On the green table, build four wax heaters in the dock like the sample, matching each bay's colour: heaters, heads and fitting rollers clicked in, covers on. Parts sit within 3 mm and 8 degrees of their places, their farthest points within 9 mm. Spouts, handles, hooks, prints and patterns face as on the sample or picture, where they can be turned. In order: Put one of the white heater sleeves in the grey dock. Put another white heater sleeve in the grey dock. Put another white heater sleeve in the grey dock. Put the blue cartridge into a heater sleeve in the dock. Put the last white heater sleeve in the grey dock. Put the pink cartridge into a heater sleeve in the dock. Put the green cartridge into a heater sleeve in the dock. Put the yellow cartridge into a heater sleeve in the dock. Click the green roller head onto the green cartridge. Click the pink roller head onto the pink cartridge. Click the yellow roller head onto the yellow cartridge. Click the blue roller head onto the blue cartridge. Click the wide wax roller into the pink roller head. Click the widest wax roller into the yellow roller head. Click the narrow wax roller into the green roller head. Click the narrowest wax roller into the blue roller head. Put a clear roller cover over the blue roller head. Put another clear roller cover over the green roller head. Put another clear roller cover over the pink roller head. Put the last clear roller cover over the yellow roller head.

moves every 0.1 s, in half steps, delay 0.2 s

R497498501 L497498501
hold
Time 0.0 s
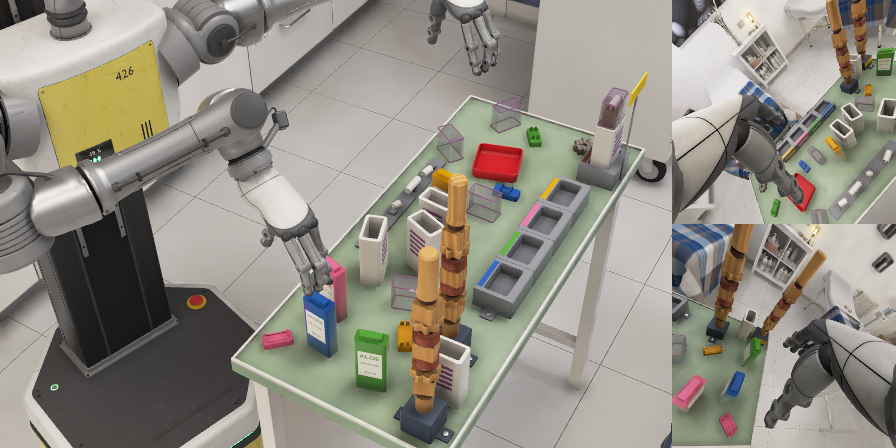C542 R469745506500600500565500424104t509490633i525612635m507613635r489613631e382694473 L536724608500600500435500576104t509510633i525388635m507387635r489387631e499727695

Lr499511501
Lr499545493
Li501500500r500563468
Lr501552444
Lr502523451
hold
Lr500500492
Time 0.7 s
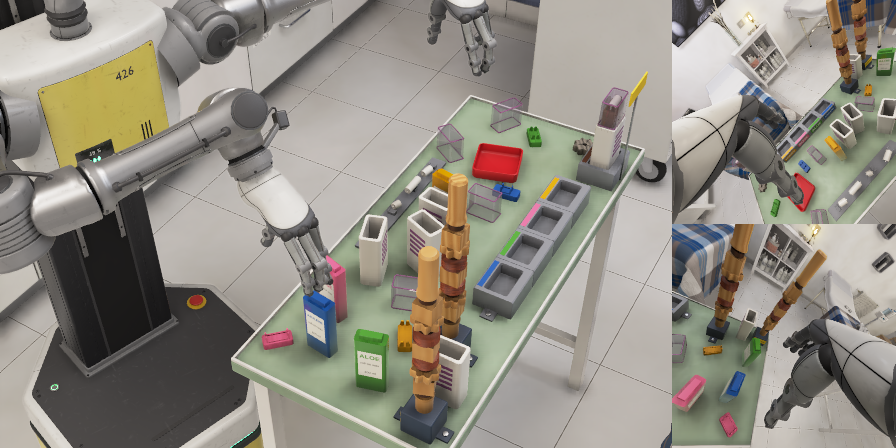C542 R469745506500600500565500424104t509490633i525612635m507613635r489613631e382694473 L536724608500600500435500576104t509510633i526388635m507387635r489456587e499727695

Lt500498501i500501500
L495506493t501494501i500504501m500504500
L491522479500496500500t501491501i500507501m500507500
L489542464500494500500t502490500i500510500m500510500
L485558450500492500500i500510500m500510500
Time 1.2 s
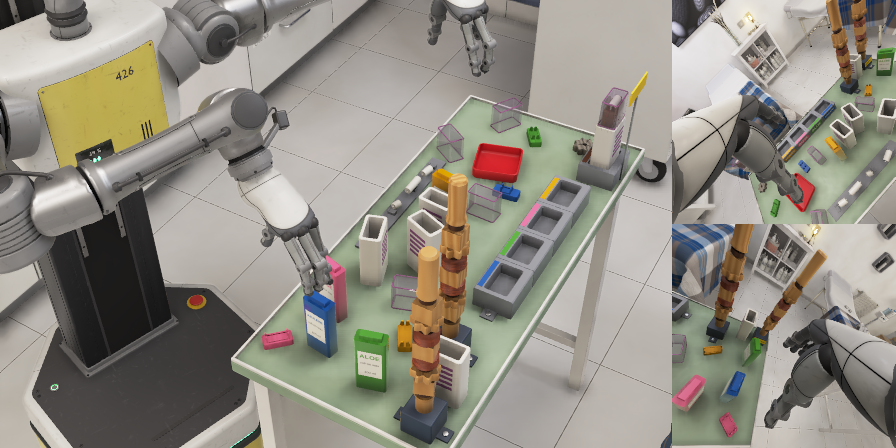C542 R469745506500600500565500424104t509490633i525612635m507613635r489613631e382694473 L535727606500600500434500575098t509505634i526392636m506391635r489457572e499727695

L483568444498490499500i500503499m500505500
L483572442499490497500t500501499i500503500m500505500
L483576440498492499500t500499500i500503500
L482576439498492499500t500496500i500502500m500501500
L483574440498490499500t501487500i500504500m500504500r500499498e523486467
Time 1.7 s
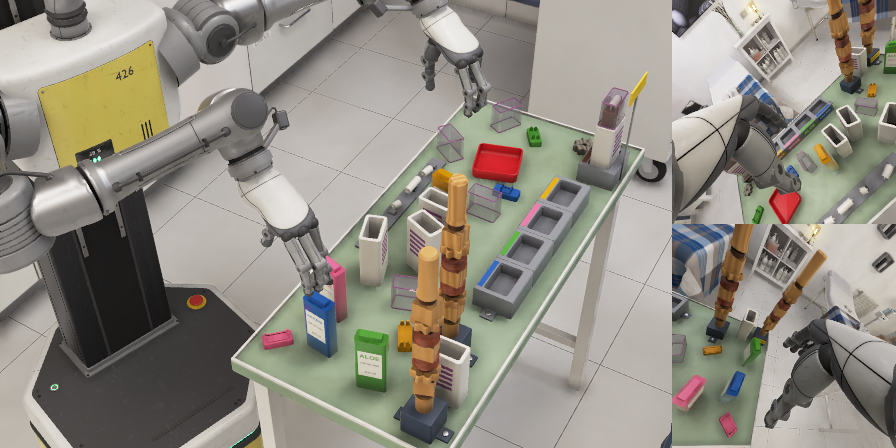C542 R469745506500600500565500424104t509490633i525612635m507613635r489613631e382693473 L532743594500600501429499570081t511498634i526401635m506401635r489457572e501724693

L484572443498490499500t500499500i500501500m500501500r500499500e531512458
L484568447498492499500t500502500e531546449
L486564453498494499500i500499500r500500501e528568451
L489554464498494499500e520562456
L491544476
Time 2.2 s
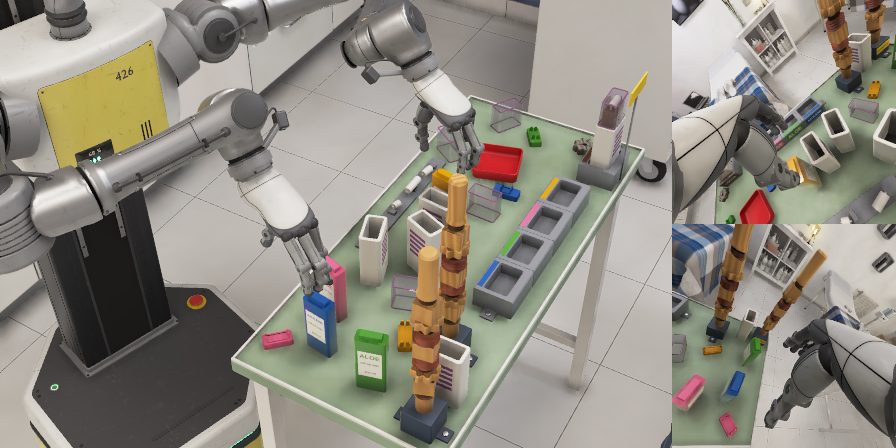C542 R469745506500600500565500424104t509490633i525612635m507613635r489613631e382693473 L529762579500600501423499564074t511494634i526404636m506404635r489456571e508729682

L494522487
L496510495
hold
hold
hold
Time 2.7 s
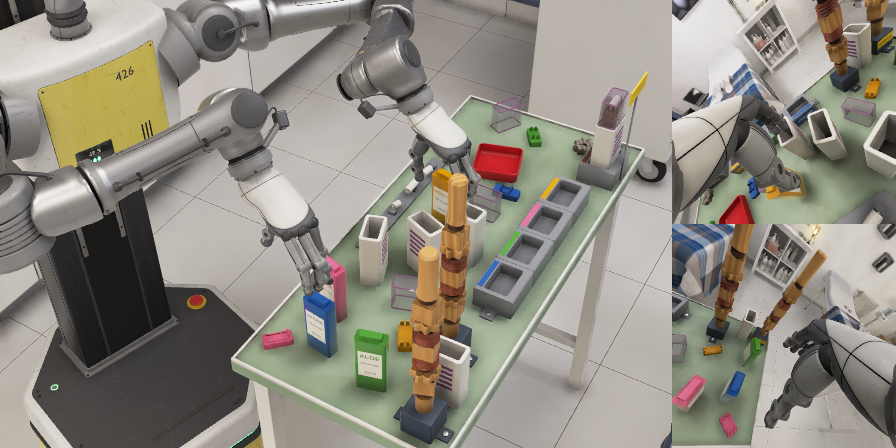C542 R469745506500600500565500424104t509490633i525612635m507613635r489613631e382693473 L528770574500600500422500562075t511495634i526404636m506404635r489456572e509736678

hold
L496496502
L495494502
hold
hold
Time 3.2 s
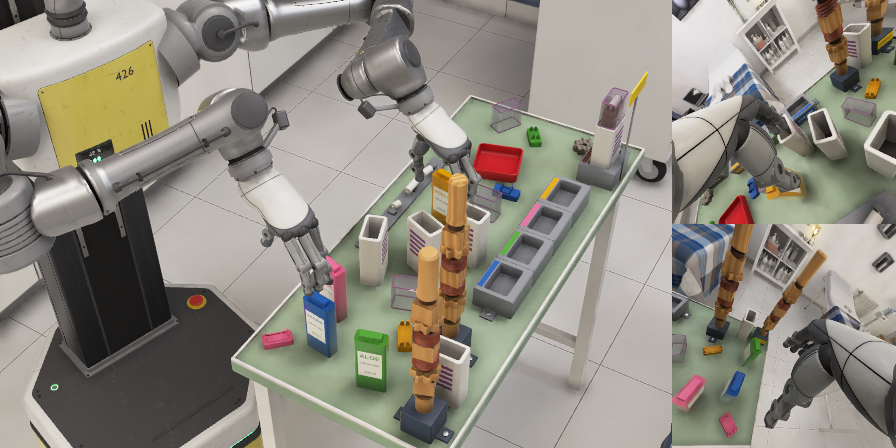C542 R469745506500600500565500424104t509490633i525612635m507613635r489613631e382693473 L528770574500600500422500562075t511495634i526404636m506404635r489456572e509735679

L500494500
L505478496
L516466488
L537482471500498500500
L556508458
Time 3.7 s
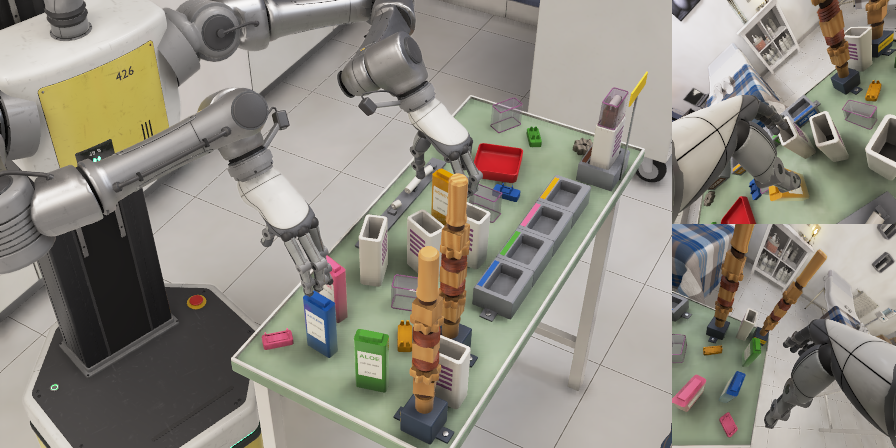C542 R469745506500600500565500424104t509490633i525612635m507613635r489613631e382693473 L530766573500600500422500562075t511495634i526404636m506404635r489456572e510734677

L551522460500498500500
L535520471
L516510488
L504502498
hold
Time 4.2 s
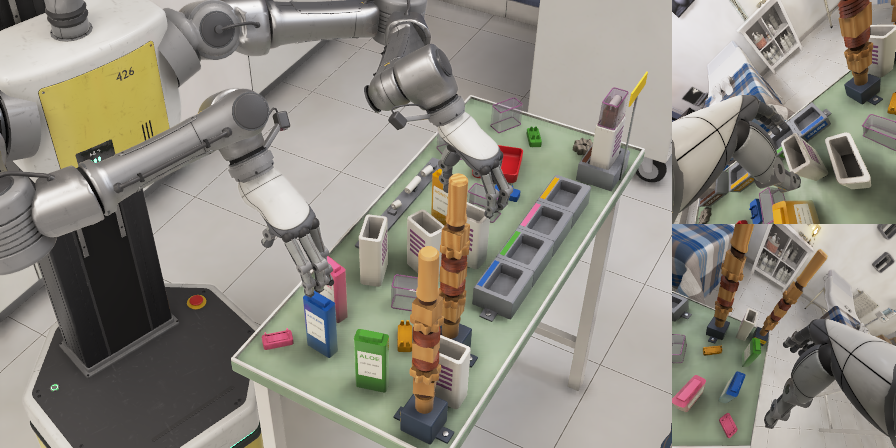C542 R469745506500600500565500424104t509490633i525612635m507613635r489613631e382693473 L541770565499600500421499561075t511495634i526404636m506404635r489456572e514740668

hold
L497518501
L497538501498500499500
L496546500
L497540501
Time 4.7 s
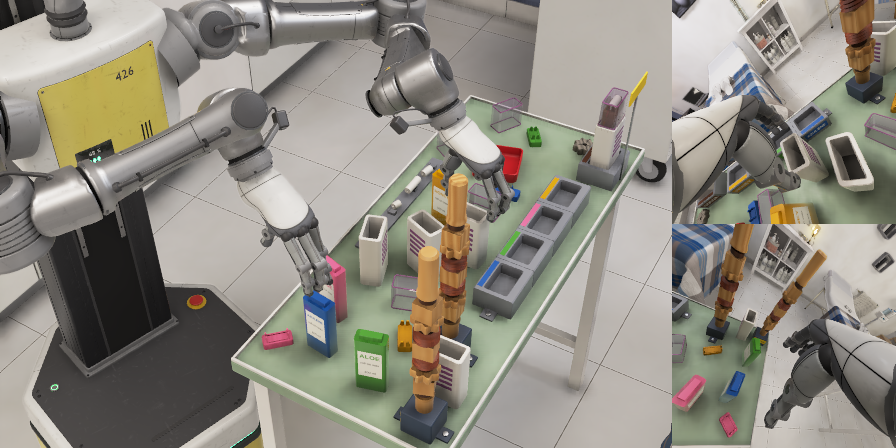C542 R469745506500600500565500424104t509490633i525612635m507613635r489613631e382693473 L541776565500600500421500561075t511495634i526404636m506404635r489456572e513742668

L498522499
hold
hold
hold
Lt500497500i500503500m500503500
L497498501t501496500i500505500m500505500
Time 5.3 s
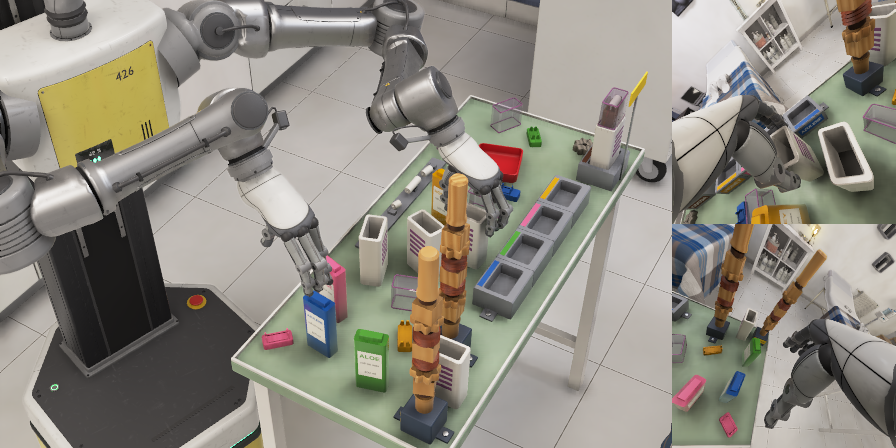C542 R469745506500600500565500424104t509490633i525612635m507613635r489613631e382693473 L541780565500600500421500561075t511495634i526404636m506404635r489456572e512746669

Lt501496500
Lt501496500i500505500m500505500
Lt501496500i500505500m500505500
Lt501496500i500505500m500505500
Lt500499500i500501500m501500500
Lt501485499i499506500m500506499r500500498
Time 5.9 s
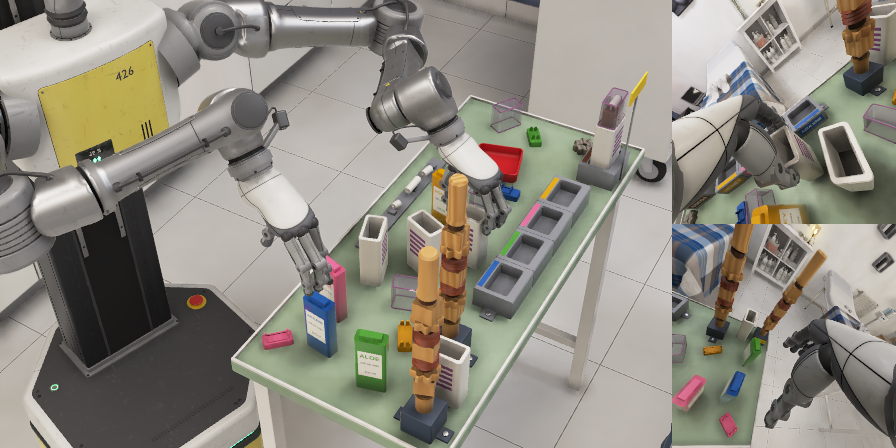C542 R469745506500600500565500424104t509490633i525612635m507613635r489613631e382693473 L541780565500600500421500561062t512490634i526411636m506411635r489456572e512746669

Lt502470495i499513498m500513497r500500497
Lt503460491i498519497m499519495r500500497
L497484501t503462491i498520497r500500497
L497462501t503460491i498522497m499521495r500500497
L497444501500508500500t503461491r500500497
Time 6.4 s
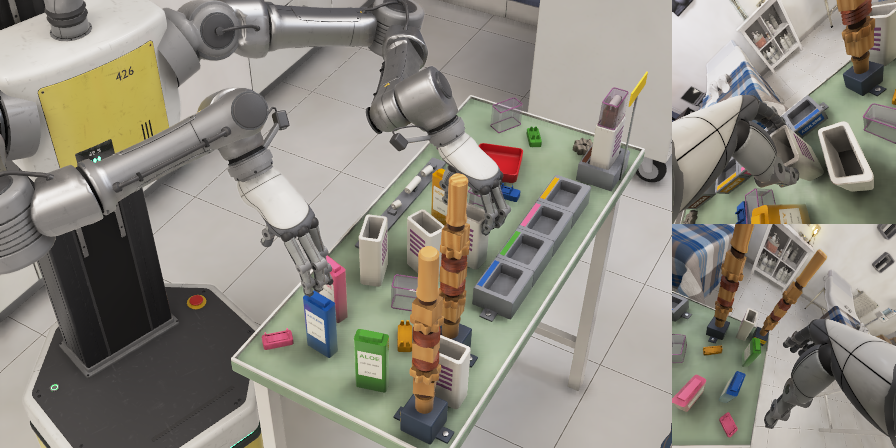C542 R469745506500600500565500424104t509490633i525612635m507613635r489613631e382693473 L541779565500600500421500561059t512487634i525412635m506412635r489456568e512745669

L496438500500522500500t503460490m500521495r500499497
L500438500500532500500t503460490m500520495r500499497
L502442501500536500500t503459490r500499497
L509444505500538500500t503460490r500499497
L522448510500538500500t503460490
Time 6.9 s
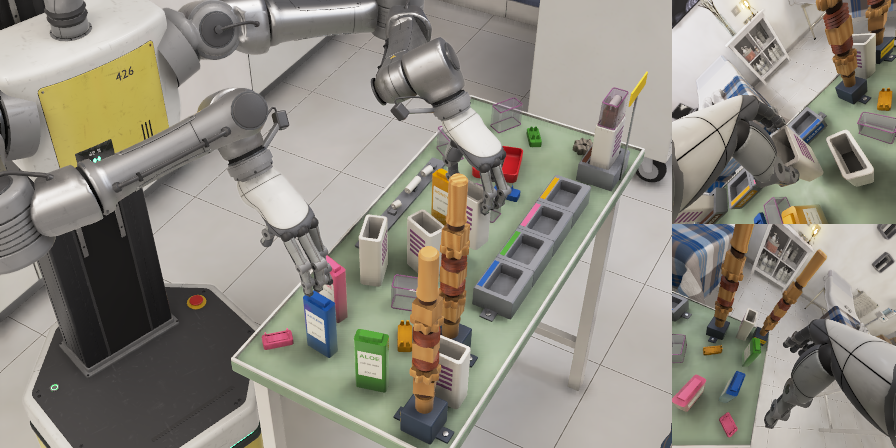C542 R469745506500600500565500424104t509490633i525612635m507613635r489613631e382693473 L541765565500600500435500576059t512487634i525413636m507413635r489455563e513735671

L534454513500538500500t503460490r500499498
L542458515500538500500t503460490
L552460518500538500500t503460490
L557466521500538500500t503460490
L561468523500538500500t503460490
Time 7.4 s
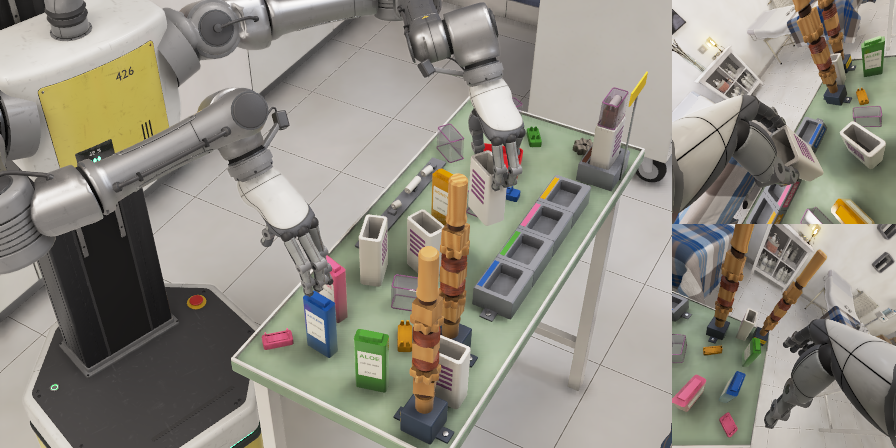C542 R469745506500600500565500424104t509490633i525612635m507613635r489613631e382693473 L553753569500600500469500595059t512487634i526413636m507412635r489454560e514727672

L563472522501538498500t503460490
L559478522499538497500t503460490
L554488519501538498500t503460490
L546500517501538498500t503460490
L539512513501538498500t503460490
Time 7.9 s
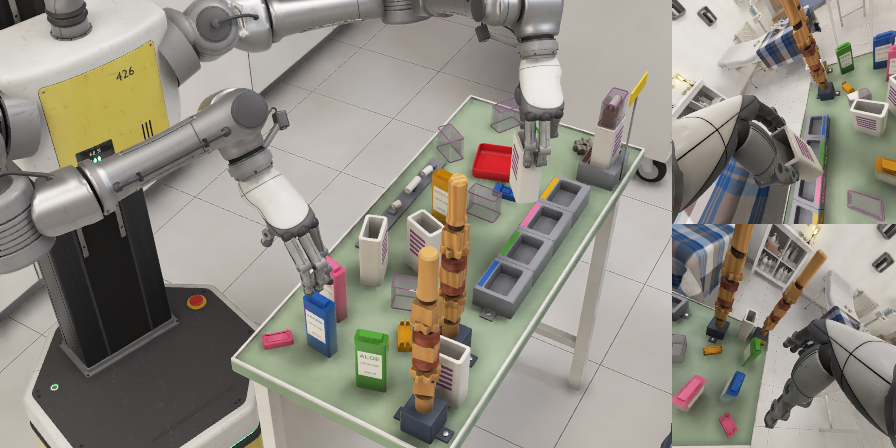C542 R469745506500600500565500424104t509490633i525612635m507613635r489613631e382693473 L569748574500600500503500600059t512487634i526413636m507412635r489454560e517727662

L530524512501538498500t503460490
L524534511501538498500t503460490i499521496
L517546507501538498500t503460490
L510554503501538498500t503460490
L503556502501534498500t503460490
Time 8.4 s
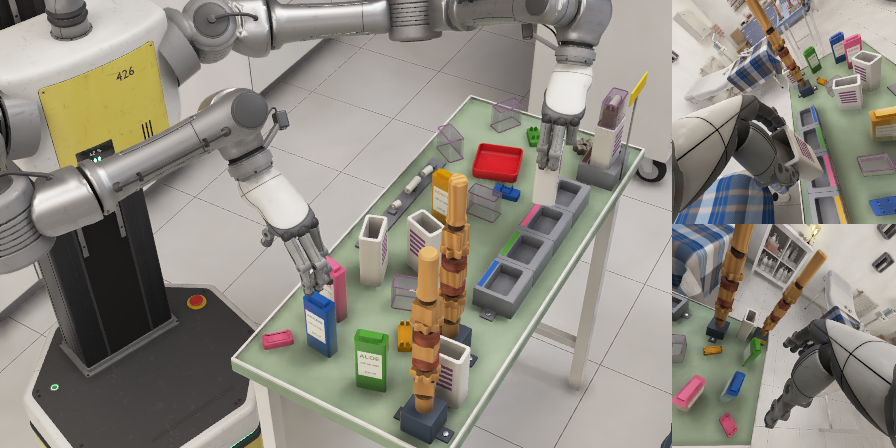C542 R469745506500600500565500424104t509490633i525612635m507613635r489613631e382693473 L576756577500600500534500594059t512487634i526413635m507413635r489454560e520729649

L499550502501528498500t503460490
L496534502500518500500t503460490
L495514502t503460490
L496500500t503460490
L496496500501500498500t503460490
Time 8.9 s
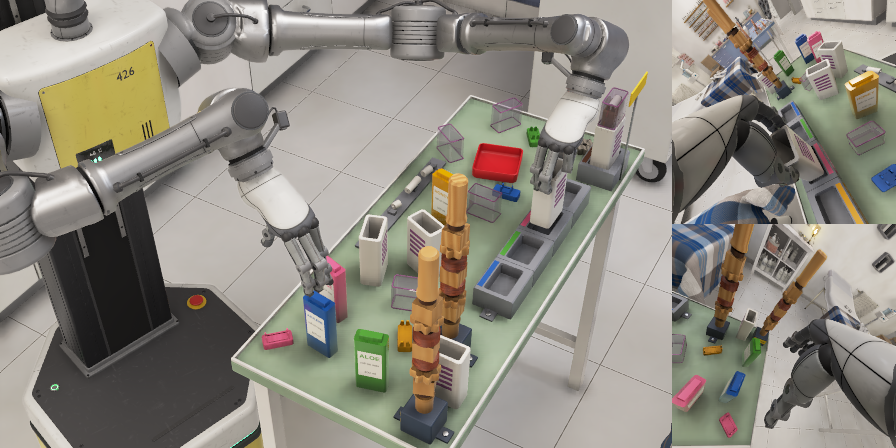C542 R469745506500600500565500424104t509490633i525612635m507613635r489613631e382693473 L577768577500600499553501584059t512487634i527413635m507413635r489454560e521733642

Lt503459490
L498498499t503459490
L498504499502498501500t503459490
L498508499t503459490
L497512501t503459490
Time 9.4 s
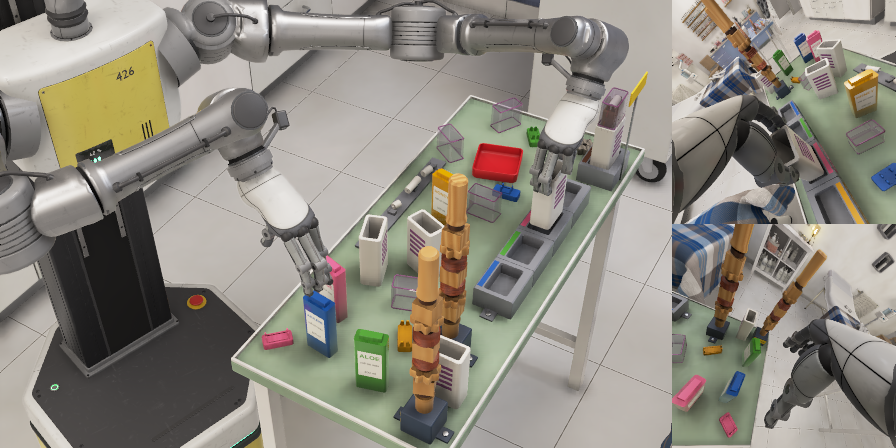C542 R469745506500600500565500424104t509490633i525612635m507613635r489613631e382693473 L577769577500600501553500585059t512487634i527413635m507413635r489454560e521733641

L497518501t504459490
L497526501t504459490
L497530501t504459490
L496532502t504459490
L496532500t504459490
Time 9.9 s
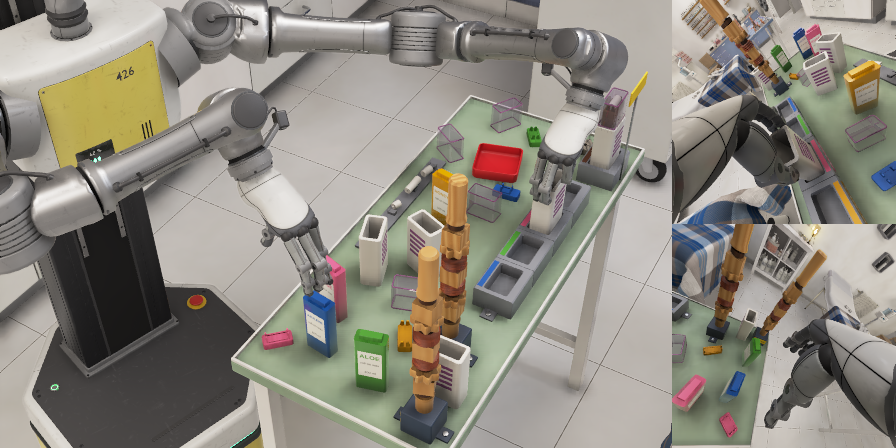C542 R469745506500600500565500424104t509490633i525612635m507613635r489613631e382693473 L577775577500600501553500585059t512487634i527413635m507413635r489454560e521736641

L497542501t504459490
L499548502t504459490
L499548502t504459490
L499530502t504458490
L501500503t504458490
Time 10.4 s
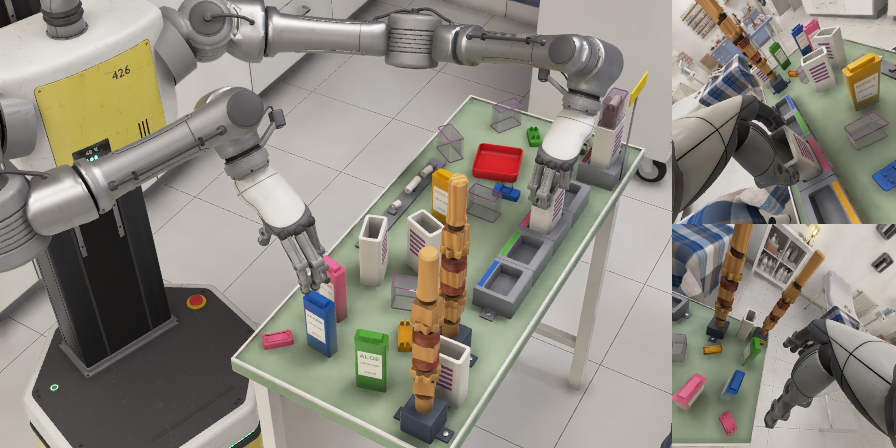C542 R468745506500600500565500424104t509490633i525612635m507613635r489613631e382694473 L577776576502600500553499585058t512489633i526415635m507414634r489454560e520738640

L501486503t504458490
L499486502t504459491
Lt504460491i497520497
Lt504460491i497521497
Lt504460491m499521495
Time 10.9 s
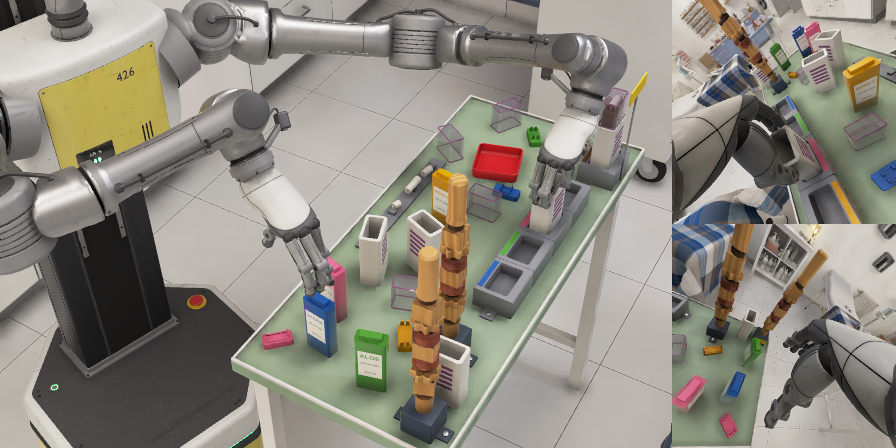C542 R469745506500600500565500424104t509490633i525612635m507613635r489613631e382693473 L577776577499600501553500585059t512488634i527413635m507413635r489454560e521737641

L497492501t501479498i499511499m499511498
L497494501t500501500i501500500m500501500
L497496501m500499500
Li500499500
L497486501t500500499
L497466501t500501500i499499500m500499500
L484448496500506500500t499504500i500496500m500496500r500500501e504474493
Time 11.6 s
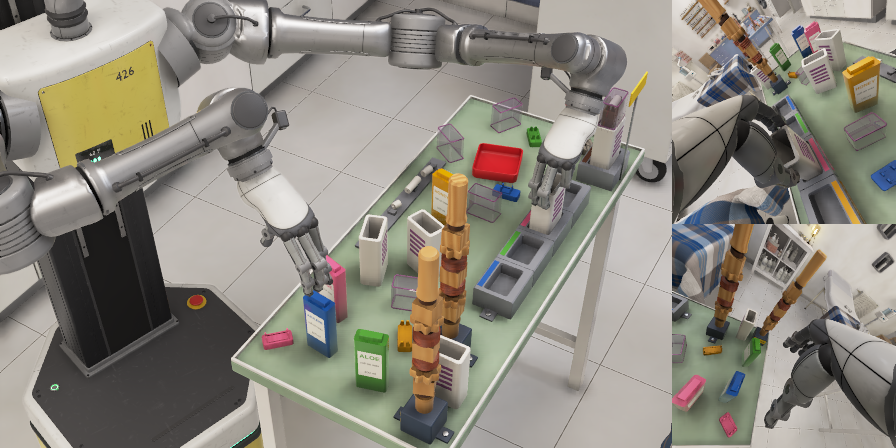C542 R469745506500600500565500424104t509490633i525612635m507613635r489613631e382693473 L577775577500600501553500585063t512490634i527411636m508410635r489454560e521737641

L462440490500516500500t499506500i499492500m500492500r500502505
L438454483500520500500m499492500r500503507
L418476474500520500500t500502500i499497500m499497500r500502507
L407496470499518502500i500501500m500501500r500501506
L402504470499516502500t500499501i500501500m500502500
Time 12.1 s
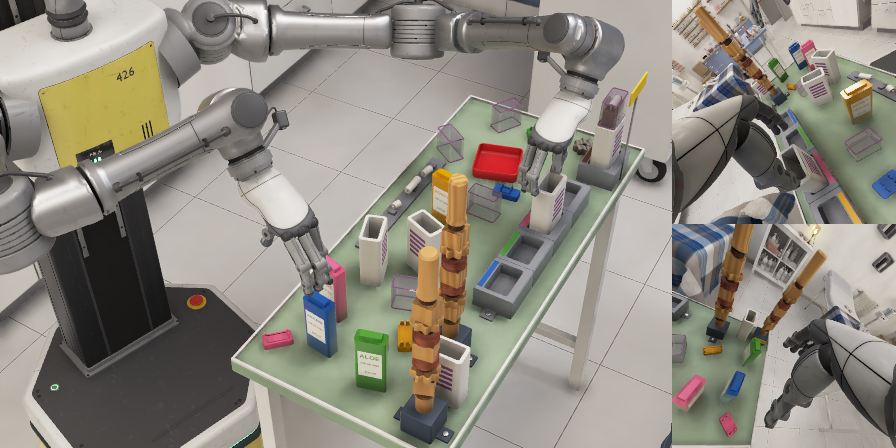C542 R469745506500600500565500424104t509490633i525612635m507613635r489613631e382693473 L568764574500600501562499579077t511495633i526403636m507402636r489456566e521734645

L401506471499516502500
L400506469499516502500t500499500r500500501
L402506470499516502500e496514507
L404508471499516502500
L410508472499514502500
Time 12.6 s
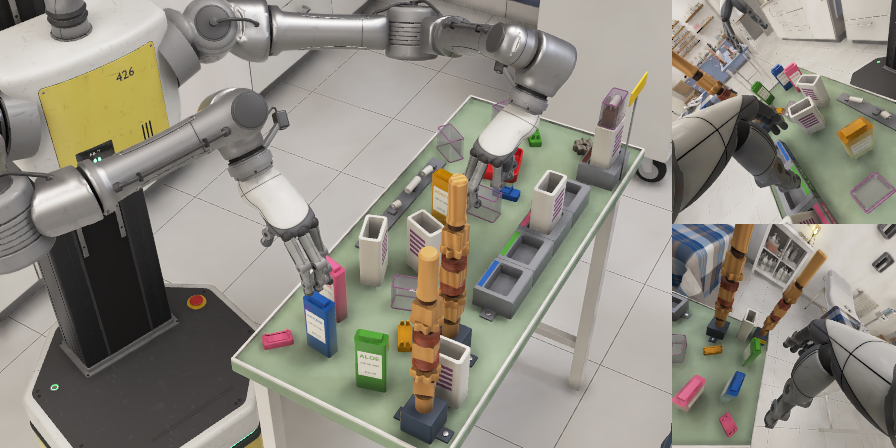C542 R469745506500600500565500424104t509490633i525612635m507613635r489613631e382693473 L544765566501600501573499569075t511494634i526404636m507404636r489457571e519738650

L416510473499514502500
L429514478499512502500
L451518486499508502500
L472514493
L488506498499502502500
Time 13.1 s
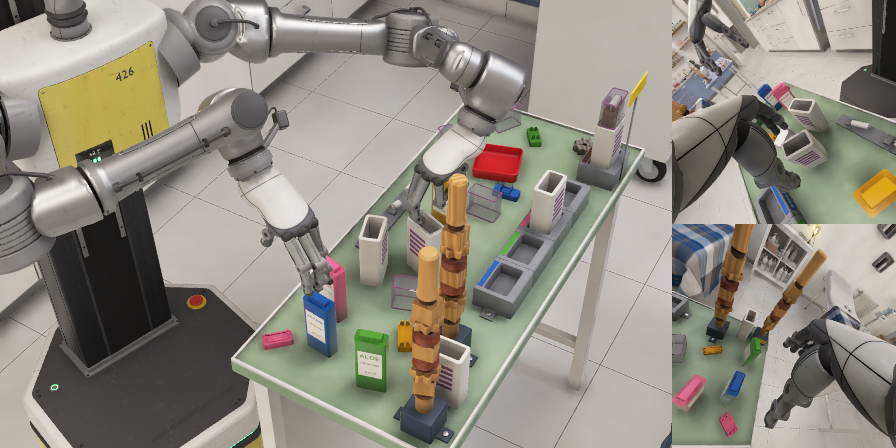C542 R469745506500600500565500424104t509490633i525612635m507613635r489613631e382693473 L522769559501600500581499559075t511494634i526404636m507404636r489457571e518743650

hold
hold
hold
Lt501496500i500503500m500503500
Lt501493500i500506500m500507500
Lt502490500i500509500m500510500
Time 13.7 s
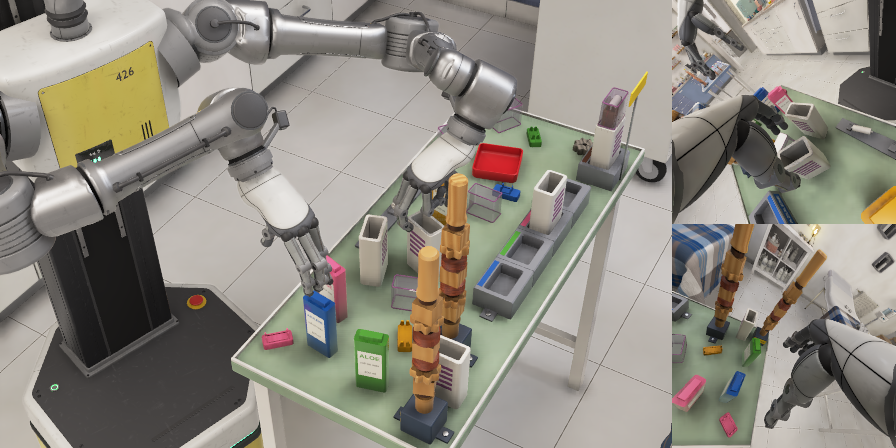C542 R469745506500600500565500424104t509490633i525612635m507613635r489613631e382693473 L521770559500600500581500558071t512492634i526406636m507406636r489457571e518743649

Lt501495500i500510500m500505500
Lt501496500i500504500m500505500
Lt501497500i500503500m500504500
Lt501497500
Lt500495500i500505499m500503499
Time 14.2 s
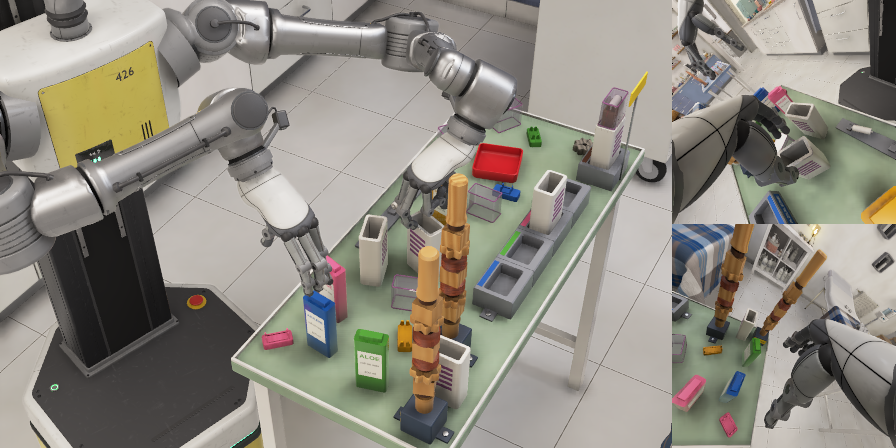C542 R469745506500600500565500424104t509490633i525612635m507613635r489613631e382693473 L521770559500600500581500558052t513484634i526415636m507416636r489457571e518743649

Lt500500501i500501500m500501500
Lt500500501
L498508499t500501500m500499500
L498528499
L498542499
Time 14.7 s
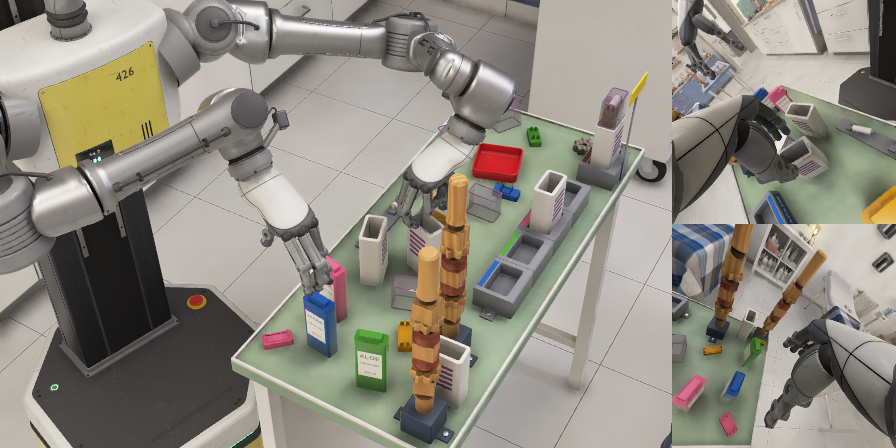C542 R469745506500600500565500424104t509490633i525612635m507613635r489613631e382693473 L521772558500600500581500558049t513482634i526417636m507417635r489457571e518744649

L497544501500500500500
L497530501
hold
L497500501500500500500
hold
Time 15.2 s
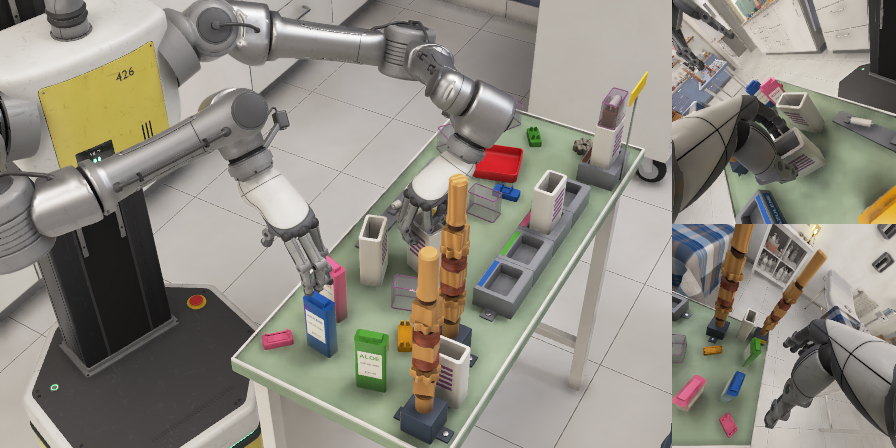C542 R469745506500600500565500424104t509490633i525612635m507613635r489613631e382693473 L521780558500600500581500558049t513482634i526417636m507416635r489457571e517748650

hold
Lt501496500i500504500m500503500
Lt501495500i500506500m500505500
Lt501495500i500506500
Lt501496500i500506500m500505500
Lt501496500i500506500m500505500
Lt501496500i500501500m500505500
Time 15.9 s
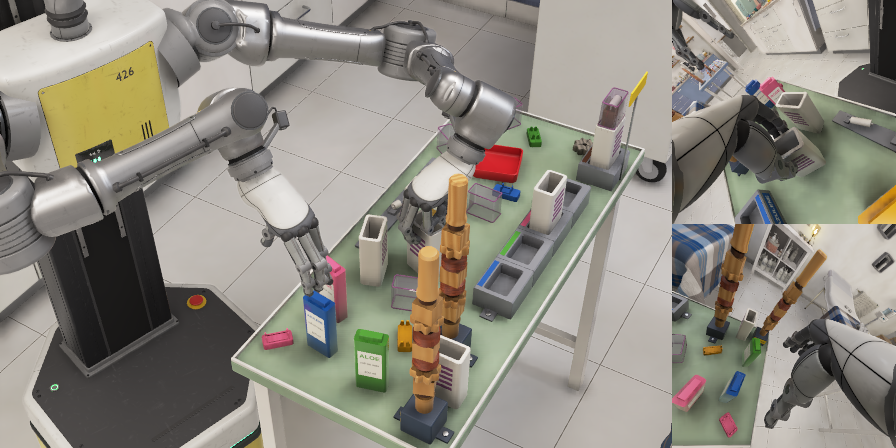C542 R469745506500600500565500424104t509490633i525612635m507613635r489613631e382693473 L521780558500600500581500558039t514477634i526423636m507421635r489457571e517748650

Lt500501500m500501500
Lt501486497i499509498m500505498r500500499
Lt503472492i498516496m499512496r500500497
Lt504461486i497521493m499517493
L497486501t504463486r500500497
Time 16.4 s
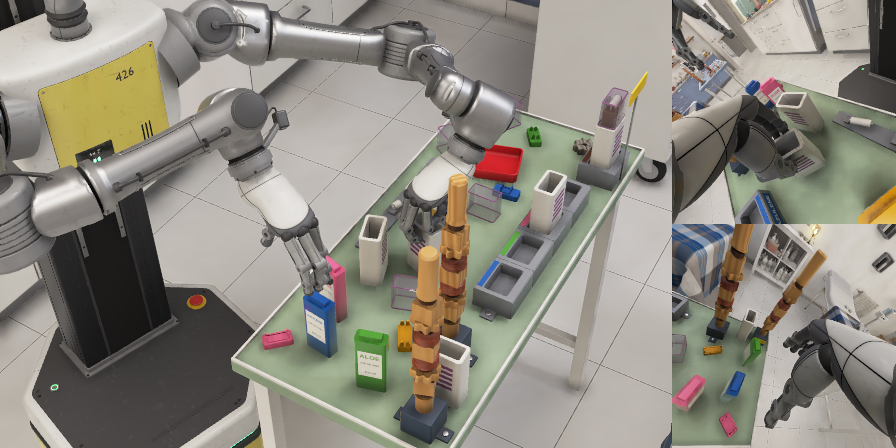C542 R469745506500600500565500424104t509490633i525612635m507613635r489613631e382693473 L521780558500600500581500558034t514476634i526426636m507425635r489457571e517748650

L497462501t504462486i498521493m500517493r500500497
L497442501500494500500t504463486r500500497
L497432501500484500500t504463486r500499497
L497430501500474500500t504463486r500499497
L496430500500466500500t504463486r500499497
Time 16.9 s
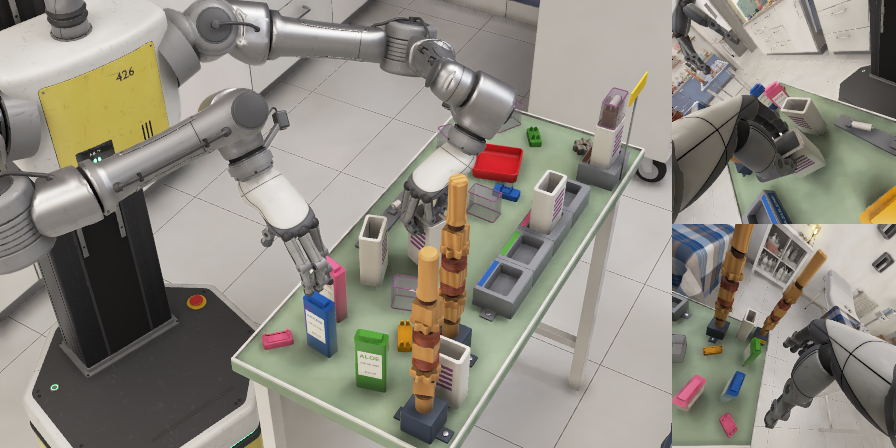C542 R469745506500600500565500424104t509490633i525612635m507613635r489613631e382693473 L521772558499600500579500561032t514474634i527426635m508426635r489457565e518744651

L501434503500462500500t504463486r500499497
L506438506500462500500t504463486
L520446514500464500500t504463486r500499499
L538456522500464500500t504463486r500498499
L556466532500462500500t504463486
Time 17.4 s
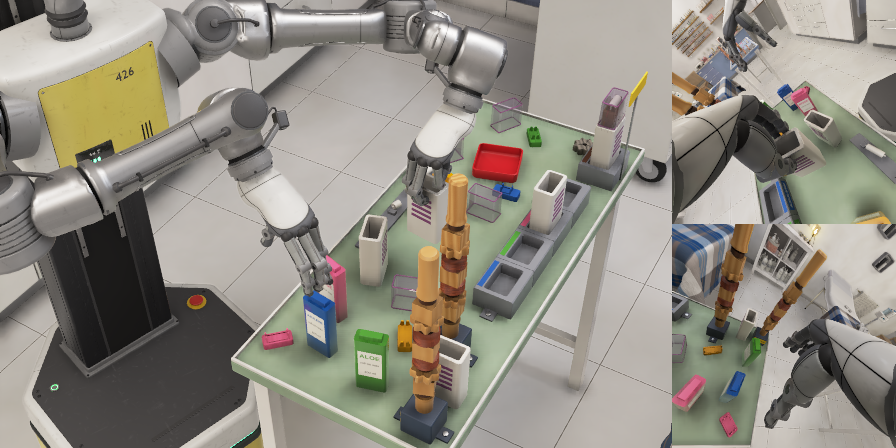C542 R469745506500600500565500424104t509490633i525612635m507613635r489613631e382693473 L524754560500600500554500584032t514474634i527427635m508426635r489455561e518734657

L570474540500462500500t504463486
L575478543501464498500t504463486
L577476543501464498500t504463486
L577476543499462497500t504463486
L576476545499462497500t504463486
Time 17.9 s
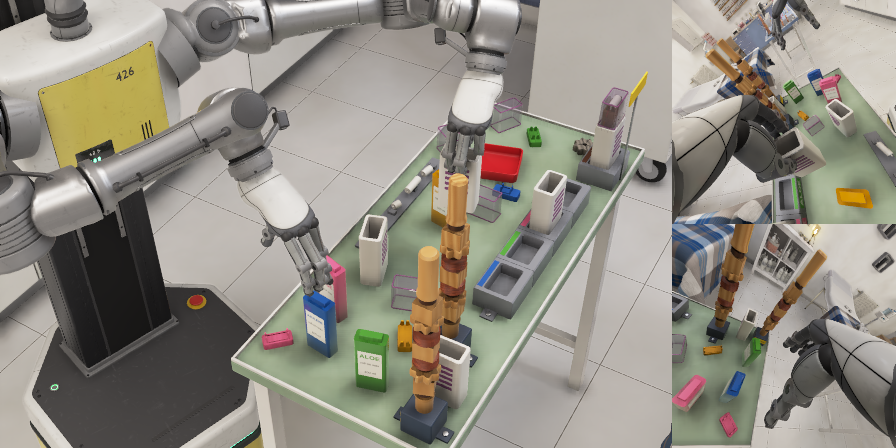C542 R469745506500600500565500424104t509490633i525612635m507613635r489613631e382693473 L540748568499600500526500597032t514474634i527427635m508426635r489453560e516727667

L576478545501462498500t504463486
L575478543501464498500t504463486
L575478543501464498500t504463486e496480507
L577478543501462498500t504463486e499482502
L577476543501462498500t504463486e498484499
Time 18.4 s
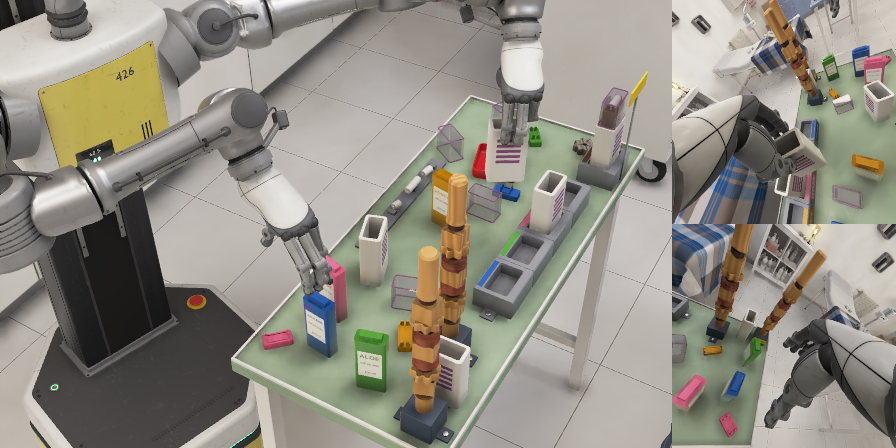C542 R469745506500600500565500424104t509490633i525612635m507613635r489613631e382693473 L561742580499600500492500600032t514474634i527427635m508426635r489453560e513721672

L575476543501462498500t504463486
L573480542501462498500t504463486
L570486540501464498500t504463486
L556506532501464498500t505463486
L535534520501462498500t505463486
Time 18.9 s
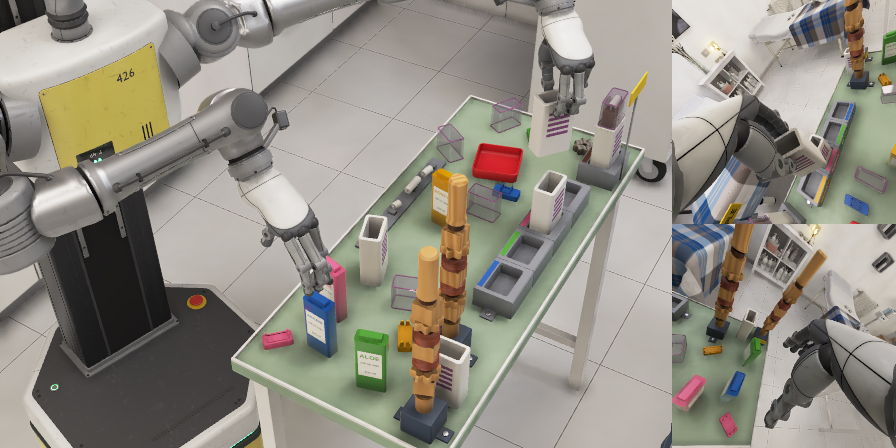C542 R469745506500600500565500424104t509490633i525612635m507613635r489613631e382694473 L582737591499600500458500591032t514474634i527427635m508426635r489453560e514718671

L515562511502462497500t505463486
L502580504502464497500t505463486
L497588501499464497500t505463486
L496590500498464499500t505463486
L496578500500468500500t505463486
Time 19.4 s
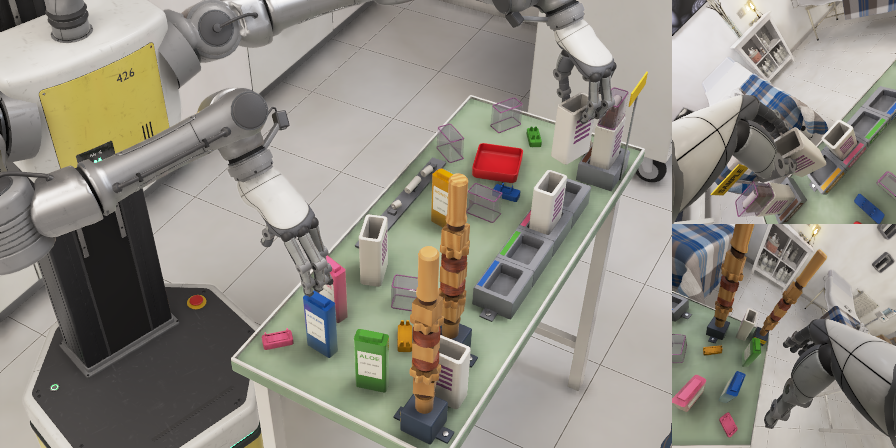C542 R469745506500600500565500424104t509490633i525612635m507613635r489613631e382694473 L589751595500600500430499572032t514474634i527427635m508426635r489453560e512722676

L496558500501476498500t505463486
L496536500501484498500t505462486
Lt505462486
Lt505462486
Lt505462486
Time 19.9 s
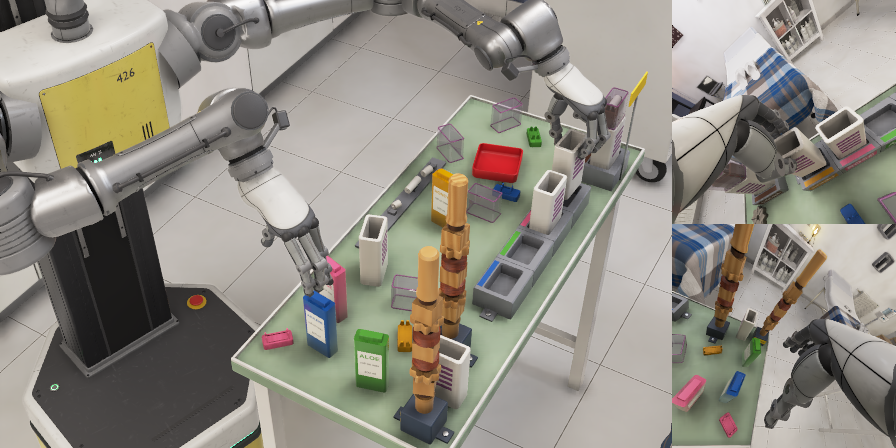C542 R469745506500600500565500424104t509490633i525612635m507613635r489613631e382694473 L589768595500600500416500554032t514474634i527427635m508426635r489453560e511728678

L497496501t505462486
L497500501500498500500t505462486
L499504502499492502500t505462486
L499510502499492502500t505462486
L497512501t505462486
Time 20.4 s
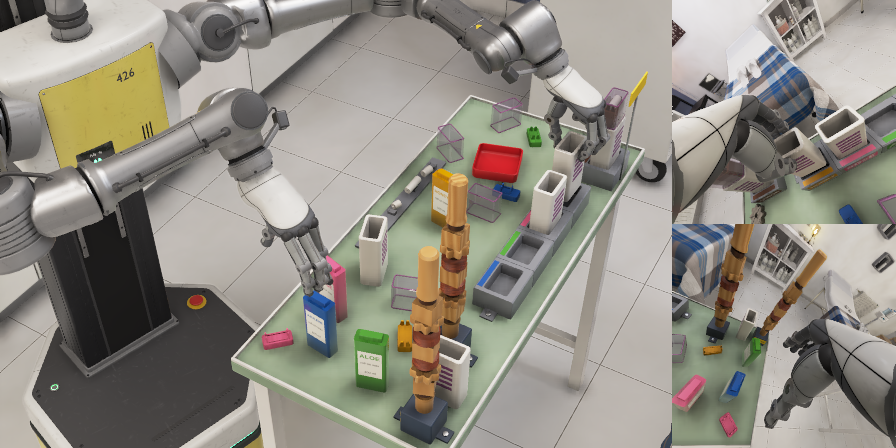C542 R469745506500600500565500424104t509490633i525612635m507613635r489613631e382694473 L589768596500600500415500552032t514474634i527427635m508426635r489453560e511728677

L497518501t505462486
L497524501t505462486
L497532501t505462486
L497534501t505462486
L497532501t505462486
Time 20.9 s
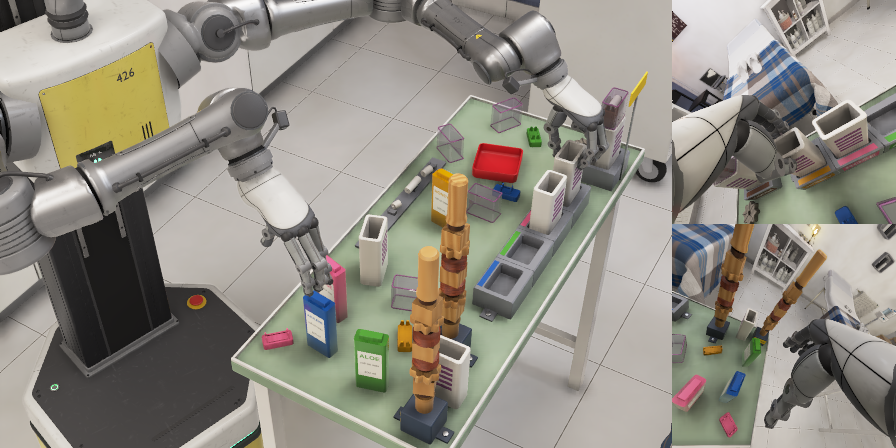C542 R469745506500600500565500424104t509490633i525612635m507613635r489613631e382694473 L589775596499600500414499551032t514474634i527427635m508426635r489453560e511731677

L497544501t506462486m498517494
L497550501t504463486
Lt504462486
L499532502t504463486
L499502502t504462486
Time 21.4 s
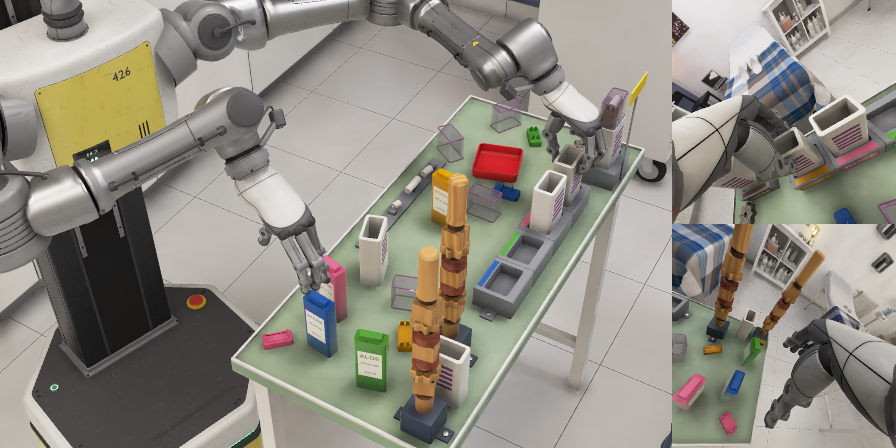C542 R468745506500600500565500424104t509490633i525612635m507613635r489613631e382694473 L589776595501600499414501551032t514475633i527427635m506426634r489453560e511733677

L496488502t504462486
L496488502t504462486
L496488502t504461486i497519494
Lt504461486
Lt504461486
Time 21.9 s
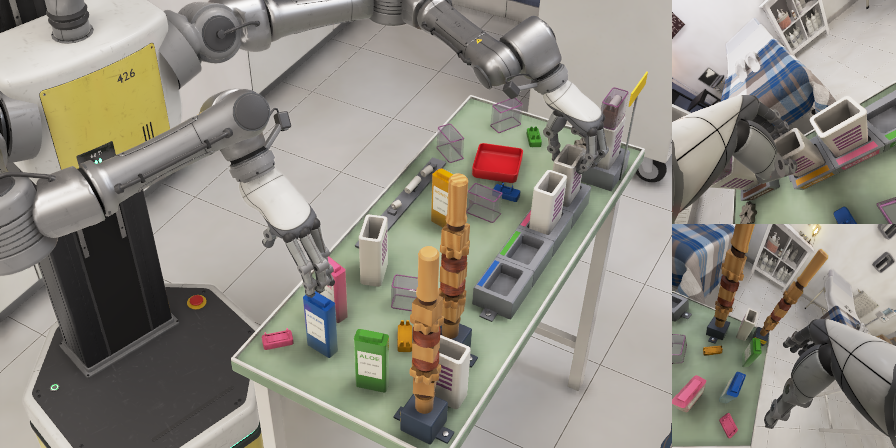C542 R469745506500600500565500424104t509490633i525612635m507613635r489613631e382694473 L589775595499600500414499551032t514475634i527427635m506426635r489453560e511732677

R486496492 L497492501t502480495i498510497m500509497
R467494477 L497496501t500501500i500501500m500501500
R446494458 Li500499500m500499500
R429494439
R418492430 L495486502t500500499i500499500m500499500
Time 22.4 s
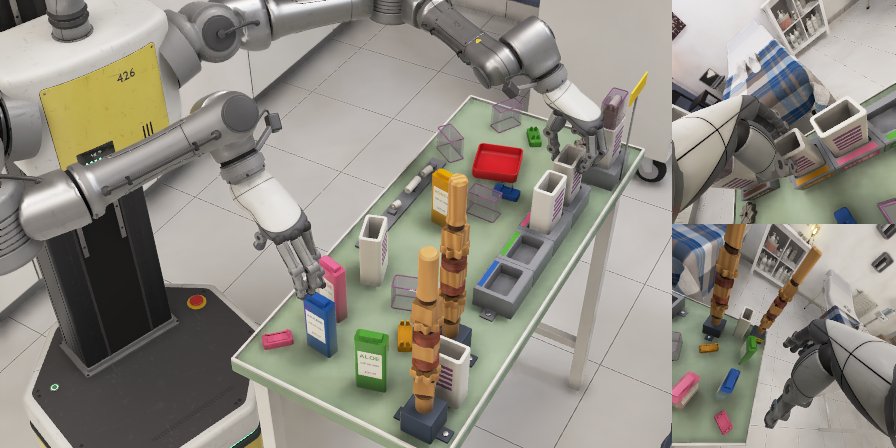C542 R463744501500600500565500424104t509490633i525612635m507613635r489613631e375694470 L589775595499600500414500551036t514478634i527426636m507425635r489453560e511732677

R413492427 L496464502
R411494426 L487440495501500498500t499504500i500496500m500496500
R412494425 L468428479t499506500i499491499m500491499r500502505
R414494426 L445442464501500498500t499508501i499489500m500489500
R413494427 L425468450t499508500i499489500m500489500r500501506
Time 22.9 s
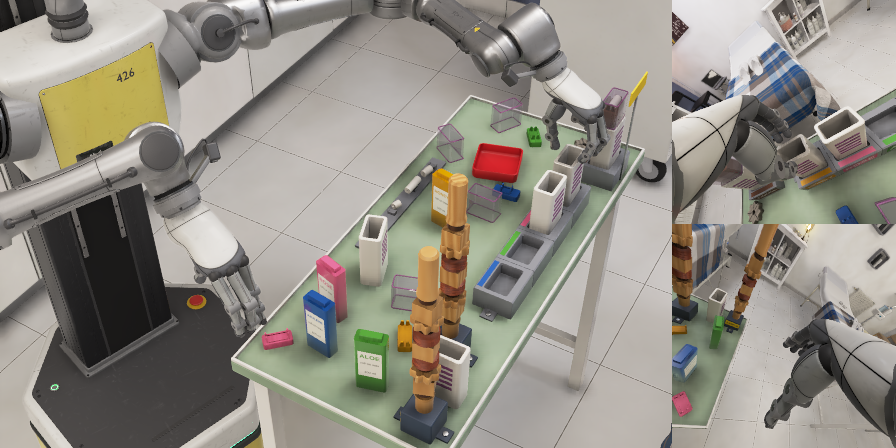C542 R442743482500600500565500424104t509490633i525612635m507613635r489613631e346695462 L586765594500600500414500551045t513481634i526420635m507420635r489454561e511727677

R416496429 L414490442503500499500t499509500i500490500m500490500r500501506
R422494435 L409496437t499509500i500491500m500491500r500501505
R435496445 L408496439502502501500r500501504
R449498457 L408498439
R466498474 L410498440500502500500e517516459
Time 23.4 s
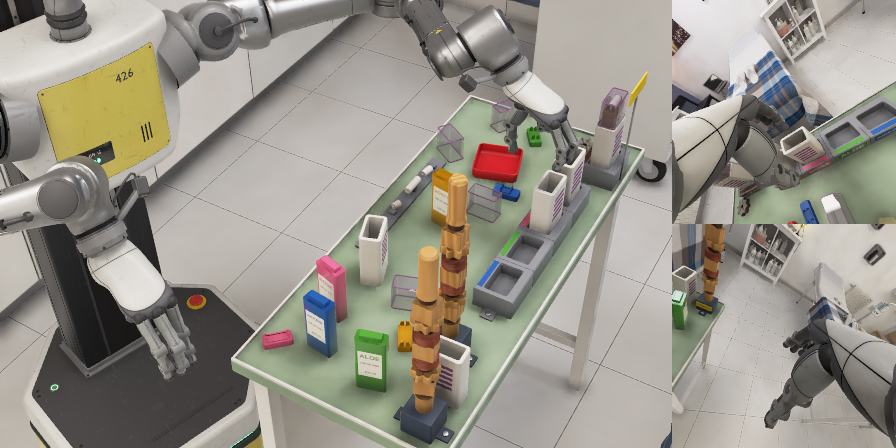C542 R421742464500600500565500424104t509490633i525612635m507613635r489613631e319696463 L565761579501600502414500551073t511494634i526405635m507404635r489456570e512728674

R484498488 L411498438e519520446
L411496438502500501500
L412498436502502501500
L412498436
L412498436
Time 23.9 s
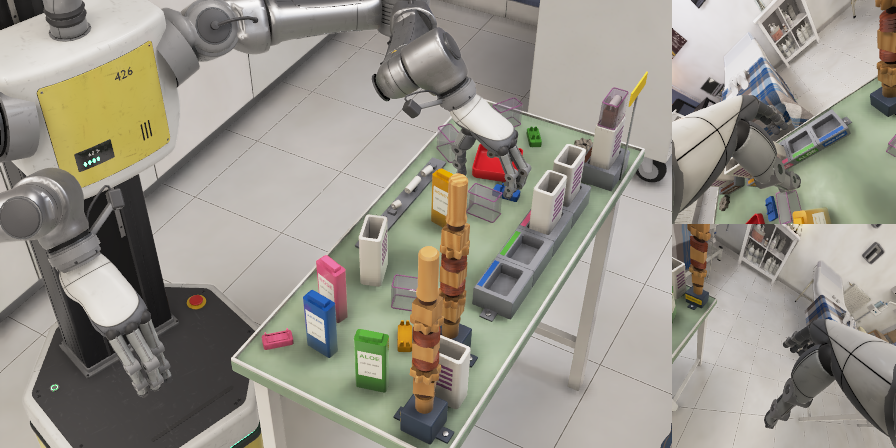C542 R417742460500600500565500424104t509490633i525612635m507613635r489613631e314696464 L540760560502600502414500552075t511495634i526404635m507403635r489456571e517734661

L412500436503500499500
L413500434e511520400
L414500433e511490407
R499500502 L414500433e511458412
L413500434e508444413
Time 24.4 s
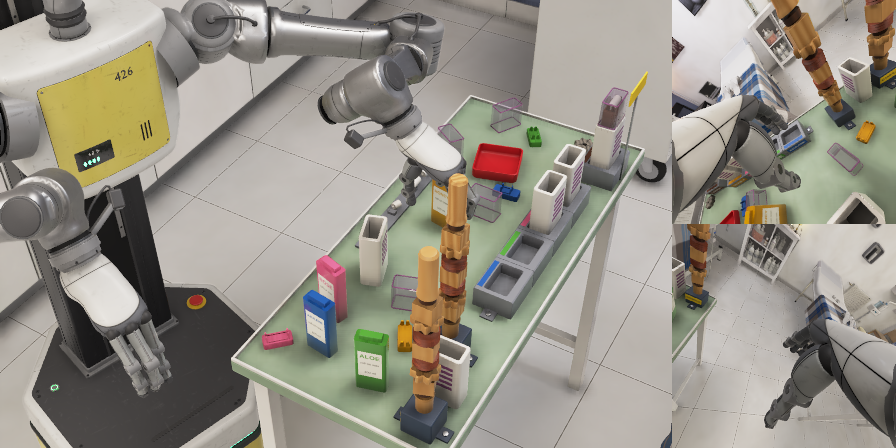C542 R417742460500600500565500424104t509490633i525612635m507613635r489613631e314696464 L519761544503600504414500552075t511495634i526404635m507403635r489456571e521738637

L415498435e501440406
L416500434502500501500e495440403
L418500433e488436399
L429500427e481438404
L447500419500502500500e474456405
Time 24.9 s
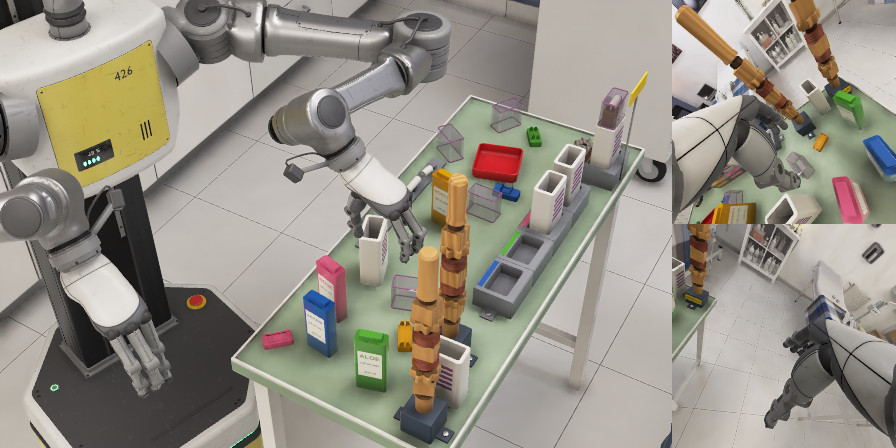C542 R417742460500600500565500424104t509490633i525612635m507613635r489613631e314696464 L497761526503600505414500551075t511495634i526404635m507403635r489456571e521722613

L480500417e475460423
L518502423e482476451
L552500433e487490470
L570502446
L577502454
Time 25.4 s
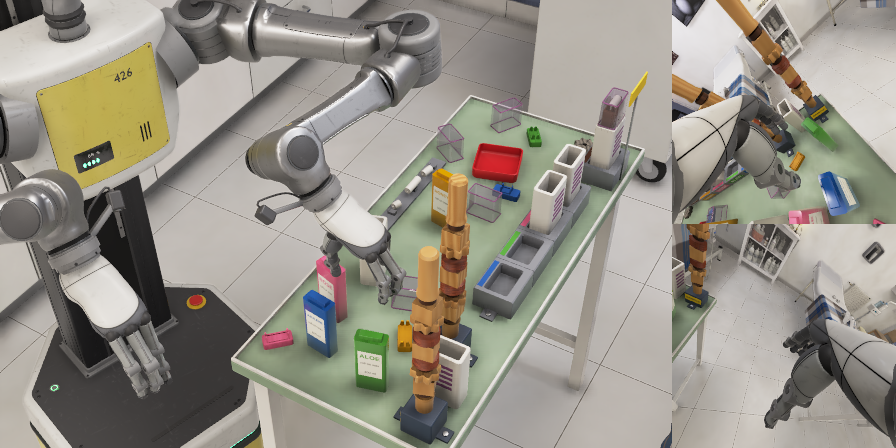C542 R417742460500600500565500424104t509490633i525612635m507613635r489613631e314696464 L495762505503600507414499552075t511495634i526404635m507403635r489456571e515713595

L579502458
L576502460e495520485
L572502463e495522485
L564508468e492518482
Re503496499 L558516471
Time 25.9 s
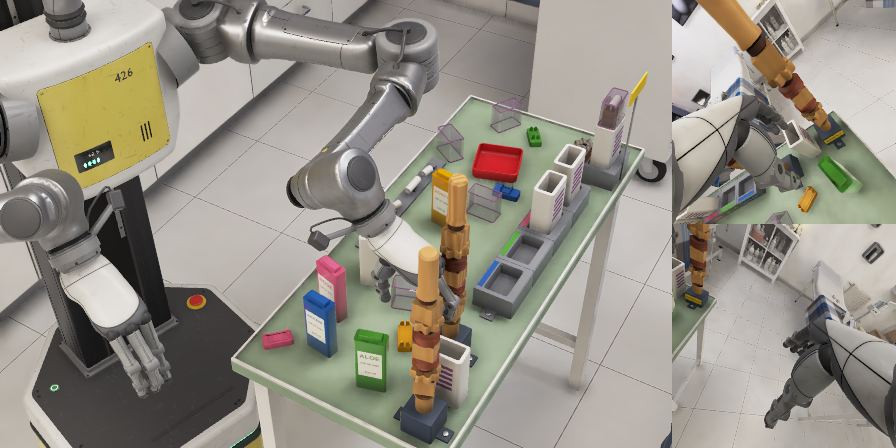C542 R417742460500600500565500424104t509490633i525612635m507613635r489613631e314696464 L516763492503600506415499552075t511495634i526404635m507403635r489456571e514715591

L544524479
L526532492
L513532501
L505516503
hold
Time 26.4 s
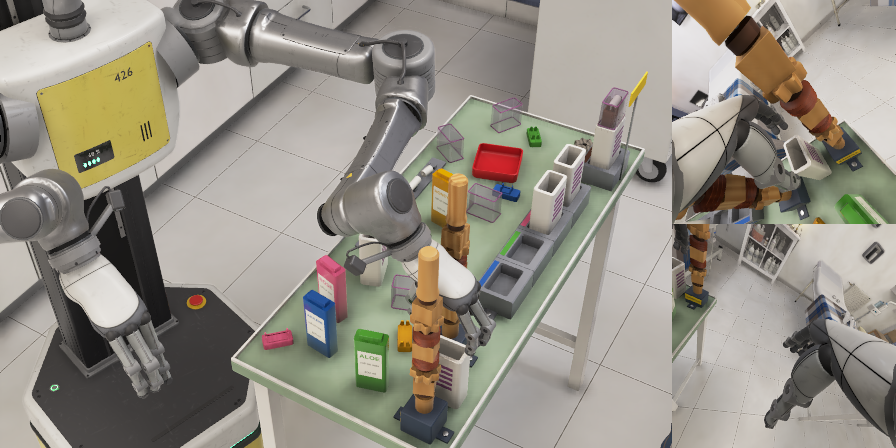C542 R417742460500600500565500424104t509490633i525612635m507613635r489613631e314696465 L523769488503600506415499552075t511495634i526404635m507403635r489456571e512719588

hold
hold
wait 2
R500496504 L504500505
hold
hold
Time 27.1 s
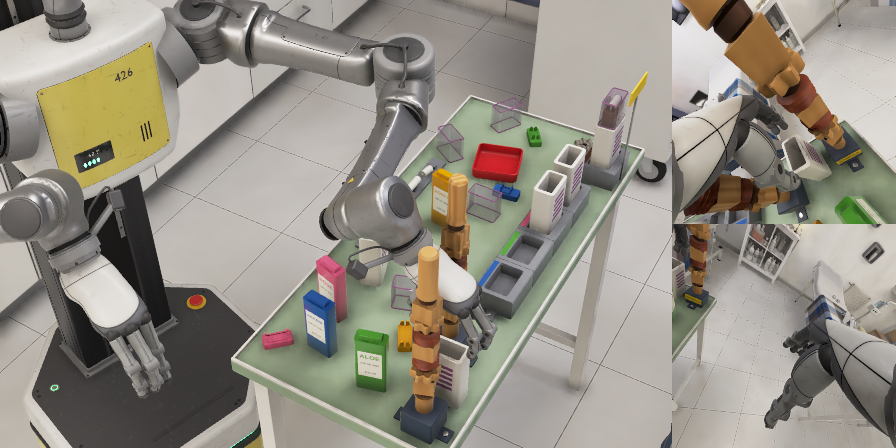C542 R417742460500600500565500424104t509490633i525612635m507613635r489613631e314695465 L524770488503600505415500552075t511495634i526404635m507403635r489456571e513720589

hold
L498518503
L496538502
L499546502
L499538502
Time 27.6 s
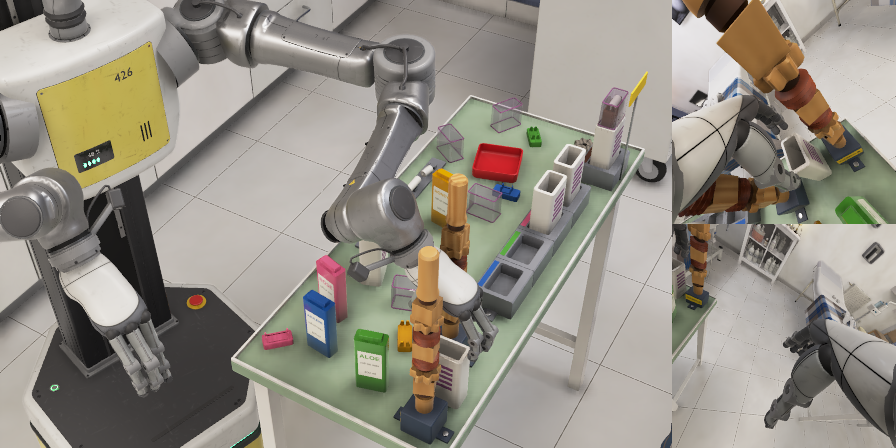C542 R417742460500600500565500424104t509490633i525612635m507613635r489613631e314695465 L524774488503600505415500552075t511495634i526404635m507403635r489456571e513722589

L498524503
hold
hold
hold
Lt500498500i500502500m500502500
Lt501495500i500505500m500505500
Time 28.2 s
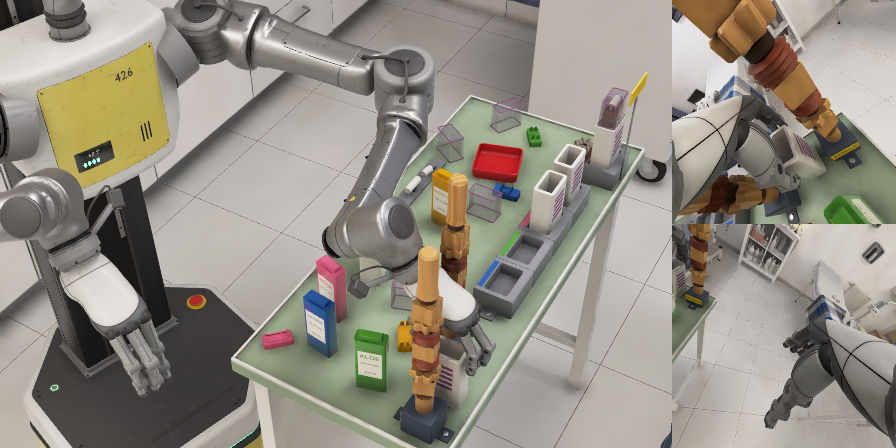C542 R417742460500600500565500424104t509490633i525612635m507613635r489613631e314695465 L524780488503600505415500552073t511494634i526405635m507404635r489456571e512726589

Li500505500m500505500
Lt501496500i500505500m500505500
Lt501496500i500505500m500505500
Lt501496500i500505500m500505500
Lt500501500i500499500m500501500
Lt501486499i499506500m500506499r500500499
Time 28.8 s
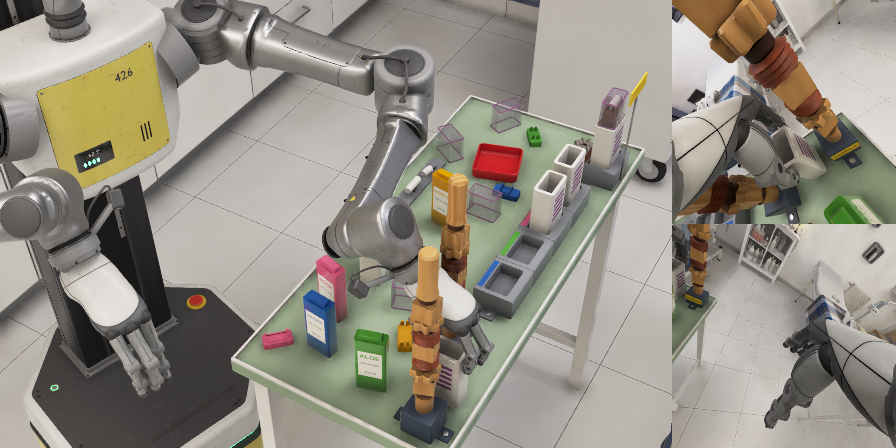C542 R417742460500600500565500424104t509490633i525612635m507613635r489613631e314695465 L524780488503600505415500552063t512490634i526410635m507411635r489456571e512726589

Lt502471496i499513499m500512498r500500497
Lt503460491i498520497m499518495
L499494502t503461491m499518495r500500497
L499474502t503460490i498522496m499521495r500500497
L499450502t503461490r500500497
L495424504t503460490r500499497
L491410508t503460490r500499497
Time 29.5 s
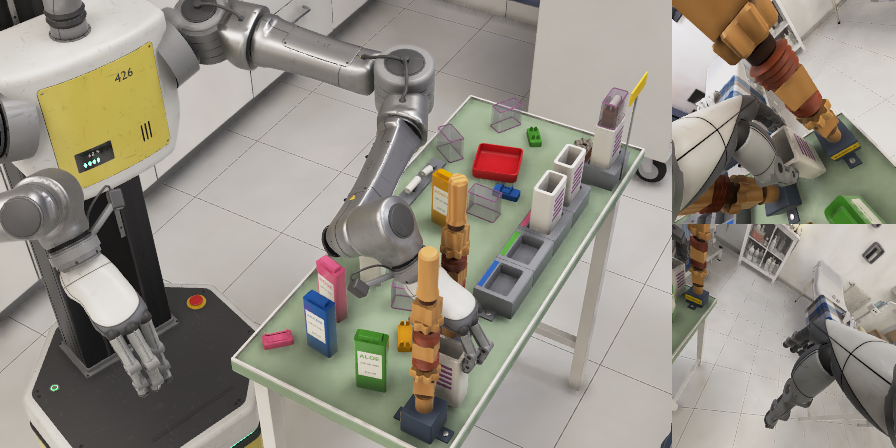C542 R417742460500600500565500424104t509490633i525612635m507613635r489613631e314695465 L524777488503600505415500552059t512487634i525412635m507412635r489456567e513723589

L484402512t503460490r500499497e501448503
L478404515t503460490r500499497e500446504
L470404520t503460490r500499497e498450503
L463412525500502500500t503460490r500499498e497452505
L446426534500504500500t503460490r500499499
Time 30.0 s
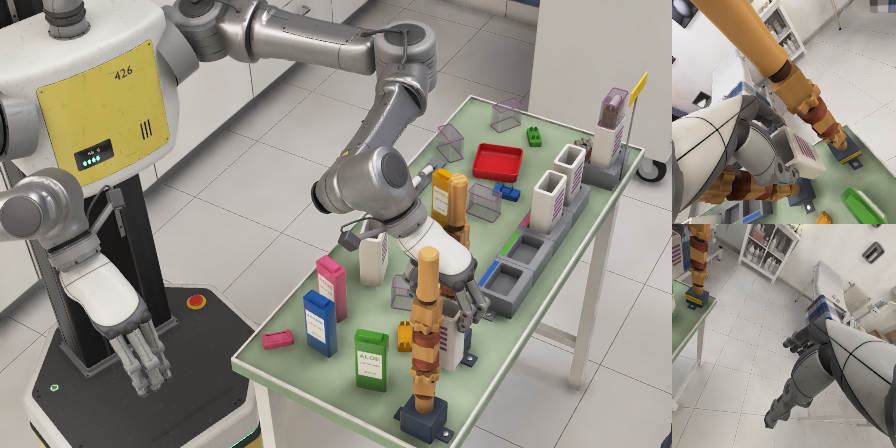C542 R417742460500600500565500424104t509490633i525612635m507613635r489613631e314695465 L520754490503600505415500552059t512487634i525412635m507412635r489455562e513710591

L429448545502508501500t503460490
L417470554502512501500t503460490
L413486561502516501500t503460490
L418494564502524501500t503460490
L429498563501532503500t503460490e515496546
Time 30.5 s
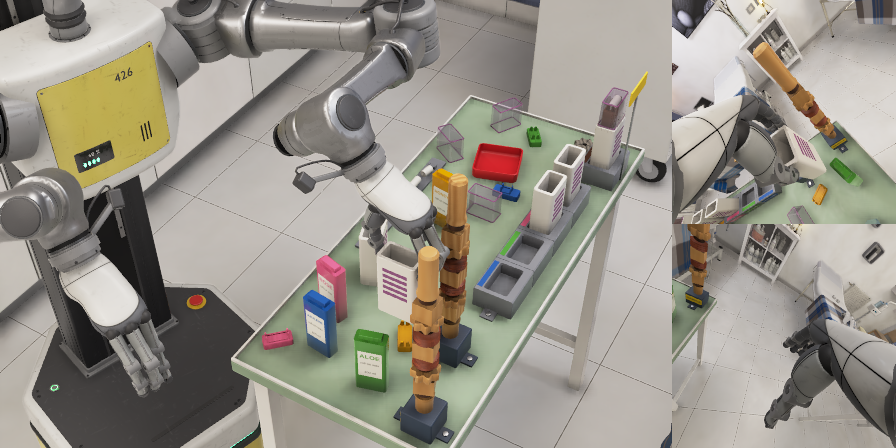C542 R417742460500600500565500424104t509490633i525612635m507613635r489613631e314695465 L500739502504600504420501559059t512487634i525412635m507412635r489453560e515703597

L451502562501536503500t503460490
L475504560502538501500t502460490
L502506554502538501500t502460490i499521497
L523510552501538503500t502460490
L542512552501538503500t502460490
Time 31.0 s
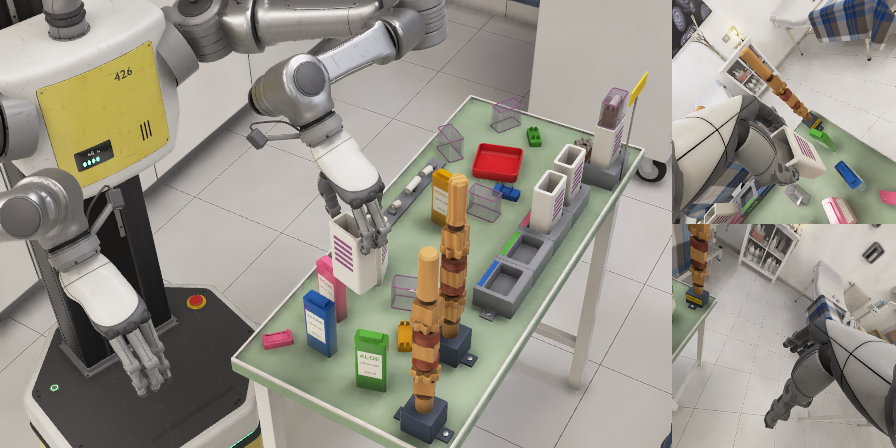C542 R417742460500600500565500424104t509490633i525612635m507613635r489613631e314695465 L490740516506600503439501580059t512487634i526412635m507412635r489453560e519704613

L555514549499536502500t502460490m499520495
L565514548499536502500t502460490
L571516549500536500500t502460490
L574516549500538500500t502460490
L574516549500538500500t502460490e489492576
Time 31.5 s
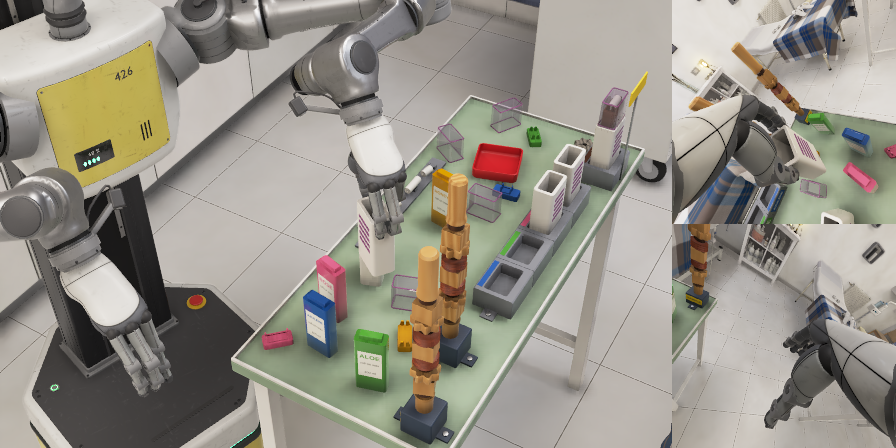C542 R417742460500600500565500424104t509490633i525612635m507613635r489613631e314695465 L505744530506600501473500596059t512487634i526412635m507412635r489453560e521707639

L573516546500536500500t502460490
L573518542500536500500t502460490
L574520535500538500500t502460490
L574522528500538500500t502460490
L572522518498536499500t502460490
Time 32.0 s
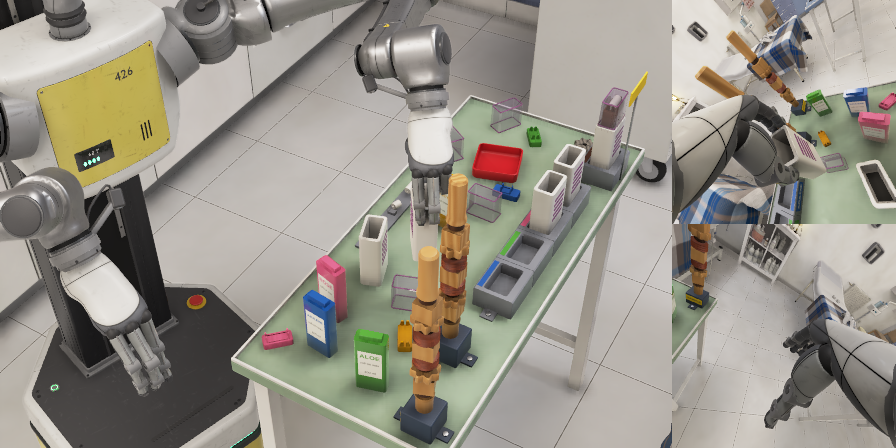C542 R417742461500600500565500424104t509490633i525612635m507613635r489613631e314695465 L525750541505600499507500600059t512487634i526412635m507412635r489453560e518706654

L572526511501536498500t502460490
L572528499501538498500t502460490
L570532489501538498500t502460490
L567540483501536498500t502460490
L560544483499532497500t502460490
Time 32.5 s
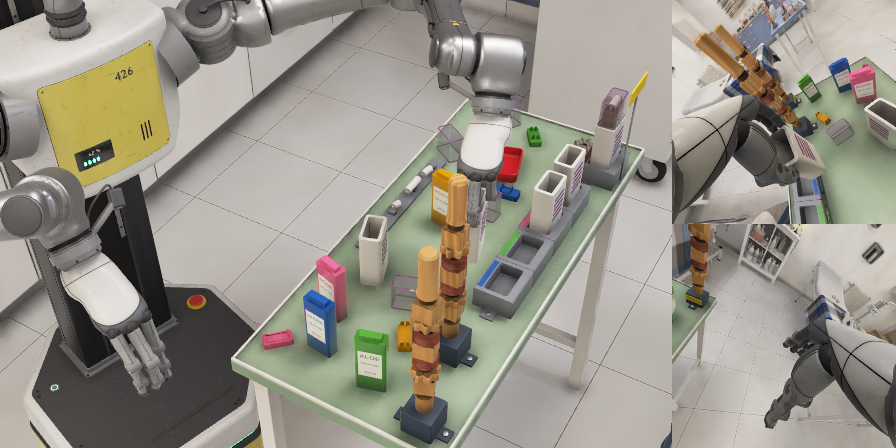C542 R417742461500600500565500424104t509490633i525612635m507613635r489613631e314695465 L543756543504600497537501593059t512487634i526412635m507412635r489453560e521713646

L537544491499520497500t502460490
L514538499501508498500t502460490
L502520501t502460490
Lt502460490
Lt502460490
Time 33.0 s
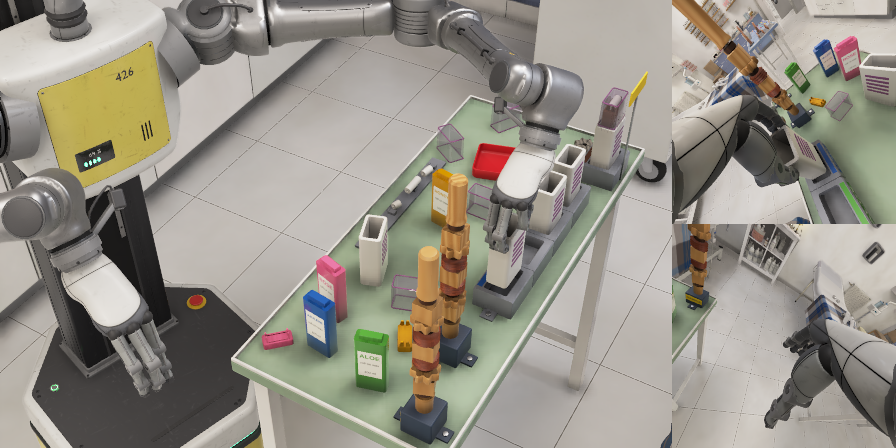C542 R417742461500600500565500424104t509490633i525612635m507613635r489613631e314695465 L554768540504600496554501584059t512487634i526412635m507412635r489453560e522720636

Lt502460490
Lt502460490
Lt502460490
Lt502460490
L496496500t502460490
Lt502460490
Lt502460490
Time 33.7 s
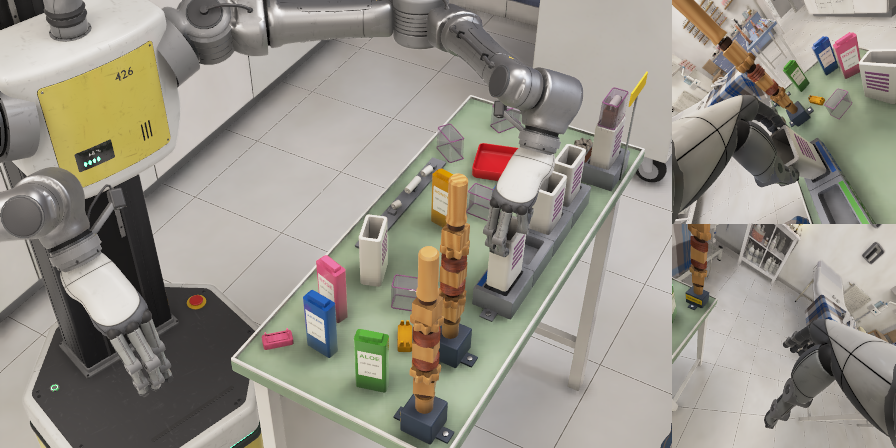C542 R417742461500600500565500424104t509490633i525612635m507613635r489613631e314695465 L553768540504600496554501584059t512487634i526412635m507412635r489453560e522720636

Lt502460490
Lt502460490
L498498503t502460490
L498502503501500498500t502460490
L498508503t502460490e501498494
L499512502501498498500t502460490
L499516502t502460490
L497526501t502460490
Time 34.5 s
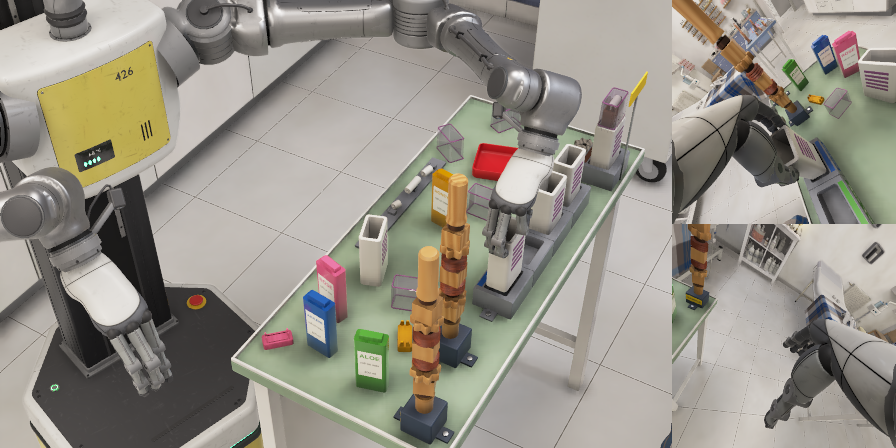C542 R417742461500600500565500424104t509490633i525612635m507613635r489613631e314695465 L553770540505600497554500584059t512487634i526412635m507412635r489453560e522720636

L497532501t502460490
L497534501t502460490
L499532502t502460490
L498544503t502460490
L499550502t504459490i498520497
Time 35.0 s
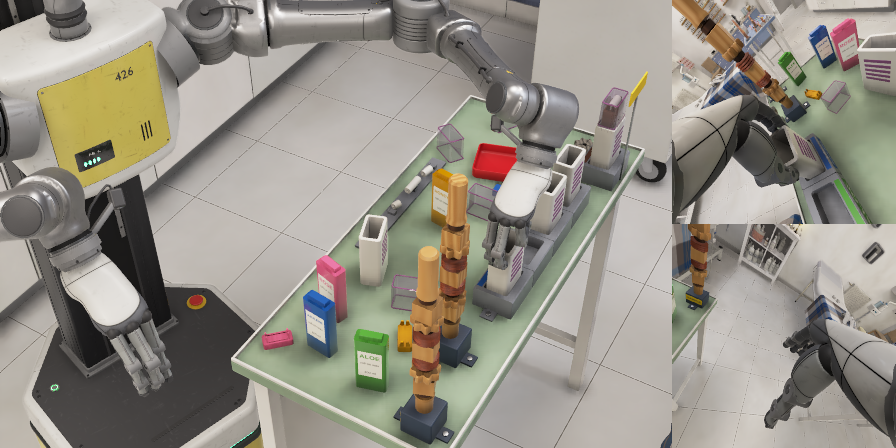C542 R417741461500600500565500424104t509490633i525612635m507613635r489613631e314695465 L553776540506600496553500585059t512487634i526413635m507413635r489453560e522723636

Lt504459490
L500530504t504458490
L502500505t504458490
L500486504t504458490
L500486504t504459490
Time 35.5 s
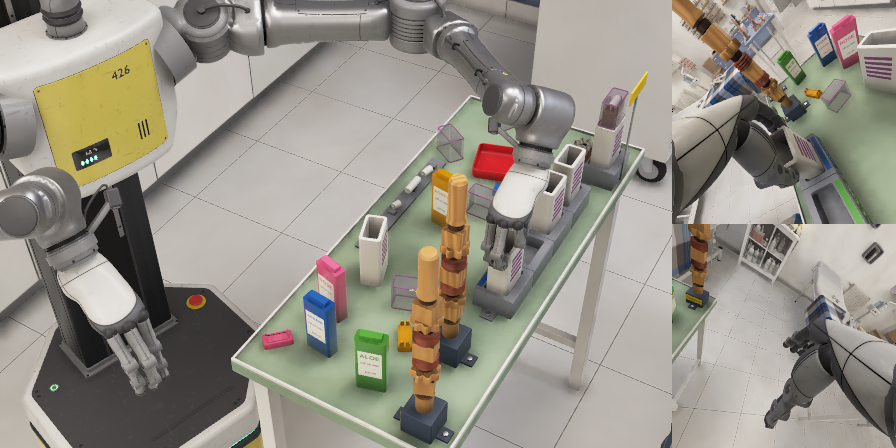C542 R417742460500600500565500424104t509490633i525612635m507613635r489613631e315696464 L553776540506600497553499585059t512488634i526414635m507413634r489453560e522723636

Lt504459491i498520497
Lt504460490
Lt504460491
L497492501t501479497i499511499m500511498
L497496501t500501500i500501500m500501500
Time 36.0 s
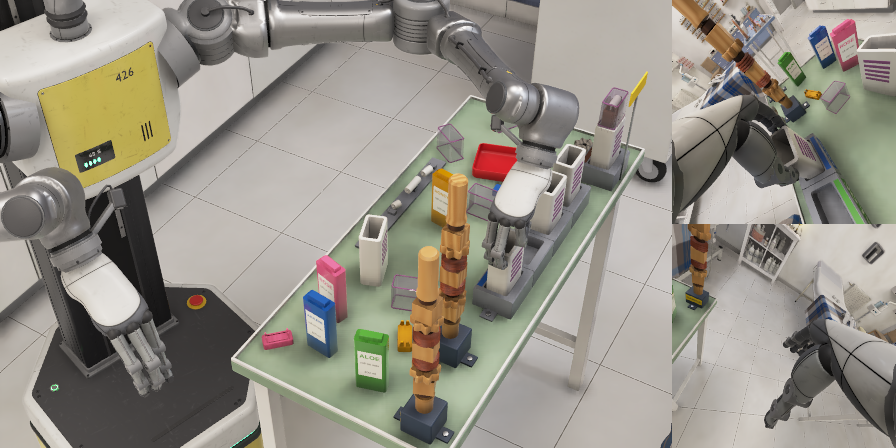C542 R417742460500600500565500424104t509490633i525612635m507613635r489613631e314695465 L553775540505600497553500585059t512487634i526412635m507412635r489453560e522723636

Li500499500m500499500
L499498502
L499486502t500499500i500499500
L497466501t500501500m500499500e502480492
L483446502500502500500t499504500i500496500m500496500
L461436501t499508500i500492500m500491500r500502505
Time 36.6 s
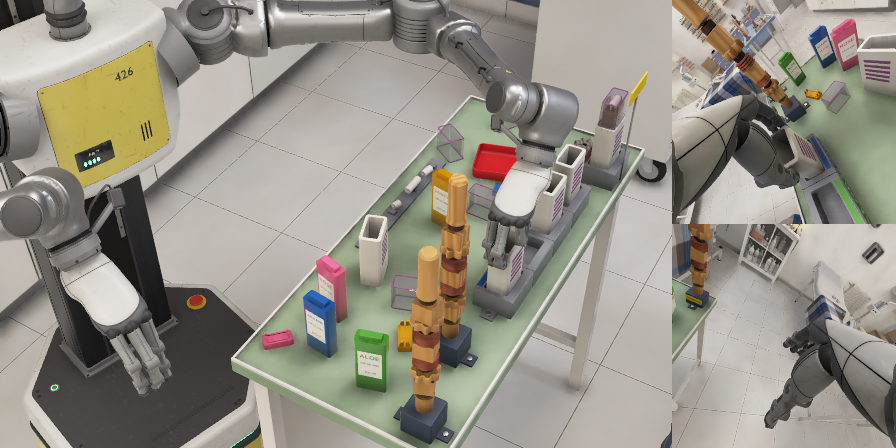C542 R417742460500600500565500424104t509490633i525612635m507613635r489613631e314695465 L554773540506600497553500585064t512490634i526410636m507410635r489453560e522721636

L431450500499504502500t499505500m500493500r500503507
L411476498501504503500t500502500i499497500m500497500r500503507
L398496497502504504500t500499500i499501500m500501500r500501506
L395502495501504503500
L397502492501506503500t500499500i500501500e499492506
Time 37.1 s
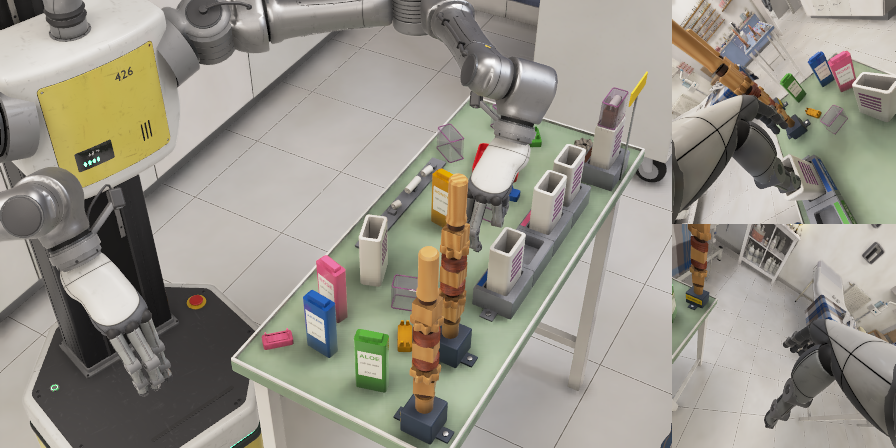C542 R417742461500600500565500424104t509490633i525612635m507613635r489613631e314695465 L538763540505600497555499583077t511496634i526403636m507402635r489457568e522716643

L395502486501506503500r500500501
L397502478501506503500
L399502470502506504500
L404502462502506505500
L408502455
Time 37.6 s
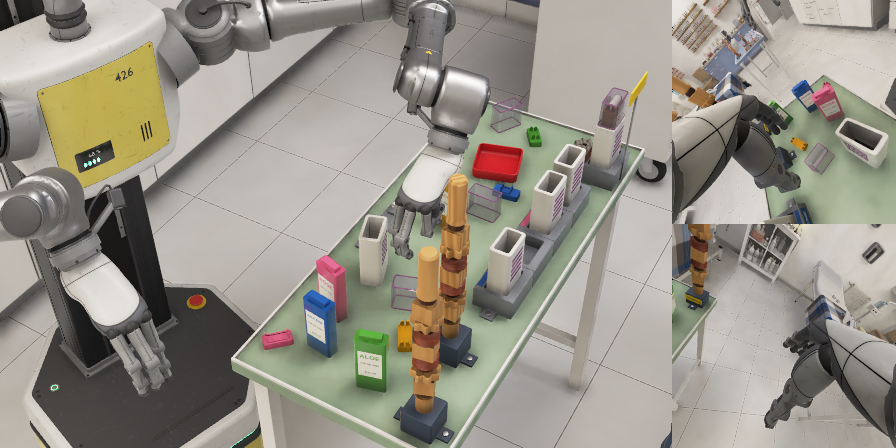C542 R417742460500600500565500424104t509490633i525612635m507613635r489613631e314696465 L511763536504600498559499581075t511495634i525404636m507403636r489457571e522715641

L410502449501504503500e503508435
L412502445501506503500
L414502444501506503500
L420504446499504502500
L435508456499504502500
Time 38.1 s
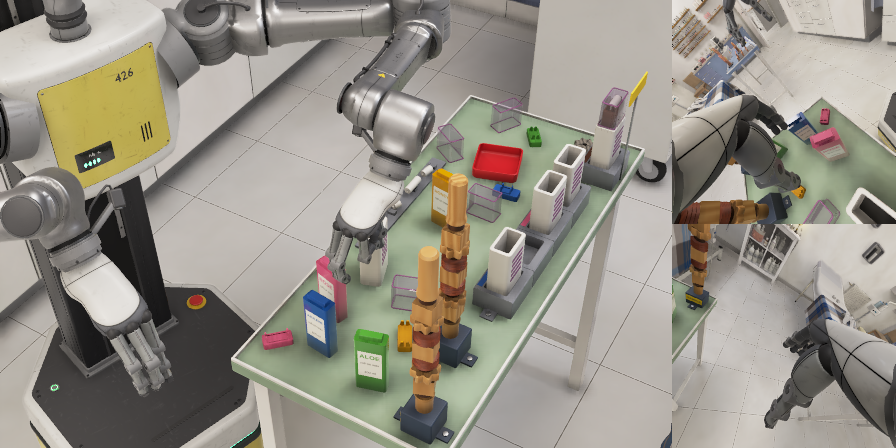C542 R417742460500600500565500424104t509490633i525612635m507613635r489613631e314696465 L488764522501600500563499578075t511495634i525404636m507403636r489457571e522717624

L459514472
L479516488
L492510498
hold
hold
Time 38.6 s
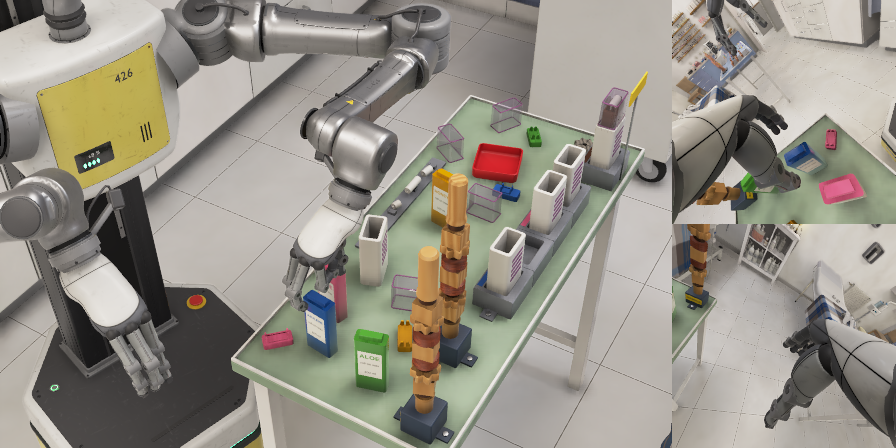C542 R417742460500600500565500424104t509490633i525612635m507613635r489613631e314696465 L475768514500600501565500576075t511495634i525404636m507403636r489457571e521721615

hold
L499498502
Lt501497500i500502500m500503500
Lt501493500i500506500m500507500
Lt502491500i500509500m500510500
Lt502489500i500510500m500511500
Lt502489500i500511500m500511500
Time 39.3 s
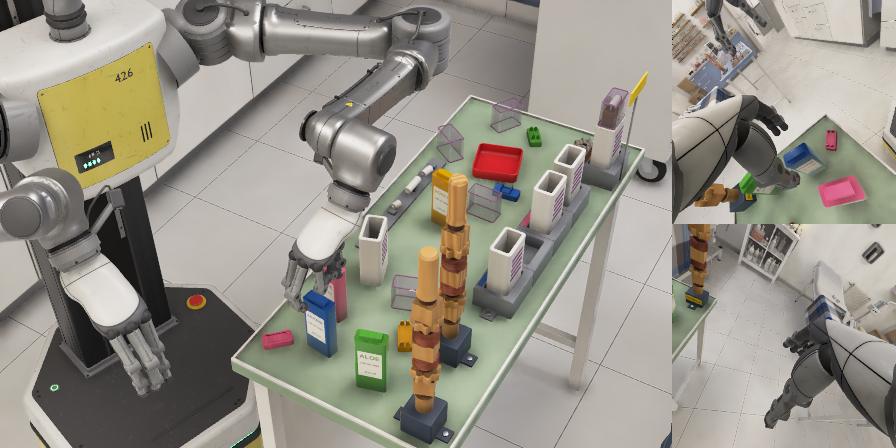C542 R417742460500600500565500424104t509490633i525612635m507613635r489613631e314696465 L475768514500600500564500576063t512489634i525410636m507410636r489457571e521721615

Lt502490500i500511500m500506500
Lt500497500i500505500m500505500
Lt500498500i500504500m500504500
Lt500501500i500501500m500501500
Lt500494499i500505499m500503499
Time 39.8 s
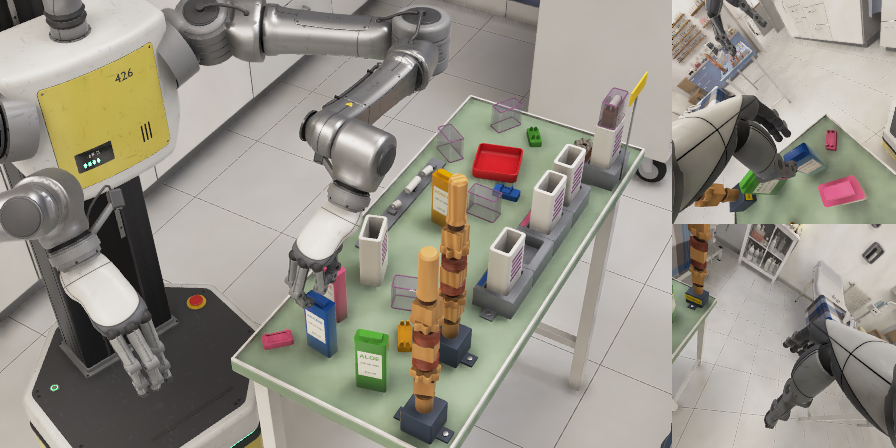C542 R417742460500600500565500424104t509490633i525612635m507613635r489613631e314696465 L475768514500600500564500576039t514478634i525422636m507422636r489457571e521721615

Lt500500501i500501500m500501500
Lt500500501
Lt500500501i500498500
Lt500499500
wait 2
L501508503
L501526503
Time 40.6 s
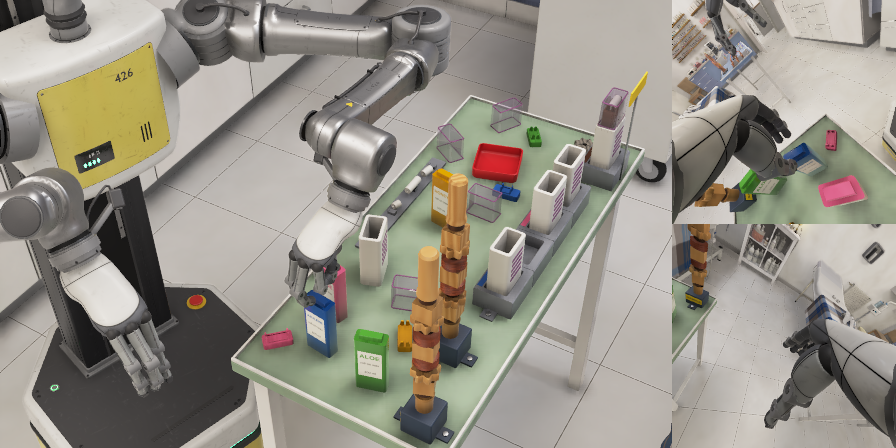C542 R417742460500600500565500424104t509490633i525612635m507613635r489613631e314696465 L475768514500600500564500576036t514475635i525424635m507423636r489457571e521721615

L500540504
L500542504
L499530502
L499514502
hold
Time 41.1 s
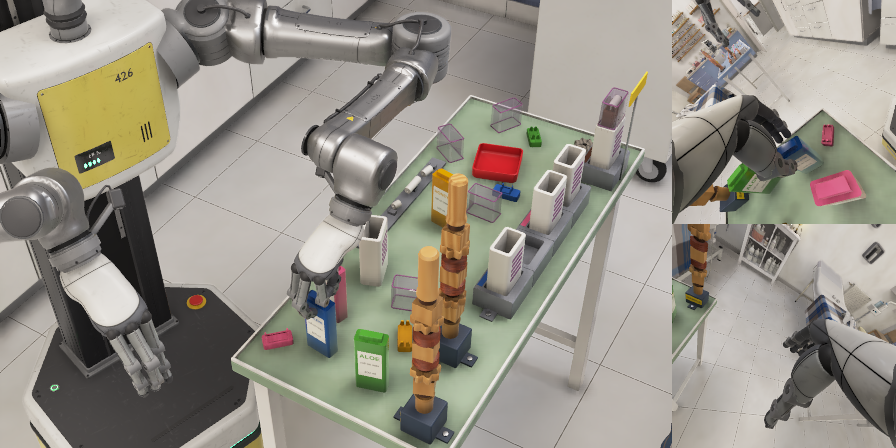C542 R417742460500600500565500424104t509490633i525612635m507613635r489613631e314696465 L476776514500600500564500576036t514475635i525424635m507423636r489457571e521726615

hold
Lt501497500i500501500m500502500
Lt501494500i500504500m500506500
Lt501494500
Lt501494500i500504500m500506500
Lt501495500i500504500m500506500
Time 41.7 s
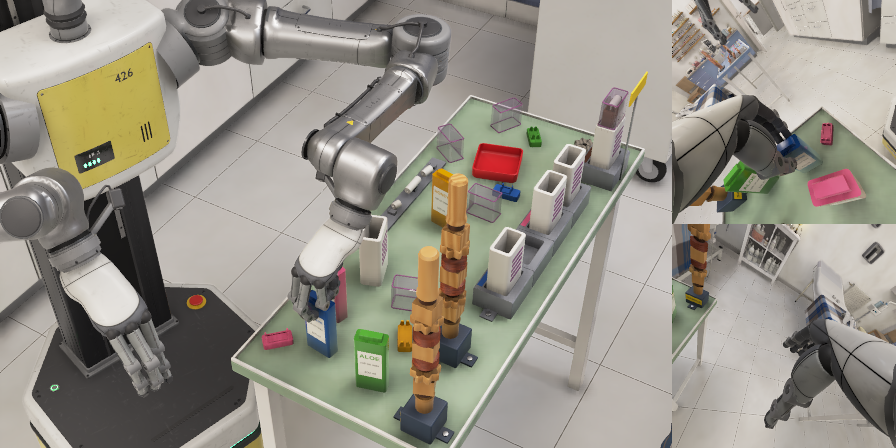C542 R417742460500600500565500424104t509490633i525612635m507613635r489613631e314696465 L476777514500600500564500576025t515470635i525427635m507429636r489457571e521726615

Lt501495500i500504500m500503500
Lt500500499i500504500m500500499
Lt501492498m499505498
Lt502477492i499509497m499512495r500499498
Lt504464485i498514494m499518492r500500497
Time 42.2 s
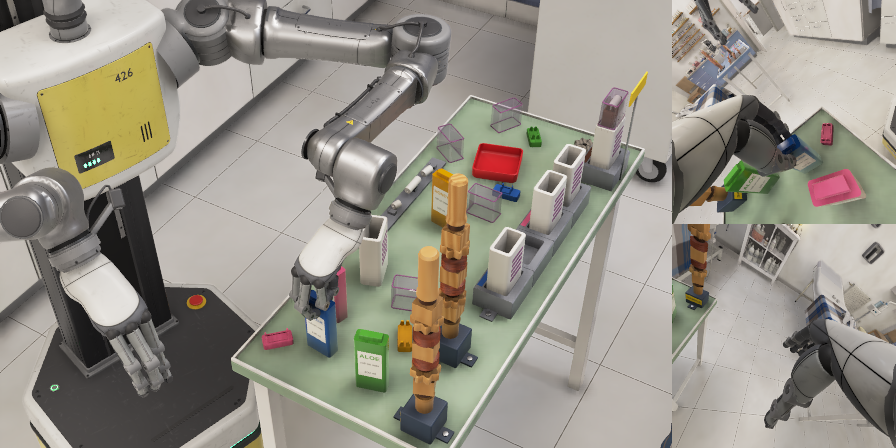C542 R417742460500600500565500424104t509490633i525612635m507613635r489613631e314696465 L476777514500600500564500576021t515468634i526431636m507431635r489457571e521726615

L499494502t505461482i497517493m499519491r500500497
L499474502t504463483r500500497
L499448502t504464484m499520491r500500497e499468493
L499428502498490499500t504464484r500500497e502456501
L499418502498480499500t504464484r500499497
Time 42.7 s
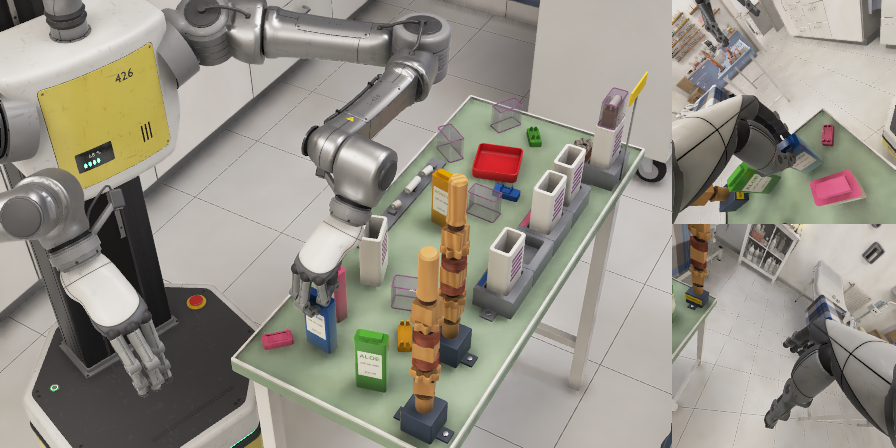C542 R417742460500600500565500424104t509490633i525612635m507613635r489613631e314695465 L476772514500600500565500576018t516466634i525431635m507432635r489456566e521723615

L498418503500470500500t504464484r500499497
L501420503502464501500t504464484r500499497
L509426508500462500500t504464484
L519432515500462500500t504464484r500499498
L533442528500462500500t504464484
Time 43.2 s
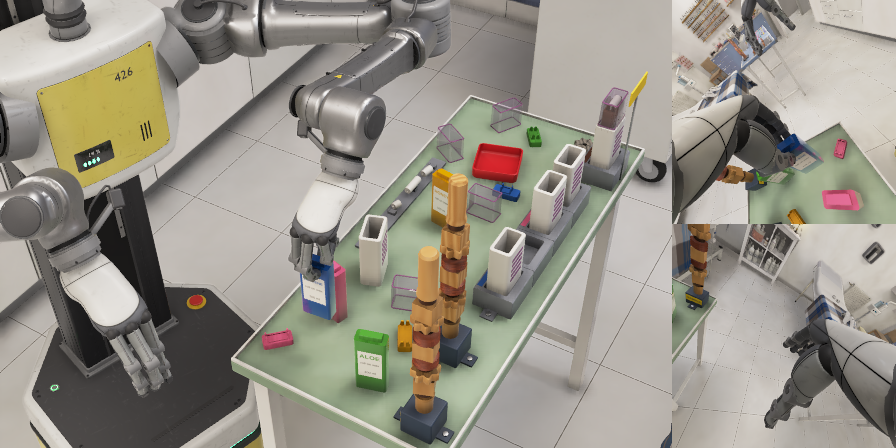C542 R417742460500600500565500424104t509490633i525612635m507613635r489613631e314695465 L477750515500600500538500592018t516466634i525431635m508432635r489455562e521711618

L545450535500462500500t504464484r500498499
L559458545500462500500t504464484
L572464552500464500500t504464484e497472570
L580470557500464500500t503464484e494474575
L585472557501462498500t503464484
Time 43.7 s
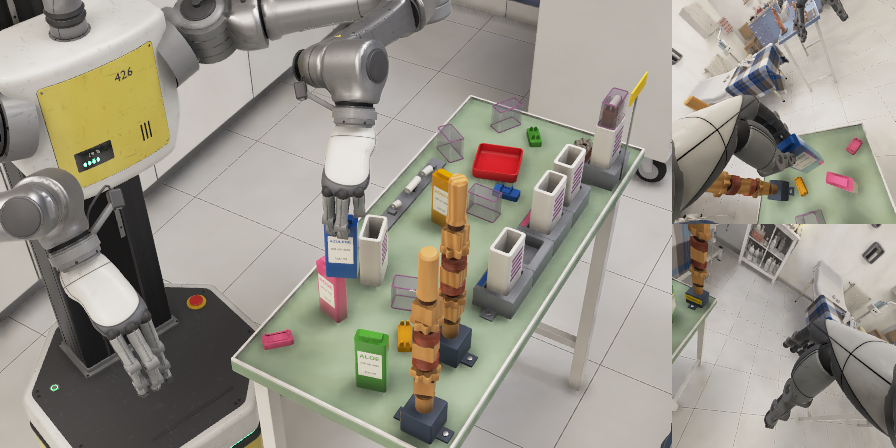C542 R417742460500600500565500424104t509490633i525612635m507613635r489613631e314695465 L490739524500600500508500600018t516466634i525431635m508432635r489453560e521703633

L590474551501460498500t503464484
L594474544501462498500t503464484
L597474536500462500500t503464484
L597474528500462500500t503464484
L599474520501462498500t503464484
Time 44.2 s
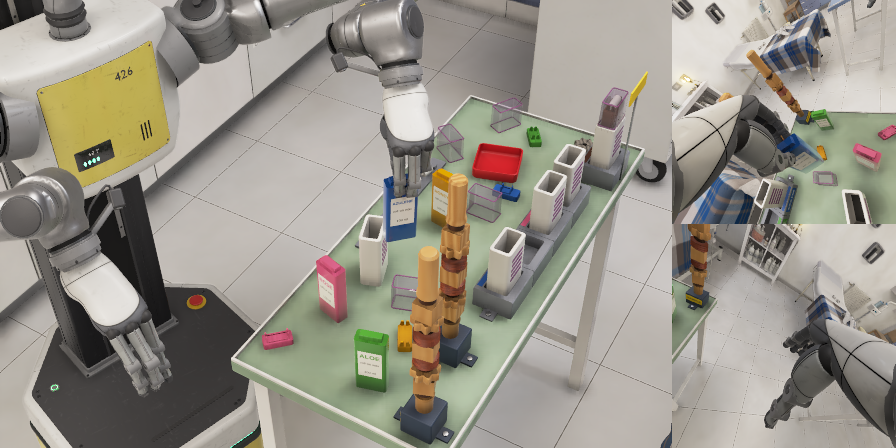C542 R417742460500600500565500424104t509490633i525612635m507613635r489613631e314695465 L517732537499600500470500595018t516466634i525431635m508432635r489453560e518699649

L600476513501462498500t503464484
L600480506499462497500t503464484
L595488503499462497500t503464484e504498477
L581502503501460498500t503464484
L568520502501460498500t503464484
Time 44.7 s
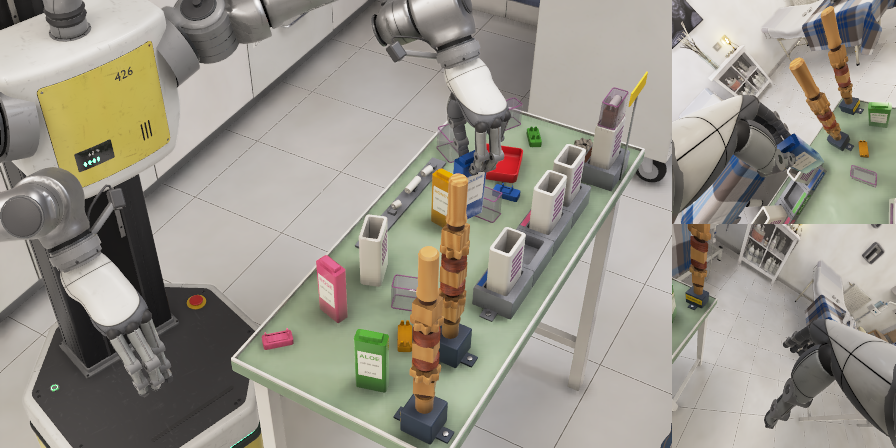C542 R417742460500600500565500424104t509490633i525612635m507613635r489613631e314695465 L543728540499600499439500579018t516466634i525431635m508432635r489453560e518698648

L548544500499462497500t503464484
L532560500499464497500t503464484
L516558500501472498500t503464484
L504548500501480498500t503464484
L497526501t503464484
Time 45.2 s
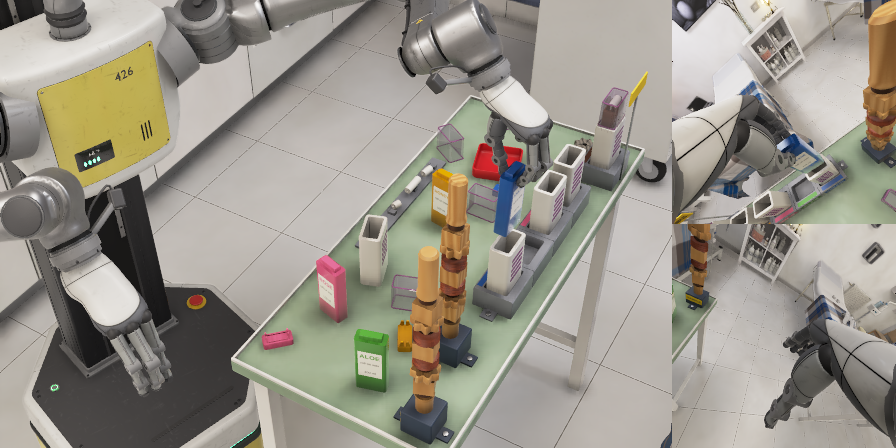C542 R417742460500600500565500424104t509490633i525612635m507613635r489613631e314695465 L554739540500600500418500558018t516466634i525431635m508432635r489453560e520702644

L497508501t503464484
Lt502464484
Lt502464484
Lt502464484
L496502502499502497500t502464484
L494506503500506496500t502464484
L495510504t502464484
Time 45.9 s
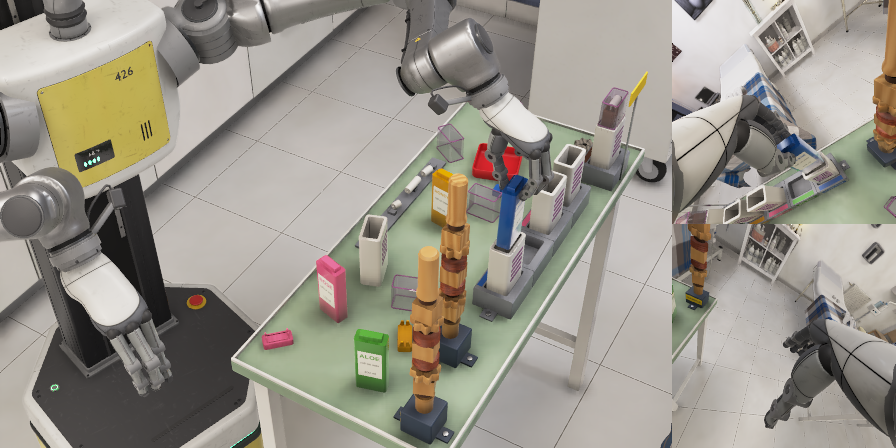C542 R417742460500600500565500424104t509490633i525612635m507613635r489613631e314695465 L554743540501600500416501555018t516466634i525431635m508432635r489453560e520704644

L496514502t502464484
L497522501t502464484
L497530501t502464484
L499546502t502464484
L499564502t502464484e503522499
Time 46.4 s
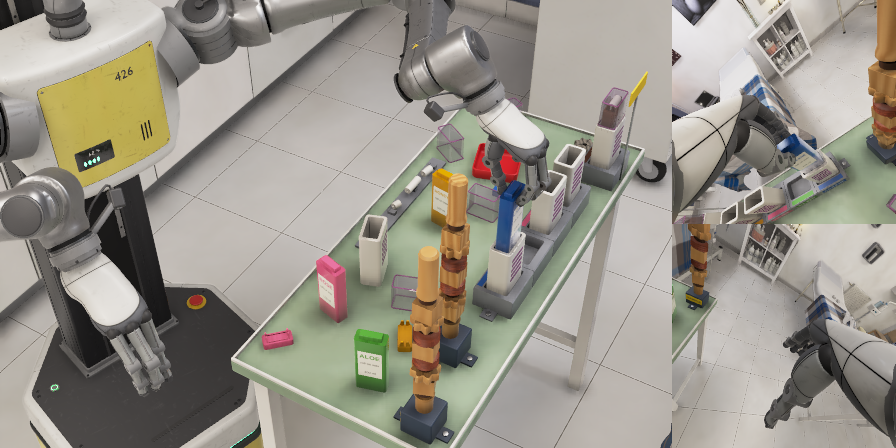C542 R417742460500600500565500424104t509490633i525612635m507613635r489613631e314695465 L553749540502600500418502557018t516466634i525431635m508432635r489453560e520707645

L499574502t502464484
L499570502t502464484
L497554501t502464484
L496534502t502464484
L496516502t502464484i499517494
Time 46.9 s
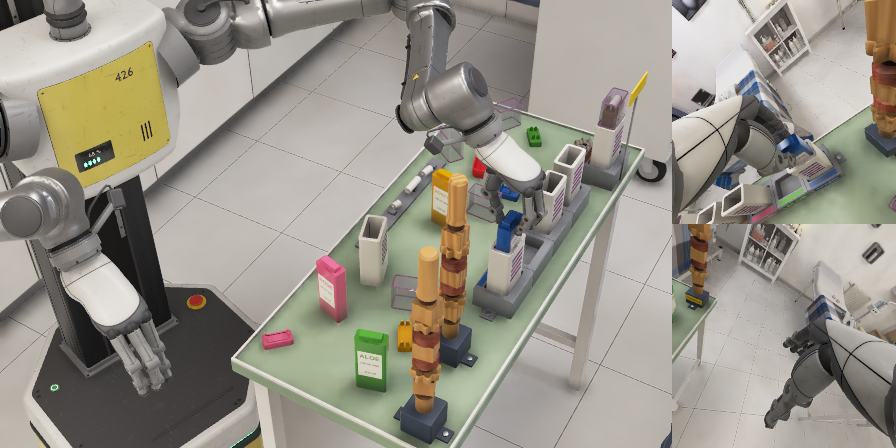C542 R417742460500600500565500424104t509490633i525612635m507613635r489613631e314695465 L553765540502600500418502557018t516466634i525431635m508432635r489453560e521713645

Lt502464484
Lt501464484
Lt502464484i497516494
Lt501472489i497512496m498515493
Lt500490497i499504499m499505498
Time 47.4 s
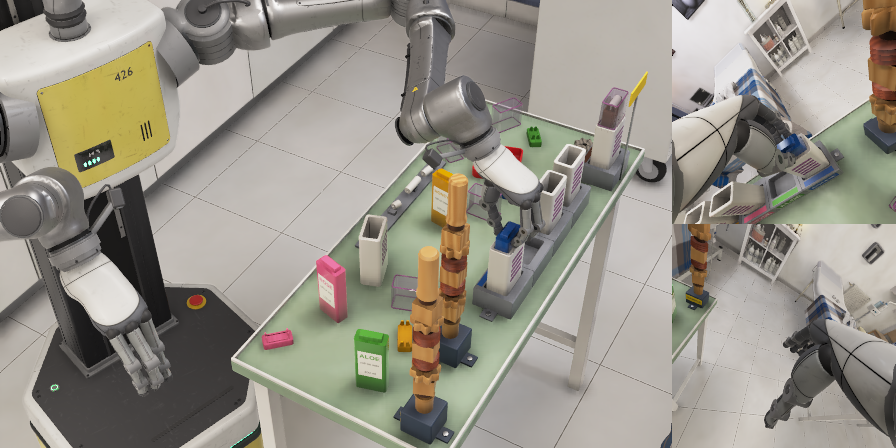C542 R417742460500600500565500424104t509490633i525612635m507613635r489613631e314695465 L553768541502600500418502557018t516466634i527431635m508432635r489453560e521714645

L499498502t500501500i501500500m501500500
Li501500500m501500500
L499494502i500499500m500499500
L497476501502500501500t500500499
L496454500502498504500t500502500i500497500m500497500
L488432500501488503500t499507500i500493500m500494499r500501503
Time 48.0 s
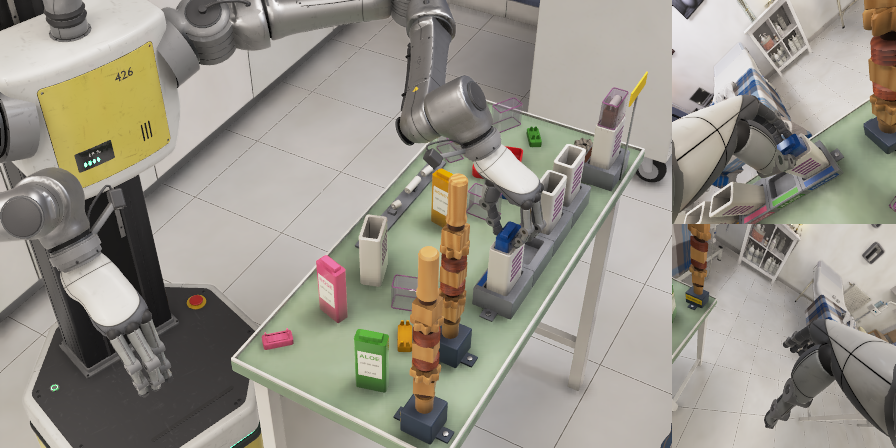C542 R417742460500600500565500424104t509490633i525612635m507613635r489613631e314695465 L553768541502600500418502557023t515468634i527429635m508429636r489453560e521714645

L475426500500478500500t498510500i500490500m500492499r500503507
L444456498500474500500t498511500i499489500m499490500r500503507
L415494495500474500500r500502506e502492471
L403520496500476500500i499497500r500501504e504504465
L404530498500478500500r500500503
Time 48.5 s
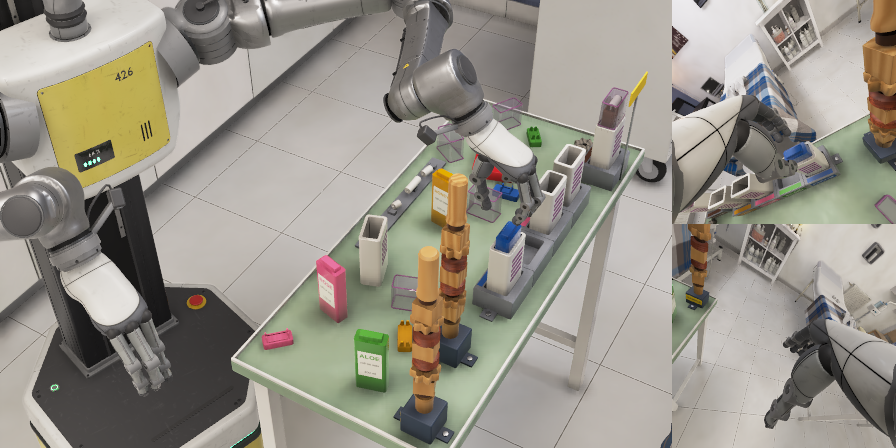C542 R417742460500600500565500424104t509490633i525612635m507613635r489613631e314695465 L543755540501600500409500541047t513480634i526416635m507418635r489456568e521709641

L410532497502482501500i500501500
L419530497502484501500
L435526497501488503500
L453520498501492503500
L474510501
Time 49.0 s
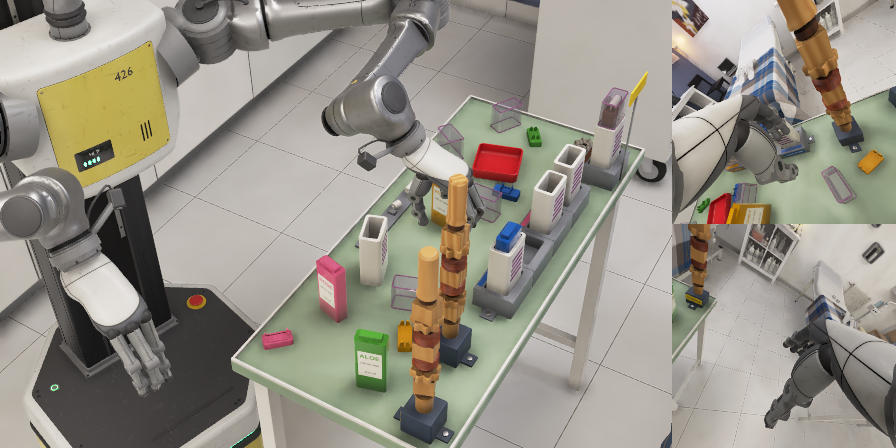C542 R417742460500600500565500424104t509490633i525612635m507613635r489613631e314695465 L522762539501600500404501527049t513482634i526416635m507417636r489456571e522713632

L492502502500498500500
hold
hold
hold
hold
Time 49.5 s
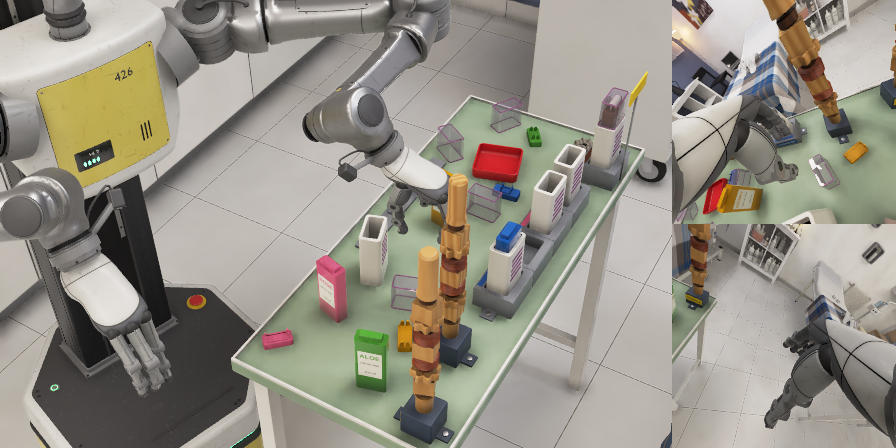C542 R417742460500600500565500424104t509490633i525612635m507613635r489613631e314695465 L518764539500600500403500524049t513482634i526416635m507417636r489456571e522714630

B496499500
B484498500
B467495500
B455493500
B450493500
B454494500
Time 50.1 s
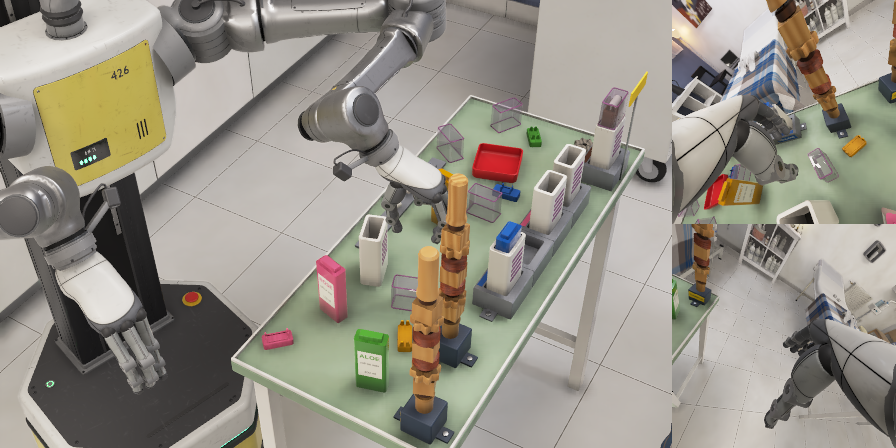C542 R411742466499600501565501424104t509490633i525612635m507613635r489613631e305695472 L512765544500600500403500524049t513482634i526416635m507417636r489456571e513713638

B466495500
B483497500
L506506494
hold
hold
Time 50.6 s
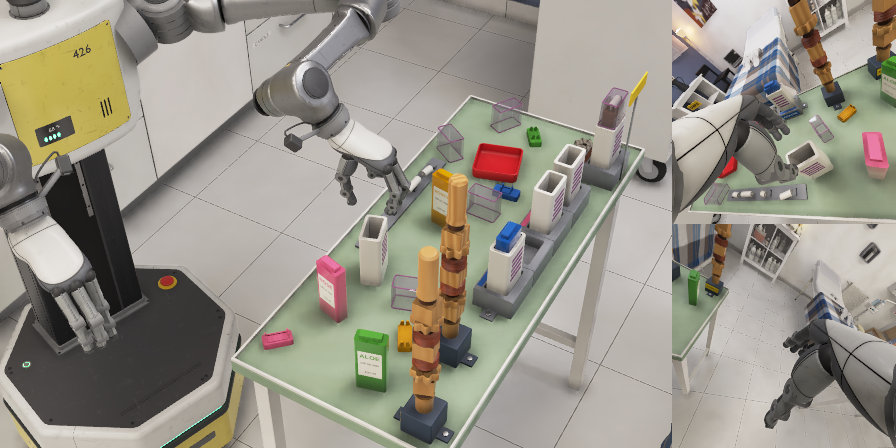C542 R397742478500600500565500424104t509490633i525612635m507613635r489613631e294696482 L498764556500600500403500524049t513482634i526416635m507417636r489456571e502714647

hold
hold
hold
hold
hold
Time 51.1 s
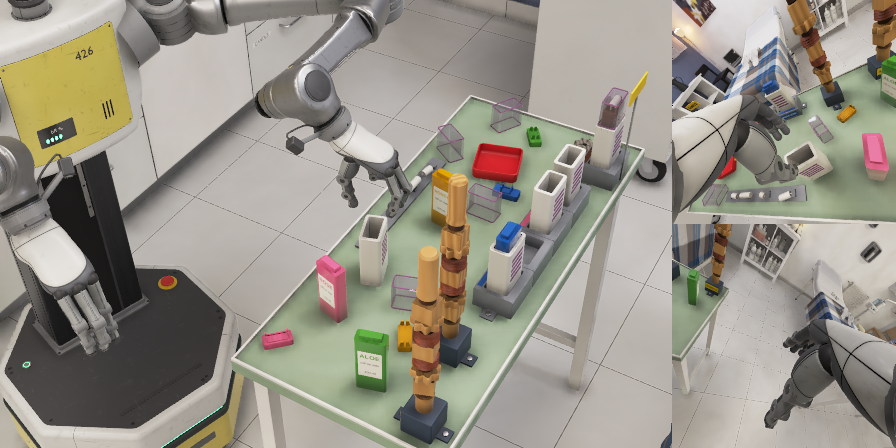C542 R397741478500600500565500424104t509490633i525612635m507613635r489613631e294695482 L498764556500600500403500524049t513482634i526416635m507417636r489456571e502714648

hold
hold
L500518504
L500540504
L500552504
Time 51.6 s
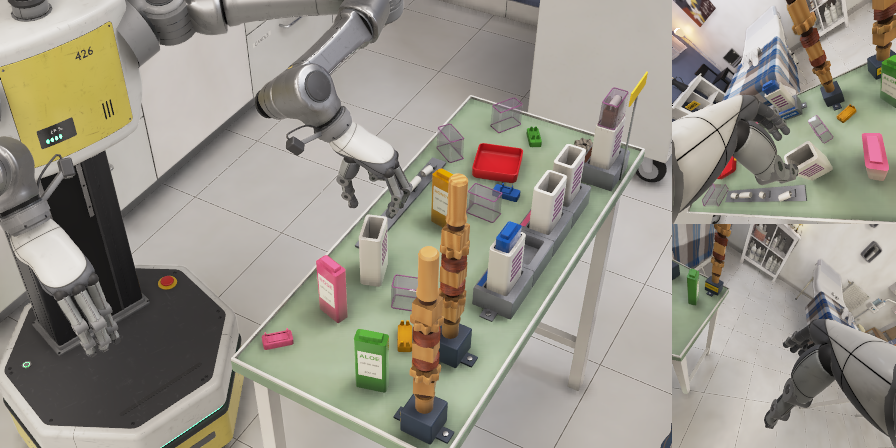C542 R397742478500600500565500424104t509490633i525612635m507613635r489613631e294695482 L498764556500600500403500524049t513482634i526416635m507417636r489456571e502715648

L499554502
L499550502
L499542502
L499522502
hold
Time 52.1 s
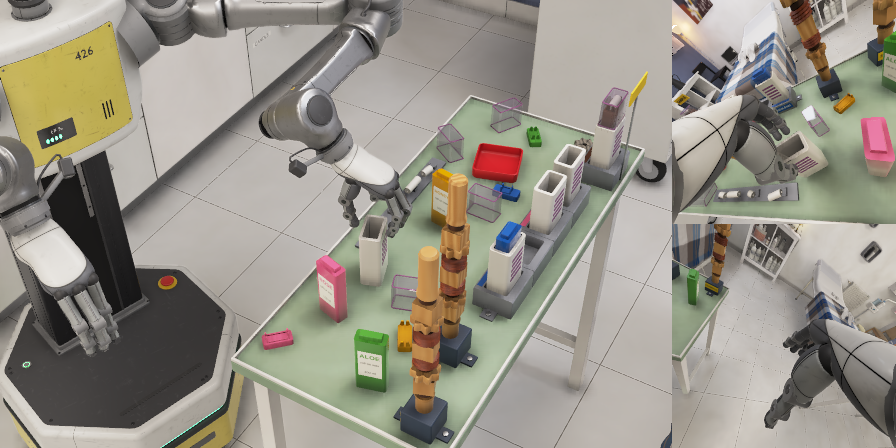C542 R397742478500600500565500424104t509490633i525612635m507613635r489613631e294695482 L498779557500600500403500524049t513482634i526416635m507417636r489456571e502722648

L497498501
hold
Lt500498500i500501500m500502500
Lt501495500i500505500m500505500
Lm500505500
Lt501496500i500505500m500505500
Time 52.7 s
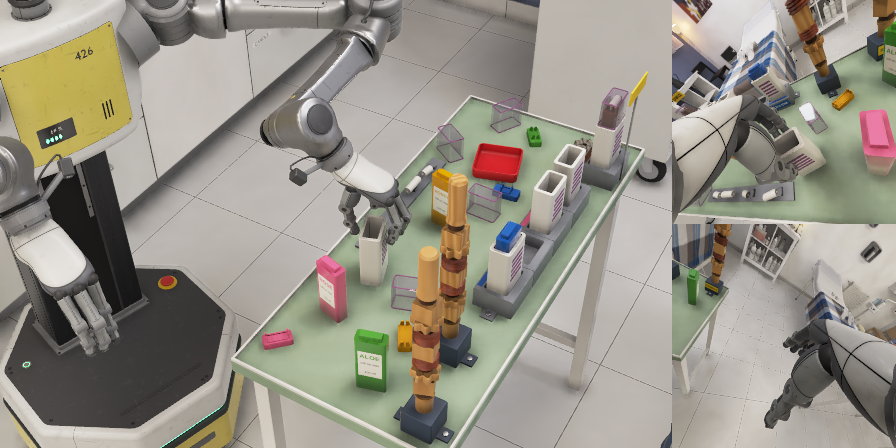C542 R397742478500600500565500424104t509490633i525612635m507613635r489613631e294695482 L498780556500600500403500524045t514480634i526418635m507419636r489456571e502723648

Lt501496500i500504500m500505500
Li500504500m500506500
Lt500501500i500504500m500501500
Lt500494499i499502500m500504499
Lt502478495i499508498m500510496r500500498
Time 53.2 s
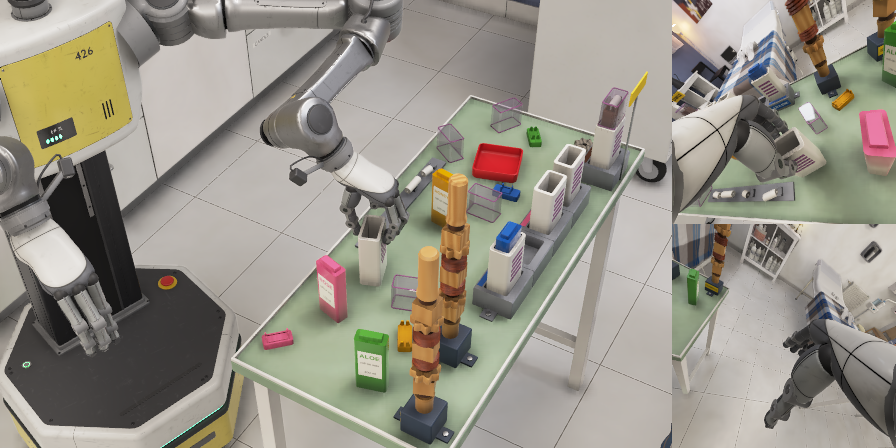C542 R397742478500600500565500424104t509490633i525612635m507613635r489613631e294695482 L498780556500600500403500524037t514478634i526425635m507425636r489456571e502723648

Lt504465488i498514495m499516493r500500497
L499494502t504462486i498517495m499518492r500500497
L499474502500502500500t504463486i498518495m499520492r500500497
L504450505500504500500t504463486r500500497e502468508
L529438514500510500500t504464486r500500497e500456532
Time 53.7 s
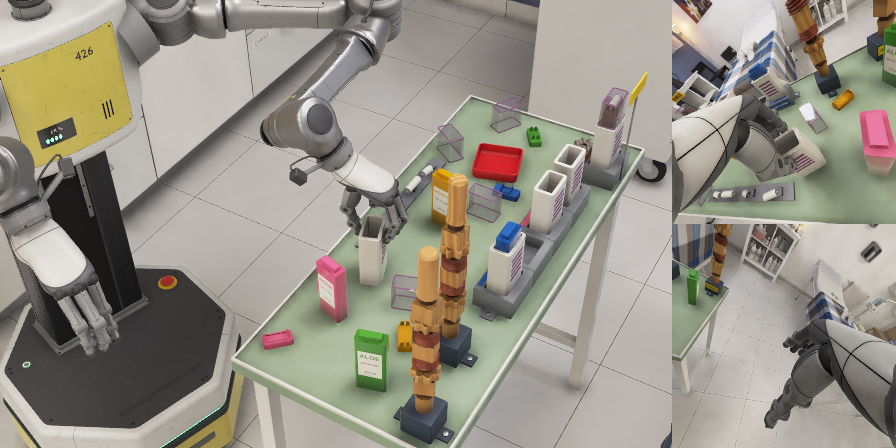C542 R397742478500600500565500424104t509490633i525612635m507613635r489613631e294695482 L498778557500600500403500524032t515474634i525425635m507425635r489456567e502722648

L560442525500514500500t504463486r500499497e498458556
L585460537500514500500t504464486r500499497e494468570
L599480540498514499500t504464486r500499497e492478571
L606490537498514499500t503464486
L609492527498514499500t503464486r500499498
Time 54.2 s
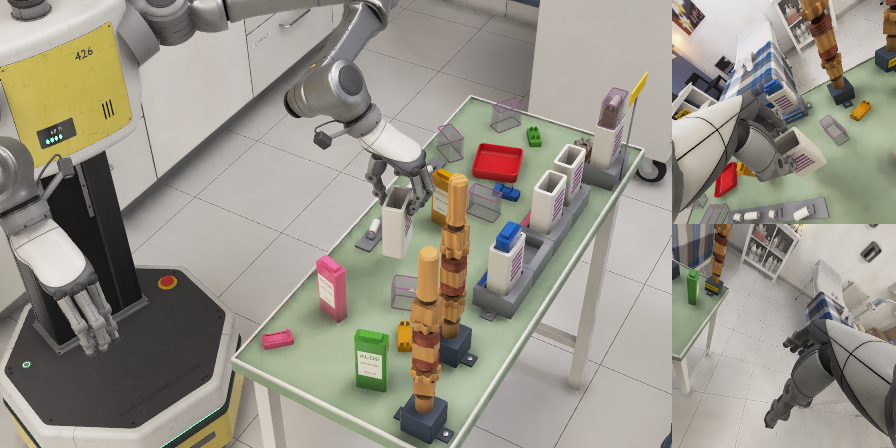C542 R397742478500600500565500424104t509490633i525612635m507613635r489613631e294695482 L518767564500600500407500536032t515474634i526425635m507425635r489455562e501712662

L609494514498514499500t503464486
L610494500498512499500t503464486r500499499
L609494486498512499500t503464486
L606494475498514499500t503464486
L600496470499512497500t503464486
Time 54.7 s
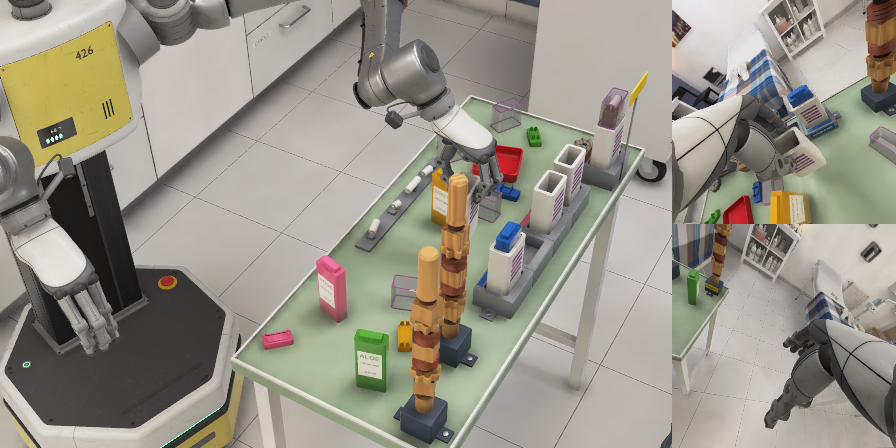C542 R397742478500600500565500424104t509490633i525612635m507613635r489613631e294695482 L547765565499600500412499548032t515474634i526425635m507425635r489454560e500712666

L588500470499510497500t503464486e508510433
L565508475499508497500t503464486e505514447
L542510483t503464486e503518463
L518508492499502497500t503464486e501510478
L504506498t503464486
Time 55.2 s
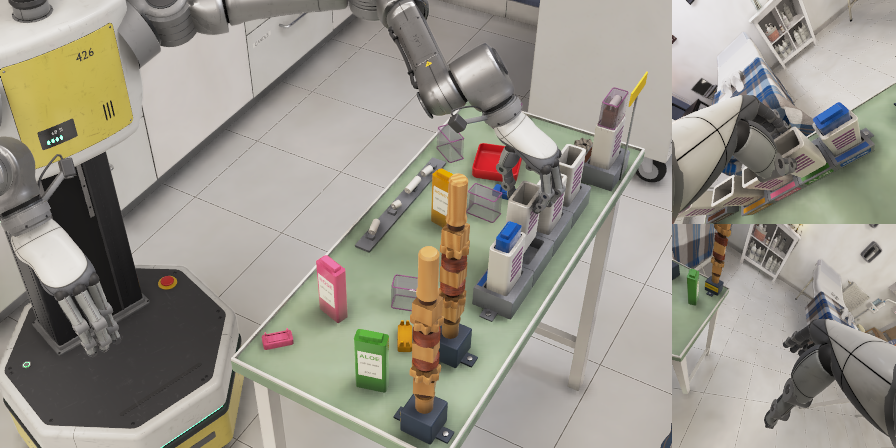C542 R397741478500600500565500424104t509490633i525612635m507613635r489613631e294695482 L565767559499600500416499554032t515474634i526425635m507425635r489454560e502715653

Lt503464486
Lt503464486
Lt503464486
Lt503464486
L496500502t503464486
L495504504t503464486
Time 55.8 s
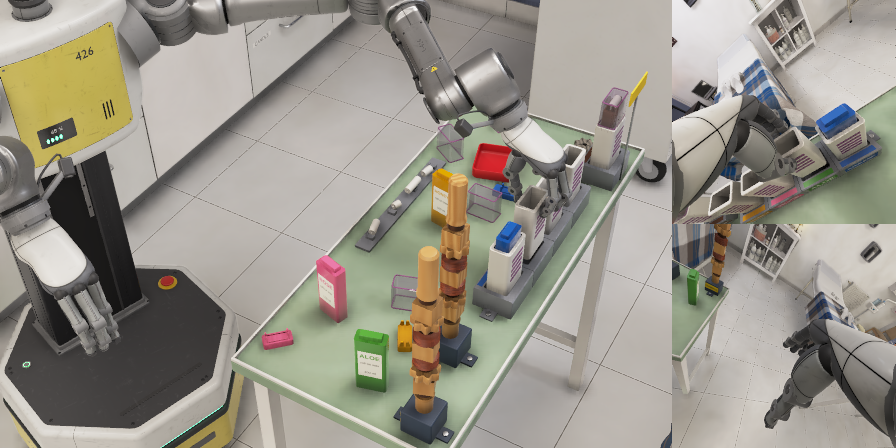C542 R397742478500600500565500424104t509490633i525612635m507613635r489613631e294695482 L566768558500600500416500554032t515474634i526425635m507425635r489454560e502716652

L495508504498500499500t503464486
L496512502t503464486
L497518501t503464486
L497526501t503464486
L497532501t503464486
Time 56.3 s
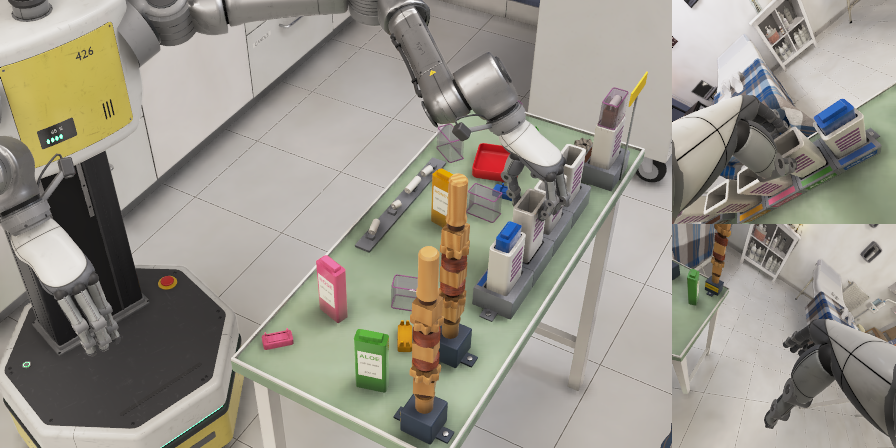C542 R397742478500600500565500424104t509490633i525612635m507613635r489613631e294695482 L565771559500600499416501554032t515474634i526425635m507425635r489454560e502717653

L497534501t503464486
L497534501t503464486
L497544501t503463487
L497550501t504463487
Lt504463487m499519493
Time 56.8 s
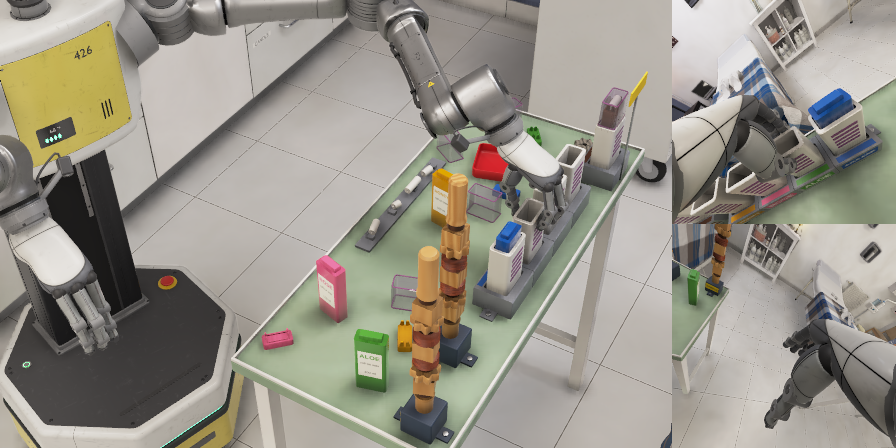C542 R396741478500600500565500424104t509490633i525612635m507613635r489613631e294695482 L565776559502600498416502554032t515474633i526425635m507425635r489454560e502720653

L499532502t504463487
L499502502t504464487
L497488501t504463487
L497488501t504463487
Lt504462486
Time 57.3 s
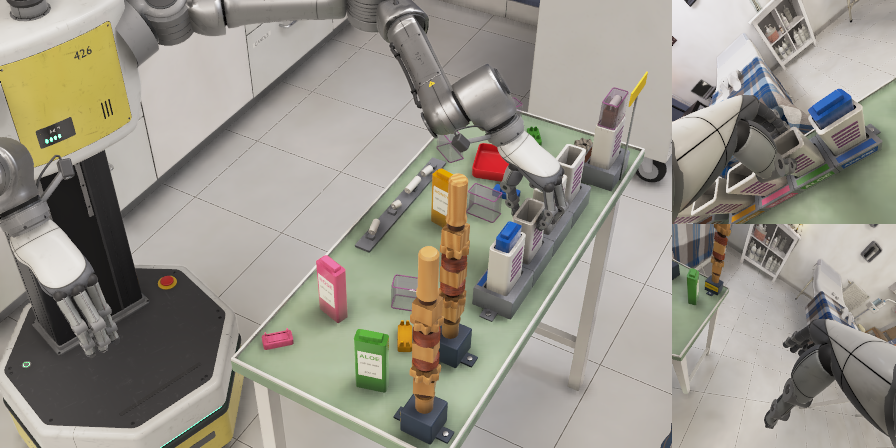C542 R397742478500600500565501424104t509490633i525612635m507613635r489613631e294696482 L565775559500600499416500554032t515474634i526426635m507426635r489454560e502720653

Lt504462486
Lt504462486
L497492501t502480495i499509498m499510497
L497496501t500501500i500501500m500501500
L497498501i500499500m500499500
hold
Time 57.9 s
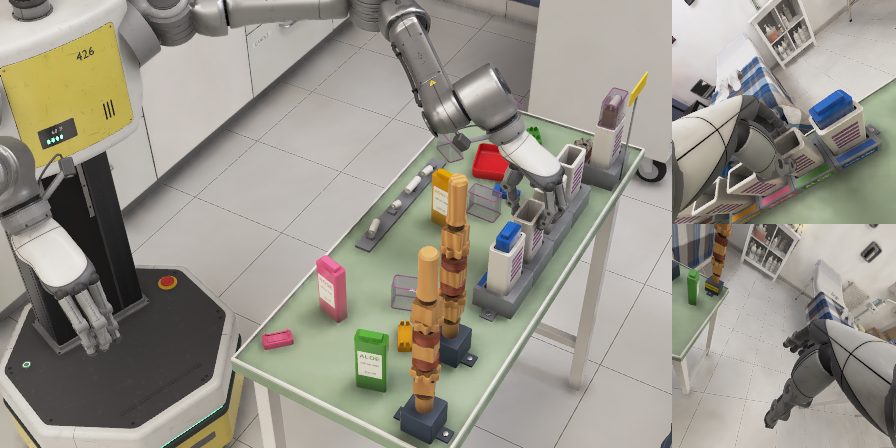C542 R397742478500600500565500424104t509490633i525612635m507613635r489613631e294695482 L565775559500600499416501554034t514475634i526425635m507425636r489454560e502720653

L496486502t500499500i500499500m500499500
L497464501502500501500t500500499i500499500
L497444501502508501500t499504499i500496499m500496499r500500501e498472495
L497434501500522500500t499508500i500492500m500493499r500502505e498466499
L493436501500532500500t499506500i500493500r500501506
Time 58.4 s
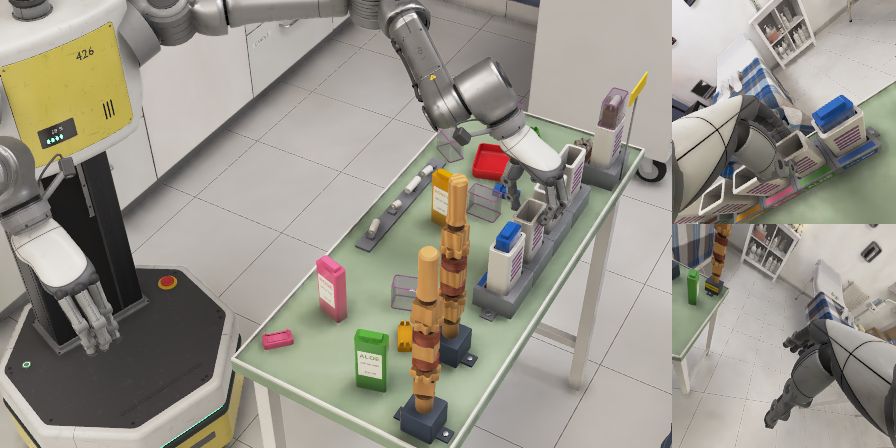C542 R397742478500600500565500424104t509490633i525612635m507613635r489613631e294695482 L565769559500600500417500556039t514478633i526422635m507422636r489454560e502716653

L488440498500536500500i500497500r500501506
L478448494500536500500t500500501r500501506
L462458490500536500500t500499500
L443470486500536500500t500499500r500501503
L432480482502538501500
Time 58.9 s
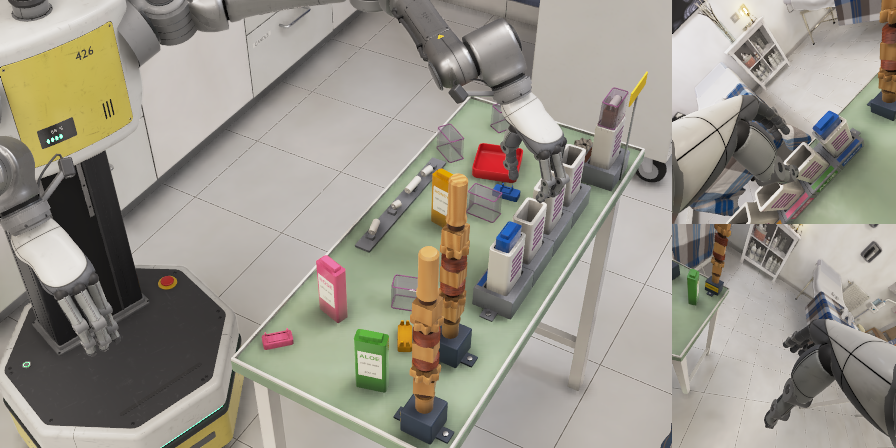C542 R397742478500600500565500424104t509490633i525612635m507613635r489613631e294695482 L561755557500600500439501579051t513483634i526416635m507416635r489456570e501710655

L424486480502538501500
L419490477499536502500
L413494476499536502500e499498502
L410494476501538503500e500494491
L408494475501538503500
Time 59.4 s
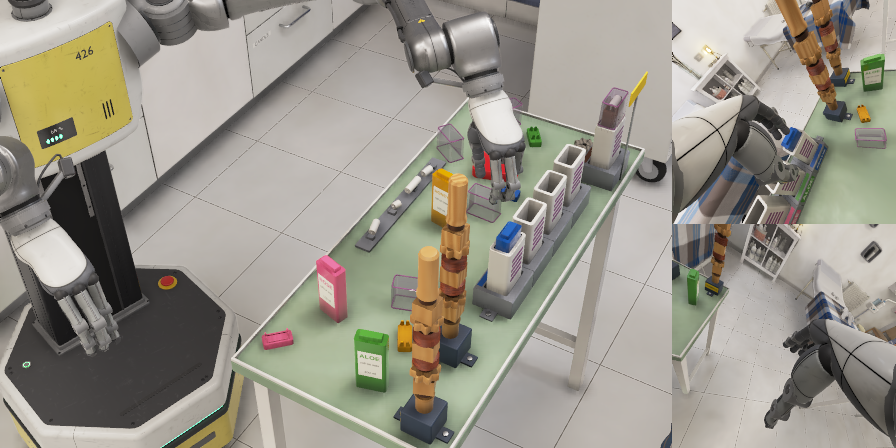C542 R397742478500600500565500424104t509490633i525612635m507613635r489613631e294695482 L539751551501600500472500596050t513482634i526416635m507416635r489457571e501708658

L409496474499538502500
L409496474499538502500
L409496474502538501500
L409494474502536501500
L409494474499536502500e503504467
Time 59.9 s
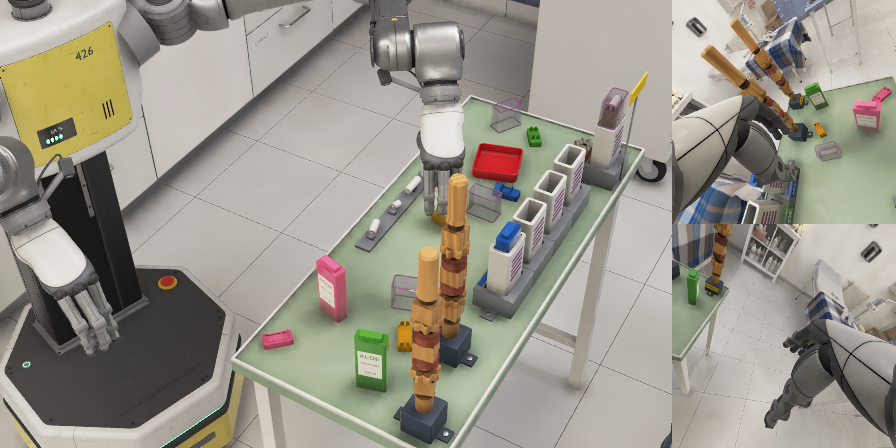C542 R397742478500600500565500424104t509490633i525612635m507613635r489613631e294695482 L518750545501600500503500600050t513482634i526416635m507416635r489457571e501708655

L408494475499538502500e502502464
L412496477499538502500e501502462
L416502478502538501500
L422510479502538501500
L433518480499538502500
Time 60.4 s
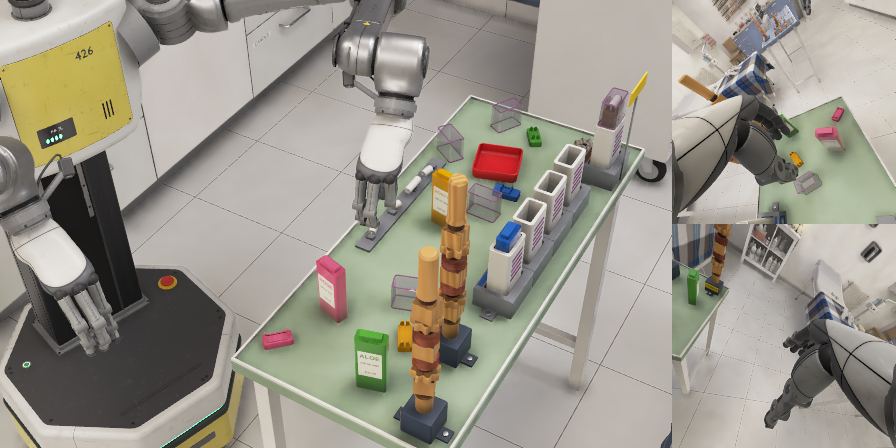C542 R397742478500600500565500424104t509490633i525612635m507613635r489613631e294695482 L495750538501600500537500593050t513482634i526416635m507416635r489457571e502709647

L444530484499536502500
L458542490500536500500
L469556494500536500500
L480558495499532502500
L489552499499526502500
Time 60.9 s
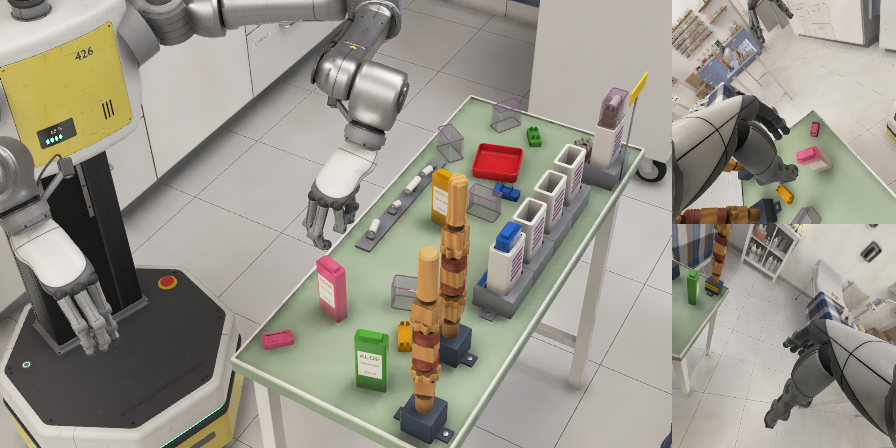C542 R397742478500600500565500424104t509490633i525612635m507613635r489613631e294695482 L481759534501600500566500575050t513482634i526416635m507416635r489457571e502716638

L496534502500516500500
L498516503
hold
L499498502500500500500
hold
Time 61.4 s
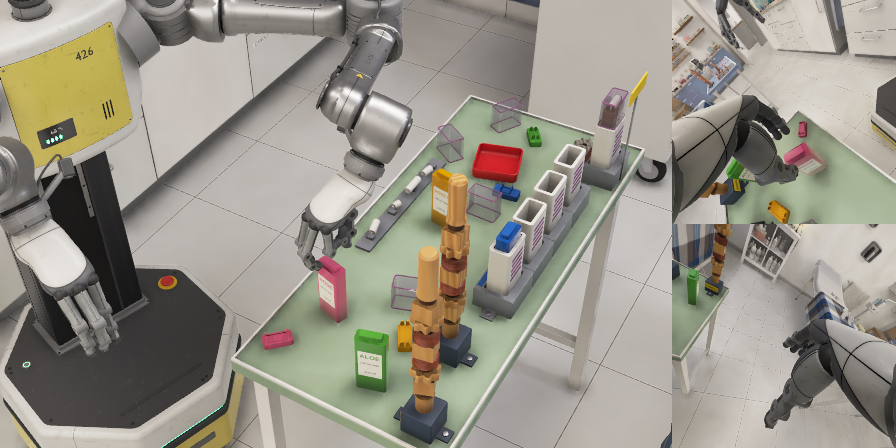C542 R397742478500600500565500424104t509490633i525612635m507613635r489613631e294695482 L480768533500600500575500566050t513482634i526416635m507416635r489457571e501721635

hold
hold
L499516502t500499500i500501500m500502500e499504497
L499536502t501496500i500504500m500505500
L499544502
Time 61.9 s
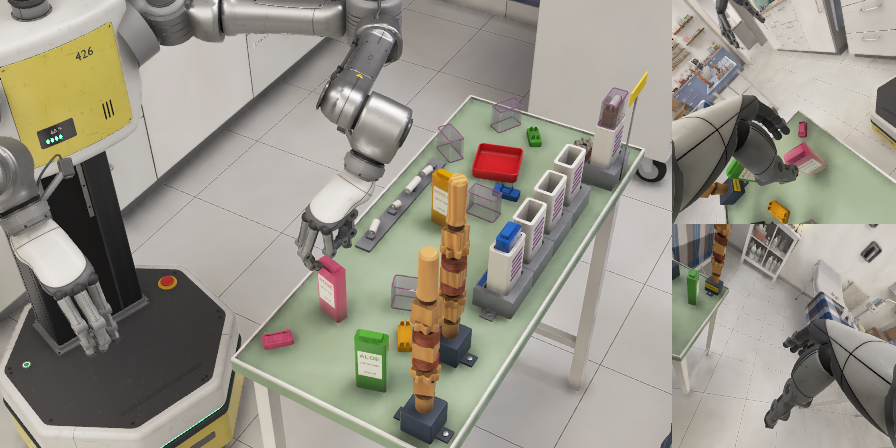C542 R397742478500600500565500424104t509490633i525612635m507613635r489613631e294695482 L480769533500600500575500566050t513482634i526416635m507416635r489457571e501721635

L499540502t501496500i500504500m500505500
L499520502t501496500i500504500
hold
L499498502t500498500i500501500m500502500
L499498502t500490498i499504499m499506498r500500498
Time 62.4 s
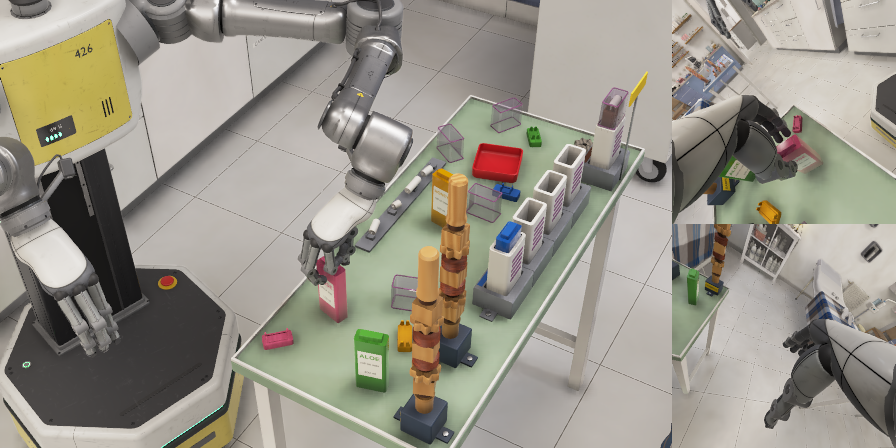C542 R397742478500600500565500424104t509490633i525612635m507613635r489613631e294694482 L480777533500600500575500566037t514476634i526423635m507423635r489457571e501725635

Lt500499500i500501500m499500500r501500500
Lt500496500i500502500m500501500
L501498503t499504501i500499501m500497501r500500501
hold
hold
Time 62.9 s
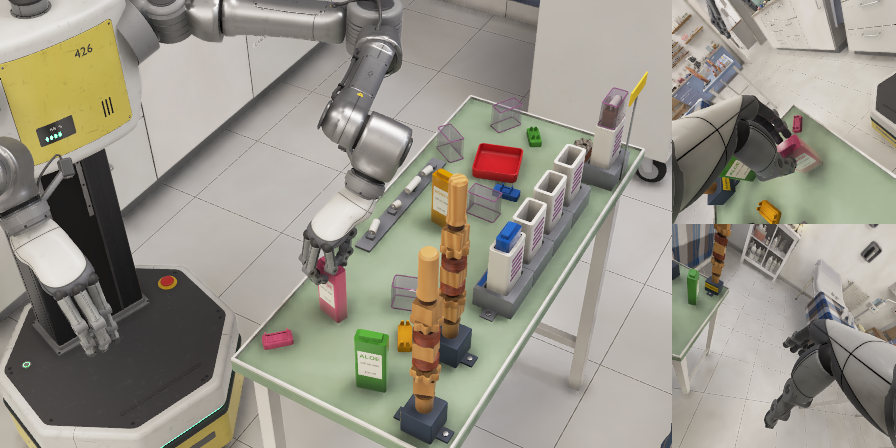C542 R397742478500600500565500424104t509490633i525612635m507613635r489613631e294694482 L480777533500600500575500566032t515473634i525424635m507425635r490457571e501725635

L499500502
hold
hold
Lt501497500i500504500m500503500
Lt501495500i500505500m500504500
Li500506500m500504500
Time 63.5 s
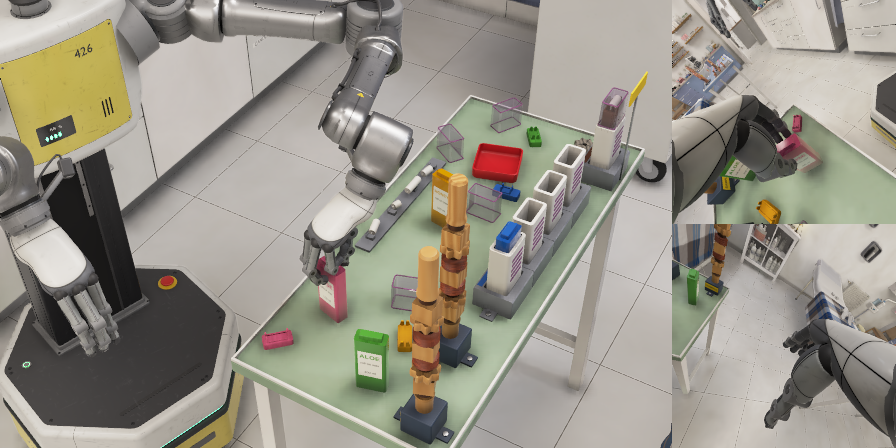C542 R397742478500600500565500424104t509490633i525612635m507613635r489613631e294694482 L480777533500600500575500566033t515474634i525425636m506424635r489457571e501725635

Lt501496500i500506500m500504500
Lt500497500i500506500m500504500
Lt500497500i500503500m500504500
Lt500502500i500500499m500505500
Lt500499500i500503499m501500500
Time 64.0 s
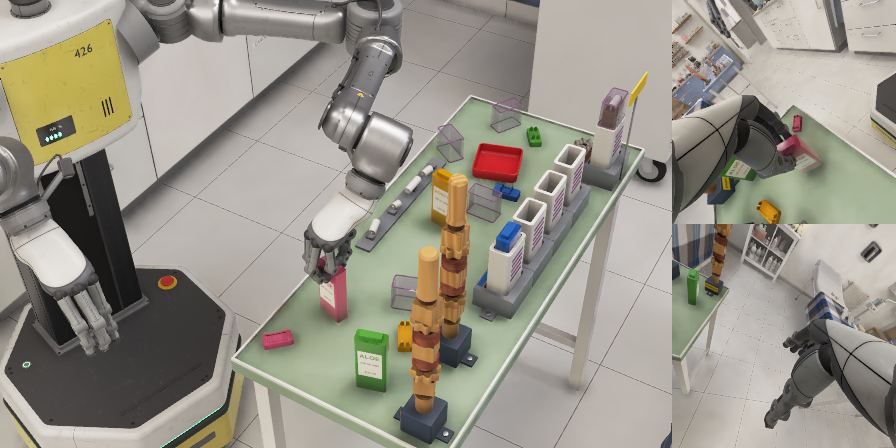C542 R397742478500600500565500424104t509490633i525612635m507613635r489613631e294694482 L480777533500600500575500566022t515470634i525432636m506430635r489457571e501725635

Lt501484496i499510498m500505498r500500499
L499498502t503470489i498516495m500511494r500500497
Lt505462484i497519493m499517492
Lt504464484i497520492r500500497
L499486502t504464484i496521492r500500497
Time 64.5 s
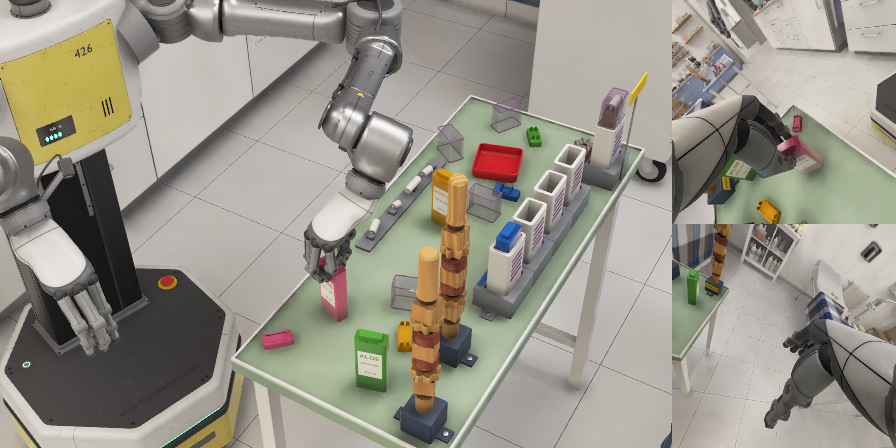C542 R397742478500600500565500424104t509490633i525612635m507613635r489613631e294694482 L480777533500600500575500566018t516468634i526434636m507432635r489457569e501725635

L499462502t504464484r500500497
L499440502500494500500t504464485r500500497
L496428502500480500500t504464484r500499497
L504426505500468500500t504464484r500499497
L517430510500462500500t504464484
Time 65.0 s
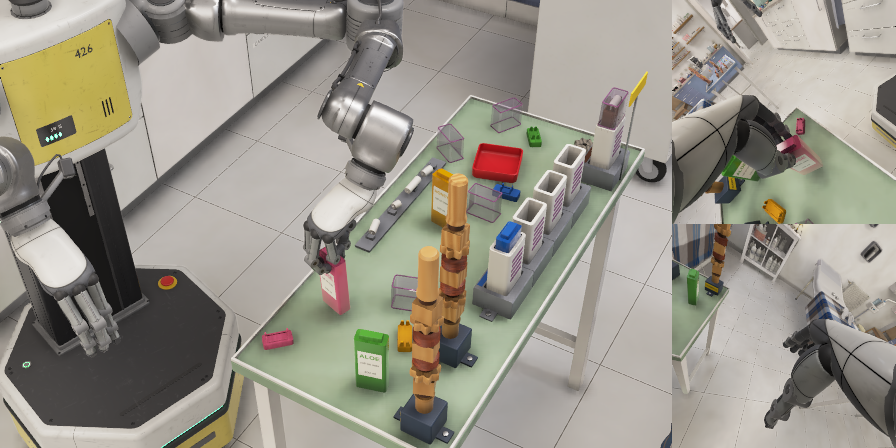C542 R397742478500600500565500424104t509490633i525612635m507613635r489613631e294694482 L480767533500600500571500571018t516467634i526434636m507432635r489456564e502720636

L532438516500462500500t504464484i497521491r500499498
L551448524500462500500t504464484e501462539
L567456531500464500500t504464484r500499499
L579462538500464500500t504464484r500498499
L586466542500462500500t504464484
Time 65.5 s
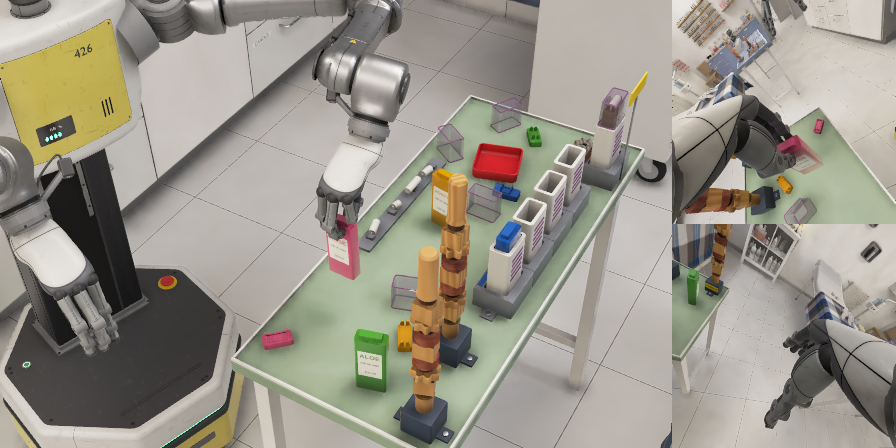C542 R397742478500600500565500424104t509490633i525612635m507613635r489613631e294694482 L489752537500600500546500589018t516467634i527434636m507432635r489455561e502710647

L591468542498462499500t505464484
L593468543499462497500t505464484
L593468543501464498500t505464484
L593468543501464498500t505464484e494482527
L591468542500462500500t505464484e494482522
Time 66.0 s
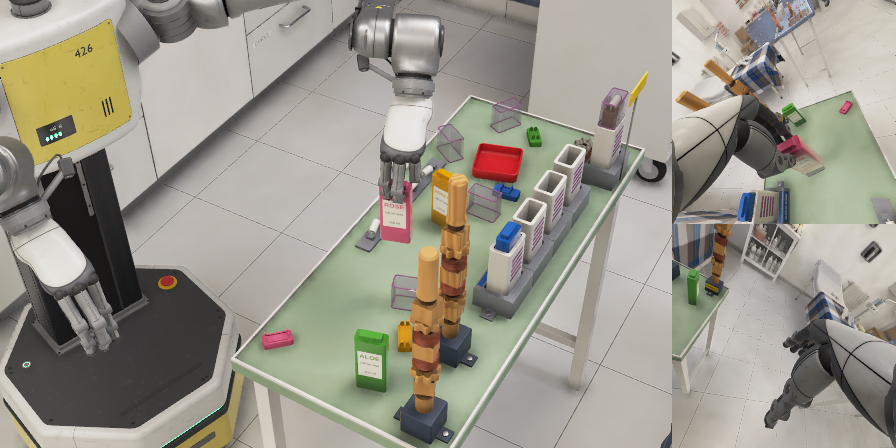C542 R397742478500600500565500424104t509490633i525612635m507613635r489613631e294694482 L513744548500600500513500599018t516467634i527434636m507432635r489453560e501706659

L591468542500462500500t505464484e495486518
L593468543501462498500t505464484e496488511
L591468542501462498500t505464484e496486502
L591468542501462498500t505464484i495521491
L593468543501462498500t505464484
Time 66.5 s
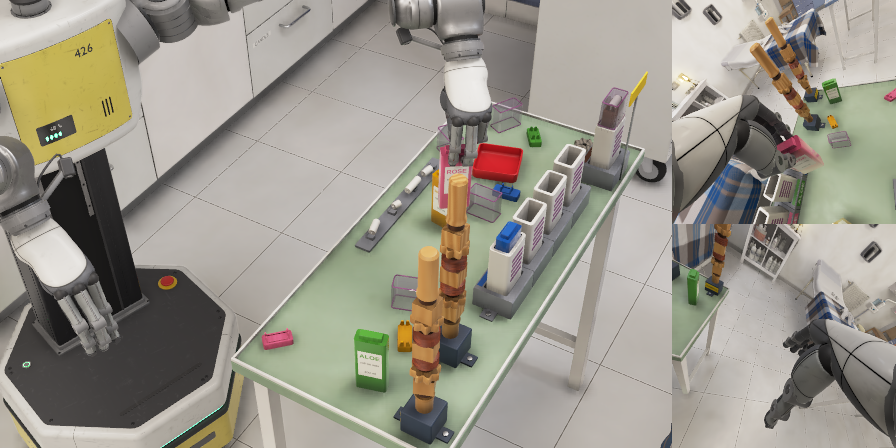C542 R397742478500600500565500424104t509490633i525612635m507613635r489613631e294694482 L538736559499600500478500598018t516467634i527434636m507432635r489453560e499701664

L591466542499462497500t505464484
L589470541499462497500t505464484
L584478539501464498500t505464484
L575492534501464498500t505464484
L563510527502462497500t506464484
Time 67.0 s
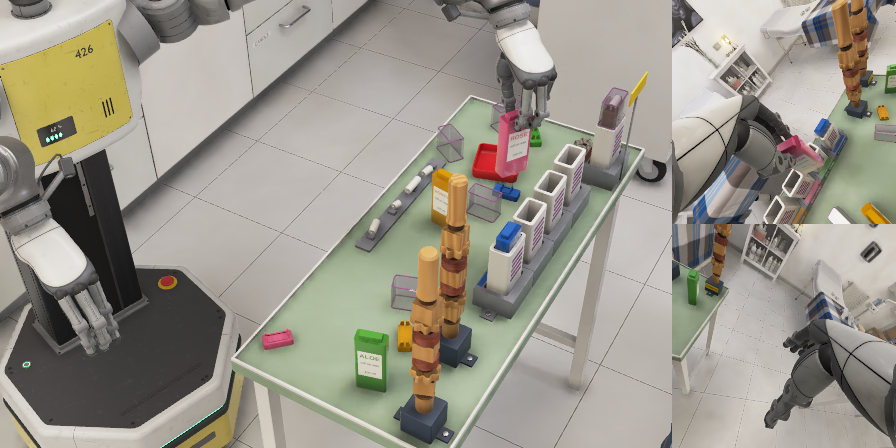C542 R397742478500600500565500424104t509490633i525612635m507613635r489613631e294695482 L562729571499600499446500584018t516467634i526434636m507432635r489453560e499699661

L547530522502462497500t506464484
L532550516501464498500t506464484
L520558509501468498500t506464484e505520496
L507552504499476497500t506464484e504518500
L499534502499486497500t506464484e503512499
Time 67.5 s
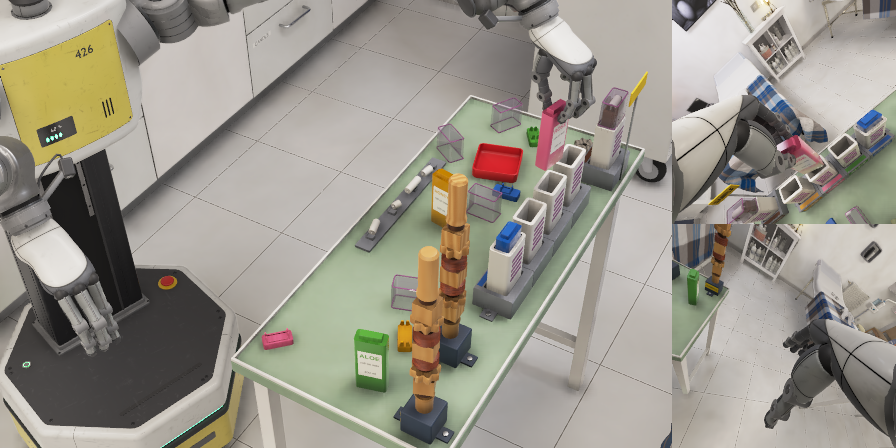C542 R397742478500600500565500424104t509490633i525612635m507613635r489613631e294695482 L577736577499600500422499562018t516467634i526434636m507432635r489453560e500703659

L496514500t506464484
Lt506464485
L496496500500500500500t506464485
Lt506464485
L498498503500494500500t506464484
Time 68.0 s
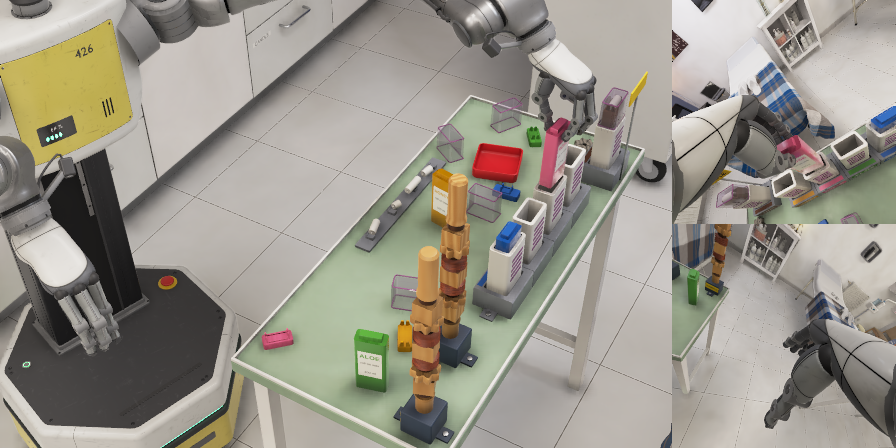C542 R397742478500600500565500424104t509490633i525612635m507613635r489613631e294695482 L577743577500600500416500555018t516467634i526434636m507432635r489453560e500704660

L498498503497486498500t506464484
L496500502496486500500
L496502502
L496506502500498500500
L497510501
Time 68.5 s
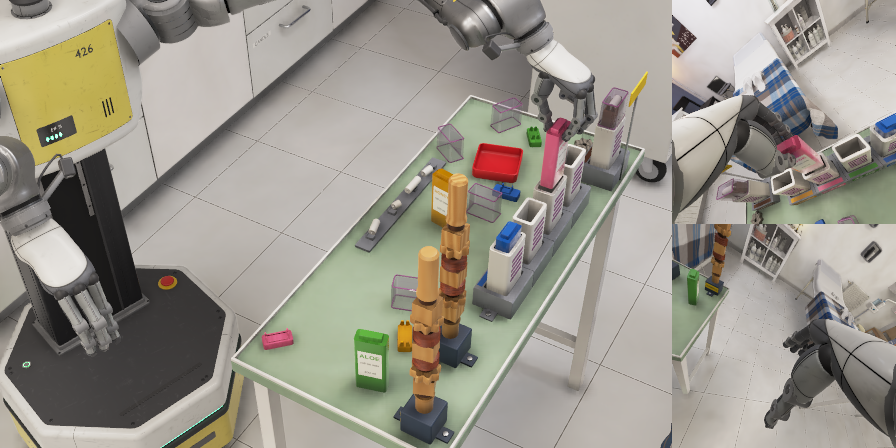C542 R397742478500600500565500424104t509490633i525612635m507613635r489613631e294695482 L577743577500600498412501548018t516468634i526434636m507432635r489453560e500705661

L497510501
hold
hold
hold
hold
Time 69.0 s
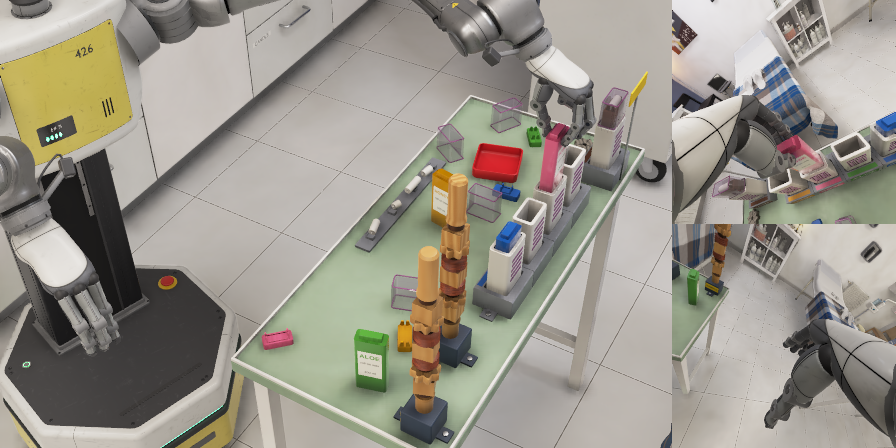C542 R397742478500600500565500424104t509490633i525612635m507613635r489613631e294695482 L577746577500600498412501548018t516468634i526434636m507432635r489453560e500705662

hold
L496496500
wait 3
L497508501
L497524501
L497548501
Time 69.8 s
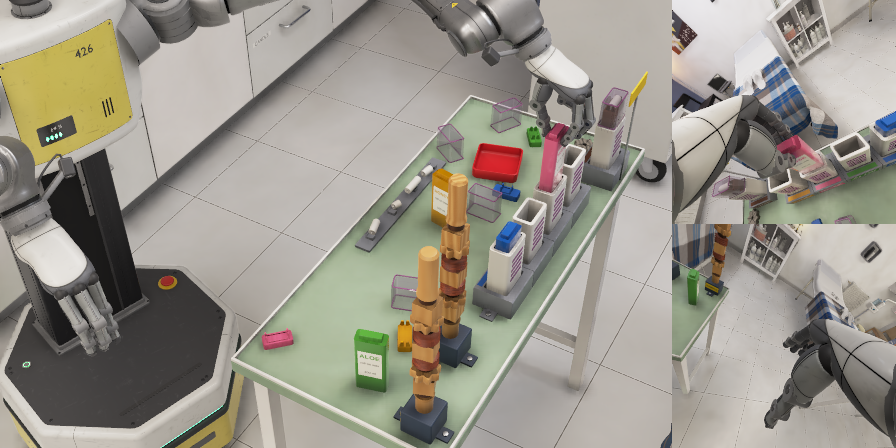C542 R397742478500600500565500424104t509490633i525612635m507613635r489613631e294695482 L577746577501600498412501548018t516468634i526434636m507432635r489453560e500706662

L497564501
L497574501i495522490
L497572501
L496554502e502520497
L496534502
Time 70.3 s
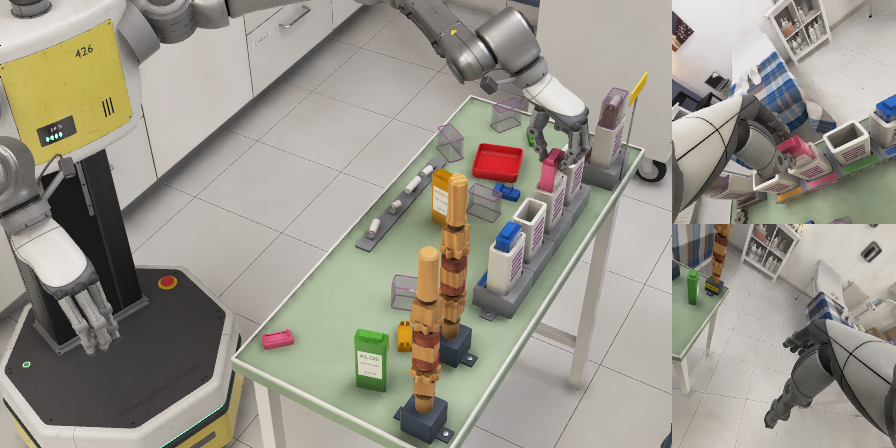C542 R397742478500600500565500424104t509490633i525612635m507613635r489613631e294695482 L577763577500600498412501548018t516468634i523434635m507433635r489453560e501713663

L496514502
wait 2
Lt505472490i499517494m499512495
L497496501t502490498i500506499m500504499
Lt500501500i500499500m501500500
L496492502m500499500
L496474502502504501500
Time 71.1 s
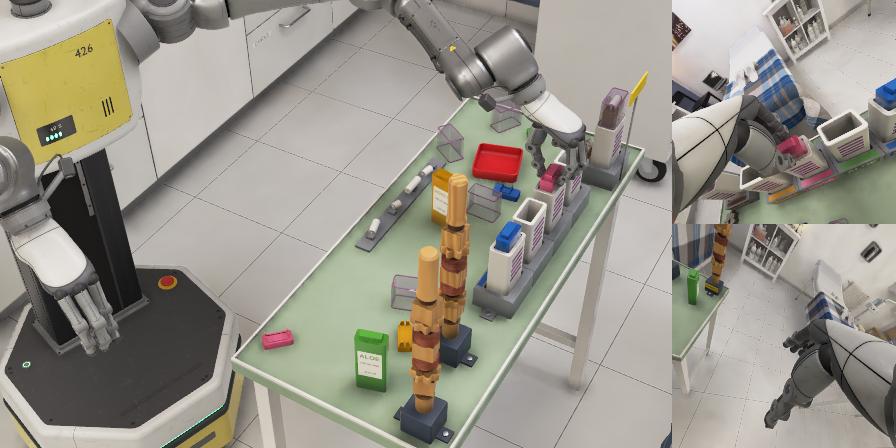C542 R397742478500600500565500424104t509490633i525612635m507613635r489613631e294694482 L577768577500600498412501548021t515469634i523432636m507432635r489453560e501714663

L494450499501508503500t500500499i499500499m500500499
L475440491502520501500t500502499i499498499m500498499
L451446481500530500500t499506500i500493500m500493500r500501503
L425468471501534498500i502492500m500492500r500503506
L404484462501534498500i503495500r500503507
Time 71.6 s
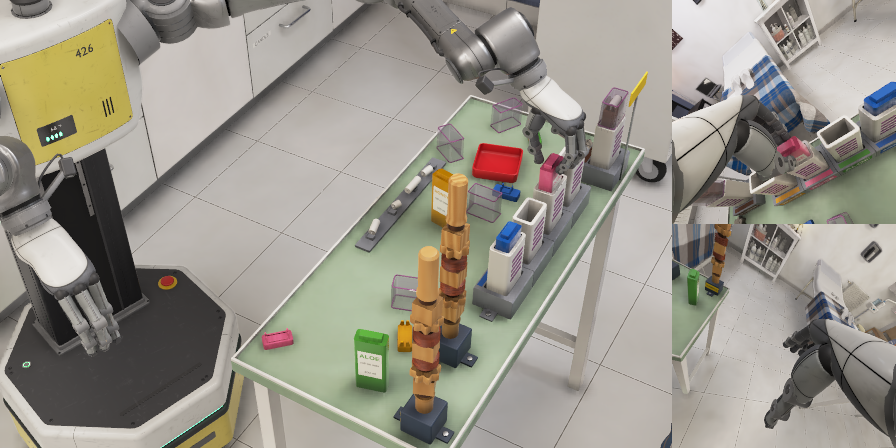C542 R397742478500600500565500424104t509490633i525612635m507613635r489613631e294694482 L573758575500600499419500559030t515472633i522426636m507426635r489453561e500710664

L395500459503534499500i502498500m500499500r500502507e497488510
L396506457503532499500i501501500e499492502
L397506455502532501500m500502500r500500503
L398508456502532501500
L400508450501532498500r500500501
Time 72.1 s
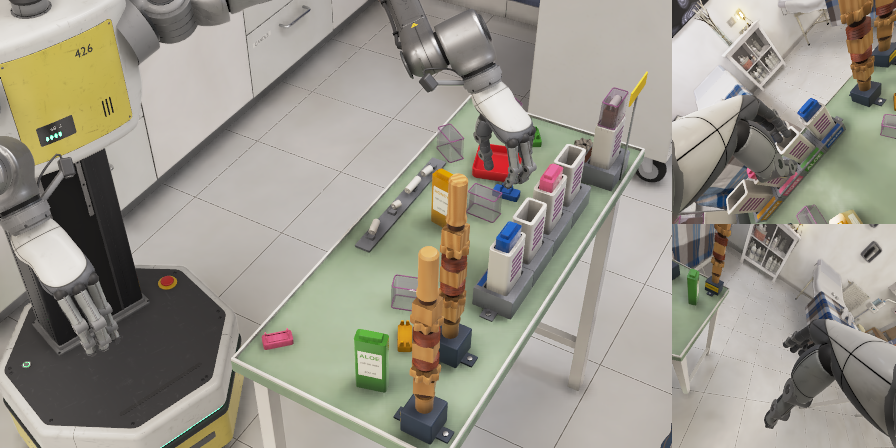C542 R397742478500600500565500424104t509490633i525612635m507613635r489613631e294695482 L547757564502600501441500580037t514476634i525423636m507423635r489457570e500707668

L404508443501532498500t500499500
L409506434500534500500
L417506428500534500500e509512443
L423508422501534498500e508508429
L430508417501534498500
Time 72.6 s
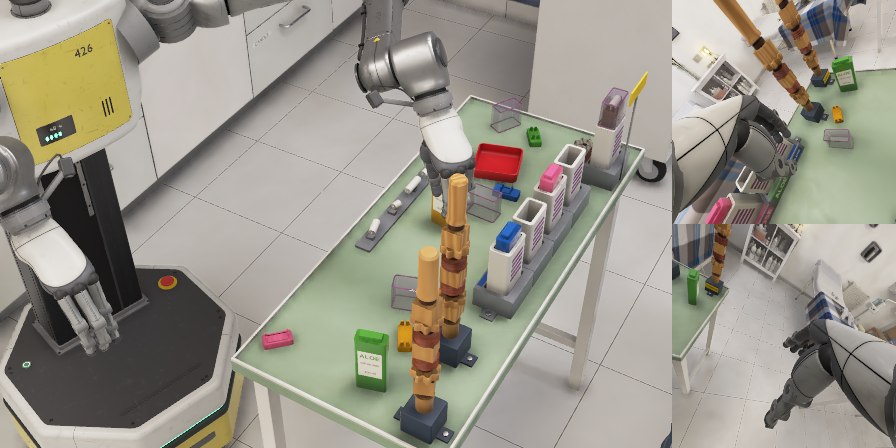C542 R397742478500600500565500424104t509490633i525612635m507613635r489613631e294694482 L523760548504600501467500594036t514475634i525423636m507423635r489457571e501710660

L438506412499532497500
L445504407499532497500
L450506402499532497500
L455506401499532497500
L459506403499530497500
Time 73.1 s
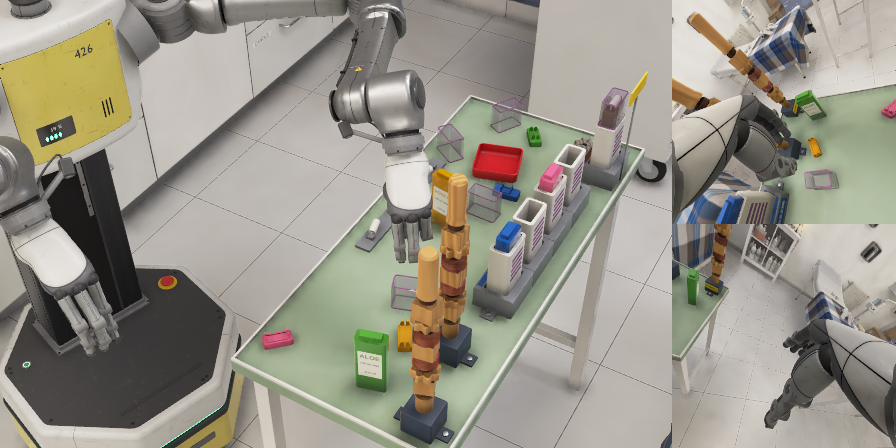C542 R397742478500600500565500424104t509490633i525612635m507613635r489613631e294695482 L508762524506600501497500600036t514475634i525423636m507423635r489457571e502713637

L460506404499528497500
L463508412498526496500e471510405
L467510421497524498500
L475514442498520499500
L484518463498512499500
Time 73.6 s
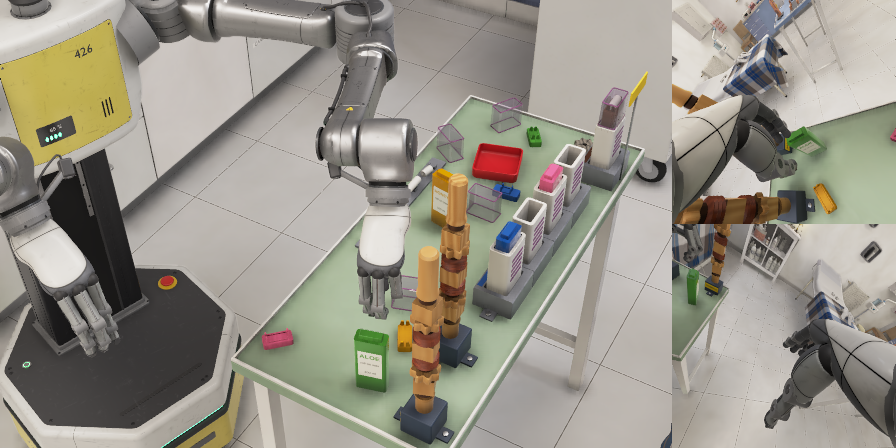C542 R397742478500600500565500424104t509490633i525612635m507613635r489613631e294694482 L498765499508600499523500597036t514475634i525423636m507423635r489457571e495716612

L494510483
L498502496498502499500
hold
hold
hold
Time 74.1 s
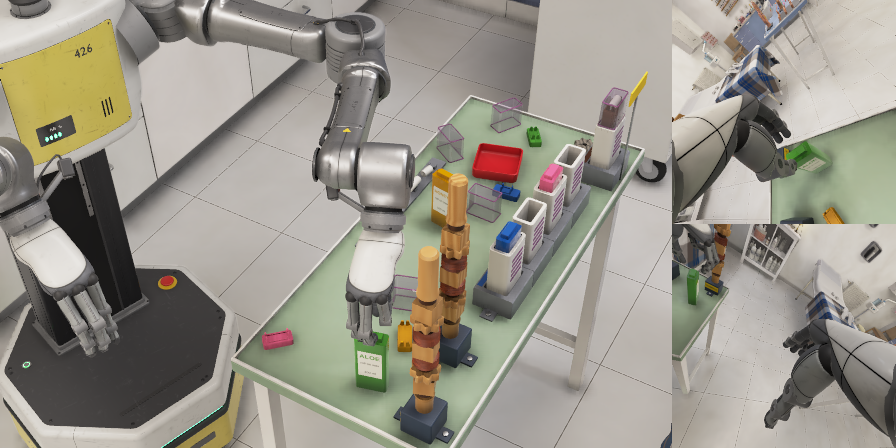C542 R397742478500600500565500424104t509490633i525612635m507613635r489613631e294694482 L496767494509600498529500596036t514475634i525423636m507423635r489457571e493718606

hold
L502498505
hold
hold
L501498503
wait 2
L498518503
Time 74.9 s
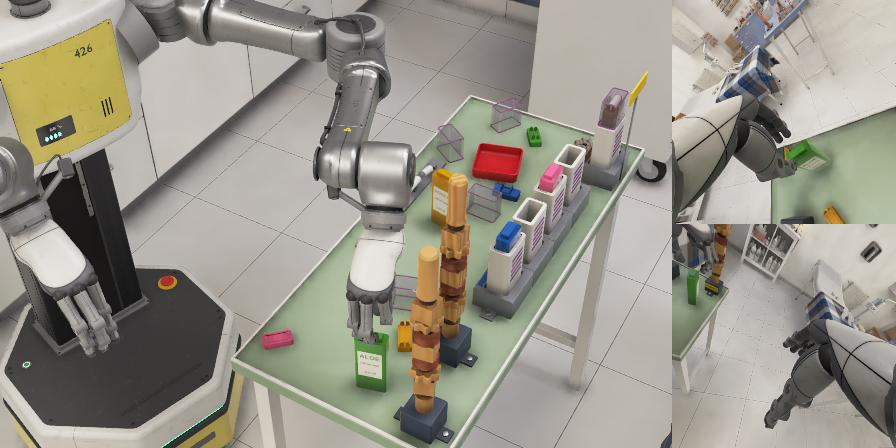C542 R397742478500600500565500424104t509490633i525612635m507613635r489613631e294694482 L496767494509600498529500596036t514475634i525423636m507423635r489457571e493719606

L496538502
L496548502
L499542502
L499524502
hold
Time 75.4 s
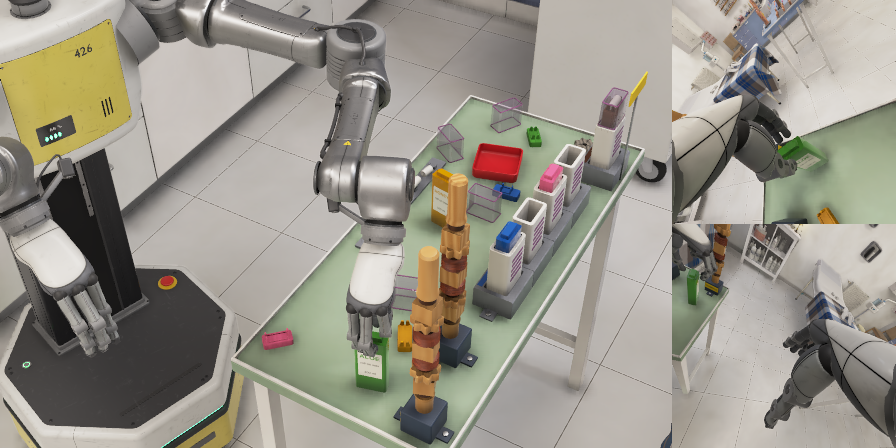C542 R397742478500600500565500424104t509490633i525612635m507613635r489613631e294694482 L496776494509600498529500596036t514475634i525423636m507423635r489457571e493723606

hold
hold
Lt500499500i500502500m500502500
Lt501496500i501505500m500505500
Li501505500m500505500
Lt501496500i500506500m500505500
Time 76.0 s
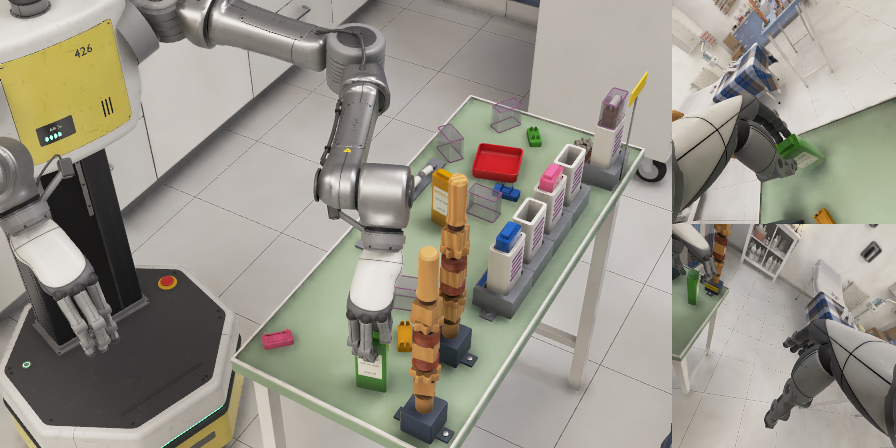C542 R397742478500600500565500424104t509490633i525612635m507613635r489613631e294694482 L496777494509600498529500596033t515474634i525425636m507425635r489457571e492724606

Lt501496500i500506500m500505500
Li500506500m500505500
Lt501496500i500506500m500505500
Lt500494499i499504499m500503499
Lt502479493i498509496m499508496r500500498
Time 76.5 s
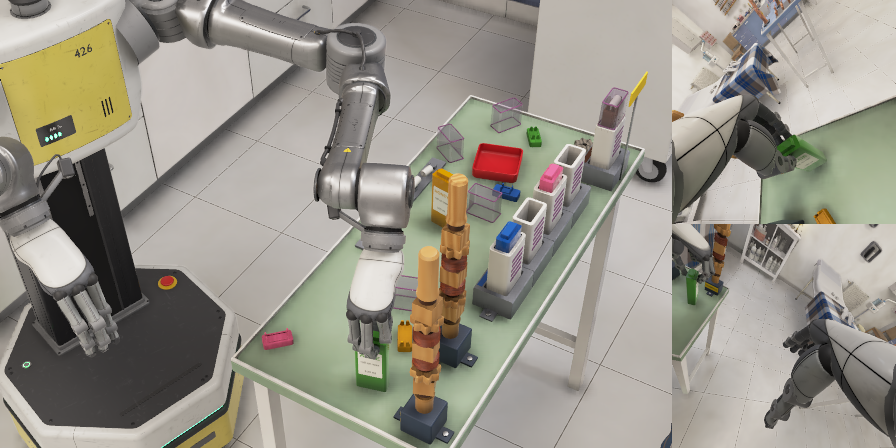C542 R397742478500600500565500424104t509490633i525612635m507613635r489613631e294694482 L496777494509600498529500596021t515470635i526433636m507433636r489457571e492724606

Lt504466486i497515493m499514492r500500497
L500494504498498499500t504463484i497518493m499516492r500500497
L502476513498492499500t504465485i497520493m499517492r500500497
L507460525500484500500t504465485r500500497
L515452550500476500500t504465485r500500497e522466547
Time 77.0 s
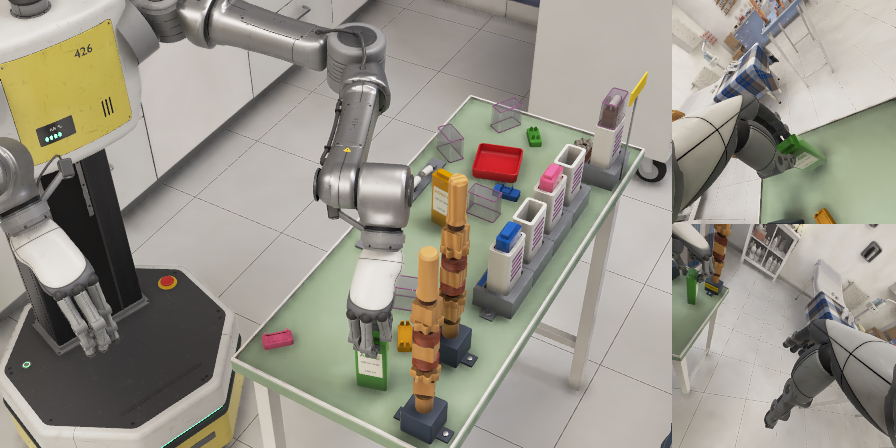C542 R397742478500600500565500424104t509490633i525612635m507613635r489613631e294694482 L496776495509600497526500597018t516467634i526433635m507433635r489457568e493723608

L525452577500470500500t504465485r500499497
L532454594499468502500t504465485r500499497
L532456597499466502500t504465485r500499497
L535458596502466501500t504465485
L536458594502466501500t503465485r500499498
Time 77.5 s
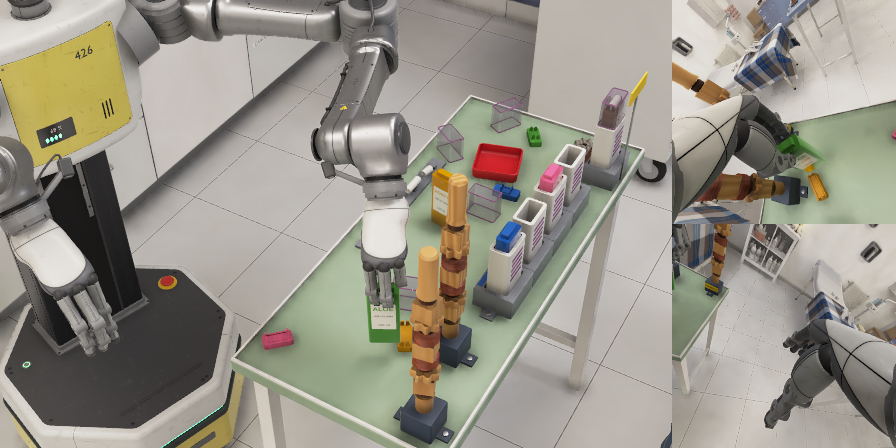C542 R397742478500600500565500424104t509490633i525612635m507613635r489613631e294695482 L504763516509600499497501600018t516467634i526433636m507433635r489455562e500715628

L543458591502466501500t503465485
L550458586502464501500t503465485r500498499
L558456579502464501500t503465485e500470557
L566454574500464500500t503465485e497470549
L574452565500464500500t503465485e496476539
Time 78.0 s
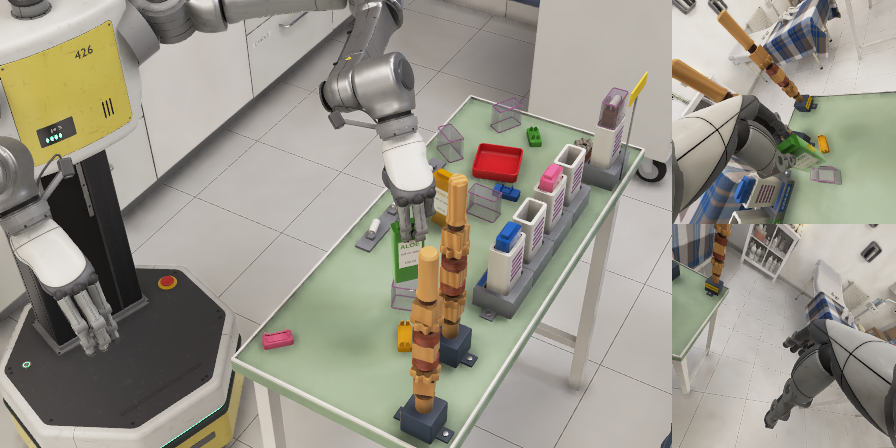C542 R397741478500600500565500424104t509490633i525612635m507613635r489613631e294695482 L517752538508600502465501594018t516467634i526433636m507433635r489453560e502708649

L580456557500462500500t503465485e496480523
L587456545503464499500t503465485e497482505
L591456538503466499500t503465485e498486496
L592456532500466500500t503465485e499486481
L594458528501466498500t503465485
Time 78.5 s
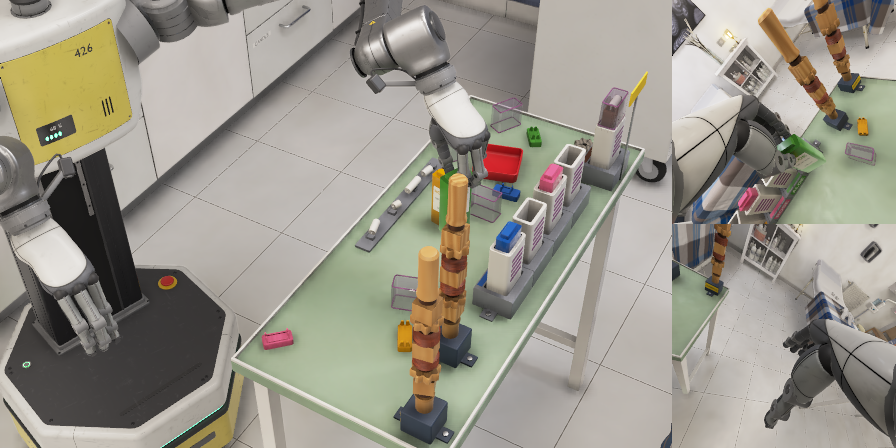C542 R397742478500600500565500424104t509490633i525612635m507613635r489613631e294694482 L539741551506600505437500577018t516467634i526433636m507433635r489453560e501702656

L594458526501466498500t503465485
L592466525501468498500t503465485
L578496521499472497500t503465485
L560530516499478497500t503465485
L532546509t503465485
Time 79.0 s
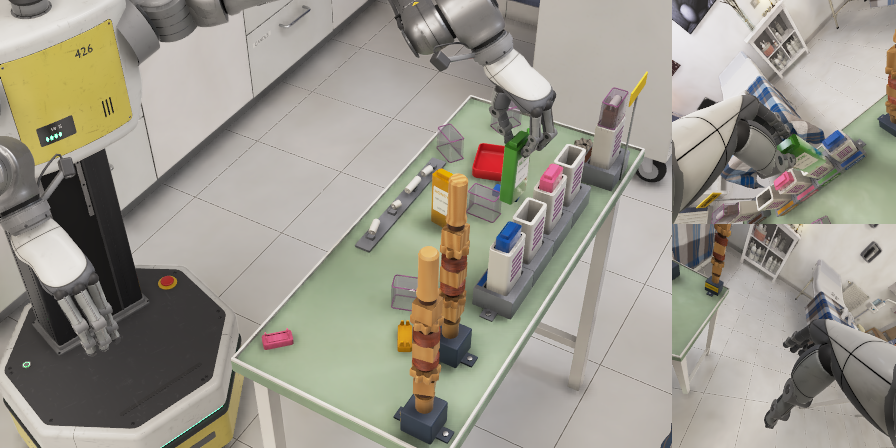C542 R397742478500600500565500424104t509490633i525612635m507613635r489613631e294695482 L561734557504600506419500558018t516467634i526433636m507433635r489453560e501701649

L510542503t502465485
L499524502501500498500t502465485
L496506500t502465485
Lt502465485
Lt502465485
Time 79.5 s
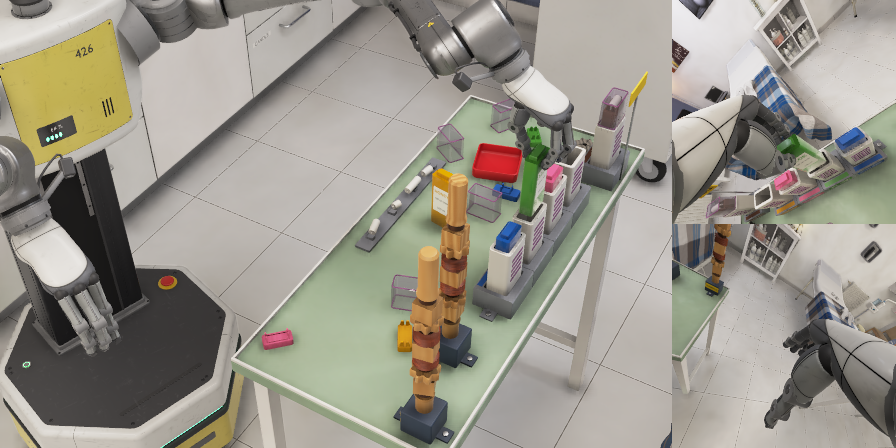C542 R397742478500600500565500424104t509490633i525612635m507613635r489613631e294695482 L565743558505600507416500554018t516467634i526433636m507433635r489453560e501705649

Lt502465485
Lt502465485i497520492
Lt502465485
L496496500t502465485
Lt502465484
Lt502465484
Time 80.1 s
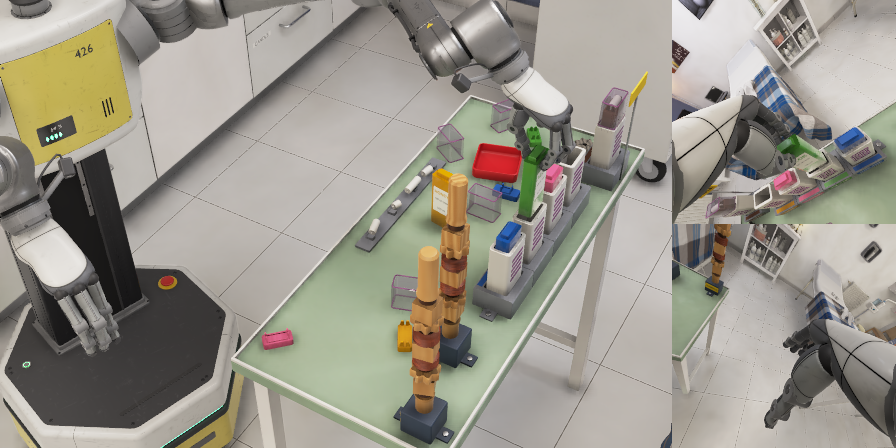C542 R397742478500600500565500424104t509490633i525612635m507613635r489613631e294695482 L565743558505600507416500554018t516467634i526433636m507433635r489453560e501705649

Lt502465484
Lt502465485
L498500503498498499500t502465485
L500506504498496499500t502465485
L502512505498496499500t502465485
L500514504t502465485
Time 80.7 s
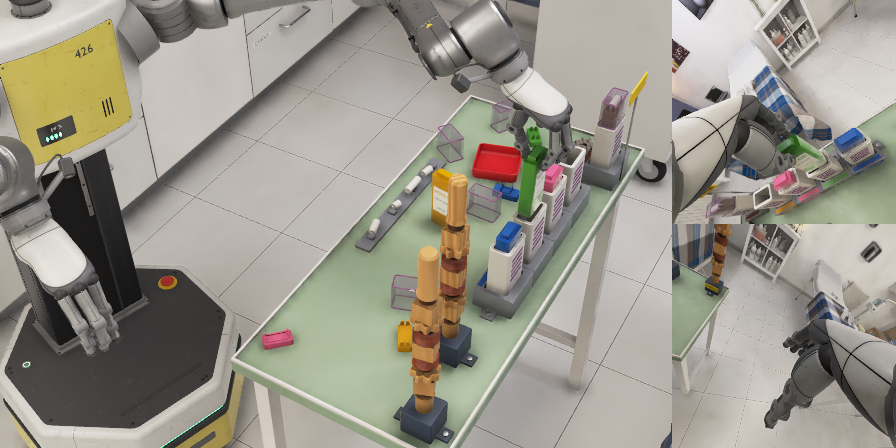C542 R397742478500600500565500424104t509490633i525612635m507613635r489613631e294695482 L565743558505600506415501553018t516467634i526433636m507433635r489453560e501705649

L498510503t502465485
L497502501t502465485
Lt502465485
Lt502465485
Lt502465485
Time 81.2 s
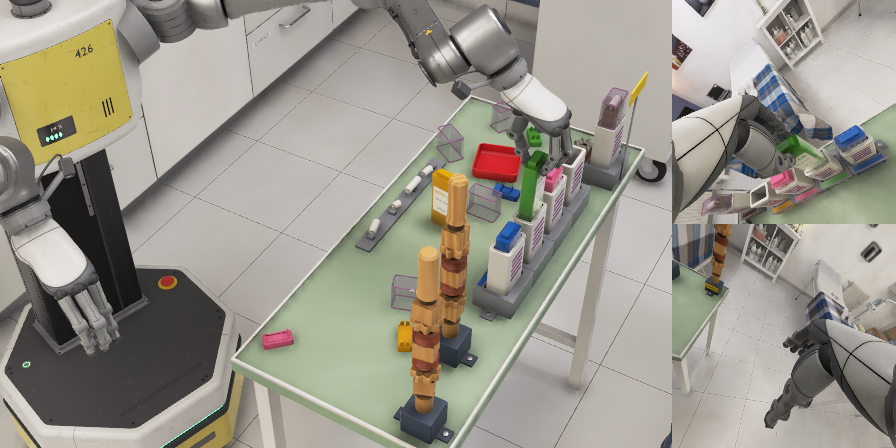C542 R397742478500600500565500424104t509490633i525612635m507613635r489613631e294695482 L565746559505600506415501552018t516467634i526433636m507433635r489453560e501706650

L497504501t502465485
L497516501t502465485e500504496
L497536501t502465485e501512498
L498556503t502465485e503524499
L497572501t502465485m499517493e502534501
L499576502t501465485
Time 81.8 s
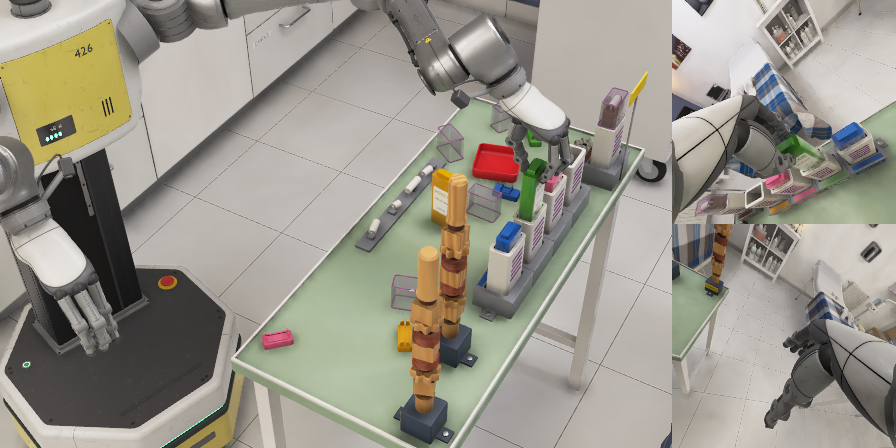C542 R397742478500600500565500424104t509490633i525612635m507613635r489613631e294694482 L565754559505600506415501552018t516467634i526433636m507433635r489453560e502709650

L497564501t501465485
L497544501t501465485m499517492
L496522502t501465485
L497506501t501465485
Lt501465485
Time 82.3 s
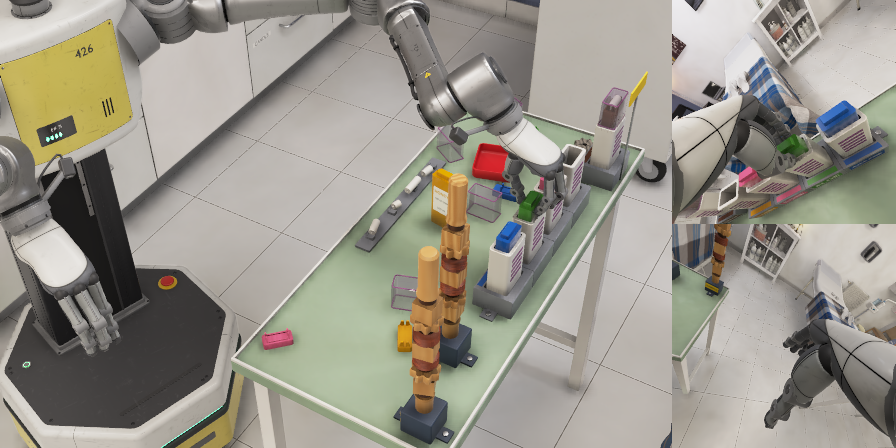C542 R397742478500600500565500424104t509490633i525612635m507613635r489613631e294695482 L565768559505600506415501552018t516467634i526434636m507433635r489453560e502715651

Lt501465485
Lt501465485
Lt500482494i498510496m499509496
L499500502t500499500i500501500m500501500
L499498502t500501500i500499500m500499500
Li500499500
L497486501i500499500m500499500
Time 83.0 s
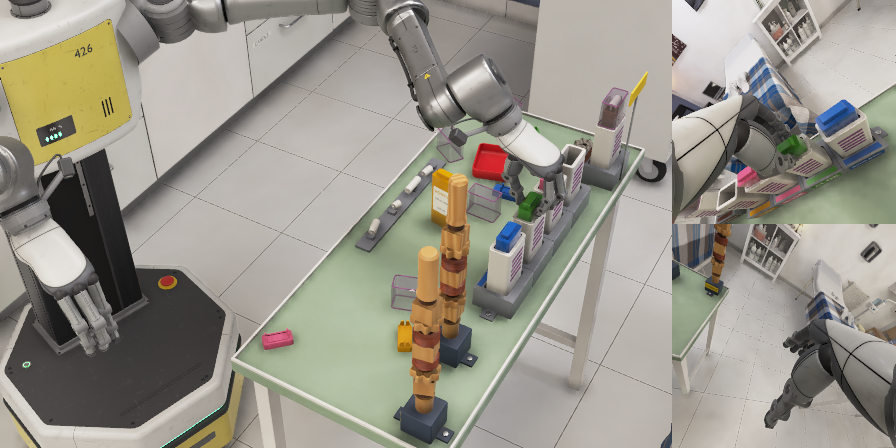C542 R397742478500600500565500424104t509490633i525612635m507613635r489613631e294695482 L565768559505600506415501552021t515470634i527433636m507432635r489453560e502715651

L497466501501500503500t500500499i500499500m500499500
L497448501501508503500t499504500i500495500m500495500
L496442502500520500500t499507500i499491500m500491500r500502505
L496444502500528500500i499493500m500493500
L498446503500534500500t500502501r500501506
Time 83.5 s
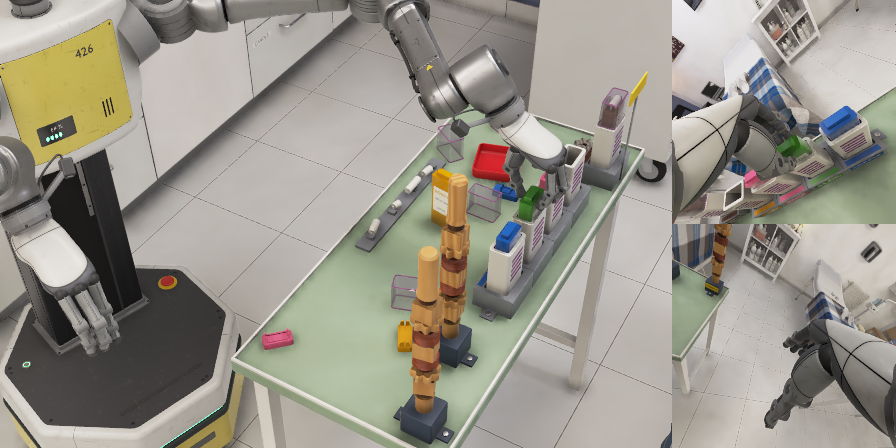C542 R397742478500600500565500424104t509490633i525612635m507613635r489613631e294695482 L565760559504600506418500558031t515474634i526427636m507426635r489454562e502712651

L494452506500536500500r500501506
L487456511500536500500t500499500e497476514
L477460519499536502500r500501503
L469466526498536503500r500501502
L465472533498536503500
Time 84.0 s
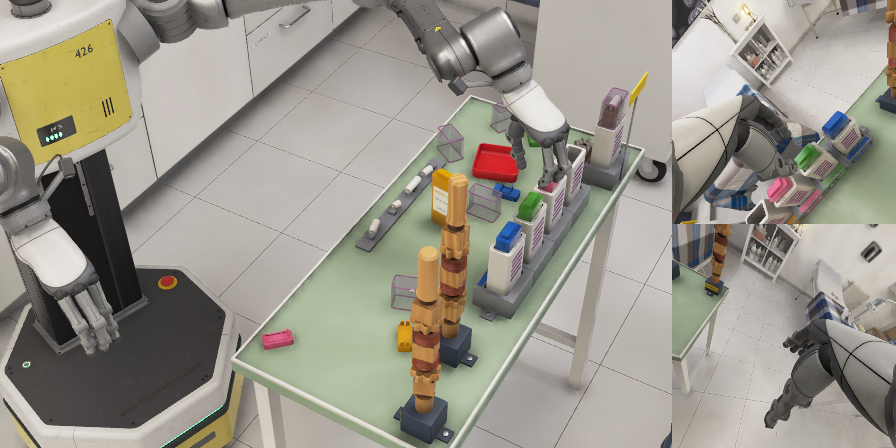C542 R397742478500600500565500424104t509490633i525612635m507613635r489613631e294694482 L564749560506600505438500579037t514476634i526423636m507423636r489456570e501705656

L460474537498536503500
L456476542500536504500
L452478544500536504500
L449480545500536504500
L447484546500536504500
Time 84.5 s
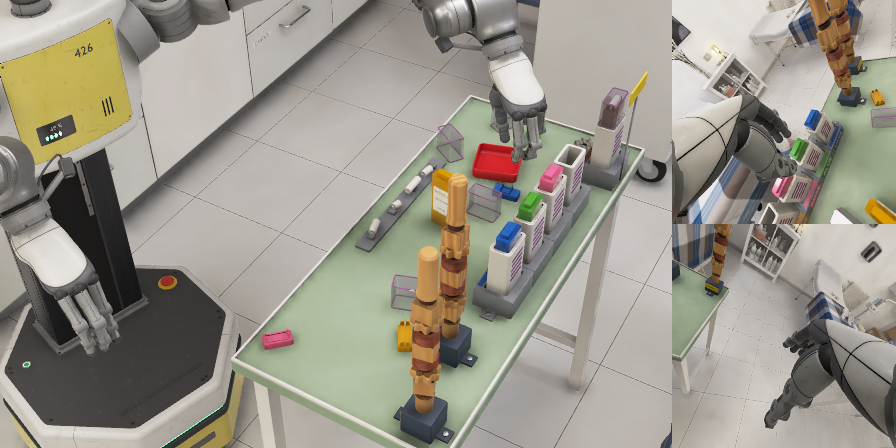C542 R397742478500600500565500424104t509490633i525612635m507613635r489613631e294694482 L554742569505600502467500594037t514476634i526423636m507423636r489457571e499702669

L449486545500536504500
L453492542502536505500
L458500538502536505500
L461508533502538505500
L466518531502538505500e497498505
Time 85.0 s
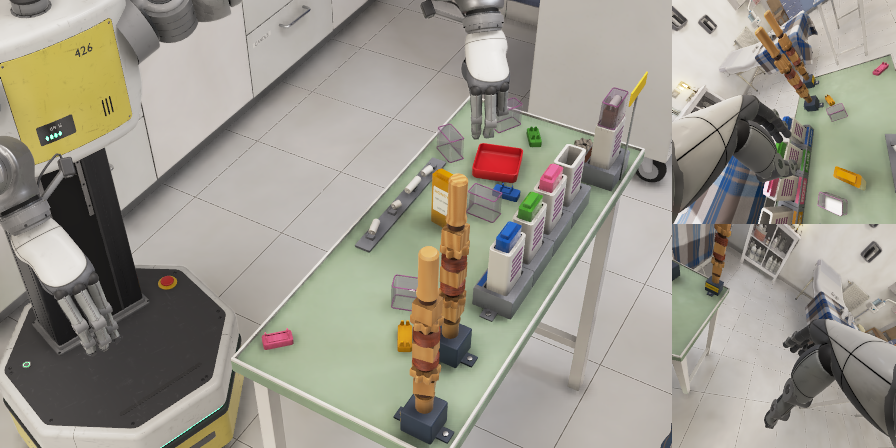C542 R397742478500600500565500424104t509490633i525612635m507613635r489613631e294694482 L540739581503600499503500600037t514476634i526423636m507423636r489457571e495700679

L471524527501536503500e499502502
L476532521501536503500
L481540517502536504500
L485548510501536503500
L490556506502536501500
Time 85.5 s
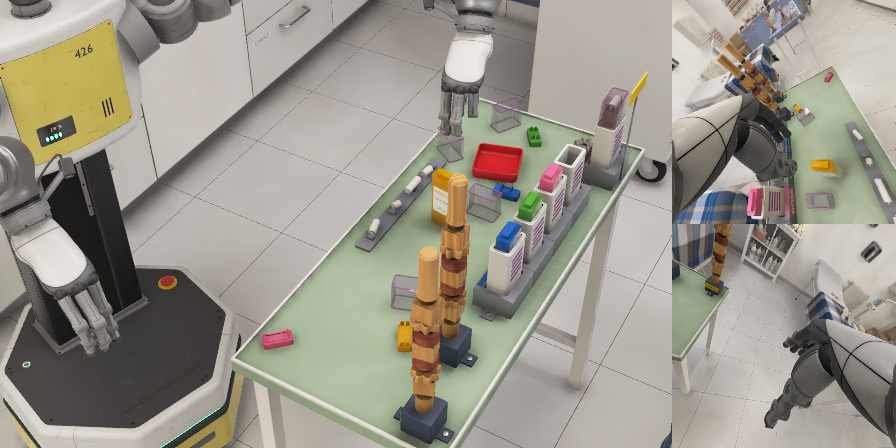C542 R397742478500600500565500424104t509490633i525612635m507613635r489613631e294695482 L534745587501600499533500594037t514476634i526423636m507423636r489457571e495701680

L494562506502536501500
L496566502502536501500
L497562501500532500500
L497552501501528498500
L497534501501518498500
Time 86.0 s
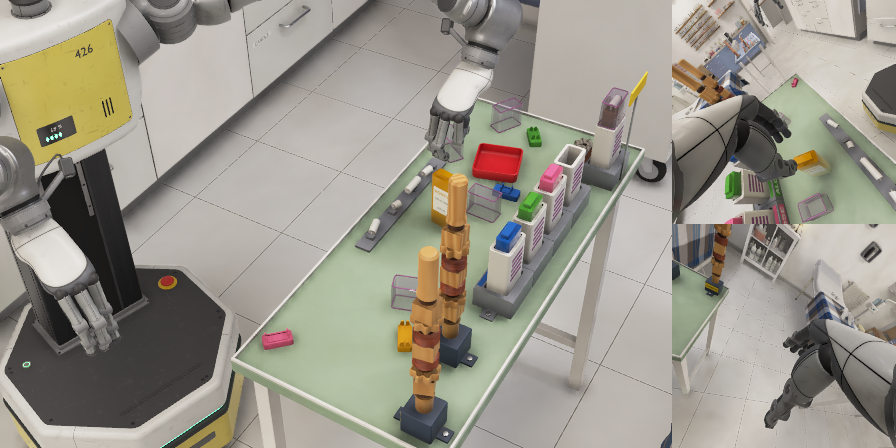C542 R397742478500600500565500424104t509490633i525612635m507613635r489613631e294695482 L533761588500600500562500578037t514476634i526423636m507423636r489457571e499710674

L497514501500508500500
hold
L497496501
hold
hold
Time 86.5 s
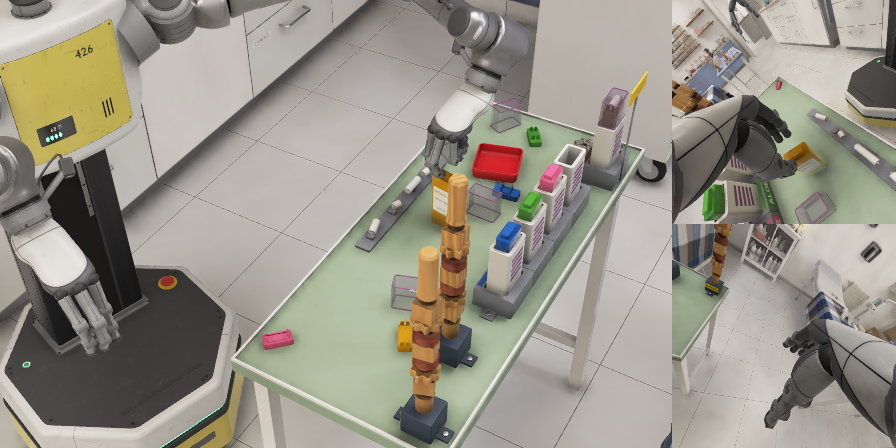C542 R397742478500600500565500424104t509490633i525612635m507613635r489613631e294695482 L533768588500600500571500571037t514476634i526423636m507423636r489457571e499713671

L497518501501498498500
L497536501
L497544501500498500500e500512496
L497536501
L497520501
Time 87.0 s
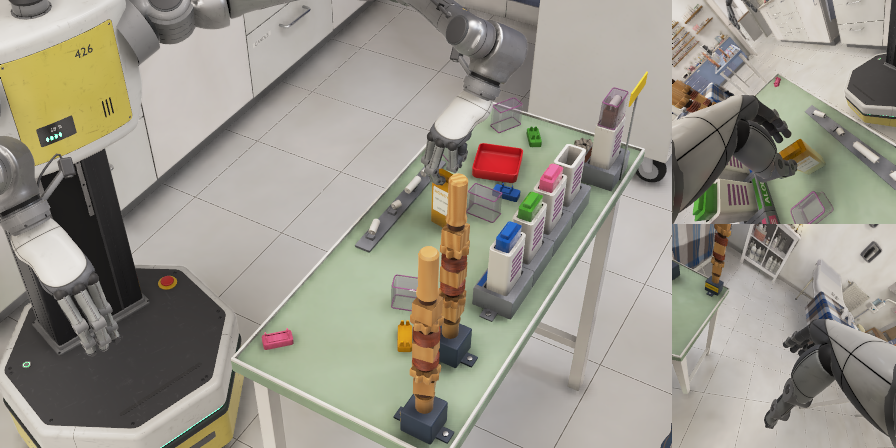C542 R397742478500600500565500424104t509490633i525612635m507613635r489613631e294695482 L533774588500600500570500572037t514476634i526423636m507423636r489457571e499715671

L497506501
hold
hold
Lt500497500i500505500m500504500
Lt501496500i500506500m500505500
Lt501496500i500506500m500506500
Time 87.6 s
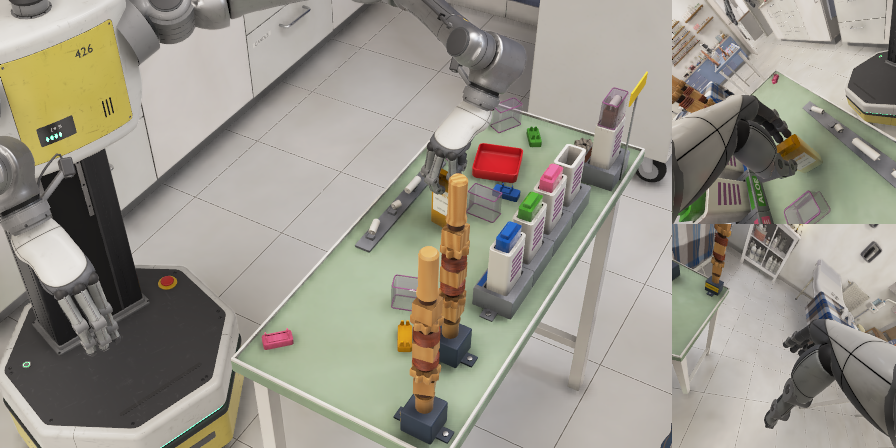C542 R397742478500600500565500424104t509490633i525612635m507613635r489613631e294695482 L533777588500600500569500572035t514475634i526424636m507423636r489457571e500716671

Lt501496501i500506500m500506500
Li500506500m500506500
Lt501496500i500507500m500506500
Lt500499499i500501499m500506499
Lt501489497i499505498m499503498r500500499
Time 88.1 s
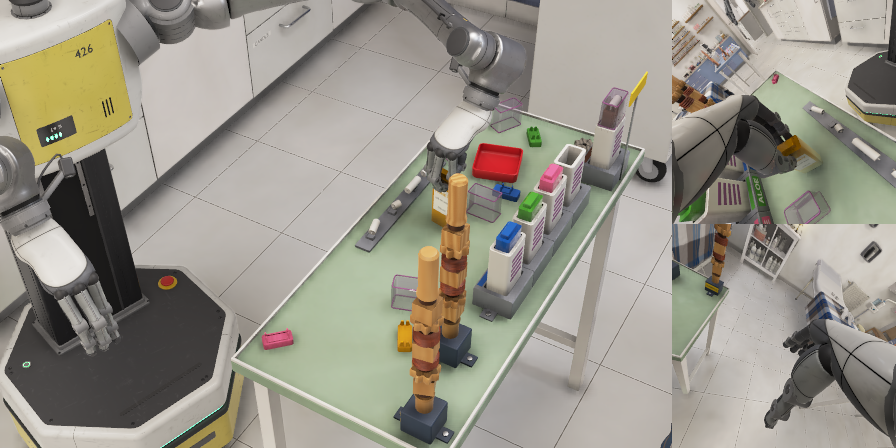C542 R397742478500600500565500424104t509490633i525612635m507613635r489613631e294695482 L533777588500600500569500572022t515471635i526434636m507433636r489457571e499715671

Lt503474492i498511496m499509495r500500497
Lt505462485i497517493m499515492
L497484501t505461483i497520492m499517491r500500497
L497460501t504463484r500500497
L497442501500492500500t504463484r500500497
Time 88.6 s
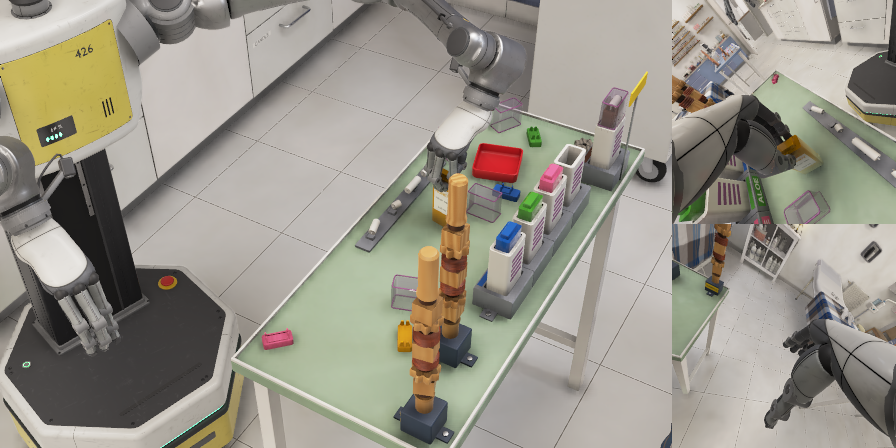C542 R397742478500600500565500424104t509490633i525612635m507613635r489613631e294695482 L533776588500600500569500572018t516468634i526434635m507433635r489457568e499715671

L497434501500478500500t504463484m499518492r500500497
L500434500500466500500t504463484r500499497
L504436500500462500500t504463484r500499497
L514440503500462500500t504463483m497518491r500499497
L528442504498462499500t504463484r500499498
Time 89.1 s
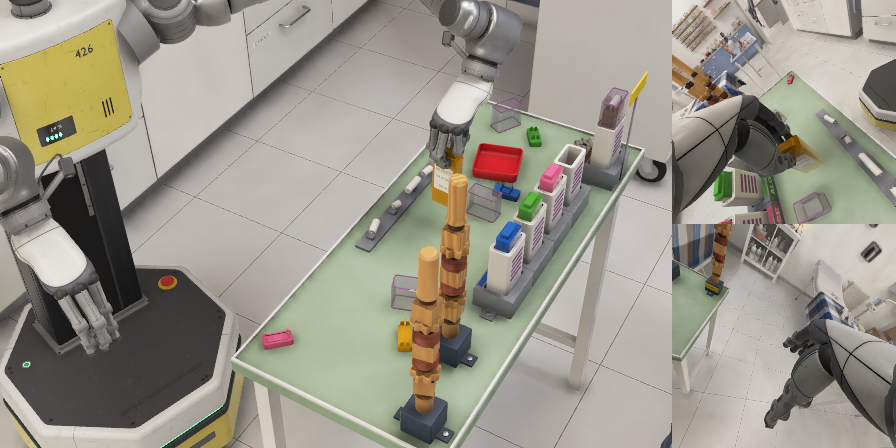C542 R397742478500600500565500424104t509490633i525612635m507613635r489613631e294695482 L534759588500600500550500587018t516468634i527434635m509433635r489456563e497708677

L540444507498462499500t504463484r500499498
L551446508500462500500t504463484r500499499
L558448508501462498500t504463484r500498499e502484488
L562450508501462498500t504463484e503482483
L566448510499462497500t504463484
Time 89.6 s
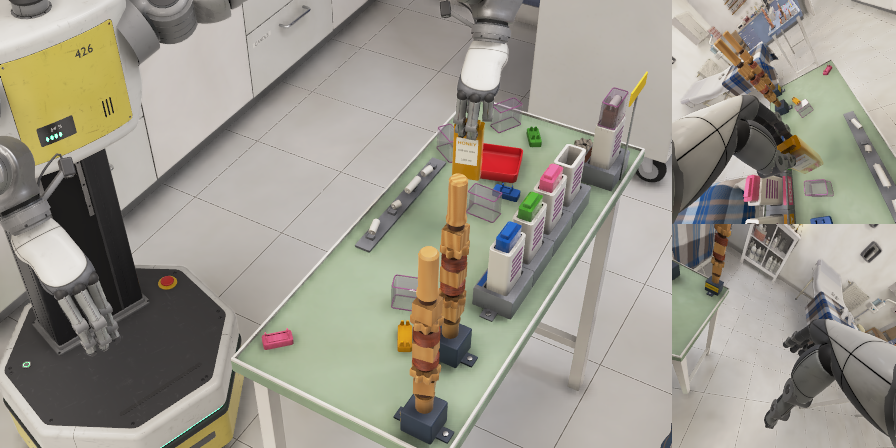C542 R397742478500600500565500424104t509490633i525612635m507613635r489613631e294695482 L545747590500600500520500598018t516468634i527434635m507433635r489454560e496703679

L568450509499462497500t504463484
L571450508499462497500t504463484
L571450508501460498500t504463484
L568450509501460498500t504463484
L568450509501462498500t504463484
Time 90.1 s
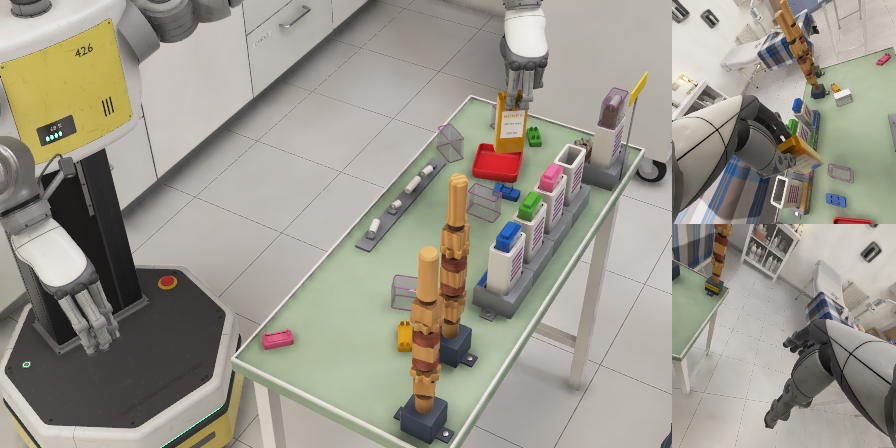C542 R397742478500600500565500424104t509490633i525612635m507613635r489613631e294694482 L564734592500600500485500599018t516468634i527434635m507433635r489453560e497700672

L566456510499462497500t504463484
L560468509499462497500t504463484
L553482507501462498500t504463484
L545496505501462498500t504463484
L536512505502462497500t504463484
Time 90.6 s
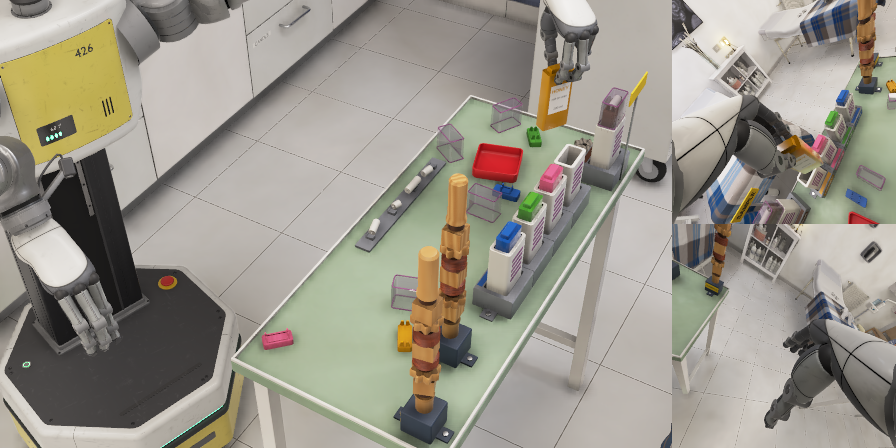C542 R397742478500600500565500424104t509490633i525612635m507613635r489613631e294694482 L581725594499600500452500588018t516468634i527434635m507433635r489453560e499697661

L528528504502462497500t504463484e501506498
L519544504501462498500t504463484
L510556503499462497500t504463484
L503562502499466497500t504463484i495520492
L499554502501472498500t504463484
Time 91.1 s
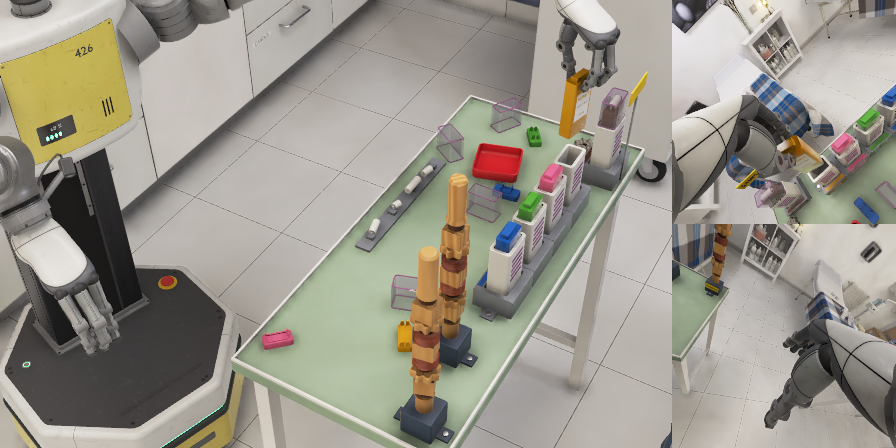C542 R397742478500600500565500424104t509490633i525612635m507613635r489613631e294694482 L589734595500600500425500566018t516468634i527434635m507433635r489453560e499700663

L496536500500482500500t504463484
Lt504463484i498521492
L496500500t503463484
Lt503463484
Lt503463484
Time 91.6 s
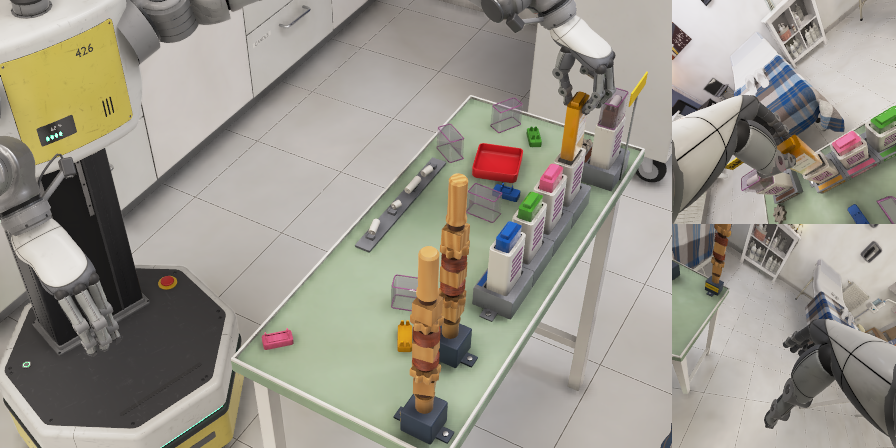C542 R397742478500600500565500424104t509490633i525612635m507613635r489613631e294694482 L589743595500600500416500554018t516468634i525434636m506434635r489453560e499703666

L497498501t503463484
L499504502497502501500t503463484
L499508502496502502500t503463484
L497512501t503463484
L496516500t503463484
L496520500t503463484
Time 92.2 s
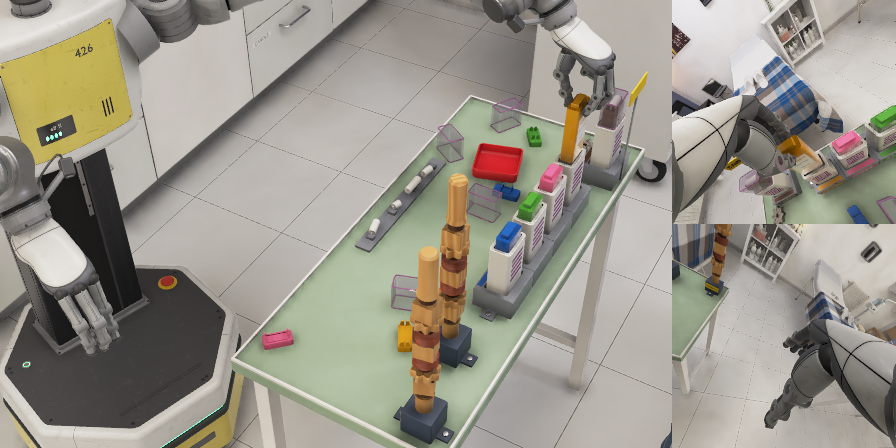C542 R397742478500600500565500424104t509490633i525612635m507613635r489613631e294694482 L589745595499600498417500555018t516468634i525434636m506434635r489453560e500704666

L497534501t502463484
L497556501t502463484
L497570501t502463484
L497574501t502463484e505528496
L497562501t502463484e504520493
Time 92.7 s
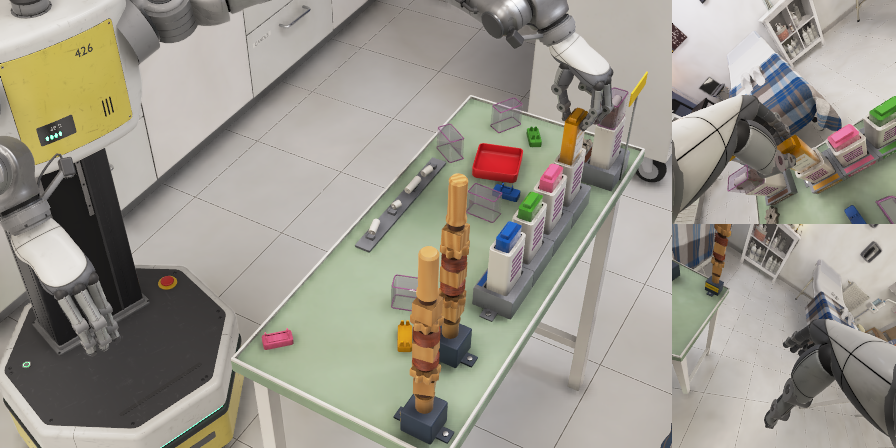C542 R397742478500600500565500424104t509490633i525612635m507613635r489613631e294694482 L589758595499600499417500555018t516468634i525434636m506434635r489453560e500708667

L495542502t502463484
L496520500t502463484
L497506501t502463484
Lt502463484
Lt502463484
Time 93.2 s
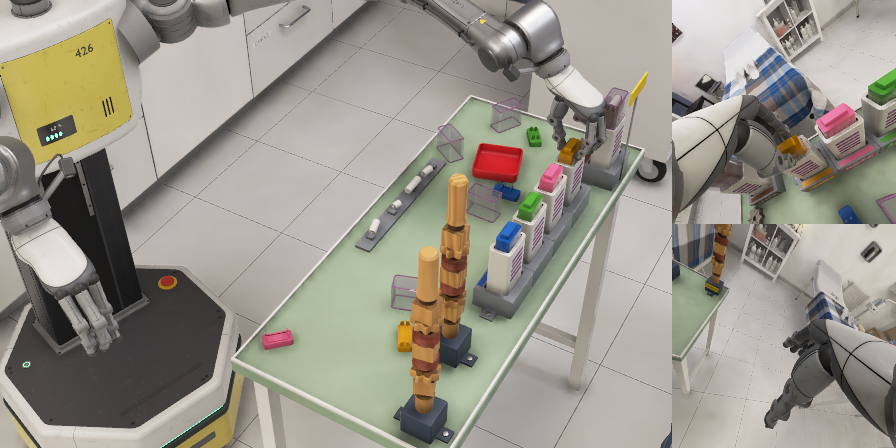C542 R397742478500600500565500424104t509490633i525612635m507613635r489613631e294694482 L589768595499600498417500555018t516468634i525434636m506434635r489453560e500711667

Lt501463484
Lt500481494i498511496m500509496
L497498501t500499500i500501500m500501500
Lt500501500i500499500m500499500
hold
L497486501t500499500i500499500m500499500
L497464501t500500499i500499500m500499500
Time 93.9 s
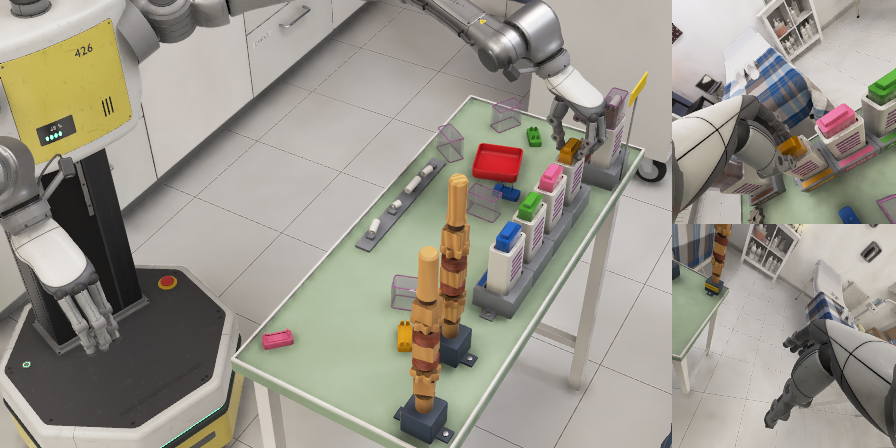C542 R397742478500600500565500424104t509490633i525612635m507613635r489613631e294695482 L589768595499600498417500555022t515471635i525433636m506432635r489453560e500711667

L497442505500492500500t500503500i500495500m500495500
L497426514500482500500t499506499i500492499m500492499r500502505
L493444537500474500500t499505500m500493500
L489482567501472498500i500496500r500501506
L490520591501472498500r500501506
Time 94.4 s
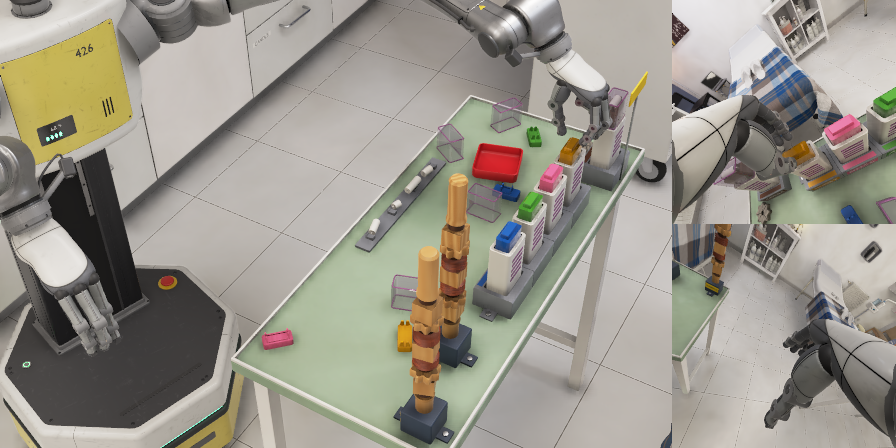C542 R397742478500600500565500424104t509490633i525612635m507613635r489613631e294694482 L589755599499600498411500545035t514476634i526425635m506424635r489455564e499706670

L491538594500474500500t500499500r500501505
L489546593502476501500r500501504
L487546592502478501500
L488546590500478500500
L490546591500478500500
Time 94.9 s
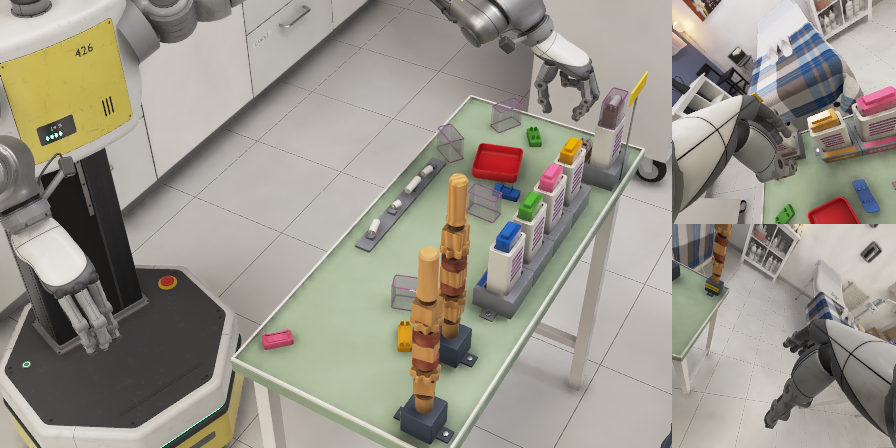C542 R397742478500600500565500424104t509490633i525612635m507613635r489613631e294695482 L587764620500600499403500525036t514475634i526423636m506423635r489456571e493705687

L490550591502478501500
L490556586502480501500
L491564573503482499500
L492570558501486498500e499510506
L494566538500490500500
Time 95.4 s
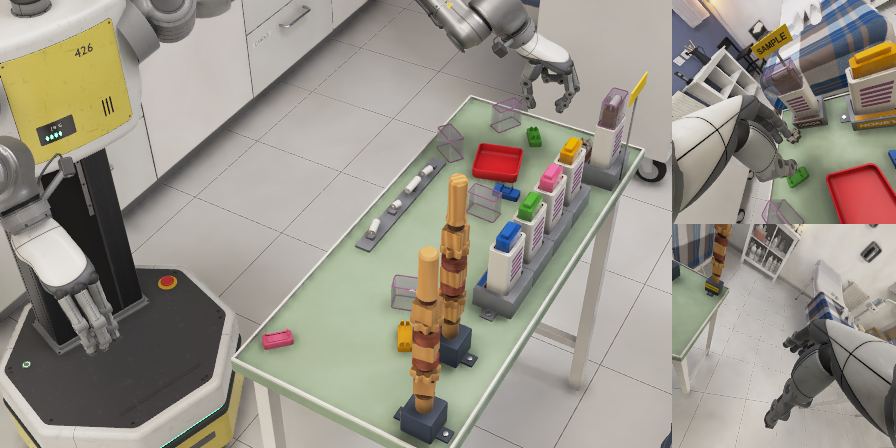C542 R397742478500600500565500424104t509490633i525612635m507613635r489613631e294695482 L585778644500600500400500506036t514475634i526423636m506423635r489456571e488704697

L496552519
L496532507
L496512502
hold
hold
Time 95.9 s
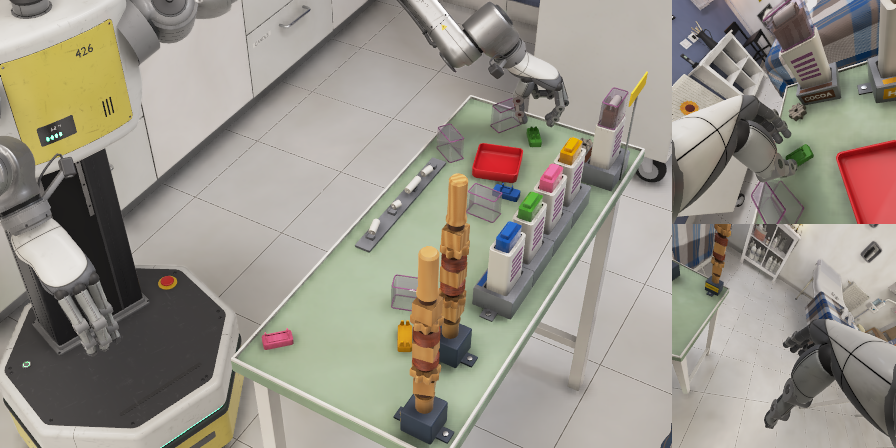C542 R397742478500600500565500424104t509490633i525612635m507613635r489613631e294695482 L584792651500600500400500500036t514475634i526423636m506423635r489456571e489707696

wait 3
L497496498
hold
L498496499
hold
hold
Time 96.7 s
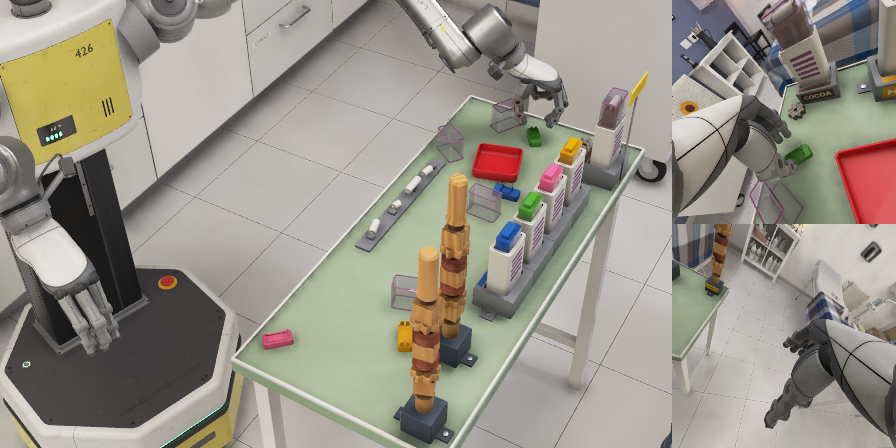C542 R397742478500600500565500424104t509490633i525612635m507613635r489613631e294695482 L584792650500600500400500500036t514475634i526423636m506423635r489456571e489707696

L496516500500500496500
L493534501
L495542502500498496500
L497536501
L497520501
hold
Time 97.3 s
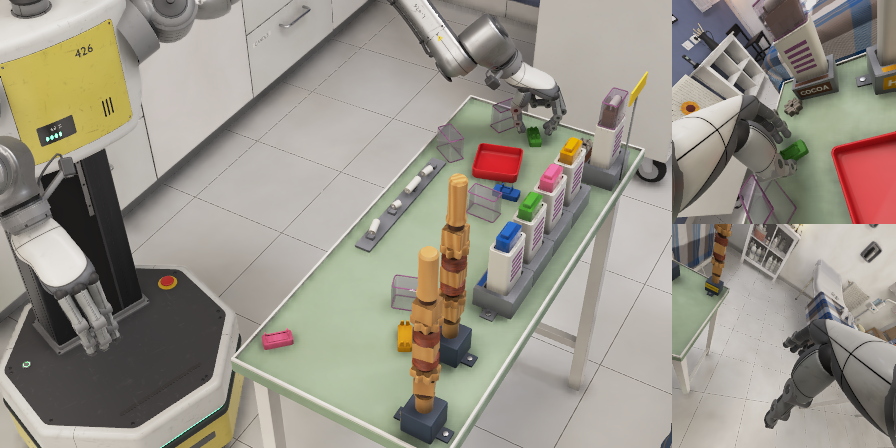C542 R397742478500600500565500424104t509490633i525612635m507613635r489613631e294695482 L584799650503600500400503499036t514475634i526423636m506423635r489456571e490711696

hold
L497498501
hold
hold
Lt500497500i500504500m500503500
Lt501496500i500505500m500505500
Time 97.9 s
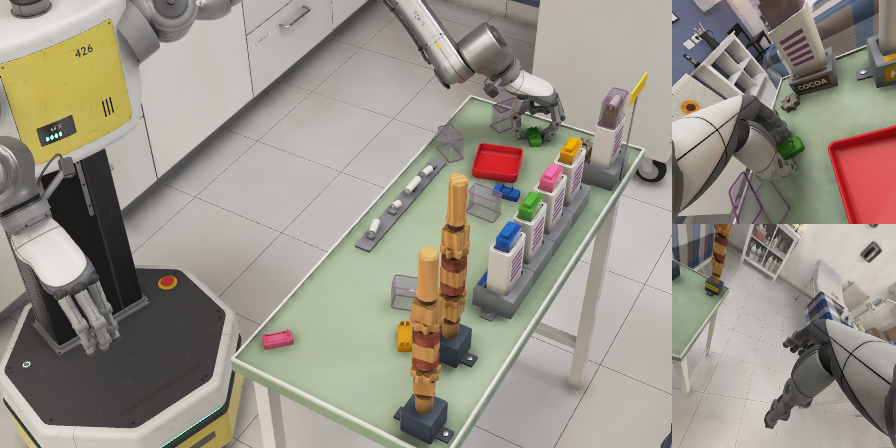C542 R397742478500600500565500424104t509490633i525612635m507613635r489613631e294695482 L584801650503600500400503499036t514475634i525424636m506423635r489456571e490712696

Lt501496500i500505500m500505500
Lt501496500i500505500m500505500
Lt501496500i500505500m500505500
Li500506500m500505500
Lt500501500i500506500m500505500
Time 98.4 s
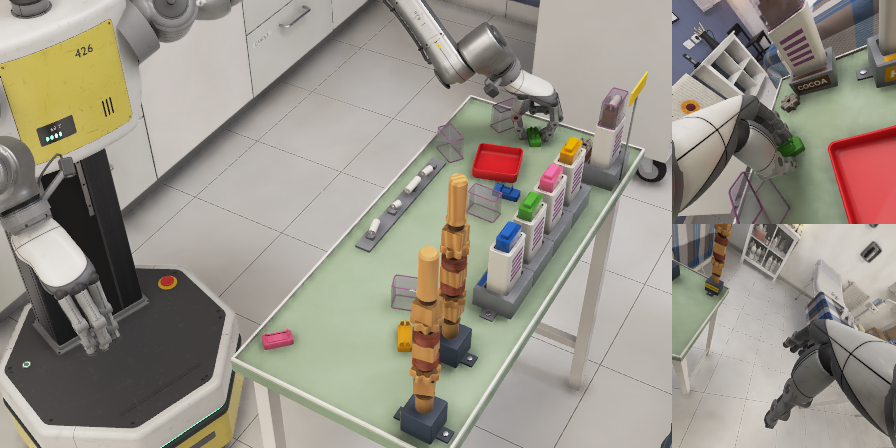C542 R397742478500600500565500424104t509490633i525612635m507613635r489613631e294695482 L584801650503600500400503499023t515470634i526432636m506431636r489456571e490712696

Lt500493499i499504499m500503499
Lt502478493i498509496m500508495r500500497
Lt504464486i498514494m499513493
L498484499t504463484i498517493m499516492r500500497
L497458498500502500500t504464485i497519493m499517492r500500497
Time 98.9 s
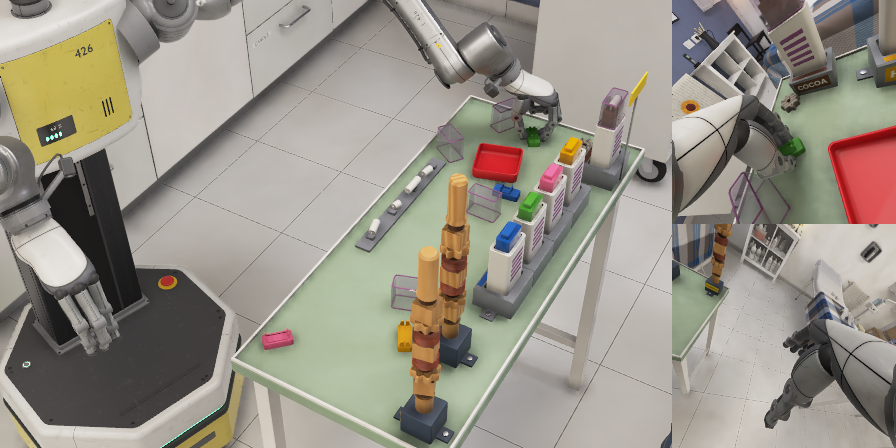C542 R397742478500600500565500424104t509490633i525612635m507613635r489613631e294695482 L584801650503600500400503499019t516468634i525434635m507433635r489456569e490712696

L494432487500504500500t504464485r500500497
L490412469500506500500t504464485r500500497
L488410445500510500500t504464484r500500497
L483420424500514500500t504464484r500499497
L479436408502516501500t504464484r500499497
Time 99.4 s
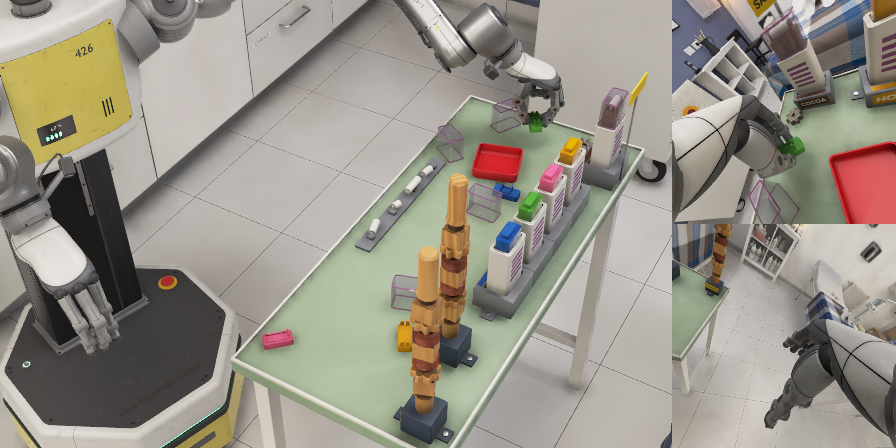C542 R397742478500600500565500424104t509490633i525612635m507613635r489613631e294695482 L582782642503600500400503505018t516468634i525433636m506433635r489456564e488705697

L478448400500518500500t504465484
L478454398500518500500t504465484r500499498
L476456397500518500500t503465485e523502456
L475456394499520502500t503465485r499499499
L475456394499520502500t503465485
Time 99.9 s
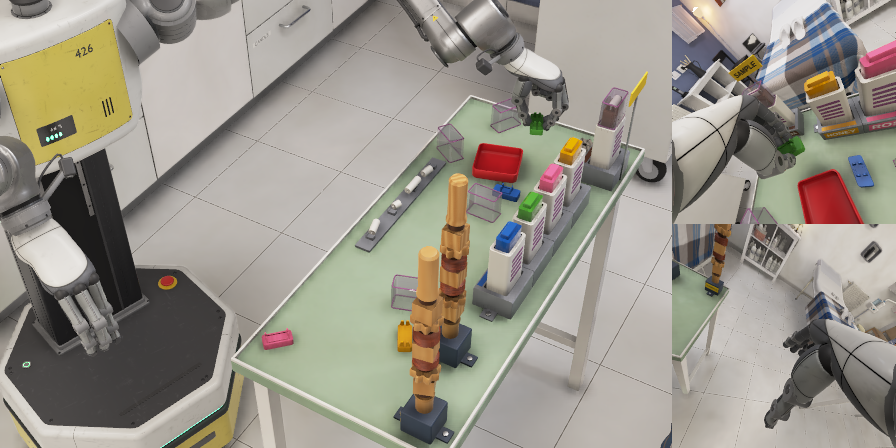C542 R397741478500600500565500424104t509490633i525612635m507613635r489613631e294695482 L577770615503600500402503521018t516467634i525433636m506433635r489454561e492704690

L476456397500518500500t503465485
L478454398498518499500t503465485r500499500
L478456398498520499500t503465485
L476456397498520499500t503465485
L476458397500518500500t503465485
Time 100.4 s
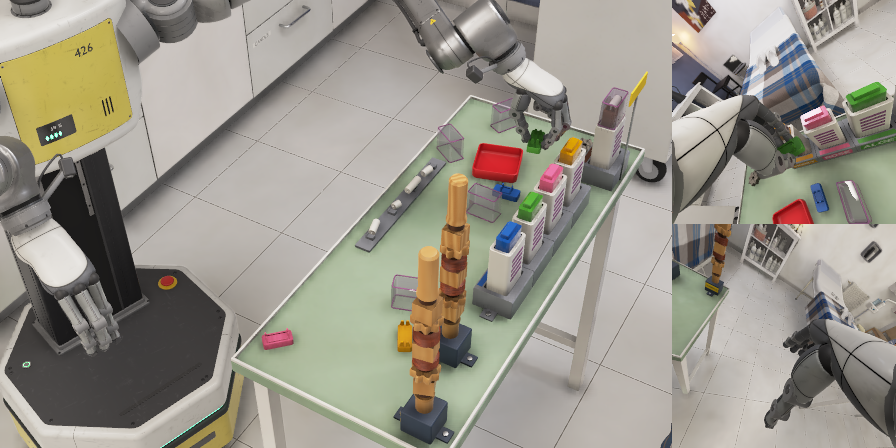C542 R397742478500600500565500424104t509490633i525612635m507613635r489613631e294694482 L572760590502600499407502537018t516467634i525433636m506433635r489453560e497706676

L476460397500518500500t503465485e516498419
L476476397498518499500t503465485
L476500404498518499500t503465485
L483524428500514500500t503465485m500517493
L491536463t503465485
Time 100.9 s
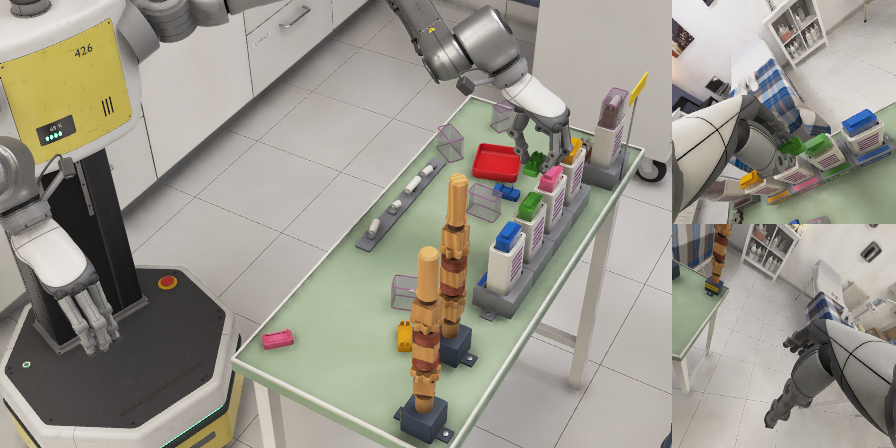C542 R397742478500600500565500424104t509490633i525612635m507613635r489613631e294694482 L566754563502600499414502552018t516467634i525433636m506433635r489453560e501707657

L496532491498502499500t502465485
L496516502t502465485m499517492
L498502503t502465485i497519492
Lt502465485
Lt502465485
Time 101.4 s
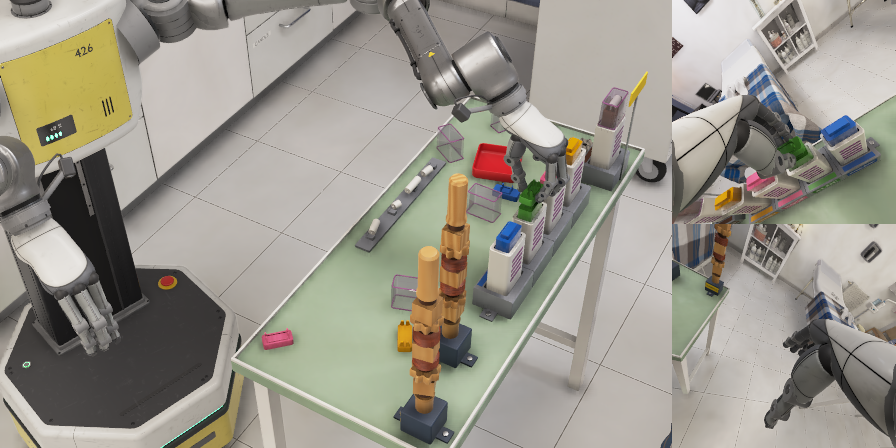C542 R397742478500600500565500424104t509490633i525612635m507613635r489613631e294694482 L565760558502600498416502554018t516467634i525434635m508433635r489453560e502711653

L499500502501498498500t502465485
L500504504502494497500t502465485
L497510505501494498500t502465485
L496512502t502465485
L497518501t502465485
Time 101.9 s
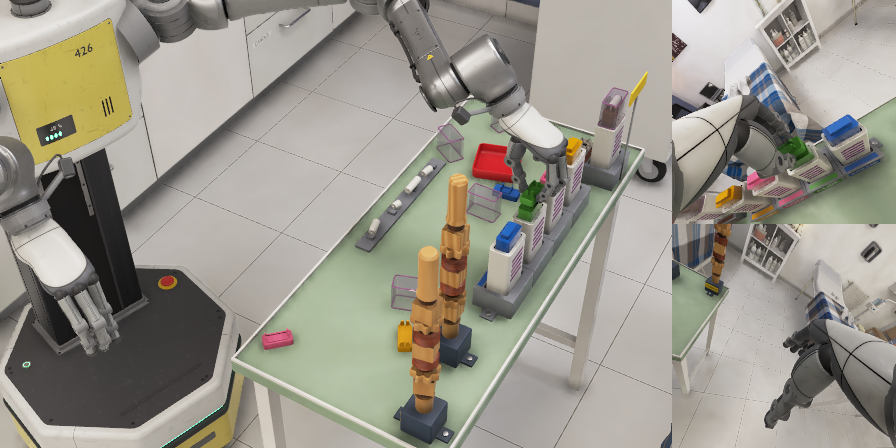C542 R397742478500600500565500424104t509490633i525612635m507613635r489613631e294694482 L565762559503600499415503552018t516467634i525434635m508433635r489453560e502711653

L497528501t502465485
L499538502t502465485
L499548502t502465485
L499548502t504464485m498517492
Lt504464484e501512489
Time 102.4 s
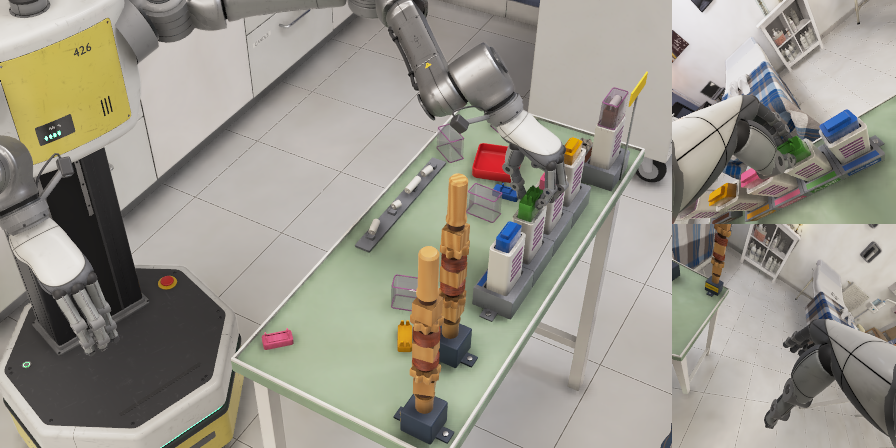C542 R396741478500600500565500424104t509490633i525612635m507613635r489613631e294694482 L565764559504600498415505552018t516468633i525434635m507434634r489453560e502714653

L501532503t504464485
L501506503t504464485
L501494503t504464485
Lt504464485
L495496504t504464484
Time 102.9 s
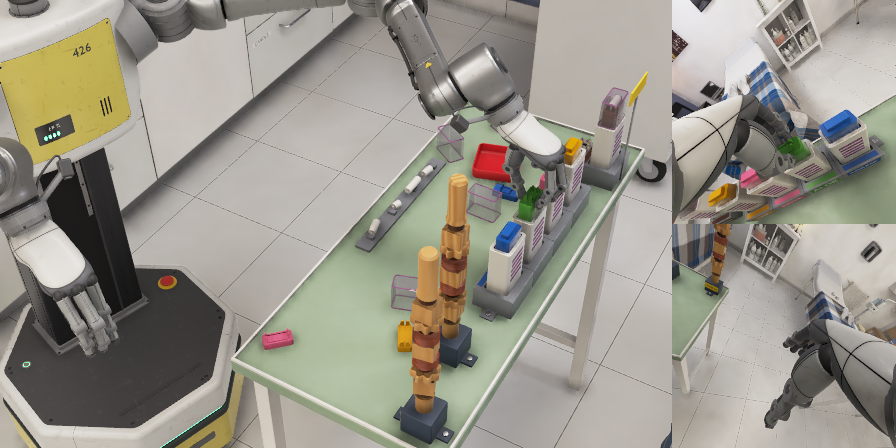C542 R397742478500600500565501424104t509490633i525612635m507613635r489613631e294695482 L566764558503600499415503552018t516468634i525434635m506434634r489453560e502712653

Lt504464484
Lt504464484
Lt504464485
Lt504464485
L498498503t504464485
Lt504464484
Lt504464485
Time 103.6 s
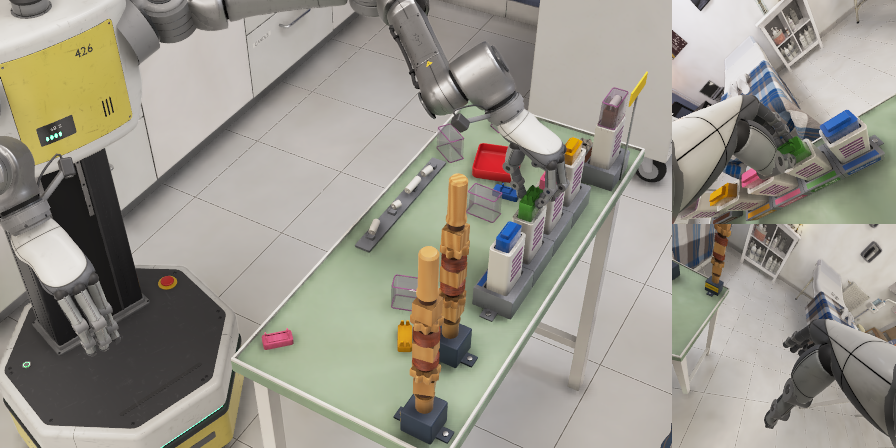C542 R397742478500600500565500424104t509490633i525612635m507613635r489613631e294694482 L565764559503600499415503552018t516468634i525434635m506433635r489453560e502712654

Lt504464485
Lt504464485
Lt503472490i498514495m500513494
Lt501490498i499505499m500505499
L497496501t500501500i500499500m499500500
Lm500499500
L499494502
L499472502503500502500t500500499i500499500m500499500
L496448500504502505500t500502500i500497500m500497500
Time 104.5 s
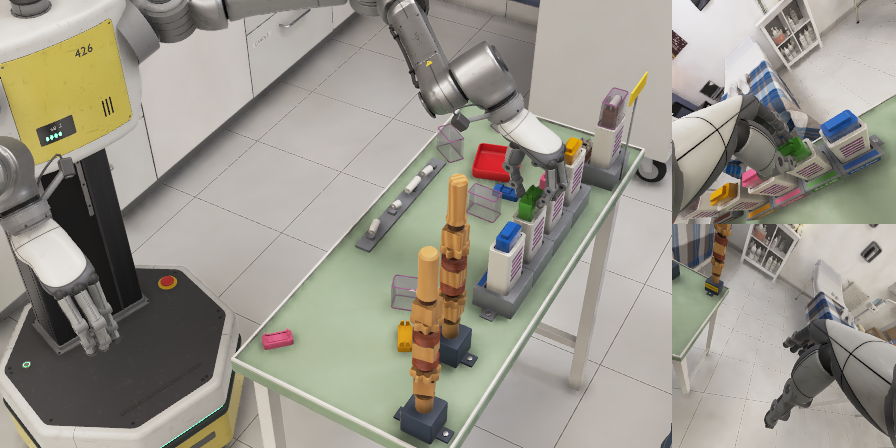C542 R397742478500600500565500424104t509490633i525612635m507613635r489613631e294694482 L565763559503600499415503552023t515471634i525432635m506431635r489453560e502712654

L479430493502512504500t499505500i500493500m500493500r500501503
L460432486502524501500i500493500m500493500r500503507
L432462478500526500500m501495500r501503507
L409502469500524500500r501502506e499498511
L401528464499522502500i500499500r500500504e501504503
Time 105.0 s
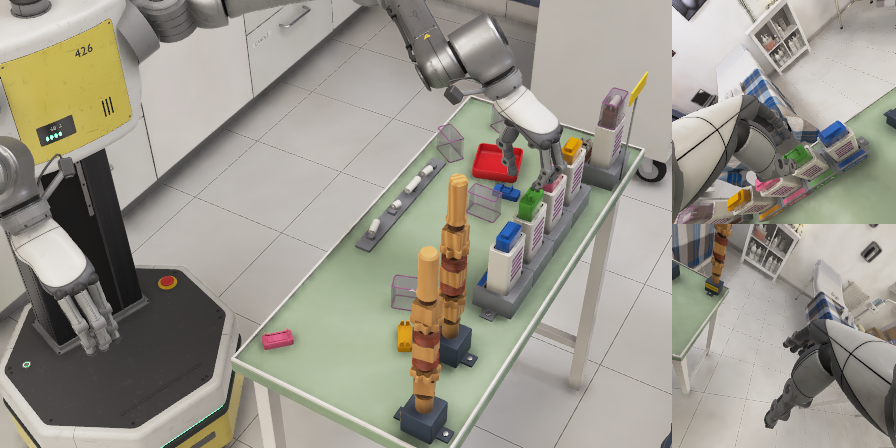C542 R397742478500600500565500424104t509490633i525612635m507613635r489613631e294694482 L555751555501600501424500564035t514475634i525424635m507423635r489456567e501706654

L402536463499520502500r500500503
L401538464499518502500
L398540465499518502500
L399538463499518502500
L399538463499518502500e502518471
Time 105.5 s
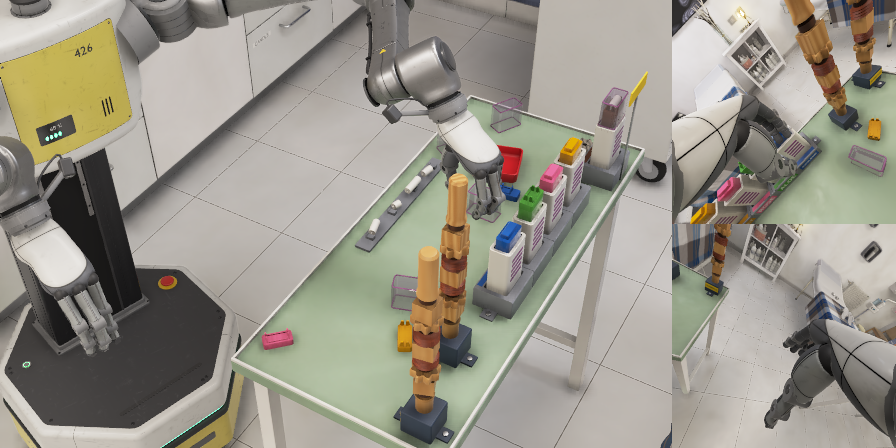C542 R397742478500600500565500424104t509490633i525612635m507613635r489613631e294694482 L532759546501600500435500576036t514476634i525423635m507423635r489456571e502709655

L401538464501518503500
L401536464502520501500
L402538465500520500500
L402538465499518502500
L401536467499518502500
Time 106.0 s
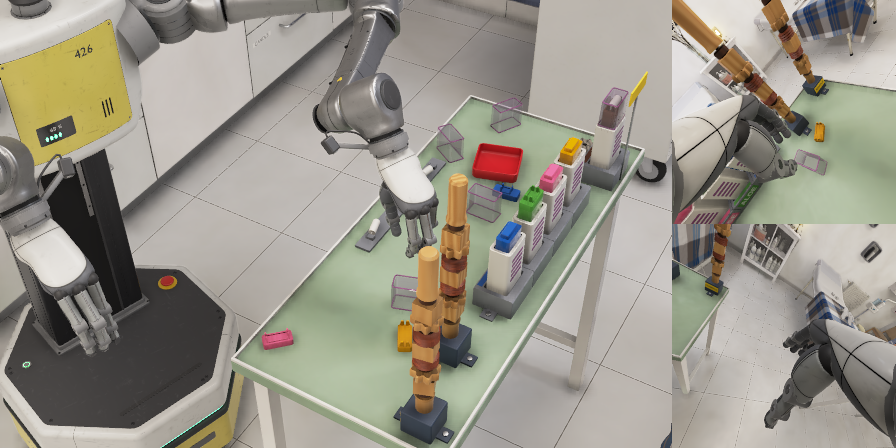C542 R397742478500600500565500424104t509490633i525612635m507613635r489613631e294695482 L503771535501600501450500587036t514476634i525423635m507423635r489456571e502715647

L400538466499518502500e497532448
L401538464499520502500e495530449
L402536465499520502500e492532445
L404536466500518500500e489534439
L406534467500518500500
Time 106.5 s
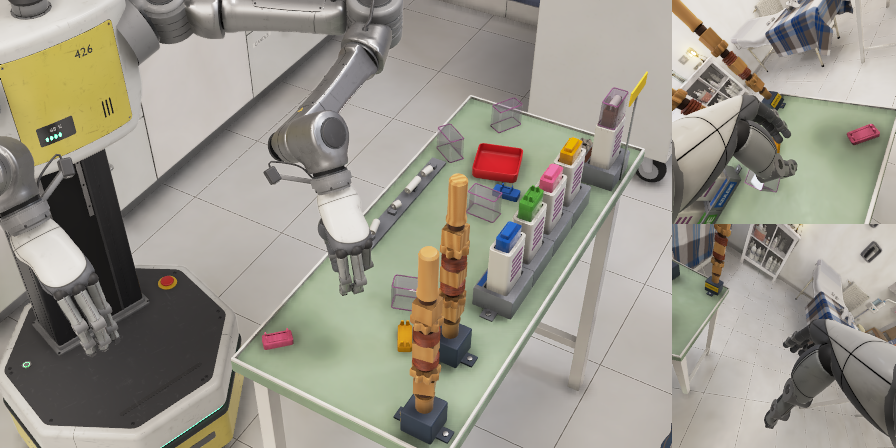C542 R397742478500600500565500424104t509490633i525612635m507613635r489613631e294695482 L480780527500600500464500593036t514476634i525423635m507423635r489456571e501723635

L412536468500516500500
L422536472499514502500
L442534481499510502500
L464530491499508502500
L481518496
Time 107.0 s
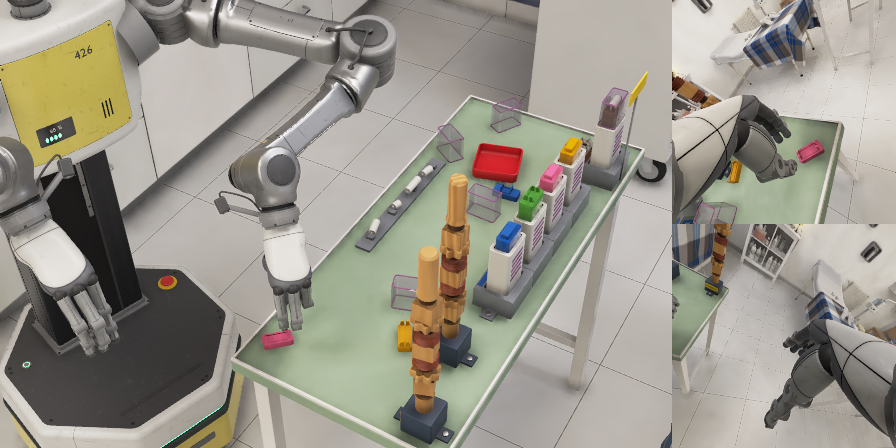C542 R397742478500600500565500424104t509490633i525612635m507613635r489613631e294695482 L459790518500600501477500597036t514476634i525423635m507423635r489456571e497732621

hold
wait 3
L501498503
L502498504
hold
L501500503
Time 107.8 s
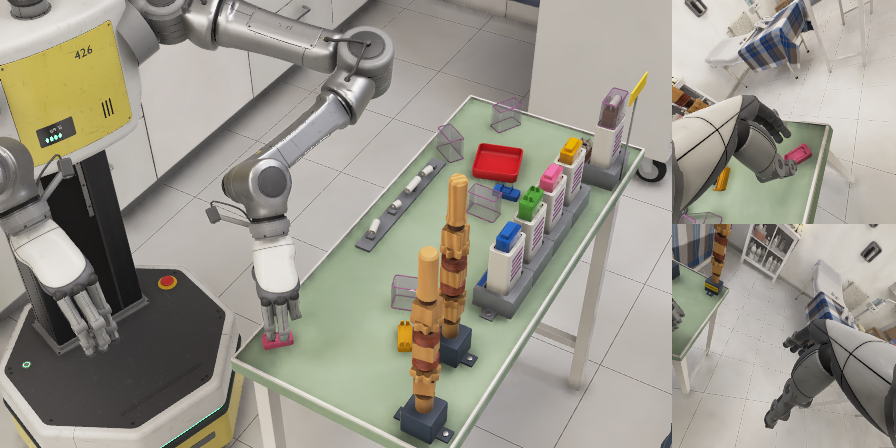C542 R397742478500600500565500424104t509490633i525612635m507613635r489613631e294695482 L457792518500600500479500598036t514476634i525423635m507423635r489456571e497734620

hold
hold
L499516502497500498500
L499534502495500497500
L499542502
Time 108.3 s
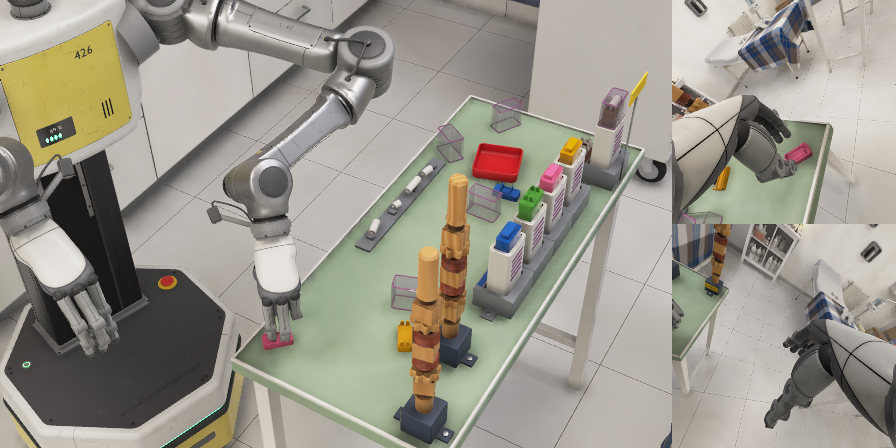C542 R397742478500600500565500424104t509490633i525612635m507613635r489613631e294695482 L457793518500600499479501598036t514476634i525423635m507423635r489456571e497736620

L501536503
L501520503498500499500
L499506502
hold
hold
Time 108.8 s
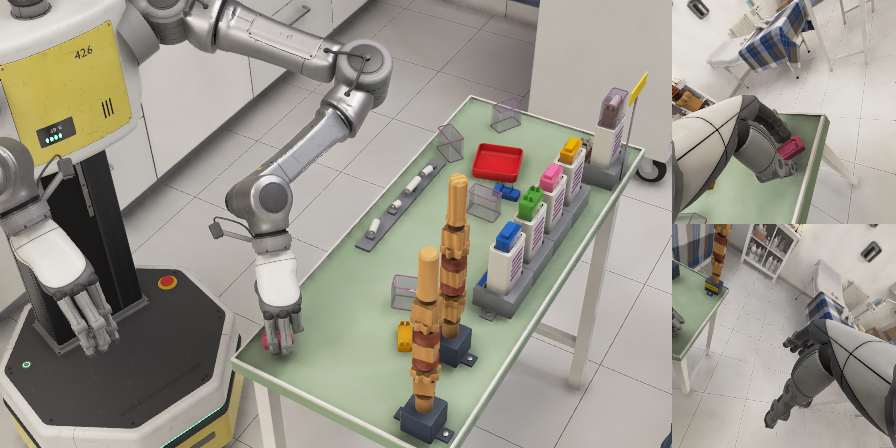C542 R397742478500600500565500424104t509490633i525612635m507613635r489613631e294695482 L457801518501600498479503598036t514476634i525423635m507423635r489456571e496742621

Lt500499500i500501500m500502500
Lt501496500i500504500m500505500
Lm500505500
Lt501496500i500504500m500505500
Lt500497500i500504500m500505500
Lt500497500i500504500m500505500
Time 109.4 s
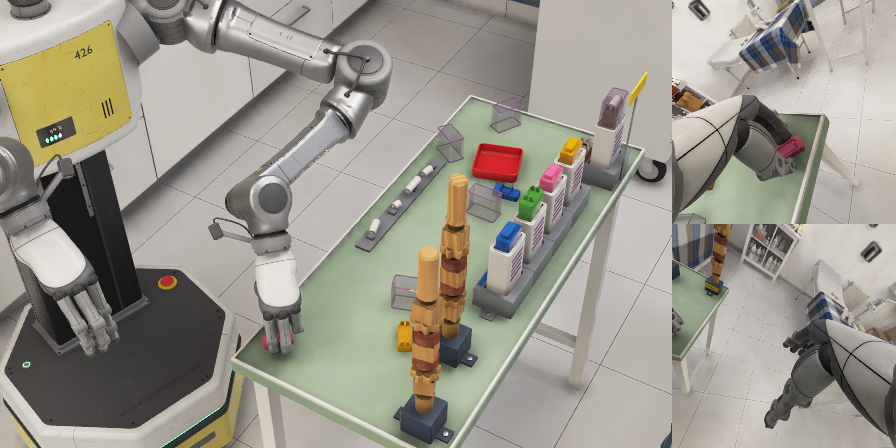C542 R397742478500600500565500424104t509490633i525612635m507613635r489613631e294695482 L457801518501600498479503598026t515471634i525428635m507429635r489456571e496742621

Lt500497500i500504500m500505500
Lt500501500i500505500m500501500
Li500505500
Lt501493498i500502499m500504498
Lt502477493i499507497m499511495r500500498
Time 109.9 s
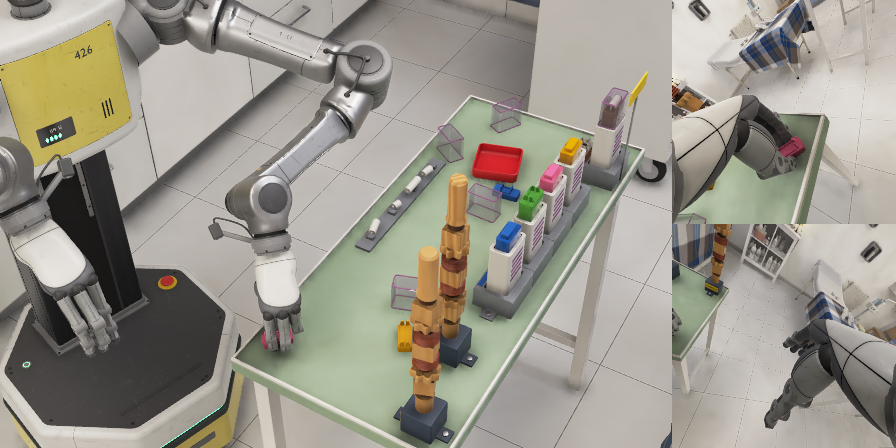C542 R397742478500600500565500424104t509490633i525612635m507613635r489613631e294695482 L457801518501600498479503598023t515472634i525433636m507433636r489456571e496742621

Lt504465487i498513495m499516493r500500497
L501494503t504463485i497517493m499518491r500500497e499494497
L508476507500496500500t504465485m499519491r500500497e505478503
L520456514499492502500t504465485i497518493r500500497
L545446526499486502500t504465485r500500497
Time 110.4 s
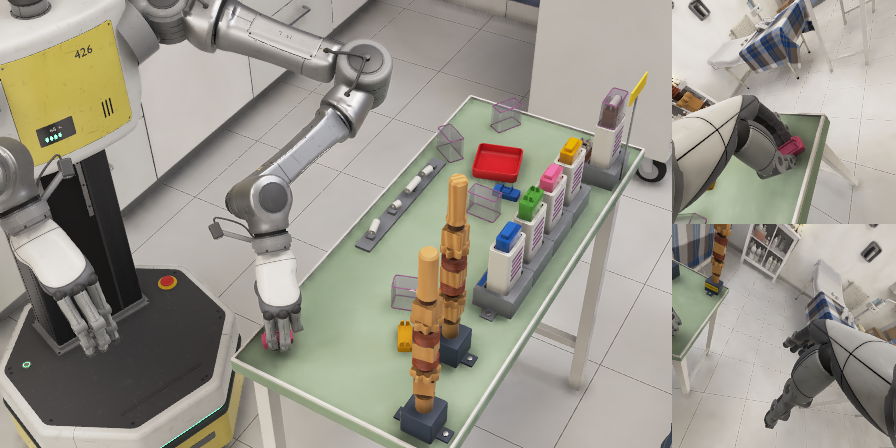C542 R397742478500600500565500424104t509490633i525612635m507613635r489613631e294694482 L458798518501600498477503597018t516468633i525433635m508434635r489456567e496740621

L572444536500484500500t504465485r500500497
L588450543500482500500t504465485i498517494r500499497
L593456546500482500500t504465485r500499497e517454563
L592460548500482500500t504465485
L592460548500484500500t504465485r500499498
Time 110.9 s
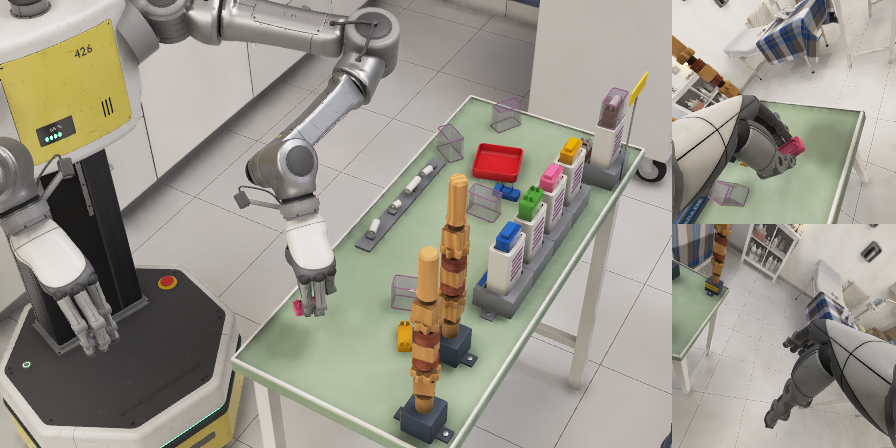C542 R397742478500600500565500424104t509490633i525612635m507613635r489613631e294695482 L478785528501600497462503593018t516468634i525434635m508434635r489455562e501729635

L592462548500484500500t504465485
L595462547501482498500t504465485r499498499
L595462547501482498500t504465485e502462549
L593462546500484500500t504465485e500462548
L592462548500484500500t504465485e496466539
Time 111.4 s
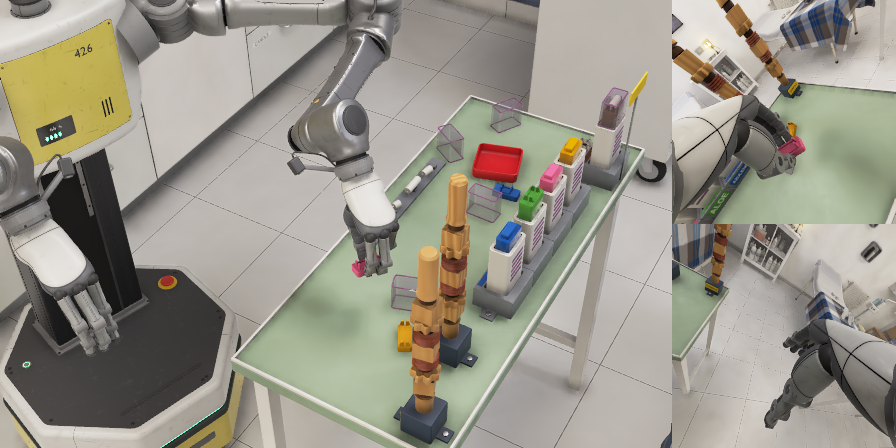C542 R397742478500600500565500424104t509490633i525612635m507613635r489613631e294695482 L501777539501600497450503586018t516468634i525434635m508434635r489453560e502719651

L592462548501482498500t504465485
L593462546501482498500t504465485
L593462546500482500500t504465485
L592462548500484500500t504465485
L592462548501484498500t504465485
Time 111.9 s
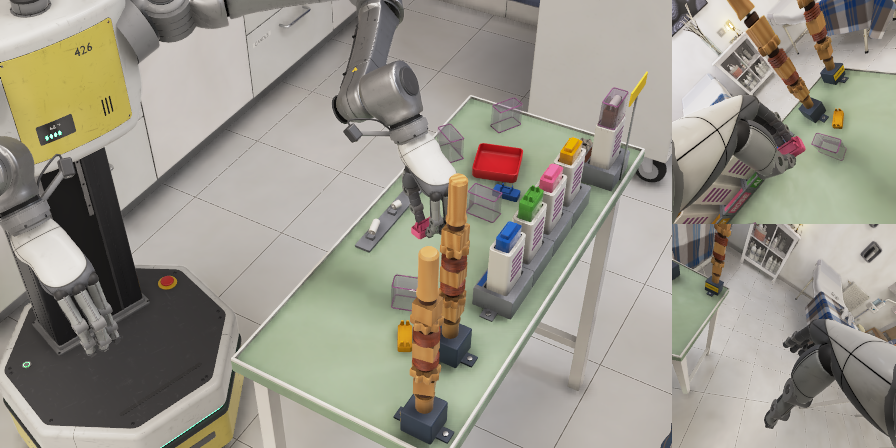C542 R397742478500600500565500424104t509490633i525612635m507613635r489613631e294694482 L528766553501600498436502577018t516468634i525434635m508434635r488453560e501711662

L593460546501482498500t504465485
L593460546501482498500t504465485
L592462548501484498500t504465485e497482501
L592462548501484498500t504465485
L592464548499482497500t504465485
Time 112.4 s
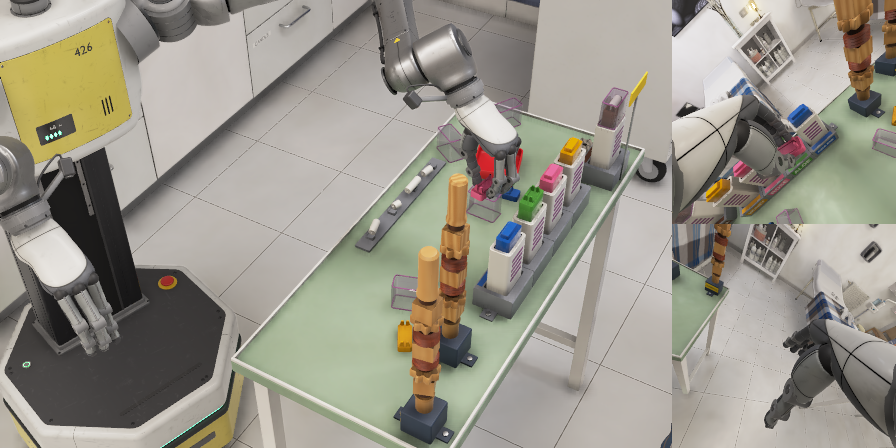C542 R397742478500600500565500424104t509490633i525612635m507613635r489613631e294694482 L551758564501600498426502567018t516468634i525434635m508434635r488453560e500707666

L591470547499482497500t504465485
L585494544501484498500t504465485
L576518536500486500500t504465485
L549536523501490498500t504465485
L519540511t504465485
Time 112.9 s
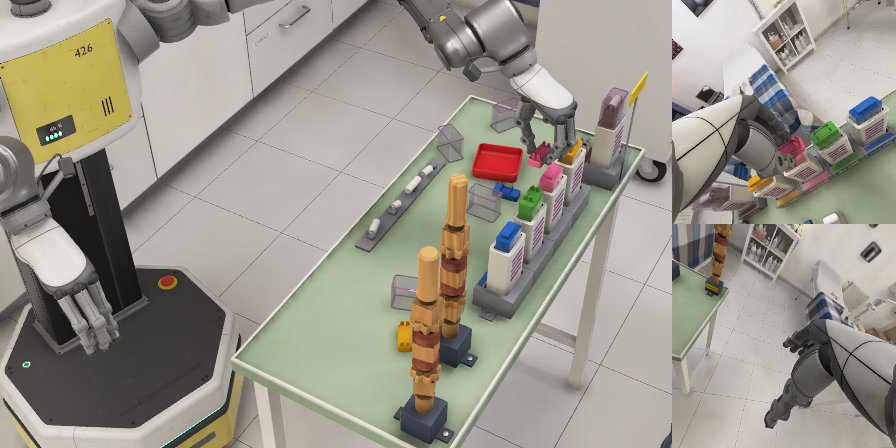C542 R397742478500600500565500424104t509490633i525612635m507613635r489613631e294694482 L576755576501600498416502555018t516468634i525434635m508434635r488453560e500707663

L501526503t504465485
Lt504465485
Lt504465485
Lt504465485
Lt504465485
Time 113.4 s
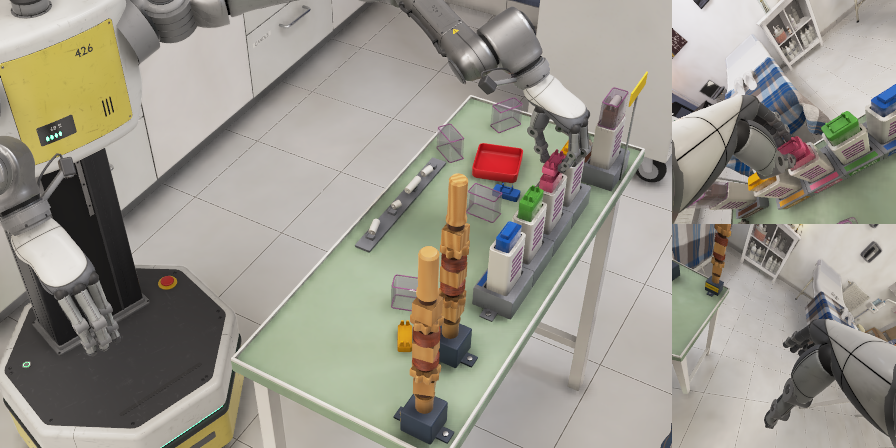C542 R397742478500600500565500424104t509490633i525612635m507613635r489613631e294694482 L578760577502600499416502554018t516468634i525434635m508434635r488453560e501710663

L497498501t504465485
L496498500t504465485
Lt504465485
L496496500t504465485
Lt504465485
Lt504465485
Lt504465485
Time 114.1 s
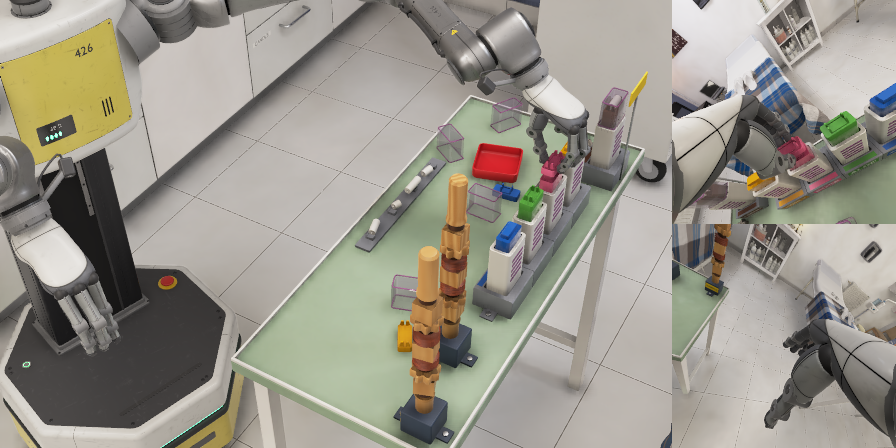C542 R397742478500600500565500424104t509490633i525612635m507613635r489613631e294694482 L577760577502600499416502554018t516468634i525434635m508434635r488453560e501710663

L497500501t504465485
L498504503t504465485
L498510503501502498500t504465485e501500494
L498512503t504465485
L497516501500500500500t504465485
L497528501t504465485
L497540501t504465486m497520491
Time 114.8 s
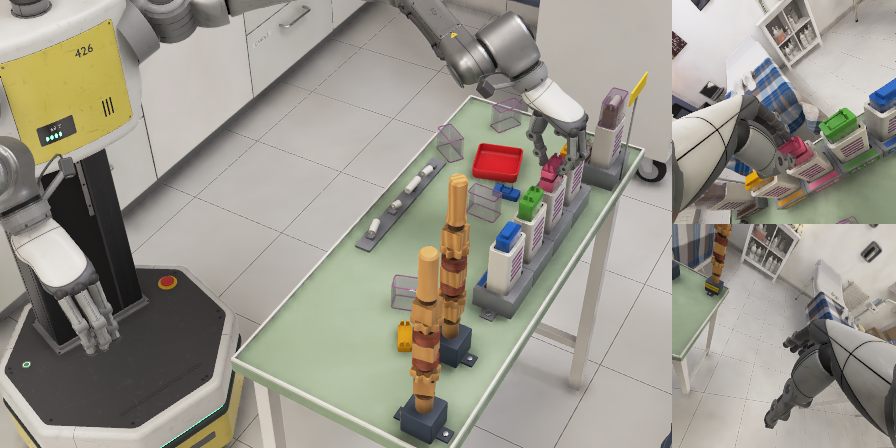C542 R397742478500600500565500424104t509490633i525612635m507613635r489613631e294695482 L577762577503600499416503555018t516468634i525434635m508434635r488453560e501710663

L499552502t504465486
L499554502t504465485m499519491
Lt504465485m501518492
L501534503t504465485
L499508502t504465485
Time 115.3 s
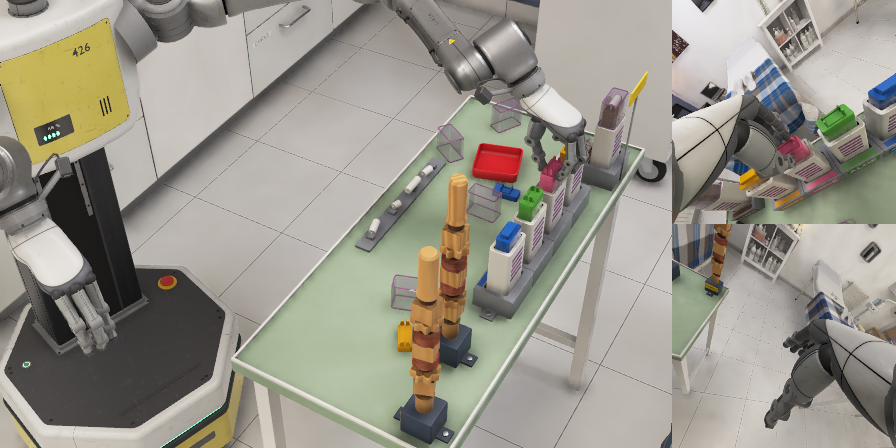C542 R396741478500600500565500424104t509490633i525612635m507613635r489613631e294695482 L577764577504600498416504555018t516468633i525434635m507434634r488453560e501712663

L499496502t504465485
L499496502t504465485
Lt504464485
Lt504464485
Lt504464485
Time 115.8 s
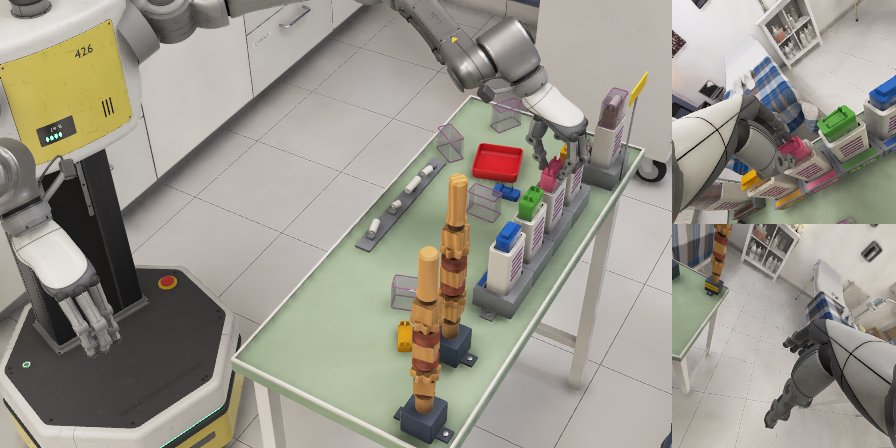C542 R397742478500600500565500424104t509490633i525612635m507613635r489613631e294695482 L577764577502600499416502555018t516468633i525434635m506434635r488453560e501711663

Lt502481494i499509497m500510496
L497496501t500500499i500501500m500501500
Lt500501500i500499500m500499500
hold
L499484502t500499500i500499500m500499500
L499462502t500499500i500499500m500499500
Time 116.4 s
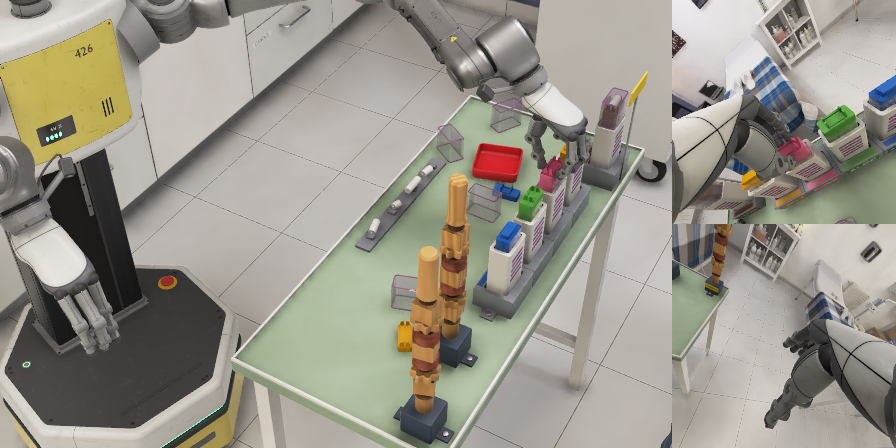C542 R397742478500600500565500424104t509490633i525612635m507613635r489613631e294695482 L577764577502600499416502555022t515471634i525432635m506433636r488453560e501711663

L488442498501498503500t500503500i500495500m500495500
L471430490502496504500t499507500i500492500m500491500r500502505
L448444478501492503500t499505500m500493500r500501505e497470494
L424482468501488503500t500502500m501496500r501501506
L407514461502484501500r501501505
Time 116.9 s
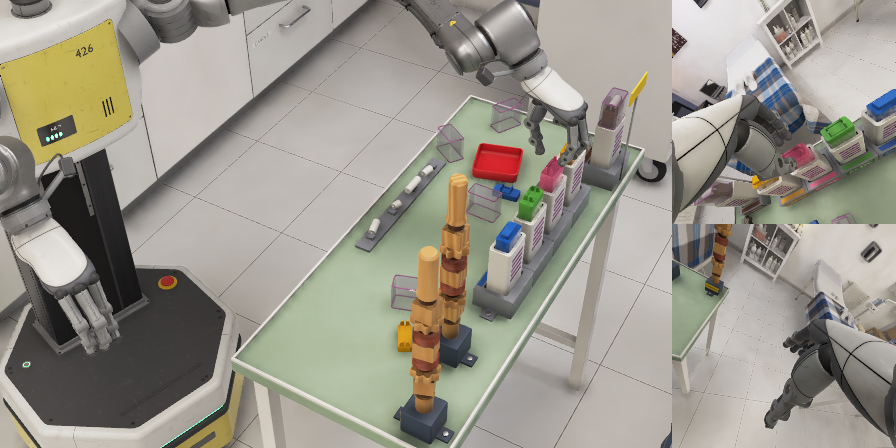C542 R397742478500600500565500424104t509490633i525612635m507613635r489613631e294695482 L574752576501600500415501553034t514475634i525426635m506425636r488455563e500705663

L404526459500484500500r500501505
L404526459500484500500r500501504
L404524459499484502500r500501502
L402526458499484502500
L404528455500484500500e507514456
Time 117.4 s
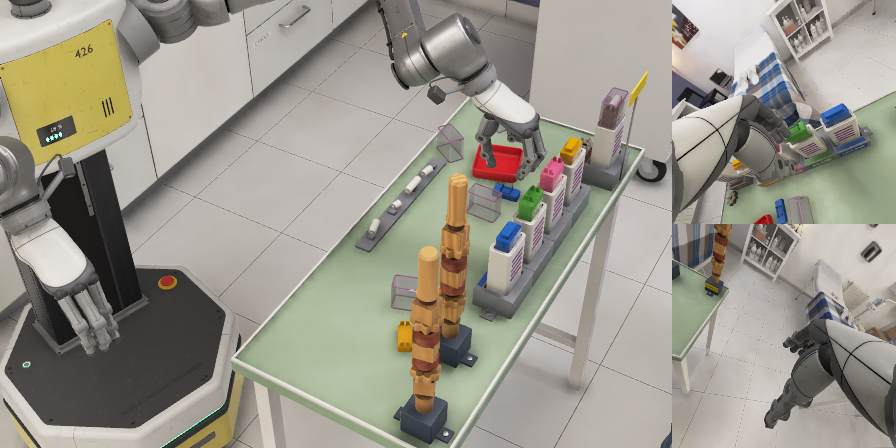C542 R397742478500600500565500424104t509490633i525612635m507613635r489613631e294695482 L550756565501600500408501540037t514476634i525423635m507423636r489456571e500706662

L408530452501484498500e507516439
L411530447501484498500e506520432
L415534443499486497500
L419536440498486495500
L424542436498484495500
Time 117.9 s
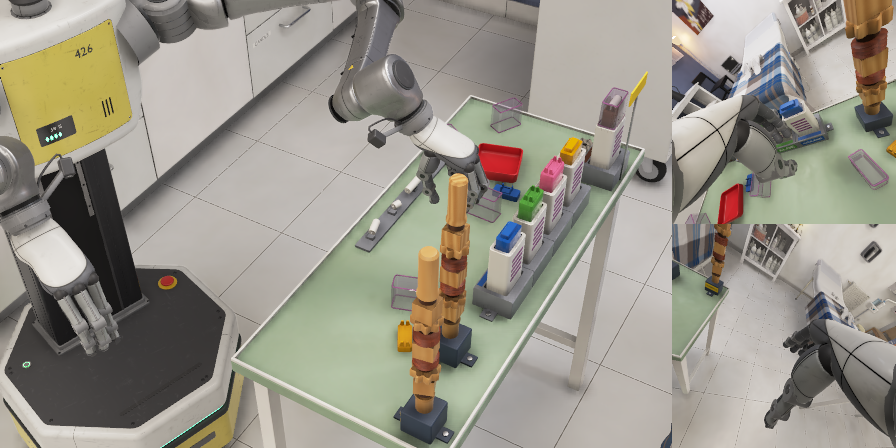C542 R397742478500600500565500424104t509490633i525612635m507613635r489613631e294694482 L524764551503600499403503525037t514476634i525423635m507423636r489457571e502711648

L430542433499484493500e491538398
L437544429500486491500e482534393
L442544428499486490500
L456546431498488492500
L477544436498492495500
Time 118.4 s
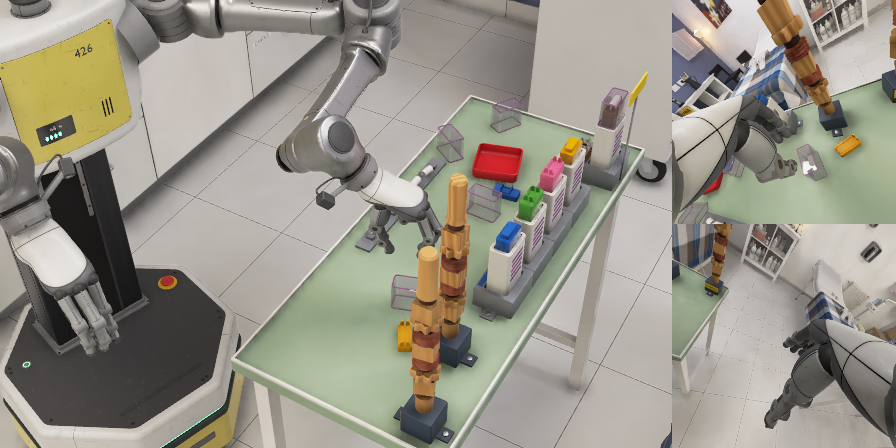C542 R397742478500600500565500424104t509490633i525612635m507613635r489613631e294695482 L507776532510599499401510511037t514476634i525423635m507423636r489457571e499721622

L498546446500494496500
L519542455
L524540470498500499500e484522472
L519538483e488520484
L510528494e493516492
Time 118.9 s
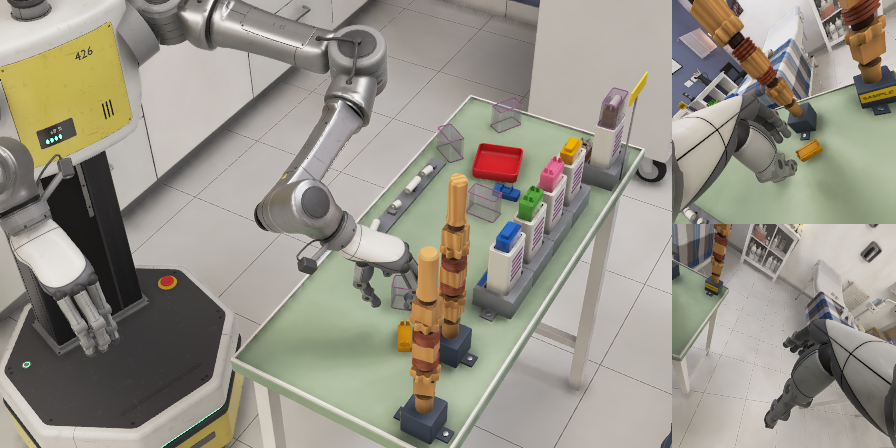C542 R397742478500600500565500424104t509490633i525612635m507613635r489613631e294695482 L506787519513599500401513506037t514476634i525423635m507423636r489457571e492729607

L504514500
hold
hold
hold
hold
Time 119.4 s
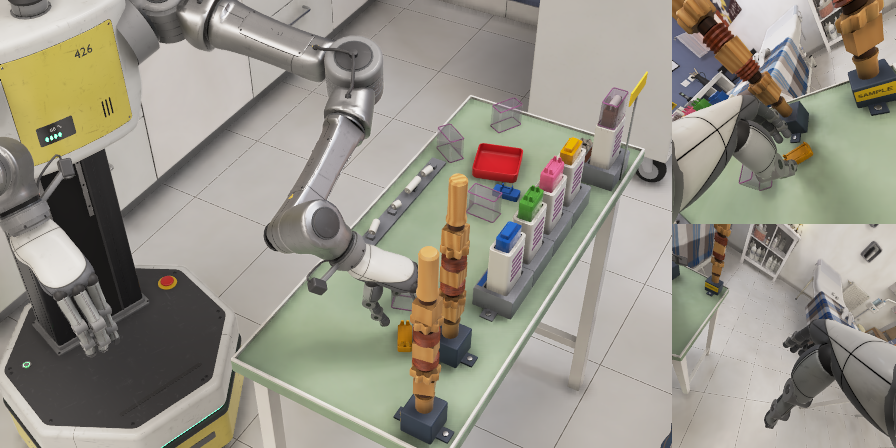C542 R397742478500600500565500424104t509490633i525612635m507613635r489613631e294694482 L508792517513599499401513506037t514476634i525423635m507423636r489457571e492731606

hold
L502500504
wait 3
L502510504
L505524503
L503534502
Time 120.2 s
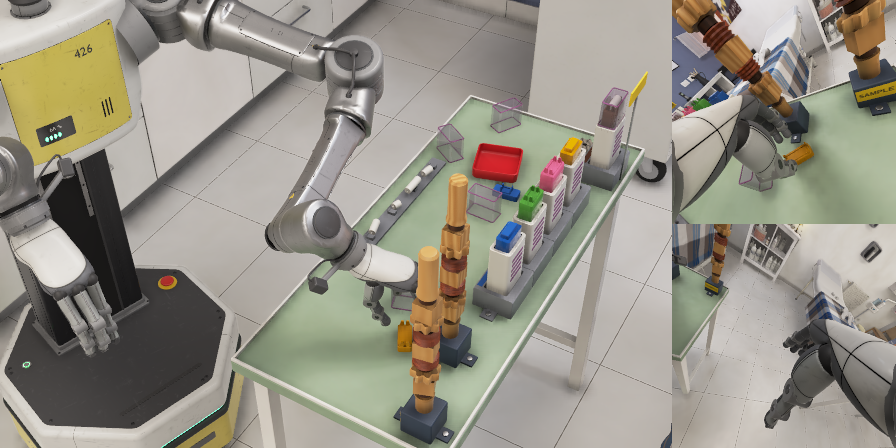C542 R397742478500600500565500424104t509490633i525612635m507613635r489613631e294694482 L509792517513599499401514506037t514476634i525423635m507423636r489457571e492731607

L501534503
L498522503
L494510503
L486502504
L482500504
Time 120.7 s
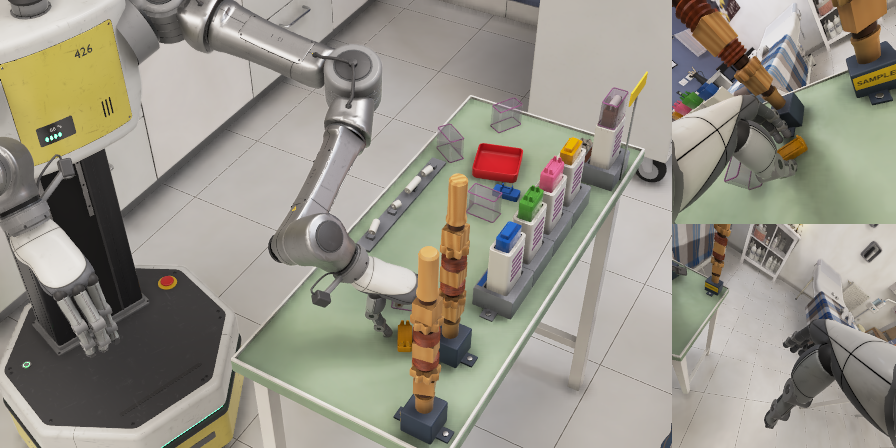C542 R397742478500600500565500424104t509490633i525612635m507613635r489613631e294694482 L509800517513599499401513506037t514476634i525423635m507423636r489457571e491736606

L480498503500500504500
L485498503500500509500
L498502503501500514500
L511504501500500516500e502494501
L511502501500500512500
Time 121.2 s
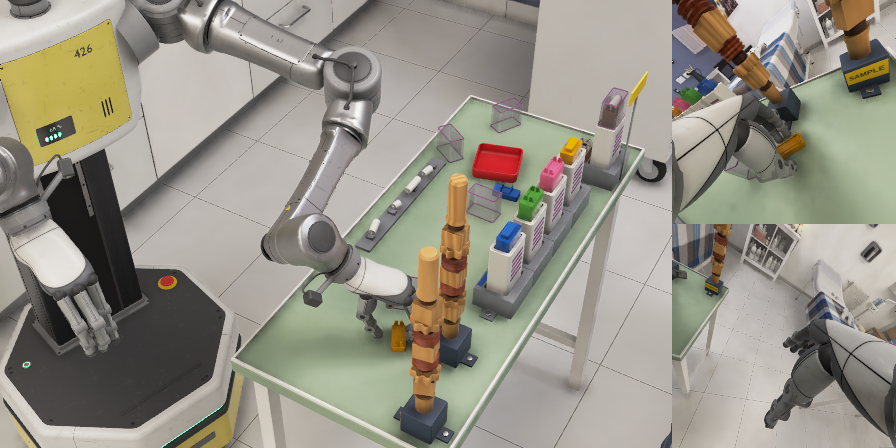C542 R397742478500600500565500424104t509490633i525612635m507613635r489613631e294694482 L505800518508600500400508506037t514476634i525423635m507423636r489457571e491736607

hold
hold
hold
Lt500498501i500503500m500504500
Lt501496501i500505500m500506500
Lt501495500i500505500m500506500
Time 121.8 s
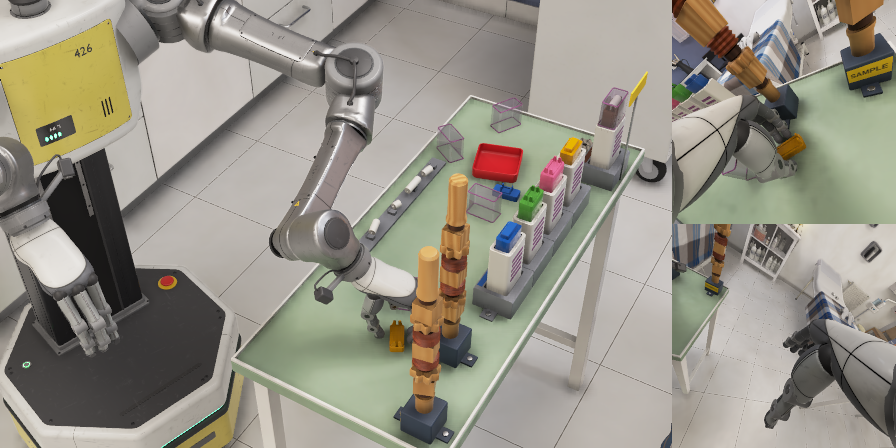C542 R397742478500600500565500424104t509490633i525612635m507613635r489613631e294694482 L506801517503600500400503506034t514475634i525425635m507425636r489457571e492735607

Lt501494500i500505500m500506500
Lt501494500i500505500m500506500
Li500505500m500506500
Lt500500499i500505500m500501500
Lt501485496i499506498m499507497r500500499
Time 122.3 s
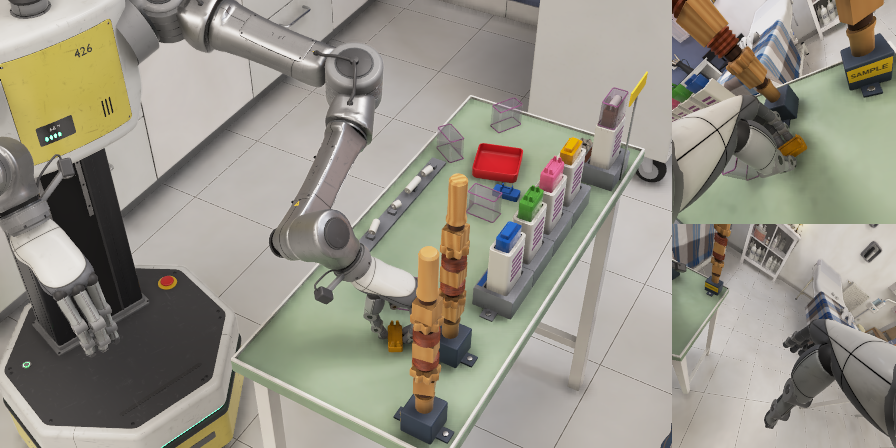C542 R397742478500600500565500424104t509490633i525612635m507613635r489613631e294694482 L506801517503600500400503506022t515470635i526431636m507433636r489457571e492735607

Lt503470489i498512495m499513493r500500497
Lt505460483i497516493m499518491
L501486503t504462484m499518491r500500497
L500464504501502503500t504463484i498518493r500500497
L497440517500504504500t504463484r500500497
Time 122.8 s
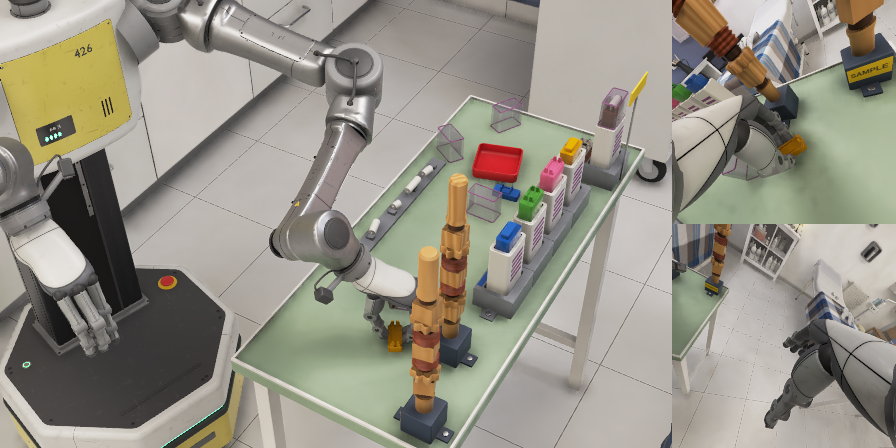C542 R397742478500600500565500424104t509490633i525612635m507613635r489613631e294694482 L506800518503600500400503506018t516468634i525433635m507434635r489457568e492735607

L493420533500510504500t504463484r500500497
L501414551501514503500t504463484r500499497e528448555
L515420566502516501500t504463484r500499497e530444572
L533436576500518500500t504463484r500499497e529454586
L550450579500516500500t504463484r500499498e526462593
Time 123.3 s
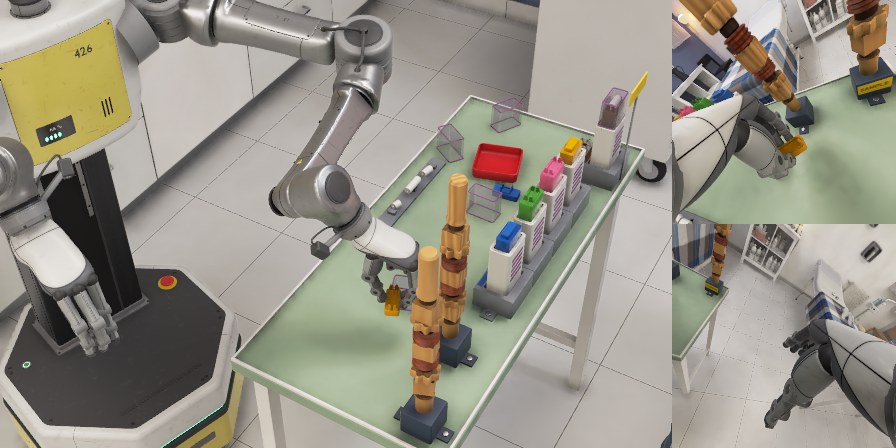C542 R397742478500600500565500424104t509490633i525612635m507613635r489613631e294695482 L507780529501600500401501517018t516468634i526433635m507434635r489456562e498723620

L561460583502516501500t504463484
L564464582500514500500t504463484r500498499
L565464580500514500500t504463484
L562466581500514500500t504463484
L563464579500514500500t504463484
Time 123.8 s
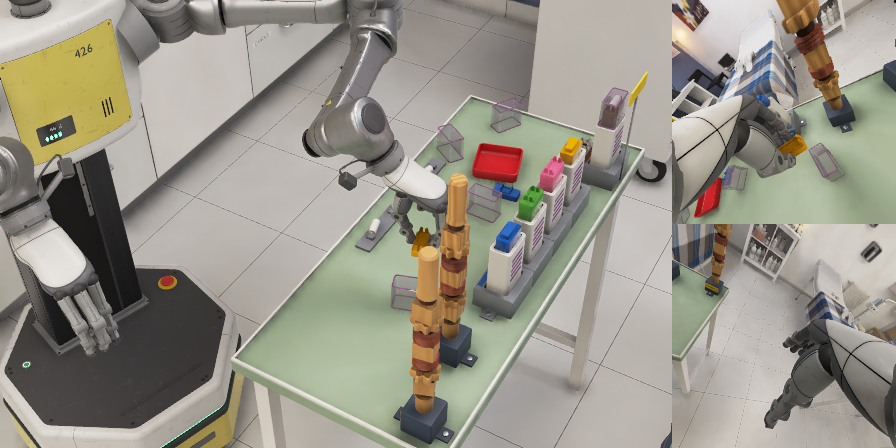C542 R397742478500600500565500424104t509490633i525612635m507613635r489613631e294695482 L524770550501600500405501531018t516468634i526433635m507434635r489453560e502715646

L563466579500514500500t504463484e491470585
L567466577500514500500t504463484e487466575
L569466576498512499500t504463484
L571466573498512499500t504463484
L575470570498512499500t504463484
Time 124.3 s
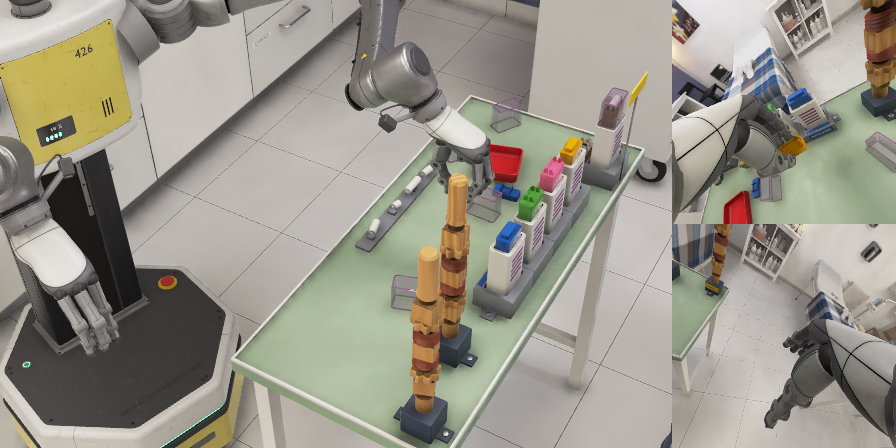C542 R397742478500600500565500424104t509490633i525612635m507613635r489613631e294695482 L541762570501600499410501543018t516468634i526433635m507434635r489453560e499706668

L578470565499512497500t504463484
L580472562501510498500t504463484
L586474556501508498500t504463484
L590478549498506499500t504463484e501492494
L594482542499504497500t504463484
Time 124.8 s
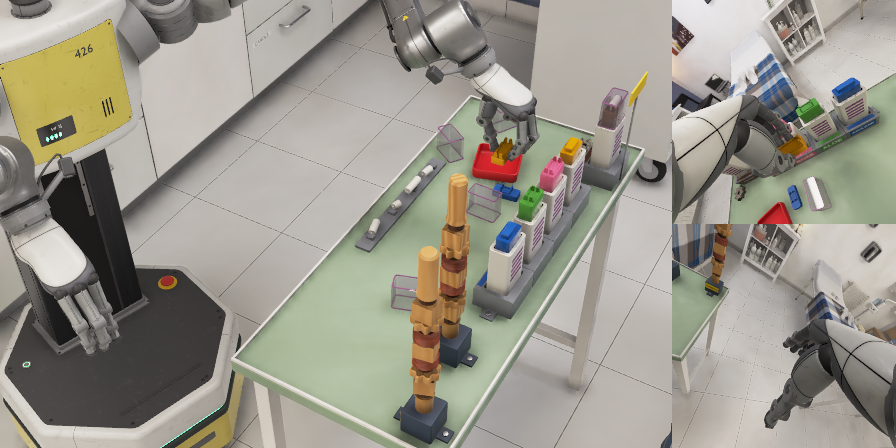C542 R397742478500600500565500424104t509490633i525612635m507613635r489613631e294695482 L563755586501600499414502551018t516468634i526433635m507434635r489453560e496703678

L597482536499504497500t504463484
L591494531t504463484
L579510527501502498500t504463484
L555526520501502498500t504463484
L527534509t504463484
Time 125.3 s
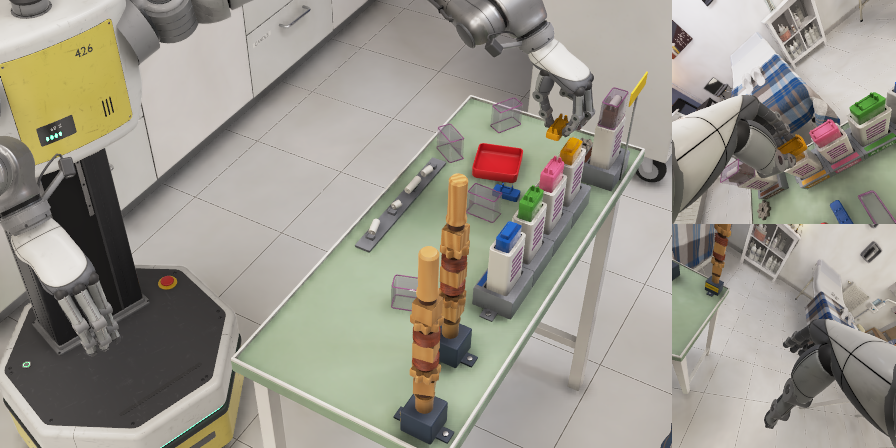C542 R397742478500600500565500424104t509490633i525612635m507613635r489613631e294695482 L585754595501600498416502554018t516468634i526433635m507434635r489453560e499705671

L508530502t504463484
Lt504463484
Lt504463484
Lt504463484i496518493
Lt504463484
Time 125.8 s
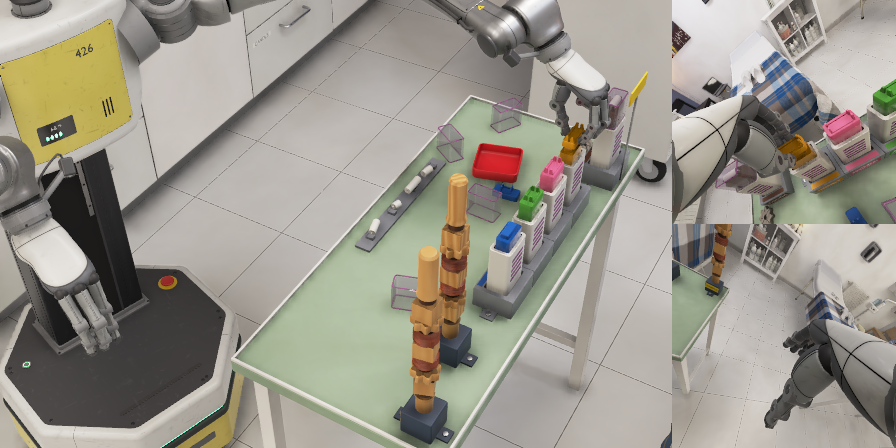C542 R397742478500600500565500424104t509490633i525612635m507613635r489613631e294695482 L590760596502600499416502554018t516468634i526433635m507434635r489453560e500708668

Lt504463484
Lt504463484
L494496499t504463484
Lt504463484
Lt503463484
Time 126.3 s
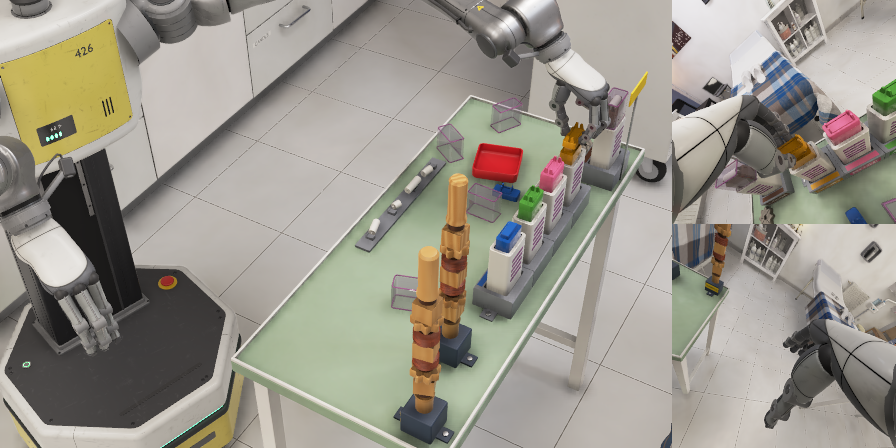C542 R397742478500600500565500424104t509490633i525612635m507613635r489613631e294695482 L589760596502600499416502554018t516468634i525433635m507434635r489453560e500708669

Lt503463484
Lt503463484
Lt503463484
L497502501499504497500t503463484
L496506502500508496500t503463484
L498510503t503463484
L497514501t503463484
L497524501t503463484
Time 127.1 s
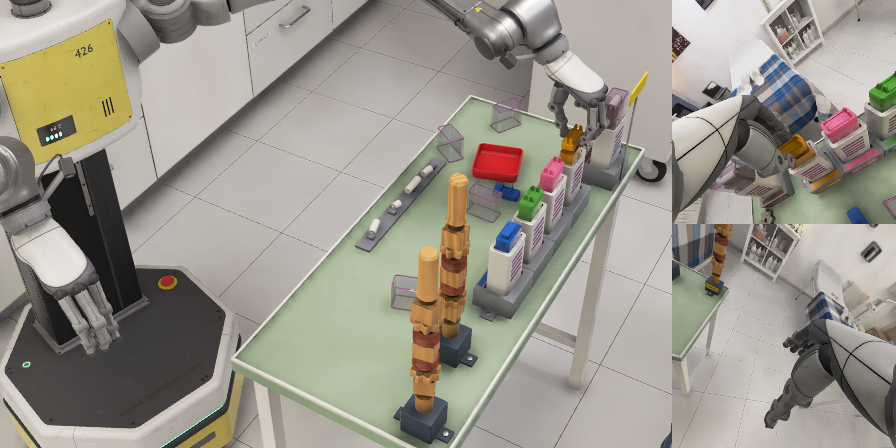C542 R397742478500600500565500424104t509490633i525612635m507613635r489613631e294695482 L589761596504600499418504557018t516468634i525433635m507434635r489453560e499708670

L496534500t503463484
L497546501t503463484
L498554499t504463483
L500550500t504463484i498517494
L499542502t504463484
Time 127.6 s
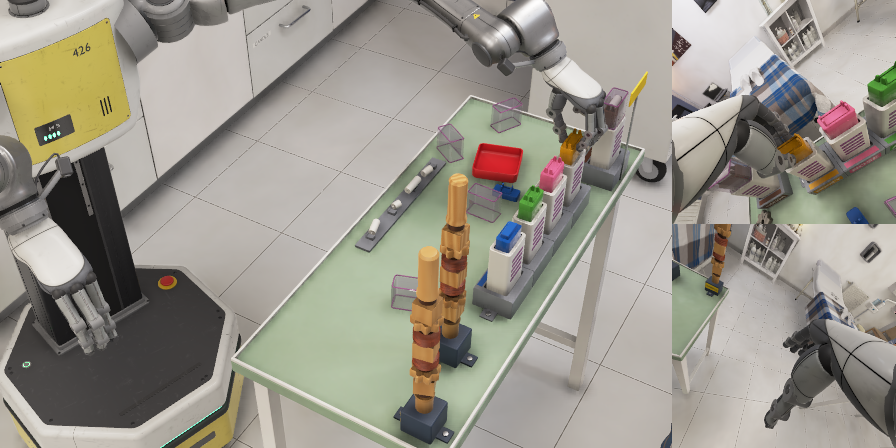C542 R396741478500600500565500424104t509490633i525612635m507613635r489613631e294695482 L589764596505600498418506557018t516467634i525433635m507434635r489453560e500711669

L500520500t504464484
L500498500t504464484e501492494
L498494499t504463484e500492496
Lt504463484e499494497
Lt504463484
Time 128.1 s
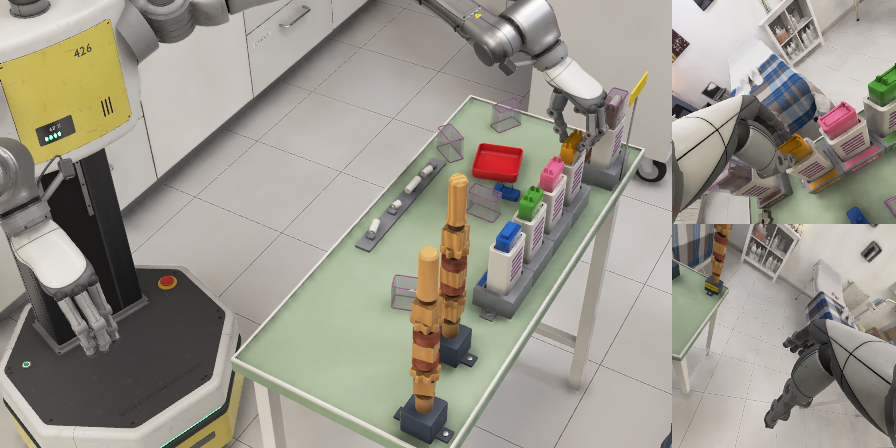C542 R397742478500600500565501424104t509490633i525612635m507613635r489613631e294695482 L590764596504600499418504557018t516468634i525433635m507434635r489453560e500709669

Lt504463484
L497498501t503471489i498513495m499514494
Lt501490497i499505498m500505498
L497496501t500501500i500499500m501500500
Lm500499500
L497492501i500499500
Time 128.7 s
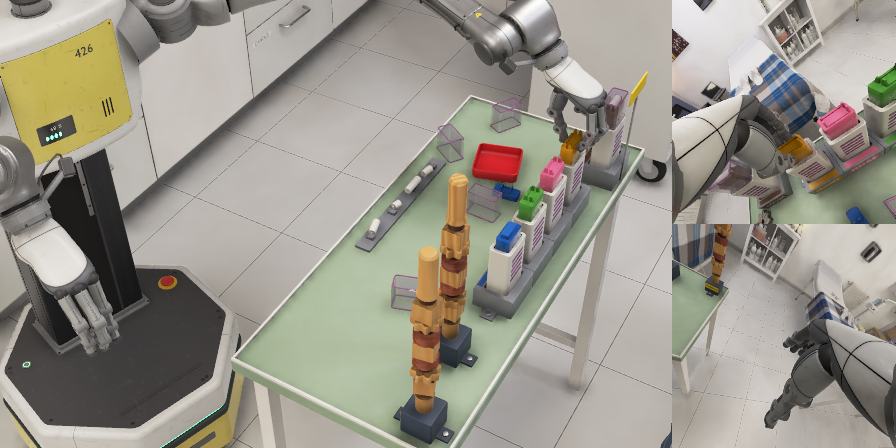C542 R397742478500600500565500424104t509490633i525612635m507613635r489613631e294695482 L589764596504600499418504557021t515469634i525432635m507433635r489453560e499709669

L496472502t500500499i500499500m500499500
L491450504502500501500t500502500i500497500m500497500
L468436512502496504500t499505500i500494500m500493499r500501503
L442440522503492506500t499508500i500491500m500490499r500503506
L421478533502488504500t498509500i500489500m500489500r500503507
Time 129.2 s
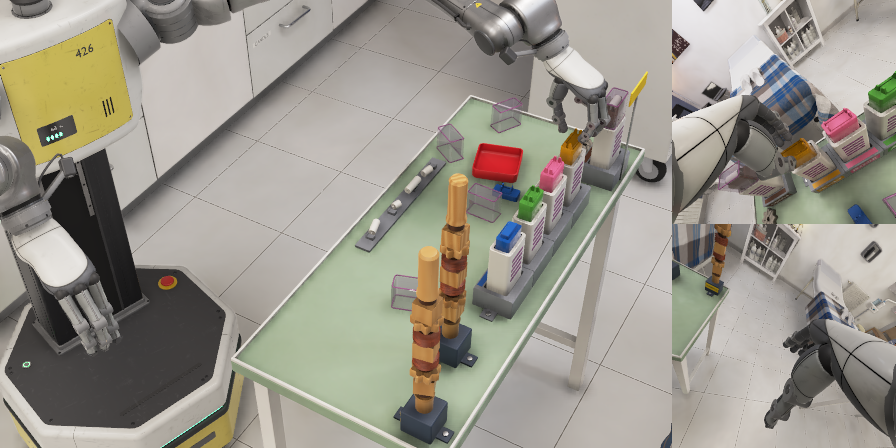C542 R397742478500600500565500424104t509490633i525612635m507613635r489613631e294694482 L587756597502600500417502556028t515472634i525428635m507428635r489453561e498705672

L414522538501486503500t498510500i500489500m500490500r500502507
L420562535499488502500t498510500i500489500m500490500
L435582530499490502500i500493500m500493500r500500503
L452598519
L468604512499496502500
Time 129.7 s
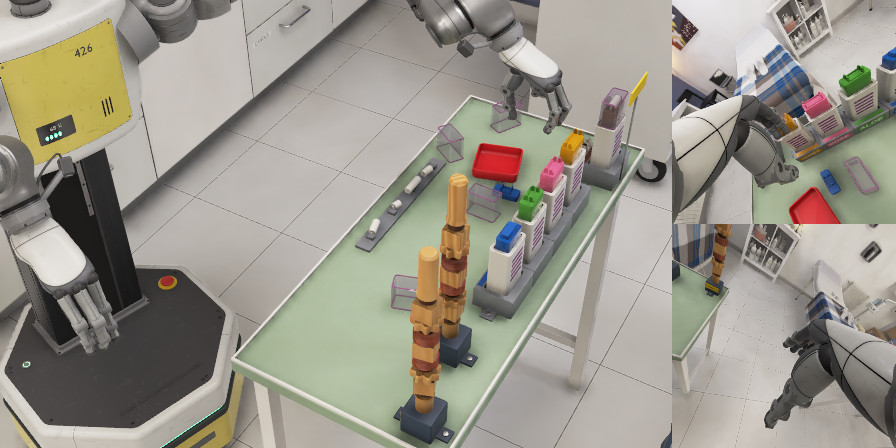C542 R397741478500600500565500424104t509490633i525612635m507613635r489613631e294695482 L568763605501600500412501547059t513486634i525411635m507412635r489457570e492701689

L483604506e509530492
L494598503
L497576501
L496554502
L497524501500500500500
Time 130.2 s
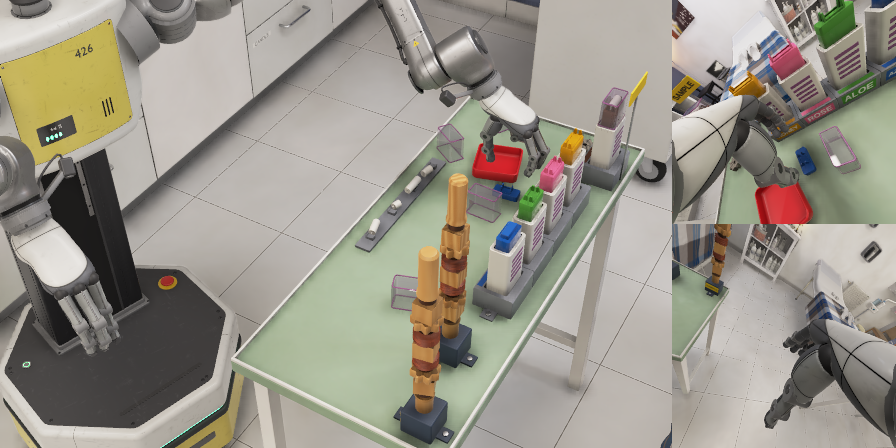C542 R397742478500600500565500424104t509490633i525612635m507613635r489613631e294695482 L564789607500600500411500545061t512488634i525410635m507411635r489457571e493709689

L497504501
hold
hold
L497516501498500499500
L497536501498500496500
L497544501498500496500
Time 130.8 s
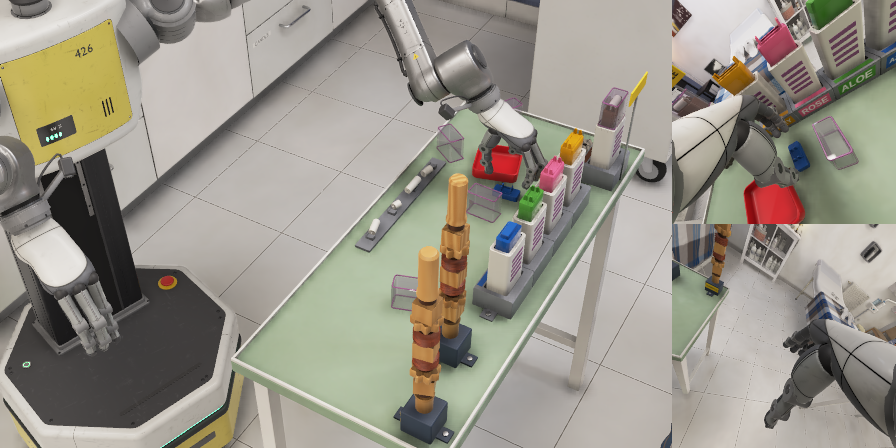C542 R397742478500600500565500424104t509490633i525612635m507613635r489613631e294695482 L564794607501600500411501545061t512488634i525410635m507411635r489457571e493711688

L497536501
L499520502
L497506501
hold
hold
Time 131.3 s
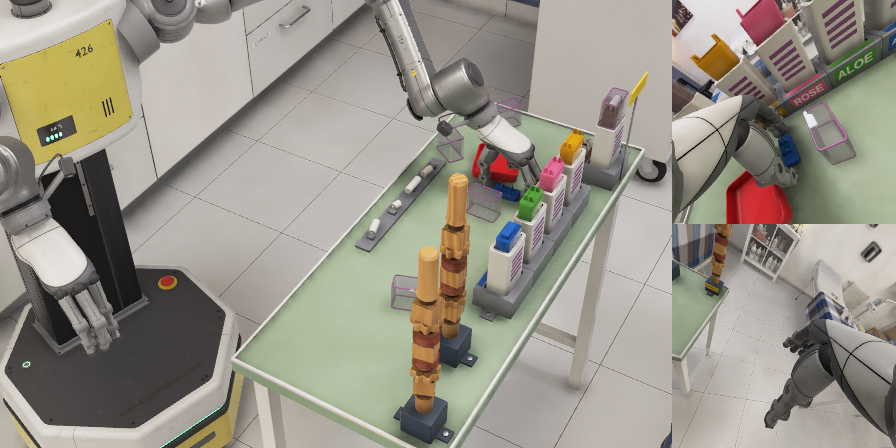C542 R397742478500600500565500424104t509490633i525612635m507613635r489613631e294695482 L564801607502600499411502545061t512488634i525410635m507411635r489457571e494716688

Lt500497500i500502500m500501500
Lt501494500i500505500m500505500
hold
Lt501495500i500505500m500505500
Lt501496500i500505500m500505500
Li500505500m500505500
Lt500501500i500501500m500500501
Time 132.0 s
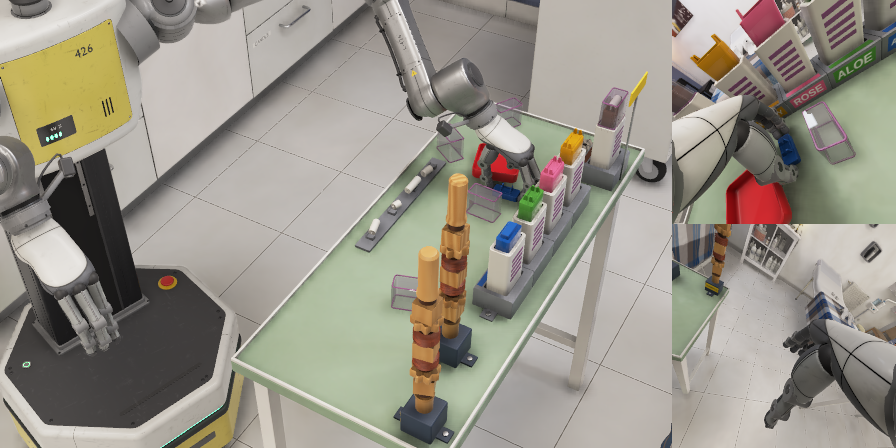C542 R397742478500600500565500424104t509490633i525612635m507613635r489613631e294695482 L564801607502600499411502545050t513482634i525416635m507416635r489457571e494716688

Lt501486498i500505499m500505498r500500499
Lt502472494i499512498m500512496r500500497
Lt504461489i498518496m499518494
L497494501t503463489r500500497
L497476501t504462488i498520495m499520494r500500497
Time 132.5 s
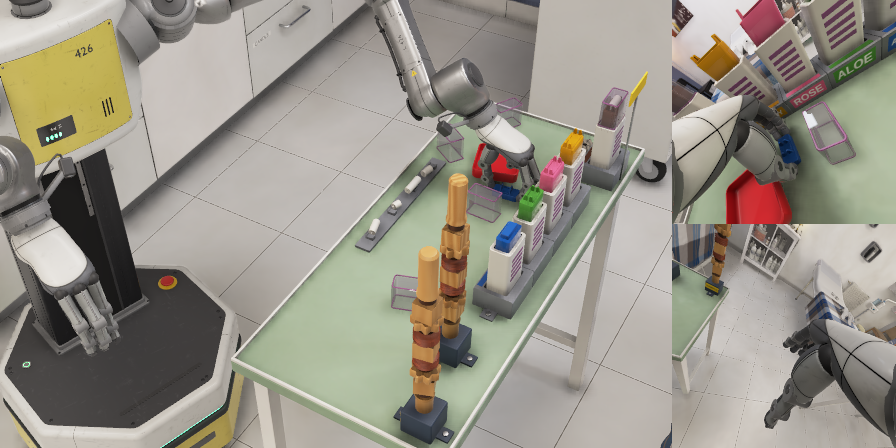C542 R397742478500600500565500424104t509490633i525612635m507613635r489613631e294695482 L564801607502600499411502545045t514480634i525419635m507419635r489457568e494716688

L498452499500498500500t504462488r500500497
L498424499500488500500t503462488r500500497
L493408496500478500500t503462488m500519494r500499497
L472420473500472500500t503462488r500499497
L449444448500470500500t503462488e511490472
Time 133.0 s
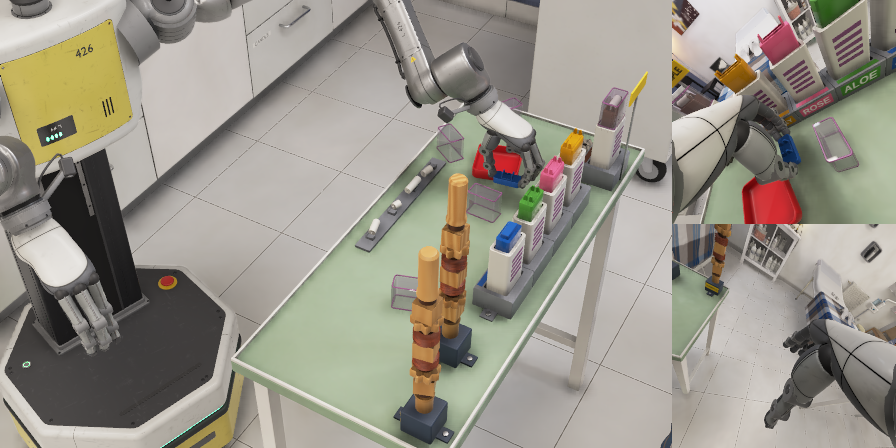C542 R397742478500600500565500424104t509490633i525612635m507613635r489613631e294695482 L563787607502600499407502538045t514480634i525419635m507419635r489456564e493710689

L434472430500472500500t503462488r500499498
L428490425502474501500t503462488
L425504421503478499500t503462488i498519496r500499499
L424514423501478498500t503462488r500498499
L430530428500476500500t503462488e524540417
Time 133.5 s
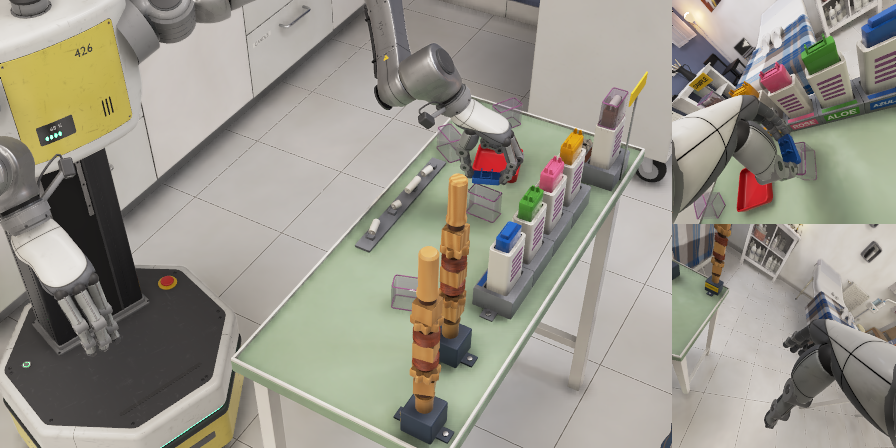C542 R397742478500600500565500424104t509490633i525612635m507613635r489613631e294695482 L548781590502600499401503514045t514480634i525419635m507419635r489455561e497712679

L438546435500474500500t503462488
L452564452502476501500t503462488
L467576470502478501500t503462488
L485564487500482500500t503462488
L493548496500490500500t503462488
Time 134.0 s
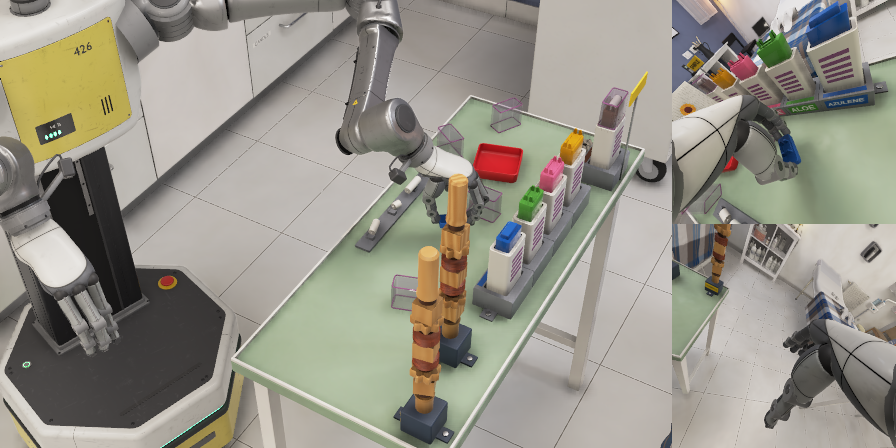C542 R397742478500600500565500424104t509490633i525612635m507613635r489613631e294694482 L534794575503600501400503492045t514480634i525419635m507419635r489453560e501724661

L497524501500496500500t503462488
Lt503462488
L499498502t503462488
Lt503462488
Lt503462488
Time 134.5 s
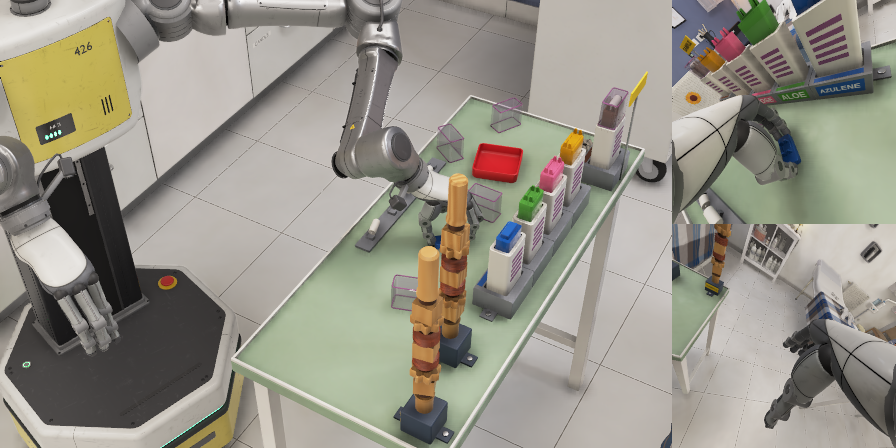C542 R397742478500600500565500424104t509490633i525612635m507613635r489613631e294694482 L533801574502600501401502487045t514480634i525419635m507419635r489453560e501729658

Lt503462488
Lt503462488
L501500503t503462488
Lt503462488
Lt503462488
Lt503462488
Lt503462488
L499498502t501480496i499510499m499510498
Lt500501500i500501500m500501500
Li500499500m500499500
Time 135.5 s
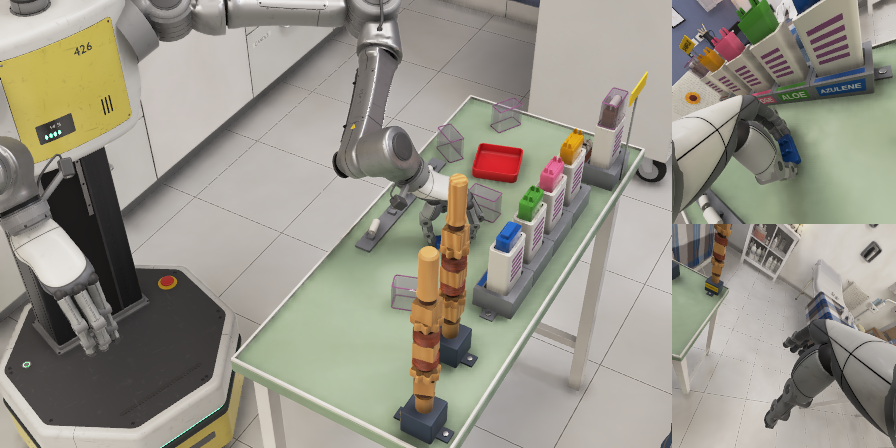C542 R397742478500600500565500424104t509490633i525612635m507613635r489613631e294694482 L533801575502600501401502487045t514480634i525419635m507419635r489453560e501729658

hold
L497490501t500499500i500499500m500499500e502494492
L497480501t500500499i500499500e502488497
L500464500t499504500i500495500m500495500e502482497
L500452500498498503500t499508500i500492500m500491500r500502505
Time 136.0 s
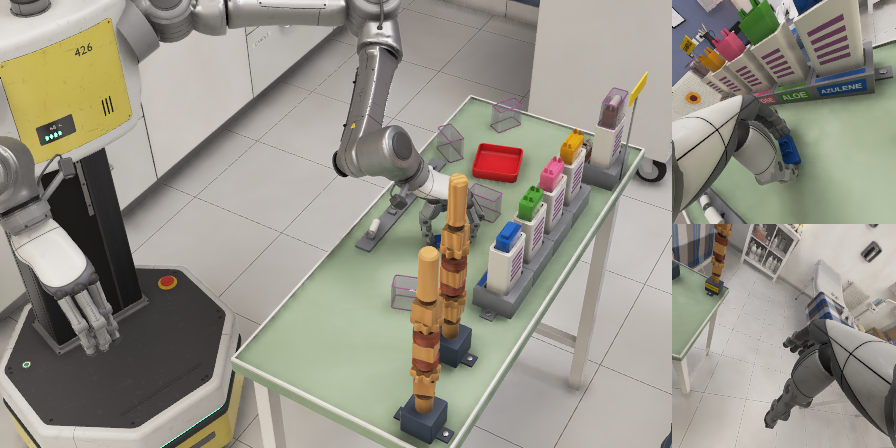C542 R397742478500600500565500424104t509490633i525612635m507613635r489613631e294695482 L533800575502600501401503487050t513483634i526417635m507417635r489453560e502727658

L498458499499502506500
L497476501501510503500t500503500i500497500m500497500r500501506
L499492502500524500500m500501500r500501506
L499498502500542500500t500499500r500501505
L499498502500558500500t500499500r500501504
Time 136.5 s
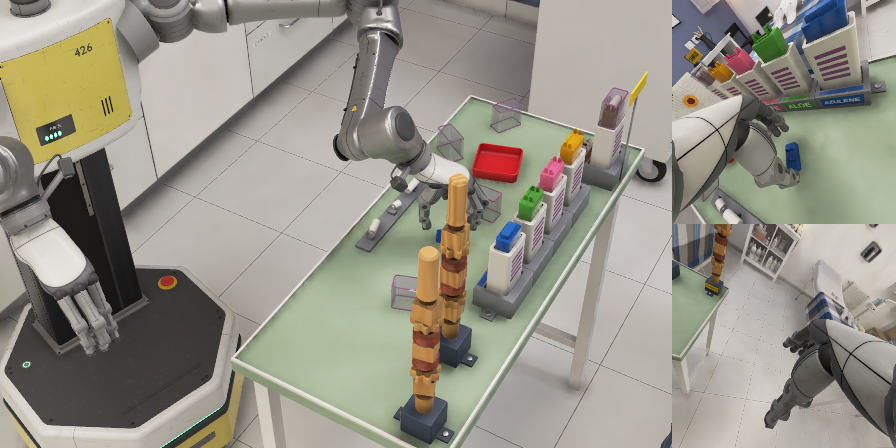C542 R397742478500600500565500424104t509490633i525612635m507613635r489613631e294694482 L533792574500600500400500495064t512490634i526410636m507409635r489455567e501722661

L499498502500572500500r500501502
Re503502499 L499498502499580502500e488474553
L499498502497586501500
L499498502497588501500
L498498503499586502500
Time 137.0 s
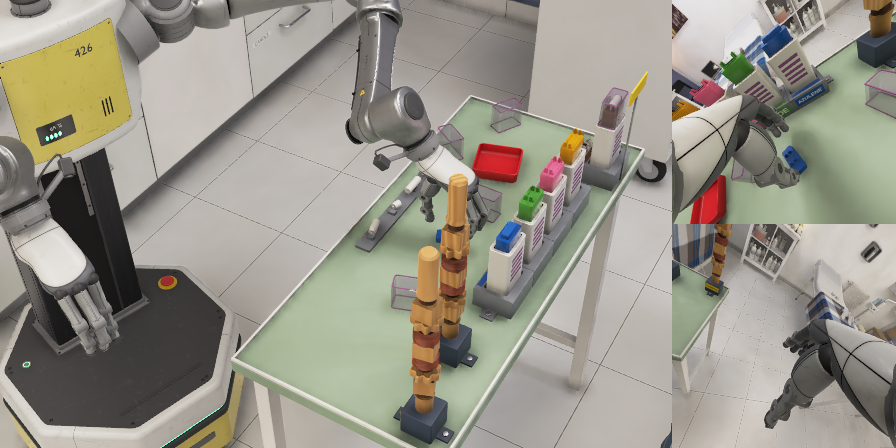C542 R397742478500600500565500424104t509490633i525612635m507613635r489613631e294694482 L533792574500600501418500557063t512489634i526410636m507410636r489457571e499717674

L499496502499582502500
L500496500497576501500
L500496500497564501500e504470477
L500496500497548501500
L498494499500530500500
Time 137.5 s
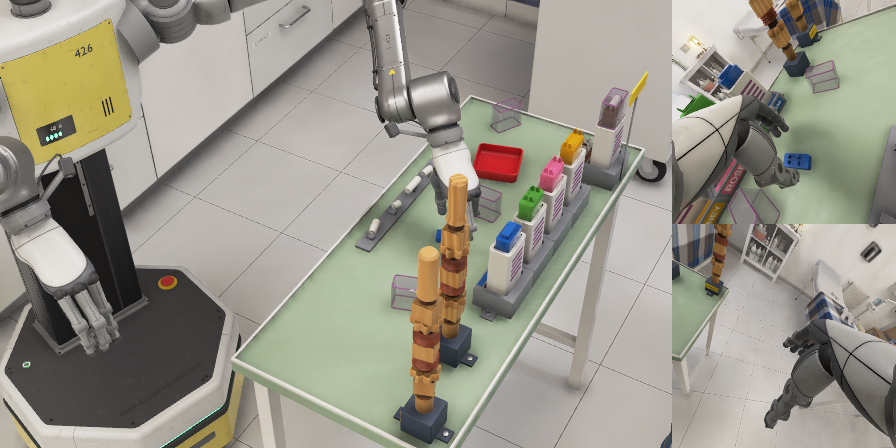C542 R397742478500600500565500424104t509490633i525612635m507613635r489613631e294694482 L533793575500600501475499597063t512489634i526410636m507410635r489457571e498709676

L497496501500514500500
L497498501
hold
hold
hold
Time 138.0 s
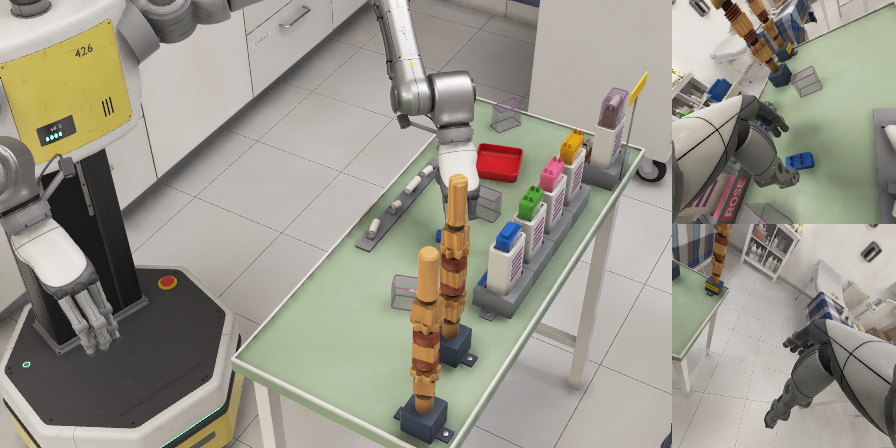C542 R397742478500600500565500424104t509490633i525612635m507613635r489613631e294694482 L534792574500600500488500599063t512489634i526410636m507410636r489457571e498708674

hold
L496498500
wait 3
L497476501500504500500t501496500i500503500m500504500
L499456502500508500500t501493500i500507500m500507500
L499450502500518500500t502490500i500510500m500510500
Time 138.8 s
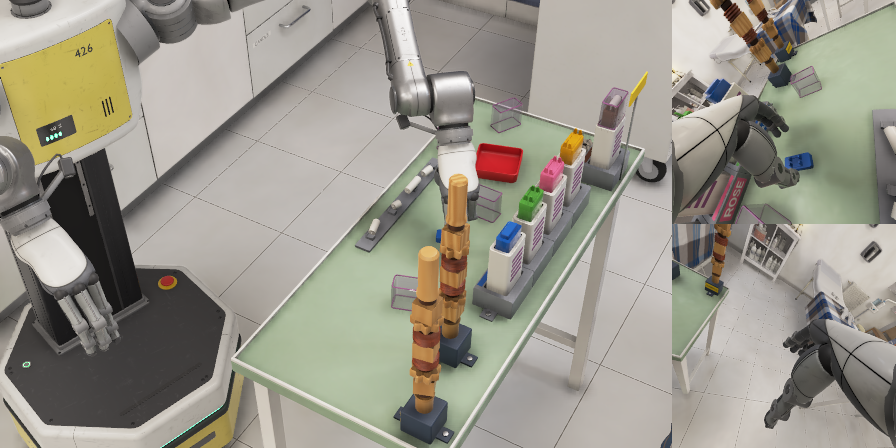C542 R397742478500600500565500424104t509490633i525612635m507613635r489613631e294694482 L533789574500600500490500599059t512487634i526411636m507412636r489457571e498708674

L500460504500528500500t502490500i500511500m500505500
L500494509500530500500t501497500i500505500m500505500
L501530514500528500500t500498500i500504500m500504500
L501546514500522500500t500501500i500501500m500501500
L501538510500516500500t500494499i500505499m499503499r500500499
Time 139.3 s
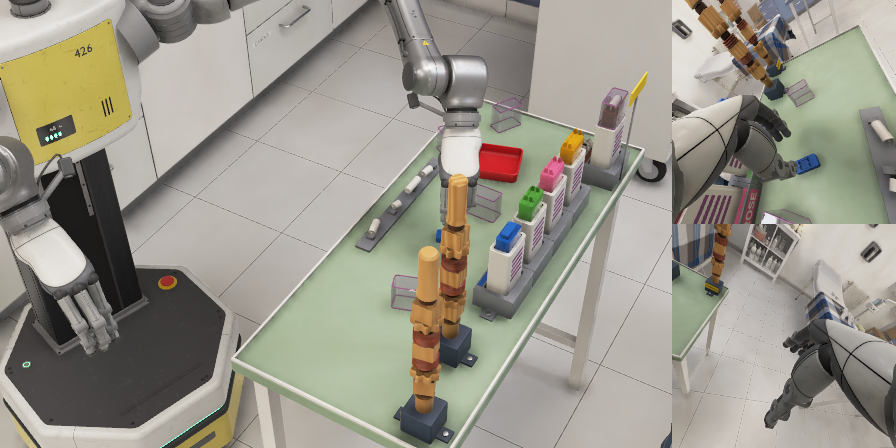C542 R397742478500600500565500424104t509490633i525612635m507613635r489613631e294694482 L534787576500600500511500599040t514478634i526422636m507421636r489457571e498709674

L502520505t500499500i500501500m500502500r499500500
Lm500501500r500500501
L497498501t500493499i500503499m500504499r500500499
Lt500499500i500499500m499500500r501500500
L497500501m500499500
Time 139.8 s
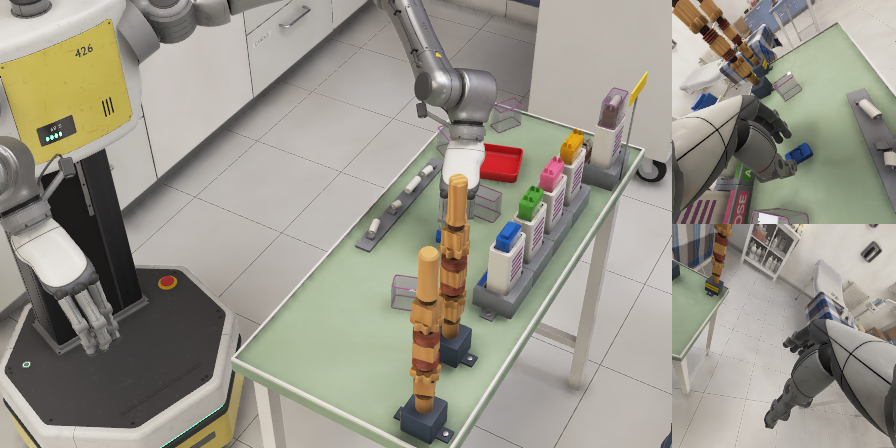C542 R397742478500600500565500424104t509490633i525612635m507613635r489613631e294694482 L534792577500600500518500598034t514475634i526425635m507424635r489457571e499712673

L497516501497500501500r500500501e503506490
L497534501
L497540501497502501500
L497536501
L499520502
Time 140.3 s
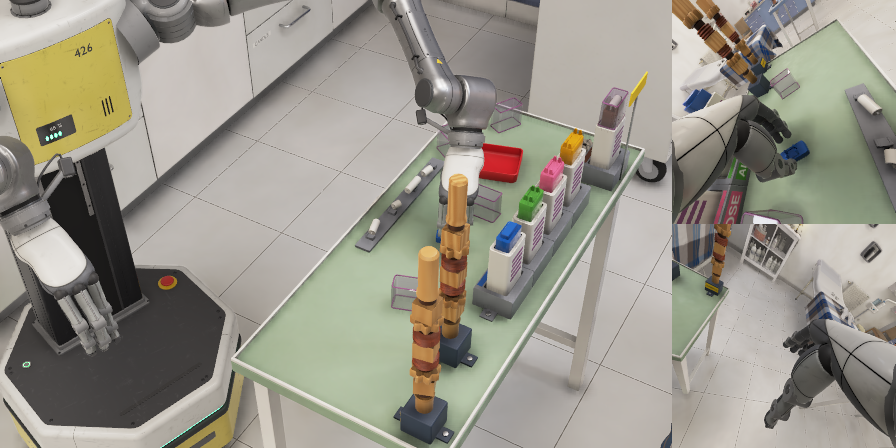C542 R397742478500600500565500424104t509490633i525612635m507613635r489613631e294694482 L534798577499600498519502598035t514475634i526424635m507423635r489457572e499715671

hold
hold
Lt500499500i500502500m500501500
Lt501496500i500505500m500505500
hold
Lt501496500i500505500m500505500
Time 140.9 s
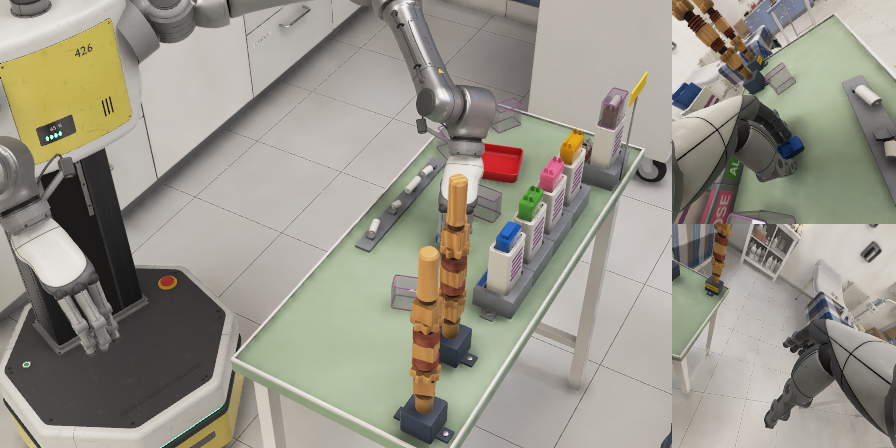C542 R397742478500600500565500424104t509490633i525612635m507613635r489613631e294694482 L534801577499600498519502598032t515474634i526426635m507425635r489457572e500716671

Lt500497500i500505500m500505500
Li500505500m500505500
Lt500500501i500505500m500505500
Lt500495499i499503499m500502499
Lt502480494i498509497m499507496r500500497
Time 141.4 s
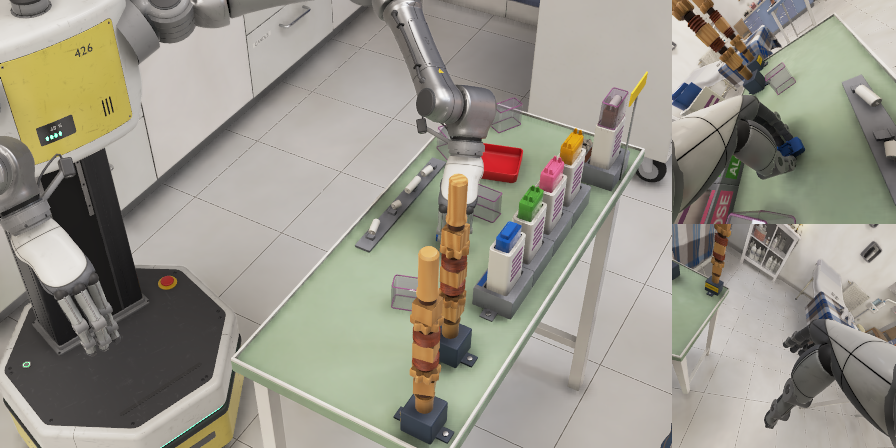C542 R397742478500600500565500424104t509490633i525612635m507613635r489613631e294694482 L534801577499600498519502598022t515471634i526433636m507432636r489457572e500716671

Lt504466486i498514494m499513493
L497494501t504464484i498517493m499516492r500500497
L497474501t504464485i497519493m499517493r500500497
L498452499500498500500t504465486r500500497
L498430499500490500500t504465485m499517492r500500497
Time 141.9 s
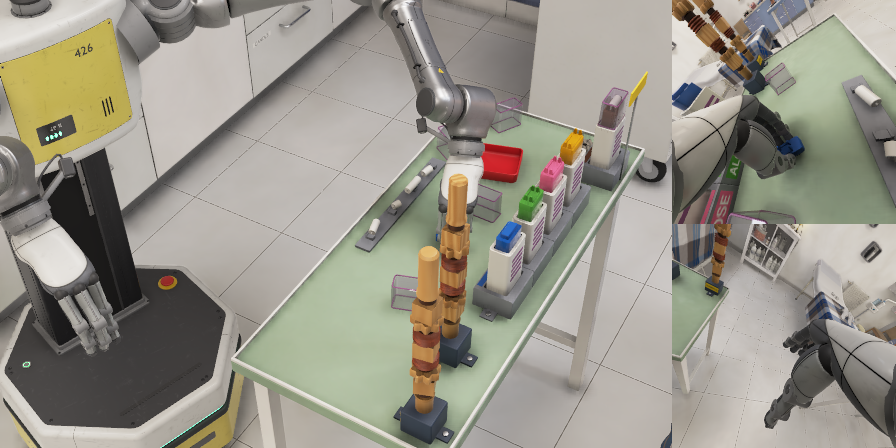C542 R397742478500600500565500424104t509490633i525612635m507613635r489613631e294694482 L534799577499600498519502598018t516467633i526433635m506433635r489457568e499715671

L499418502500484500500t504465485r500499497
L497428501500480500500t504465485r500499497e491458516
L498446499500478500500t503465484r500499497
L498456496500478500500t503465484r500499497
L497458498500478500500t503465485
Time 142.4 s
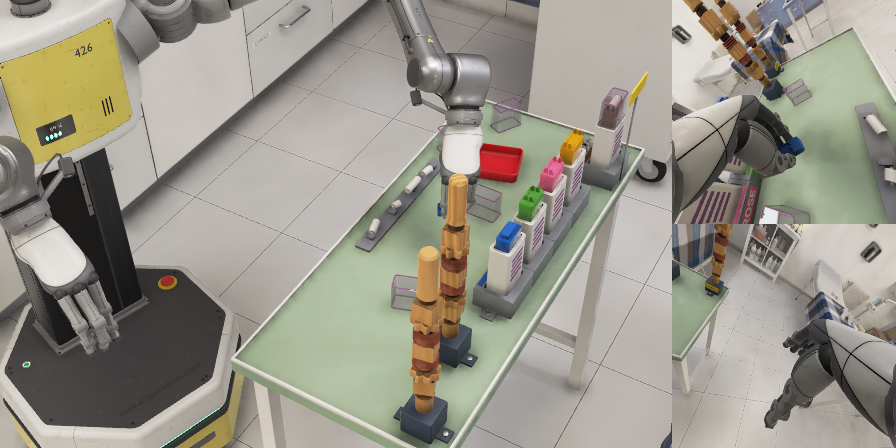C542 R397742478500600500565500424104t509490633i525612635m507613635r489613631e294694482 L534782577500600498505502600018t516467634i525433635m506433635r489455563e497705676

L501458494498476499500t503465485r500499499
L502462488498474499500t503465485r500499499
L504464484500474500500t503465485
L505464482500474500500t503465485
L509468480500474500500t502465485
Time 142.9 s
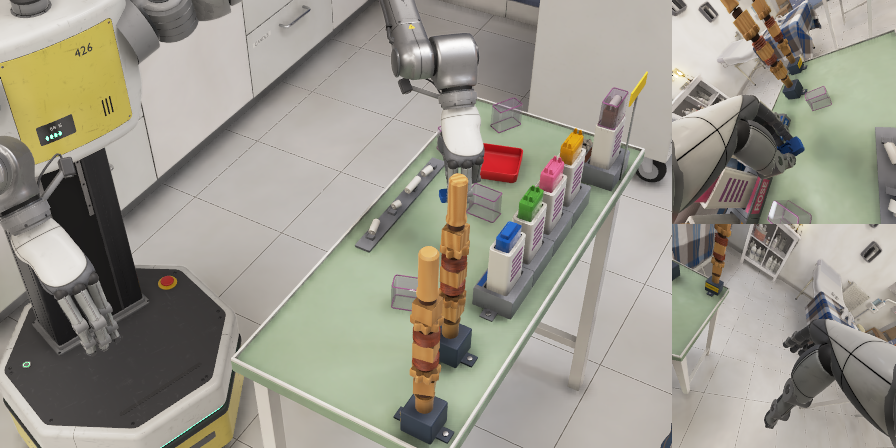C542 R397742478500600500565500424104t509490633i525612635m507613635r489613631e294694482 L535772575500600498482502598018t516467634i525433636m506433635r489454560e496701678

L510470474500474500500t502465485
L512472470501472498500t502465485
L513472468499472497500t502465485
L514474467498474499500t502465485e508496466
L518476464498474499500t502465485
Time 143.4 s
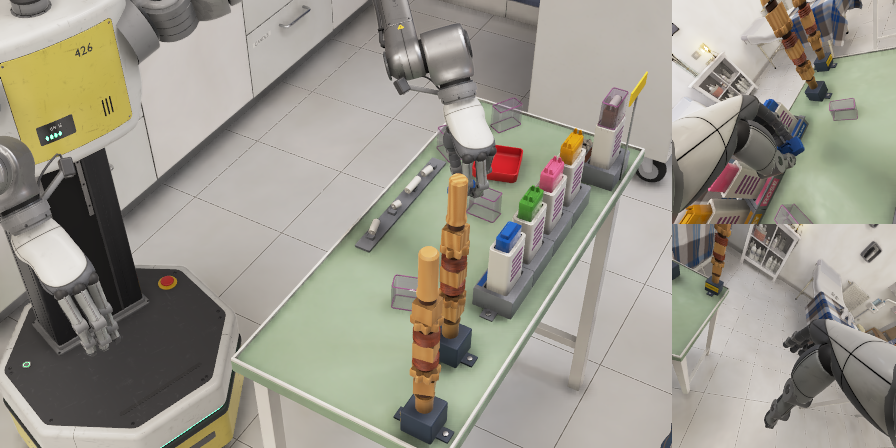C542 R397742478500600500565500424104t509490633i525612635m507613635r489613631e294694482 L539764567501600498457502590018t516467634i525433636m506433635r489454560e497700674

L518478460499474497500t502465485
L518478460501474498500t502465485
L518480460500474500500t501465485
L521482459498474499500t501465485
L521482459499474497500t501465485
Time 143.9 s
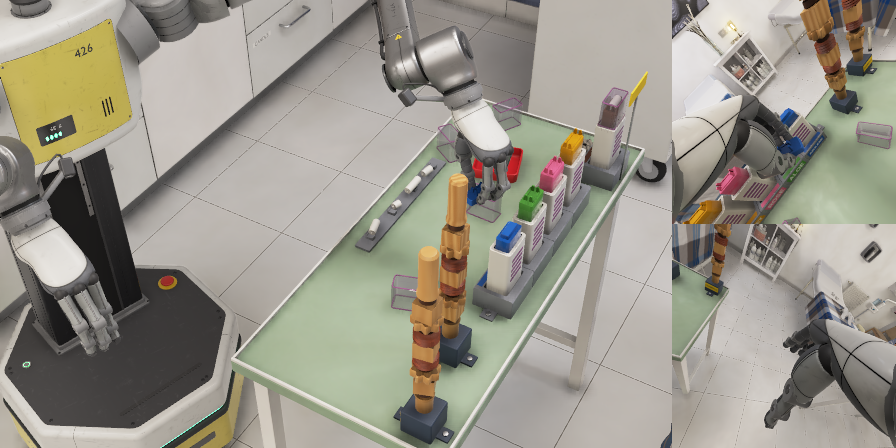C542 R397742478500600500565500424104t509490633i525612635m507613635r489613631e294694482 L544760557501600498438502579018t516467634i525433636m506433635r489454560e499700663

L521482455501472498500t501465485
L527486444501468498500t501465485
L531494437499466497500t501465485e501510409
L525510452498474499500t501465485e500510424
L515522474499486497500t501465485e500516452
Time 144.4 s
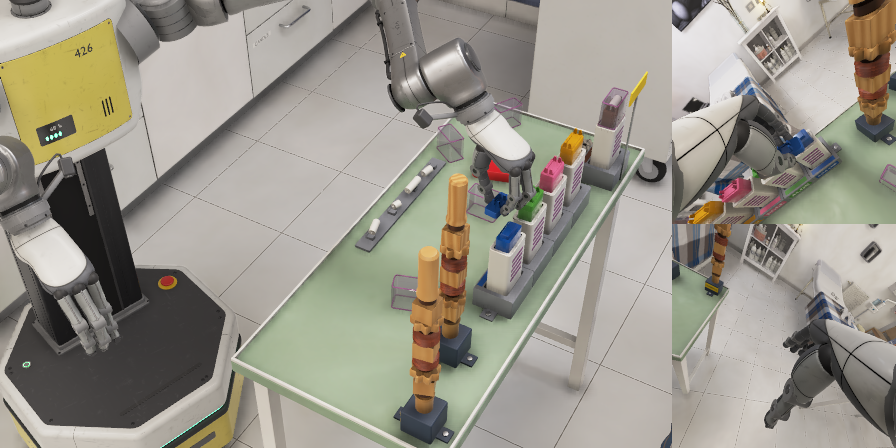C542 R397742478500600500565500424104t509490633i525612635m507613635r489613631e294694482 L552757542502600498418502557018t516467634i525433636m506433635r489454560e501702645

L504518493t500466485
L499506502t500466485
Lt500465485
Lt500465485m500516493
Lt500466485
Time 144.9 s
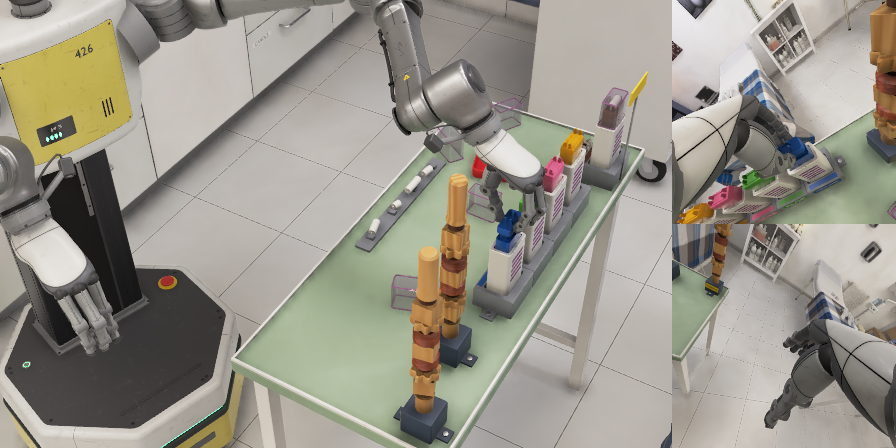C542 R397742478500600500565500424104t509490633i525612635m507613635r489613631e294694482 L553760540503600498416503554018t516467634i525433636m506433635r489454560e501703640

L500504500499500502500t500466485
L499508502498500503500t500466485
L499512502t499466485
L499514502t499466485
L497522501t499466485
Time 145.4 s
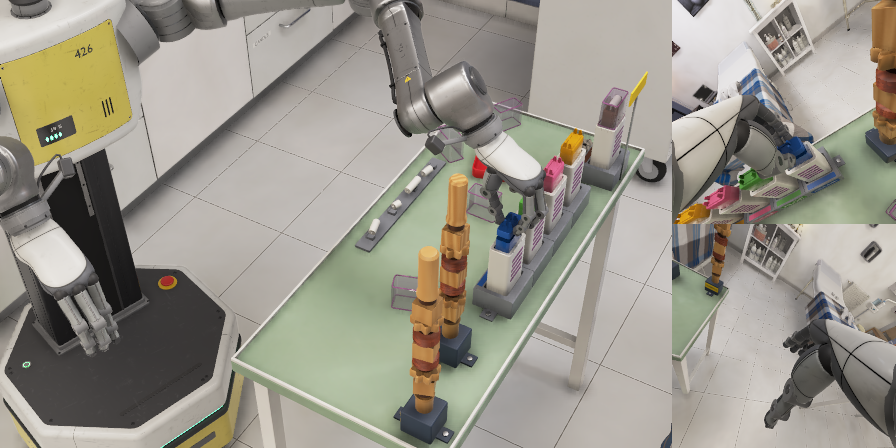C542 R397742478500600500565500424104t509490633i525612635m507613635r489613631e294694482 L553762540501600498416502554018t516467634i525433636m506433635r489454560e501704640

L497536501t499466485
L499546502t499466485
L499552502t499466485i498520492
L499550502t504465485i498519493m500516493
L499544502t504465485
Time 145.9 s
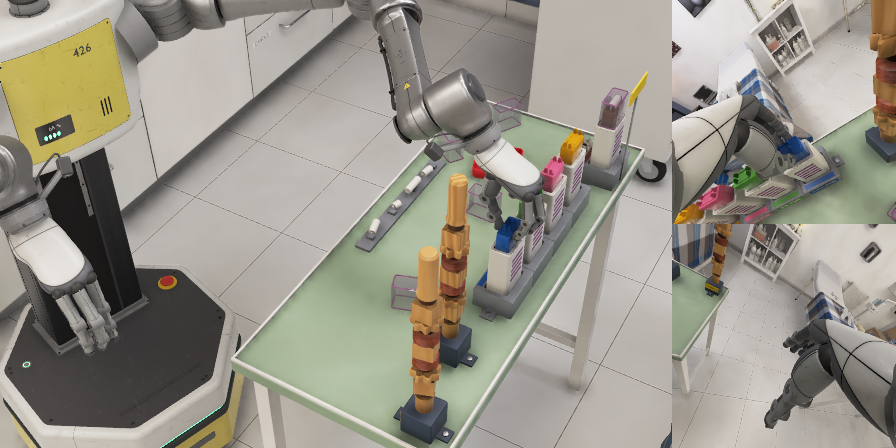C542 R396741478500600500565500424104t509490633i525612635m507613635r489613631e294694482 L553765540503600496416504554018t516468633i525434635m506434634r489454560e501707640

L499522502t504465485i496518493
L499500502t504465485
L499496502t504465485
Lt504464485
Lt504464485
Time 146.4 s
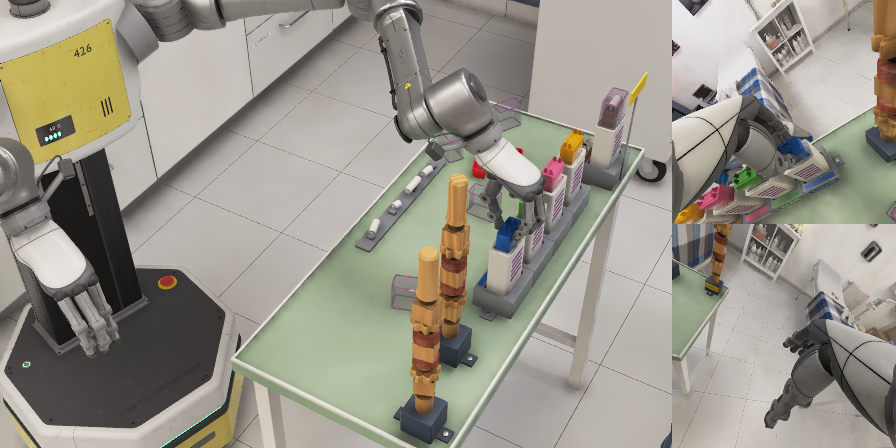C542 R397742478500600500565501424104t509490633i525612635m507613635r489613631e294695482 L554764540501600498416502554018t516468633i525434635m507434634r489454560e501706640

Lt504464485
Lt504464485
Lt503473490i498514495m499513494
L496498502t501490498i500505499m500504499
Lt500501500i500499500m500499500
L499498502
L499494502502500501500i500499500
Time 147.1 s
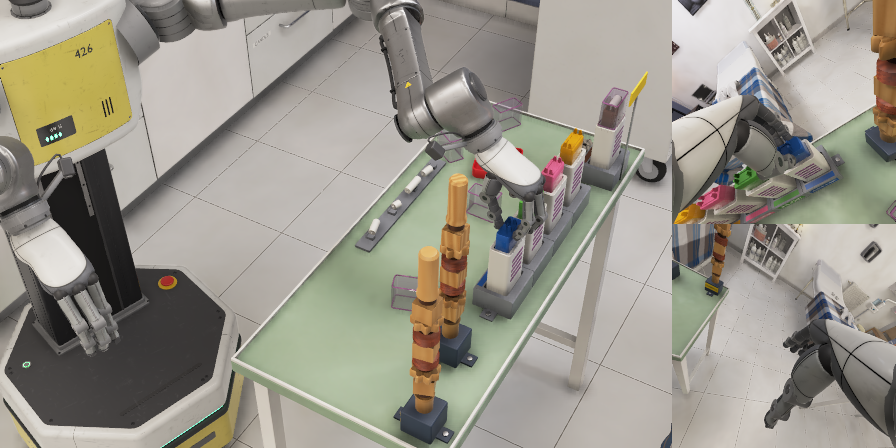C542 R397742478500600500565500424104t509490633i525612635m507613635r489613631e294694482 L553764540501600498416502554020t515469634i525433635m507433635r489454560e501706640

L497476501t500500499m500499500
L496452502501498503500t500502500i500497500m500497500e496474486
L488434509501494503500t499506500i500493500m500492500r500501503
L474434522502490501500i500493500r500502506
L452474540502490501500t499503501i500495500r500502508
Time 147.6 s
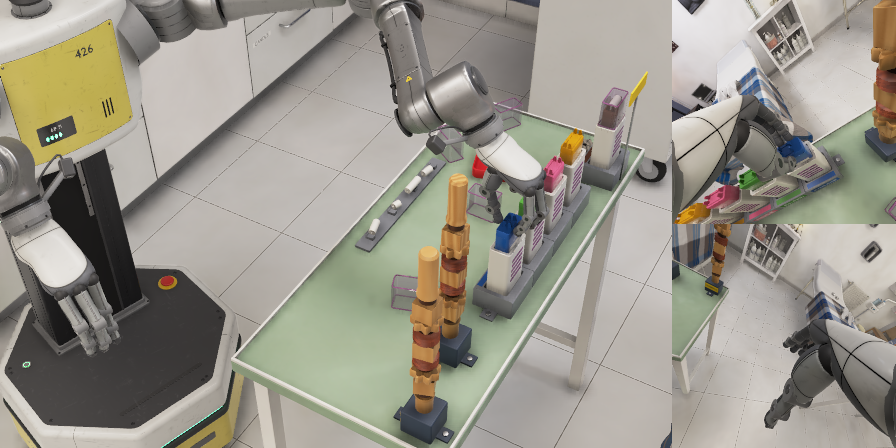C542 R397742478500600500565500424104t509490633i525612635m507613635r489613631e294694482 L553758540500600498415501553026t515471633i525430635m507430635r489454560e500701640

L435518553500490500500r500501506
L430544559500490500500r500501505
L430554559502492501500e500508553
L428556558502492501500r500500502e498508547
L428556558502492501500e499512543
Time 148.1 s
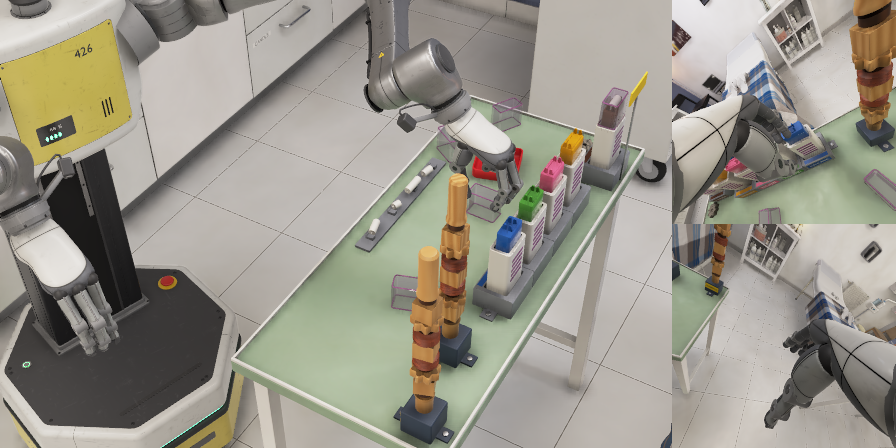C542 R397742478500600500565500424104t509490633i525612635m507613635r489613631e294694482 L539758552501600499411501545036t514476634i525424636m507424635r489457570e500700654

L428556558501492503500e498516540
L430558559501492503500e497516533
L430558559502494501500
L431556557502494501500
L430556554502492501500
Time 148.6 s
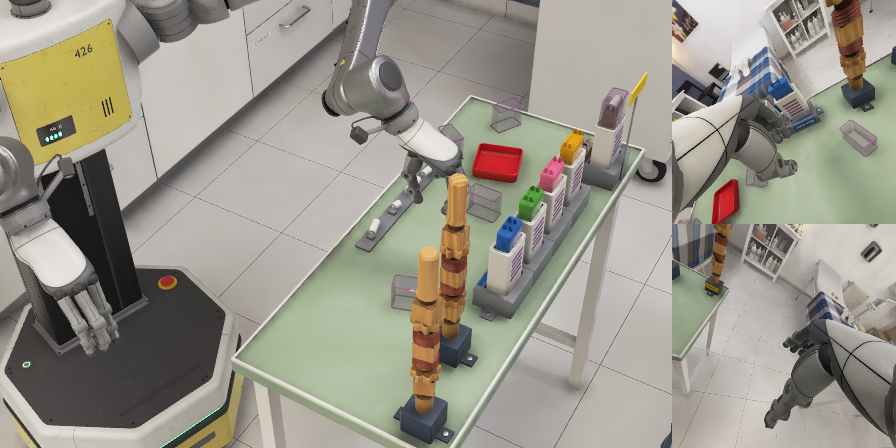C542 R397742478500600500565500424104t509490633i525612635m507613635r489613631e294694482 L519774568501600499407501538036t514476634i525424636m507423635r489456571e499703666

L433554554502492501500
L437552550502494501500
L448550544501494503500
L462542531
L475532520502498501500e502516497
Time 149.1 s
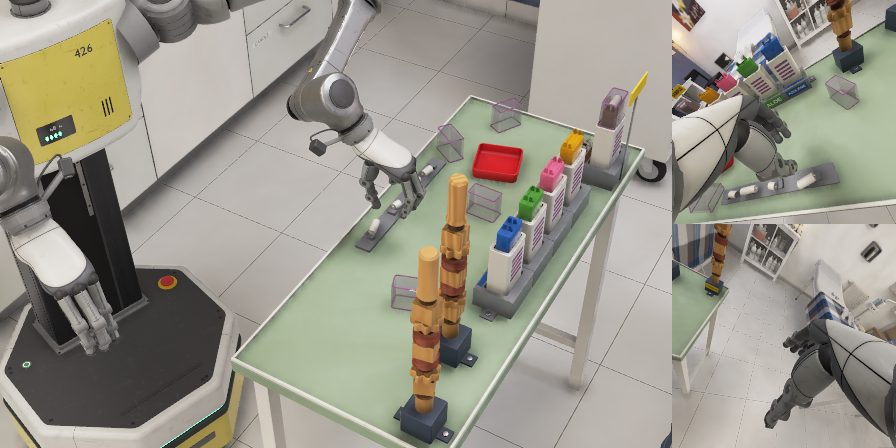C542 R397742478500600500565500424104t509490633i525612635m507613635r489613631e294694482 L504787580501600500405501532036t514476634i525424636m507423635r489456571e499710672

L488518509e502508492
L495506504e501502494
Le500500496
hold
hold
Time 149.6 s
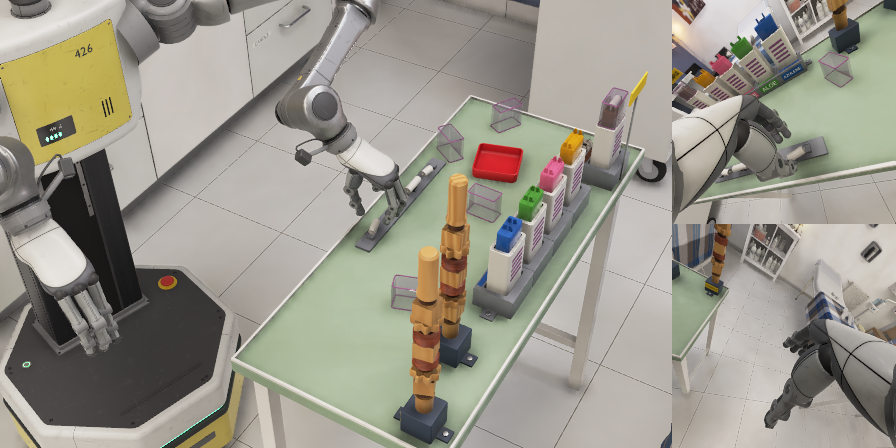C542 R397742478500600500565500424104t509490633i525612635m507613635r489613631e294694482 L499793584500600500405500531036t514476634i525424636m507423635r489456571e499712672

L498512499t500497500i500502500m500501500
L498526499498498499500t501494500i500505500m500504500
L497528501
L499524502t500499500i500501500m500501501
L499514502t500494498i500503499m500502499r500500499
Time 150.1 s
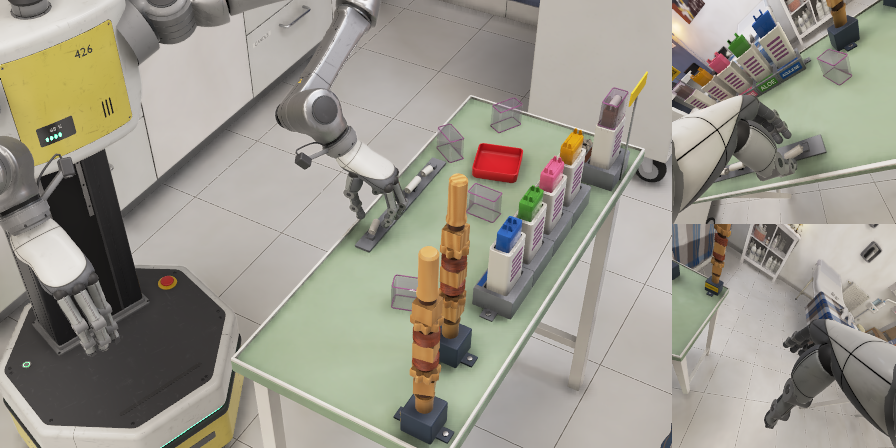C542 R397742478500600500565500424104t509490633i525612635m507613635r489613631e294695482 L499796583500600500405500530029t515472634i525427636m507426635r489456571e499714671

Lt500499500i500501500m500501500r500500501
Lt500498500i500501500r500501500
Lt500495499i500503499m500503499r500500498
Lt500500501i500501500m500501500r500500499
Lt500498500i500504500m500504500r500500501
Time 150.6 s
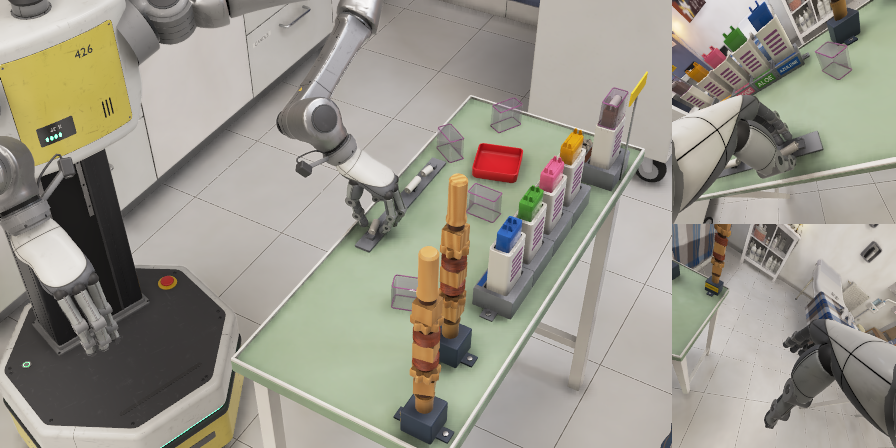C542 R397742478500600500565500424104t509490633i525612635m507613635r489613631e294695482 L499799584500600500405500530022t516467634i525430635m507428635r489457571e500716671

Lt500498501m500503501
Lt501496500i500504500m500504500
Lt501496500i500504500m500504500
Lt501495500i500504500m500505500
Li500504500m500504500
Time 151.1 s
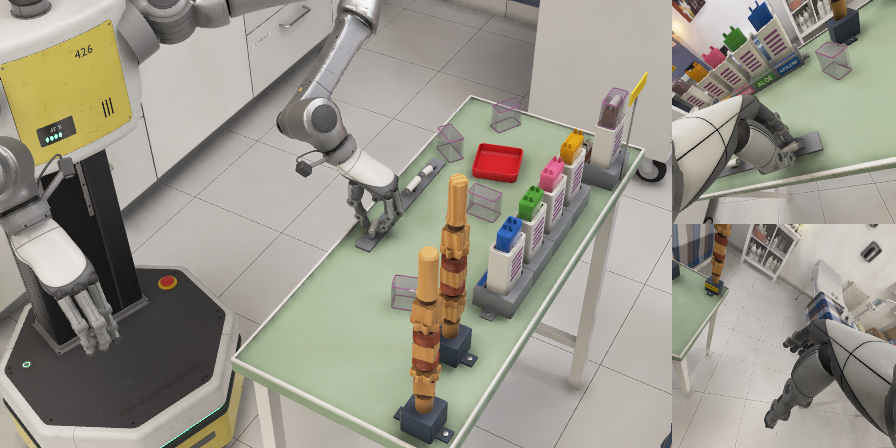C542 R397742478500600500565500424104t509490633i525612635m507613635r489613631e294695482 L499799584500600500405500530012t516463634i525436635m507435635r489457572e500716671

Lt500501500i500499500m500505500
Lt501487495i499506498m500505497r500499498
Lt503473488i498512495m499511494r500500497
L500496500t505463481i497518492m499515491r500500497
L509480500500502500500t504465483r500500497
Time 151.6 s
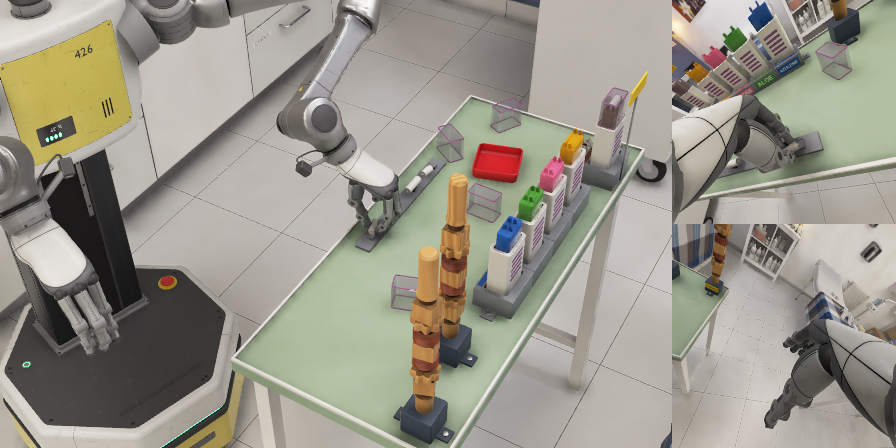C542 R397742478500600500565500424104t509490633i525612635m507613635r489613631e294695482 L499799584500600500405500530007t517460634i525437635m507437635r489456570e500716671

L522460498500504500500t503472487i497515494m499513493r500500497
L546446496500506500500t502478491i497512496m499511495r500500497
L567440495500508500500t501483493i498510496m499508496r500500497
L581440495500508500500t500489496i499508497m500506497r500499498e489456515
L585442493500508500500t500494498i500505498m500503498
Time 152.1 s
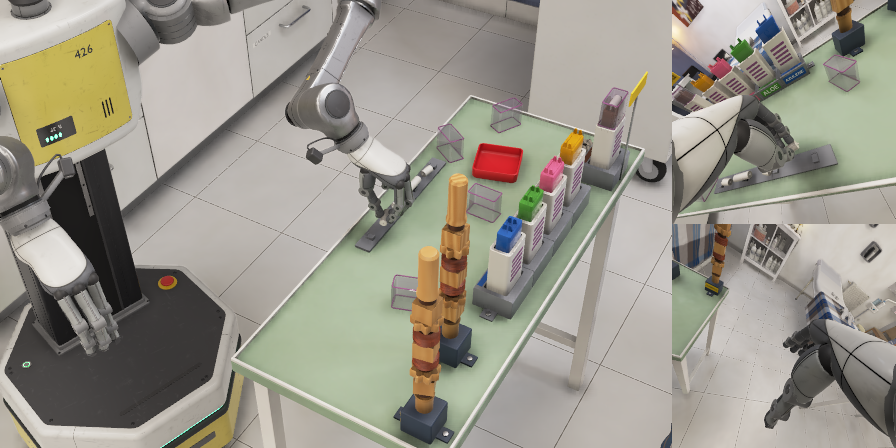C542 R397742478500600500565500424104t509490633i525612635m507613635r489613631e294695482 L508789583500600500406500534005t517459633i525437635m507438635r489456565e498709675

L586444491502508497500t499496499i500503499m500501499r500499501
L587444492505508496500t500495499r500500502
L588444490505508496500t500494499r500500503
L587444492505508496500t500494498
L586444491505508496500t500493498m500503500
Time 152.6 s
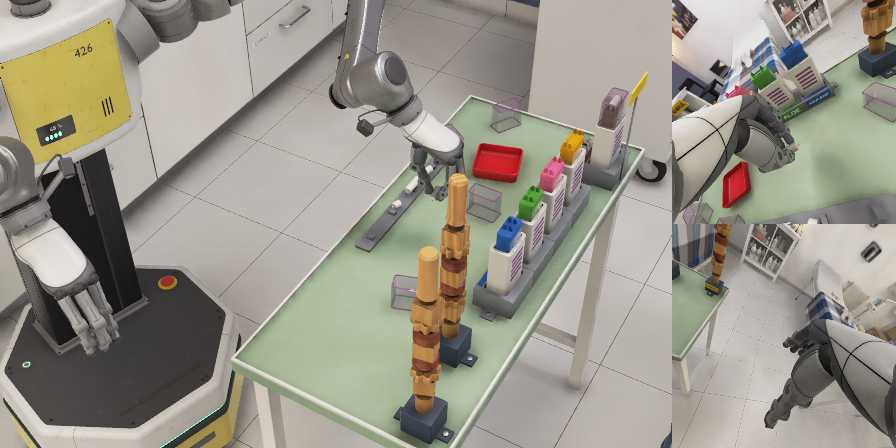C542 R397742478500600500565500424104t509490633i525612635m507613635r489613631e294694482 L532775580501600503409500541008t517461634i526438635m507437634r489456566e496701676

L586444491505508496500t500493498
L586446491505508496500t500494498m500503499
L587446492505508496500t500493498
L586446491505508496500t500493498e507488456
L583450492505508496500t500493498
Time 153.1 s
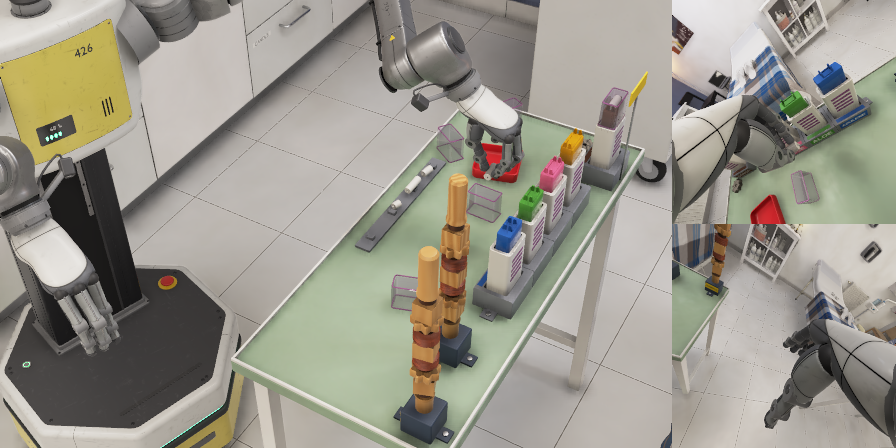C542 R397742478500600500565500424104t509490633i525612635m507613635r489613631e294694482 L555761578504600508412499548007t517461634i526437635m507437635r489456567e498698670

L580458493503508495500t500493498
L573474493502508497500t500493498
L552498497t500493498
L528516500t500493498
L509518500501500498500t500493498
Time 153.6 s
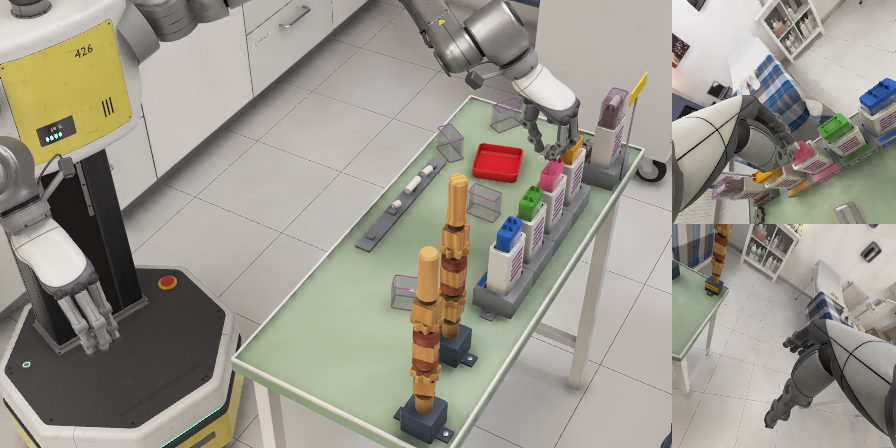C542 R397742478500600500565500424104t509490633i525612635m507613635r489613631e294694482 L575753576505599510416499554007t517461634i526437635m507437635r489456567e499698659

Lt500493498
Lt500493498
L497498501499500497500t500493498
Lt500493498
Lt500493498
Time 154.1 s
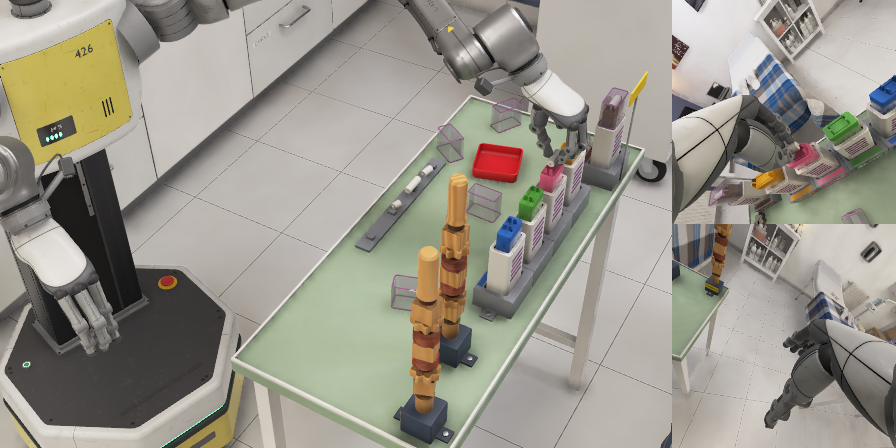C542 R397742478500600500565500424104t509490633i525612635m507613635r489613631e294694482 L577756576506599510416500554007t517461634i526437635m507437635r489456567e500699658

Lt500493498
L497498505500498500500t500493498
L496500507t500493498
L497504505t500493498
L497506501t500493498
L497502498t500493498
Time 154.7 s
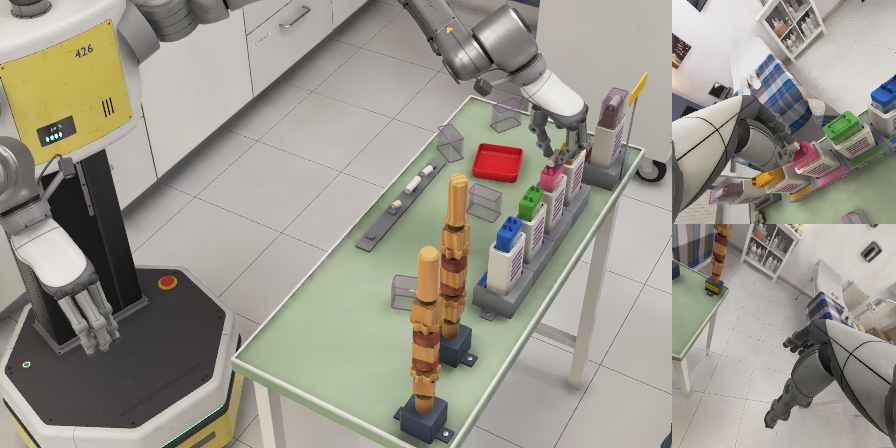C542 R397742478500600500565500424104t509490633i525612635m507613635r489613631e294694482 L577756577507599510415500553007t517461634i526437635m507437635r489456567e500700659

L495500497t500493498
L496500500493500505500t500493498
L500506504485500510500t500493498
L502514508485500510500t500493498
L502522508489498507500t500493498
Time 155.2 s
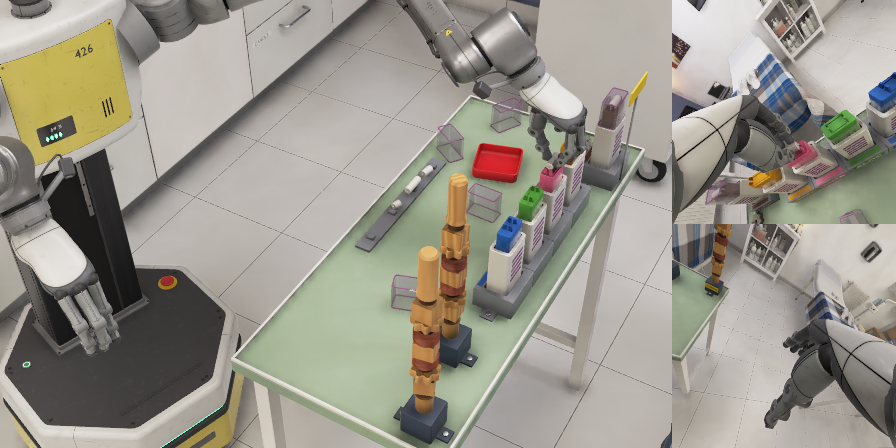C542 R397742478500600500565500424104t509490633i525612635m507613635r489613631e294694482 L577758577503600505415500553007t517461634i526437635m507437635r489456567e500700660

L500526504t500493498
L496530502t500493498
L497540501t500493498
L499550502t501491497i499504499m500504499
L499550502
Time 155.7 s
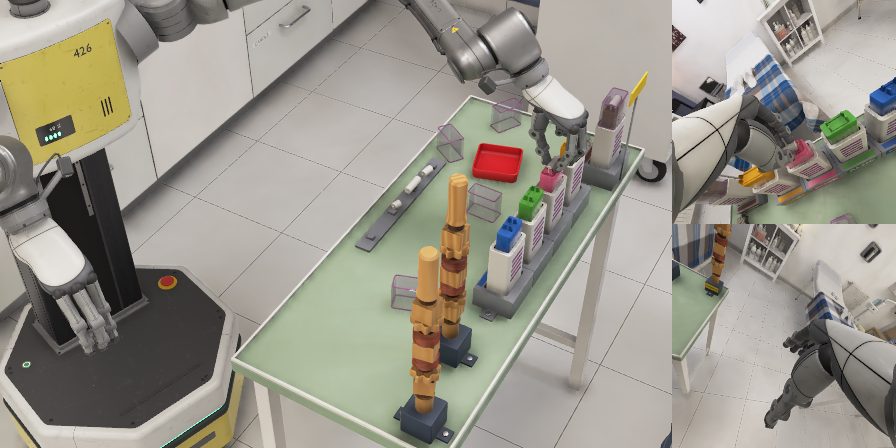C542 R396741478500600500565500424104t509490633i525612635m507613635r489613631e294694482 L577760577501600499415501553008t517461634i526437635m507437634r489456567e500703661

L499544502e502510492
L499516502e499494493
L499486502
L499482502t501490498i499505499r500500499
Lt501489497m499505499
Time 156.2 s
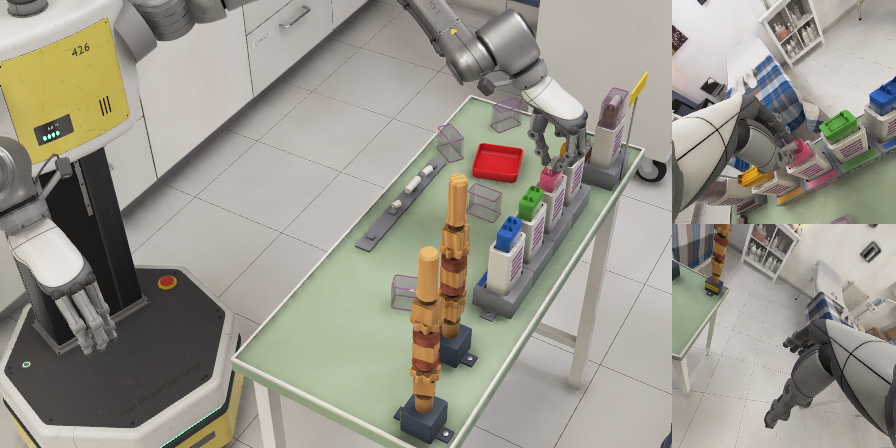C542 R397742478500600500565500424104t509490633i525612635m507613635r489613631e294695482 L577760577500600500415500553008t517461634i526437635m507437634r489456567e500701660

Lt501493498i499503499m499503499
hold
hold
Lt500493498r500500501
L497500501t500496499i500502499m500501499
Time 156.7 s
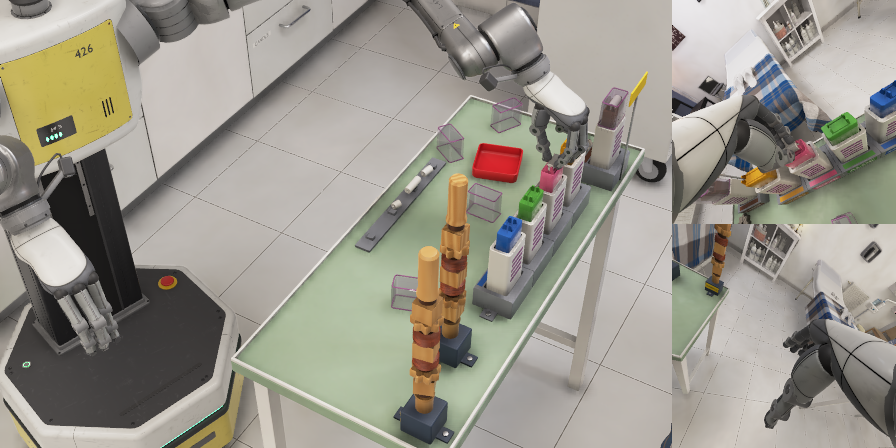C542 R397741478500600500565500424104t509490633i525612635m507613635r489613631e294694482 L577758577500600500415500553008t517461634i525437635m506437635r489456566e500700661

L496504502t500499500i500501500m500500501r500500499
L496504502t500501500i500499500m500499500r500500499
L497502501
L497488501t500501500i500499500m500499500
L497464501t500501500i500498500m500498500
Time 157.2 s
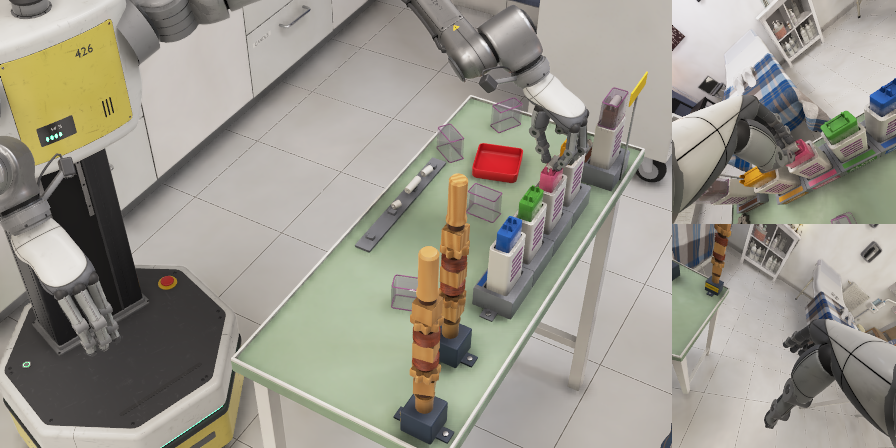C542 R397742478500600500565500424104t509490633i525612635m507613635r489613631e294694482 L577759577500600500415500553010t516462634i525436635m506436635r489456566e500701661

L483454509t499505500i500495500m500495500r500500501
L458464525t499507500i500493500m500493500r500501503
L436492540t499506500r500501504
L426526545500502500500
L420550547t500502500r500500502
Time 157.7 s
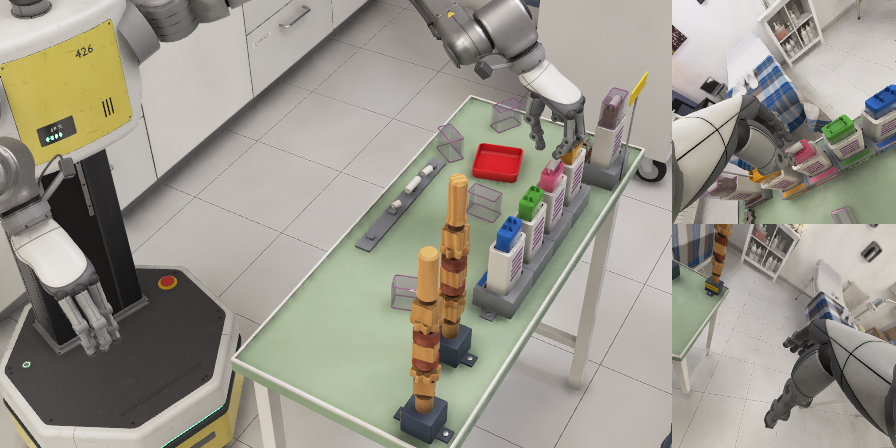C542 R397742478500600500565500424104t509490633i525612635m507613635r489613631e294694482 L570753582500600500415500553023t515469634i525429635m506429635r489456569e497697670

L418558548
L417556549r500500501
L417556549
L418556548
L419558549
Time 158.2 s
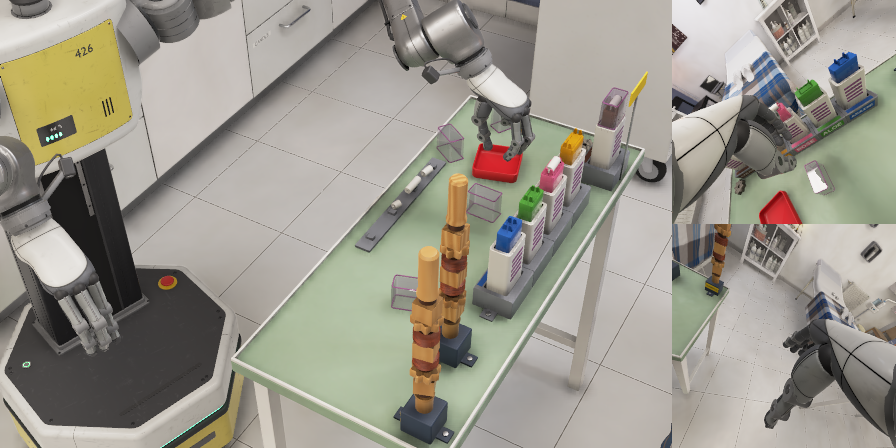C542 R397742478500600500565500424104t509490633i525612635m507613635r489613631e294694482 L551765593501600500415501553026t515470634i525429635m506428635r489457571e491698688

L419558549499502502500
L418556550
L420554547
L424554544
L438550536
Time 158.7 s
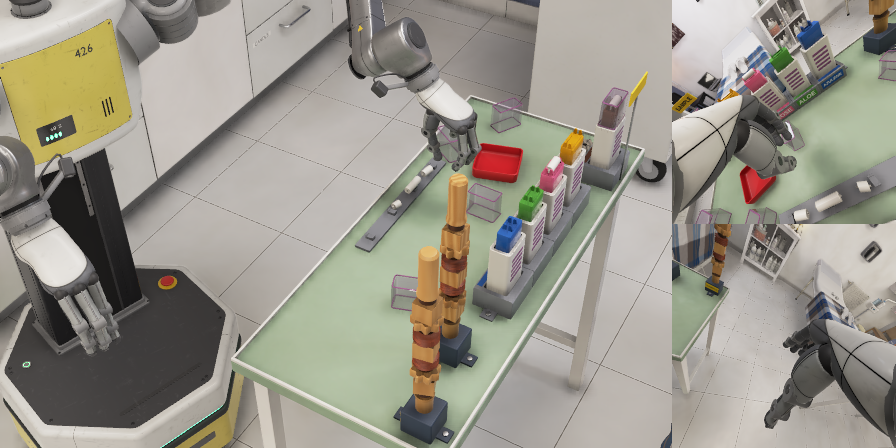C542 R397742478500600500565500424104t509490633i525612635m507613635r489613631e294694482 L530780605501600500416501554026t515470634i525429635m506428635r489457571e484697700

L459544523
L480530511
L493514505
hold
hold
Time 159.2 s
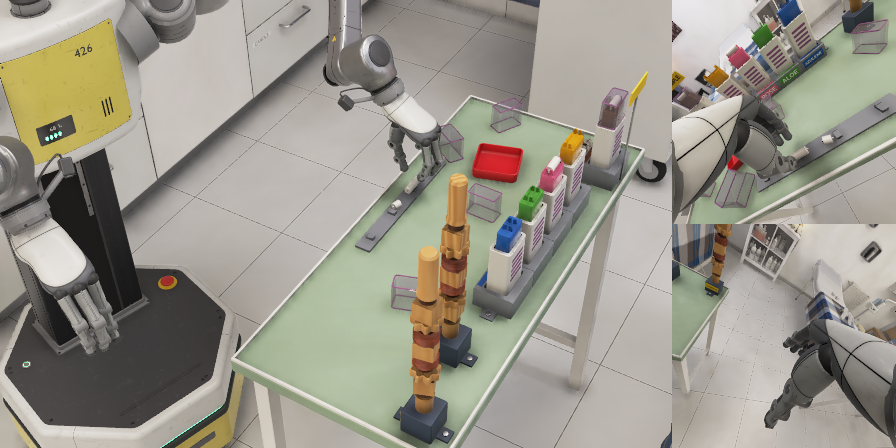C542 R397742478500600500565500424104t509490633i525612635m507613635r489613631e294694482 L519791612500600500416500554026t515470634i525429635m506428635r489457571e483698703

hold
hold
L497512501
L497524501
L497528501e513510485
L498524499
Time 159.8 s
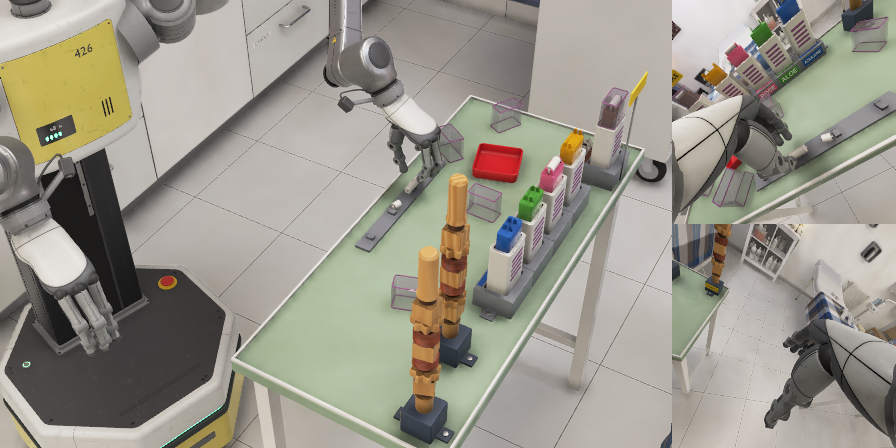C542 R397742478500600500565500424104t509490633i525612635m507613635r489613631e294694482 L519793612500600500416500554026t515470634i525429635m506428635r489457571e483699702

L498512499
hold
L497498501
hold
Lt500498500i500501500m500502500
Lt501495500i500505500m500505500
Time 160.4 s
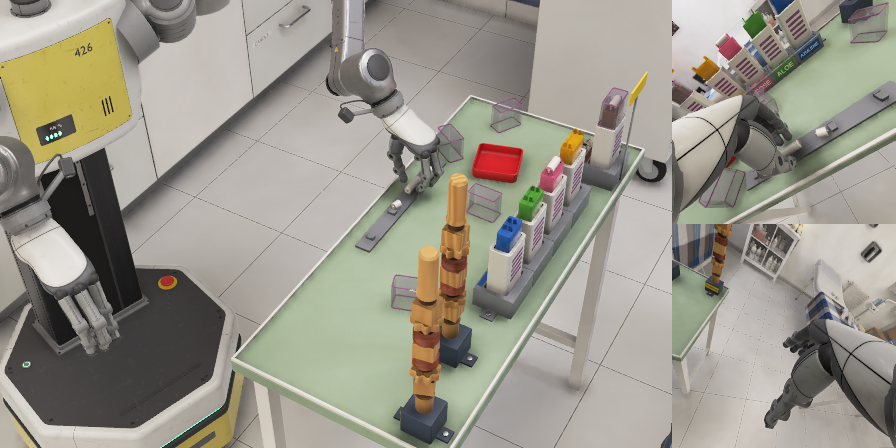C542 R397742478500600500565500424104t509490633i525612635m507613635r489613631e294694482 L519798612500600500416500554025t515470634i525429635m506429635r489457571e485700701

Lt501495500m500505500
Lt501495500i500505500m500505500
Lt501496500i500505500m500505500
Lt501496500i500505500m500505500
Lt501496500i500505500m500505500
Lt500499499i500501499m500501499
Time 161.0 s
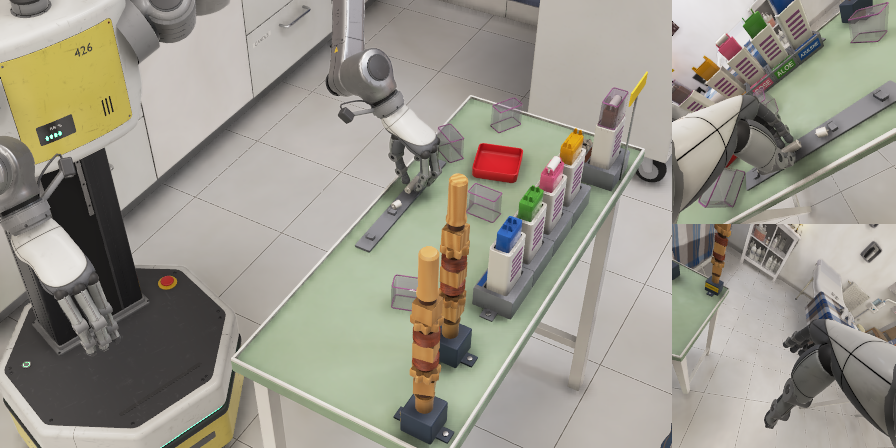C542 R397742478500600500565500424104t509490633i525612635m507613635r489613631e294694482 L519798612500600500416500554011t516463634i526436636m506436636r489457571e485700701

Lt501486495i499507497m500507496r500500499
Lt503472488i497513494m499513492r500500497
L499496502t504464483i497518493m499517491
L510478499t504466483r500500497
L524458495t504467484r500500497
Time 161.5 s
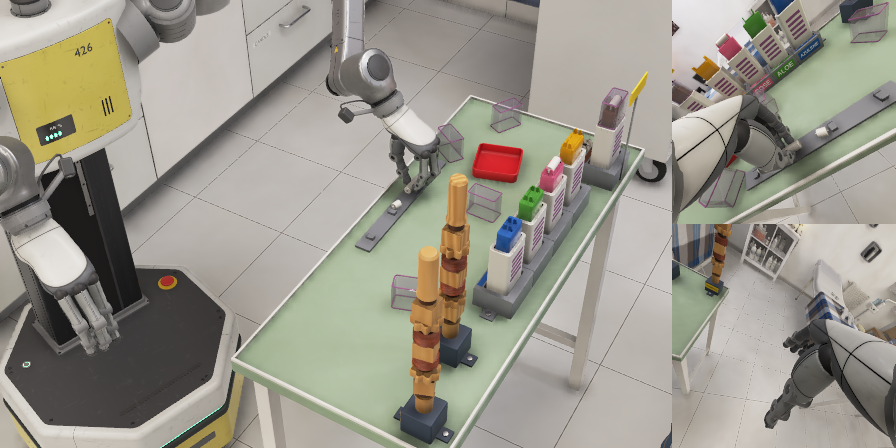C542 R397742478500600500565500424104t509490633i525612635m507613635r489613631e294694482 L519798612500600500416500554006t517460633i525438635m506438634r489457569e485700701

L546442487t503470486i495515493m498515492r500500497
L567436483t502475490i496512495m498513494r500500497
L583434480501500498500t502480492i497510496m499510495r500499497
L586436478t501486495i499508497m501506497
L589438477504500498500t500491497i499505498m501503498r500499500
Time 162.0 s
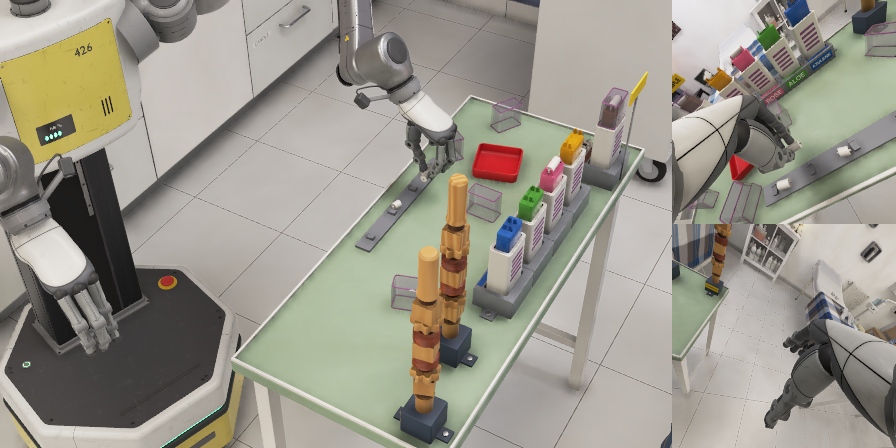C542 R397742478500600500565500424104t509490633i525612635m507613635r489613631e294694482 L533784608500600500416500554006t517460634i526439635m505439635r489456564e485697700

L586440478505500496500t500495498i499503499m501502499r500500502
L586440478506500494500t500494498r500500503
L586438478506500494500t500494498i499503499r500500503
L588438479505500496500t500493498e525496443
L588440479505500496500t500493498
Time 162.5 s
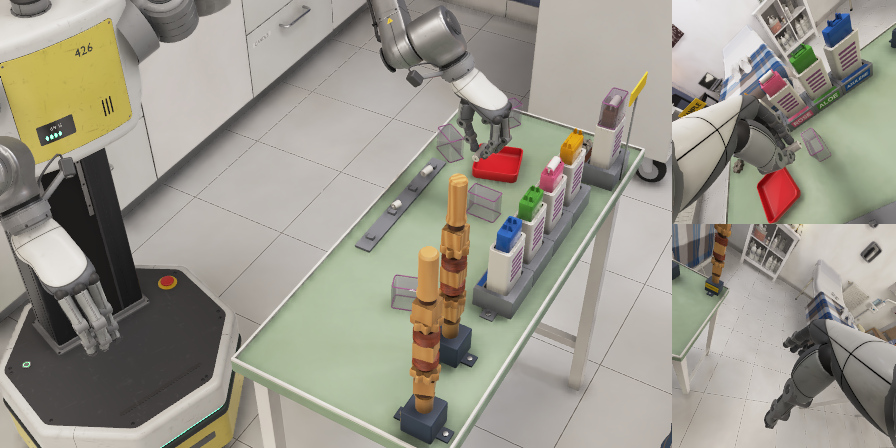C542 R397742478500600500565500424104t509490633i525612635m507613635r489613631e294694482 L557768602502600504416499554008t517462634i525438635m507438635r489456566e490697690

L586440478506500494500t500493498
L585444479506498494500t500493498i500503499r500501501
L584452478t500493498
L577468482503500495500t500493498
L554494487t500493498
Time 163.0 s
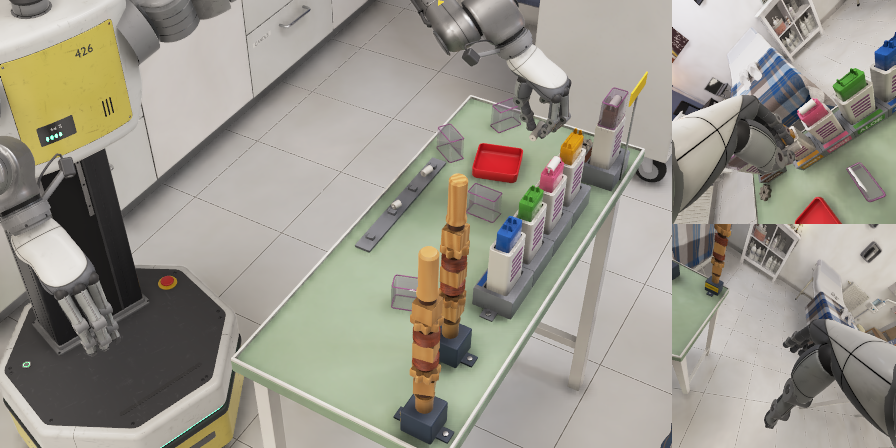C542 R397742478500600500565500424104t509490633i525612635m507613635r489613631e294694482 L578755597504600507416499554008t517462634i525438635m507438635r489456567e497697673

L531516494t500493498
L513518501t500493498
Lt500493498
Lt500493498
Lt500493498
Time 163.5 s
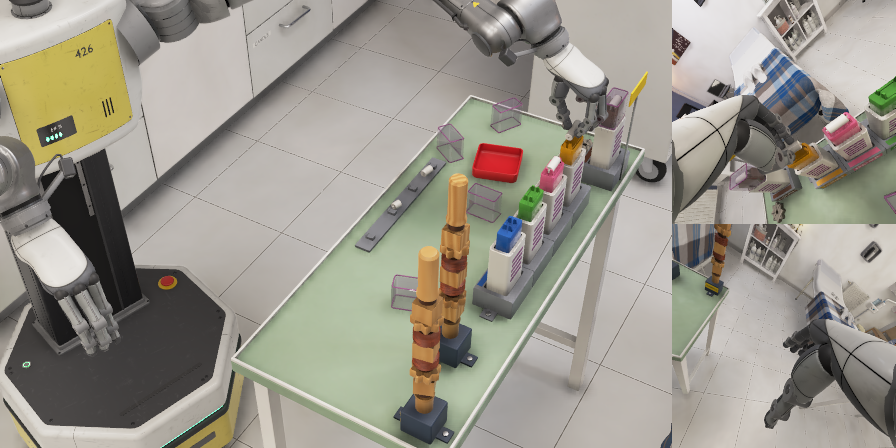C542 R397742478500600500565500424104t509490633i525612635m507613635r489613631e294694482 L589756595505600508416500555008t517462634i526438635m507438635r489456568e499700665

hold
L496500502500498500500
L497502505
L498504503
L497504501
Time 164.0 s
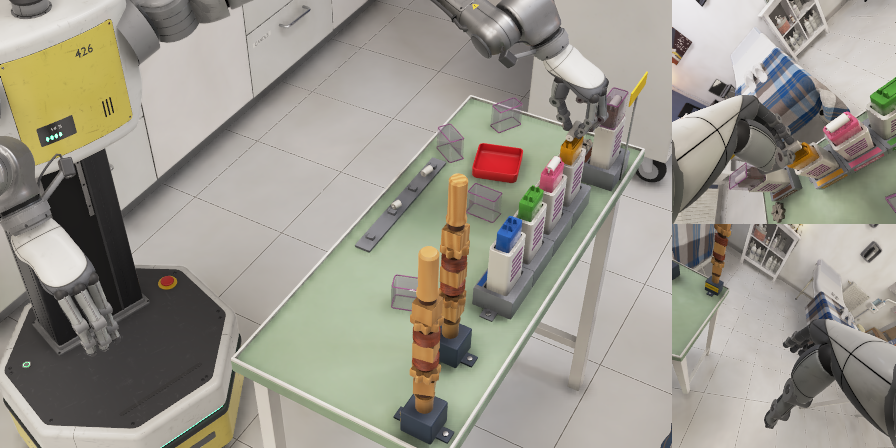C542 R397742478500600500565500424104t509490633i525612635m507613635r489613631e294694482 L589756595505600508416500554008t517462634i526438635m507438635r489456568e499700665

L497504498
L495502497
L496502500494498503500
L498504503489498507500
L501512507489500507500
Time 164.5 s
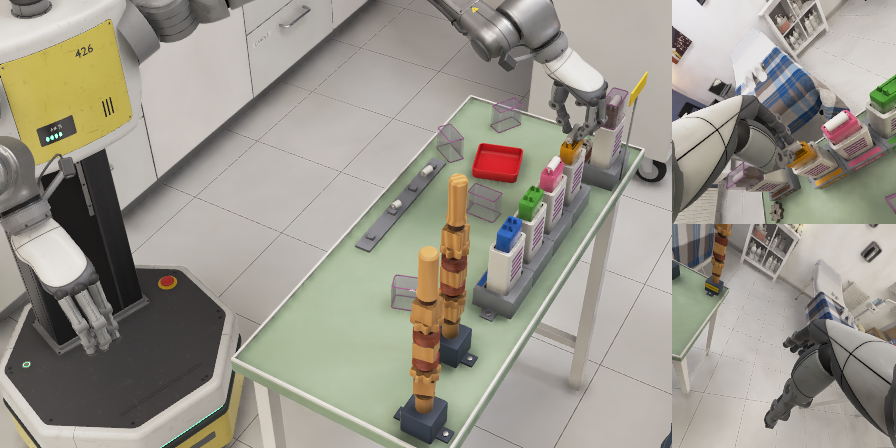C542 R397742478500600500565500424104t509490633i525612635m507613635r489613631e294694482 L588758595504600507415500553008t517462634i526438635m507438635r489456568e499701665

L500520504491500504500
L498526503495500502500
L496530502e501506494
L499540502
L500548500t501492498i499505499m499505499
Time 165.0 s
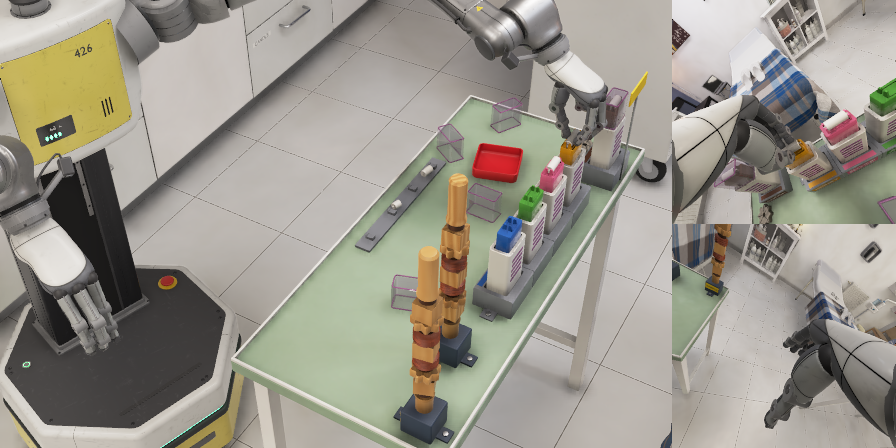C542 R397741478500600500565500424104t509490633i525612635m507613635r489613631e294694482 L589761595501600499415502553008t517461633i526437635m507437635r489456568e499702666

L499548502t501490498m499505499r500499499
L499542502t501489498m499506499
L499514502t501488497i499506498
L499486502t501487496i499507498m500507498r500500499
L499482502t501486495m500508497
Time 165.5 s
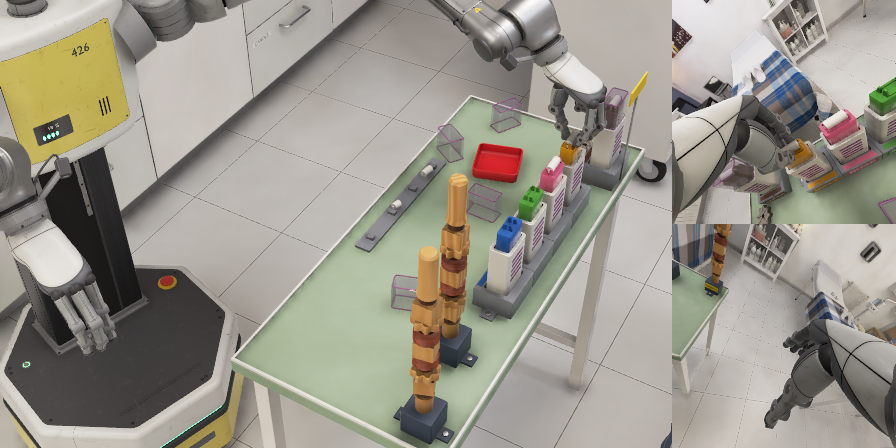C542 R397742478500600500565500424104t509490633i525612635m507613635r489613631e294695482 L589760595501600500415501553008t517462634i526438635m506438635r489455567e499702666

Lt501484495i498507498r500500499
Lt501484495i498507497
Lt501484495m499508496r500500499
Lt501485495i499508497
Lt501485495
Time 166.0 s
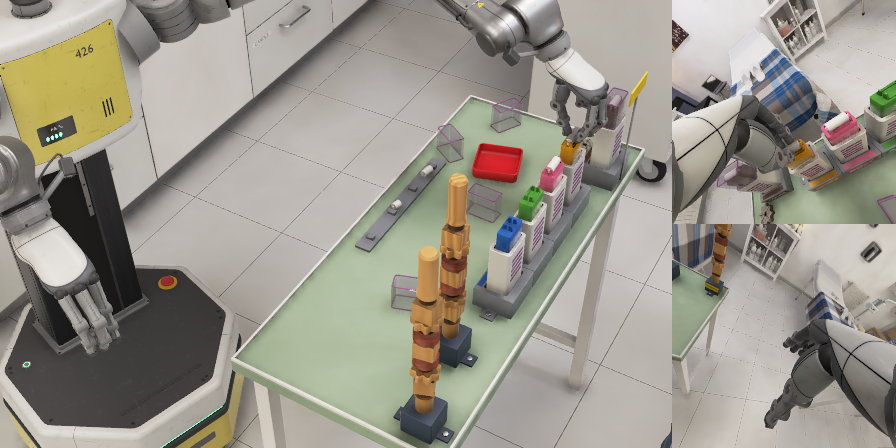C542 R397741478500600500565500424104t509490633i525612635m507613635r489613631e294694482 L589759595501600500415500553007t517461634i525438635m506438635r489455565e499701666

Lt501485495
Lt501485495
Lt501486495
L497498501t501493498i499504499m500504498
L497504501t500501500i500499500m500499500
L497504501
hold
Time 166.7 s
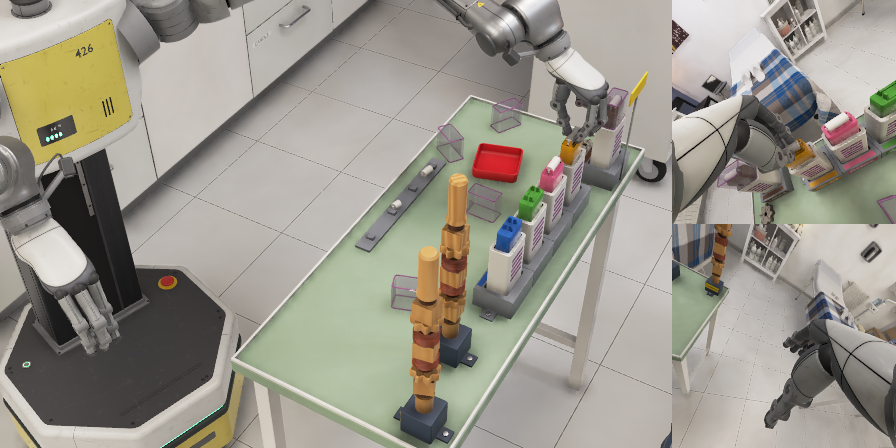C542 R397742478500600500565500424104t509490633i525612635m507613635r489613631e294694482 L589759595500600500415500553008t517461634i526437636m506438635r489456565e499701666

L497488501t500501500i500499500m500499500
L497472501i500498500m500498500
L497454501t499505500i500495500m500495500r500500501
L496442500t499507500i500493500m500493500r500501503
L496446500r500501504
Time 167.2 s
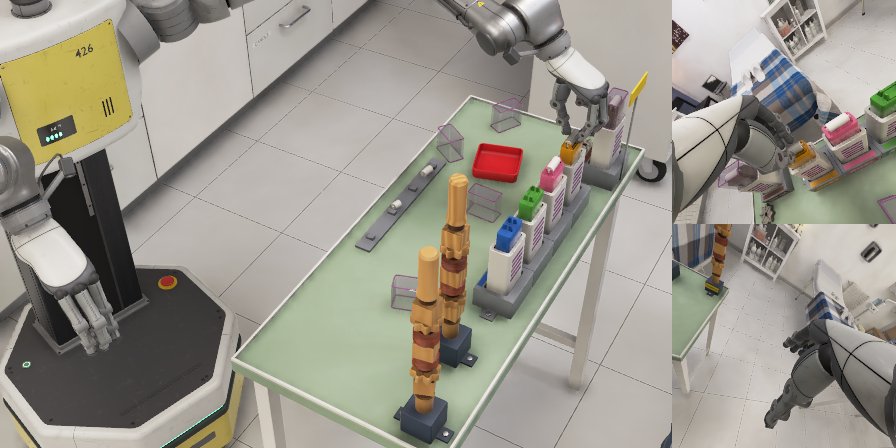C542 R397742478500600500565500424104t509490633i525612635m507613635r489613631e294694482 L589755595501600500415500553014t516464634i526434635m506434636r489456565e499700666

L496458500r500501504
L497474501r500500503
hold
hold
hold
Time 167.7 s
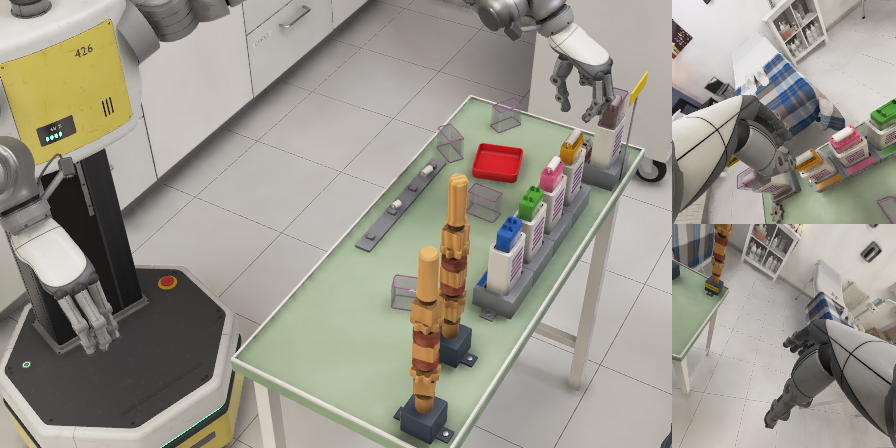C542 R397742478500600500565500424104t509490633i525612635m507613635r489613631e294694482 L589746595501600500415500553025t515470634i526429636m506429636r489457571e498697666

Lt500502501i500497501m500501499
Lt498511502i498486503m499511491
Lt496525502i497473502m499521474
Lt495531499i494468498m500520458
Lt496528497i495474496m501511459
Li494486497m501501476
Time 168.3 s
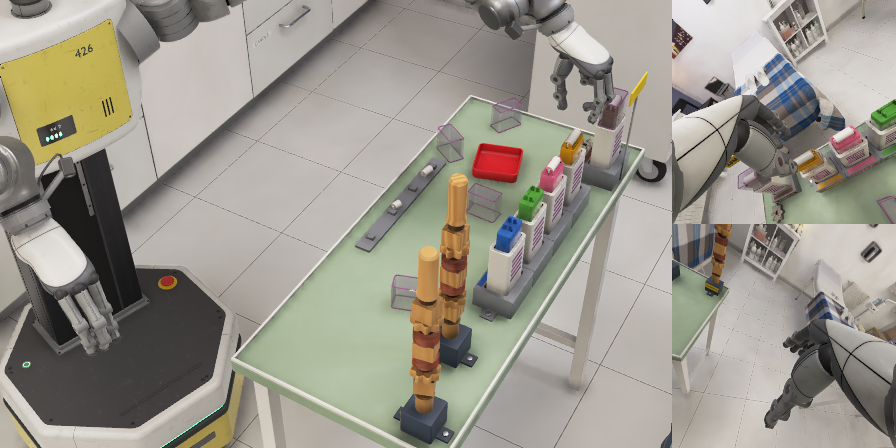C542 R397742478500600500565500424104t509490633i525612635m507613635r489613631e294694482 L589746595501600500415500553045t512488637i524407638m506447616r489456571e498697666

Lm501501489
Lm500501496
hold
Lm500500499
L486500504t501495500i500508501
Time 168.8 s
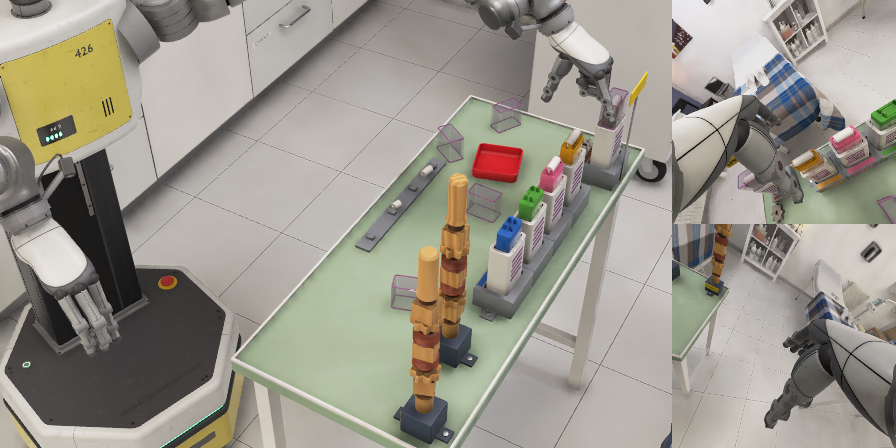C542 R397742478500600500565500424104t509490633i525612635m507613635r489613631e294694482 L589746595501600500415500553073t509510633i517388634m506453581r489456571e498697666

L467508513500502500500t501491501i499511501
L444518526500504500500t502489501i500512501
L425528535499504502500t502490500i500510500e476488574
L413536540499504502500t502490500i500511500e472488578
L407538542499506502500t502490500i500511500e466492580
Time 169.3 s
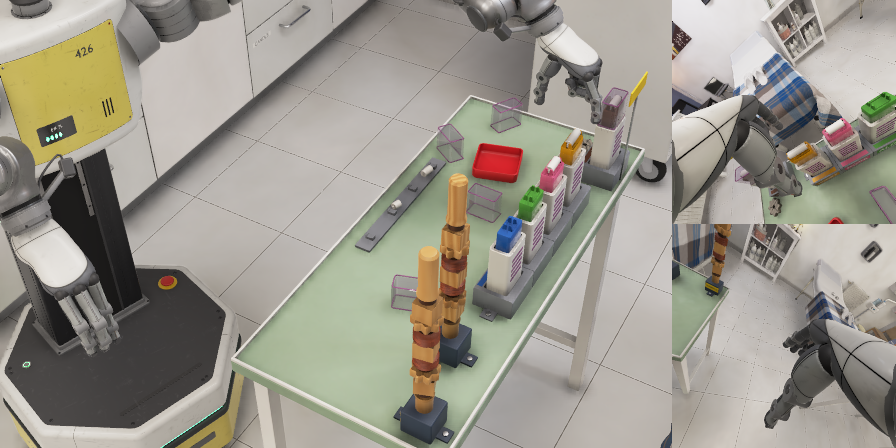C542 R397742478500600500565500424104t509490633i525612635m507613635r489613631e294694482 L581749599501600501416500555057t510499634i516401636m507453580r489456571e495696678

L407540542499506502500t502490500i500511500e463490573
L406540543499506502500t502490500i500510500e460490570
L406540543499506502500t502490500i500510500
L406542543501506503500t501492500i500511500
L407542542501506503500t501493500i500505500
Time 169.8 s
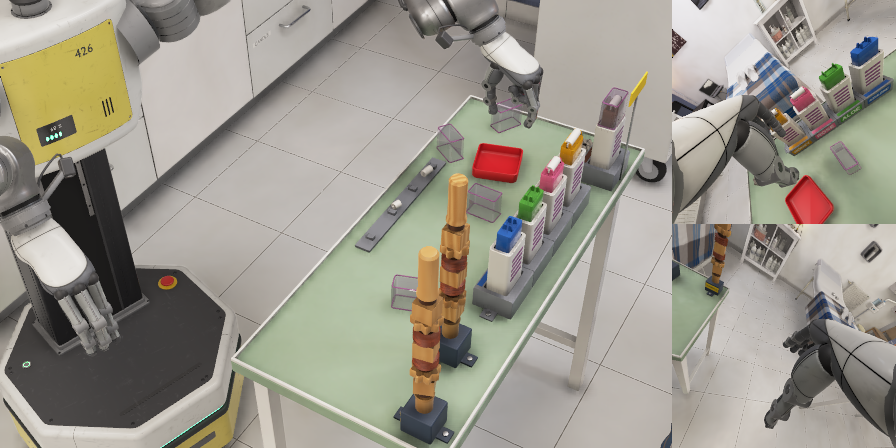C542 R397742478500600500565500424104t509490633i525612635m507613635r489613631e294694482 L558760610501600500419501559032t513484634i516418635m507453580r489456571e484693698

L409544543501506503500t501492500i500505500
L414554538499506502500t500500499i500504499
L423566534499506502500t501488497i502517496m500500498r500500499
L438578529501506503500t500499500i499502500m500499500r500500501
L456586521501506503500t500499501i499497501m500500501r500500501
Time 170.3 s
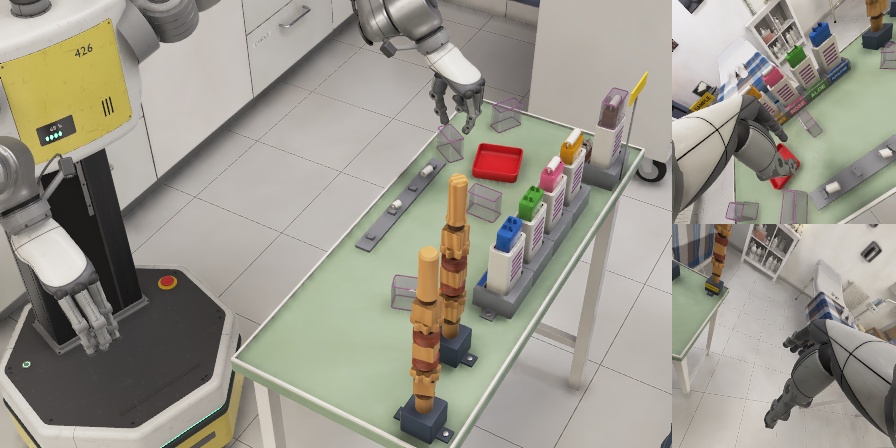C542 R397742478500600500565500424104t509490633i525612635m507613635r489613631e294694482 L533774621501600500422501563014t515473633i517432634m507453580r489456571e474691710

L472580512499506502500t500501502
L485562505t500490498i501510497m500500499r500500498
L494538503500502500500t500499500i500499500m500500499r499500500
Lt500501500r500500501
L499500502m500500501r500500501
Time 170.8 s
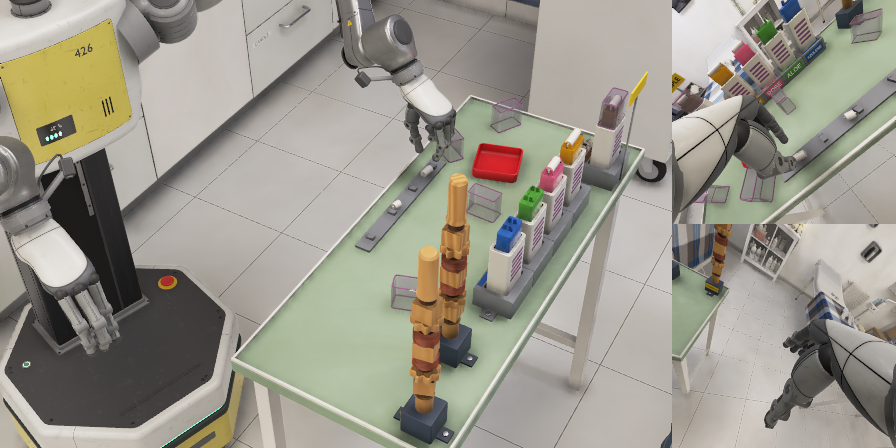C542 R397742478500600500565500424104t509490633i525612635m507613635r489613631e294694482 L527792624500600500425500566006t516466633i517435634m507453580r489456570e477694709

hold
hold
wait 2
L500498500
hold
hold
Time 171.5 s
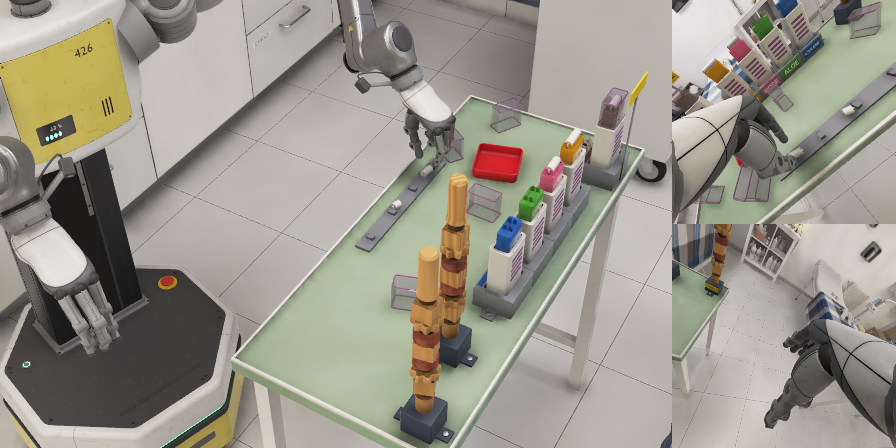C542 R397742478500600500565500424104t509490633i525612635m507613635r489613631e294694482 L527793624500600500425500566013t515470634i517429635m507453580r489456572e477694708

hold
L496510502
L495524502
L496528500
L498524499
L499512502
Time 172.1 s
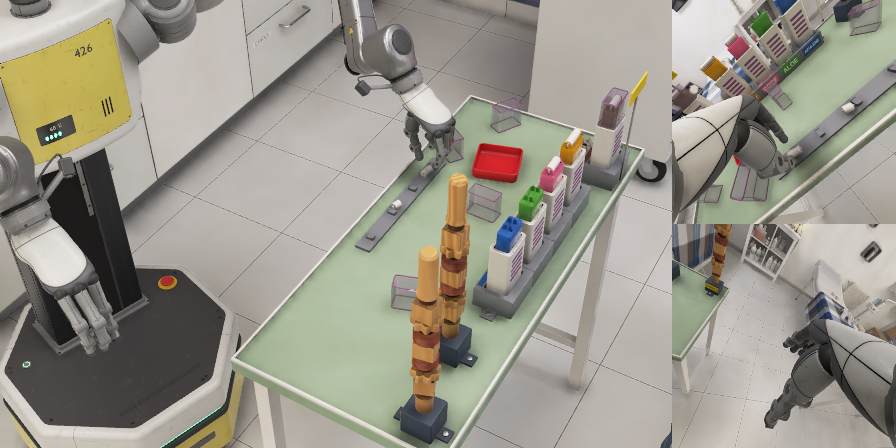C542 R397742478500600500565500424104t509490633i525612635m507613635r489613631e294694482 L526796624500600500425500566013t515470634i517429635m507453580r489456571e479695707

L497502501
hold
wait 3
L497498501t501497500i500502500
Lt501496500i500504500
hold
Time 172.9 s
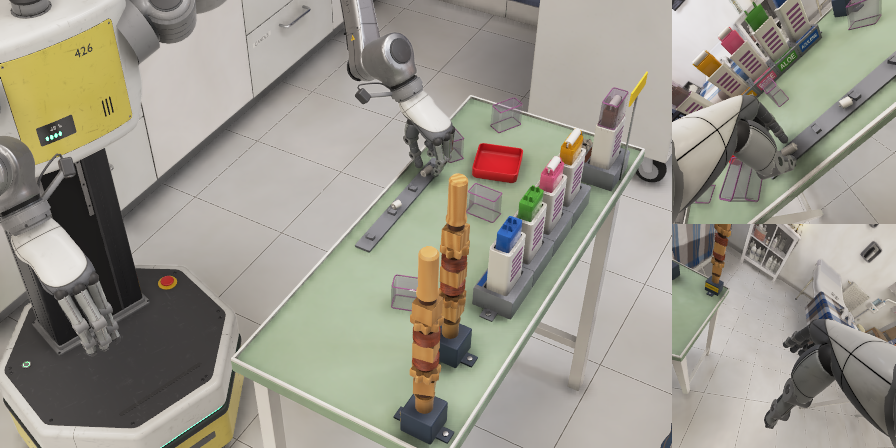C542 R397742478500600500565500424104t509490633i525612635m507613635r489613631e294694482 L527799624500600500425500566012t515469634i517430635m507453580r489456571e479696707

Lt500497500i500504500
Lt500497500i500504500
Li500504500
Lt500497500i500504500
Lt500497500i500504500
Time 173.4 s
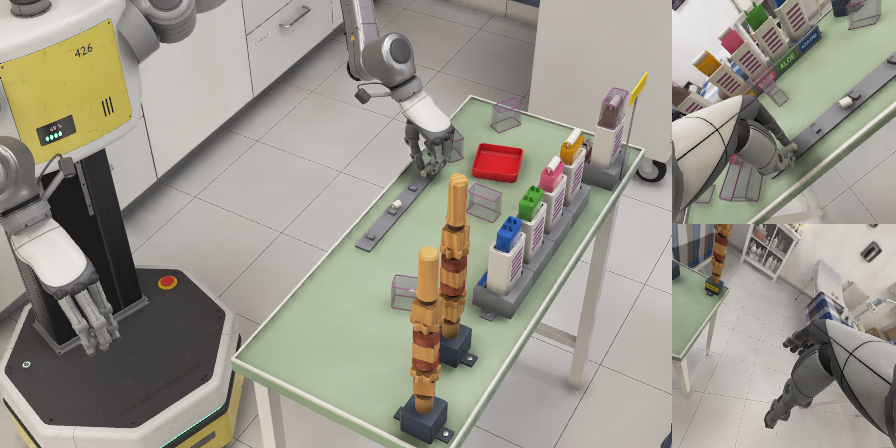C542 R397742478500600500565500424104t509490633i525612635m507613635r489613631e294694482 L526799624500600500425500566003t516464634i517436635m507453580r489456571e479696707

hold
Lt501489496i502512495m500500498r500500499
Lt503475490i505525488m500500496r500500497
Lt503469485i506530484r500500497
L499488497t502475489i504523489m500500497r500500497
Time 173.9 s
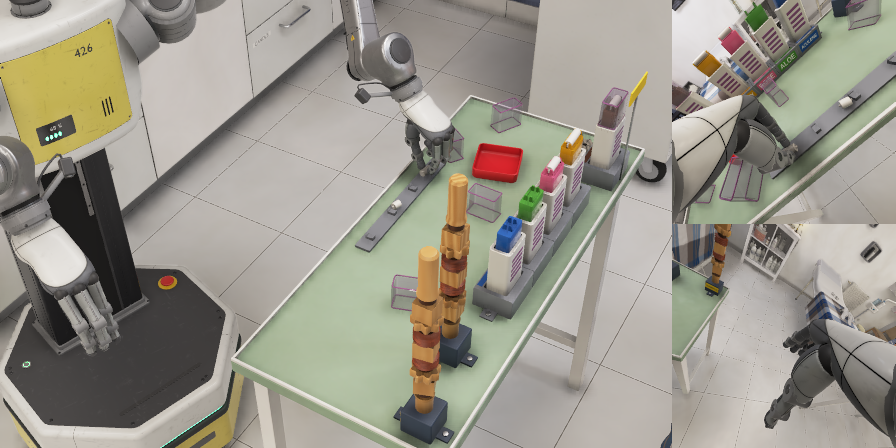C542 R397742478500600500565500424104t509490633i525612635m507613635r489613631e294694482 L526799624500600500425500566000t517461634i518440634m507453578r489456570e479696707

L503468490498498499500t501480492i503518492m500500497r500500497
L514452476t501487496i502513495m500500497r500500497
L527444453500496500500t500492498i501508498m500500497r500499498
L536442433502494501500t500496499i501504499m500500499
L541444424503494499500t500495499m500500501r500500501
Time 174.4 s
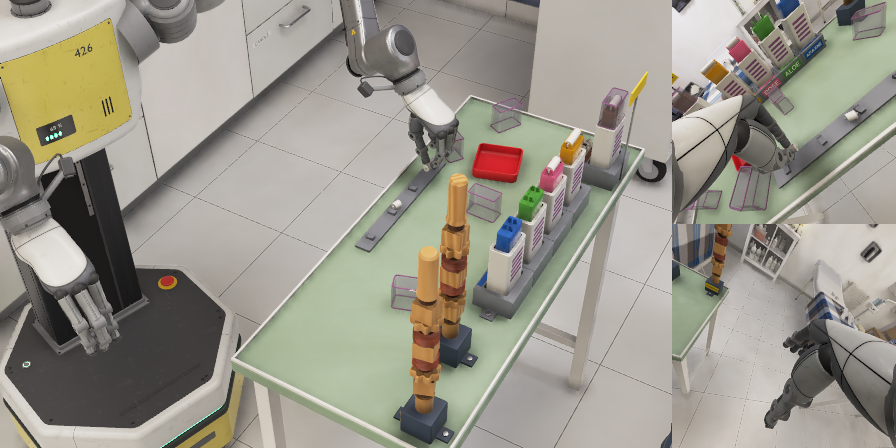C542 R397741478500600500565500424104t509490633i525612635m507613635r489613631e294694482 L530790618500600499424501565000t517461634i518440635m507452574r489456565e480695706

L543444423504496498500t500495498m500500502e539504444
L541442424505496496500t501493498i501506498r500500502
L542440423506496494500t501493498m500500502
L542444423507494492500t501494498
L542444423507494492500
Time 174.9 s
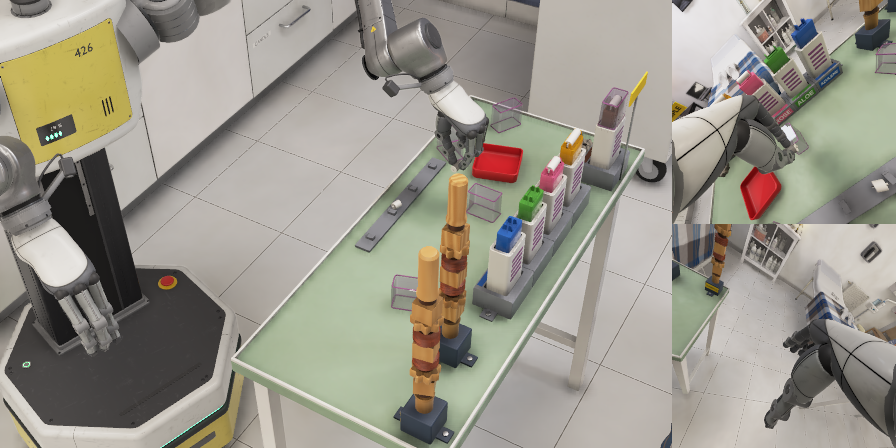C542 R397742478500600500565500424104t509490633i525612635m507613635r489613631e294694482 L542776598501600503421499562000t517461634i518439635m507452575r489456567e489696692

L542444423506494494500
L542444423507496495500e527490412
L542442423507496492500
L542442423507496492500
L542444423507494492500
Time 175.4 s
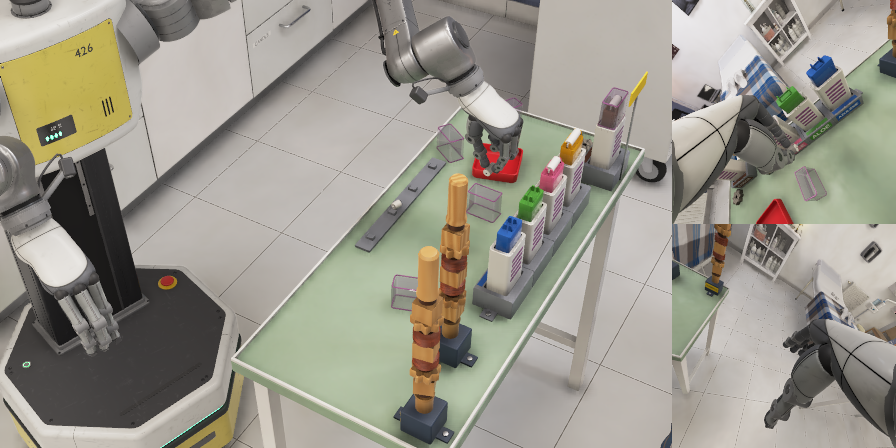C542 R397742478500600500565500424104t509490633i525612635m507613635r489613631e294694482 L555760576506599510418499558000t517461634i518439635m507452576r489456567e497695671

L541450424506494494500
L541464429503496495500
L532486444500496496500
L519516471500498496500
L506524494e502510480
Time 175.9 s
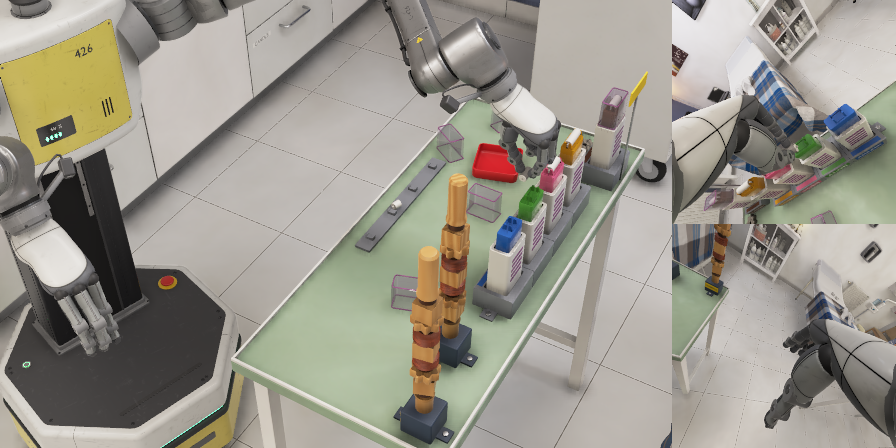C542 R397742478500600500565500424104t509490633i525612635m507613635r489613631e294694482 L564752559508599514416499554000t517461634i518439635m507452576r489456567e500695647

L501516503
hold
hold
hold
hold
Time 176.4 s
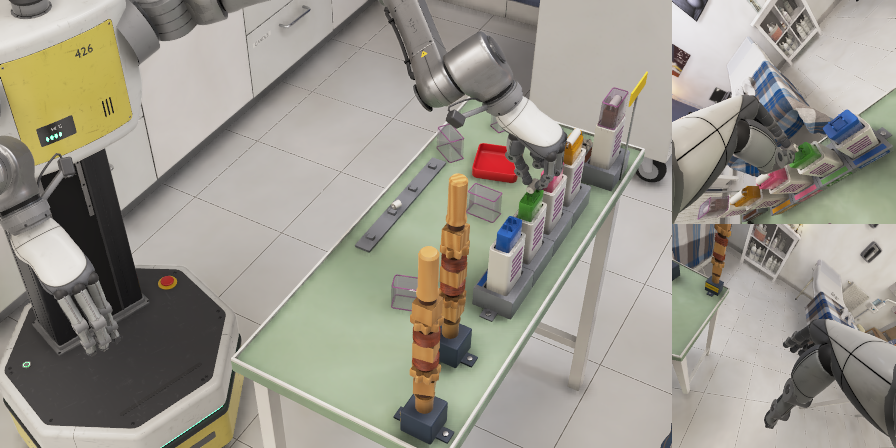C542 R397742478500600500565500424104t509490633i525612635m507613635r489613631e294694482 L565755558509599514416500554000t517461634i518439635m507452576r489456567e500696646

hold
L498498503
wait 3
L498498503499494502500
L497500505499490502500
L498504503
L497506501
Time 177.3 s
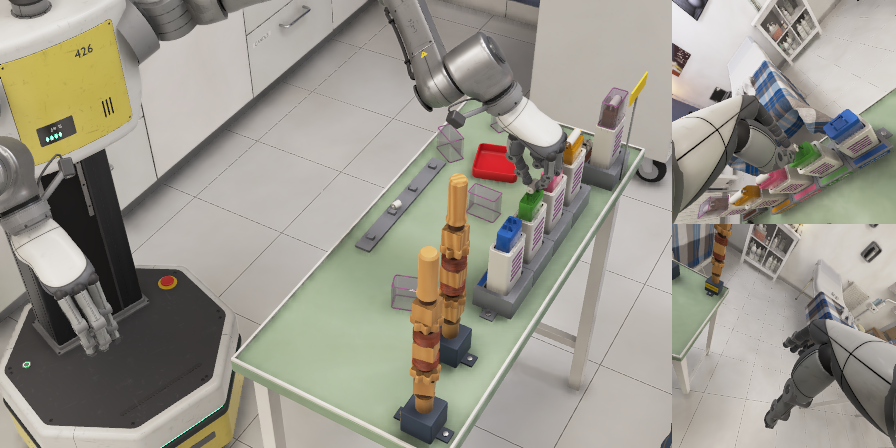C542 R397742478500600500565500424104t509490633i525612635m507613635r489613631e294694482 L565756559508599514414500551000t517461634i518439635m507452576r489456567e500696646

hold
L495500497497500501500
L497502501487500506500
L501506507480500511500
L503514511480500511500
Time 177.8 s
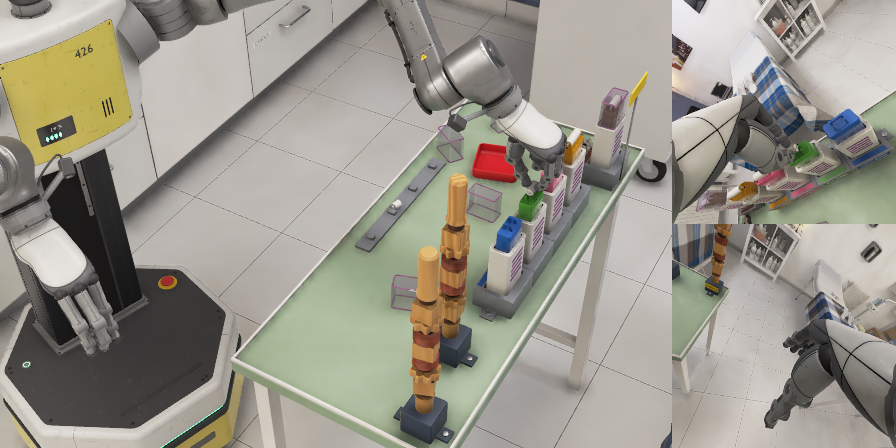C542 R397742478500600500565500424104t509490633i525612635m507613635r489613631e294694482 L565757558507599512414500550000t517461634i518439635m507452576r489456567e500697647

L502522508483500509500
L502524505
L498530503
L499540502
L499548502
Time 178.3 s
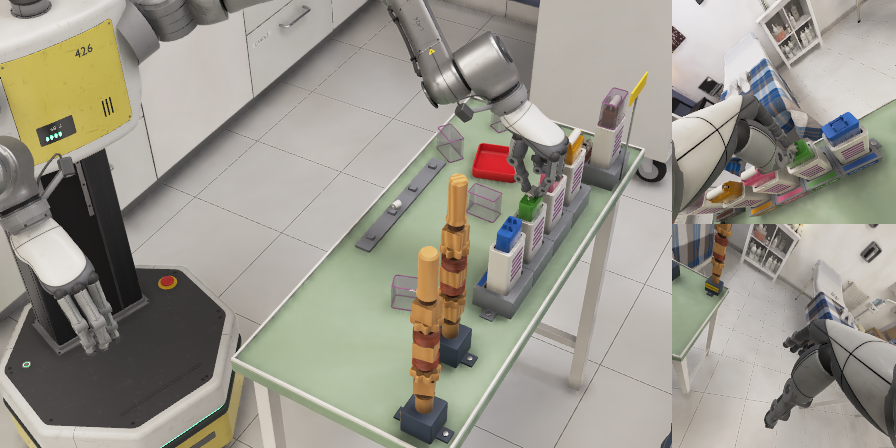C542 R397741478500600500565500424104t509490633i525612635m507613635r489613631e294694482 L565760559500600498414501550000t517461633i518439635m507452576r489456567e500700651

L501550503t500493499i501509498
L500542504t500491498i501510497
L500514504t501490498i502511497m500500499
L500486504t501489497i502512496r500500499e498484496
L501482503t501488497i502513496m500500498
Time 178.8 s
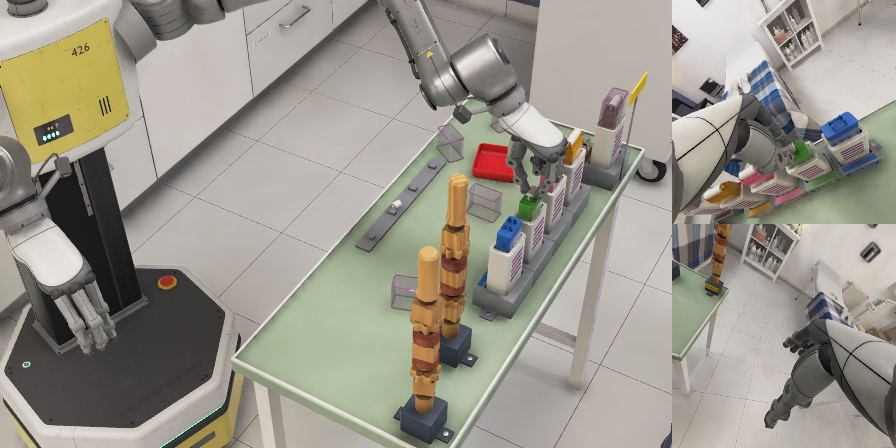C542 R396742478500600500565500424104t509490633i525612635m507613635r489613631e294695482 L565760559500600498414501550000t517461633i517439635m507452576r489456567e501701651

L496486502t501490497i501510496
Lt501494498i501506498
Lm500501501
hold
hold
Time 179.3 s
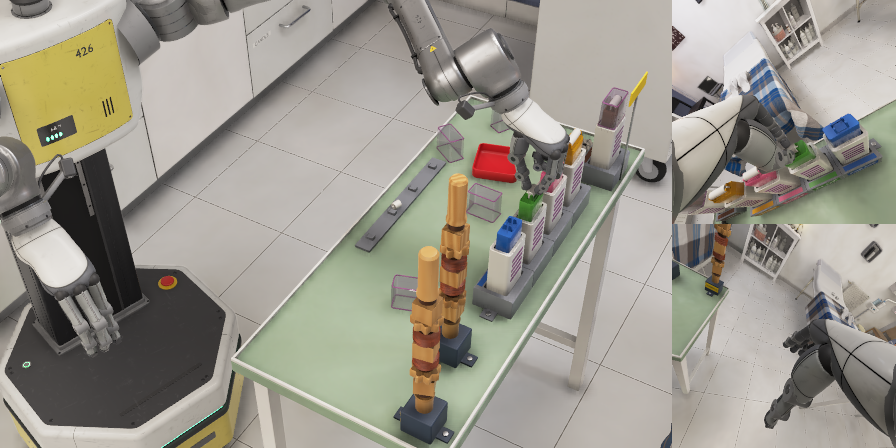C542 R397742478500600500565500424104t509490633i525612635m507613635r489613631e294694482 L565758559500600499414500550000t517462634i518440635m507452574r489456566e500698652

hold
L497496501t501493498m500500501r500500501
hold
hold
hold
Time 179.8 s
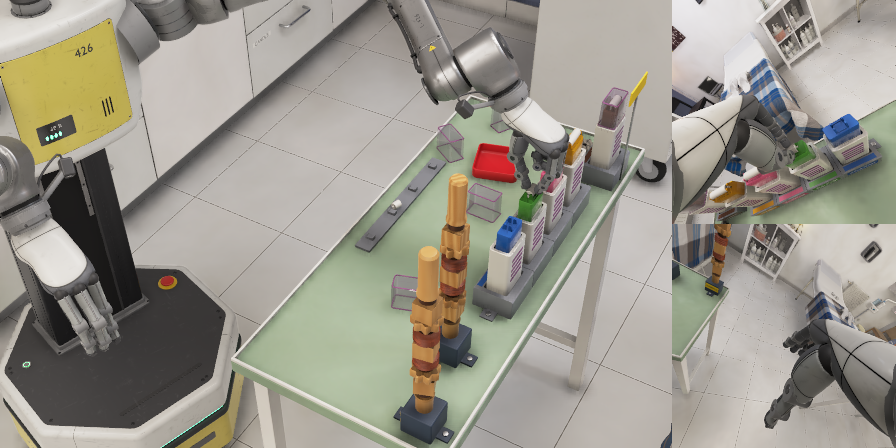C542 R397742478500600500565500424104t509490633i525612635m507613635r489613631e294694482 L565758559500600499414500550000t517462634i518439635m507453576r489456567e500698651

L498502499t500496499i500503499
L497506501t500501500i500501500
L499506502i500499500
L499496502t500501500
L497474501499502502500t500501500i500499500
L493456505500504500500t500501500i500498500
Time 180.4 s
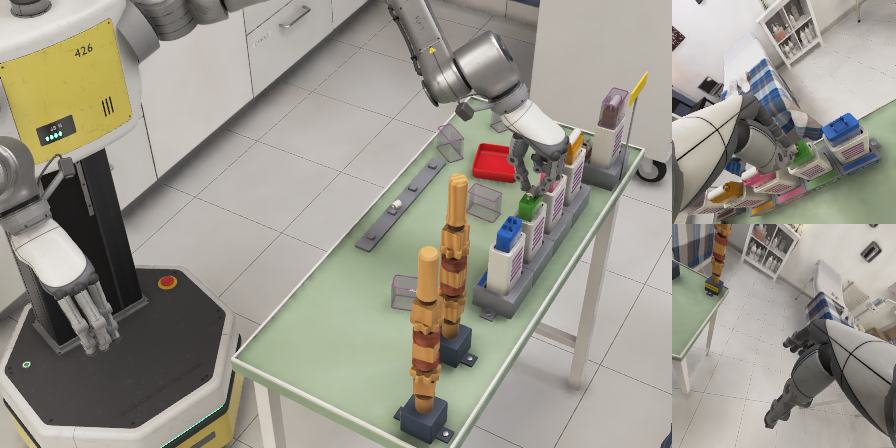C542 R397742478500600500565500424104t509490633i525612635m507613635r489613631e294694482 L566759559500600499414500550001t516463634i518438635m507453576r489456567e500699651

L472462521500508500500t499505500i499493500m500500502r500500502
L446484538500514500500t499508500i499491500r500501503
L432514551500516500500t499506500m500500502
L424540556500514500500i499496500m500500502
L421556558502512501500r500500501
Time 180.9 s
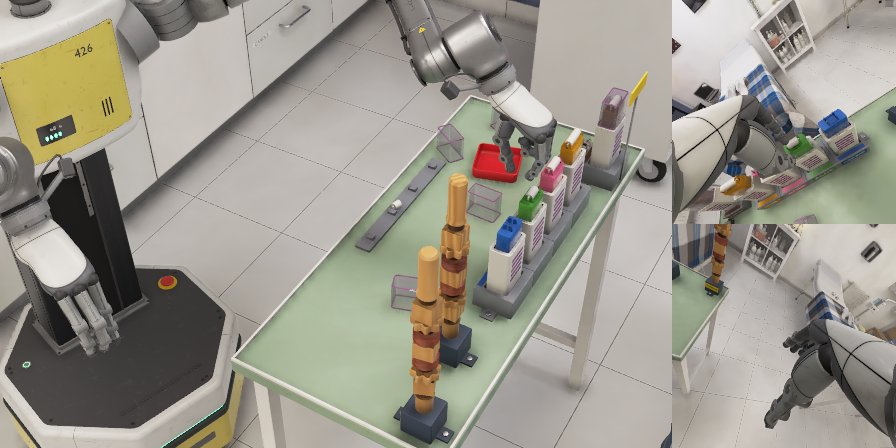C542 R397742478500600500565500424104t509490633i525612635m507613635r489613631e294694482 L555755567500600499419501559013t515470634i517430635m507453579r489457570e499696663

L422560557502512501500
L422560557501512503500
L421560558501510503500
L421560558499510502500
L422560557500512500500
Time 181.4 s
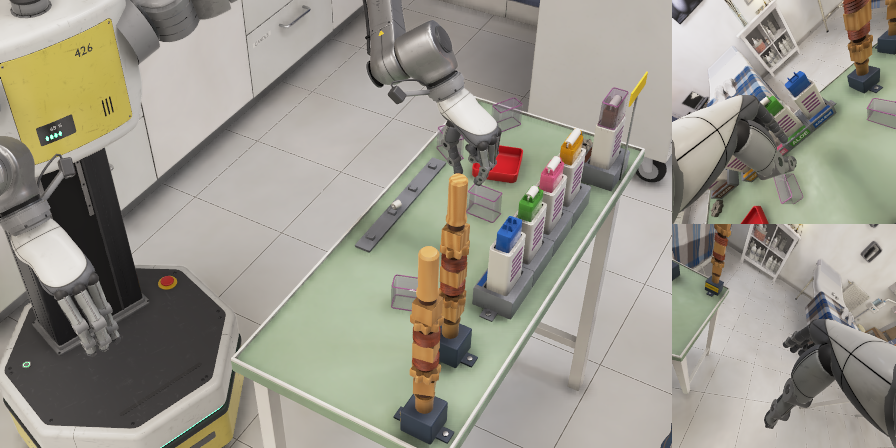C542 R397742478500600500565500424104t509490633i525612635m507613635r489613631e294694482 L534771582501600500425501567013t515471634i516429635m507453580r489457571e494698682

L423558555502512501500
L425558554501512503500
L430556550501510503500
L439554546501508503500
L454546532500506500500
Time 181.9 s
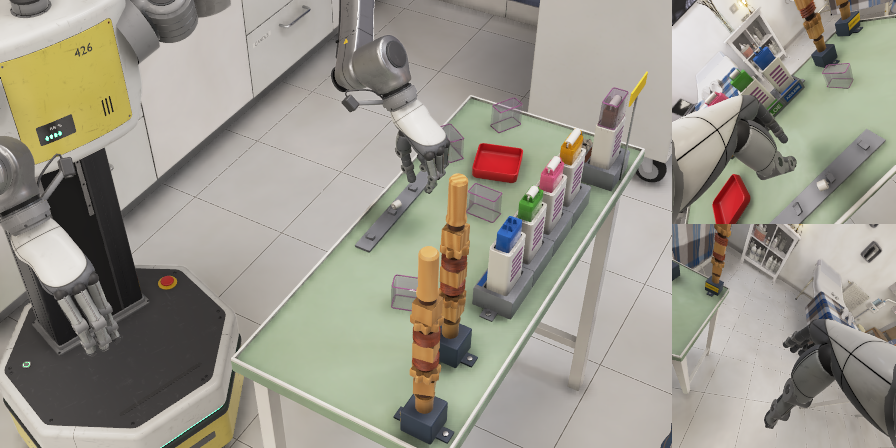C542 R397742478500600500565500424104t509490633i525612635m507613635r489613631e294694482 L517785594501600500432500573013t515471634i516429635m507453580r489457571e488700695

L472536521500504500500
L485520510
L494506503
hold
hold
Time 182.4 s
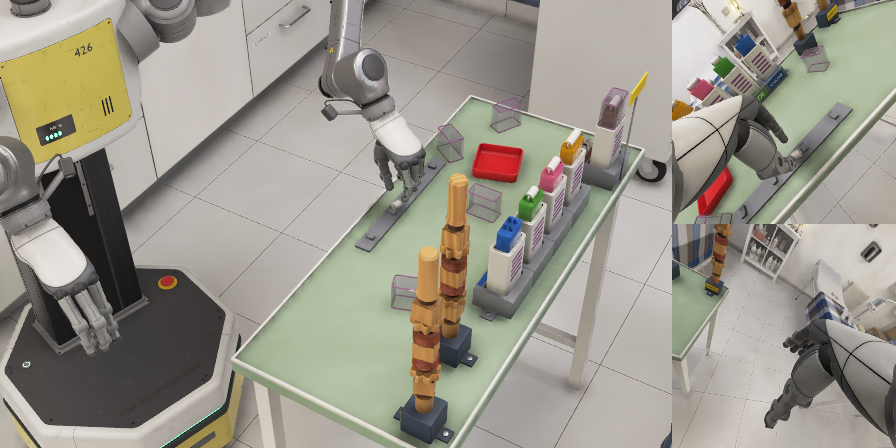C542 R397742478500600500565500424104t509490633i525612635m507613635r489613631e294694482 L510793599500600500434500575014t515471634i516429635m507453580r489457571e487702697

L499512502
L498526503
L498530503
L497524501
L497514501
hold
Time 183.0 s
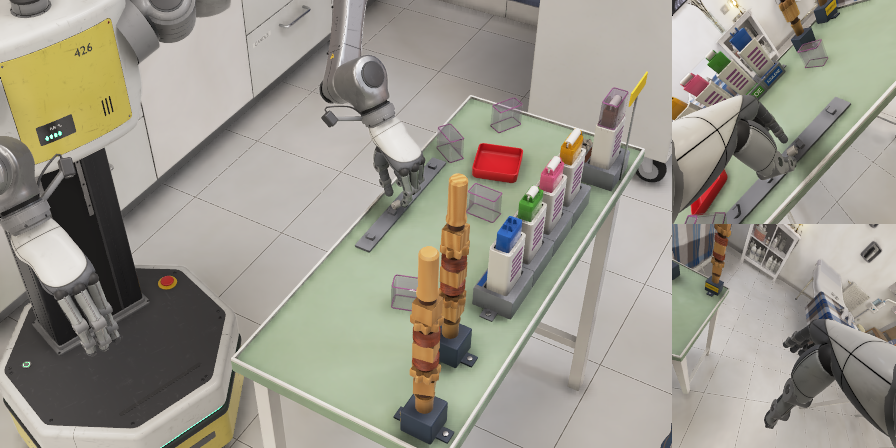C542 R397742478500600500565500424104t509490633i525612635m507613635r489613631e294694482 L510798599500600500434500575014t515471634i516429635m507453580r489457571e488705696

hold
hold
Lt500497500i500503500
Lt500496500i500505500
Lt501496500
Lt501497500i501505500
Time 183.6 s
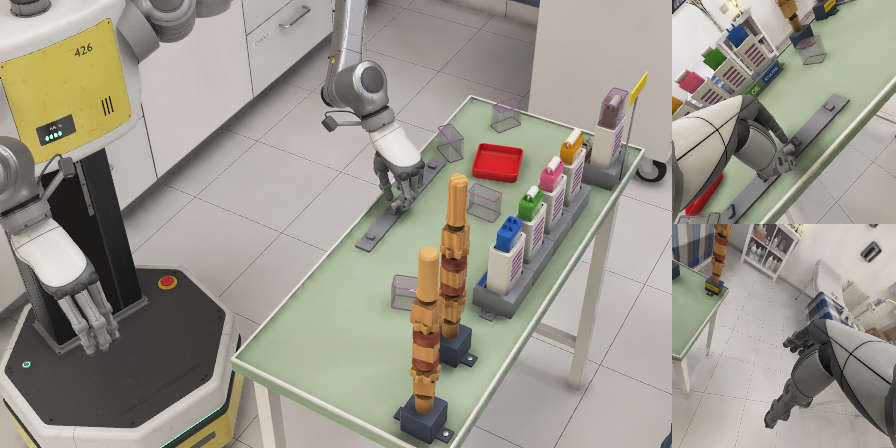C542 R397742478500600500565500424104t509490633i525612635m507613635r489613631e294694482 L510799599500600500434500575010t515468634i516431635m507453580r489457571e489705696

Lt501497500i501505500
Li500505500
Lt500497500i500505500
Lt500497500i500505500
Lt500495499i501507498
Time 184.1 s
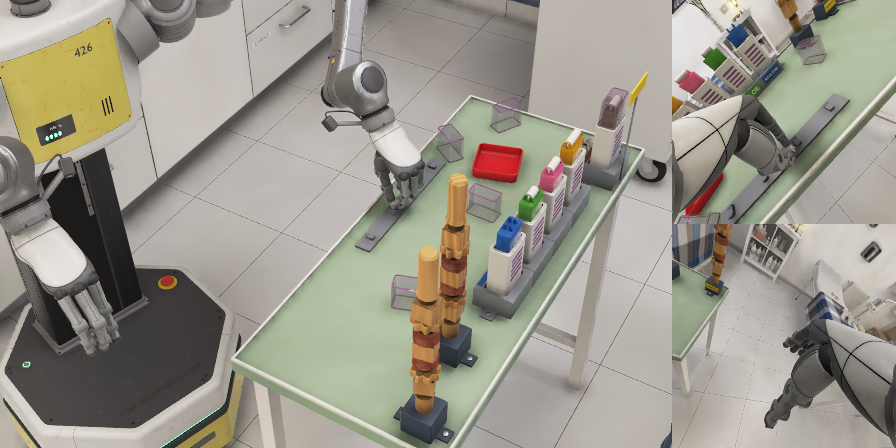C542 R397742478500600500565500424104t509490633i525612635m507613635r489613631e294694482 L510799599500600500434500575003t516465634i517438636m507453580r489457571e489705696

Lt502481493i504520491m500500497r500500498
Lt504468485i507531482r500500497
Lt504464483i506533481m500500496r500500497
L500486496t504467485i505530484m500500497r500500497
L506466490500498500500t503472488i505525488m500500497r500500497
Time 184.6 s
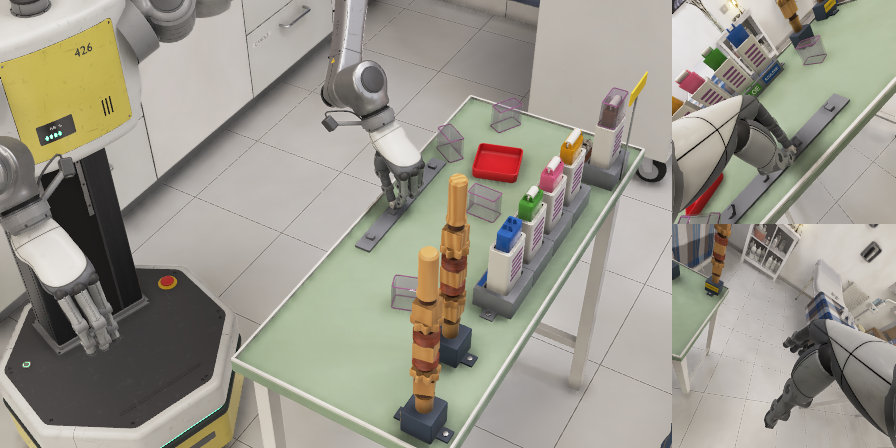C542 R397742478500600500565500424104t509490633i525612635m507613635r489613631e294694482 L510799599500600500434500575000t516462634i518442634m507453577r489456568e489705696

L519446471500494500500t502478491i503520491m500500497r500500497
L536438449500490500500t502483494i503515494m500500497r500499497
L547436430501490498500t501489497i501510496m500499498
L552436424504490498500t500495499i498505498m500499500r500499500
L553436422507490495500m500500502r500500502
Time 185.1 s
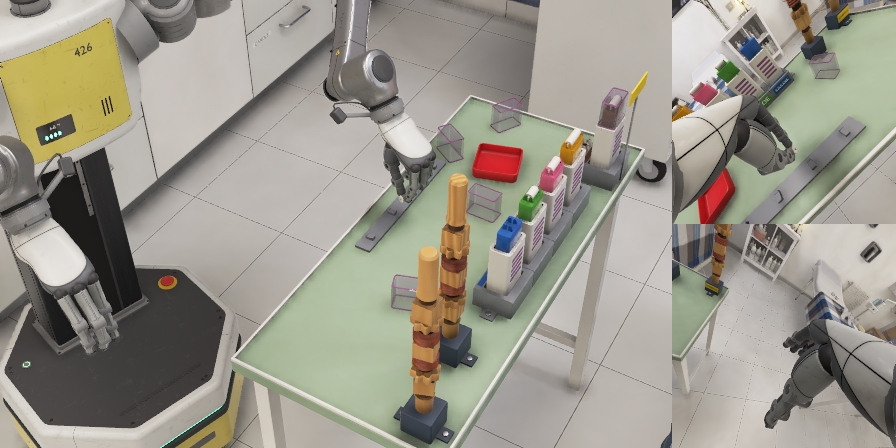C542 R397742478500600500565500424104t509490633i525612635m507613635r489613631e294694482 L517787589500600500430500571000t516462634i519441635m507453572r489456564e491703690

L552436421509490492500m500501503r500500503e532494412
L552438421510490490500t501493498
L553438420510490490500m500500502r500500502
L553438420510490490500
L552438421511490488500
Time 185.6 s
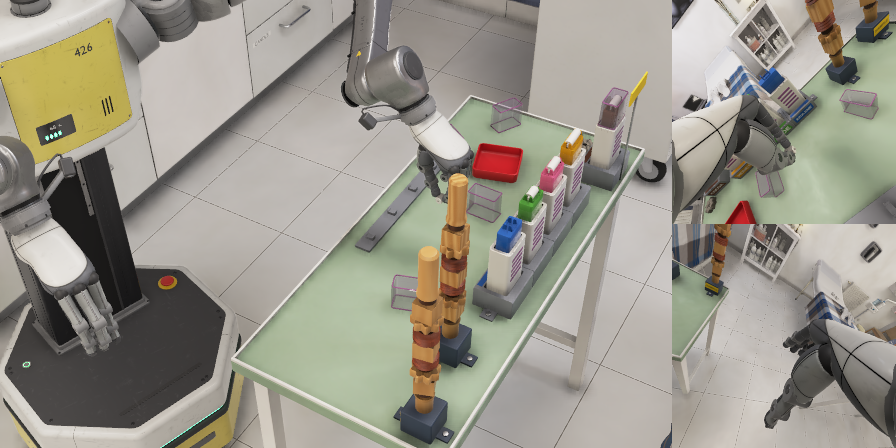C542 R397742478500600500565500424104t509490633i525612635m507613635r489613631e294694482 L532771569505600509424498565001t516464634i517440635m507453575r489456567e499702669

L552436421511490488500e508488389
L553436420511490488500e500484387
L552442421509490489500
L552452424508490491500
L544476440505492491500
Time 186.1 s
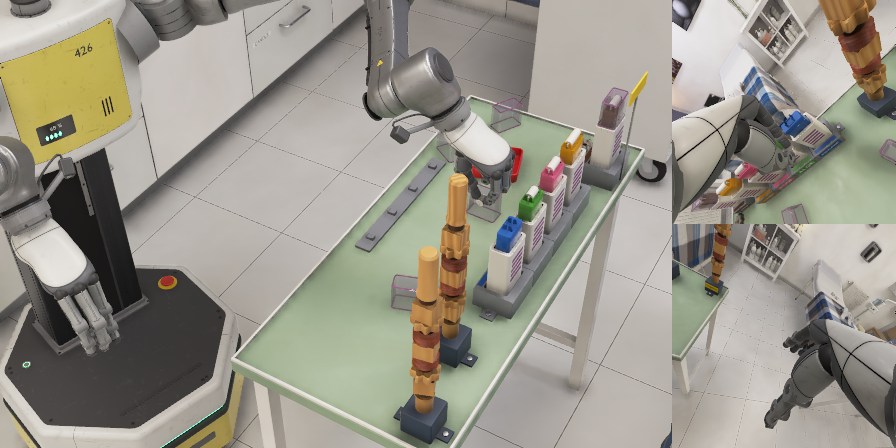C542 R397742478500600500565500424104t509490633i525612635m507613635r489613631e294694482 L547755548511598519418498557001t516463634i517440635m507453576r489456567e500698641

L526512466
L510528490
L503518502
hold
hold
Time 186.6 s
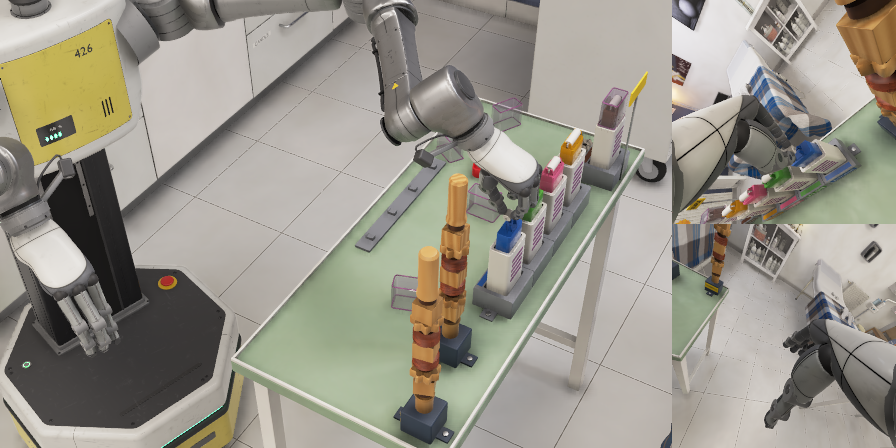C542 R397742478500600500565500424104t509490633i525612635m507613635r489613631e294694482 L553755539513597522416499554001t516463634i517440635m507453576r489456567e499701629

hold
L501500503496498500500
L502502504495496502500
L502504504497496501500
L500506500
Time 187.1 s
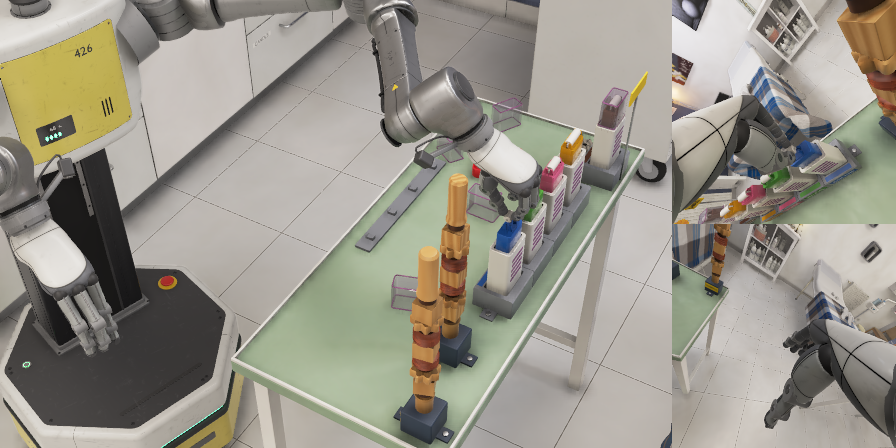C542 R397742478500600500565500424104t509490633i525612635m507613635r489613631e294694482 L554756540512597520415500553001t516463634i517440635m507453576r489456567e499702630

L497504498
L497500498497500501500
L499498502491500504500
L501500507483500509500
L501502510480500511500e506504526
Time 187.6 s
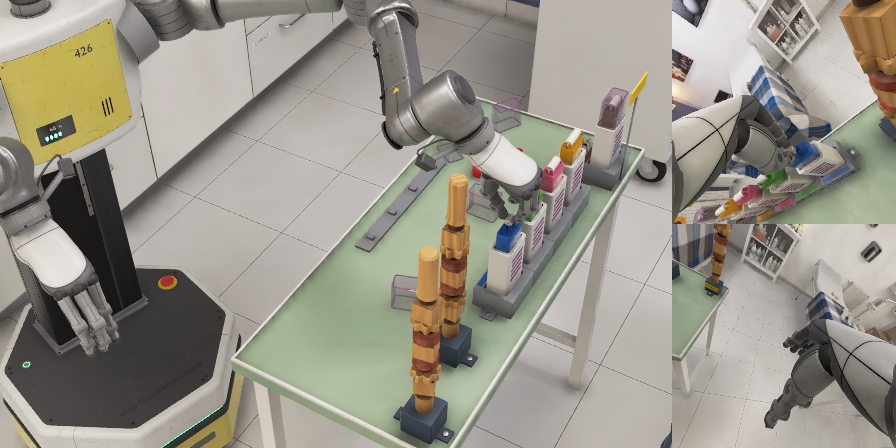C542 R397742478500600500565500424104t509490633i525612635m507613635r489613631e294694482 L553757539511598517415501552001t516463634i517440635m507453576r489456567e499702630

L504504509479500513500
L504512509479500513500
L504522509481500512500
L501526507489500507500
L500530504
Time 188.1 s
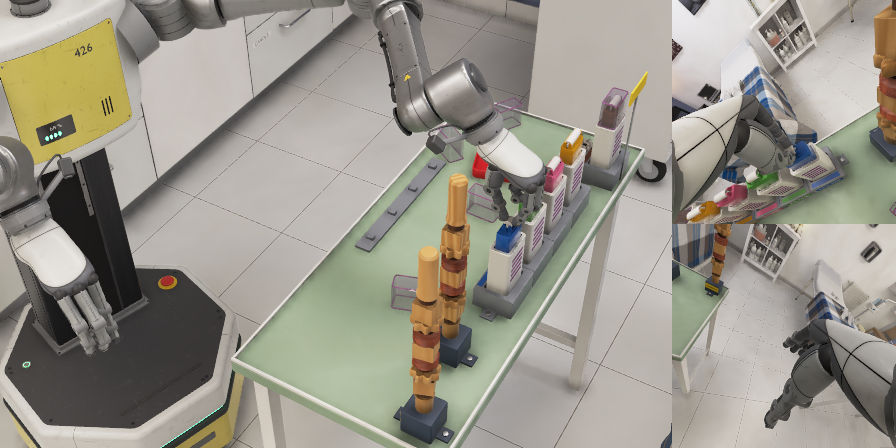C542 R397742478500600500565500424104t509490633i525612635m507613635r489613631e294694482 L554760540500600499415501552001t516464634i517440635m507453576r489456567e501705639

L499540502
L499548502t500493498i501509497
L501548503t501491498i502510497
L501540503t501490497i502512496m500500499r500500499
L501512503t501489498i502513496
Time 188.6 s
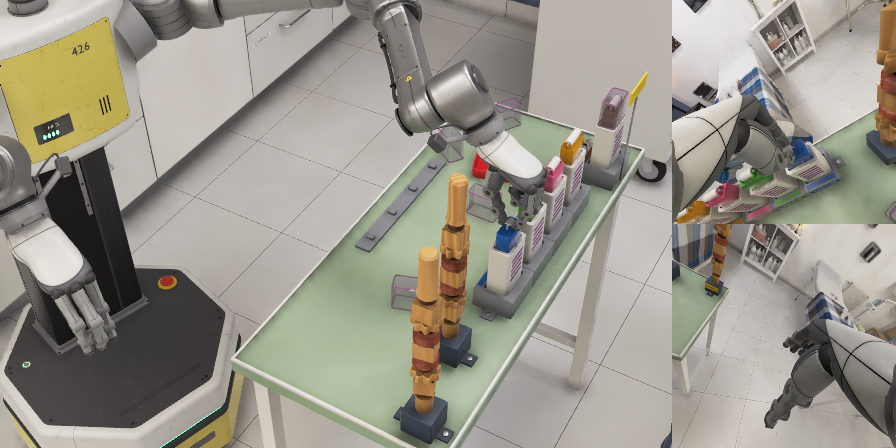C542 R396741478500600500565500424104t509490633i525612635m507613635r489613631e294694482 L554761540500600496415502552001t516463633i517439635m507453576r489456567e501707639

L501484503t501488497i502514495
L499480502t501487497i502514495m500500499r500500499
Lt501484495i502514495
Lt502484495m500500499
Lt501490497i502509497
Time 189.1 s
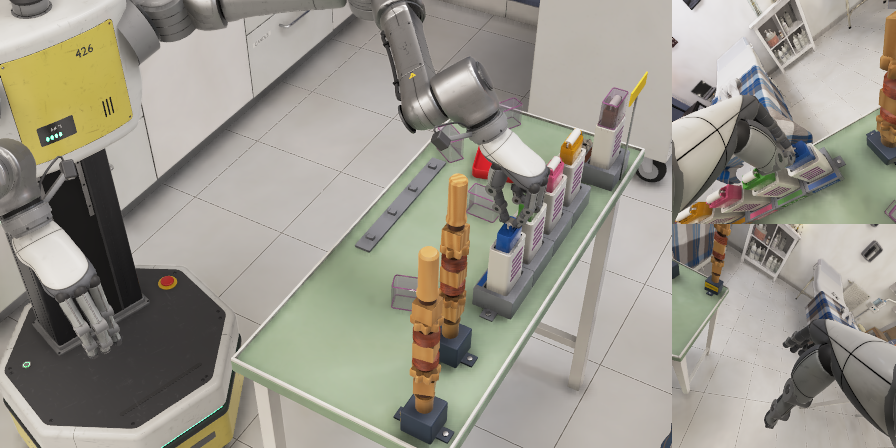C542 R397742478500600500565501424104t509490633i525612635m507613635r489613631e294694482 L554759540499600498415500552000t516463634i517441635m507453575r489456566e501705640

L499496502t500493498i501507498
Lt500493498m500500501r500500501
hold
L498496503
hold
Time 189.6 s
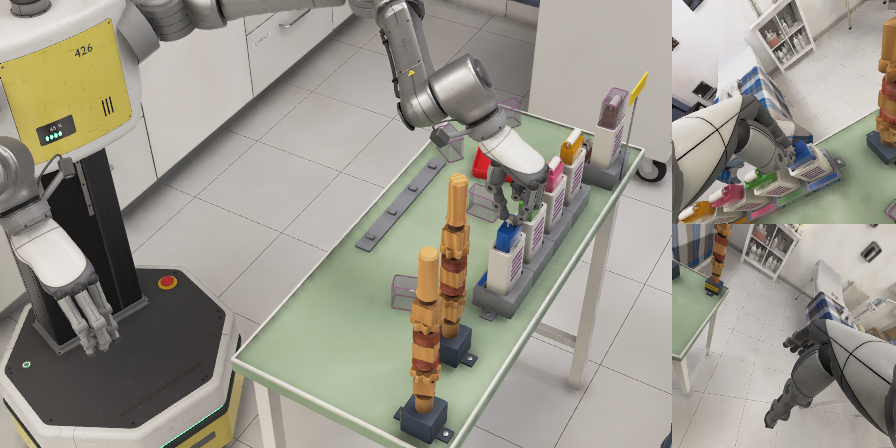C542 R397742478500600500565500424104t509490633i525612635m507613635r489613631e294694482 L554758540499600498415500552001t516463634i517440636m507453575r489456567e501705640

hold
hold
Re505514498 L500504500
L499510502
L497518501
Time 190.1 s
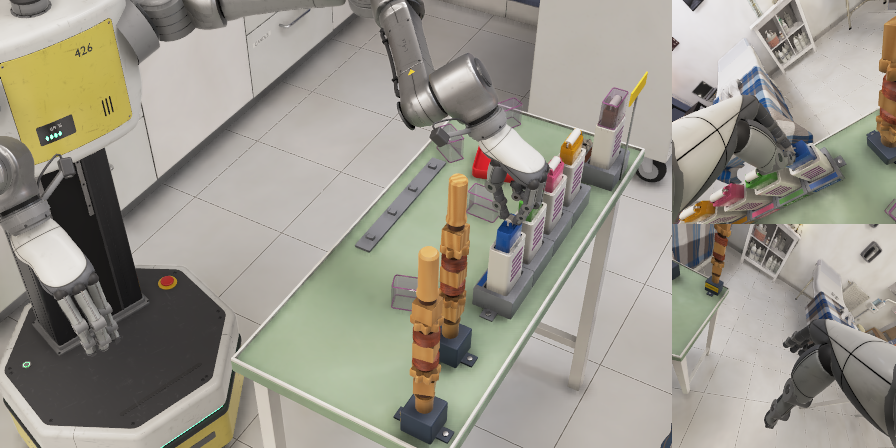C542 R397742478500600500565500424104t509490633i525612635m507613635r489613631e294695482 L554759540499600498415500552001t516463634i517440636m507453575r489456567e501705640

L499524502m499500501r500500501
L498536503
L501546503t501491498i502508497m500500501
L501546503t501490497i502510496
L501540503t501489497i502511496m500500499r500500499
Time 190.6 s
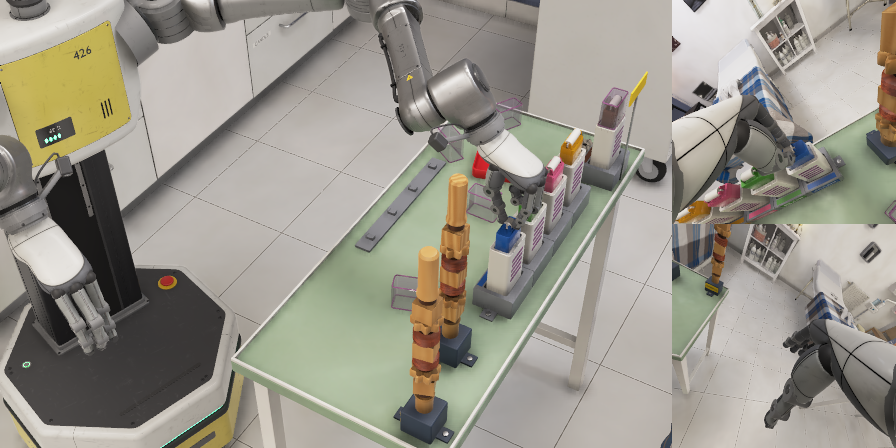C542 R396741478500600500565500424104t509490633i525612635m507613635r489613631e294695482 L554761540500600497415502552002t516464634i518440636m507453576r489456568e501708640

L501516503t501488497i502513496
L501492503t501487497i502514495
L501490503t501486496i502515494m500500499r500500499
Lt501484495i502515494m500500499
L497494505t502483495i503515494m500500499r500500499
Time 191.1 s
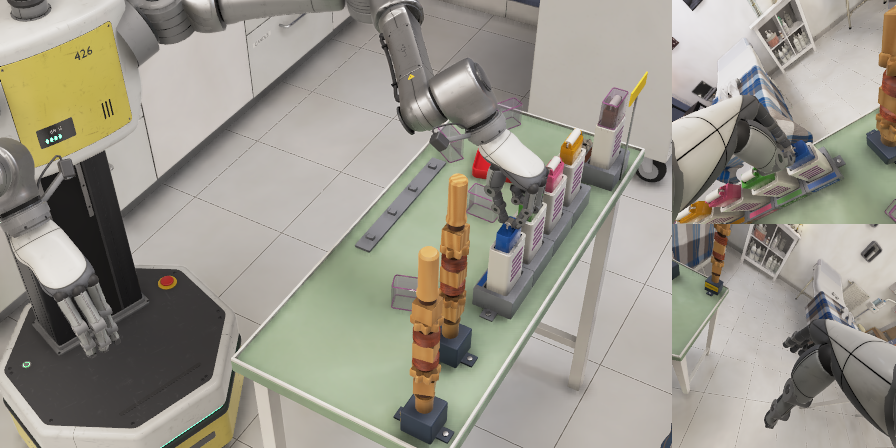C542 R397742477500600500565501424104t509490633i525612635m507613635r489613631e294696482 L554760540499600498415500552001t516464634i518441635m507453575r489456567e501707639

Lt502482494i503516493m500500499r500500499
Lt502482494i503517493m500500499
Lt502482494m500500499
L497496501t502482494
Lt502482494
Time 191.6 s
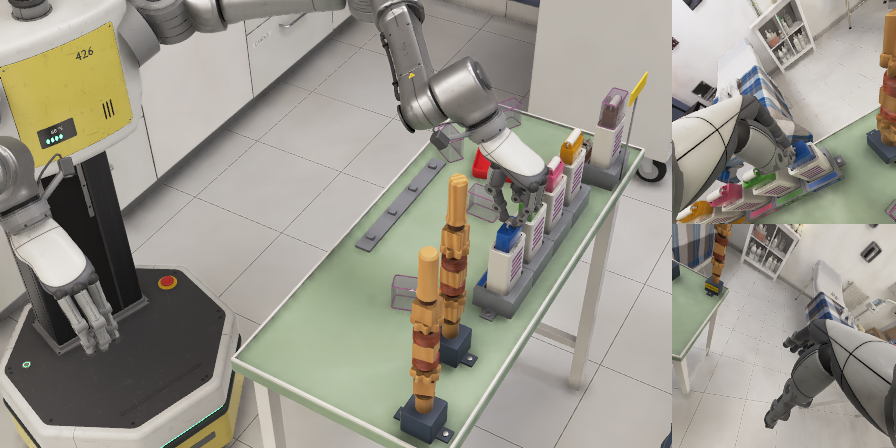C542 R397742478500600500565500424104t509490633i525612635m507613635r489613631e294695482 L554760540499600498415500552001t516463634i518441635m507452574r489456565e501707640

Lt501482494r500500499
L497496501t501482494
Lt501482494
Lt501482494
Lt501482494
Lt501491497i502509497
L499494502t500501500i500501500
Li500499500
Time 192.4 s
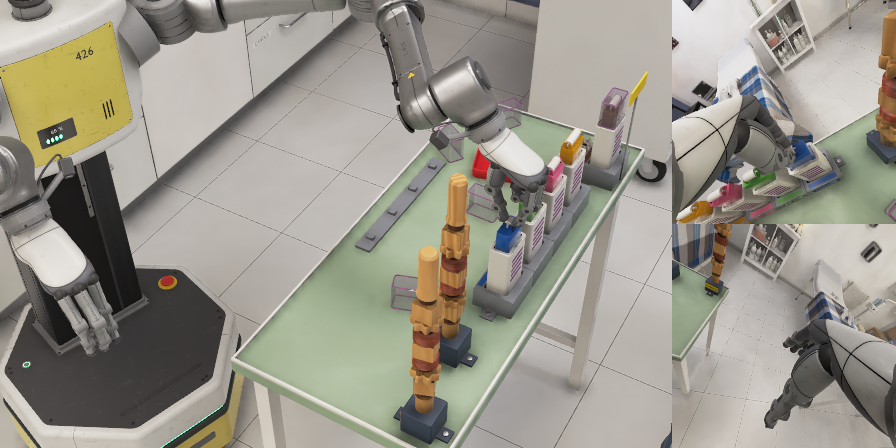C542 R397742478500600500565500424104t509490633i525612635m507613635r489613631e294695482 L554759540499600498415500552001t516464634i518440636m507452573r489456564e501707640

hold
L496486502t500500499i500499500
L496466502500502500500t499503500i499493500m500500502r500501503
L497456501500510500500t499507500i499490500r500501505
L499462502500522500500t499509501i499488500m500499503r500501505e498480496
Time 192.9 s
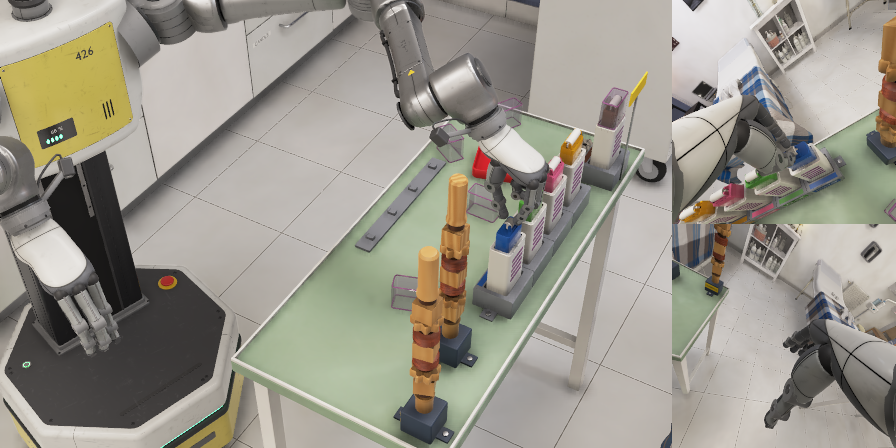C542 R397742478500600500565500424104t509490633i525612635m507613635r489613631e294695482 L554756540499600498415500553004t516465634i517438636m507452574r489456565e501705640

L490474501500532500500t498511500i499488500m500500502r500500504
L477486501500536500500t498510500i499489500m500500502
L462494499500538500500t499506500m500500502
L449498496500536500500t500502500m500500502
L437500497500536500500i500499500m500500502
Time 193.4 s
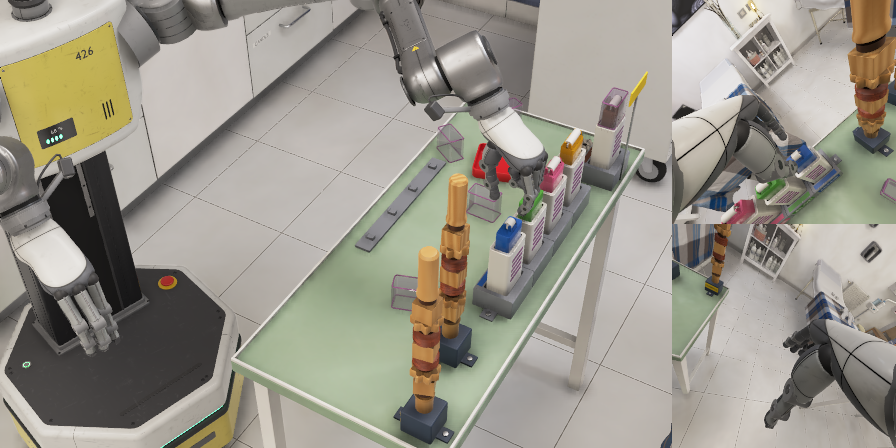C542 R397742478500600500565500424104t509490633i525612635m507613635r489613631e294695482 L550750540499600498432500574027t514479634i516420635m507452578r489457571e501702644

L429502496502536501500
L424506496502536501500m500501501
L422514495500536500500
L422524495500536500500
L429534496500536500500e502510501
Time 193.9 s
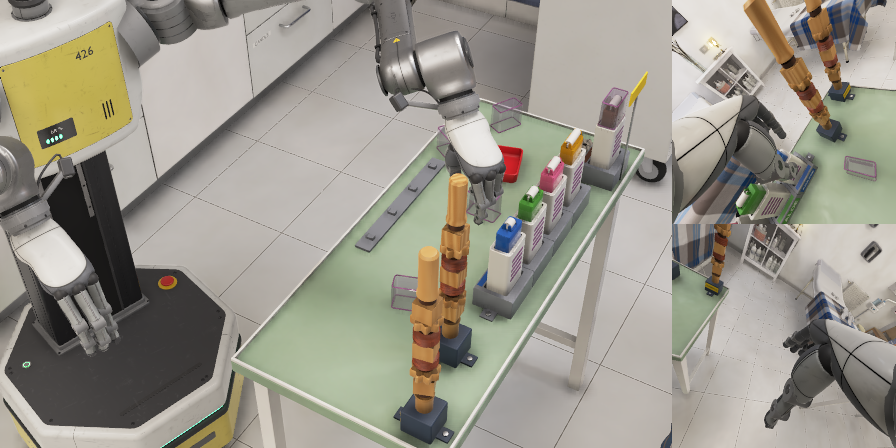C542 R397742478500600500565500424104t509490633i525612635m507613635r489613631e294695482 L530753538500600499463500593027t514479634i516419635m507453580r489457571e501703649

L437544497500536500500
L446552497500536500500
L455560498502536501500
L466566499502536501500
L475570500500536500500
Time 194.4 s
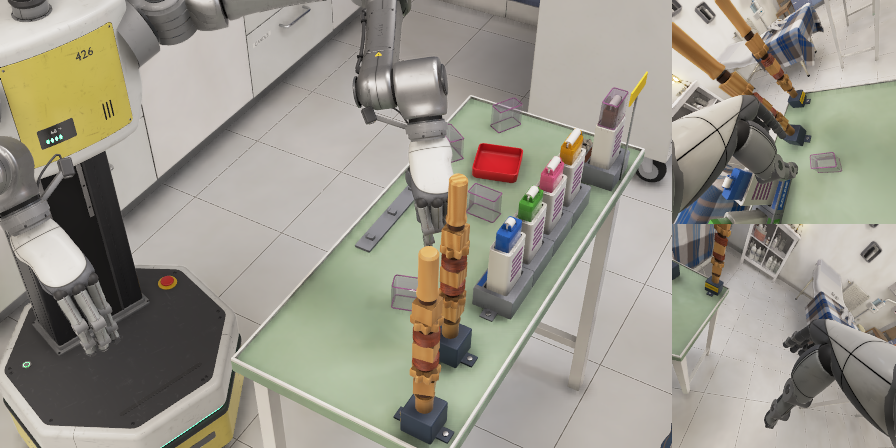C542 R397742478500600500565500424104t509490633i525612635m507613635r489613631e294696482 L516765537501600500492500600027t514479634i516419635m507453580r489457571e501707650

L484574500499536502500
L491568500499532502500
L497554501500524500500e500530479
L499534502500516500500
hold
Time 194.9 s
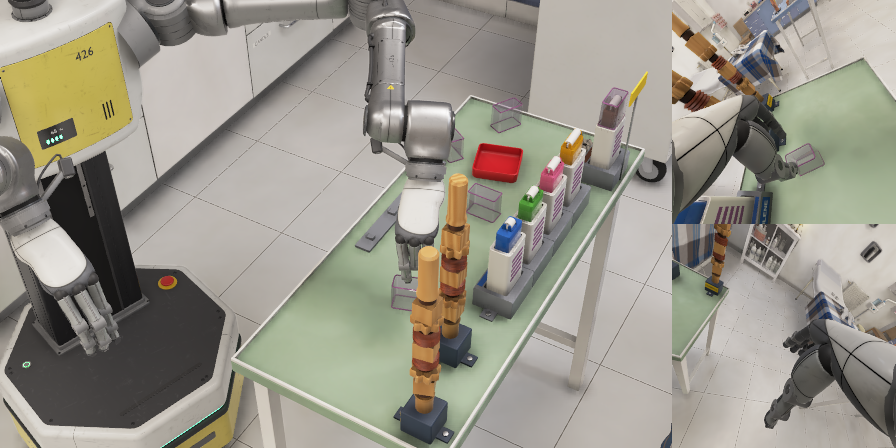C542 R397742478500600500565500424104t509490633i525612635m507613635r489613631e294696482 L513783537500600500522500598027t514479634i516419635m507453580r489457571e502717646

hold
L498498503
hold
L499510502
L499526502
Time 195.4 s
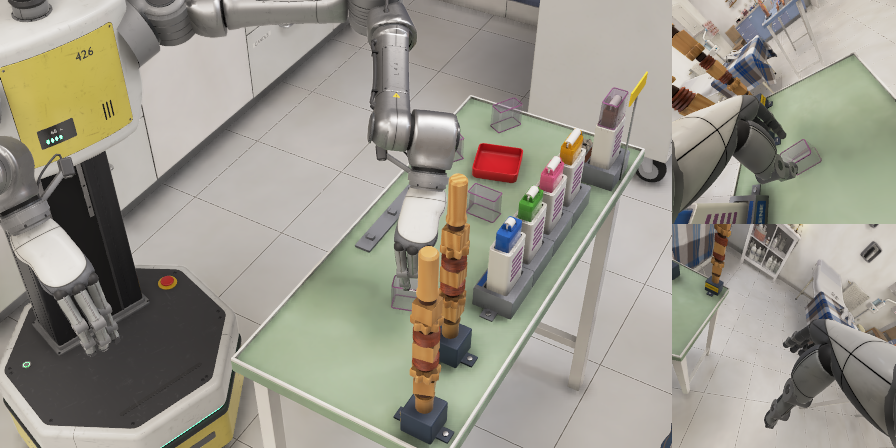C542 R397742478500600500565500424104t509490633i525612635m507613635r489613631e294695482 L513785537500600500525500597027t514479634i516419635m507453580r489457571e502718645

L501540503
L501540503
L499530502
hold
L497500501
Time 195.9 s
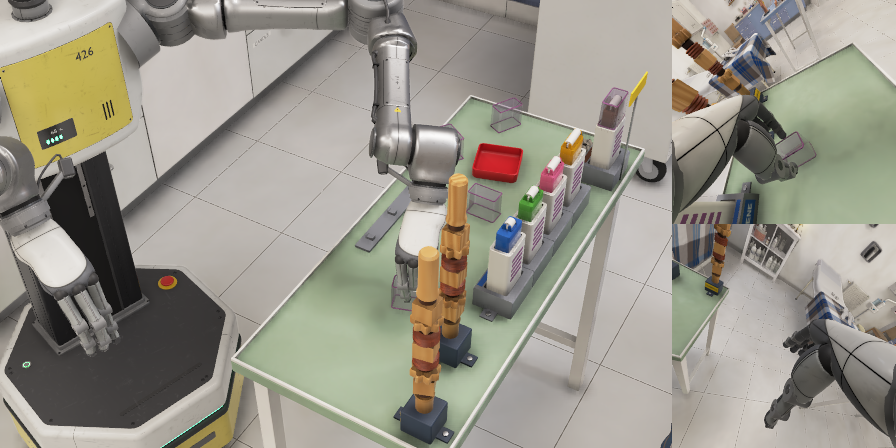C542 R397742478500600500565500424104t509490633i525612635m507613635r489613631e294696482 L513794537500600500524500597027t514479634i516419635m507453580r489457571e502723644

hold
hold
Lt500496500i500504500
Lt501495500i500505500
Lt501495500i500505500
Lt501496500i500505500
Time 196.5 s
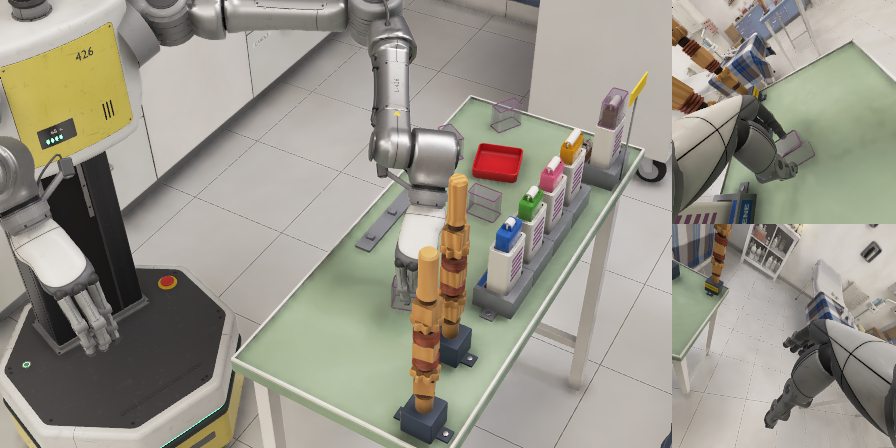C542 R397742478500600500565500424104t509490633i525612635m507613635r489613631e294696482 L513794537500600500524500597023t514476634i516422636m507453580r489457571e502723644

Lt501496500i500505500
Lt501496500i500506500
Lt500499499i500503499
Lt500493498i501508498m500500499r500500499
Lt501487497i502512497m500500496r500500497
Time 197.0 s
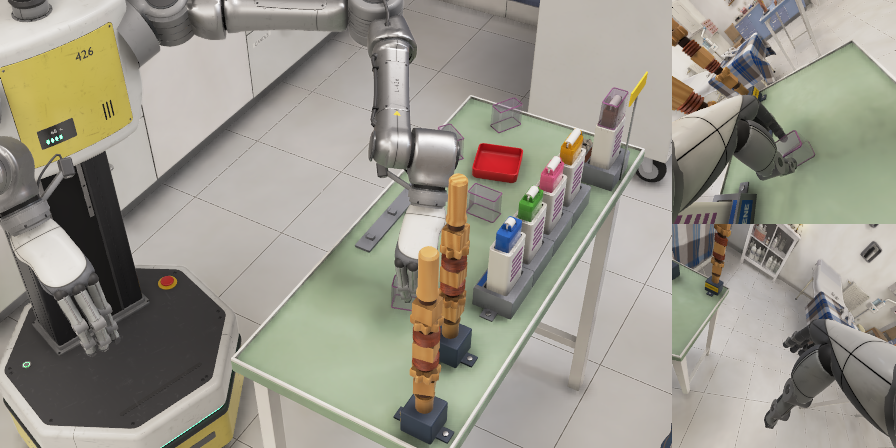C542 R397742478500600500565500424104t509490633i525612635m507613635r489613631e294696482 L513794537500600500524500597017t515473634i516427636m507453580r489457571e502723644

Lt501485497i502513497
L499486502t501485497i502513497m500500497r500500497
L499464502t501486497i502514496m500500497r500500497
L497444501500492500500t501487497m500500497r500500497
L497432501500480500500t501487497m500500497r500500497e500460509
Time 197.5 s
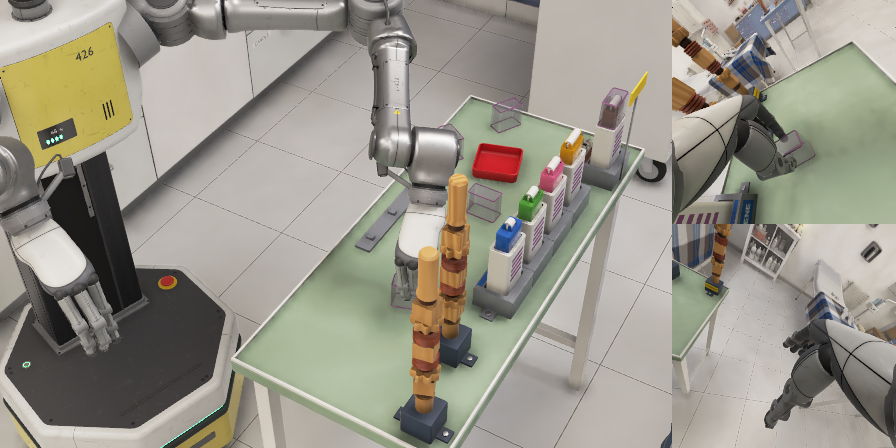C542 R397742478500600500565500424104t509490633i525612635m507613635r489613631e294696482 L513789537500600500524500597015t515472634i517428635m507453574r489456566e502721645

L501428503500470500500t501486497i501514496m500500497r500499497e498454515
L510424503500466500500t501486497m500500497r500499497e498456512
L520426502500464500500t501486496m500500497r500499497
L533426503500464500500t501486496m500499497r500499498
L545428505500464500500t501486496
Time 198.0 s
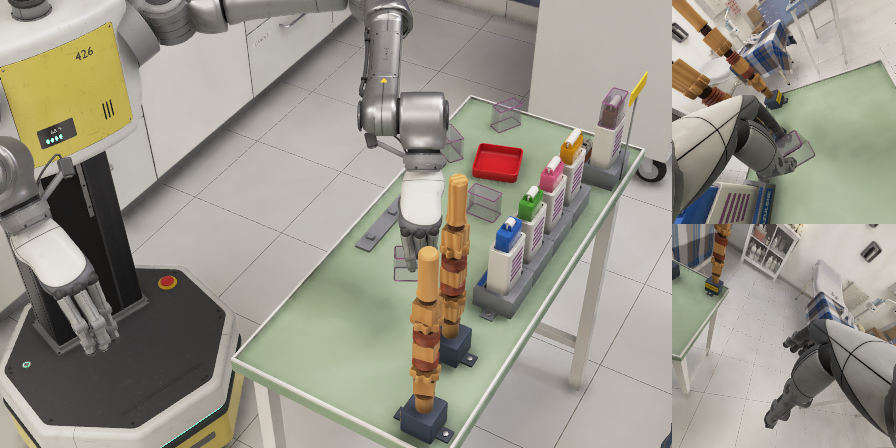C542 R397742478500600500565500424104t509490633i525612635m507613635r489613631e294695482 L516770537500600500496500600015t515472634i516428635m507453569r489455561e502710649

L554426506499464497500t501486497m500499499r500498499
L562424505499464497500t501486497
L564424504500464500500t501486497
L568426506500462500500t501486496
L568426506501462498500t501486496e494470474
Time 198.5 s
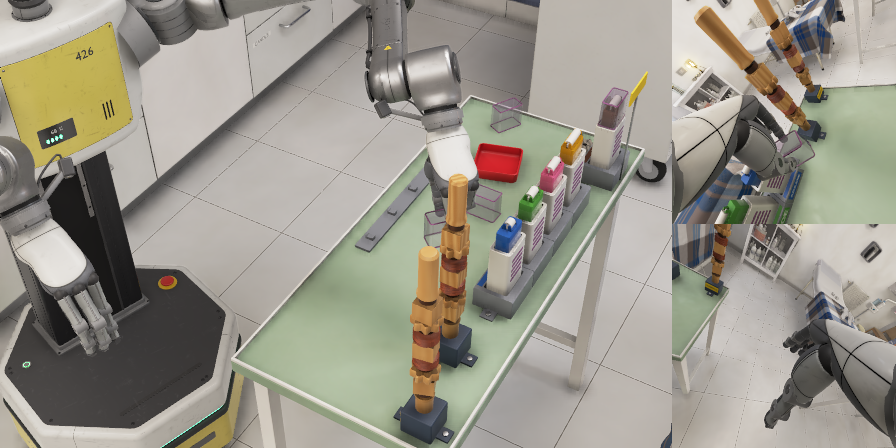C542 R397742478500600500565500424104t509490633i525612635m507613635r489613631e294695482 L532751539499600500463500593016t515472634i516428635m507452568r489453560e501703649

L564436504499464497500t501486496e493472471
L560454504499464497500t501486497
L554478506501464498500t501486497
L545490505501464498500t501486497
L535504504499464497500t501486497
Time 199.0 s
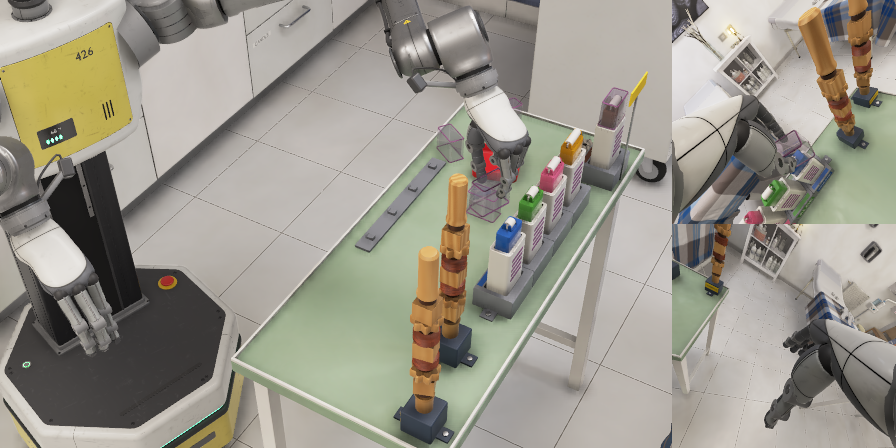C542 R397742478500600500565500424104t509490633i525612635m507613635r489613631e294695482 L547740540500600500437500577016t515472634i516428635m507452568r489453560e500697643

L523520504499464497500t501486497
L512532502500470500500t500486496
L504538500500478500500t500486496
L499532502501486498500t500486496
L499516502t500486497
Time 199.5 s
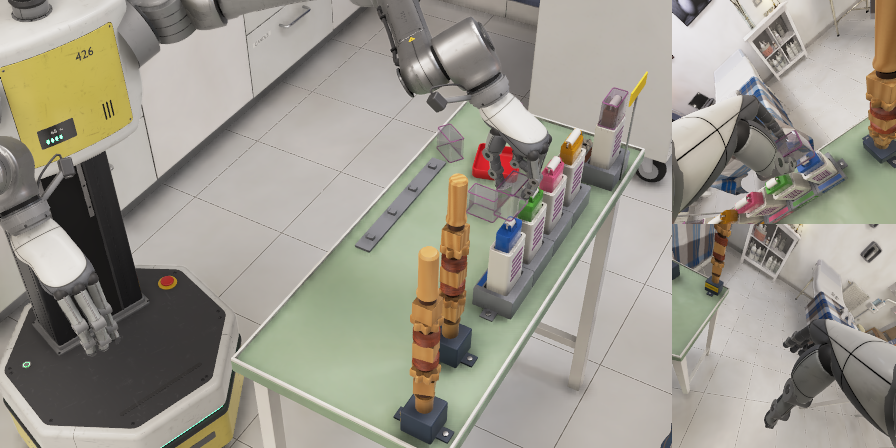C542 R397742478500600500565500424104t509490633i525612635m507613635r489613631e294695482 L553745540500600500417500556016t515472634i516428635m507452568r489453560e500700639

Lt500486497
L497498501500500500500t500486497
Lt500486496
L496500502t500486496
L495506504503498499500t500486496
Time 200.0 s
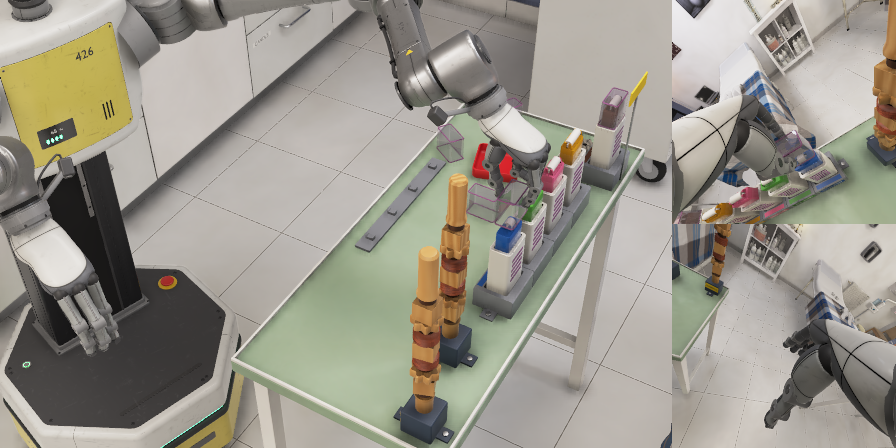C542 R397742478500600500565500424104t509490633i525612635m507613635r489613631e294695482 L554748540500600500416500554016t515472634i516428635m507452568r489453560e500701639

L495512504t500486497
L497520501t500486497
L499522502t500486497
L499522502t500486497
L498526503t500486496e502510492
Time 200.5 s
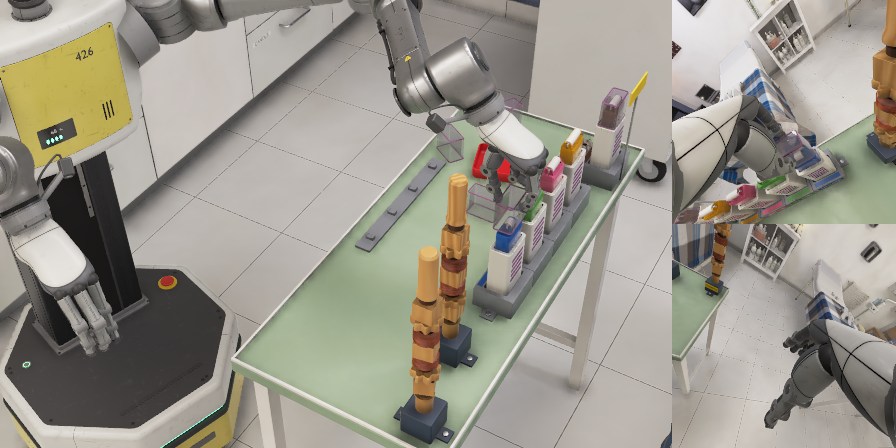C542 R397742478500600500565500424104t509490633i525612635m507613635r489613631e294695482 L553752540501600501415500553016t515472634i516428635m507452568r489453560e500703638

L497538501t500486496e502516492
L499542502t500486496e502518492
L499532502t500486497
L499516502t500486497
Lt500486497
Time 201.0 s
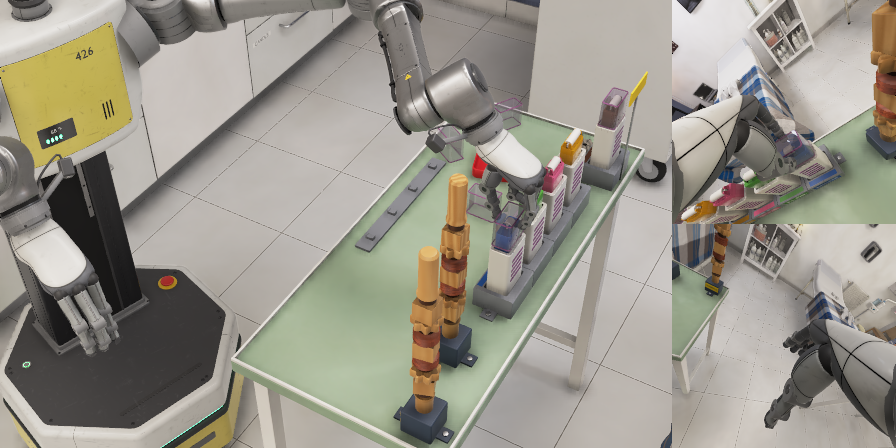C542 R397742478500600500565500424104t509490633i525612635m507613635r489613631e294695482 L553762540501600501415500553016t515472634i516428635m507452568r489453560e501706639

Lt500486497
Lt500486497
Lt500486497
L498500503t500493499i501507499
L498498503t500499500i500500501
Lt500501500i500499500
hold
L499486502t500501500i500500499
L499462502t500501500i500499500
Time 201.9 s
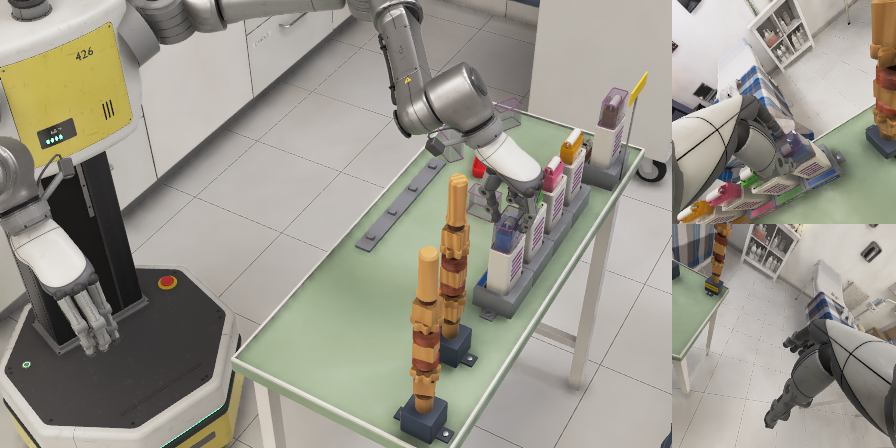C542 R397742478500600500565500424104t509490633i525612635m507613635r489613631e294695482 L553761540501600501415500553019t515474634i516426635m507452568r489453560e501706639

L497446501500508500500t499505500i500495500m500500501
L497448501501522498500t499506500i500493500m500501506r500502505
L497460505500532500500
L498474508500536500500t500502500m500500507r500501506
L498486520500538500500m500500506r500501506
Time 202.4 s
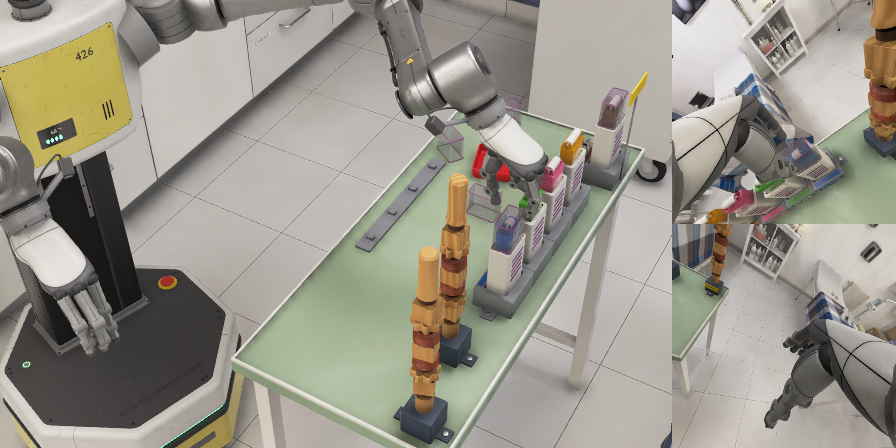C542 R397742478500600500565500424104t509490633i525612635m507613635r489613631e294695482 L553751541501600502423500564027t514479634i516420635m507453573r489455564e500702640

L498492536500540500500m500500505r500501505
L497496549499540502500
L496498560499538502500m500500502r500501502
L496500567499538502500e497498554
L496502576499538502500e496498555
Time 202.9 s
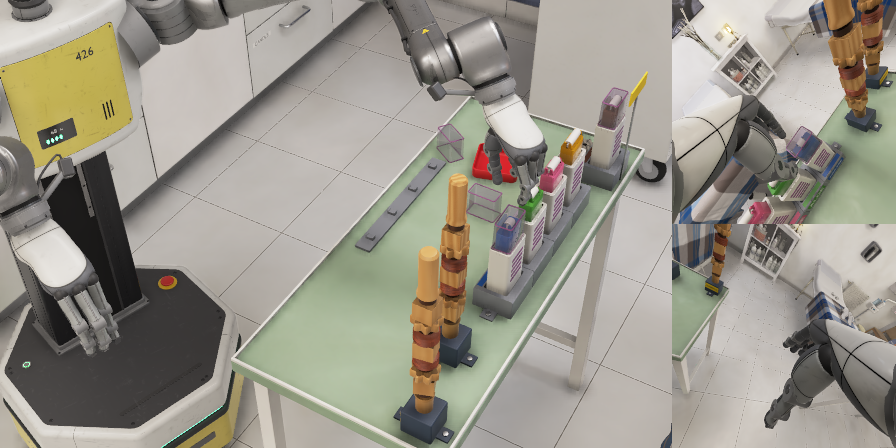C542 R397742478500600500565500424104t509490633i525612635m507613635r489613631e294695482 L553750550502600501450500587028t514480634i516419635m507453580r489456571e501702652

L496506580499538502500e495500553
L495508582501538503500
L495512582501538503500
L495516582501540503500
L497524579501540503500
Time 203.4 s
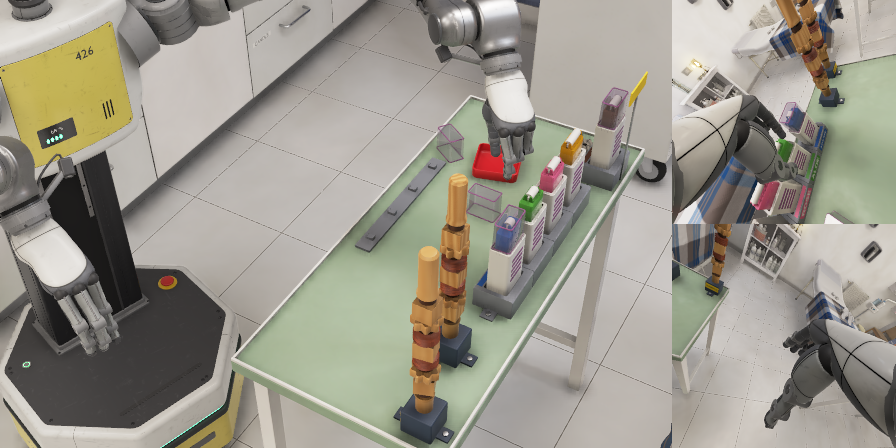C542 R397742478500600500565500424104t509490633i525612635m507613635r489613631e294695482 L552752570501600500483500599028t514480634i516419635m507453580r489457571e499701668

L497530574501538503500
L497540565502538501500
L496548555502540501500
L496556544502540501500
L495562536501538503500
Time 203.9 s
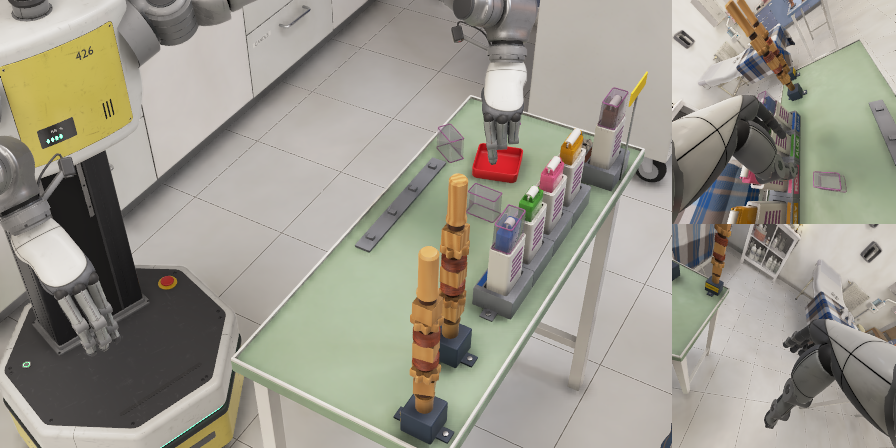C542 R397742478500600500565500424104t509490633i525612635m507613635r489613631e294695482 L552761588501600499519500598028t514480634i516419635m507453580r489457571e498706674

L496568528502538501500e514534467
L497574517502538501500
L498568508502534501500
L498558503502528501500
L496538502503518499500
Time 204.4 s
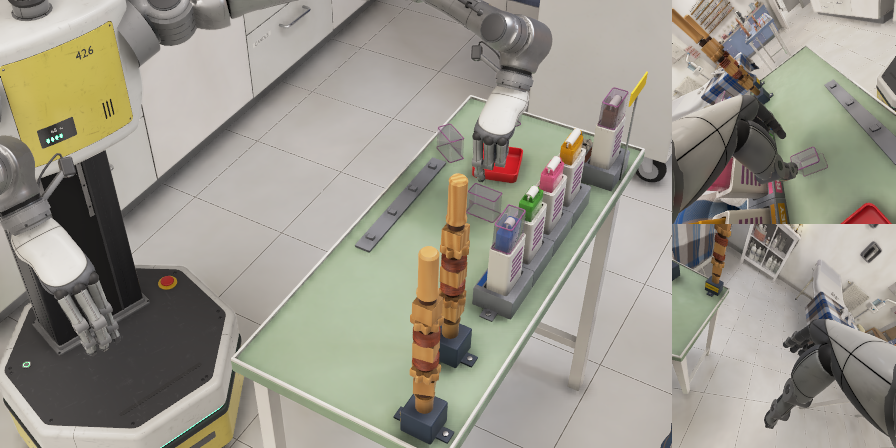C542 R397742478500600500565500424104t509490633i525612635m507613635r489613631e294695482 L551779594500600499551501586028t514480634i516419635m507453580r489457571e500715668

L496514502501508498500
L497498501
hold
hold
hold
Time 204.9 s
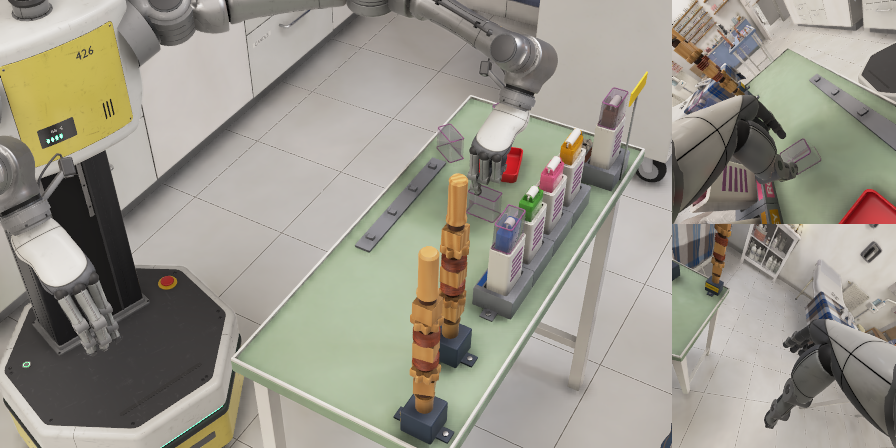C542 R397742478500600500565500424104t509490633i525612635m507613635r489613631e294695482 L551784595500600500558500581028t514480634i516419635m507453580r489457571e501719665

L498518499
L498536499
L497544501
L497536501
L497520501
hold
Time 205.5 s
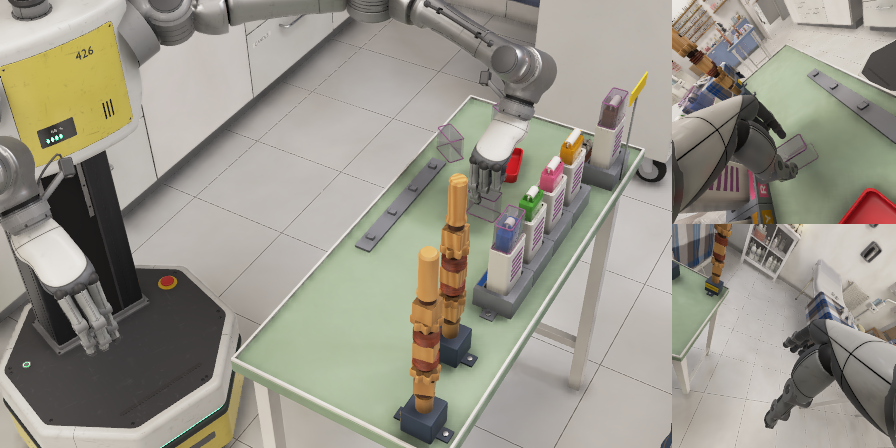C542 R397742478500600500565500424104t509490633i525612635m507613635r489613631e294695482 L551792594500600500558500582028t514480634i516419635m507453580r489457571e501723663

L497498501
hold
Lt500498500i500502500
Lt501495500i500505500
hold
Lt501496500i500505500
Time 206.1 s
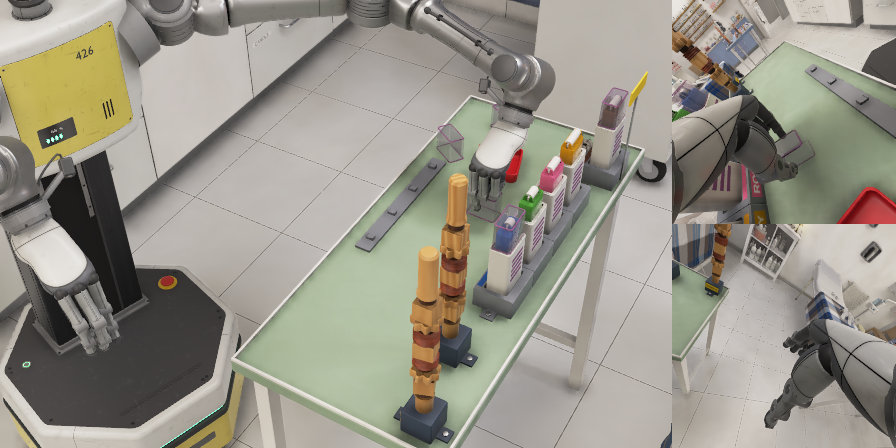C542 R397742478500600500565500424104t509490633i525612635m507613635r489613631e294695482 L552794595500600500558500582025t514478634i516421635m507453580r489457571e501724663

Lt500496500i500505500
Li500505500
Lt501496500i500505500
Lt500498499i500503499
Lt500492498i501507498m500500498r500499498
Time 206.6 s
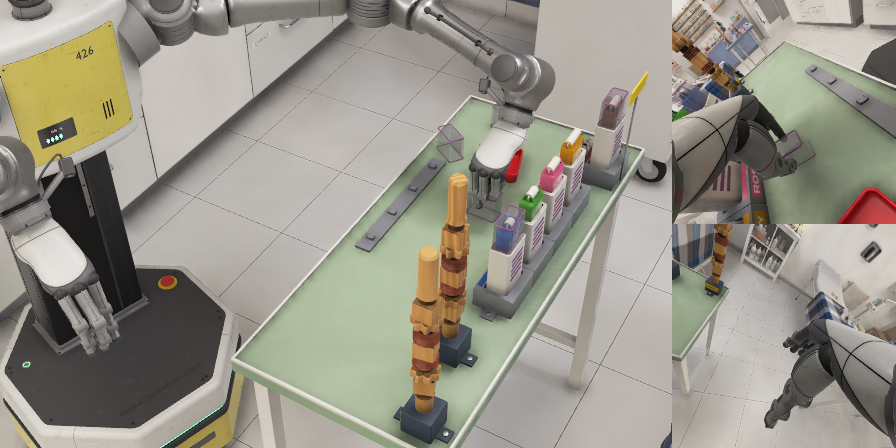C542 R397742478500600500565500424104t509490633i525612635m507613635r489613631e294695482 L551794595500600500558500582017t515473634i516427636m507453580r489457571e501724663

Lt501487497i502512497m500500496r500500497
L497494501t501486497i502513497r500500497
L497472501t501486497i502514497m500500497r500500497e502484497
L497450501500496500500t501486497m500500497r500500497e502472501
L497436501500484500500t501486497m500500497r500500497
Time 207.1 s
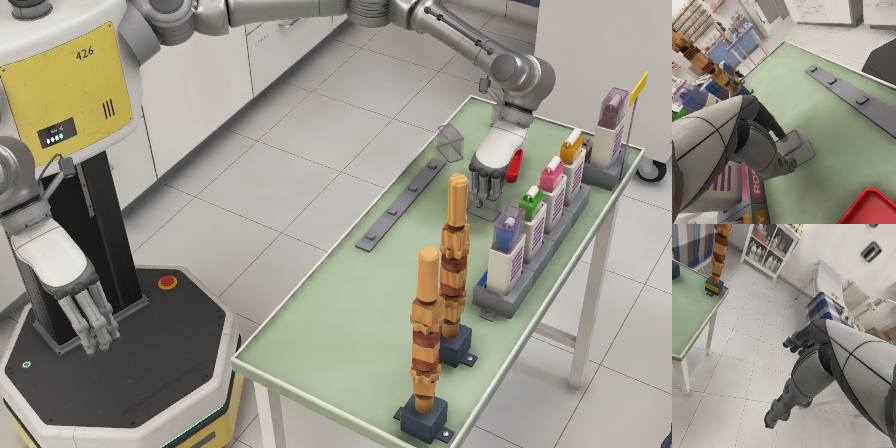C542 R397742478500600500565500424104t509490633i525612635m507613635r489613631e294695482 L552791595500600500558500582016t515472634i517428635m507453576r489456567e501722663

L496434500500472500500t501486497m500500497r500500497
L499432497500464500500t501486497m500500497r500499497
L500432491500462500500t501486497i502514496m500500497r500499497
L504432481500462500500t501486497m500500497r500499497
L507430472498462499500t501486497m500500497r500499498
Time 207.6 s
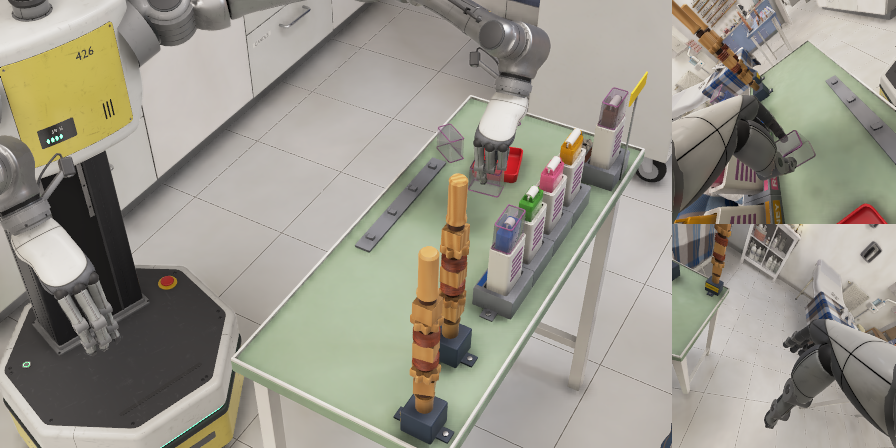C542 R397741478500600500565500424104t509490633i525612635m507613635r489613631e294695482 L552775594500600501536499593015t515472634i517428636m507453571r489456563e499712672

L511430465498462499500t501486496m500499498
L512428459498462499500t501486496r500498499e498466487
L515428453500462500500t501486496m500499499
L517426450500462500500t501486497
L516426447500462500500t501486497
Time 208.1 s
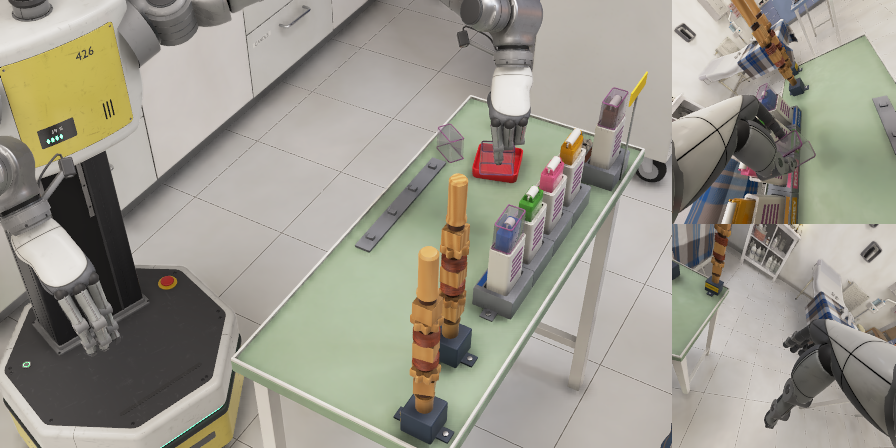C542 R397742478500600500565500424104t509490633i525612635m507613635r489613631e294696482 L556757584500600500502500600016t515472634i517428635m507452568r489453560e498704671

L516428447498462499500t501486497
L515438449499460497500t501486496i501513496
L515450449499460497500t501486496
L516468452499462497500t501486496
L514486455501462498500t501486497
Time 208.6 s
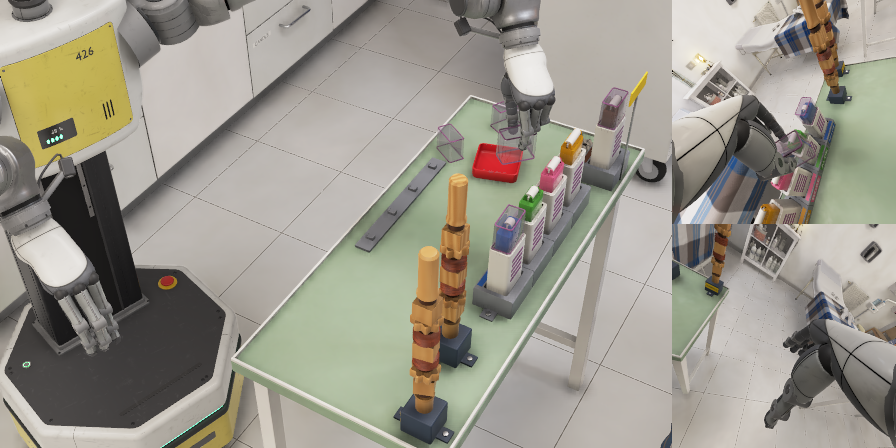C542 R397742478500600500565500424104t509490633i525612635m507613635r489613631e294695482 L561741570500600500466500594016t515472634i516428635m507451568r489453560e499698662

L513496461500462500500
L511500469500460500500
L507500476499460497500e502496471
L504502481499462497500t501486497e500494475
L501514487501464498500t501486497e501502478
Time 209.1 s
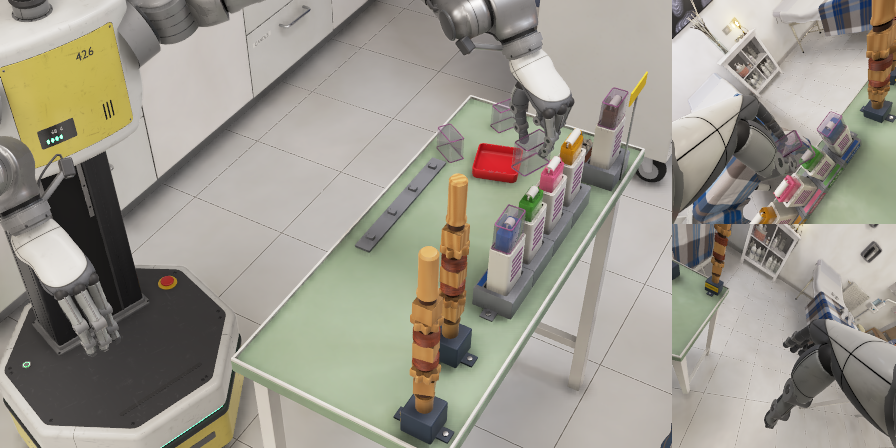C542 R397742478500600500565500424104t509490633i525612635m507613635r489613631e294695482 L565739560500600500433500574016t515472634i516428635m507451568r489453560e499697654

L499526493500464500500t501486497e503506479
L500538500500470500500t501486497
L499538502498478499500t501486497
L497526501501488498500t501486497
L497508501501496498500t501486497
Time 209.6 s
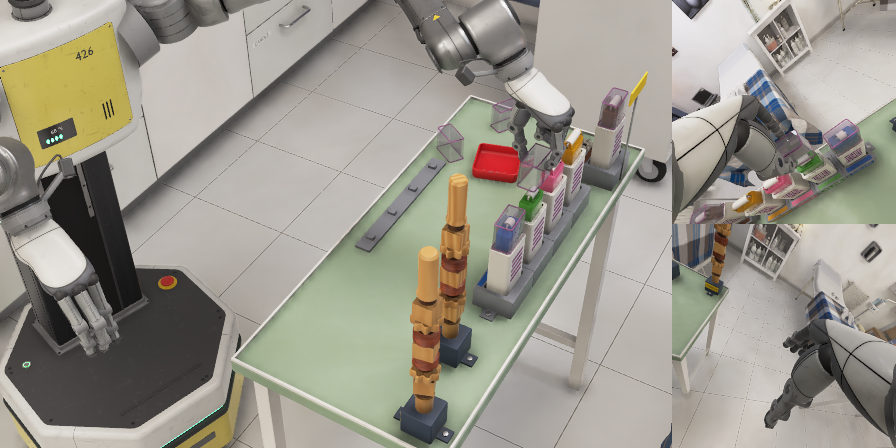C542 R397742478500600500565500424104t509490633i525612635m507613635r489613631e294695482 L565746558500600500417500555016t515472634i516428635m507451568r489453560e500698651

Lt501486496
Lt501486496
Lt501486496
L498504503499500502500t501486497
L498510503498500503500t501486497
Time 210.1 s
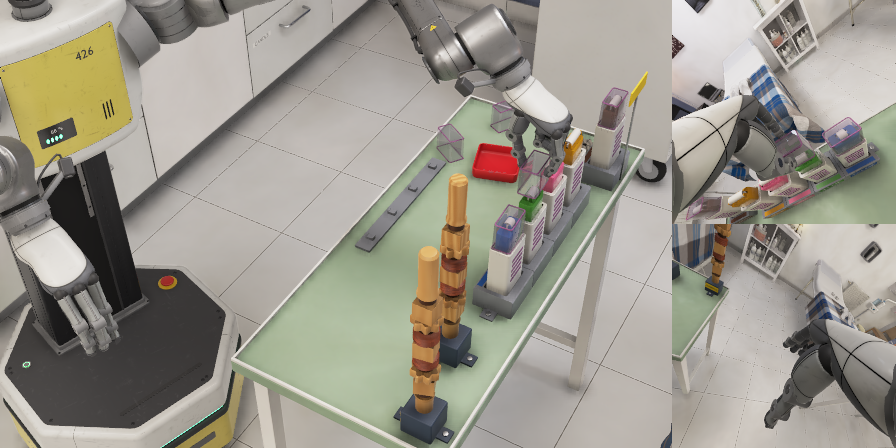C542 R397742478500600500565500424104t509490633i525612635m507613635r489613631e294695482 L565748558500600500416500554016t515472634i516428635m507451568r489453560e500699651

L498516503t501486497
L496520502t501486497
L497520501t501486497
L497522501t501486497
L497532501t501486497
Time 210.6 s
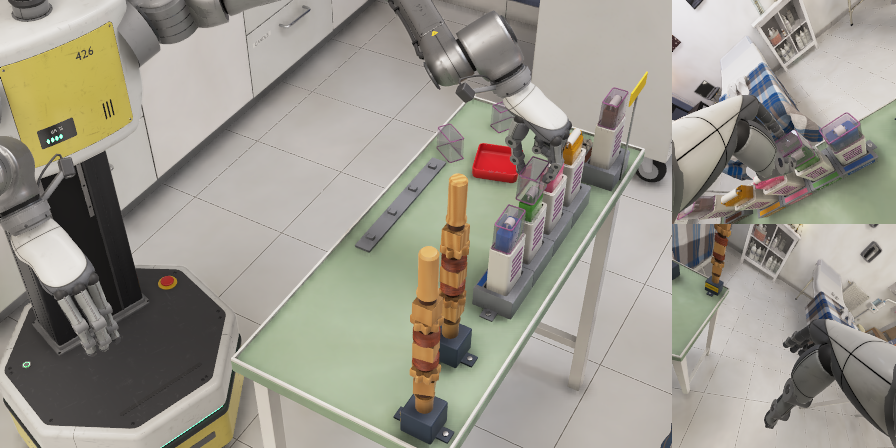C542 R397742478500600500565500424104t509490633i525612635m507613635r489613631e294695482 L565752559499600500416499554016t515472634i516428635m507451568r489453560e500701652

L499544502t501486497
L499538502t501486496
L497524501t501486496
Lt501486497
L496500502t500486497
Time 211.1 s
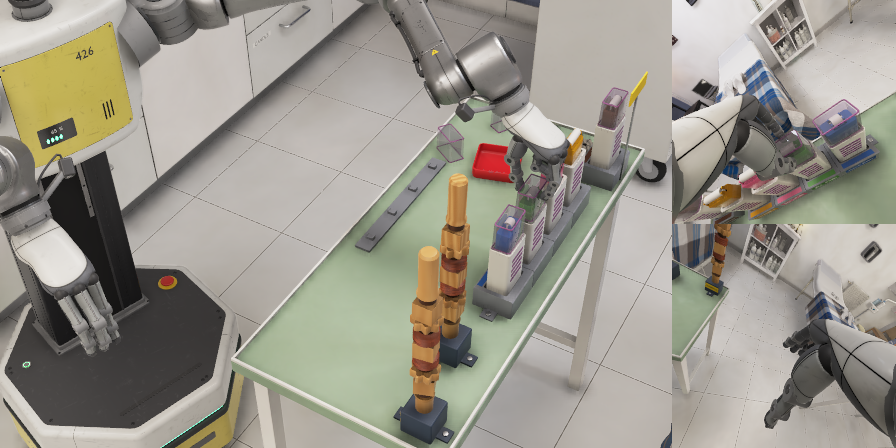C542 R397742478500600500565500424104t509490633i525612635m507613635r489613631e294695482 L565762559499600500416499554016t515472634i516428635m507451568r489453560e501705652

Lt500486497
Lt500486497
Lt501489498i502510498
L497498501t500496499i500503499
Lt500501500i500499500
hold
L499494502t500501500
L499474502t500501500i500499500
L498452503499496497500t500503500i500497500
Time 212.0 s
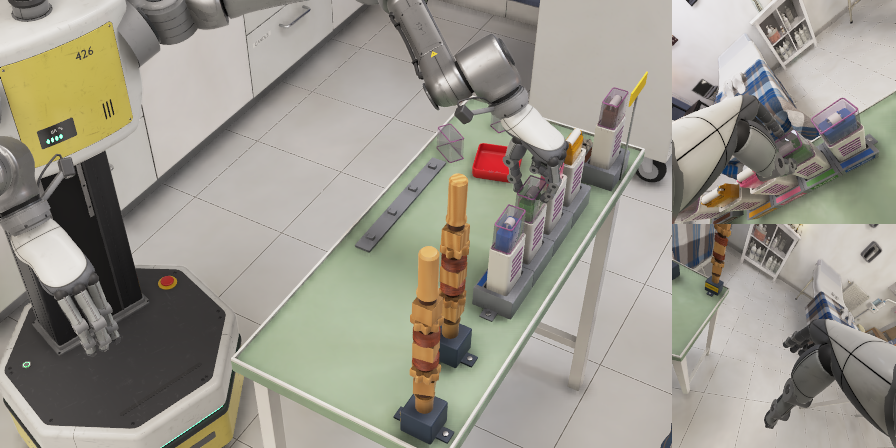C542 R397742478500600500565500424104t509490633i525612635m507613635r489613631e294695482 L565761559499600500416499554019t515474634i516427635m507451568r489453560e501705652

L495442509499484497500t499506500i500493500m500501504r500501503e496474495
L491450520500472500500t499505500m500501506r500503506
L481472549500466500500m499500506r500503507
L474494577500466500500m499500507r500502507
L472512594500468500500m500500506
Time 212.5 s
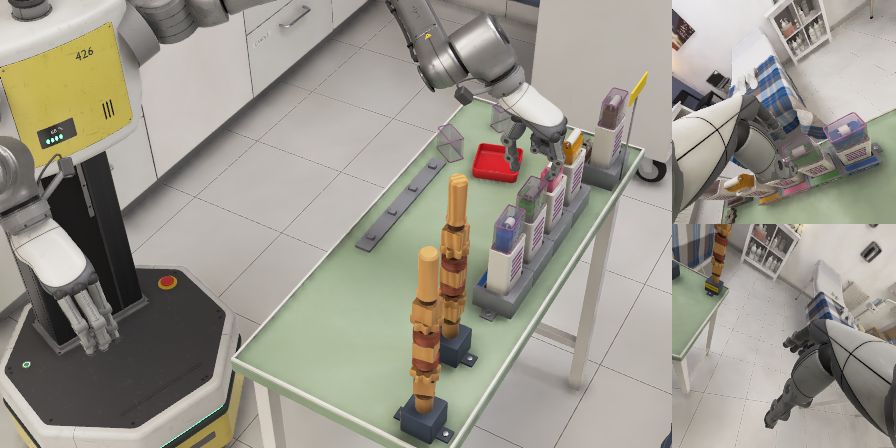C542 R397742478500600500565500424104t509490633i525612635m507613635r489613631e294695482 L563751564500600499408500538028t514480634i516420635m507452573r489456566e500699656

L470522598502470501500m500501505r500500503
L468532597502472501500m500500502
L468538597502472501500m500500501r500500501e482494564
L470542598502472501500
L470542598502472501500
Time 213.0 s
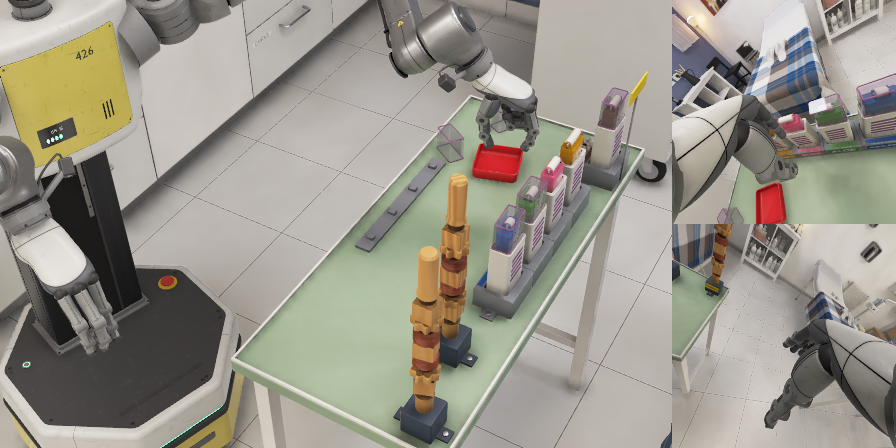C542 R397742478500600500565500424104t509490633i525612635m507613635r489613631e294695482 L556757588501600499401501512028t514480634i516419635m507453580r489457571e496698676

L467544599502472501500
L468542597501474503500
L468542597501474503500
L469542595502472501500
L470542593502472501500
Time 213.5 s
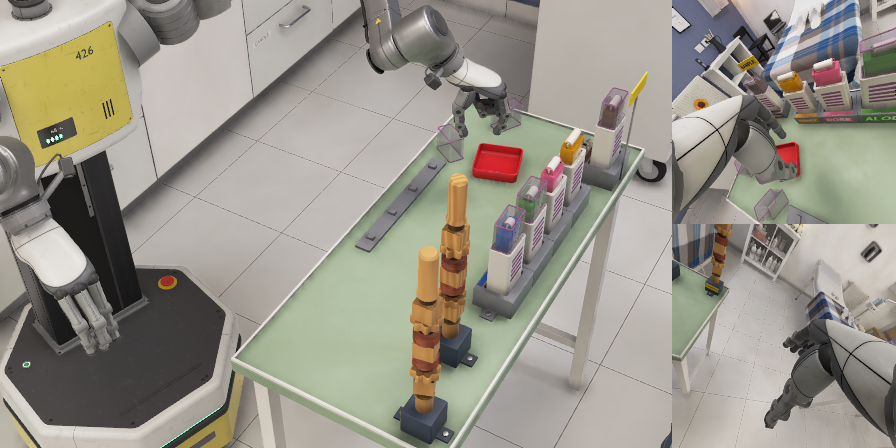C542 R397742478500600500565500424104t509490633i525612635m507613635r489613631e294695482 L547770616500600499401500484028t514480634i516419635m507453580r489457571e488697693

L471540592502474501500
L472540585502476501500
L474538575502478501500
L480534555502484501500
L489528535500490500500
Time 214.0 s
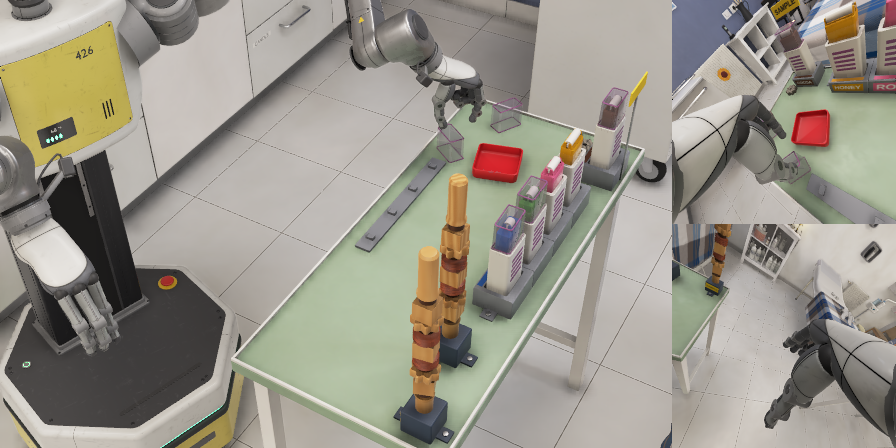C542 R397742478500600500565500424104t509490633i525612635m507613635r489613631e294695482 L541780637500600500407500464028t514480634i516419635m507453580r489457571e481696704

L493518517
hold
hold
hold
L500516500
L500536500
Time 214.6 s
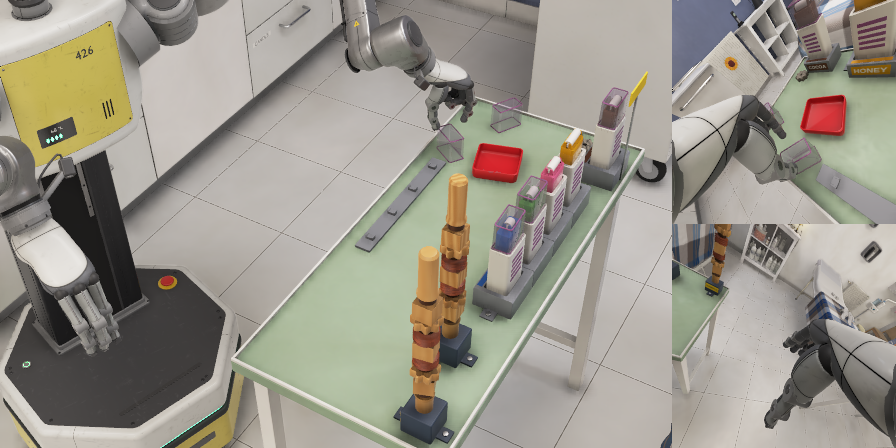C542 R397742478500600500565500424104t509490633i525612635m507613635r489613631e294695482 L539784642500600500408500460028t514480634i516419635m507453580r489457571e480695705

L499544502
L499536502
L497520501
hold
L497498501
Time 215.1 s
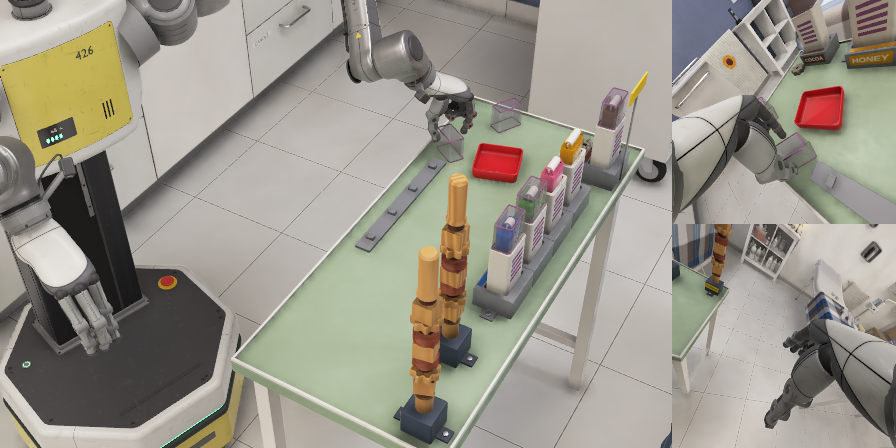C542 R397742478500600500565500424104t509490633i525612635m507613635r489613631e294695482 L540794642500600500408500460028t514480634i516419635m507453580r489457571e483699702

hold
Lt500498500i500501500
Lt501495500i500505500
hold
Lt501496500i500505500
Lt501496500i500505500
Li500505500
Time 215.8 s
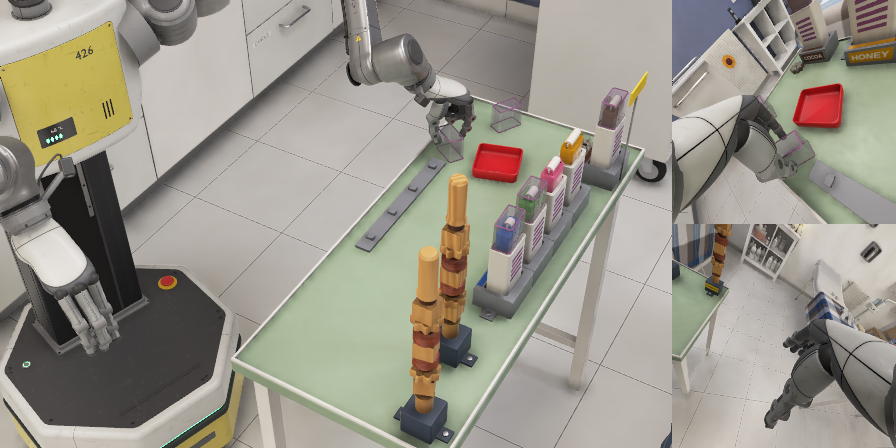C542 R397742478500600500565500424104t509490633i525612635m507613635r489613631e294695482 L540794642500600500408500460022t514476634i516423635m507453580r489457571e483699702

Lt501496500i500505500
L497498501t500499500i500502500
Lt500493498i501507498m500500499r500500499
Lt501488497i502512497m500500496r500500497
L497494501t501486496i502513496
L497474501t501485496i502514496m500500497r500500497
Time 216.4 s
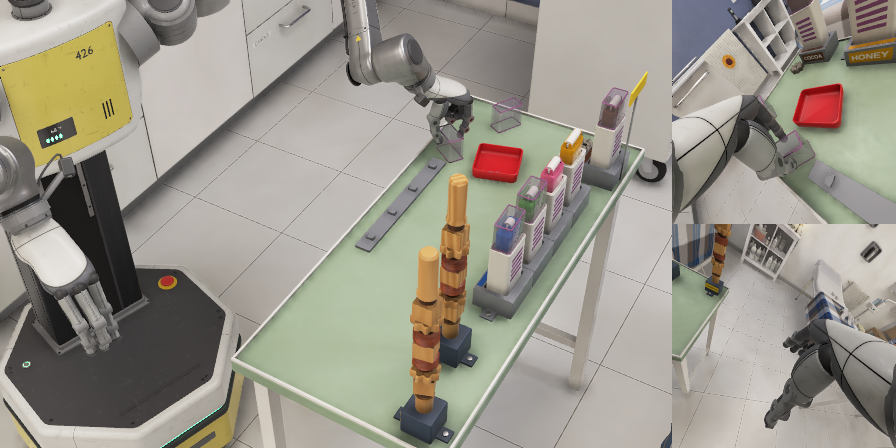C542 R397742478500600500565500424104t509490633i525612635m507613635r489613631e294695482 L540794642500600500408500460016t515473634i517428635m507453578r489457570e483699702

L498448499500504500500t501486497m500500497r500500497
L502426492500518500500t501486497m500500497r500500497
L508412482500530500500t501486497m500500497r500500497
L521418459500536500500t501486497m500500497r500499497
L535428435500536500500t501486497m500500497r500499497
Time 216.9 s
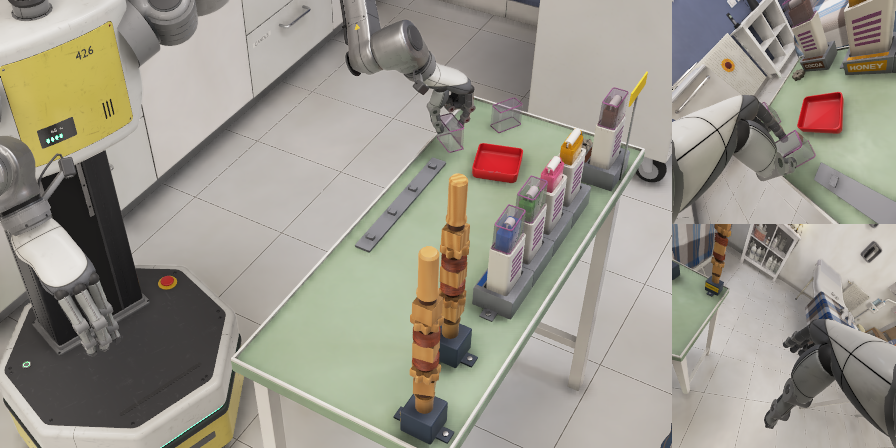C542 R397742478500600500565500424104t509490633i525612635m507613635r489613631e294695482 L541780640500600500404500471016t515472634i517428635m507453573r489457565e478694707

L544440422500534500500t501486497m500500497r500499497
L547446417500534500500t501486497m500499497r500499498
L546448416501532498500t501486497e537506447
L546448416499530497500t501486497r500498499
L547448414498532499500t501486497
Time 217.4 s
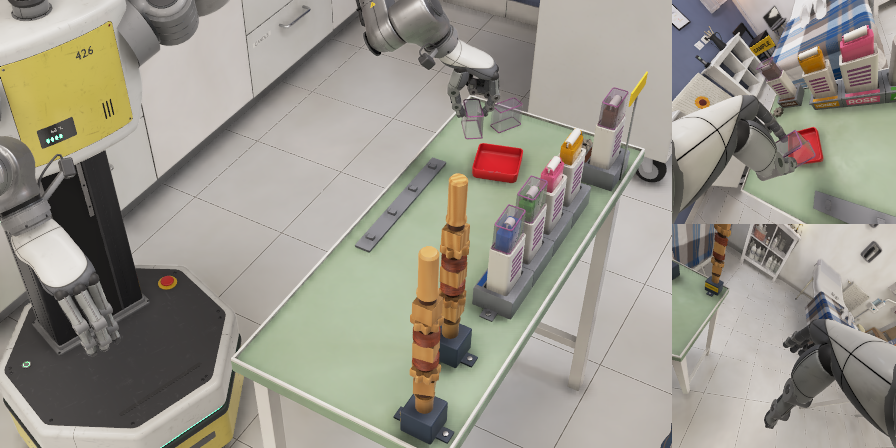C542 R397742478500600500565500424104t509490633i525612635m507613635r489613631e294696482 L552765620499600501400499502016t515472634i517428635m507452568r489455561e484695699

L546452416498532499500t501486496
L547450414498532499500t501486496
L546450416499530497500t501486496
L546450416499530497500t501486497
L545456417499530497500e528500415
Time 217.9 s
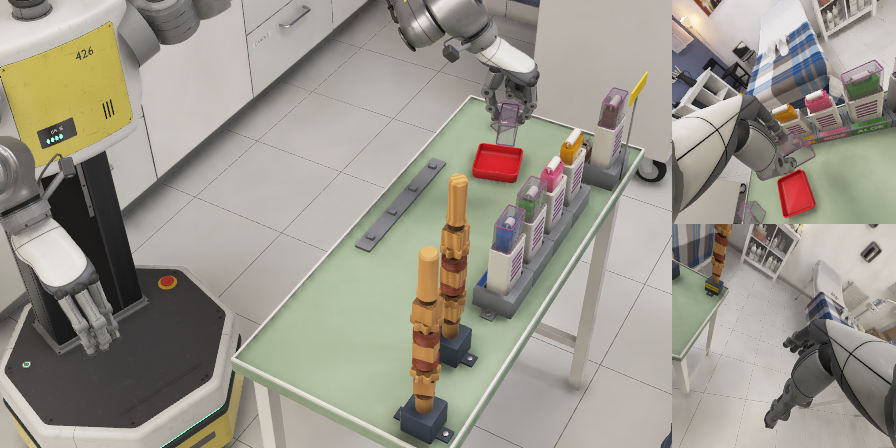C542 R397742478500600500565500424104t509490633i525612635m507613635r489613631e294695482 L564753599499600500404499528016t515472634i517428635m507452568r489453560e493696682

L543466421498528499500
L539478428499526497500
L528504451501518498500
L515520474501510498500
L505518491498504499500
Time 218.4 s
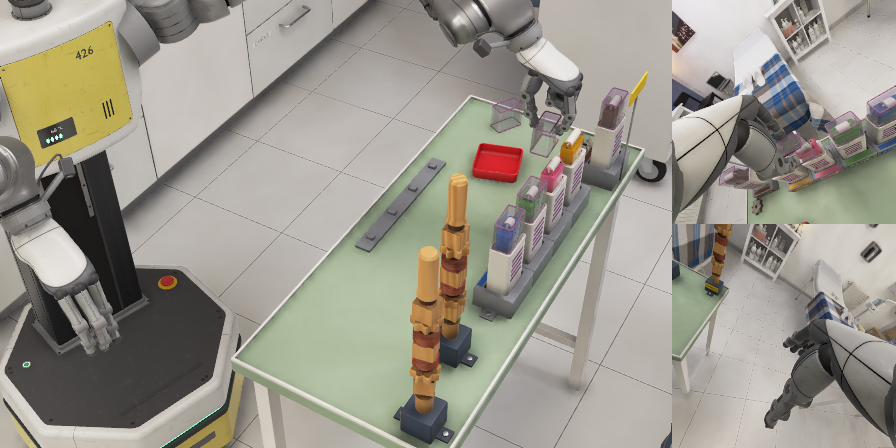C542 R397742478500600500565500424104t509490633i525612635m507613635r489613631e294695482 L576745578500600501415499553016t515472634i517428635m507452568r489453560e499697662

hold
hold
hold
L497500501
hold
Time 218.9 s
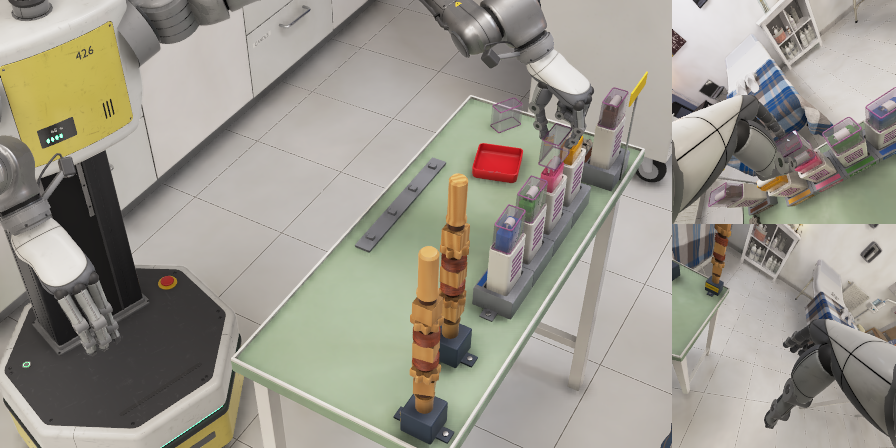C542 R397742478500600500565500424104t509490633i525612635m507613635r489613631e294695482 L577748577500600500416500554016t515472634i517428635m507452568r489453560e499699660

hold
L496498502
hold
L497498501
hold
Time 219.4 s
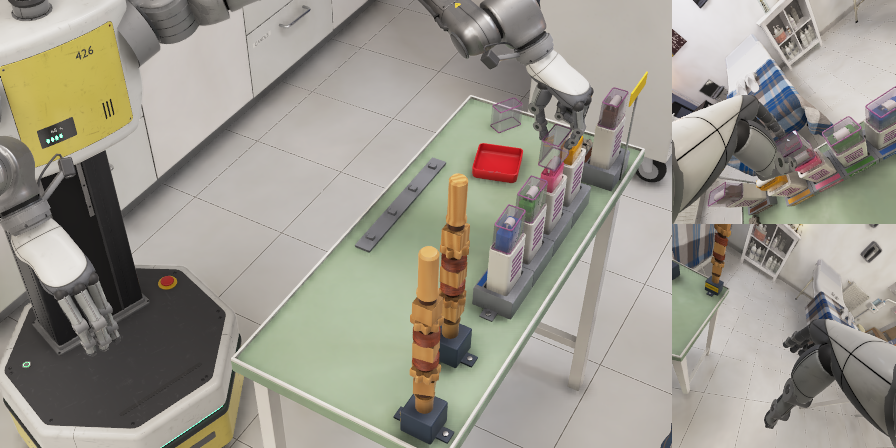C542 R397742478500600500565500424104t509490633i525612635m507613635r489613631e294695482 L577748577500600500416500554016t515472634i517428635m507452568r489453560e499699661

hold
L497502501501498498500
L497506501503496499500
L496512502
L497518501
L499520502
L499522502
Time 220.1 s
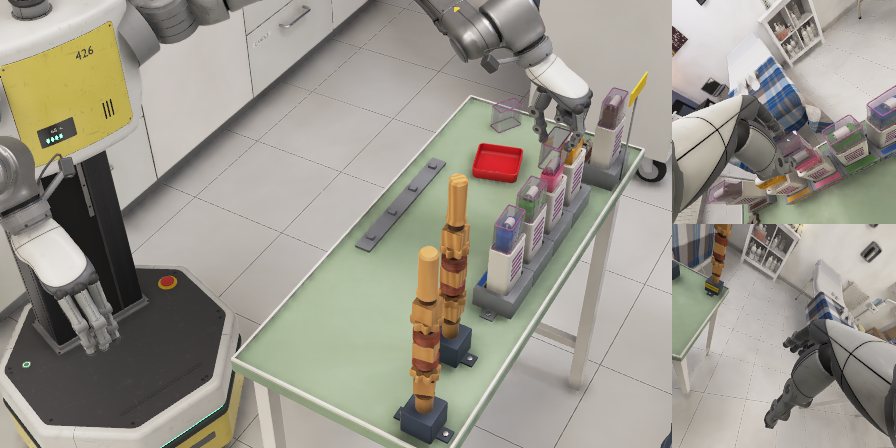C542 R397742478500600500565500424104t509490633i525612635m507613635r489613631e294695482 L577750577500600501415499553016t515472634i517428635m507452568r489453560e500700660

L496534502
L497542501
L497536501
L497522501
L497510501
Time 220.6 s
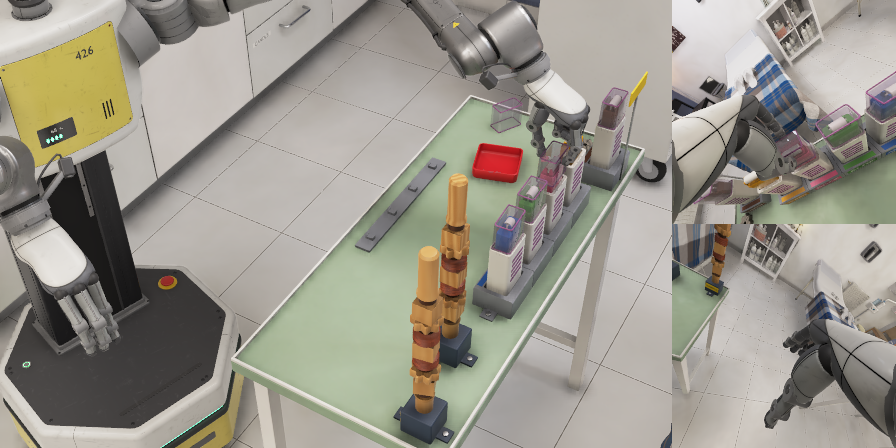C542 R397742478500600500565500424104t509490633i525612635m507613635r489613631e294695482 L577760577500600501415499553016t515472634i517428635m507452568r489453560e500704660

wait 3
L497500501t501493499i500507499
L497498501t500499500i500500501
Lt500501500i500499500
L498494503e499494493
L498476503t500501499i500499499e497484494
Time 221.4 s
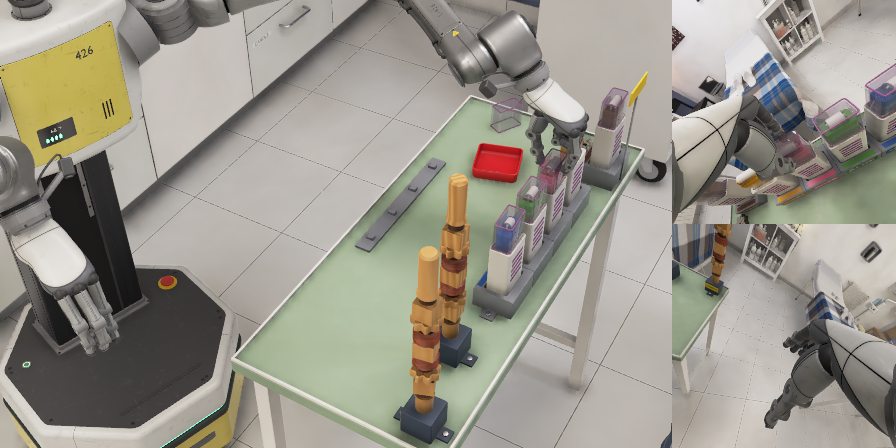C542 R397742478500600500565500424104t509490633i525612635m507613635r489613631e294695482 L577761577500600501415499553018t515473634i517427636m507452568r489453560e500704660

L497454505498502499500t500501500e498486499
L496444516498510499500t499504500i500495500m500500501e497484510
L495450534500518500500t499505500i500494500m500501506r500502505
L494472563500520500500i500494500r500503507
L492498587500518500500m500500507r500503507
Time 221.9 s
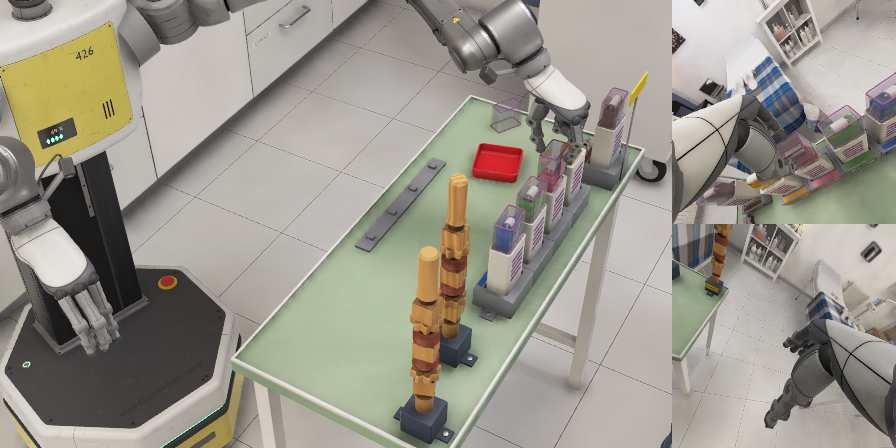C542 R397742478500600500565500424104t509490633i525612635m507613635r489613631e294695482 L577753579501600501418500557023t514477634i517423635m507452569r489453560e499700664

L491516601500516500500m500500506r500501506
L490526602499514502500m500500505
L492532599499514502500
L493536597500514500500r500500501
L490540598500514500500m500500501
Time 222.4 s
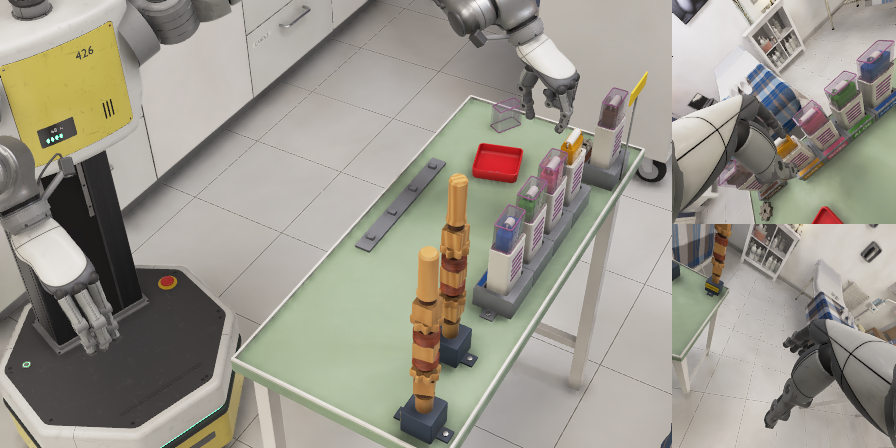C542 R397742478500600500565500424104t509490633i525612635m507613635r489613631e294695482 L575756605501600500428500570028t514480634i517419635m507453579r489456570e493698684

L490540598501514503500
L490538598501514503500
L490538598500514500500
L490540598500514500500
L491540596500514500500
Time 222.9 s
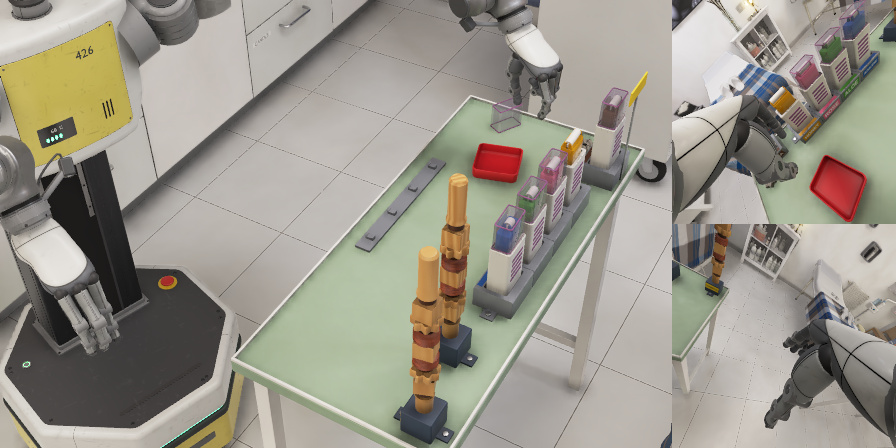C542 R397742478500600500565500424104t509490633i525612635m507613635r489613631e294695482 L573767631501600500438500578028t514480634i517419635m507453580r489457571e486697697

L492538595502514501500
L492538592502514501500
L493538586499514502500
L493536577500512500500
L493532556502508501500
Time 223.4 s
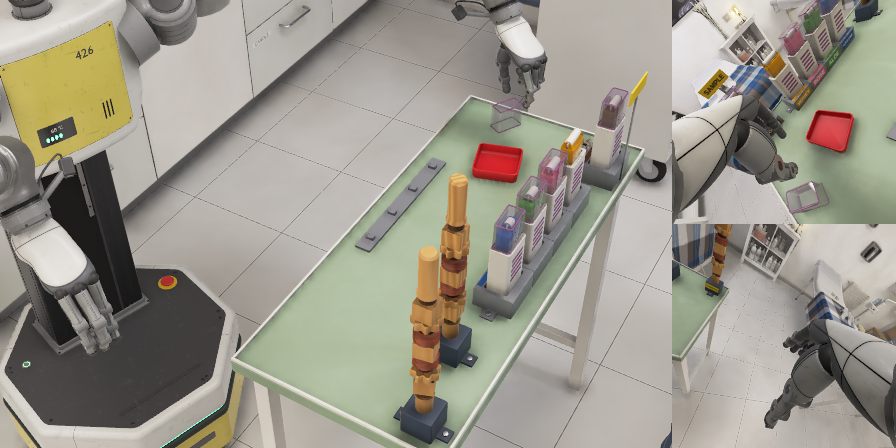C542 R397742478500600500565500424104t509490633i525612635m507613635r489613631e294695482 L571777653501600500447500585028t514480634i517419635m507453580r489457571e482697702

L494528535502506501500
L496516516
hold
hold
hold
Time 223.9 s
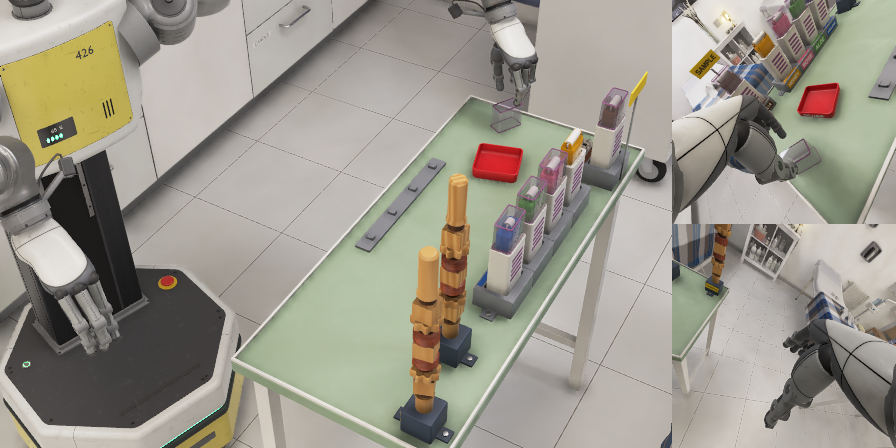C542 R397742478500600500565500424104t509490633i525612635m507613635r489613631e294695482 L571785664500600500452500588028t514480634i517419635m507453580r489457571e483699702

hold
hold
L498496499
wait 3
L497516501
L499534502498500499500
L499542502e517518482
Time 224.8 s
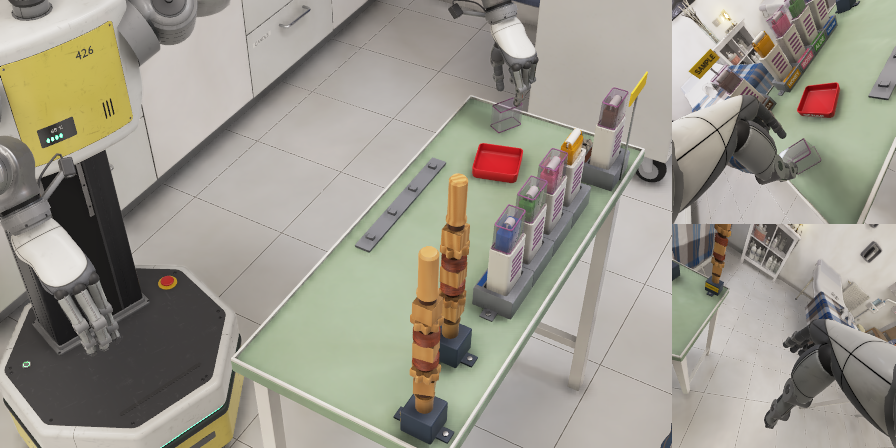C542 R397742478500600500565500424104t509490633i525612635m507613635r489613631e294695482 L571785664500600500452500588028t514480634i517419635m507453580r489457571e483700702

L498536503
L498518499
hold
hold
L497496501
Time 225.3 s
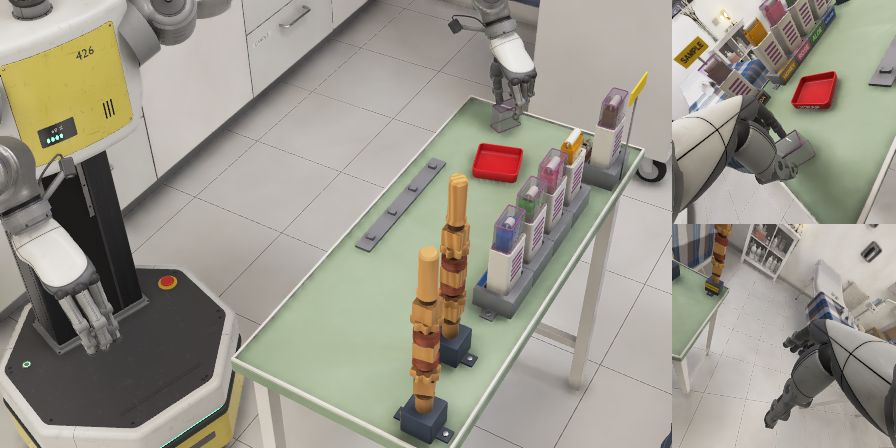C542 R397742478500600500565500424104t509490633i525612635m507613635r489613631e294695482 L571794664500600500452500588028t514480634i517419635m507453580r489457571e486703700

Lt500499500
Lt501496500i500504500
hold
Lt501496500i500504500
Lt501497500i500503500
Lt501497500i500504500
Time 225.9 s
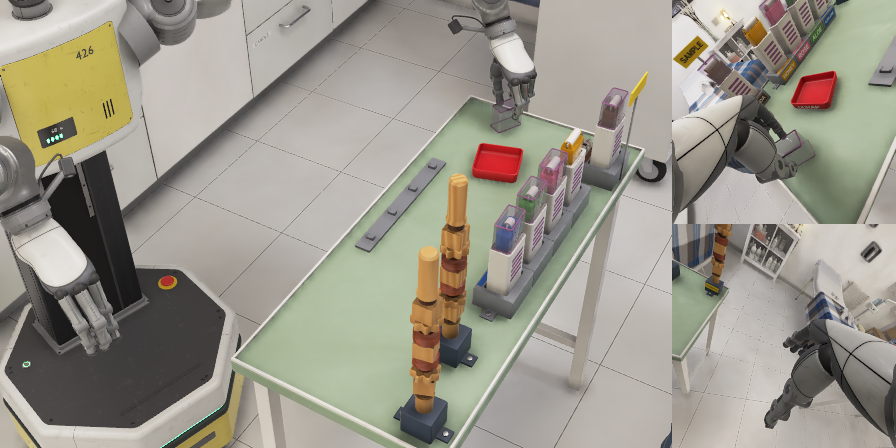C542 R397742478500600500565500424104t509490633i525612635m507613635r489613631e294695482 L571794664500600500452500588023t514476634i517422635m507453580r489457571e486703700

Lt500497500
Lt500497500i499504500
Lt500500501
Lt500497499i500503499
Lt501491498i502508498m500500497r500500497
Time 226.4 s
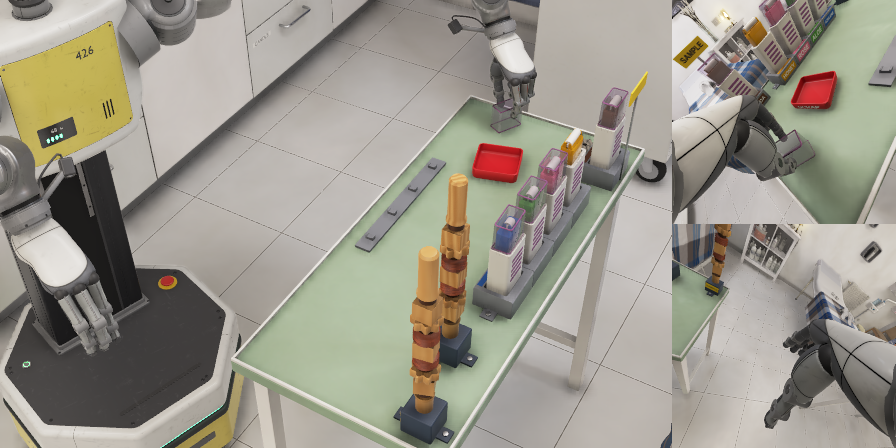C542 R397742478500600500565500424104t509490633i525612635m507613635r489613631e294695482 L571793664500600500452500588018t515474634i516427635m507453580r489457571e486703700

Lt501486496i502512497
L497494501t501487497m500500496r500500497
L497476501500498500500t501487497i502513497m500500497r500500497
L498452496500496500500t501487497m500500497r500500497
L502430485500490500500t500487497m500500497r500500497
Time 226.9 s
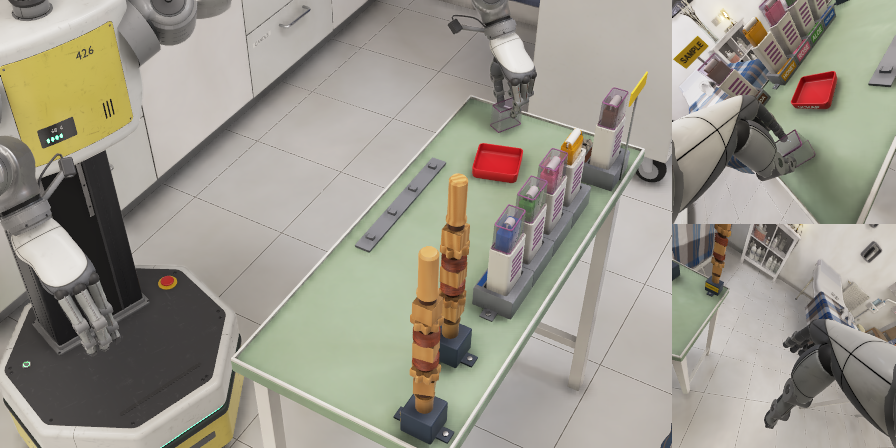C542 R397742478500600500565500424104t509490633i525612635m507613635r489613631e294695482 L571791664500600500451500587015t515472634i517428635m507453575r489456566e485702700

L505420466500484500500t501487497i501513497m500500497r500499497
L512426442500482500500t501487497m500500497r500499497
L517438422500482500500t501487497m500500497r500499497
L520444412500484500500t500487497m500500497r500499498
L520446412501484498500t501487497m500499497
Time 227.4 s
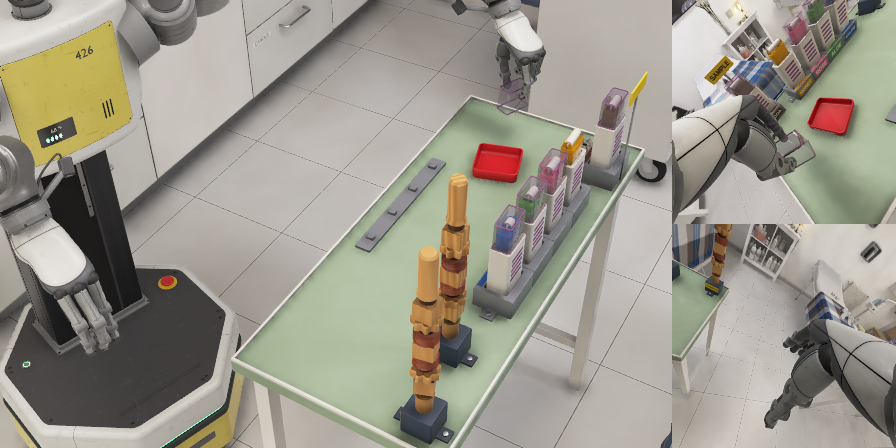C542 R397742478500600500565500424104t509490633i525612635m507613635r489613631e294695482 L574773650499600500440500580015t515472634i517428635m507453570r489455562e483697702

L520446412501484498500t501487497r500498499
L518444411498484499500t501487497
L518444411498484499500t501487497
L520446412500484500500t501487497e527500444
L520446412501484498500t501487497
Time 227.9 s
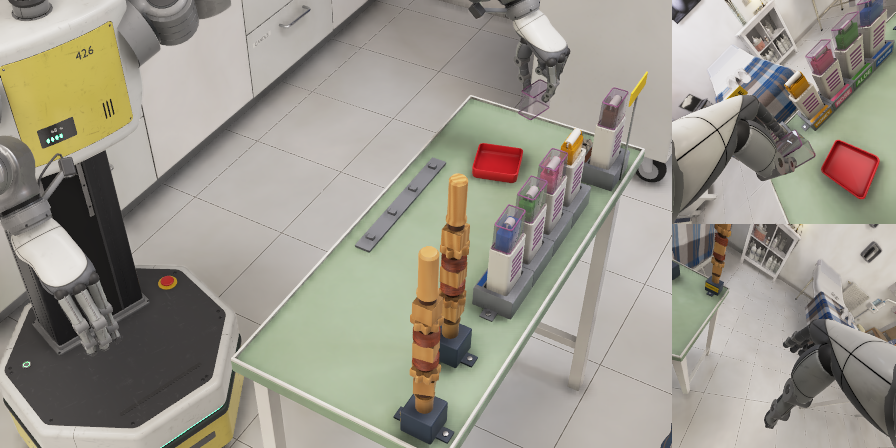C542 R397742478500600500565500424104t509490633i525612635m507613635r489613631e294695482 L580761629499600500430500571016t515472634i517428635m507452568r489453560e488698693

L520444412499482497500t500487497
L519446414499482497500t500487497
L517448413500484500500t500487497
L518458416500486500500t500487497
L517474422501486498500t500487497
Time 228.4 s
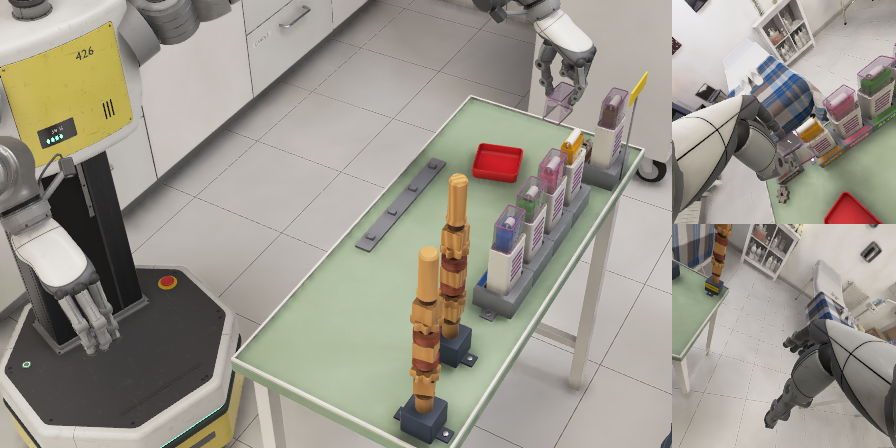C542 R397742478500600500565500424104t509490633i525612635m507613635r489613631e294695482 L586747606499600500420499560016t515472634i517428635m507452568r489453560e496698676

L511500449t500487497
L503522479499496497500t500487497
L498520499t500487497
Lt500487497
Lt500487497
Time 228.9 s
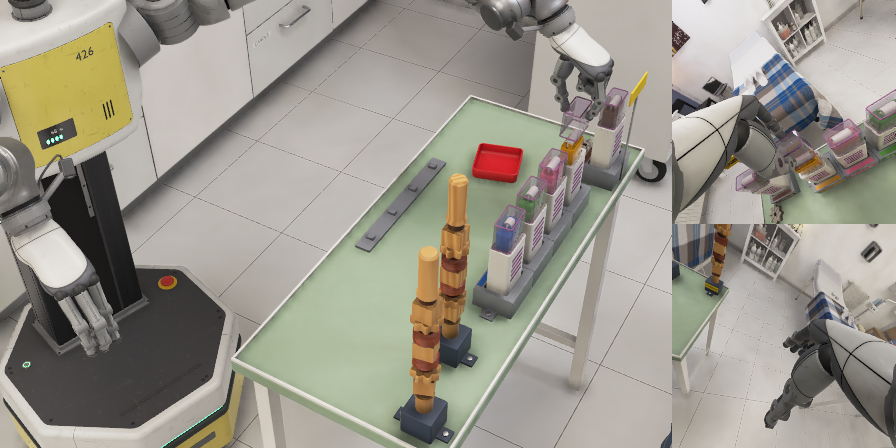C542 R397742478500600500565500424104t509490633i525612635m507613635r489613631e294695482 L589748595500600500416500554016t515472634i517428635m507452568r489453560e499700665

Lt500487497
L497498498t500487497
L497502501t500487497
L496506502501500498500t500487497
L495514504t500487497
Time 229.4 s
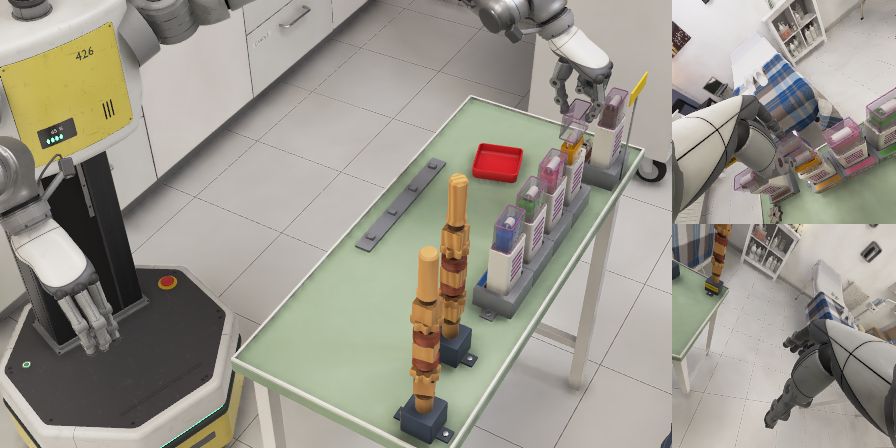C542 R397742478500600500565500424104t509490633i525612635m507613635r489613631e294695482 L589748595500600500416500554016t515472634i517428635m507452568r489453560e499700666

L496520502t500487497
L497522501t500487497
L497522498t500487497e501506494
L497532501t500487497e500506496
L497540501t500487497
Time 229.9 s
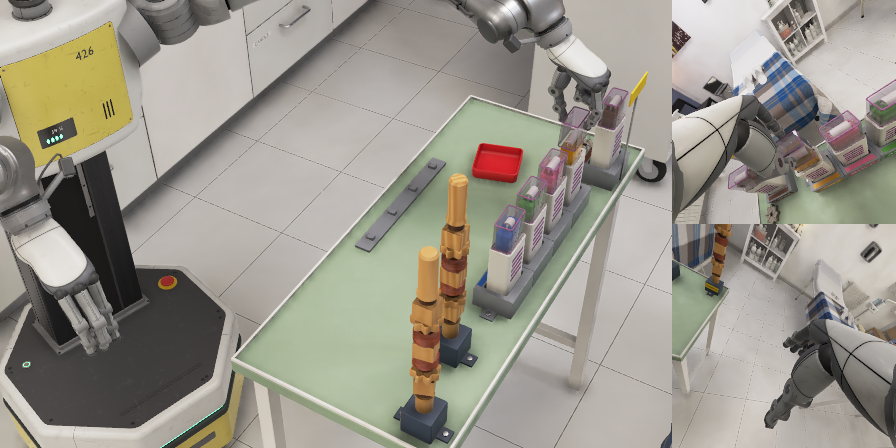C542 R397742478500600500565500424104t509490633i525612635m507613635r489613631e294695482 L589754595501600500416500554016t515472634i517428635m507452568r489453560e499701666

L497536501t500487497
L497524501498500499500t500487497
Lt500487497
Lt500486497
L497502501t500487497
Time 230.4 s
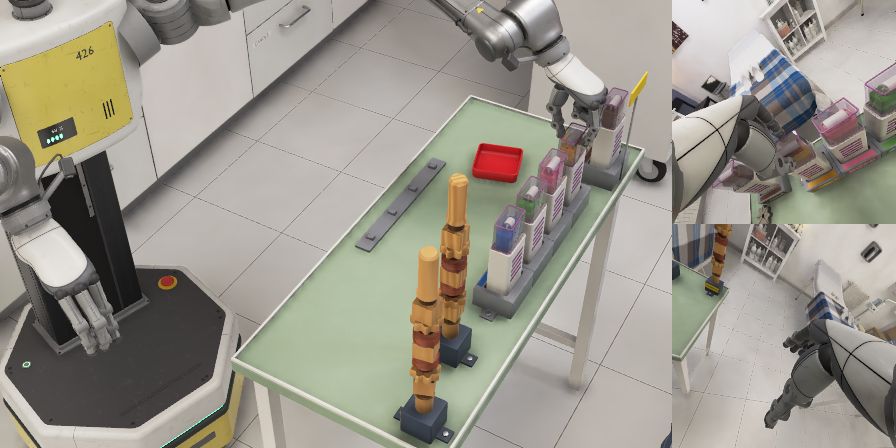C542 R397742478500600500565500424104t509490633i525612635m507613635r489613631e294695482 L589761595501600499416501554016t515472634i517428635m507452568r489453560e499703667

Lt500487497
Lt500490498i501509498
L497500501t500497499i500503499
L497498501t500501500i500499500
hold
L497494501t500501500i500499500
L496478502
L494458503502500501500t499503500i500497500
L480438511t499506500i500493500m500501503r500501503
L463428520t499509500i500490500m500501507r500501505
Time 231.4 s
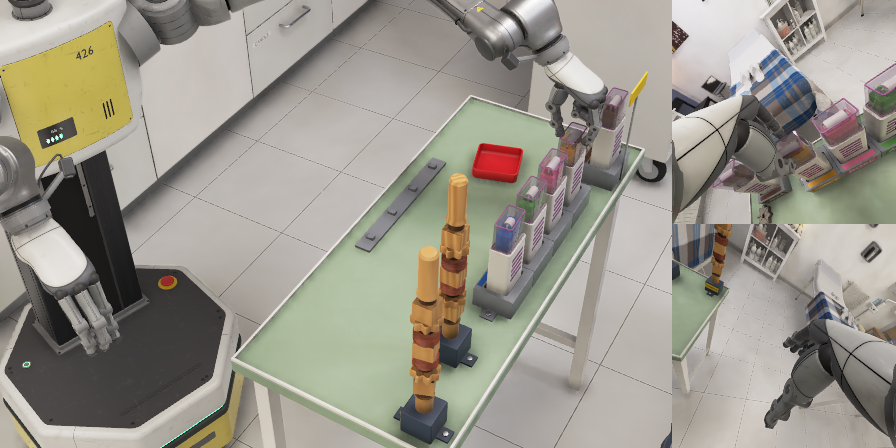C542 R397742478500600500565500424104t509490633i525612635m507613635r489613631e294695482 L589757595501600500416501554020t514474634i516425635m507452568r489453560e499702667

L447432532t499509500i500490500m500502508r500501506
L436442540i500494500m499500507r500501506
L431456544m499500505r500502505
L435466541r500502504
L450476531m500500502
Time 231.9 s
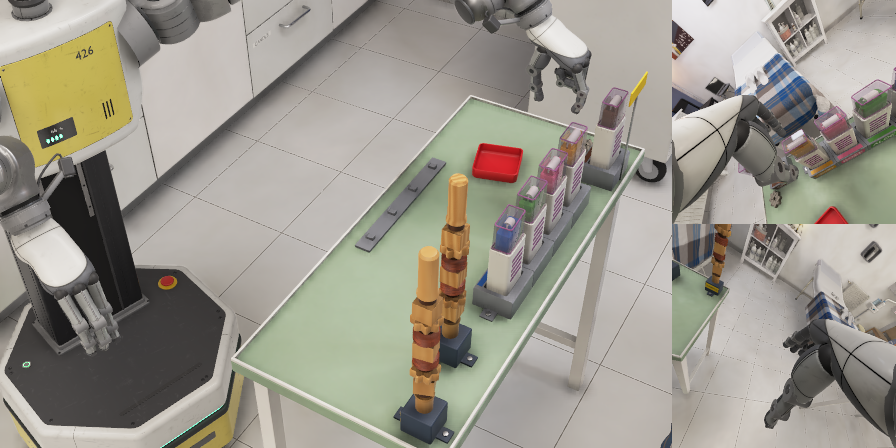C542 R397742478500600500565500424104t509490633i525612635m507613635r489613631e294695482 L577743603501600500416501554035t513485634i516413635m507453577r489455568e492695683

L465482521
L481490510
L491496504
hold
hold
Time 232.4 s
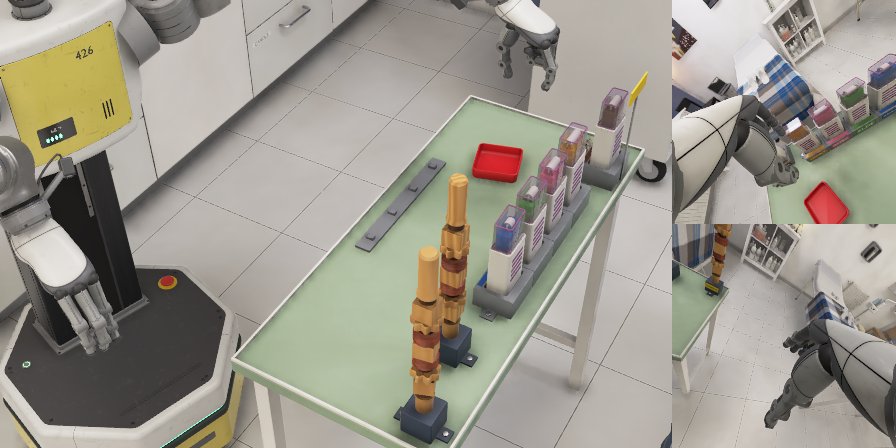C542 R397742478500600500565500424104t509490633i525612635m507613635r489613631e294695482 L568739608501600500416501554036t513486634i516413635m506453580r489457571e488693691

hold
hold
hold
hold
hold
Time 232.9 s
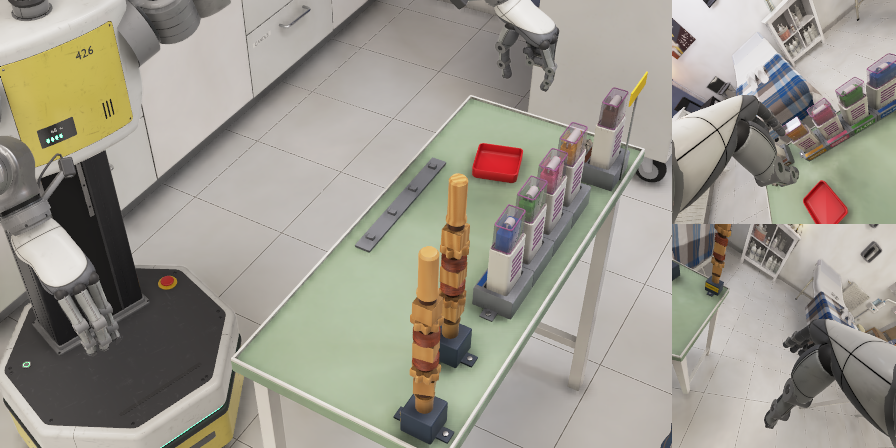C542 R397742478500600500565500424104t509490633i525612635m507613635r489613631e294695482 L568739609500600500416500554036t513486634i516413635m506453580r489457571e488693691

hold
hold
hold
hold
hold
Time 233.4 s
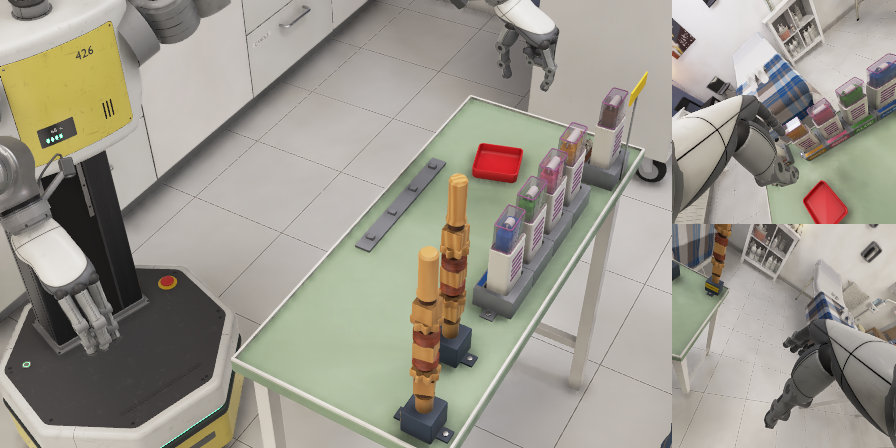C542 R397742478500600500565500424104t509490633i525612635m507613635r489613631e294695482 L568739609500600500416500554036t513486634i516413635m506453580r489457571e488693691

done
